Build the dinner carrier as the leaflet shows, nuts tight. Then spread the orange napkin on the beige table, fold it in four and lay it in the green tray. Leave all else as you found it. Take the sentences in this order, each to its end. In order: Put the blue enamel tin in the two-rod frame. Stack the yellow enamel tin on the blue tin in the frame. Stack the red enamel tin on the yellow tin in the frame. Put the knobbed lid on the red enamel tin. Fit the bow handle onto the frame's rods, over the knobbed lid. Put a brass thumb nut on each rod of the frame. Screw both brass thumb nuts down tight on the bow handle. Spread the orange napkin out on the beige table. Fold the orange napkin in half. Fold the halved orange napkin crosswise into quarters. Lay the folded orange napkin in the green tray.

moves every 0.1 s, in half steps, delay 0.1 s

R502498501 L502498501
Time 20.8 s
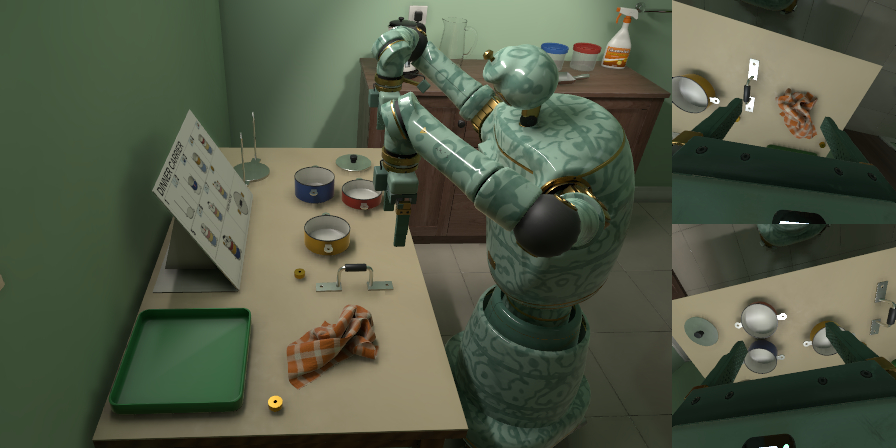C534 R536644559500600500509500400110e556604627 L533645461500600501509501400110e582609410

R502494501 L502494501
R503484499e504488500 L504484500e511474504
R504472500e510474499 L504472500e518456506
R506460501501500503500e514460499 L504458500499500502500e518448508
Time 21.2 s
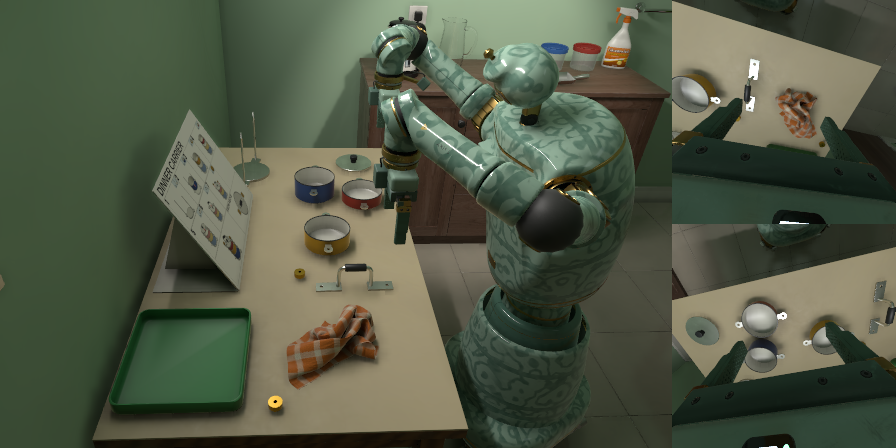C534 R536642559500600500509500400110e556603627 L534643461500600501509501400110e583607411

R504450500e518452497 L504450500e517444510
R503446499e517450494 L503446499e516444512
R502448501e516452496 L503448499e515446511
R502454501e516454496 L502452501e513448510
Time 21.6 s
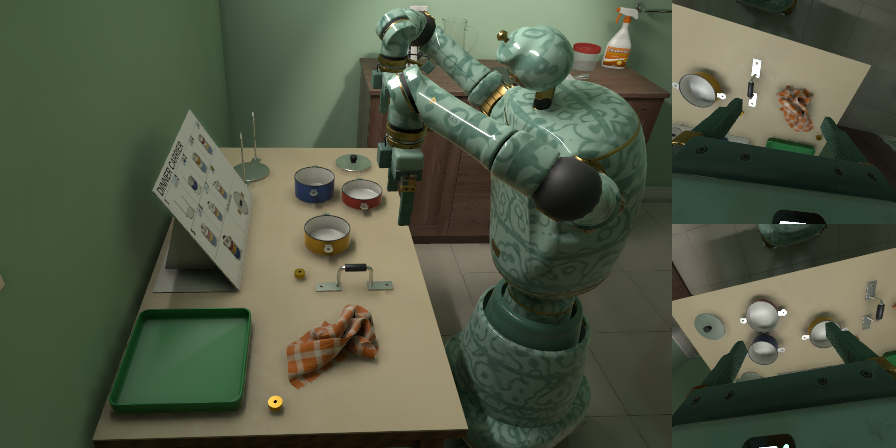C534 R537631559499600500509500400110e560593626 L534632461500600501509501400110e586595413

R502458501e514456496 L502458501e511454509
R500458500e514456496 L500458500e511454509
R500458500e514456496 L500458500e511454509
R500458500e514456496 L500456500e511454509
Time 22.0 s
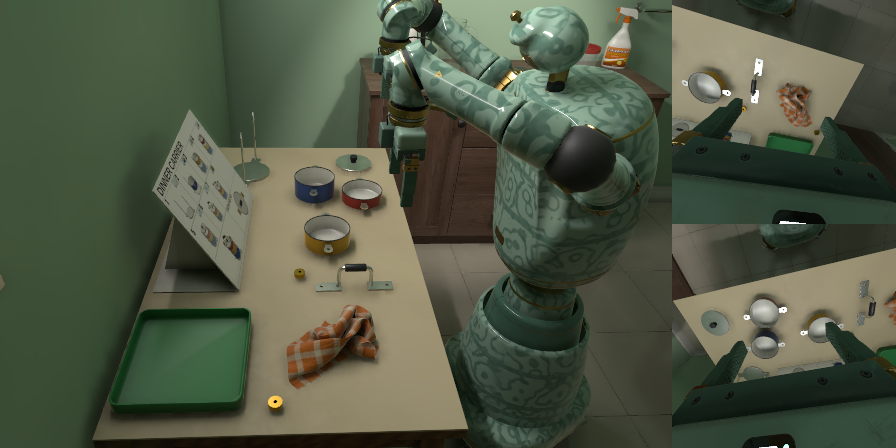C534 R537622559499600500509500400110e563583625 L534622461500600501509501400110e589584415

R500458500e514456496 L500456500e509456508
R500460500e512456495 L500458500e509456508
R500458500e512456495 L502460501e509456508
R500458500e512456495 L500460500e508456507
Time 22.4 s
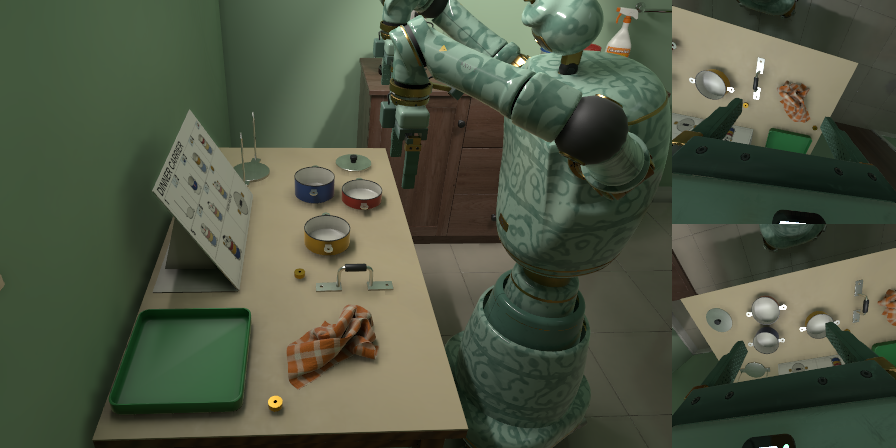C534 R537613559499600500509500400110e566574624 L534613461499600501509501400110e590574417

R500458500e512454495 L500458500e507456509
R500458500e512454495 L500458500e507454509
R500466500e509458496 L500466500500500500500e505458507
R500476500501500498500e506466497 L498476499e504466505
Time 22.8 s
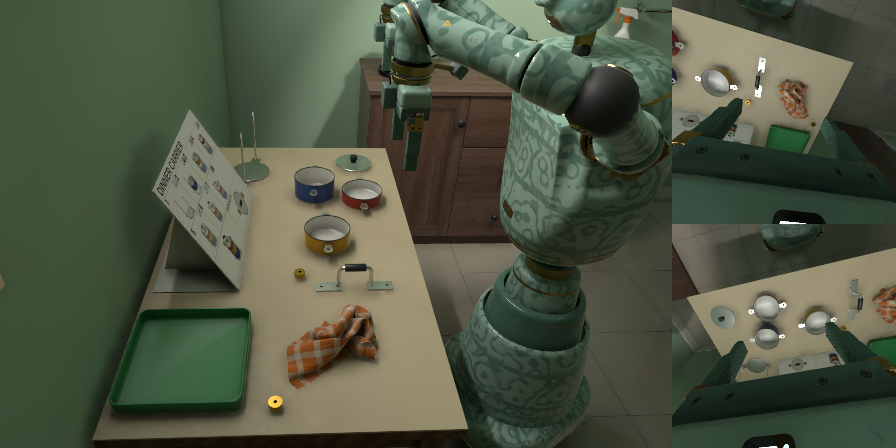C534 R536604559499600500509500400110e568564623 L534605461500600501509501400110e592565419

R500490500e503484499 L498490499
hold
hold
R500496500 L502496501500500500500
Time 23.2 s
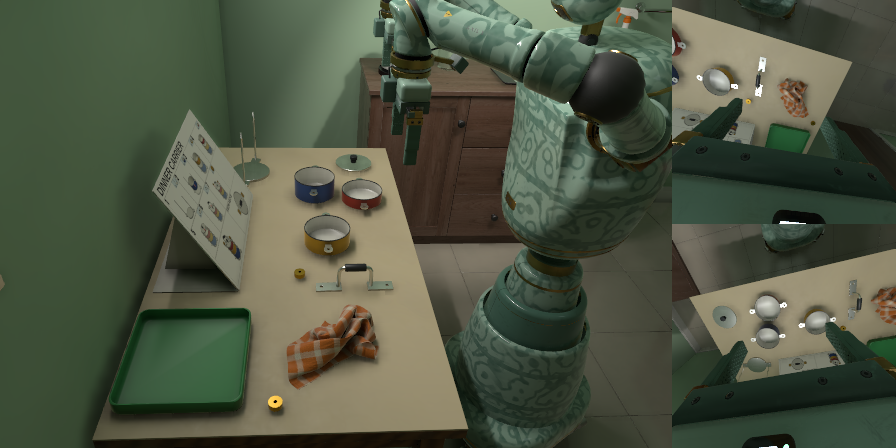C534 R536603559500600501509501400110e569560622 L533603461500600501509501400110e592560420

hold
hold
hold
R501500498498502499500
R502502497497504498500
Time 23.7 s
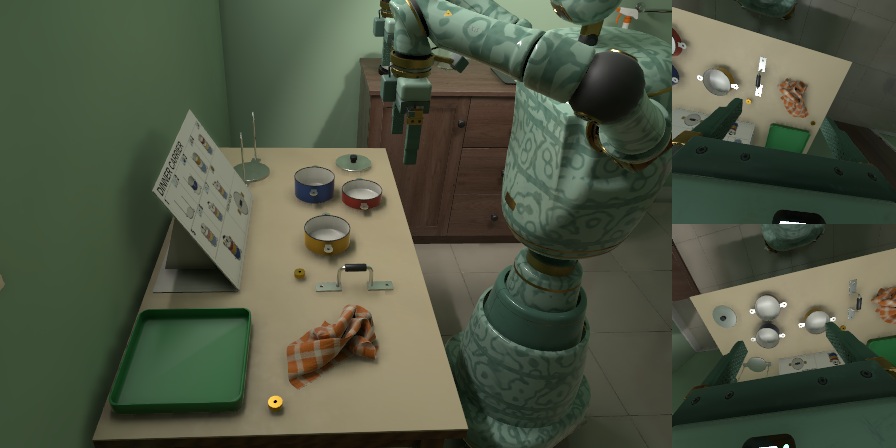C534 R536602559500600501509501400110e569560622 L533603461500600501509501400110e592560420

R503502495495508497500
R503504490495510497500e498502499
R504506486494512494500e498500496
R505508484492516493500e497504498
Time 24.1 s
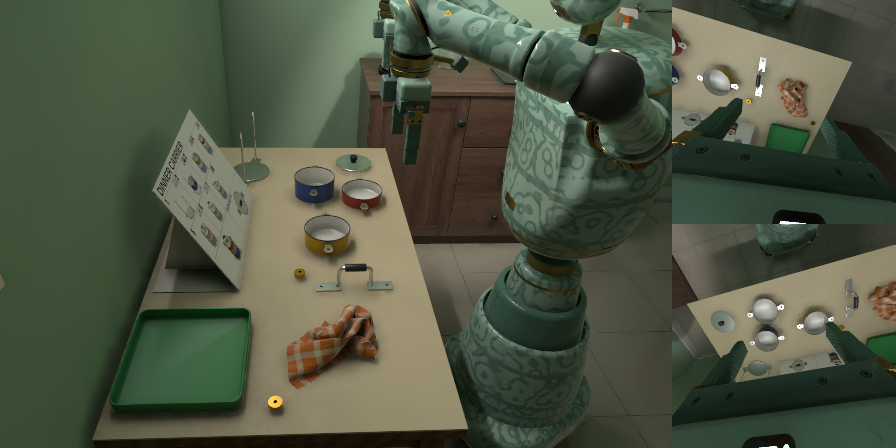C534 R536603558502600498504497400110e568561622 L533603461500600501509501400110e592560420

R504508481491520492500e495506497
R505510480490522489500e492512498
R505510475489526487500e490514497
R507512472488528486500e489516498
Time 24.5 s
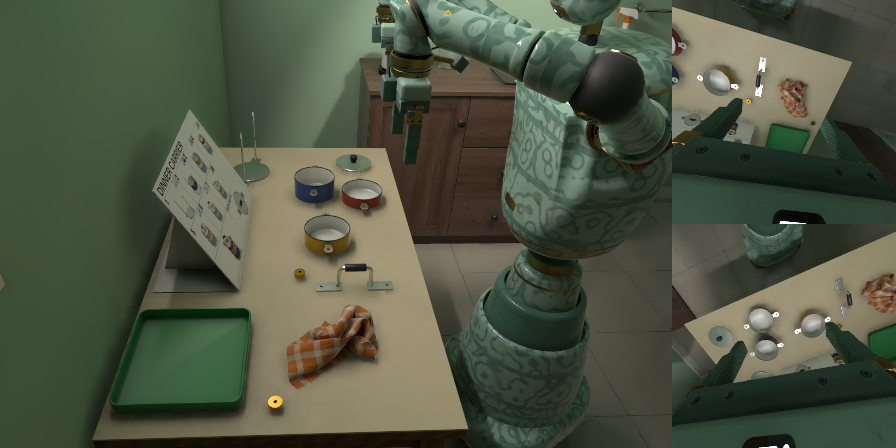C534 R537605554508599491490492401110e567562622 L533603461500600501509501400110e592560420

R507510469488532486500e491514499
R508512467488536481500e490514497
R507512465485538478500e489518496
R504510461485542475500e489518496 L500500500
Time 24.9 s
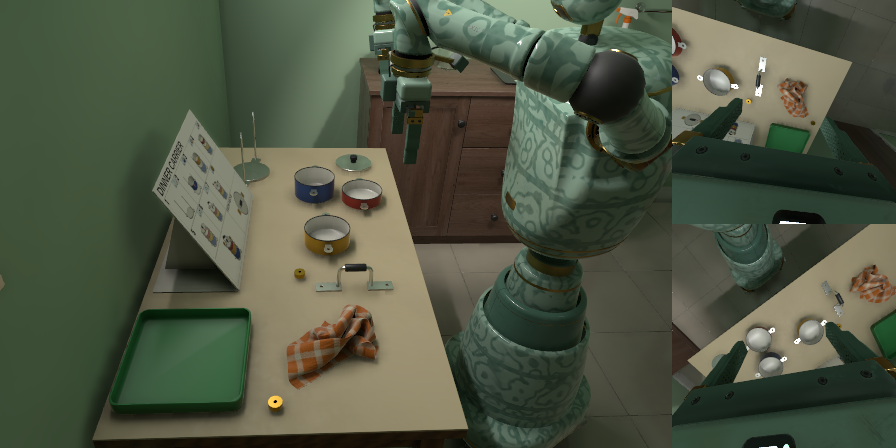C534 R538608548516597479465486407110e565565621 L534603461500600501509501400110e592560420

R505506459487544471500e489520496
R507506456487548467500e487522495
R507506453486550464500e487522495
R502502453488552461500e489522496
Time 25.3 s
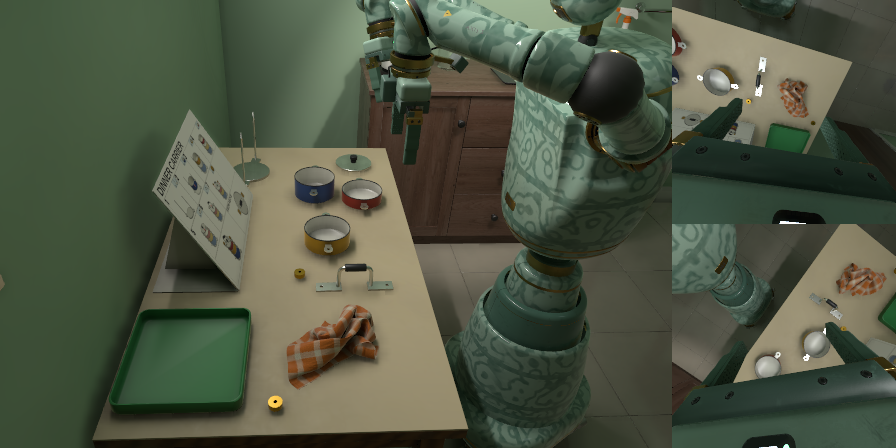C534 R539610539527589463434489425110e562569620 L533603461500600501509501400110e592560420

R499500451490556454500e487528495
R495498449490558450500e485532494
R493496449491560444500e488534497
R489492452491560439500e486530496
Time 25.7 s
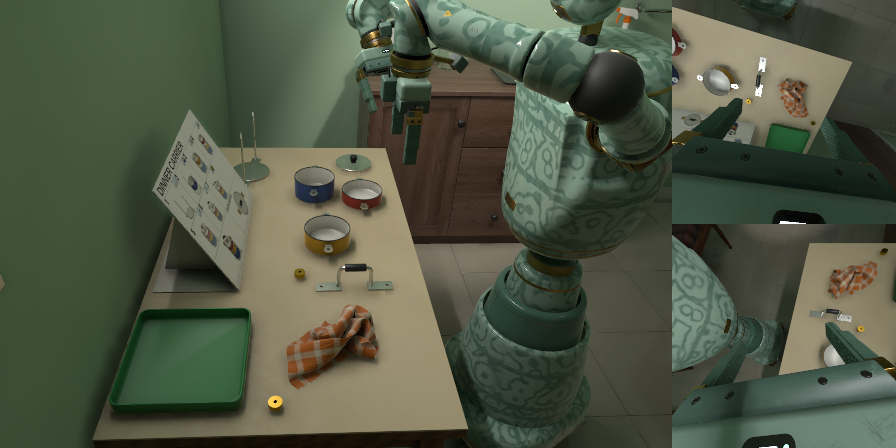C534 R539610528535575444410511458110e560575618 L533603461500600501509501400110e592560420

R483490450493562433500e490528497
R474490453494562427500
R469492454495562421500
R463490457495562414500
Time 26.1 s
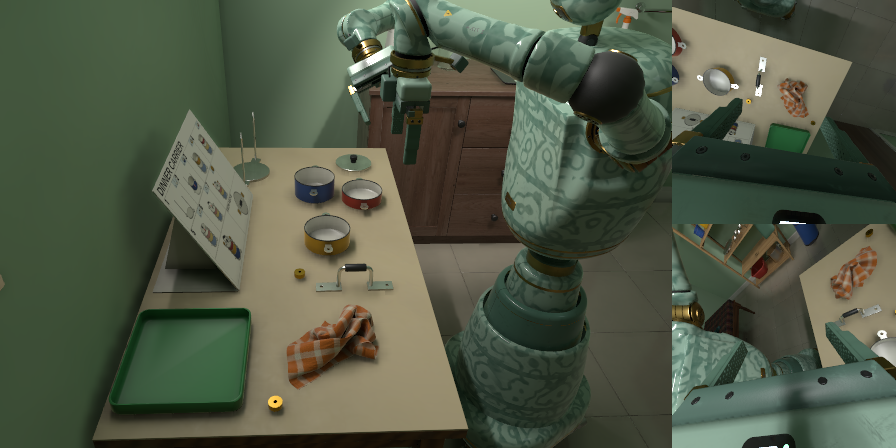C534 R535609517537554425416554497110e557581617 L533603461500600501509501400110e592560420

R455492462495560409500
R445494468496558405500
R438500471494558399500
R433506477493556394500
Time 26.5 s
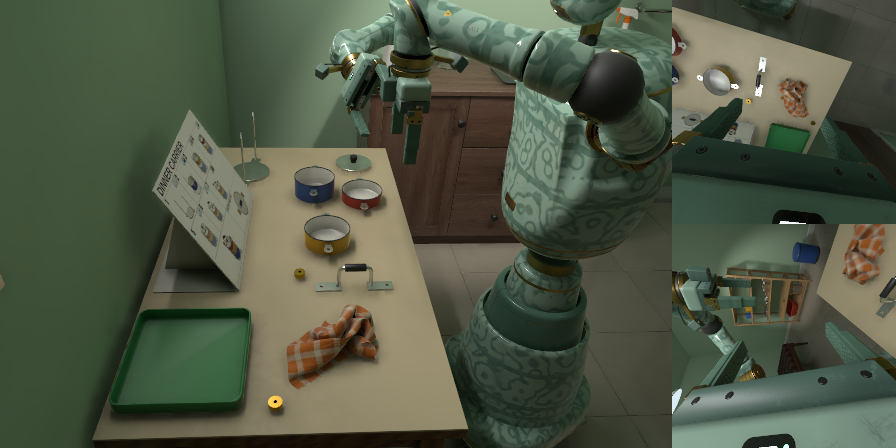C534 R525607509528529409472594522110e555589615 L533603461500600501509501400110e592560420

R426514484490554390500
R421522493488552386500
R418534501487550384500e499546497
R414548508483550379500
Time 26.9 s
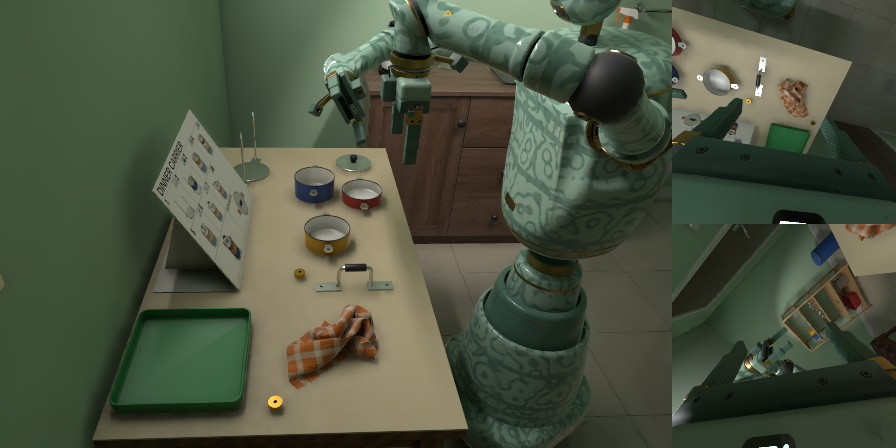C534 R509610505505509401556582510110e554597614 L533603461500600501509501400110e592560420

R415558515479550378500
R416574520475550376500
R418592526472554377500e502548492
R417620530473562375500e504552486
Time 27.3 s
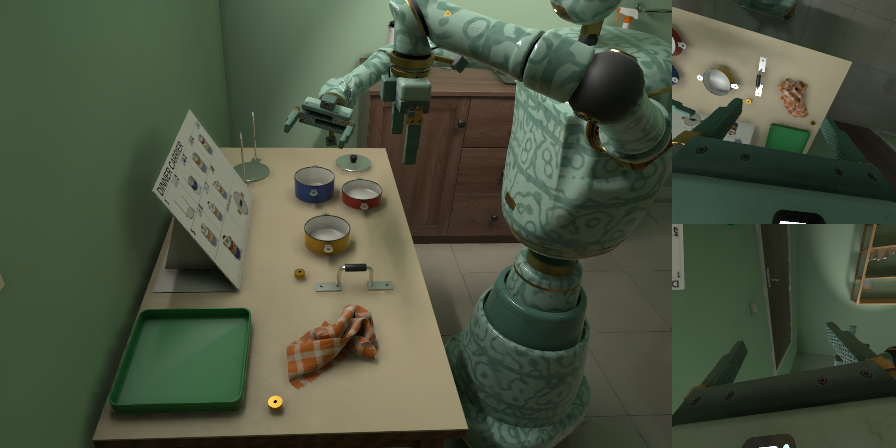C534 R490622508474504404596506474110e554606612 L533603461500600501509501400110e592560420

R426642531484568389500
R450640522511560425500
R475624511546542469500e491504453
R492590502578518506500e487486446
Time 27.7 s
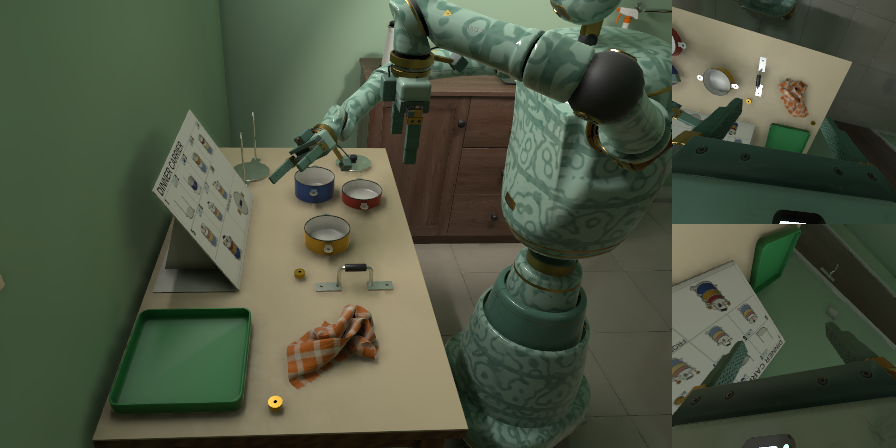C534 R475650513444528422553440440110e554614607 L533603461500600501509501400110e592560420

R504564500603494530500e487470439
R508536507619474542500e487458435
R509512517627462544500e491450437
R510496527628458535500e494452436
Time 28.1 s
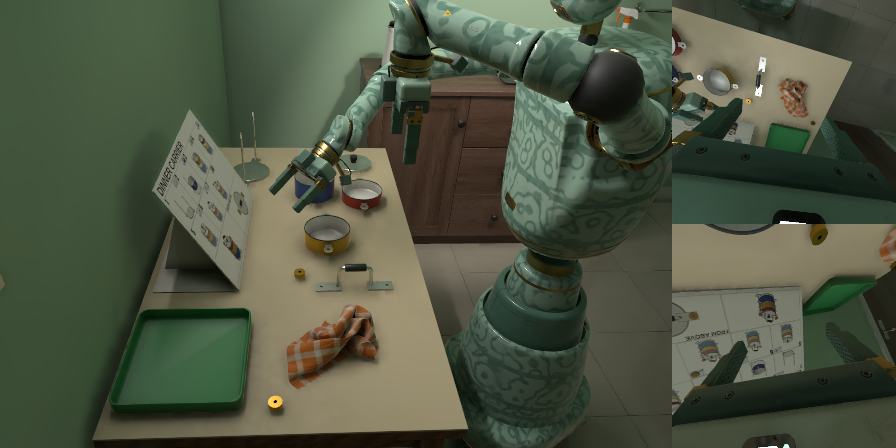C534 R475665514435560454557499418110e551609595 L533603461500600501509501400110e592560420

R508478535619464526500e498456441
R509464545605478515500e501462447
R512458551577500503500e504472458
R518462557536532491500e504484477
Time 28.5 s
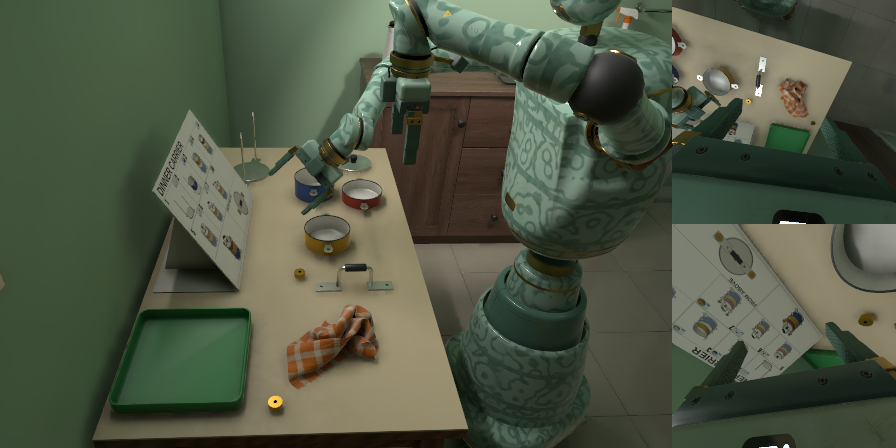C534 R476662522428569495566566465110e550600584 L533603461500600501509501400110e592560420

R524474558490564485500e500500493
R525490549461580487500e499512509
R521498543451582490500e497518517
R519502539449580491500e499520522
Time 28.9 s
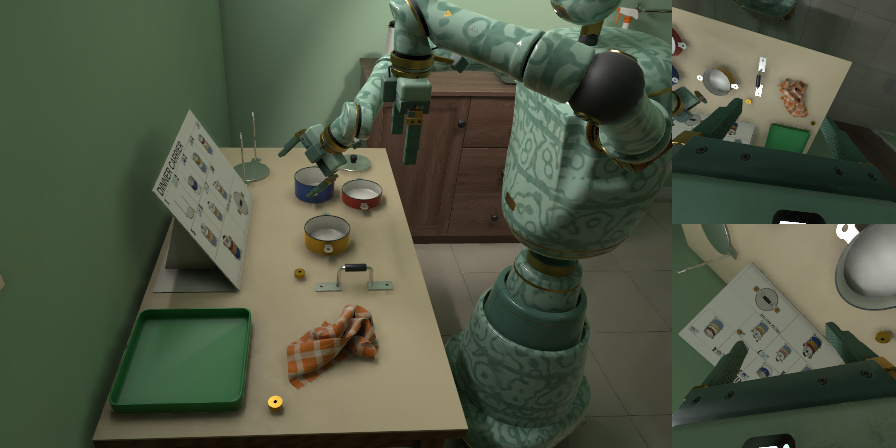C534 R481657533439576521556560443110e551600582 L533603461500600501509501400110e592560420

R516504535453578493500e500520523
R516506532457576494500e500518521
R517506531463572492500e501518522
R515502530465570493500e501516522
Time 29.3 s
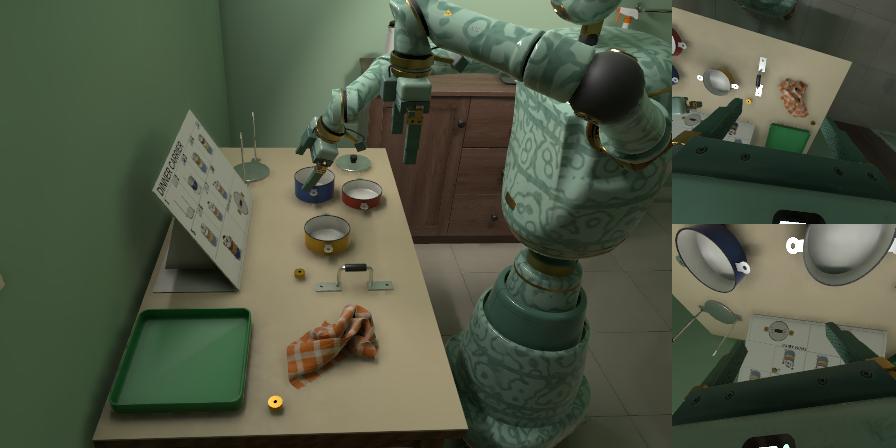C534 R485658540457588522513530406110e550604587 L533603461500600501509501400110e592560420

R515502530467568492500e501516522
R515502530470566492500e501518522
R514504527476562490500e502514517
R513502526477558491500e502512517
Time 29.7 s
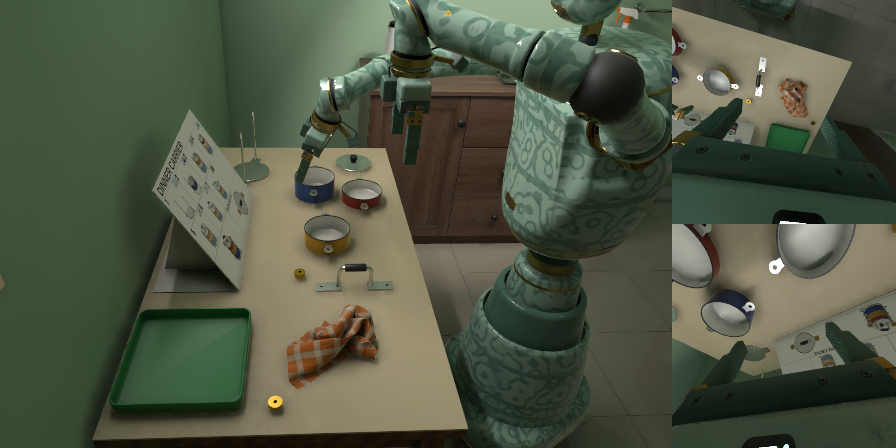C534 R488659546473595517465507406110e551607592 L533603461500600501509501400110e592560420

R513500526480554491500e502514517
R512500523483550493500e501514514
R510500522486548492500e503510515
R508500521486544492500e503510515
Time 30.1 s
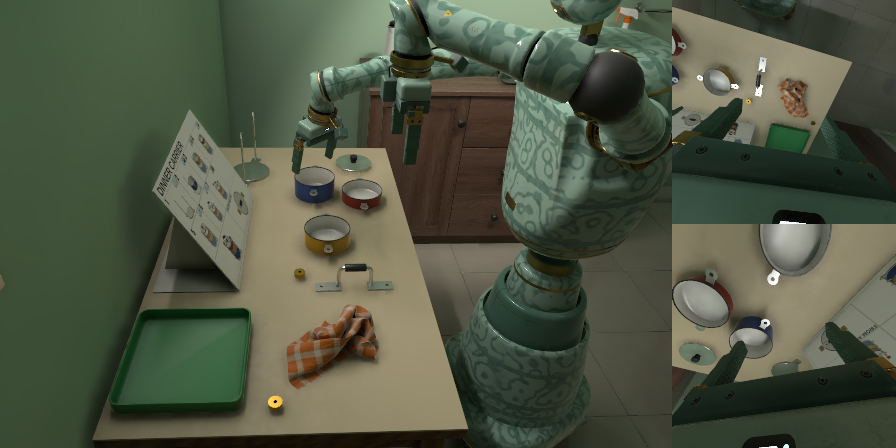C534 R490659551485598511431497428110e551610595 L533603461500600501509501400110e592560420

R509498519488540493500e500510512
R509498517491536492500e503508511
R509500517492532493500e501506510
R506500513494528494500e502506508
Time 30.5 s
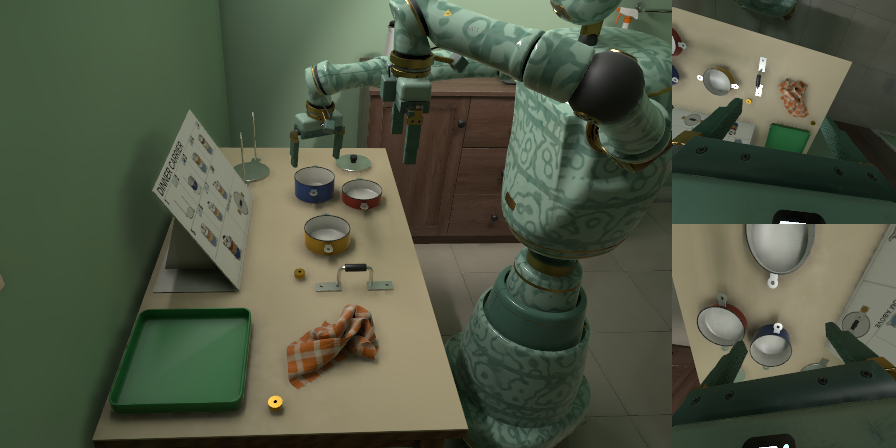C534 R492659556493600505412497452110e552612598 L533603461500600501509501400110e592560420

R505498512494524494500e502504508
R506498510496520495500e501504505
R505498507498516496500e502504504
R503498506498512496500
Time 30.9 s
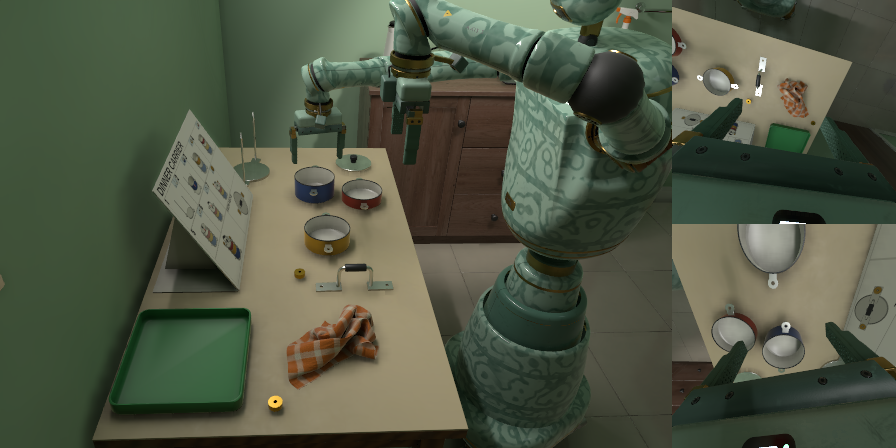C534 R493659558498600501405499470110e552613600 L533603461500600501509501400110e592560420

R502500504497508498500
R502498504
hold
hold
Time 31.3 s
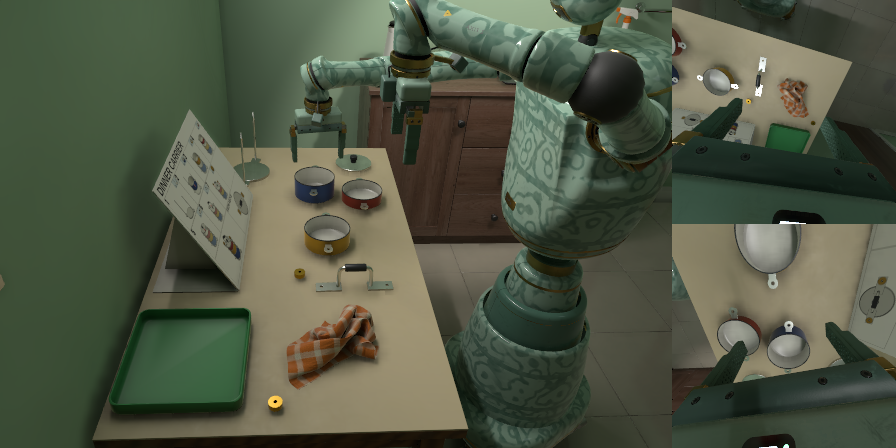C534 R493659559500600500403500476110e552614601 L533603461500600501509501400110e592560420

hold
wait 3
R501498498
hold
hold
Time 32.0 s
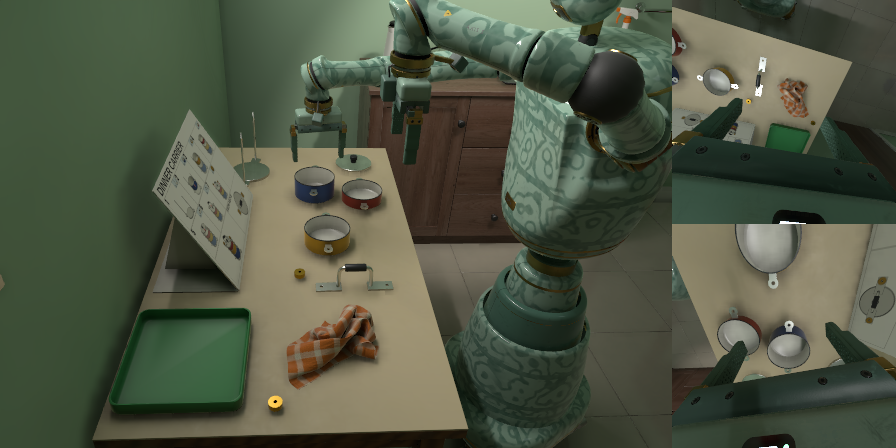C534 R493659559500600500403500476110e552614601 L533603461500600501509501400110e592560420

hold
B502499499
B506497498
B511494497
B515492496
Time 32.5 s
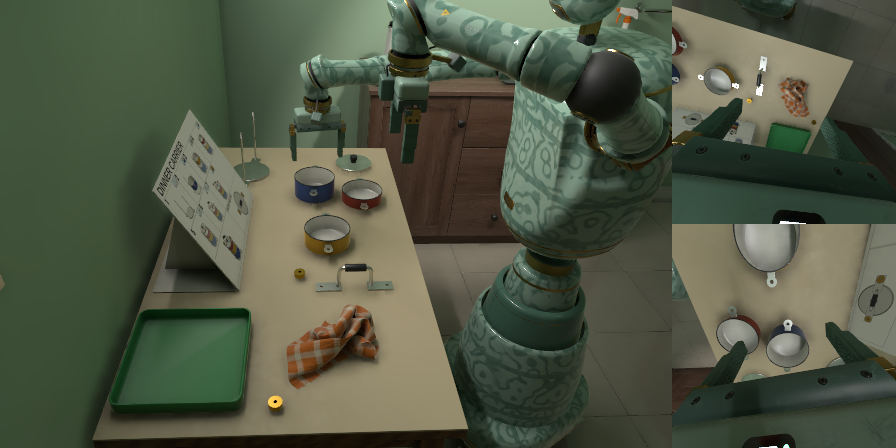C534 R492659560500600500403500476110e551613602 L532603462500600501509501400110e591560421

B518491495
B519491495
B517491495
B514493496
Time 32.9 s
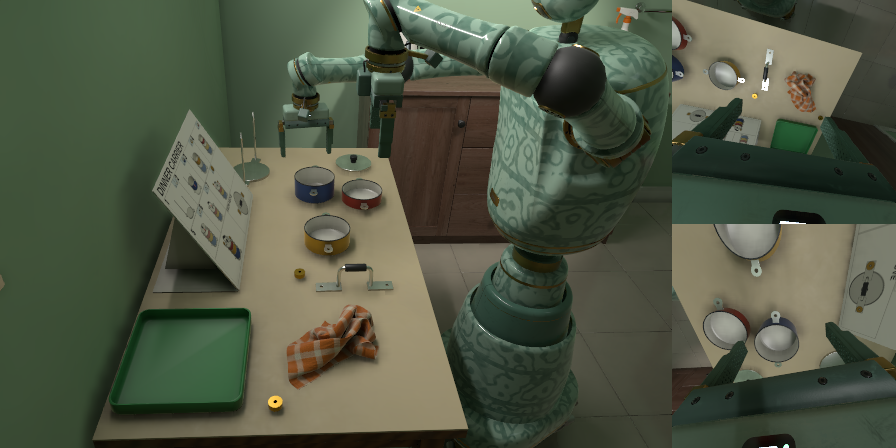C534 R484659566500600500403500477110e545613606 L522603467500600501507501400110e582560425

B509495497
hold
hold
hold
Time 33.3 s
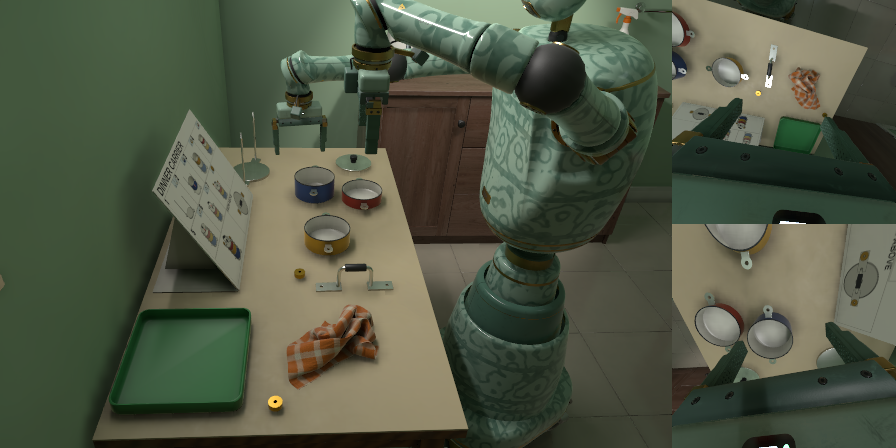C534 R481659569500600500402500478110e541613609 L519603470500600501506501400110e577560427

hold
hold
hold
hold
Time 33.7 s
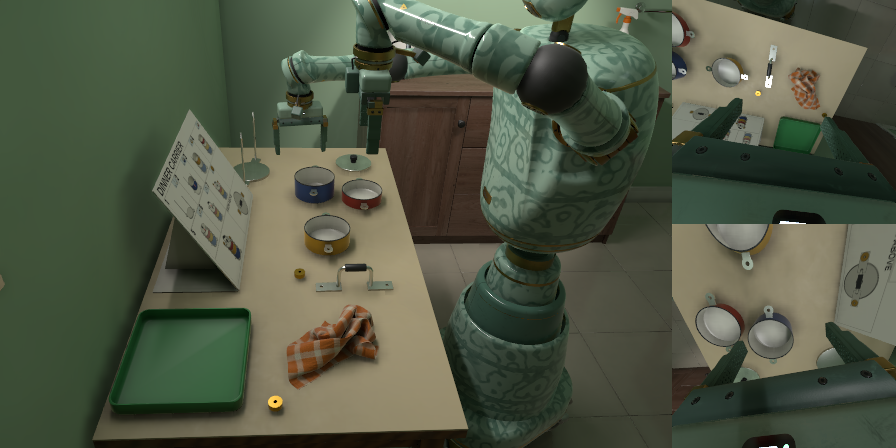C534 R481659568500600500402500478110e541613609 L519603470500600501506501400110e577560427

R500508512500504500488
R495520525500508500462
R491536543500514500500
R488546556500518500475
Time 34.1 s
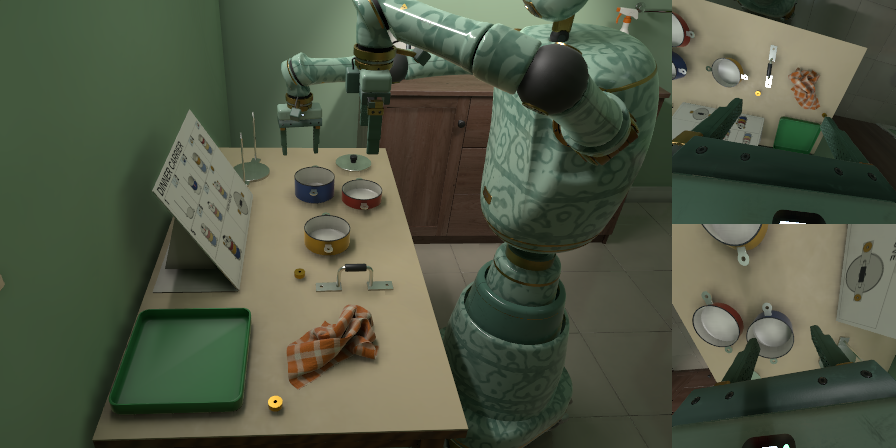C534 R481662572500600500402500482072e542615610 L519603470500600501506501400110e577560427

R489552563502520501500
R488550560502518501490
R492540546500514500500
R494524529500510500500
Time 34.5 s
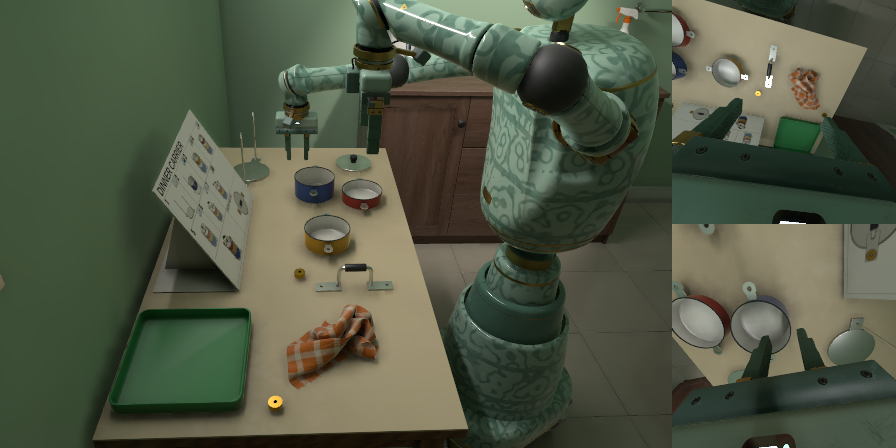C534 R478673584500600500400500496036e544619614 L519603470500600501506501400110e577560427

R498510515
hold
hold
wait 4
R501514498500500500497
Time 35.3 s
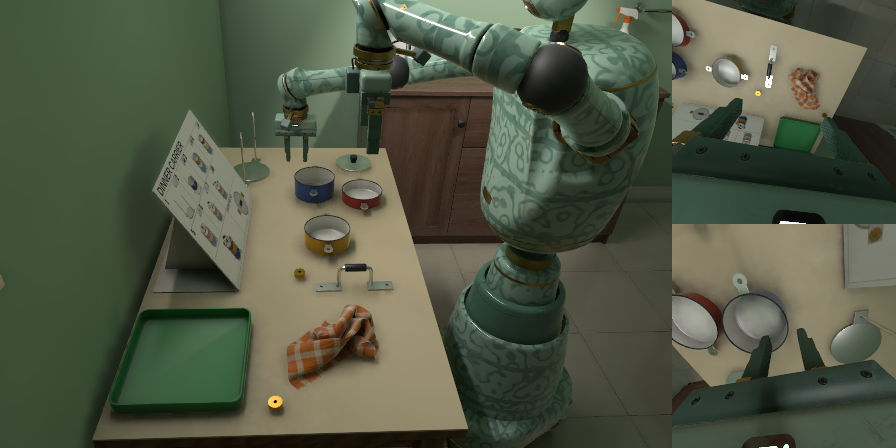C534 R477675587500600500400500499036e544620615 L519603470500600501506501400110e577560427

R498530496
R496550495500500500496
R496560495499500502493
R497556498
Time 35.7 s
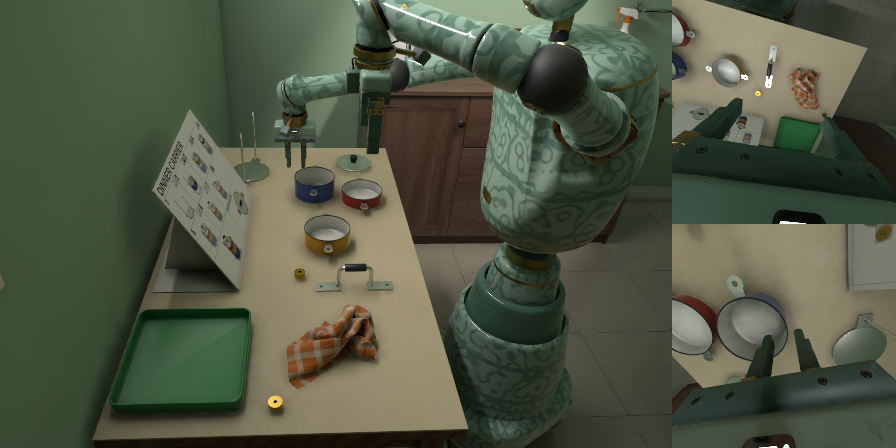C534 R476681586500600500400500499029e544622612 L519603470500600501506501400110e577560427

R498544499
R500534500
R502528501
R502514501
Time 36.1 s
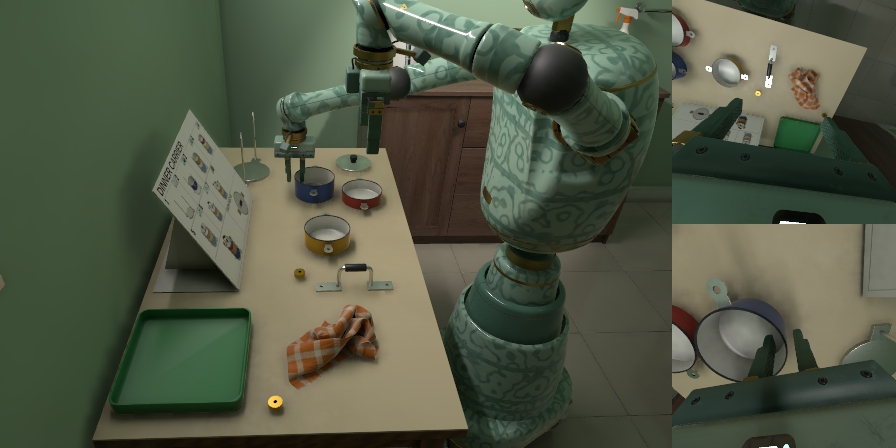C534 R476692586500600499400500499026e545626607 L519603470500600501506501400110e577560427

R503504499500500500497
hold
R500498500500500500475
R500498500
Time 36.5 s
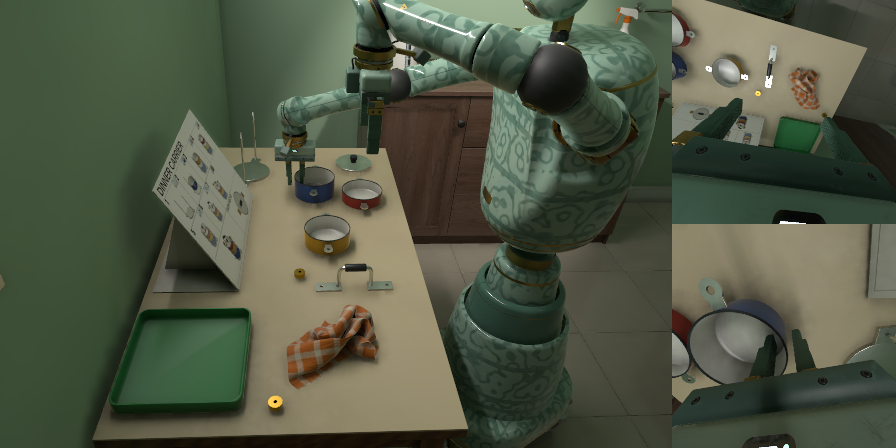C534 R476694586500600500400500499023e545627607 L519603470500600501506501400110e577560427

hold
hold
hold
hold
R500482500
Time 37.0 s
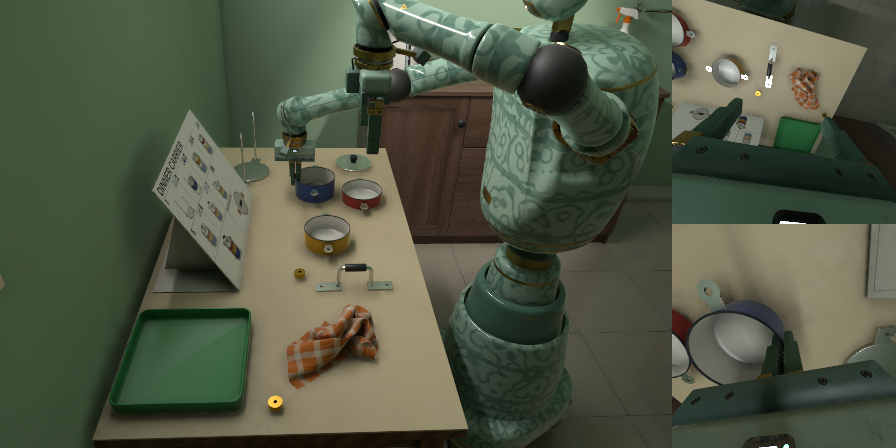C534 R476694586500600500400500499004e545627607 L519603470500600501506501400110e577560427

R500462500
R500436500
R500416500
R500404500
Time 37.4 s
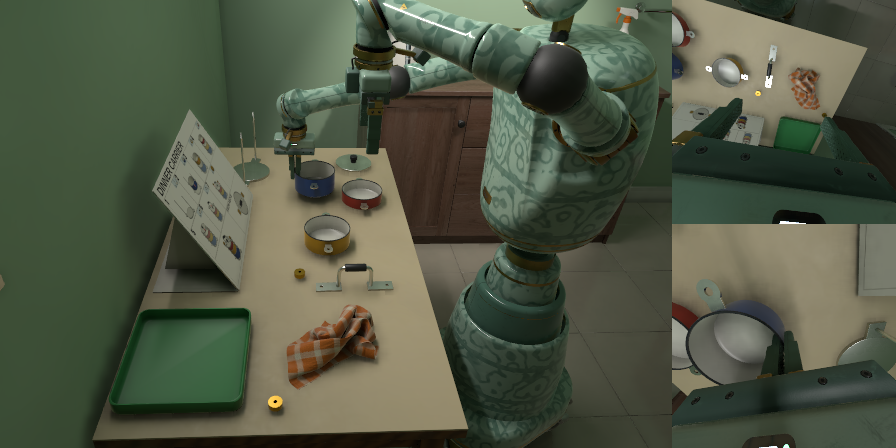C534 R476687586499600500400499499004e545625610 L519603470500600501506501400110e577560427

R500396500
R500396500
R500394500
R501402498
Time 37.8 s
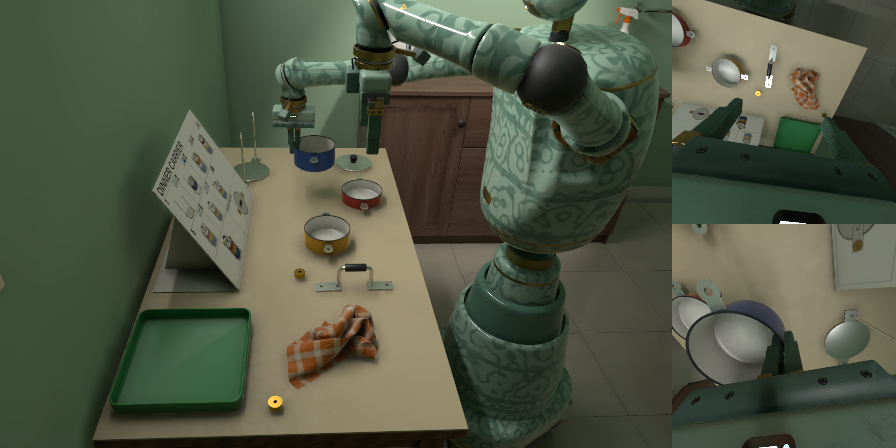C534 R476666586499600500400499499004e543616614 L519603470500600501506501400110e577560427

R501410498
R500432500
R500454500
R502478501
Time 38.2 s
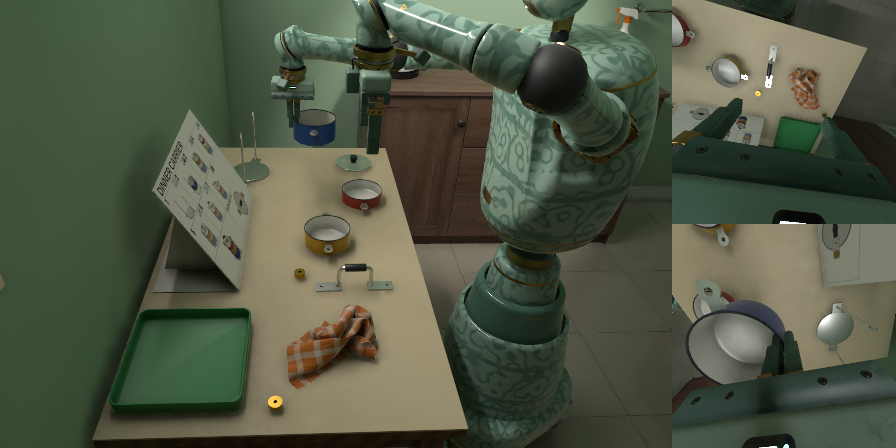C534 R476647586500600500400500499004e541607614 L519603470500600501506501400110e577560427

hold
hold
hold
hold
B503498502
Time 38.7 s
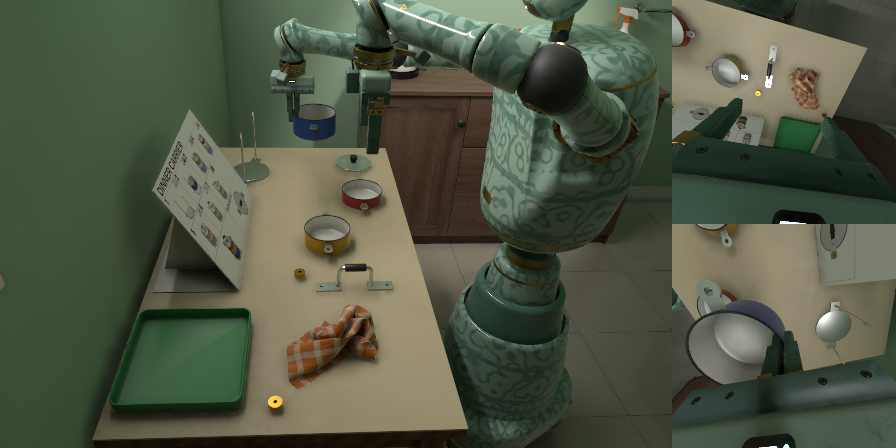C534 R476645586500600500400500499004e541605614 L519603470500600501506501400110e577560427

B506495505
B509492508
B512490510
B515488512
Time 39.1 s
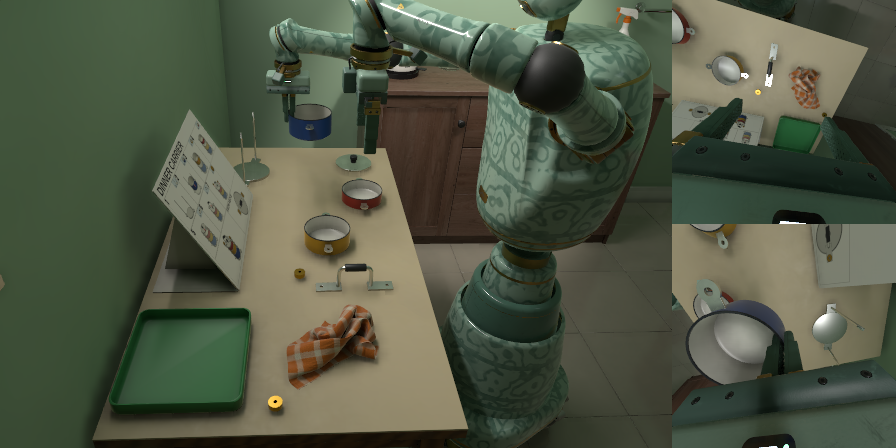C534 R472645585500600500400500497004e538606615 L517603470500600501508501400110e576560428

B517487514
B520485516
B521483517
B522482519
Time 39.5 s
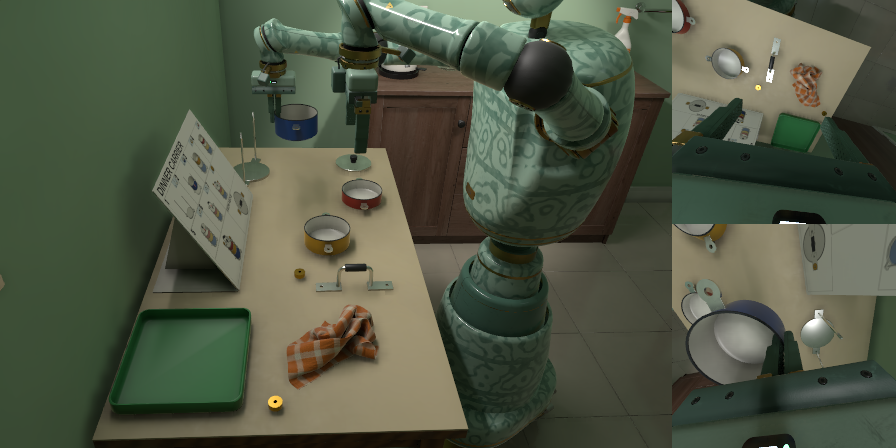C534 R462645584500600500400500493004e527606615 L512603470500600501512501401110e573560431

B523482519
B524482519
B523482519
B523482519
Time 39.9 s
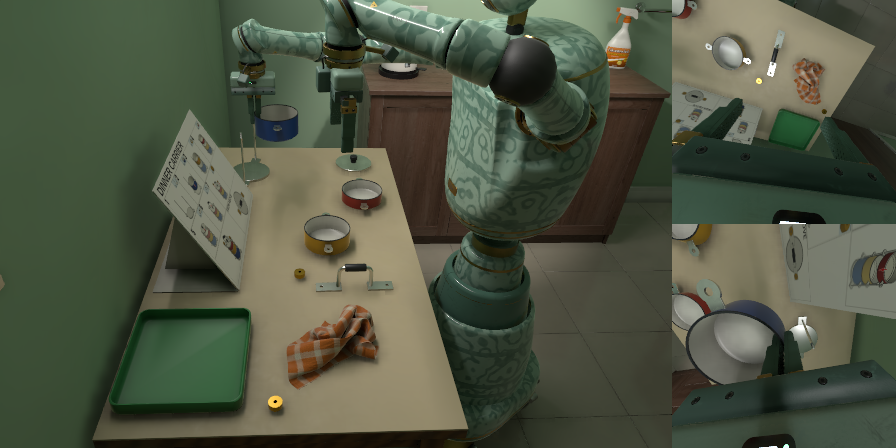C534 R449645581500600500401500487004e513606616 L506603470500600501518501402110e569560434

B522483518
B520484516
B518485515
B516487514
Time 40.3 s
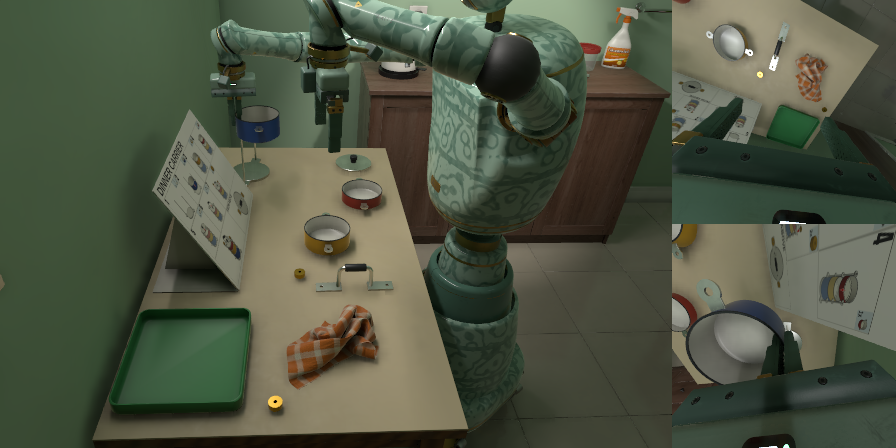C534 R437645577500600500402500482004e499606616 L499603470500600501523501403110e564560437

B514489512
B512491509
B508494506
B505496504
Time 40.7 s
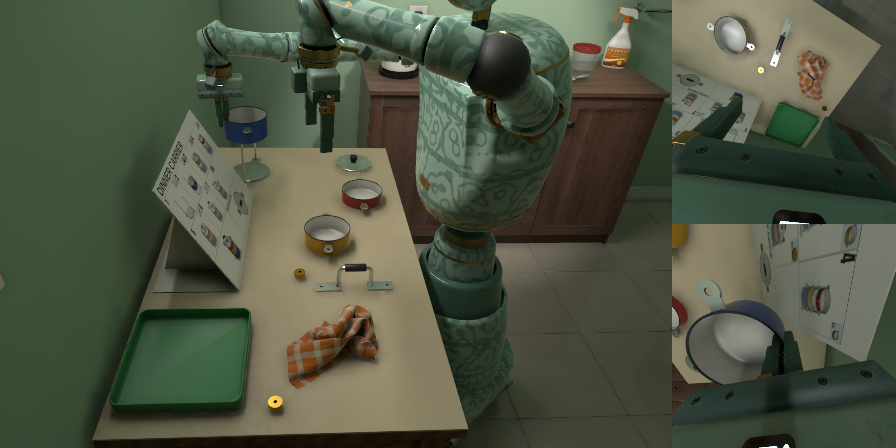C534 R430645575500600500402500479004e490606615 L496603470500600501526501404110e561560439

hold
hold
hold
hold
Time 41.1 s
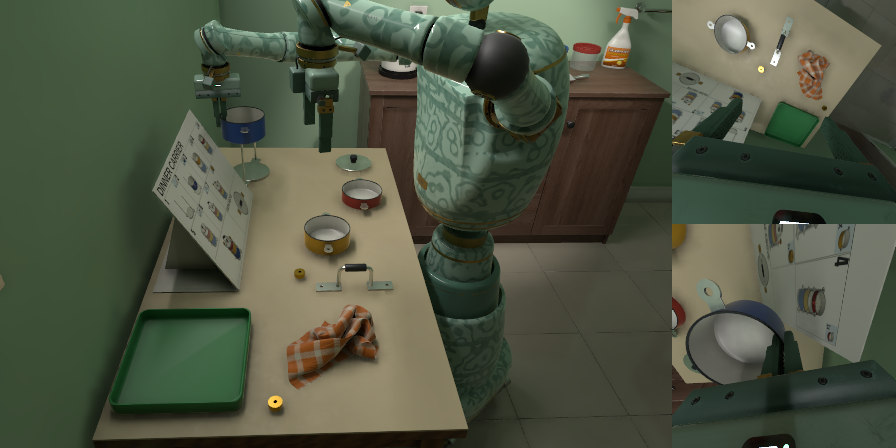C534 R429645574500600500402500478004e488606615 L495603469500600501527501404110e561560440

R501498503
R499494518500504500500
R498492538500508500500
R496490567500514500500
R493490591501518498500
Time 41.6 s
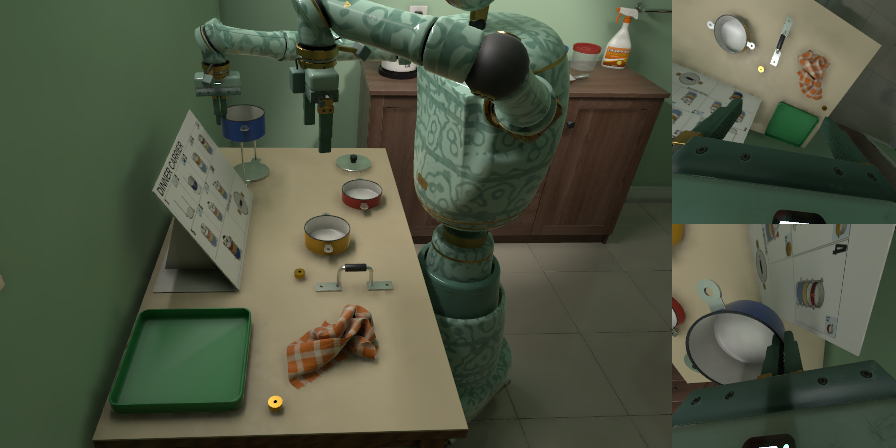C534 R429644578499600500402499481004e488605618 L495603469500600501527501404110e561560440

R490494603501520498500
R490500608500522500500
R491504611502524501500
R491512606503522499500
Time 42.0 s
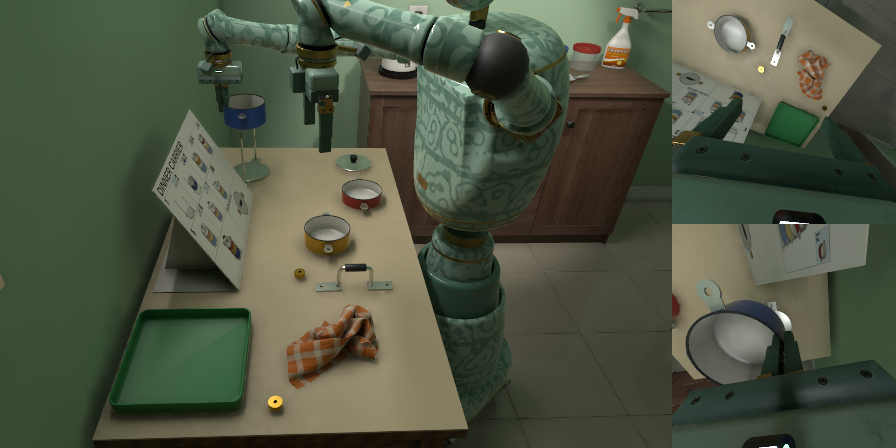C534 R427644599500600500400500495004e490605632 L495603469500600501527501404110e561560440

R493532587503518499500
R495552564500512500500
R499554534500506500500
R502542513
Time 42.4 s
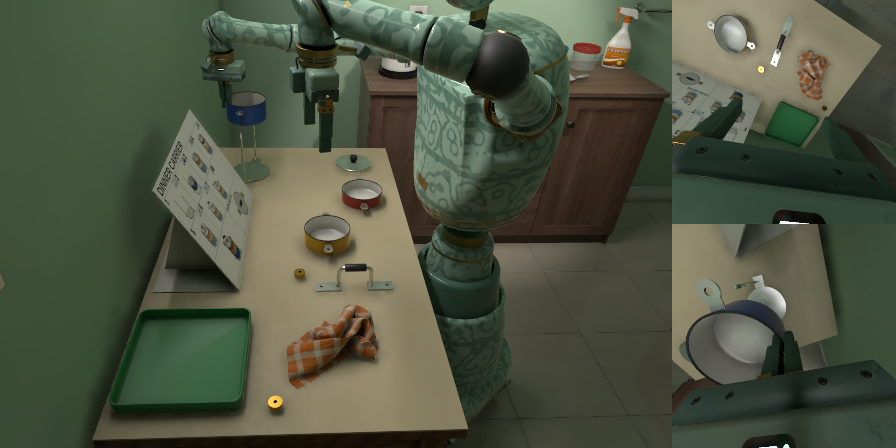C534 R425650618500600500400500509004e493608640 L495603469500600501527501404110e561560440

R502520501
hold
hold
hold
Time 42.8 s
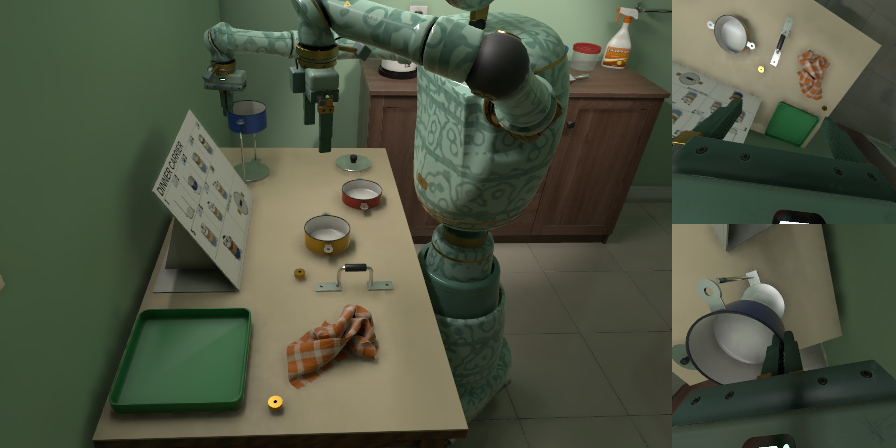C534 R425657619500600501400500510004e494611641 L495603469500600501527501404110e561560440

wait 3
R503500499
R502504497
R502508497
R502510497499500502500
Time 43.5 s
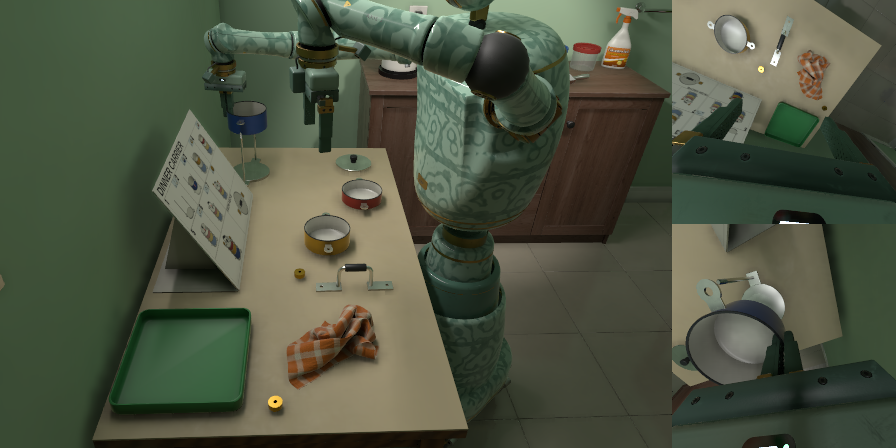C534 R425657619500600501400500510004e494611641 L495603470500600501527501404110e561560440

R502510497
R502508497
R501508494
R502508497
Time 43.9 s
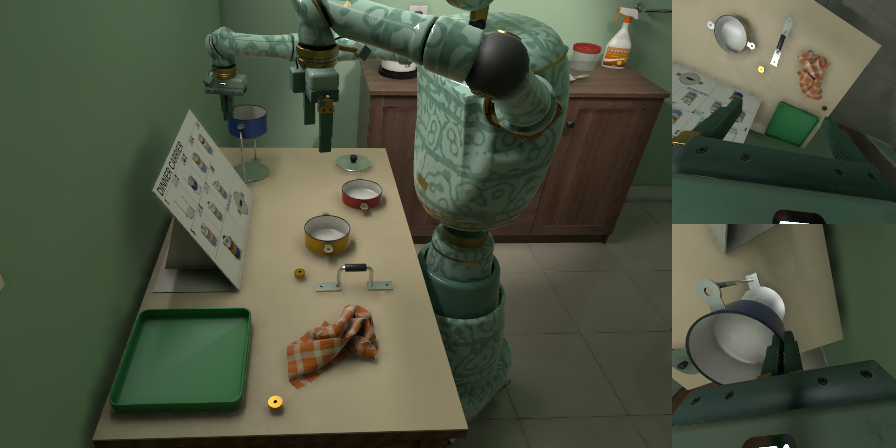C534 R425660618499600500400499510004e494612641 L495603470500600501527501404110e561560440

R502510497
R501510498
R501510498
R503508499497500501500
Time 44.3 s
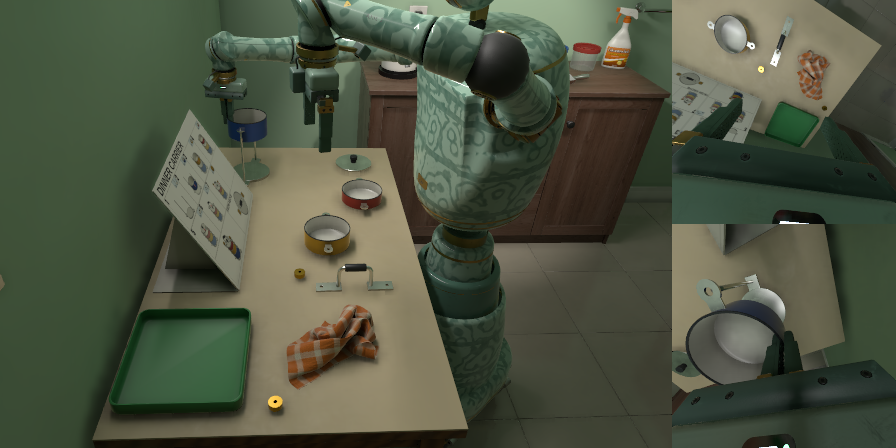C534 R425662617499600500400499510004e494614641 L495603470500600501527501404110e561560440

R503508499
R503510499
R501510498
R500510500
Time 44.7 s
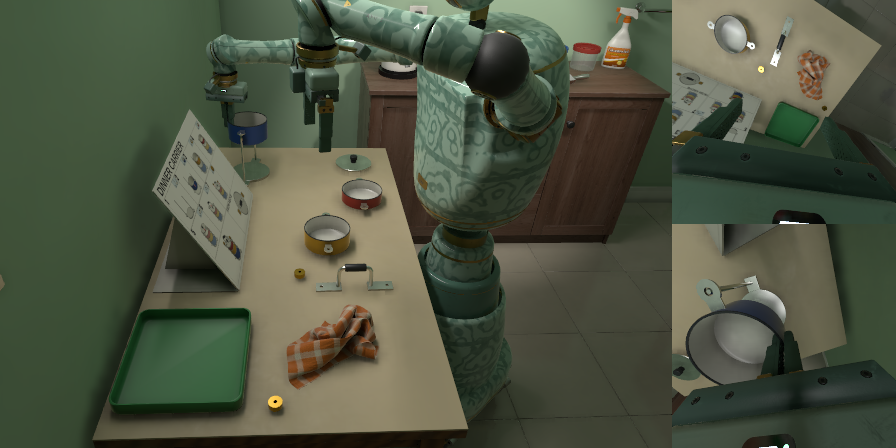C534 R425665617499600499400499510004e494615641 L495603470500600501527501404110e561560440

R502506501
hold
hold
hold
R502512501
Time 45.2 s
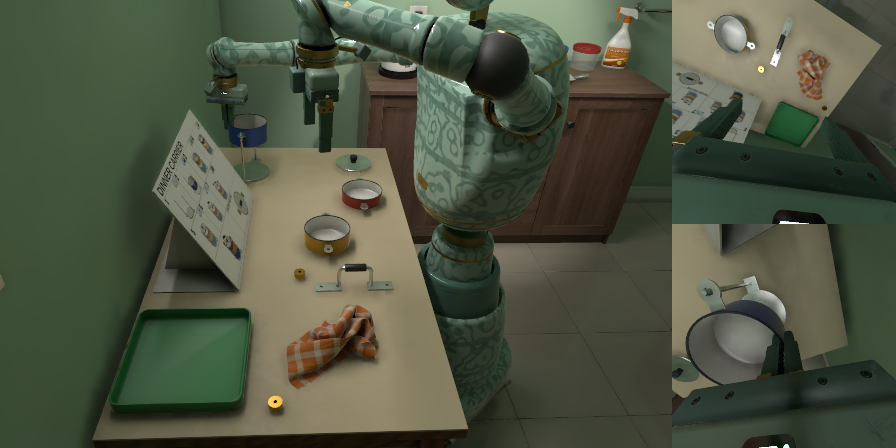C534 R425666617499600499400499510004e495616641 L495603469500600501527501404110e561560440

R502530501
R502546501501500498500
R502556501
R501560498
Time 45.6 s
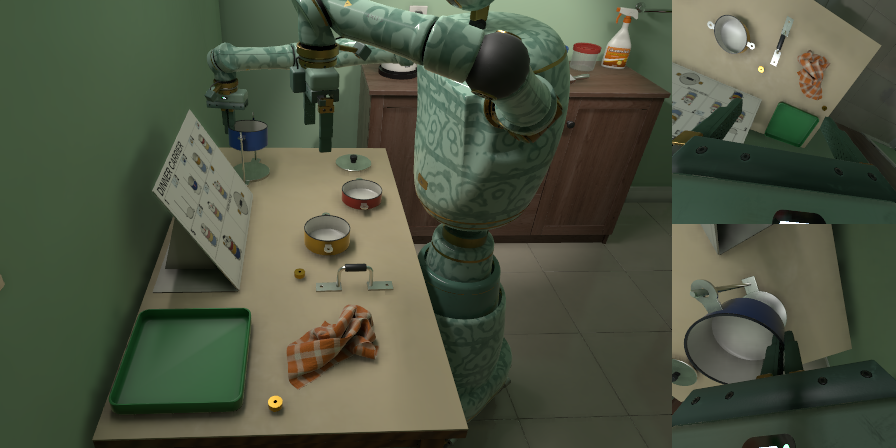C534 R425671617499600498401500510004e495618640 L496603469500600501527501404110e561560440

R503558499
R503556499
R502552501
R502540501
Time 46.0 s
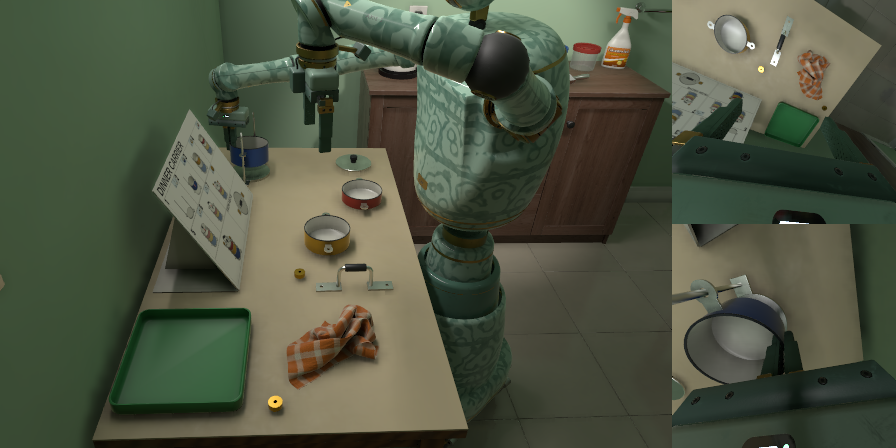C534 R425685617499600500401499510004e495623637 L495603470500600501527501404110e561560440

R503528499
R503518499
R502514501
R502512501500500500500
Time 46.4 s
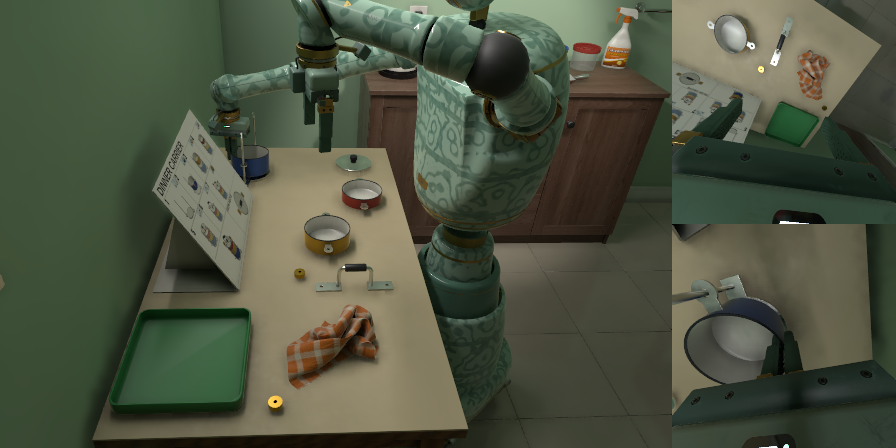C534 R425691617499600500401500510004e495626634 L496603469500600501527501404110e561560440

hold
hold
hold
R513508510
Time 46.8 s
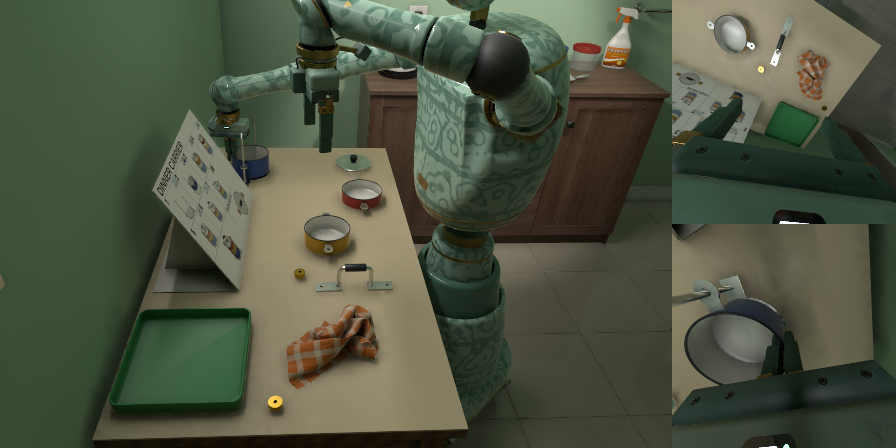C534 R425692617500600500401500510004e495626633 L496603469500600501527501404110e561560440

R525506517
R535506523
R539504525500500500500
R536502521
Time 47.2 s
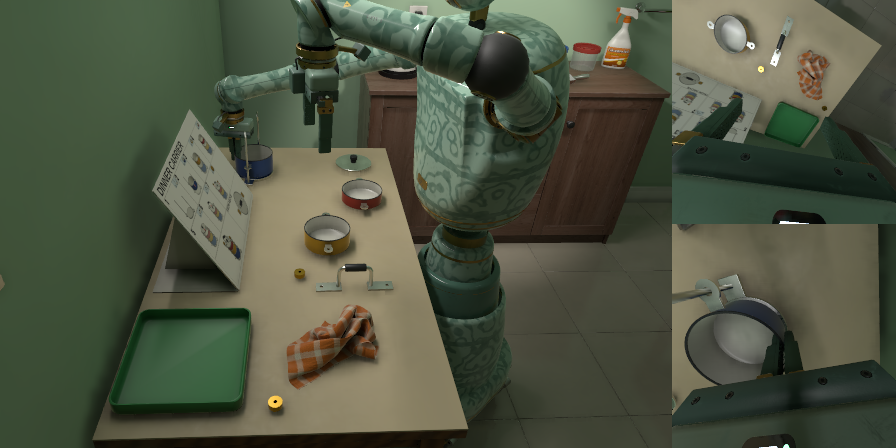C534 R429692619499600500401499511004e498627640 L495603469500600501527501404110e561560440

R531502518
R520500514
R509500508
hold
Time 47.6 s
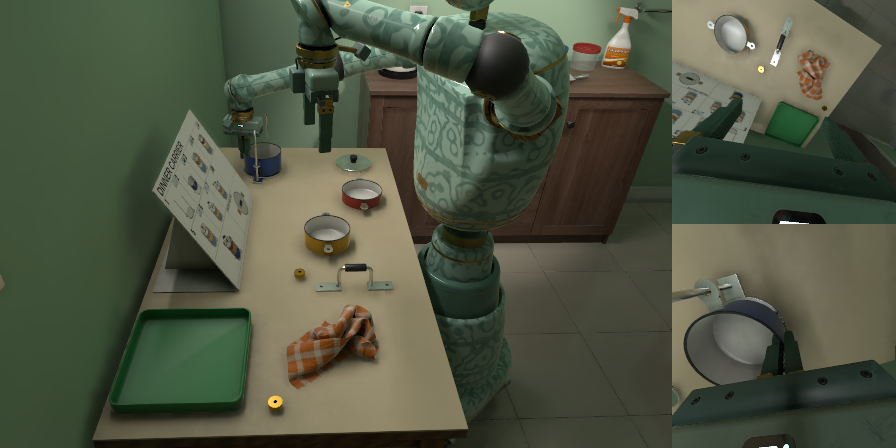C534 R434693622499600499401499511004e502628648 L495603469500600501527501404110e561560440

hold
R502502501502500501518
hold
hold
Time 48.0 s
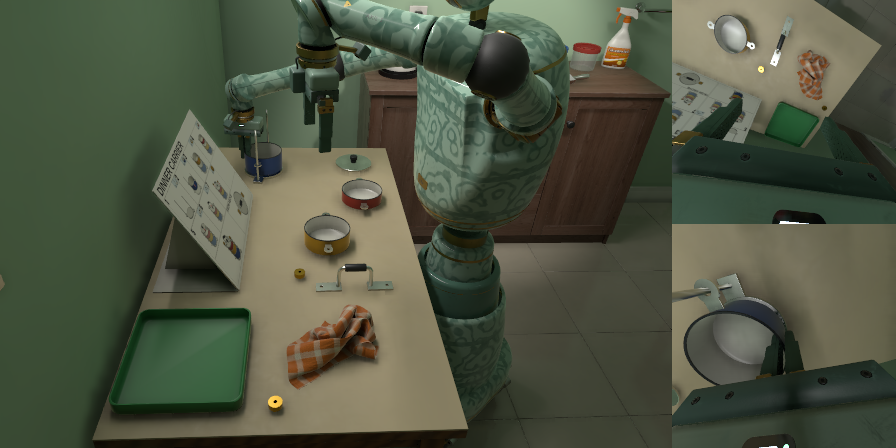C534 R435693623499600500401499511020e502628649 L495603469500600501527501404110e561560440

R500498500500498500500
R500496500
R500486500500500500500
R501472498
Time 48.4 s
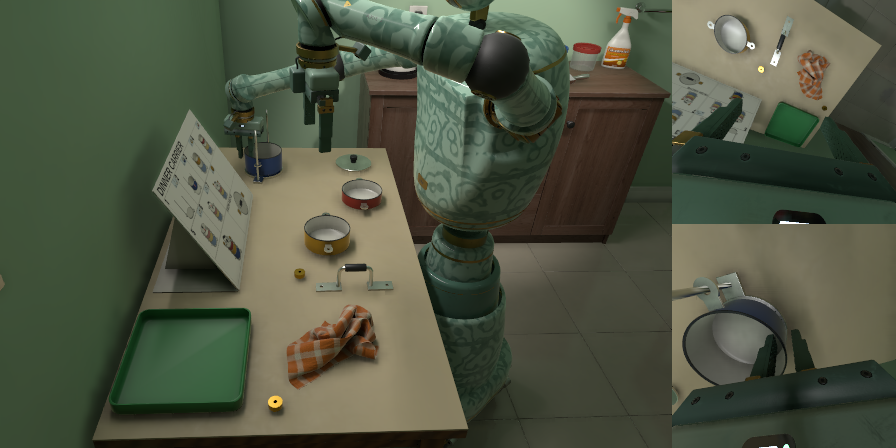C534 R435693623499600500400499510022e502628649 L495603469500600501527501404110e561560440

R501454498
R500440500
R498434499
R500436500
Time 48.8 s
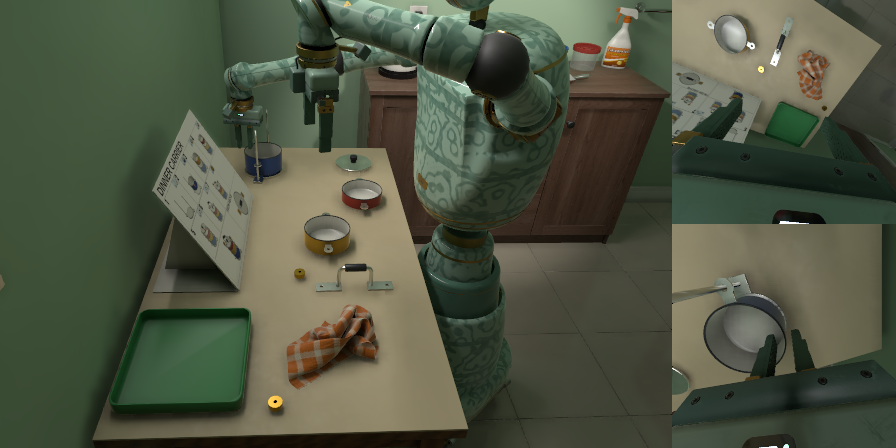C534 R435682622499600500401499510022e502625651 L495603469500600501527501404110e561560440

R500452500
R500468500
R500484500
hold
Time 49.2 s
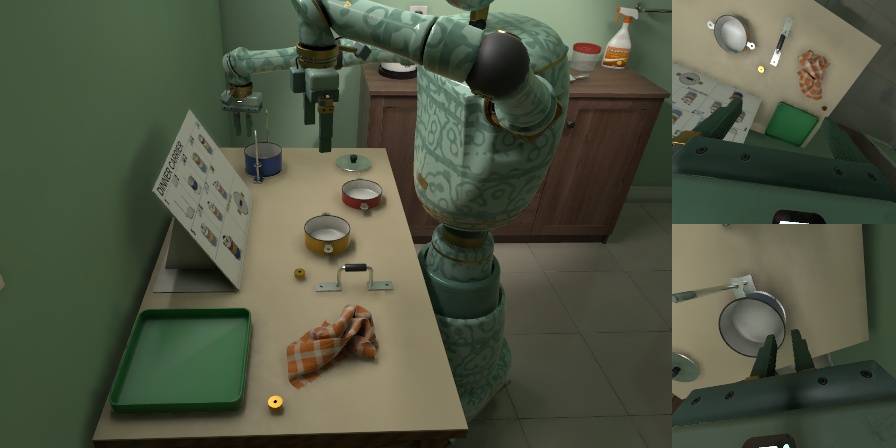C534 R435673622499600500401499510022e501620652 L495603469500600501527501404110e561560440

hold
R503500499
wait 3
B497496506
B493489515
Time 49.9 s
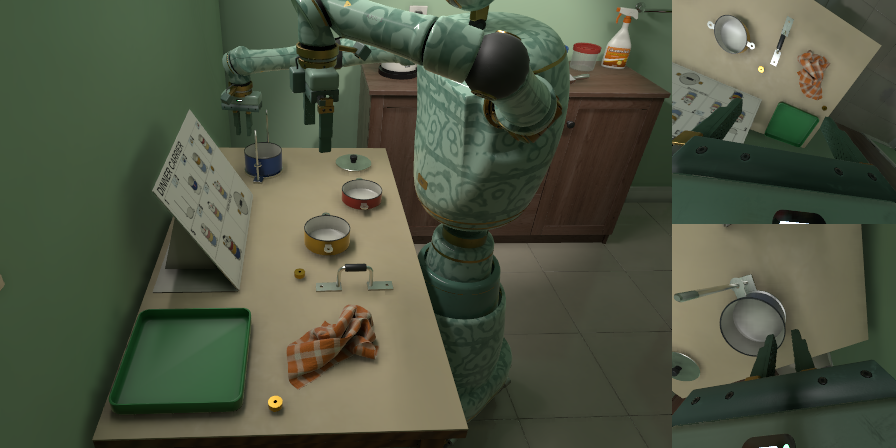C534 R435673622499600500401499510022e501620652 L495603469500600501527501404110e561560440

B488481526
B483475536
B479468545
B477464551
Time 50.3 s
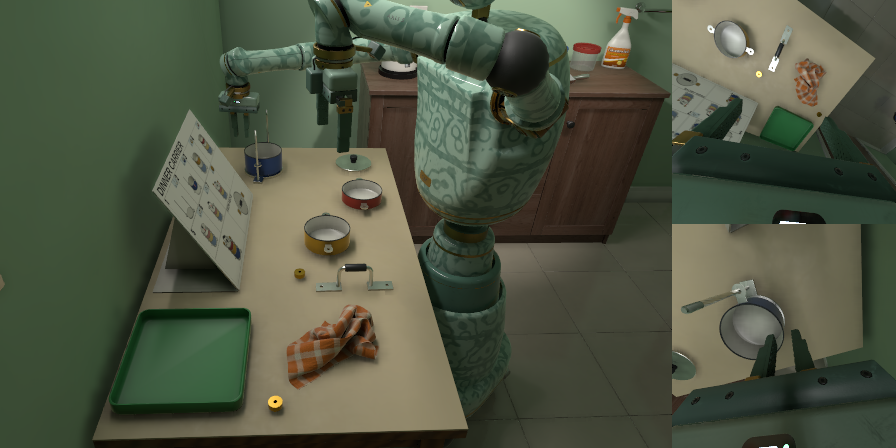C534 R433673619499600500400499503022e498620653 L505603470500600501534501406110e572560445

B475461556
B474459557
B475459556
B476461554
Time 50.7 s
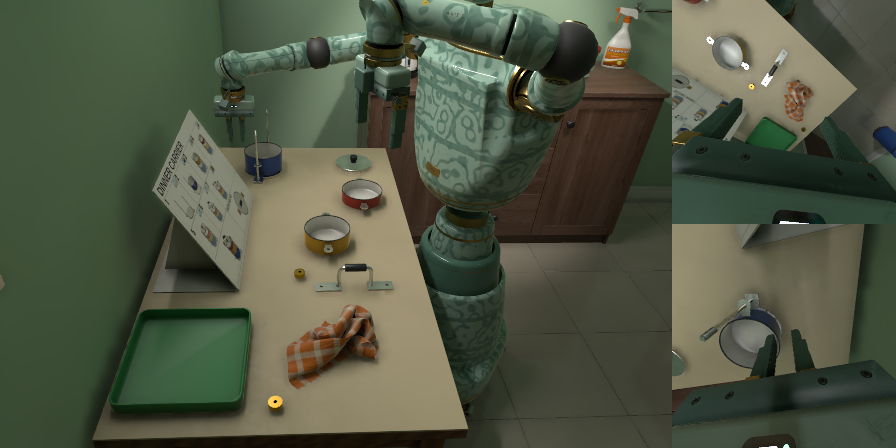C534 R431673610499600500401499487022e489620655 L525603475499600501548501412110e596560461

B478465550
B480470543
B484476534
B489483524
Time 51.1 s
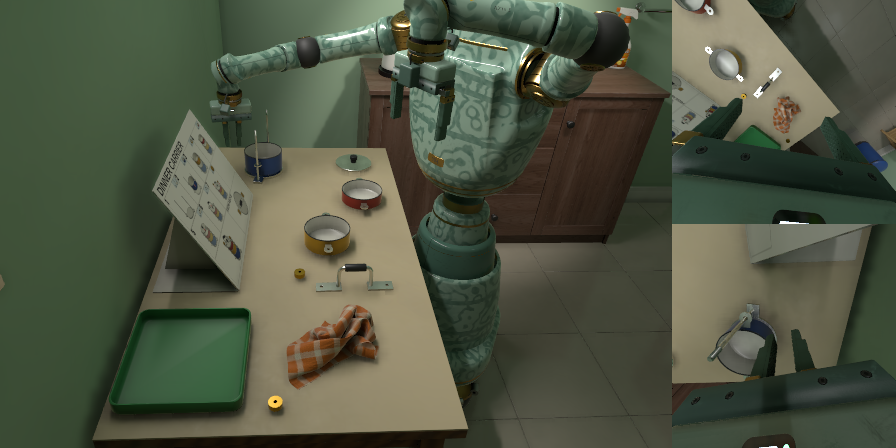C534 R430673602499600500404499472022e481620655 L543603483499600501561501420110e615560479

B494491513
hold
hold
hold
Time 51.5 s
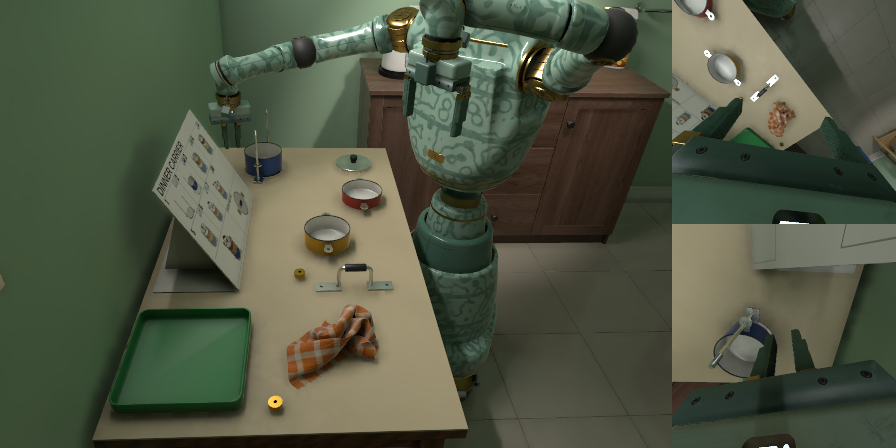C534 R430673600499600500405499468022e478620655 L549603486499600501564501423110e621560486

hold
hold
hold
hold
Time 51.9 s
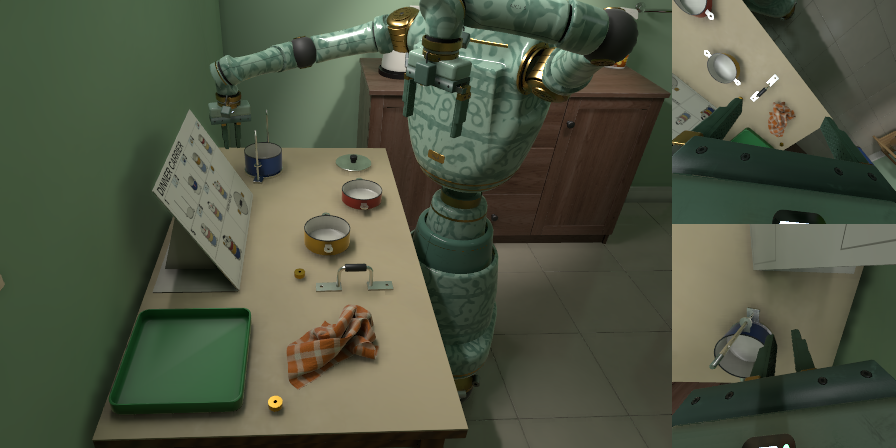C534 R430673600499600500405499468022e478620655 L549603486499600501564501423110e621560486

R506480497500494500500
R512460491500488500500
R520436482500480500500
R530422473500472500500
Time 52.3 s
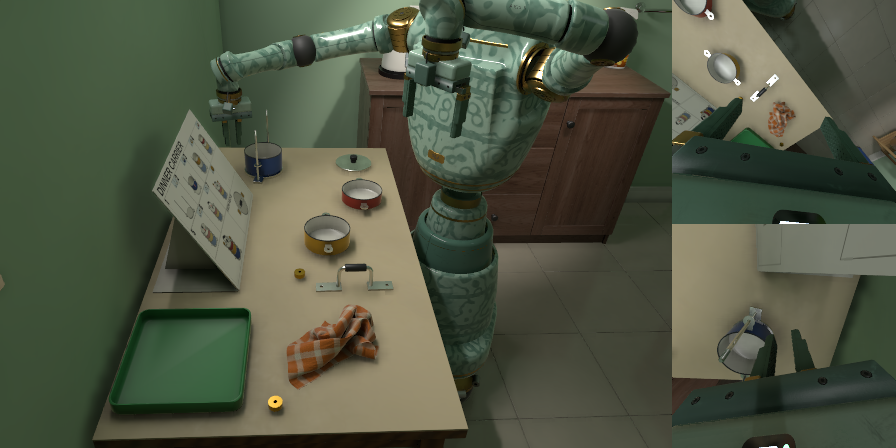C534 R431669599499600500407499464022e478618655 L549603486499600501564501423110e621560486

R536434470500466500500
R540460468501462498500
R541486466501462498500
R538500467498462499500
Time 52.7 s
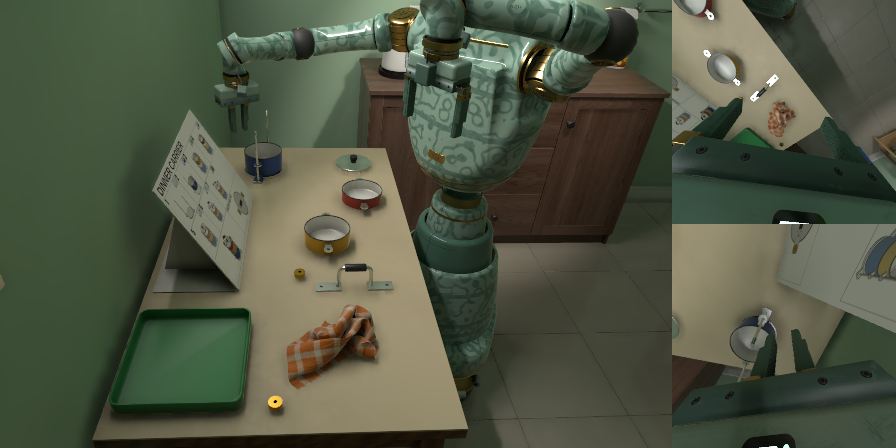C534 R439656593499600500418499443022e477614654 L549603486499600501564501423110e621560486

R537508468499462497500
R540510468501462498500
R541510466500462500500
R540510468500462500500
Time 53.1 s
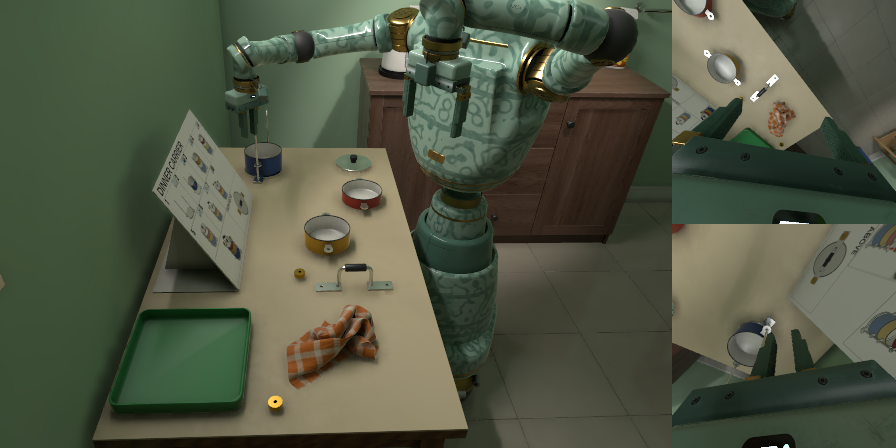C534 R447658586500600500437500422022e477615651 L549603486499600501564501423110e621560486

R540510468500464500500
R540512468500462500500
R540512468499462497500e505522475
R540510468499462497500
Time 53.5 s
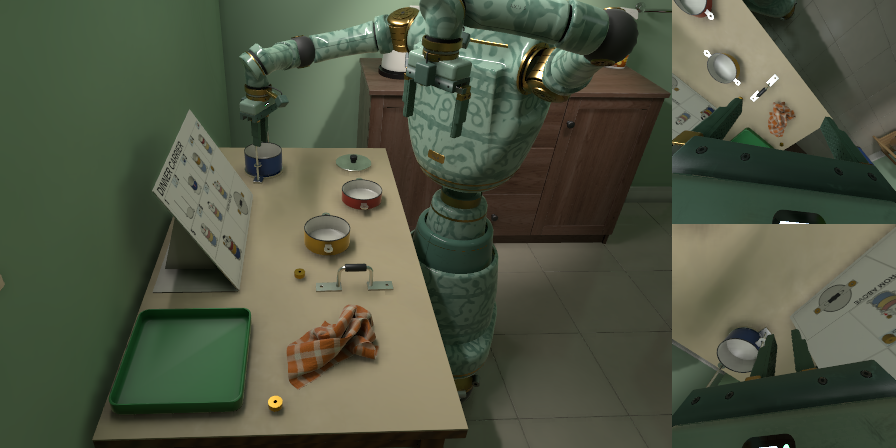C534 R455660579499600500461499408022e477618647 L549603486499600501564501423110e621560486

R540510468500464500500
R540510468500462500500
R540512468500462500500
R540512468500462500500
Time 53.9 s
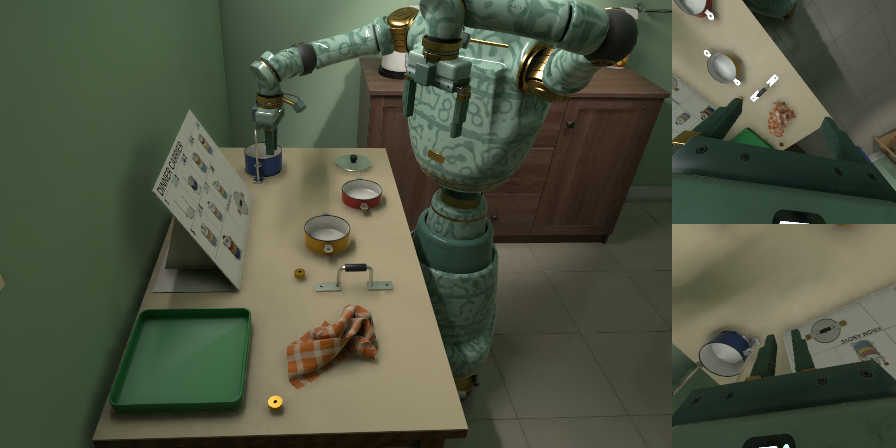C534 R463662572500600500488500401022e478622642 L549603486499600501564501423110e621560486

R539510469500464500500
R540510468500462500503
R538510467500462500500e512522468
R537510468500462500500
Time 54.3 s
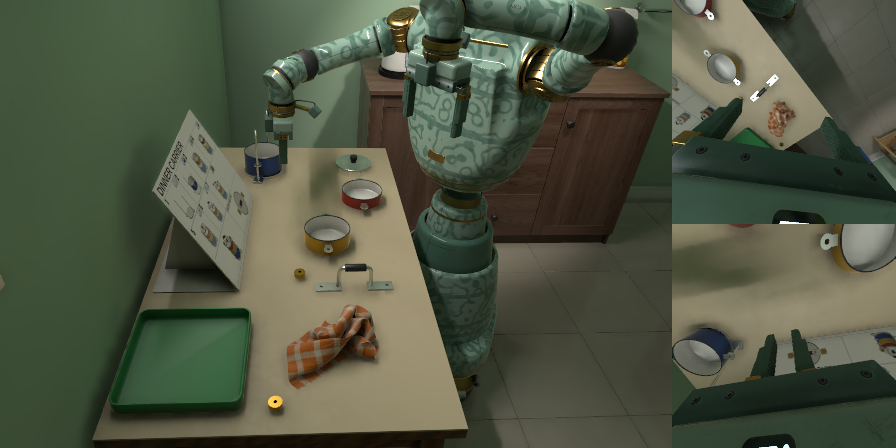C534 R472665565500600500517500401022e480625636 L549603486499600501564501423110e621560486

R540512468500462500500
R540510468498462499504
R540510468499464497500
R539510469500464500500
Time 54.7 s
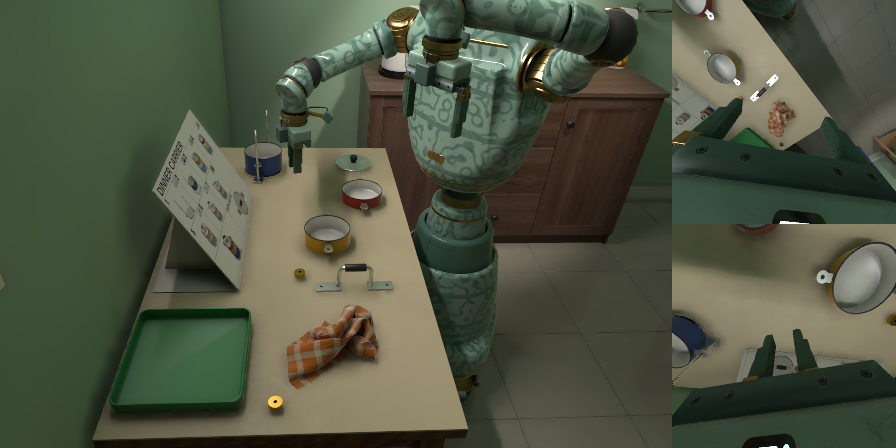C534 R480668557500600500544500410026e483629629 L549603486499600501564501423110e621560486

R540512468500462500500
R540510468500462500503e523520465
R540510468500462500500
R540510468500462500500
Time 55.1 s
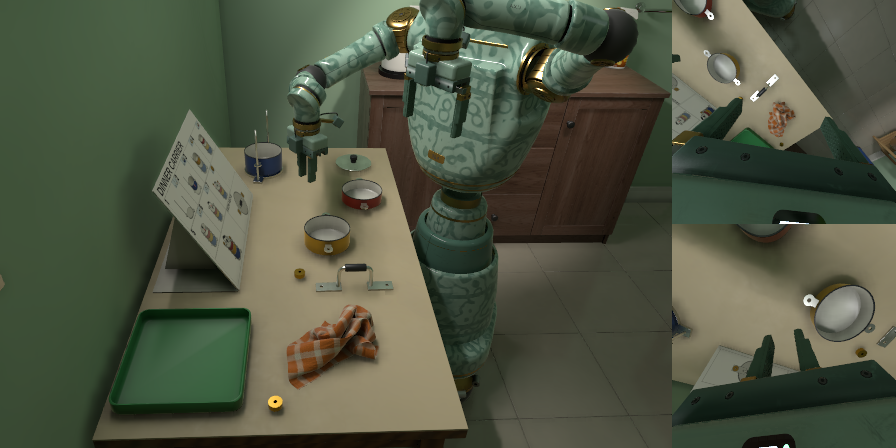C534 R488670550500600500567500426029e486632621 L549603486499600501564501423110e621560486

R540512468500462500500
R540510468500462500503
R539510469498464499500
R542510469498462499500e531520467
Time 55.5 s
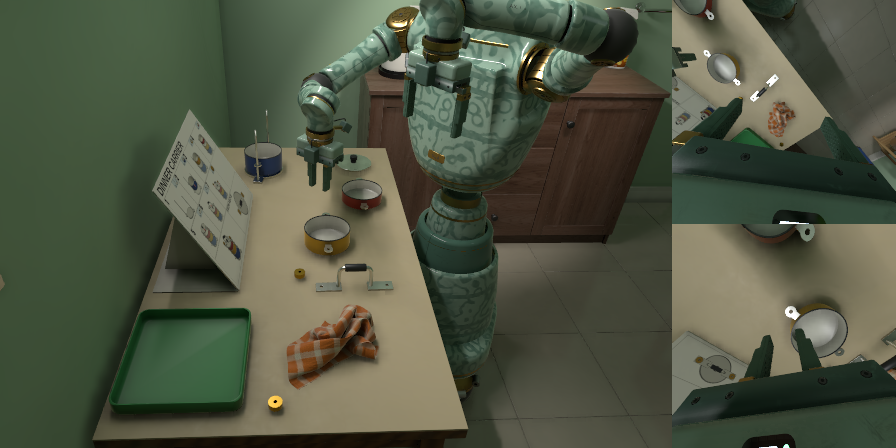C534 R496673543500600500585500448032e491635614 L549603486499600501564501423110e621560486

R542510469500462500500
R540510468500462500500
R539512469500464500500
R539512469500464500504
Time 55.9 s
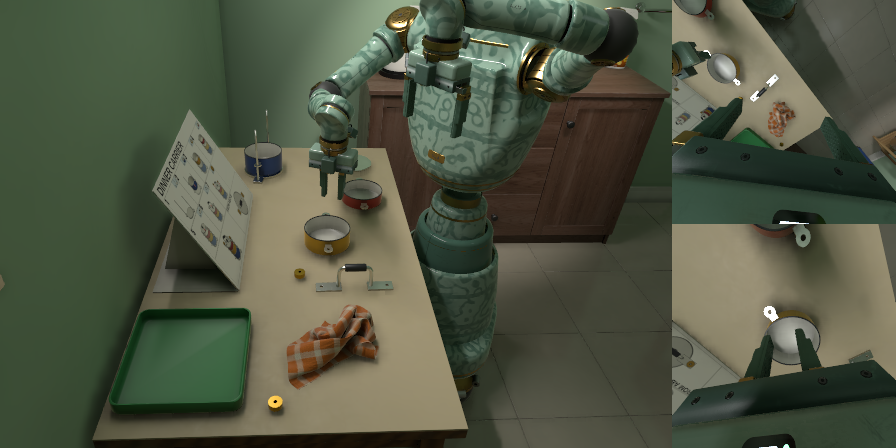C534 R505675536500600500596500474032e498638607 L549603486499600501564501423110e621560486

R538510471499464502500
R535508472497466501500
R527506478498476499500
R517504487500484500500
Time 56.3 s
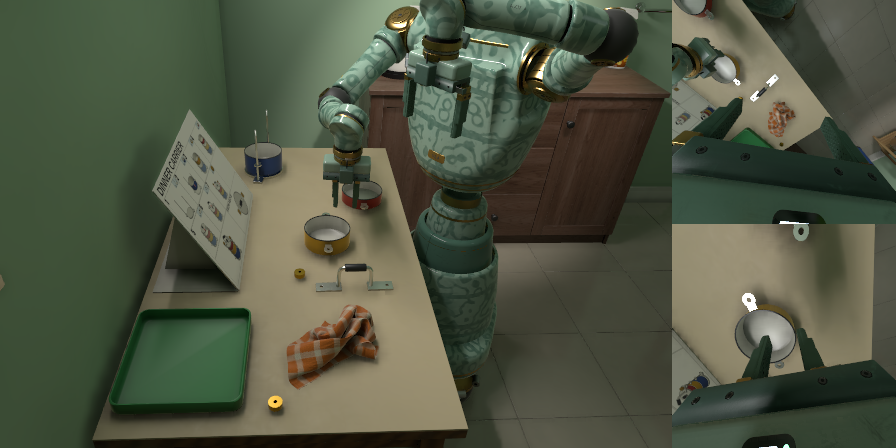C534 R513678530500600500600500500036e504640600 L549603486499600501564501423110e621560486

R509502493500492500500e514506492
hold
hold
hold
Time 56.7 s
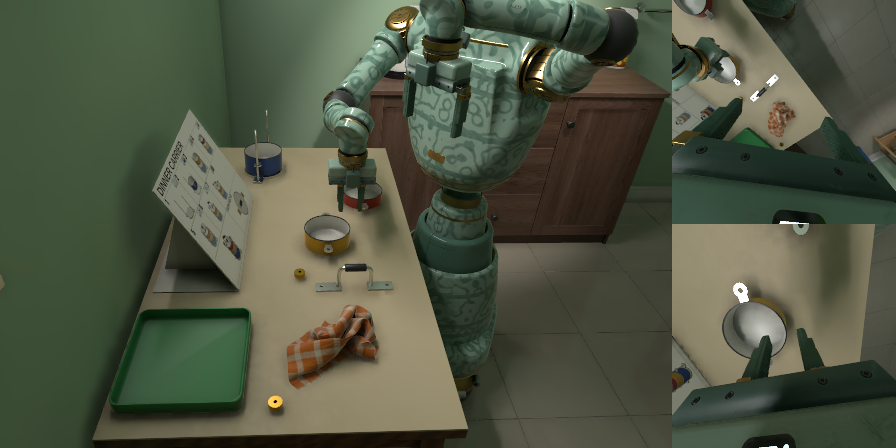C534 R515678528500600500600500508036e507640598 L549603486499600501564501423110e621560486

hold
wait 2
R501512498500500500497
R502530497500500500494
R501550494
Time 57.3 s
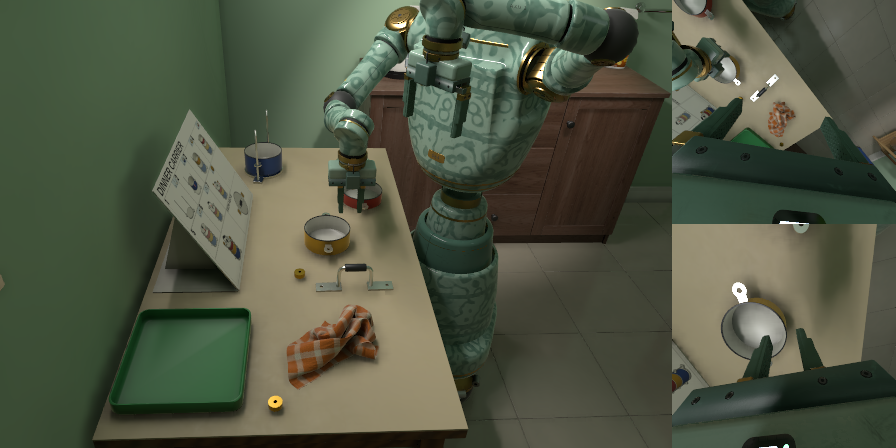C534 R515680528500600500600500508030e507641598 L549603486499600501564501423110e621560486

R502560492499500502496
R503556495
R503544499
R500534500
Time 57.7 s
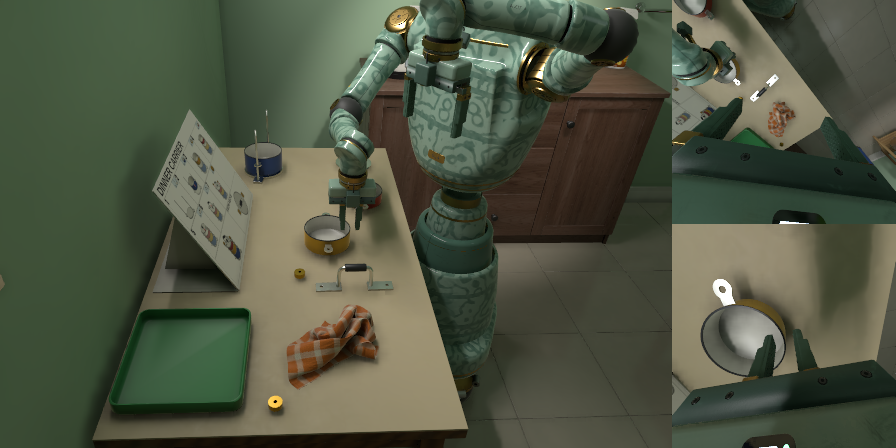C534 R515692526500600500600500507026e512645598 L549603486499600501564501423110e621560486

R499528502
R501516503500500500500
R502504501500500500497
R500500500500500500497
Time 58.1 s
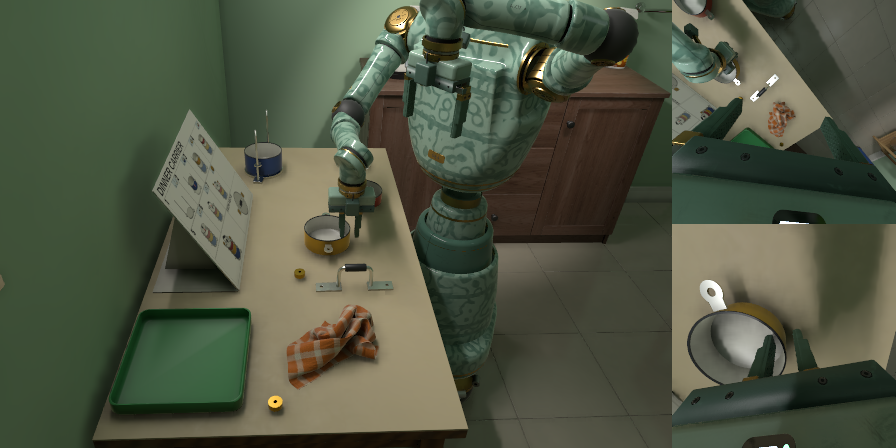C534 R515697526500600500600500507026e513647599 L549603486499600501564501423110e621560486

R500498500500500500477
hold
hold
hold
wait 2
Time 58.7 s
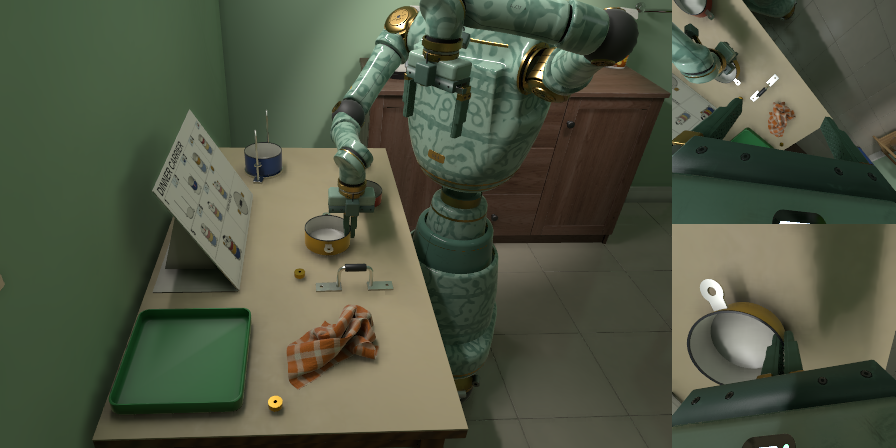C534 R515697526500600500600500507004e513647599 L549603486499600501564501423110e621560486

R500482500
R497462505
R487444522500502500500
R476434541
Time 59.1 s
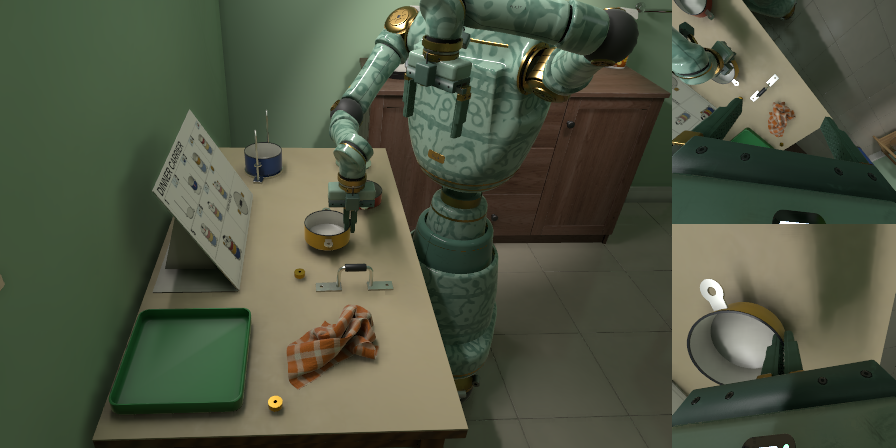C534 R515692527500600500600500507004e512646599 L549603486499600501564501423110e621560486

R465438563500504500500
R457446577
R453450584503504499500
R452450586503504499500
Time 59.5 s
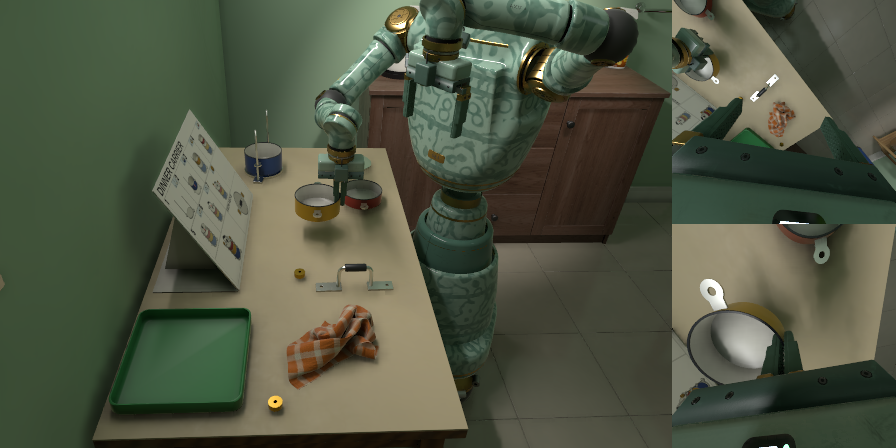C534 R507679541500600499600500505004e501644609 L549603486499600501564501423110e621560486

R452452586502504501500
R453452584
R453450584503504499500
R454452587
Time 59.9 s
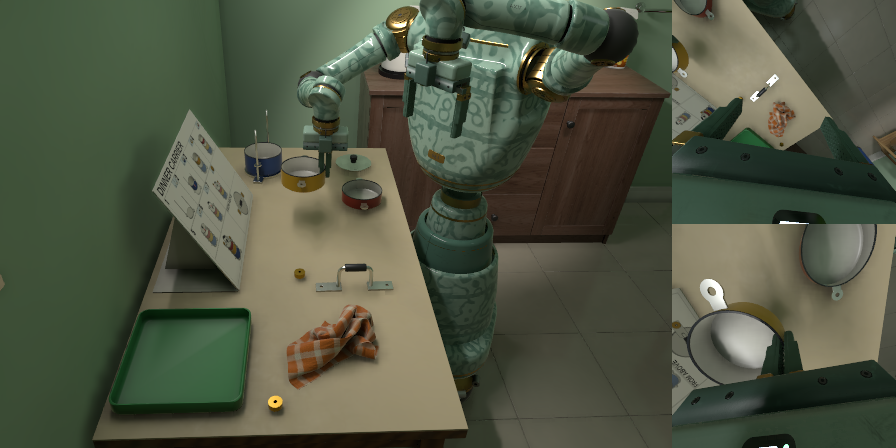C534 R497669558500600499600500502004e488637626 L549603486499600501564501423110e621560486

R454452587501504498500
R452450586500504500500
R452450586502504501500
R452450586502504501500
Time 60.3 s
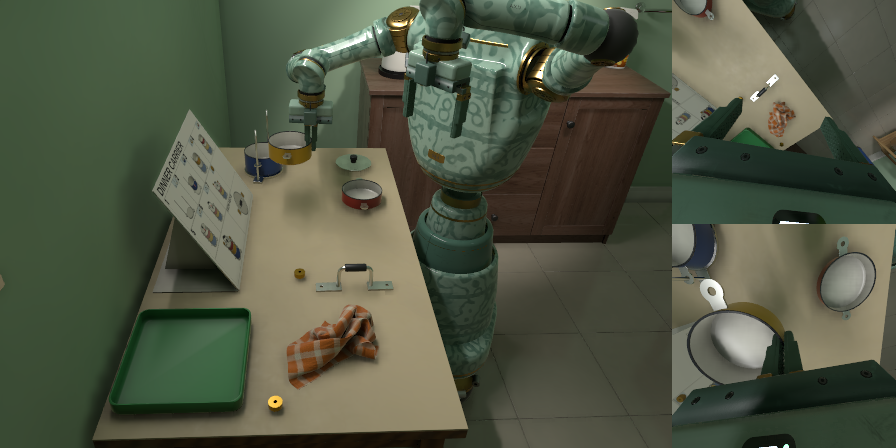C534 R487659576500600499600500499004e480627644 L549603486499600501564501423110e621560486

R452452586503504499500e495462583
R453456588503504499500
R452462590502504501500
R450468593502504501500
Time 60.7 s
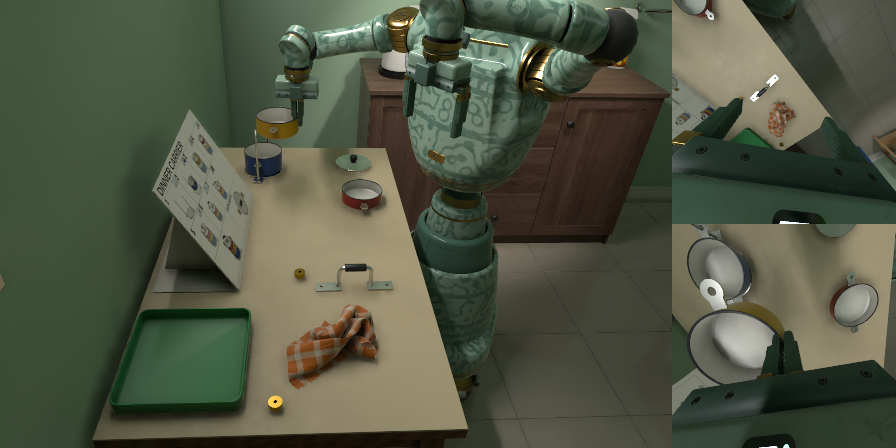C534 R477650595500600500600500496004e479618661 L549603486499600501564501423110e621560486

R450482593500504500500
R450498593500506500500e531490578
R453518584502504501500
R464536565
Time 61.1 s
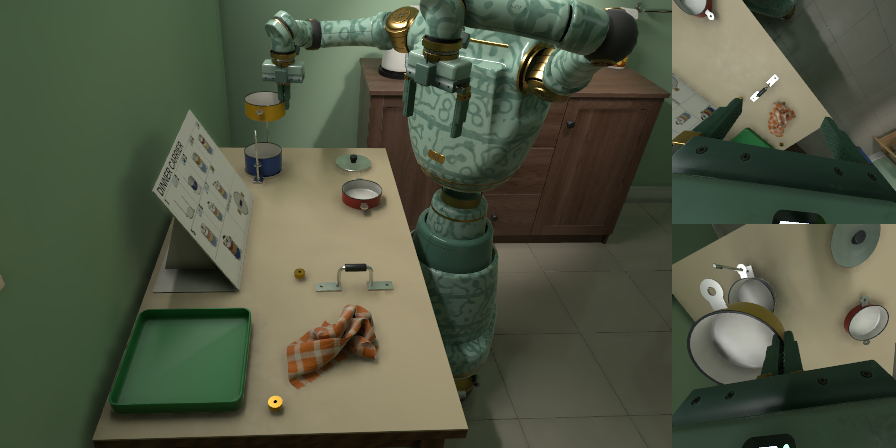C534 R467648614501600500600499493004e484613680 L549603486499600501564501423110e621560486

R480542537502502501500
R494536515
R500520504
hold
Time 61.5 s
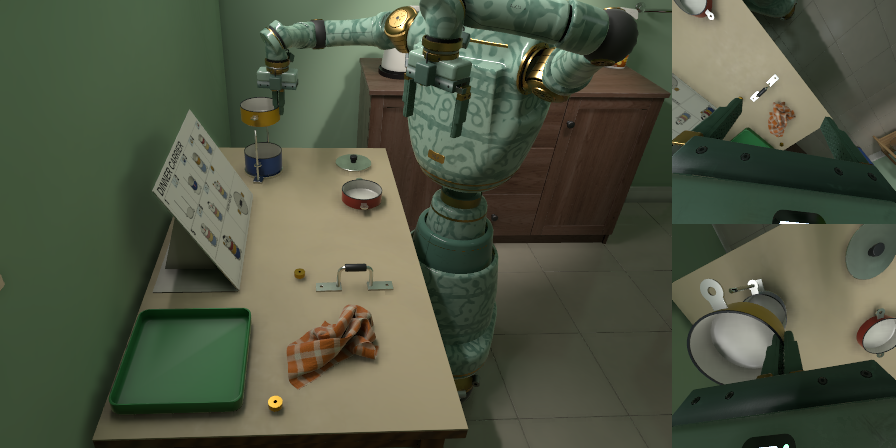C534 R463656621501600501600499492004e488615687 L549603486499600501564501423110e621560486

hold
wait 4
R501500498
R501506498
R504510498
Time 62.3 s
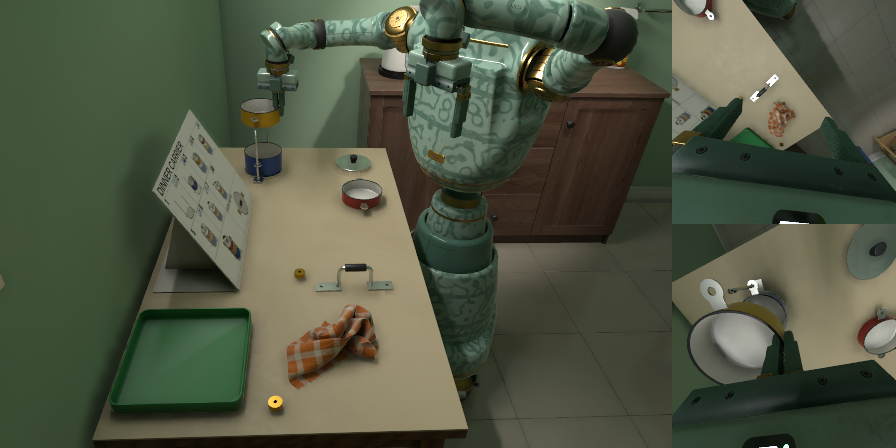C534 R463657621500600501600500492004e489615687 L549603486499600501564501423110e621560486

R504510498
R504508498
R501510498
R501510498
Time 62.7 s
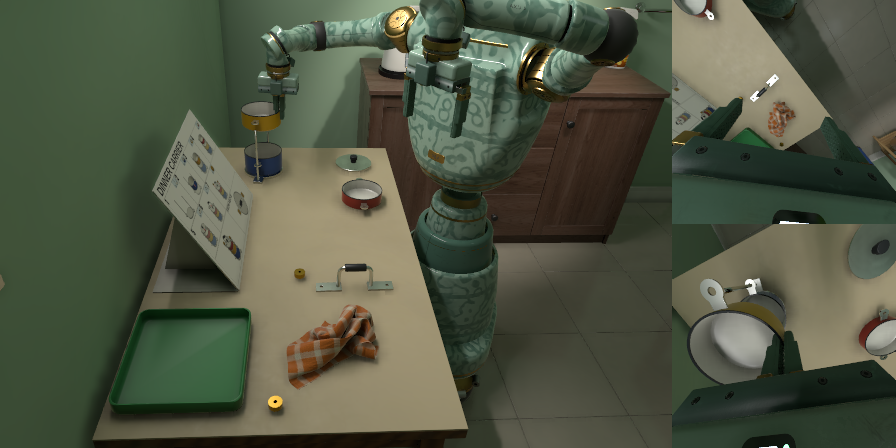C534 R463659620500600501600500492004e489616687 L549603486499600501564501423110e621560486

R503510499
R503508499
R503508499
R501510498
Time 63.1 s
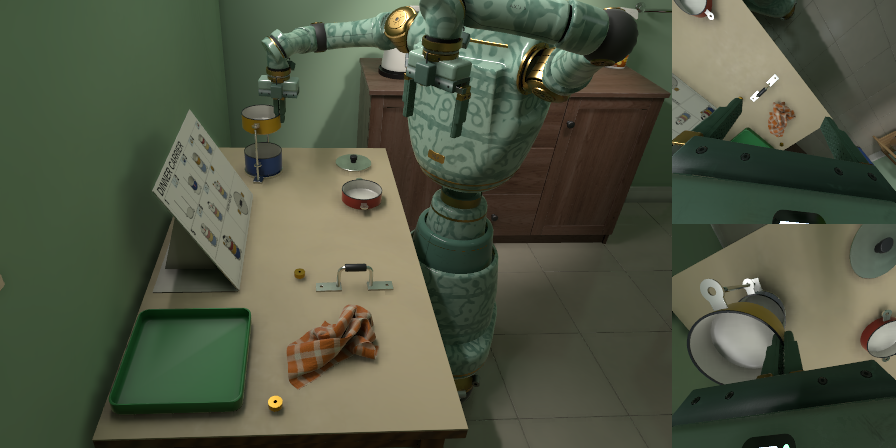C534 R464661620500600501600500492004e489617687 L549603486499600501564501423110e621560486

R501510498
R500510500
R502510501
R502510501
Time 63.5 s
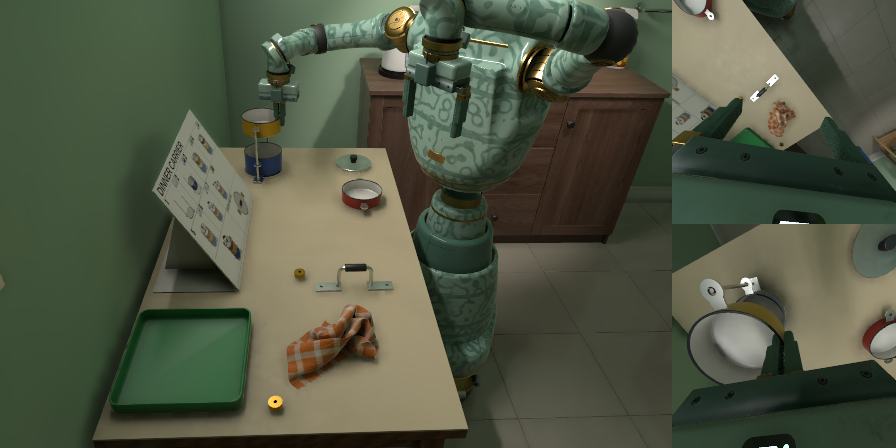C534 R463664620500600501600500492004e489618687 L549603486499600501564501423110e621560486

R502508501
hold
hold
hold
R502514501
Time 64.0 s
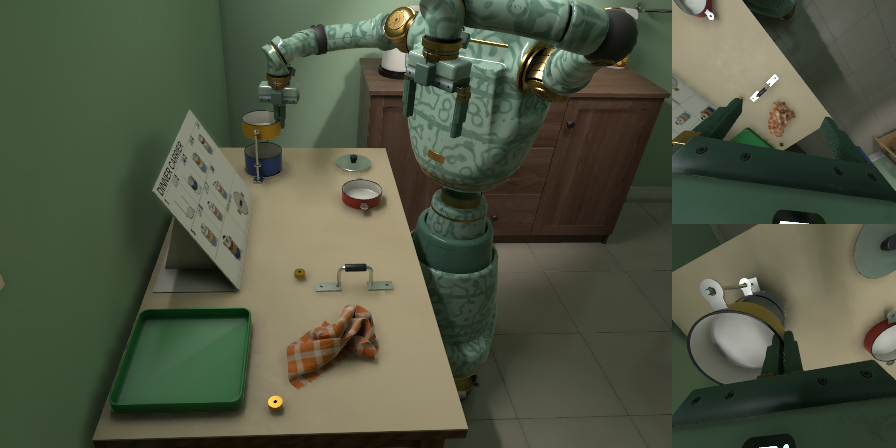C534 R464665620500600501600500492004e489619687 L549603486499600501564501423110e621560486

R502534501502500501500
R502550501
R502558501
R502548501e509530496
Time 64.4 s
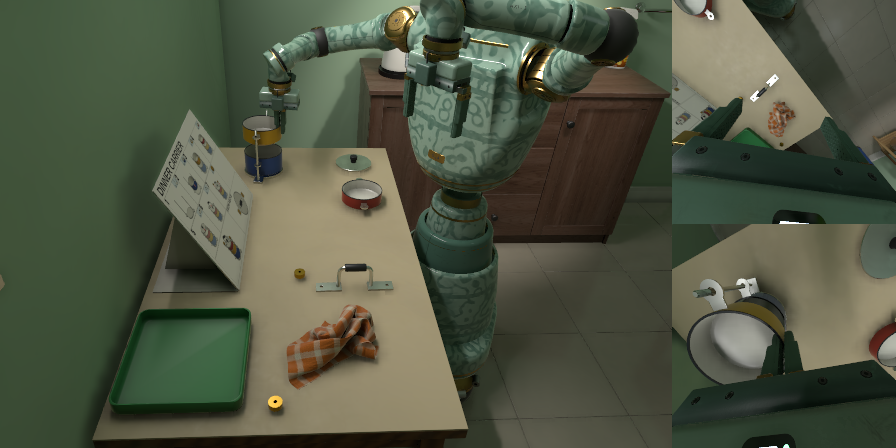C534 R464672620500600501600500492004e490621687 L549603486499600501564501423110e621560486

R502532501500500500500e508522498
R502522501
R502516501500500500500
R502508501
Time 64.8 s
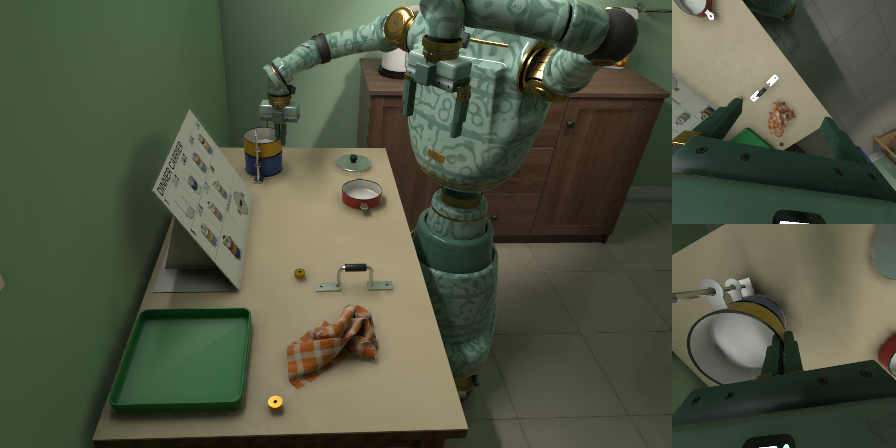C534 R464680620501600501600499492004e492626686 L549603486499600501564501423110e621560486

R502502501
hold
hold
R502500501501500498518
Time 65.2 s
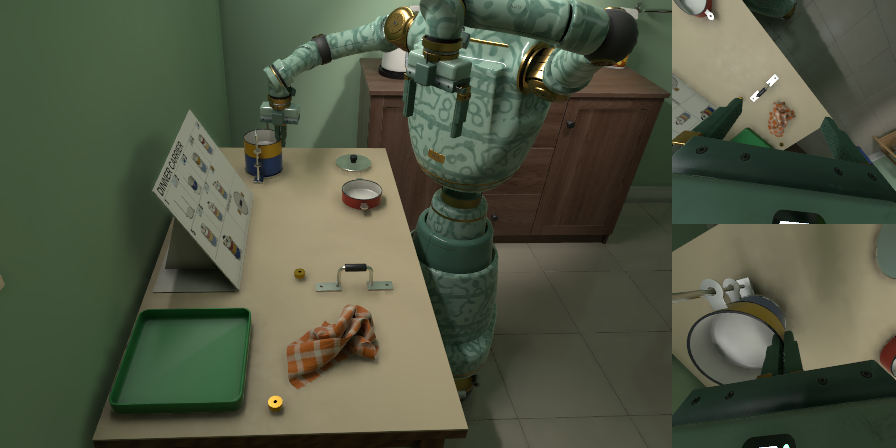C534 R464681620500600501600500492004e492626686 L549603486499600501564501423110e621560486

hold
hold
R500500500
R500490500
R500474500
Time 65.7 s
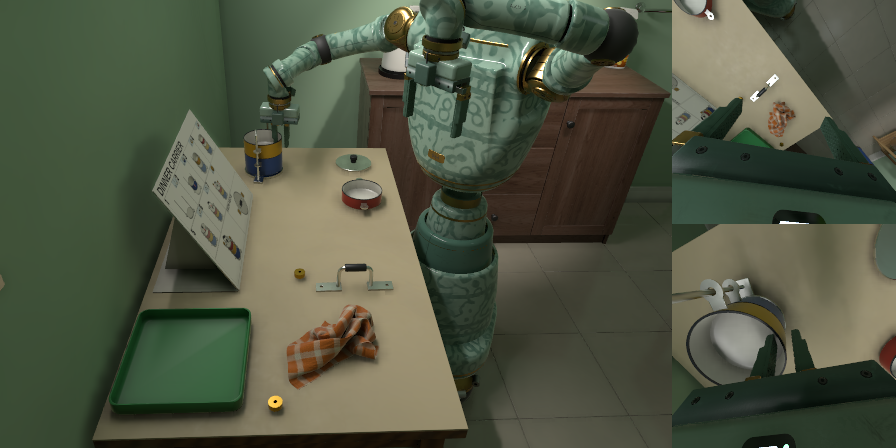C534 R464681620501600501600499492022e492626686 L549603486499600501564501423110e621560486

R509456496
R526442487500498500500
R550450474500496500500
R573478462500496500500
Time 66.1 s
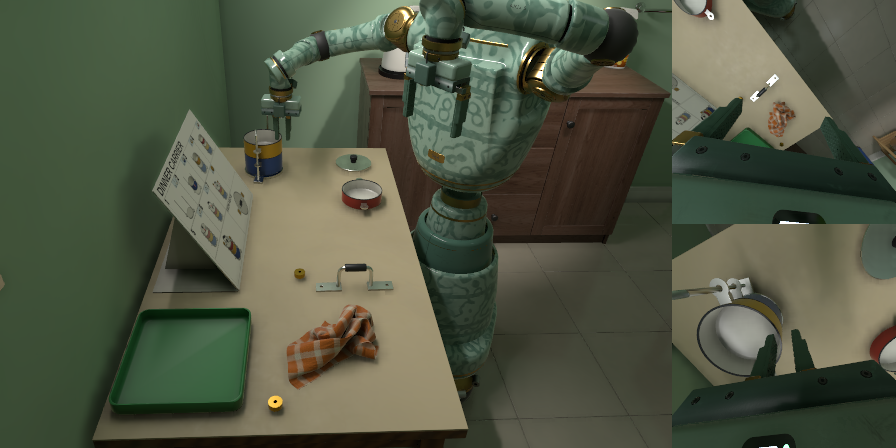C534 R466673619501600501600499493022e490623686 L549603486499600501564501423110e621560486

R590500453500496500503
R596512452498494499500
R596516452498494499504
R592516454498494499500e493540449
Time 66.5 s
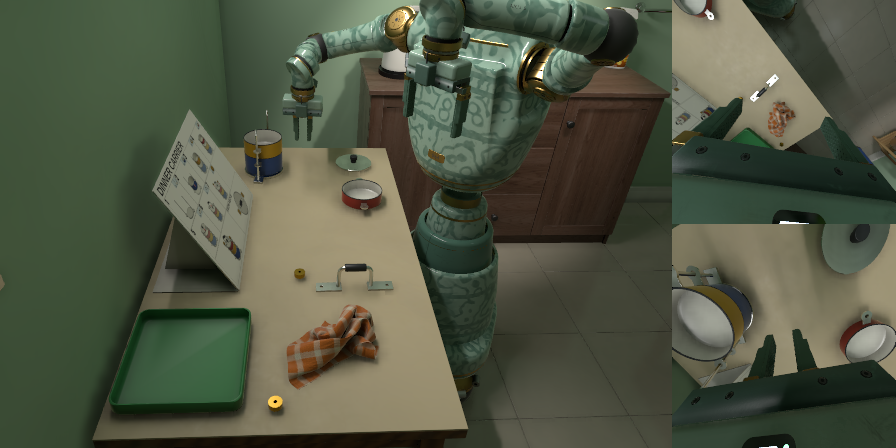C534 R484671610500600501600500496025e488625681 L549603486499600501564501423110e621560486

R593516452e493542440
R595516453498496499500e495540434
R593514452498494499504e497536426
R595516453498494499500e499536418
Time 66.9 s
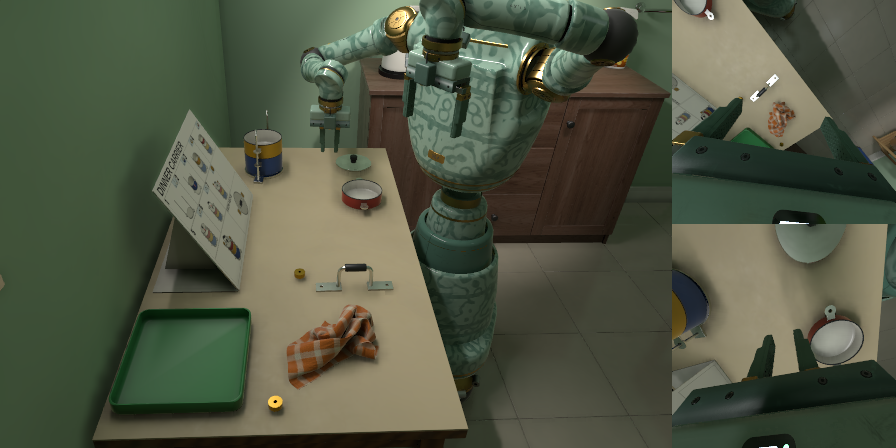C534 R503675600500600501600500500027e487633669 L549603486499600501564501423110e621560486

R595516453500494500500e502534413
R595516453500494500500e508532407
R592514454499494497504e512528408
R585514457499496497500e518526413
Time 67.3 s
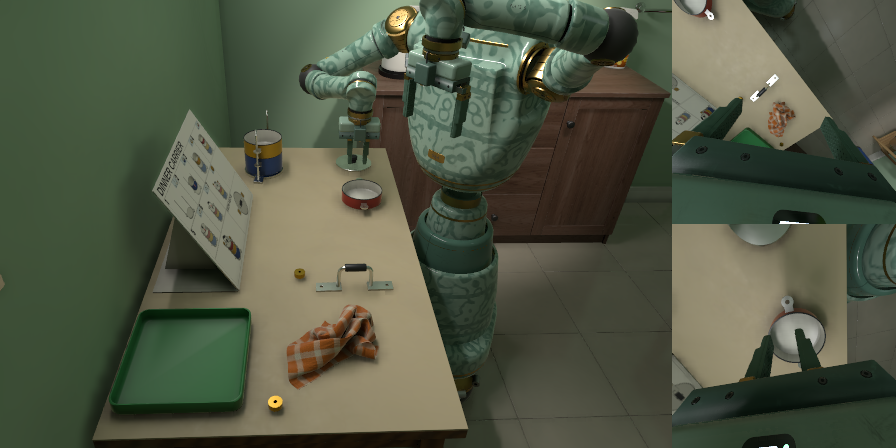C534 R523679590500600501600500505031e487641650 L549603486499600501564501423110e621560486

R569510466e519520428
R551506477498498499500
R530504488
R512502495
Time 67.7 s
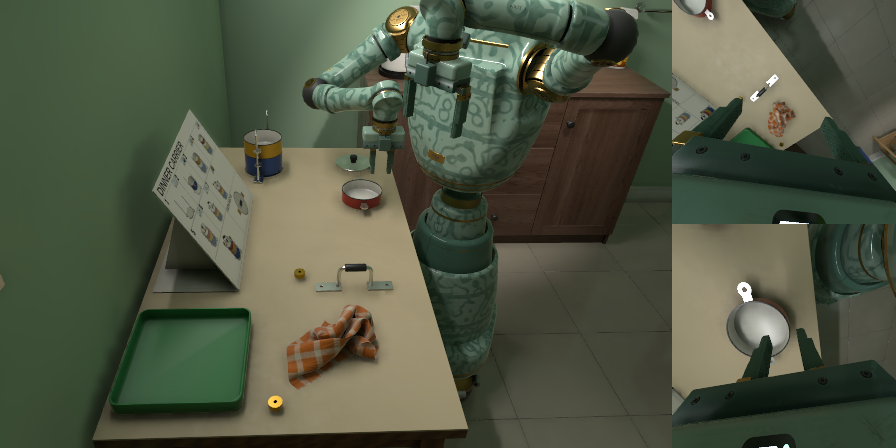C534 R538681582500600501600500507035e491645634 L549603486499600501564501423110e621560486

hold
hold
hold
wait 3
R500514500
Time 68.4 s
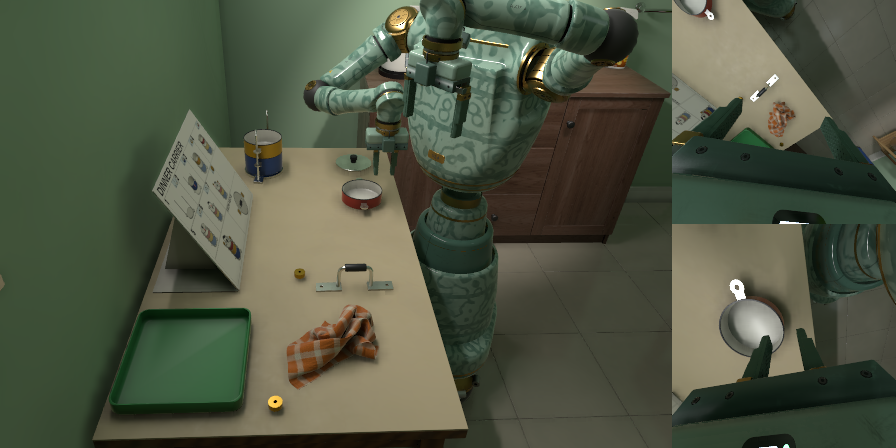C534 R539682582501600500600499507035e491645633 L549603486499600501564501423110e621560486

R498530499500500500494
R498550499
R498560499499500502497e540550535
R499558502e540548535
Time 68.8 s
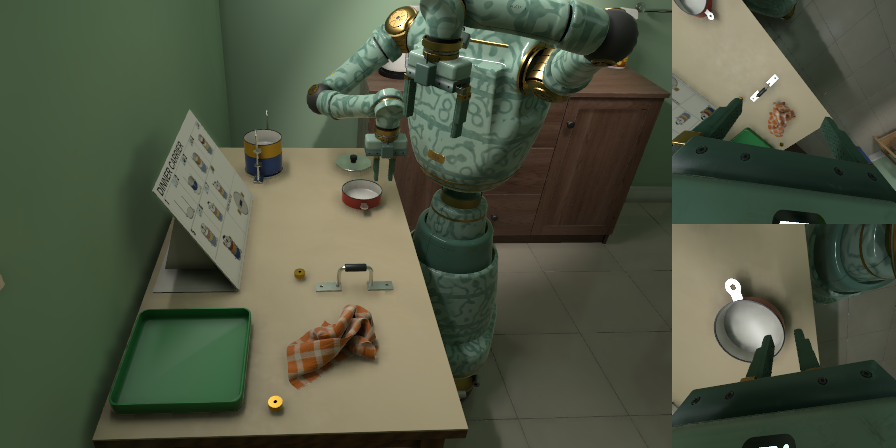C534 R539688581501600500600499507029e495650636 L549603486499600501564501423110e621560486

R499546502e532534528
R499536502
R500528500
R500516500
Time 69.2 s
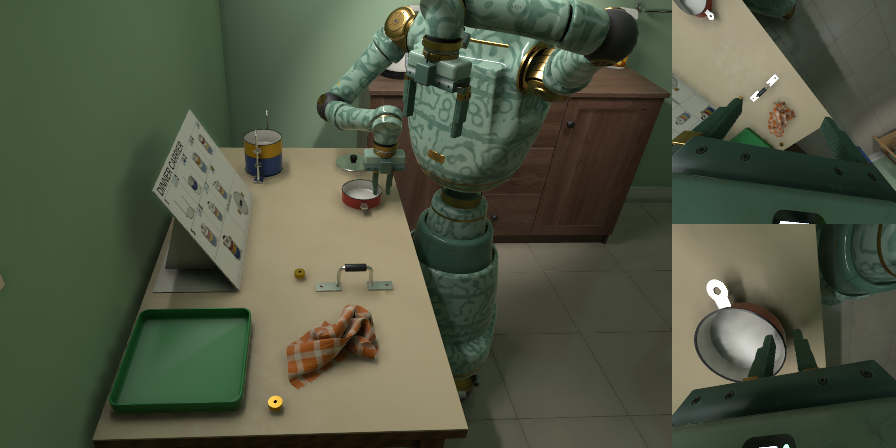C534 R539698581500600500600500507026e502658642 L549603486499600501564501423110e621560486

R502504501500500500497
R500500500500500500497
R500498500500500500476
hold
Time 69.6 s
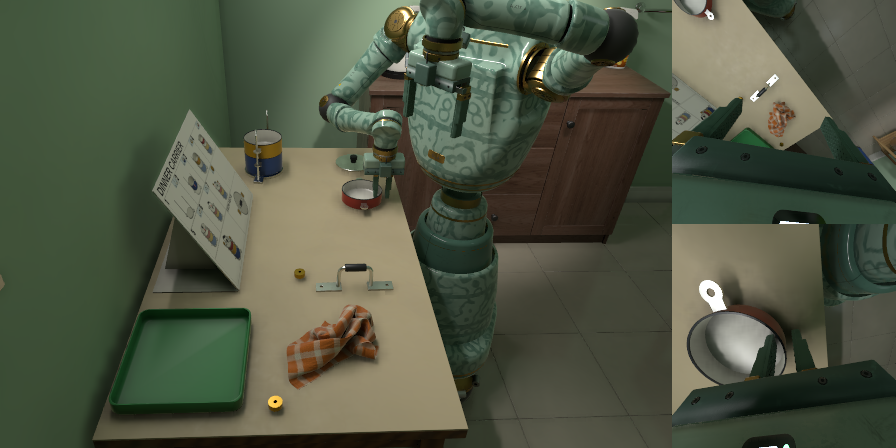C534 R539701581500600500600500507023e503659643 L549603486499600501564501423110e621560486

hold
hold
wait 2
R500482500
R496462502
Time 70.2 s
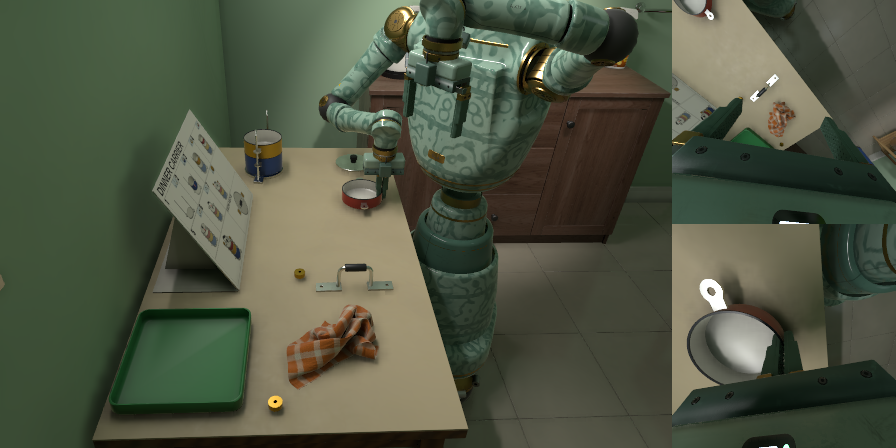C534 R539700581501600500600499507004e503659643 L549603486499600501564501423110e621560486

R480444511
R458434520500502500500
R438436531500504500500e451448536
R423442541500504500500e457448558
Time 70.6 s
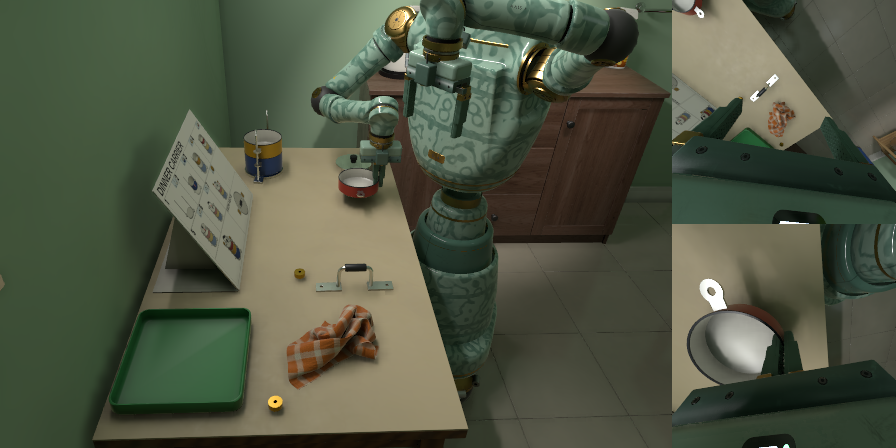C534 R535690583500600500600500507004e495651642 L549603486499600501564501423110e621560486

R416446544502504501500e462444568
R414446544502506501500e468440570
R416448544502506501500e476442569
R416446544e481442568
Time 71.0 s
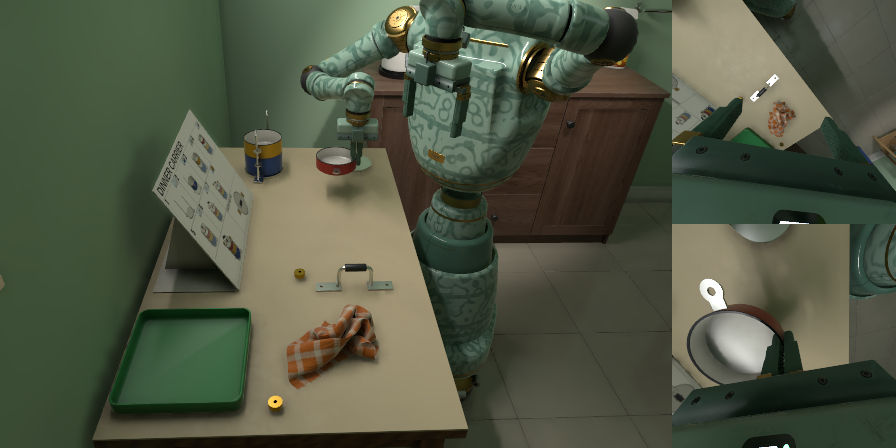C534 R518678592501600500600499503004e487640656 L549603486499600501564501423110e621560486

R417446542502504501500
R417448542501506503500
R417448542499506502500
R416446544500506500500
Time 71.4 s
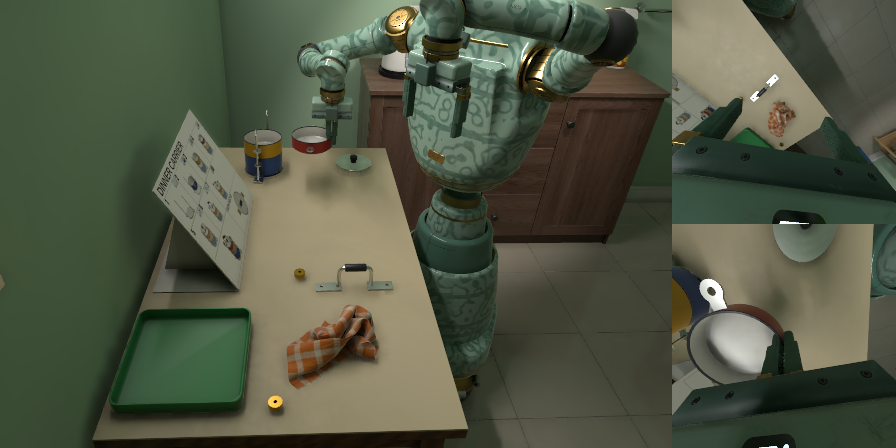C534 R500667601500600500600500499004e484627670 L549603486499600501564501423110e621560486

R416448544
R416450544502504501500e507464539
R415452545501506503500
R415460545501506503500
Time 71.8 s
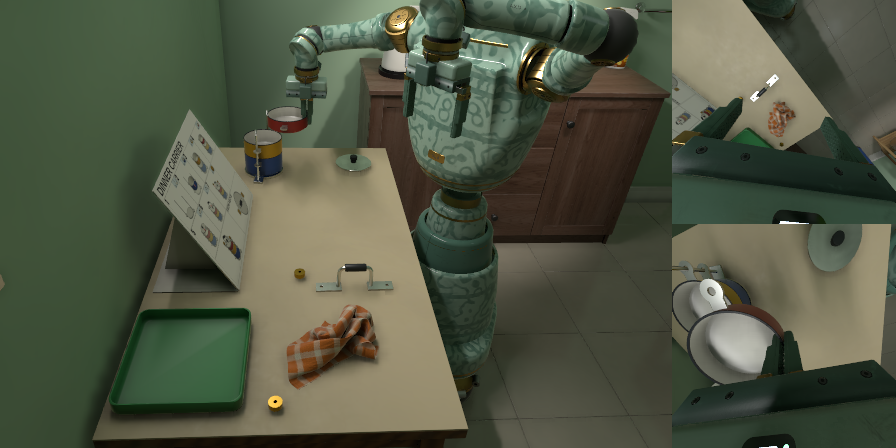C534 R482656610501600500600499496004e486617681 L549603486499600501564501423110e621560486

R422482542502504501500
R433508535502504501500
R460526521
R486532508
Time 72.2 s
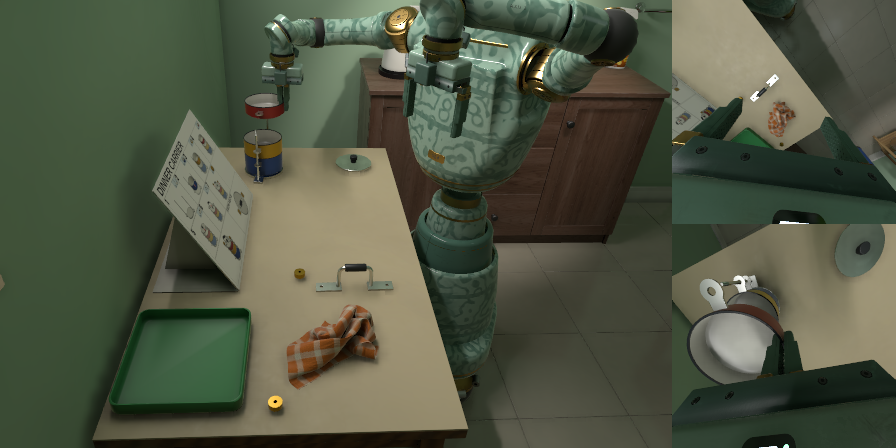C534 R465652619501600500600499492004e487613686 L549603486499600501564501423110e621560486

R500522500
R503508499
hold
hold
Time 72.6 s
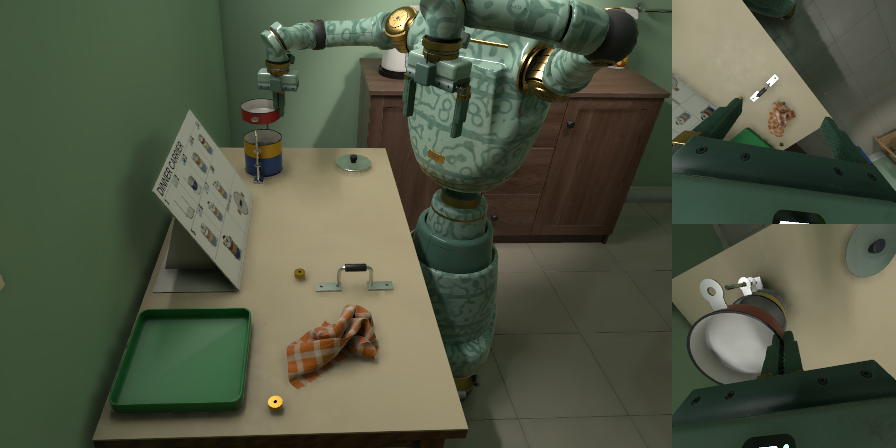C534 R463656620500600500600500492004e488615686 L549603486499600501564501423110e621560486

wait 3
R502502501
R502506501
R502508501
R502510501
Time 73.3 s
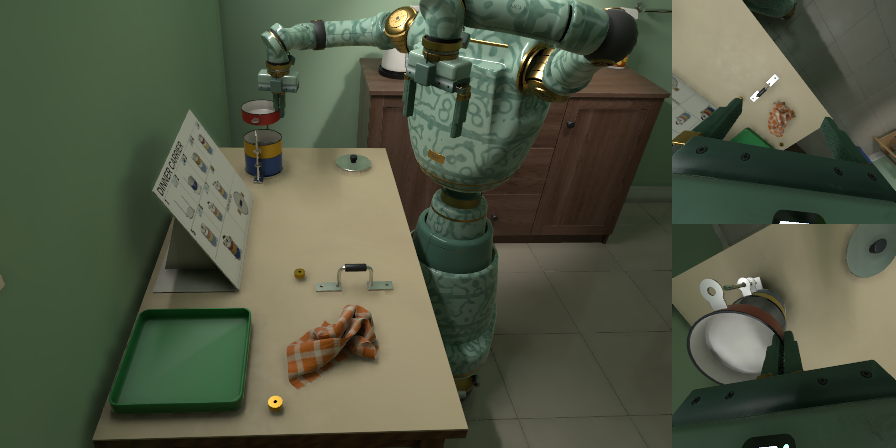C534 R464657620500600500600500492004e488615687 L549603486499600501564501423110e621560486

R502510501
R502510501
R502510501
R502510501
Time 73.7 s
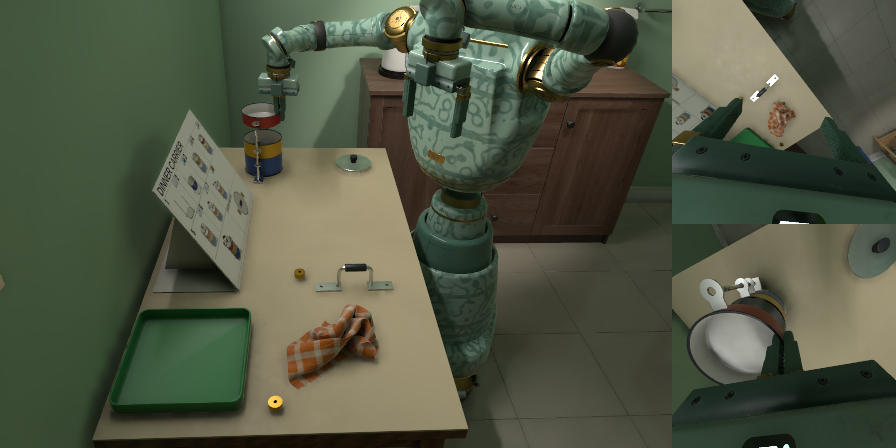C534 R464660620501600500600499492004e489616687 L549603486499600501564501423110e621560486

R502510501
R502510501
R502510501
R500510500502500501500
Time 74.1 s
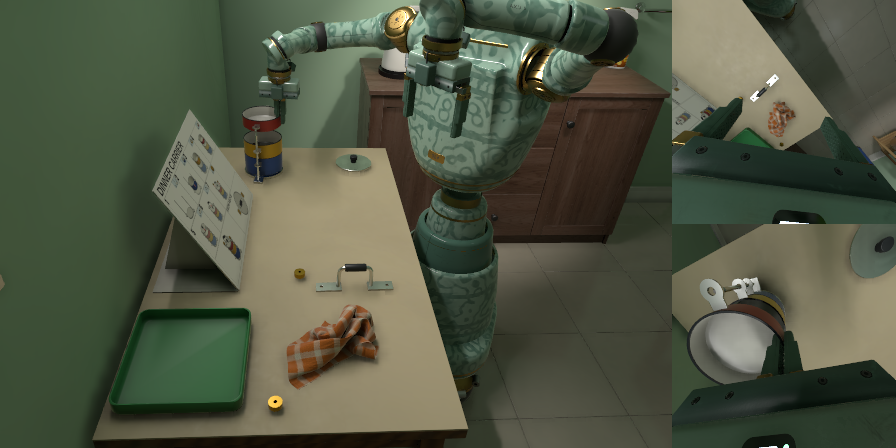C534 R464662620501600500600499492004e489617687 L549603486499600501564501423110e621560486

R500508500
R500508500
R502510501
R502510501e503512499
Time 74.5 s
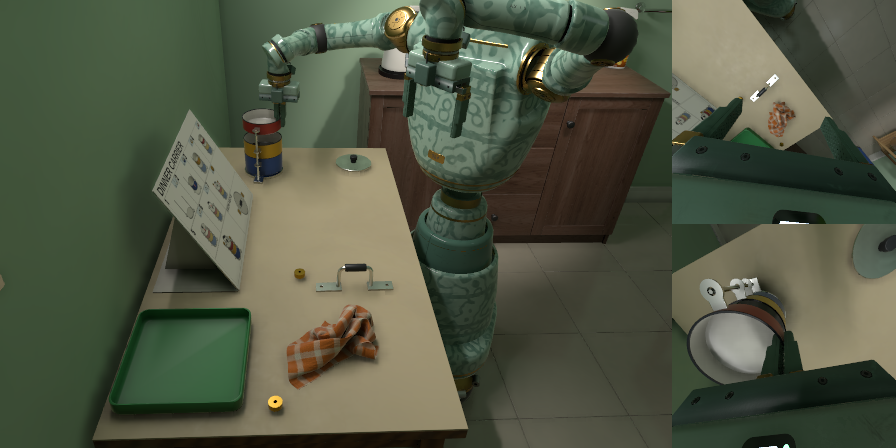C534 R464665620500600501600500492004e489618687 L549603486499600501564501423110e621560486

hold
hold
hold
R502512501
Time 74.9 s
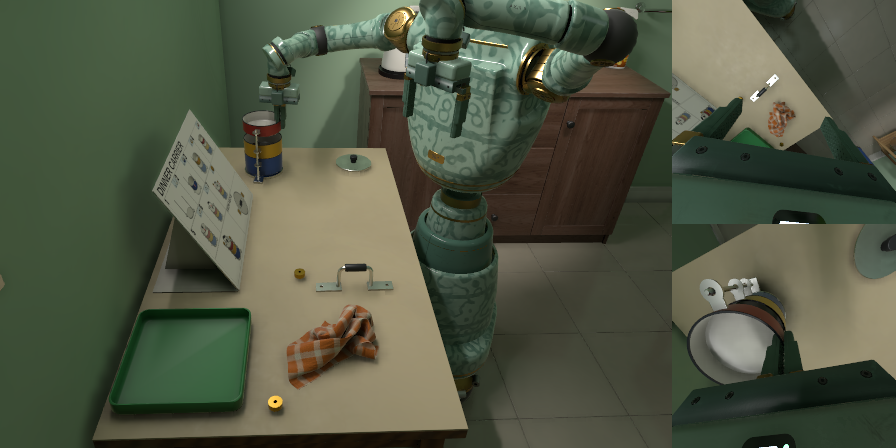C534 R464666620500600501600500492004e490619687 L549603486499600501564501423110e621560486

R502524501498500499500
R502528501
R502524504501500498500
R502522501
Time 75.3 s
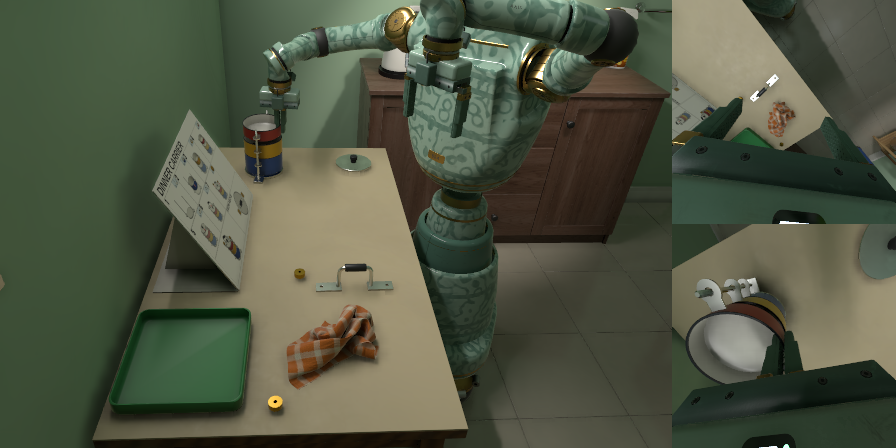C534 R464670620500600501600501492004e490621687 L549603486499600501564501423110e621560486

R503520499
R502510501
hold
hold
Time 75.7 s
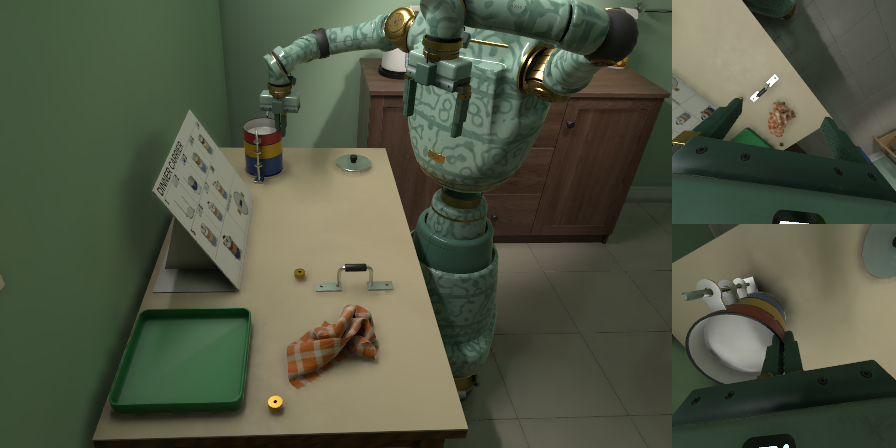C534 R464672620500600499600500492004e491622687 L549603486499600501564501423110e621560486

R500500500500500500500
hold
hold
hold
R500500500500500500518
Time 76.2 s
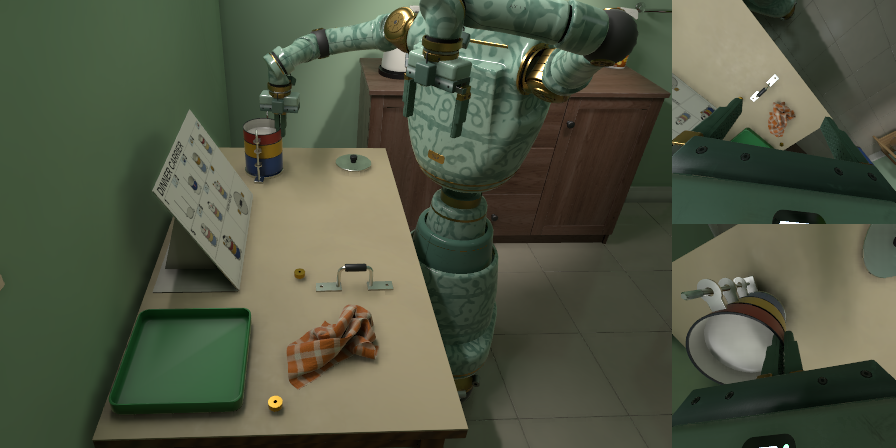C534 R464672620500600499600500492004e491622687 L549603486499600501564501423110e621560486

hold
hold
hold
R502498501
R502490501501500498500
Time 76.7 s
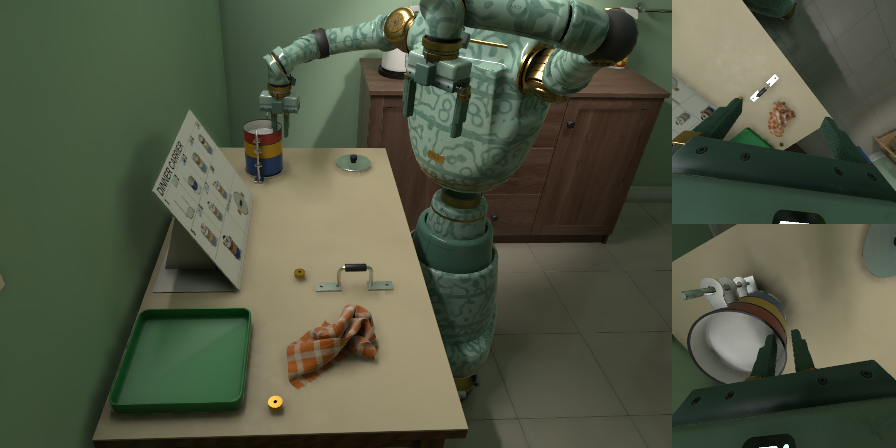C534 R464673620500600499600500492022e491622687 L549603486499600501564501423110e621560486

R501480503
R502462501501500498500
R502444501
R500434500
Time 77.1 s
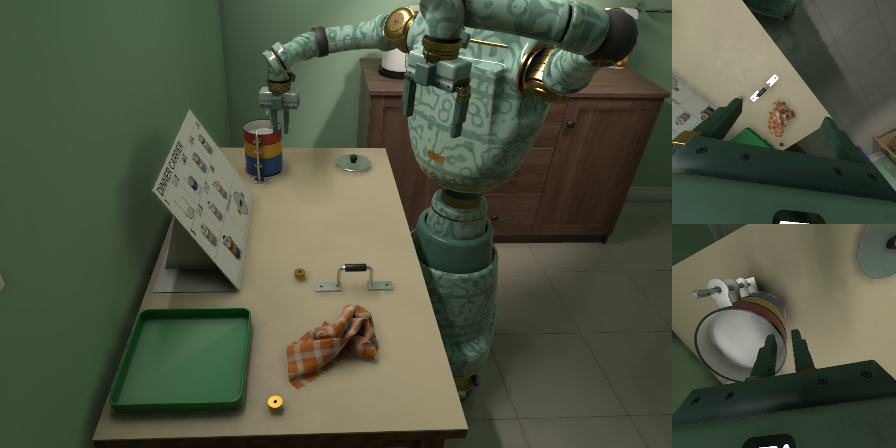C534 R464668620501600500600499492022e490620687 L549603486499600501564501423110e621560486

R500436500
R500448500
R500464500
R500480500
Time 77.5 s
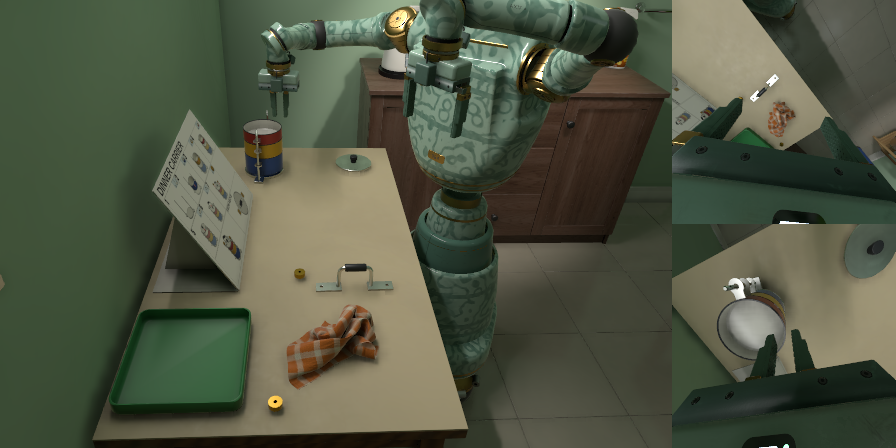C534 R464656620501600500600499492022e488615687 L549603486499600501564501423110e621560486

hold
hold
R502500501
hold
B501502499
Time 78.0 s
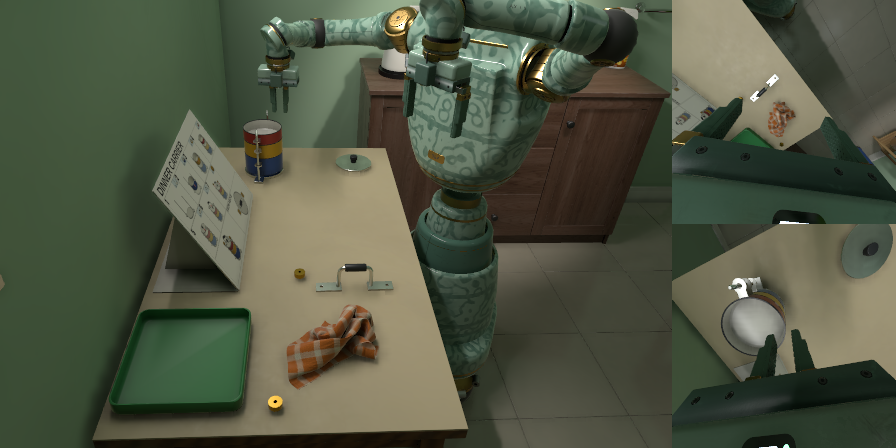C534 R464653620501600500600499492022e488614686 L549603486499600501564501423110e621560486

B504506496
B507512493
B510518489
B513523486
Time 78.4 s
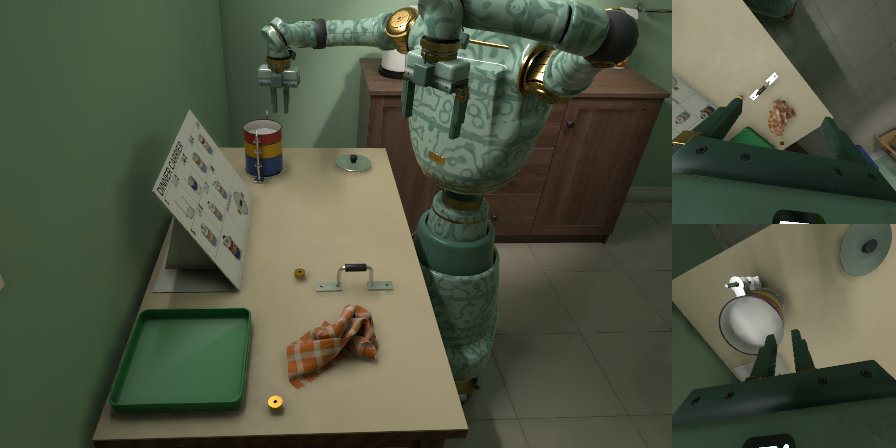C534 R465653618501600500600499491022e489614685 L547603483499600500563501422110e620560483

B515528483
B518532481
B521536479
B523539477
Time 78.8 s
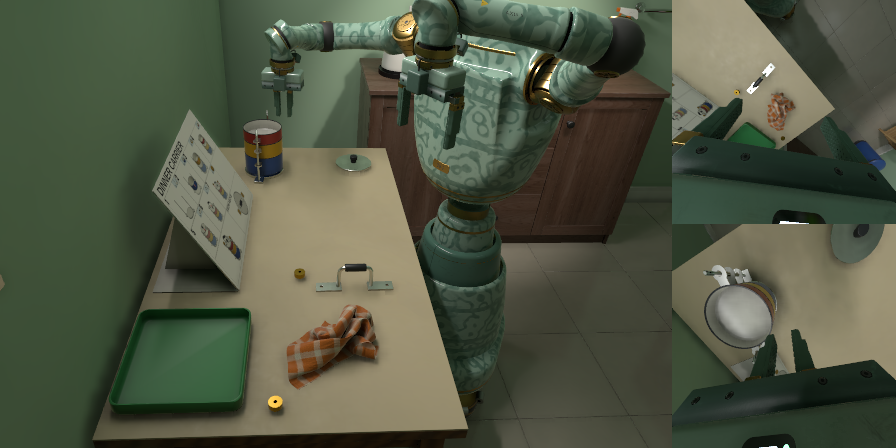C534 R468653611501600500599499486022e495614677 L544603472499600501559501419110e616560469

B525543474
B526546472
B528548471
B529550470
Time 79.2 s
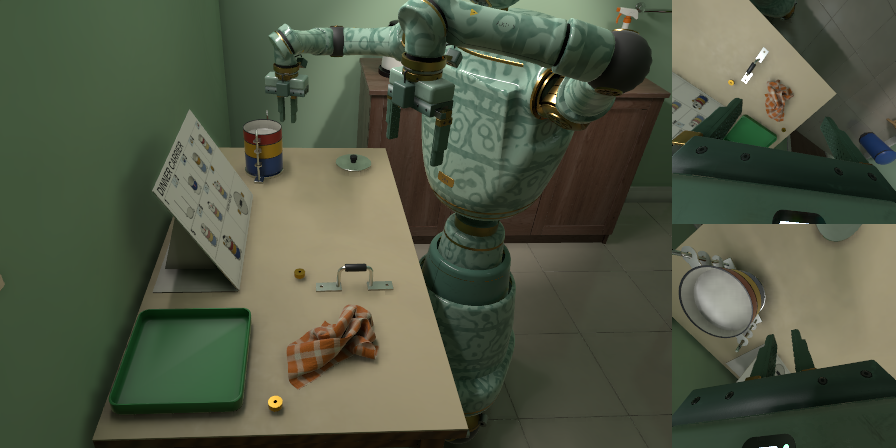C534 R472653601501600500598499478022e504614665 L536603456499600501552501415110e608560448

B530550470
B530551469
B530551469
B529550470
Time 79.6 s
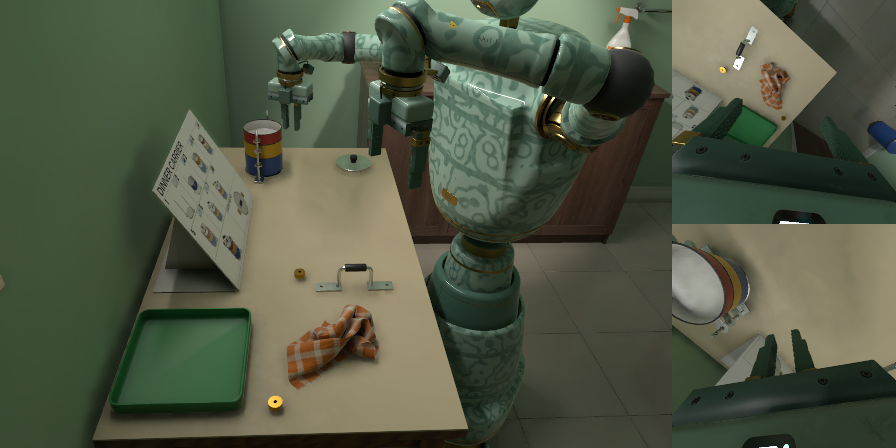C534 R475653588501600500595499469022e513614649 L526603438500600501544501410110e597560424

B529549471
B527546473
B526544474
B524541475
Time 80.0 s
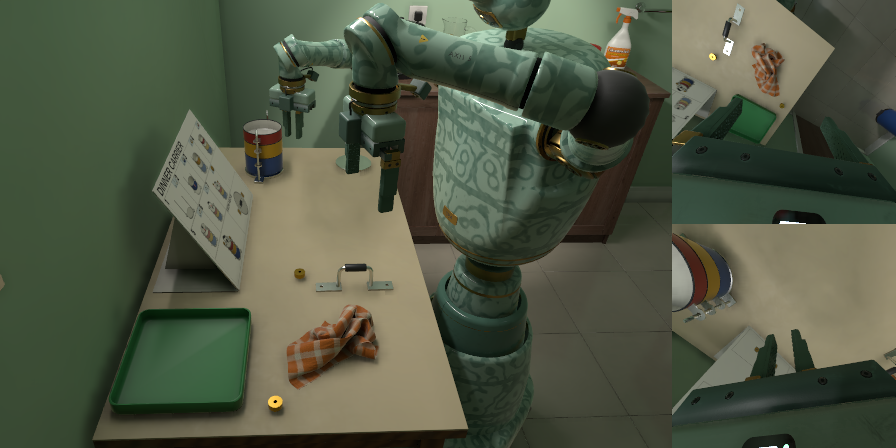C534 R477653576501600500592499461022e520614633 L515603422500600501537501407110e585560401

B521537477
B519533480
B517529483
B514524486
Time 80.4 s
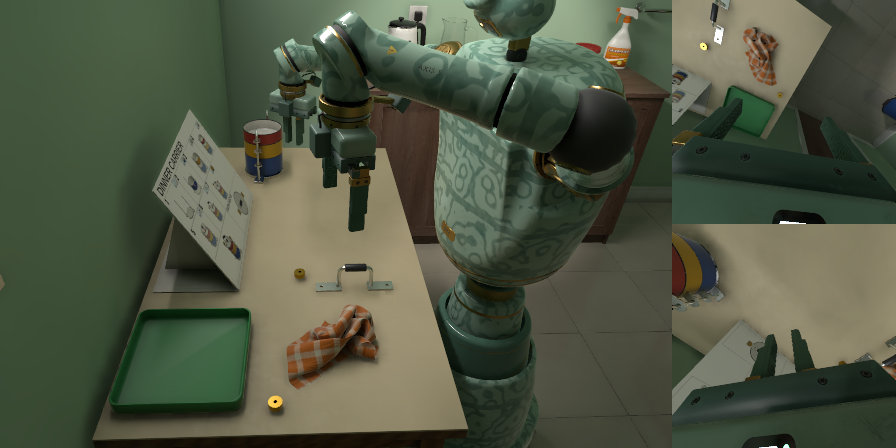C534 R478653566501600500589499455022e525614620 L506603410500600501531501405110e573560385

B510519489
B508514491
B505509494
hold
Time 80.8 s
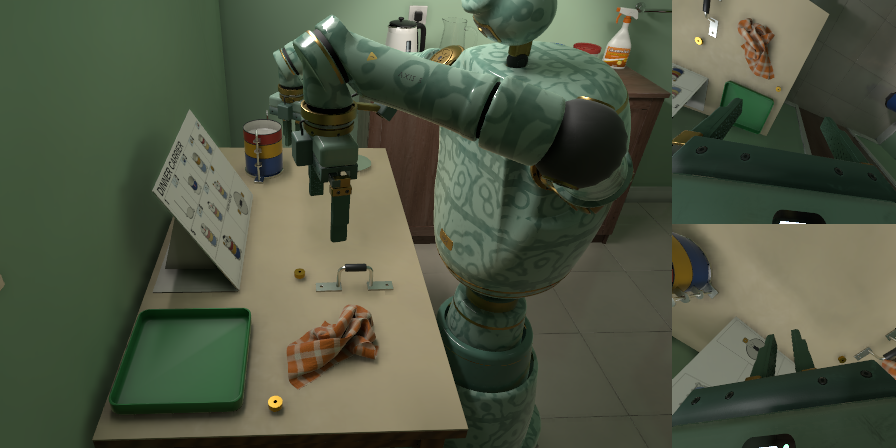C534 R478653562501600500588499452022e527614613 L501603405500600501527501404110e567560376

hold
hold
hold
hold
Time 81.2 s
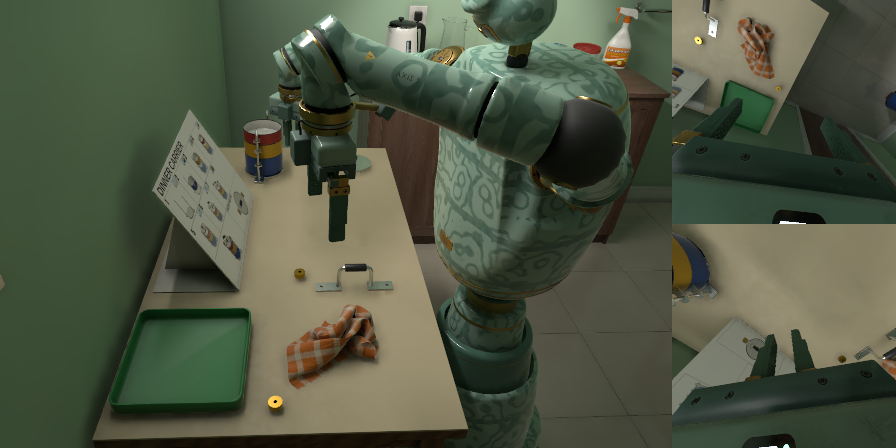C534 R478653562501600499588499452022e527614613 L501603405500600501527501404110e566560375

R510504515500506500503
R521512535500514500506
R535522560500522500500
R544528575502528501504
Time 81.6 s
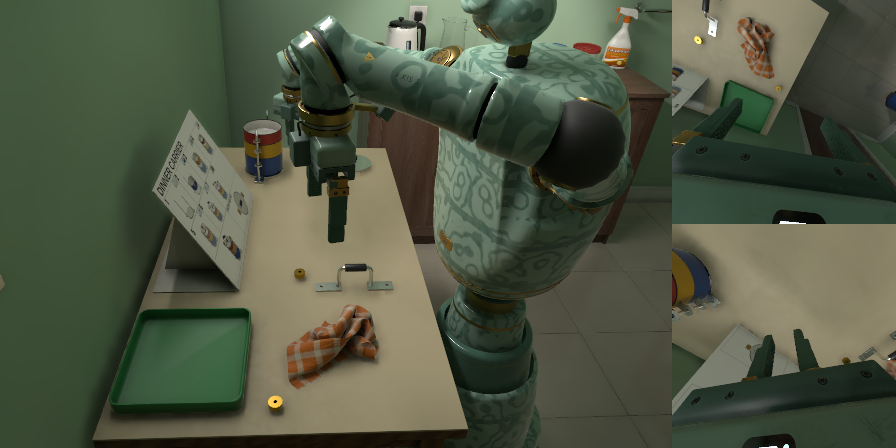C534 R481655567501600499584499446028e530612615 L501603405500600501527501404110e566560375

R550530585502532501500
R551532590500534500505
R551532590499534502500
R553534591500536500504
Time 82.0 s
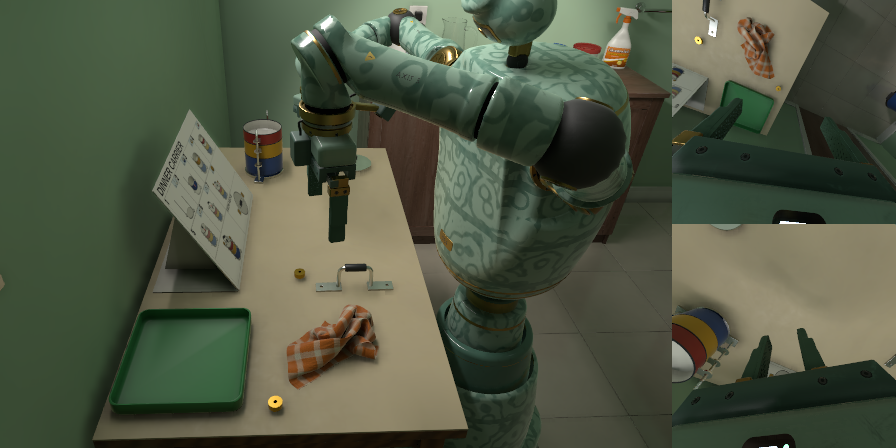C534 R491663585501600500569499427037e547592623 L501603405500600501527501404110e566560375

R553532591500536500500e557438498
R553534591502536501504e549460499
R555534592502536501500e541468496
R555534592500536500505
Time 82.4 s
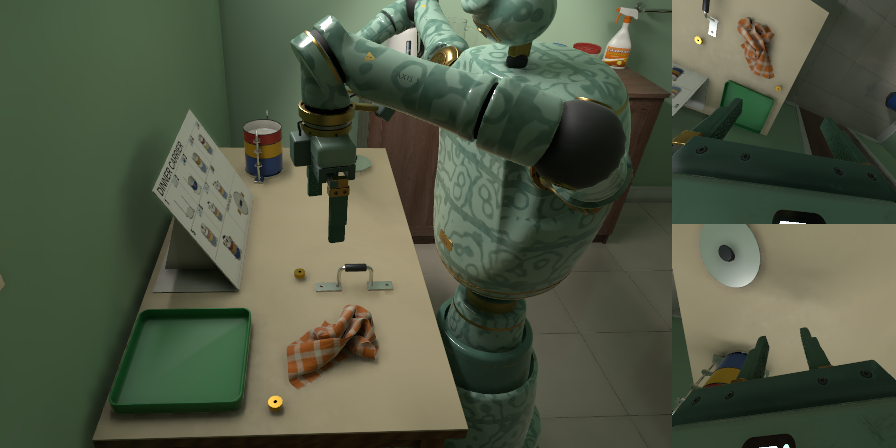C534 R502670604500600500547500412045e559577623 L501603405500600501527501404110e566560375

R555534592500536500500
R551534590502534501504
R550532585502532501500
R547528578502530501500
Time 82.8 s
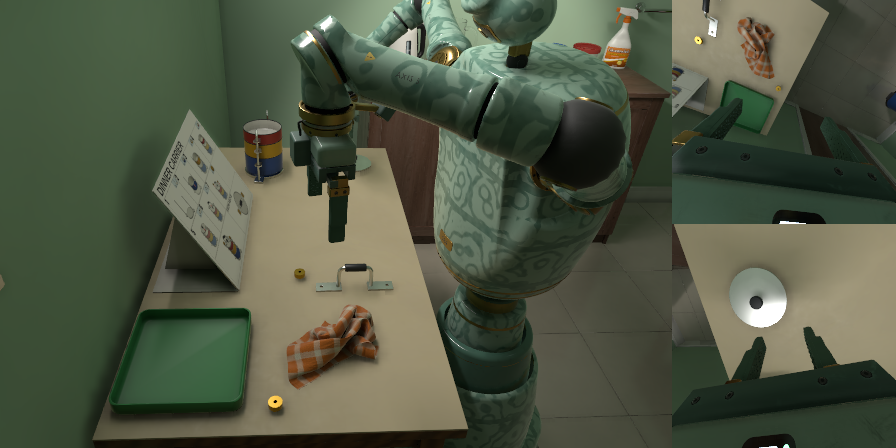C534 R513678624500600500523500403054e565573623 L501603405500600501527501404110e566560375

R536522561501524498500
R523514539501516498500
R511508520
R505502507500502500500
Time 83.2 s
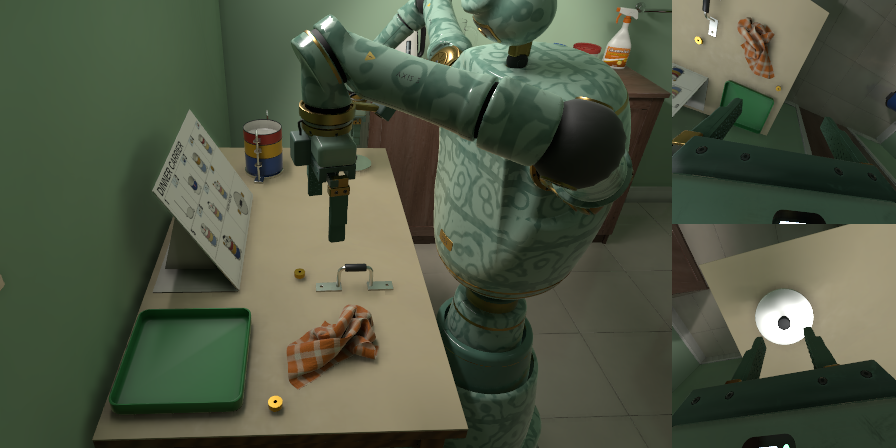C534 R520683636500600500507500400054e567574623 L501603405500600501527501404110e566560375

hold
hold
hold
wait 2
R499512497
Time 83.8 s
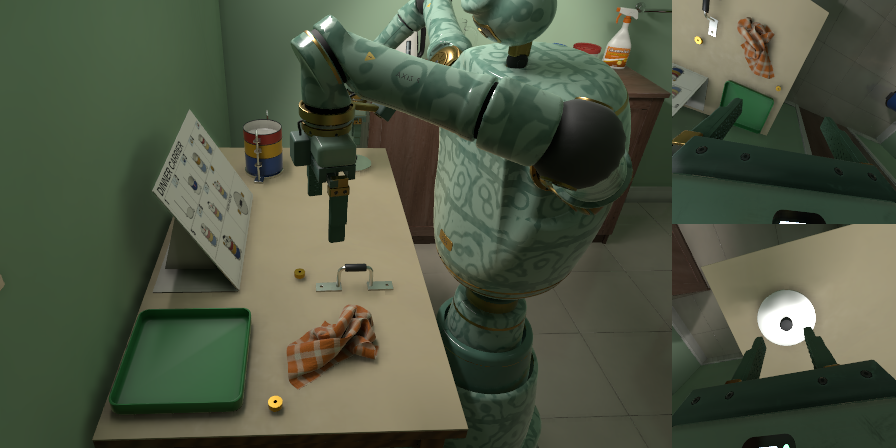C534 R520683636500600500507500400054e567574623 L501603405500600501527501404110e566560375

R498526496500500500493
R495546497
R495558497502500501494
R498560496
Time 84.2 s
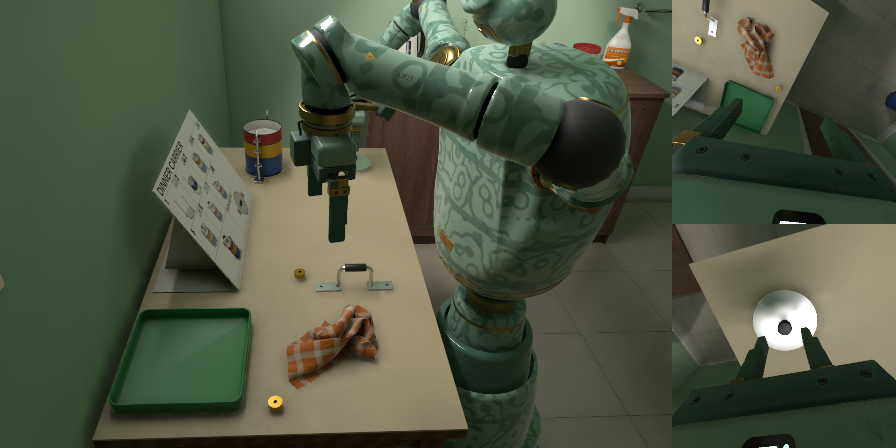C534 R519690635500600500507500400040e564578624 L501603405500600501527501404110e566560375

R499552497
R501540498
R500528500
hold
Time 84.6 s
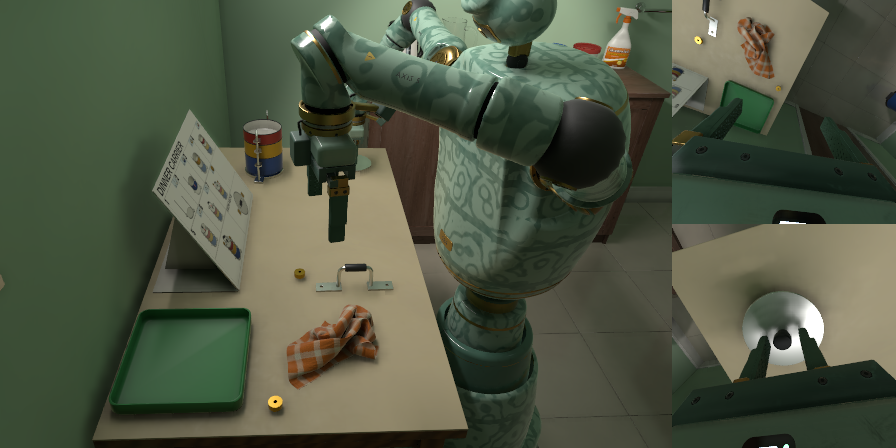C534 R519700635500600501506501400041e559585625 L501603405500600501527501404110e566560375

R501504498500500500497
hold
R500498500500500500463
hold
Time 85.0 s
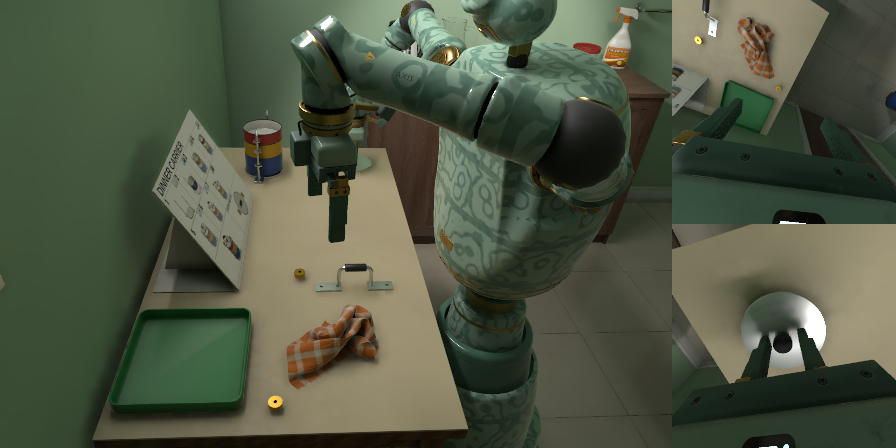C534 R519701635500600501506501400025e558586625 L501603405500600501527501404110e566560375

hold
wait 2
R500482500
R497464501
R484442500e524474498
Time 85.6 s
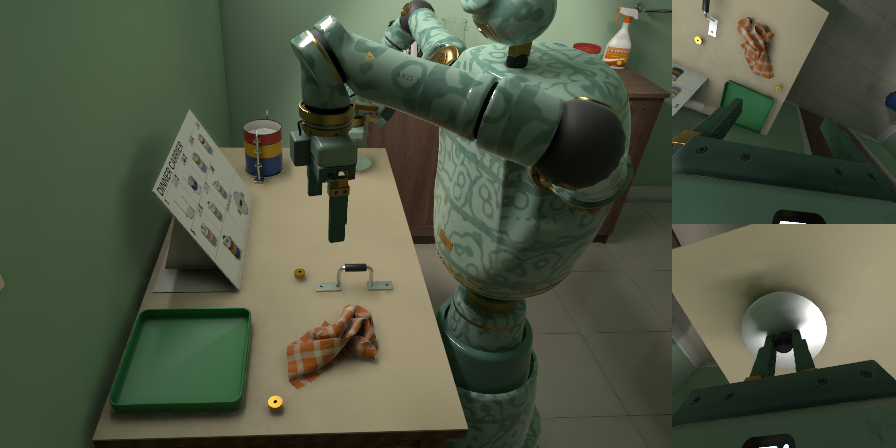C534 R519700635500600501506501400022e558585625 L501603405500600501527501404110e566560375

R465428500
R443426502
R429430502
R422432503
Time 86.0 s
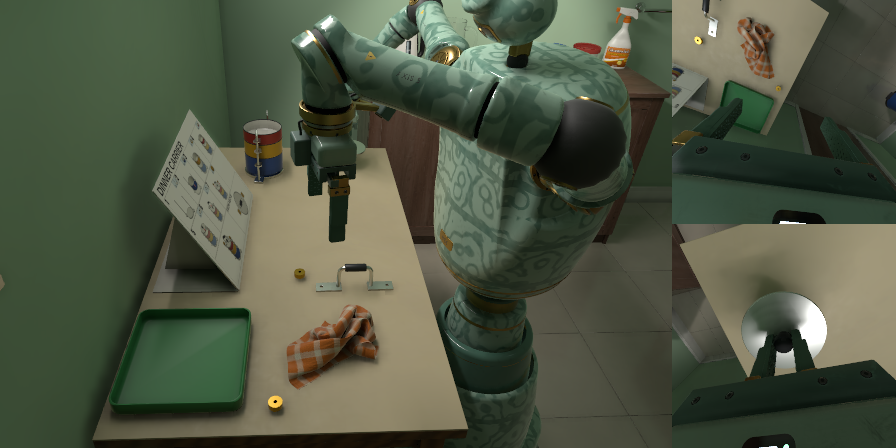C534 R512686635500600501507501400022e562580625 L501603405500600501527501404110e566560375

R422430503
R422432503500502500500
R421430505
R422434503
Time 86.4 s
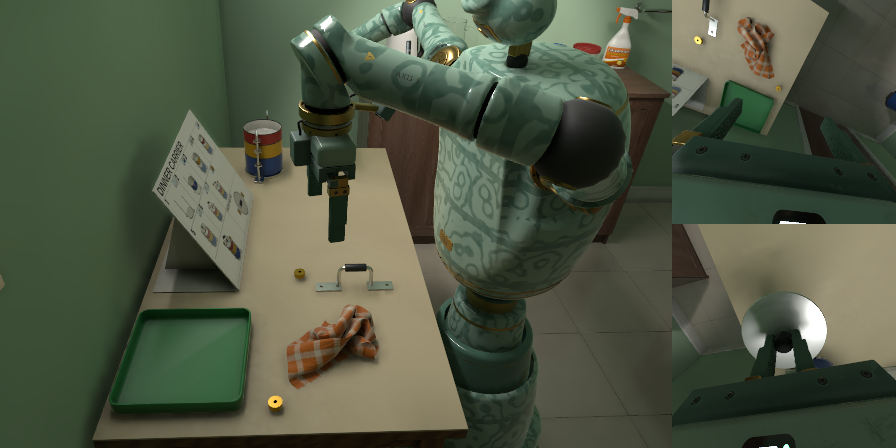C534 R495671636501600500507500400022e557582624 L501603405500600501527501404110e566560375

R420432502
R419436504
R415440503
R411460506499502502500
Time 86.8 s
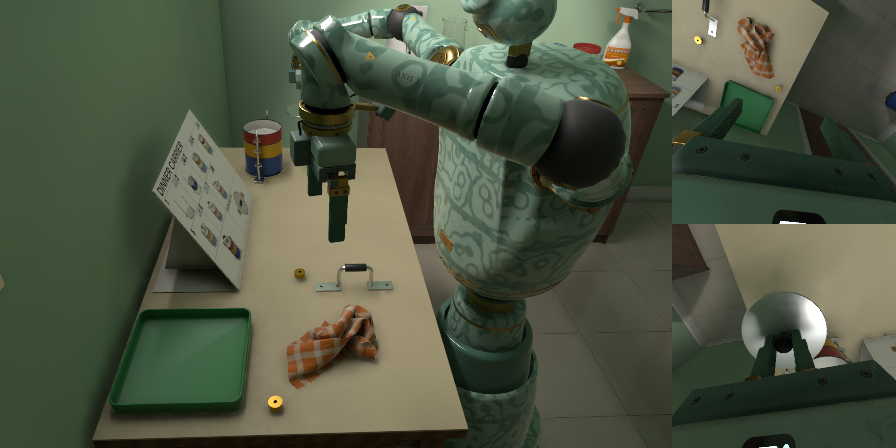C534 R478656636501600500507500400022e548591624 L501603405500600501527501404110e566560375

R405478507e380592439
R410494503
R419498499503500499500
R438508499
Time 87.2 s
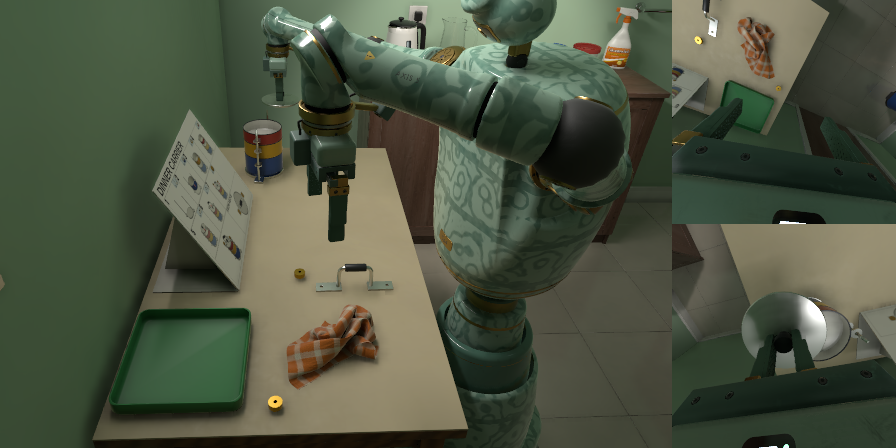C534 R459650638500600498506498400022e525609613 L500603405500600501527501404110e566560375

R457514498
R477512500504498500500e451458448
Re474474473
R498498503
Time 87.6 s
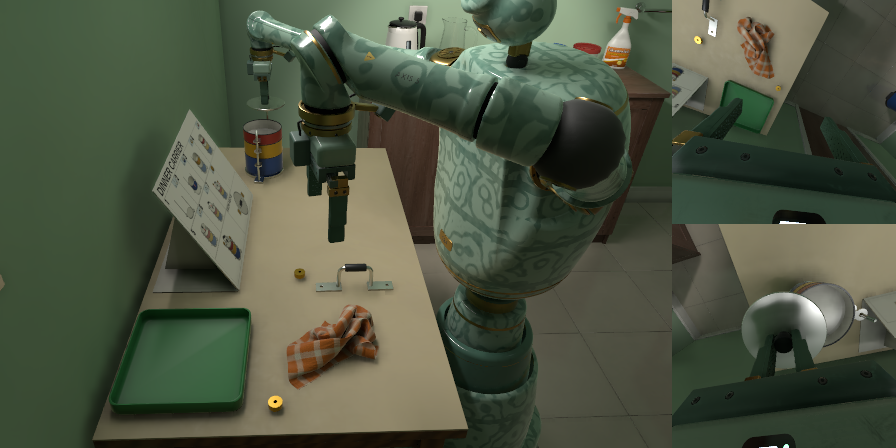C534 R449653637500600498506498400022e509602598 L501603405500600501527501404110e566560375

hold
hold
hold
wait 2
R498498483e517536522
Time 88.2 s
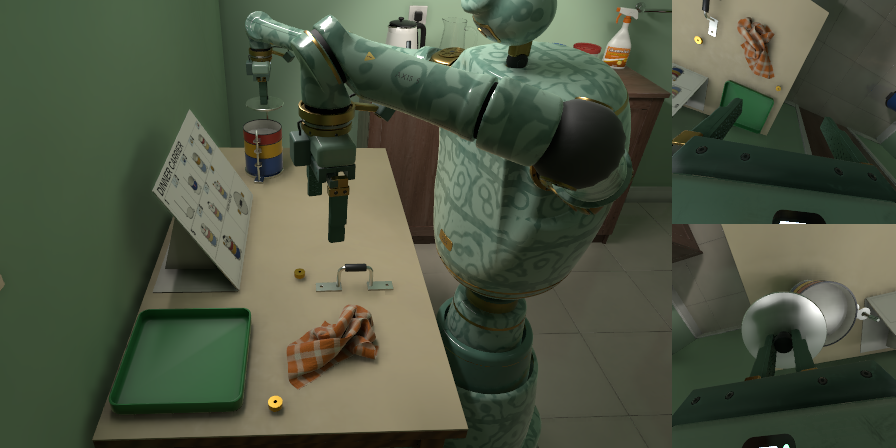C534 R448653638500600499506499400022e508601597 L501603405500600501527501404110e566560375

R498496464501500498500e534554534
R501494443504500498500
R501498424
R502520437499500497500
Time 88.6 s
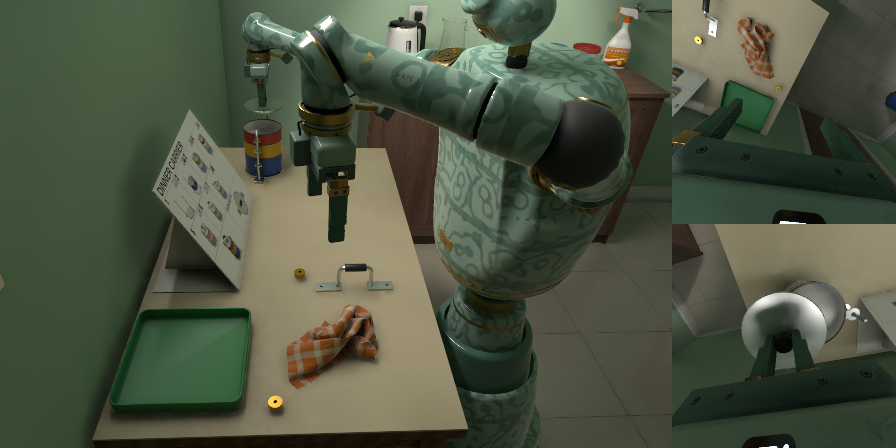C534 R448653631501600501506501400022e513610602 L501603405500600501527501404110e566560375

R502544464
R502550485498500499500
R502538497
R502522501
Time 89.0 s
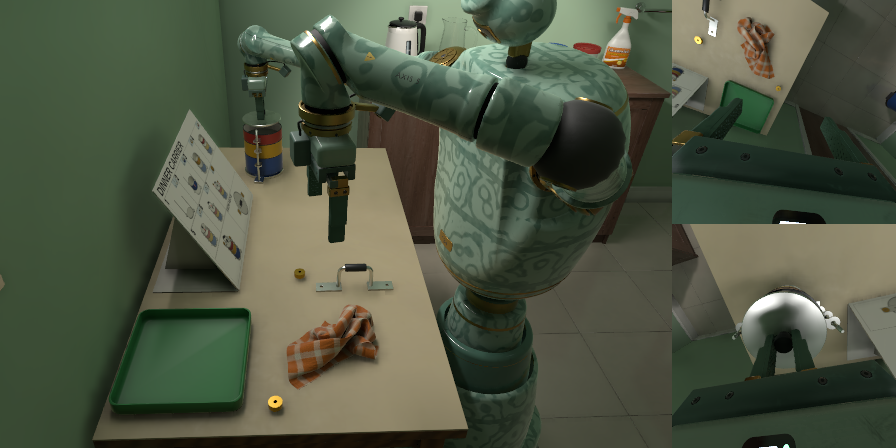C534 R448660622503600501507501400022e517616604 L501603405500600501527501404110e566560375

R500516500
hold
R502502501
R502500501
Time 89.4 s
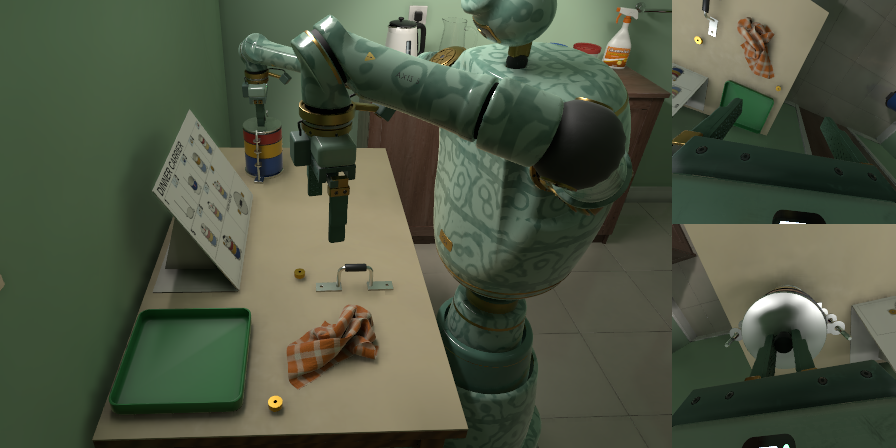C534 R448664622502600501506501400022e517617604 L501603405500600501527501404110e566560375

hold
R502500501500500500518
hold
hold
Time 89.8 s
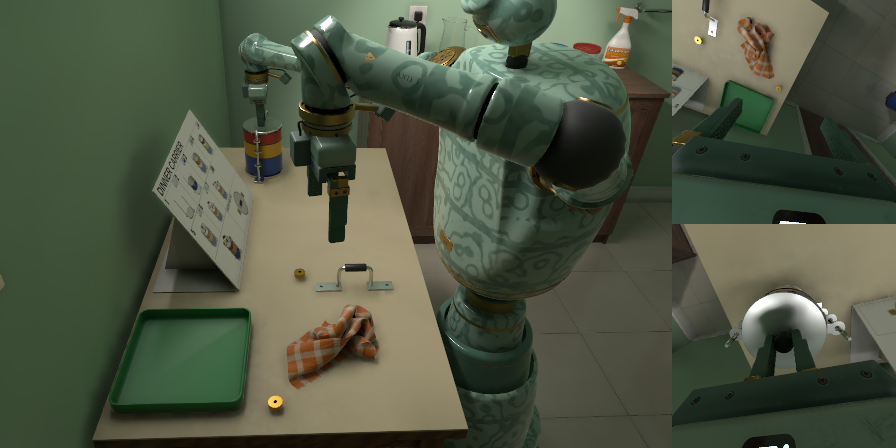C534 R448664622502600501507501400037e517617604 L501603405500600501527501404110e566560375

hold
R501496498
R500480500
R502460497
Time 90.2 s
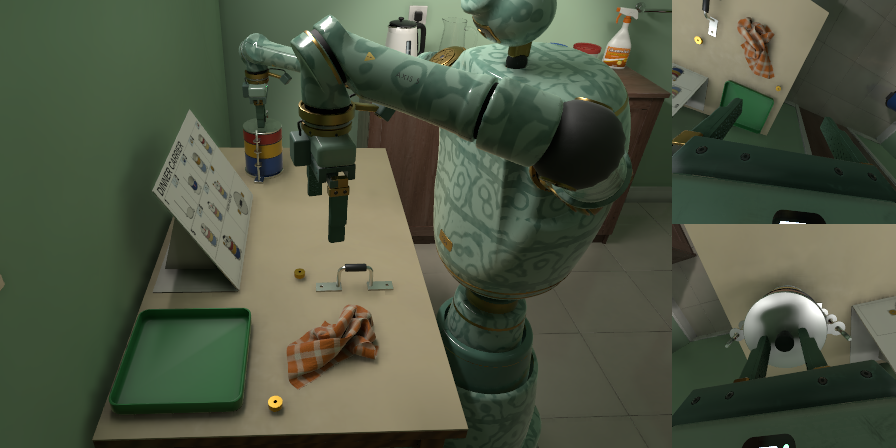C534 R448663622502600501507501400040e517617604 L501603405500600501527501404110e566560375

R512442475
R528438449
R542456425
R551484409500500500500
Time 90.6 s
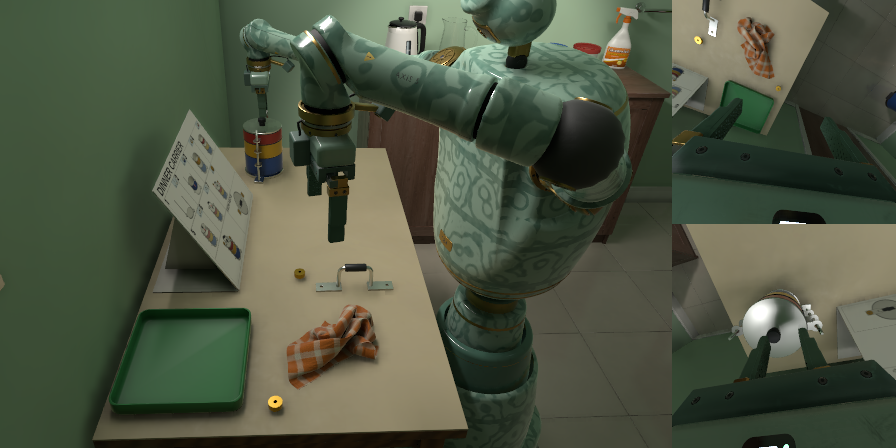C534 R452652615502600502507501400040e520614608 L501603405500600501527501404110e566560375

R554504400
R557514399497500501500
R557518399
R557520399497498498503
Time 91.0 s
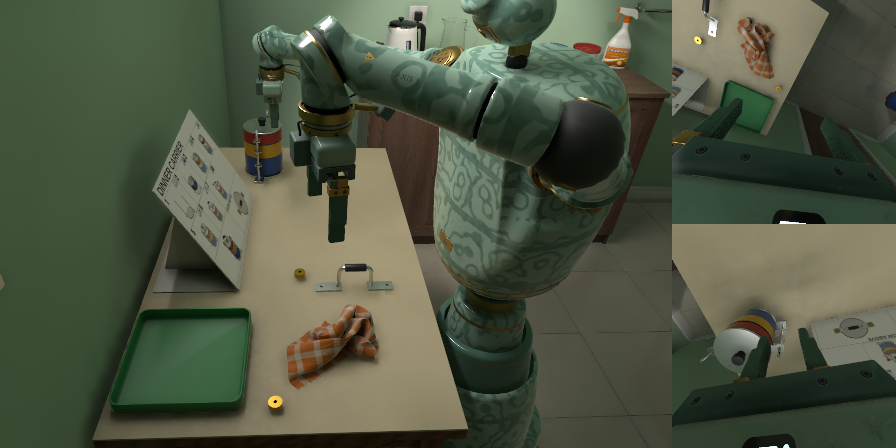C534 R463653594501600502507502400040e530611615 L501603405500600501527501404110e566560375

R555522398497498498500
R555522398
R557520399497500501500
R557520399
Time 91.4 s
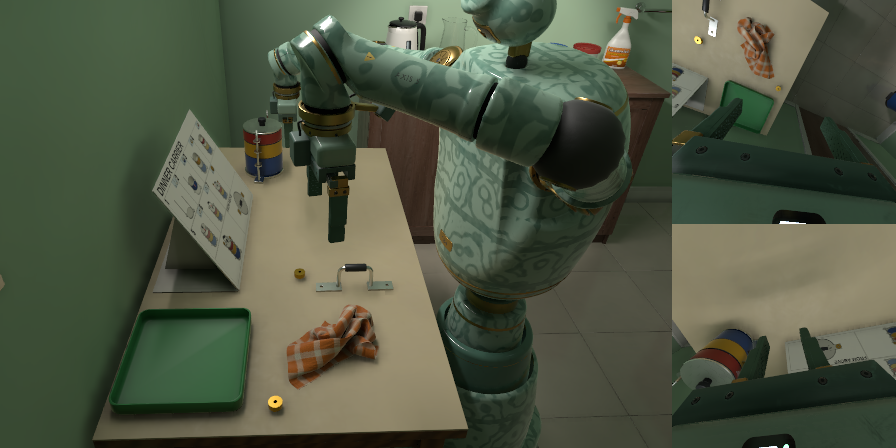C534 R475657573501600502507502400043e532611616 L501603405500600501527501404110e566560375

R555520398
R555520398497500498503
R555520398e464542463
R554520400497498501500
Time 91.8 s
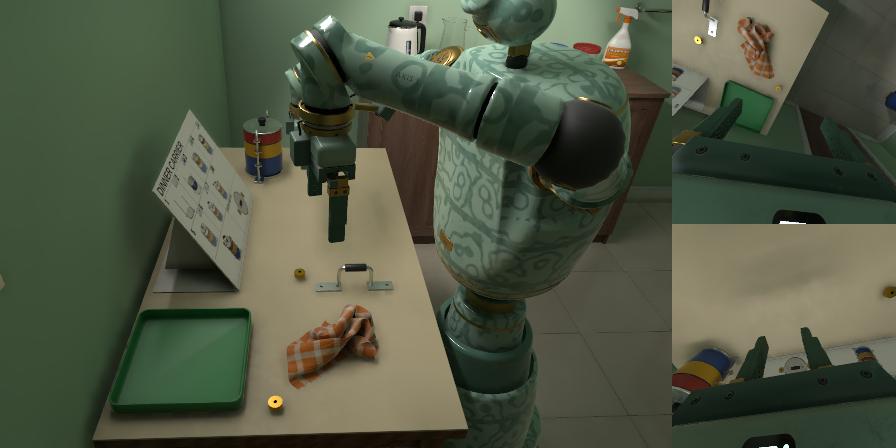C534 R487662552501600501507501400046e527616612 L501603405500600501527501404110e566560375

R554520400
R555520398
R557520399
R556518401e453536422
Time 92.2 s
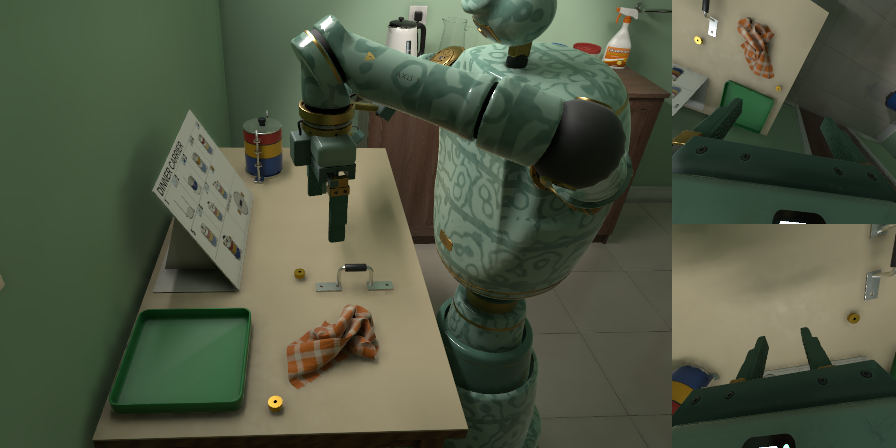C534 R498666530501600501508501400046e517625601 L501603405500600501527501404110e566560375

R557518399e455538411
R557520399497500501503e460534407
R555520402e464528403
R554518404e472524398
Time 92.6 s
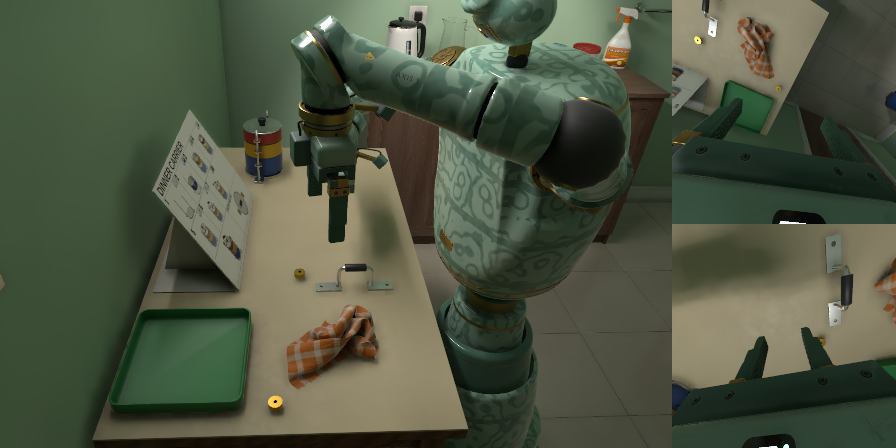C534 R510671509500600501509501400049e507632582 L501603405500600501527501404110e566560375

R553518406e481522398
R550516411e484510405
R538512434498498499500e486498429
R525508457e491496455
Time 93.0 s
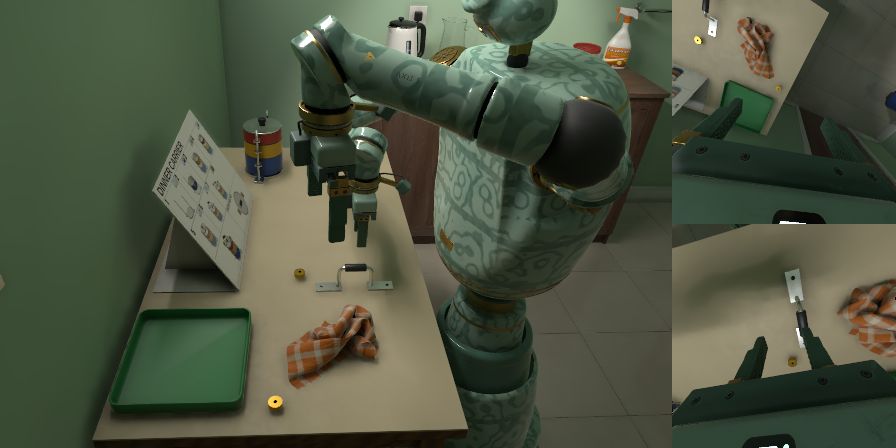C534 R521675490500600501509501400049e502635560 L501603405500600501527501404110e566560375

R512504479
R504500493
hold
hold
hold
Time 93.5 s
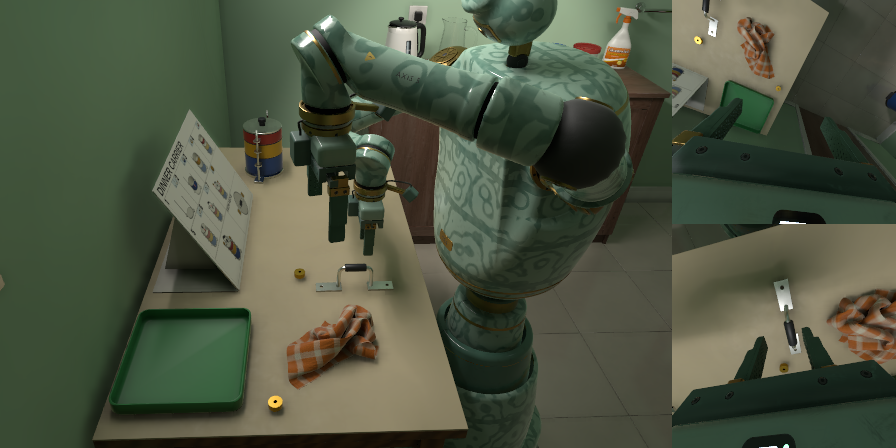C534 R523675486501600501509500400049e500635553 L501603405500600501527501404110e566560375

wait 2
R497512498500502500496
R491528495499502502488
R488544493
R486556492500500500495e531552507
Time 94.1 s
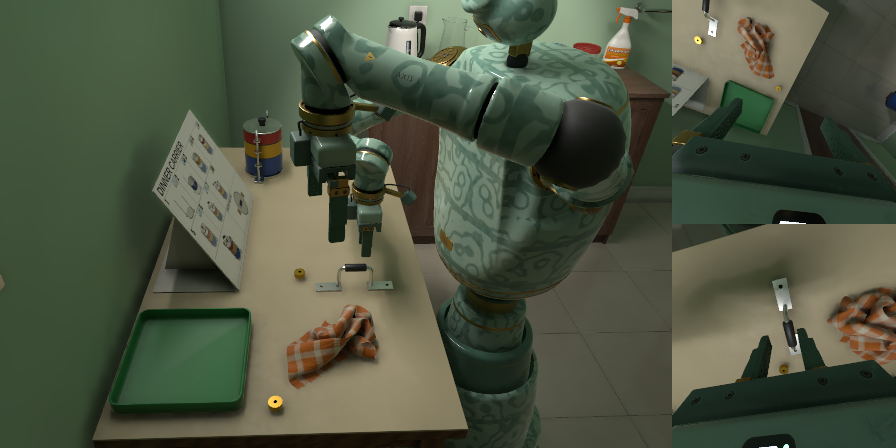C534 R522678485500600500509500400037e502637554 L501603405500600501527501404110e566560375

R489556496
R496548500499500502500
R498536499
R502526501
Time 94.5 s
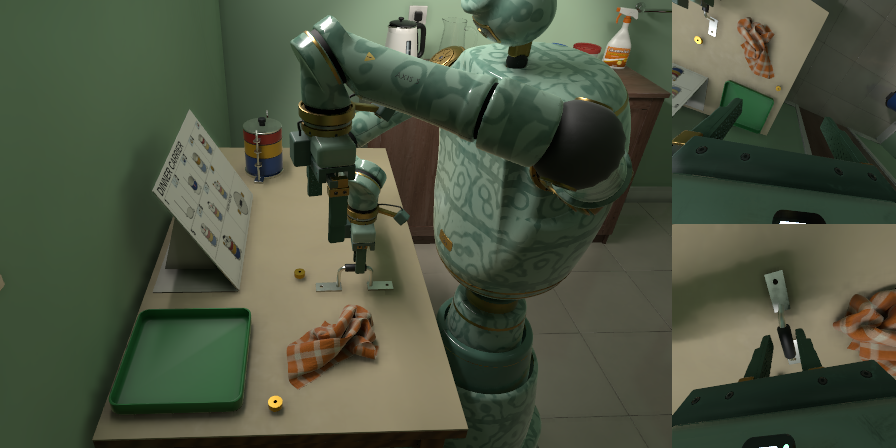C534 R519690484500600500508500400032e508646555 L501603405500600501527501404110e566560375

R502514501
R502506501500500500497
hold
R500498500500500500471
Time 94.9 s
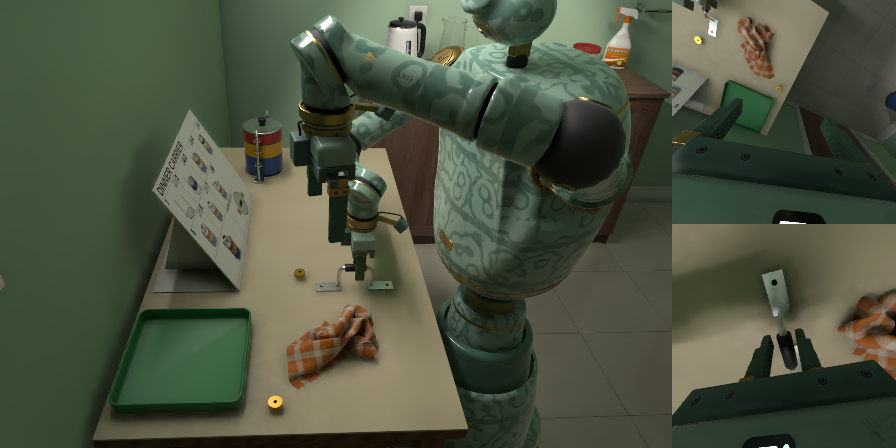C534 R520694484500600500508500400029e510649556 L501603405500600501527501404110e566560375

hold
hold
hold
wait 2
R500480500
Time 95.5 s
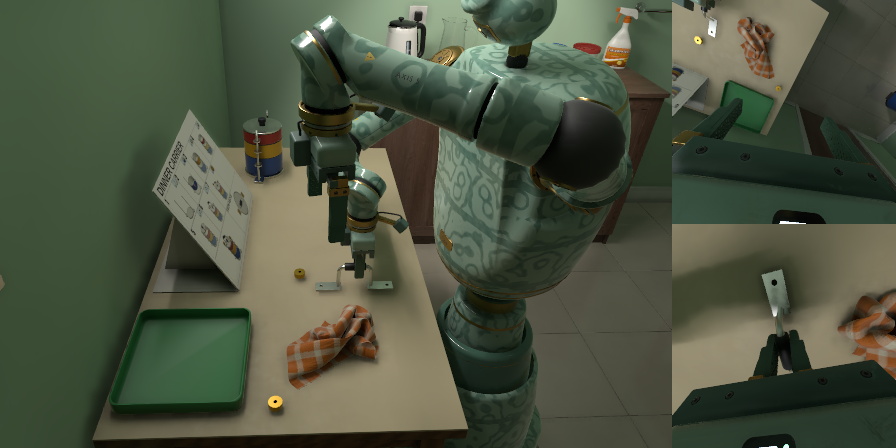C534 R519693484500600500508500400017e510649556 L501603405500600501527501404110e566560375

R497460505500498500500
R487446530500492500500e479466525
R477442559500484500500e482462554
R469450581500476500500e492462581
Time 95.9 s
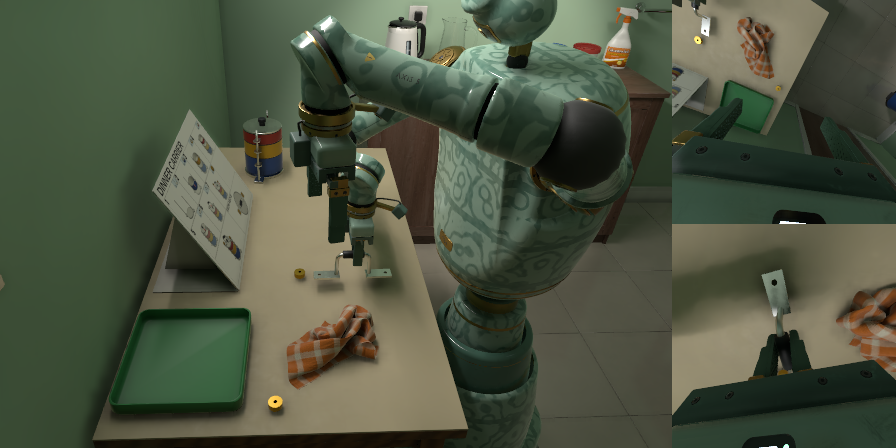C534 R518685488500600499512499401017e507644558 L501603404500600501527501404110e566560375

R462462596502472501500e504466595
R459468601502470501500e516468602
R461470602503472502500e526468599
R460468604503470502500e535464599
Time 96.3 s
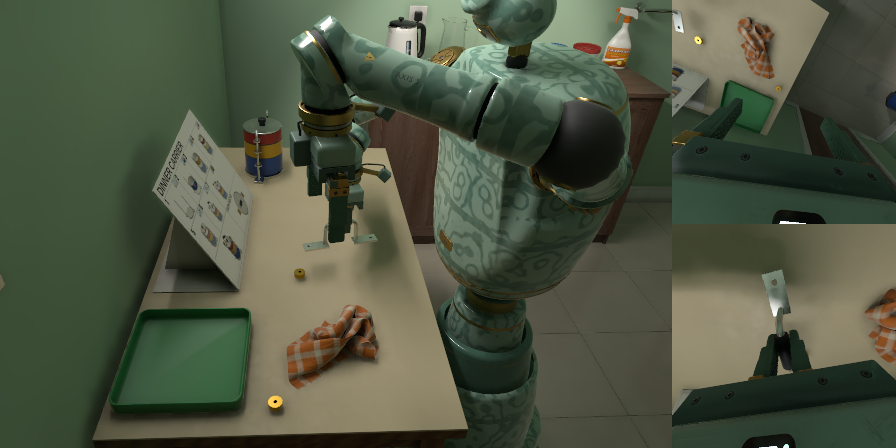C534 R510677508499600499532499405017e507637577 L501603405500600501527501404110e566560375

R460468604503470499500e542462594
R460468604503470499500e547460590
R460468604503470502500
R461468602503472502500
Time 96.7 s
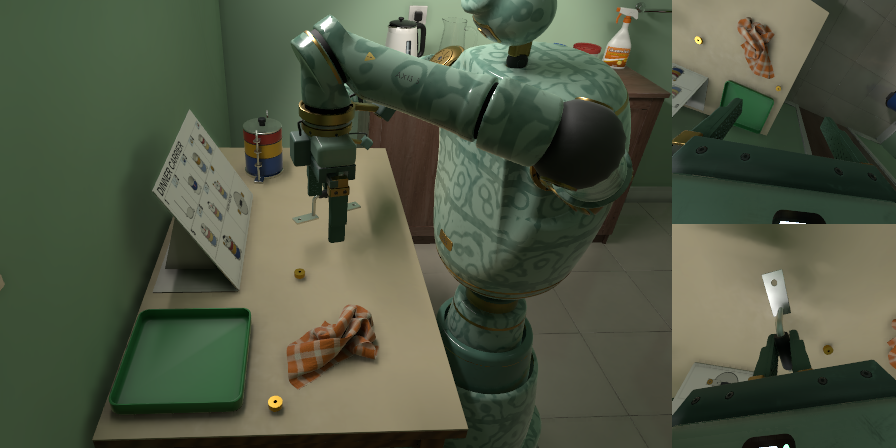C534 R501670530499600500552500415017e516629597 L501603405500600501527501404110e566560375

R459468601502472501500
R458468603502470501500
R461468602502470501500
R461468602502470501500
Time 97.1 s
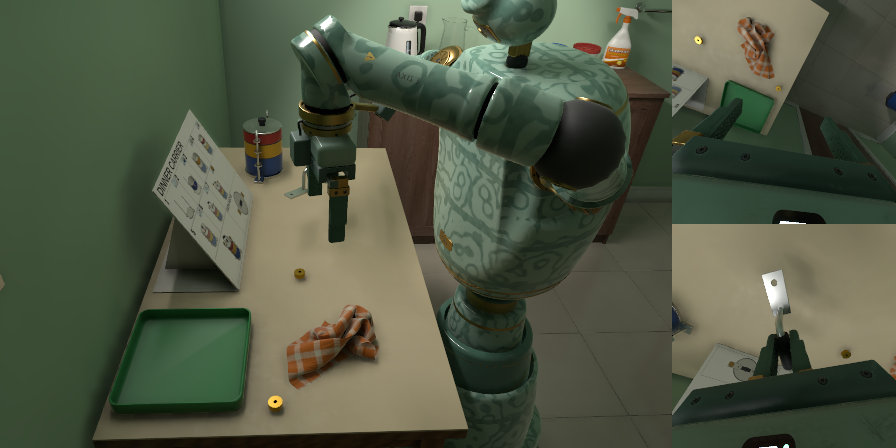C534 R493663551498600500569501428017e528618612 L501603405500600501527501404110e566560375

R460468600503470502500
R461466602503470502500
R462466601502470501500
R462468601502470501500
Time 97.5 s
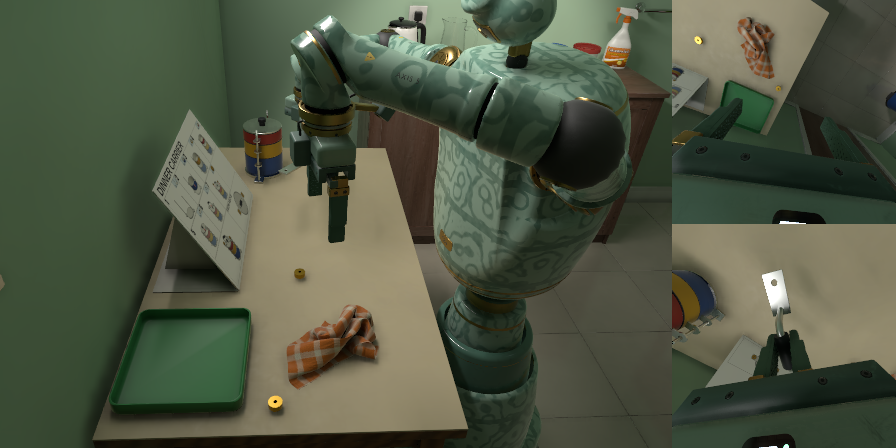C534 R484657573497600500583503444017e538605620 L501603405500600501527501404110e566560375

R462468601503470499500
R460466600503470499500
R461468598502470501500
R463468599502470501500
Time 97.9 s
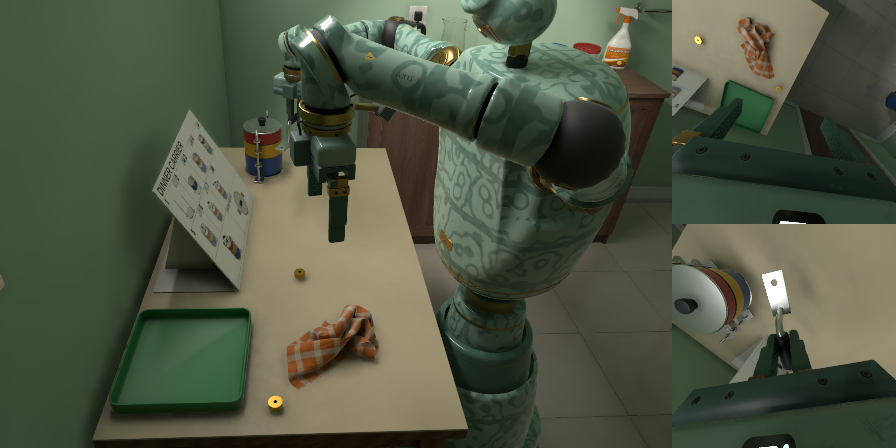C534 R476650594497600500593503463017e543597623 L501603405500600501527501404110e566560375

R462468601502472501500
R463472594503472502500
R466478586503474502500
R477492563503480499500
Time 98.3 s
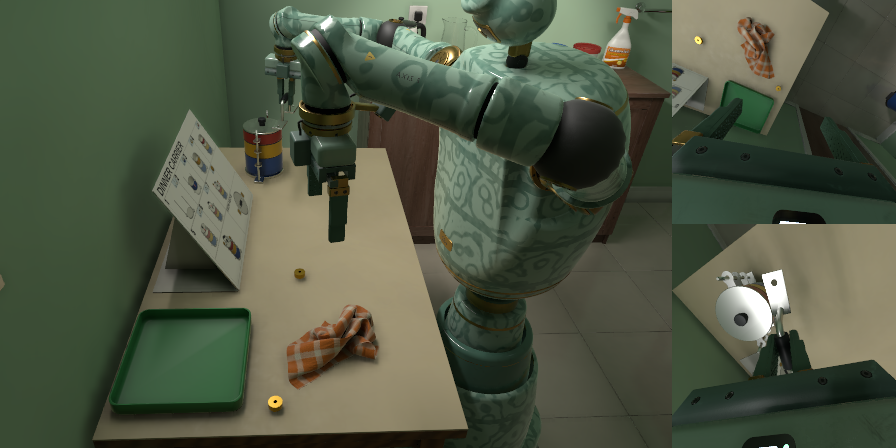C534 R467644615496600500599504484017e542598622 L501603405500600501527501404110e566560375

R485502538503488499500
R493504517502494501500
hold
R502500501
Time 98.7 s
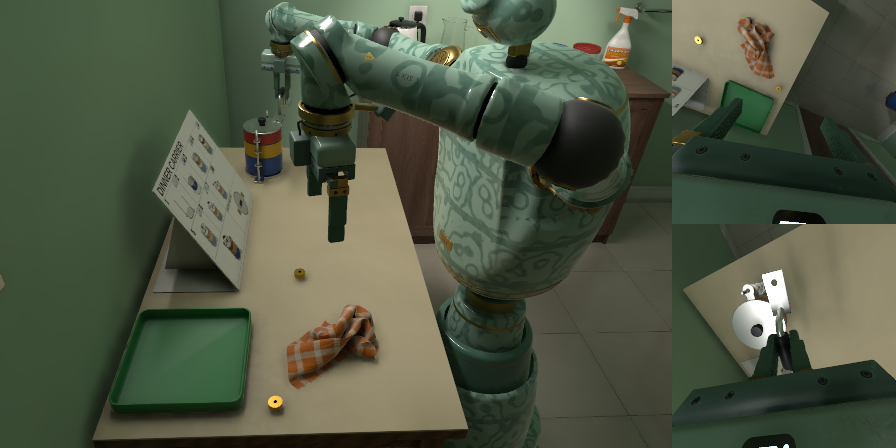C534 R464644622495600500600505492017e538603620 L501603405500600501527501404110e566560375

hold
hold
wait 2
R482498499
R461500500
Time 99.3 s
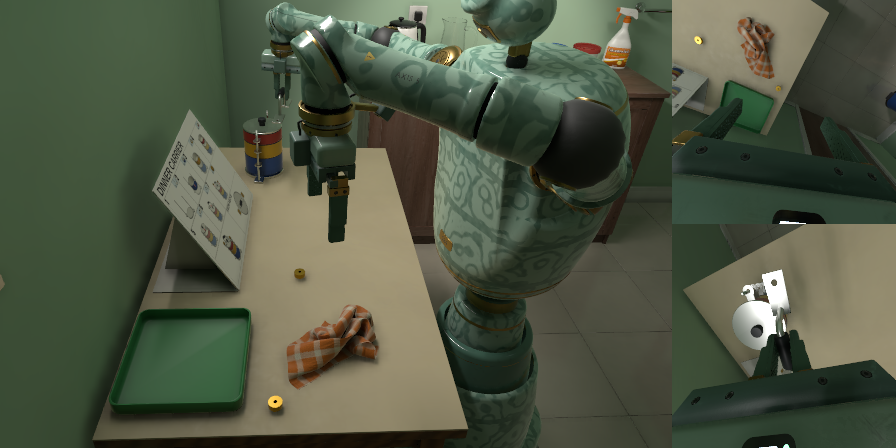C534 R464644622495600501600505492017e538603621 L501603405500600501527501404110e566560375

R438506499501500498500
R428510500
R444520497501500498500
R472526497
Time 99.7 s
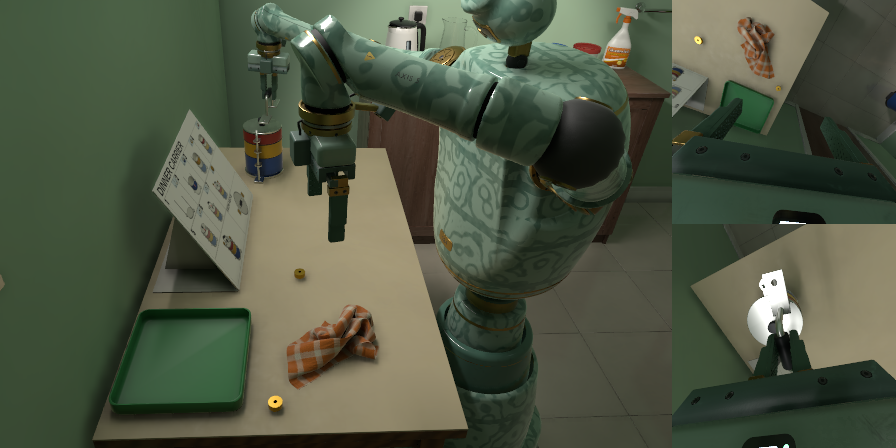C534 R453645623496600500600504491017e524611611 L501603405500600501527501404110e566560375

R493518500
hold
hold
hold
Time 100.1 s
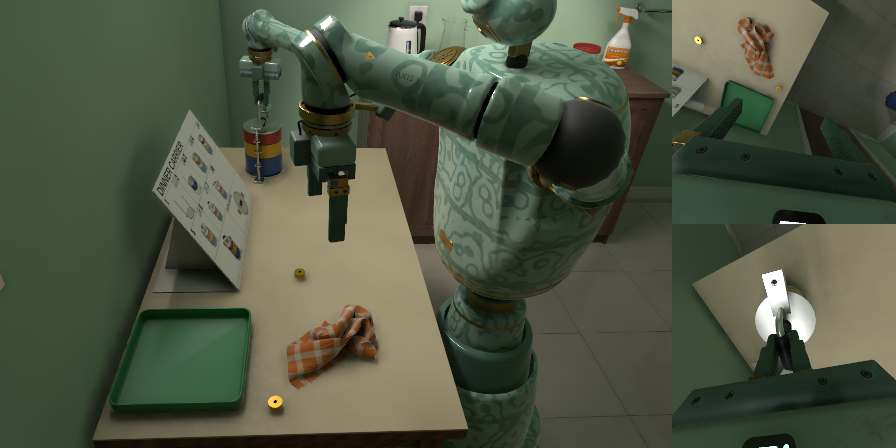C534 R449649623496600501600504492017e520613607 L501603405500600501527501404110e566560375

R501500498
R502502501
R502506501
R500508500
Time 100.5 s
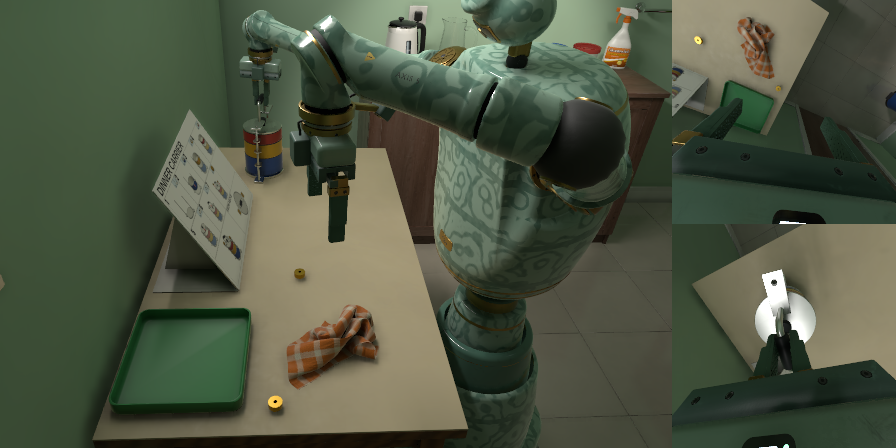C534 R449649623496600501600504492017e520613607 L501603405500600501527501404110e566560375

R501508498
R503508499
R502506501
R502504501
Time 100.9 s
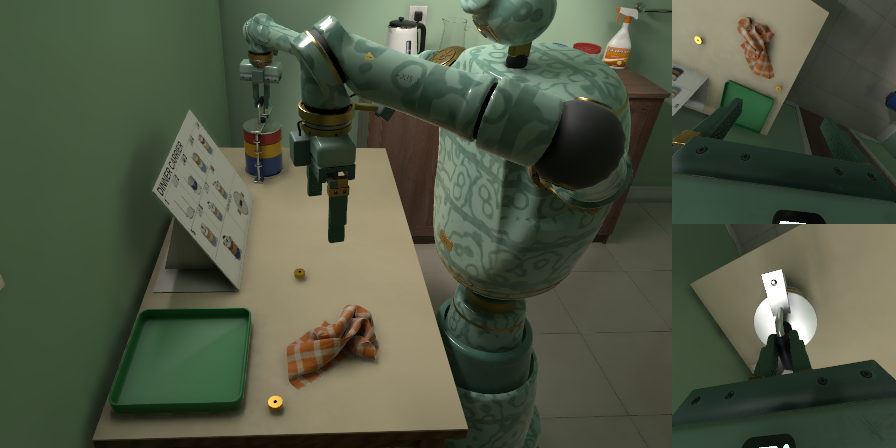C534 R449651622496600501600504492017e520614608 L501603405500600501527501404110e566560375

hold
hold
hold
R503504499
R503508499
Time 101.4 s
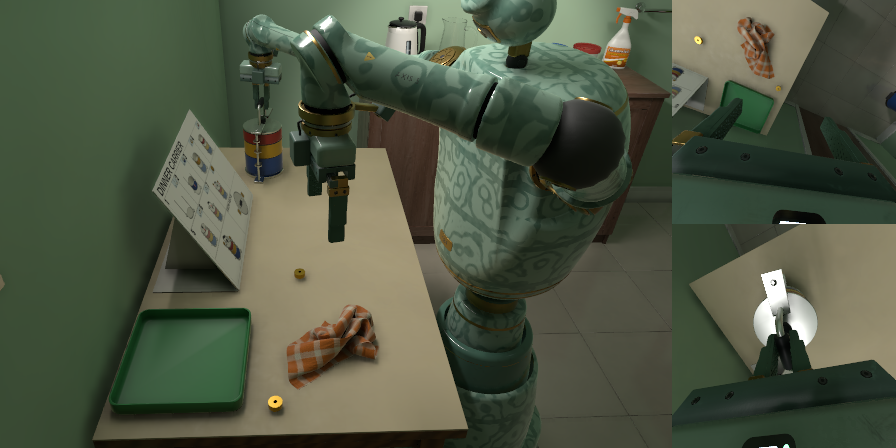C534 R449652623496600501600504492017e520614608 L501603405500600501527501404110e566560375

R502510501
R502512501
R503512499
R503510499
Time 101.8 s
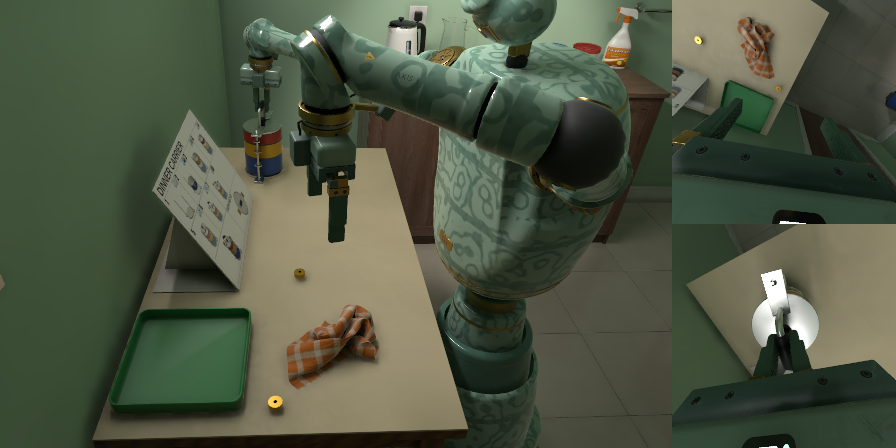C534 R449655623496600501600504492017e521615608 L501603405500600501527501404110e566560375

hold
hold
hold
R500500500500500500500
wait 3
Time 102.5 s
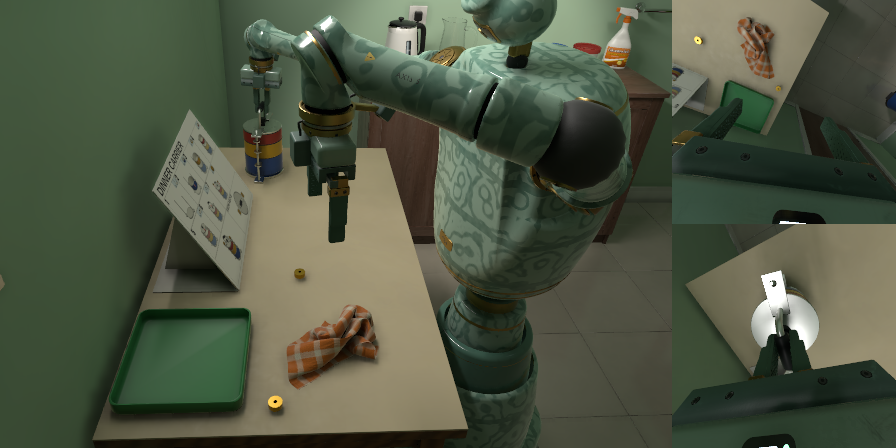C534 R449655623496600501600504492017e521615608 L501603405500600501527501404110e566560375

R500498500500500500517
hold
hold
hold
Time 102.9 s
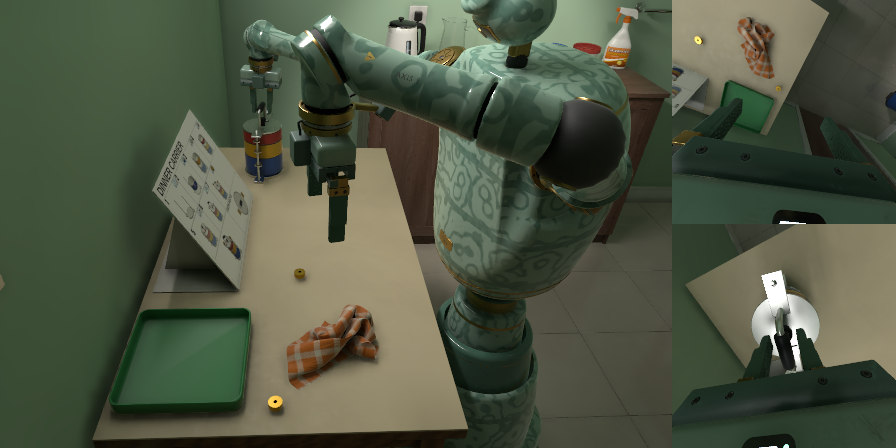C534 R449655623496600501600504492034e521615608 L501603405500600501527501404110e566560375

R502496501 L500506500500500500497
R503488499 L496522500500502500500
R503478499 L492544498500504500494
R501466498 L488568497500504500500
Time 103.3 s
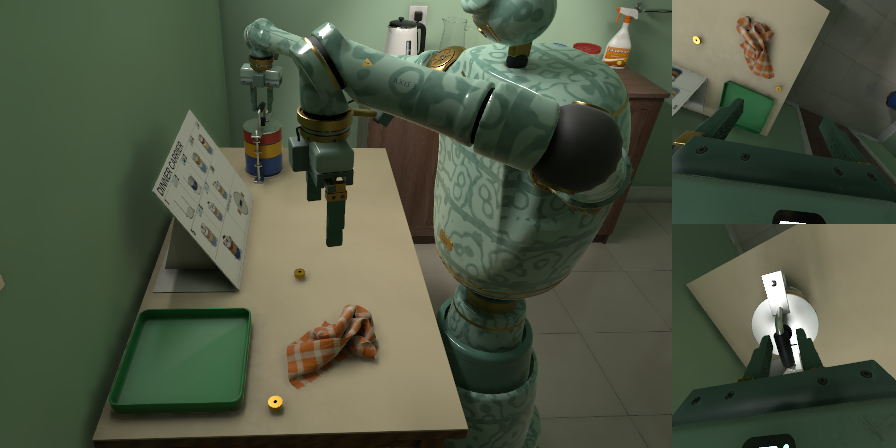C534 R449654623496600501600504492034e521615608 L500606405500600501526501404101e566561375

R500460500 L483586497500506500492
R500466500 L480598498500508500500
R500478500 L480604498500508500493
R501490498 L480604498500508500500
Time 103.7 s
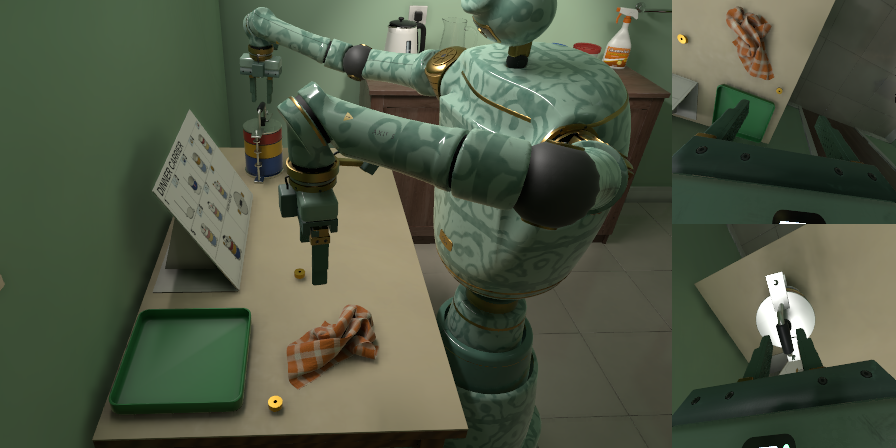C534 R449646623496600501600504492034e520612608 L496625404500600501522500402086e562571372

L479604497499508502493
R502498501 L479602497499508502500
L480604498500508500492
L480604498502508501500
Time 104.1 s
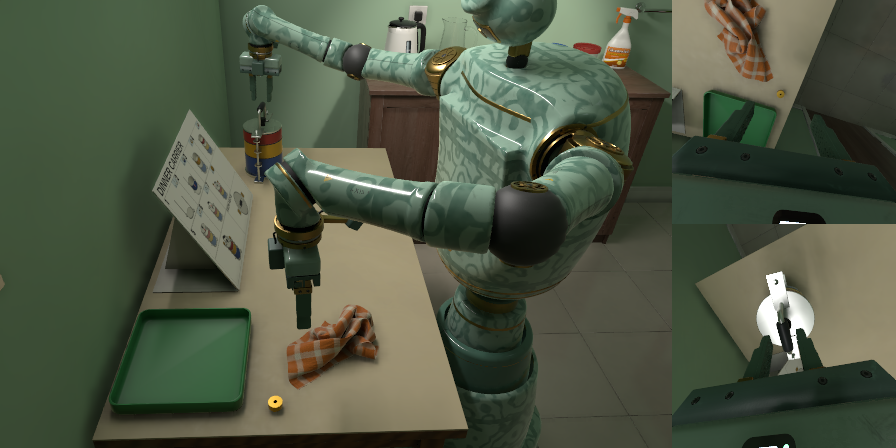C534 R449646623496600501600504492034e519612608 L491648404501600500516500401071e556583371

L479602497501508503493
L479602497499508502500
L479602497499508502494
L480594498499506502500
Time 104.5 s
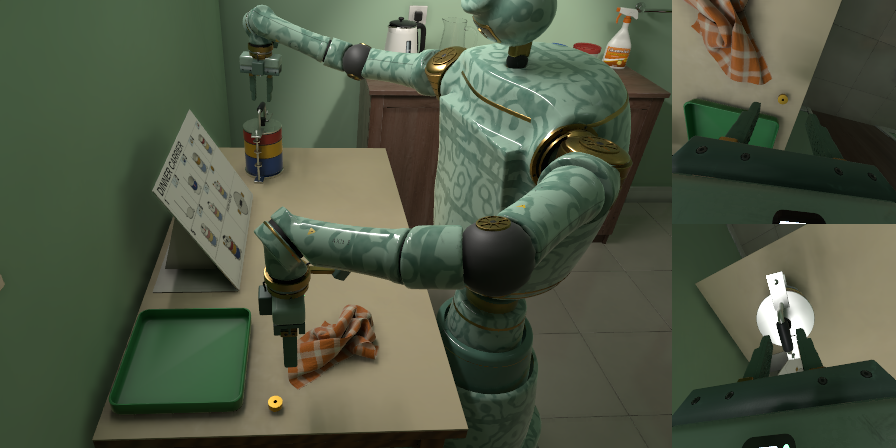C534 R449646623496600501600504492034e519612608 L487670403501600500510500401058e551596374

L483580497499506502497
L488560497
L491536499
L496516500
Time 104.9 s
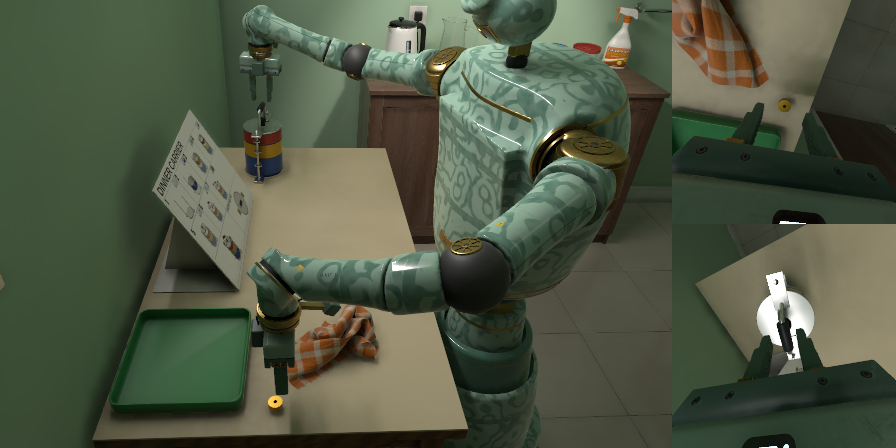C534 R449646622496600501600504492034e519612608 L483686402500600500507500400055e548607377

hold
L501498498500502500500
hold
L502498501500500500500
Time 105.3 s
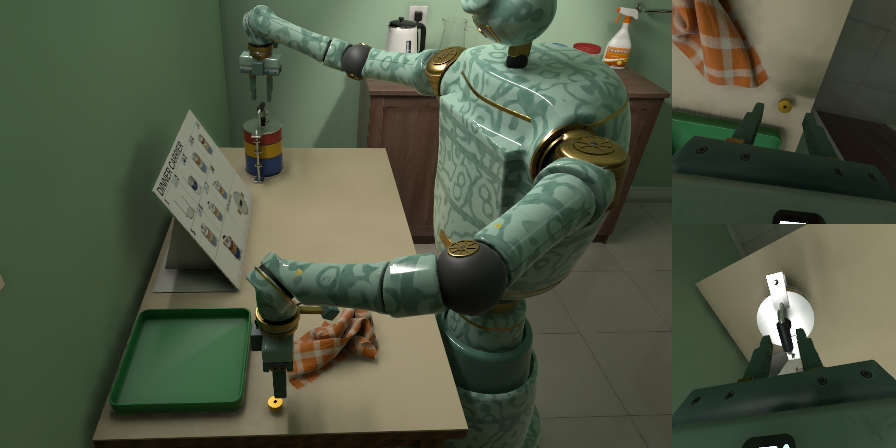C534 R449646623496600501600504492034e519612608 L483687402500600500506500400055e547608378

hold
hold
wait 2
L497514498500500500496
L491532495500500500487
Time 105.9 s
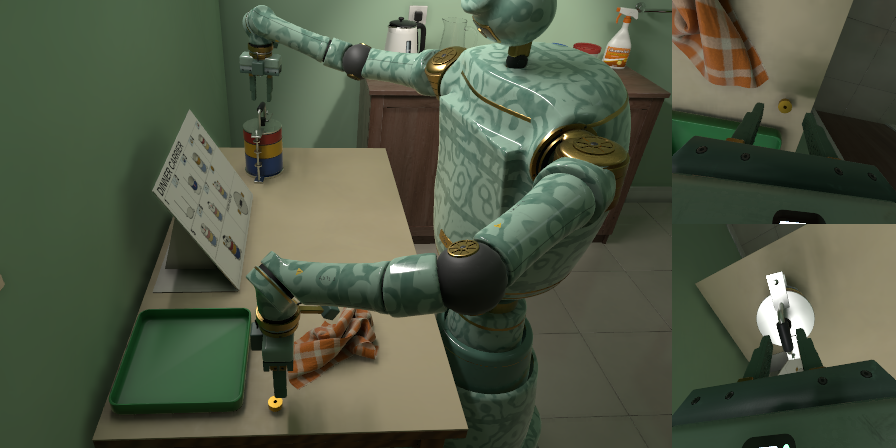C534 R449646623496600501600504492034e519612608 L483687402500600500506500400055e547608378

L487552495e485526521
L487562495500500500496
L491554495
L498536499
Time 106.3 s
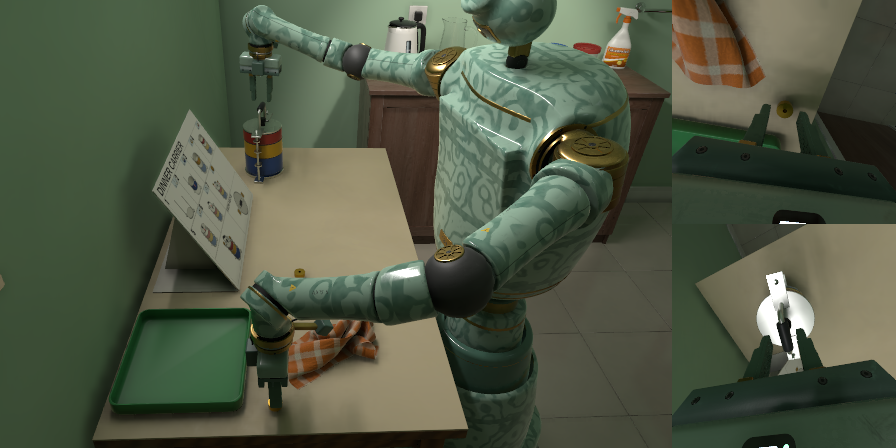C534 R449646623496600501600504492034e519612608 L480697401501600500507500400038e544614382

L500516500
hold
L502500501
L502500501500500500462
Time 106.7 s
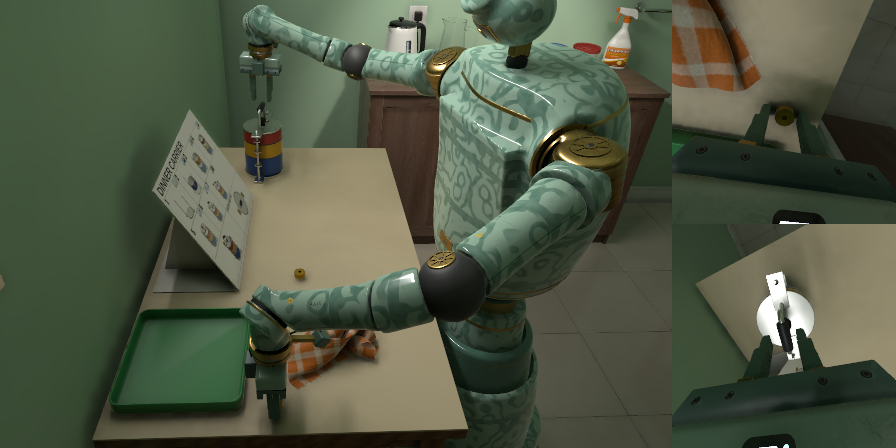C534 R449646623496600501600504492034e519612608 L480702401500600500507500400038e544617384

hold
hold
hold
hold
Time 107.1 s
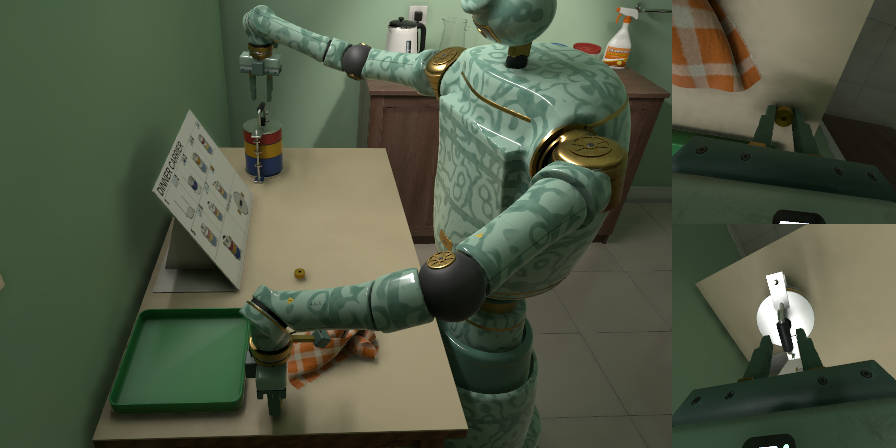C534 R449646623496600501600504492034e519612608 L480702401500600500507500400023e544617384

hold
R506492485502502501500 L501482498
R510482467502506501500 L501464498
R516476442500508500500 L500456500
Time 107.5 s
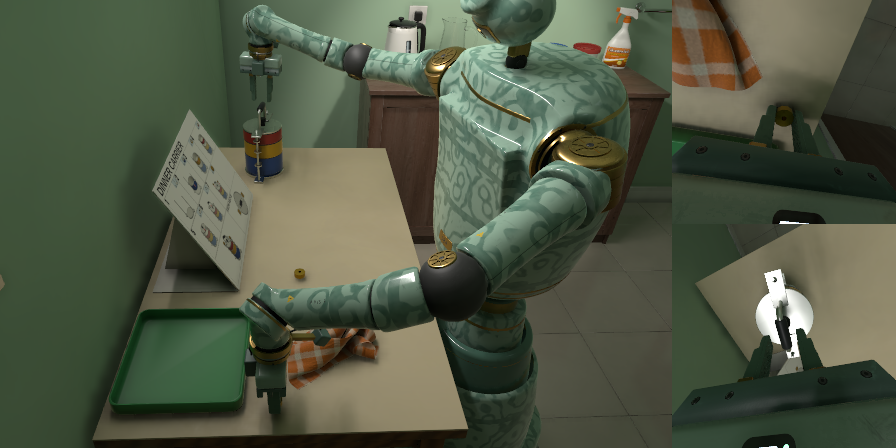C534 R450645620496600502599504491034e520612608 L480700401500600500507500400023e544616384

R522478423498512499500 L502460501
R526500408498514499500 L501476498
R528520401498514499503 L500490500
R528534401498512499500
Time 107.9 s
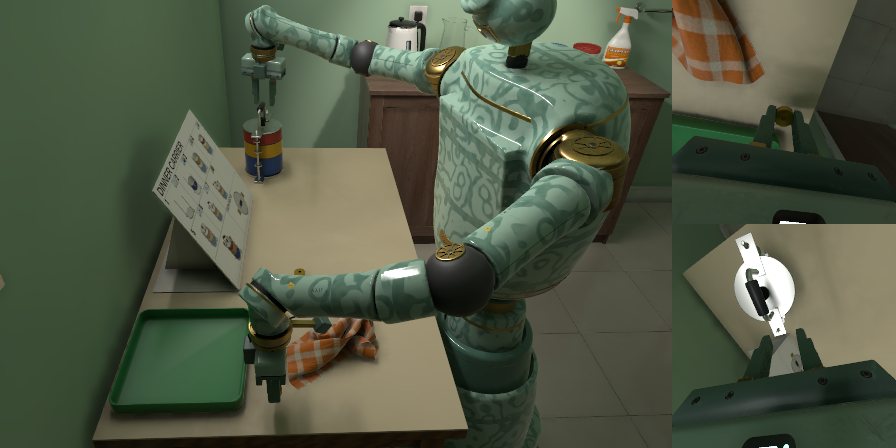C534 R454643603496600502598504482036e524610612 L480693401500600500507500400023e545612381

R529538403498512499500
R530538402498514499500
R528536401498514499504
R529538399498514499500
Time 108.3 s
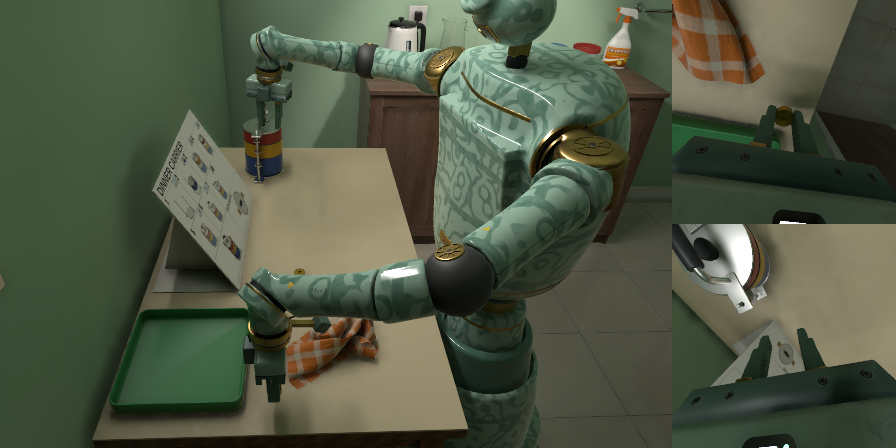C534 R460651583497600502596504472041e526612613 L480693401500600500506500400023e545612382

R529538399498514499500
R528538401498514499500
R527538402496514500504
R527538402497514501500
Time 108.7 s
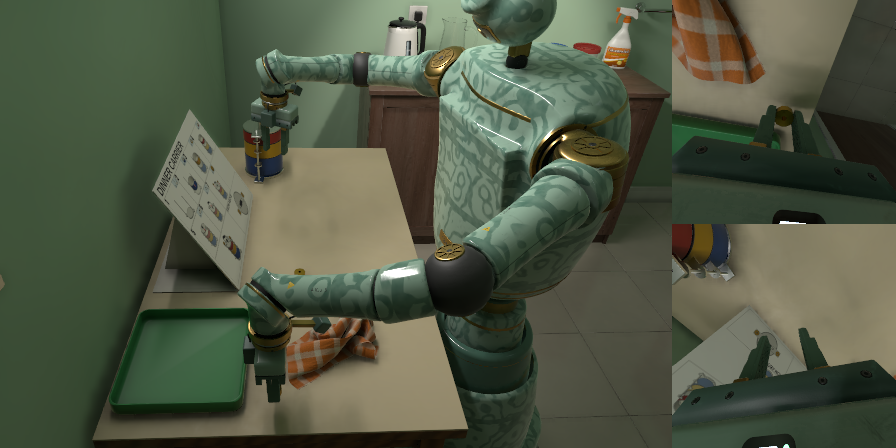C534 R466659562498600502593503462045e522617608 L480693401500600500506500400023e545612382

R529536403498512499500e470536457
R527536402498512499500
R528538401498514499504
R529538403498514499500
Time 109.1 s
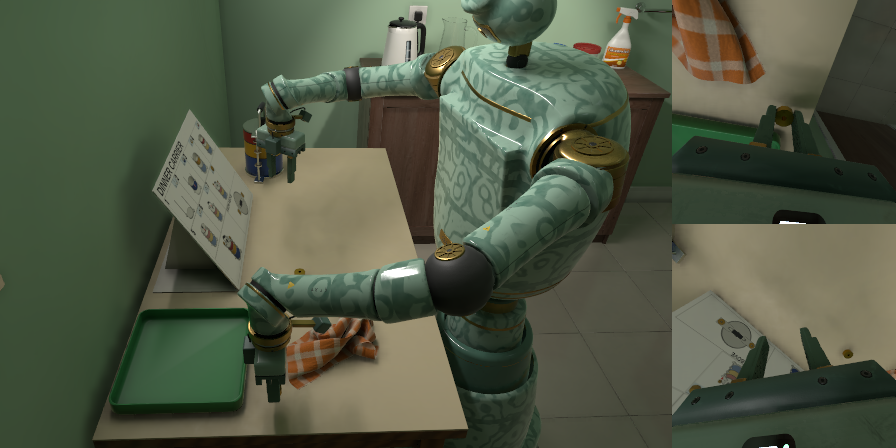C534 R472668541499600502588502453049e516624600 L480693401500600500507500400023e545612382

R529538403498514499500
R529536403498514499500
R529536403498512499504e477538429
R530538402498512499500
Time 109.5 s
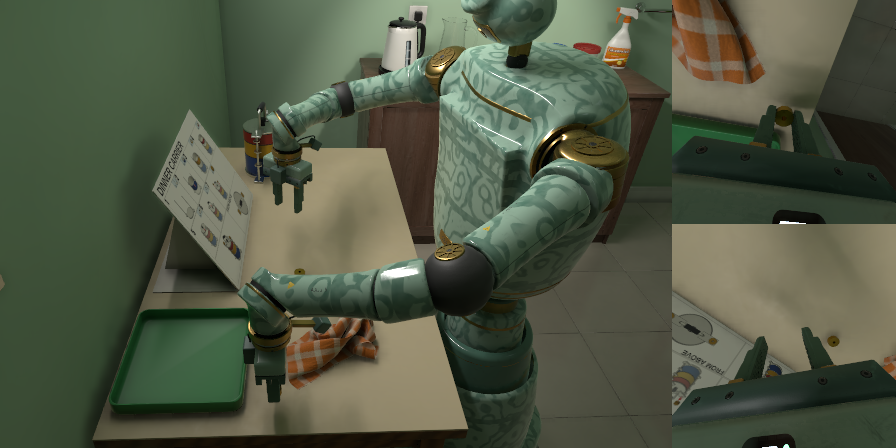C534 R478676520500600501583501444053e509630587 L480693401500600500506500400023e545612382

R529538403497514501500
R527534407499514502500
R525530417500512500500
R519522437498508499500
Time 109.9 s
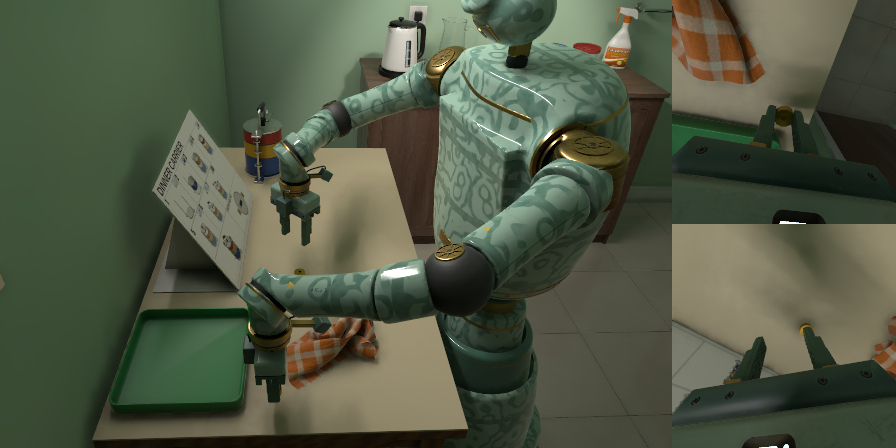C534 R483684500500600501577501437053e505637570 L480693401500600500506500400023e545612382

R513516459497504501503e504520465
R507508481
hold
hold
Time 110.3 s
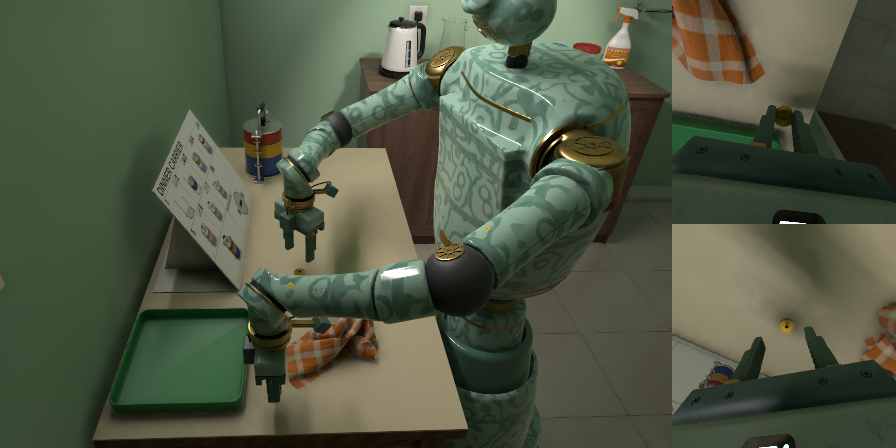C534 R486687492500600501575500434056e505641562 L480693401500600500506500400023e545612382

R502498501500502500500
hold
R500498500500500500500
hold
hold
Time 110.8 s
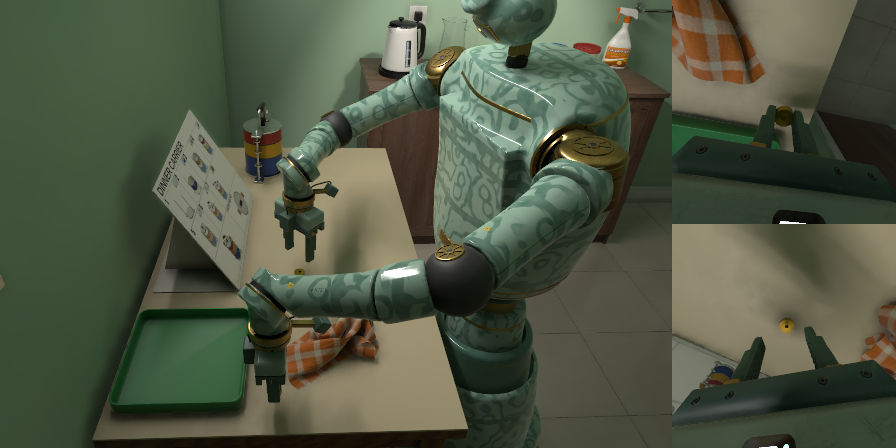C534 R485687492500600501575500434056e505641562 L480693401500600500507500400023e545612382

R502500501
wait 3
L502498501
hold
hold
R501514498500500500495
R500532496500500500486
R501552494
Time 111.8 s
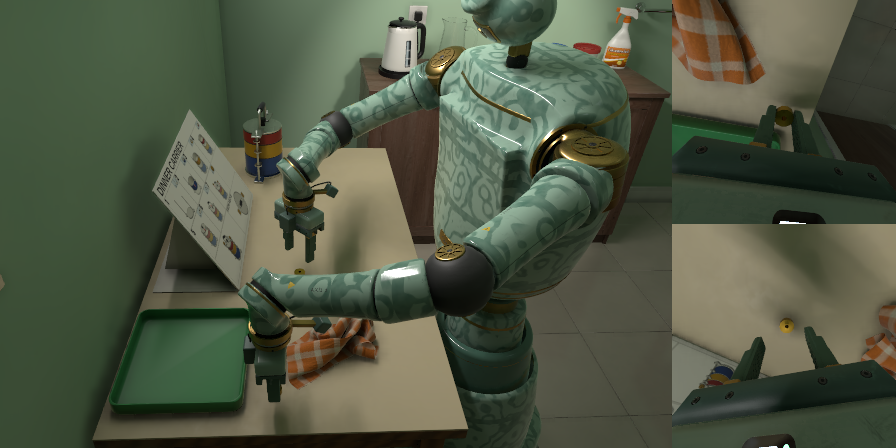C534 R486688492500600501575500434052e505641561 L480693401500600500506500400023e545612382

R501562494499498502496
R501554498
R501536498
R500516500
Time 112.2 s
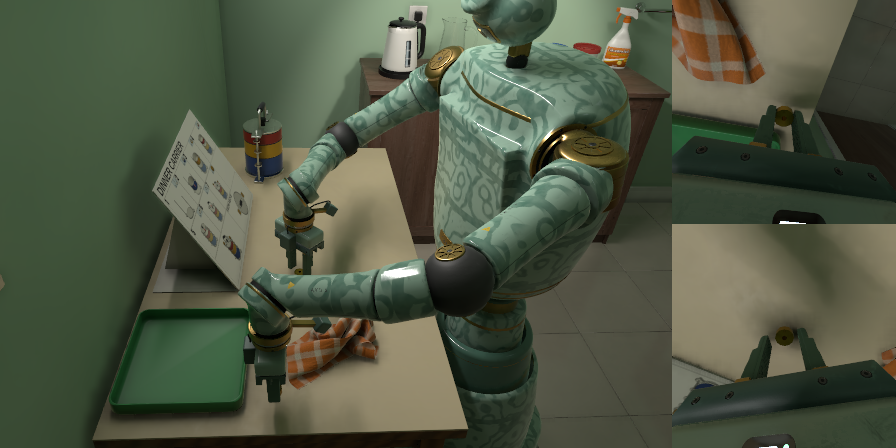C534 R485700491500600500575500434038e509647560 L480693401500600500506500400023e545612382

R502504501
hold
R500500500498500499462
hold
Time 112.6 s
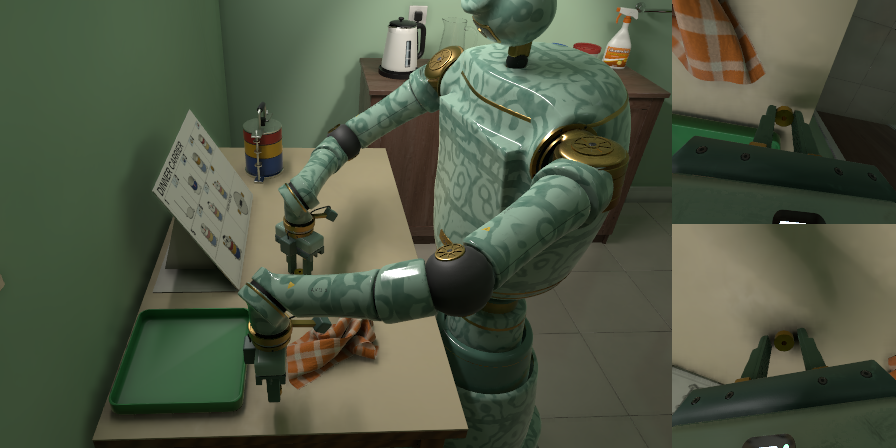C534 R485702491500600500575500434038e510648559 L480693401500600500506500400023e545612382

hold
R502498501
hold
hold
R500480500 L502486501
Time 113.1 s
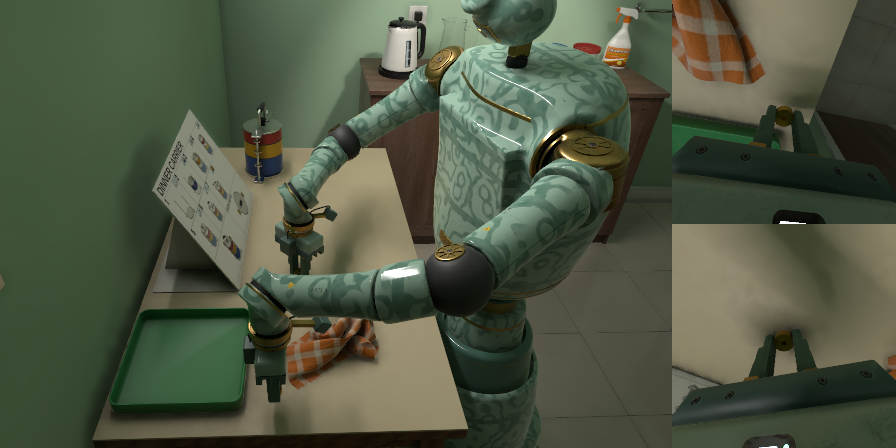C534 R485702491500600499575499434024e510648560 L480693401500600500506500400023e545612382

R500458500 L502470501
R501434498 L500452500
R501422498 L500440500
R500430500e477466500 L500432500
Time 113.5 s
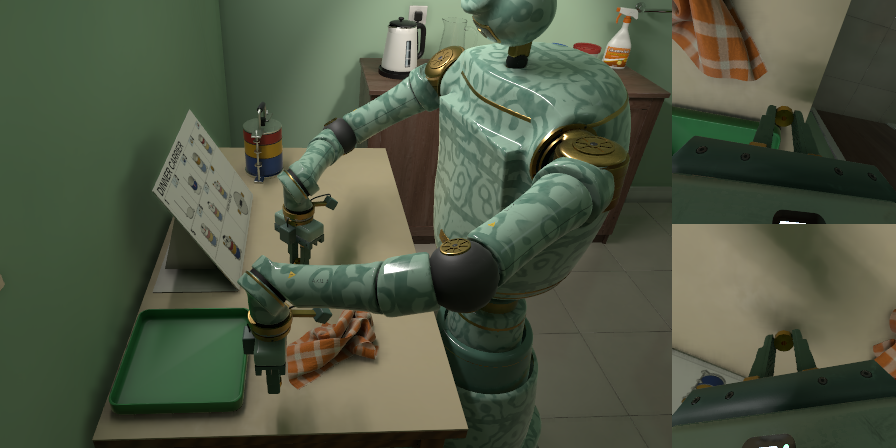C534 R485692491500600499576499434024e507645560 L480686401500600500506500400023e545609380

R500450500e485476498 L500436500
R500474500 L502450501
L502466501
L500484500
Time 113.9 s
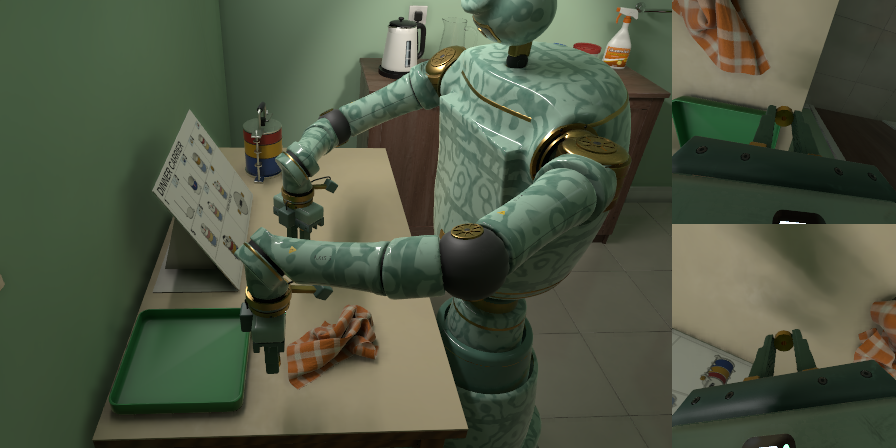C534 R485683491500600500576499434024e504639561 L480674401500600500506500400023e546602378

L501494498
hold
hold
B500499499
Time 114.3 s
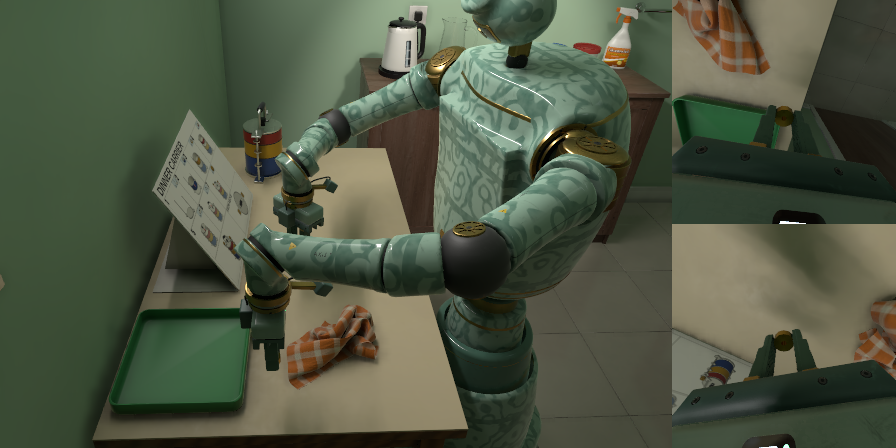C534 R485683491500600500576499434024e504639561 L480673401500600500506500400023e547601378

B499493495
B498483488
B496470479
L499496509 B495459472
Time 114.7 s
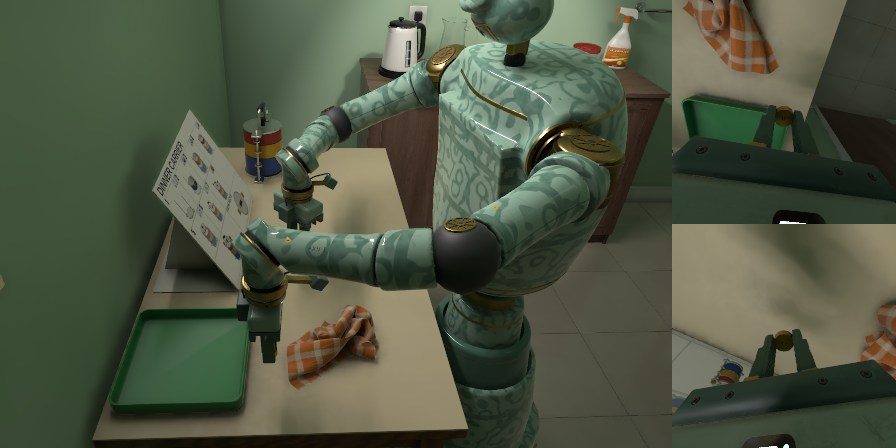C534 R485683498500600500574500433024e504639565 L477673408500600501504501400023e544601382

B494452467
B493449464
B493448463
B493450465
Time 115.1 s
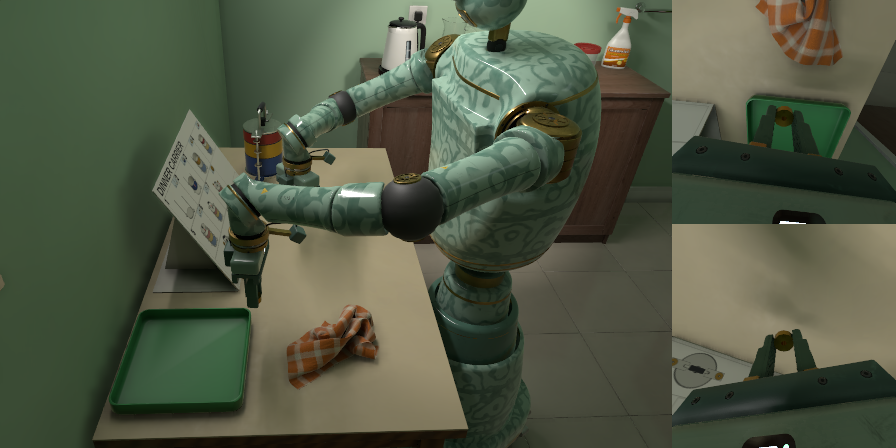C534 R483683531500600500567499426024e509639594 L466673443501600500494500400023e531601408

R502498501 B494457470
B496466476
B498477484
B499489492
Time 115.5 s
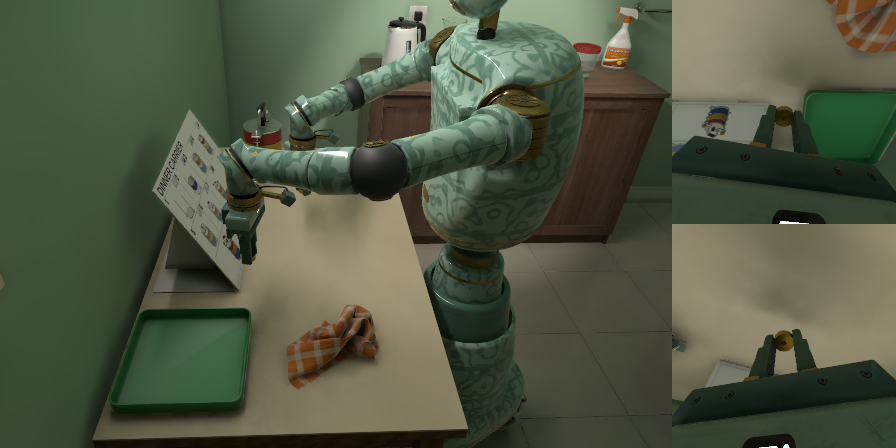C534 R484683558500600499560499420024e516639621 L460673472501600500486500401023e521601433

B500491494
B502481487
B503467477
B504454468
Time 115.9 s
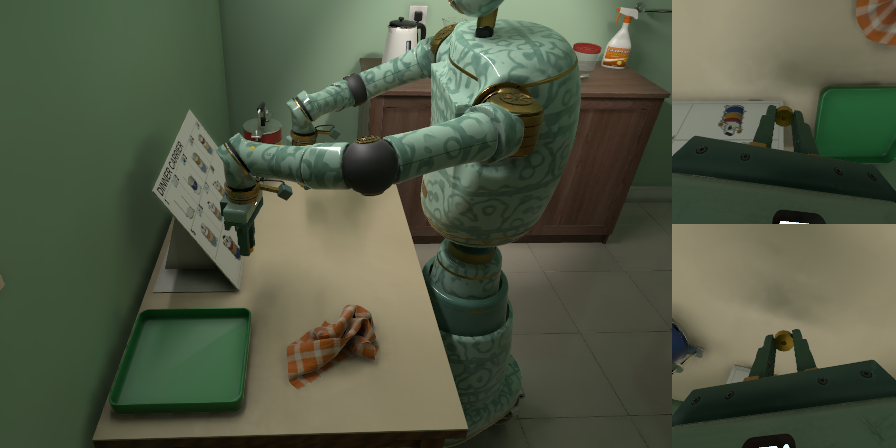C534 R484683567500600501558500418024e518639629 L458673481500600501483501402023e518601441

B505446463
B505443461
B504445462
B504450465
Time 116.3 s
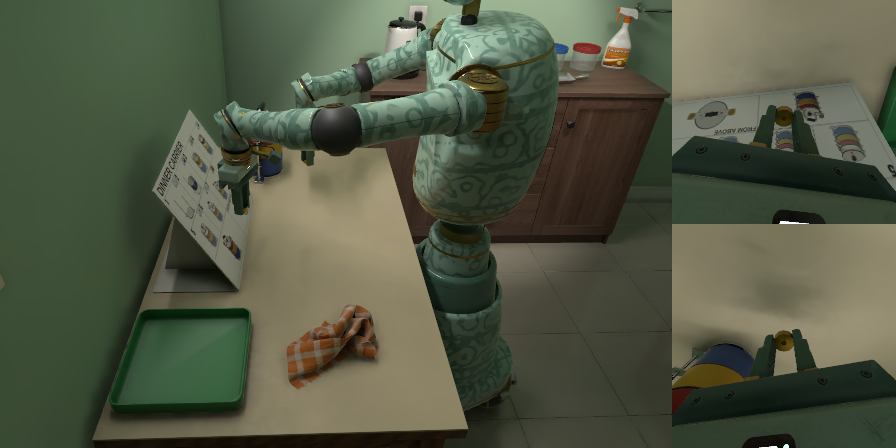C534 R485683604500600499548499413024e525639659 L449673521501600500472500404023e505601472

B504458471
B503471480
B501487491
hold
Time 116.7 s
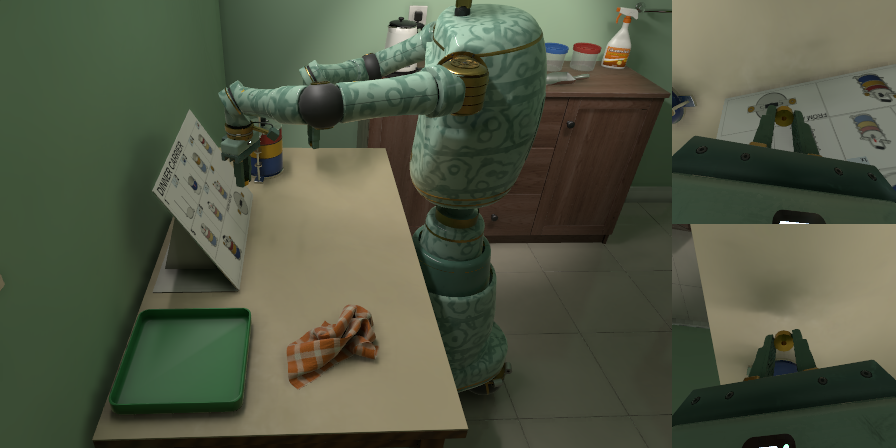C534 R488684629500600499542499409024e533639683 L446673549501600499464499407023e497601499

hold
hold
R500500504500502500500
hold
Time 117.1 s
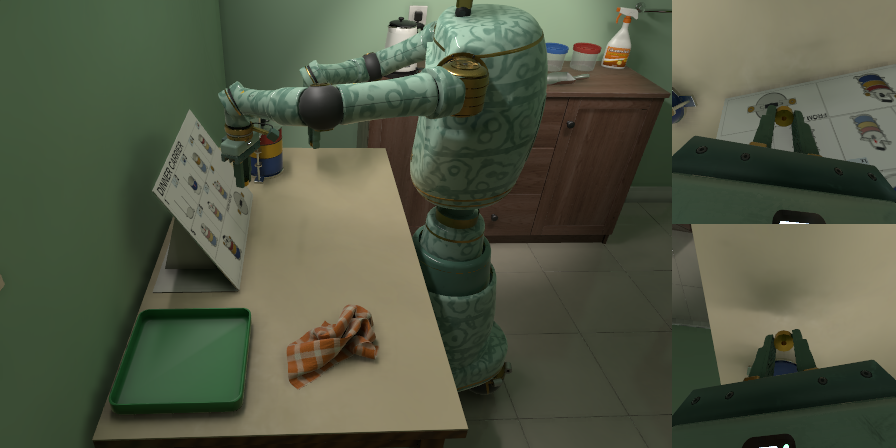C534 R488683628500600500542500409024e533639684 L446673548501600500465500406023e497601500

R501498498
hold
hold
hold
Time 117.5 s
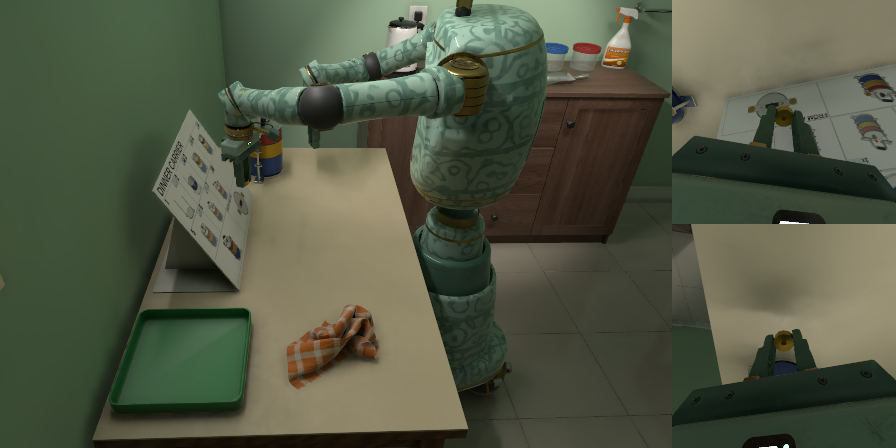C534 R488683628500600500541500409024e533639684 L446673548501600500465500407023e497601500

R496494502500494500500 L501496503
R493490505500486500500 L500494507500502500500
R488484509500476500500 L502492513
R483480513500470500500 L503490515500502500500
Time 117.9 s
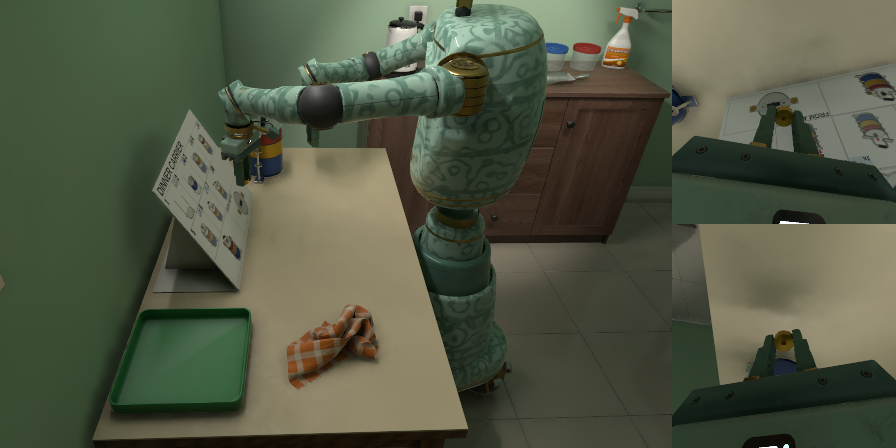C534 R487682628500600500547500412024e533638684 L446673549501600500464500407023e497601500

R479476516500466500500 L502486520500504500500
R479476516500464500500 L500484523
R478474515500462500500 L500482528500504500500
R479476516500462500500 L501480531500506500500
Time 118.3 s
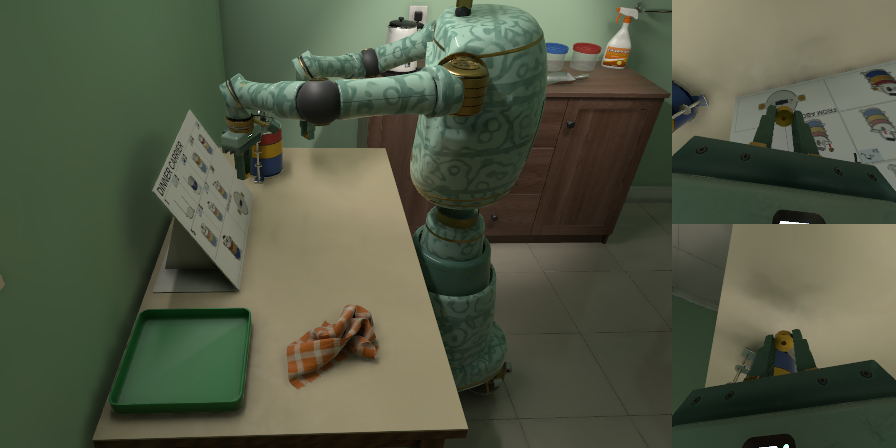C534 R482677632500600499568499427024e531636684 L446670554501600500462500407023e496600503

R478476517502464501500e494496494 L501478533500506500500
R479474516500464500500 L500478535500506500500
R478476515500464500500 L500478535501506503500
R478474515500462500500 L499476537502506501500
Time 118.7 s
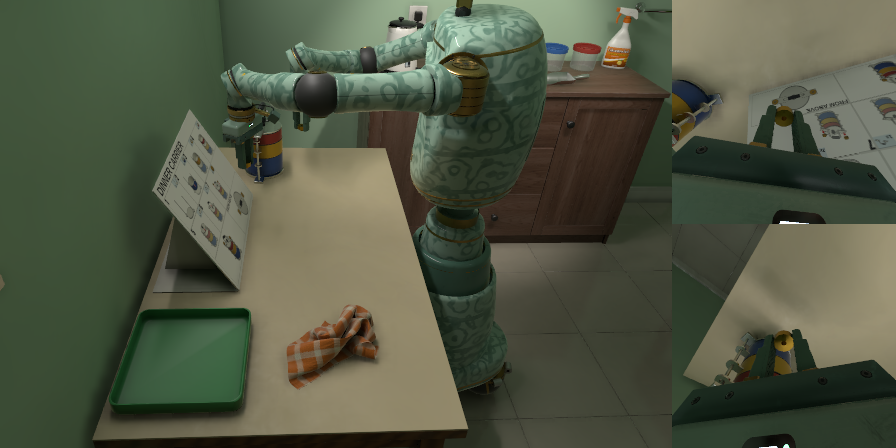C534 R477672635501600500586499449024e530634683 L446666561501600500458500409023e495598508

R479476516502462501500 L502476536500506500500
R478474515500462500500 L501476538500506500500
R479476516500464500500 L500478535500506500500
R479476516500464500500 L500476535500506500500
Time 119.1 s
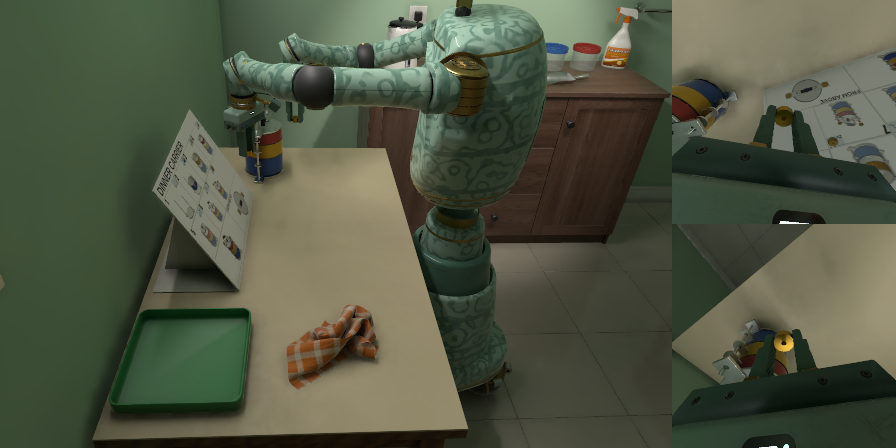C534 R472667638501600500597499475024e528631682 L446661569500600500454500411023e494596514

R479476516499464502500 L500476535499506502500
R478474515499462502500 L501476538500506500500
R478476515500462500500 L501478538500506500500
R479476516502464501500e489480496 L500478535502506501500
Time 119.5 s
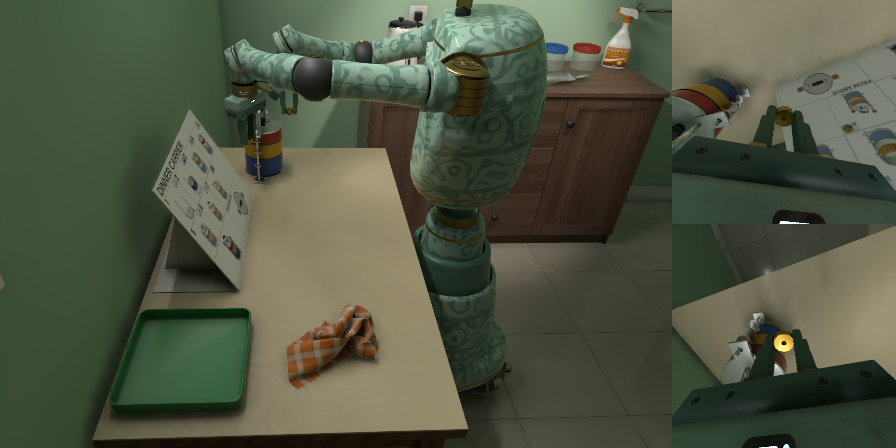C534 R467662641500600499600500502024e526629681 L446656577501600500450500414023e493594521

R479476516502464501500e488474500 L502480536502506501500
R479476516500462500500e489474498 L503480539500506500500
R479480516500462500500e490482494 L503482539499504502500
R478480515500462500500 L502482540499504502500
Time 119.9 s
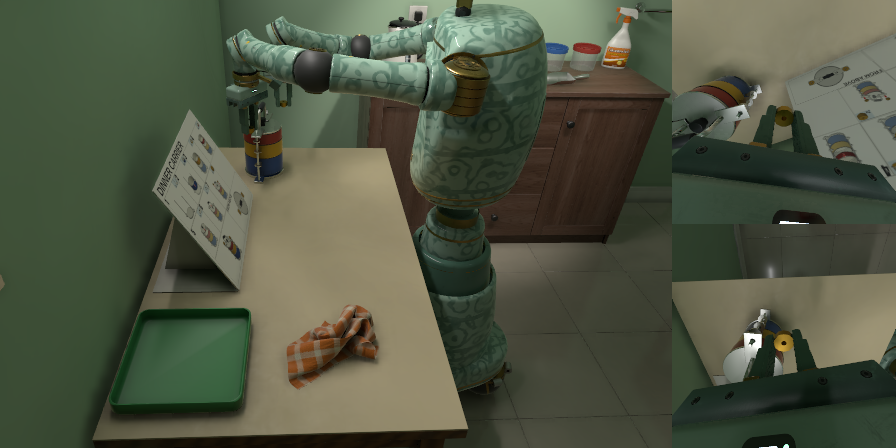C534 R463657645500600500596500530024e523624680 L447652585500600500446500416023e493593528

R479480513500464500500 L503486539500504500500
R478480515499464502500e490478494 L501488538500504500500
R479482516499464502500 L501492538
R480482514500462500500 L504494537502502501500
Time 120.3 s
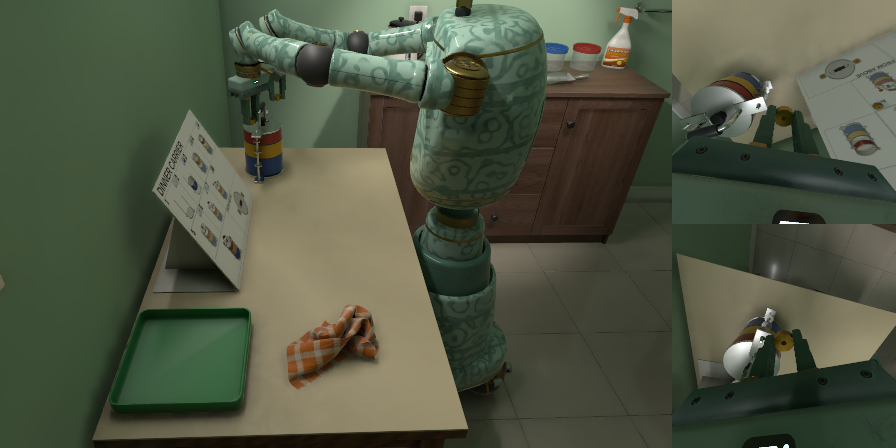C534 R458653648500600500584500554024e521621678 L447650593500600500444500417023e494592537

R479484508500462500500 L503498530
R478486501500464500500e487480483 L502498524
R479488481502466501500 L503500523
R480490463501470503500 L503500518
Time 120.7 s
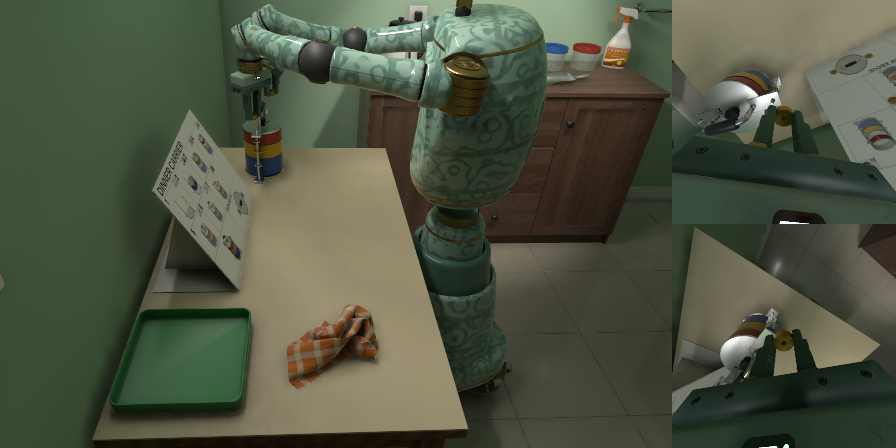C534 R453650649501600500566500575024e518617674 L447649599500600500443500418023e495593544

R486496452499482502500 L502500513
R494500459500494500500 L500500507
R498500476
L503498502
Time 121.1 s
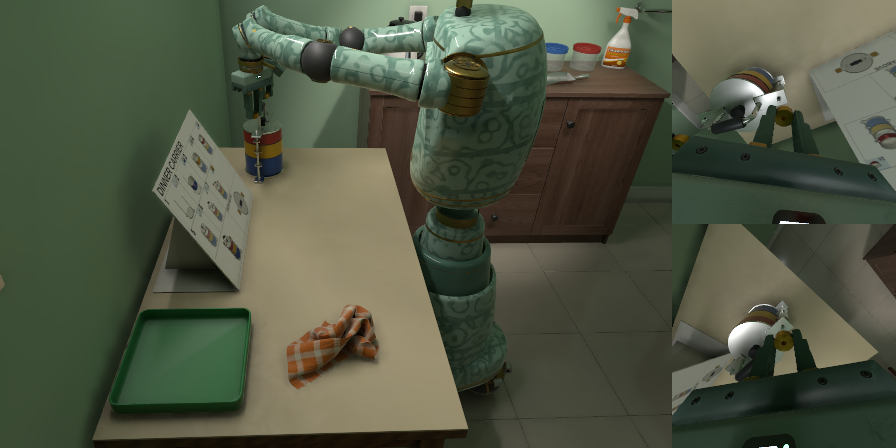C534 R450650641500600500557500582024e515615666 L447650602500600500443500418023e496593548

hold
hold
hold
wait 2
R504514498 L502514504
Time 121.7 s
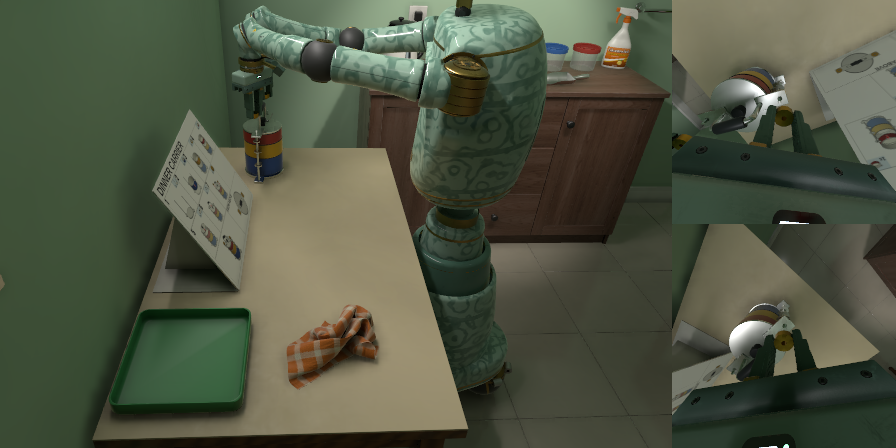C534 R450650640500600500557500582024e515615666 L447650602500600500443500418023e496593547

R506530497 L504530509
R506536497497500501500 L504540509
R505532499 L503538506
R503522499 L503526502502500501500
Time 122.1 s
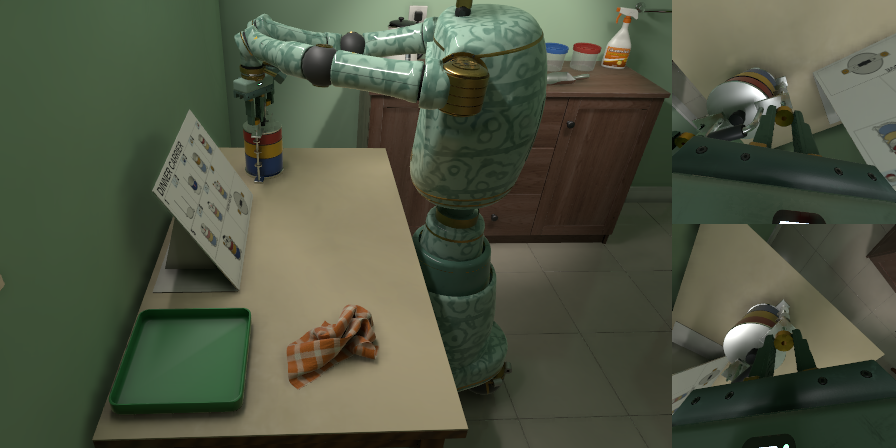C534 R451656640500600499557501582024e516619666 L448656604500600500443500418023e496596549

R501514498 L502514501
R501508498 L501510498
R503508499 L501508498
L500504500
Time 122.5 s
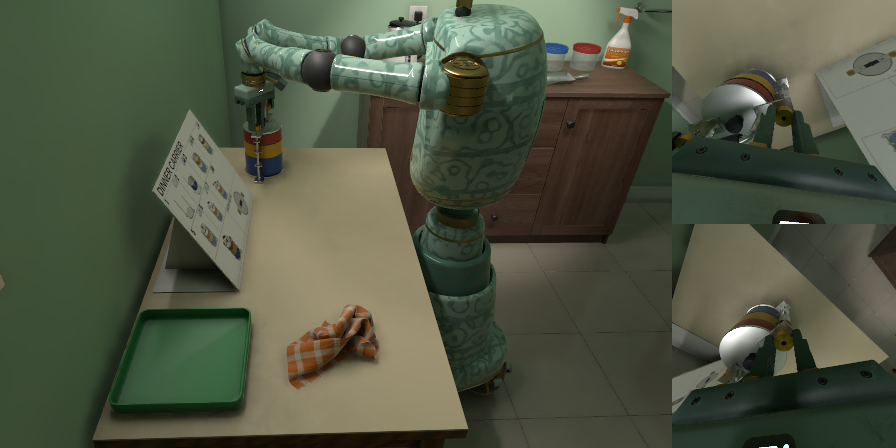C534 R451659640500600499557501582024e517621666 L448660604500600501443501418023e496599549

hold
hold
L503498499
hold
hold
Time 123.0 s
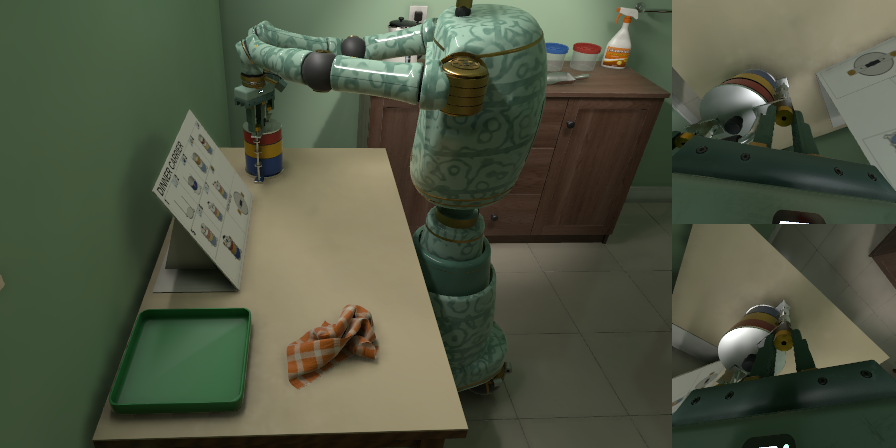C534 R451660640500600499557501582023e517622666 L448660604500600501443501418023e496599549

R500502500 L501500498
R500504500 L501504498
R503506499 L502506501
R503506499500500500510 L502506501500500500510
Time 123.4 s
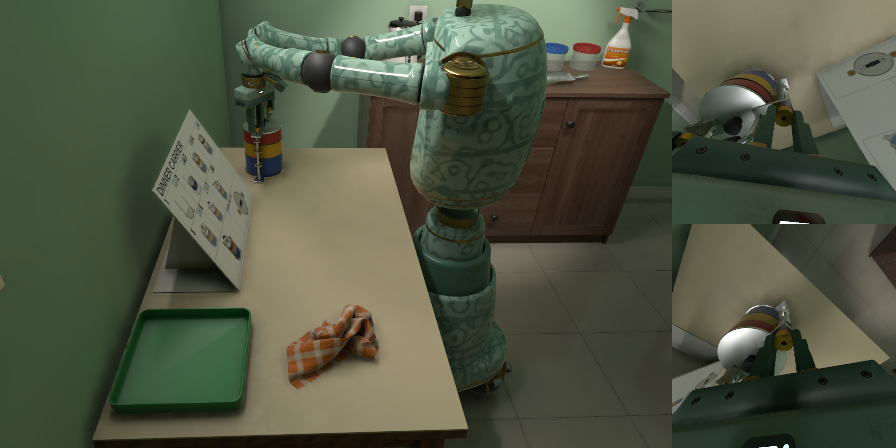C534 R451660640500600499557501582023e517622666 L448661604500600501443501418023e496600549

R502504501500500500507 L502502501500500500507
hold
R501498498
hold
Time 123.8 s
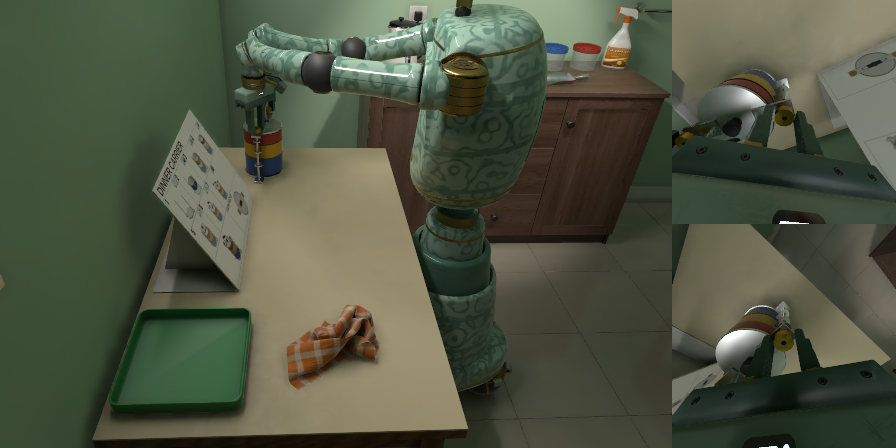C534 R451661640500600499557501582030e517623666 L448662604500600501443501418030e496600549

L500500500
R501500498 L500502500
L500502500500500500503
R501500498500500500503
hold
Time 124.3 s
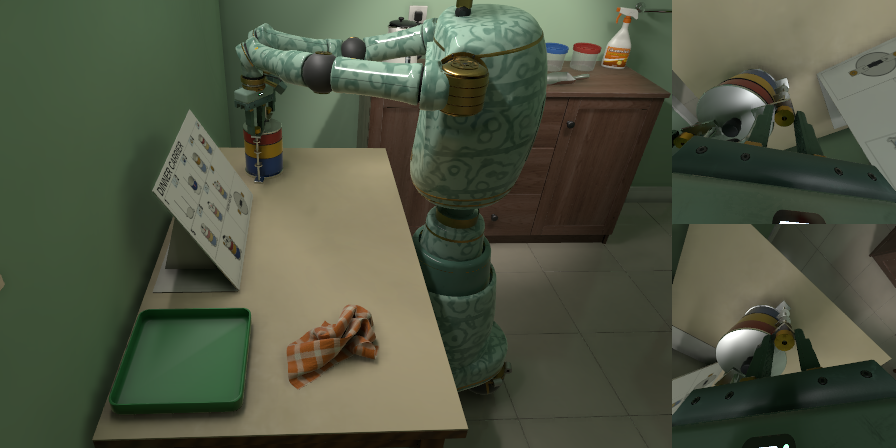C534 R451662640500600499557501582030e517623666 L448662604500600501443501418033e496601549

L502498501
R503498499
hold
hold
hold
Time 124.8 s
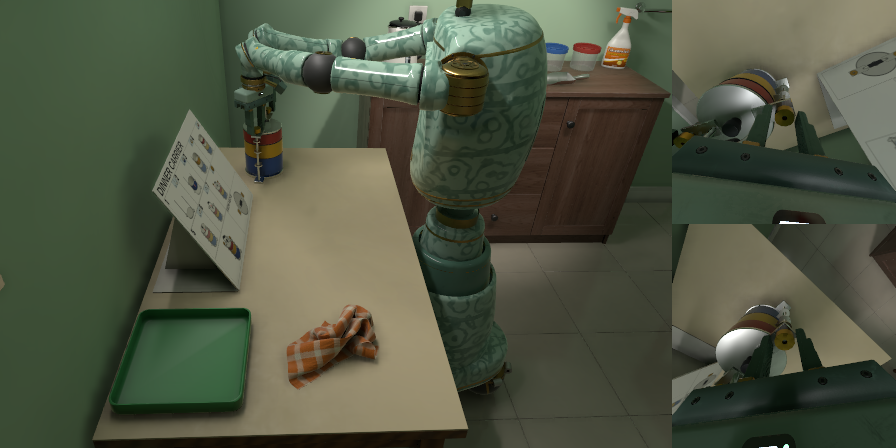C534 R451662639500600499557501582033e517623666 L448662604500600501443501418033e496601550

R500498500500546500487 L501498498499546502487e499498497
R500498500500592500476 L501498498499594502476
R502498501501612498500 L502498501500614500500
R503498499501614498500 L502498501498614499500
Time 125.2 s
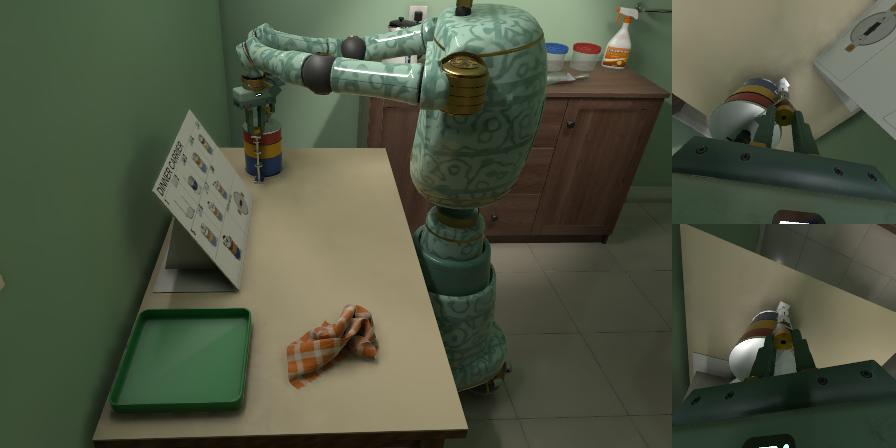C534 R451662639500600499586501551023e517622666 L448662604499600501414500450023e496601549

R502498501503612499500 L502498501498612499500
R502498501501616498500 L503498499500614500500e497506498
R502498501501616498500 L503498499500614500500
R503498499501614498500 L501498498499614502500
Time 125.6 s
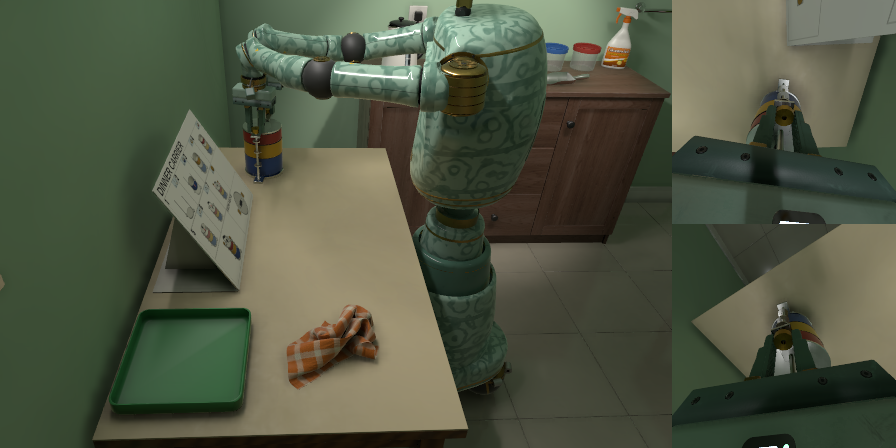C534 R451662639500600499595500470023e517620668 L448662604499600502404499530023e496603549

R503498499501614498500 L500498500499616502500
R503498499500598500510 L500498500500598500510
R503498499500522500505 L502498501500522500505
R503498499500436500500 L502498501500438500500e500488500
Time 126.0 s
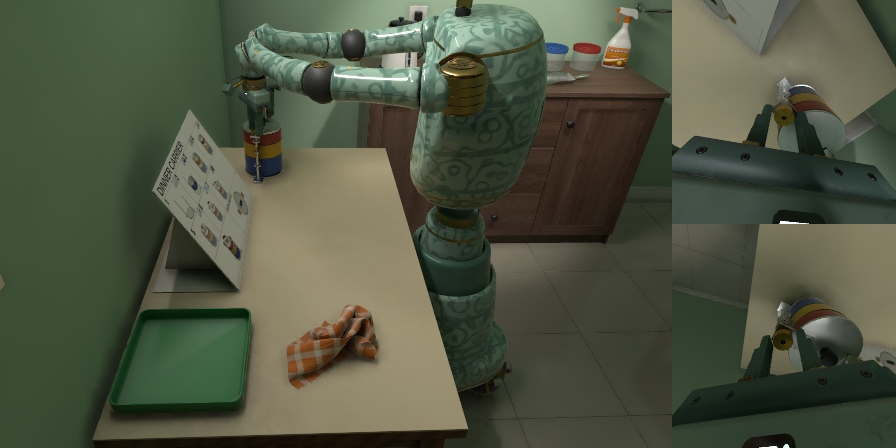C534 R451662639499600499552499415033e517618670 L448662604500600502448498585033e496606549

R503500499500394500500 L501500498499394502500
R502500501500388500504 L499498497500386500504
R500498500500386500500 L503498499502384501500
R500498500500386500500 L503498499500386500500
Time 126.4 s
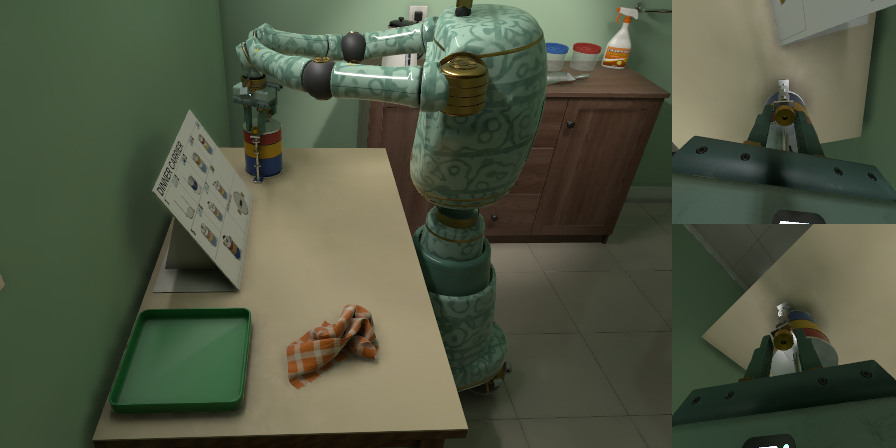C534 R451662640500600499596500472032e517619669 L448662604499600501404499527032e496604549

R501500498500386500500 L500498500500386500500e502484504
R503500499500386500500 L500498500502386501500
R502498501500386500500 L503500499502388501500
R500496500499404502488 L501498498501404498488
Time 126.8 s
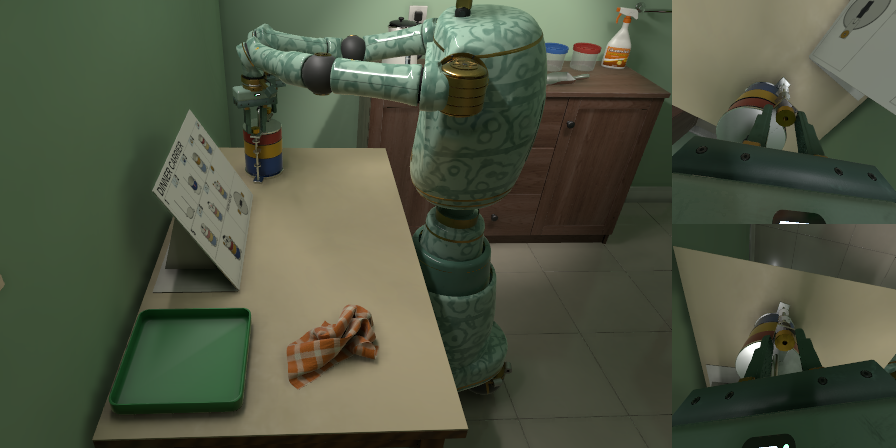C534 R451662639500600499585500553032e517622667 L448662604499600501415499447032e496601549

R501500498499478502500 L502498501501478498500
R502500501500562500477 L502498501500562500477
R502498501503606499500 L503500502500608500500e499506497
R502498501502614501500 L503500502500614500500
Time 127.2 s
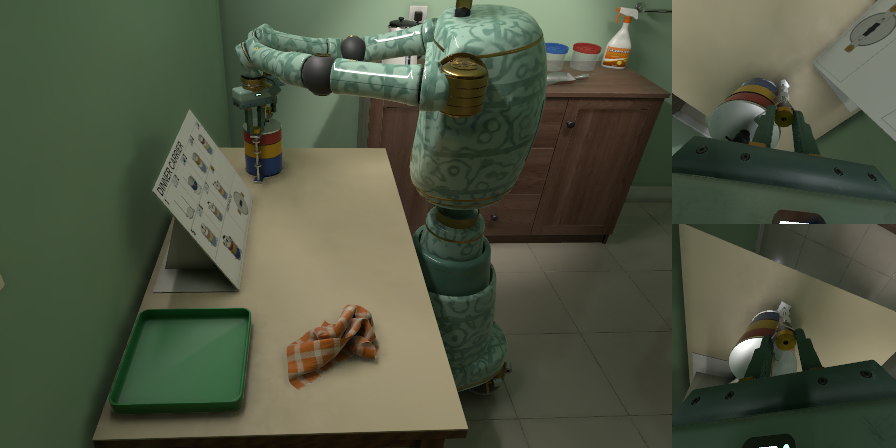C534 R451662639500600499586500551032e517622667 L448662604499600501415500448024e496601549

R500498500500614500500 L503500502500616500500
R500498500500612500500 L502500501498616499500
R503498499500614500500 L502500501498618499500
R503498499500614500500 L502498501499614502500
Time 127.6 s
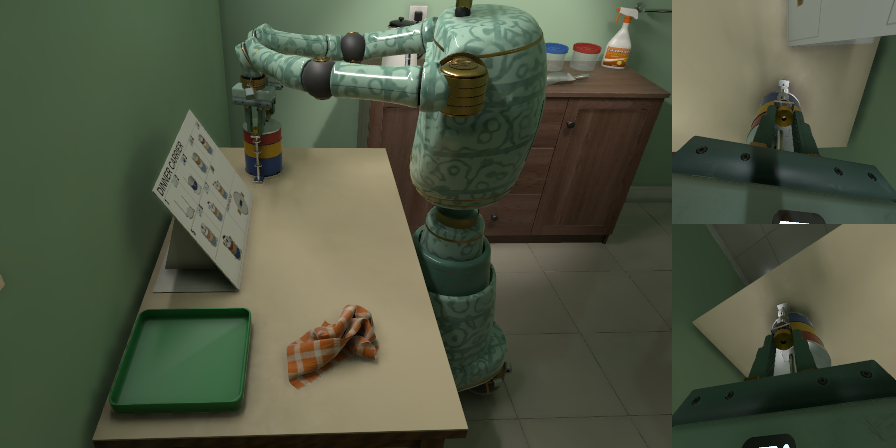C534 R451662639500600499596500470024e517620668 L448662604500600501404499529023e496604549

R503498499500616500500 L502498501499616502500e501506498
R501498498500598500510 L503498499500600500510
R502498497500520500504 L503498499500522500505
R502498497500436500508 L503498499499436502500
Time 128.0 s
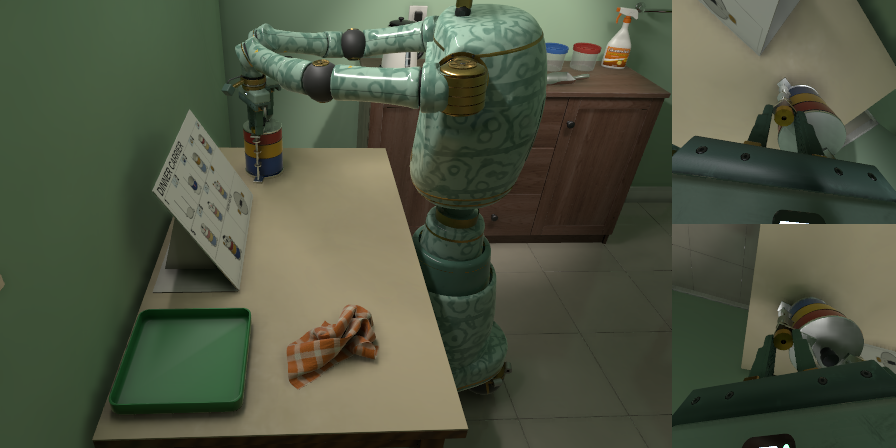C534 R451662640499600499552499415032e517617670 L448662604500600502448499585033e496605549

R503498499500396500500 L500500500499396502503
R502500501500386500500 L500500500502386501500
R502500501500384500500 L500498500502384501500e498484499
R500498500500386500500 L501498498502386501500
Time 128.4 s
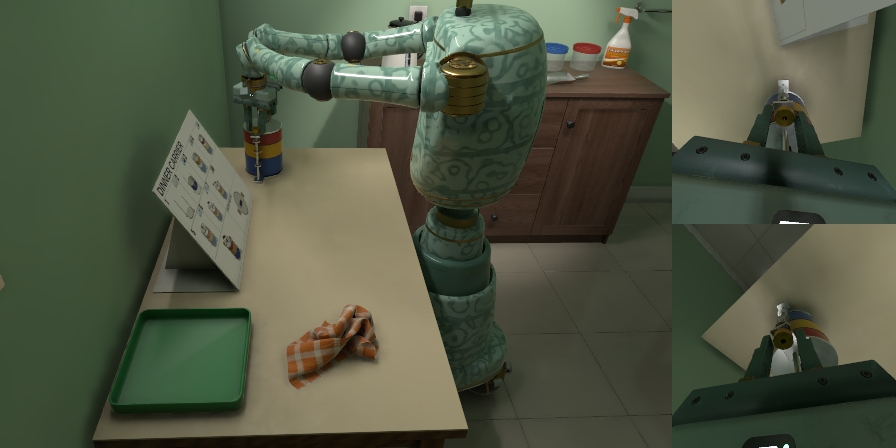C534 R451662639500600499596500473032e517619669 L448662604499600501404499527032e496605549

R500498500500386500500 L503498499501386498500
R502500501500388500500 L503498499501386498500
R503500499499388502500 L500498500500388500500
R502498501499402502488e502514489 L500498500502404501488e499486502
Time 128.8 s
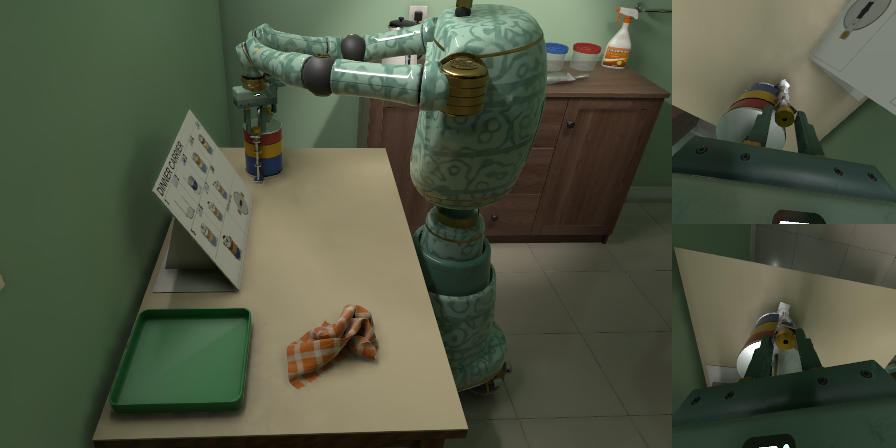C534 R451662639500600499585500553032e517621667 L448662604499600501416500446032e496602549

R500498500500480500500 L502498501502480501500
R501498498500562500486 L503498499500562500478
R502498497500606500500 L503500499498606499500
R501498498500614500500 L502500501498616499500
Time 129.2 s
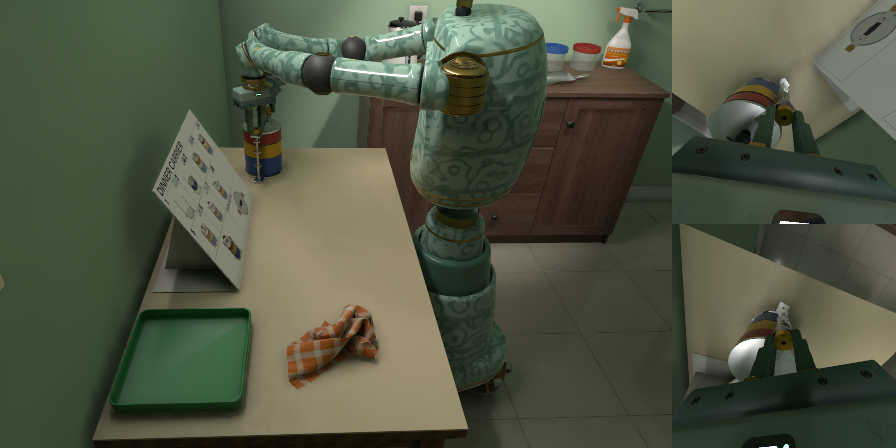C534 R451662640500600499586501551023e517622666 L448662604499600501414500449024e496601549

R501498498500614500500 L502500501500614500500e498508499
R501498498501614498500 L503500499500614500500
R501498498501614498500 L501500498499614502500
R501498498501612498500 L500498500500612500500
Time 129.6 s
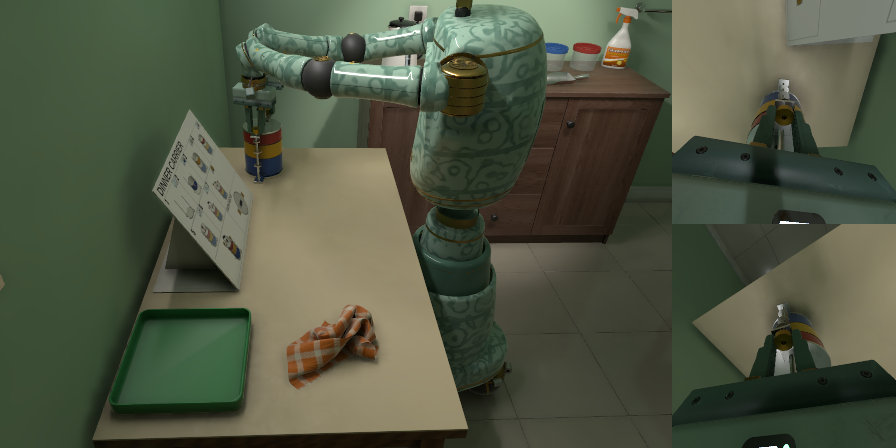C534 R451662640500600499595500470023e517620668 L448662604499600501405499530023e496603549

R501498498501614498500 L500498500500614500500
R500498500500598500510 L502498501499598502510
R501498498500520500505 L502498501499520502505
R503498499500436500507 L502500501500436500500e501488503
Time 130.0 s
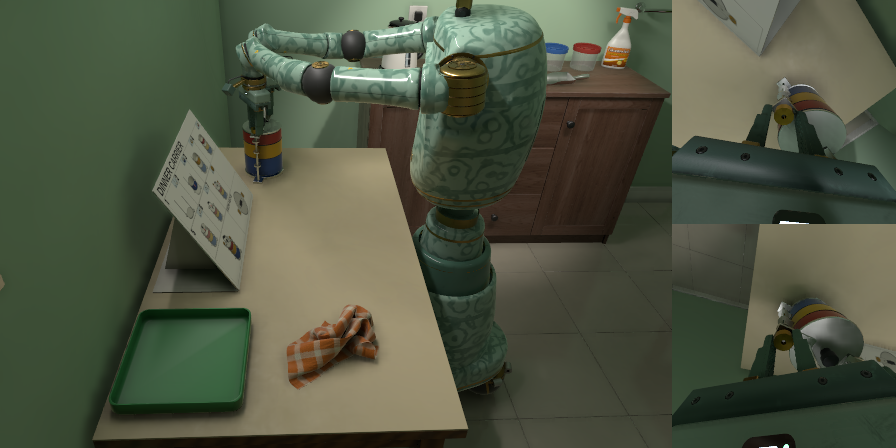C534 R451662639499600499553499415033e517618670 L448662604499600502448498585033e496606548

R503500499500396500500 L500500500500396500504
R502500501500386500500 L501498498500386500500
R502498501500386500500 L503498499502384501500
R500498500500388500500 L501498498502388501500
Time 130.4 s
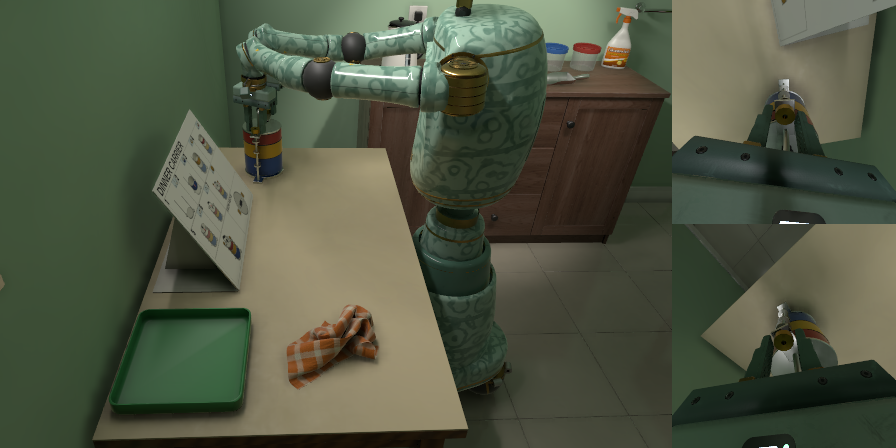C534 R451662640500600499596500473032e517620668 L448662604499600501404499527032e496604549

R501500498500386500500 L500498500503388499500e501484503
R500500500500388500500 L500498500501388498500
R502498501499386502500 L501498498500386500500
R502500501499394502500 L503500499500394500500
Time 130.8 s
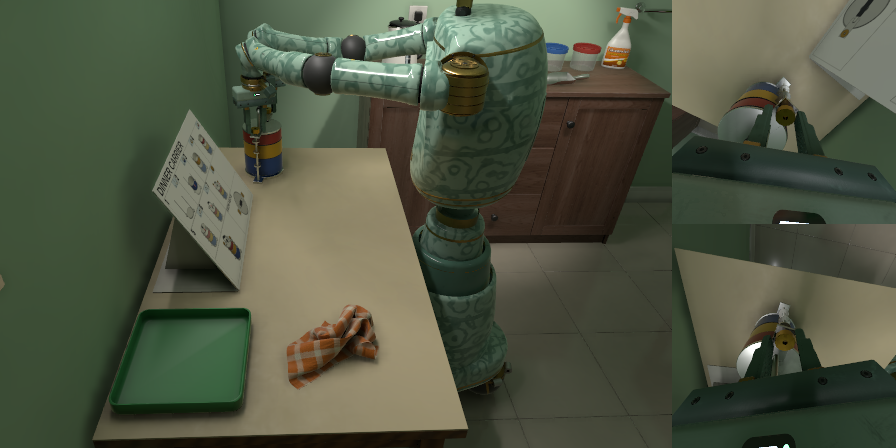C534 R451662639500600499585500553032e517621666 L448662604500600501415500447032e496601549

R502498501500432500500 L503498499500432500500
R501498498500476500500 L502498501500476500500
hold
R501498498500500500500
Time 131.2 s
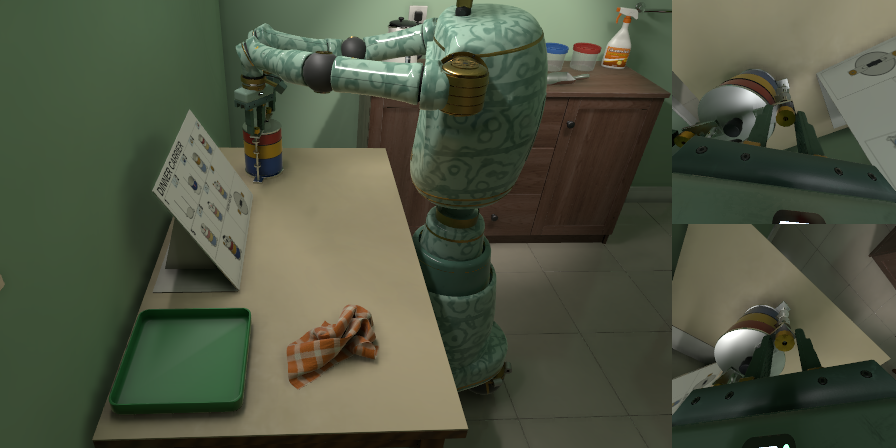C534 R451662639500600499557501582032e517622666 L448662604500600501443500418032e496600550

L500500500500500500500
hold
R502500501
R502500501500508500489 L503498499500508500489
R502500501500546500500 L503498499500546500500
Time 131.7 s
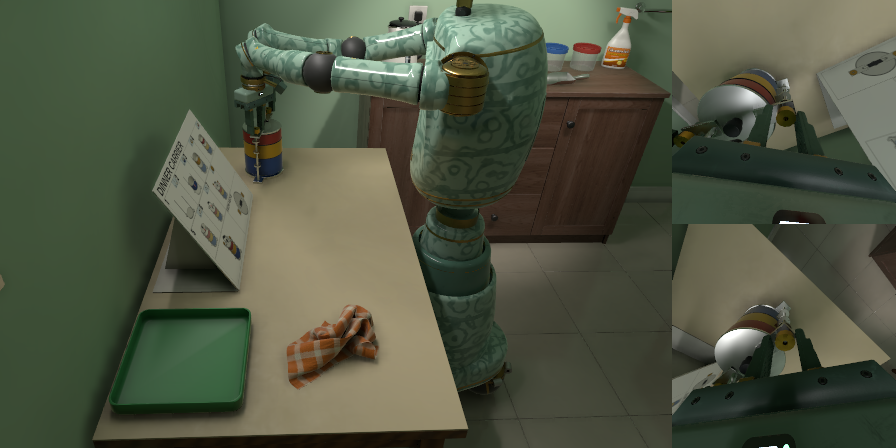C534 R451662639500600499557501582032e517622666 L448662604500600501443500418032e496601550

R501498498502588501481 L502498501500588500490
R501498498502610501500 L502498501500612500490e499506495
R501498498500614500500 L502498501500614500490
R501498498500616500500 L502498501499616497500
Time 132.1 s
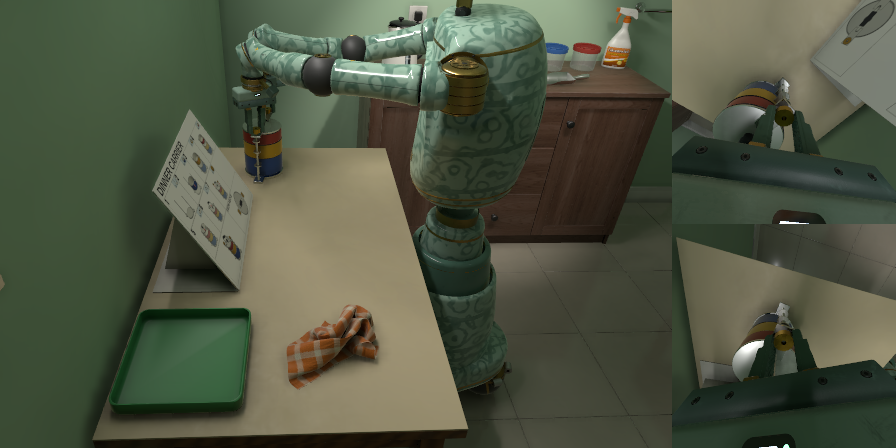C534 R451662640500600500591500542025e517621667 L448662604499600501409500458025e496602549

R501498498500614500500 L502498501499614497500
R503498499501614498500 L503498502500614500500
R503496499501614498500 L503498502500614500500e500506500
R503496499501612498500 L503498502498612499500
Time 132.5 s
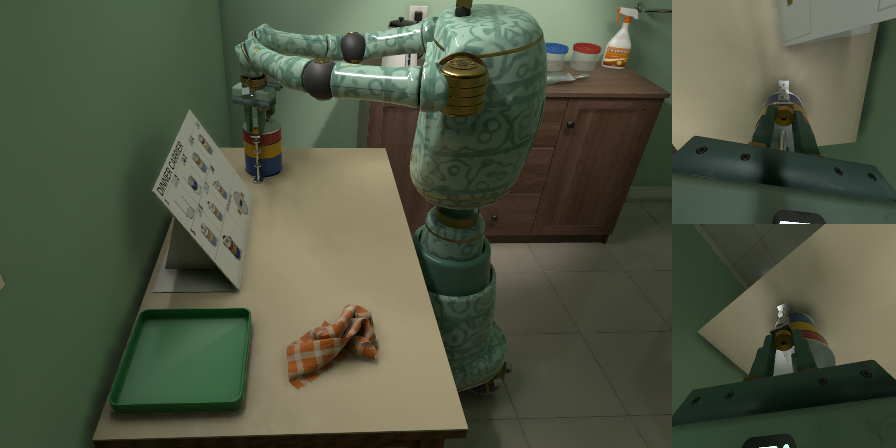C534 R451662640500600499591500460025e517619668 L448662604500600501408499540025e496605549

R501496498500598500510 L503498502498600499510
R501496498500520500503 L503498502500522500503
R502496497500438500507 L503498499502438501497
R501496498500396500500 L501498498502394501500
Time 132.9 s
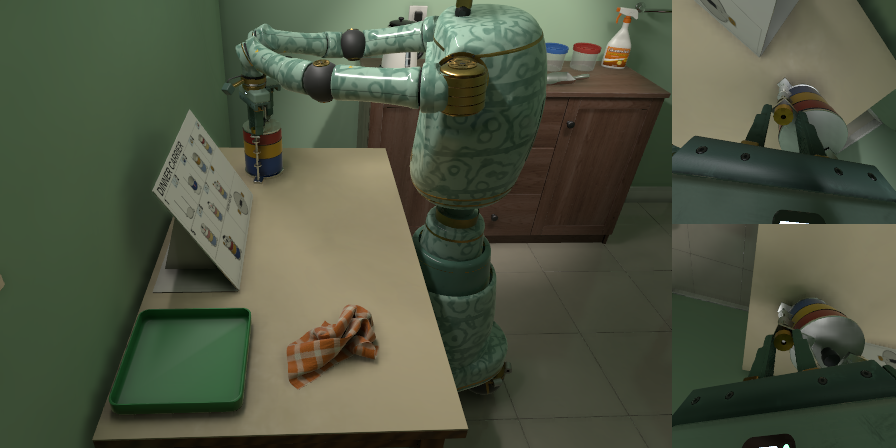C534 R451662640500600499556499417025e517617669 L448662604500600500444500583033e496606550

R503498499500388500500 L501498498500386500500e502484501
R503502502500386500500 L500498500500388500500
R502500501500384500500 L500498500502386501500
R501498498498388499500 L501500498502388501500
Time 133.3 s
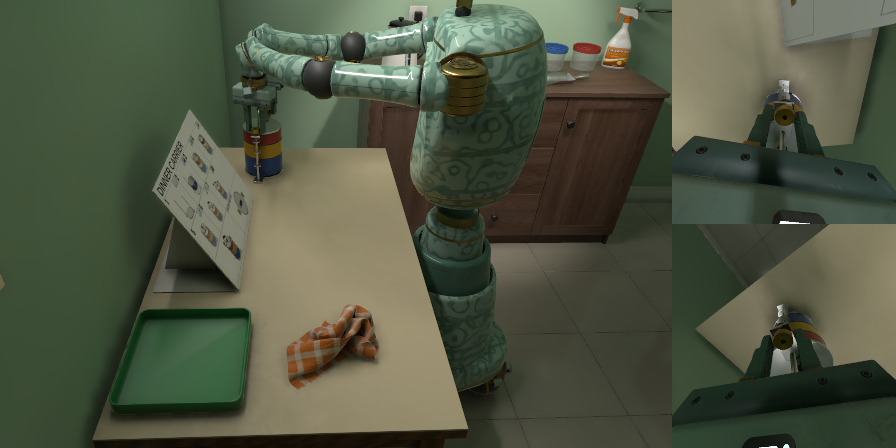C534 R451662639500600500599500483032e517620668 L448662604500600501401500517032e496603550

R501500498497386501500 L501498498502386501500
R502500501499386502500 L503498499500384500500e501484503
R501498503499402502489 L502498501500400500489
R500498500500480500500 L500498500500480500500
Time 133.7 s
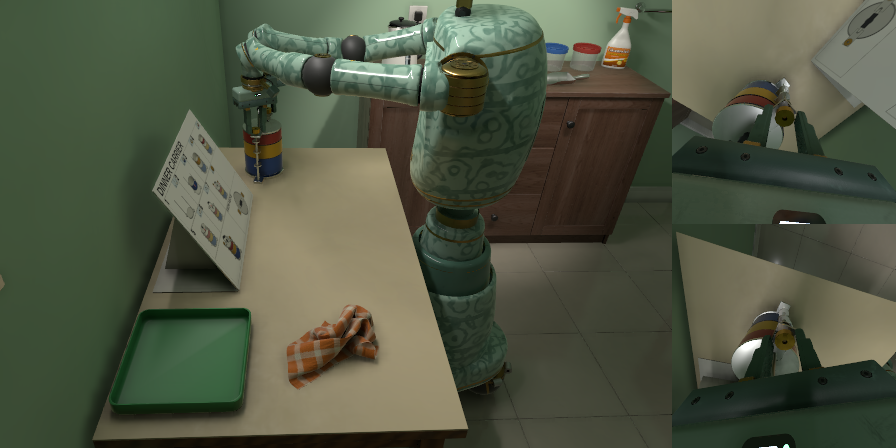C534 R451662639500600499578501562032e517622667 L448662604500600501422500438032e496601549

R501500498500562500484 L502500501501564498484
R501498498502606501500 L502500501500608500500
R501498498501614498500 L502500501500614500500
R501498498501614498500 L502500501500614500500e499508497
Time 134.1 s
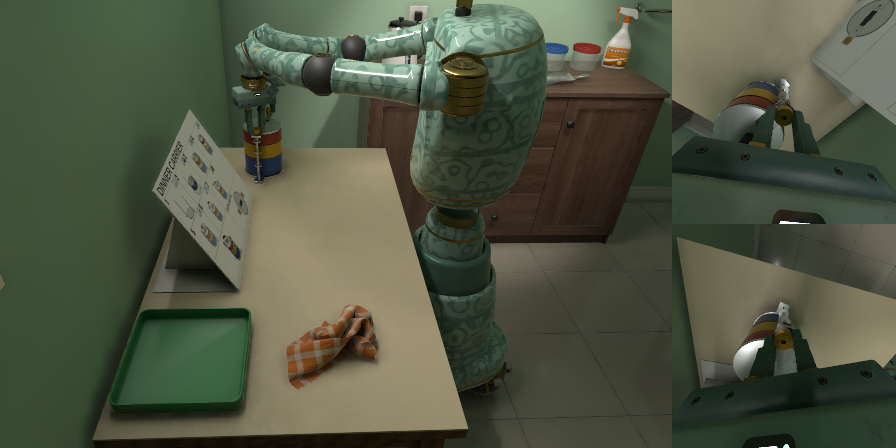C534 R451662640500600499591501542024e517621667 L448662604499600501409500458025e496602549

R501498498501612498500 L503500499498614499500
R503498499501612498500 L503500499498612499500
R503498499500614500500 L502500501498614499500
R503498499500614500500 L502500501499614497500
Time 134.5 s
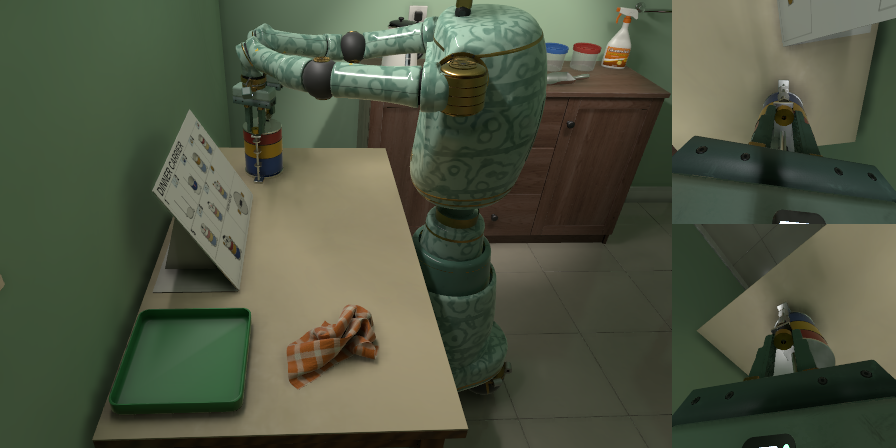C534 R451662640500600499592500461024e517619668 L448662604500600501408499540025e496604549

R501498498501600498510 L502500501498598499510
R501498498501520498504 L502500501500520500503e500496500
R501498498500436500497 L501498498500436500497
R502498501499396502500 L501496498500396500500
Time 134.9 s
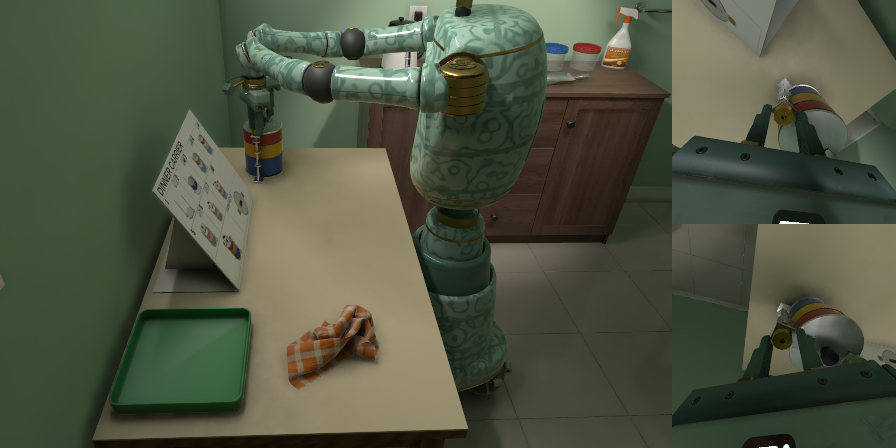C534 R451662639501600499556499417030e516617669 L448662604500600501444499583030e496606550

R502498501499386502500e502518492 L502498501502386501500
R502500501498384499500 L503500499502384501500
R502500501500386500500 L501500498502386501500
R503500499500386500500 L501498498500386500500
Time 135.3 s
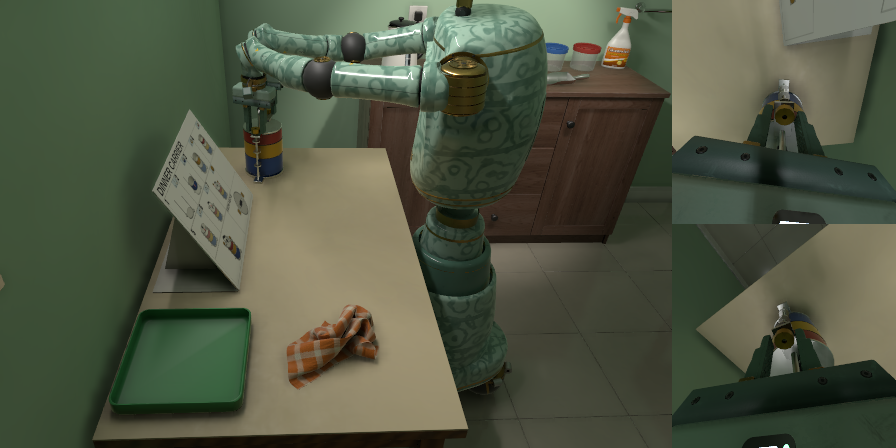C534 R451661639500600499598499483032e517620667 L448662604500600501402499517032e496604549

R500498500499388502500 L500498500500386500500e502482501
R500498500499386502500 L502498501502386501500
R503500499500400500489 L503498499502402501488
R503500499500478500500 L501498498500480500500
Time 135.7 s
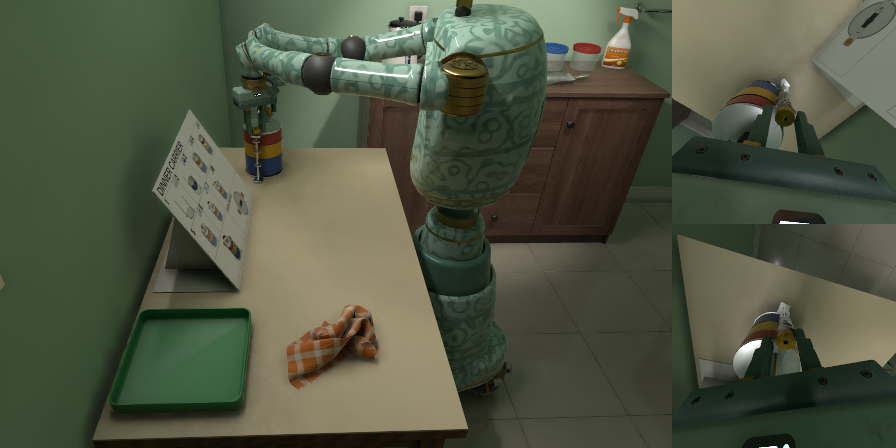C534 R451662639500600499579501562032e517622666 L448662604499600501421500438032e496601549

R499500497500562500486 L500498500498562499490
R501498498500606500500 L502498501498604499490
R501498498500614500500 L502498501500614500490
R501498498503614499500 L502498501500614500500e500506500
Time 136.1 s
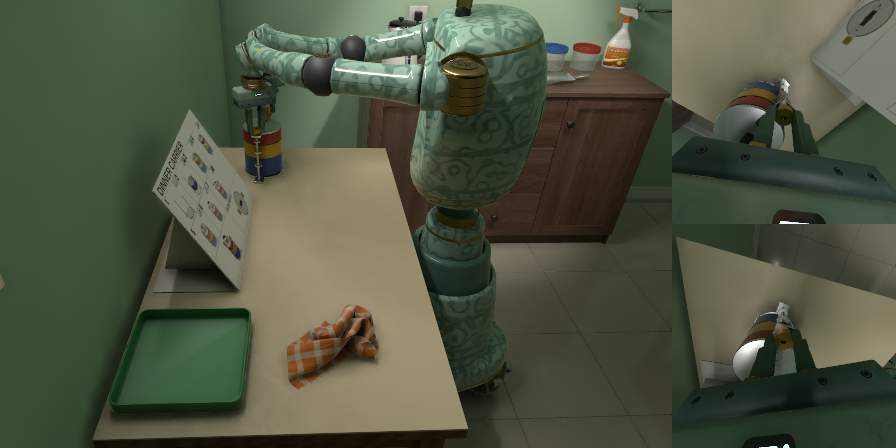C534 R451662639500600499591500542023e517621667 L448662604500600501409500458023e496602549

R503498499503614499500 L503498499498614499500
R503498499500614500500 L503498499498612499500
R502498501500614500500 L503498499498614499500
R503498499501614498500 L503498499498616499500
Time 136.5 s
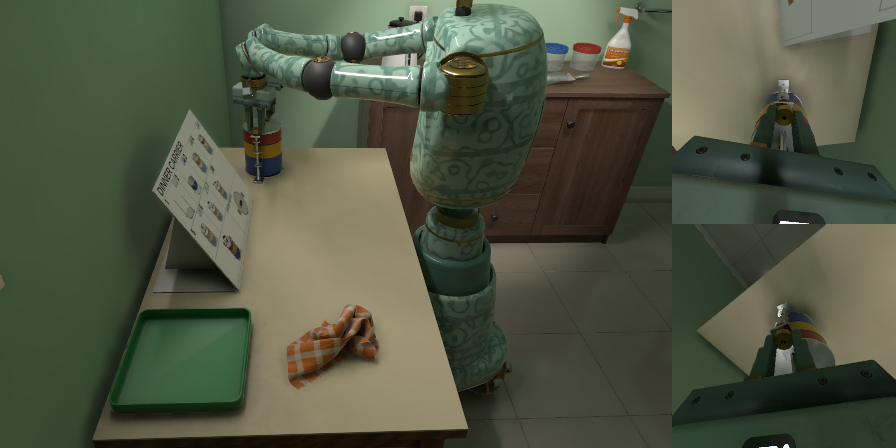C534 R451662639500600499592500460023e517619668 L448662604499600501408499539023e496604549

R503498499501598498510 L503498499498600499510
R503498499500520500505 L502498501498520499505e501496505
R502498501500438500500 L502498501500436500500
R502500501500396500500 L500498500500394500504
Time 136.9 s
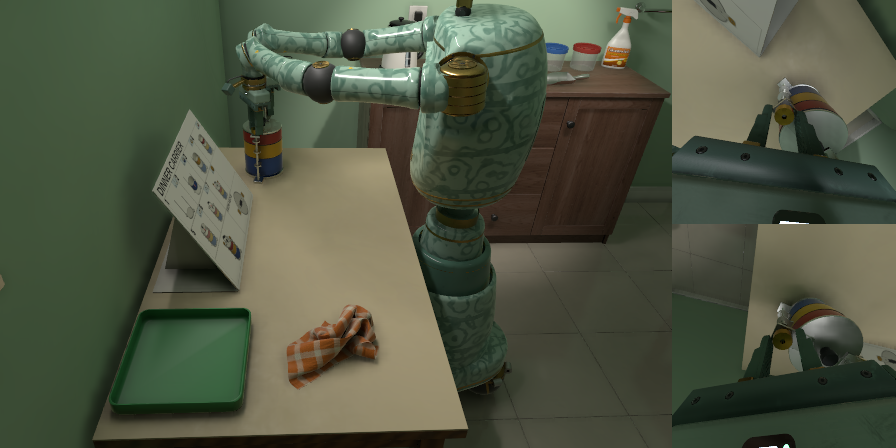C534 R451662639500600499557499418033e517617669 L448662604500600501444499583028e496606550

R501498498500386500504 L501498498500386500500
R501498498500384500500 L503500499502386501500
R500498500500388500500 L503500499502388501500e499486497
R500500500498388499500 L501500498502386501500
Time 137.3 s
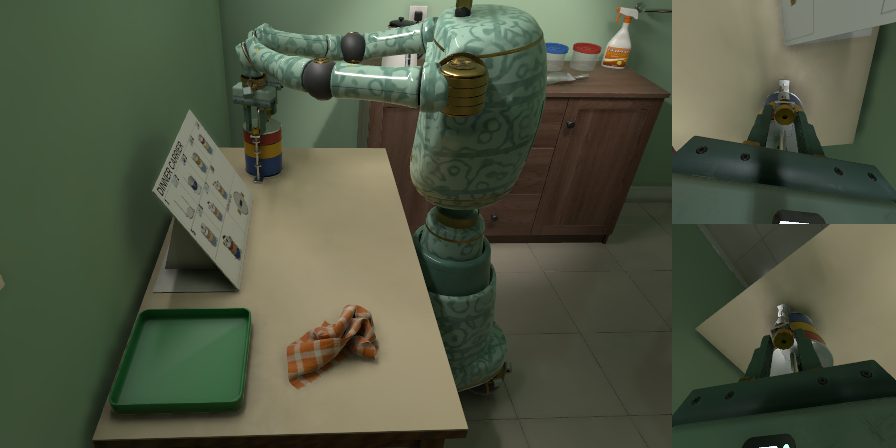C534 R451661639500600500599500483032e517620668 L448662604500600501401499517032e496604549

R503500499497386501500 L500498500502386501500
R502500501499386502500 L501498498500386500500
R500498500499394502500 L501498498500394500500
R501500498500432500500 L502498501500432500500
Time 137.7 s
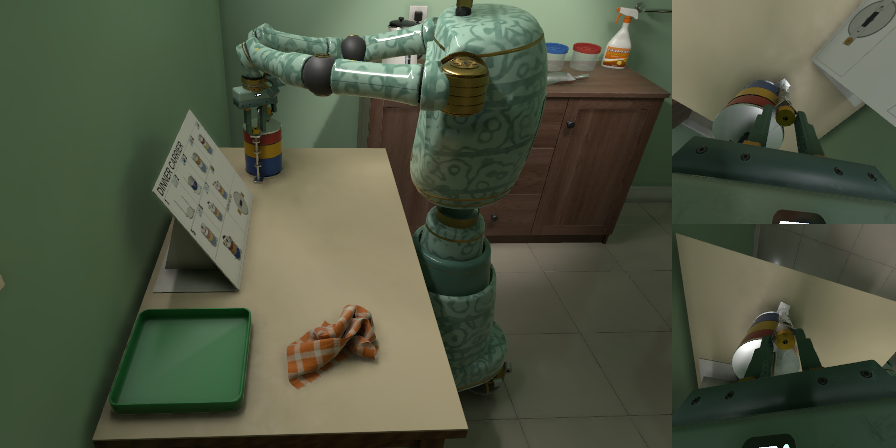C534 R451662640500600499579500561032e517622667 L448662604499600501421500439032e496602549

R503500499500474500500 L502498501500476500500
R502498501 Le500492500
hold
L501500498
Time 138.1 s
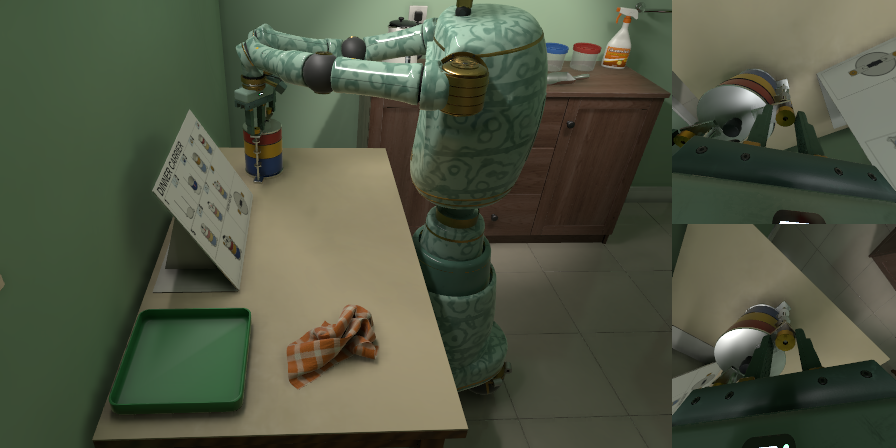C534 R451662639500600499556501583032e517622666 L448662604499600501443500418032e496600550

R501498498500508500488 L501498498500508500488
R501498498502548501500 L501498498500546500500
R500498500502590501477 L500498500500588500477
R501498498500608500500 L503500502501608498500
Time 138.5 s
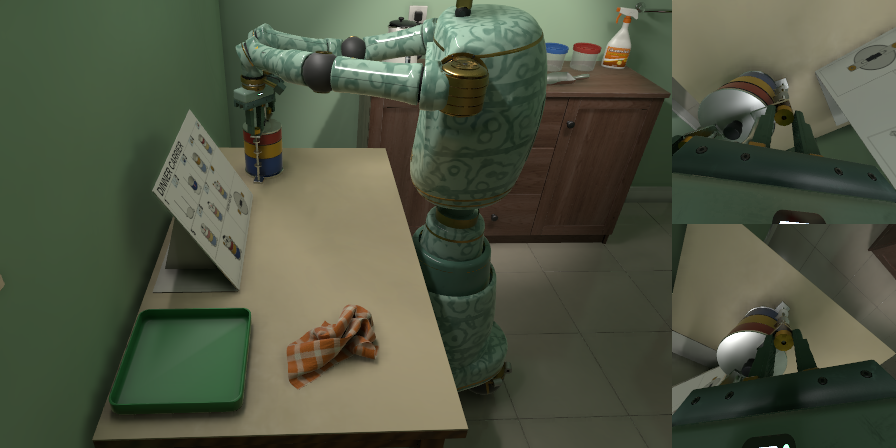C534 R451662640500600500568500574025e517622667 L448662604499600500432500426025e496600549

R501498498500614500500 L503500502499616497500
R501498498501614498500 L503500502498616499500e502508504
R501498498501614498500 L503500502500614500500
R502498497501614498500 L502500501499616497500
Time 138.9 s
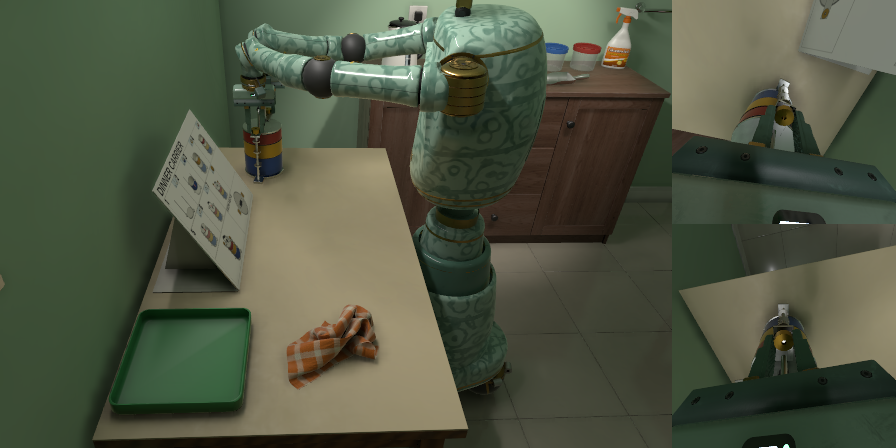C534 R451662640500600499600500502025e517620668 L448662604500600500400500498025e496603549

R502498497501612498500 L502498501499614497500
R501498498500614500500e499496502 L503498502498614499500
R501498498500598500510 L503498502500598500510
R501498498500522500503 L503498502501524498503
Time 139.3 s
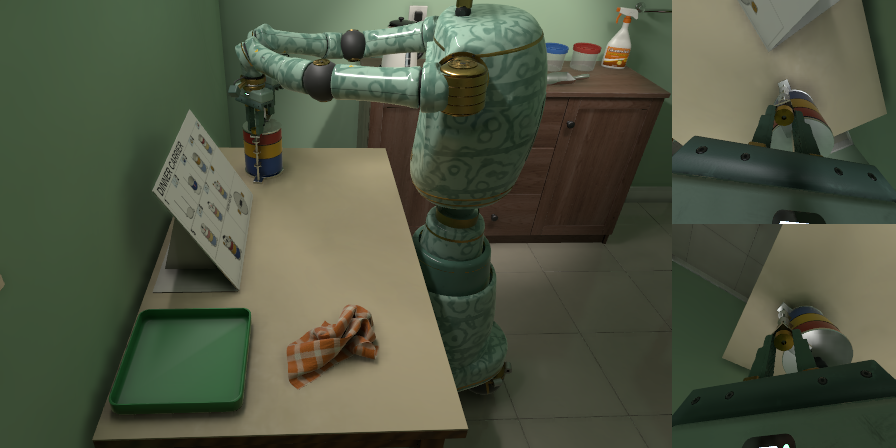C534 R451662640500600499568499426025e517618669 L447662603500600500432500573025e496605550

R502498501500438500497 L502500501500440500497e501490503
R502500501498394499500 L502500501500396500500
R502500501498386499500 L502498501502386501500
R501498498499388502500 L500498500502386501500
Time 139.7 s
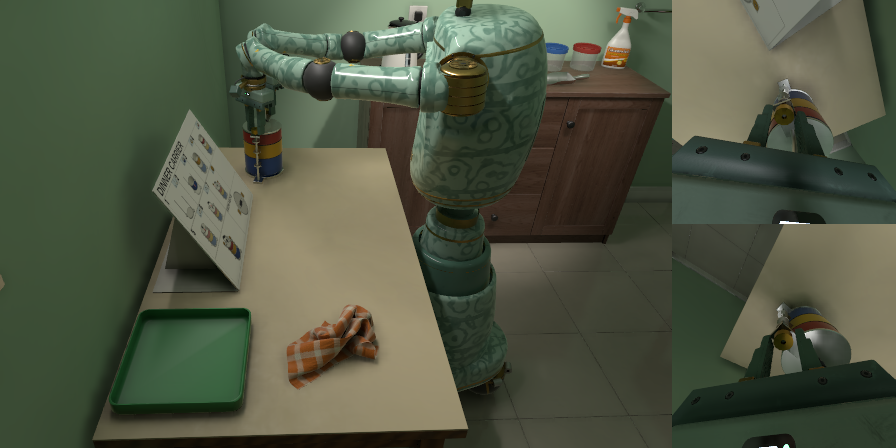C534 R451662639501600499583499445032e517619668 L448662604500600500417500556032e496604550

R501498498499388502500 L501498498502388501500
R503500499499384502500 L503498499502386501500e497486498
R502500501499386502500 L501498498502386501500
R502498501499388502500 L500498500502386501500
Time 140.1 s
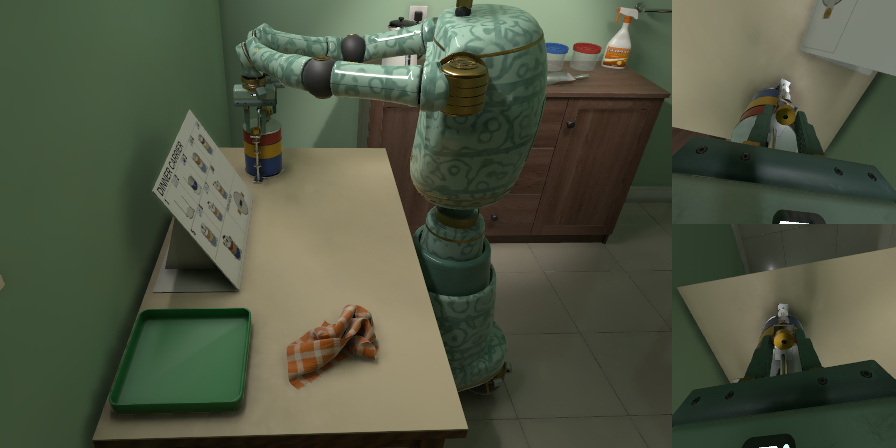C534 R451662639500600499597500525032e517621667 L448662604500600501403500476032e496603549

R500498500500400500489 L500500500500400500489
R500498500500480500500 L501498498500480500500
R501498498500564500484 L503498499500564500482
R501498498502604501500 L503498502498606499500e502504501
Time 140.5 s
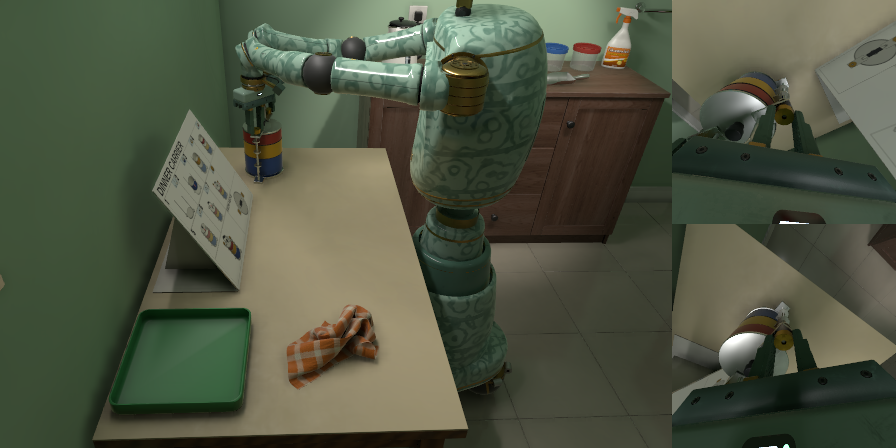C534 R451662640500600499569500572025e517622666 L447662604499600501431500428025e496601549

R501498498503614499500 L502498501498614499500
R501498498501614498500 L502498501498612499500
R501498498500614500500 L502498501499614497500
R503498499501614498500 L502498501499614497500
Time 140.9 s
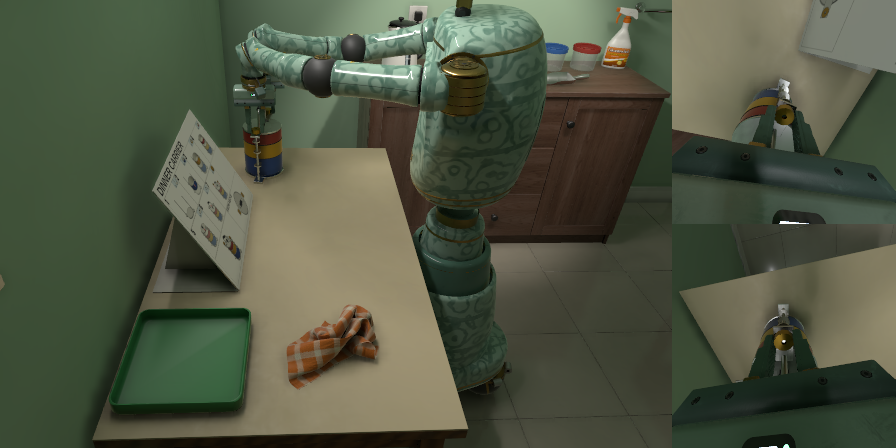C534 R451662640500600499600500501025e517620667 L448662604500600500400500499024e496603550

R503498499501614498500 L502498501500614500500
R503498499500614500500 L501498498500614500500e499504497
R501498498500596500510 L500498500500598500510
R501498498500522500503 L502498501500522500505
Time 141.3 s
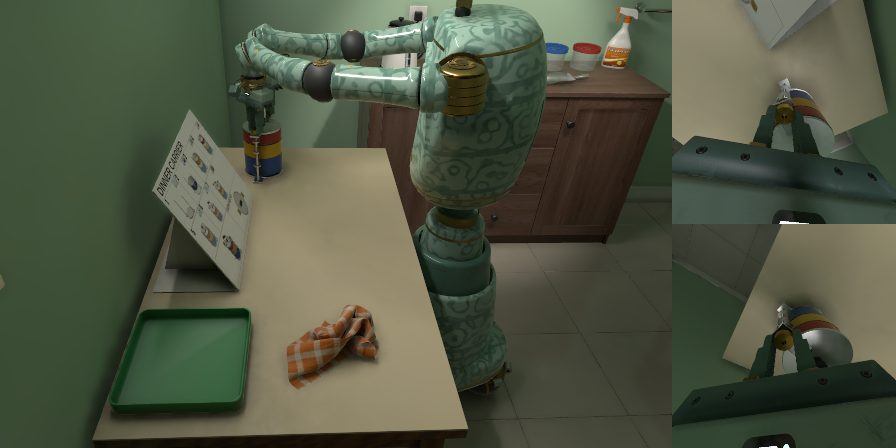C534 R451662639500600499568499426025e517618669 L448662604500600500432500573023e496605550

R502498501500438500497 L503500499500436500500
R502500501500396500500 L501500498502394501504
R502500501498386499500 L500498500501388503500
R500498500500386500500 L500498500500386500500e502484501
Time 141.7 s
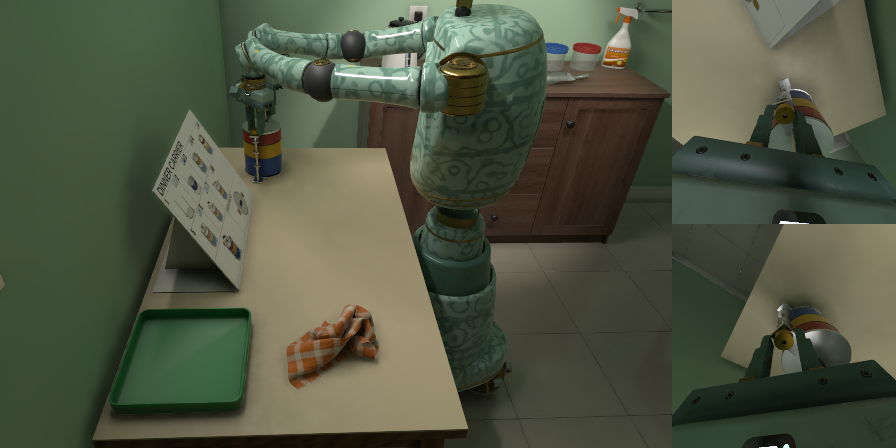C534 R451662639500600499583499444032e517619669 L448662604500600501417500556032e496605549

R500498500499388502500 L503498499500386500500
R503500499499386502500 L503498499502386501500
R503500499499386502500 L500498500502386501500
R501498498500386500500 L501500498502386501500
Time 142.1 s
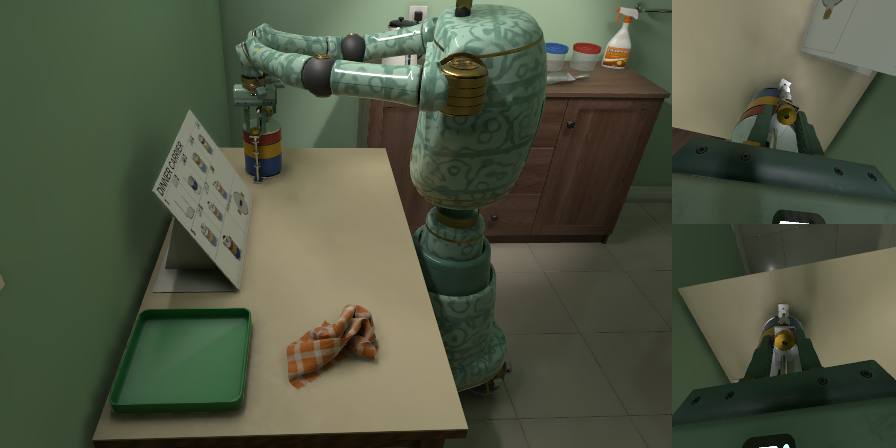C534 R451662640500600499597500524032e517621667 L448662604499600501403500476032e496602549

R500498500500402500489 L503498499502404501488
R500500500500478500500 L503498499500478500500
R501498498500562500485 L502498501498562499490e502500508
R501498498500606500500 L502498501498606499490
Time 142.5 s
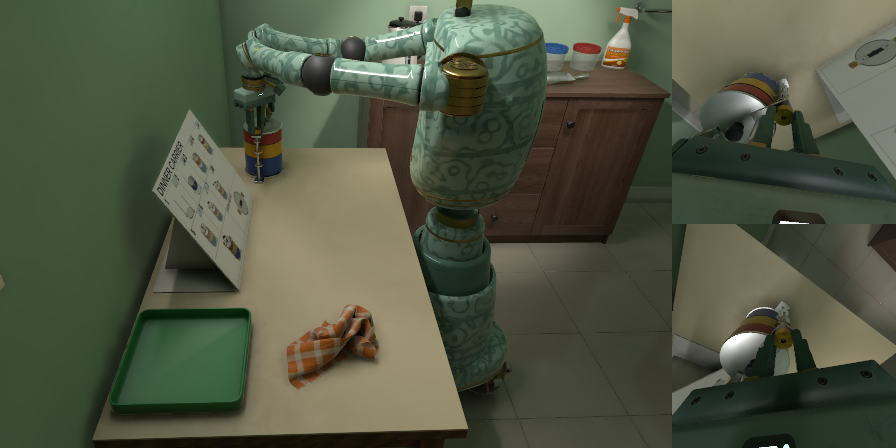C534 R451662640500600499569500573024e517622666 L448662604499600501431500427024e496601549

R503498499500614500500 L500498500500614500490
R503498499503614499500 L501498498498614499500
R502498501503614499500 L503498499498614499500
R502498501501612498500 L503498499498612499500
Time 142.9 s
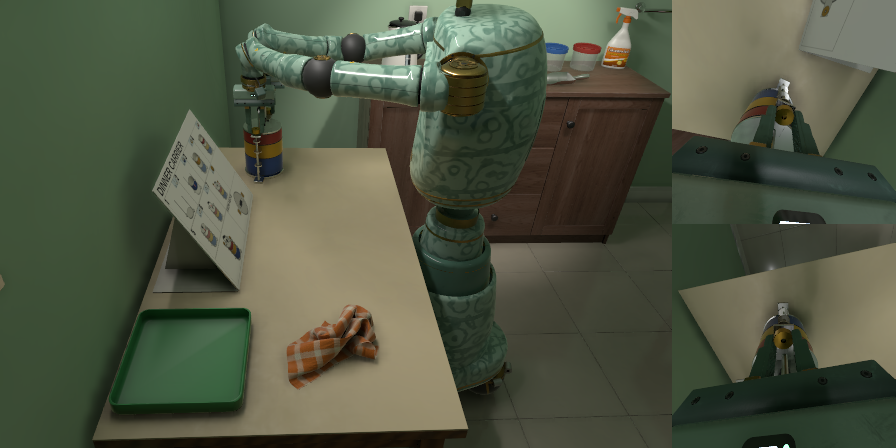C534 R451662639500600499600500500023e517620668 L448662604500600501400500499023e496603549

R502498501501612498500 L503498499498612499500e501504503
R503498499501614498500 L503498499498616499500
R503498499501598498510 L501498498498598499510
R503498499500520500505 L503498499498520499505
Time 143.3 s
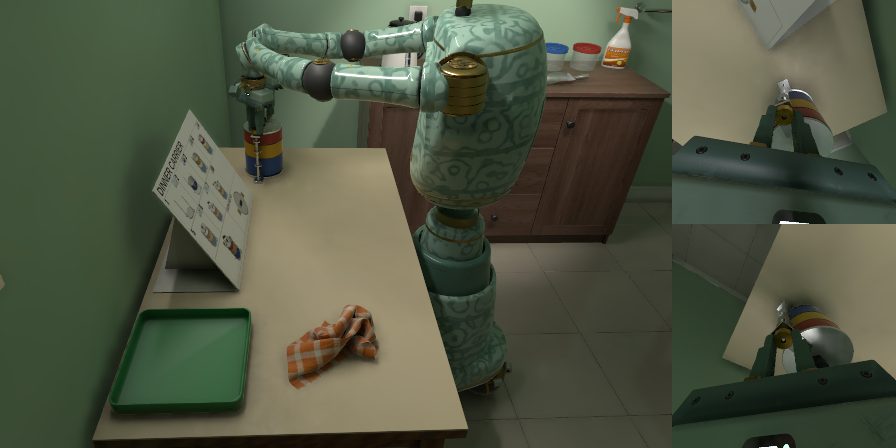C534 R451662639500600499568499426023e517618669 L448662604499600500433499574023e496605549

R502498501500436500500 L503498499500436500500
R502498501500396500504 L502498501502396501503
R501500498500388500500e502518489 L500500500502386501500
R501500498499386502500 L500500500502384501500e500484500
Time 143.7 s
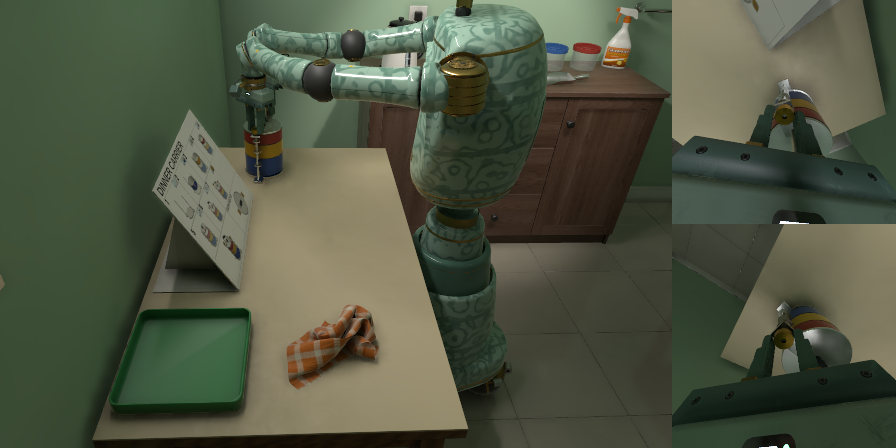C534 R451662640501600499583499444028e517618669 L448662604500600500417499556032e496605550

R502498501499386502500 L502498501502388501500
R502498501500386500500 L503496499502386501500
R501500498500386500500 L503498499502386501500
R501498498498388499500 L499500497502388501500
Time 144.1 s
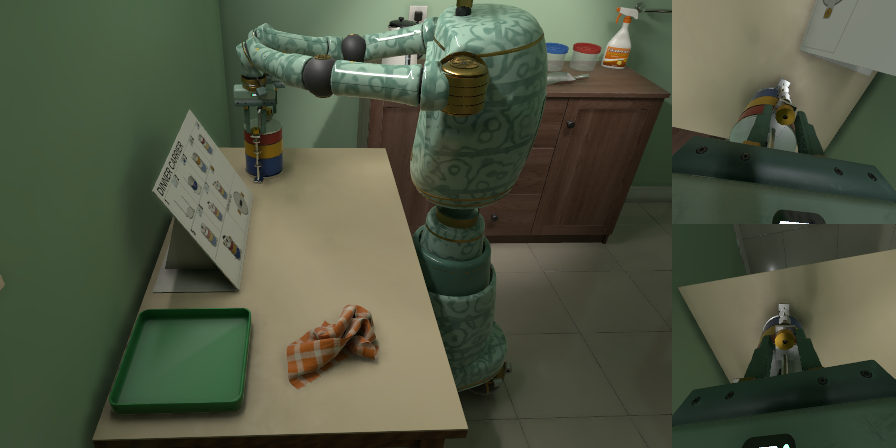C534 R451662640500600499597500525032e517621667 L448662604499600501403499475032e496602549

R503500499497394501500 L500500500502394501500e499486502
R502500501499432502500 L502498501500432500500
R500498500502474501500 L502496501500474500500
L501498498
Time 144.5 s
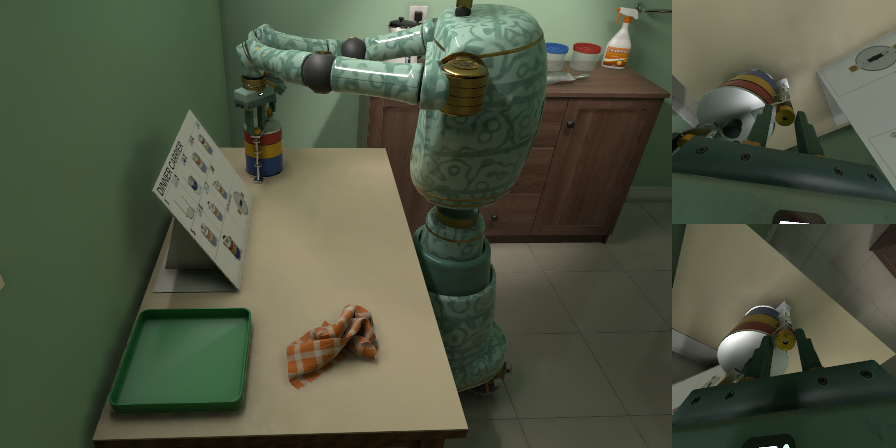C534 R451662640500600499559501581032e517623666 L448662604499600501442500419032e496600550

R501498498500500500500
hold
R502500501500508500488 L502500501500508500488
R502498501500548500500 L502500501500546500500
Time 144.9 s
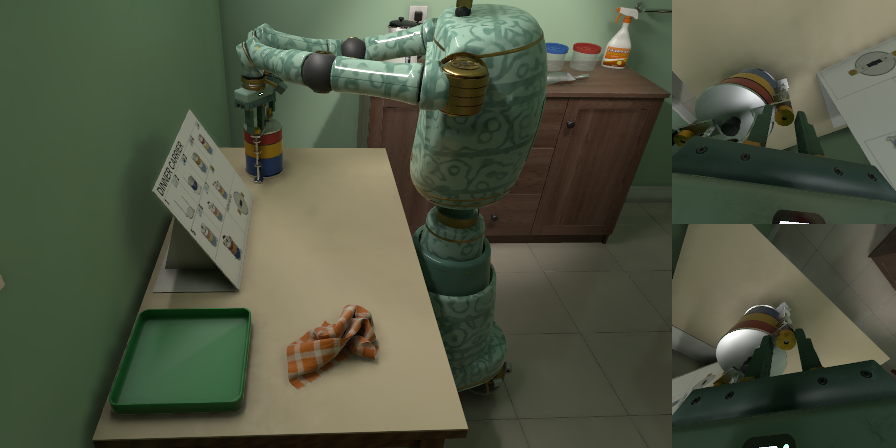C534 R451662639500600499557500582032e517623666 L448662604499600501443500418032e496600549

R500498496499588502484 L503498502499588497484
R500498496501610503500 L503498502499610497500
R502498497502614501500 L502498501498614499500
R501498498500614500500 L502498501500616500500e499506497
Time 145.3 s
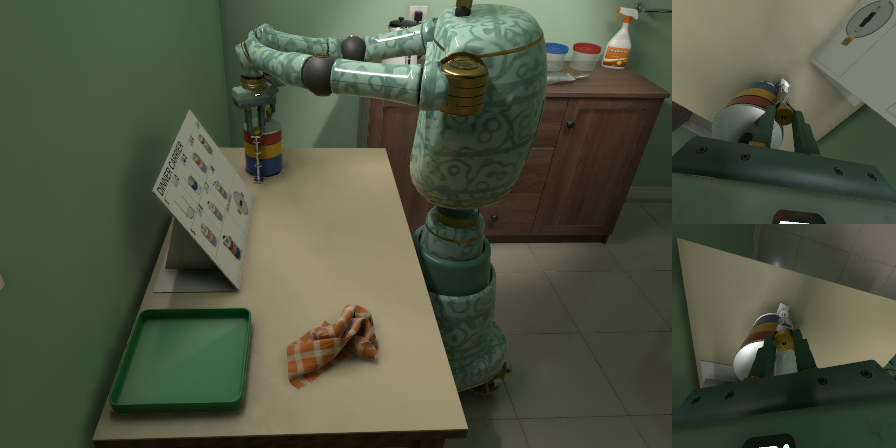C534 R451662640500600500591500542025e517622667 L448662604500600500410500457025e496602549

R501498498500612500500 L502498501500614500500
R501498498500616500500 L502498501498616499500
R501498498502614501500 L502498501498614499500
R501498498502614501500 L502498501498614499500
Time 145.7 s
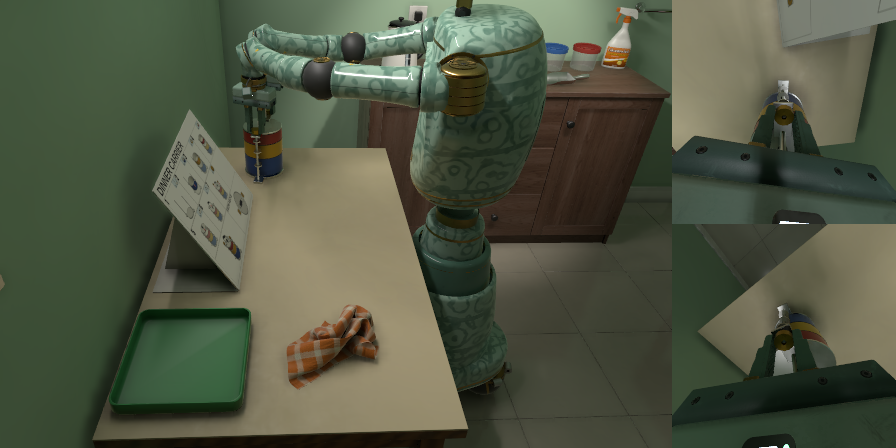C534 R451662640500600500592500460025e517619668 L448662604499600500408499540025e496604549

R501498498502596501510 L503498502498596499510
R501498498499522502503 L503498502500522500503
R500498500499438502500 L502500501500438500497e502488501
R502498501500394500500 L500498500502394501500
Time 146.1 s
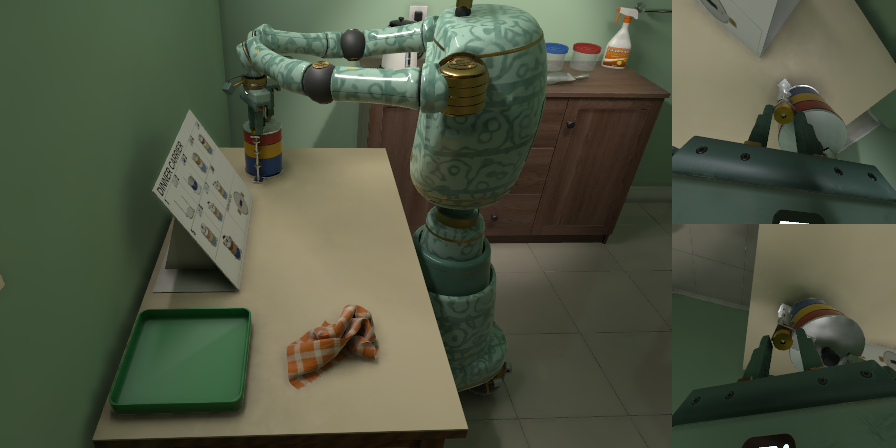C534 R451662639500600500556500417033e517618669 L448662604499600500444499583028e496606549

R501498498500386500504 L500498500502386501500
R501498498498386499500 L501498498503386499500
R502500501498388499500 L501498498503388499500
R502500501500388500500 L503498499502388501500
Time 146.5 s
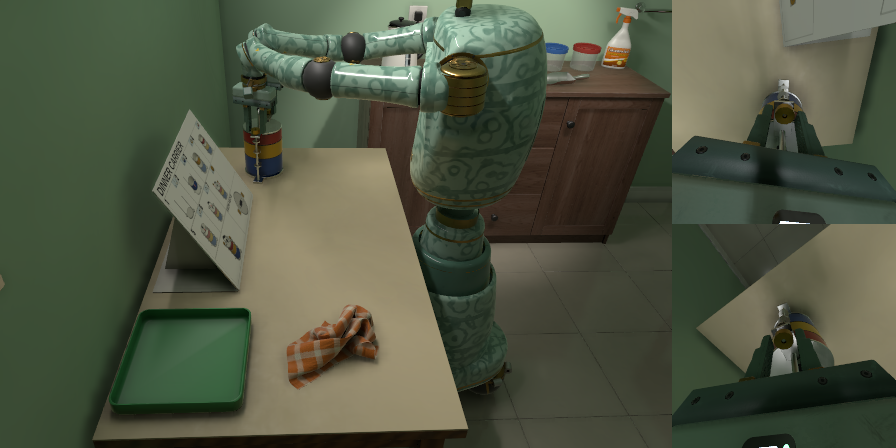C534 R451661639500600499599500483032e517620668 L448662604499600500401499517032e496604549

R501500498500386500500 L502500501502386501500e500484500
R501498498500386500500 L500500500502388501500
R502498501497402501489 L501498498500402500488
R502500501500480500500 L503498499500480500500
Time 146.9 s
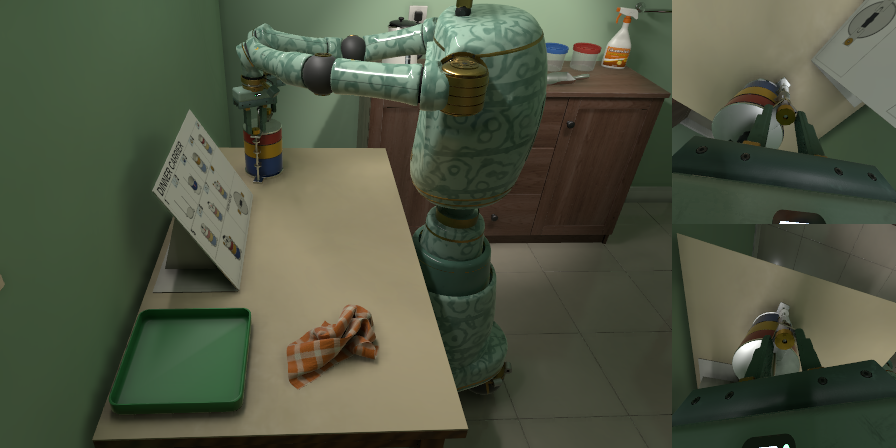C534 R451661639500600500578500562032e517621666 L448662604499600501421500438032e496601549

R500500500502564501484e500502500 L503498502500564500484
R500500500502606501500 L502498501498606499500
R500500500502614501500 L502498501498614499500
R502500501502614501500 L502498501498614499500e502506501
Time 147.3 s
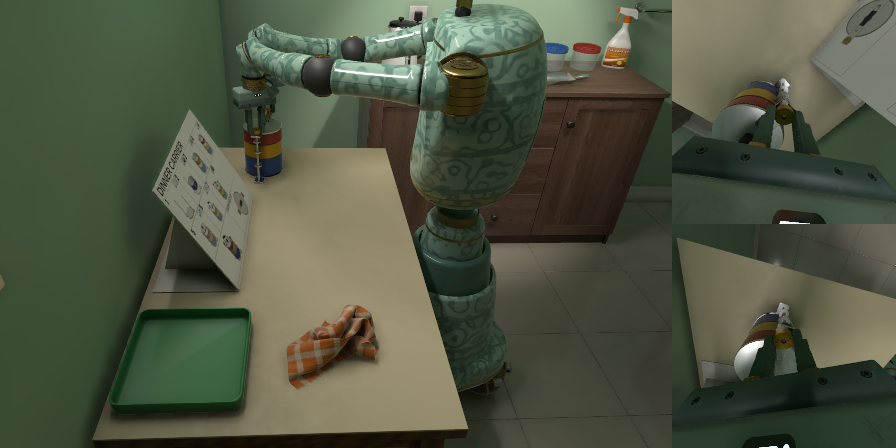C534 R451662639500600500591500542025e517622666 L448662604499600500409500458024e496602549

R502498501502612501500 L502498501498614499500
R502498501500614500500 L502498501498616499500
R503498499502614501500 L503498499498614499500
R503498499502614501500 L503498499498612499500
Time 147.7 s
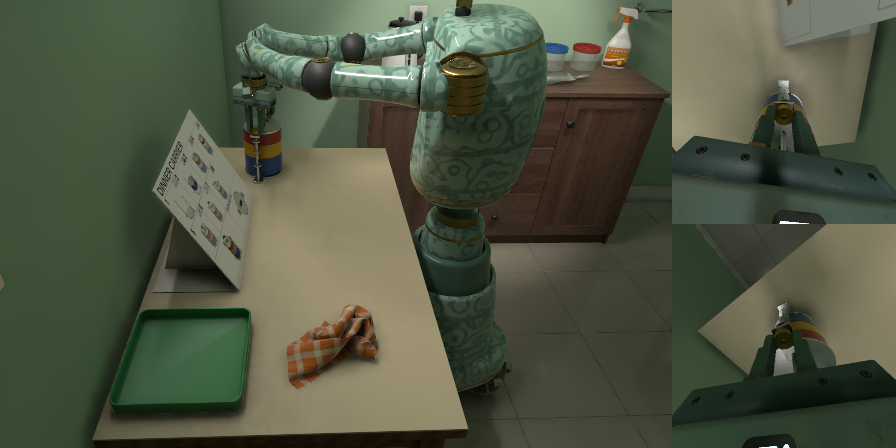C534 R451662640500600500592500460025e517620668 L448662604499600500408499540024e496604549

R503498499502598501510 L503498499498598499510
R501498498500520500504 L502498501500520500504
R501498498499436502497 L503498499500436500500e499488502
R502500501497394501500 L501498498500394500504
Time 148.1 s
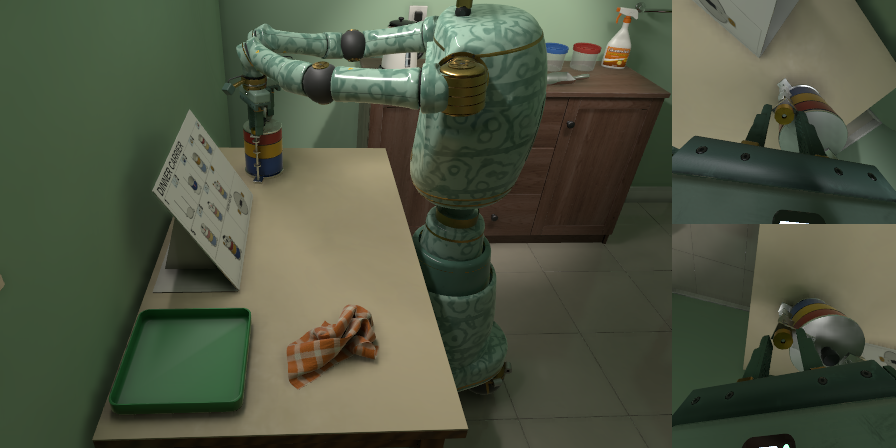C534 R451661639500600500556500417028e517618668 L448662604499600500444499583028e496607549

R502500501500386500500 L500498500502386501500
R500498500500386500500 L500498500502386501500
R501498498500386500500 L501498498502386501500
R503500499500386500500 L503500499502386501500e499484497
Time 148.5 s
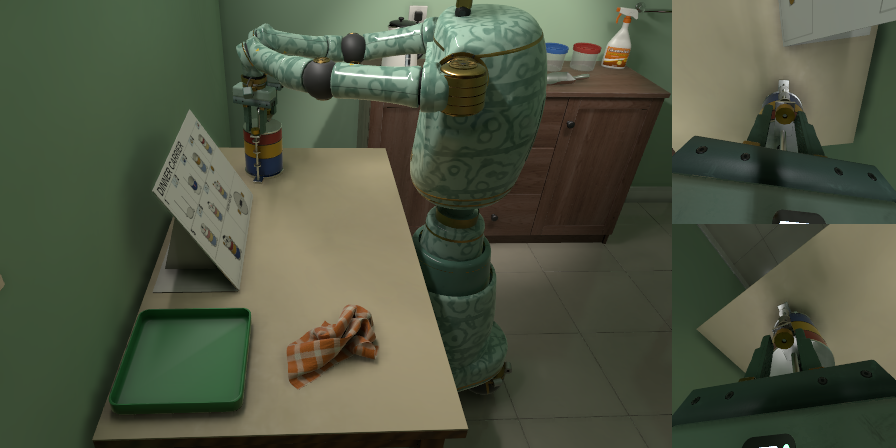C534 R451662640500600500598500482032e517620668 L448662604499600500402499518032e496604550

R503500499498386499500 L502500501502388501500
R500498500498386499500 L500498500503386499500
R500498500500402500488 L503498499503400499488
R501498498502480501500 L501498498500478500500
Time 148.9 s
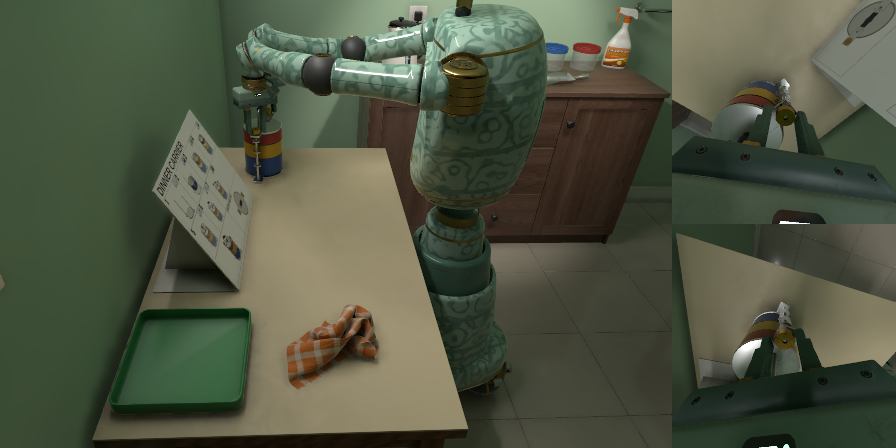C534 R451662639500600499579500562032e517622666 L448662604499600501421500439032e496601550

R501498498502562501477 L503498499500562500481
R502498501500604500500 L502498501498606499500
R502500501500614500500 L502498501498616499500e501506505
R502498501502614501500 L502498501498614499500
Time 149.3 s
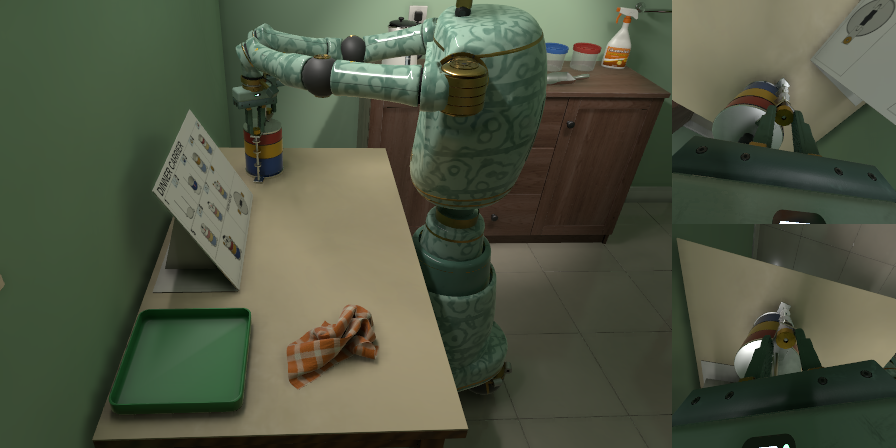C534 R451662639500600500591500541032e517621667 L448662604500600501409500459023e496603549

R501498498502614501500 L502498501500614500500
R501498498502614501500 L503498499498614499500
R503498499502612501500 L503498499498612499500
R503498499500612500500 L502498501498612499500
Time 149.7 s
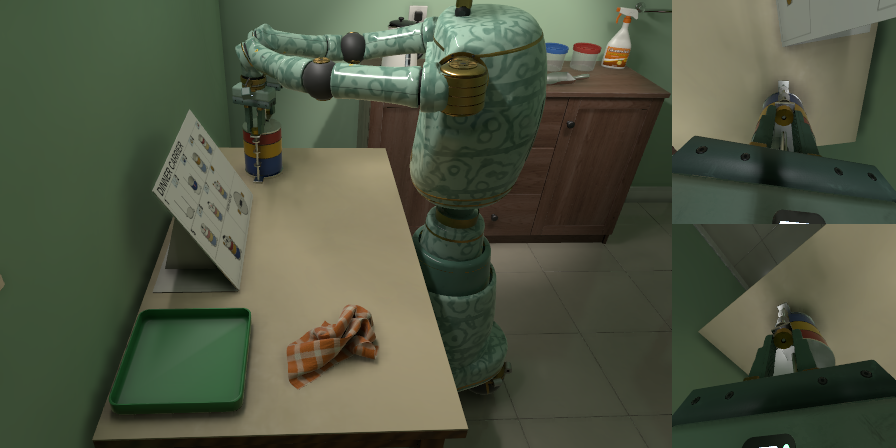C534 R451662640500600500591500460025e517619668 L447662604499600500409499540023e496605550

R503498499501600503510 L502498501498600499510e503502499
R501498498499522502503 L504498500500522500505
R502498501500436500497 L503498499500436500500
R502500501500396500500 L500498500502396501500
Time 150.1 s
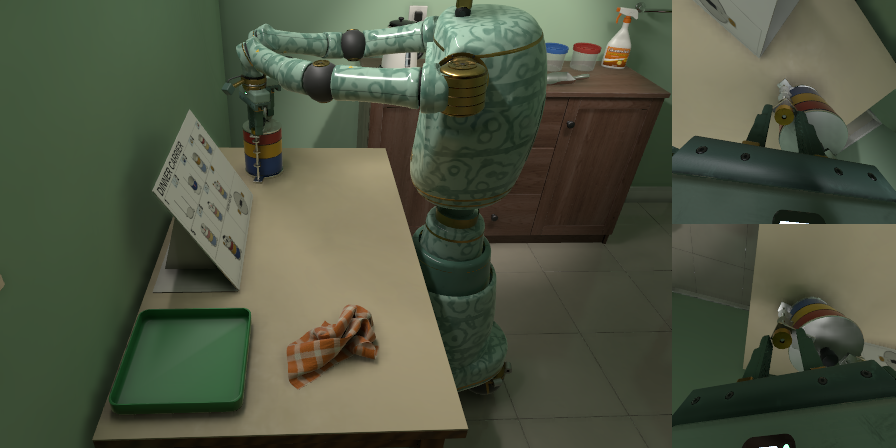C534 R451662639499600500556500417033e517618669 L448662604499600500444499583032e496606549

R501500498498388499500 L501498498502388501504
R501498498498386499500 L501498498502386501500
R501498498500384500500 L501500498502384501500e499486502
R502498501500386500500 L502500501502386501500
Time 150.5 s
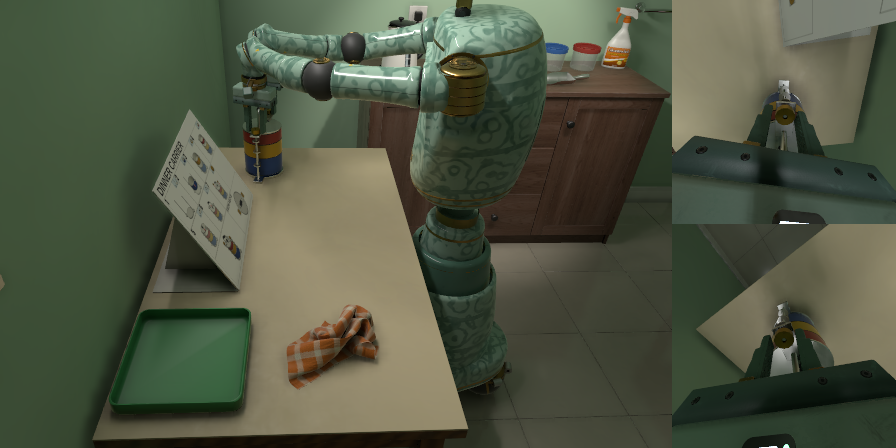C534 R451662639500600499598500482032e517620668 L448662604499600501402499518032e496604549

R502500501500386500500 L502498501503386499500
R502500501500386500500e502516489 L503498499503384499500
R501498498498394499500 L501498498500394500500
R501498498500434500500 L501498498500434500500
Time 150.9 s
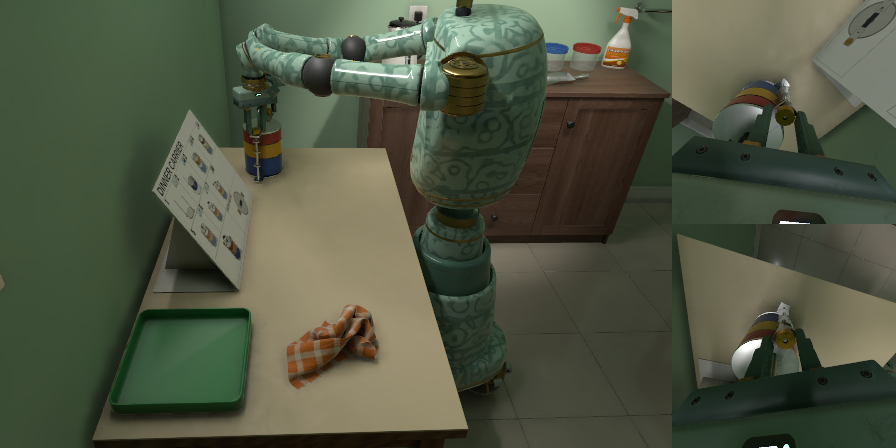C534 R451662640500600499579500562032e517622666 L448662604499600501422500438032e496602549

R500498500500474500500 L500498500500474500500
hold
hold
R503498499502546501489 L503500499500548500488
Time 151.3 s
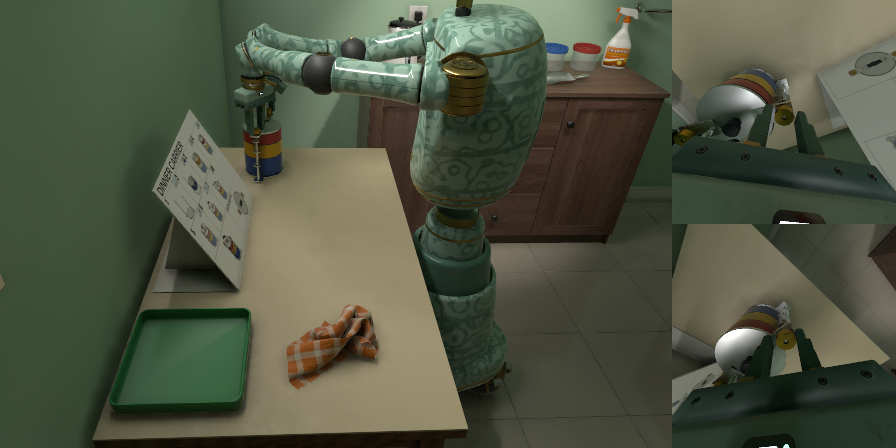C534 R451662639500600499557500582032e517623665 L448662604499600501444500417032e496601550

R503498499502592501477 L503498499500594500477e498504496
R501498498502612501500 L503498502501612498500
R501498498500616500500 L503498502498614499500
R501498498502616501500 L502498501498614499500
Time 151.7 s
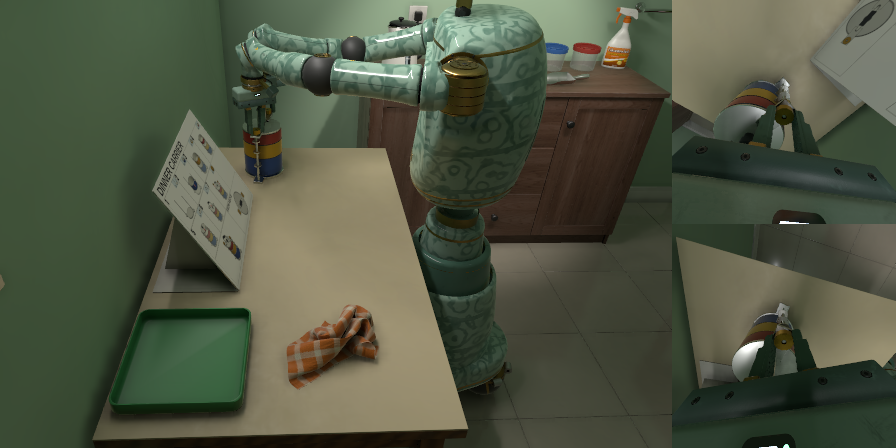C534 R451662640500600500591500542024e517622666 L448662604499600501409500458024e496602549

R501498498502614501500 L502498501498616499500
R501498498502612501500 L502498501500614500500
R501498498500612500500 L503498502501614498500e499504502
R501498498500614500500 L502498501499616497500
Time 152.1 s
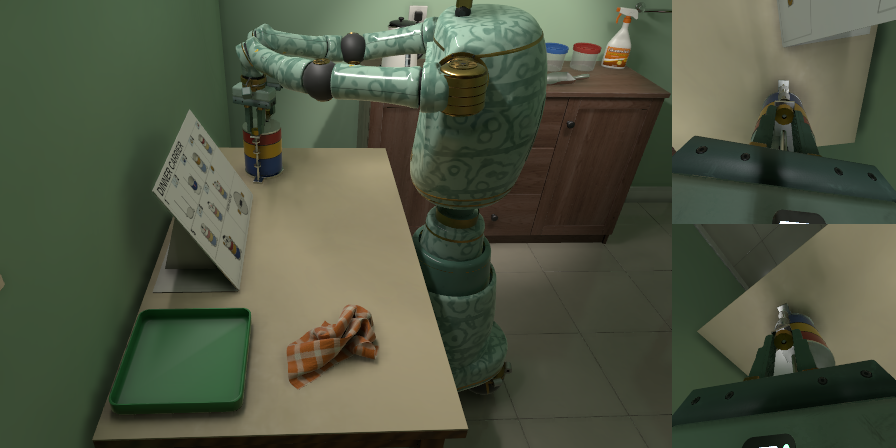C534 R451662640500600500592500461024e517620668 L448662604499600500408499539023e496605549

R501498498502600501510 L502498501498598499510
R501498498500522500504 L503498502500520500505
R503498499498438499500 L503498502500438500504
R502498501498396499500 L500500500500396500500
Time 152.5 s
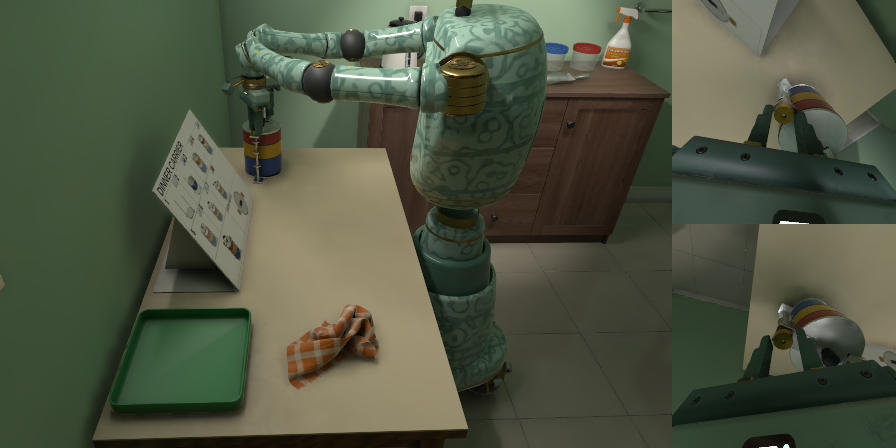C534 R451662639501600500556500417033e516618668 L448662604500600501443499582028e496606549

R502500501499386502504 L500500500502386501500
R500500500499386502500 L501498498502386501500e498484496
R503498499500386500500 L501498498502386501500
R503498499498386499500 L500498500502388501500
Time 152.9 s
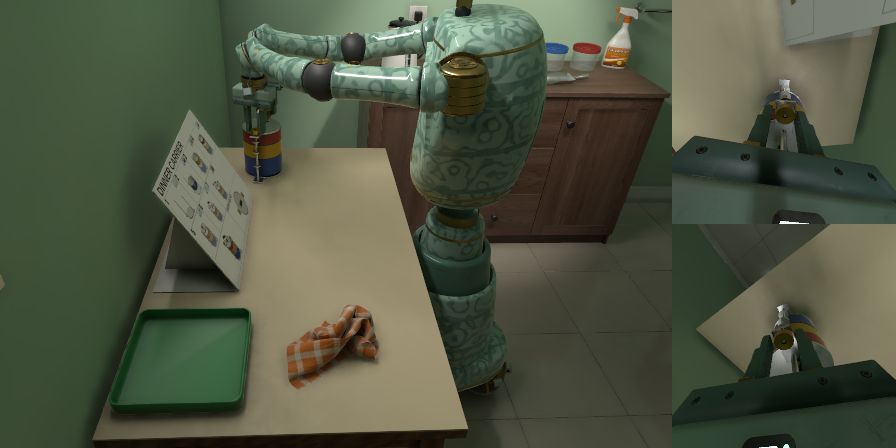C534 R451662640500600500599500483032e517620668 L448662604500600501401500517032e496604549

R500500500498386499500 L502500501500386500500
R500500500497388501500 L503498499500386500500
R503500499499402502488 L503498499502402501489e496486500
R502498501502478501500 L501498498502480501500
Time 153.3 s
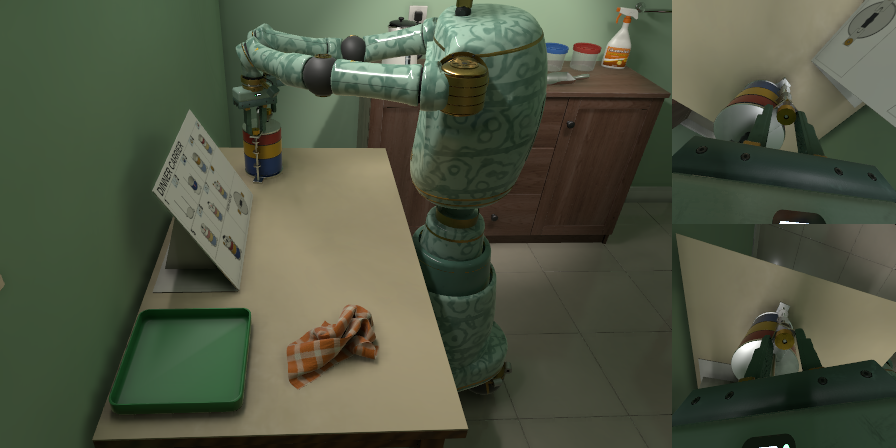C534 R451662639500600499579500561032e517622666 L448662604499600501421500438032e496602550

R500498500502564501486 L500498500500564500478
R499498497500606500500 L502498501498606499500
R501498498502614501500 L502498501498612499500
R501498498502616501500 L502498501498616499500
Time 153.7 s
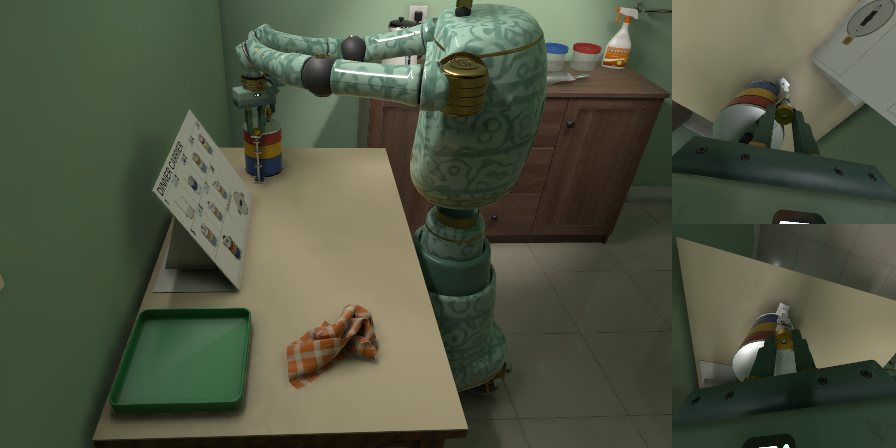C534 R451662640500600500590500543023e517622667 L448662604499600501409500458024e496602549

R501498498502616501500 L502498501498616499500e501506505
R501496498502614501500 L502498501500614500500
R501496498502608501500 L502498501500608500500
R501496498500582500500 L501498498500582500500
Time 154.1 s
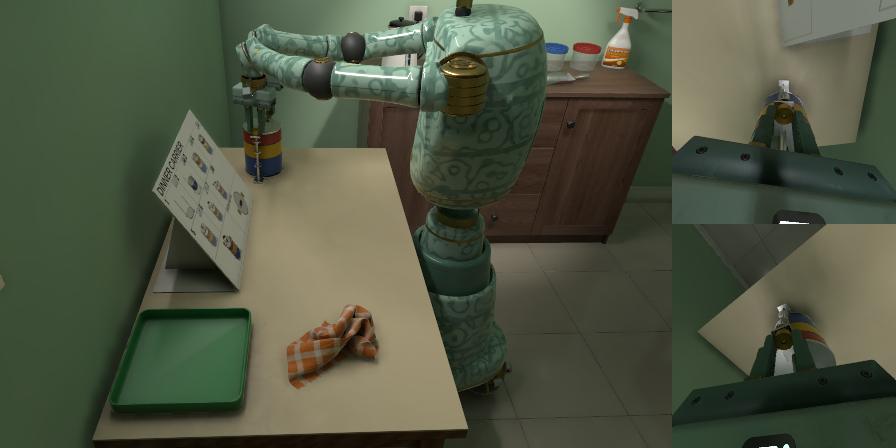C534 R451662640500600500592500460023e517619668 L448662604500600501408499540024e496604549

R500496500500554500500 L501498498498554499500
R500496500500542500500 L500498500498542499500
R502496501502538501500 L502498501500538500500
R503496499502538501500 L503498499500538500500
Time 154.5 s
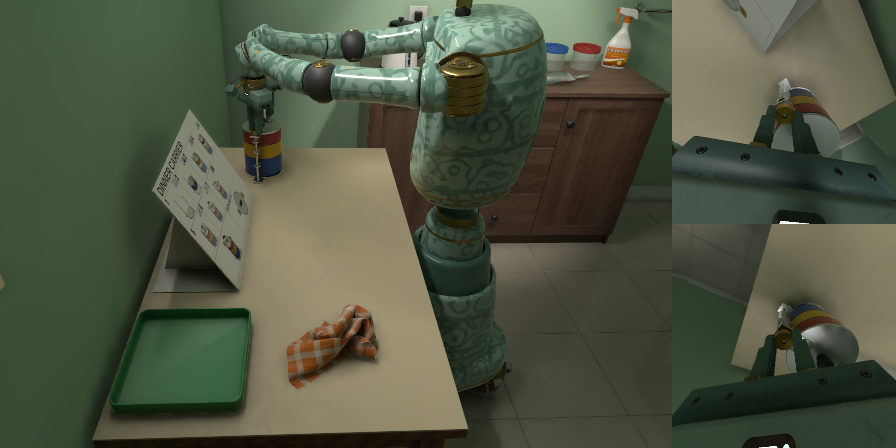C534 R451662639501600500563499422023e517618669 L448662604500600501437499578023e496606550

R501496498500528500510 L503498499498528499510
R501496498500474500505 L502498501500476500505
R500496500500424500507 L502498501500424500504e502488501
R502500501500422500500 L501498498500422500500
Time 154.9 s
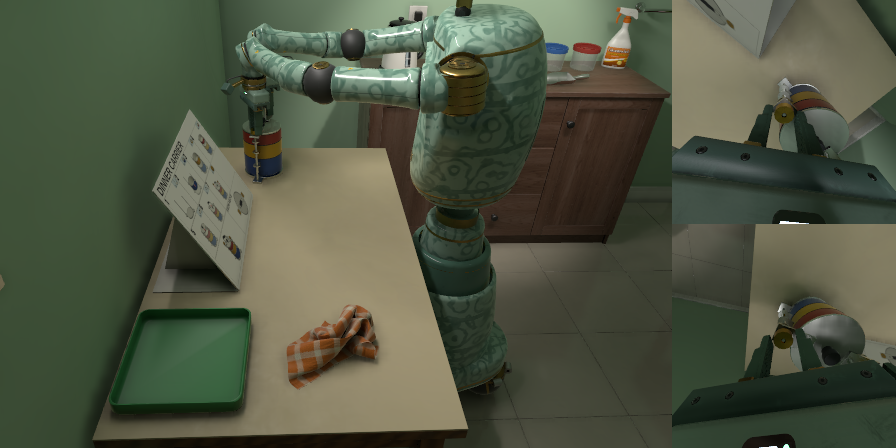C534 R451661639500600500555499417028e517617669 L448662604499600501445499584028e497607550

R502502501500446500500 L501498498500446500500
R502500501500460500500 L503498499500460500500
R501498498500464500500 L503498499500462500500
R501498498500464500500 L502498501502462501500
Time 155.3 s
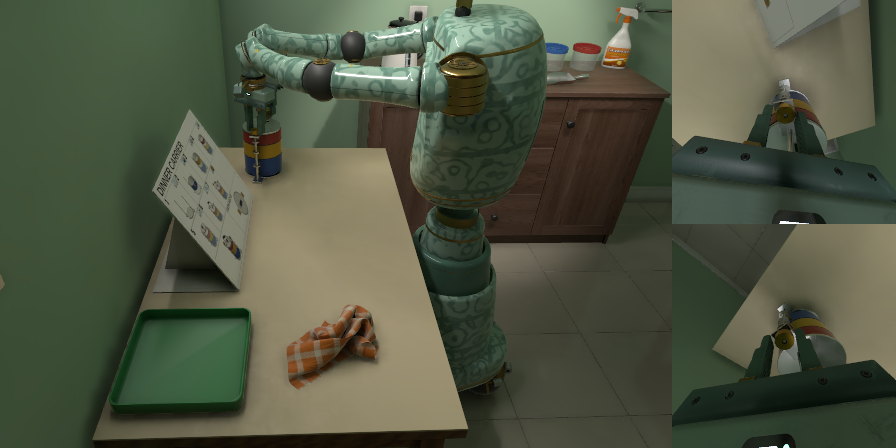C534 R451662640500600500586500450032e517619668 L448662604500600500414500550032e496605550

R502500501500458500500 L500500500502458501500
R502500501500432500500 L501500498500434500500
R501498498498404499500 L501498498500404500500
R501498498498388499500 L502498501502388501500e499484497
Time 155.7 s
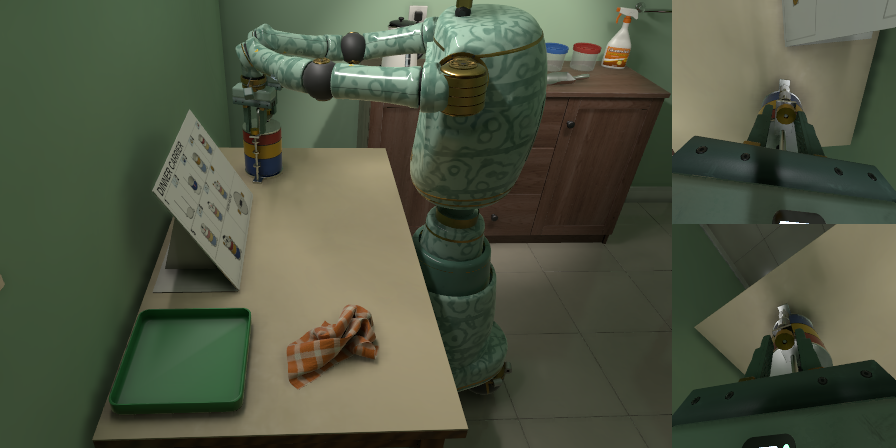C534 R451662640500600500599500484032e517620668 L448662604500600501401500516032e496604549

R501500498497388501500 L502500501502388501500
R502500501499386502500e502518492 L501498498502388501500
R502498501499400502489 L501498498502402501489
R503498499500480500500 L501498498500480500500
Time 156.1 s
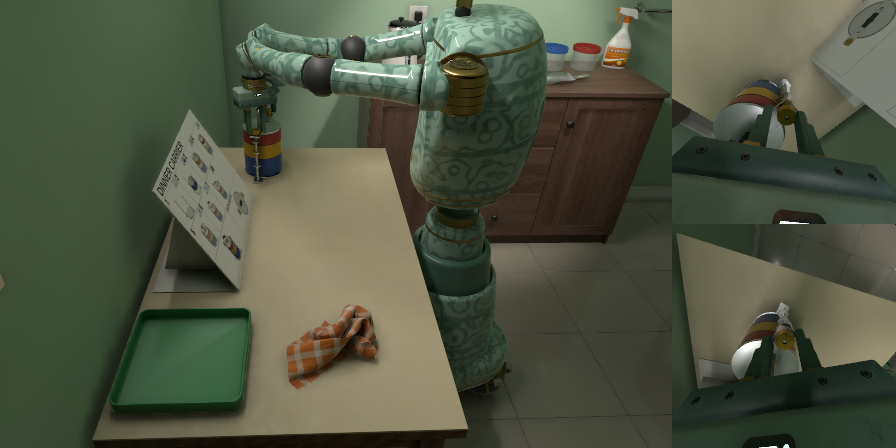C534 R451662639500600499578501562032e517622666 L448662604499600501421500438032e496602549

R501498498500564500490 L503498502499562497484
R499498497502606501490 L503498502498604499500
R501498498502610501490 L502498501500610500500e500506500
R501498498500500500490 L501498498500500500500
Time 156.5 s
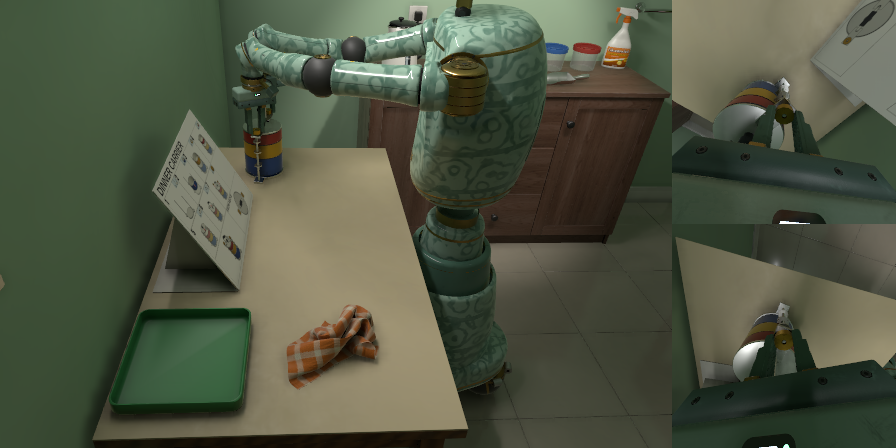C534 R451662640500600500591500542023e517622666 L448662604500600500409500458025e496603549

R501498498500456500490
hold
hold
hold
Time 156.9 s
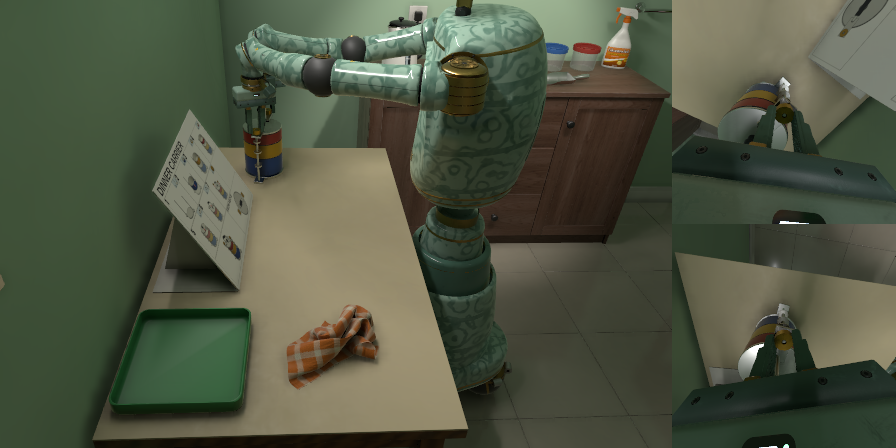C534 R451662640500600500591500542023e517622666 L448662604500600501409500458023e496602549

R502498501500504500504 L501498498500504500504
R502498501500530500500 L501498498500530500500
R502498501500558500500 L501498498500558500500
R502498501500572500500 L501498498499572502500
R502498501500574500500 L501498498499574502500
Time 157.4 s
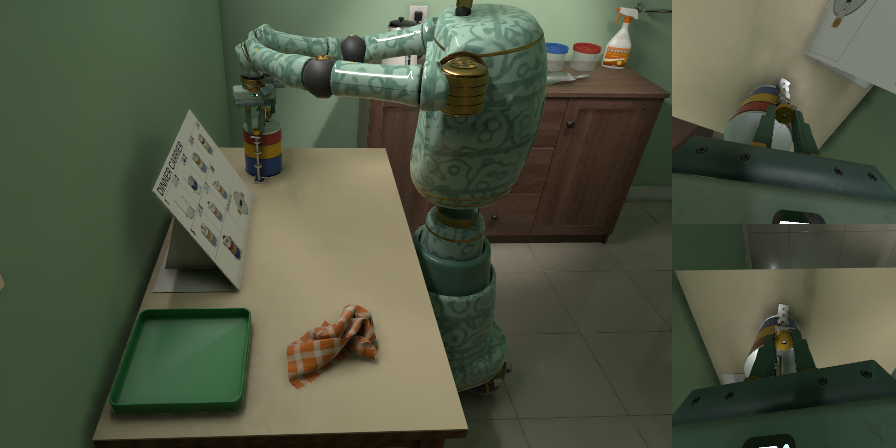C534 R451662639500600499598500522023e517621667 L448662604500600501402500478023e496603549

R502498501502574501500 L501498498498574499500
R500498500502574501500 L503498499498574499500
R499498502502576501500 L503498499498574499500
R499498502500570500500 L503498502500570500500
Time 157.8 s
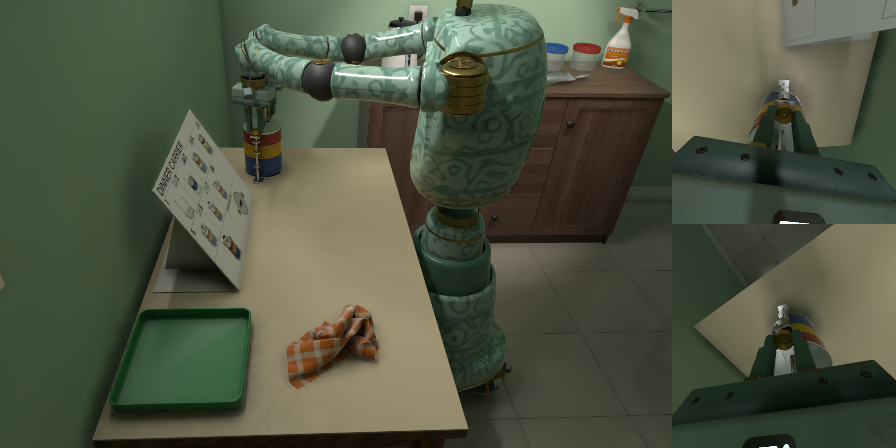C534 R451662639500600499595500469023e517620668 L447662604499600501405499531023e496605549

R499498502500546500500 L503498502500546500500
L503500502500518500500
hold
hold
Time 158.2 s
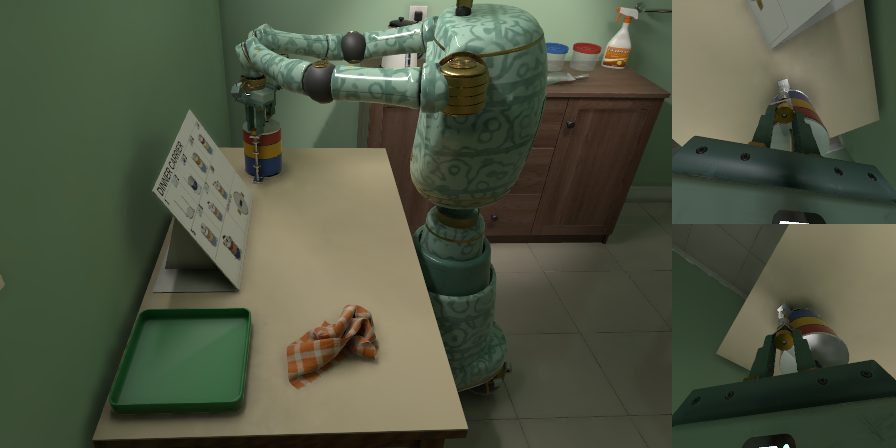C534 R451662639500600499580499441025e517619668 L447662604499600501420499559025e496606549

R499498502502526501500 L504500500500526500500
R499498502502550501500 L504500500498548499500
R499498502502558501500 L503500499499558497500
R499498502500554500490 L500500500501554498490
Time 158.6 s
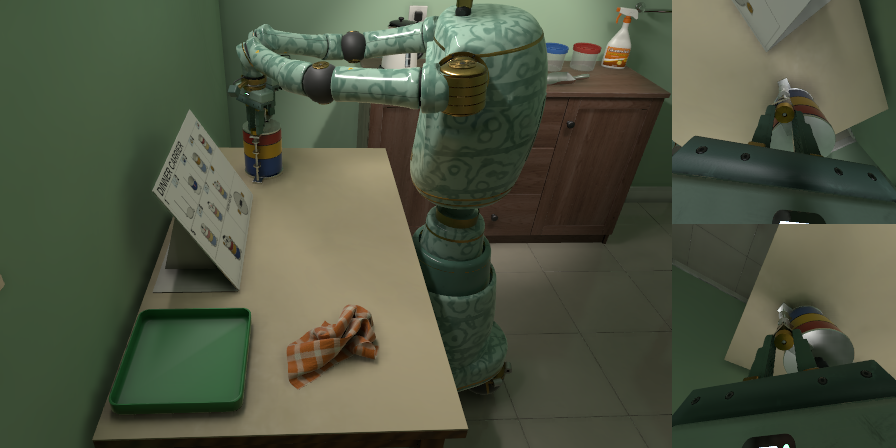C534 R451662639500600500569500428025e517619669 L448662604499600501431499572025e496607549

R499498502500534500500 L500498500500534500500
R499498502500514500500
hold
L502498501500500500504
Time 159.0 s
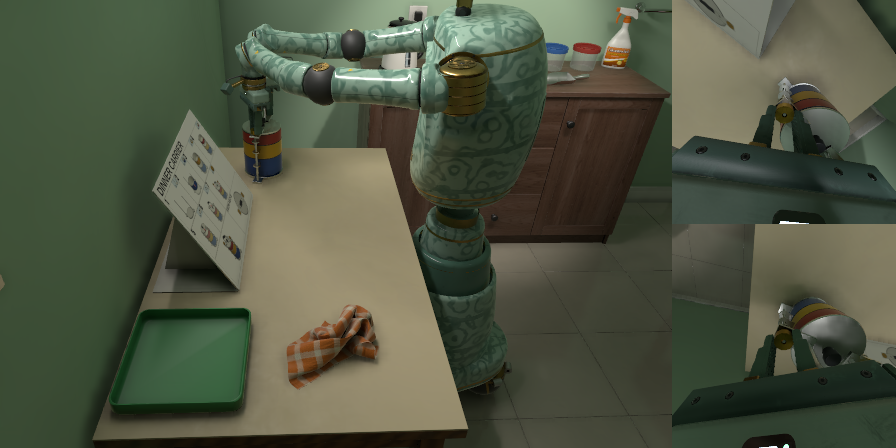C534 R451662639500600500548499412024e517618669 L448662604500600501452499588024e497607550

hold
hold
R502498501500496500510 L500498500500494500510
R502498501500484500507 L500498500500484500507
R503498499500450500500 L502500501500450500500
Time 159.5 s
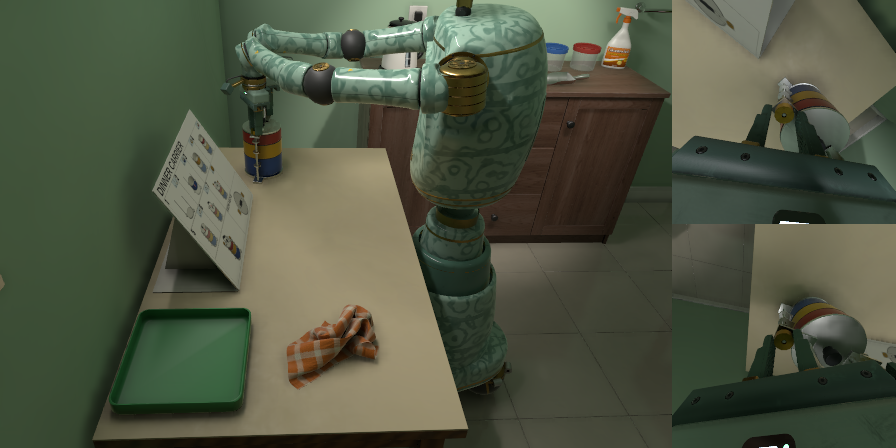C534 R451662640500600500549499413034e517618669 L448662604500600501451499587034e497607550

R501500498500414500500 L503500499501414503500e493488496
R501500498500394500500 L501498498501394503500
R501498498500396500500 L501498498502396501500
R501498498500436500500 L500498500501436498500
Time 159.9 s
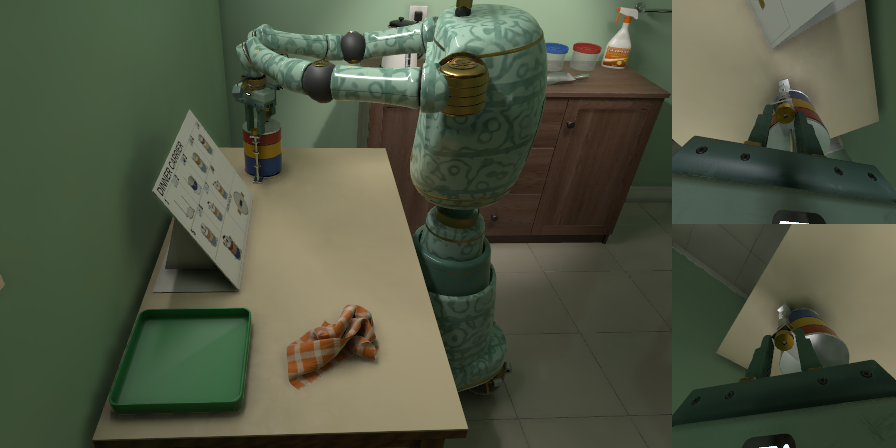C534 R451662640500600500587500450031e517619668 L448662604499600500413499549031e496605549

R502500501500476500500 L501498498500476500500
R502500501
R501498498500500500469 L503500499500500500469
R501498498 L500498500
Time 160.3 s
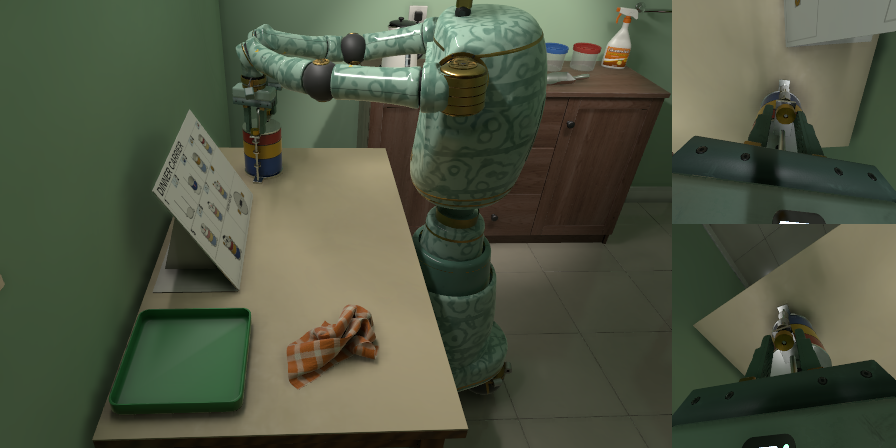C534 R451662640500600500597500478031e517620668 L448662604499600501402499522031e496605549

hold
hold
R503498499500504500500 L502498501500504500500
R502498501500522500500 L502498501500522500500
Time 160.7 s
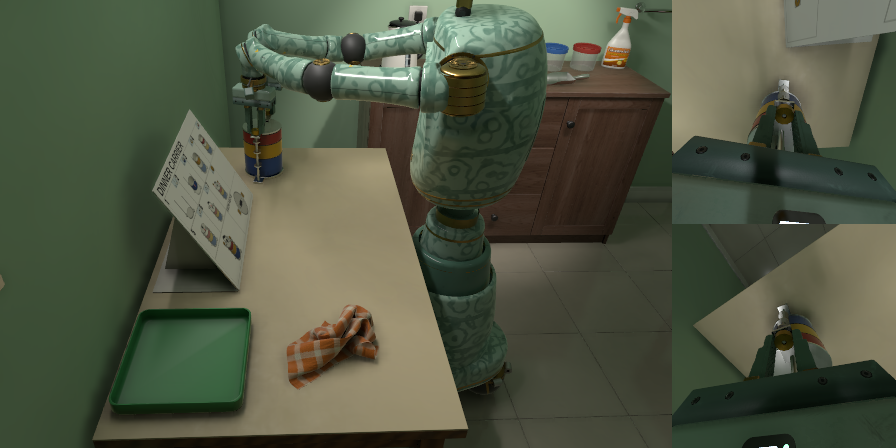C534 R451662640500600500597500477024e517620668 L448662604500600500403500522024e496605549

R500498500500540500500 L502498501500540500500
R501498498500550500500 L500498500500550500500
R500498500500552500500 L502498501500554500500
R499498502500556500500 L504498500500556500500
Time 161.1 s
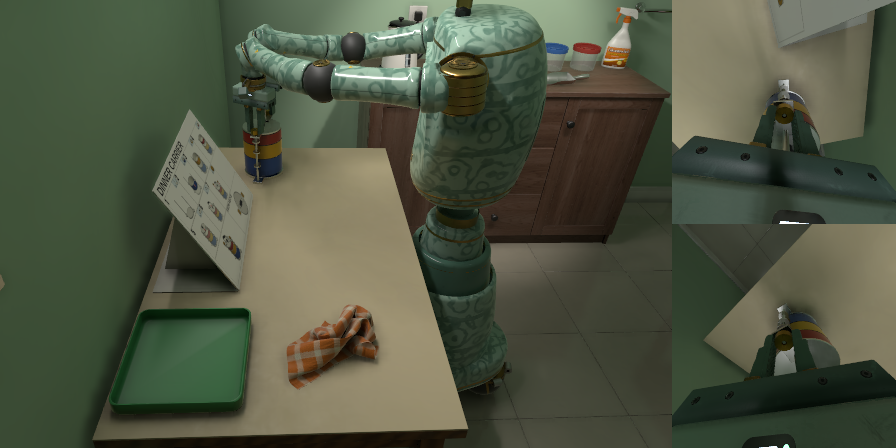C534 R451662639500600500590500455023e517619668 L447662604499600500410499544023e496606550

R499498502502554501500 L506498501500554500500
R502498501500494500500 L502498501500494500500
R502498501 L501498498
hold
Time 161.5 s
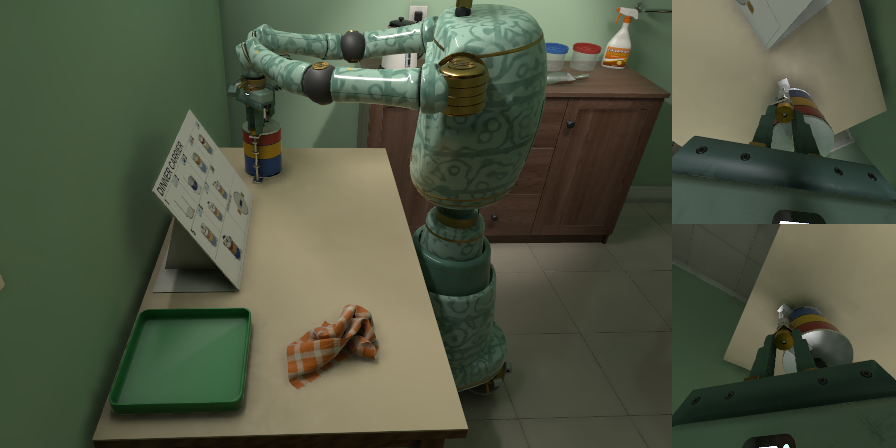C534 R451662639501600500578499437023e517619668 L447662604499600501422499563024e496607549

hold
hold
R503498499500498500510 L500498500500498500510
R503498499500498500509 L500498500500500500509
hold
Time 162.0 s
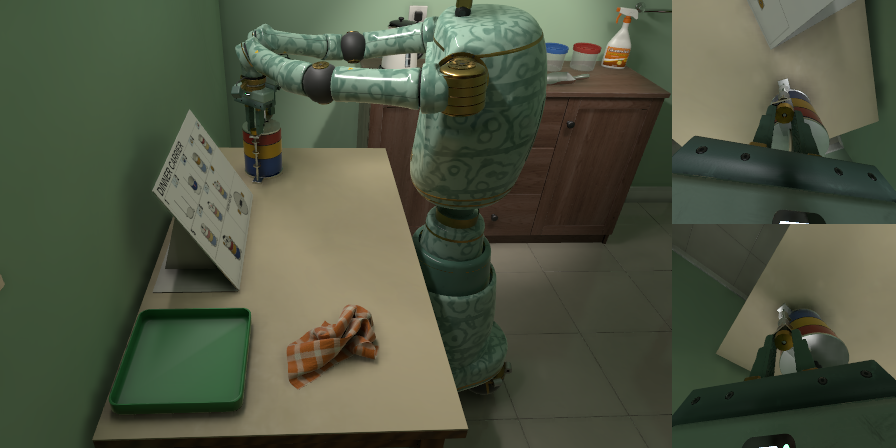C534 R451662639501600500581499441033e517619668 L447662604499600501418499558033e496607549

hold
R500498500
R500486500 L501486498
R500472500 L502472497
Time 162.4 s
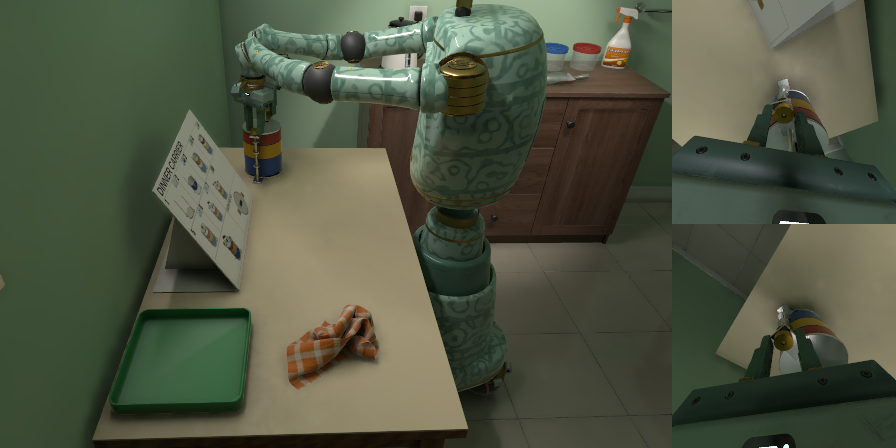C534 R451662639501600500581499442032e517619668 L447662604499600501419499558032e496607550

R504458514 L500456484
R504448533 L498448464
R505444554 L495450446
R508448565 L494460439500498500500
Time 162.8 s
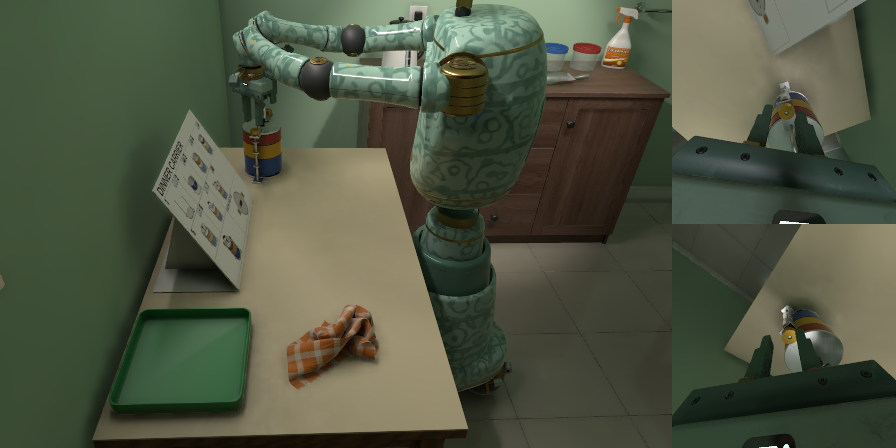C534 R452652644501600500581499442032e517614671 L447653599499600501419499558032e495603545

R508444553 L495472449
R503438534 L498482464
R503448515 L501490482
R501464505
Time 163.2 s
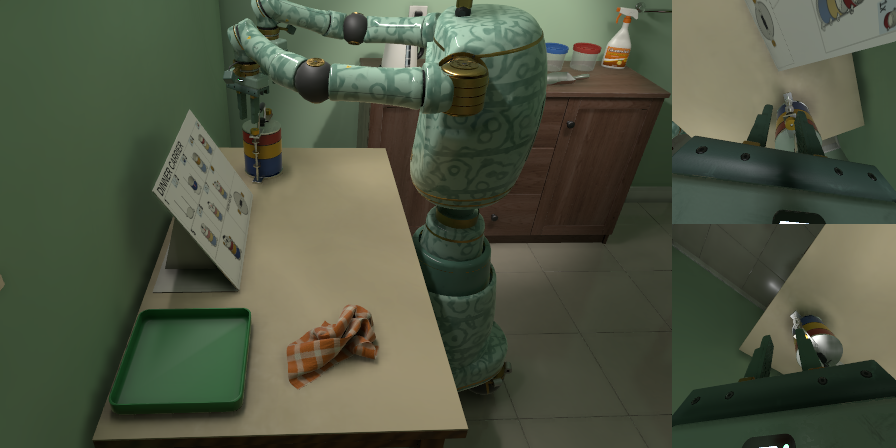C534 R453640654500600500581499442032e518607678 L446647589499600501418498558032e493600534

R502482501
hold
R501498498
hold
hold
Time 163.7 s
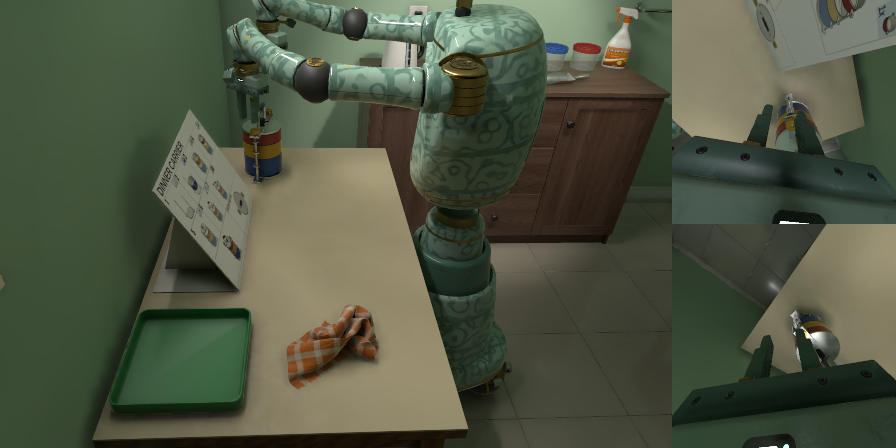C534 R453637654501600500581499442032e518604678 L446647589499600501418499558032e493600533

B499502501
B498507502
B497513503
B495519504
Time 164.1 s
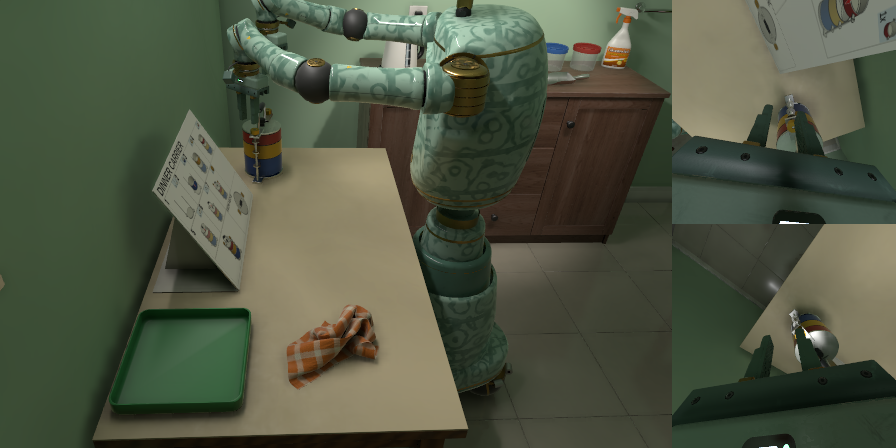C534 R453637652501600500582499442032e518604676 L446647587499600500418499557032e493600532

B493525506
B492530507
B491535508
R501498498 B489539509
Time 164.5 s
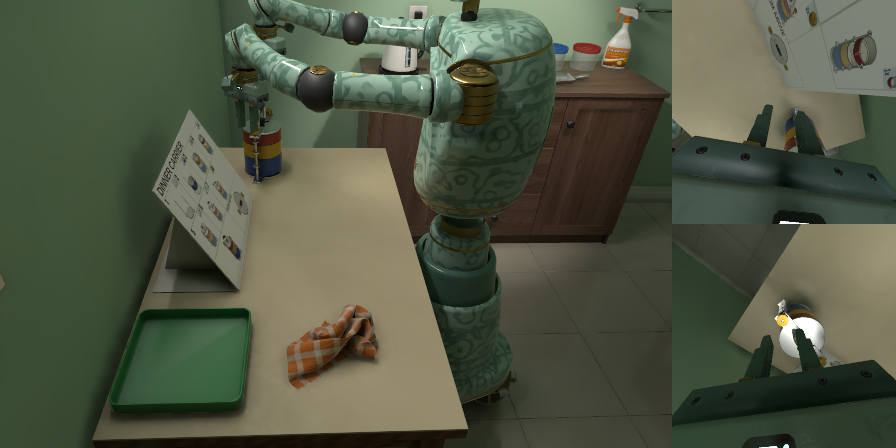C534 R453637638501600500583499444032e517604665 L447647572499600501417499556032e495600520

B488544511
L502498497 B487547512
B486550512
B485553513
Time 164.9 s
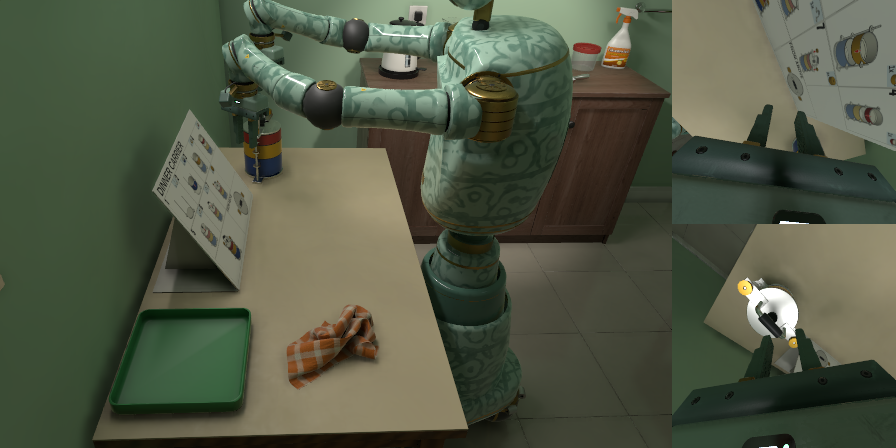C534 R454637613501600500584499446032e517604643 L450647547499600501415499553032e499600498

B484556514
B484558514
B484559514
B483560514
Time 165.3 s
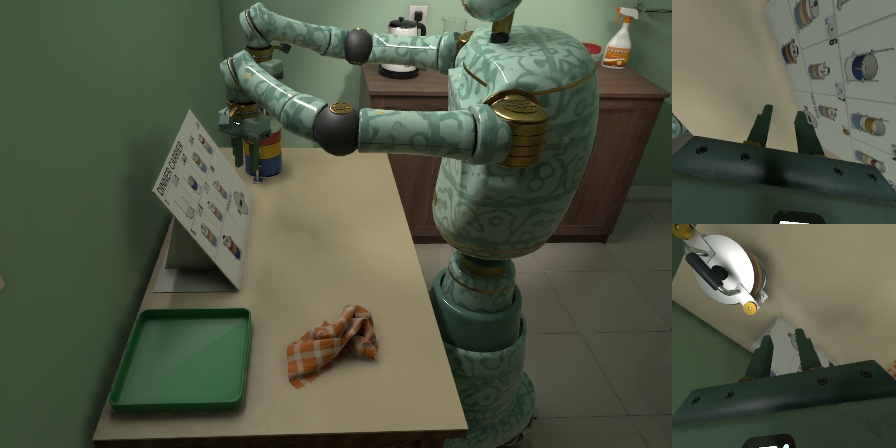C534 R456637582501600500587499450032e518604616 L455647516499600501413499550032e506600470

B483560515
B483560515
B484558514
B484558514
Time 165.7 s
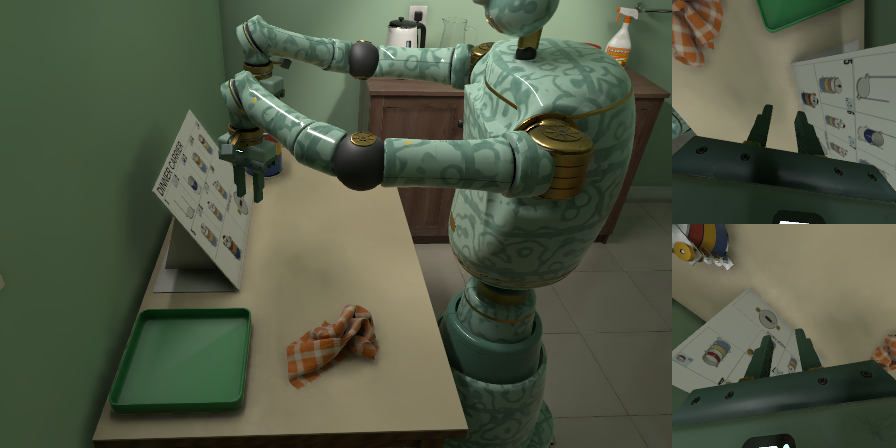C534 R460637550501600500589499454032e520604586 L461647484499600501411499546032e515600439

B485556514
B485554513
B486551512
B487547511
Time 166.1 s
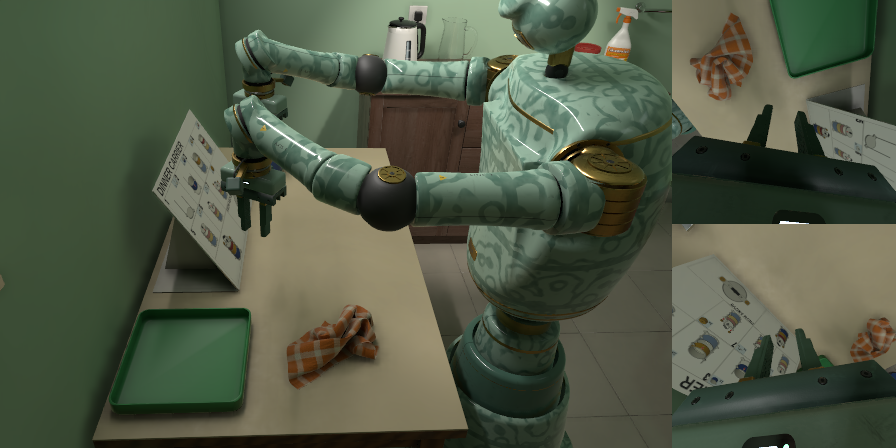C534 R464637520501600500590499457032e523604558 L468647454499600501409499542032e524600411

B488542510
B489539510
B491534509
B492528507
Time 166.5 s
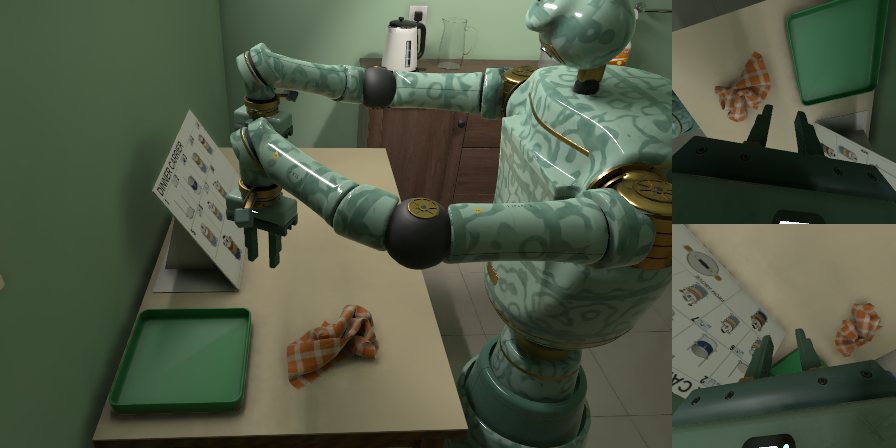C534 R468637498501600500592499460032e527604536 L475647432499600501408499539032e532600390

B493524505
B495518504
B497512503
B499507502
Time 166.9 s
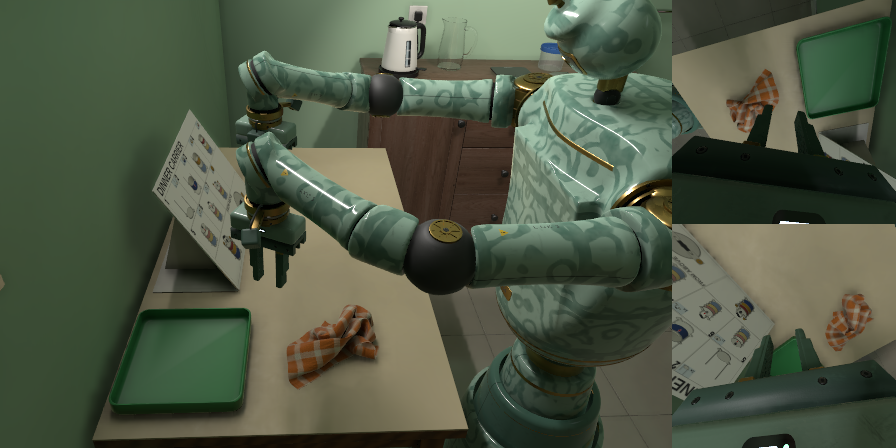C534 R471637486501600500592499461032e529604524 L478647421499600501407499538032e536600378

hold
hold
hold
hold
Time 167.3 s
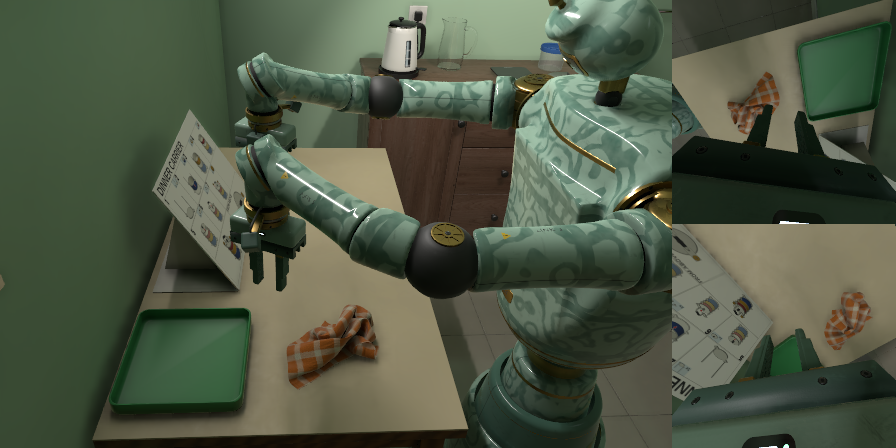C534 R471637485501600500592499462032e529604522 L478647420499600500407499538032e537600376

hold
hold
hold
R513504494503496499506 L512500500500496500505
R527510486505490499519 L523502497500490500518
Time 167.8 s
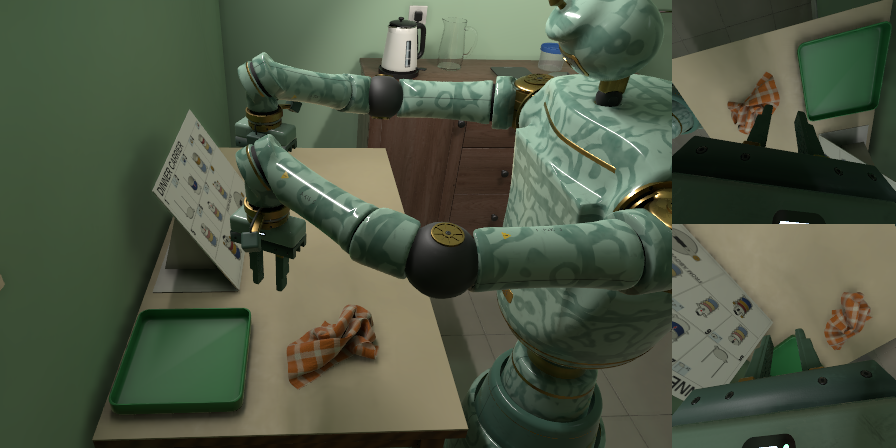C534 R471637485501600500592499462032e529604522 L478647419499600500407499538032e537600376

R545518475509484501500 L538506494500484500500
R559522467512478500515 L551508493500480500534
R570526460513474498500 L562510493500476500500
R574530457514472496516e501496503 L568510491501472498540
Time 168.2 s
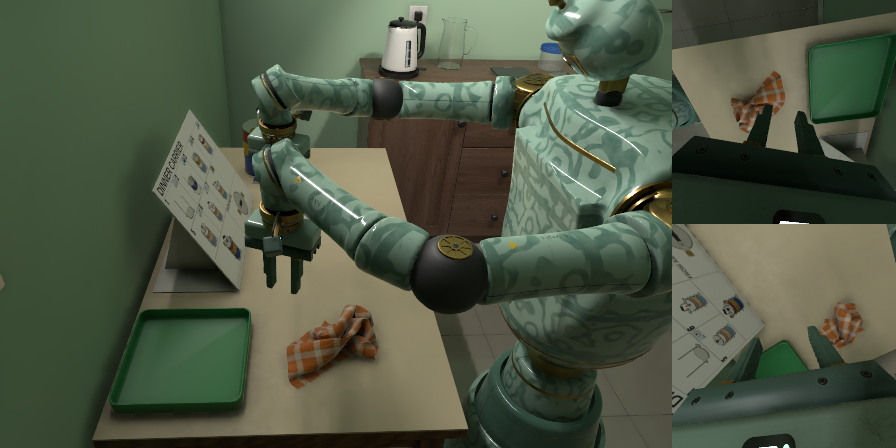C534 R479641480500600507596501472066e530606525 L486649419499600500404499528043e538600368

R576534457516472496500 L571512490501470498500
R576532457516472496513 L568510491501470498512
R571530458514474496500 L565510492501472498500
R562524465511476497505 L555508493499476497505
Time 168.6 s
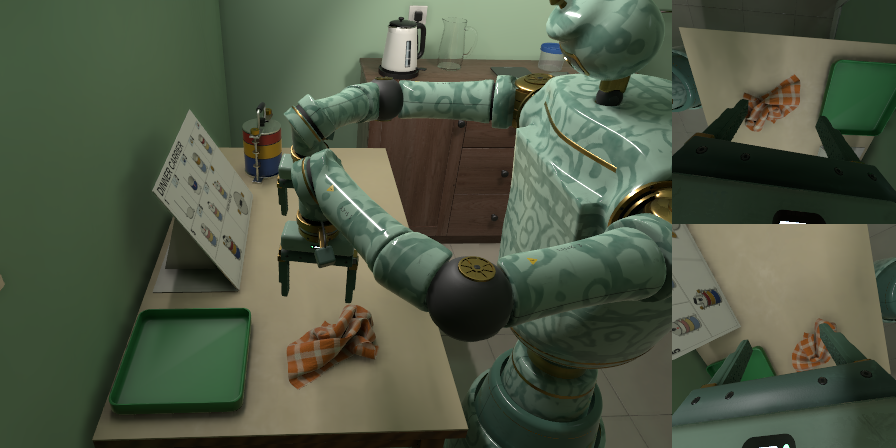C534 R495648471500598518600501492095e529606524 L500651417499600500400499507095e542599357

R546518473508482498500 L540506495499484497500
R531512483505488499500 L526504499501490498500
R518506490 L514502499
L505500499500498500500
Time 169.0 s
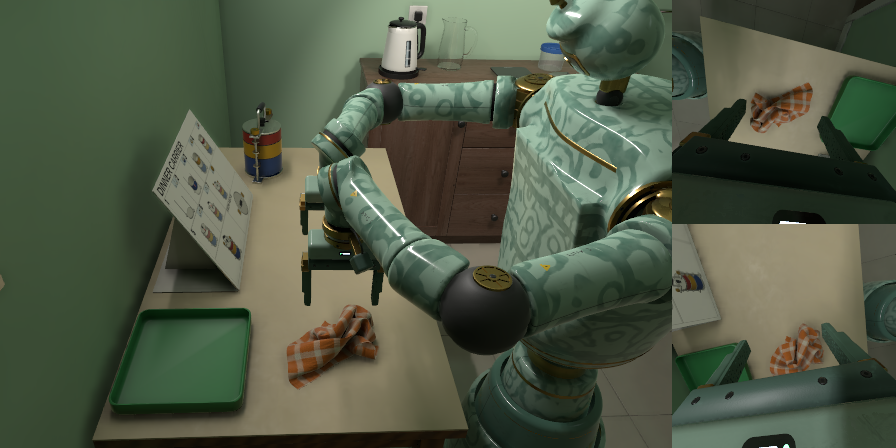C534 R505652466498597525600500506100e529606520 L509653416500600500400500494100e544598352

hold
hold
hold
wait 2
R500500500502500501500 L493512500500494500492
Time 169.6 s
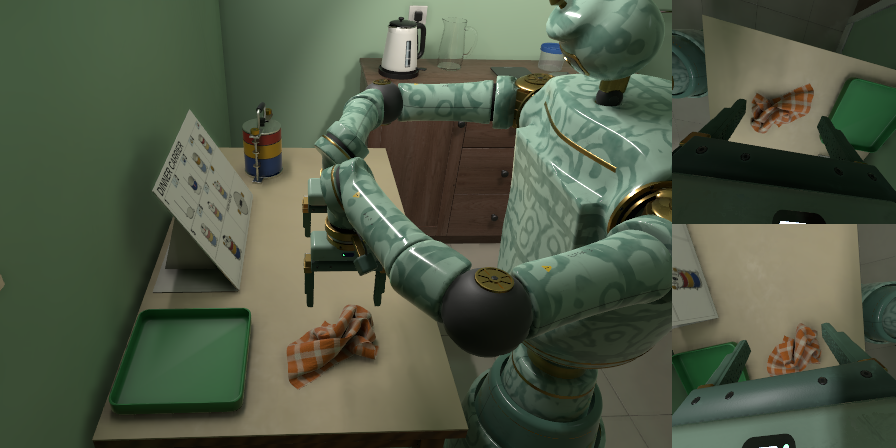C534 R506653465498597525600500507100e529606520 L509653415500600500400500493100e544598352

L485528498500488500475
L474548496501482498500
R502498501 L465566496501474498480
L457578494498470499500
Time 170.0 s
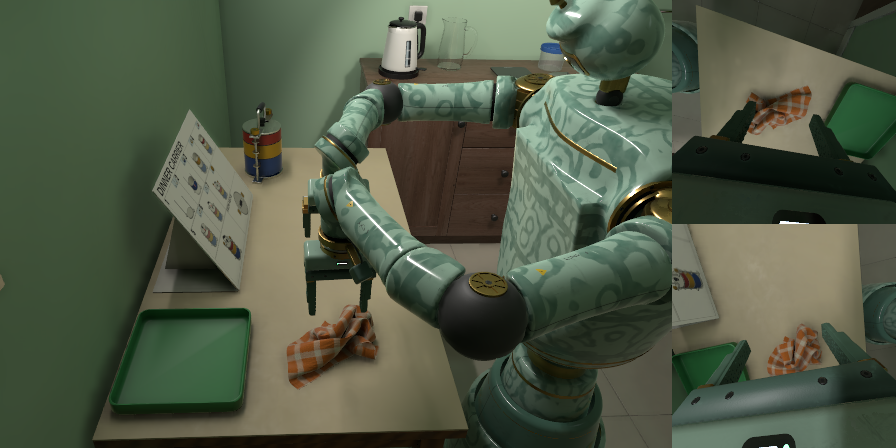C534 R506653465498597526600500507100e529606520 L506659415500600500401501485075e544601353

L456582493500468500482
L457586494500468500500
L459584495500468500490
L465580496500474500500
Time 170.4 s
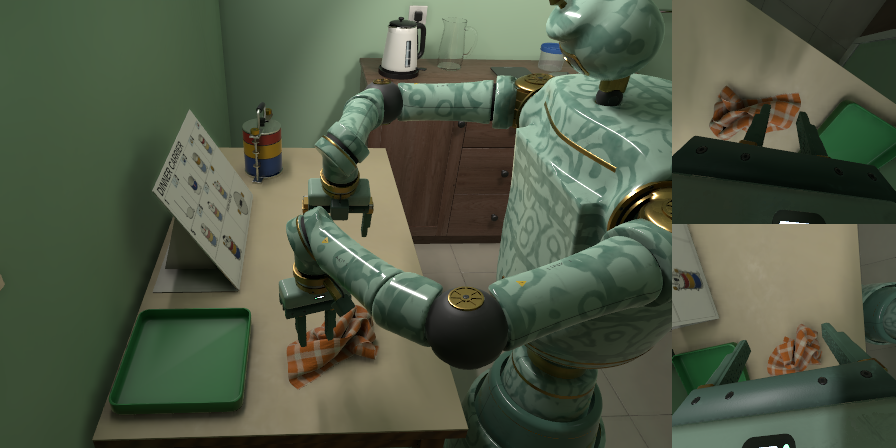C534 R506653465498597526600500507100e529606520 L497676414502600500407502463037e542611359

L474572496502482501500
L486556496501490503500
L494538499
L500520500499498502500
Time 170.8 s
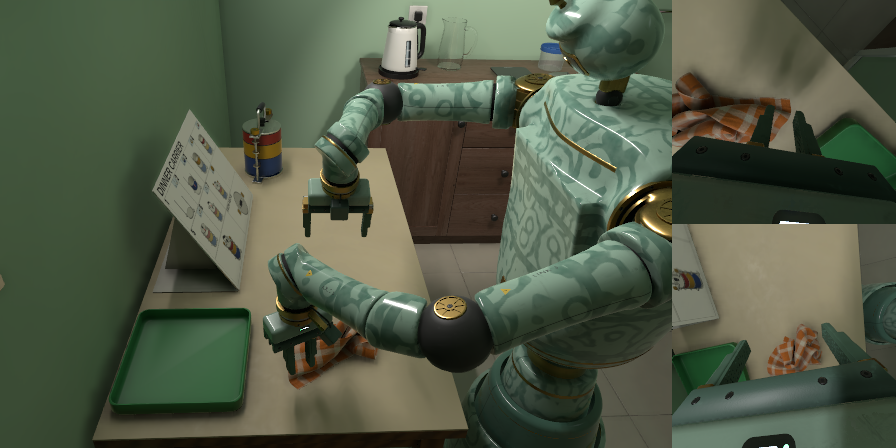C534 R506653465498597526600500507100e529606520 L491691413503600501413503450027e542620365

hold
hold
L500498500
hold
hold
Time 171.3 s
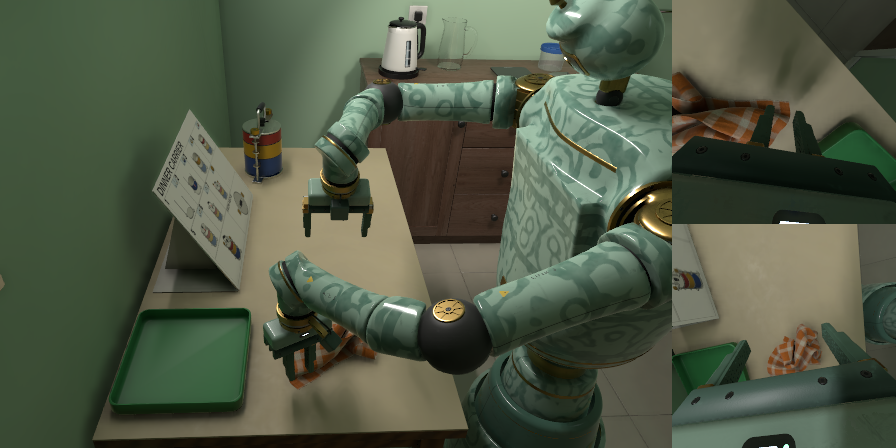C534 R506653465498597526600500507100e529606520 L491694413502600501414502449027e542622366

L499514502
L497530501
L497536501
L498530499502500501500
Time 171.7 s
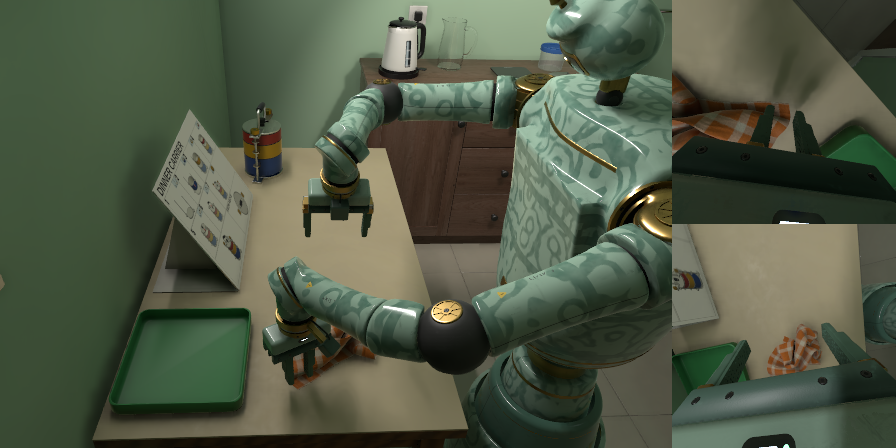C534 R506653465498597526600500507100e529606520 L490698413502600501414502449027e543623368

L500524500
L502516501
L502508501
hold
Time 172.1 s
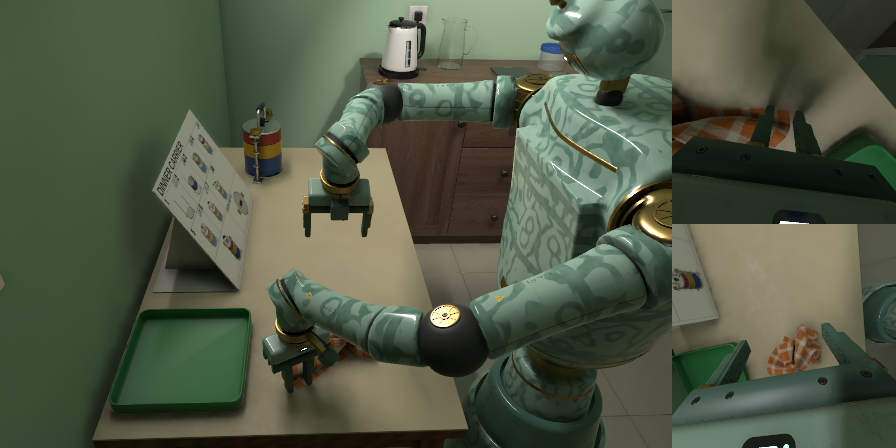C534 R506653465498597526600500507100e529606520 L490703413502600501414502449027e543627369

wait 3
L500504500
L500506500
hold
hold
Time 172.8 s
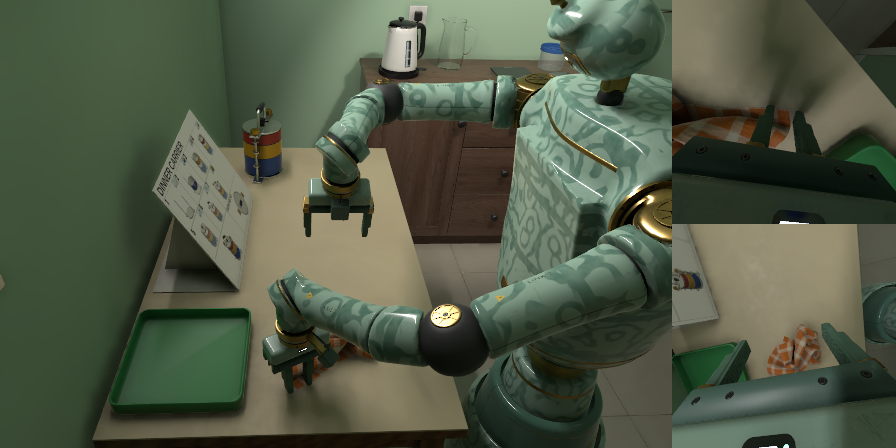C534 R506653465498597526600500507100e529606520 L490703413502600502414502449027e543627370

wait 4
L503508499500500500494
L504508500
L506508501498500499493
L508508502
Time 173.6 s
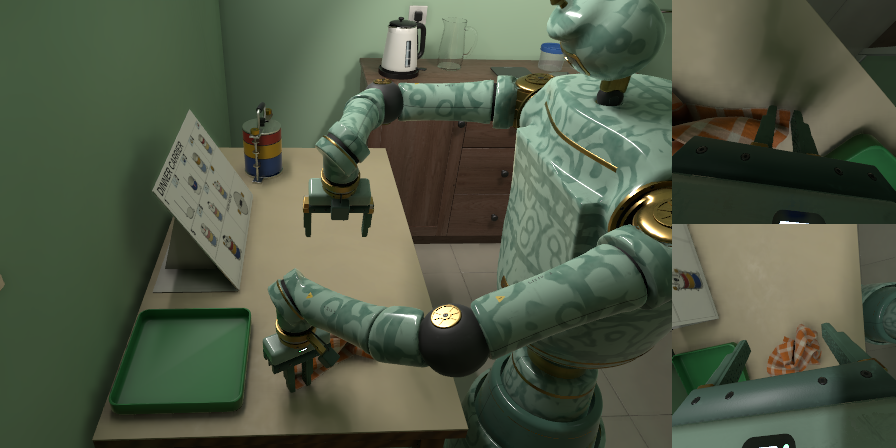C534 R506653465498597526600500507100e529606520 L490703413502600502414503449017e543627369

L508508502500500500494
L508508502
L508508502499500497497
L510508503
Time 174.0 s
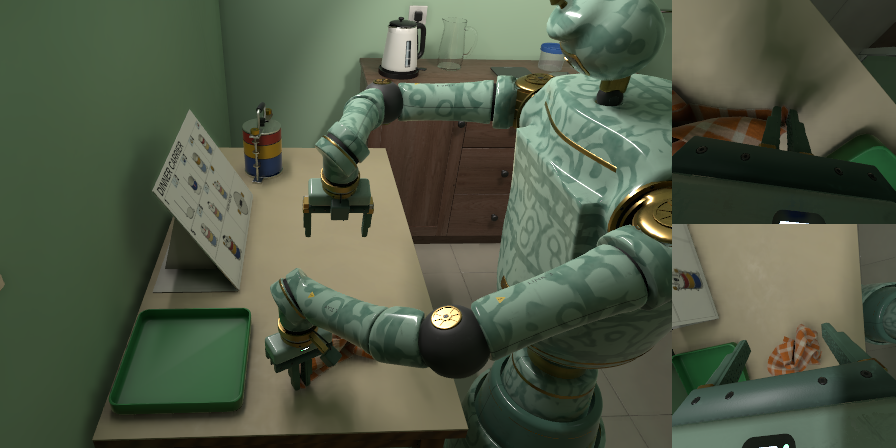C534 R506653465498597526600500507100e529606520 L491703414502600502414503449005e543627369

L510508503501500498497
L510508503502500497500
L510508503
hold
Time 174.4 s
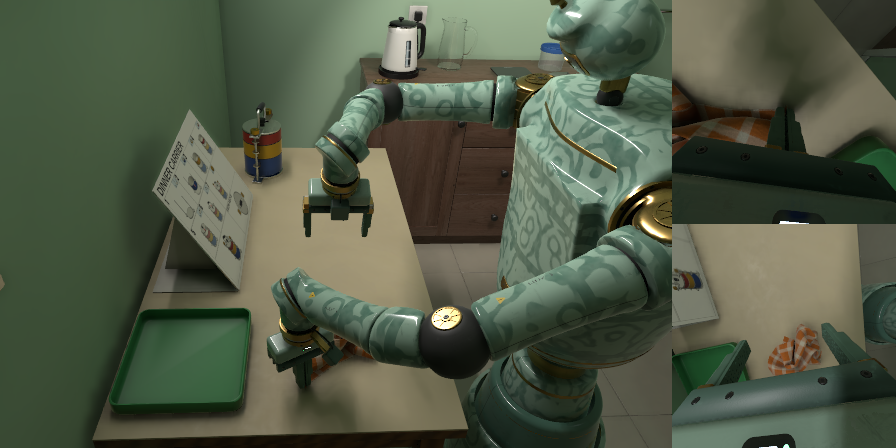C534 R506653465498597526600500507100e529606520 L492703415504600503414505449002e544627369

hold
hold
R497506498498500499500 L504490500
R493512496494500499500 L505468499501502498500
R490520497491500499500 L508436498500508500500
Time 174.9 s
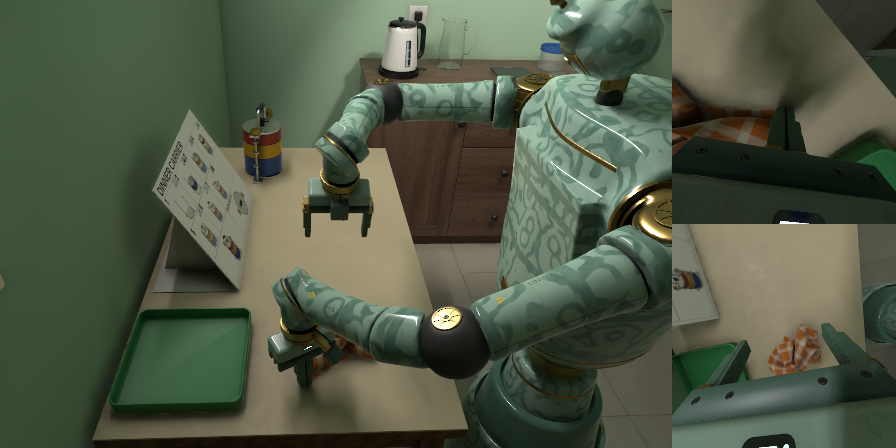C534 R506653465498597525600500507100e529606520 L493702415504600503414505449002e544627368

R489524496488500500500 L517414494499516502500
R484534491487500499500 L524400491499522502500
R481540489482500499500 L529398489498526499500
R480542491482502499500 L538408487498530499500e504442458
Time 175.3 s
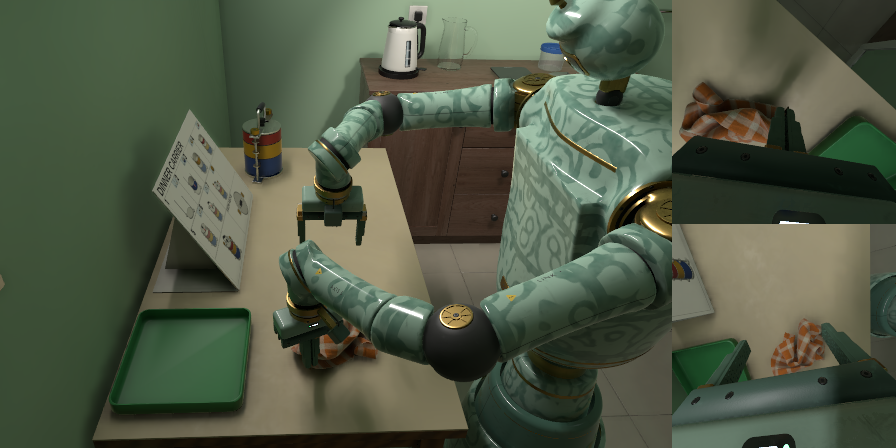C534 R503659464499598517600500507100e530614521 L496686414503600502409503458002e543618360

R479540492482502499500 L546420485499536502500
R483534493486500501500 L550442483499536502500
R488526493488500500500 L550462483499532502500
R491520495491500499500 L540478487497524501500
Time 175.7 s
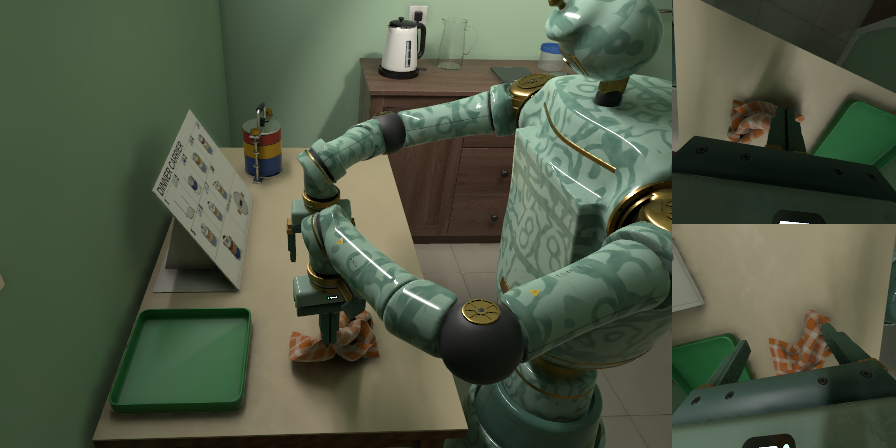C534 R498667462500600505600499506100e533625522 L505669411501600501402501481002e545608351

R493514496493500500500 L526488492498516499500
L512496495
L505498499500504500500
hold
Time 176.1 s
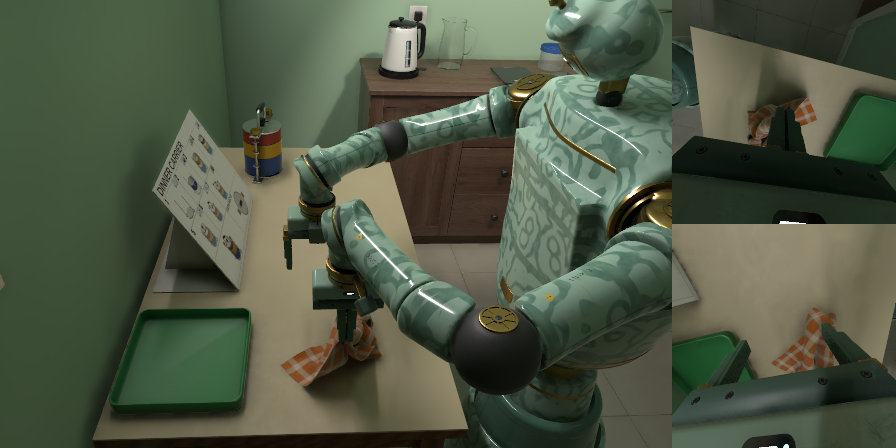C534 R497670461501600500600499506100e534629522 L511666408501600500400501493002e547607347

hold
hold
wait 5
L501500505500502500500 B501500503
L502500513 B503500507
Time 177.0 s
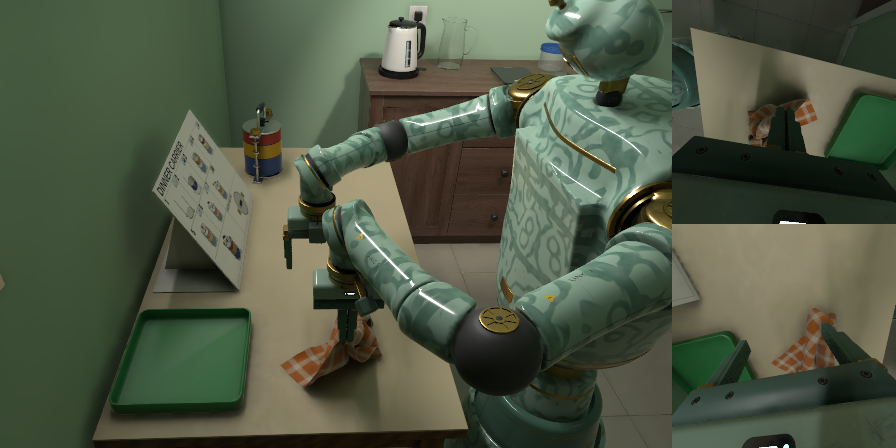C534 R497670461500600500600500506100e534629522 L511666408501600500400501494002e548607346

R500500500 L503500518500504500500 B504499511
L503498523500506500500 B505499515
L504498528500508500500 B506499518
L505498531500508500500 B507499520
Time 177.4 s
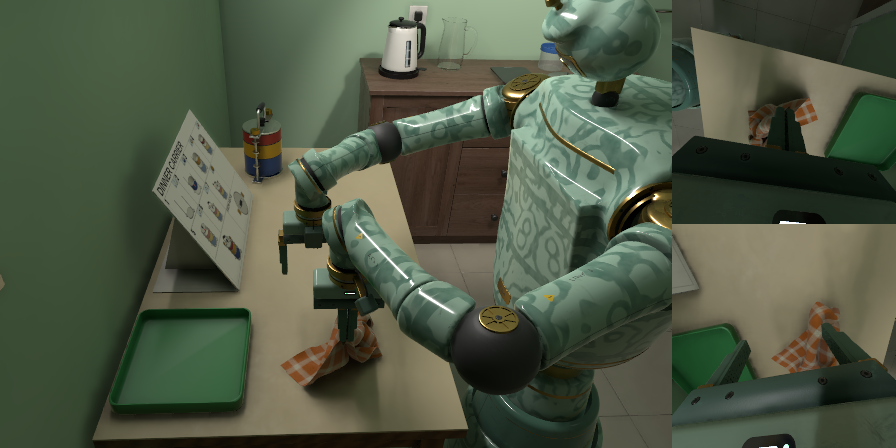C534 R494670456500600500599500510100e531629519 L511666409501600499400501494002e548607347

L504500533502508501500 B508499520
L503500534502508501500 B508499521
L506500534500510500500 B508499521
L505498531500508500500 B507500520
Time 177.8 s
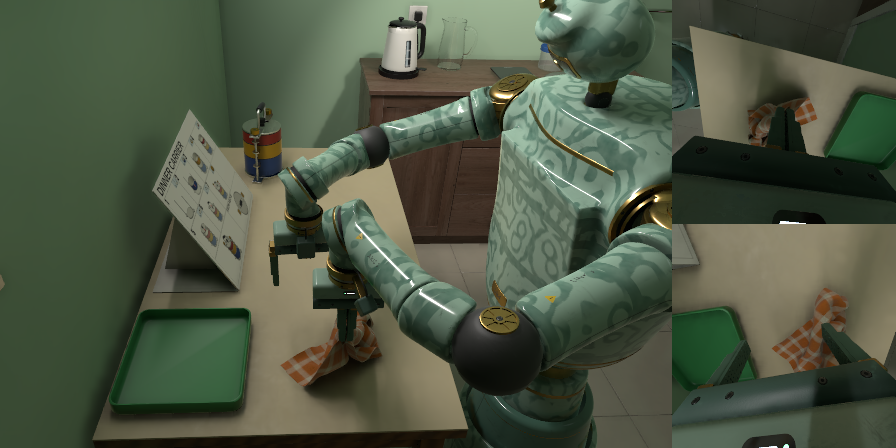C534 R491670448501600500599500516100e523629513 L511666409501600500400501494002e548607347

L504498528500508500500 B506500518
L505500524500506500500 B506499515
L503500518500504500500 B505499511
L502498513 B503500507
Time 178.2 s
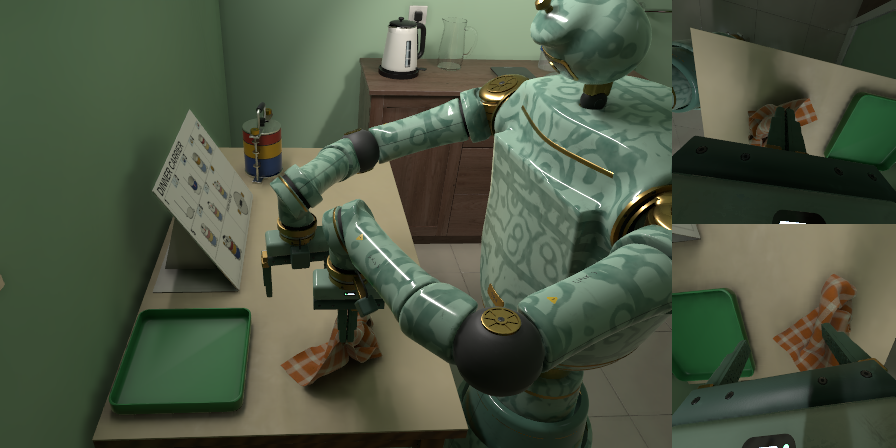C534 R488670441500600500598500521100e517629507 L511666408501600500400501494002e548607347

L503498506500502500500 B501500504
hold
hold
hold
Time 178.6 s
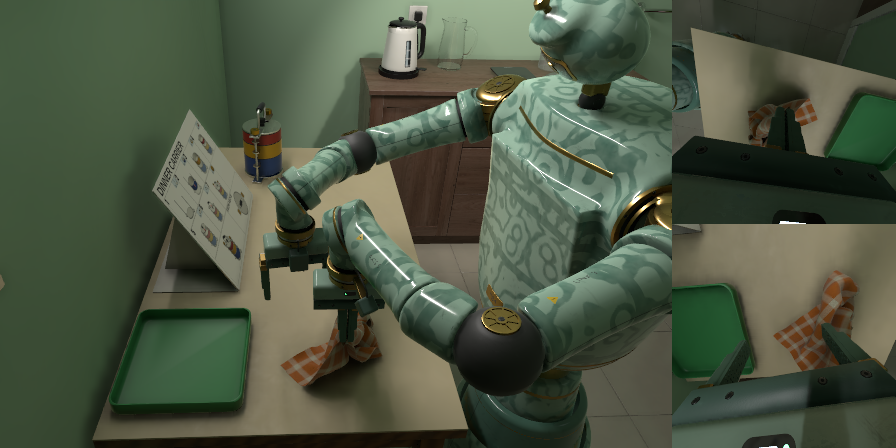C534 R488670440500600500598500522100e515629506 L511666408501600500400501494002e548607347

hold
hold
R501504494500494500493 L504500500
R498512487500488500478 L507502500
R495522476500482500500 L511504497
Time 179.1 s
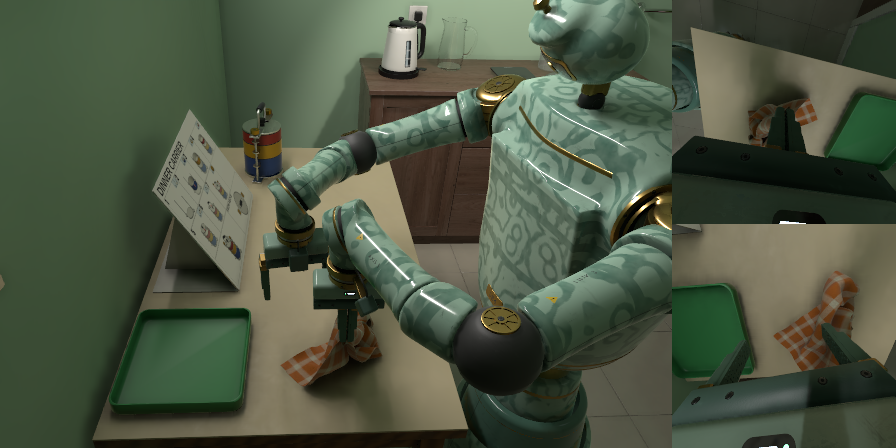C534 R488671439501600500597500524095e516629505 L511666408501600500400501494002e548607347

R495528469500474500482 L514504496
R493532464500470500500 L516506496
R493536464500468500482 L516508496
R493540461500466500500 L516508496502500501500
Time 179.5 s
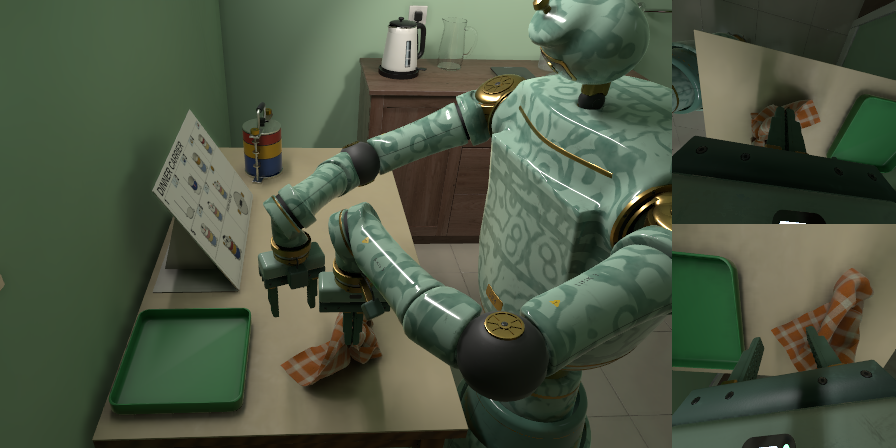C534 R486676433501600500591499540060e517632498 L514668408501600500400501494002e549608345

R493544461500466500486 L516508496
R493550464502468501500 L516506496
R495554469502472501500 L514504496
R498546480500484500500 L510502499
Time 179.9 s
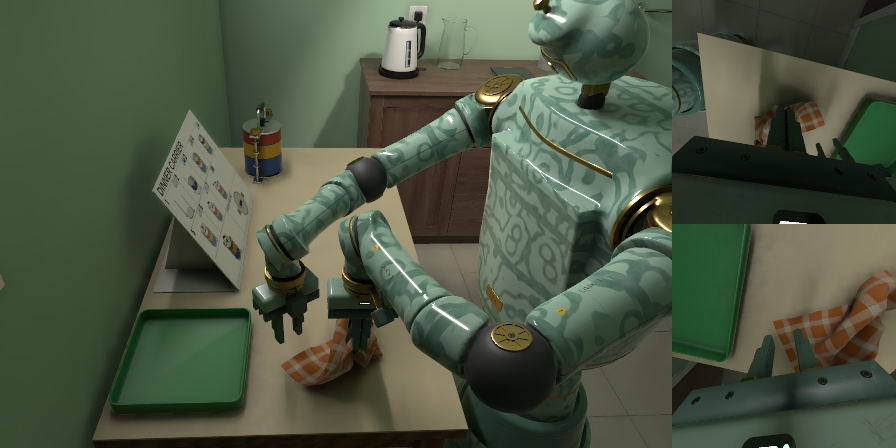C534 R484686425502600501579498561028e521636487 L517669407500600500400500494002e551609343

R500536493499494502500 L507502500
R501520498499498502500 L504502500
hold
R500498500
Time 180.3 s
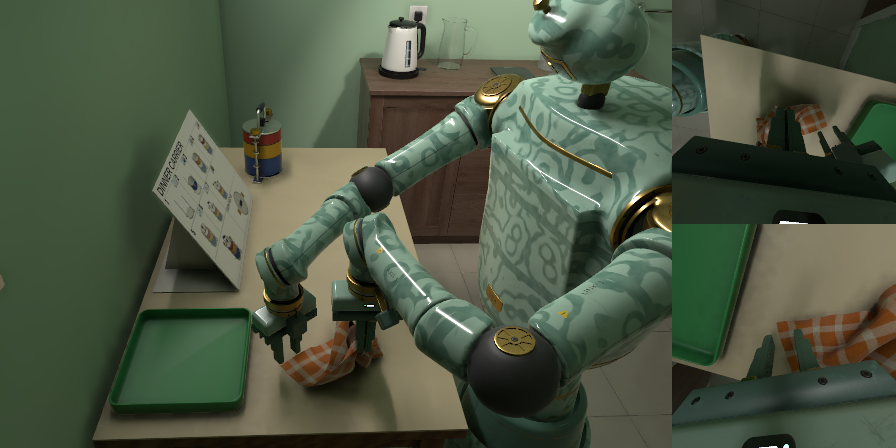C534 R484694422502600502574498567028e523638482 L518670406500600500400500494002e551609342

hold
hold
hold
R500514500
R499530502
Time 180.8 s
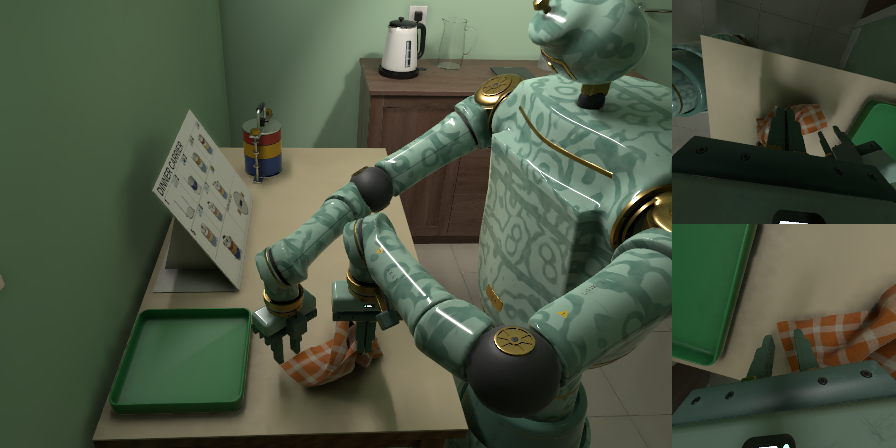C534 R484694422501600501574498567028e523638482 L518670406500600500400500494002e551609342

R501536503
R502530501
R500524500
R500518500
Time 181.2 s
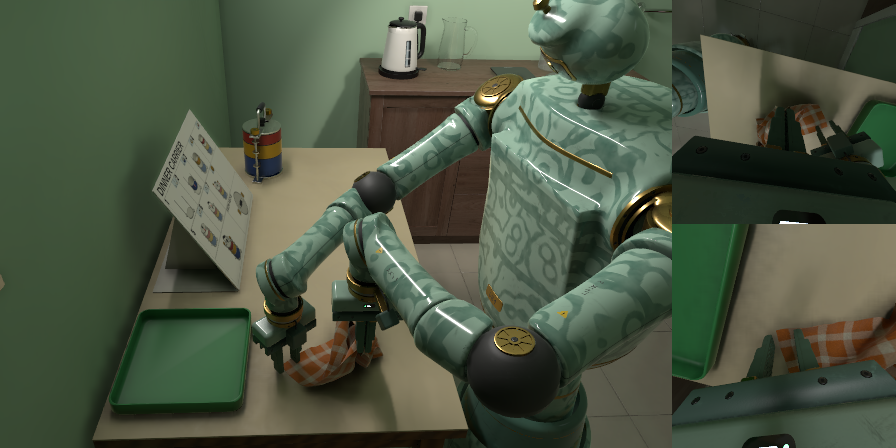C534 R484701422502600501574498567028e524640481 L518670406500600500400500494002e551609342

hold
hold
hold
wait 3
R502508501498500499493
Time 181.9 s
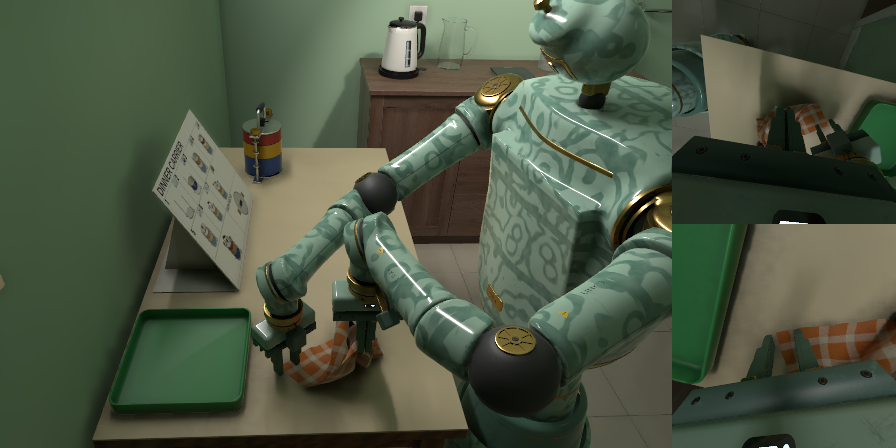C534 R483702422501600501574498567028e525640480 L518670406500600500400500494002e551609342

R503508502
R504508505500500500495
R506508506
R508508507501500498494
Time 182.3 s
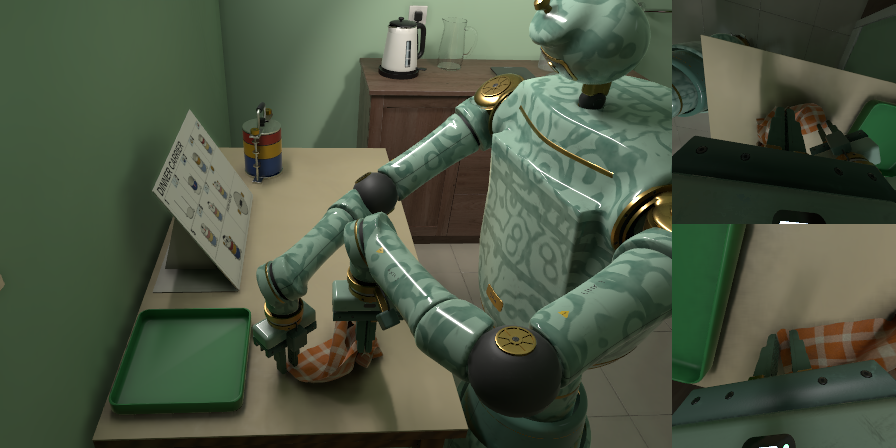C534 R484702423501600501574498567016e525640481 L518670406500600500400500494002e551609342

R508508507
R508508507501500498497
R508508507
R508508507501500498497
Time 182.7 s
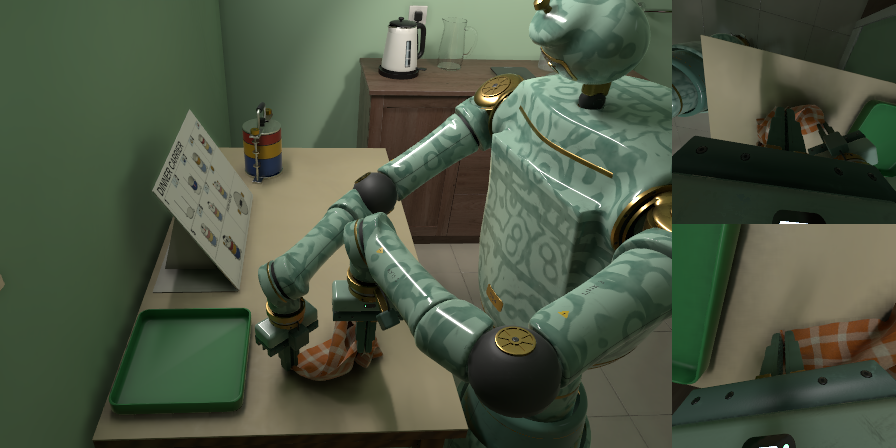C534 R485702423502600502574497568006e525641482 L518670406500600500400500494002e551609342

R507508509502500497500
R507508509
hold
R504508505503502499497
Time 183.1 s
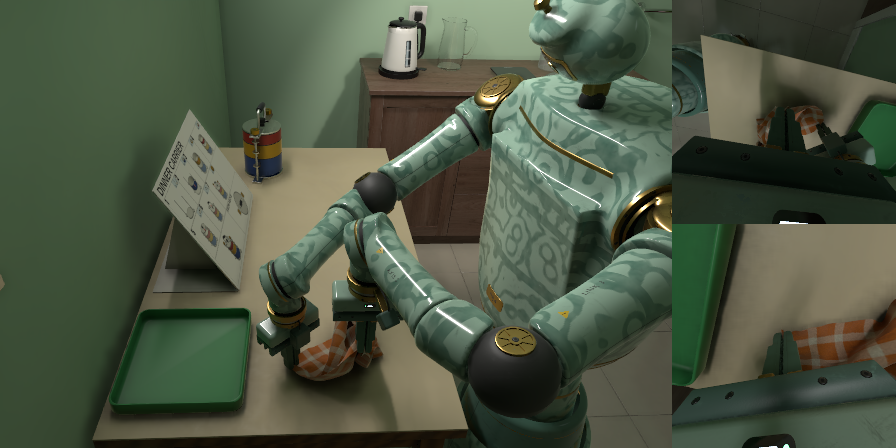C534 R486702424503600502574496568002e525641483 L518670406500600500400500494002e551609342

hold
R504508505501500498500
hold
hold
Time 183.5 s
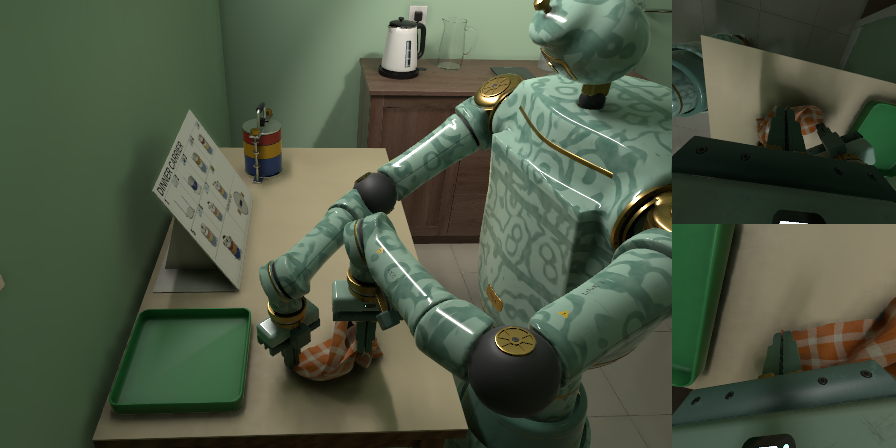C534 R486702424503600503574496567002e525641483 L518670406500600500400500494002e551609342

hold
R502488504 L500480500499500502500
R499468506500502500500 L495458501
R485438517498506503500 L478436501499500506500
R476420532497510505500 L462426501499500509500
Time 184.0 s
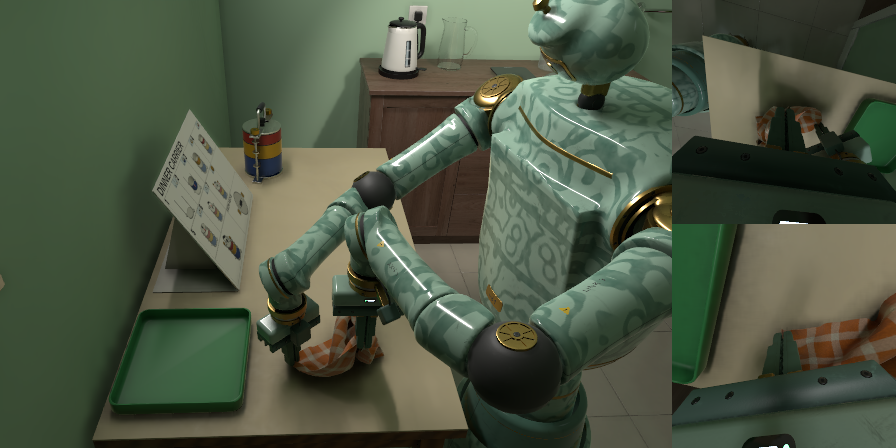C534 R486699425503600503574496567002e524641484 L518666406500600500400500494002e551606342

R463414548494516506500 L464442502499500509500
R455416557493520508500 L473466503499500506500
R452418562494522510500 L467468501499500509500
R454418563493522512500 L452454502500500512500
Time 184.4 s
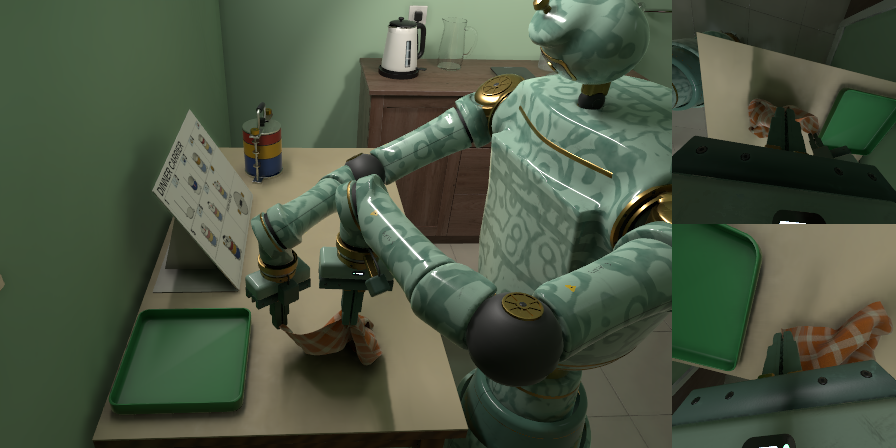C534 R479682434498600499581502559002e519635496 L511654407494600499400494494002e550599344

R456416563493520512500 L441446502499500513500
R457414565493522512500 L435444504498500515500
R463416564496522511500 L441450502499500513500
R464414565496522511500 L444458500499500513500
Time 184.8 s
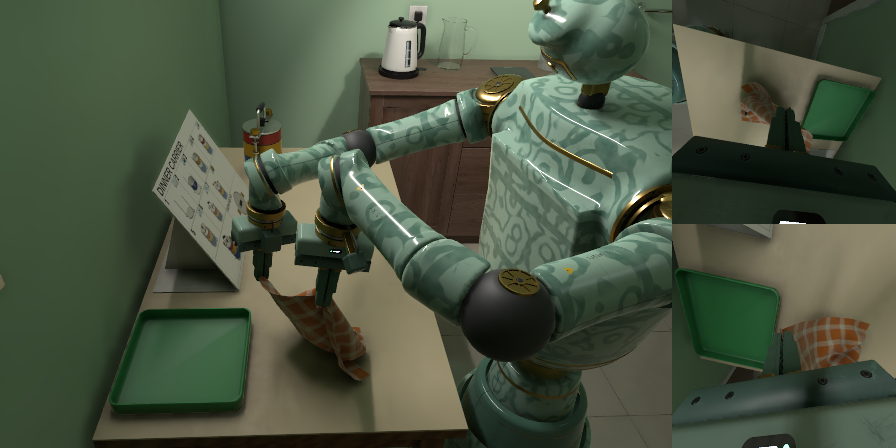C534 R469664448489599494589513545002e515628509 L499644407485599499401485494002e547594348

R464414565495524513500 L435458504499500513500
R465414568495526516500 L421454509498500515500
R468416567497528517500 L409456516499500518500
R470418566496528519500e504464541 L403462520499500518500
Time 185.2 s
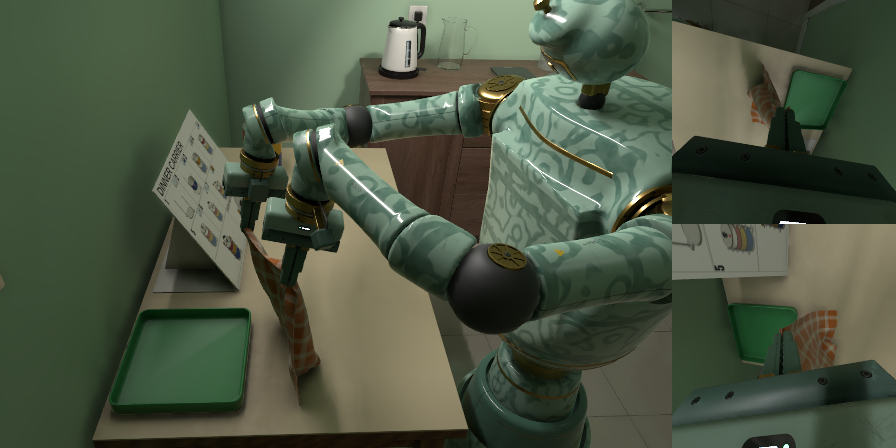C534 R462646462478597494593523528002e514618520 L485635408477597498403477494002e544591355

R477432556497526517500e504474533 L408474523499500518500
R481446544497522512500 L417482523498500515500
R487466530499516509500 L434490517497500512500
R494480515499510506500 L455492513499500509500
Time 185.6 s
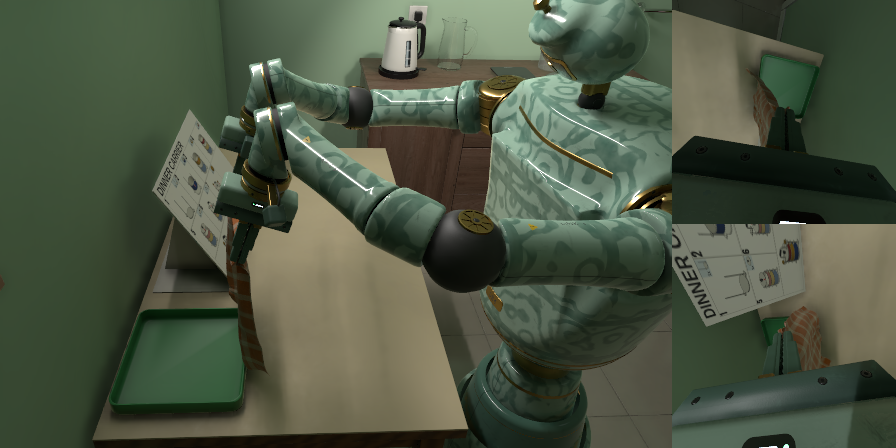C534 R456631474466594496593534510002e515612528 L465629413467594498406466494002e540590370

R499490506 L478496506500500507500
hold
hold
L500500500
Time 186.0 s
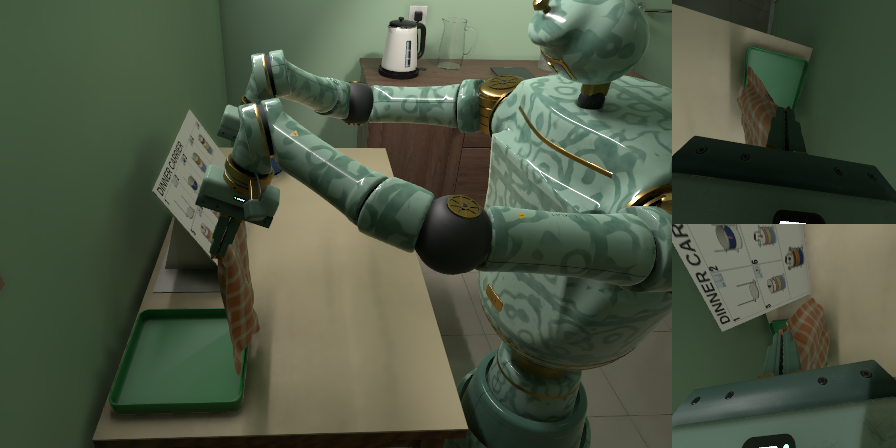C534 R455629476463593497593537505002e515610529 L459628415462593498408462494002e539590376

hold
hold
hold
hold
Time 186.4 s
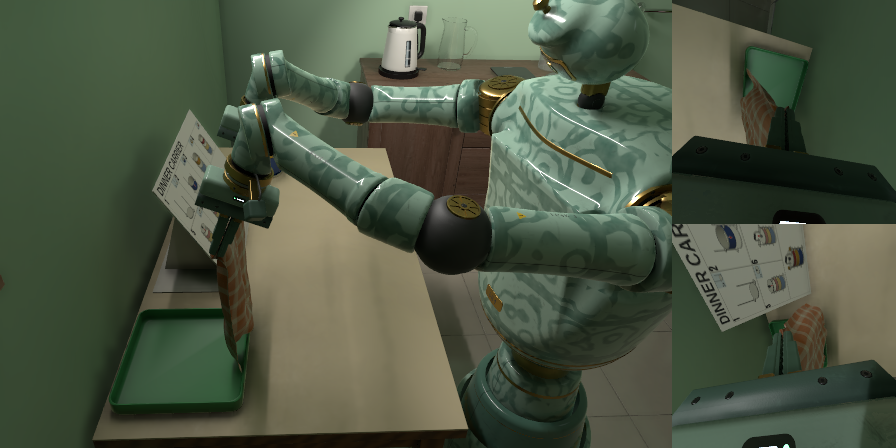C534 R455629476463593497593537505002e515610529 L459628415462593498408462494002e539591376

R502500501 L501498498
R500500507 L501498494
R500498512 L502498489
R502498513 L503500488
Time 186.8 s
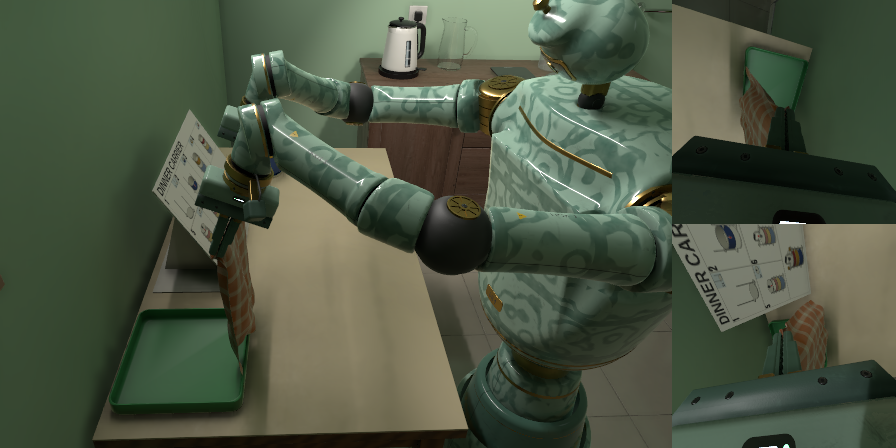C534 R455629476463593497593537506002e515611529 L459628414462593498408462494002e539590376

R501500498 L502498501
R500500496 L500498504
hold
hold
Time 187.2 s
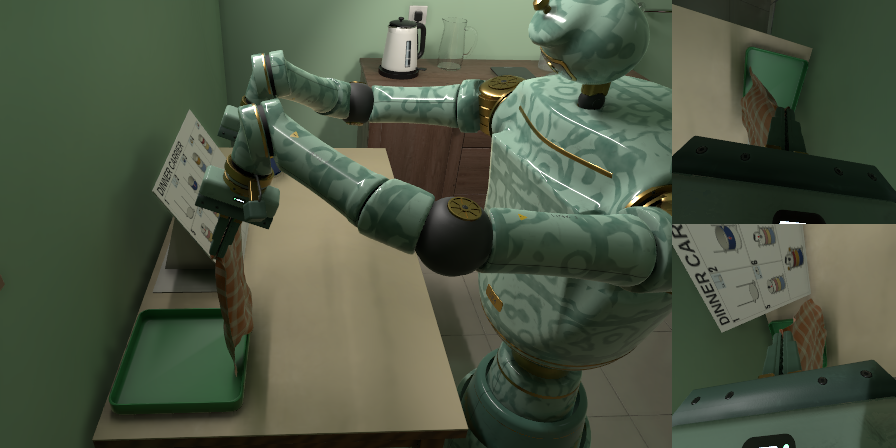C534 R455629476463593497593537505002e515611529 L459628414462593498408462494002e539591376

hold
hold
hold
hold
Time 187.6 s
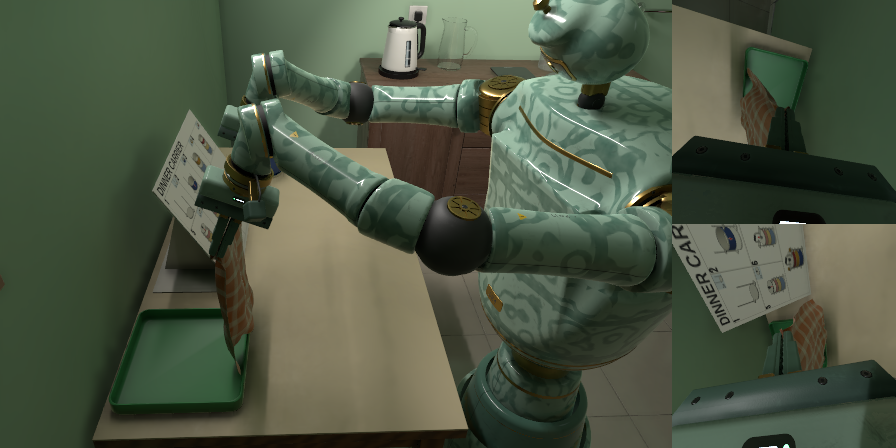C534 R455629476463593497593537505002e515611530 L459628414462593498408462494002e539591376

hold
hold
hold
hold
B499500498
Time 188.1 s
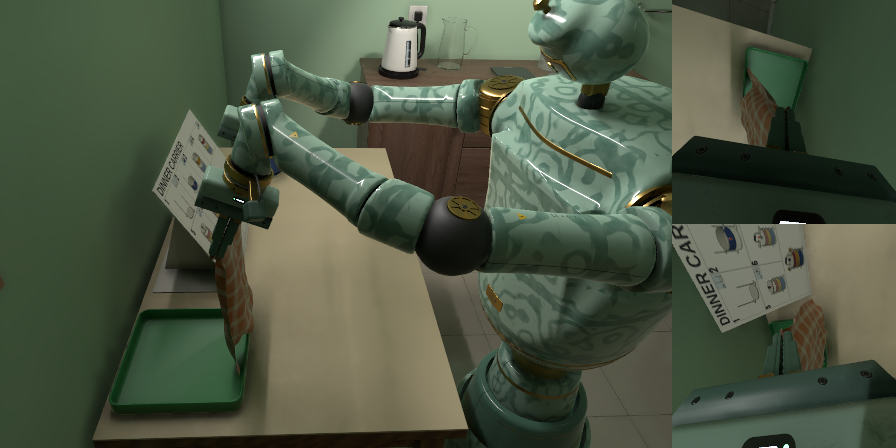C534 R455629476463593497593537505002e515611530 L459628414462593498408462494002e539591376

R502498501 B496500486
B491501468
B487502454
B485502449
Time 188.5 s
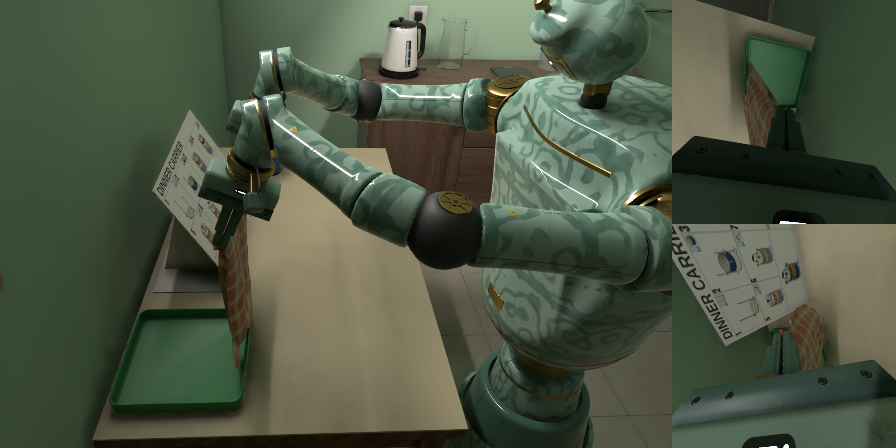C534 R460629487464593500593536500002e521611534 L459628424462593500407462500002e537591379

B487502456
B491501470
hold
hold
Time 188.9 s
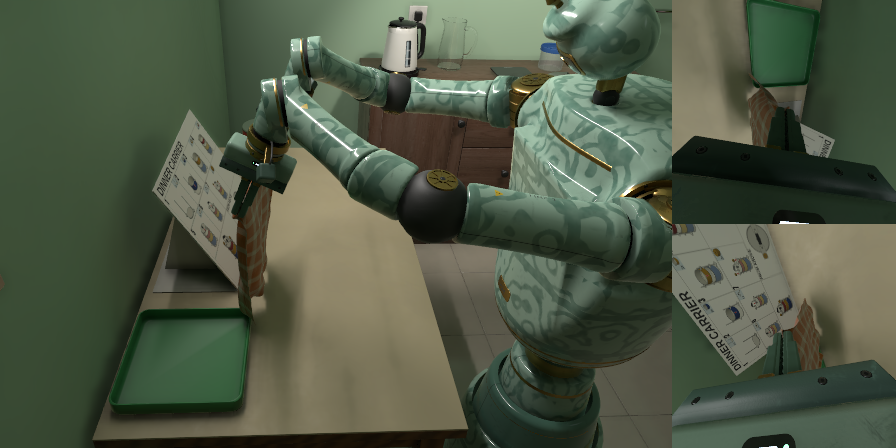C534 R470629505463593503592537489002e538611546 L463627443462592504408462510002e535591391

hold
hold
hold
R502498501
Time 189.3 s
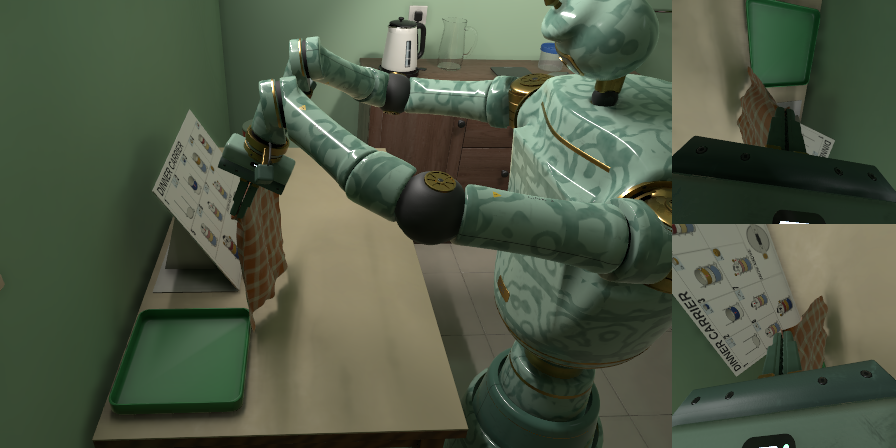C534 R470629504463593503592537490002e538611547 L463628443462593504408462510002e535591391

hold
hold
hold
hold
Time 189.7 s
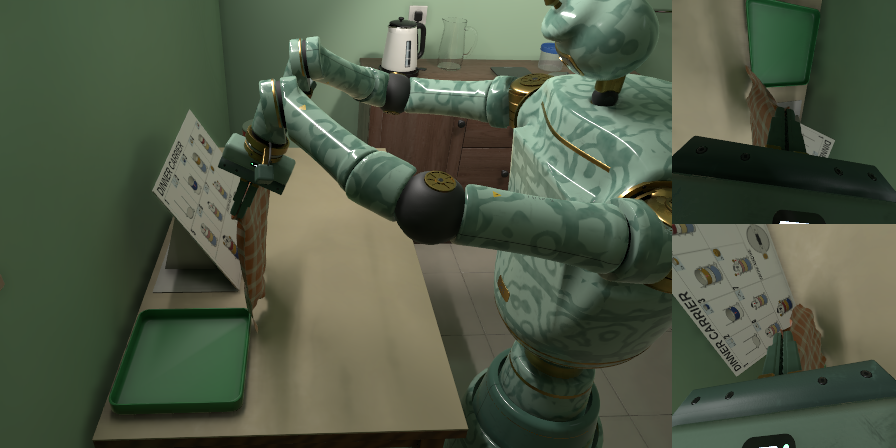C534 R470629504463593503592537490002e538611547 L463628443462593504408462510002e535591391

R500506484500498500500 L506506485500498500500
R497514466500494500500 L511516465500494500500
R495524441501490498500 L517528440499490497500
R494532423501486498500 L524538424500486496500
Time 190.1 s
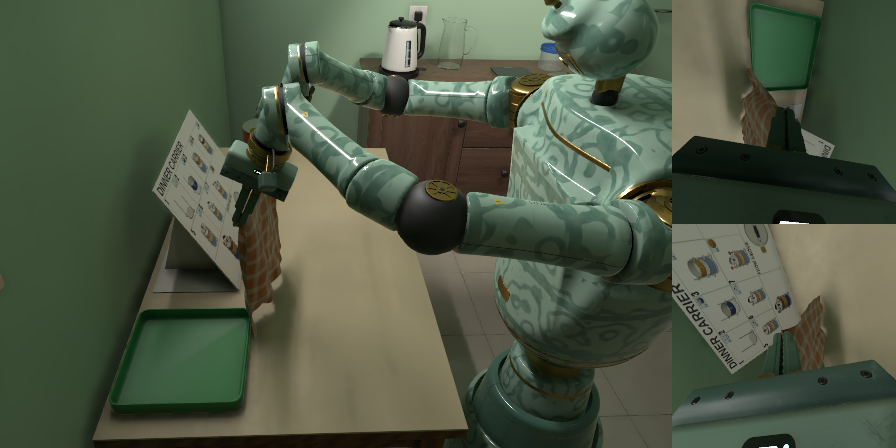C534 R469631500464593502593536492002e537611545 L464630438462593503408462507002e535592386

R493540413501484498500 L528544412500484496500
R496542412499484497500 L532546410500484496500
R512540428500488496500 L542544428500488493500
R534538450500490493500 L556542452499492490500
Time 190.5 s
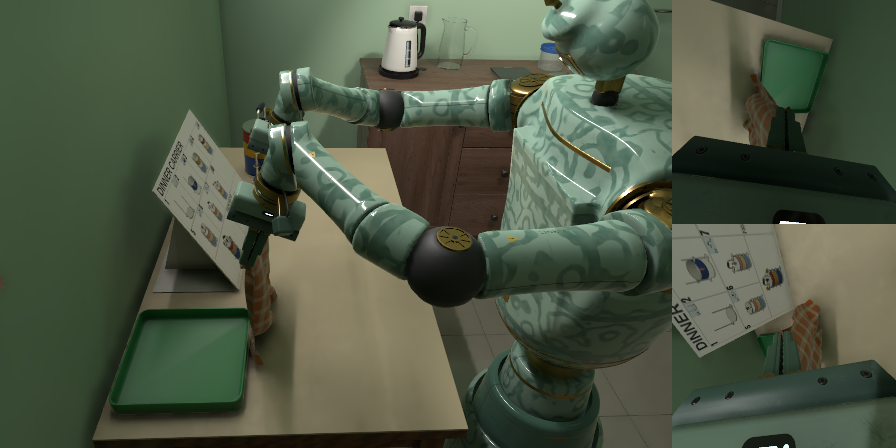C534 R468640482466594499594534503002e533615533 L470639420465594499406465497002e536596369

R554532479500496493500 L563534479499496490500
R564528498501498491500 L568528498499498490500
R569530505499500490500e517518531 L569530505501500491500
R569534505499500490500 L568534507501500491500
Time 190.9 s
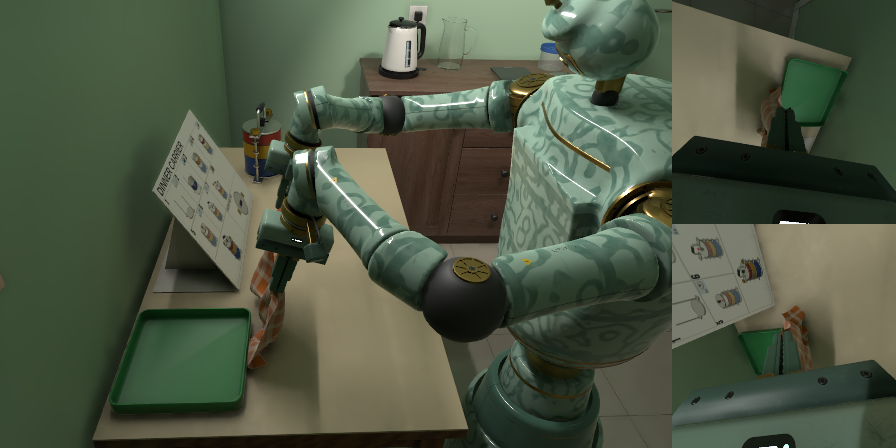C534 R479647478471596498595529506002e534619534 L483647416471596498405471494002e540599358

R570540504500500493500 L569542505501500491500
R569546505501500494500 L569546505
R569550505 L569550505
R569554505 L569554505501500498500
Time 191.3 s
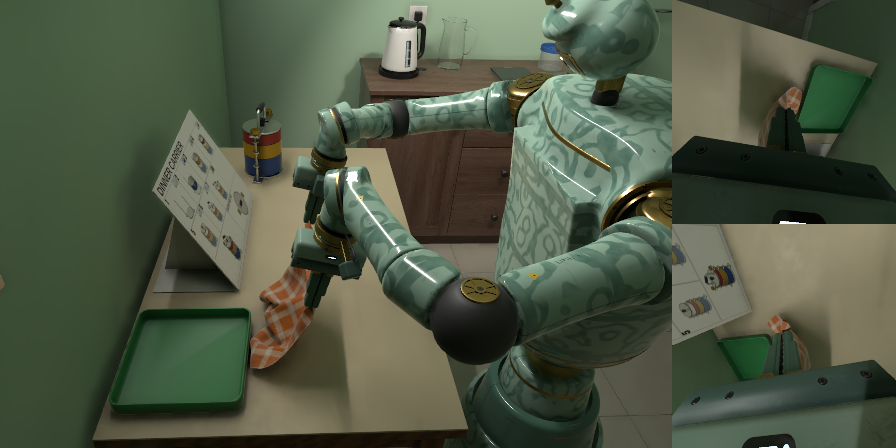C534 R493656478475597498597525506002e538624540 L497656417475597498403475494002e542602353

R569556505 L567558504
R567556504e531540523 L564556505
R567558504 L566558506
R565558503 L566556506
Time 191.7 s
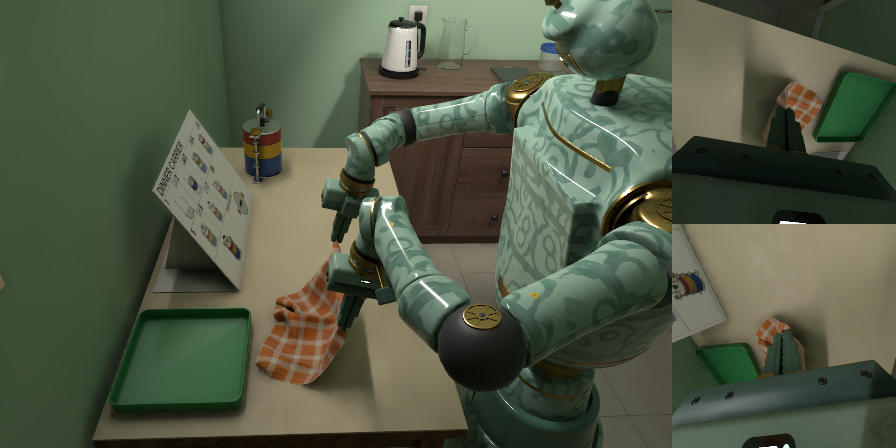C534 R508669479476597498597524506002e545631546 L511669418475597499403475494002e545608349

R565556503 L567556504
R567556504 L568558503
R567556504 L565556503
R564556505 L564554505
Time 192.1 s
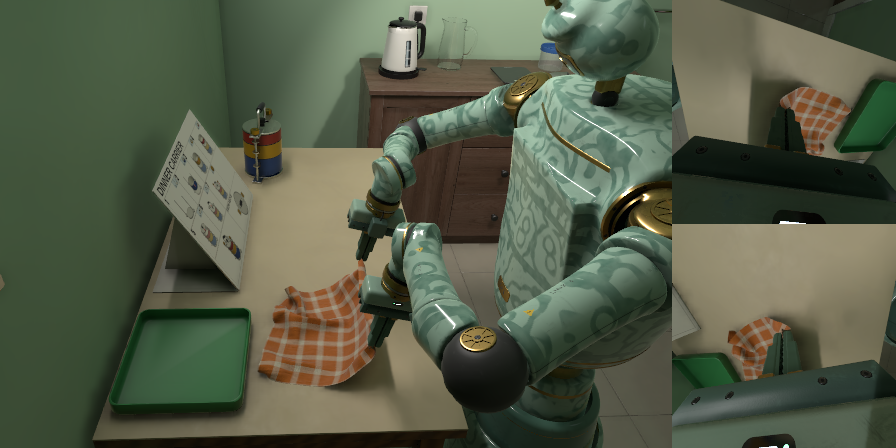C534 R522681480476597499597524506002e552638550 L526681418475597498403475494002e546616348

R562550504 L561550506501502498500
R561546503e541532510 L560546505
R556538503499500497500 L556540503501500498500
R551532504500500496500 L549534503499500497500
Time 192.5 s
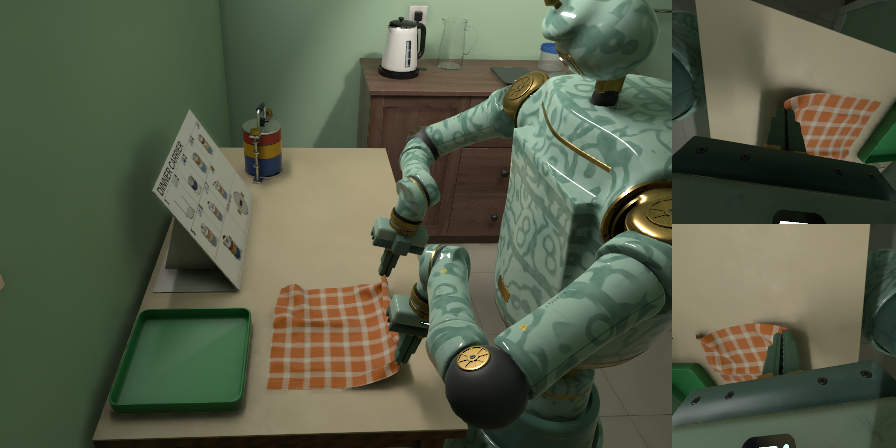C534 R535692481476597498597524506002e560645553 L538692419476597499403476495002e549624349

R545528503 L545528503500500496500
R541524501 L540524503
R536518502499500497500 L536520502501500498500
R528514503499500497516 L531516502499500497516
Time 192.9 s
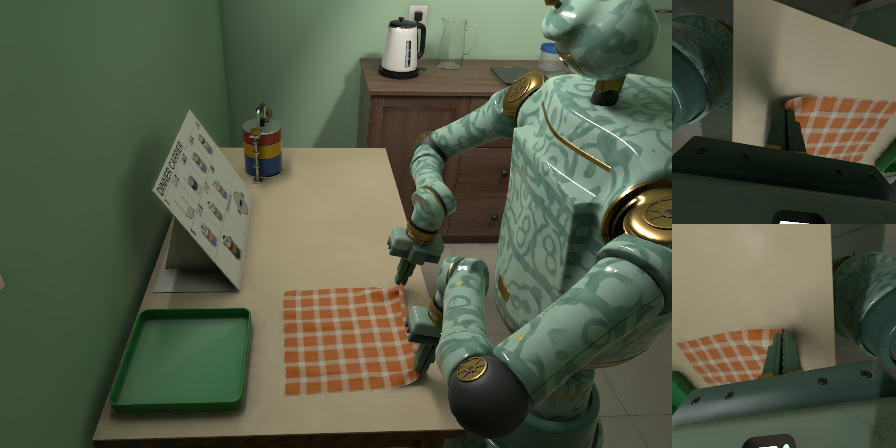C534 R544698482478598499597522506002e566649554 L548698420478598499403478494002e551630350

R518508501 L518508501
hold
hold
L500500500
hold
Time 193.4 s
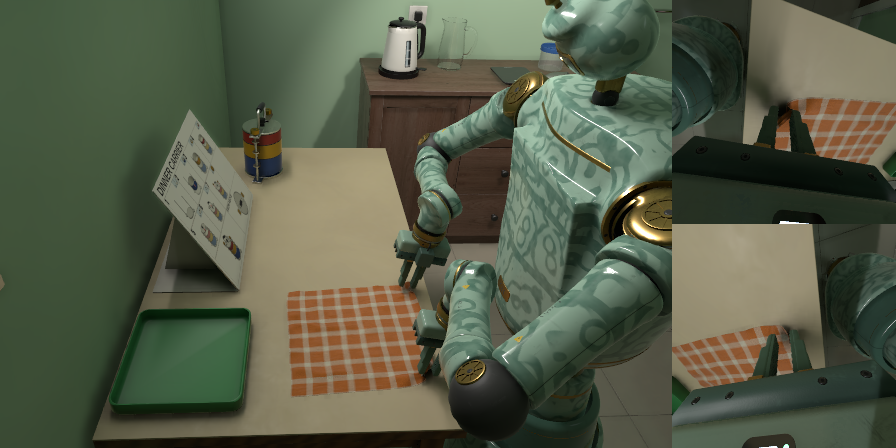C534 R547699482479598498598521506018e568650555 L551700420479598499402479494018e551632351

hold
R500502500501500494500 L501500498501500494500
R500502500503500488500 L501502498503500488500
R500504500503500479500 L501506498500500479500
R502506501503500472500 L501506498502500473500
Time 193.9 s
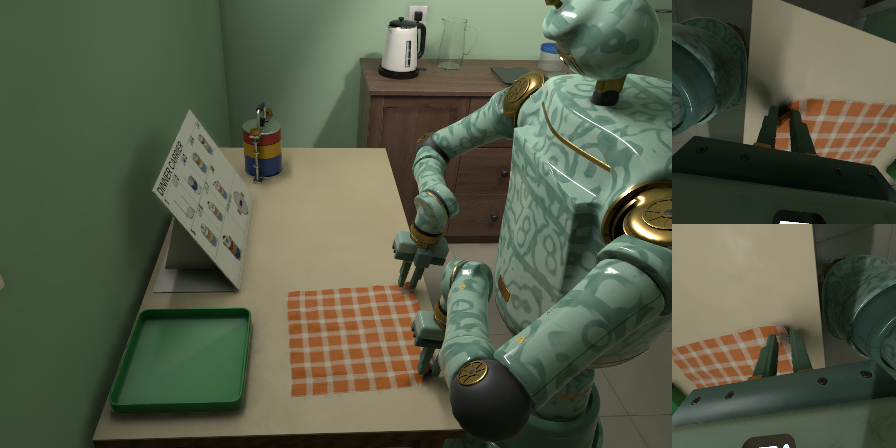C534 R547700482483599499598517506018e567649554 L551700420484599499402484494018e552631350

R502504501501500470500 L502504501503500472500
R503502499502500473500 L503502502502498473500
R512502500501498482500 L513502501501500482500
R524502503501500491500 L525500501
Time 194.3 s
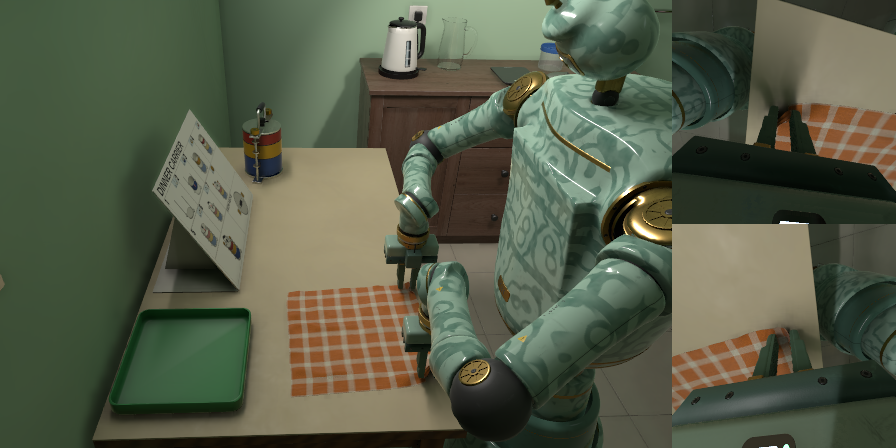C534 R547701482503600501600497506018e562648552 L551701420503600500400503494018e551630349

R533496503499500497500 L534496501
R533486503499500502503 L531486502499500502503
R516456500500500507500 L517456503499500506500
R498428496501500510514 L497428501499500509514
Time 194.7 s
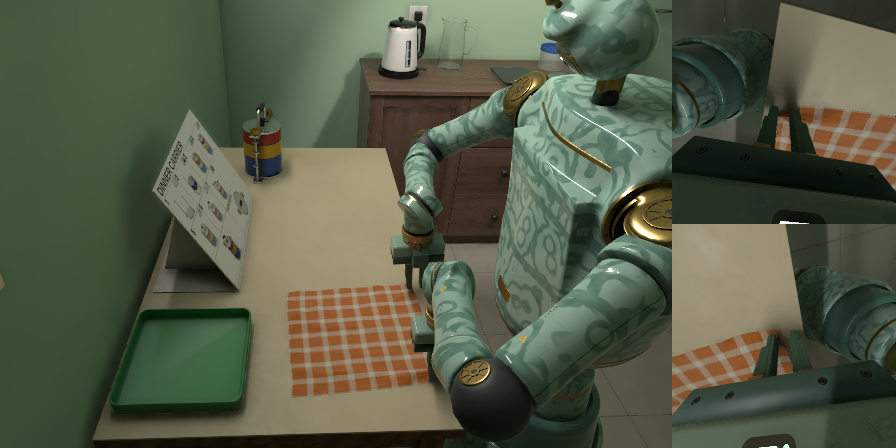C534 R553700482507600501600493507021e563647553 L557700420506600501400506494021e551630349

R471414490504500509500 L470414499499498509500
R448414486506500506518 L447414499500498504518
R434418482510500503500 L434420498499500502500
R428424481512500500518 L427424499500500500518
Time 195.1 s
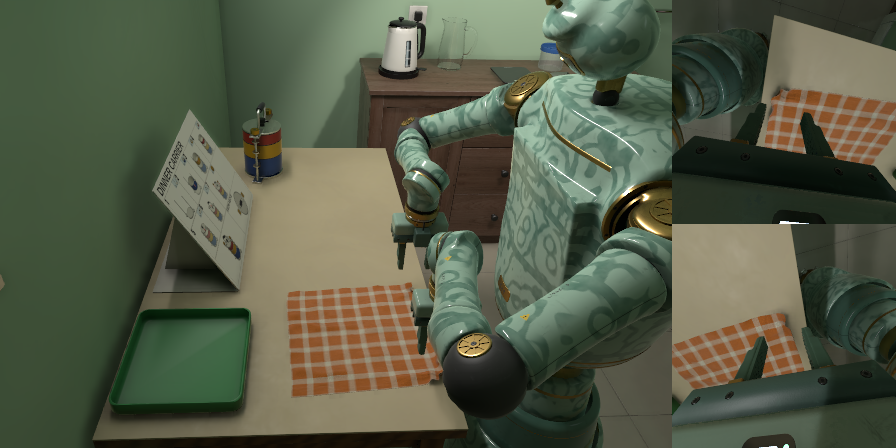C534 R548683481500600503600500506053e552637551 L552683420500600500400500493053e547617349

R428426481512500500500e441434458 L427426499500500500500
R425424482511500502518 L425424498500500500518
R427426483511500502500 L427424499
R427428483511500502515 L427426499500500500515
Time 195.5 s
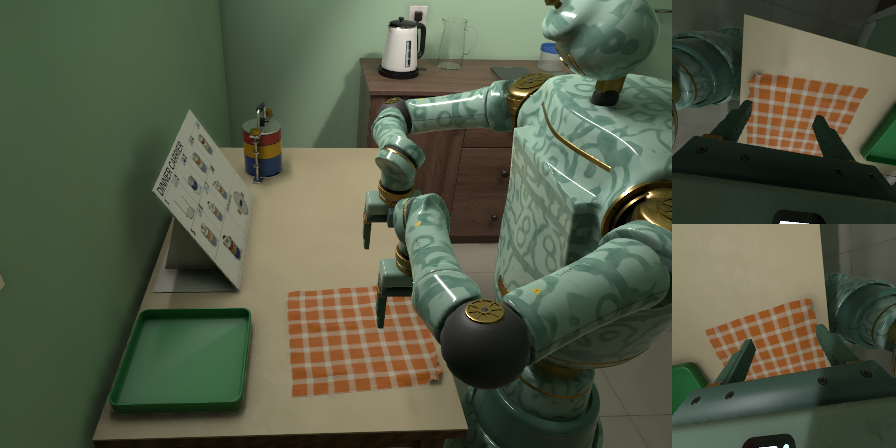C534 R532667477500599512600500506089e539622542 L536667420500600501400500494089e545605348

R431432483509500501500 L431432499
R437436484509500501506 L436436499499500502506
R454450487506500501500 L452452499
R470468492504500500500 L469466501
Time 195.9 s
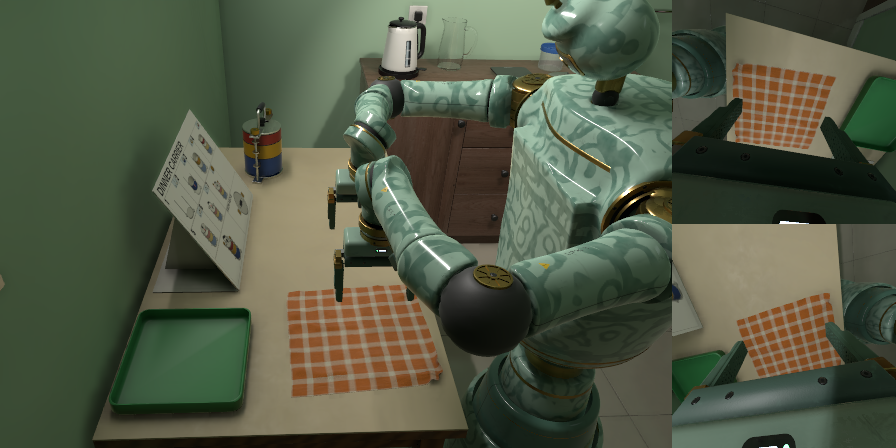C534 R517652473500598519600499506110e532607534 L521652420500600501400500494110e543595351

R486484496e496476491 L486482501
hold
R502498501501500503500
R502500501
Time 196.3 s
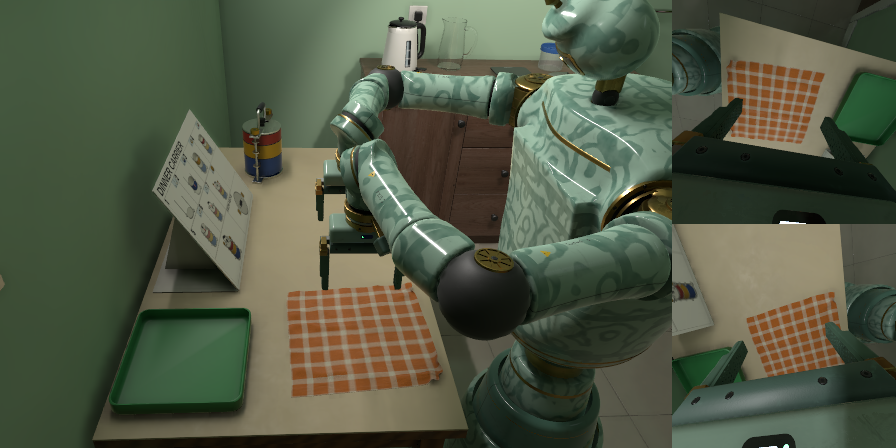C534 R513648472500598521600499506110e530602531 L517648420500600500400500494110e543592352

hold
hold
hold
R493512500498498499494 L493512496500500500494
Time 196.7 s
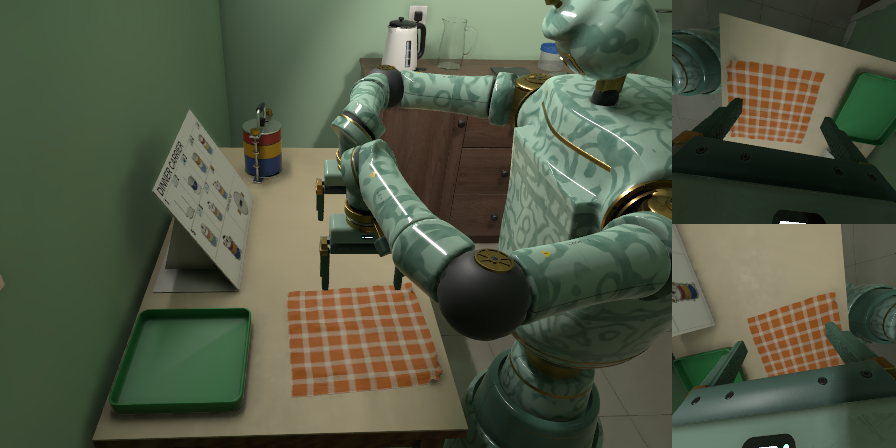C534 R513648472499598521600500506110e530601531 L517648420500600500400500494110e543592352

R480526502496498500500 L483526493
R464546502492498498492 L469546489501498498492e496542502
R452560502490498497492 L460558486e496552502
R445570503489498498500 L452570483498498499492e498556508
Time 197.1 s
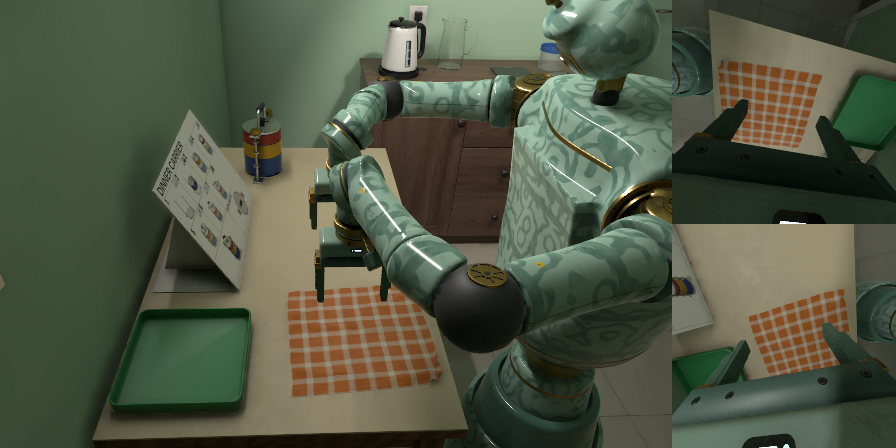C534 R508655473500599517600498508095e531608531 L512655418501600501400501493095e542597352

R441576505488498500492 L448576481498496499500
R441578505488496500500 L448576481500496500492
R441580505488496500492 L448578481500496500500
R442578503488496500500e518566469 L449576480500498500492
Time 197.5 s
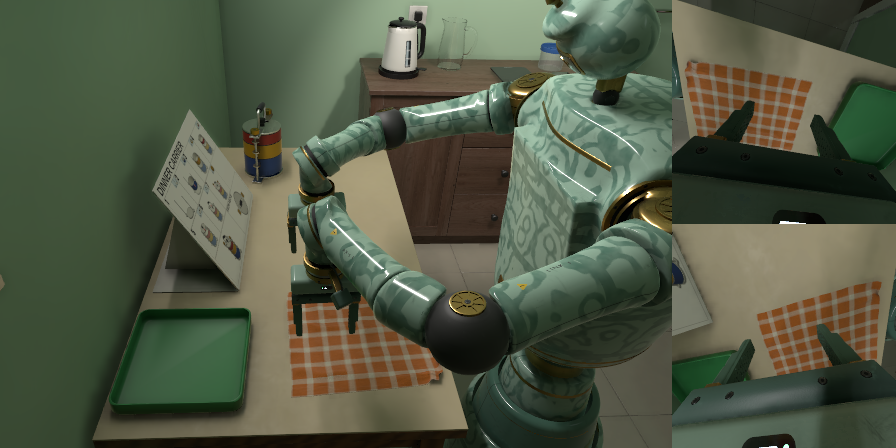C534 R495671473502600509599497510079e534625529 L501671414502600500400502490079e542609355

R447578504488498500492e516558465 L455576483500498500500
R459576504491498499500 L463574488499498502492
R468570502495498501492 L473568491
R481554501496498502500 L484552495501498503492
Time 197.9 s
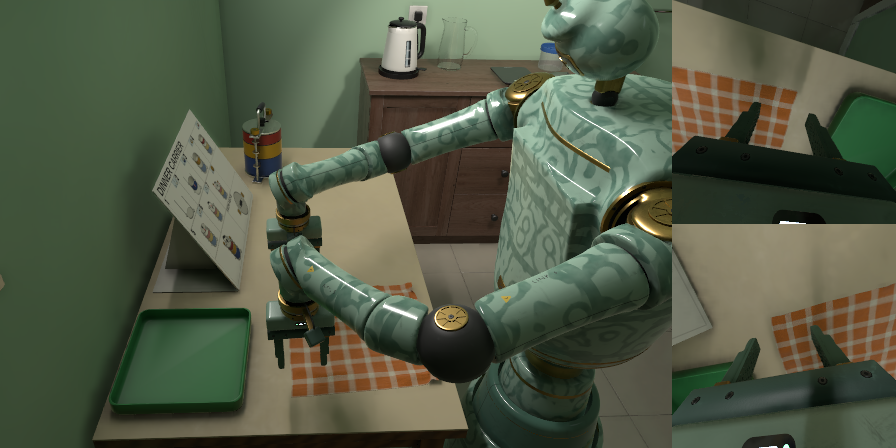C534 R484687474503600501599497511063e537636522 L491688411503600500401503489063e541619361

R491536499498498503492 L494534499
R499518497499500502500 L499516502500500500492
R501506498499500502492
L500498500499500502492
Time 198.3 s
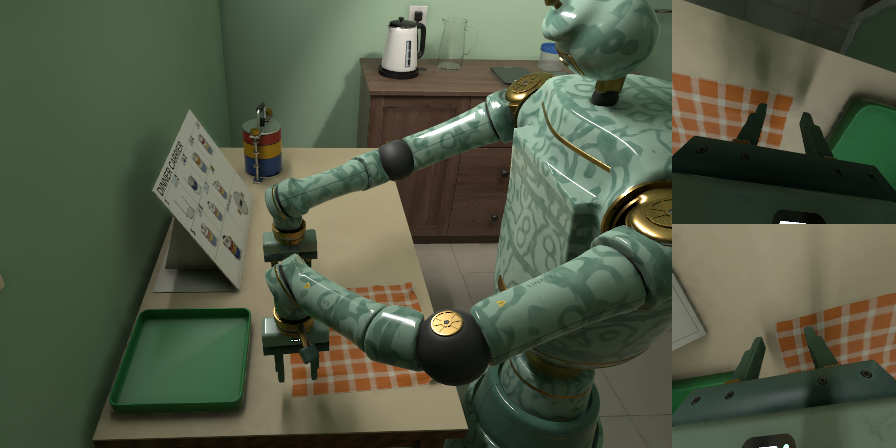C534 R482694474503600500599497512047e538639519 L490694411503600500401503488047e542624364

R502498501500500500492
L501498498500500500492
R500498500500500500492
L502500501500500500496
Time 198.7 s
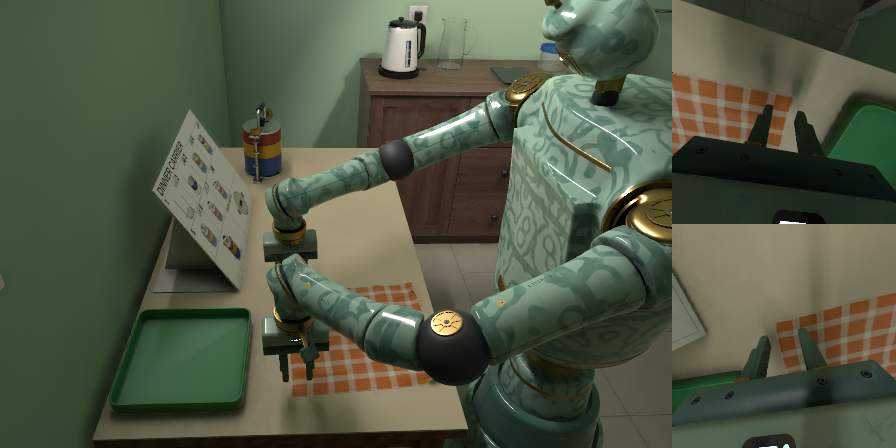C534 R482694474502600500599498512031e539639519 L490694410502600500401502488031e542624364

R500500500500500500495 L502502501
R500514496 L499514502
R501528494 L497528501502500501500
R501532494 L497534501
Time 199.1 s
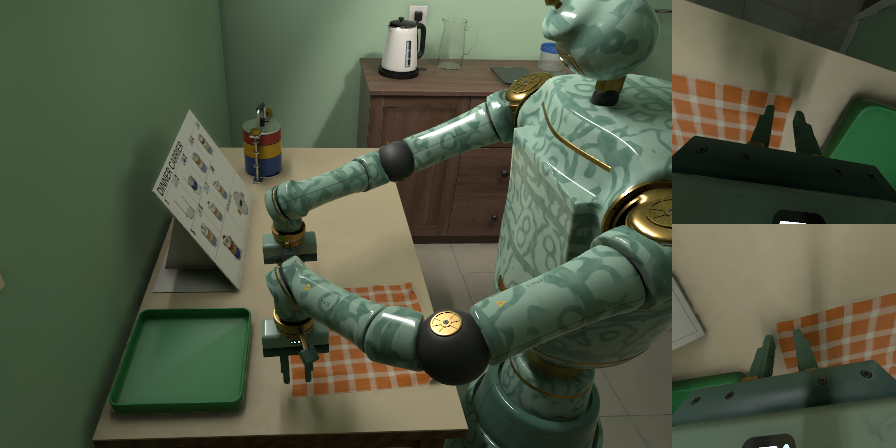C534 R482696473502600500599498512027e539640518 L489696411502600500401502488027e542625364

R500528496 L499532502
R500522496 L499524502
R500516500501500503500 L501518498
R502508501 L501508498
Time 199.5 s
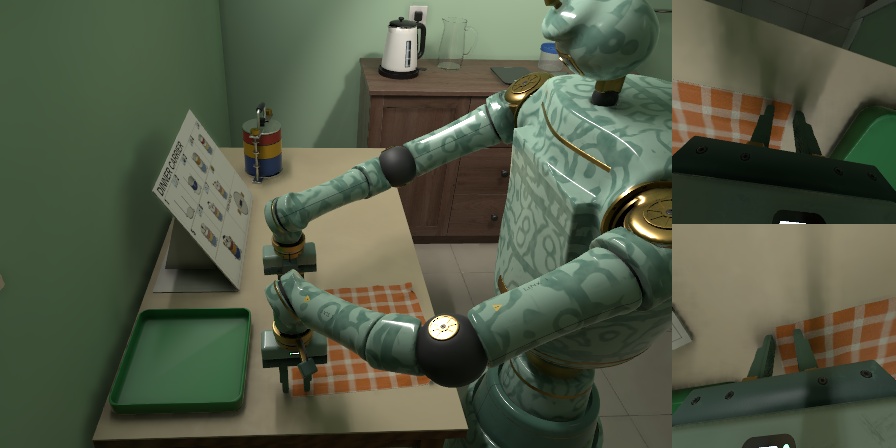C534 R482702472502600500599498512027e539641515 L489703411502600501401502488027e543628367

hold
hold
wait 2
R502506501 L500504500
R502506501500500500495 L502506501500500500494
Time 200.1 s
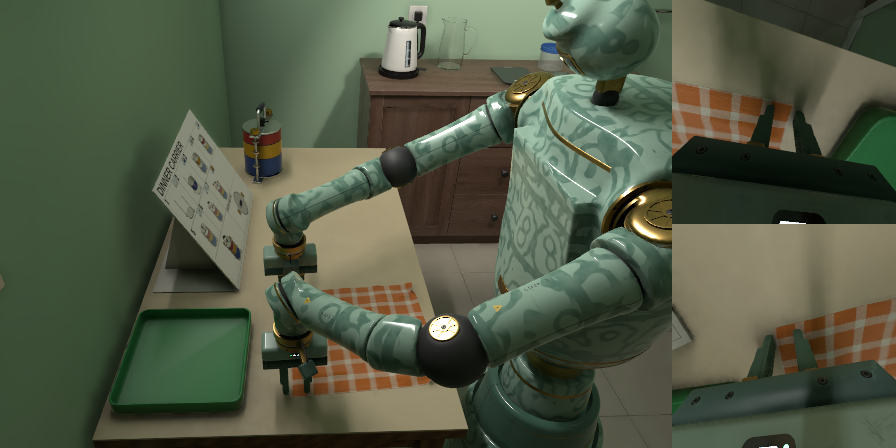C534 R482702473501600500599499512027e540642515 L489703411502600501401502488027e543629367

R503508502 L504506500
R506508501501500498493 L504506500500500500495
R508508502 L507506500
R508508502501500498495 L507506500498500499494
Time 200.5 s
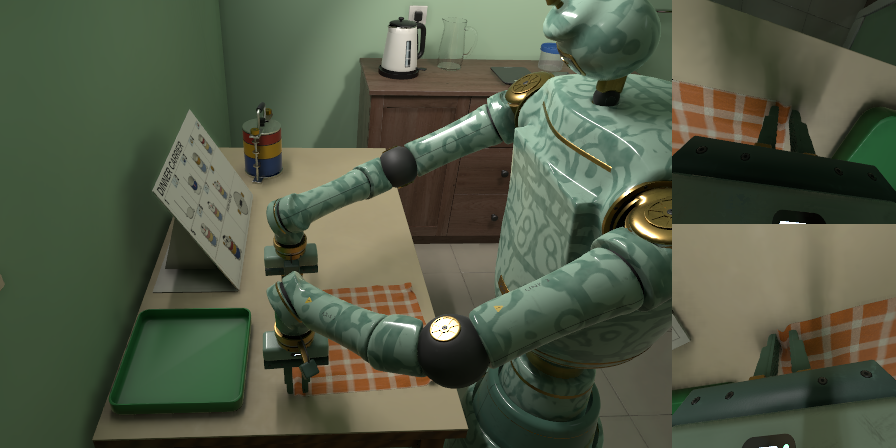C534 R482702473502600500599498512016e540642515 L490703411502600501401502488016e543629367

R510508503 L509506501
R508508502499502497497 L507506500499500497497
R510508503 L507506500
R508508502499500497497 L507508500501500498497
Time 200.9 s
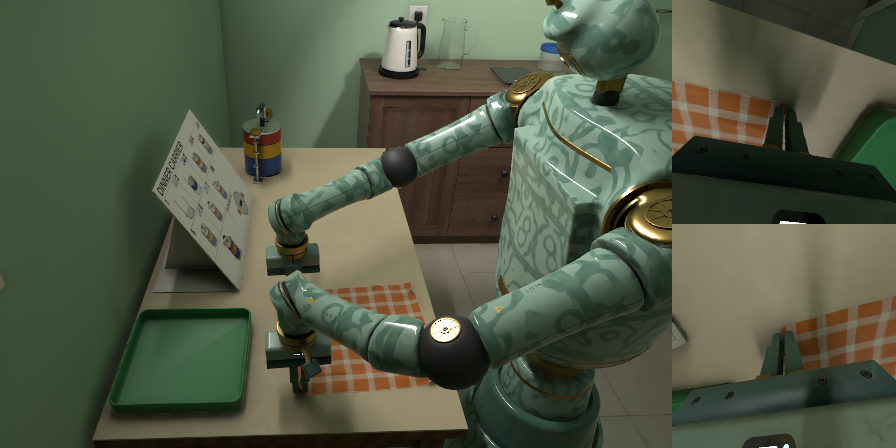C534 R484702473503600500599497512005e540642516 L491703411503600500401503488006e543629366

R510508503500500496500 L510506499500500496500
R510508503 L510506499
hold
R506508501501500498500 L504506500499500497497
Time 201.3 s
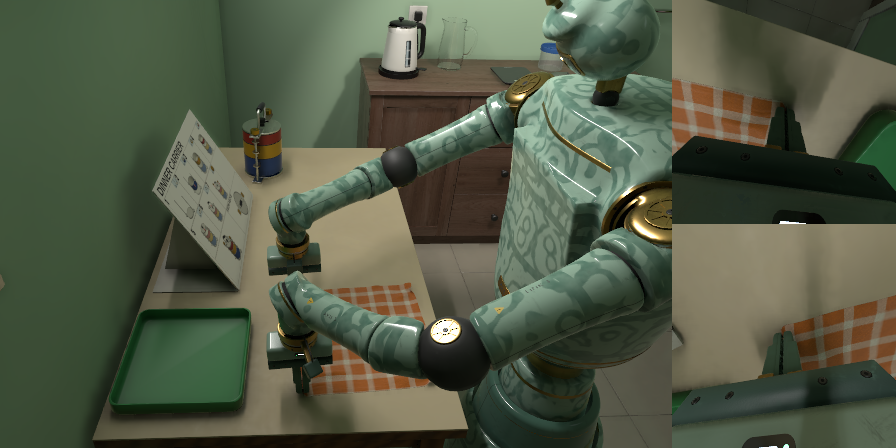C534 R485702473504600500599496512002e540642517 L492703411504600501401504488002e543629366

hold
L503506499500500500500
hold
hold
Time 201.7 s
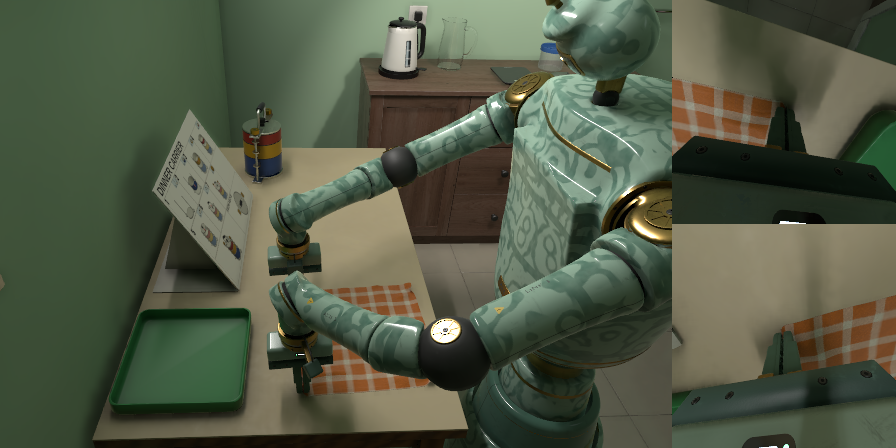C534 R485702473504600500599496512002e540643517 L492703411504600501401505488002e543629366

R508494502500500500500 L506490501499500502500
R517480503501500503500 L515474502498500503500
R532456505499500506500 L529452506499500506500
R549442508498500508500 L549440508499500506500
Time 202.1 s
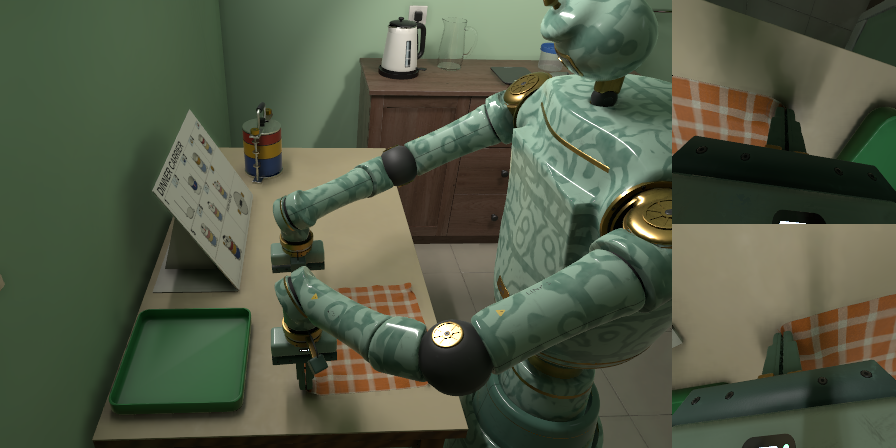C534 R487699473503600501599497512002e541643519 L494700411502600500401502488002e543628363

R561438510499500506500 L564438510499500506500e507460453
R568446510500500504500 L572444512499500506500
R576456510499500506500 L576454512499500506500
R582464511499500506500 L582464514499500506500
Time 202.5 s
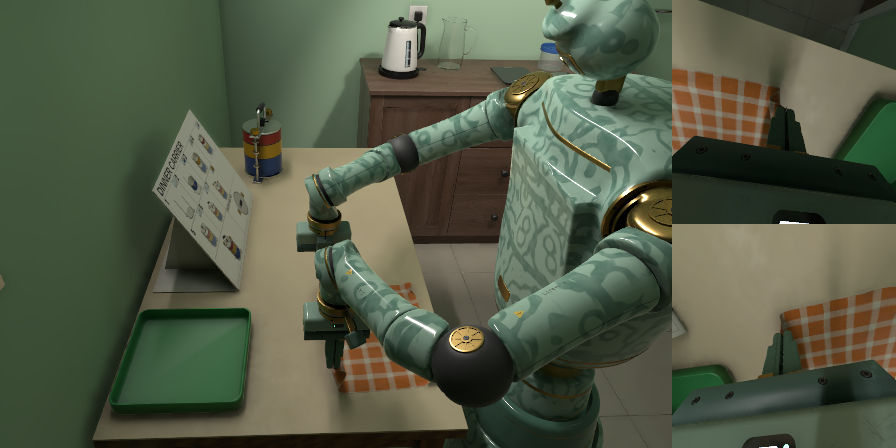C534 R500687475496600500599504512002e544642533 L508687414496600499401496488002e545620353

R585476513499500506500 L586476516499500506500
R587488514499500506500 L589488515499500506500
R588504512499500506500 L589506515499500506500
R587518514499500506500e540520535 L587518514499500506500
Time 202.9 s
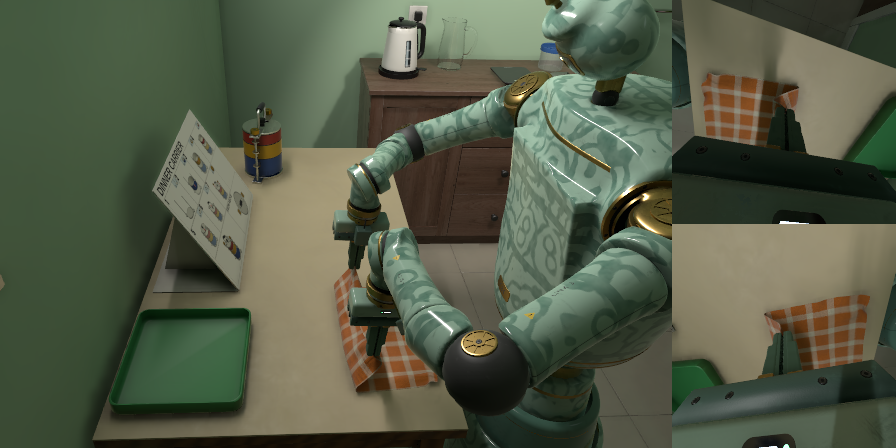C534 R519684478491600498599510512002e550641544 L526683417491600498401491488002e547617348

R579528512499500506500e544528528 L578528513499500506500
R570534511499500506500e544526524 L571536514499500506500
R562538509500500504500e544524519 L563538511499500506500
R556538507500500504500 L555538509500500504500
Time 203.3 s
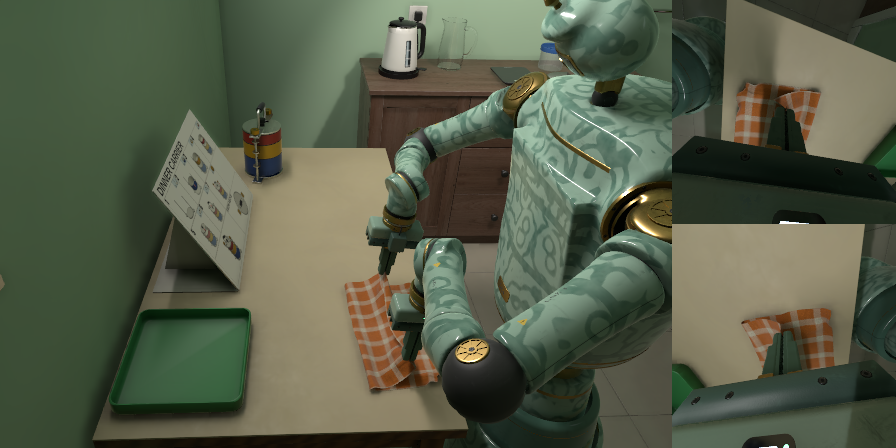C534 R535690480486599497598514511002e559645551 L542690419486599497402486489002e547622349

R550536506500498504500 L549538508500500504500
R544534507500498504500 L543538506500500504500
R534530506 L535532507
R527524505501500503500 L529528506501500503500
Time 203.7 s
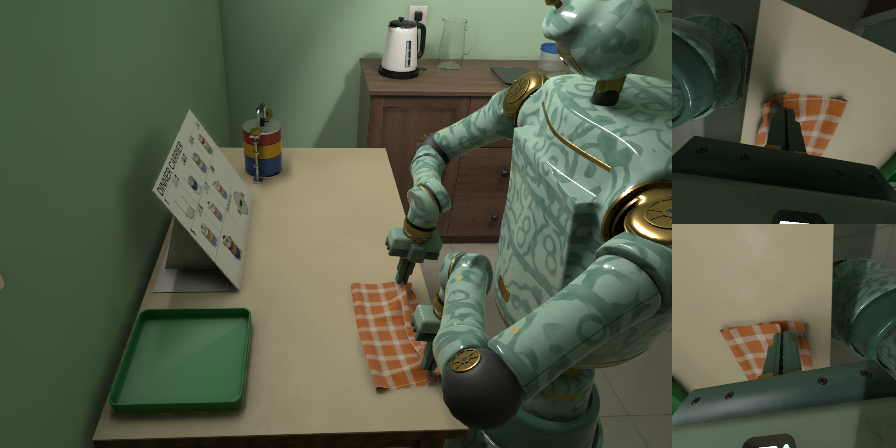C534 R545698482483598497598517512002e567650554 L552698421483598497402483489002e549629352

R515512502 L517516503
hold
hold
hold
hold
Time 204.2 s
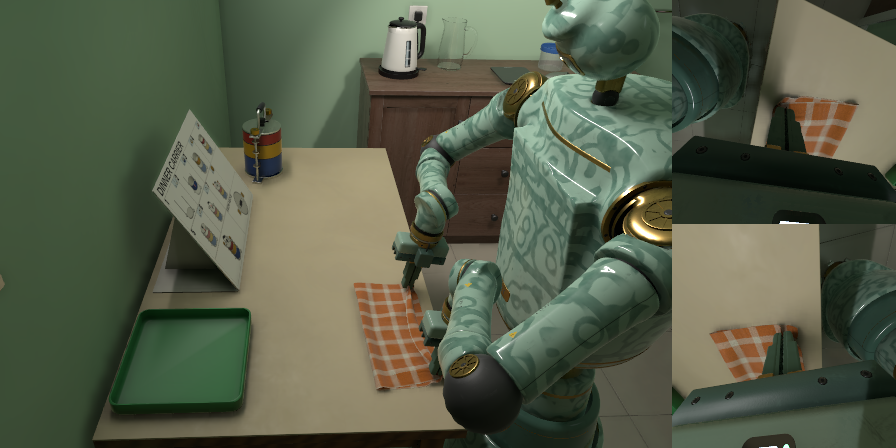C534 R547700482482598497598518512002e570651555 L555701421482598497402482488002e550633354

R500500500500500500516 L500498500500500500516
hold
hold
hold
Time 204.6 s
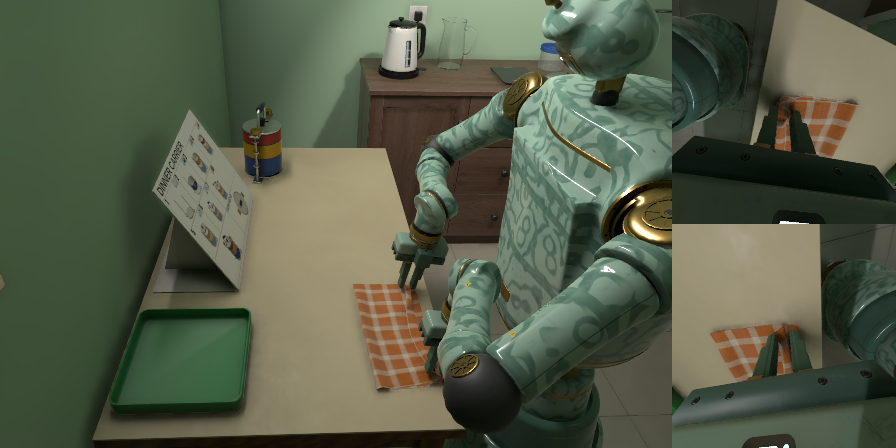C534 R547700482482598497598518512018e570651555 L555701421482598497402482488018e550633354

hold
R500500500500500496500 L501500498500500496500
R500500500500500488500 L501502498501500487500
R500500500503500479500 L500502500501500478500
R503500499505502473500 L500500500505500473500
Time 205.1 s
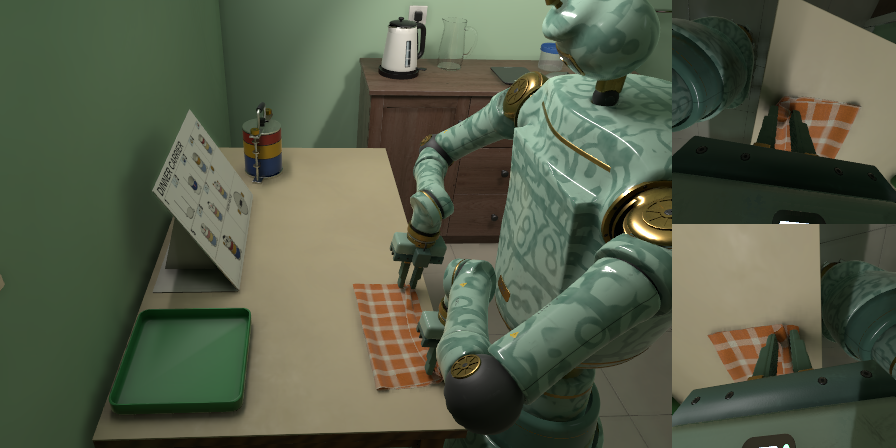C534 R547700482488599498599512512018e569651555 L555701421488599497401488489018e550632353

R501500498505502473500 L502498501506500471500
R503500499503500476500 L504498500505500475500
R514500504503500483500 L515500502502500485500
R526498504 L526500504501500494500
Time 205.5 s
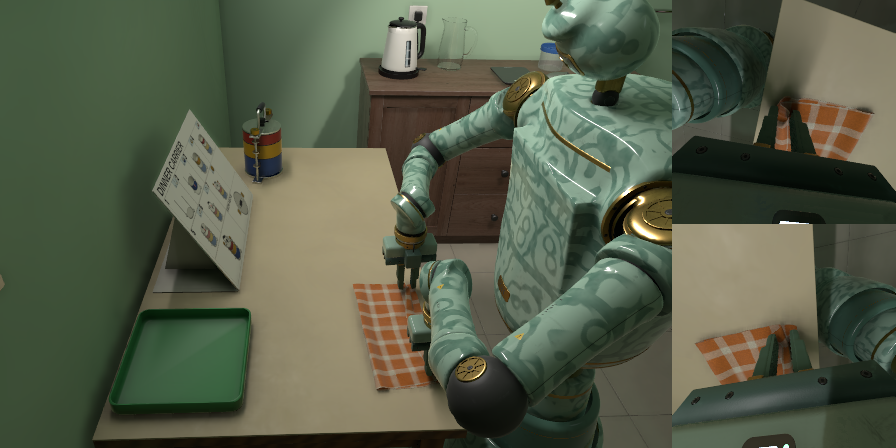C534 R547700482506600501599494512018e564649552 L555701421507600501401507488018e550630351

R532492505500500500500 L534490506500500500500
R530480504498500503505 L530476504500500504507
R516450500499500506500 L512448503499500509500
R499422495501500510525 L493420500498502511524
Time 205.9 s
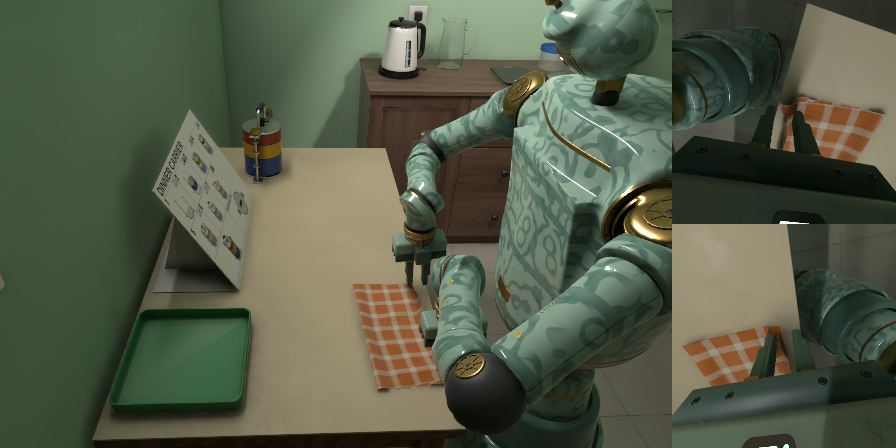C534 R554697483507600500599493511023e564648554 L561698422506600501401506489025e550630351

R476408486508502510500 L469406498498502508500
R459408478512504507528 L451408497498504503527
R449408472514504504500 L439410497499504502500
R447410471517504503524e413408439 L437412498499504502523e493434491
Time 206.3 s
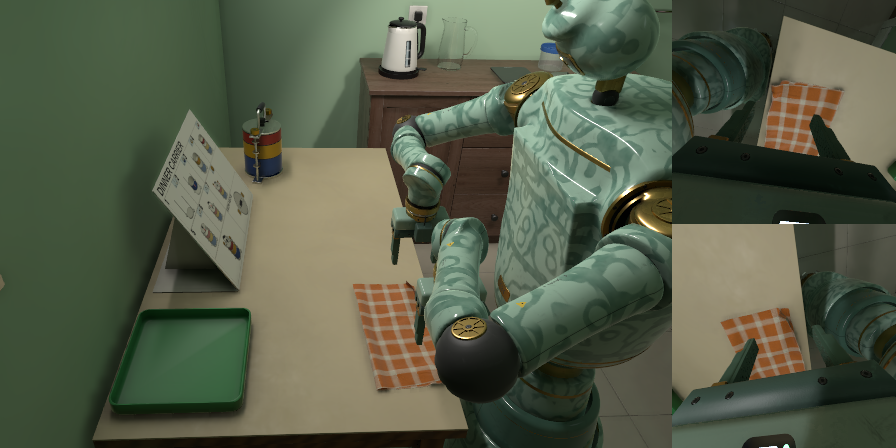C534 R548678480500600506600500510076e551637549 L554678422501600500400501491077e545615351

R451416473517504503500e429408442 L441418498500504500500
R457422475515504502509e446410450 L446424496500504500510
R469442482511502502500e466430464 L460442497
R479462488506502501500e481456477 L472462500499502502500
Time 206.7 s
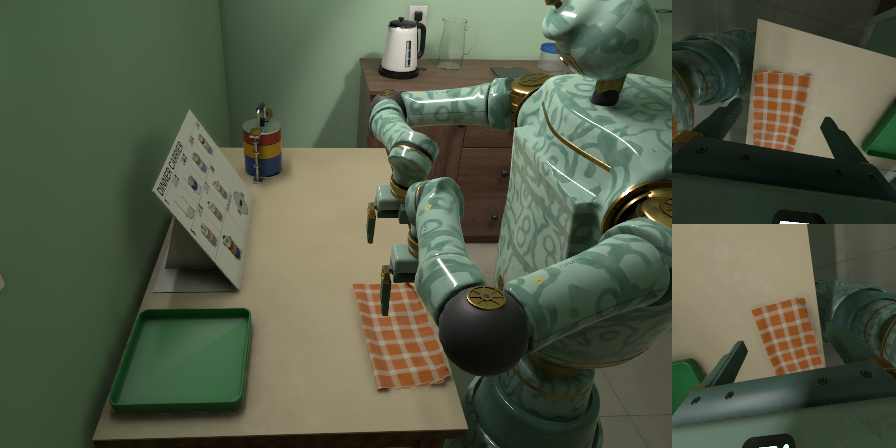C534 R538661475499598518600500506110e535617538 L541661421500600500400500494110e544602349

R490482494 L487482502
L497494501
hold
R502500501
hold
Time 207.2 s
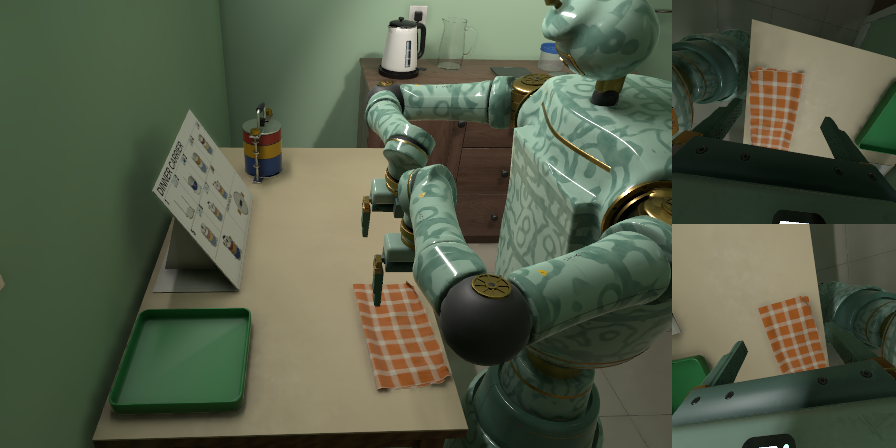C534 R536658474498598520600500506110e532611534 L539658421500600500400500494110e544599349

hold
hold
R501498505 L499504509500494500497
R500498512500500500497 L500508521500486500492
R498498520 L500514532500476500494
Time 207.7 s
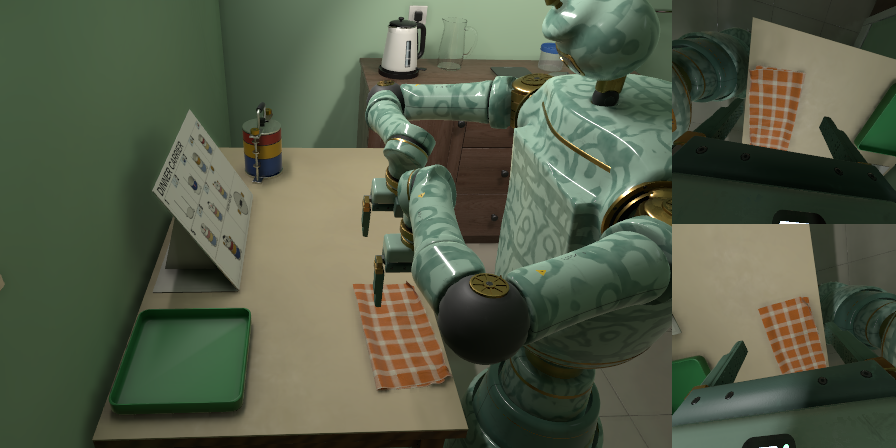C534 R536658474498598520600500506110e533611535 L539658423500600500400500491102e543599350

R499496525498500499496 L498518543499468502492
R501496531496500500500 L498520547499464502500
R499496537496500500495 L497522552501462503494
R498496543496500500500 L499524553502462501500
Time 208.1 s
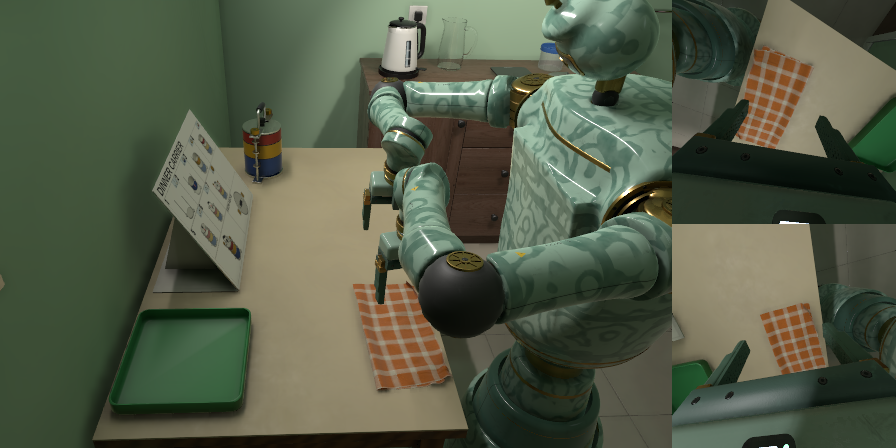C534 R536657480499598518600500506097e535612541 L538662432500600499405499468088e539599359

R499494546496500500495e531510550 L497522552502462501493
R498494547496500500500e535512551 L498522550500462500500
R497496549496500500495 L498522550499462502493
R497494549496500500500 L497522552501462503500
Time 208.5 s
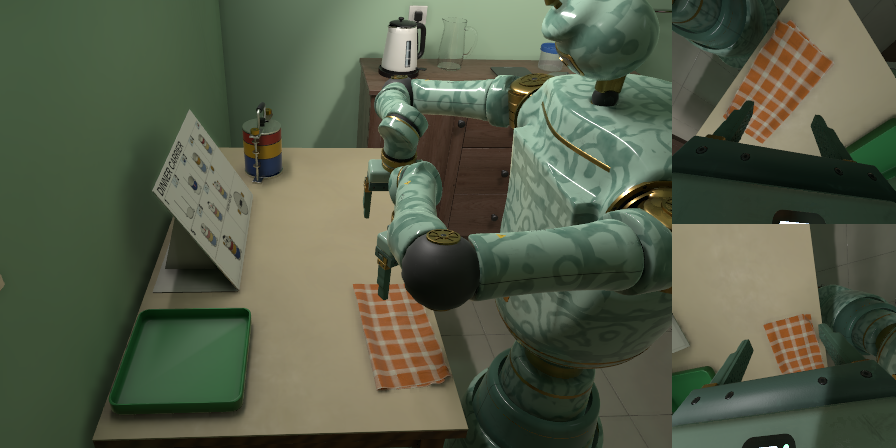C534 R535656490499599514600500506087e542614552 L538668443500600498418499442074e536600371

R498494550496500500495 L497522552502464501494
R498494550496500500500 L498522550502464501500
R498494550496500500495 L498524550499462502493
R498496550496500500500 L498522550499462502500
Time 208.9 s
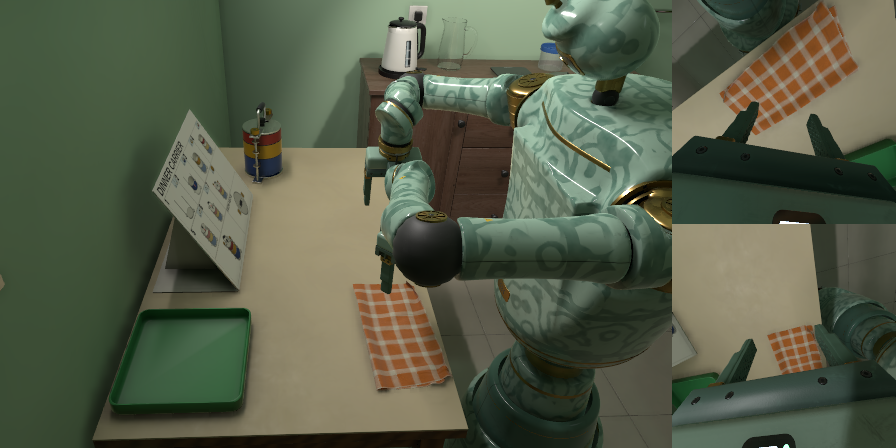C534 R534655500499599510600500506077e551614563 L537673454500600498437498422061e534601383

R497496549496500500495 L497522552502462501493e502516552
R497494549496500500500 L497522552502464501500e504518549
R498494550496500500495 L497522552501462503494e505514554
R498494550496500500500 L500522551501462503500
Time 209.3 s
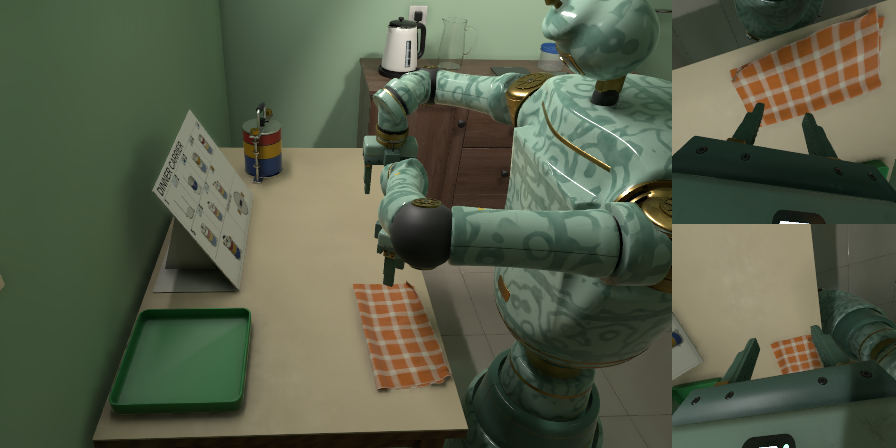C534 R534654511500600506600500506067e562613571 L537678465500600497462498408048e535603395

R499494546496500500496 L500524551499462502493
R497494540496500500500 L498526550500462500500
R499496537 L497528552502464501494
R499496530498500499500 L498534547501466503500
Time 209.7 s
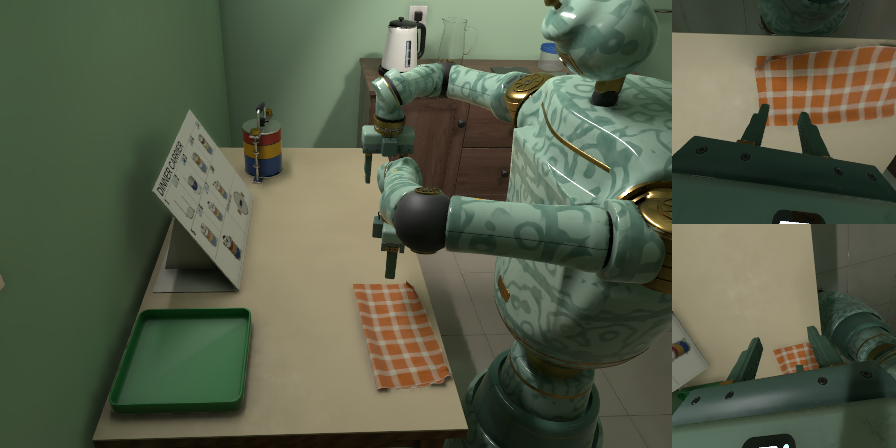C534 R533653520500600502600500506063e572611578 L536683476501600497490497401035e537606407

R499496522498500499497 L498542543501468503500
R500498516 L499542530502478501500
R501498514497500501500 L499538513502490501500e512536514
L501524503e507528504
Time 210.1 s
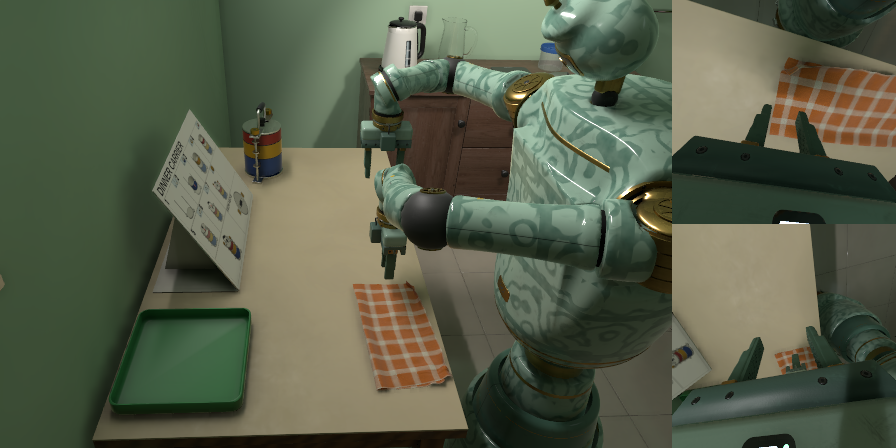C534 R533653525500600501600500506060e577609580 L536692484501600497509497401035e541612417

Le503512499
Re498510496
L500498500500500500500
hold
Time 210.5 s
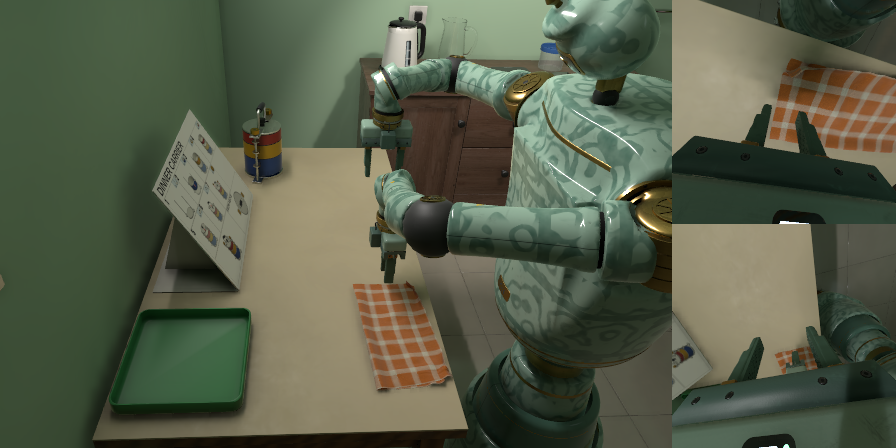C534 R533653525500600500600500506060e578609581 L536694484500600497510497401035e542616417

hold
L500516500
L501532503e510532503
L502536504e512544503
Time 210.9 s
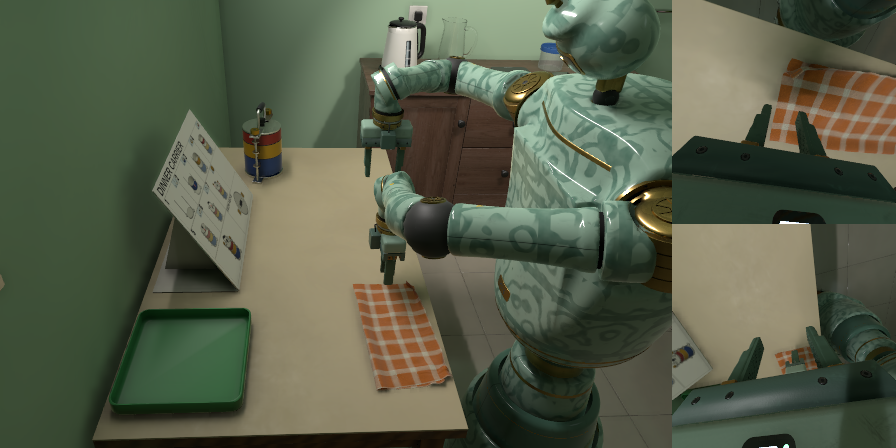C534 R533653525500600500600500506060e578610581 L536697484501600497510497401035e543616418

L502530501e511536502
L501524498
L500518500
L502510501
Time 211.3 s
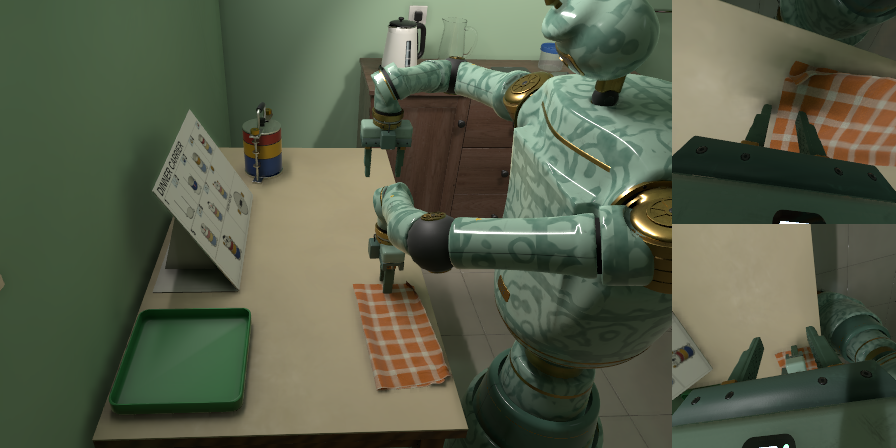C534 R533653525500600500600500506060e578610581 L536703485501600497510497401035e545624418

hold
hold
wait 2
L500504500502498501500
L500506500502498501493
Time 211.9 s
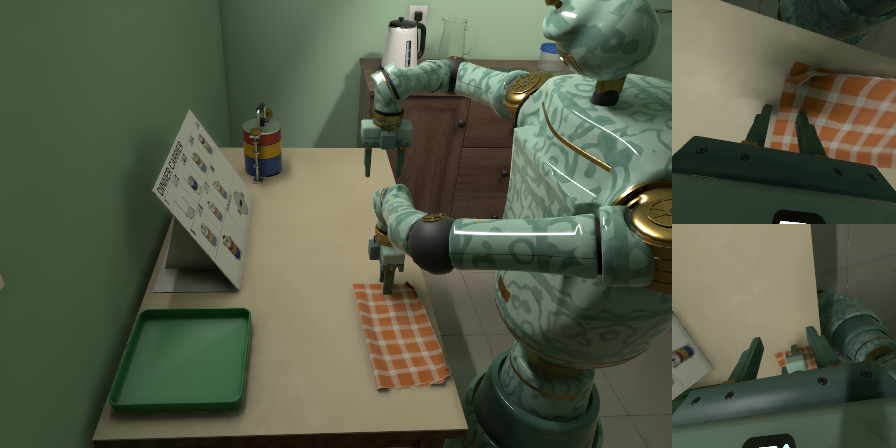C534 R533653525500600500600500506060e578610581 L536703485500600497510497401034e545624418

L502506497
L502506492
L502506492500500500493
L502506489498500499500
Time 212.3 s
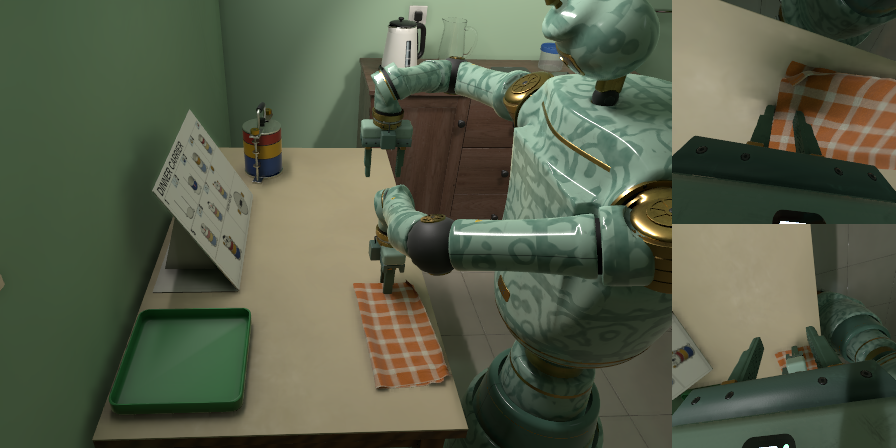C534 R533653525500600500600500506060e578610581 L536703484500600498511498401021e545624418

L502506489498500499493
L500506488497500501500
L502508489496500500495
L500506488496500500500
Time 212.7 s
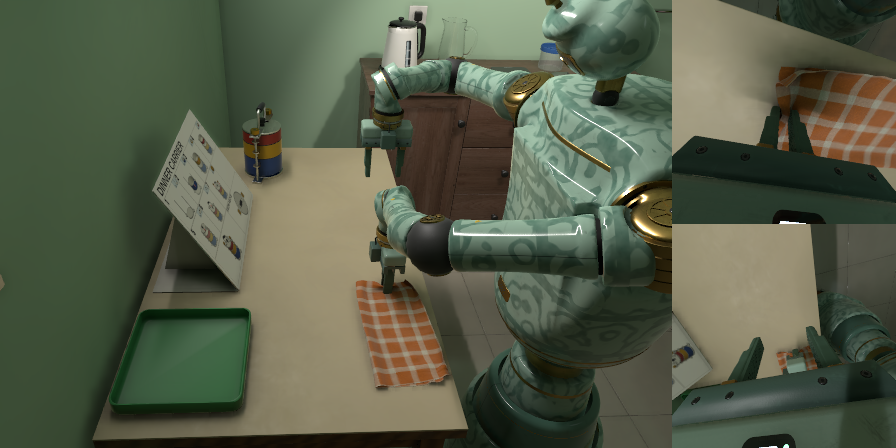C534 R533653525500600500600500506060e578610581 L536703483500600496510496401008e544624417

L502506489494500499497
L502506489491500499500
L502506492494500499497
hold
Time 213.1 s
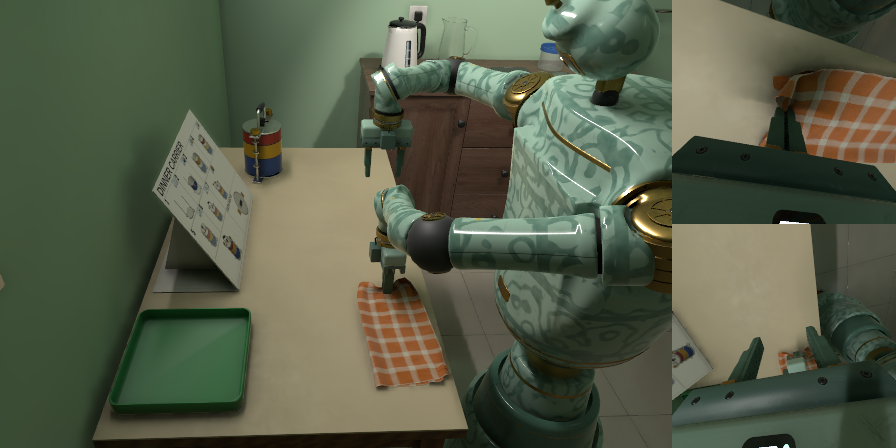C534 R533653525500600500600500506060e578610581 L536703481501600492510492401002e545624418

L500506496
hold
hold
L500494493503500502500
L501480487508500502500
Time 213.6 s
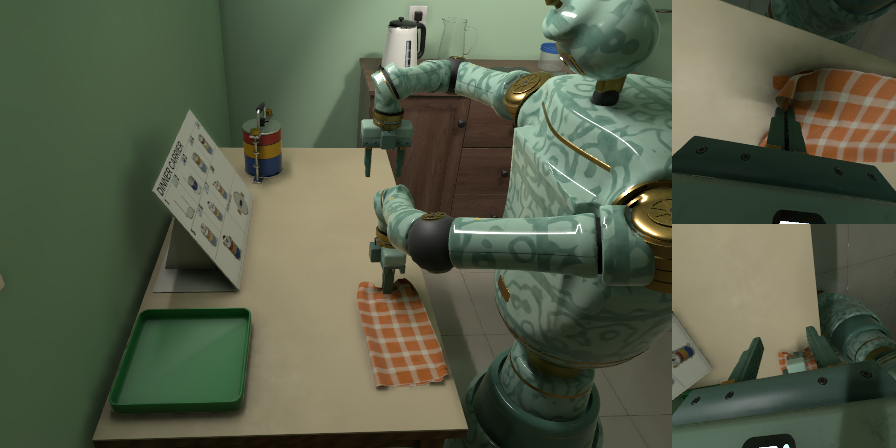C534 R533653525500600500600500506060e578610581 L536703481501600492510492401002e545624418

L503464476512500500500
L506454466513500501500
L506448457513500501500
L507452456512500500500
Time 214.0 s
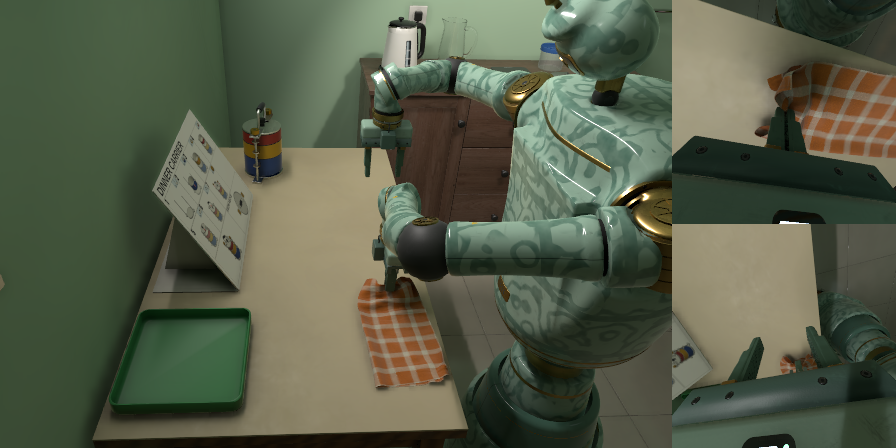C534 R533653525500600500600500506060e578610581 L537695475499600501510501401002e539619408

L506462462509500501500
L506474474506500501500
L503486488503500499500
hold
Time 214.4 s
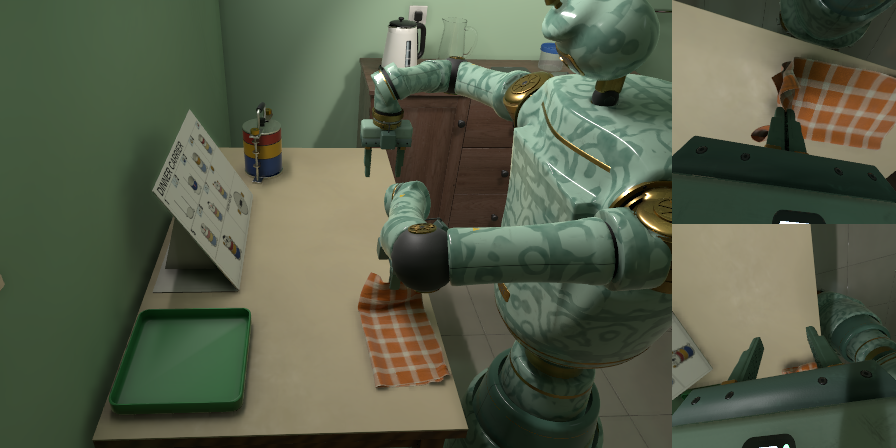C534 R533653525500600500600500506060e578610581 L538688468498600507510507401002e536614395

hold
hold
hold
L503494483504500500500
L506486466509500501500
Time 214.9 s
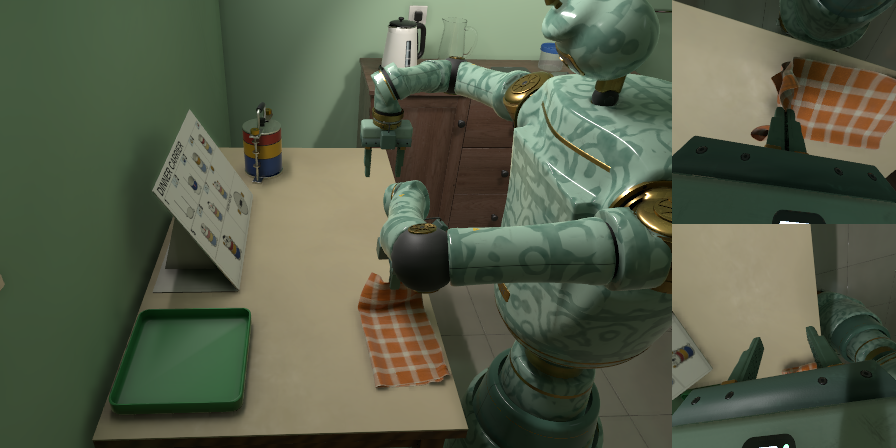C534 R533653525500600500600500506060e578610581 L538688468499600507510507401002e536613395

L509480445515500502500
L511478430517500503500
L513482422520500502500
L514492420521500500500
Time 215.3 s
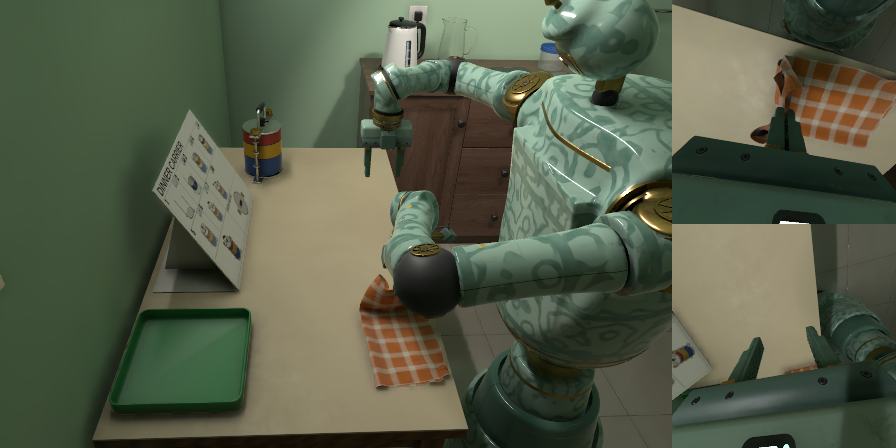C534 R533653525500600500600500506060e578610581 L539684457497599517510517402002e536612378

L514506420521500500500
L513518422518500501500
L512528428515500502500
L511534434515500502500
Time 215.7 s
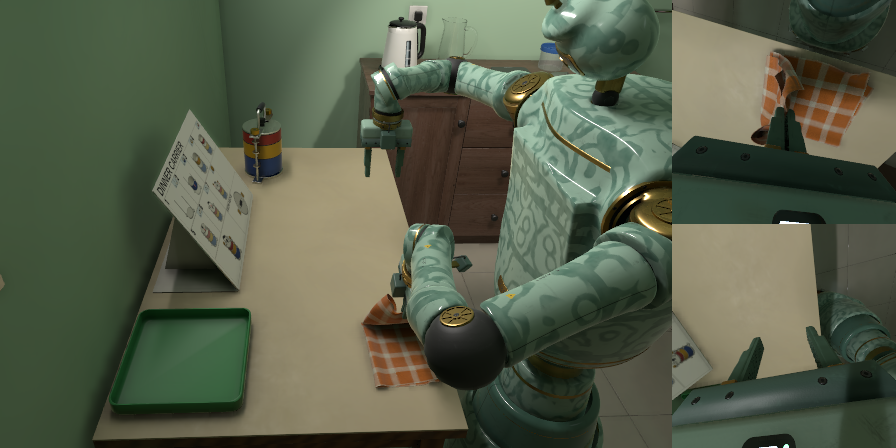C534 R533653525500600500600500506060e578610581 L542685441496595531510531405002e544617353

L509534445515500502500
L509534449512500503500
L508534454511500502500
L506532457509500501500
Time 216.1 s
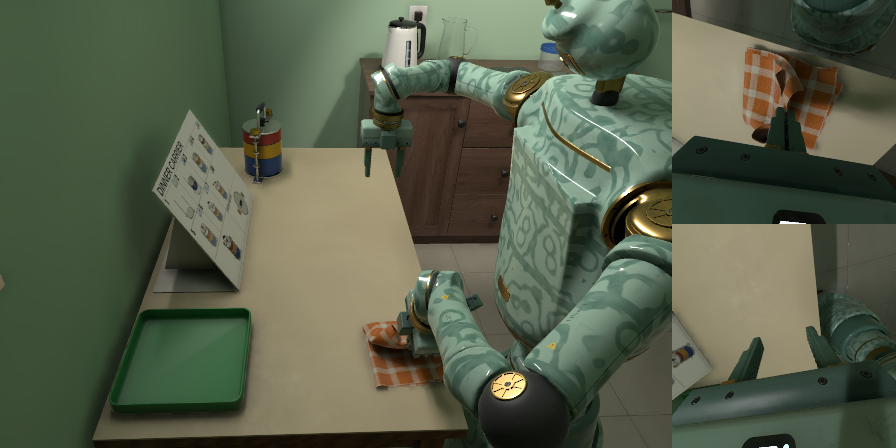C534 R533653525500600500600500506060e578610581 L544692428494591541509541409002e557622337

L504528465509500501500
L505524473506500501500
L505514484
hold
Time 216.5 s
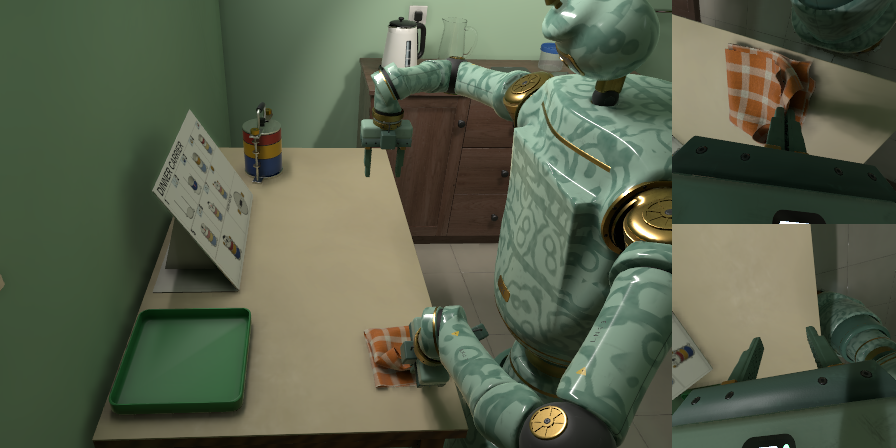C534 R533653525500600500600500506060e578610581 L545698420494588546509547412002e566624329

hold
hold
L500500500502500501516
hold
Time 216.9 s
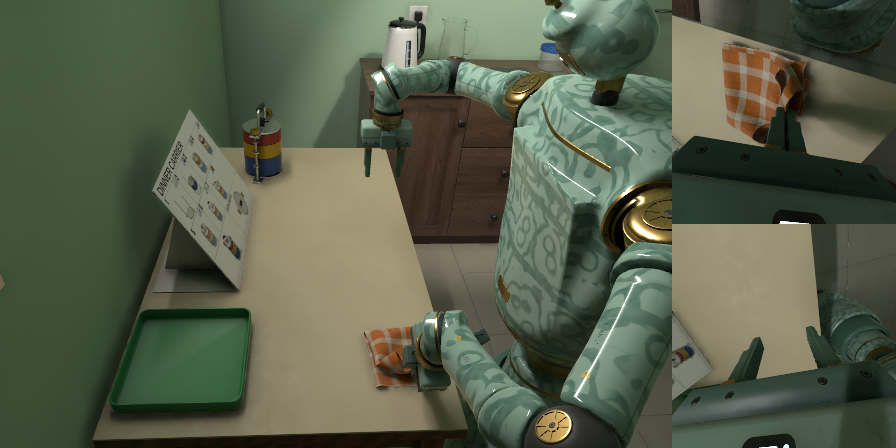C534 R533653525500600500600500506060e578610581 L545699420493588546509547412002e566625329

hold
hold
L500500500497500498500
L500500500490500497500
L499502502481500496500
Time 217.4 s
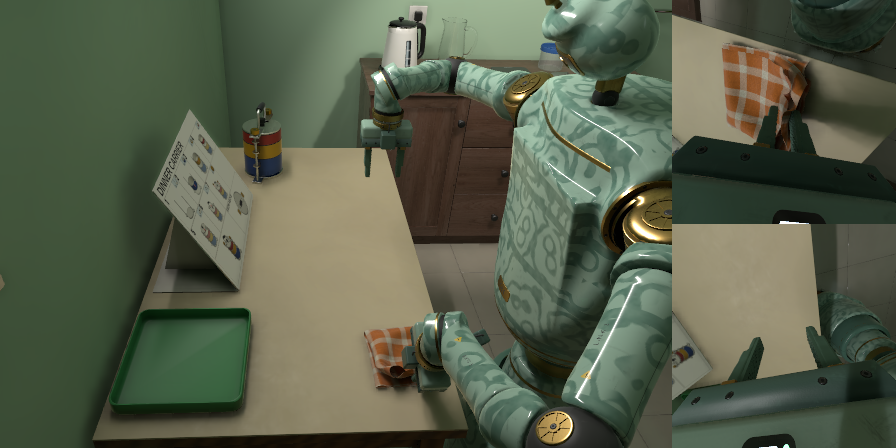C534 R533653525500600500600500506060e578610581 L545699420494588546509547412018e566625329

L499502502472500497500
L499502502467500497500
L500502500464500495500
L500502500462500494500
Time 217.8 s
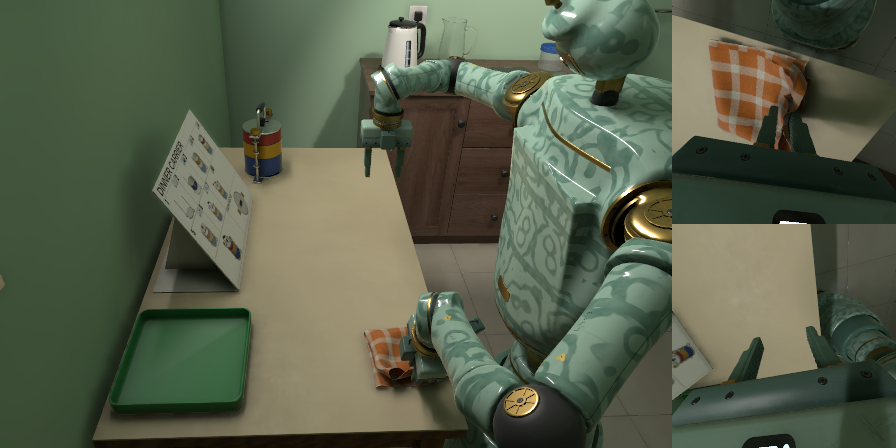C534 R533653525500600500600500506060e578610581 L545700420496596529510529405018e558624336

L498502499461500496500
L500502500464500495500
L500500500468500495500
L500498493476500497500
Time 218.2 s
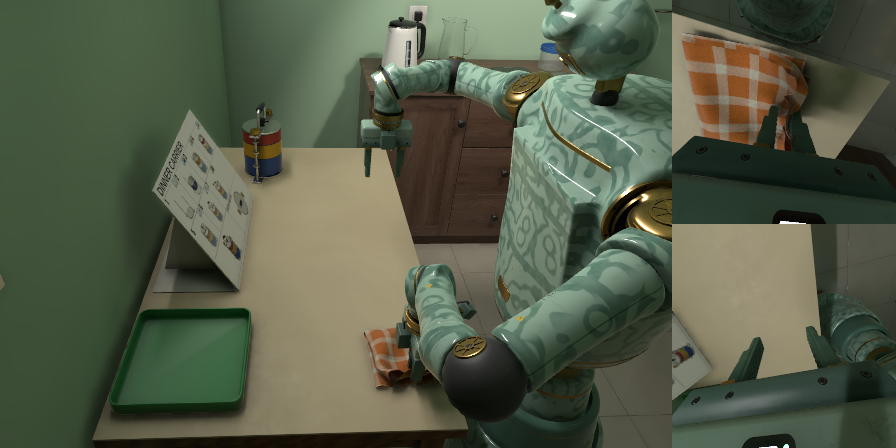C534 R533653525500600500600500506060e578610581 L545701420500600502511502401018e546620351

L503500479
L506496471
L508486467
L503466476504506500505
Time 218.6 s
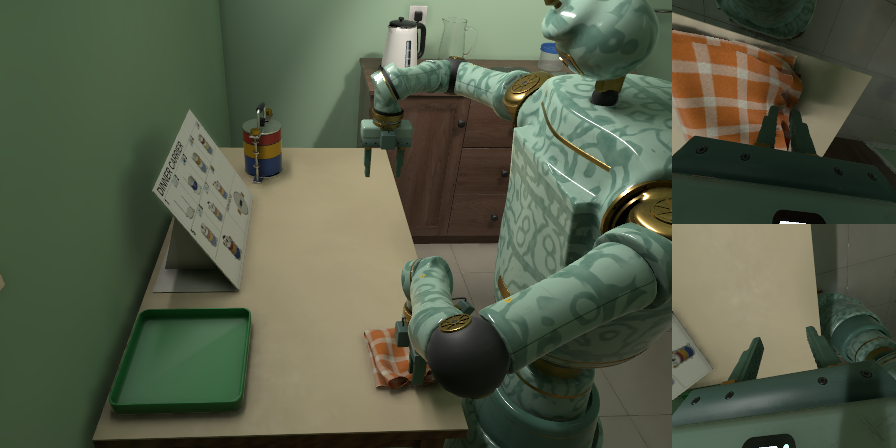C534 R533653525500600500600500507060e578610581 L545700416501600492511491401018e544618354

L498444492507514500500
L495440504507524500509
L494452510505532499500
L493464512504538498508
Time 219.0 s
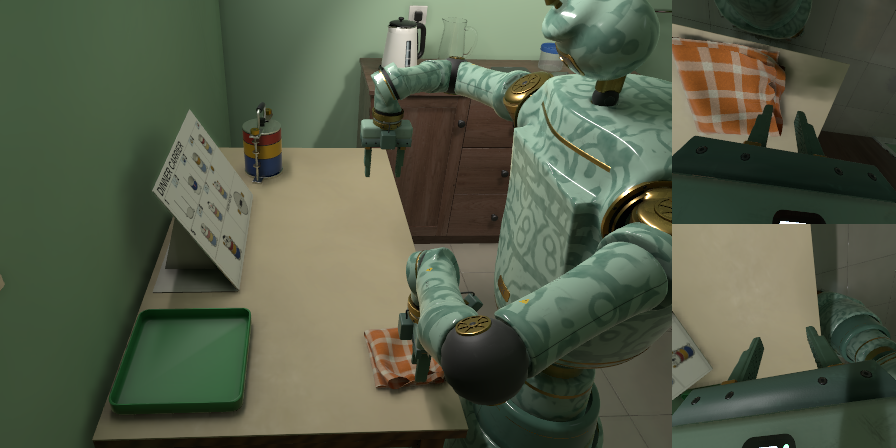C534 R533653525500600500600500506060e578610581 L545691414500600496501496400031e546611348

L491472511503538499500
L494476510503538499509
L493476512501538498500
L493478512500538500508
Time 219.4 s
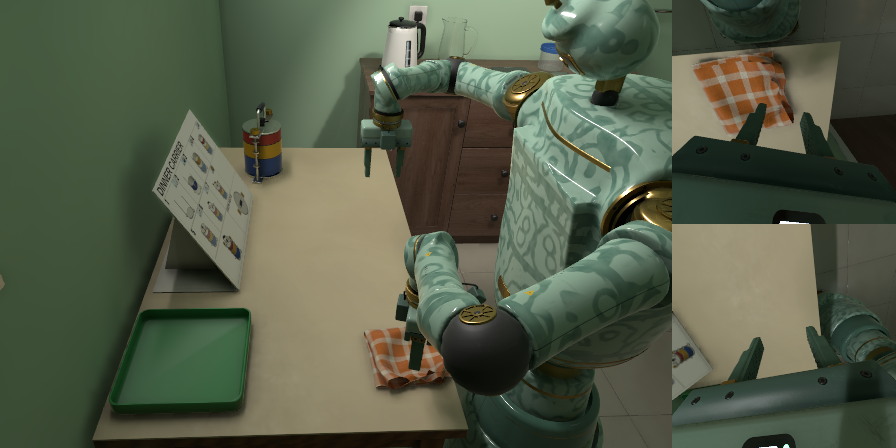C534 R533653525500600500600500506060e578610581 L543684416500600498473498404048e545608348

L491480511500538500500
L494480510501538498508
L493478512501538498500
L491480511500538500509
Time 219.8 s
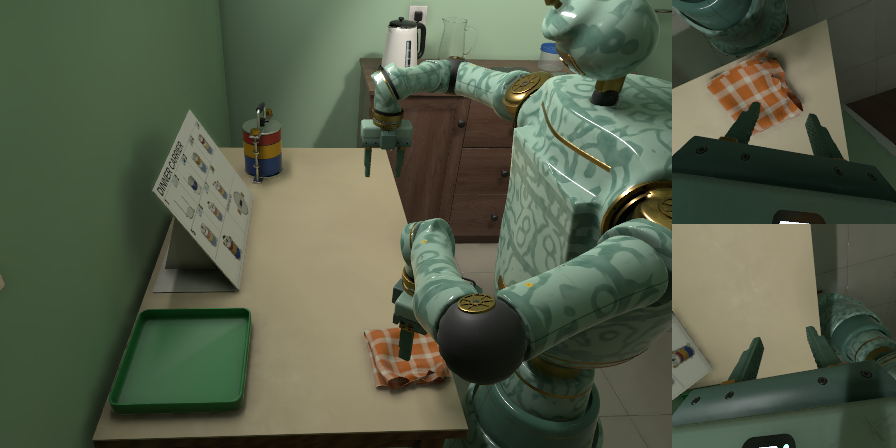C534 R533653525500600500600500506060e578610581 L542679419500600499447499415064e544605350

L491480511500538500500
L492480509500538500508
L494480510501536498500
L493480512503538499508
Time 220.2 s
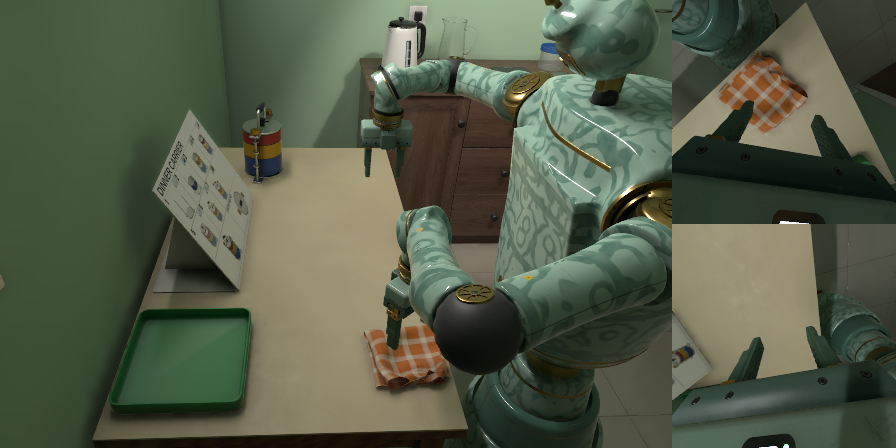C534 R533653525500600500600500506060e578610581 L540675421500600499425499434081e543604351

L493480512500538500500
L494480510500536500508
L494480510501534498500
L493484508500530500503
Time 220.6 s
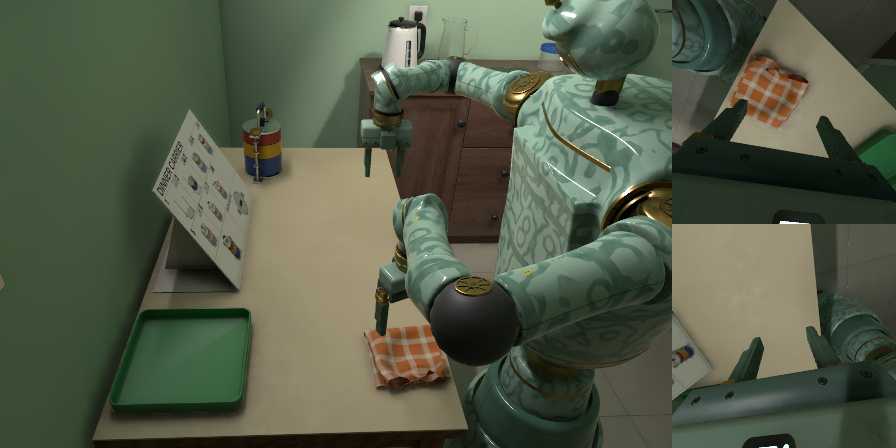C534 R533653525500600500600500506060e578610581 L538671423500600499410500457097e542602353

L497488505500522500500
L498492503500514500500
hold
hold
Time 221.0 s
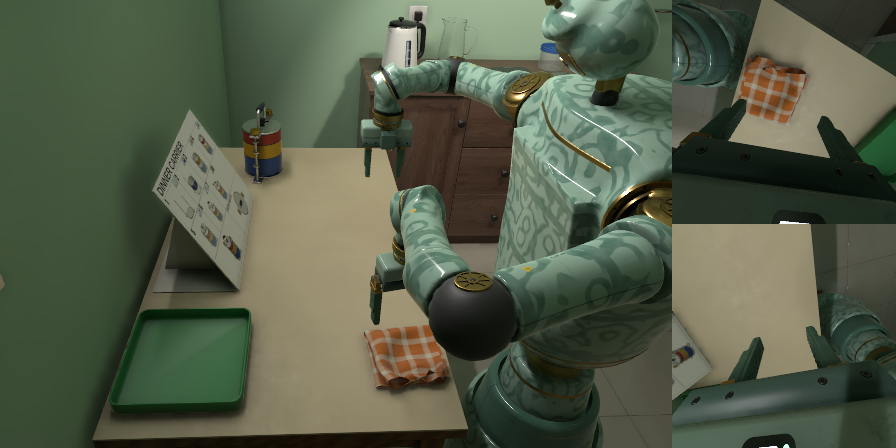C534 R533653525500600500600500506060e578610581 L537668425501600500404500473100e542601354

hold
hold
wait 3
L493514505501502498492
L482532510501506498500
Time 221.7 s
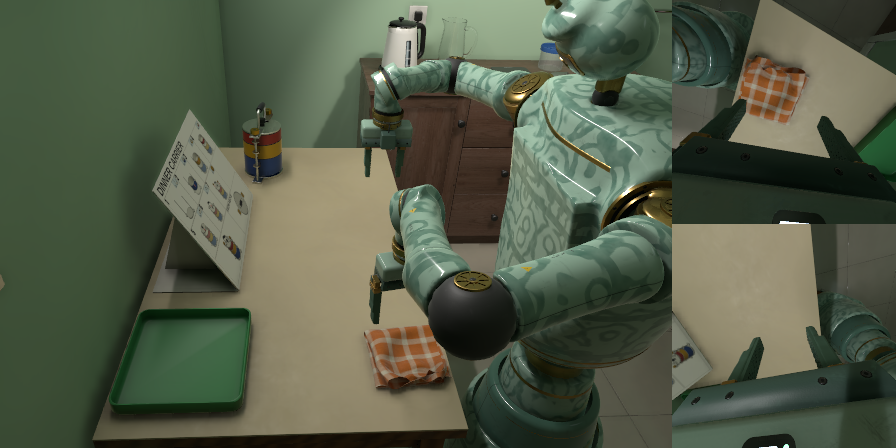C534 R533653525500600500600500506060e578610581 L537669425501600500404501474100e542601354

L471554518502510497492
L463572524503512495500
L465580524502510497492e499570530
L471580518502508497500
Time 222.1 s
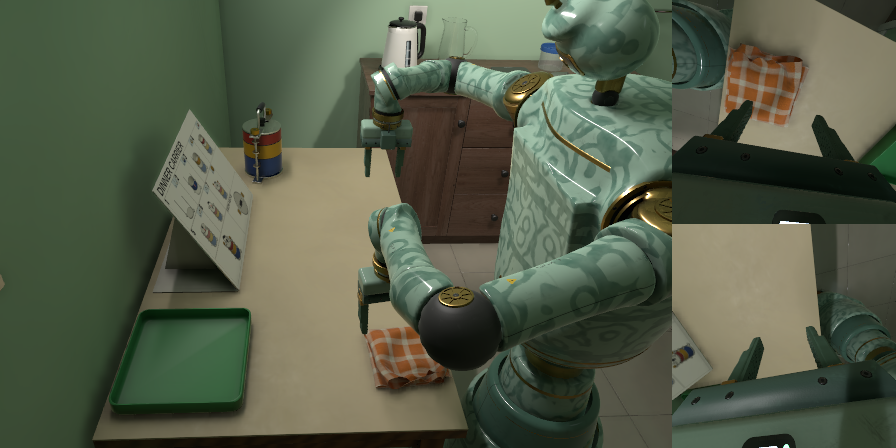C534 R533653525500600500600500506060e578610581 L530681429504600501402504481075e541610358

L482564510501506498492
L493544505
L499522502501500503492
hold
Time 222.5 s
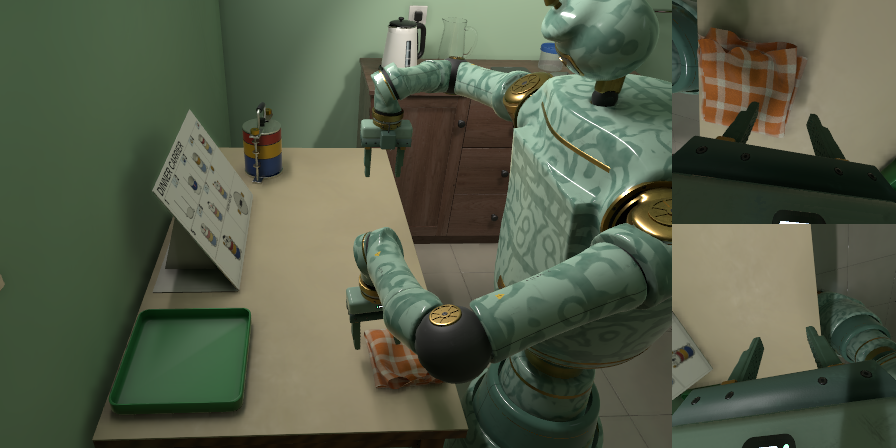C534 R533653525500600500600500506060e578610581 L527694431506600501401506484059e541621362

L500500500500500500492
hold
L500500500500500500492
hold
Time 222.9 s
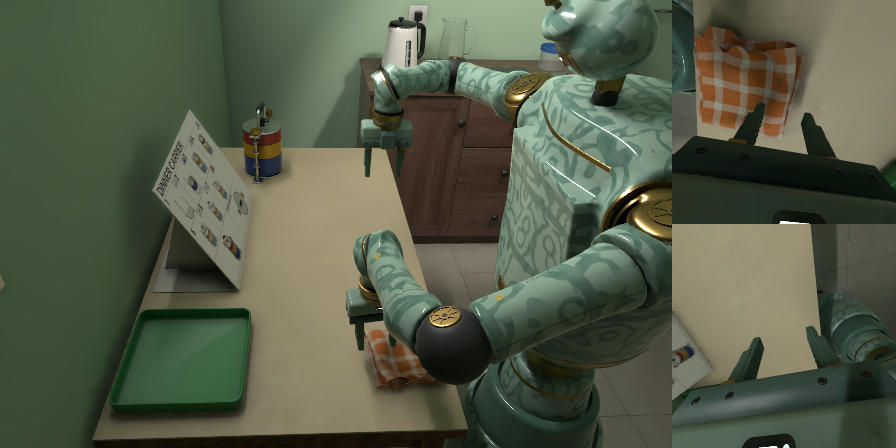C534 R533653525500600500600500506060e578610581 L527694431506600501401506484043e542622363

L502502501500500500497
L502514501
L501530503
L499534502500502500500
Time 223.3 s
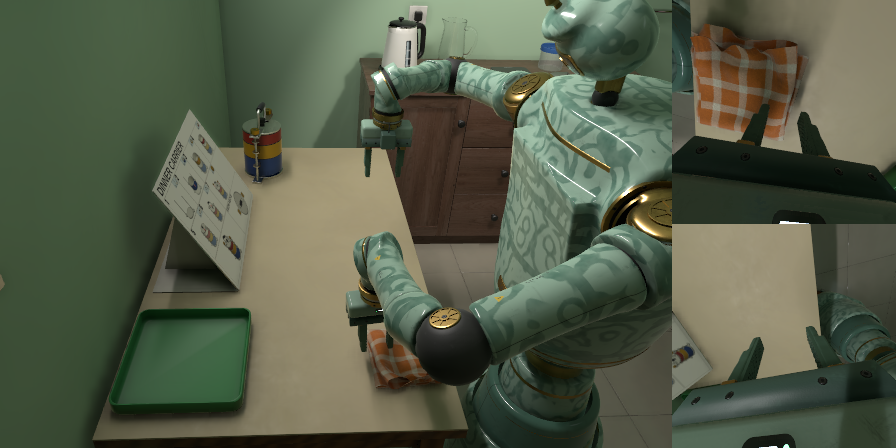C534 R533653525500600500600500506060e578610581 L527696431506600501401506484041e542623363

L499532502
L500524500
L501518498
L501510498
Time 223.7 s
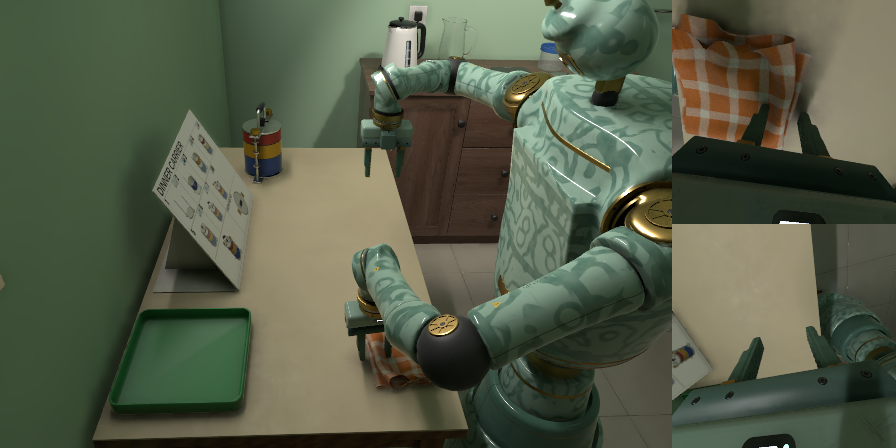C534 R533653525500600500600500506060e578610581 L527703432506600501401506485041e543627364

hold
hold
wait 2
L500506500499500502500
L500508500499500502492
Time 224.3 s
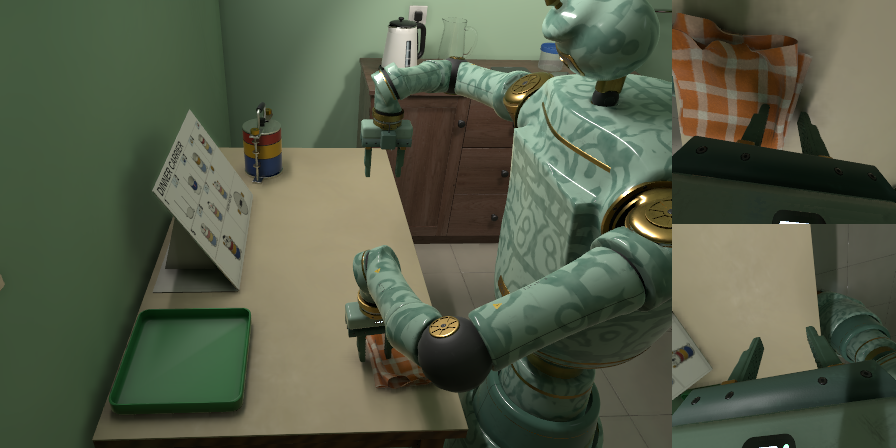C534 R533653525500600500600500506060e578610581 L527703432505600501401505485041e543628364

L504508500
L507508500500500500492
L509508501499500497500
L510508499499500497492
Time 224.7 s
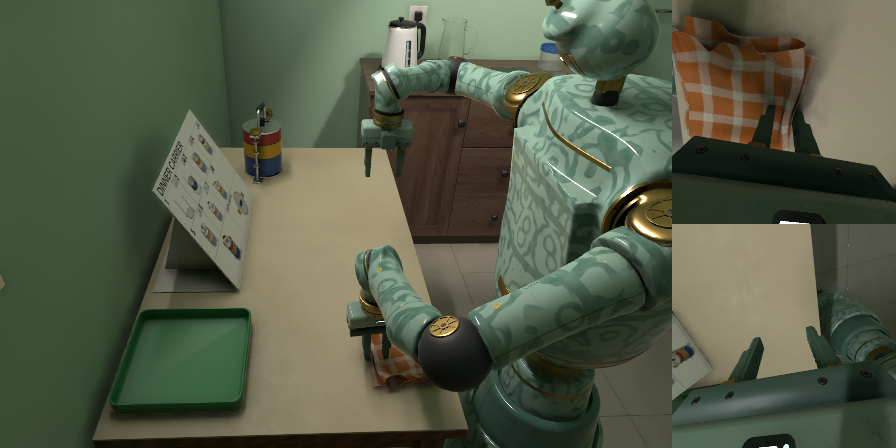C534 R533653525500600500600500506060e578610581 L527703432505600501401505485025e543628364

L513508501500500496500
L512508500500500496493
L512508500501500494500
L513508501501500491495
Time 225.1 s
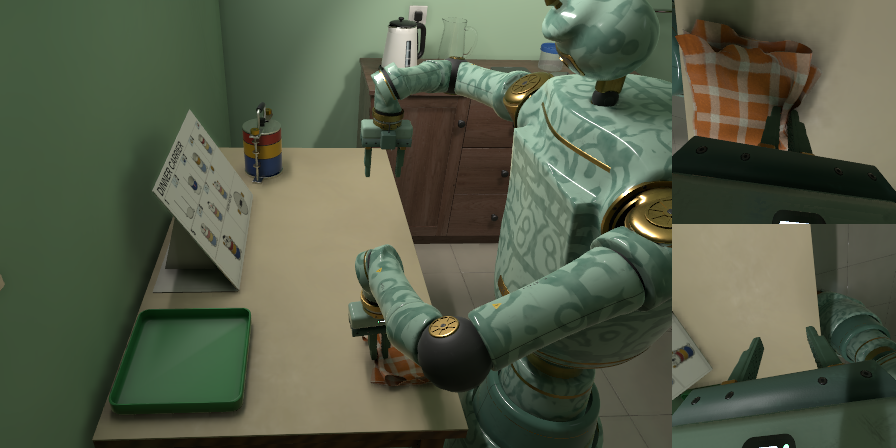C534 R533653525500600500600500506060e578610581 L529703432507600501401507485012e543628364

L514506499
L514506499499500497497
hold
L505506499500500500497
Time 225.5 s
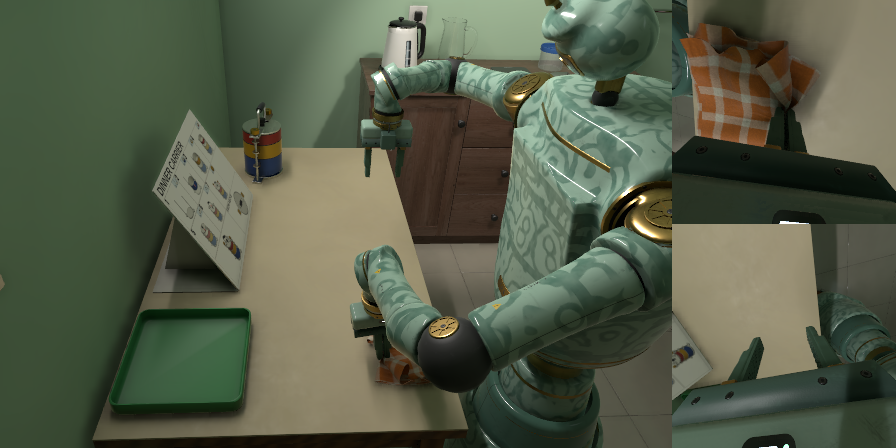C534 R533653525500600500600500506060e578610581 L531703433511599502402511485003e543628364

hold
hold
L504490500498498503500
L507474500499498506500
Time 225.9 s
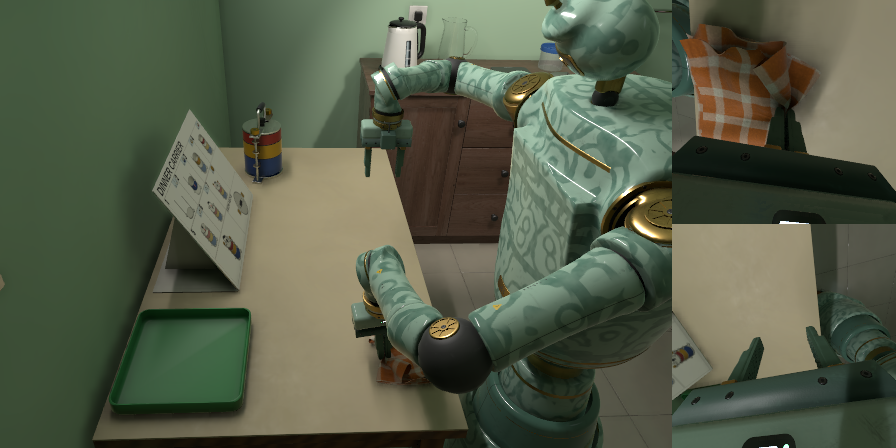C534 R533653525500600500600500506060e578610581 L531703433511599502402511485002e543628364

L513454501498500508500
L523442504499500506500
L533434508
L538434506
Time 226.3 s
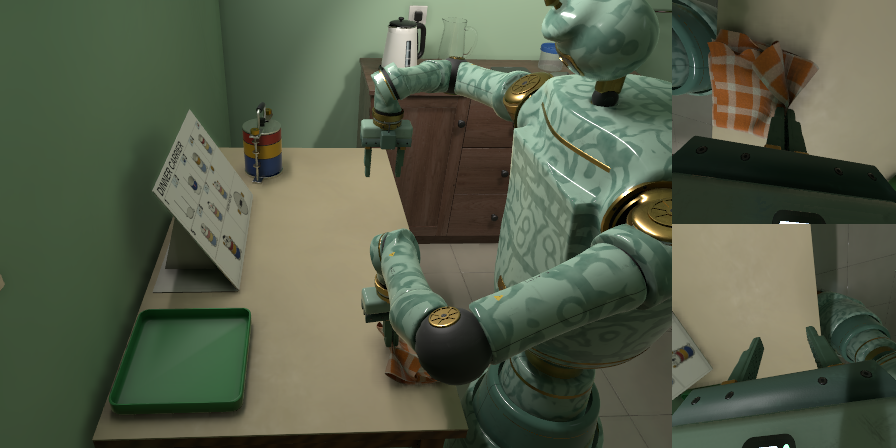C534 R533653525500600500600500506060e578610581 L535693433505600501401505484002e542622363

L534448506
L526462504
L515480502
L506492501500500500500
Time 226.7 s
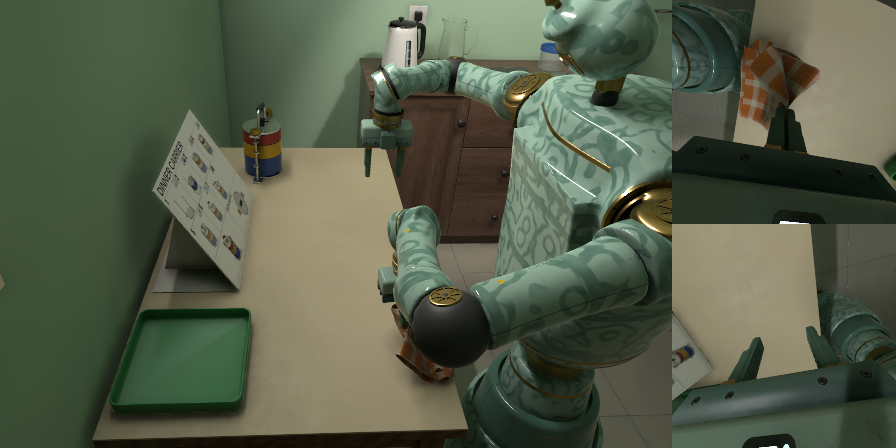C534 R533653525500600500600500506060e578610581 L541683434506600501401506484002e540615362

hold
L500500500
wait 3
L503484499
L504464500
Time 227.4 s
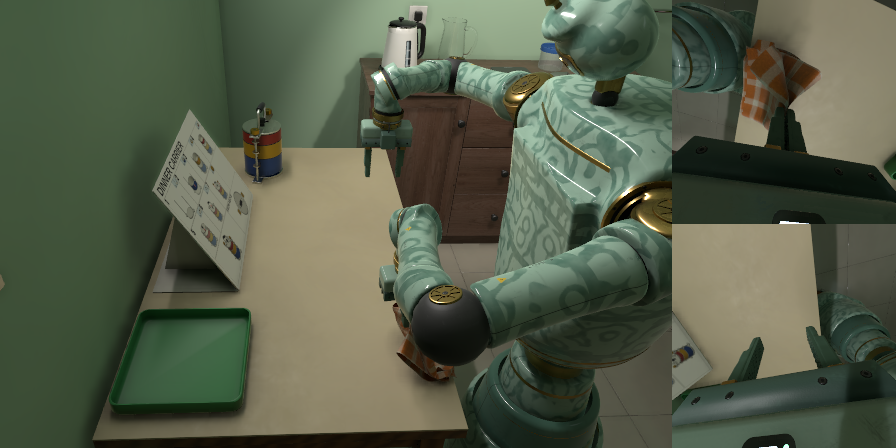C534 R533653525500600500600500506060e578610581 L542682434506600501401506484002e539614363

L506440501
L509422501
L510410499
L510404499e500432496
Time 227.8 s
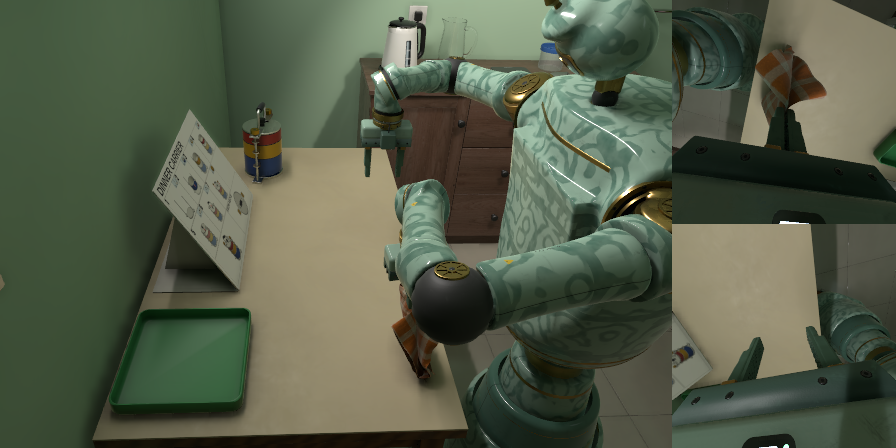C534 R533653525500600500600500506060e578610581 L543668434505600501401505484002e538605362

L509406501
L506416501
L504434500
L503458499
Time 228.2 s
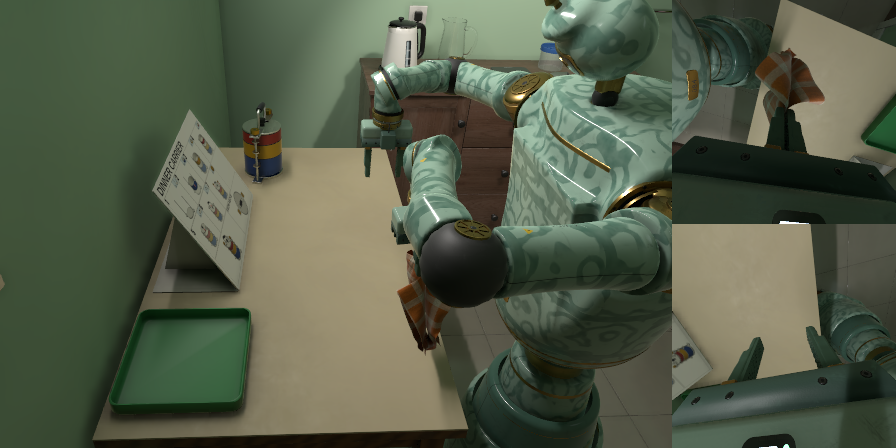C534 R533653525500600500600500506060e578610581 L545649434505600501401505484002e539590362

L500480500
hold
hold
hold
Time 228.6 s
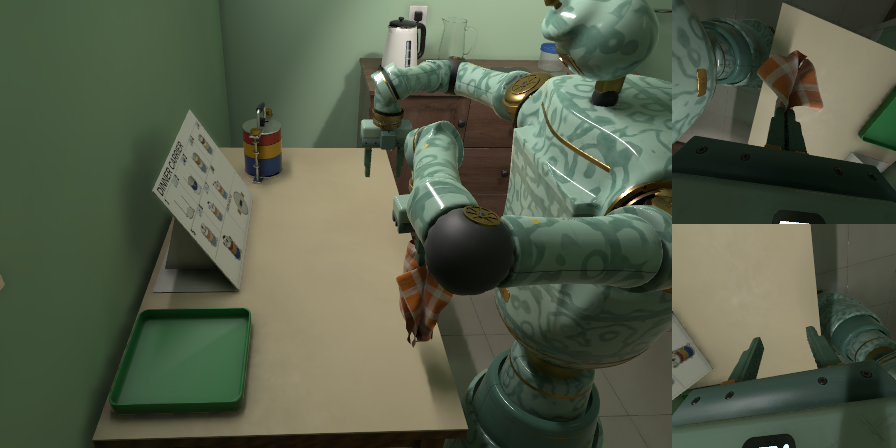C534 R533653525500600500600500506060e578610581 L545646434506600501401506484002e540586362

hold
L501500498
hold
hold
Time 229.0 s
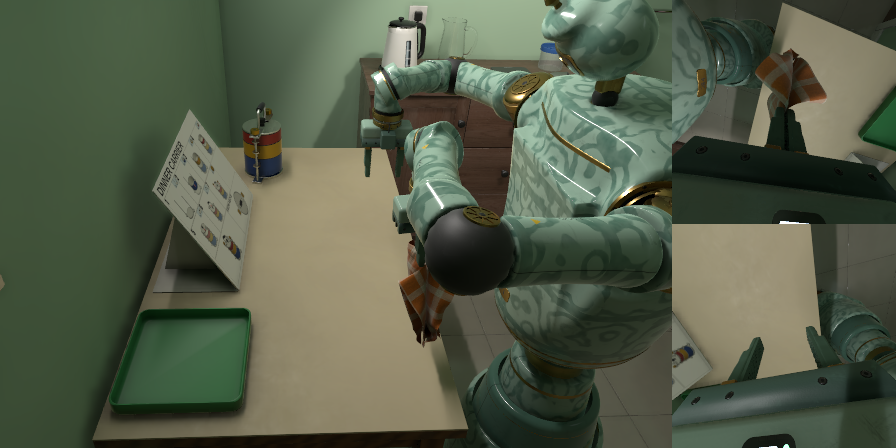C534 R533653525500600500600500506060e578610581 L545646434506600501401506484002e540586362

hold
hold
B501499494
B504496483
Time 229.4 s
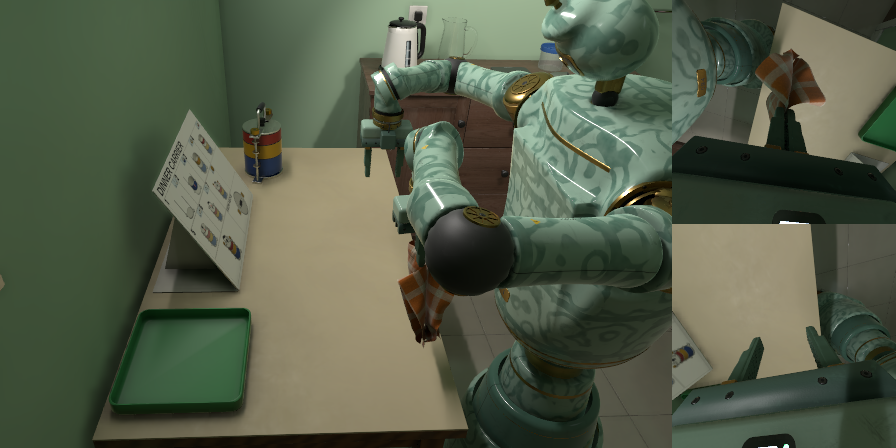C534 R533653525500600500600500506060e578610581 L545646434506600501401506484002e540586361

B507492469
B509489457
B510486446
B512484436
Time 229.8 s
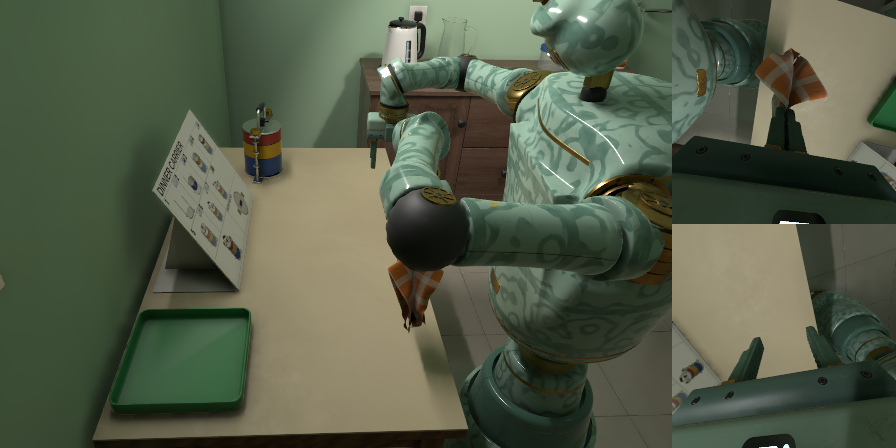C534 R538653538500600500600500496060e587610587 L540646446506600500400506494002e530586372

B514482429
B515481425
B515480423
B515481424
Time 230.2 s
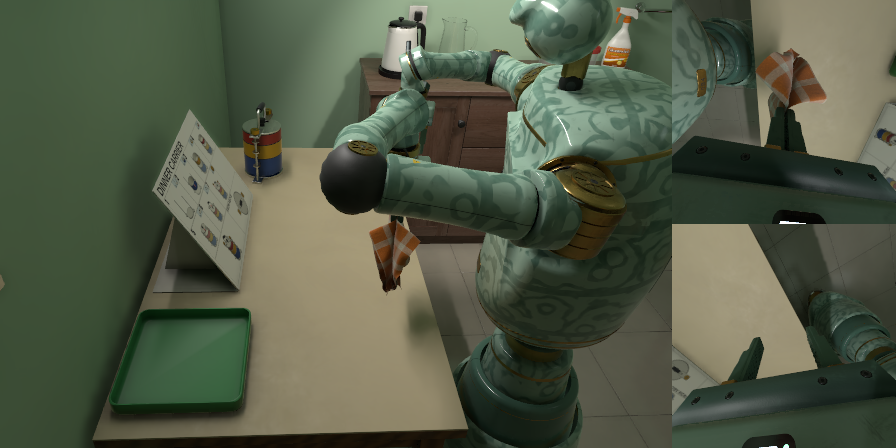C534 R552653562500600500597500475060e610610599 L536646472506600499401506515002e511586400

B514482427
B513483432
B512484440
B510487450
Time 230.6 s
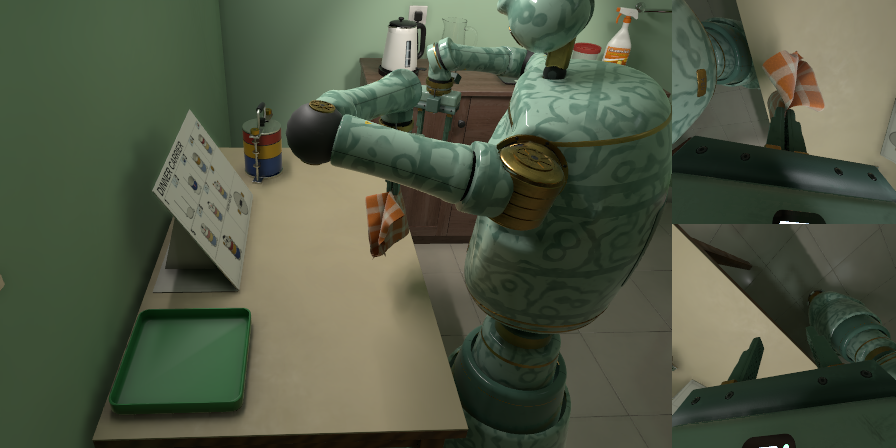C534 R572653582500600500590500455060e636610607 L537646497505600498407506536002e497586433

B508490461
B505494474
B503497488
hold
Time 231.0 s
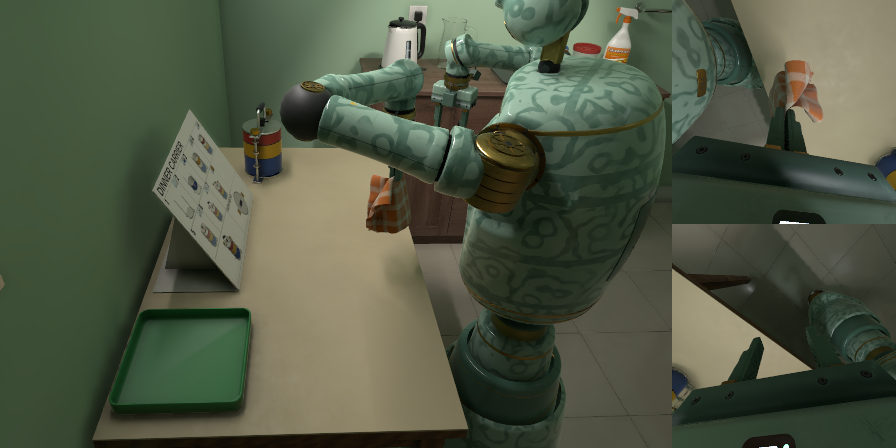C534 R583653591500600500584500447060e652610609 L539646510505600497411506545002e492586454

hold
hold
hold
hold
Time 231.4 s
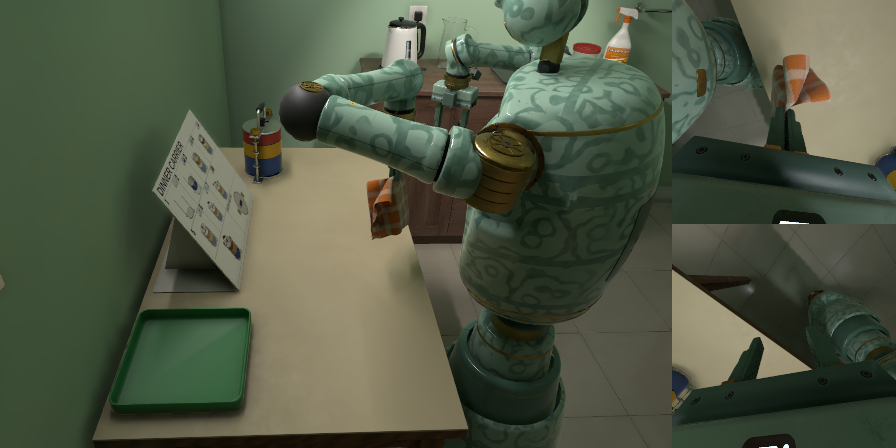C534 R583653591500600500585500447060e652610609 L539646510505600497411506545002e492586454

L489502484500498500500
L475506467500494500500
L460510446500490500500
L447512432501486503500
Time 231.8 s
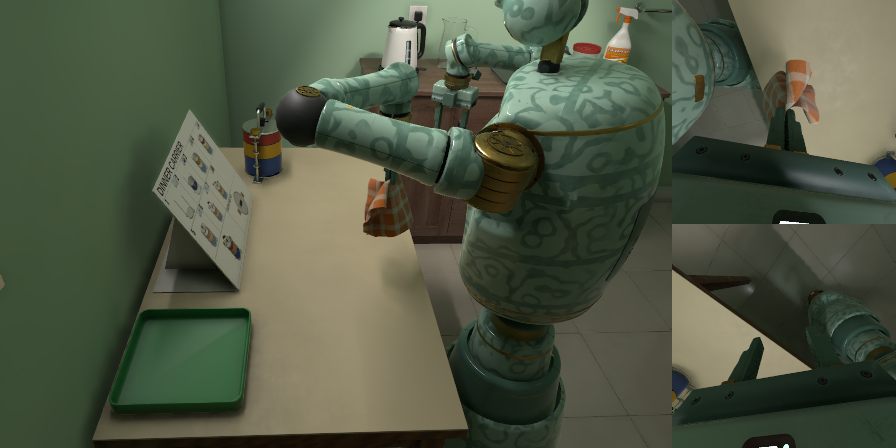C534 R583653591500600500585500447060e652610609 L535647506505600498410506542002e491586450

L440514421501484503500
L436516416499484502500
L435518413499484502500
L433516412498484503500
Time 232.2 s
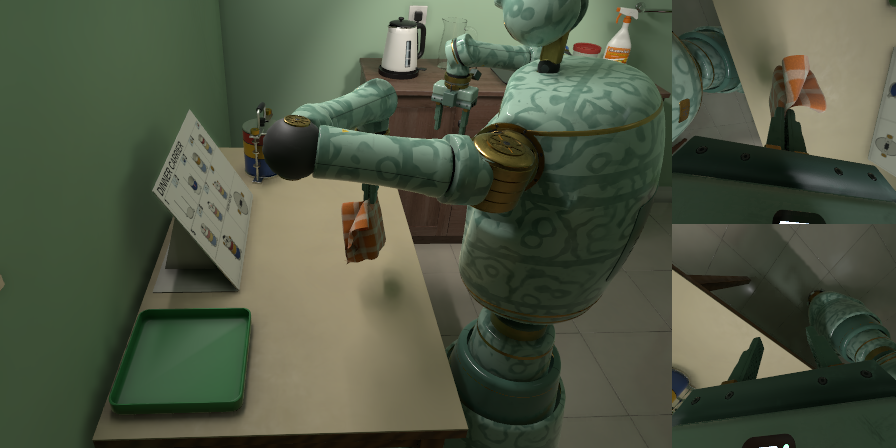C534 R583653591500600500584500447060e652610609 L522650489504600499405504532002e488589428

L432516411498484503500
L432516414499482502500
L433516417499482502500
L432516414498482503500
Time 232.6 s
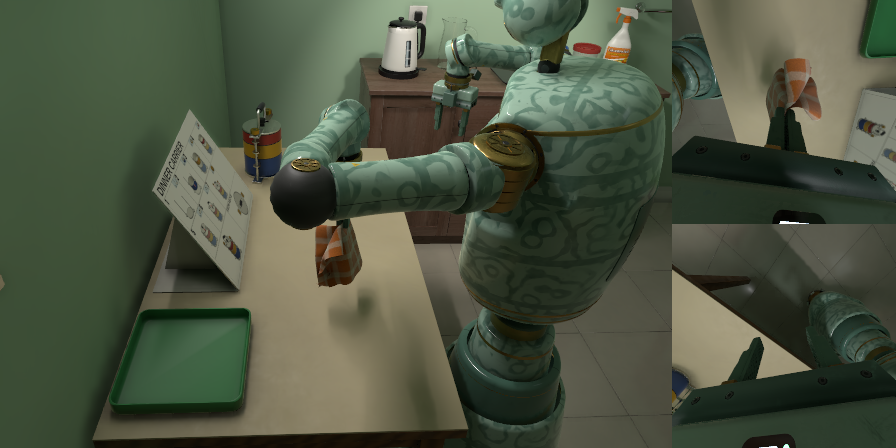C534 R583653591500600500584500447060e652610609 L508654471503600500402503519002e494594402

L432516414498484503500
L432518414499484502500
L432518414501482503500
L432516414500482504500
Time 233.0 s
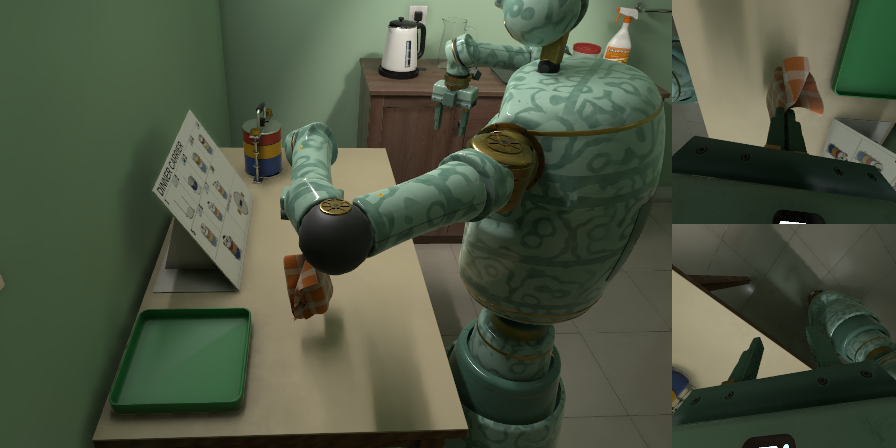C534 R583653591500600500584500447060e652610609 L493658453502600500400502507002e505598384

L436514419498484503500
L443512427499486502500
L454510443499488502500
L469508461499492502500
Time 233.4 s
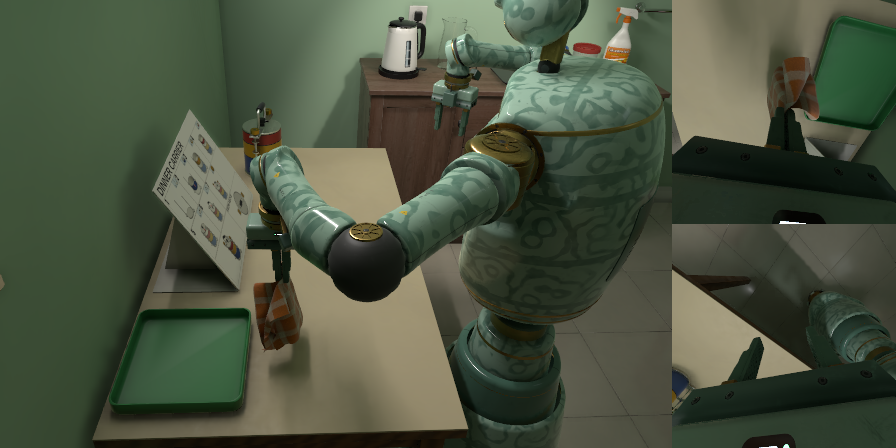C534 R583653591500600500584500447060e652610609 L480661436501600500400501496002e514600374

L485504482
L496500495
hold
hold
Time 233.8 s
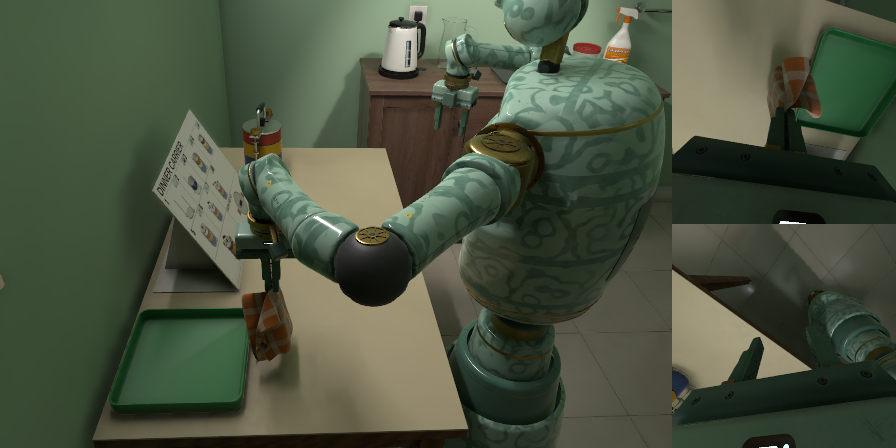C534 R583653591500600500585500447060e652610609 L477662433500600500400500494002e516600372

hold
hold
hold
L502498501
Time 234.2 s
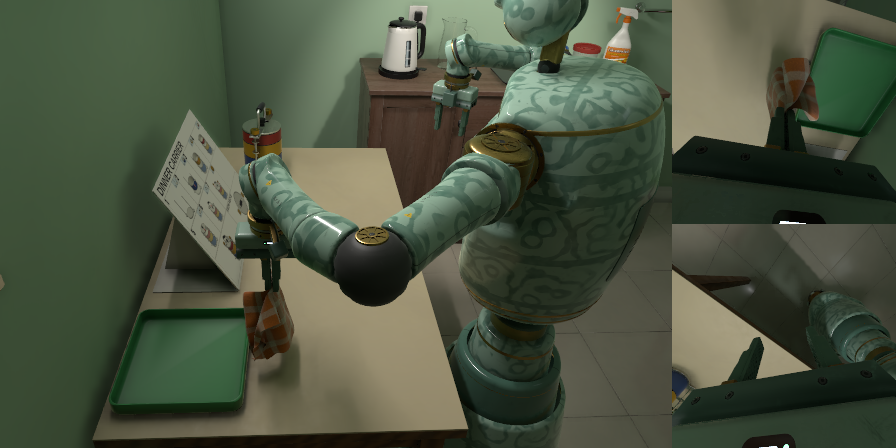C534 R583653591500600500585500447060e652610609 L477662433500600500400500494002e516600372

hold
L500498500
hold
hold
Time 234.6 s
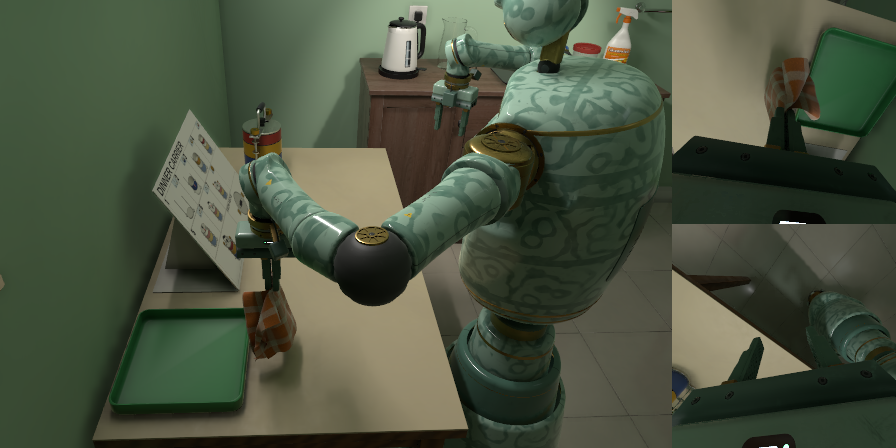C534 R583653591500600500585500447060e652610609 L477661433500600500400500494002e516600372

hold
hold
hold
hold
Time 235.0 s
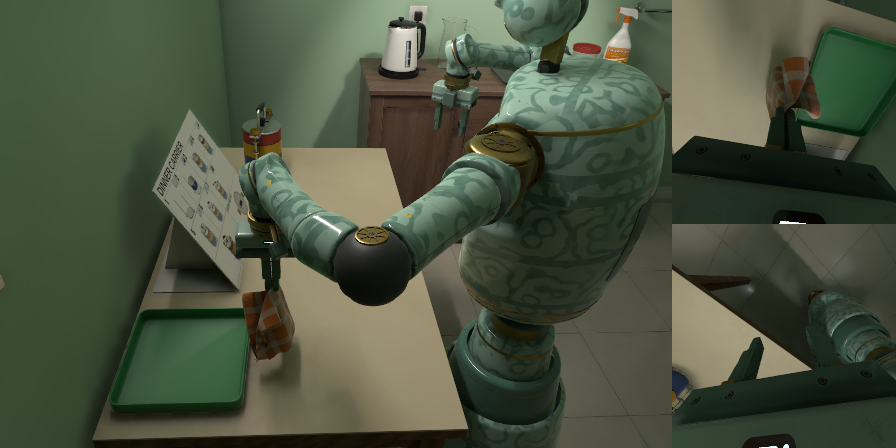C534 R583653591500600500585500447060e652610609 L477661433500600500400500494002e516600372

hold
hold
hold
hold
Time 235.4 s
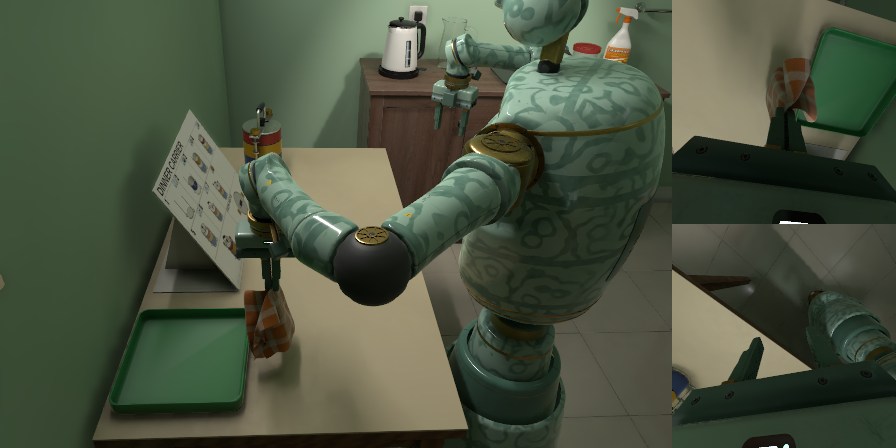C534 R583653591500600500585500447060e652610609 L477661433500600500400500494002e516600372

hold
hold
L487508495
L472520488
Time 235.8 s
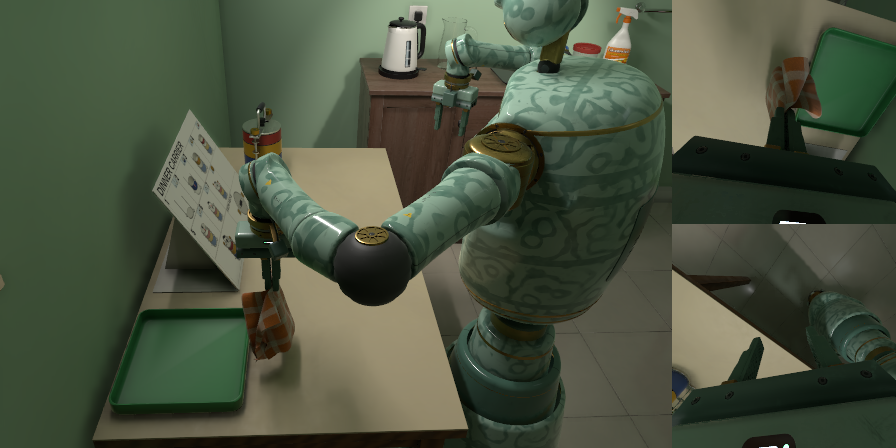C534 R583653591500600500585500447060e652610609 L477662433500600500400500494002e516600372

L455534483501498498500
L439542478501498498500
L434540482501500498500
L434532489501500498500
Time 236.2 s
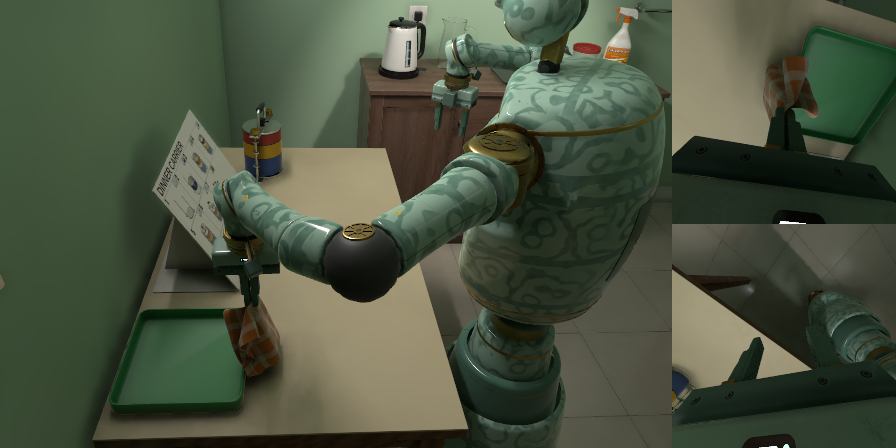C534 R583653591500600500584500447060e652610609 L466669429502600500400502493002e513601375

L437526493
L436528495498500499500
L439530494498500499500
L442536496500500500500
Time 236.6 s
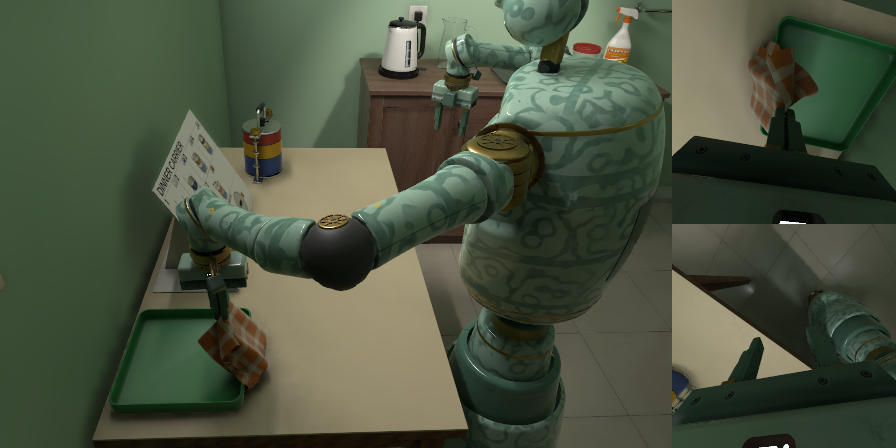C534 R583653591500600500584500447060e652610609 L453676428504600500400504493002e506603382

L445540495
L448544497500500500500e472516548
L450544498e471518553
L451542497
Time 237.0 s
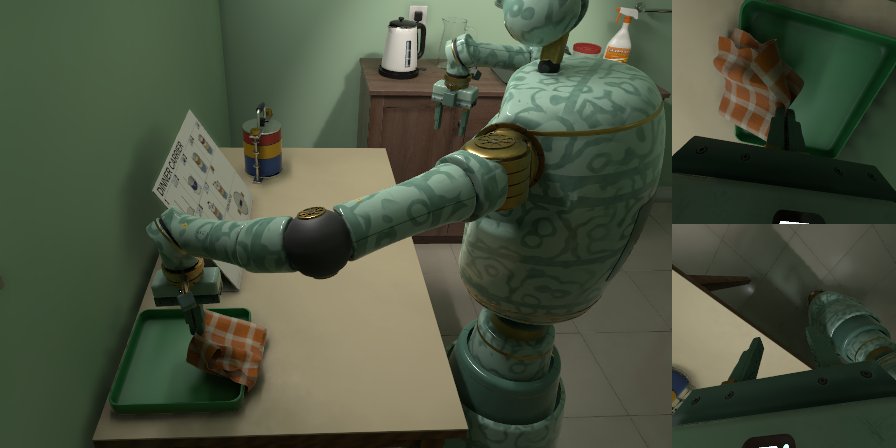C534 R583652591500600500584500447060e652610609 L441685427506600500400506493002e499607392

L454540496
L457536498500500500500
L462532498
L466530499
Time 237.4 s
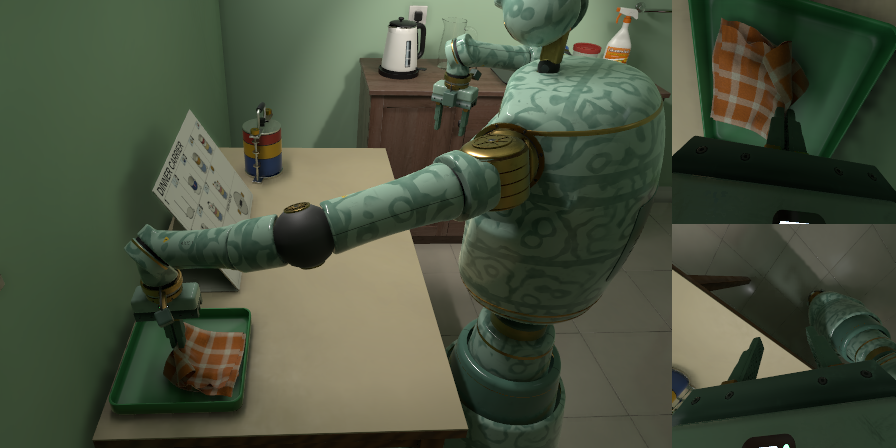C534 R583653591500600500585500447060e652610609 L431693427506600500400506493002e494613405

L470524499
L475520499500500500500
L486512501
hold
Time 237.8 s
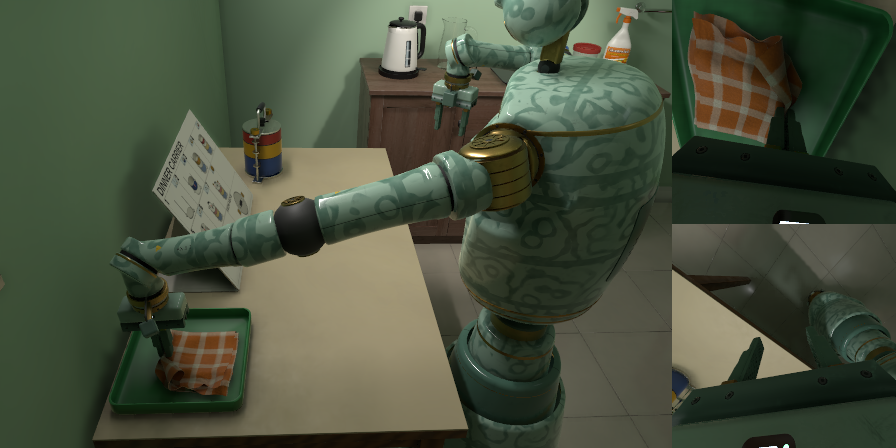C534 R583652591500600500584500446060e652610609 L426699426506600501400506493002e491621423

L501500498
hold
hold
hold
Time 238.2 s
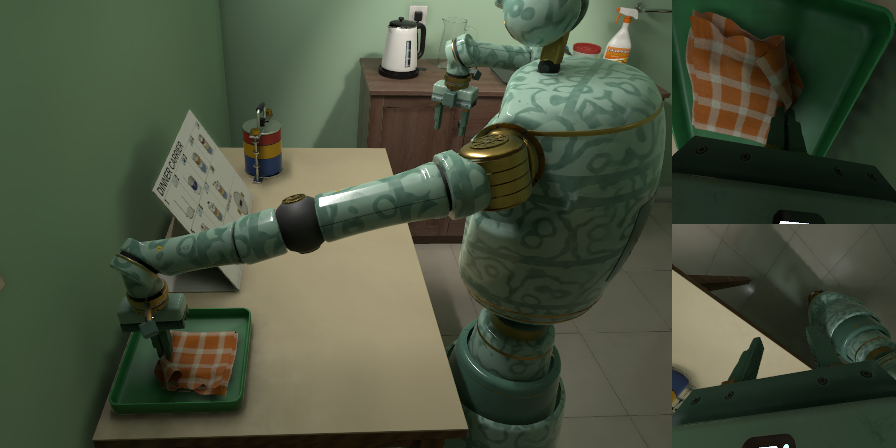C534 R583652591500600500585500447060e652610609 L425699426506600500400506493002e491622427

hold
L500498500500500500518
hold
L500500500
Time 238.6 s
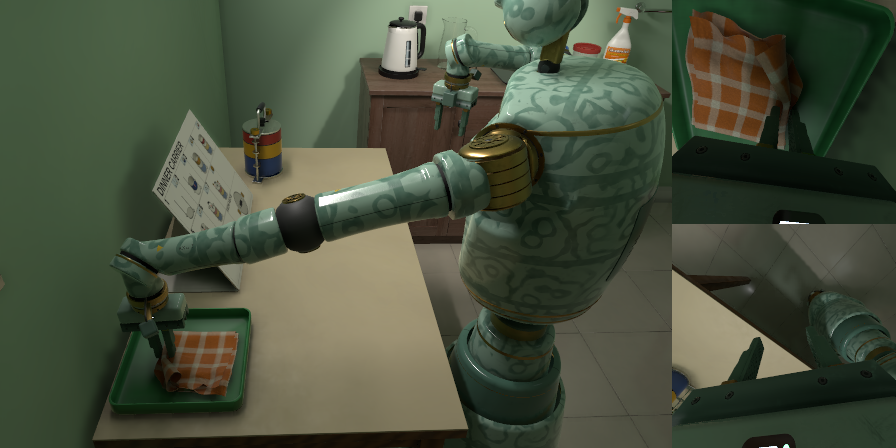C534 R583653591500600500584500447060e652610609 L425699426506600500400506493020e491622427

hold
hold
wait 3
L500498500
hold
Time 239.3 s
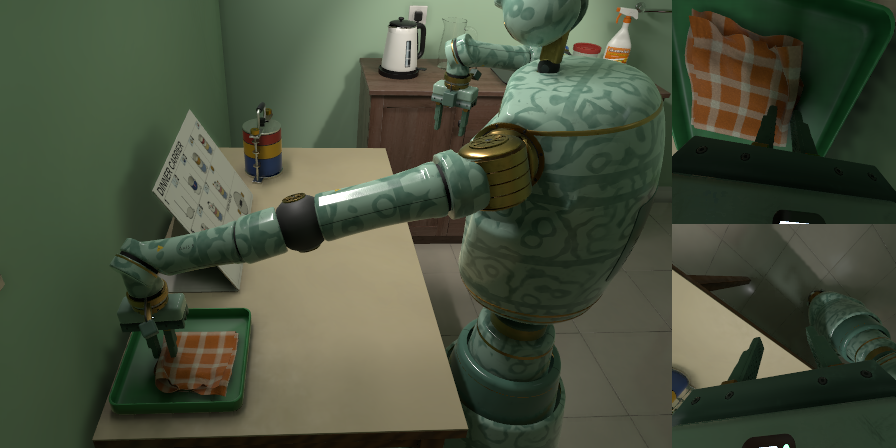C534 R583653591500600500585500447060e652610609 L425699426506600500400506493020e491622428

hold
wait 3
L496494500499500502500
L487482499500500504500
L481470501500500507503e500502484
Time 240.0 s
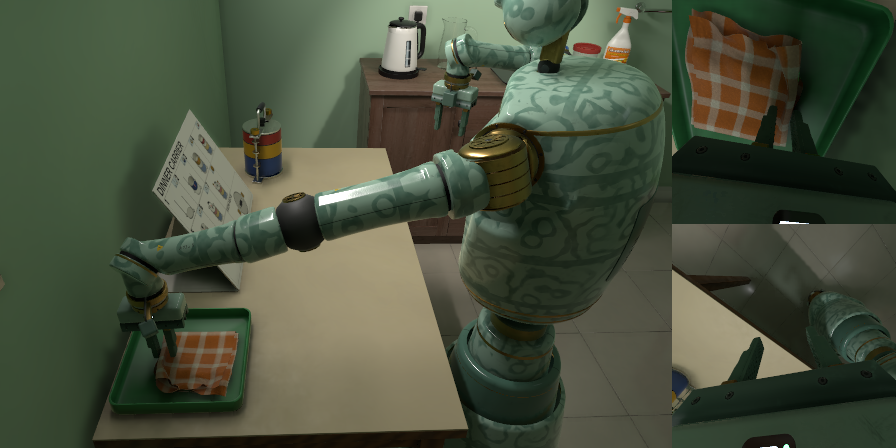C534 R583653591500600500585500447060e652610609 L425698426506600500400506493020e491622428

L486458501e514518445
L491440492499496509500e518530413
L487406479497494512516e526520397
L505382475496492514500e530508390
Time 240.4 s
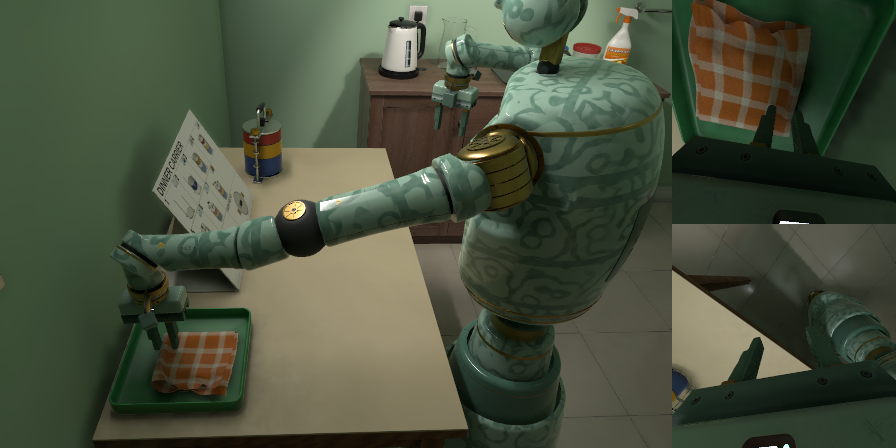C534 R583653591500600500585500447060e652610609 L425696430506600501400506496023e492624422

L537396492499496506518e533496401
L556414507
L560416508501500498516
L559420507
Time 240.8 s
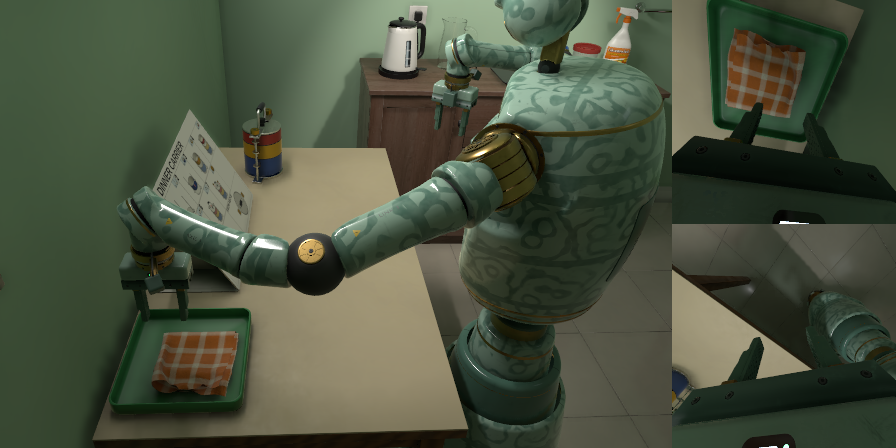C534 R583653591500600500585500447060e652610609 L430673427499600499400499493057e498623401

L554428506502500497507
L541446505
L527466505
L514484504
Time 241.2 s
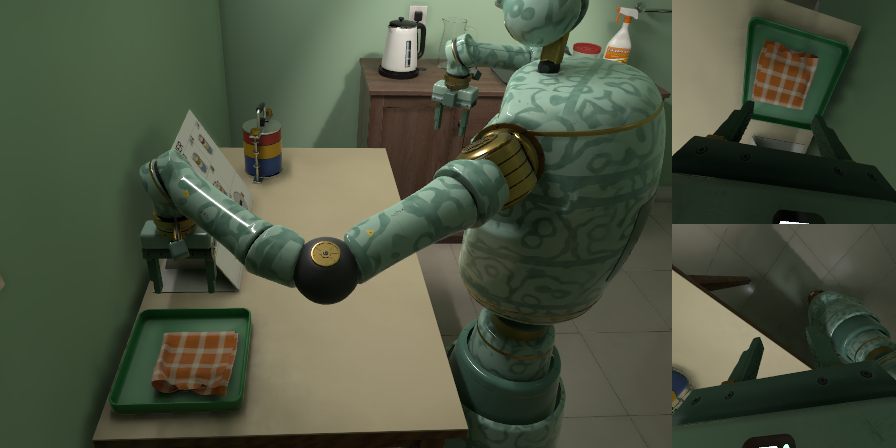C534 R583653591500600500584500447060e652610609 L441658427499600499400499493080e502617390

hold
hold
hold
hold
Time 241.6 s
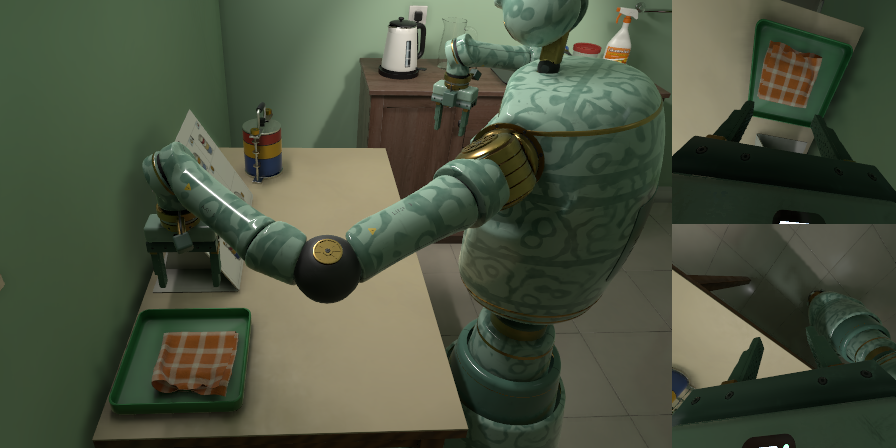C534 R583653591500600500585500447060e652610609 L442656428500600500400500493080e502615390

L503500499
hold
hold
hold
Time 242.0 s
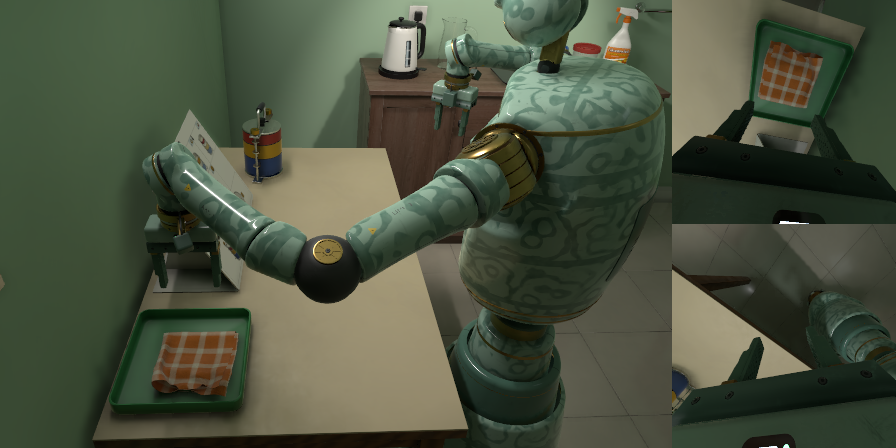C534 R583653591500600500585500447060e652610609 L443656428500600500400500493080e502615390

hold
hold
hold
hold
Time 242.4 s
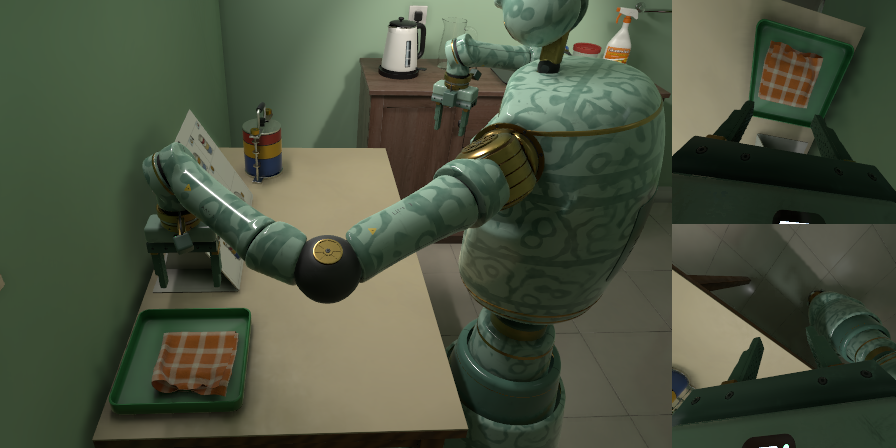C534 R583653591500600500585500447060e652610609 L443656428500600500400500493080e502615390

done
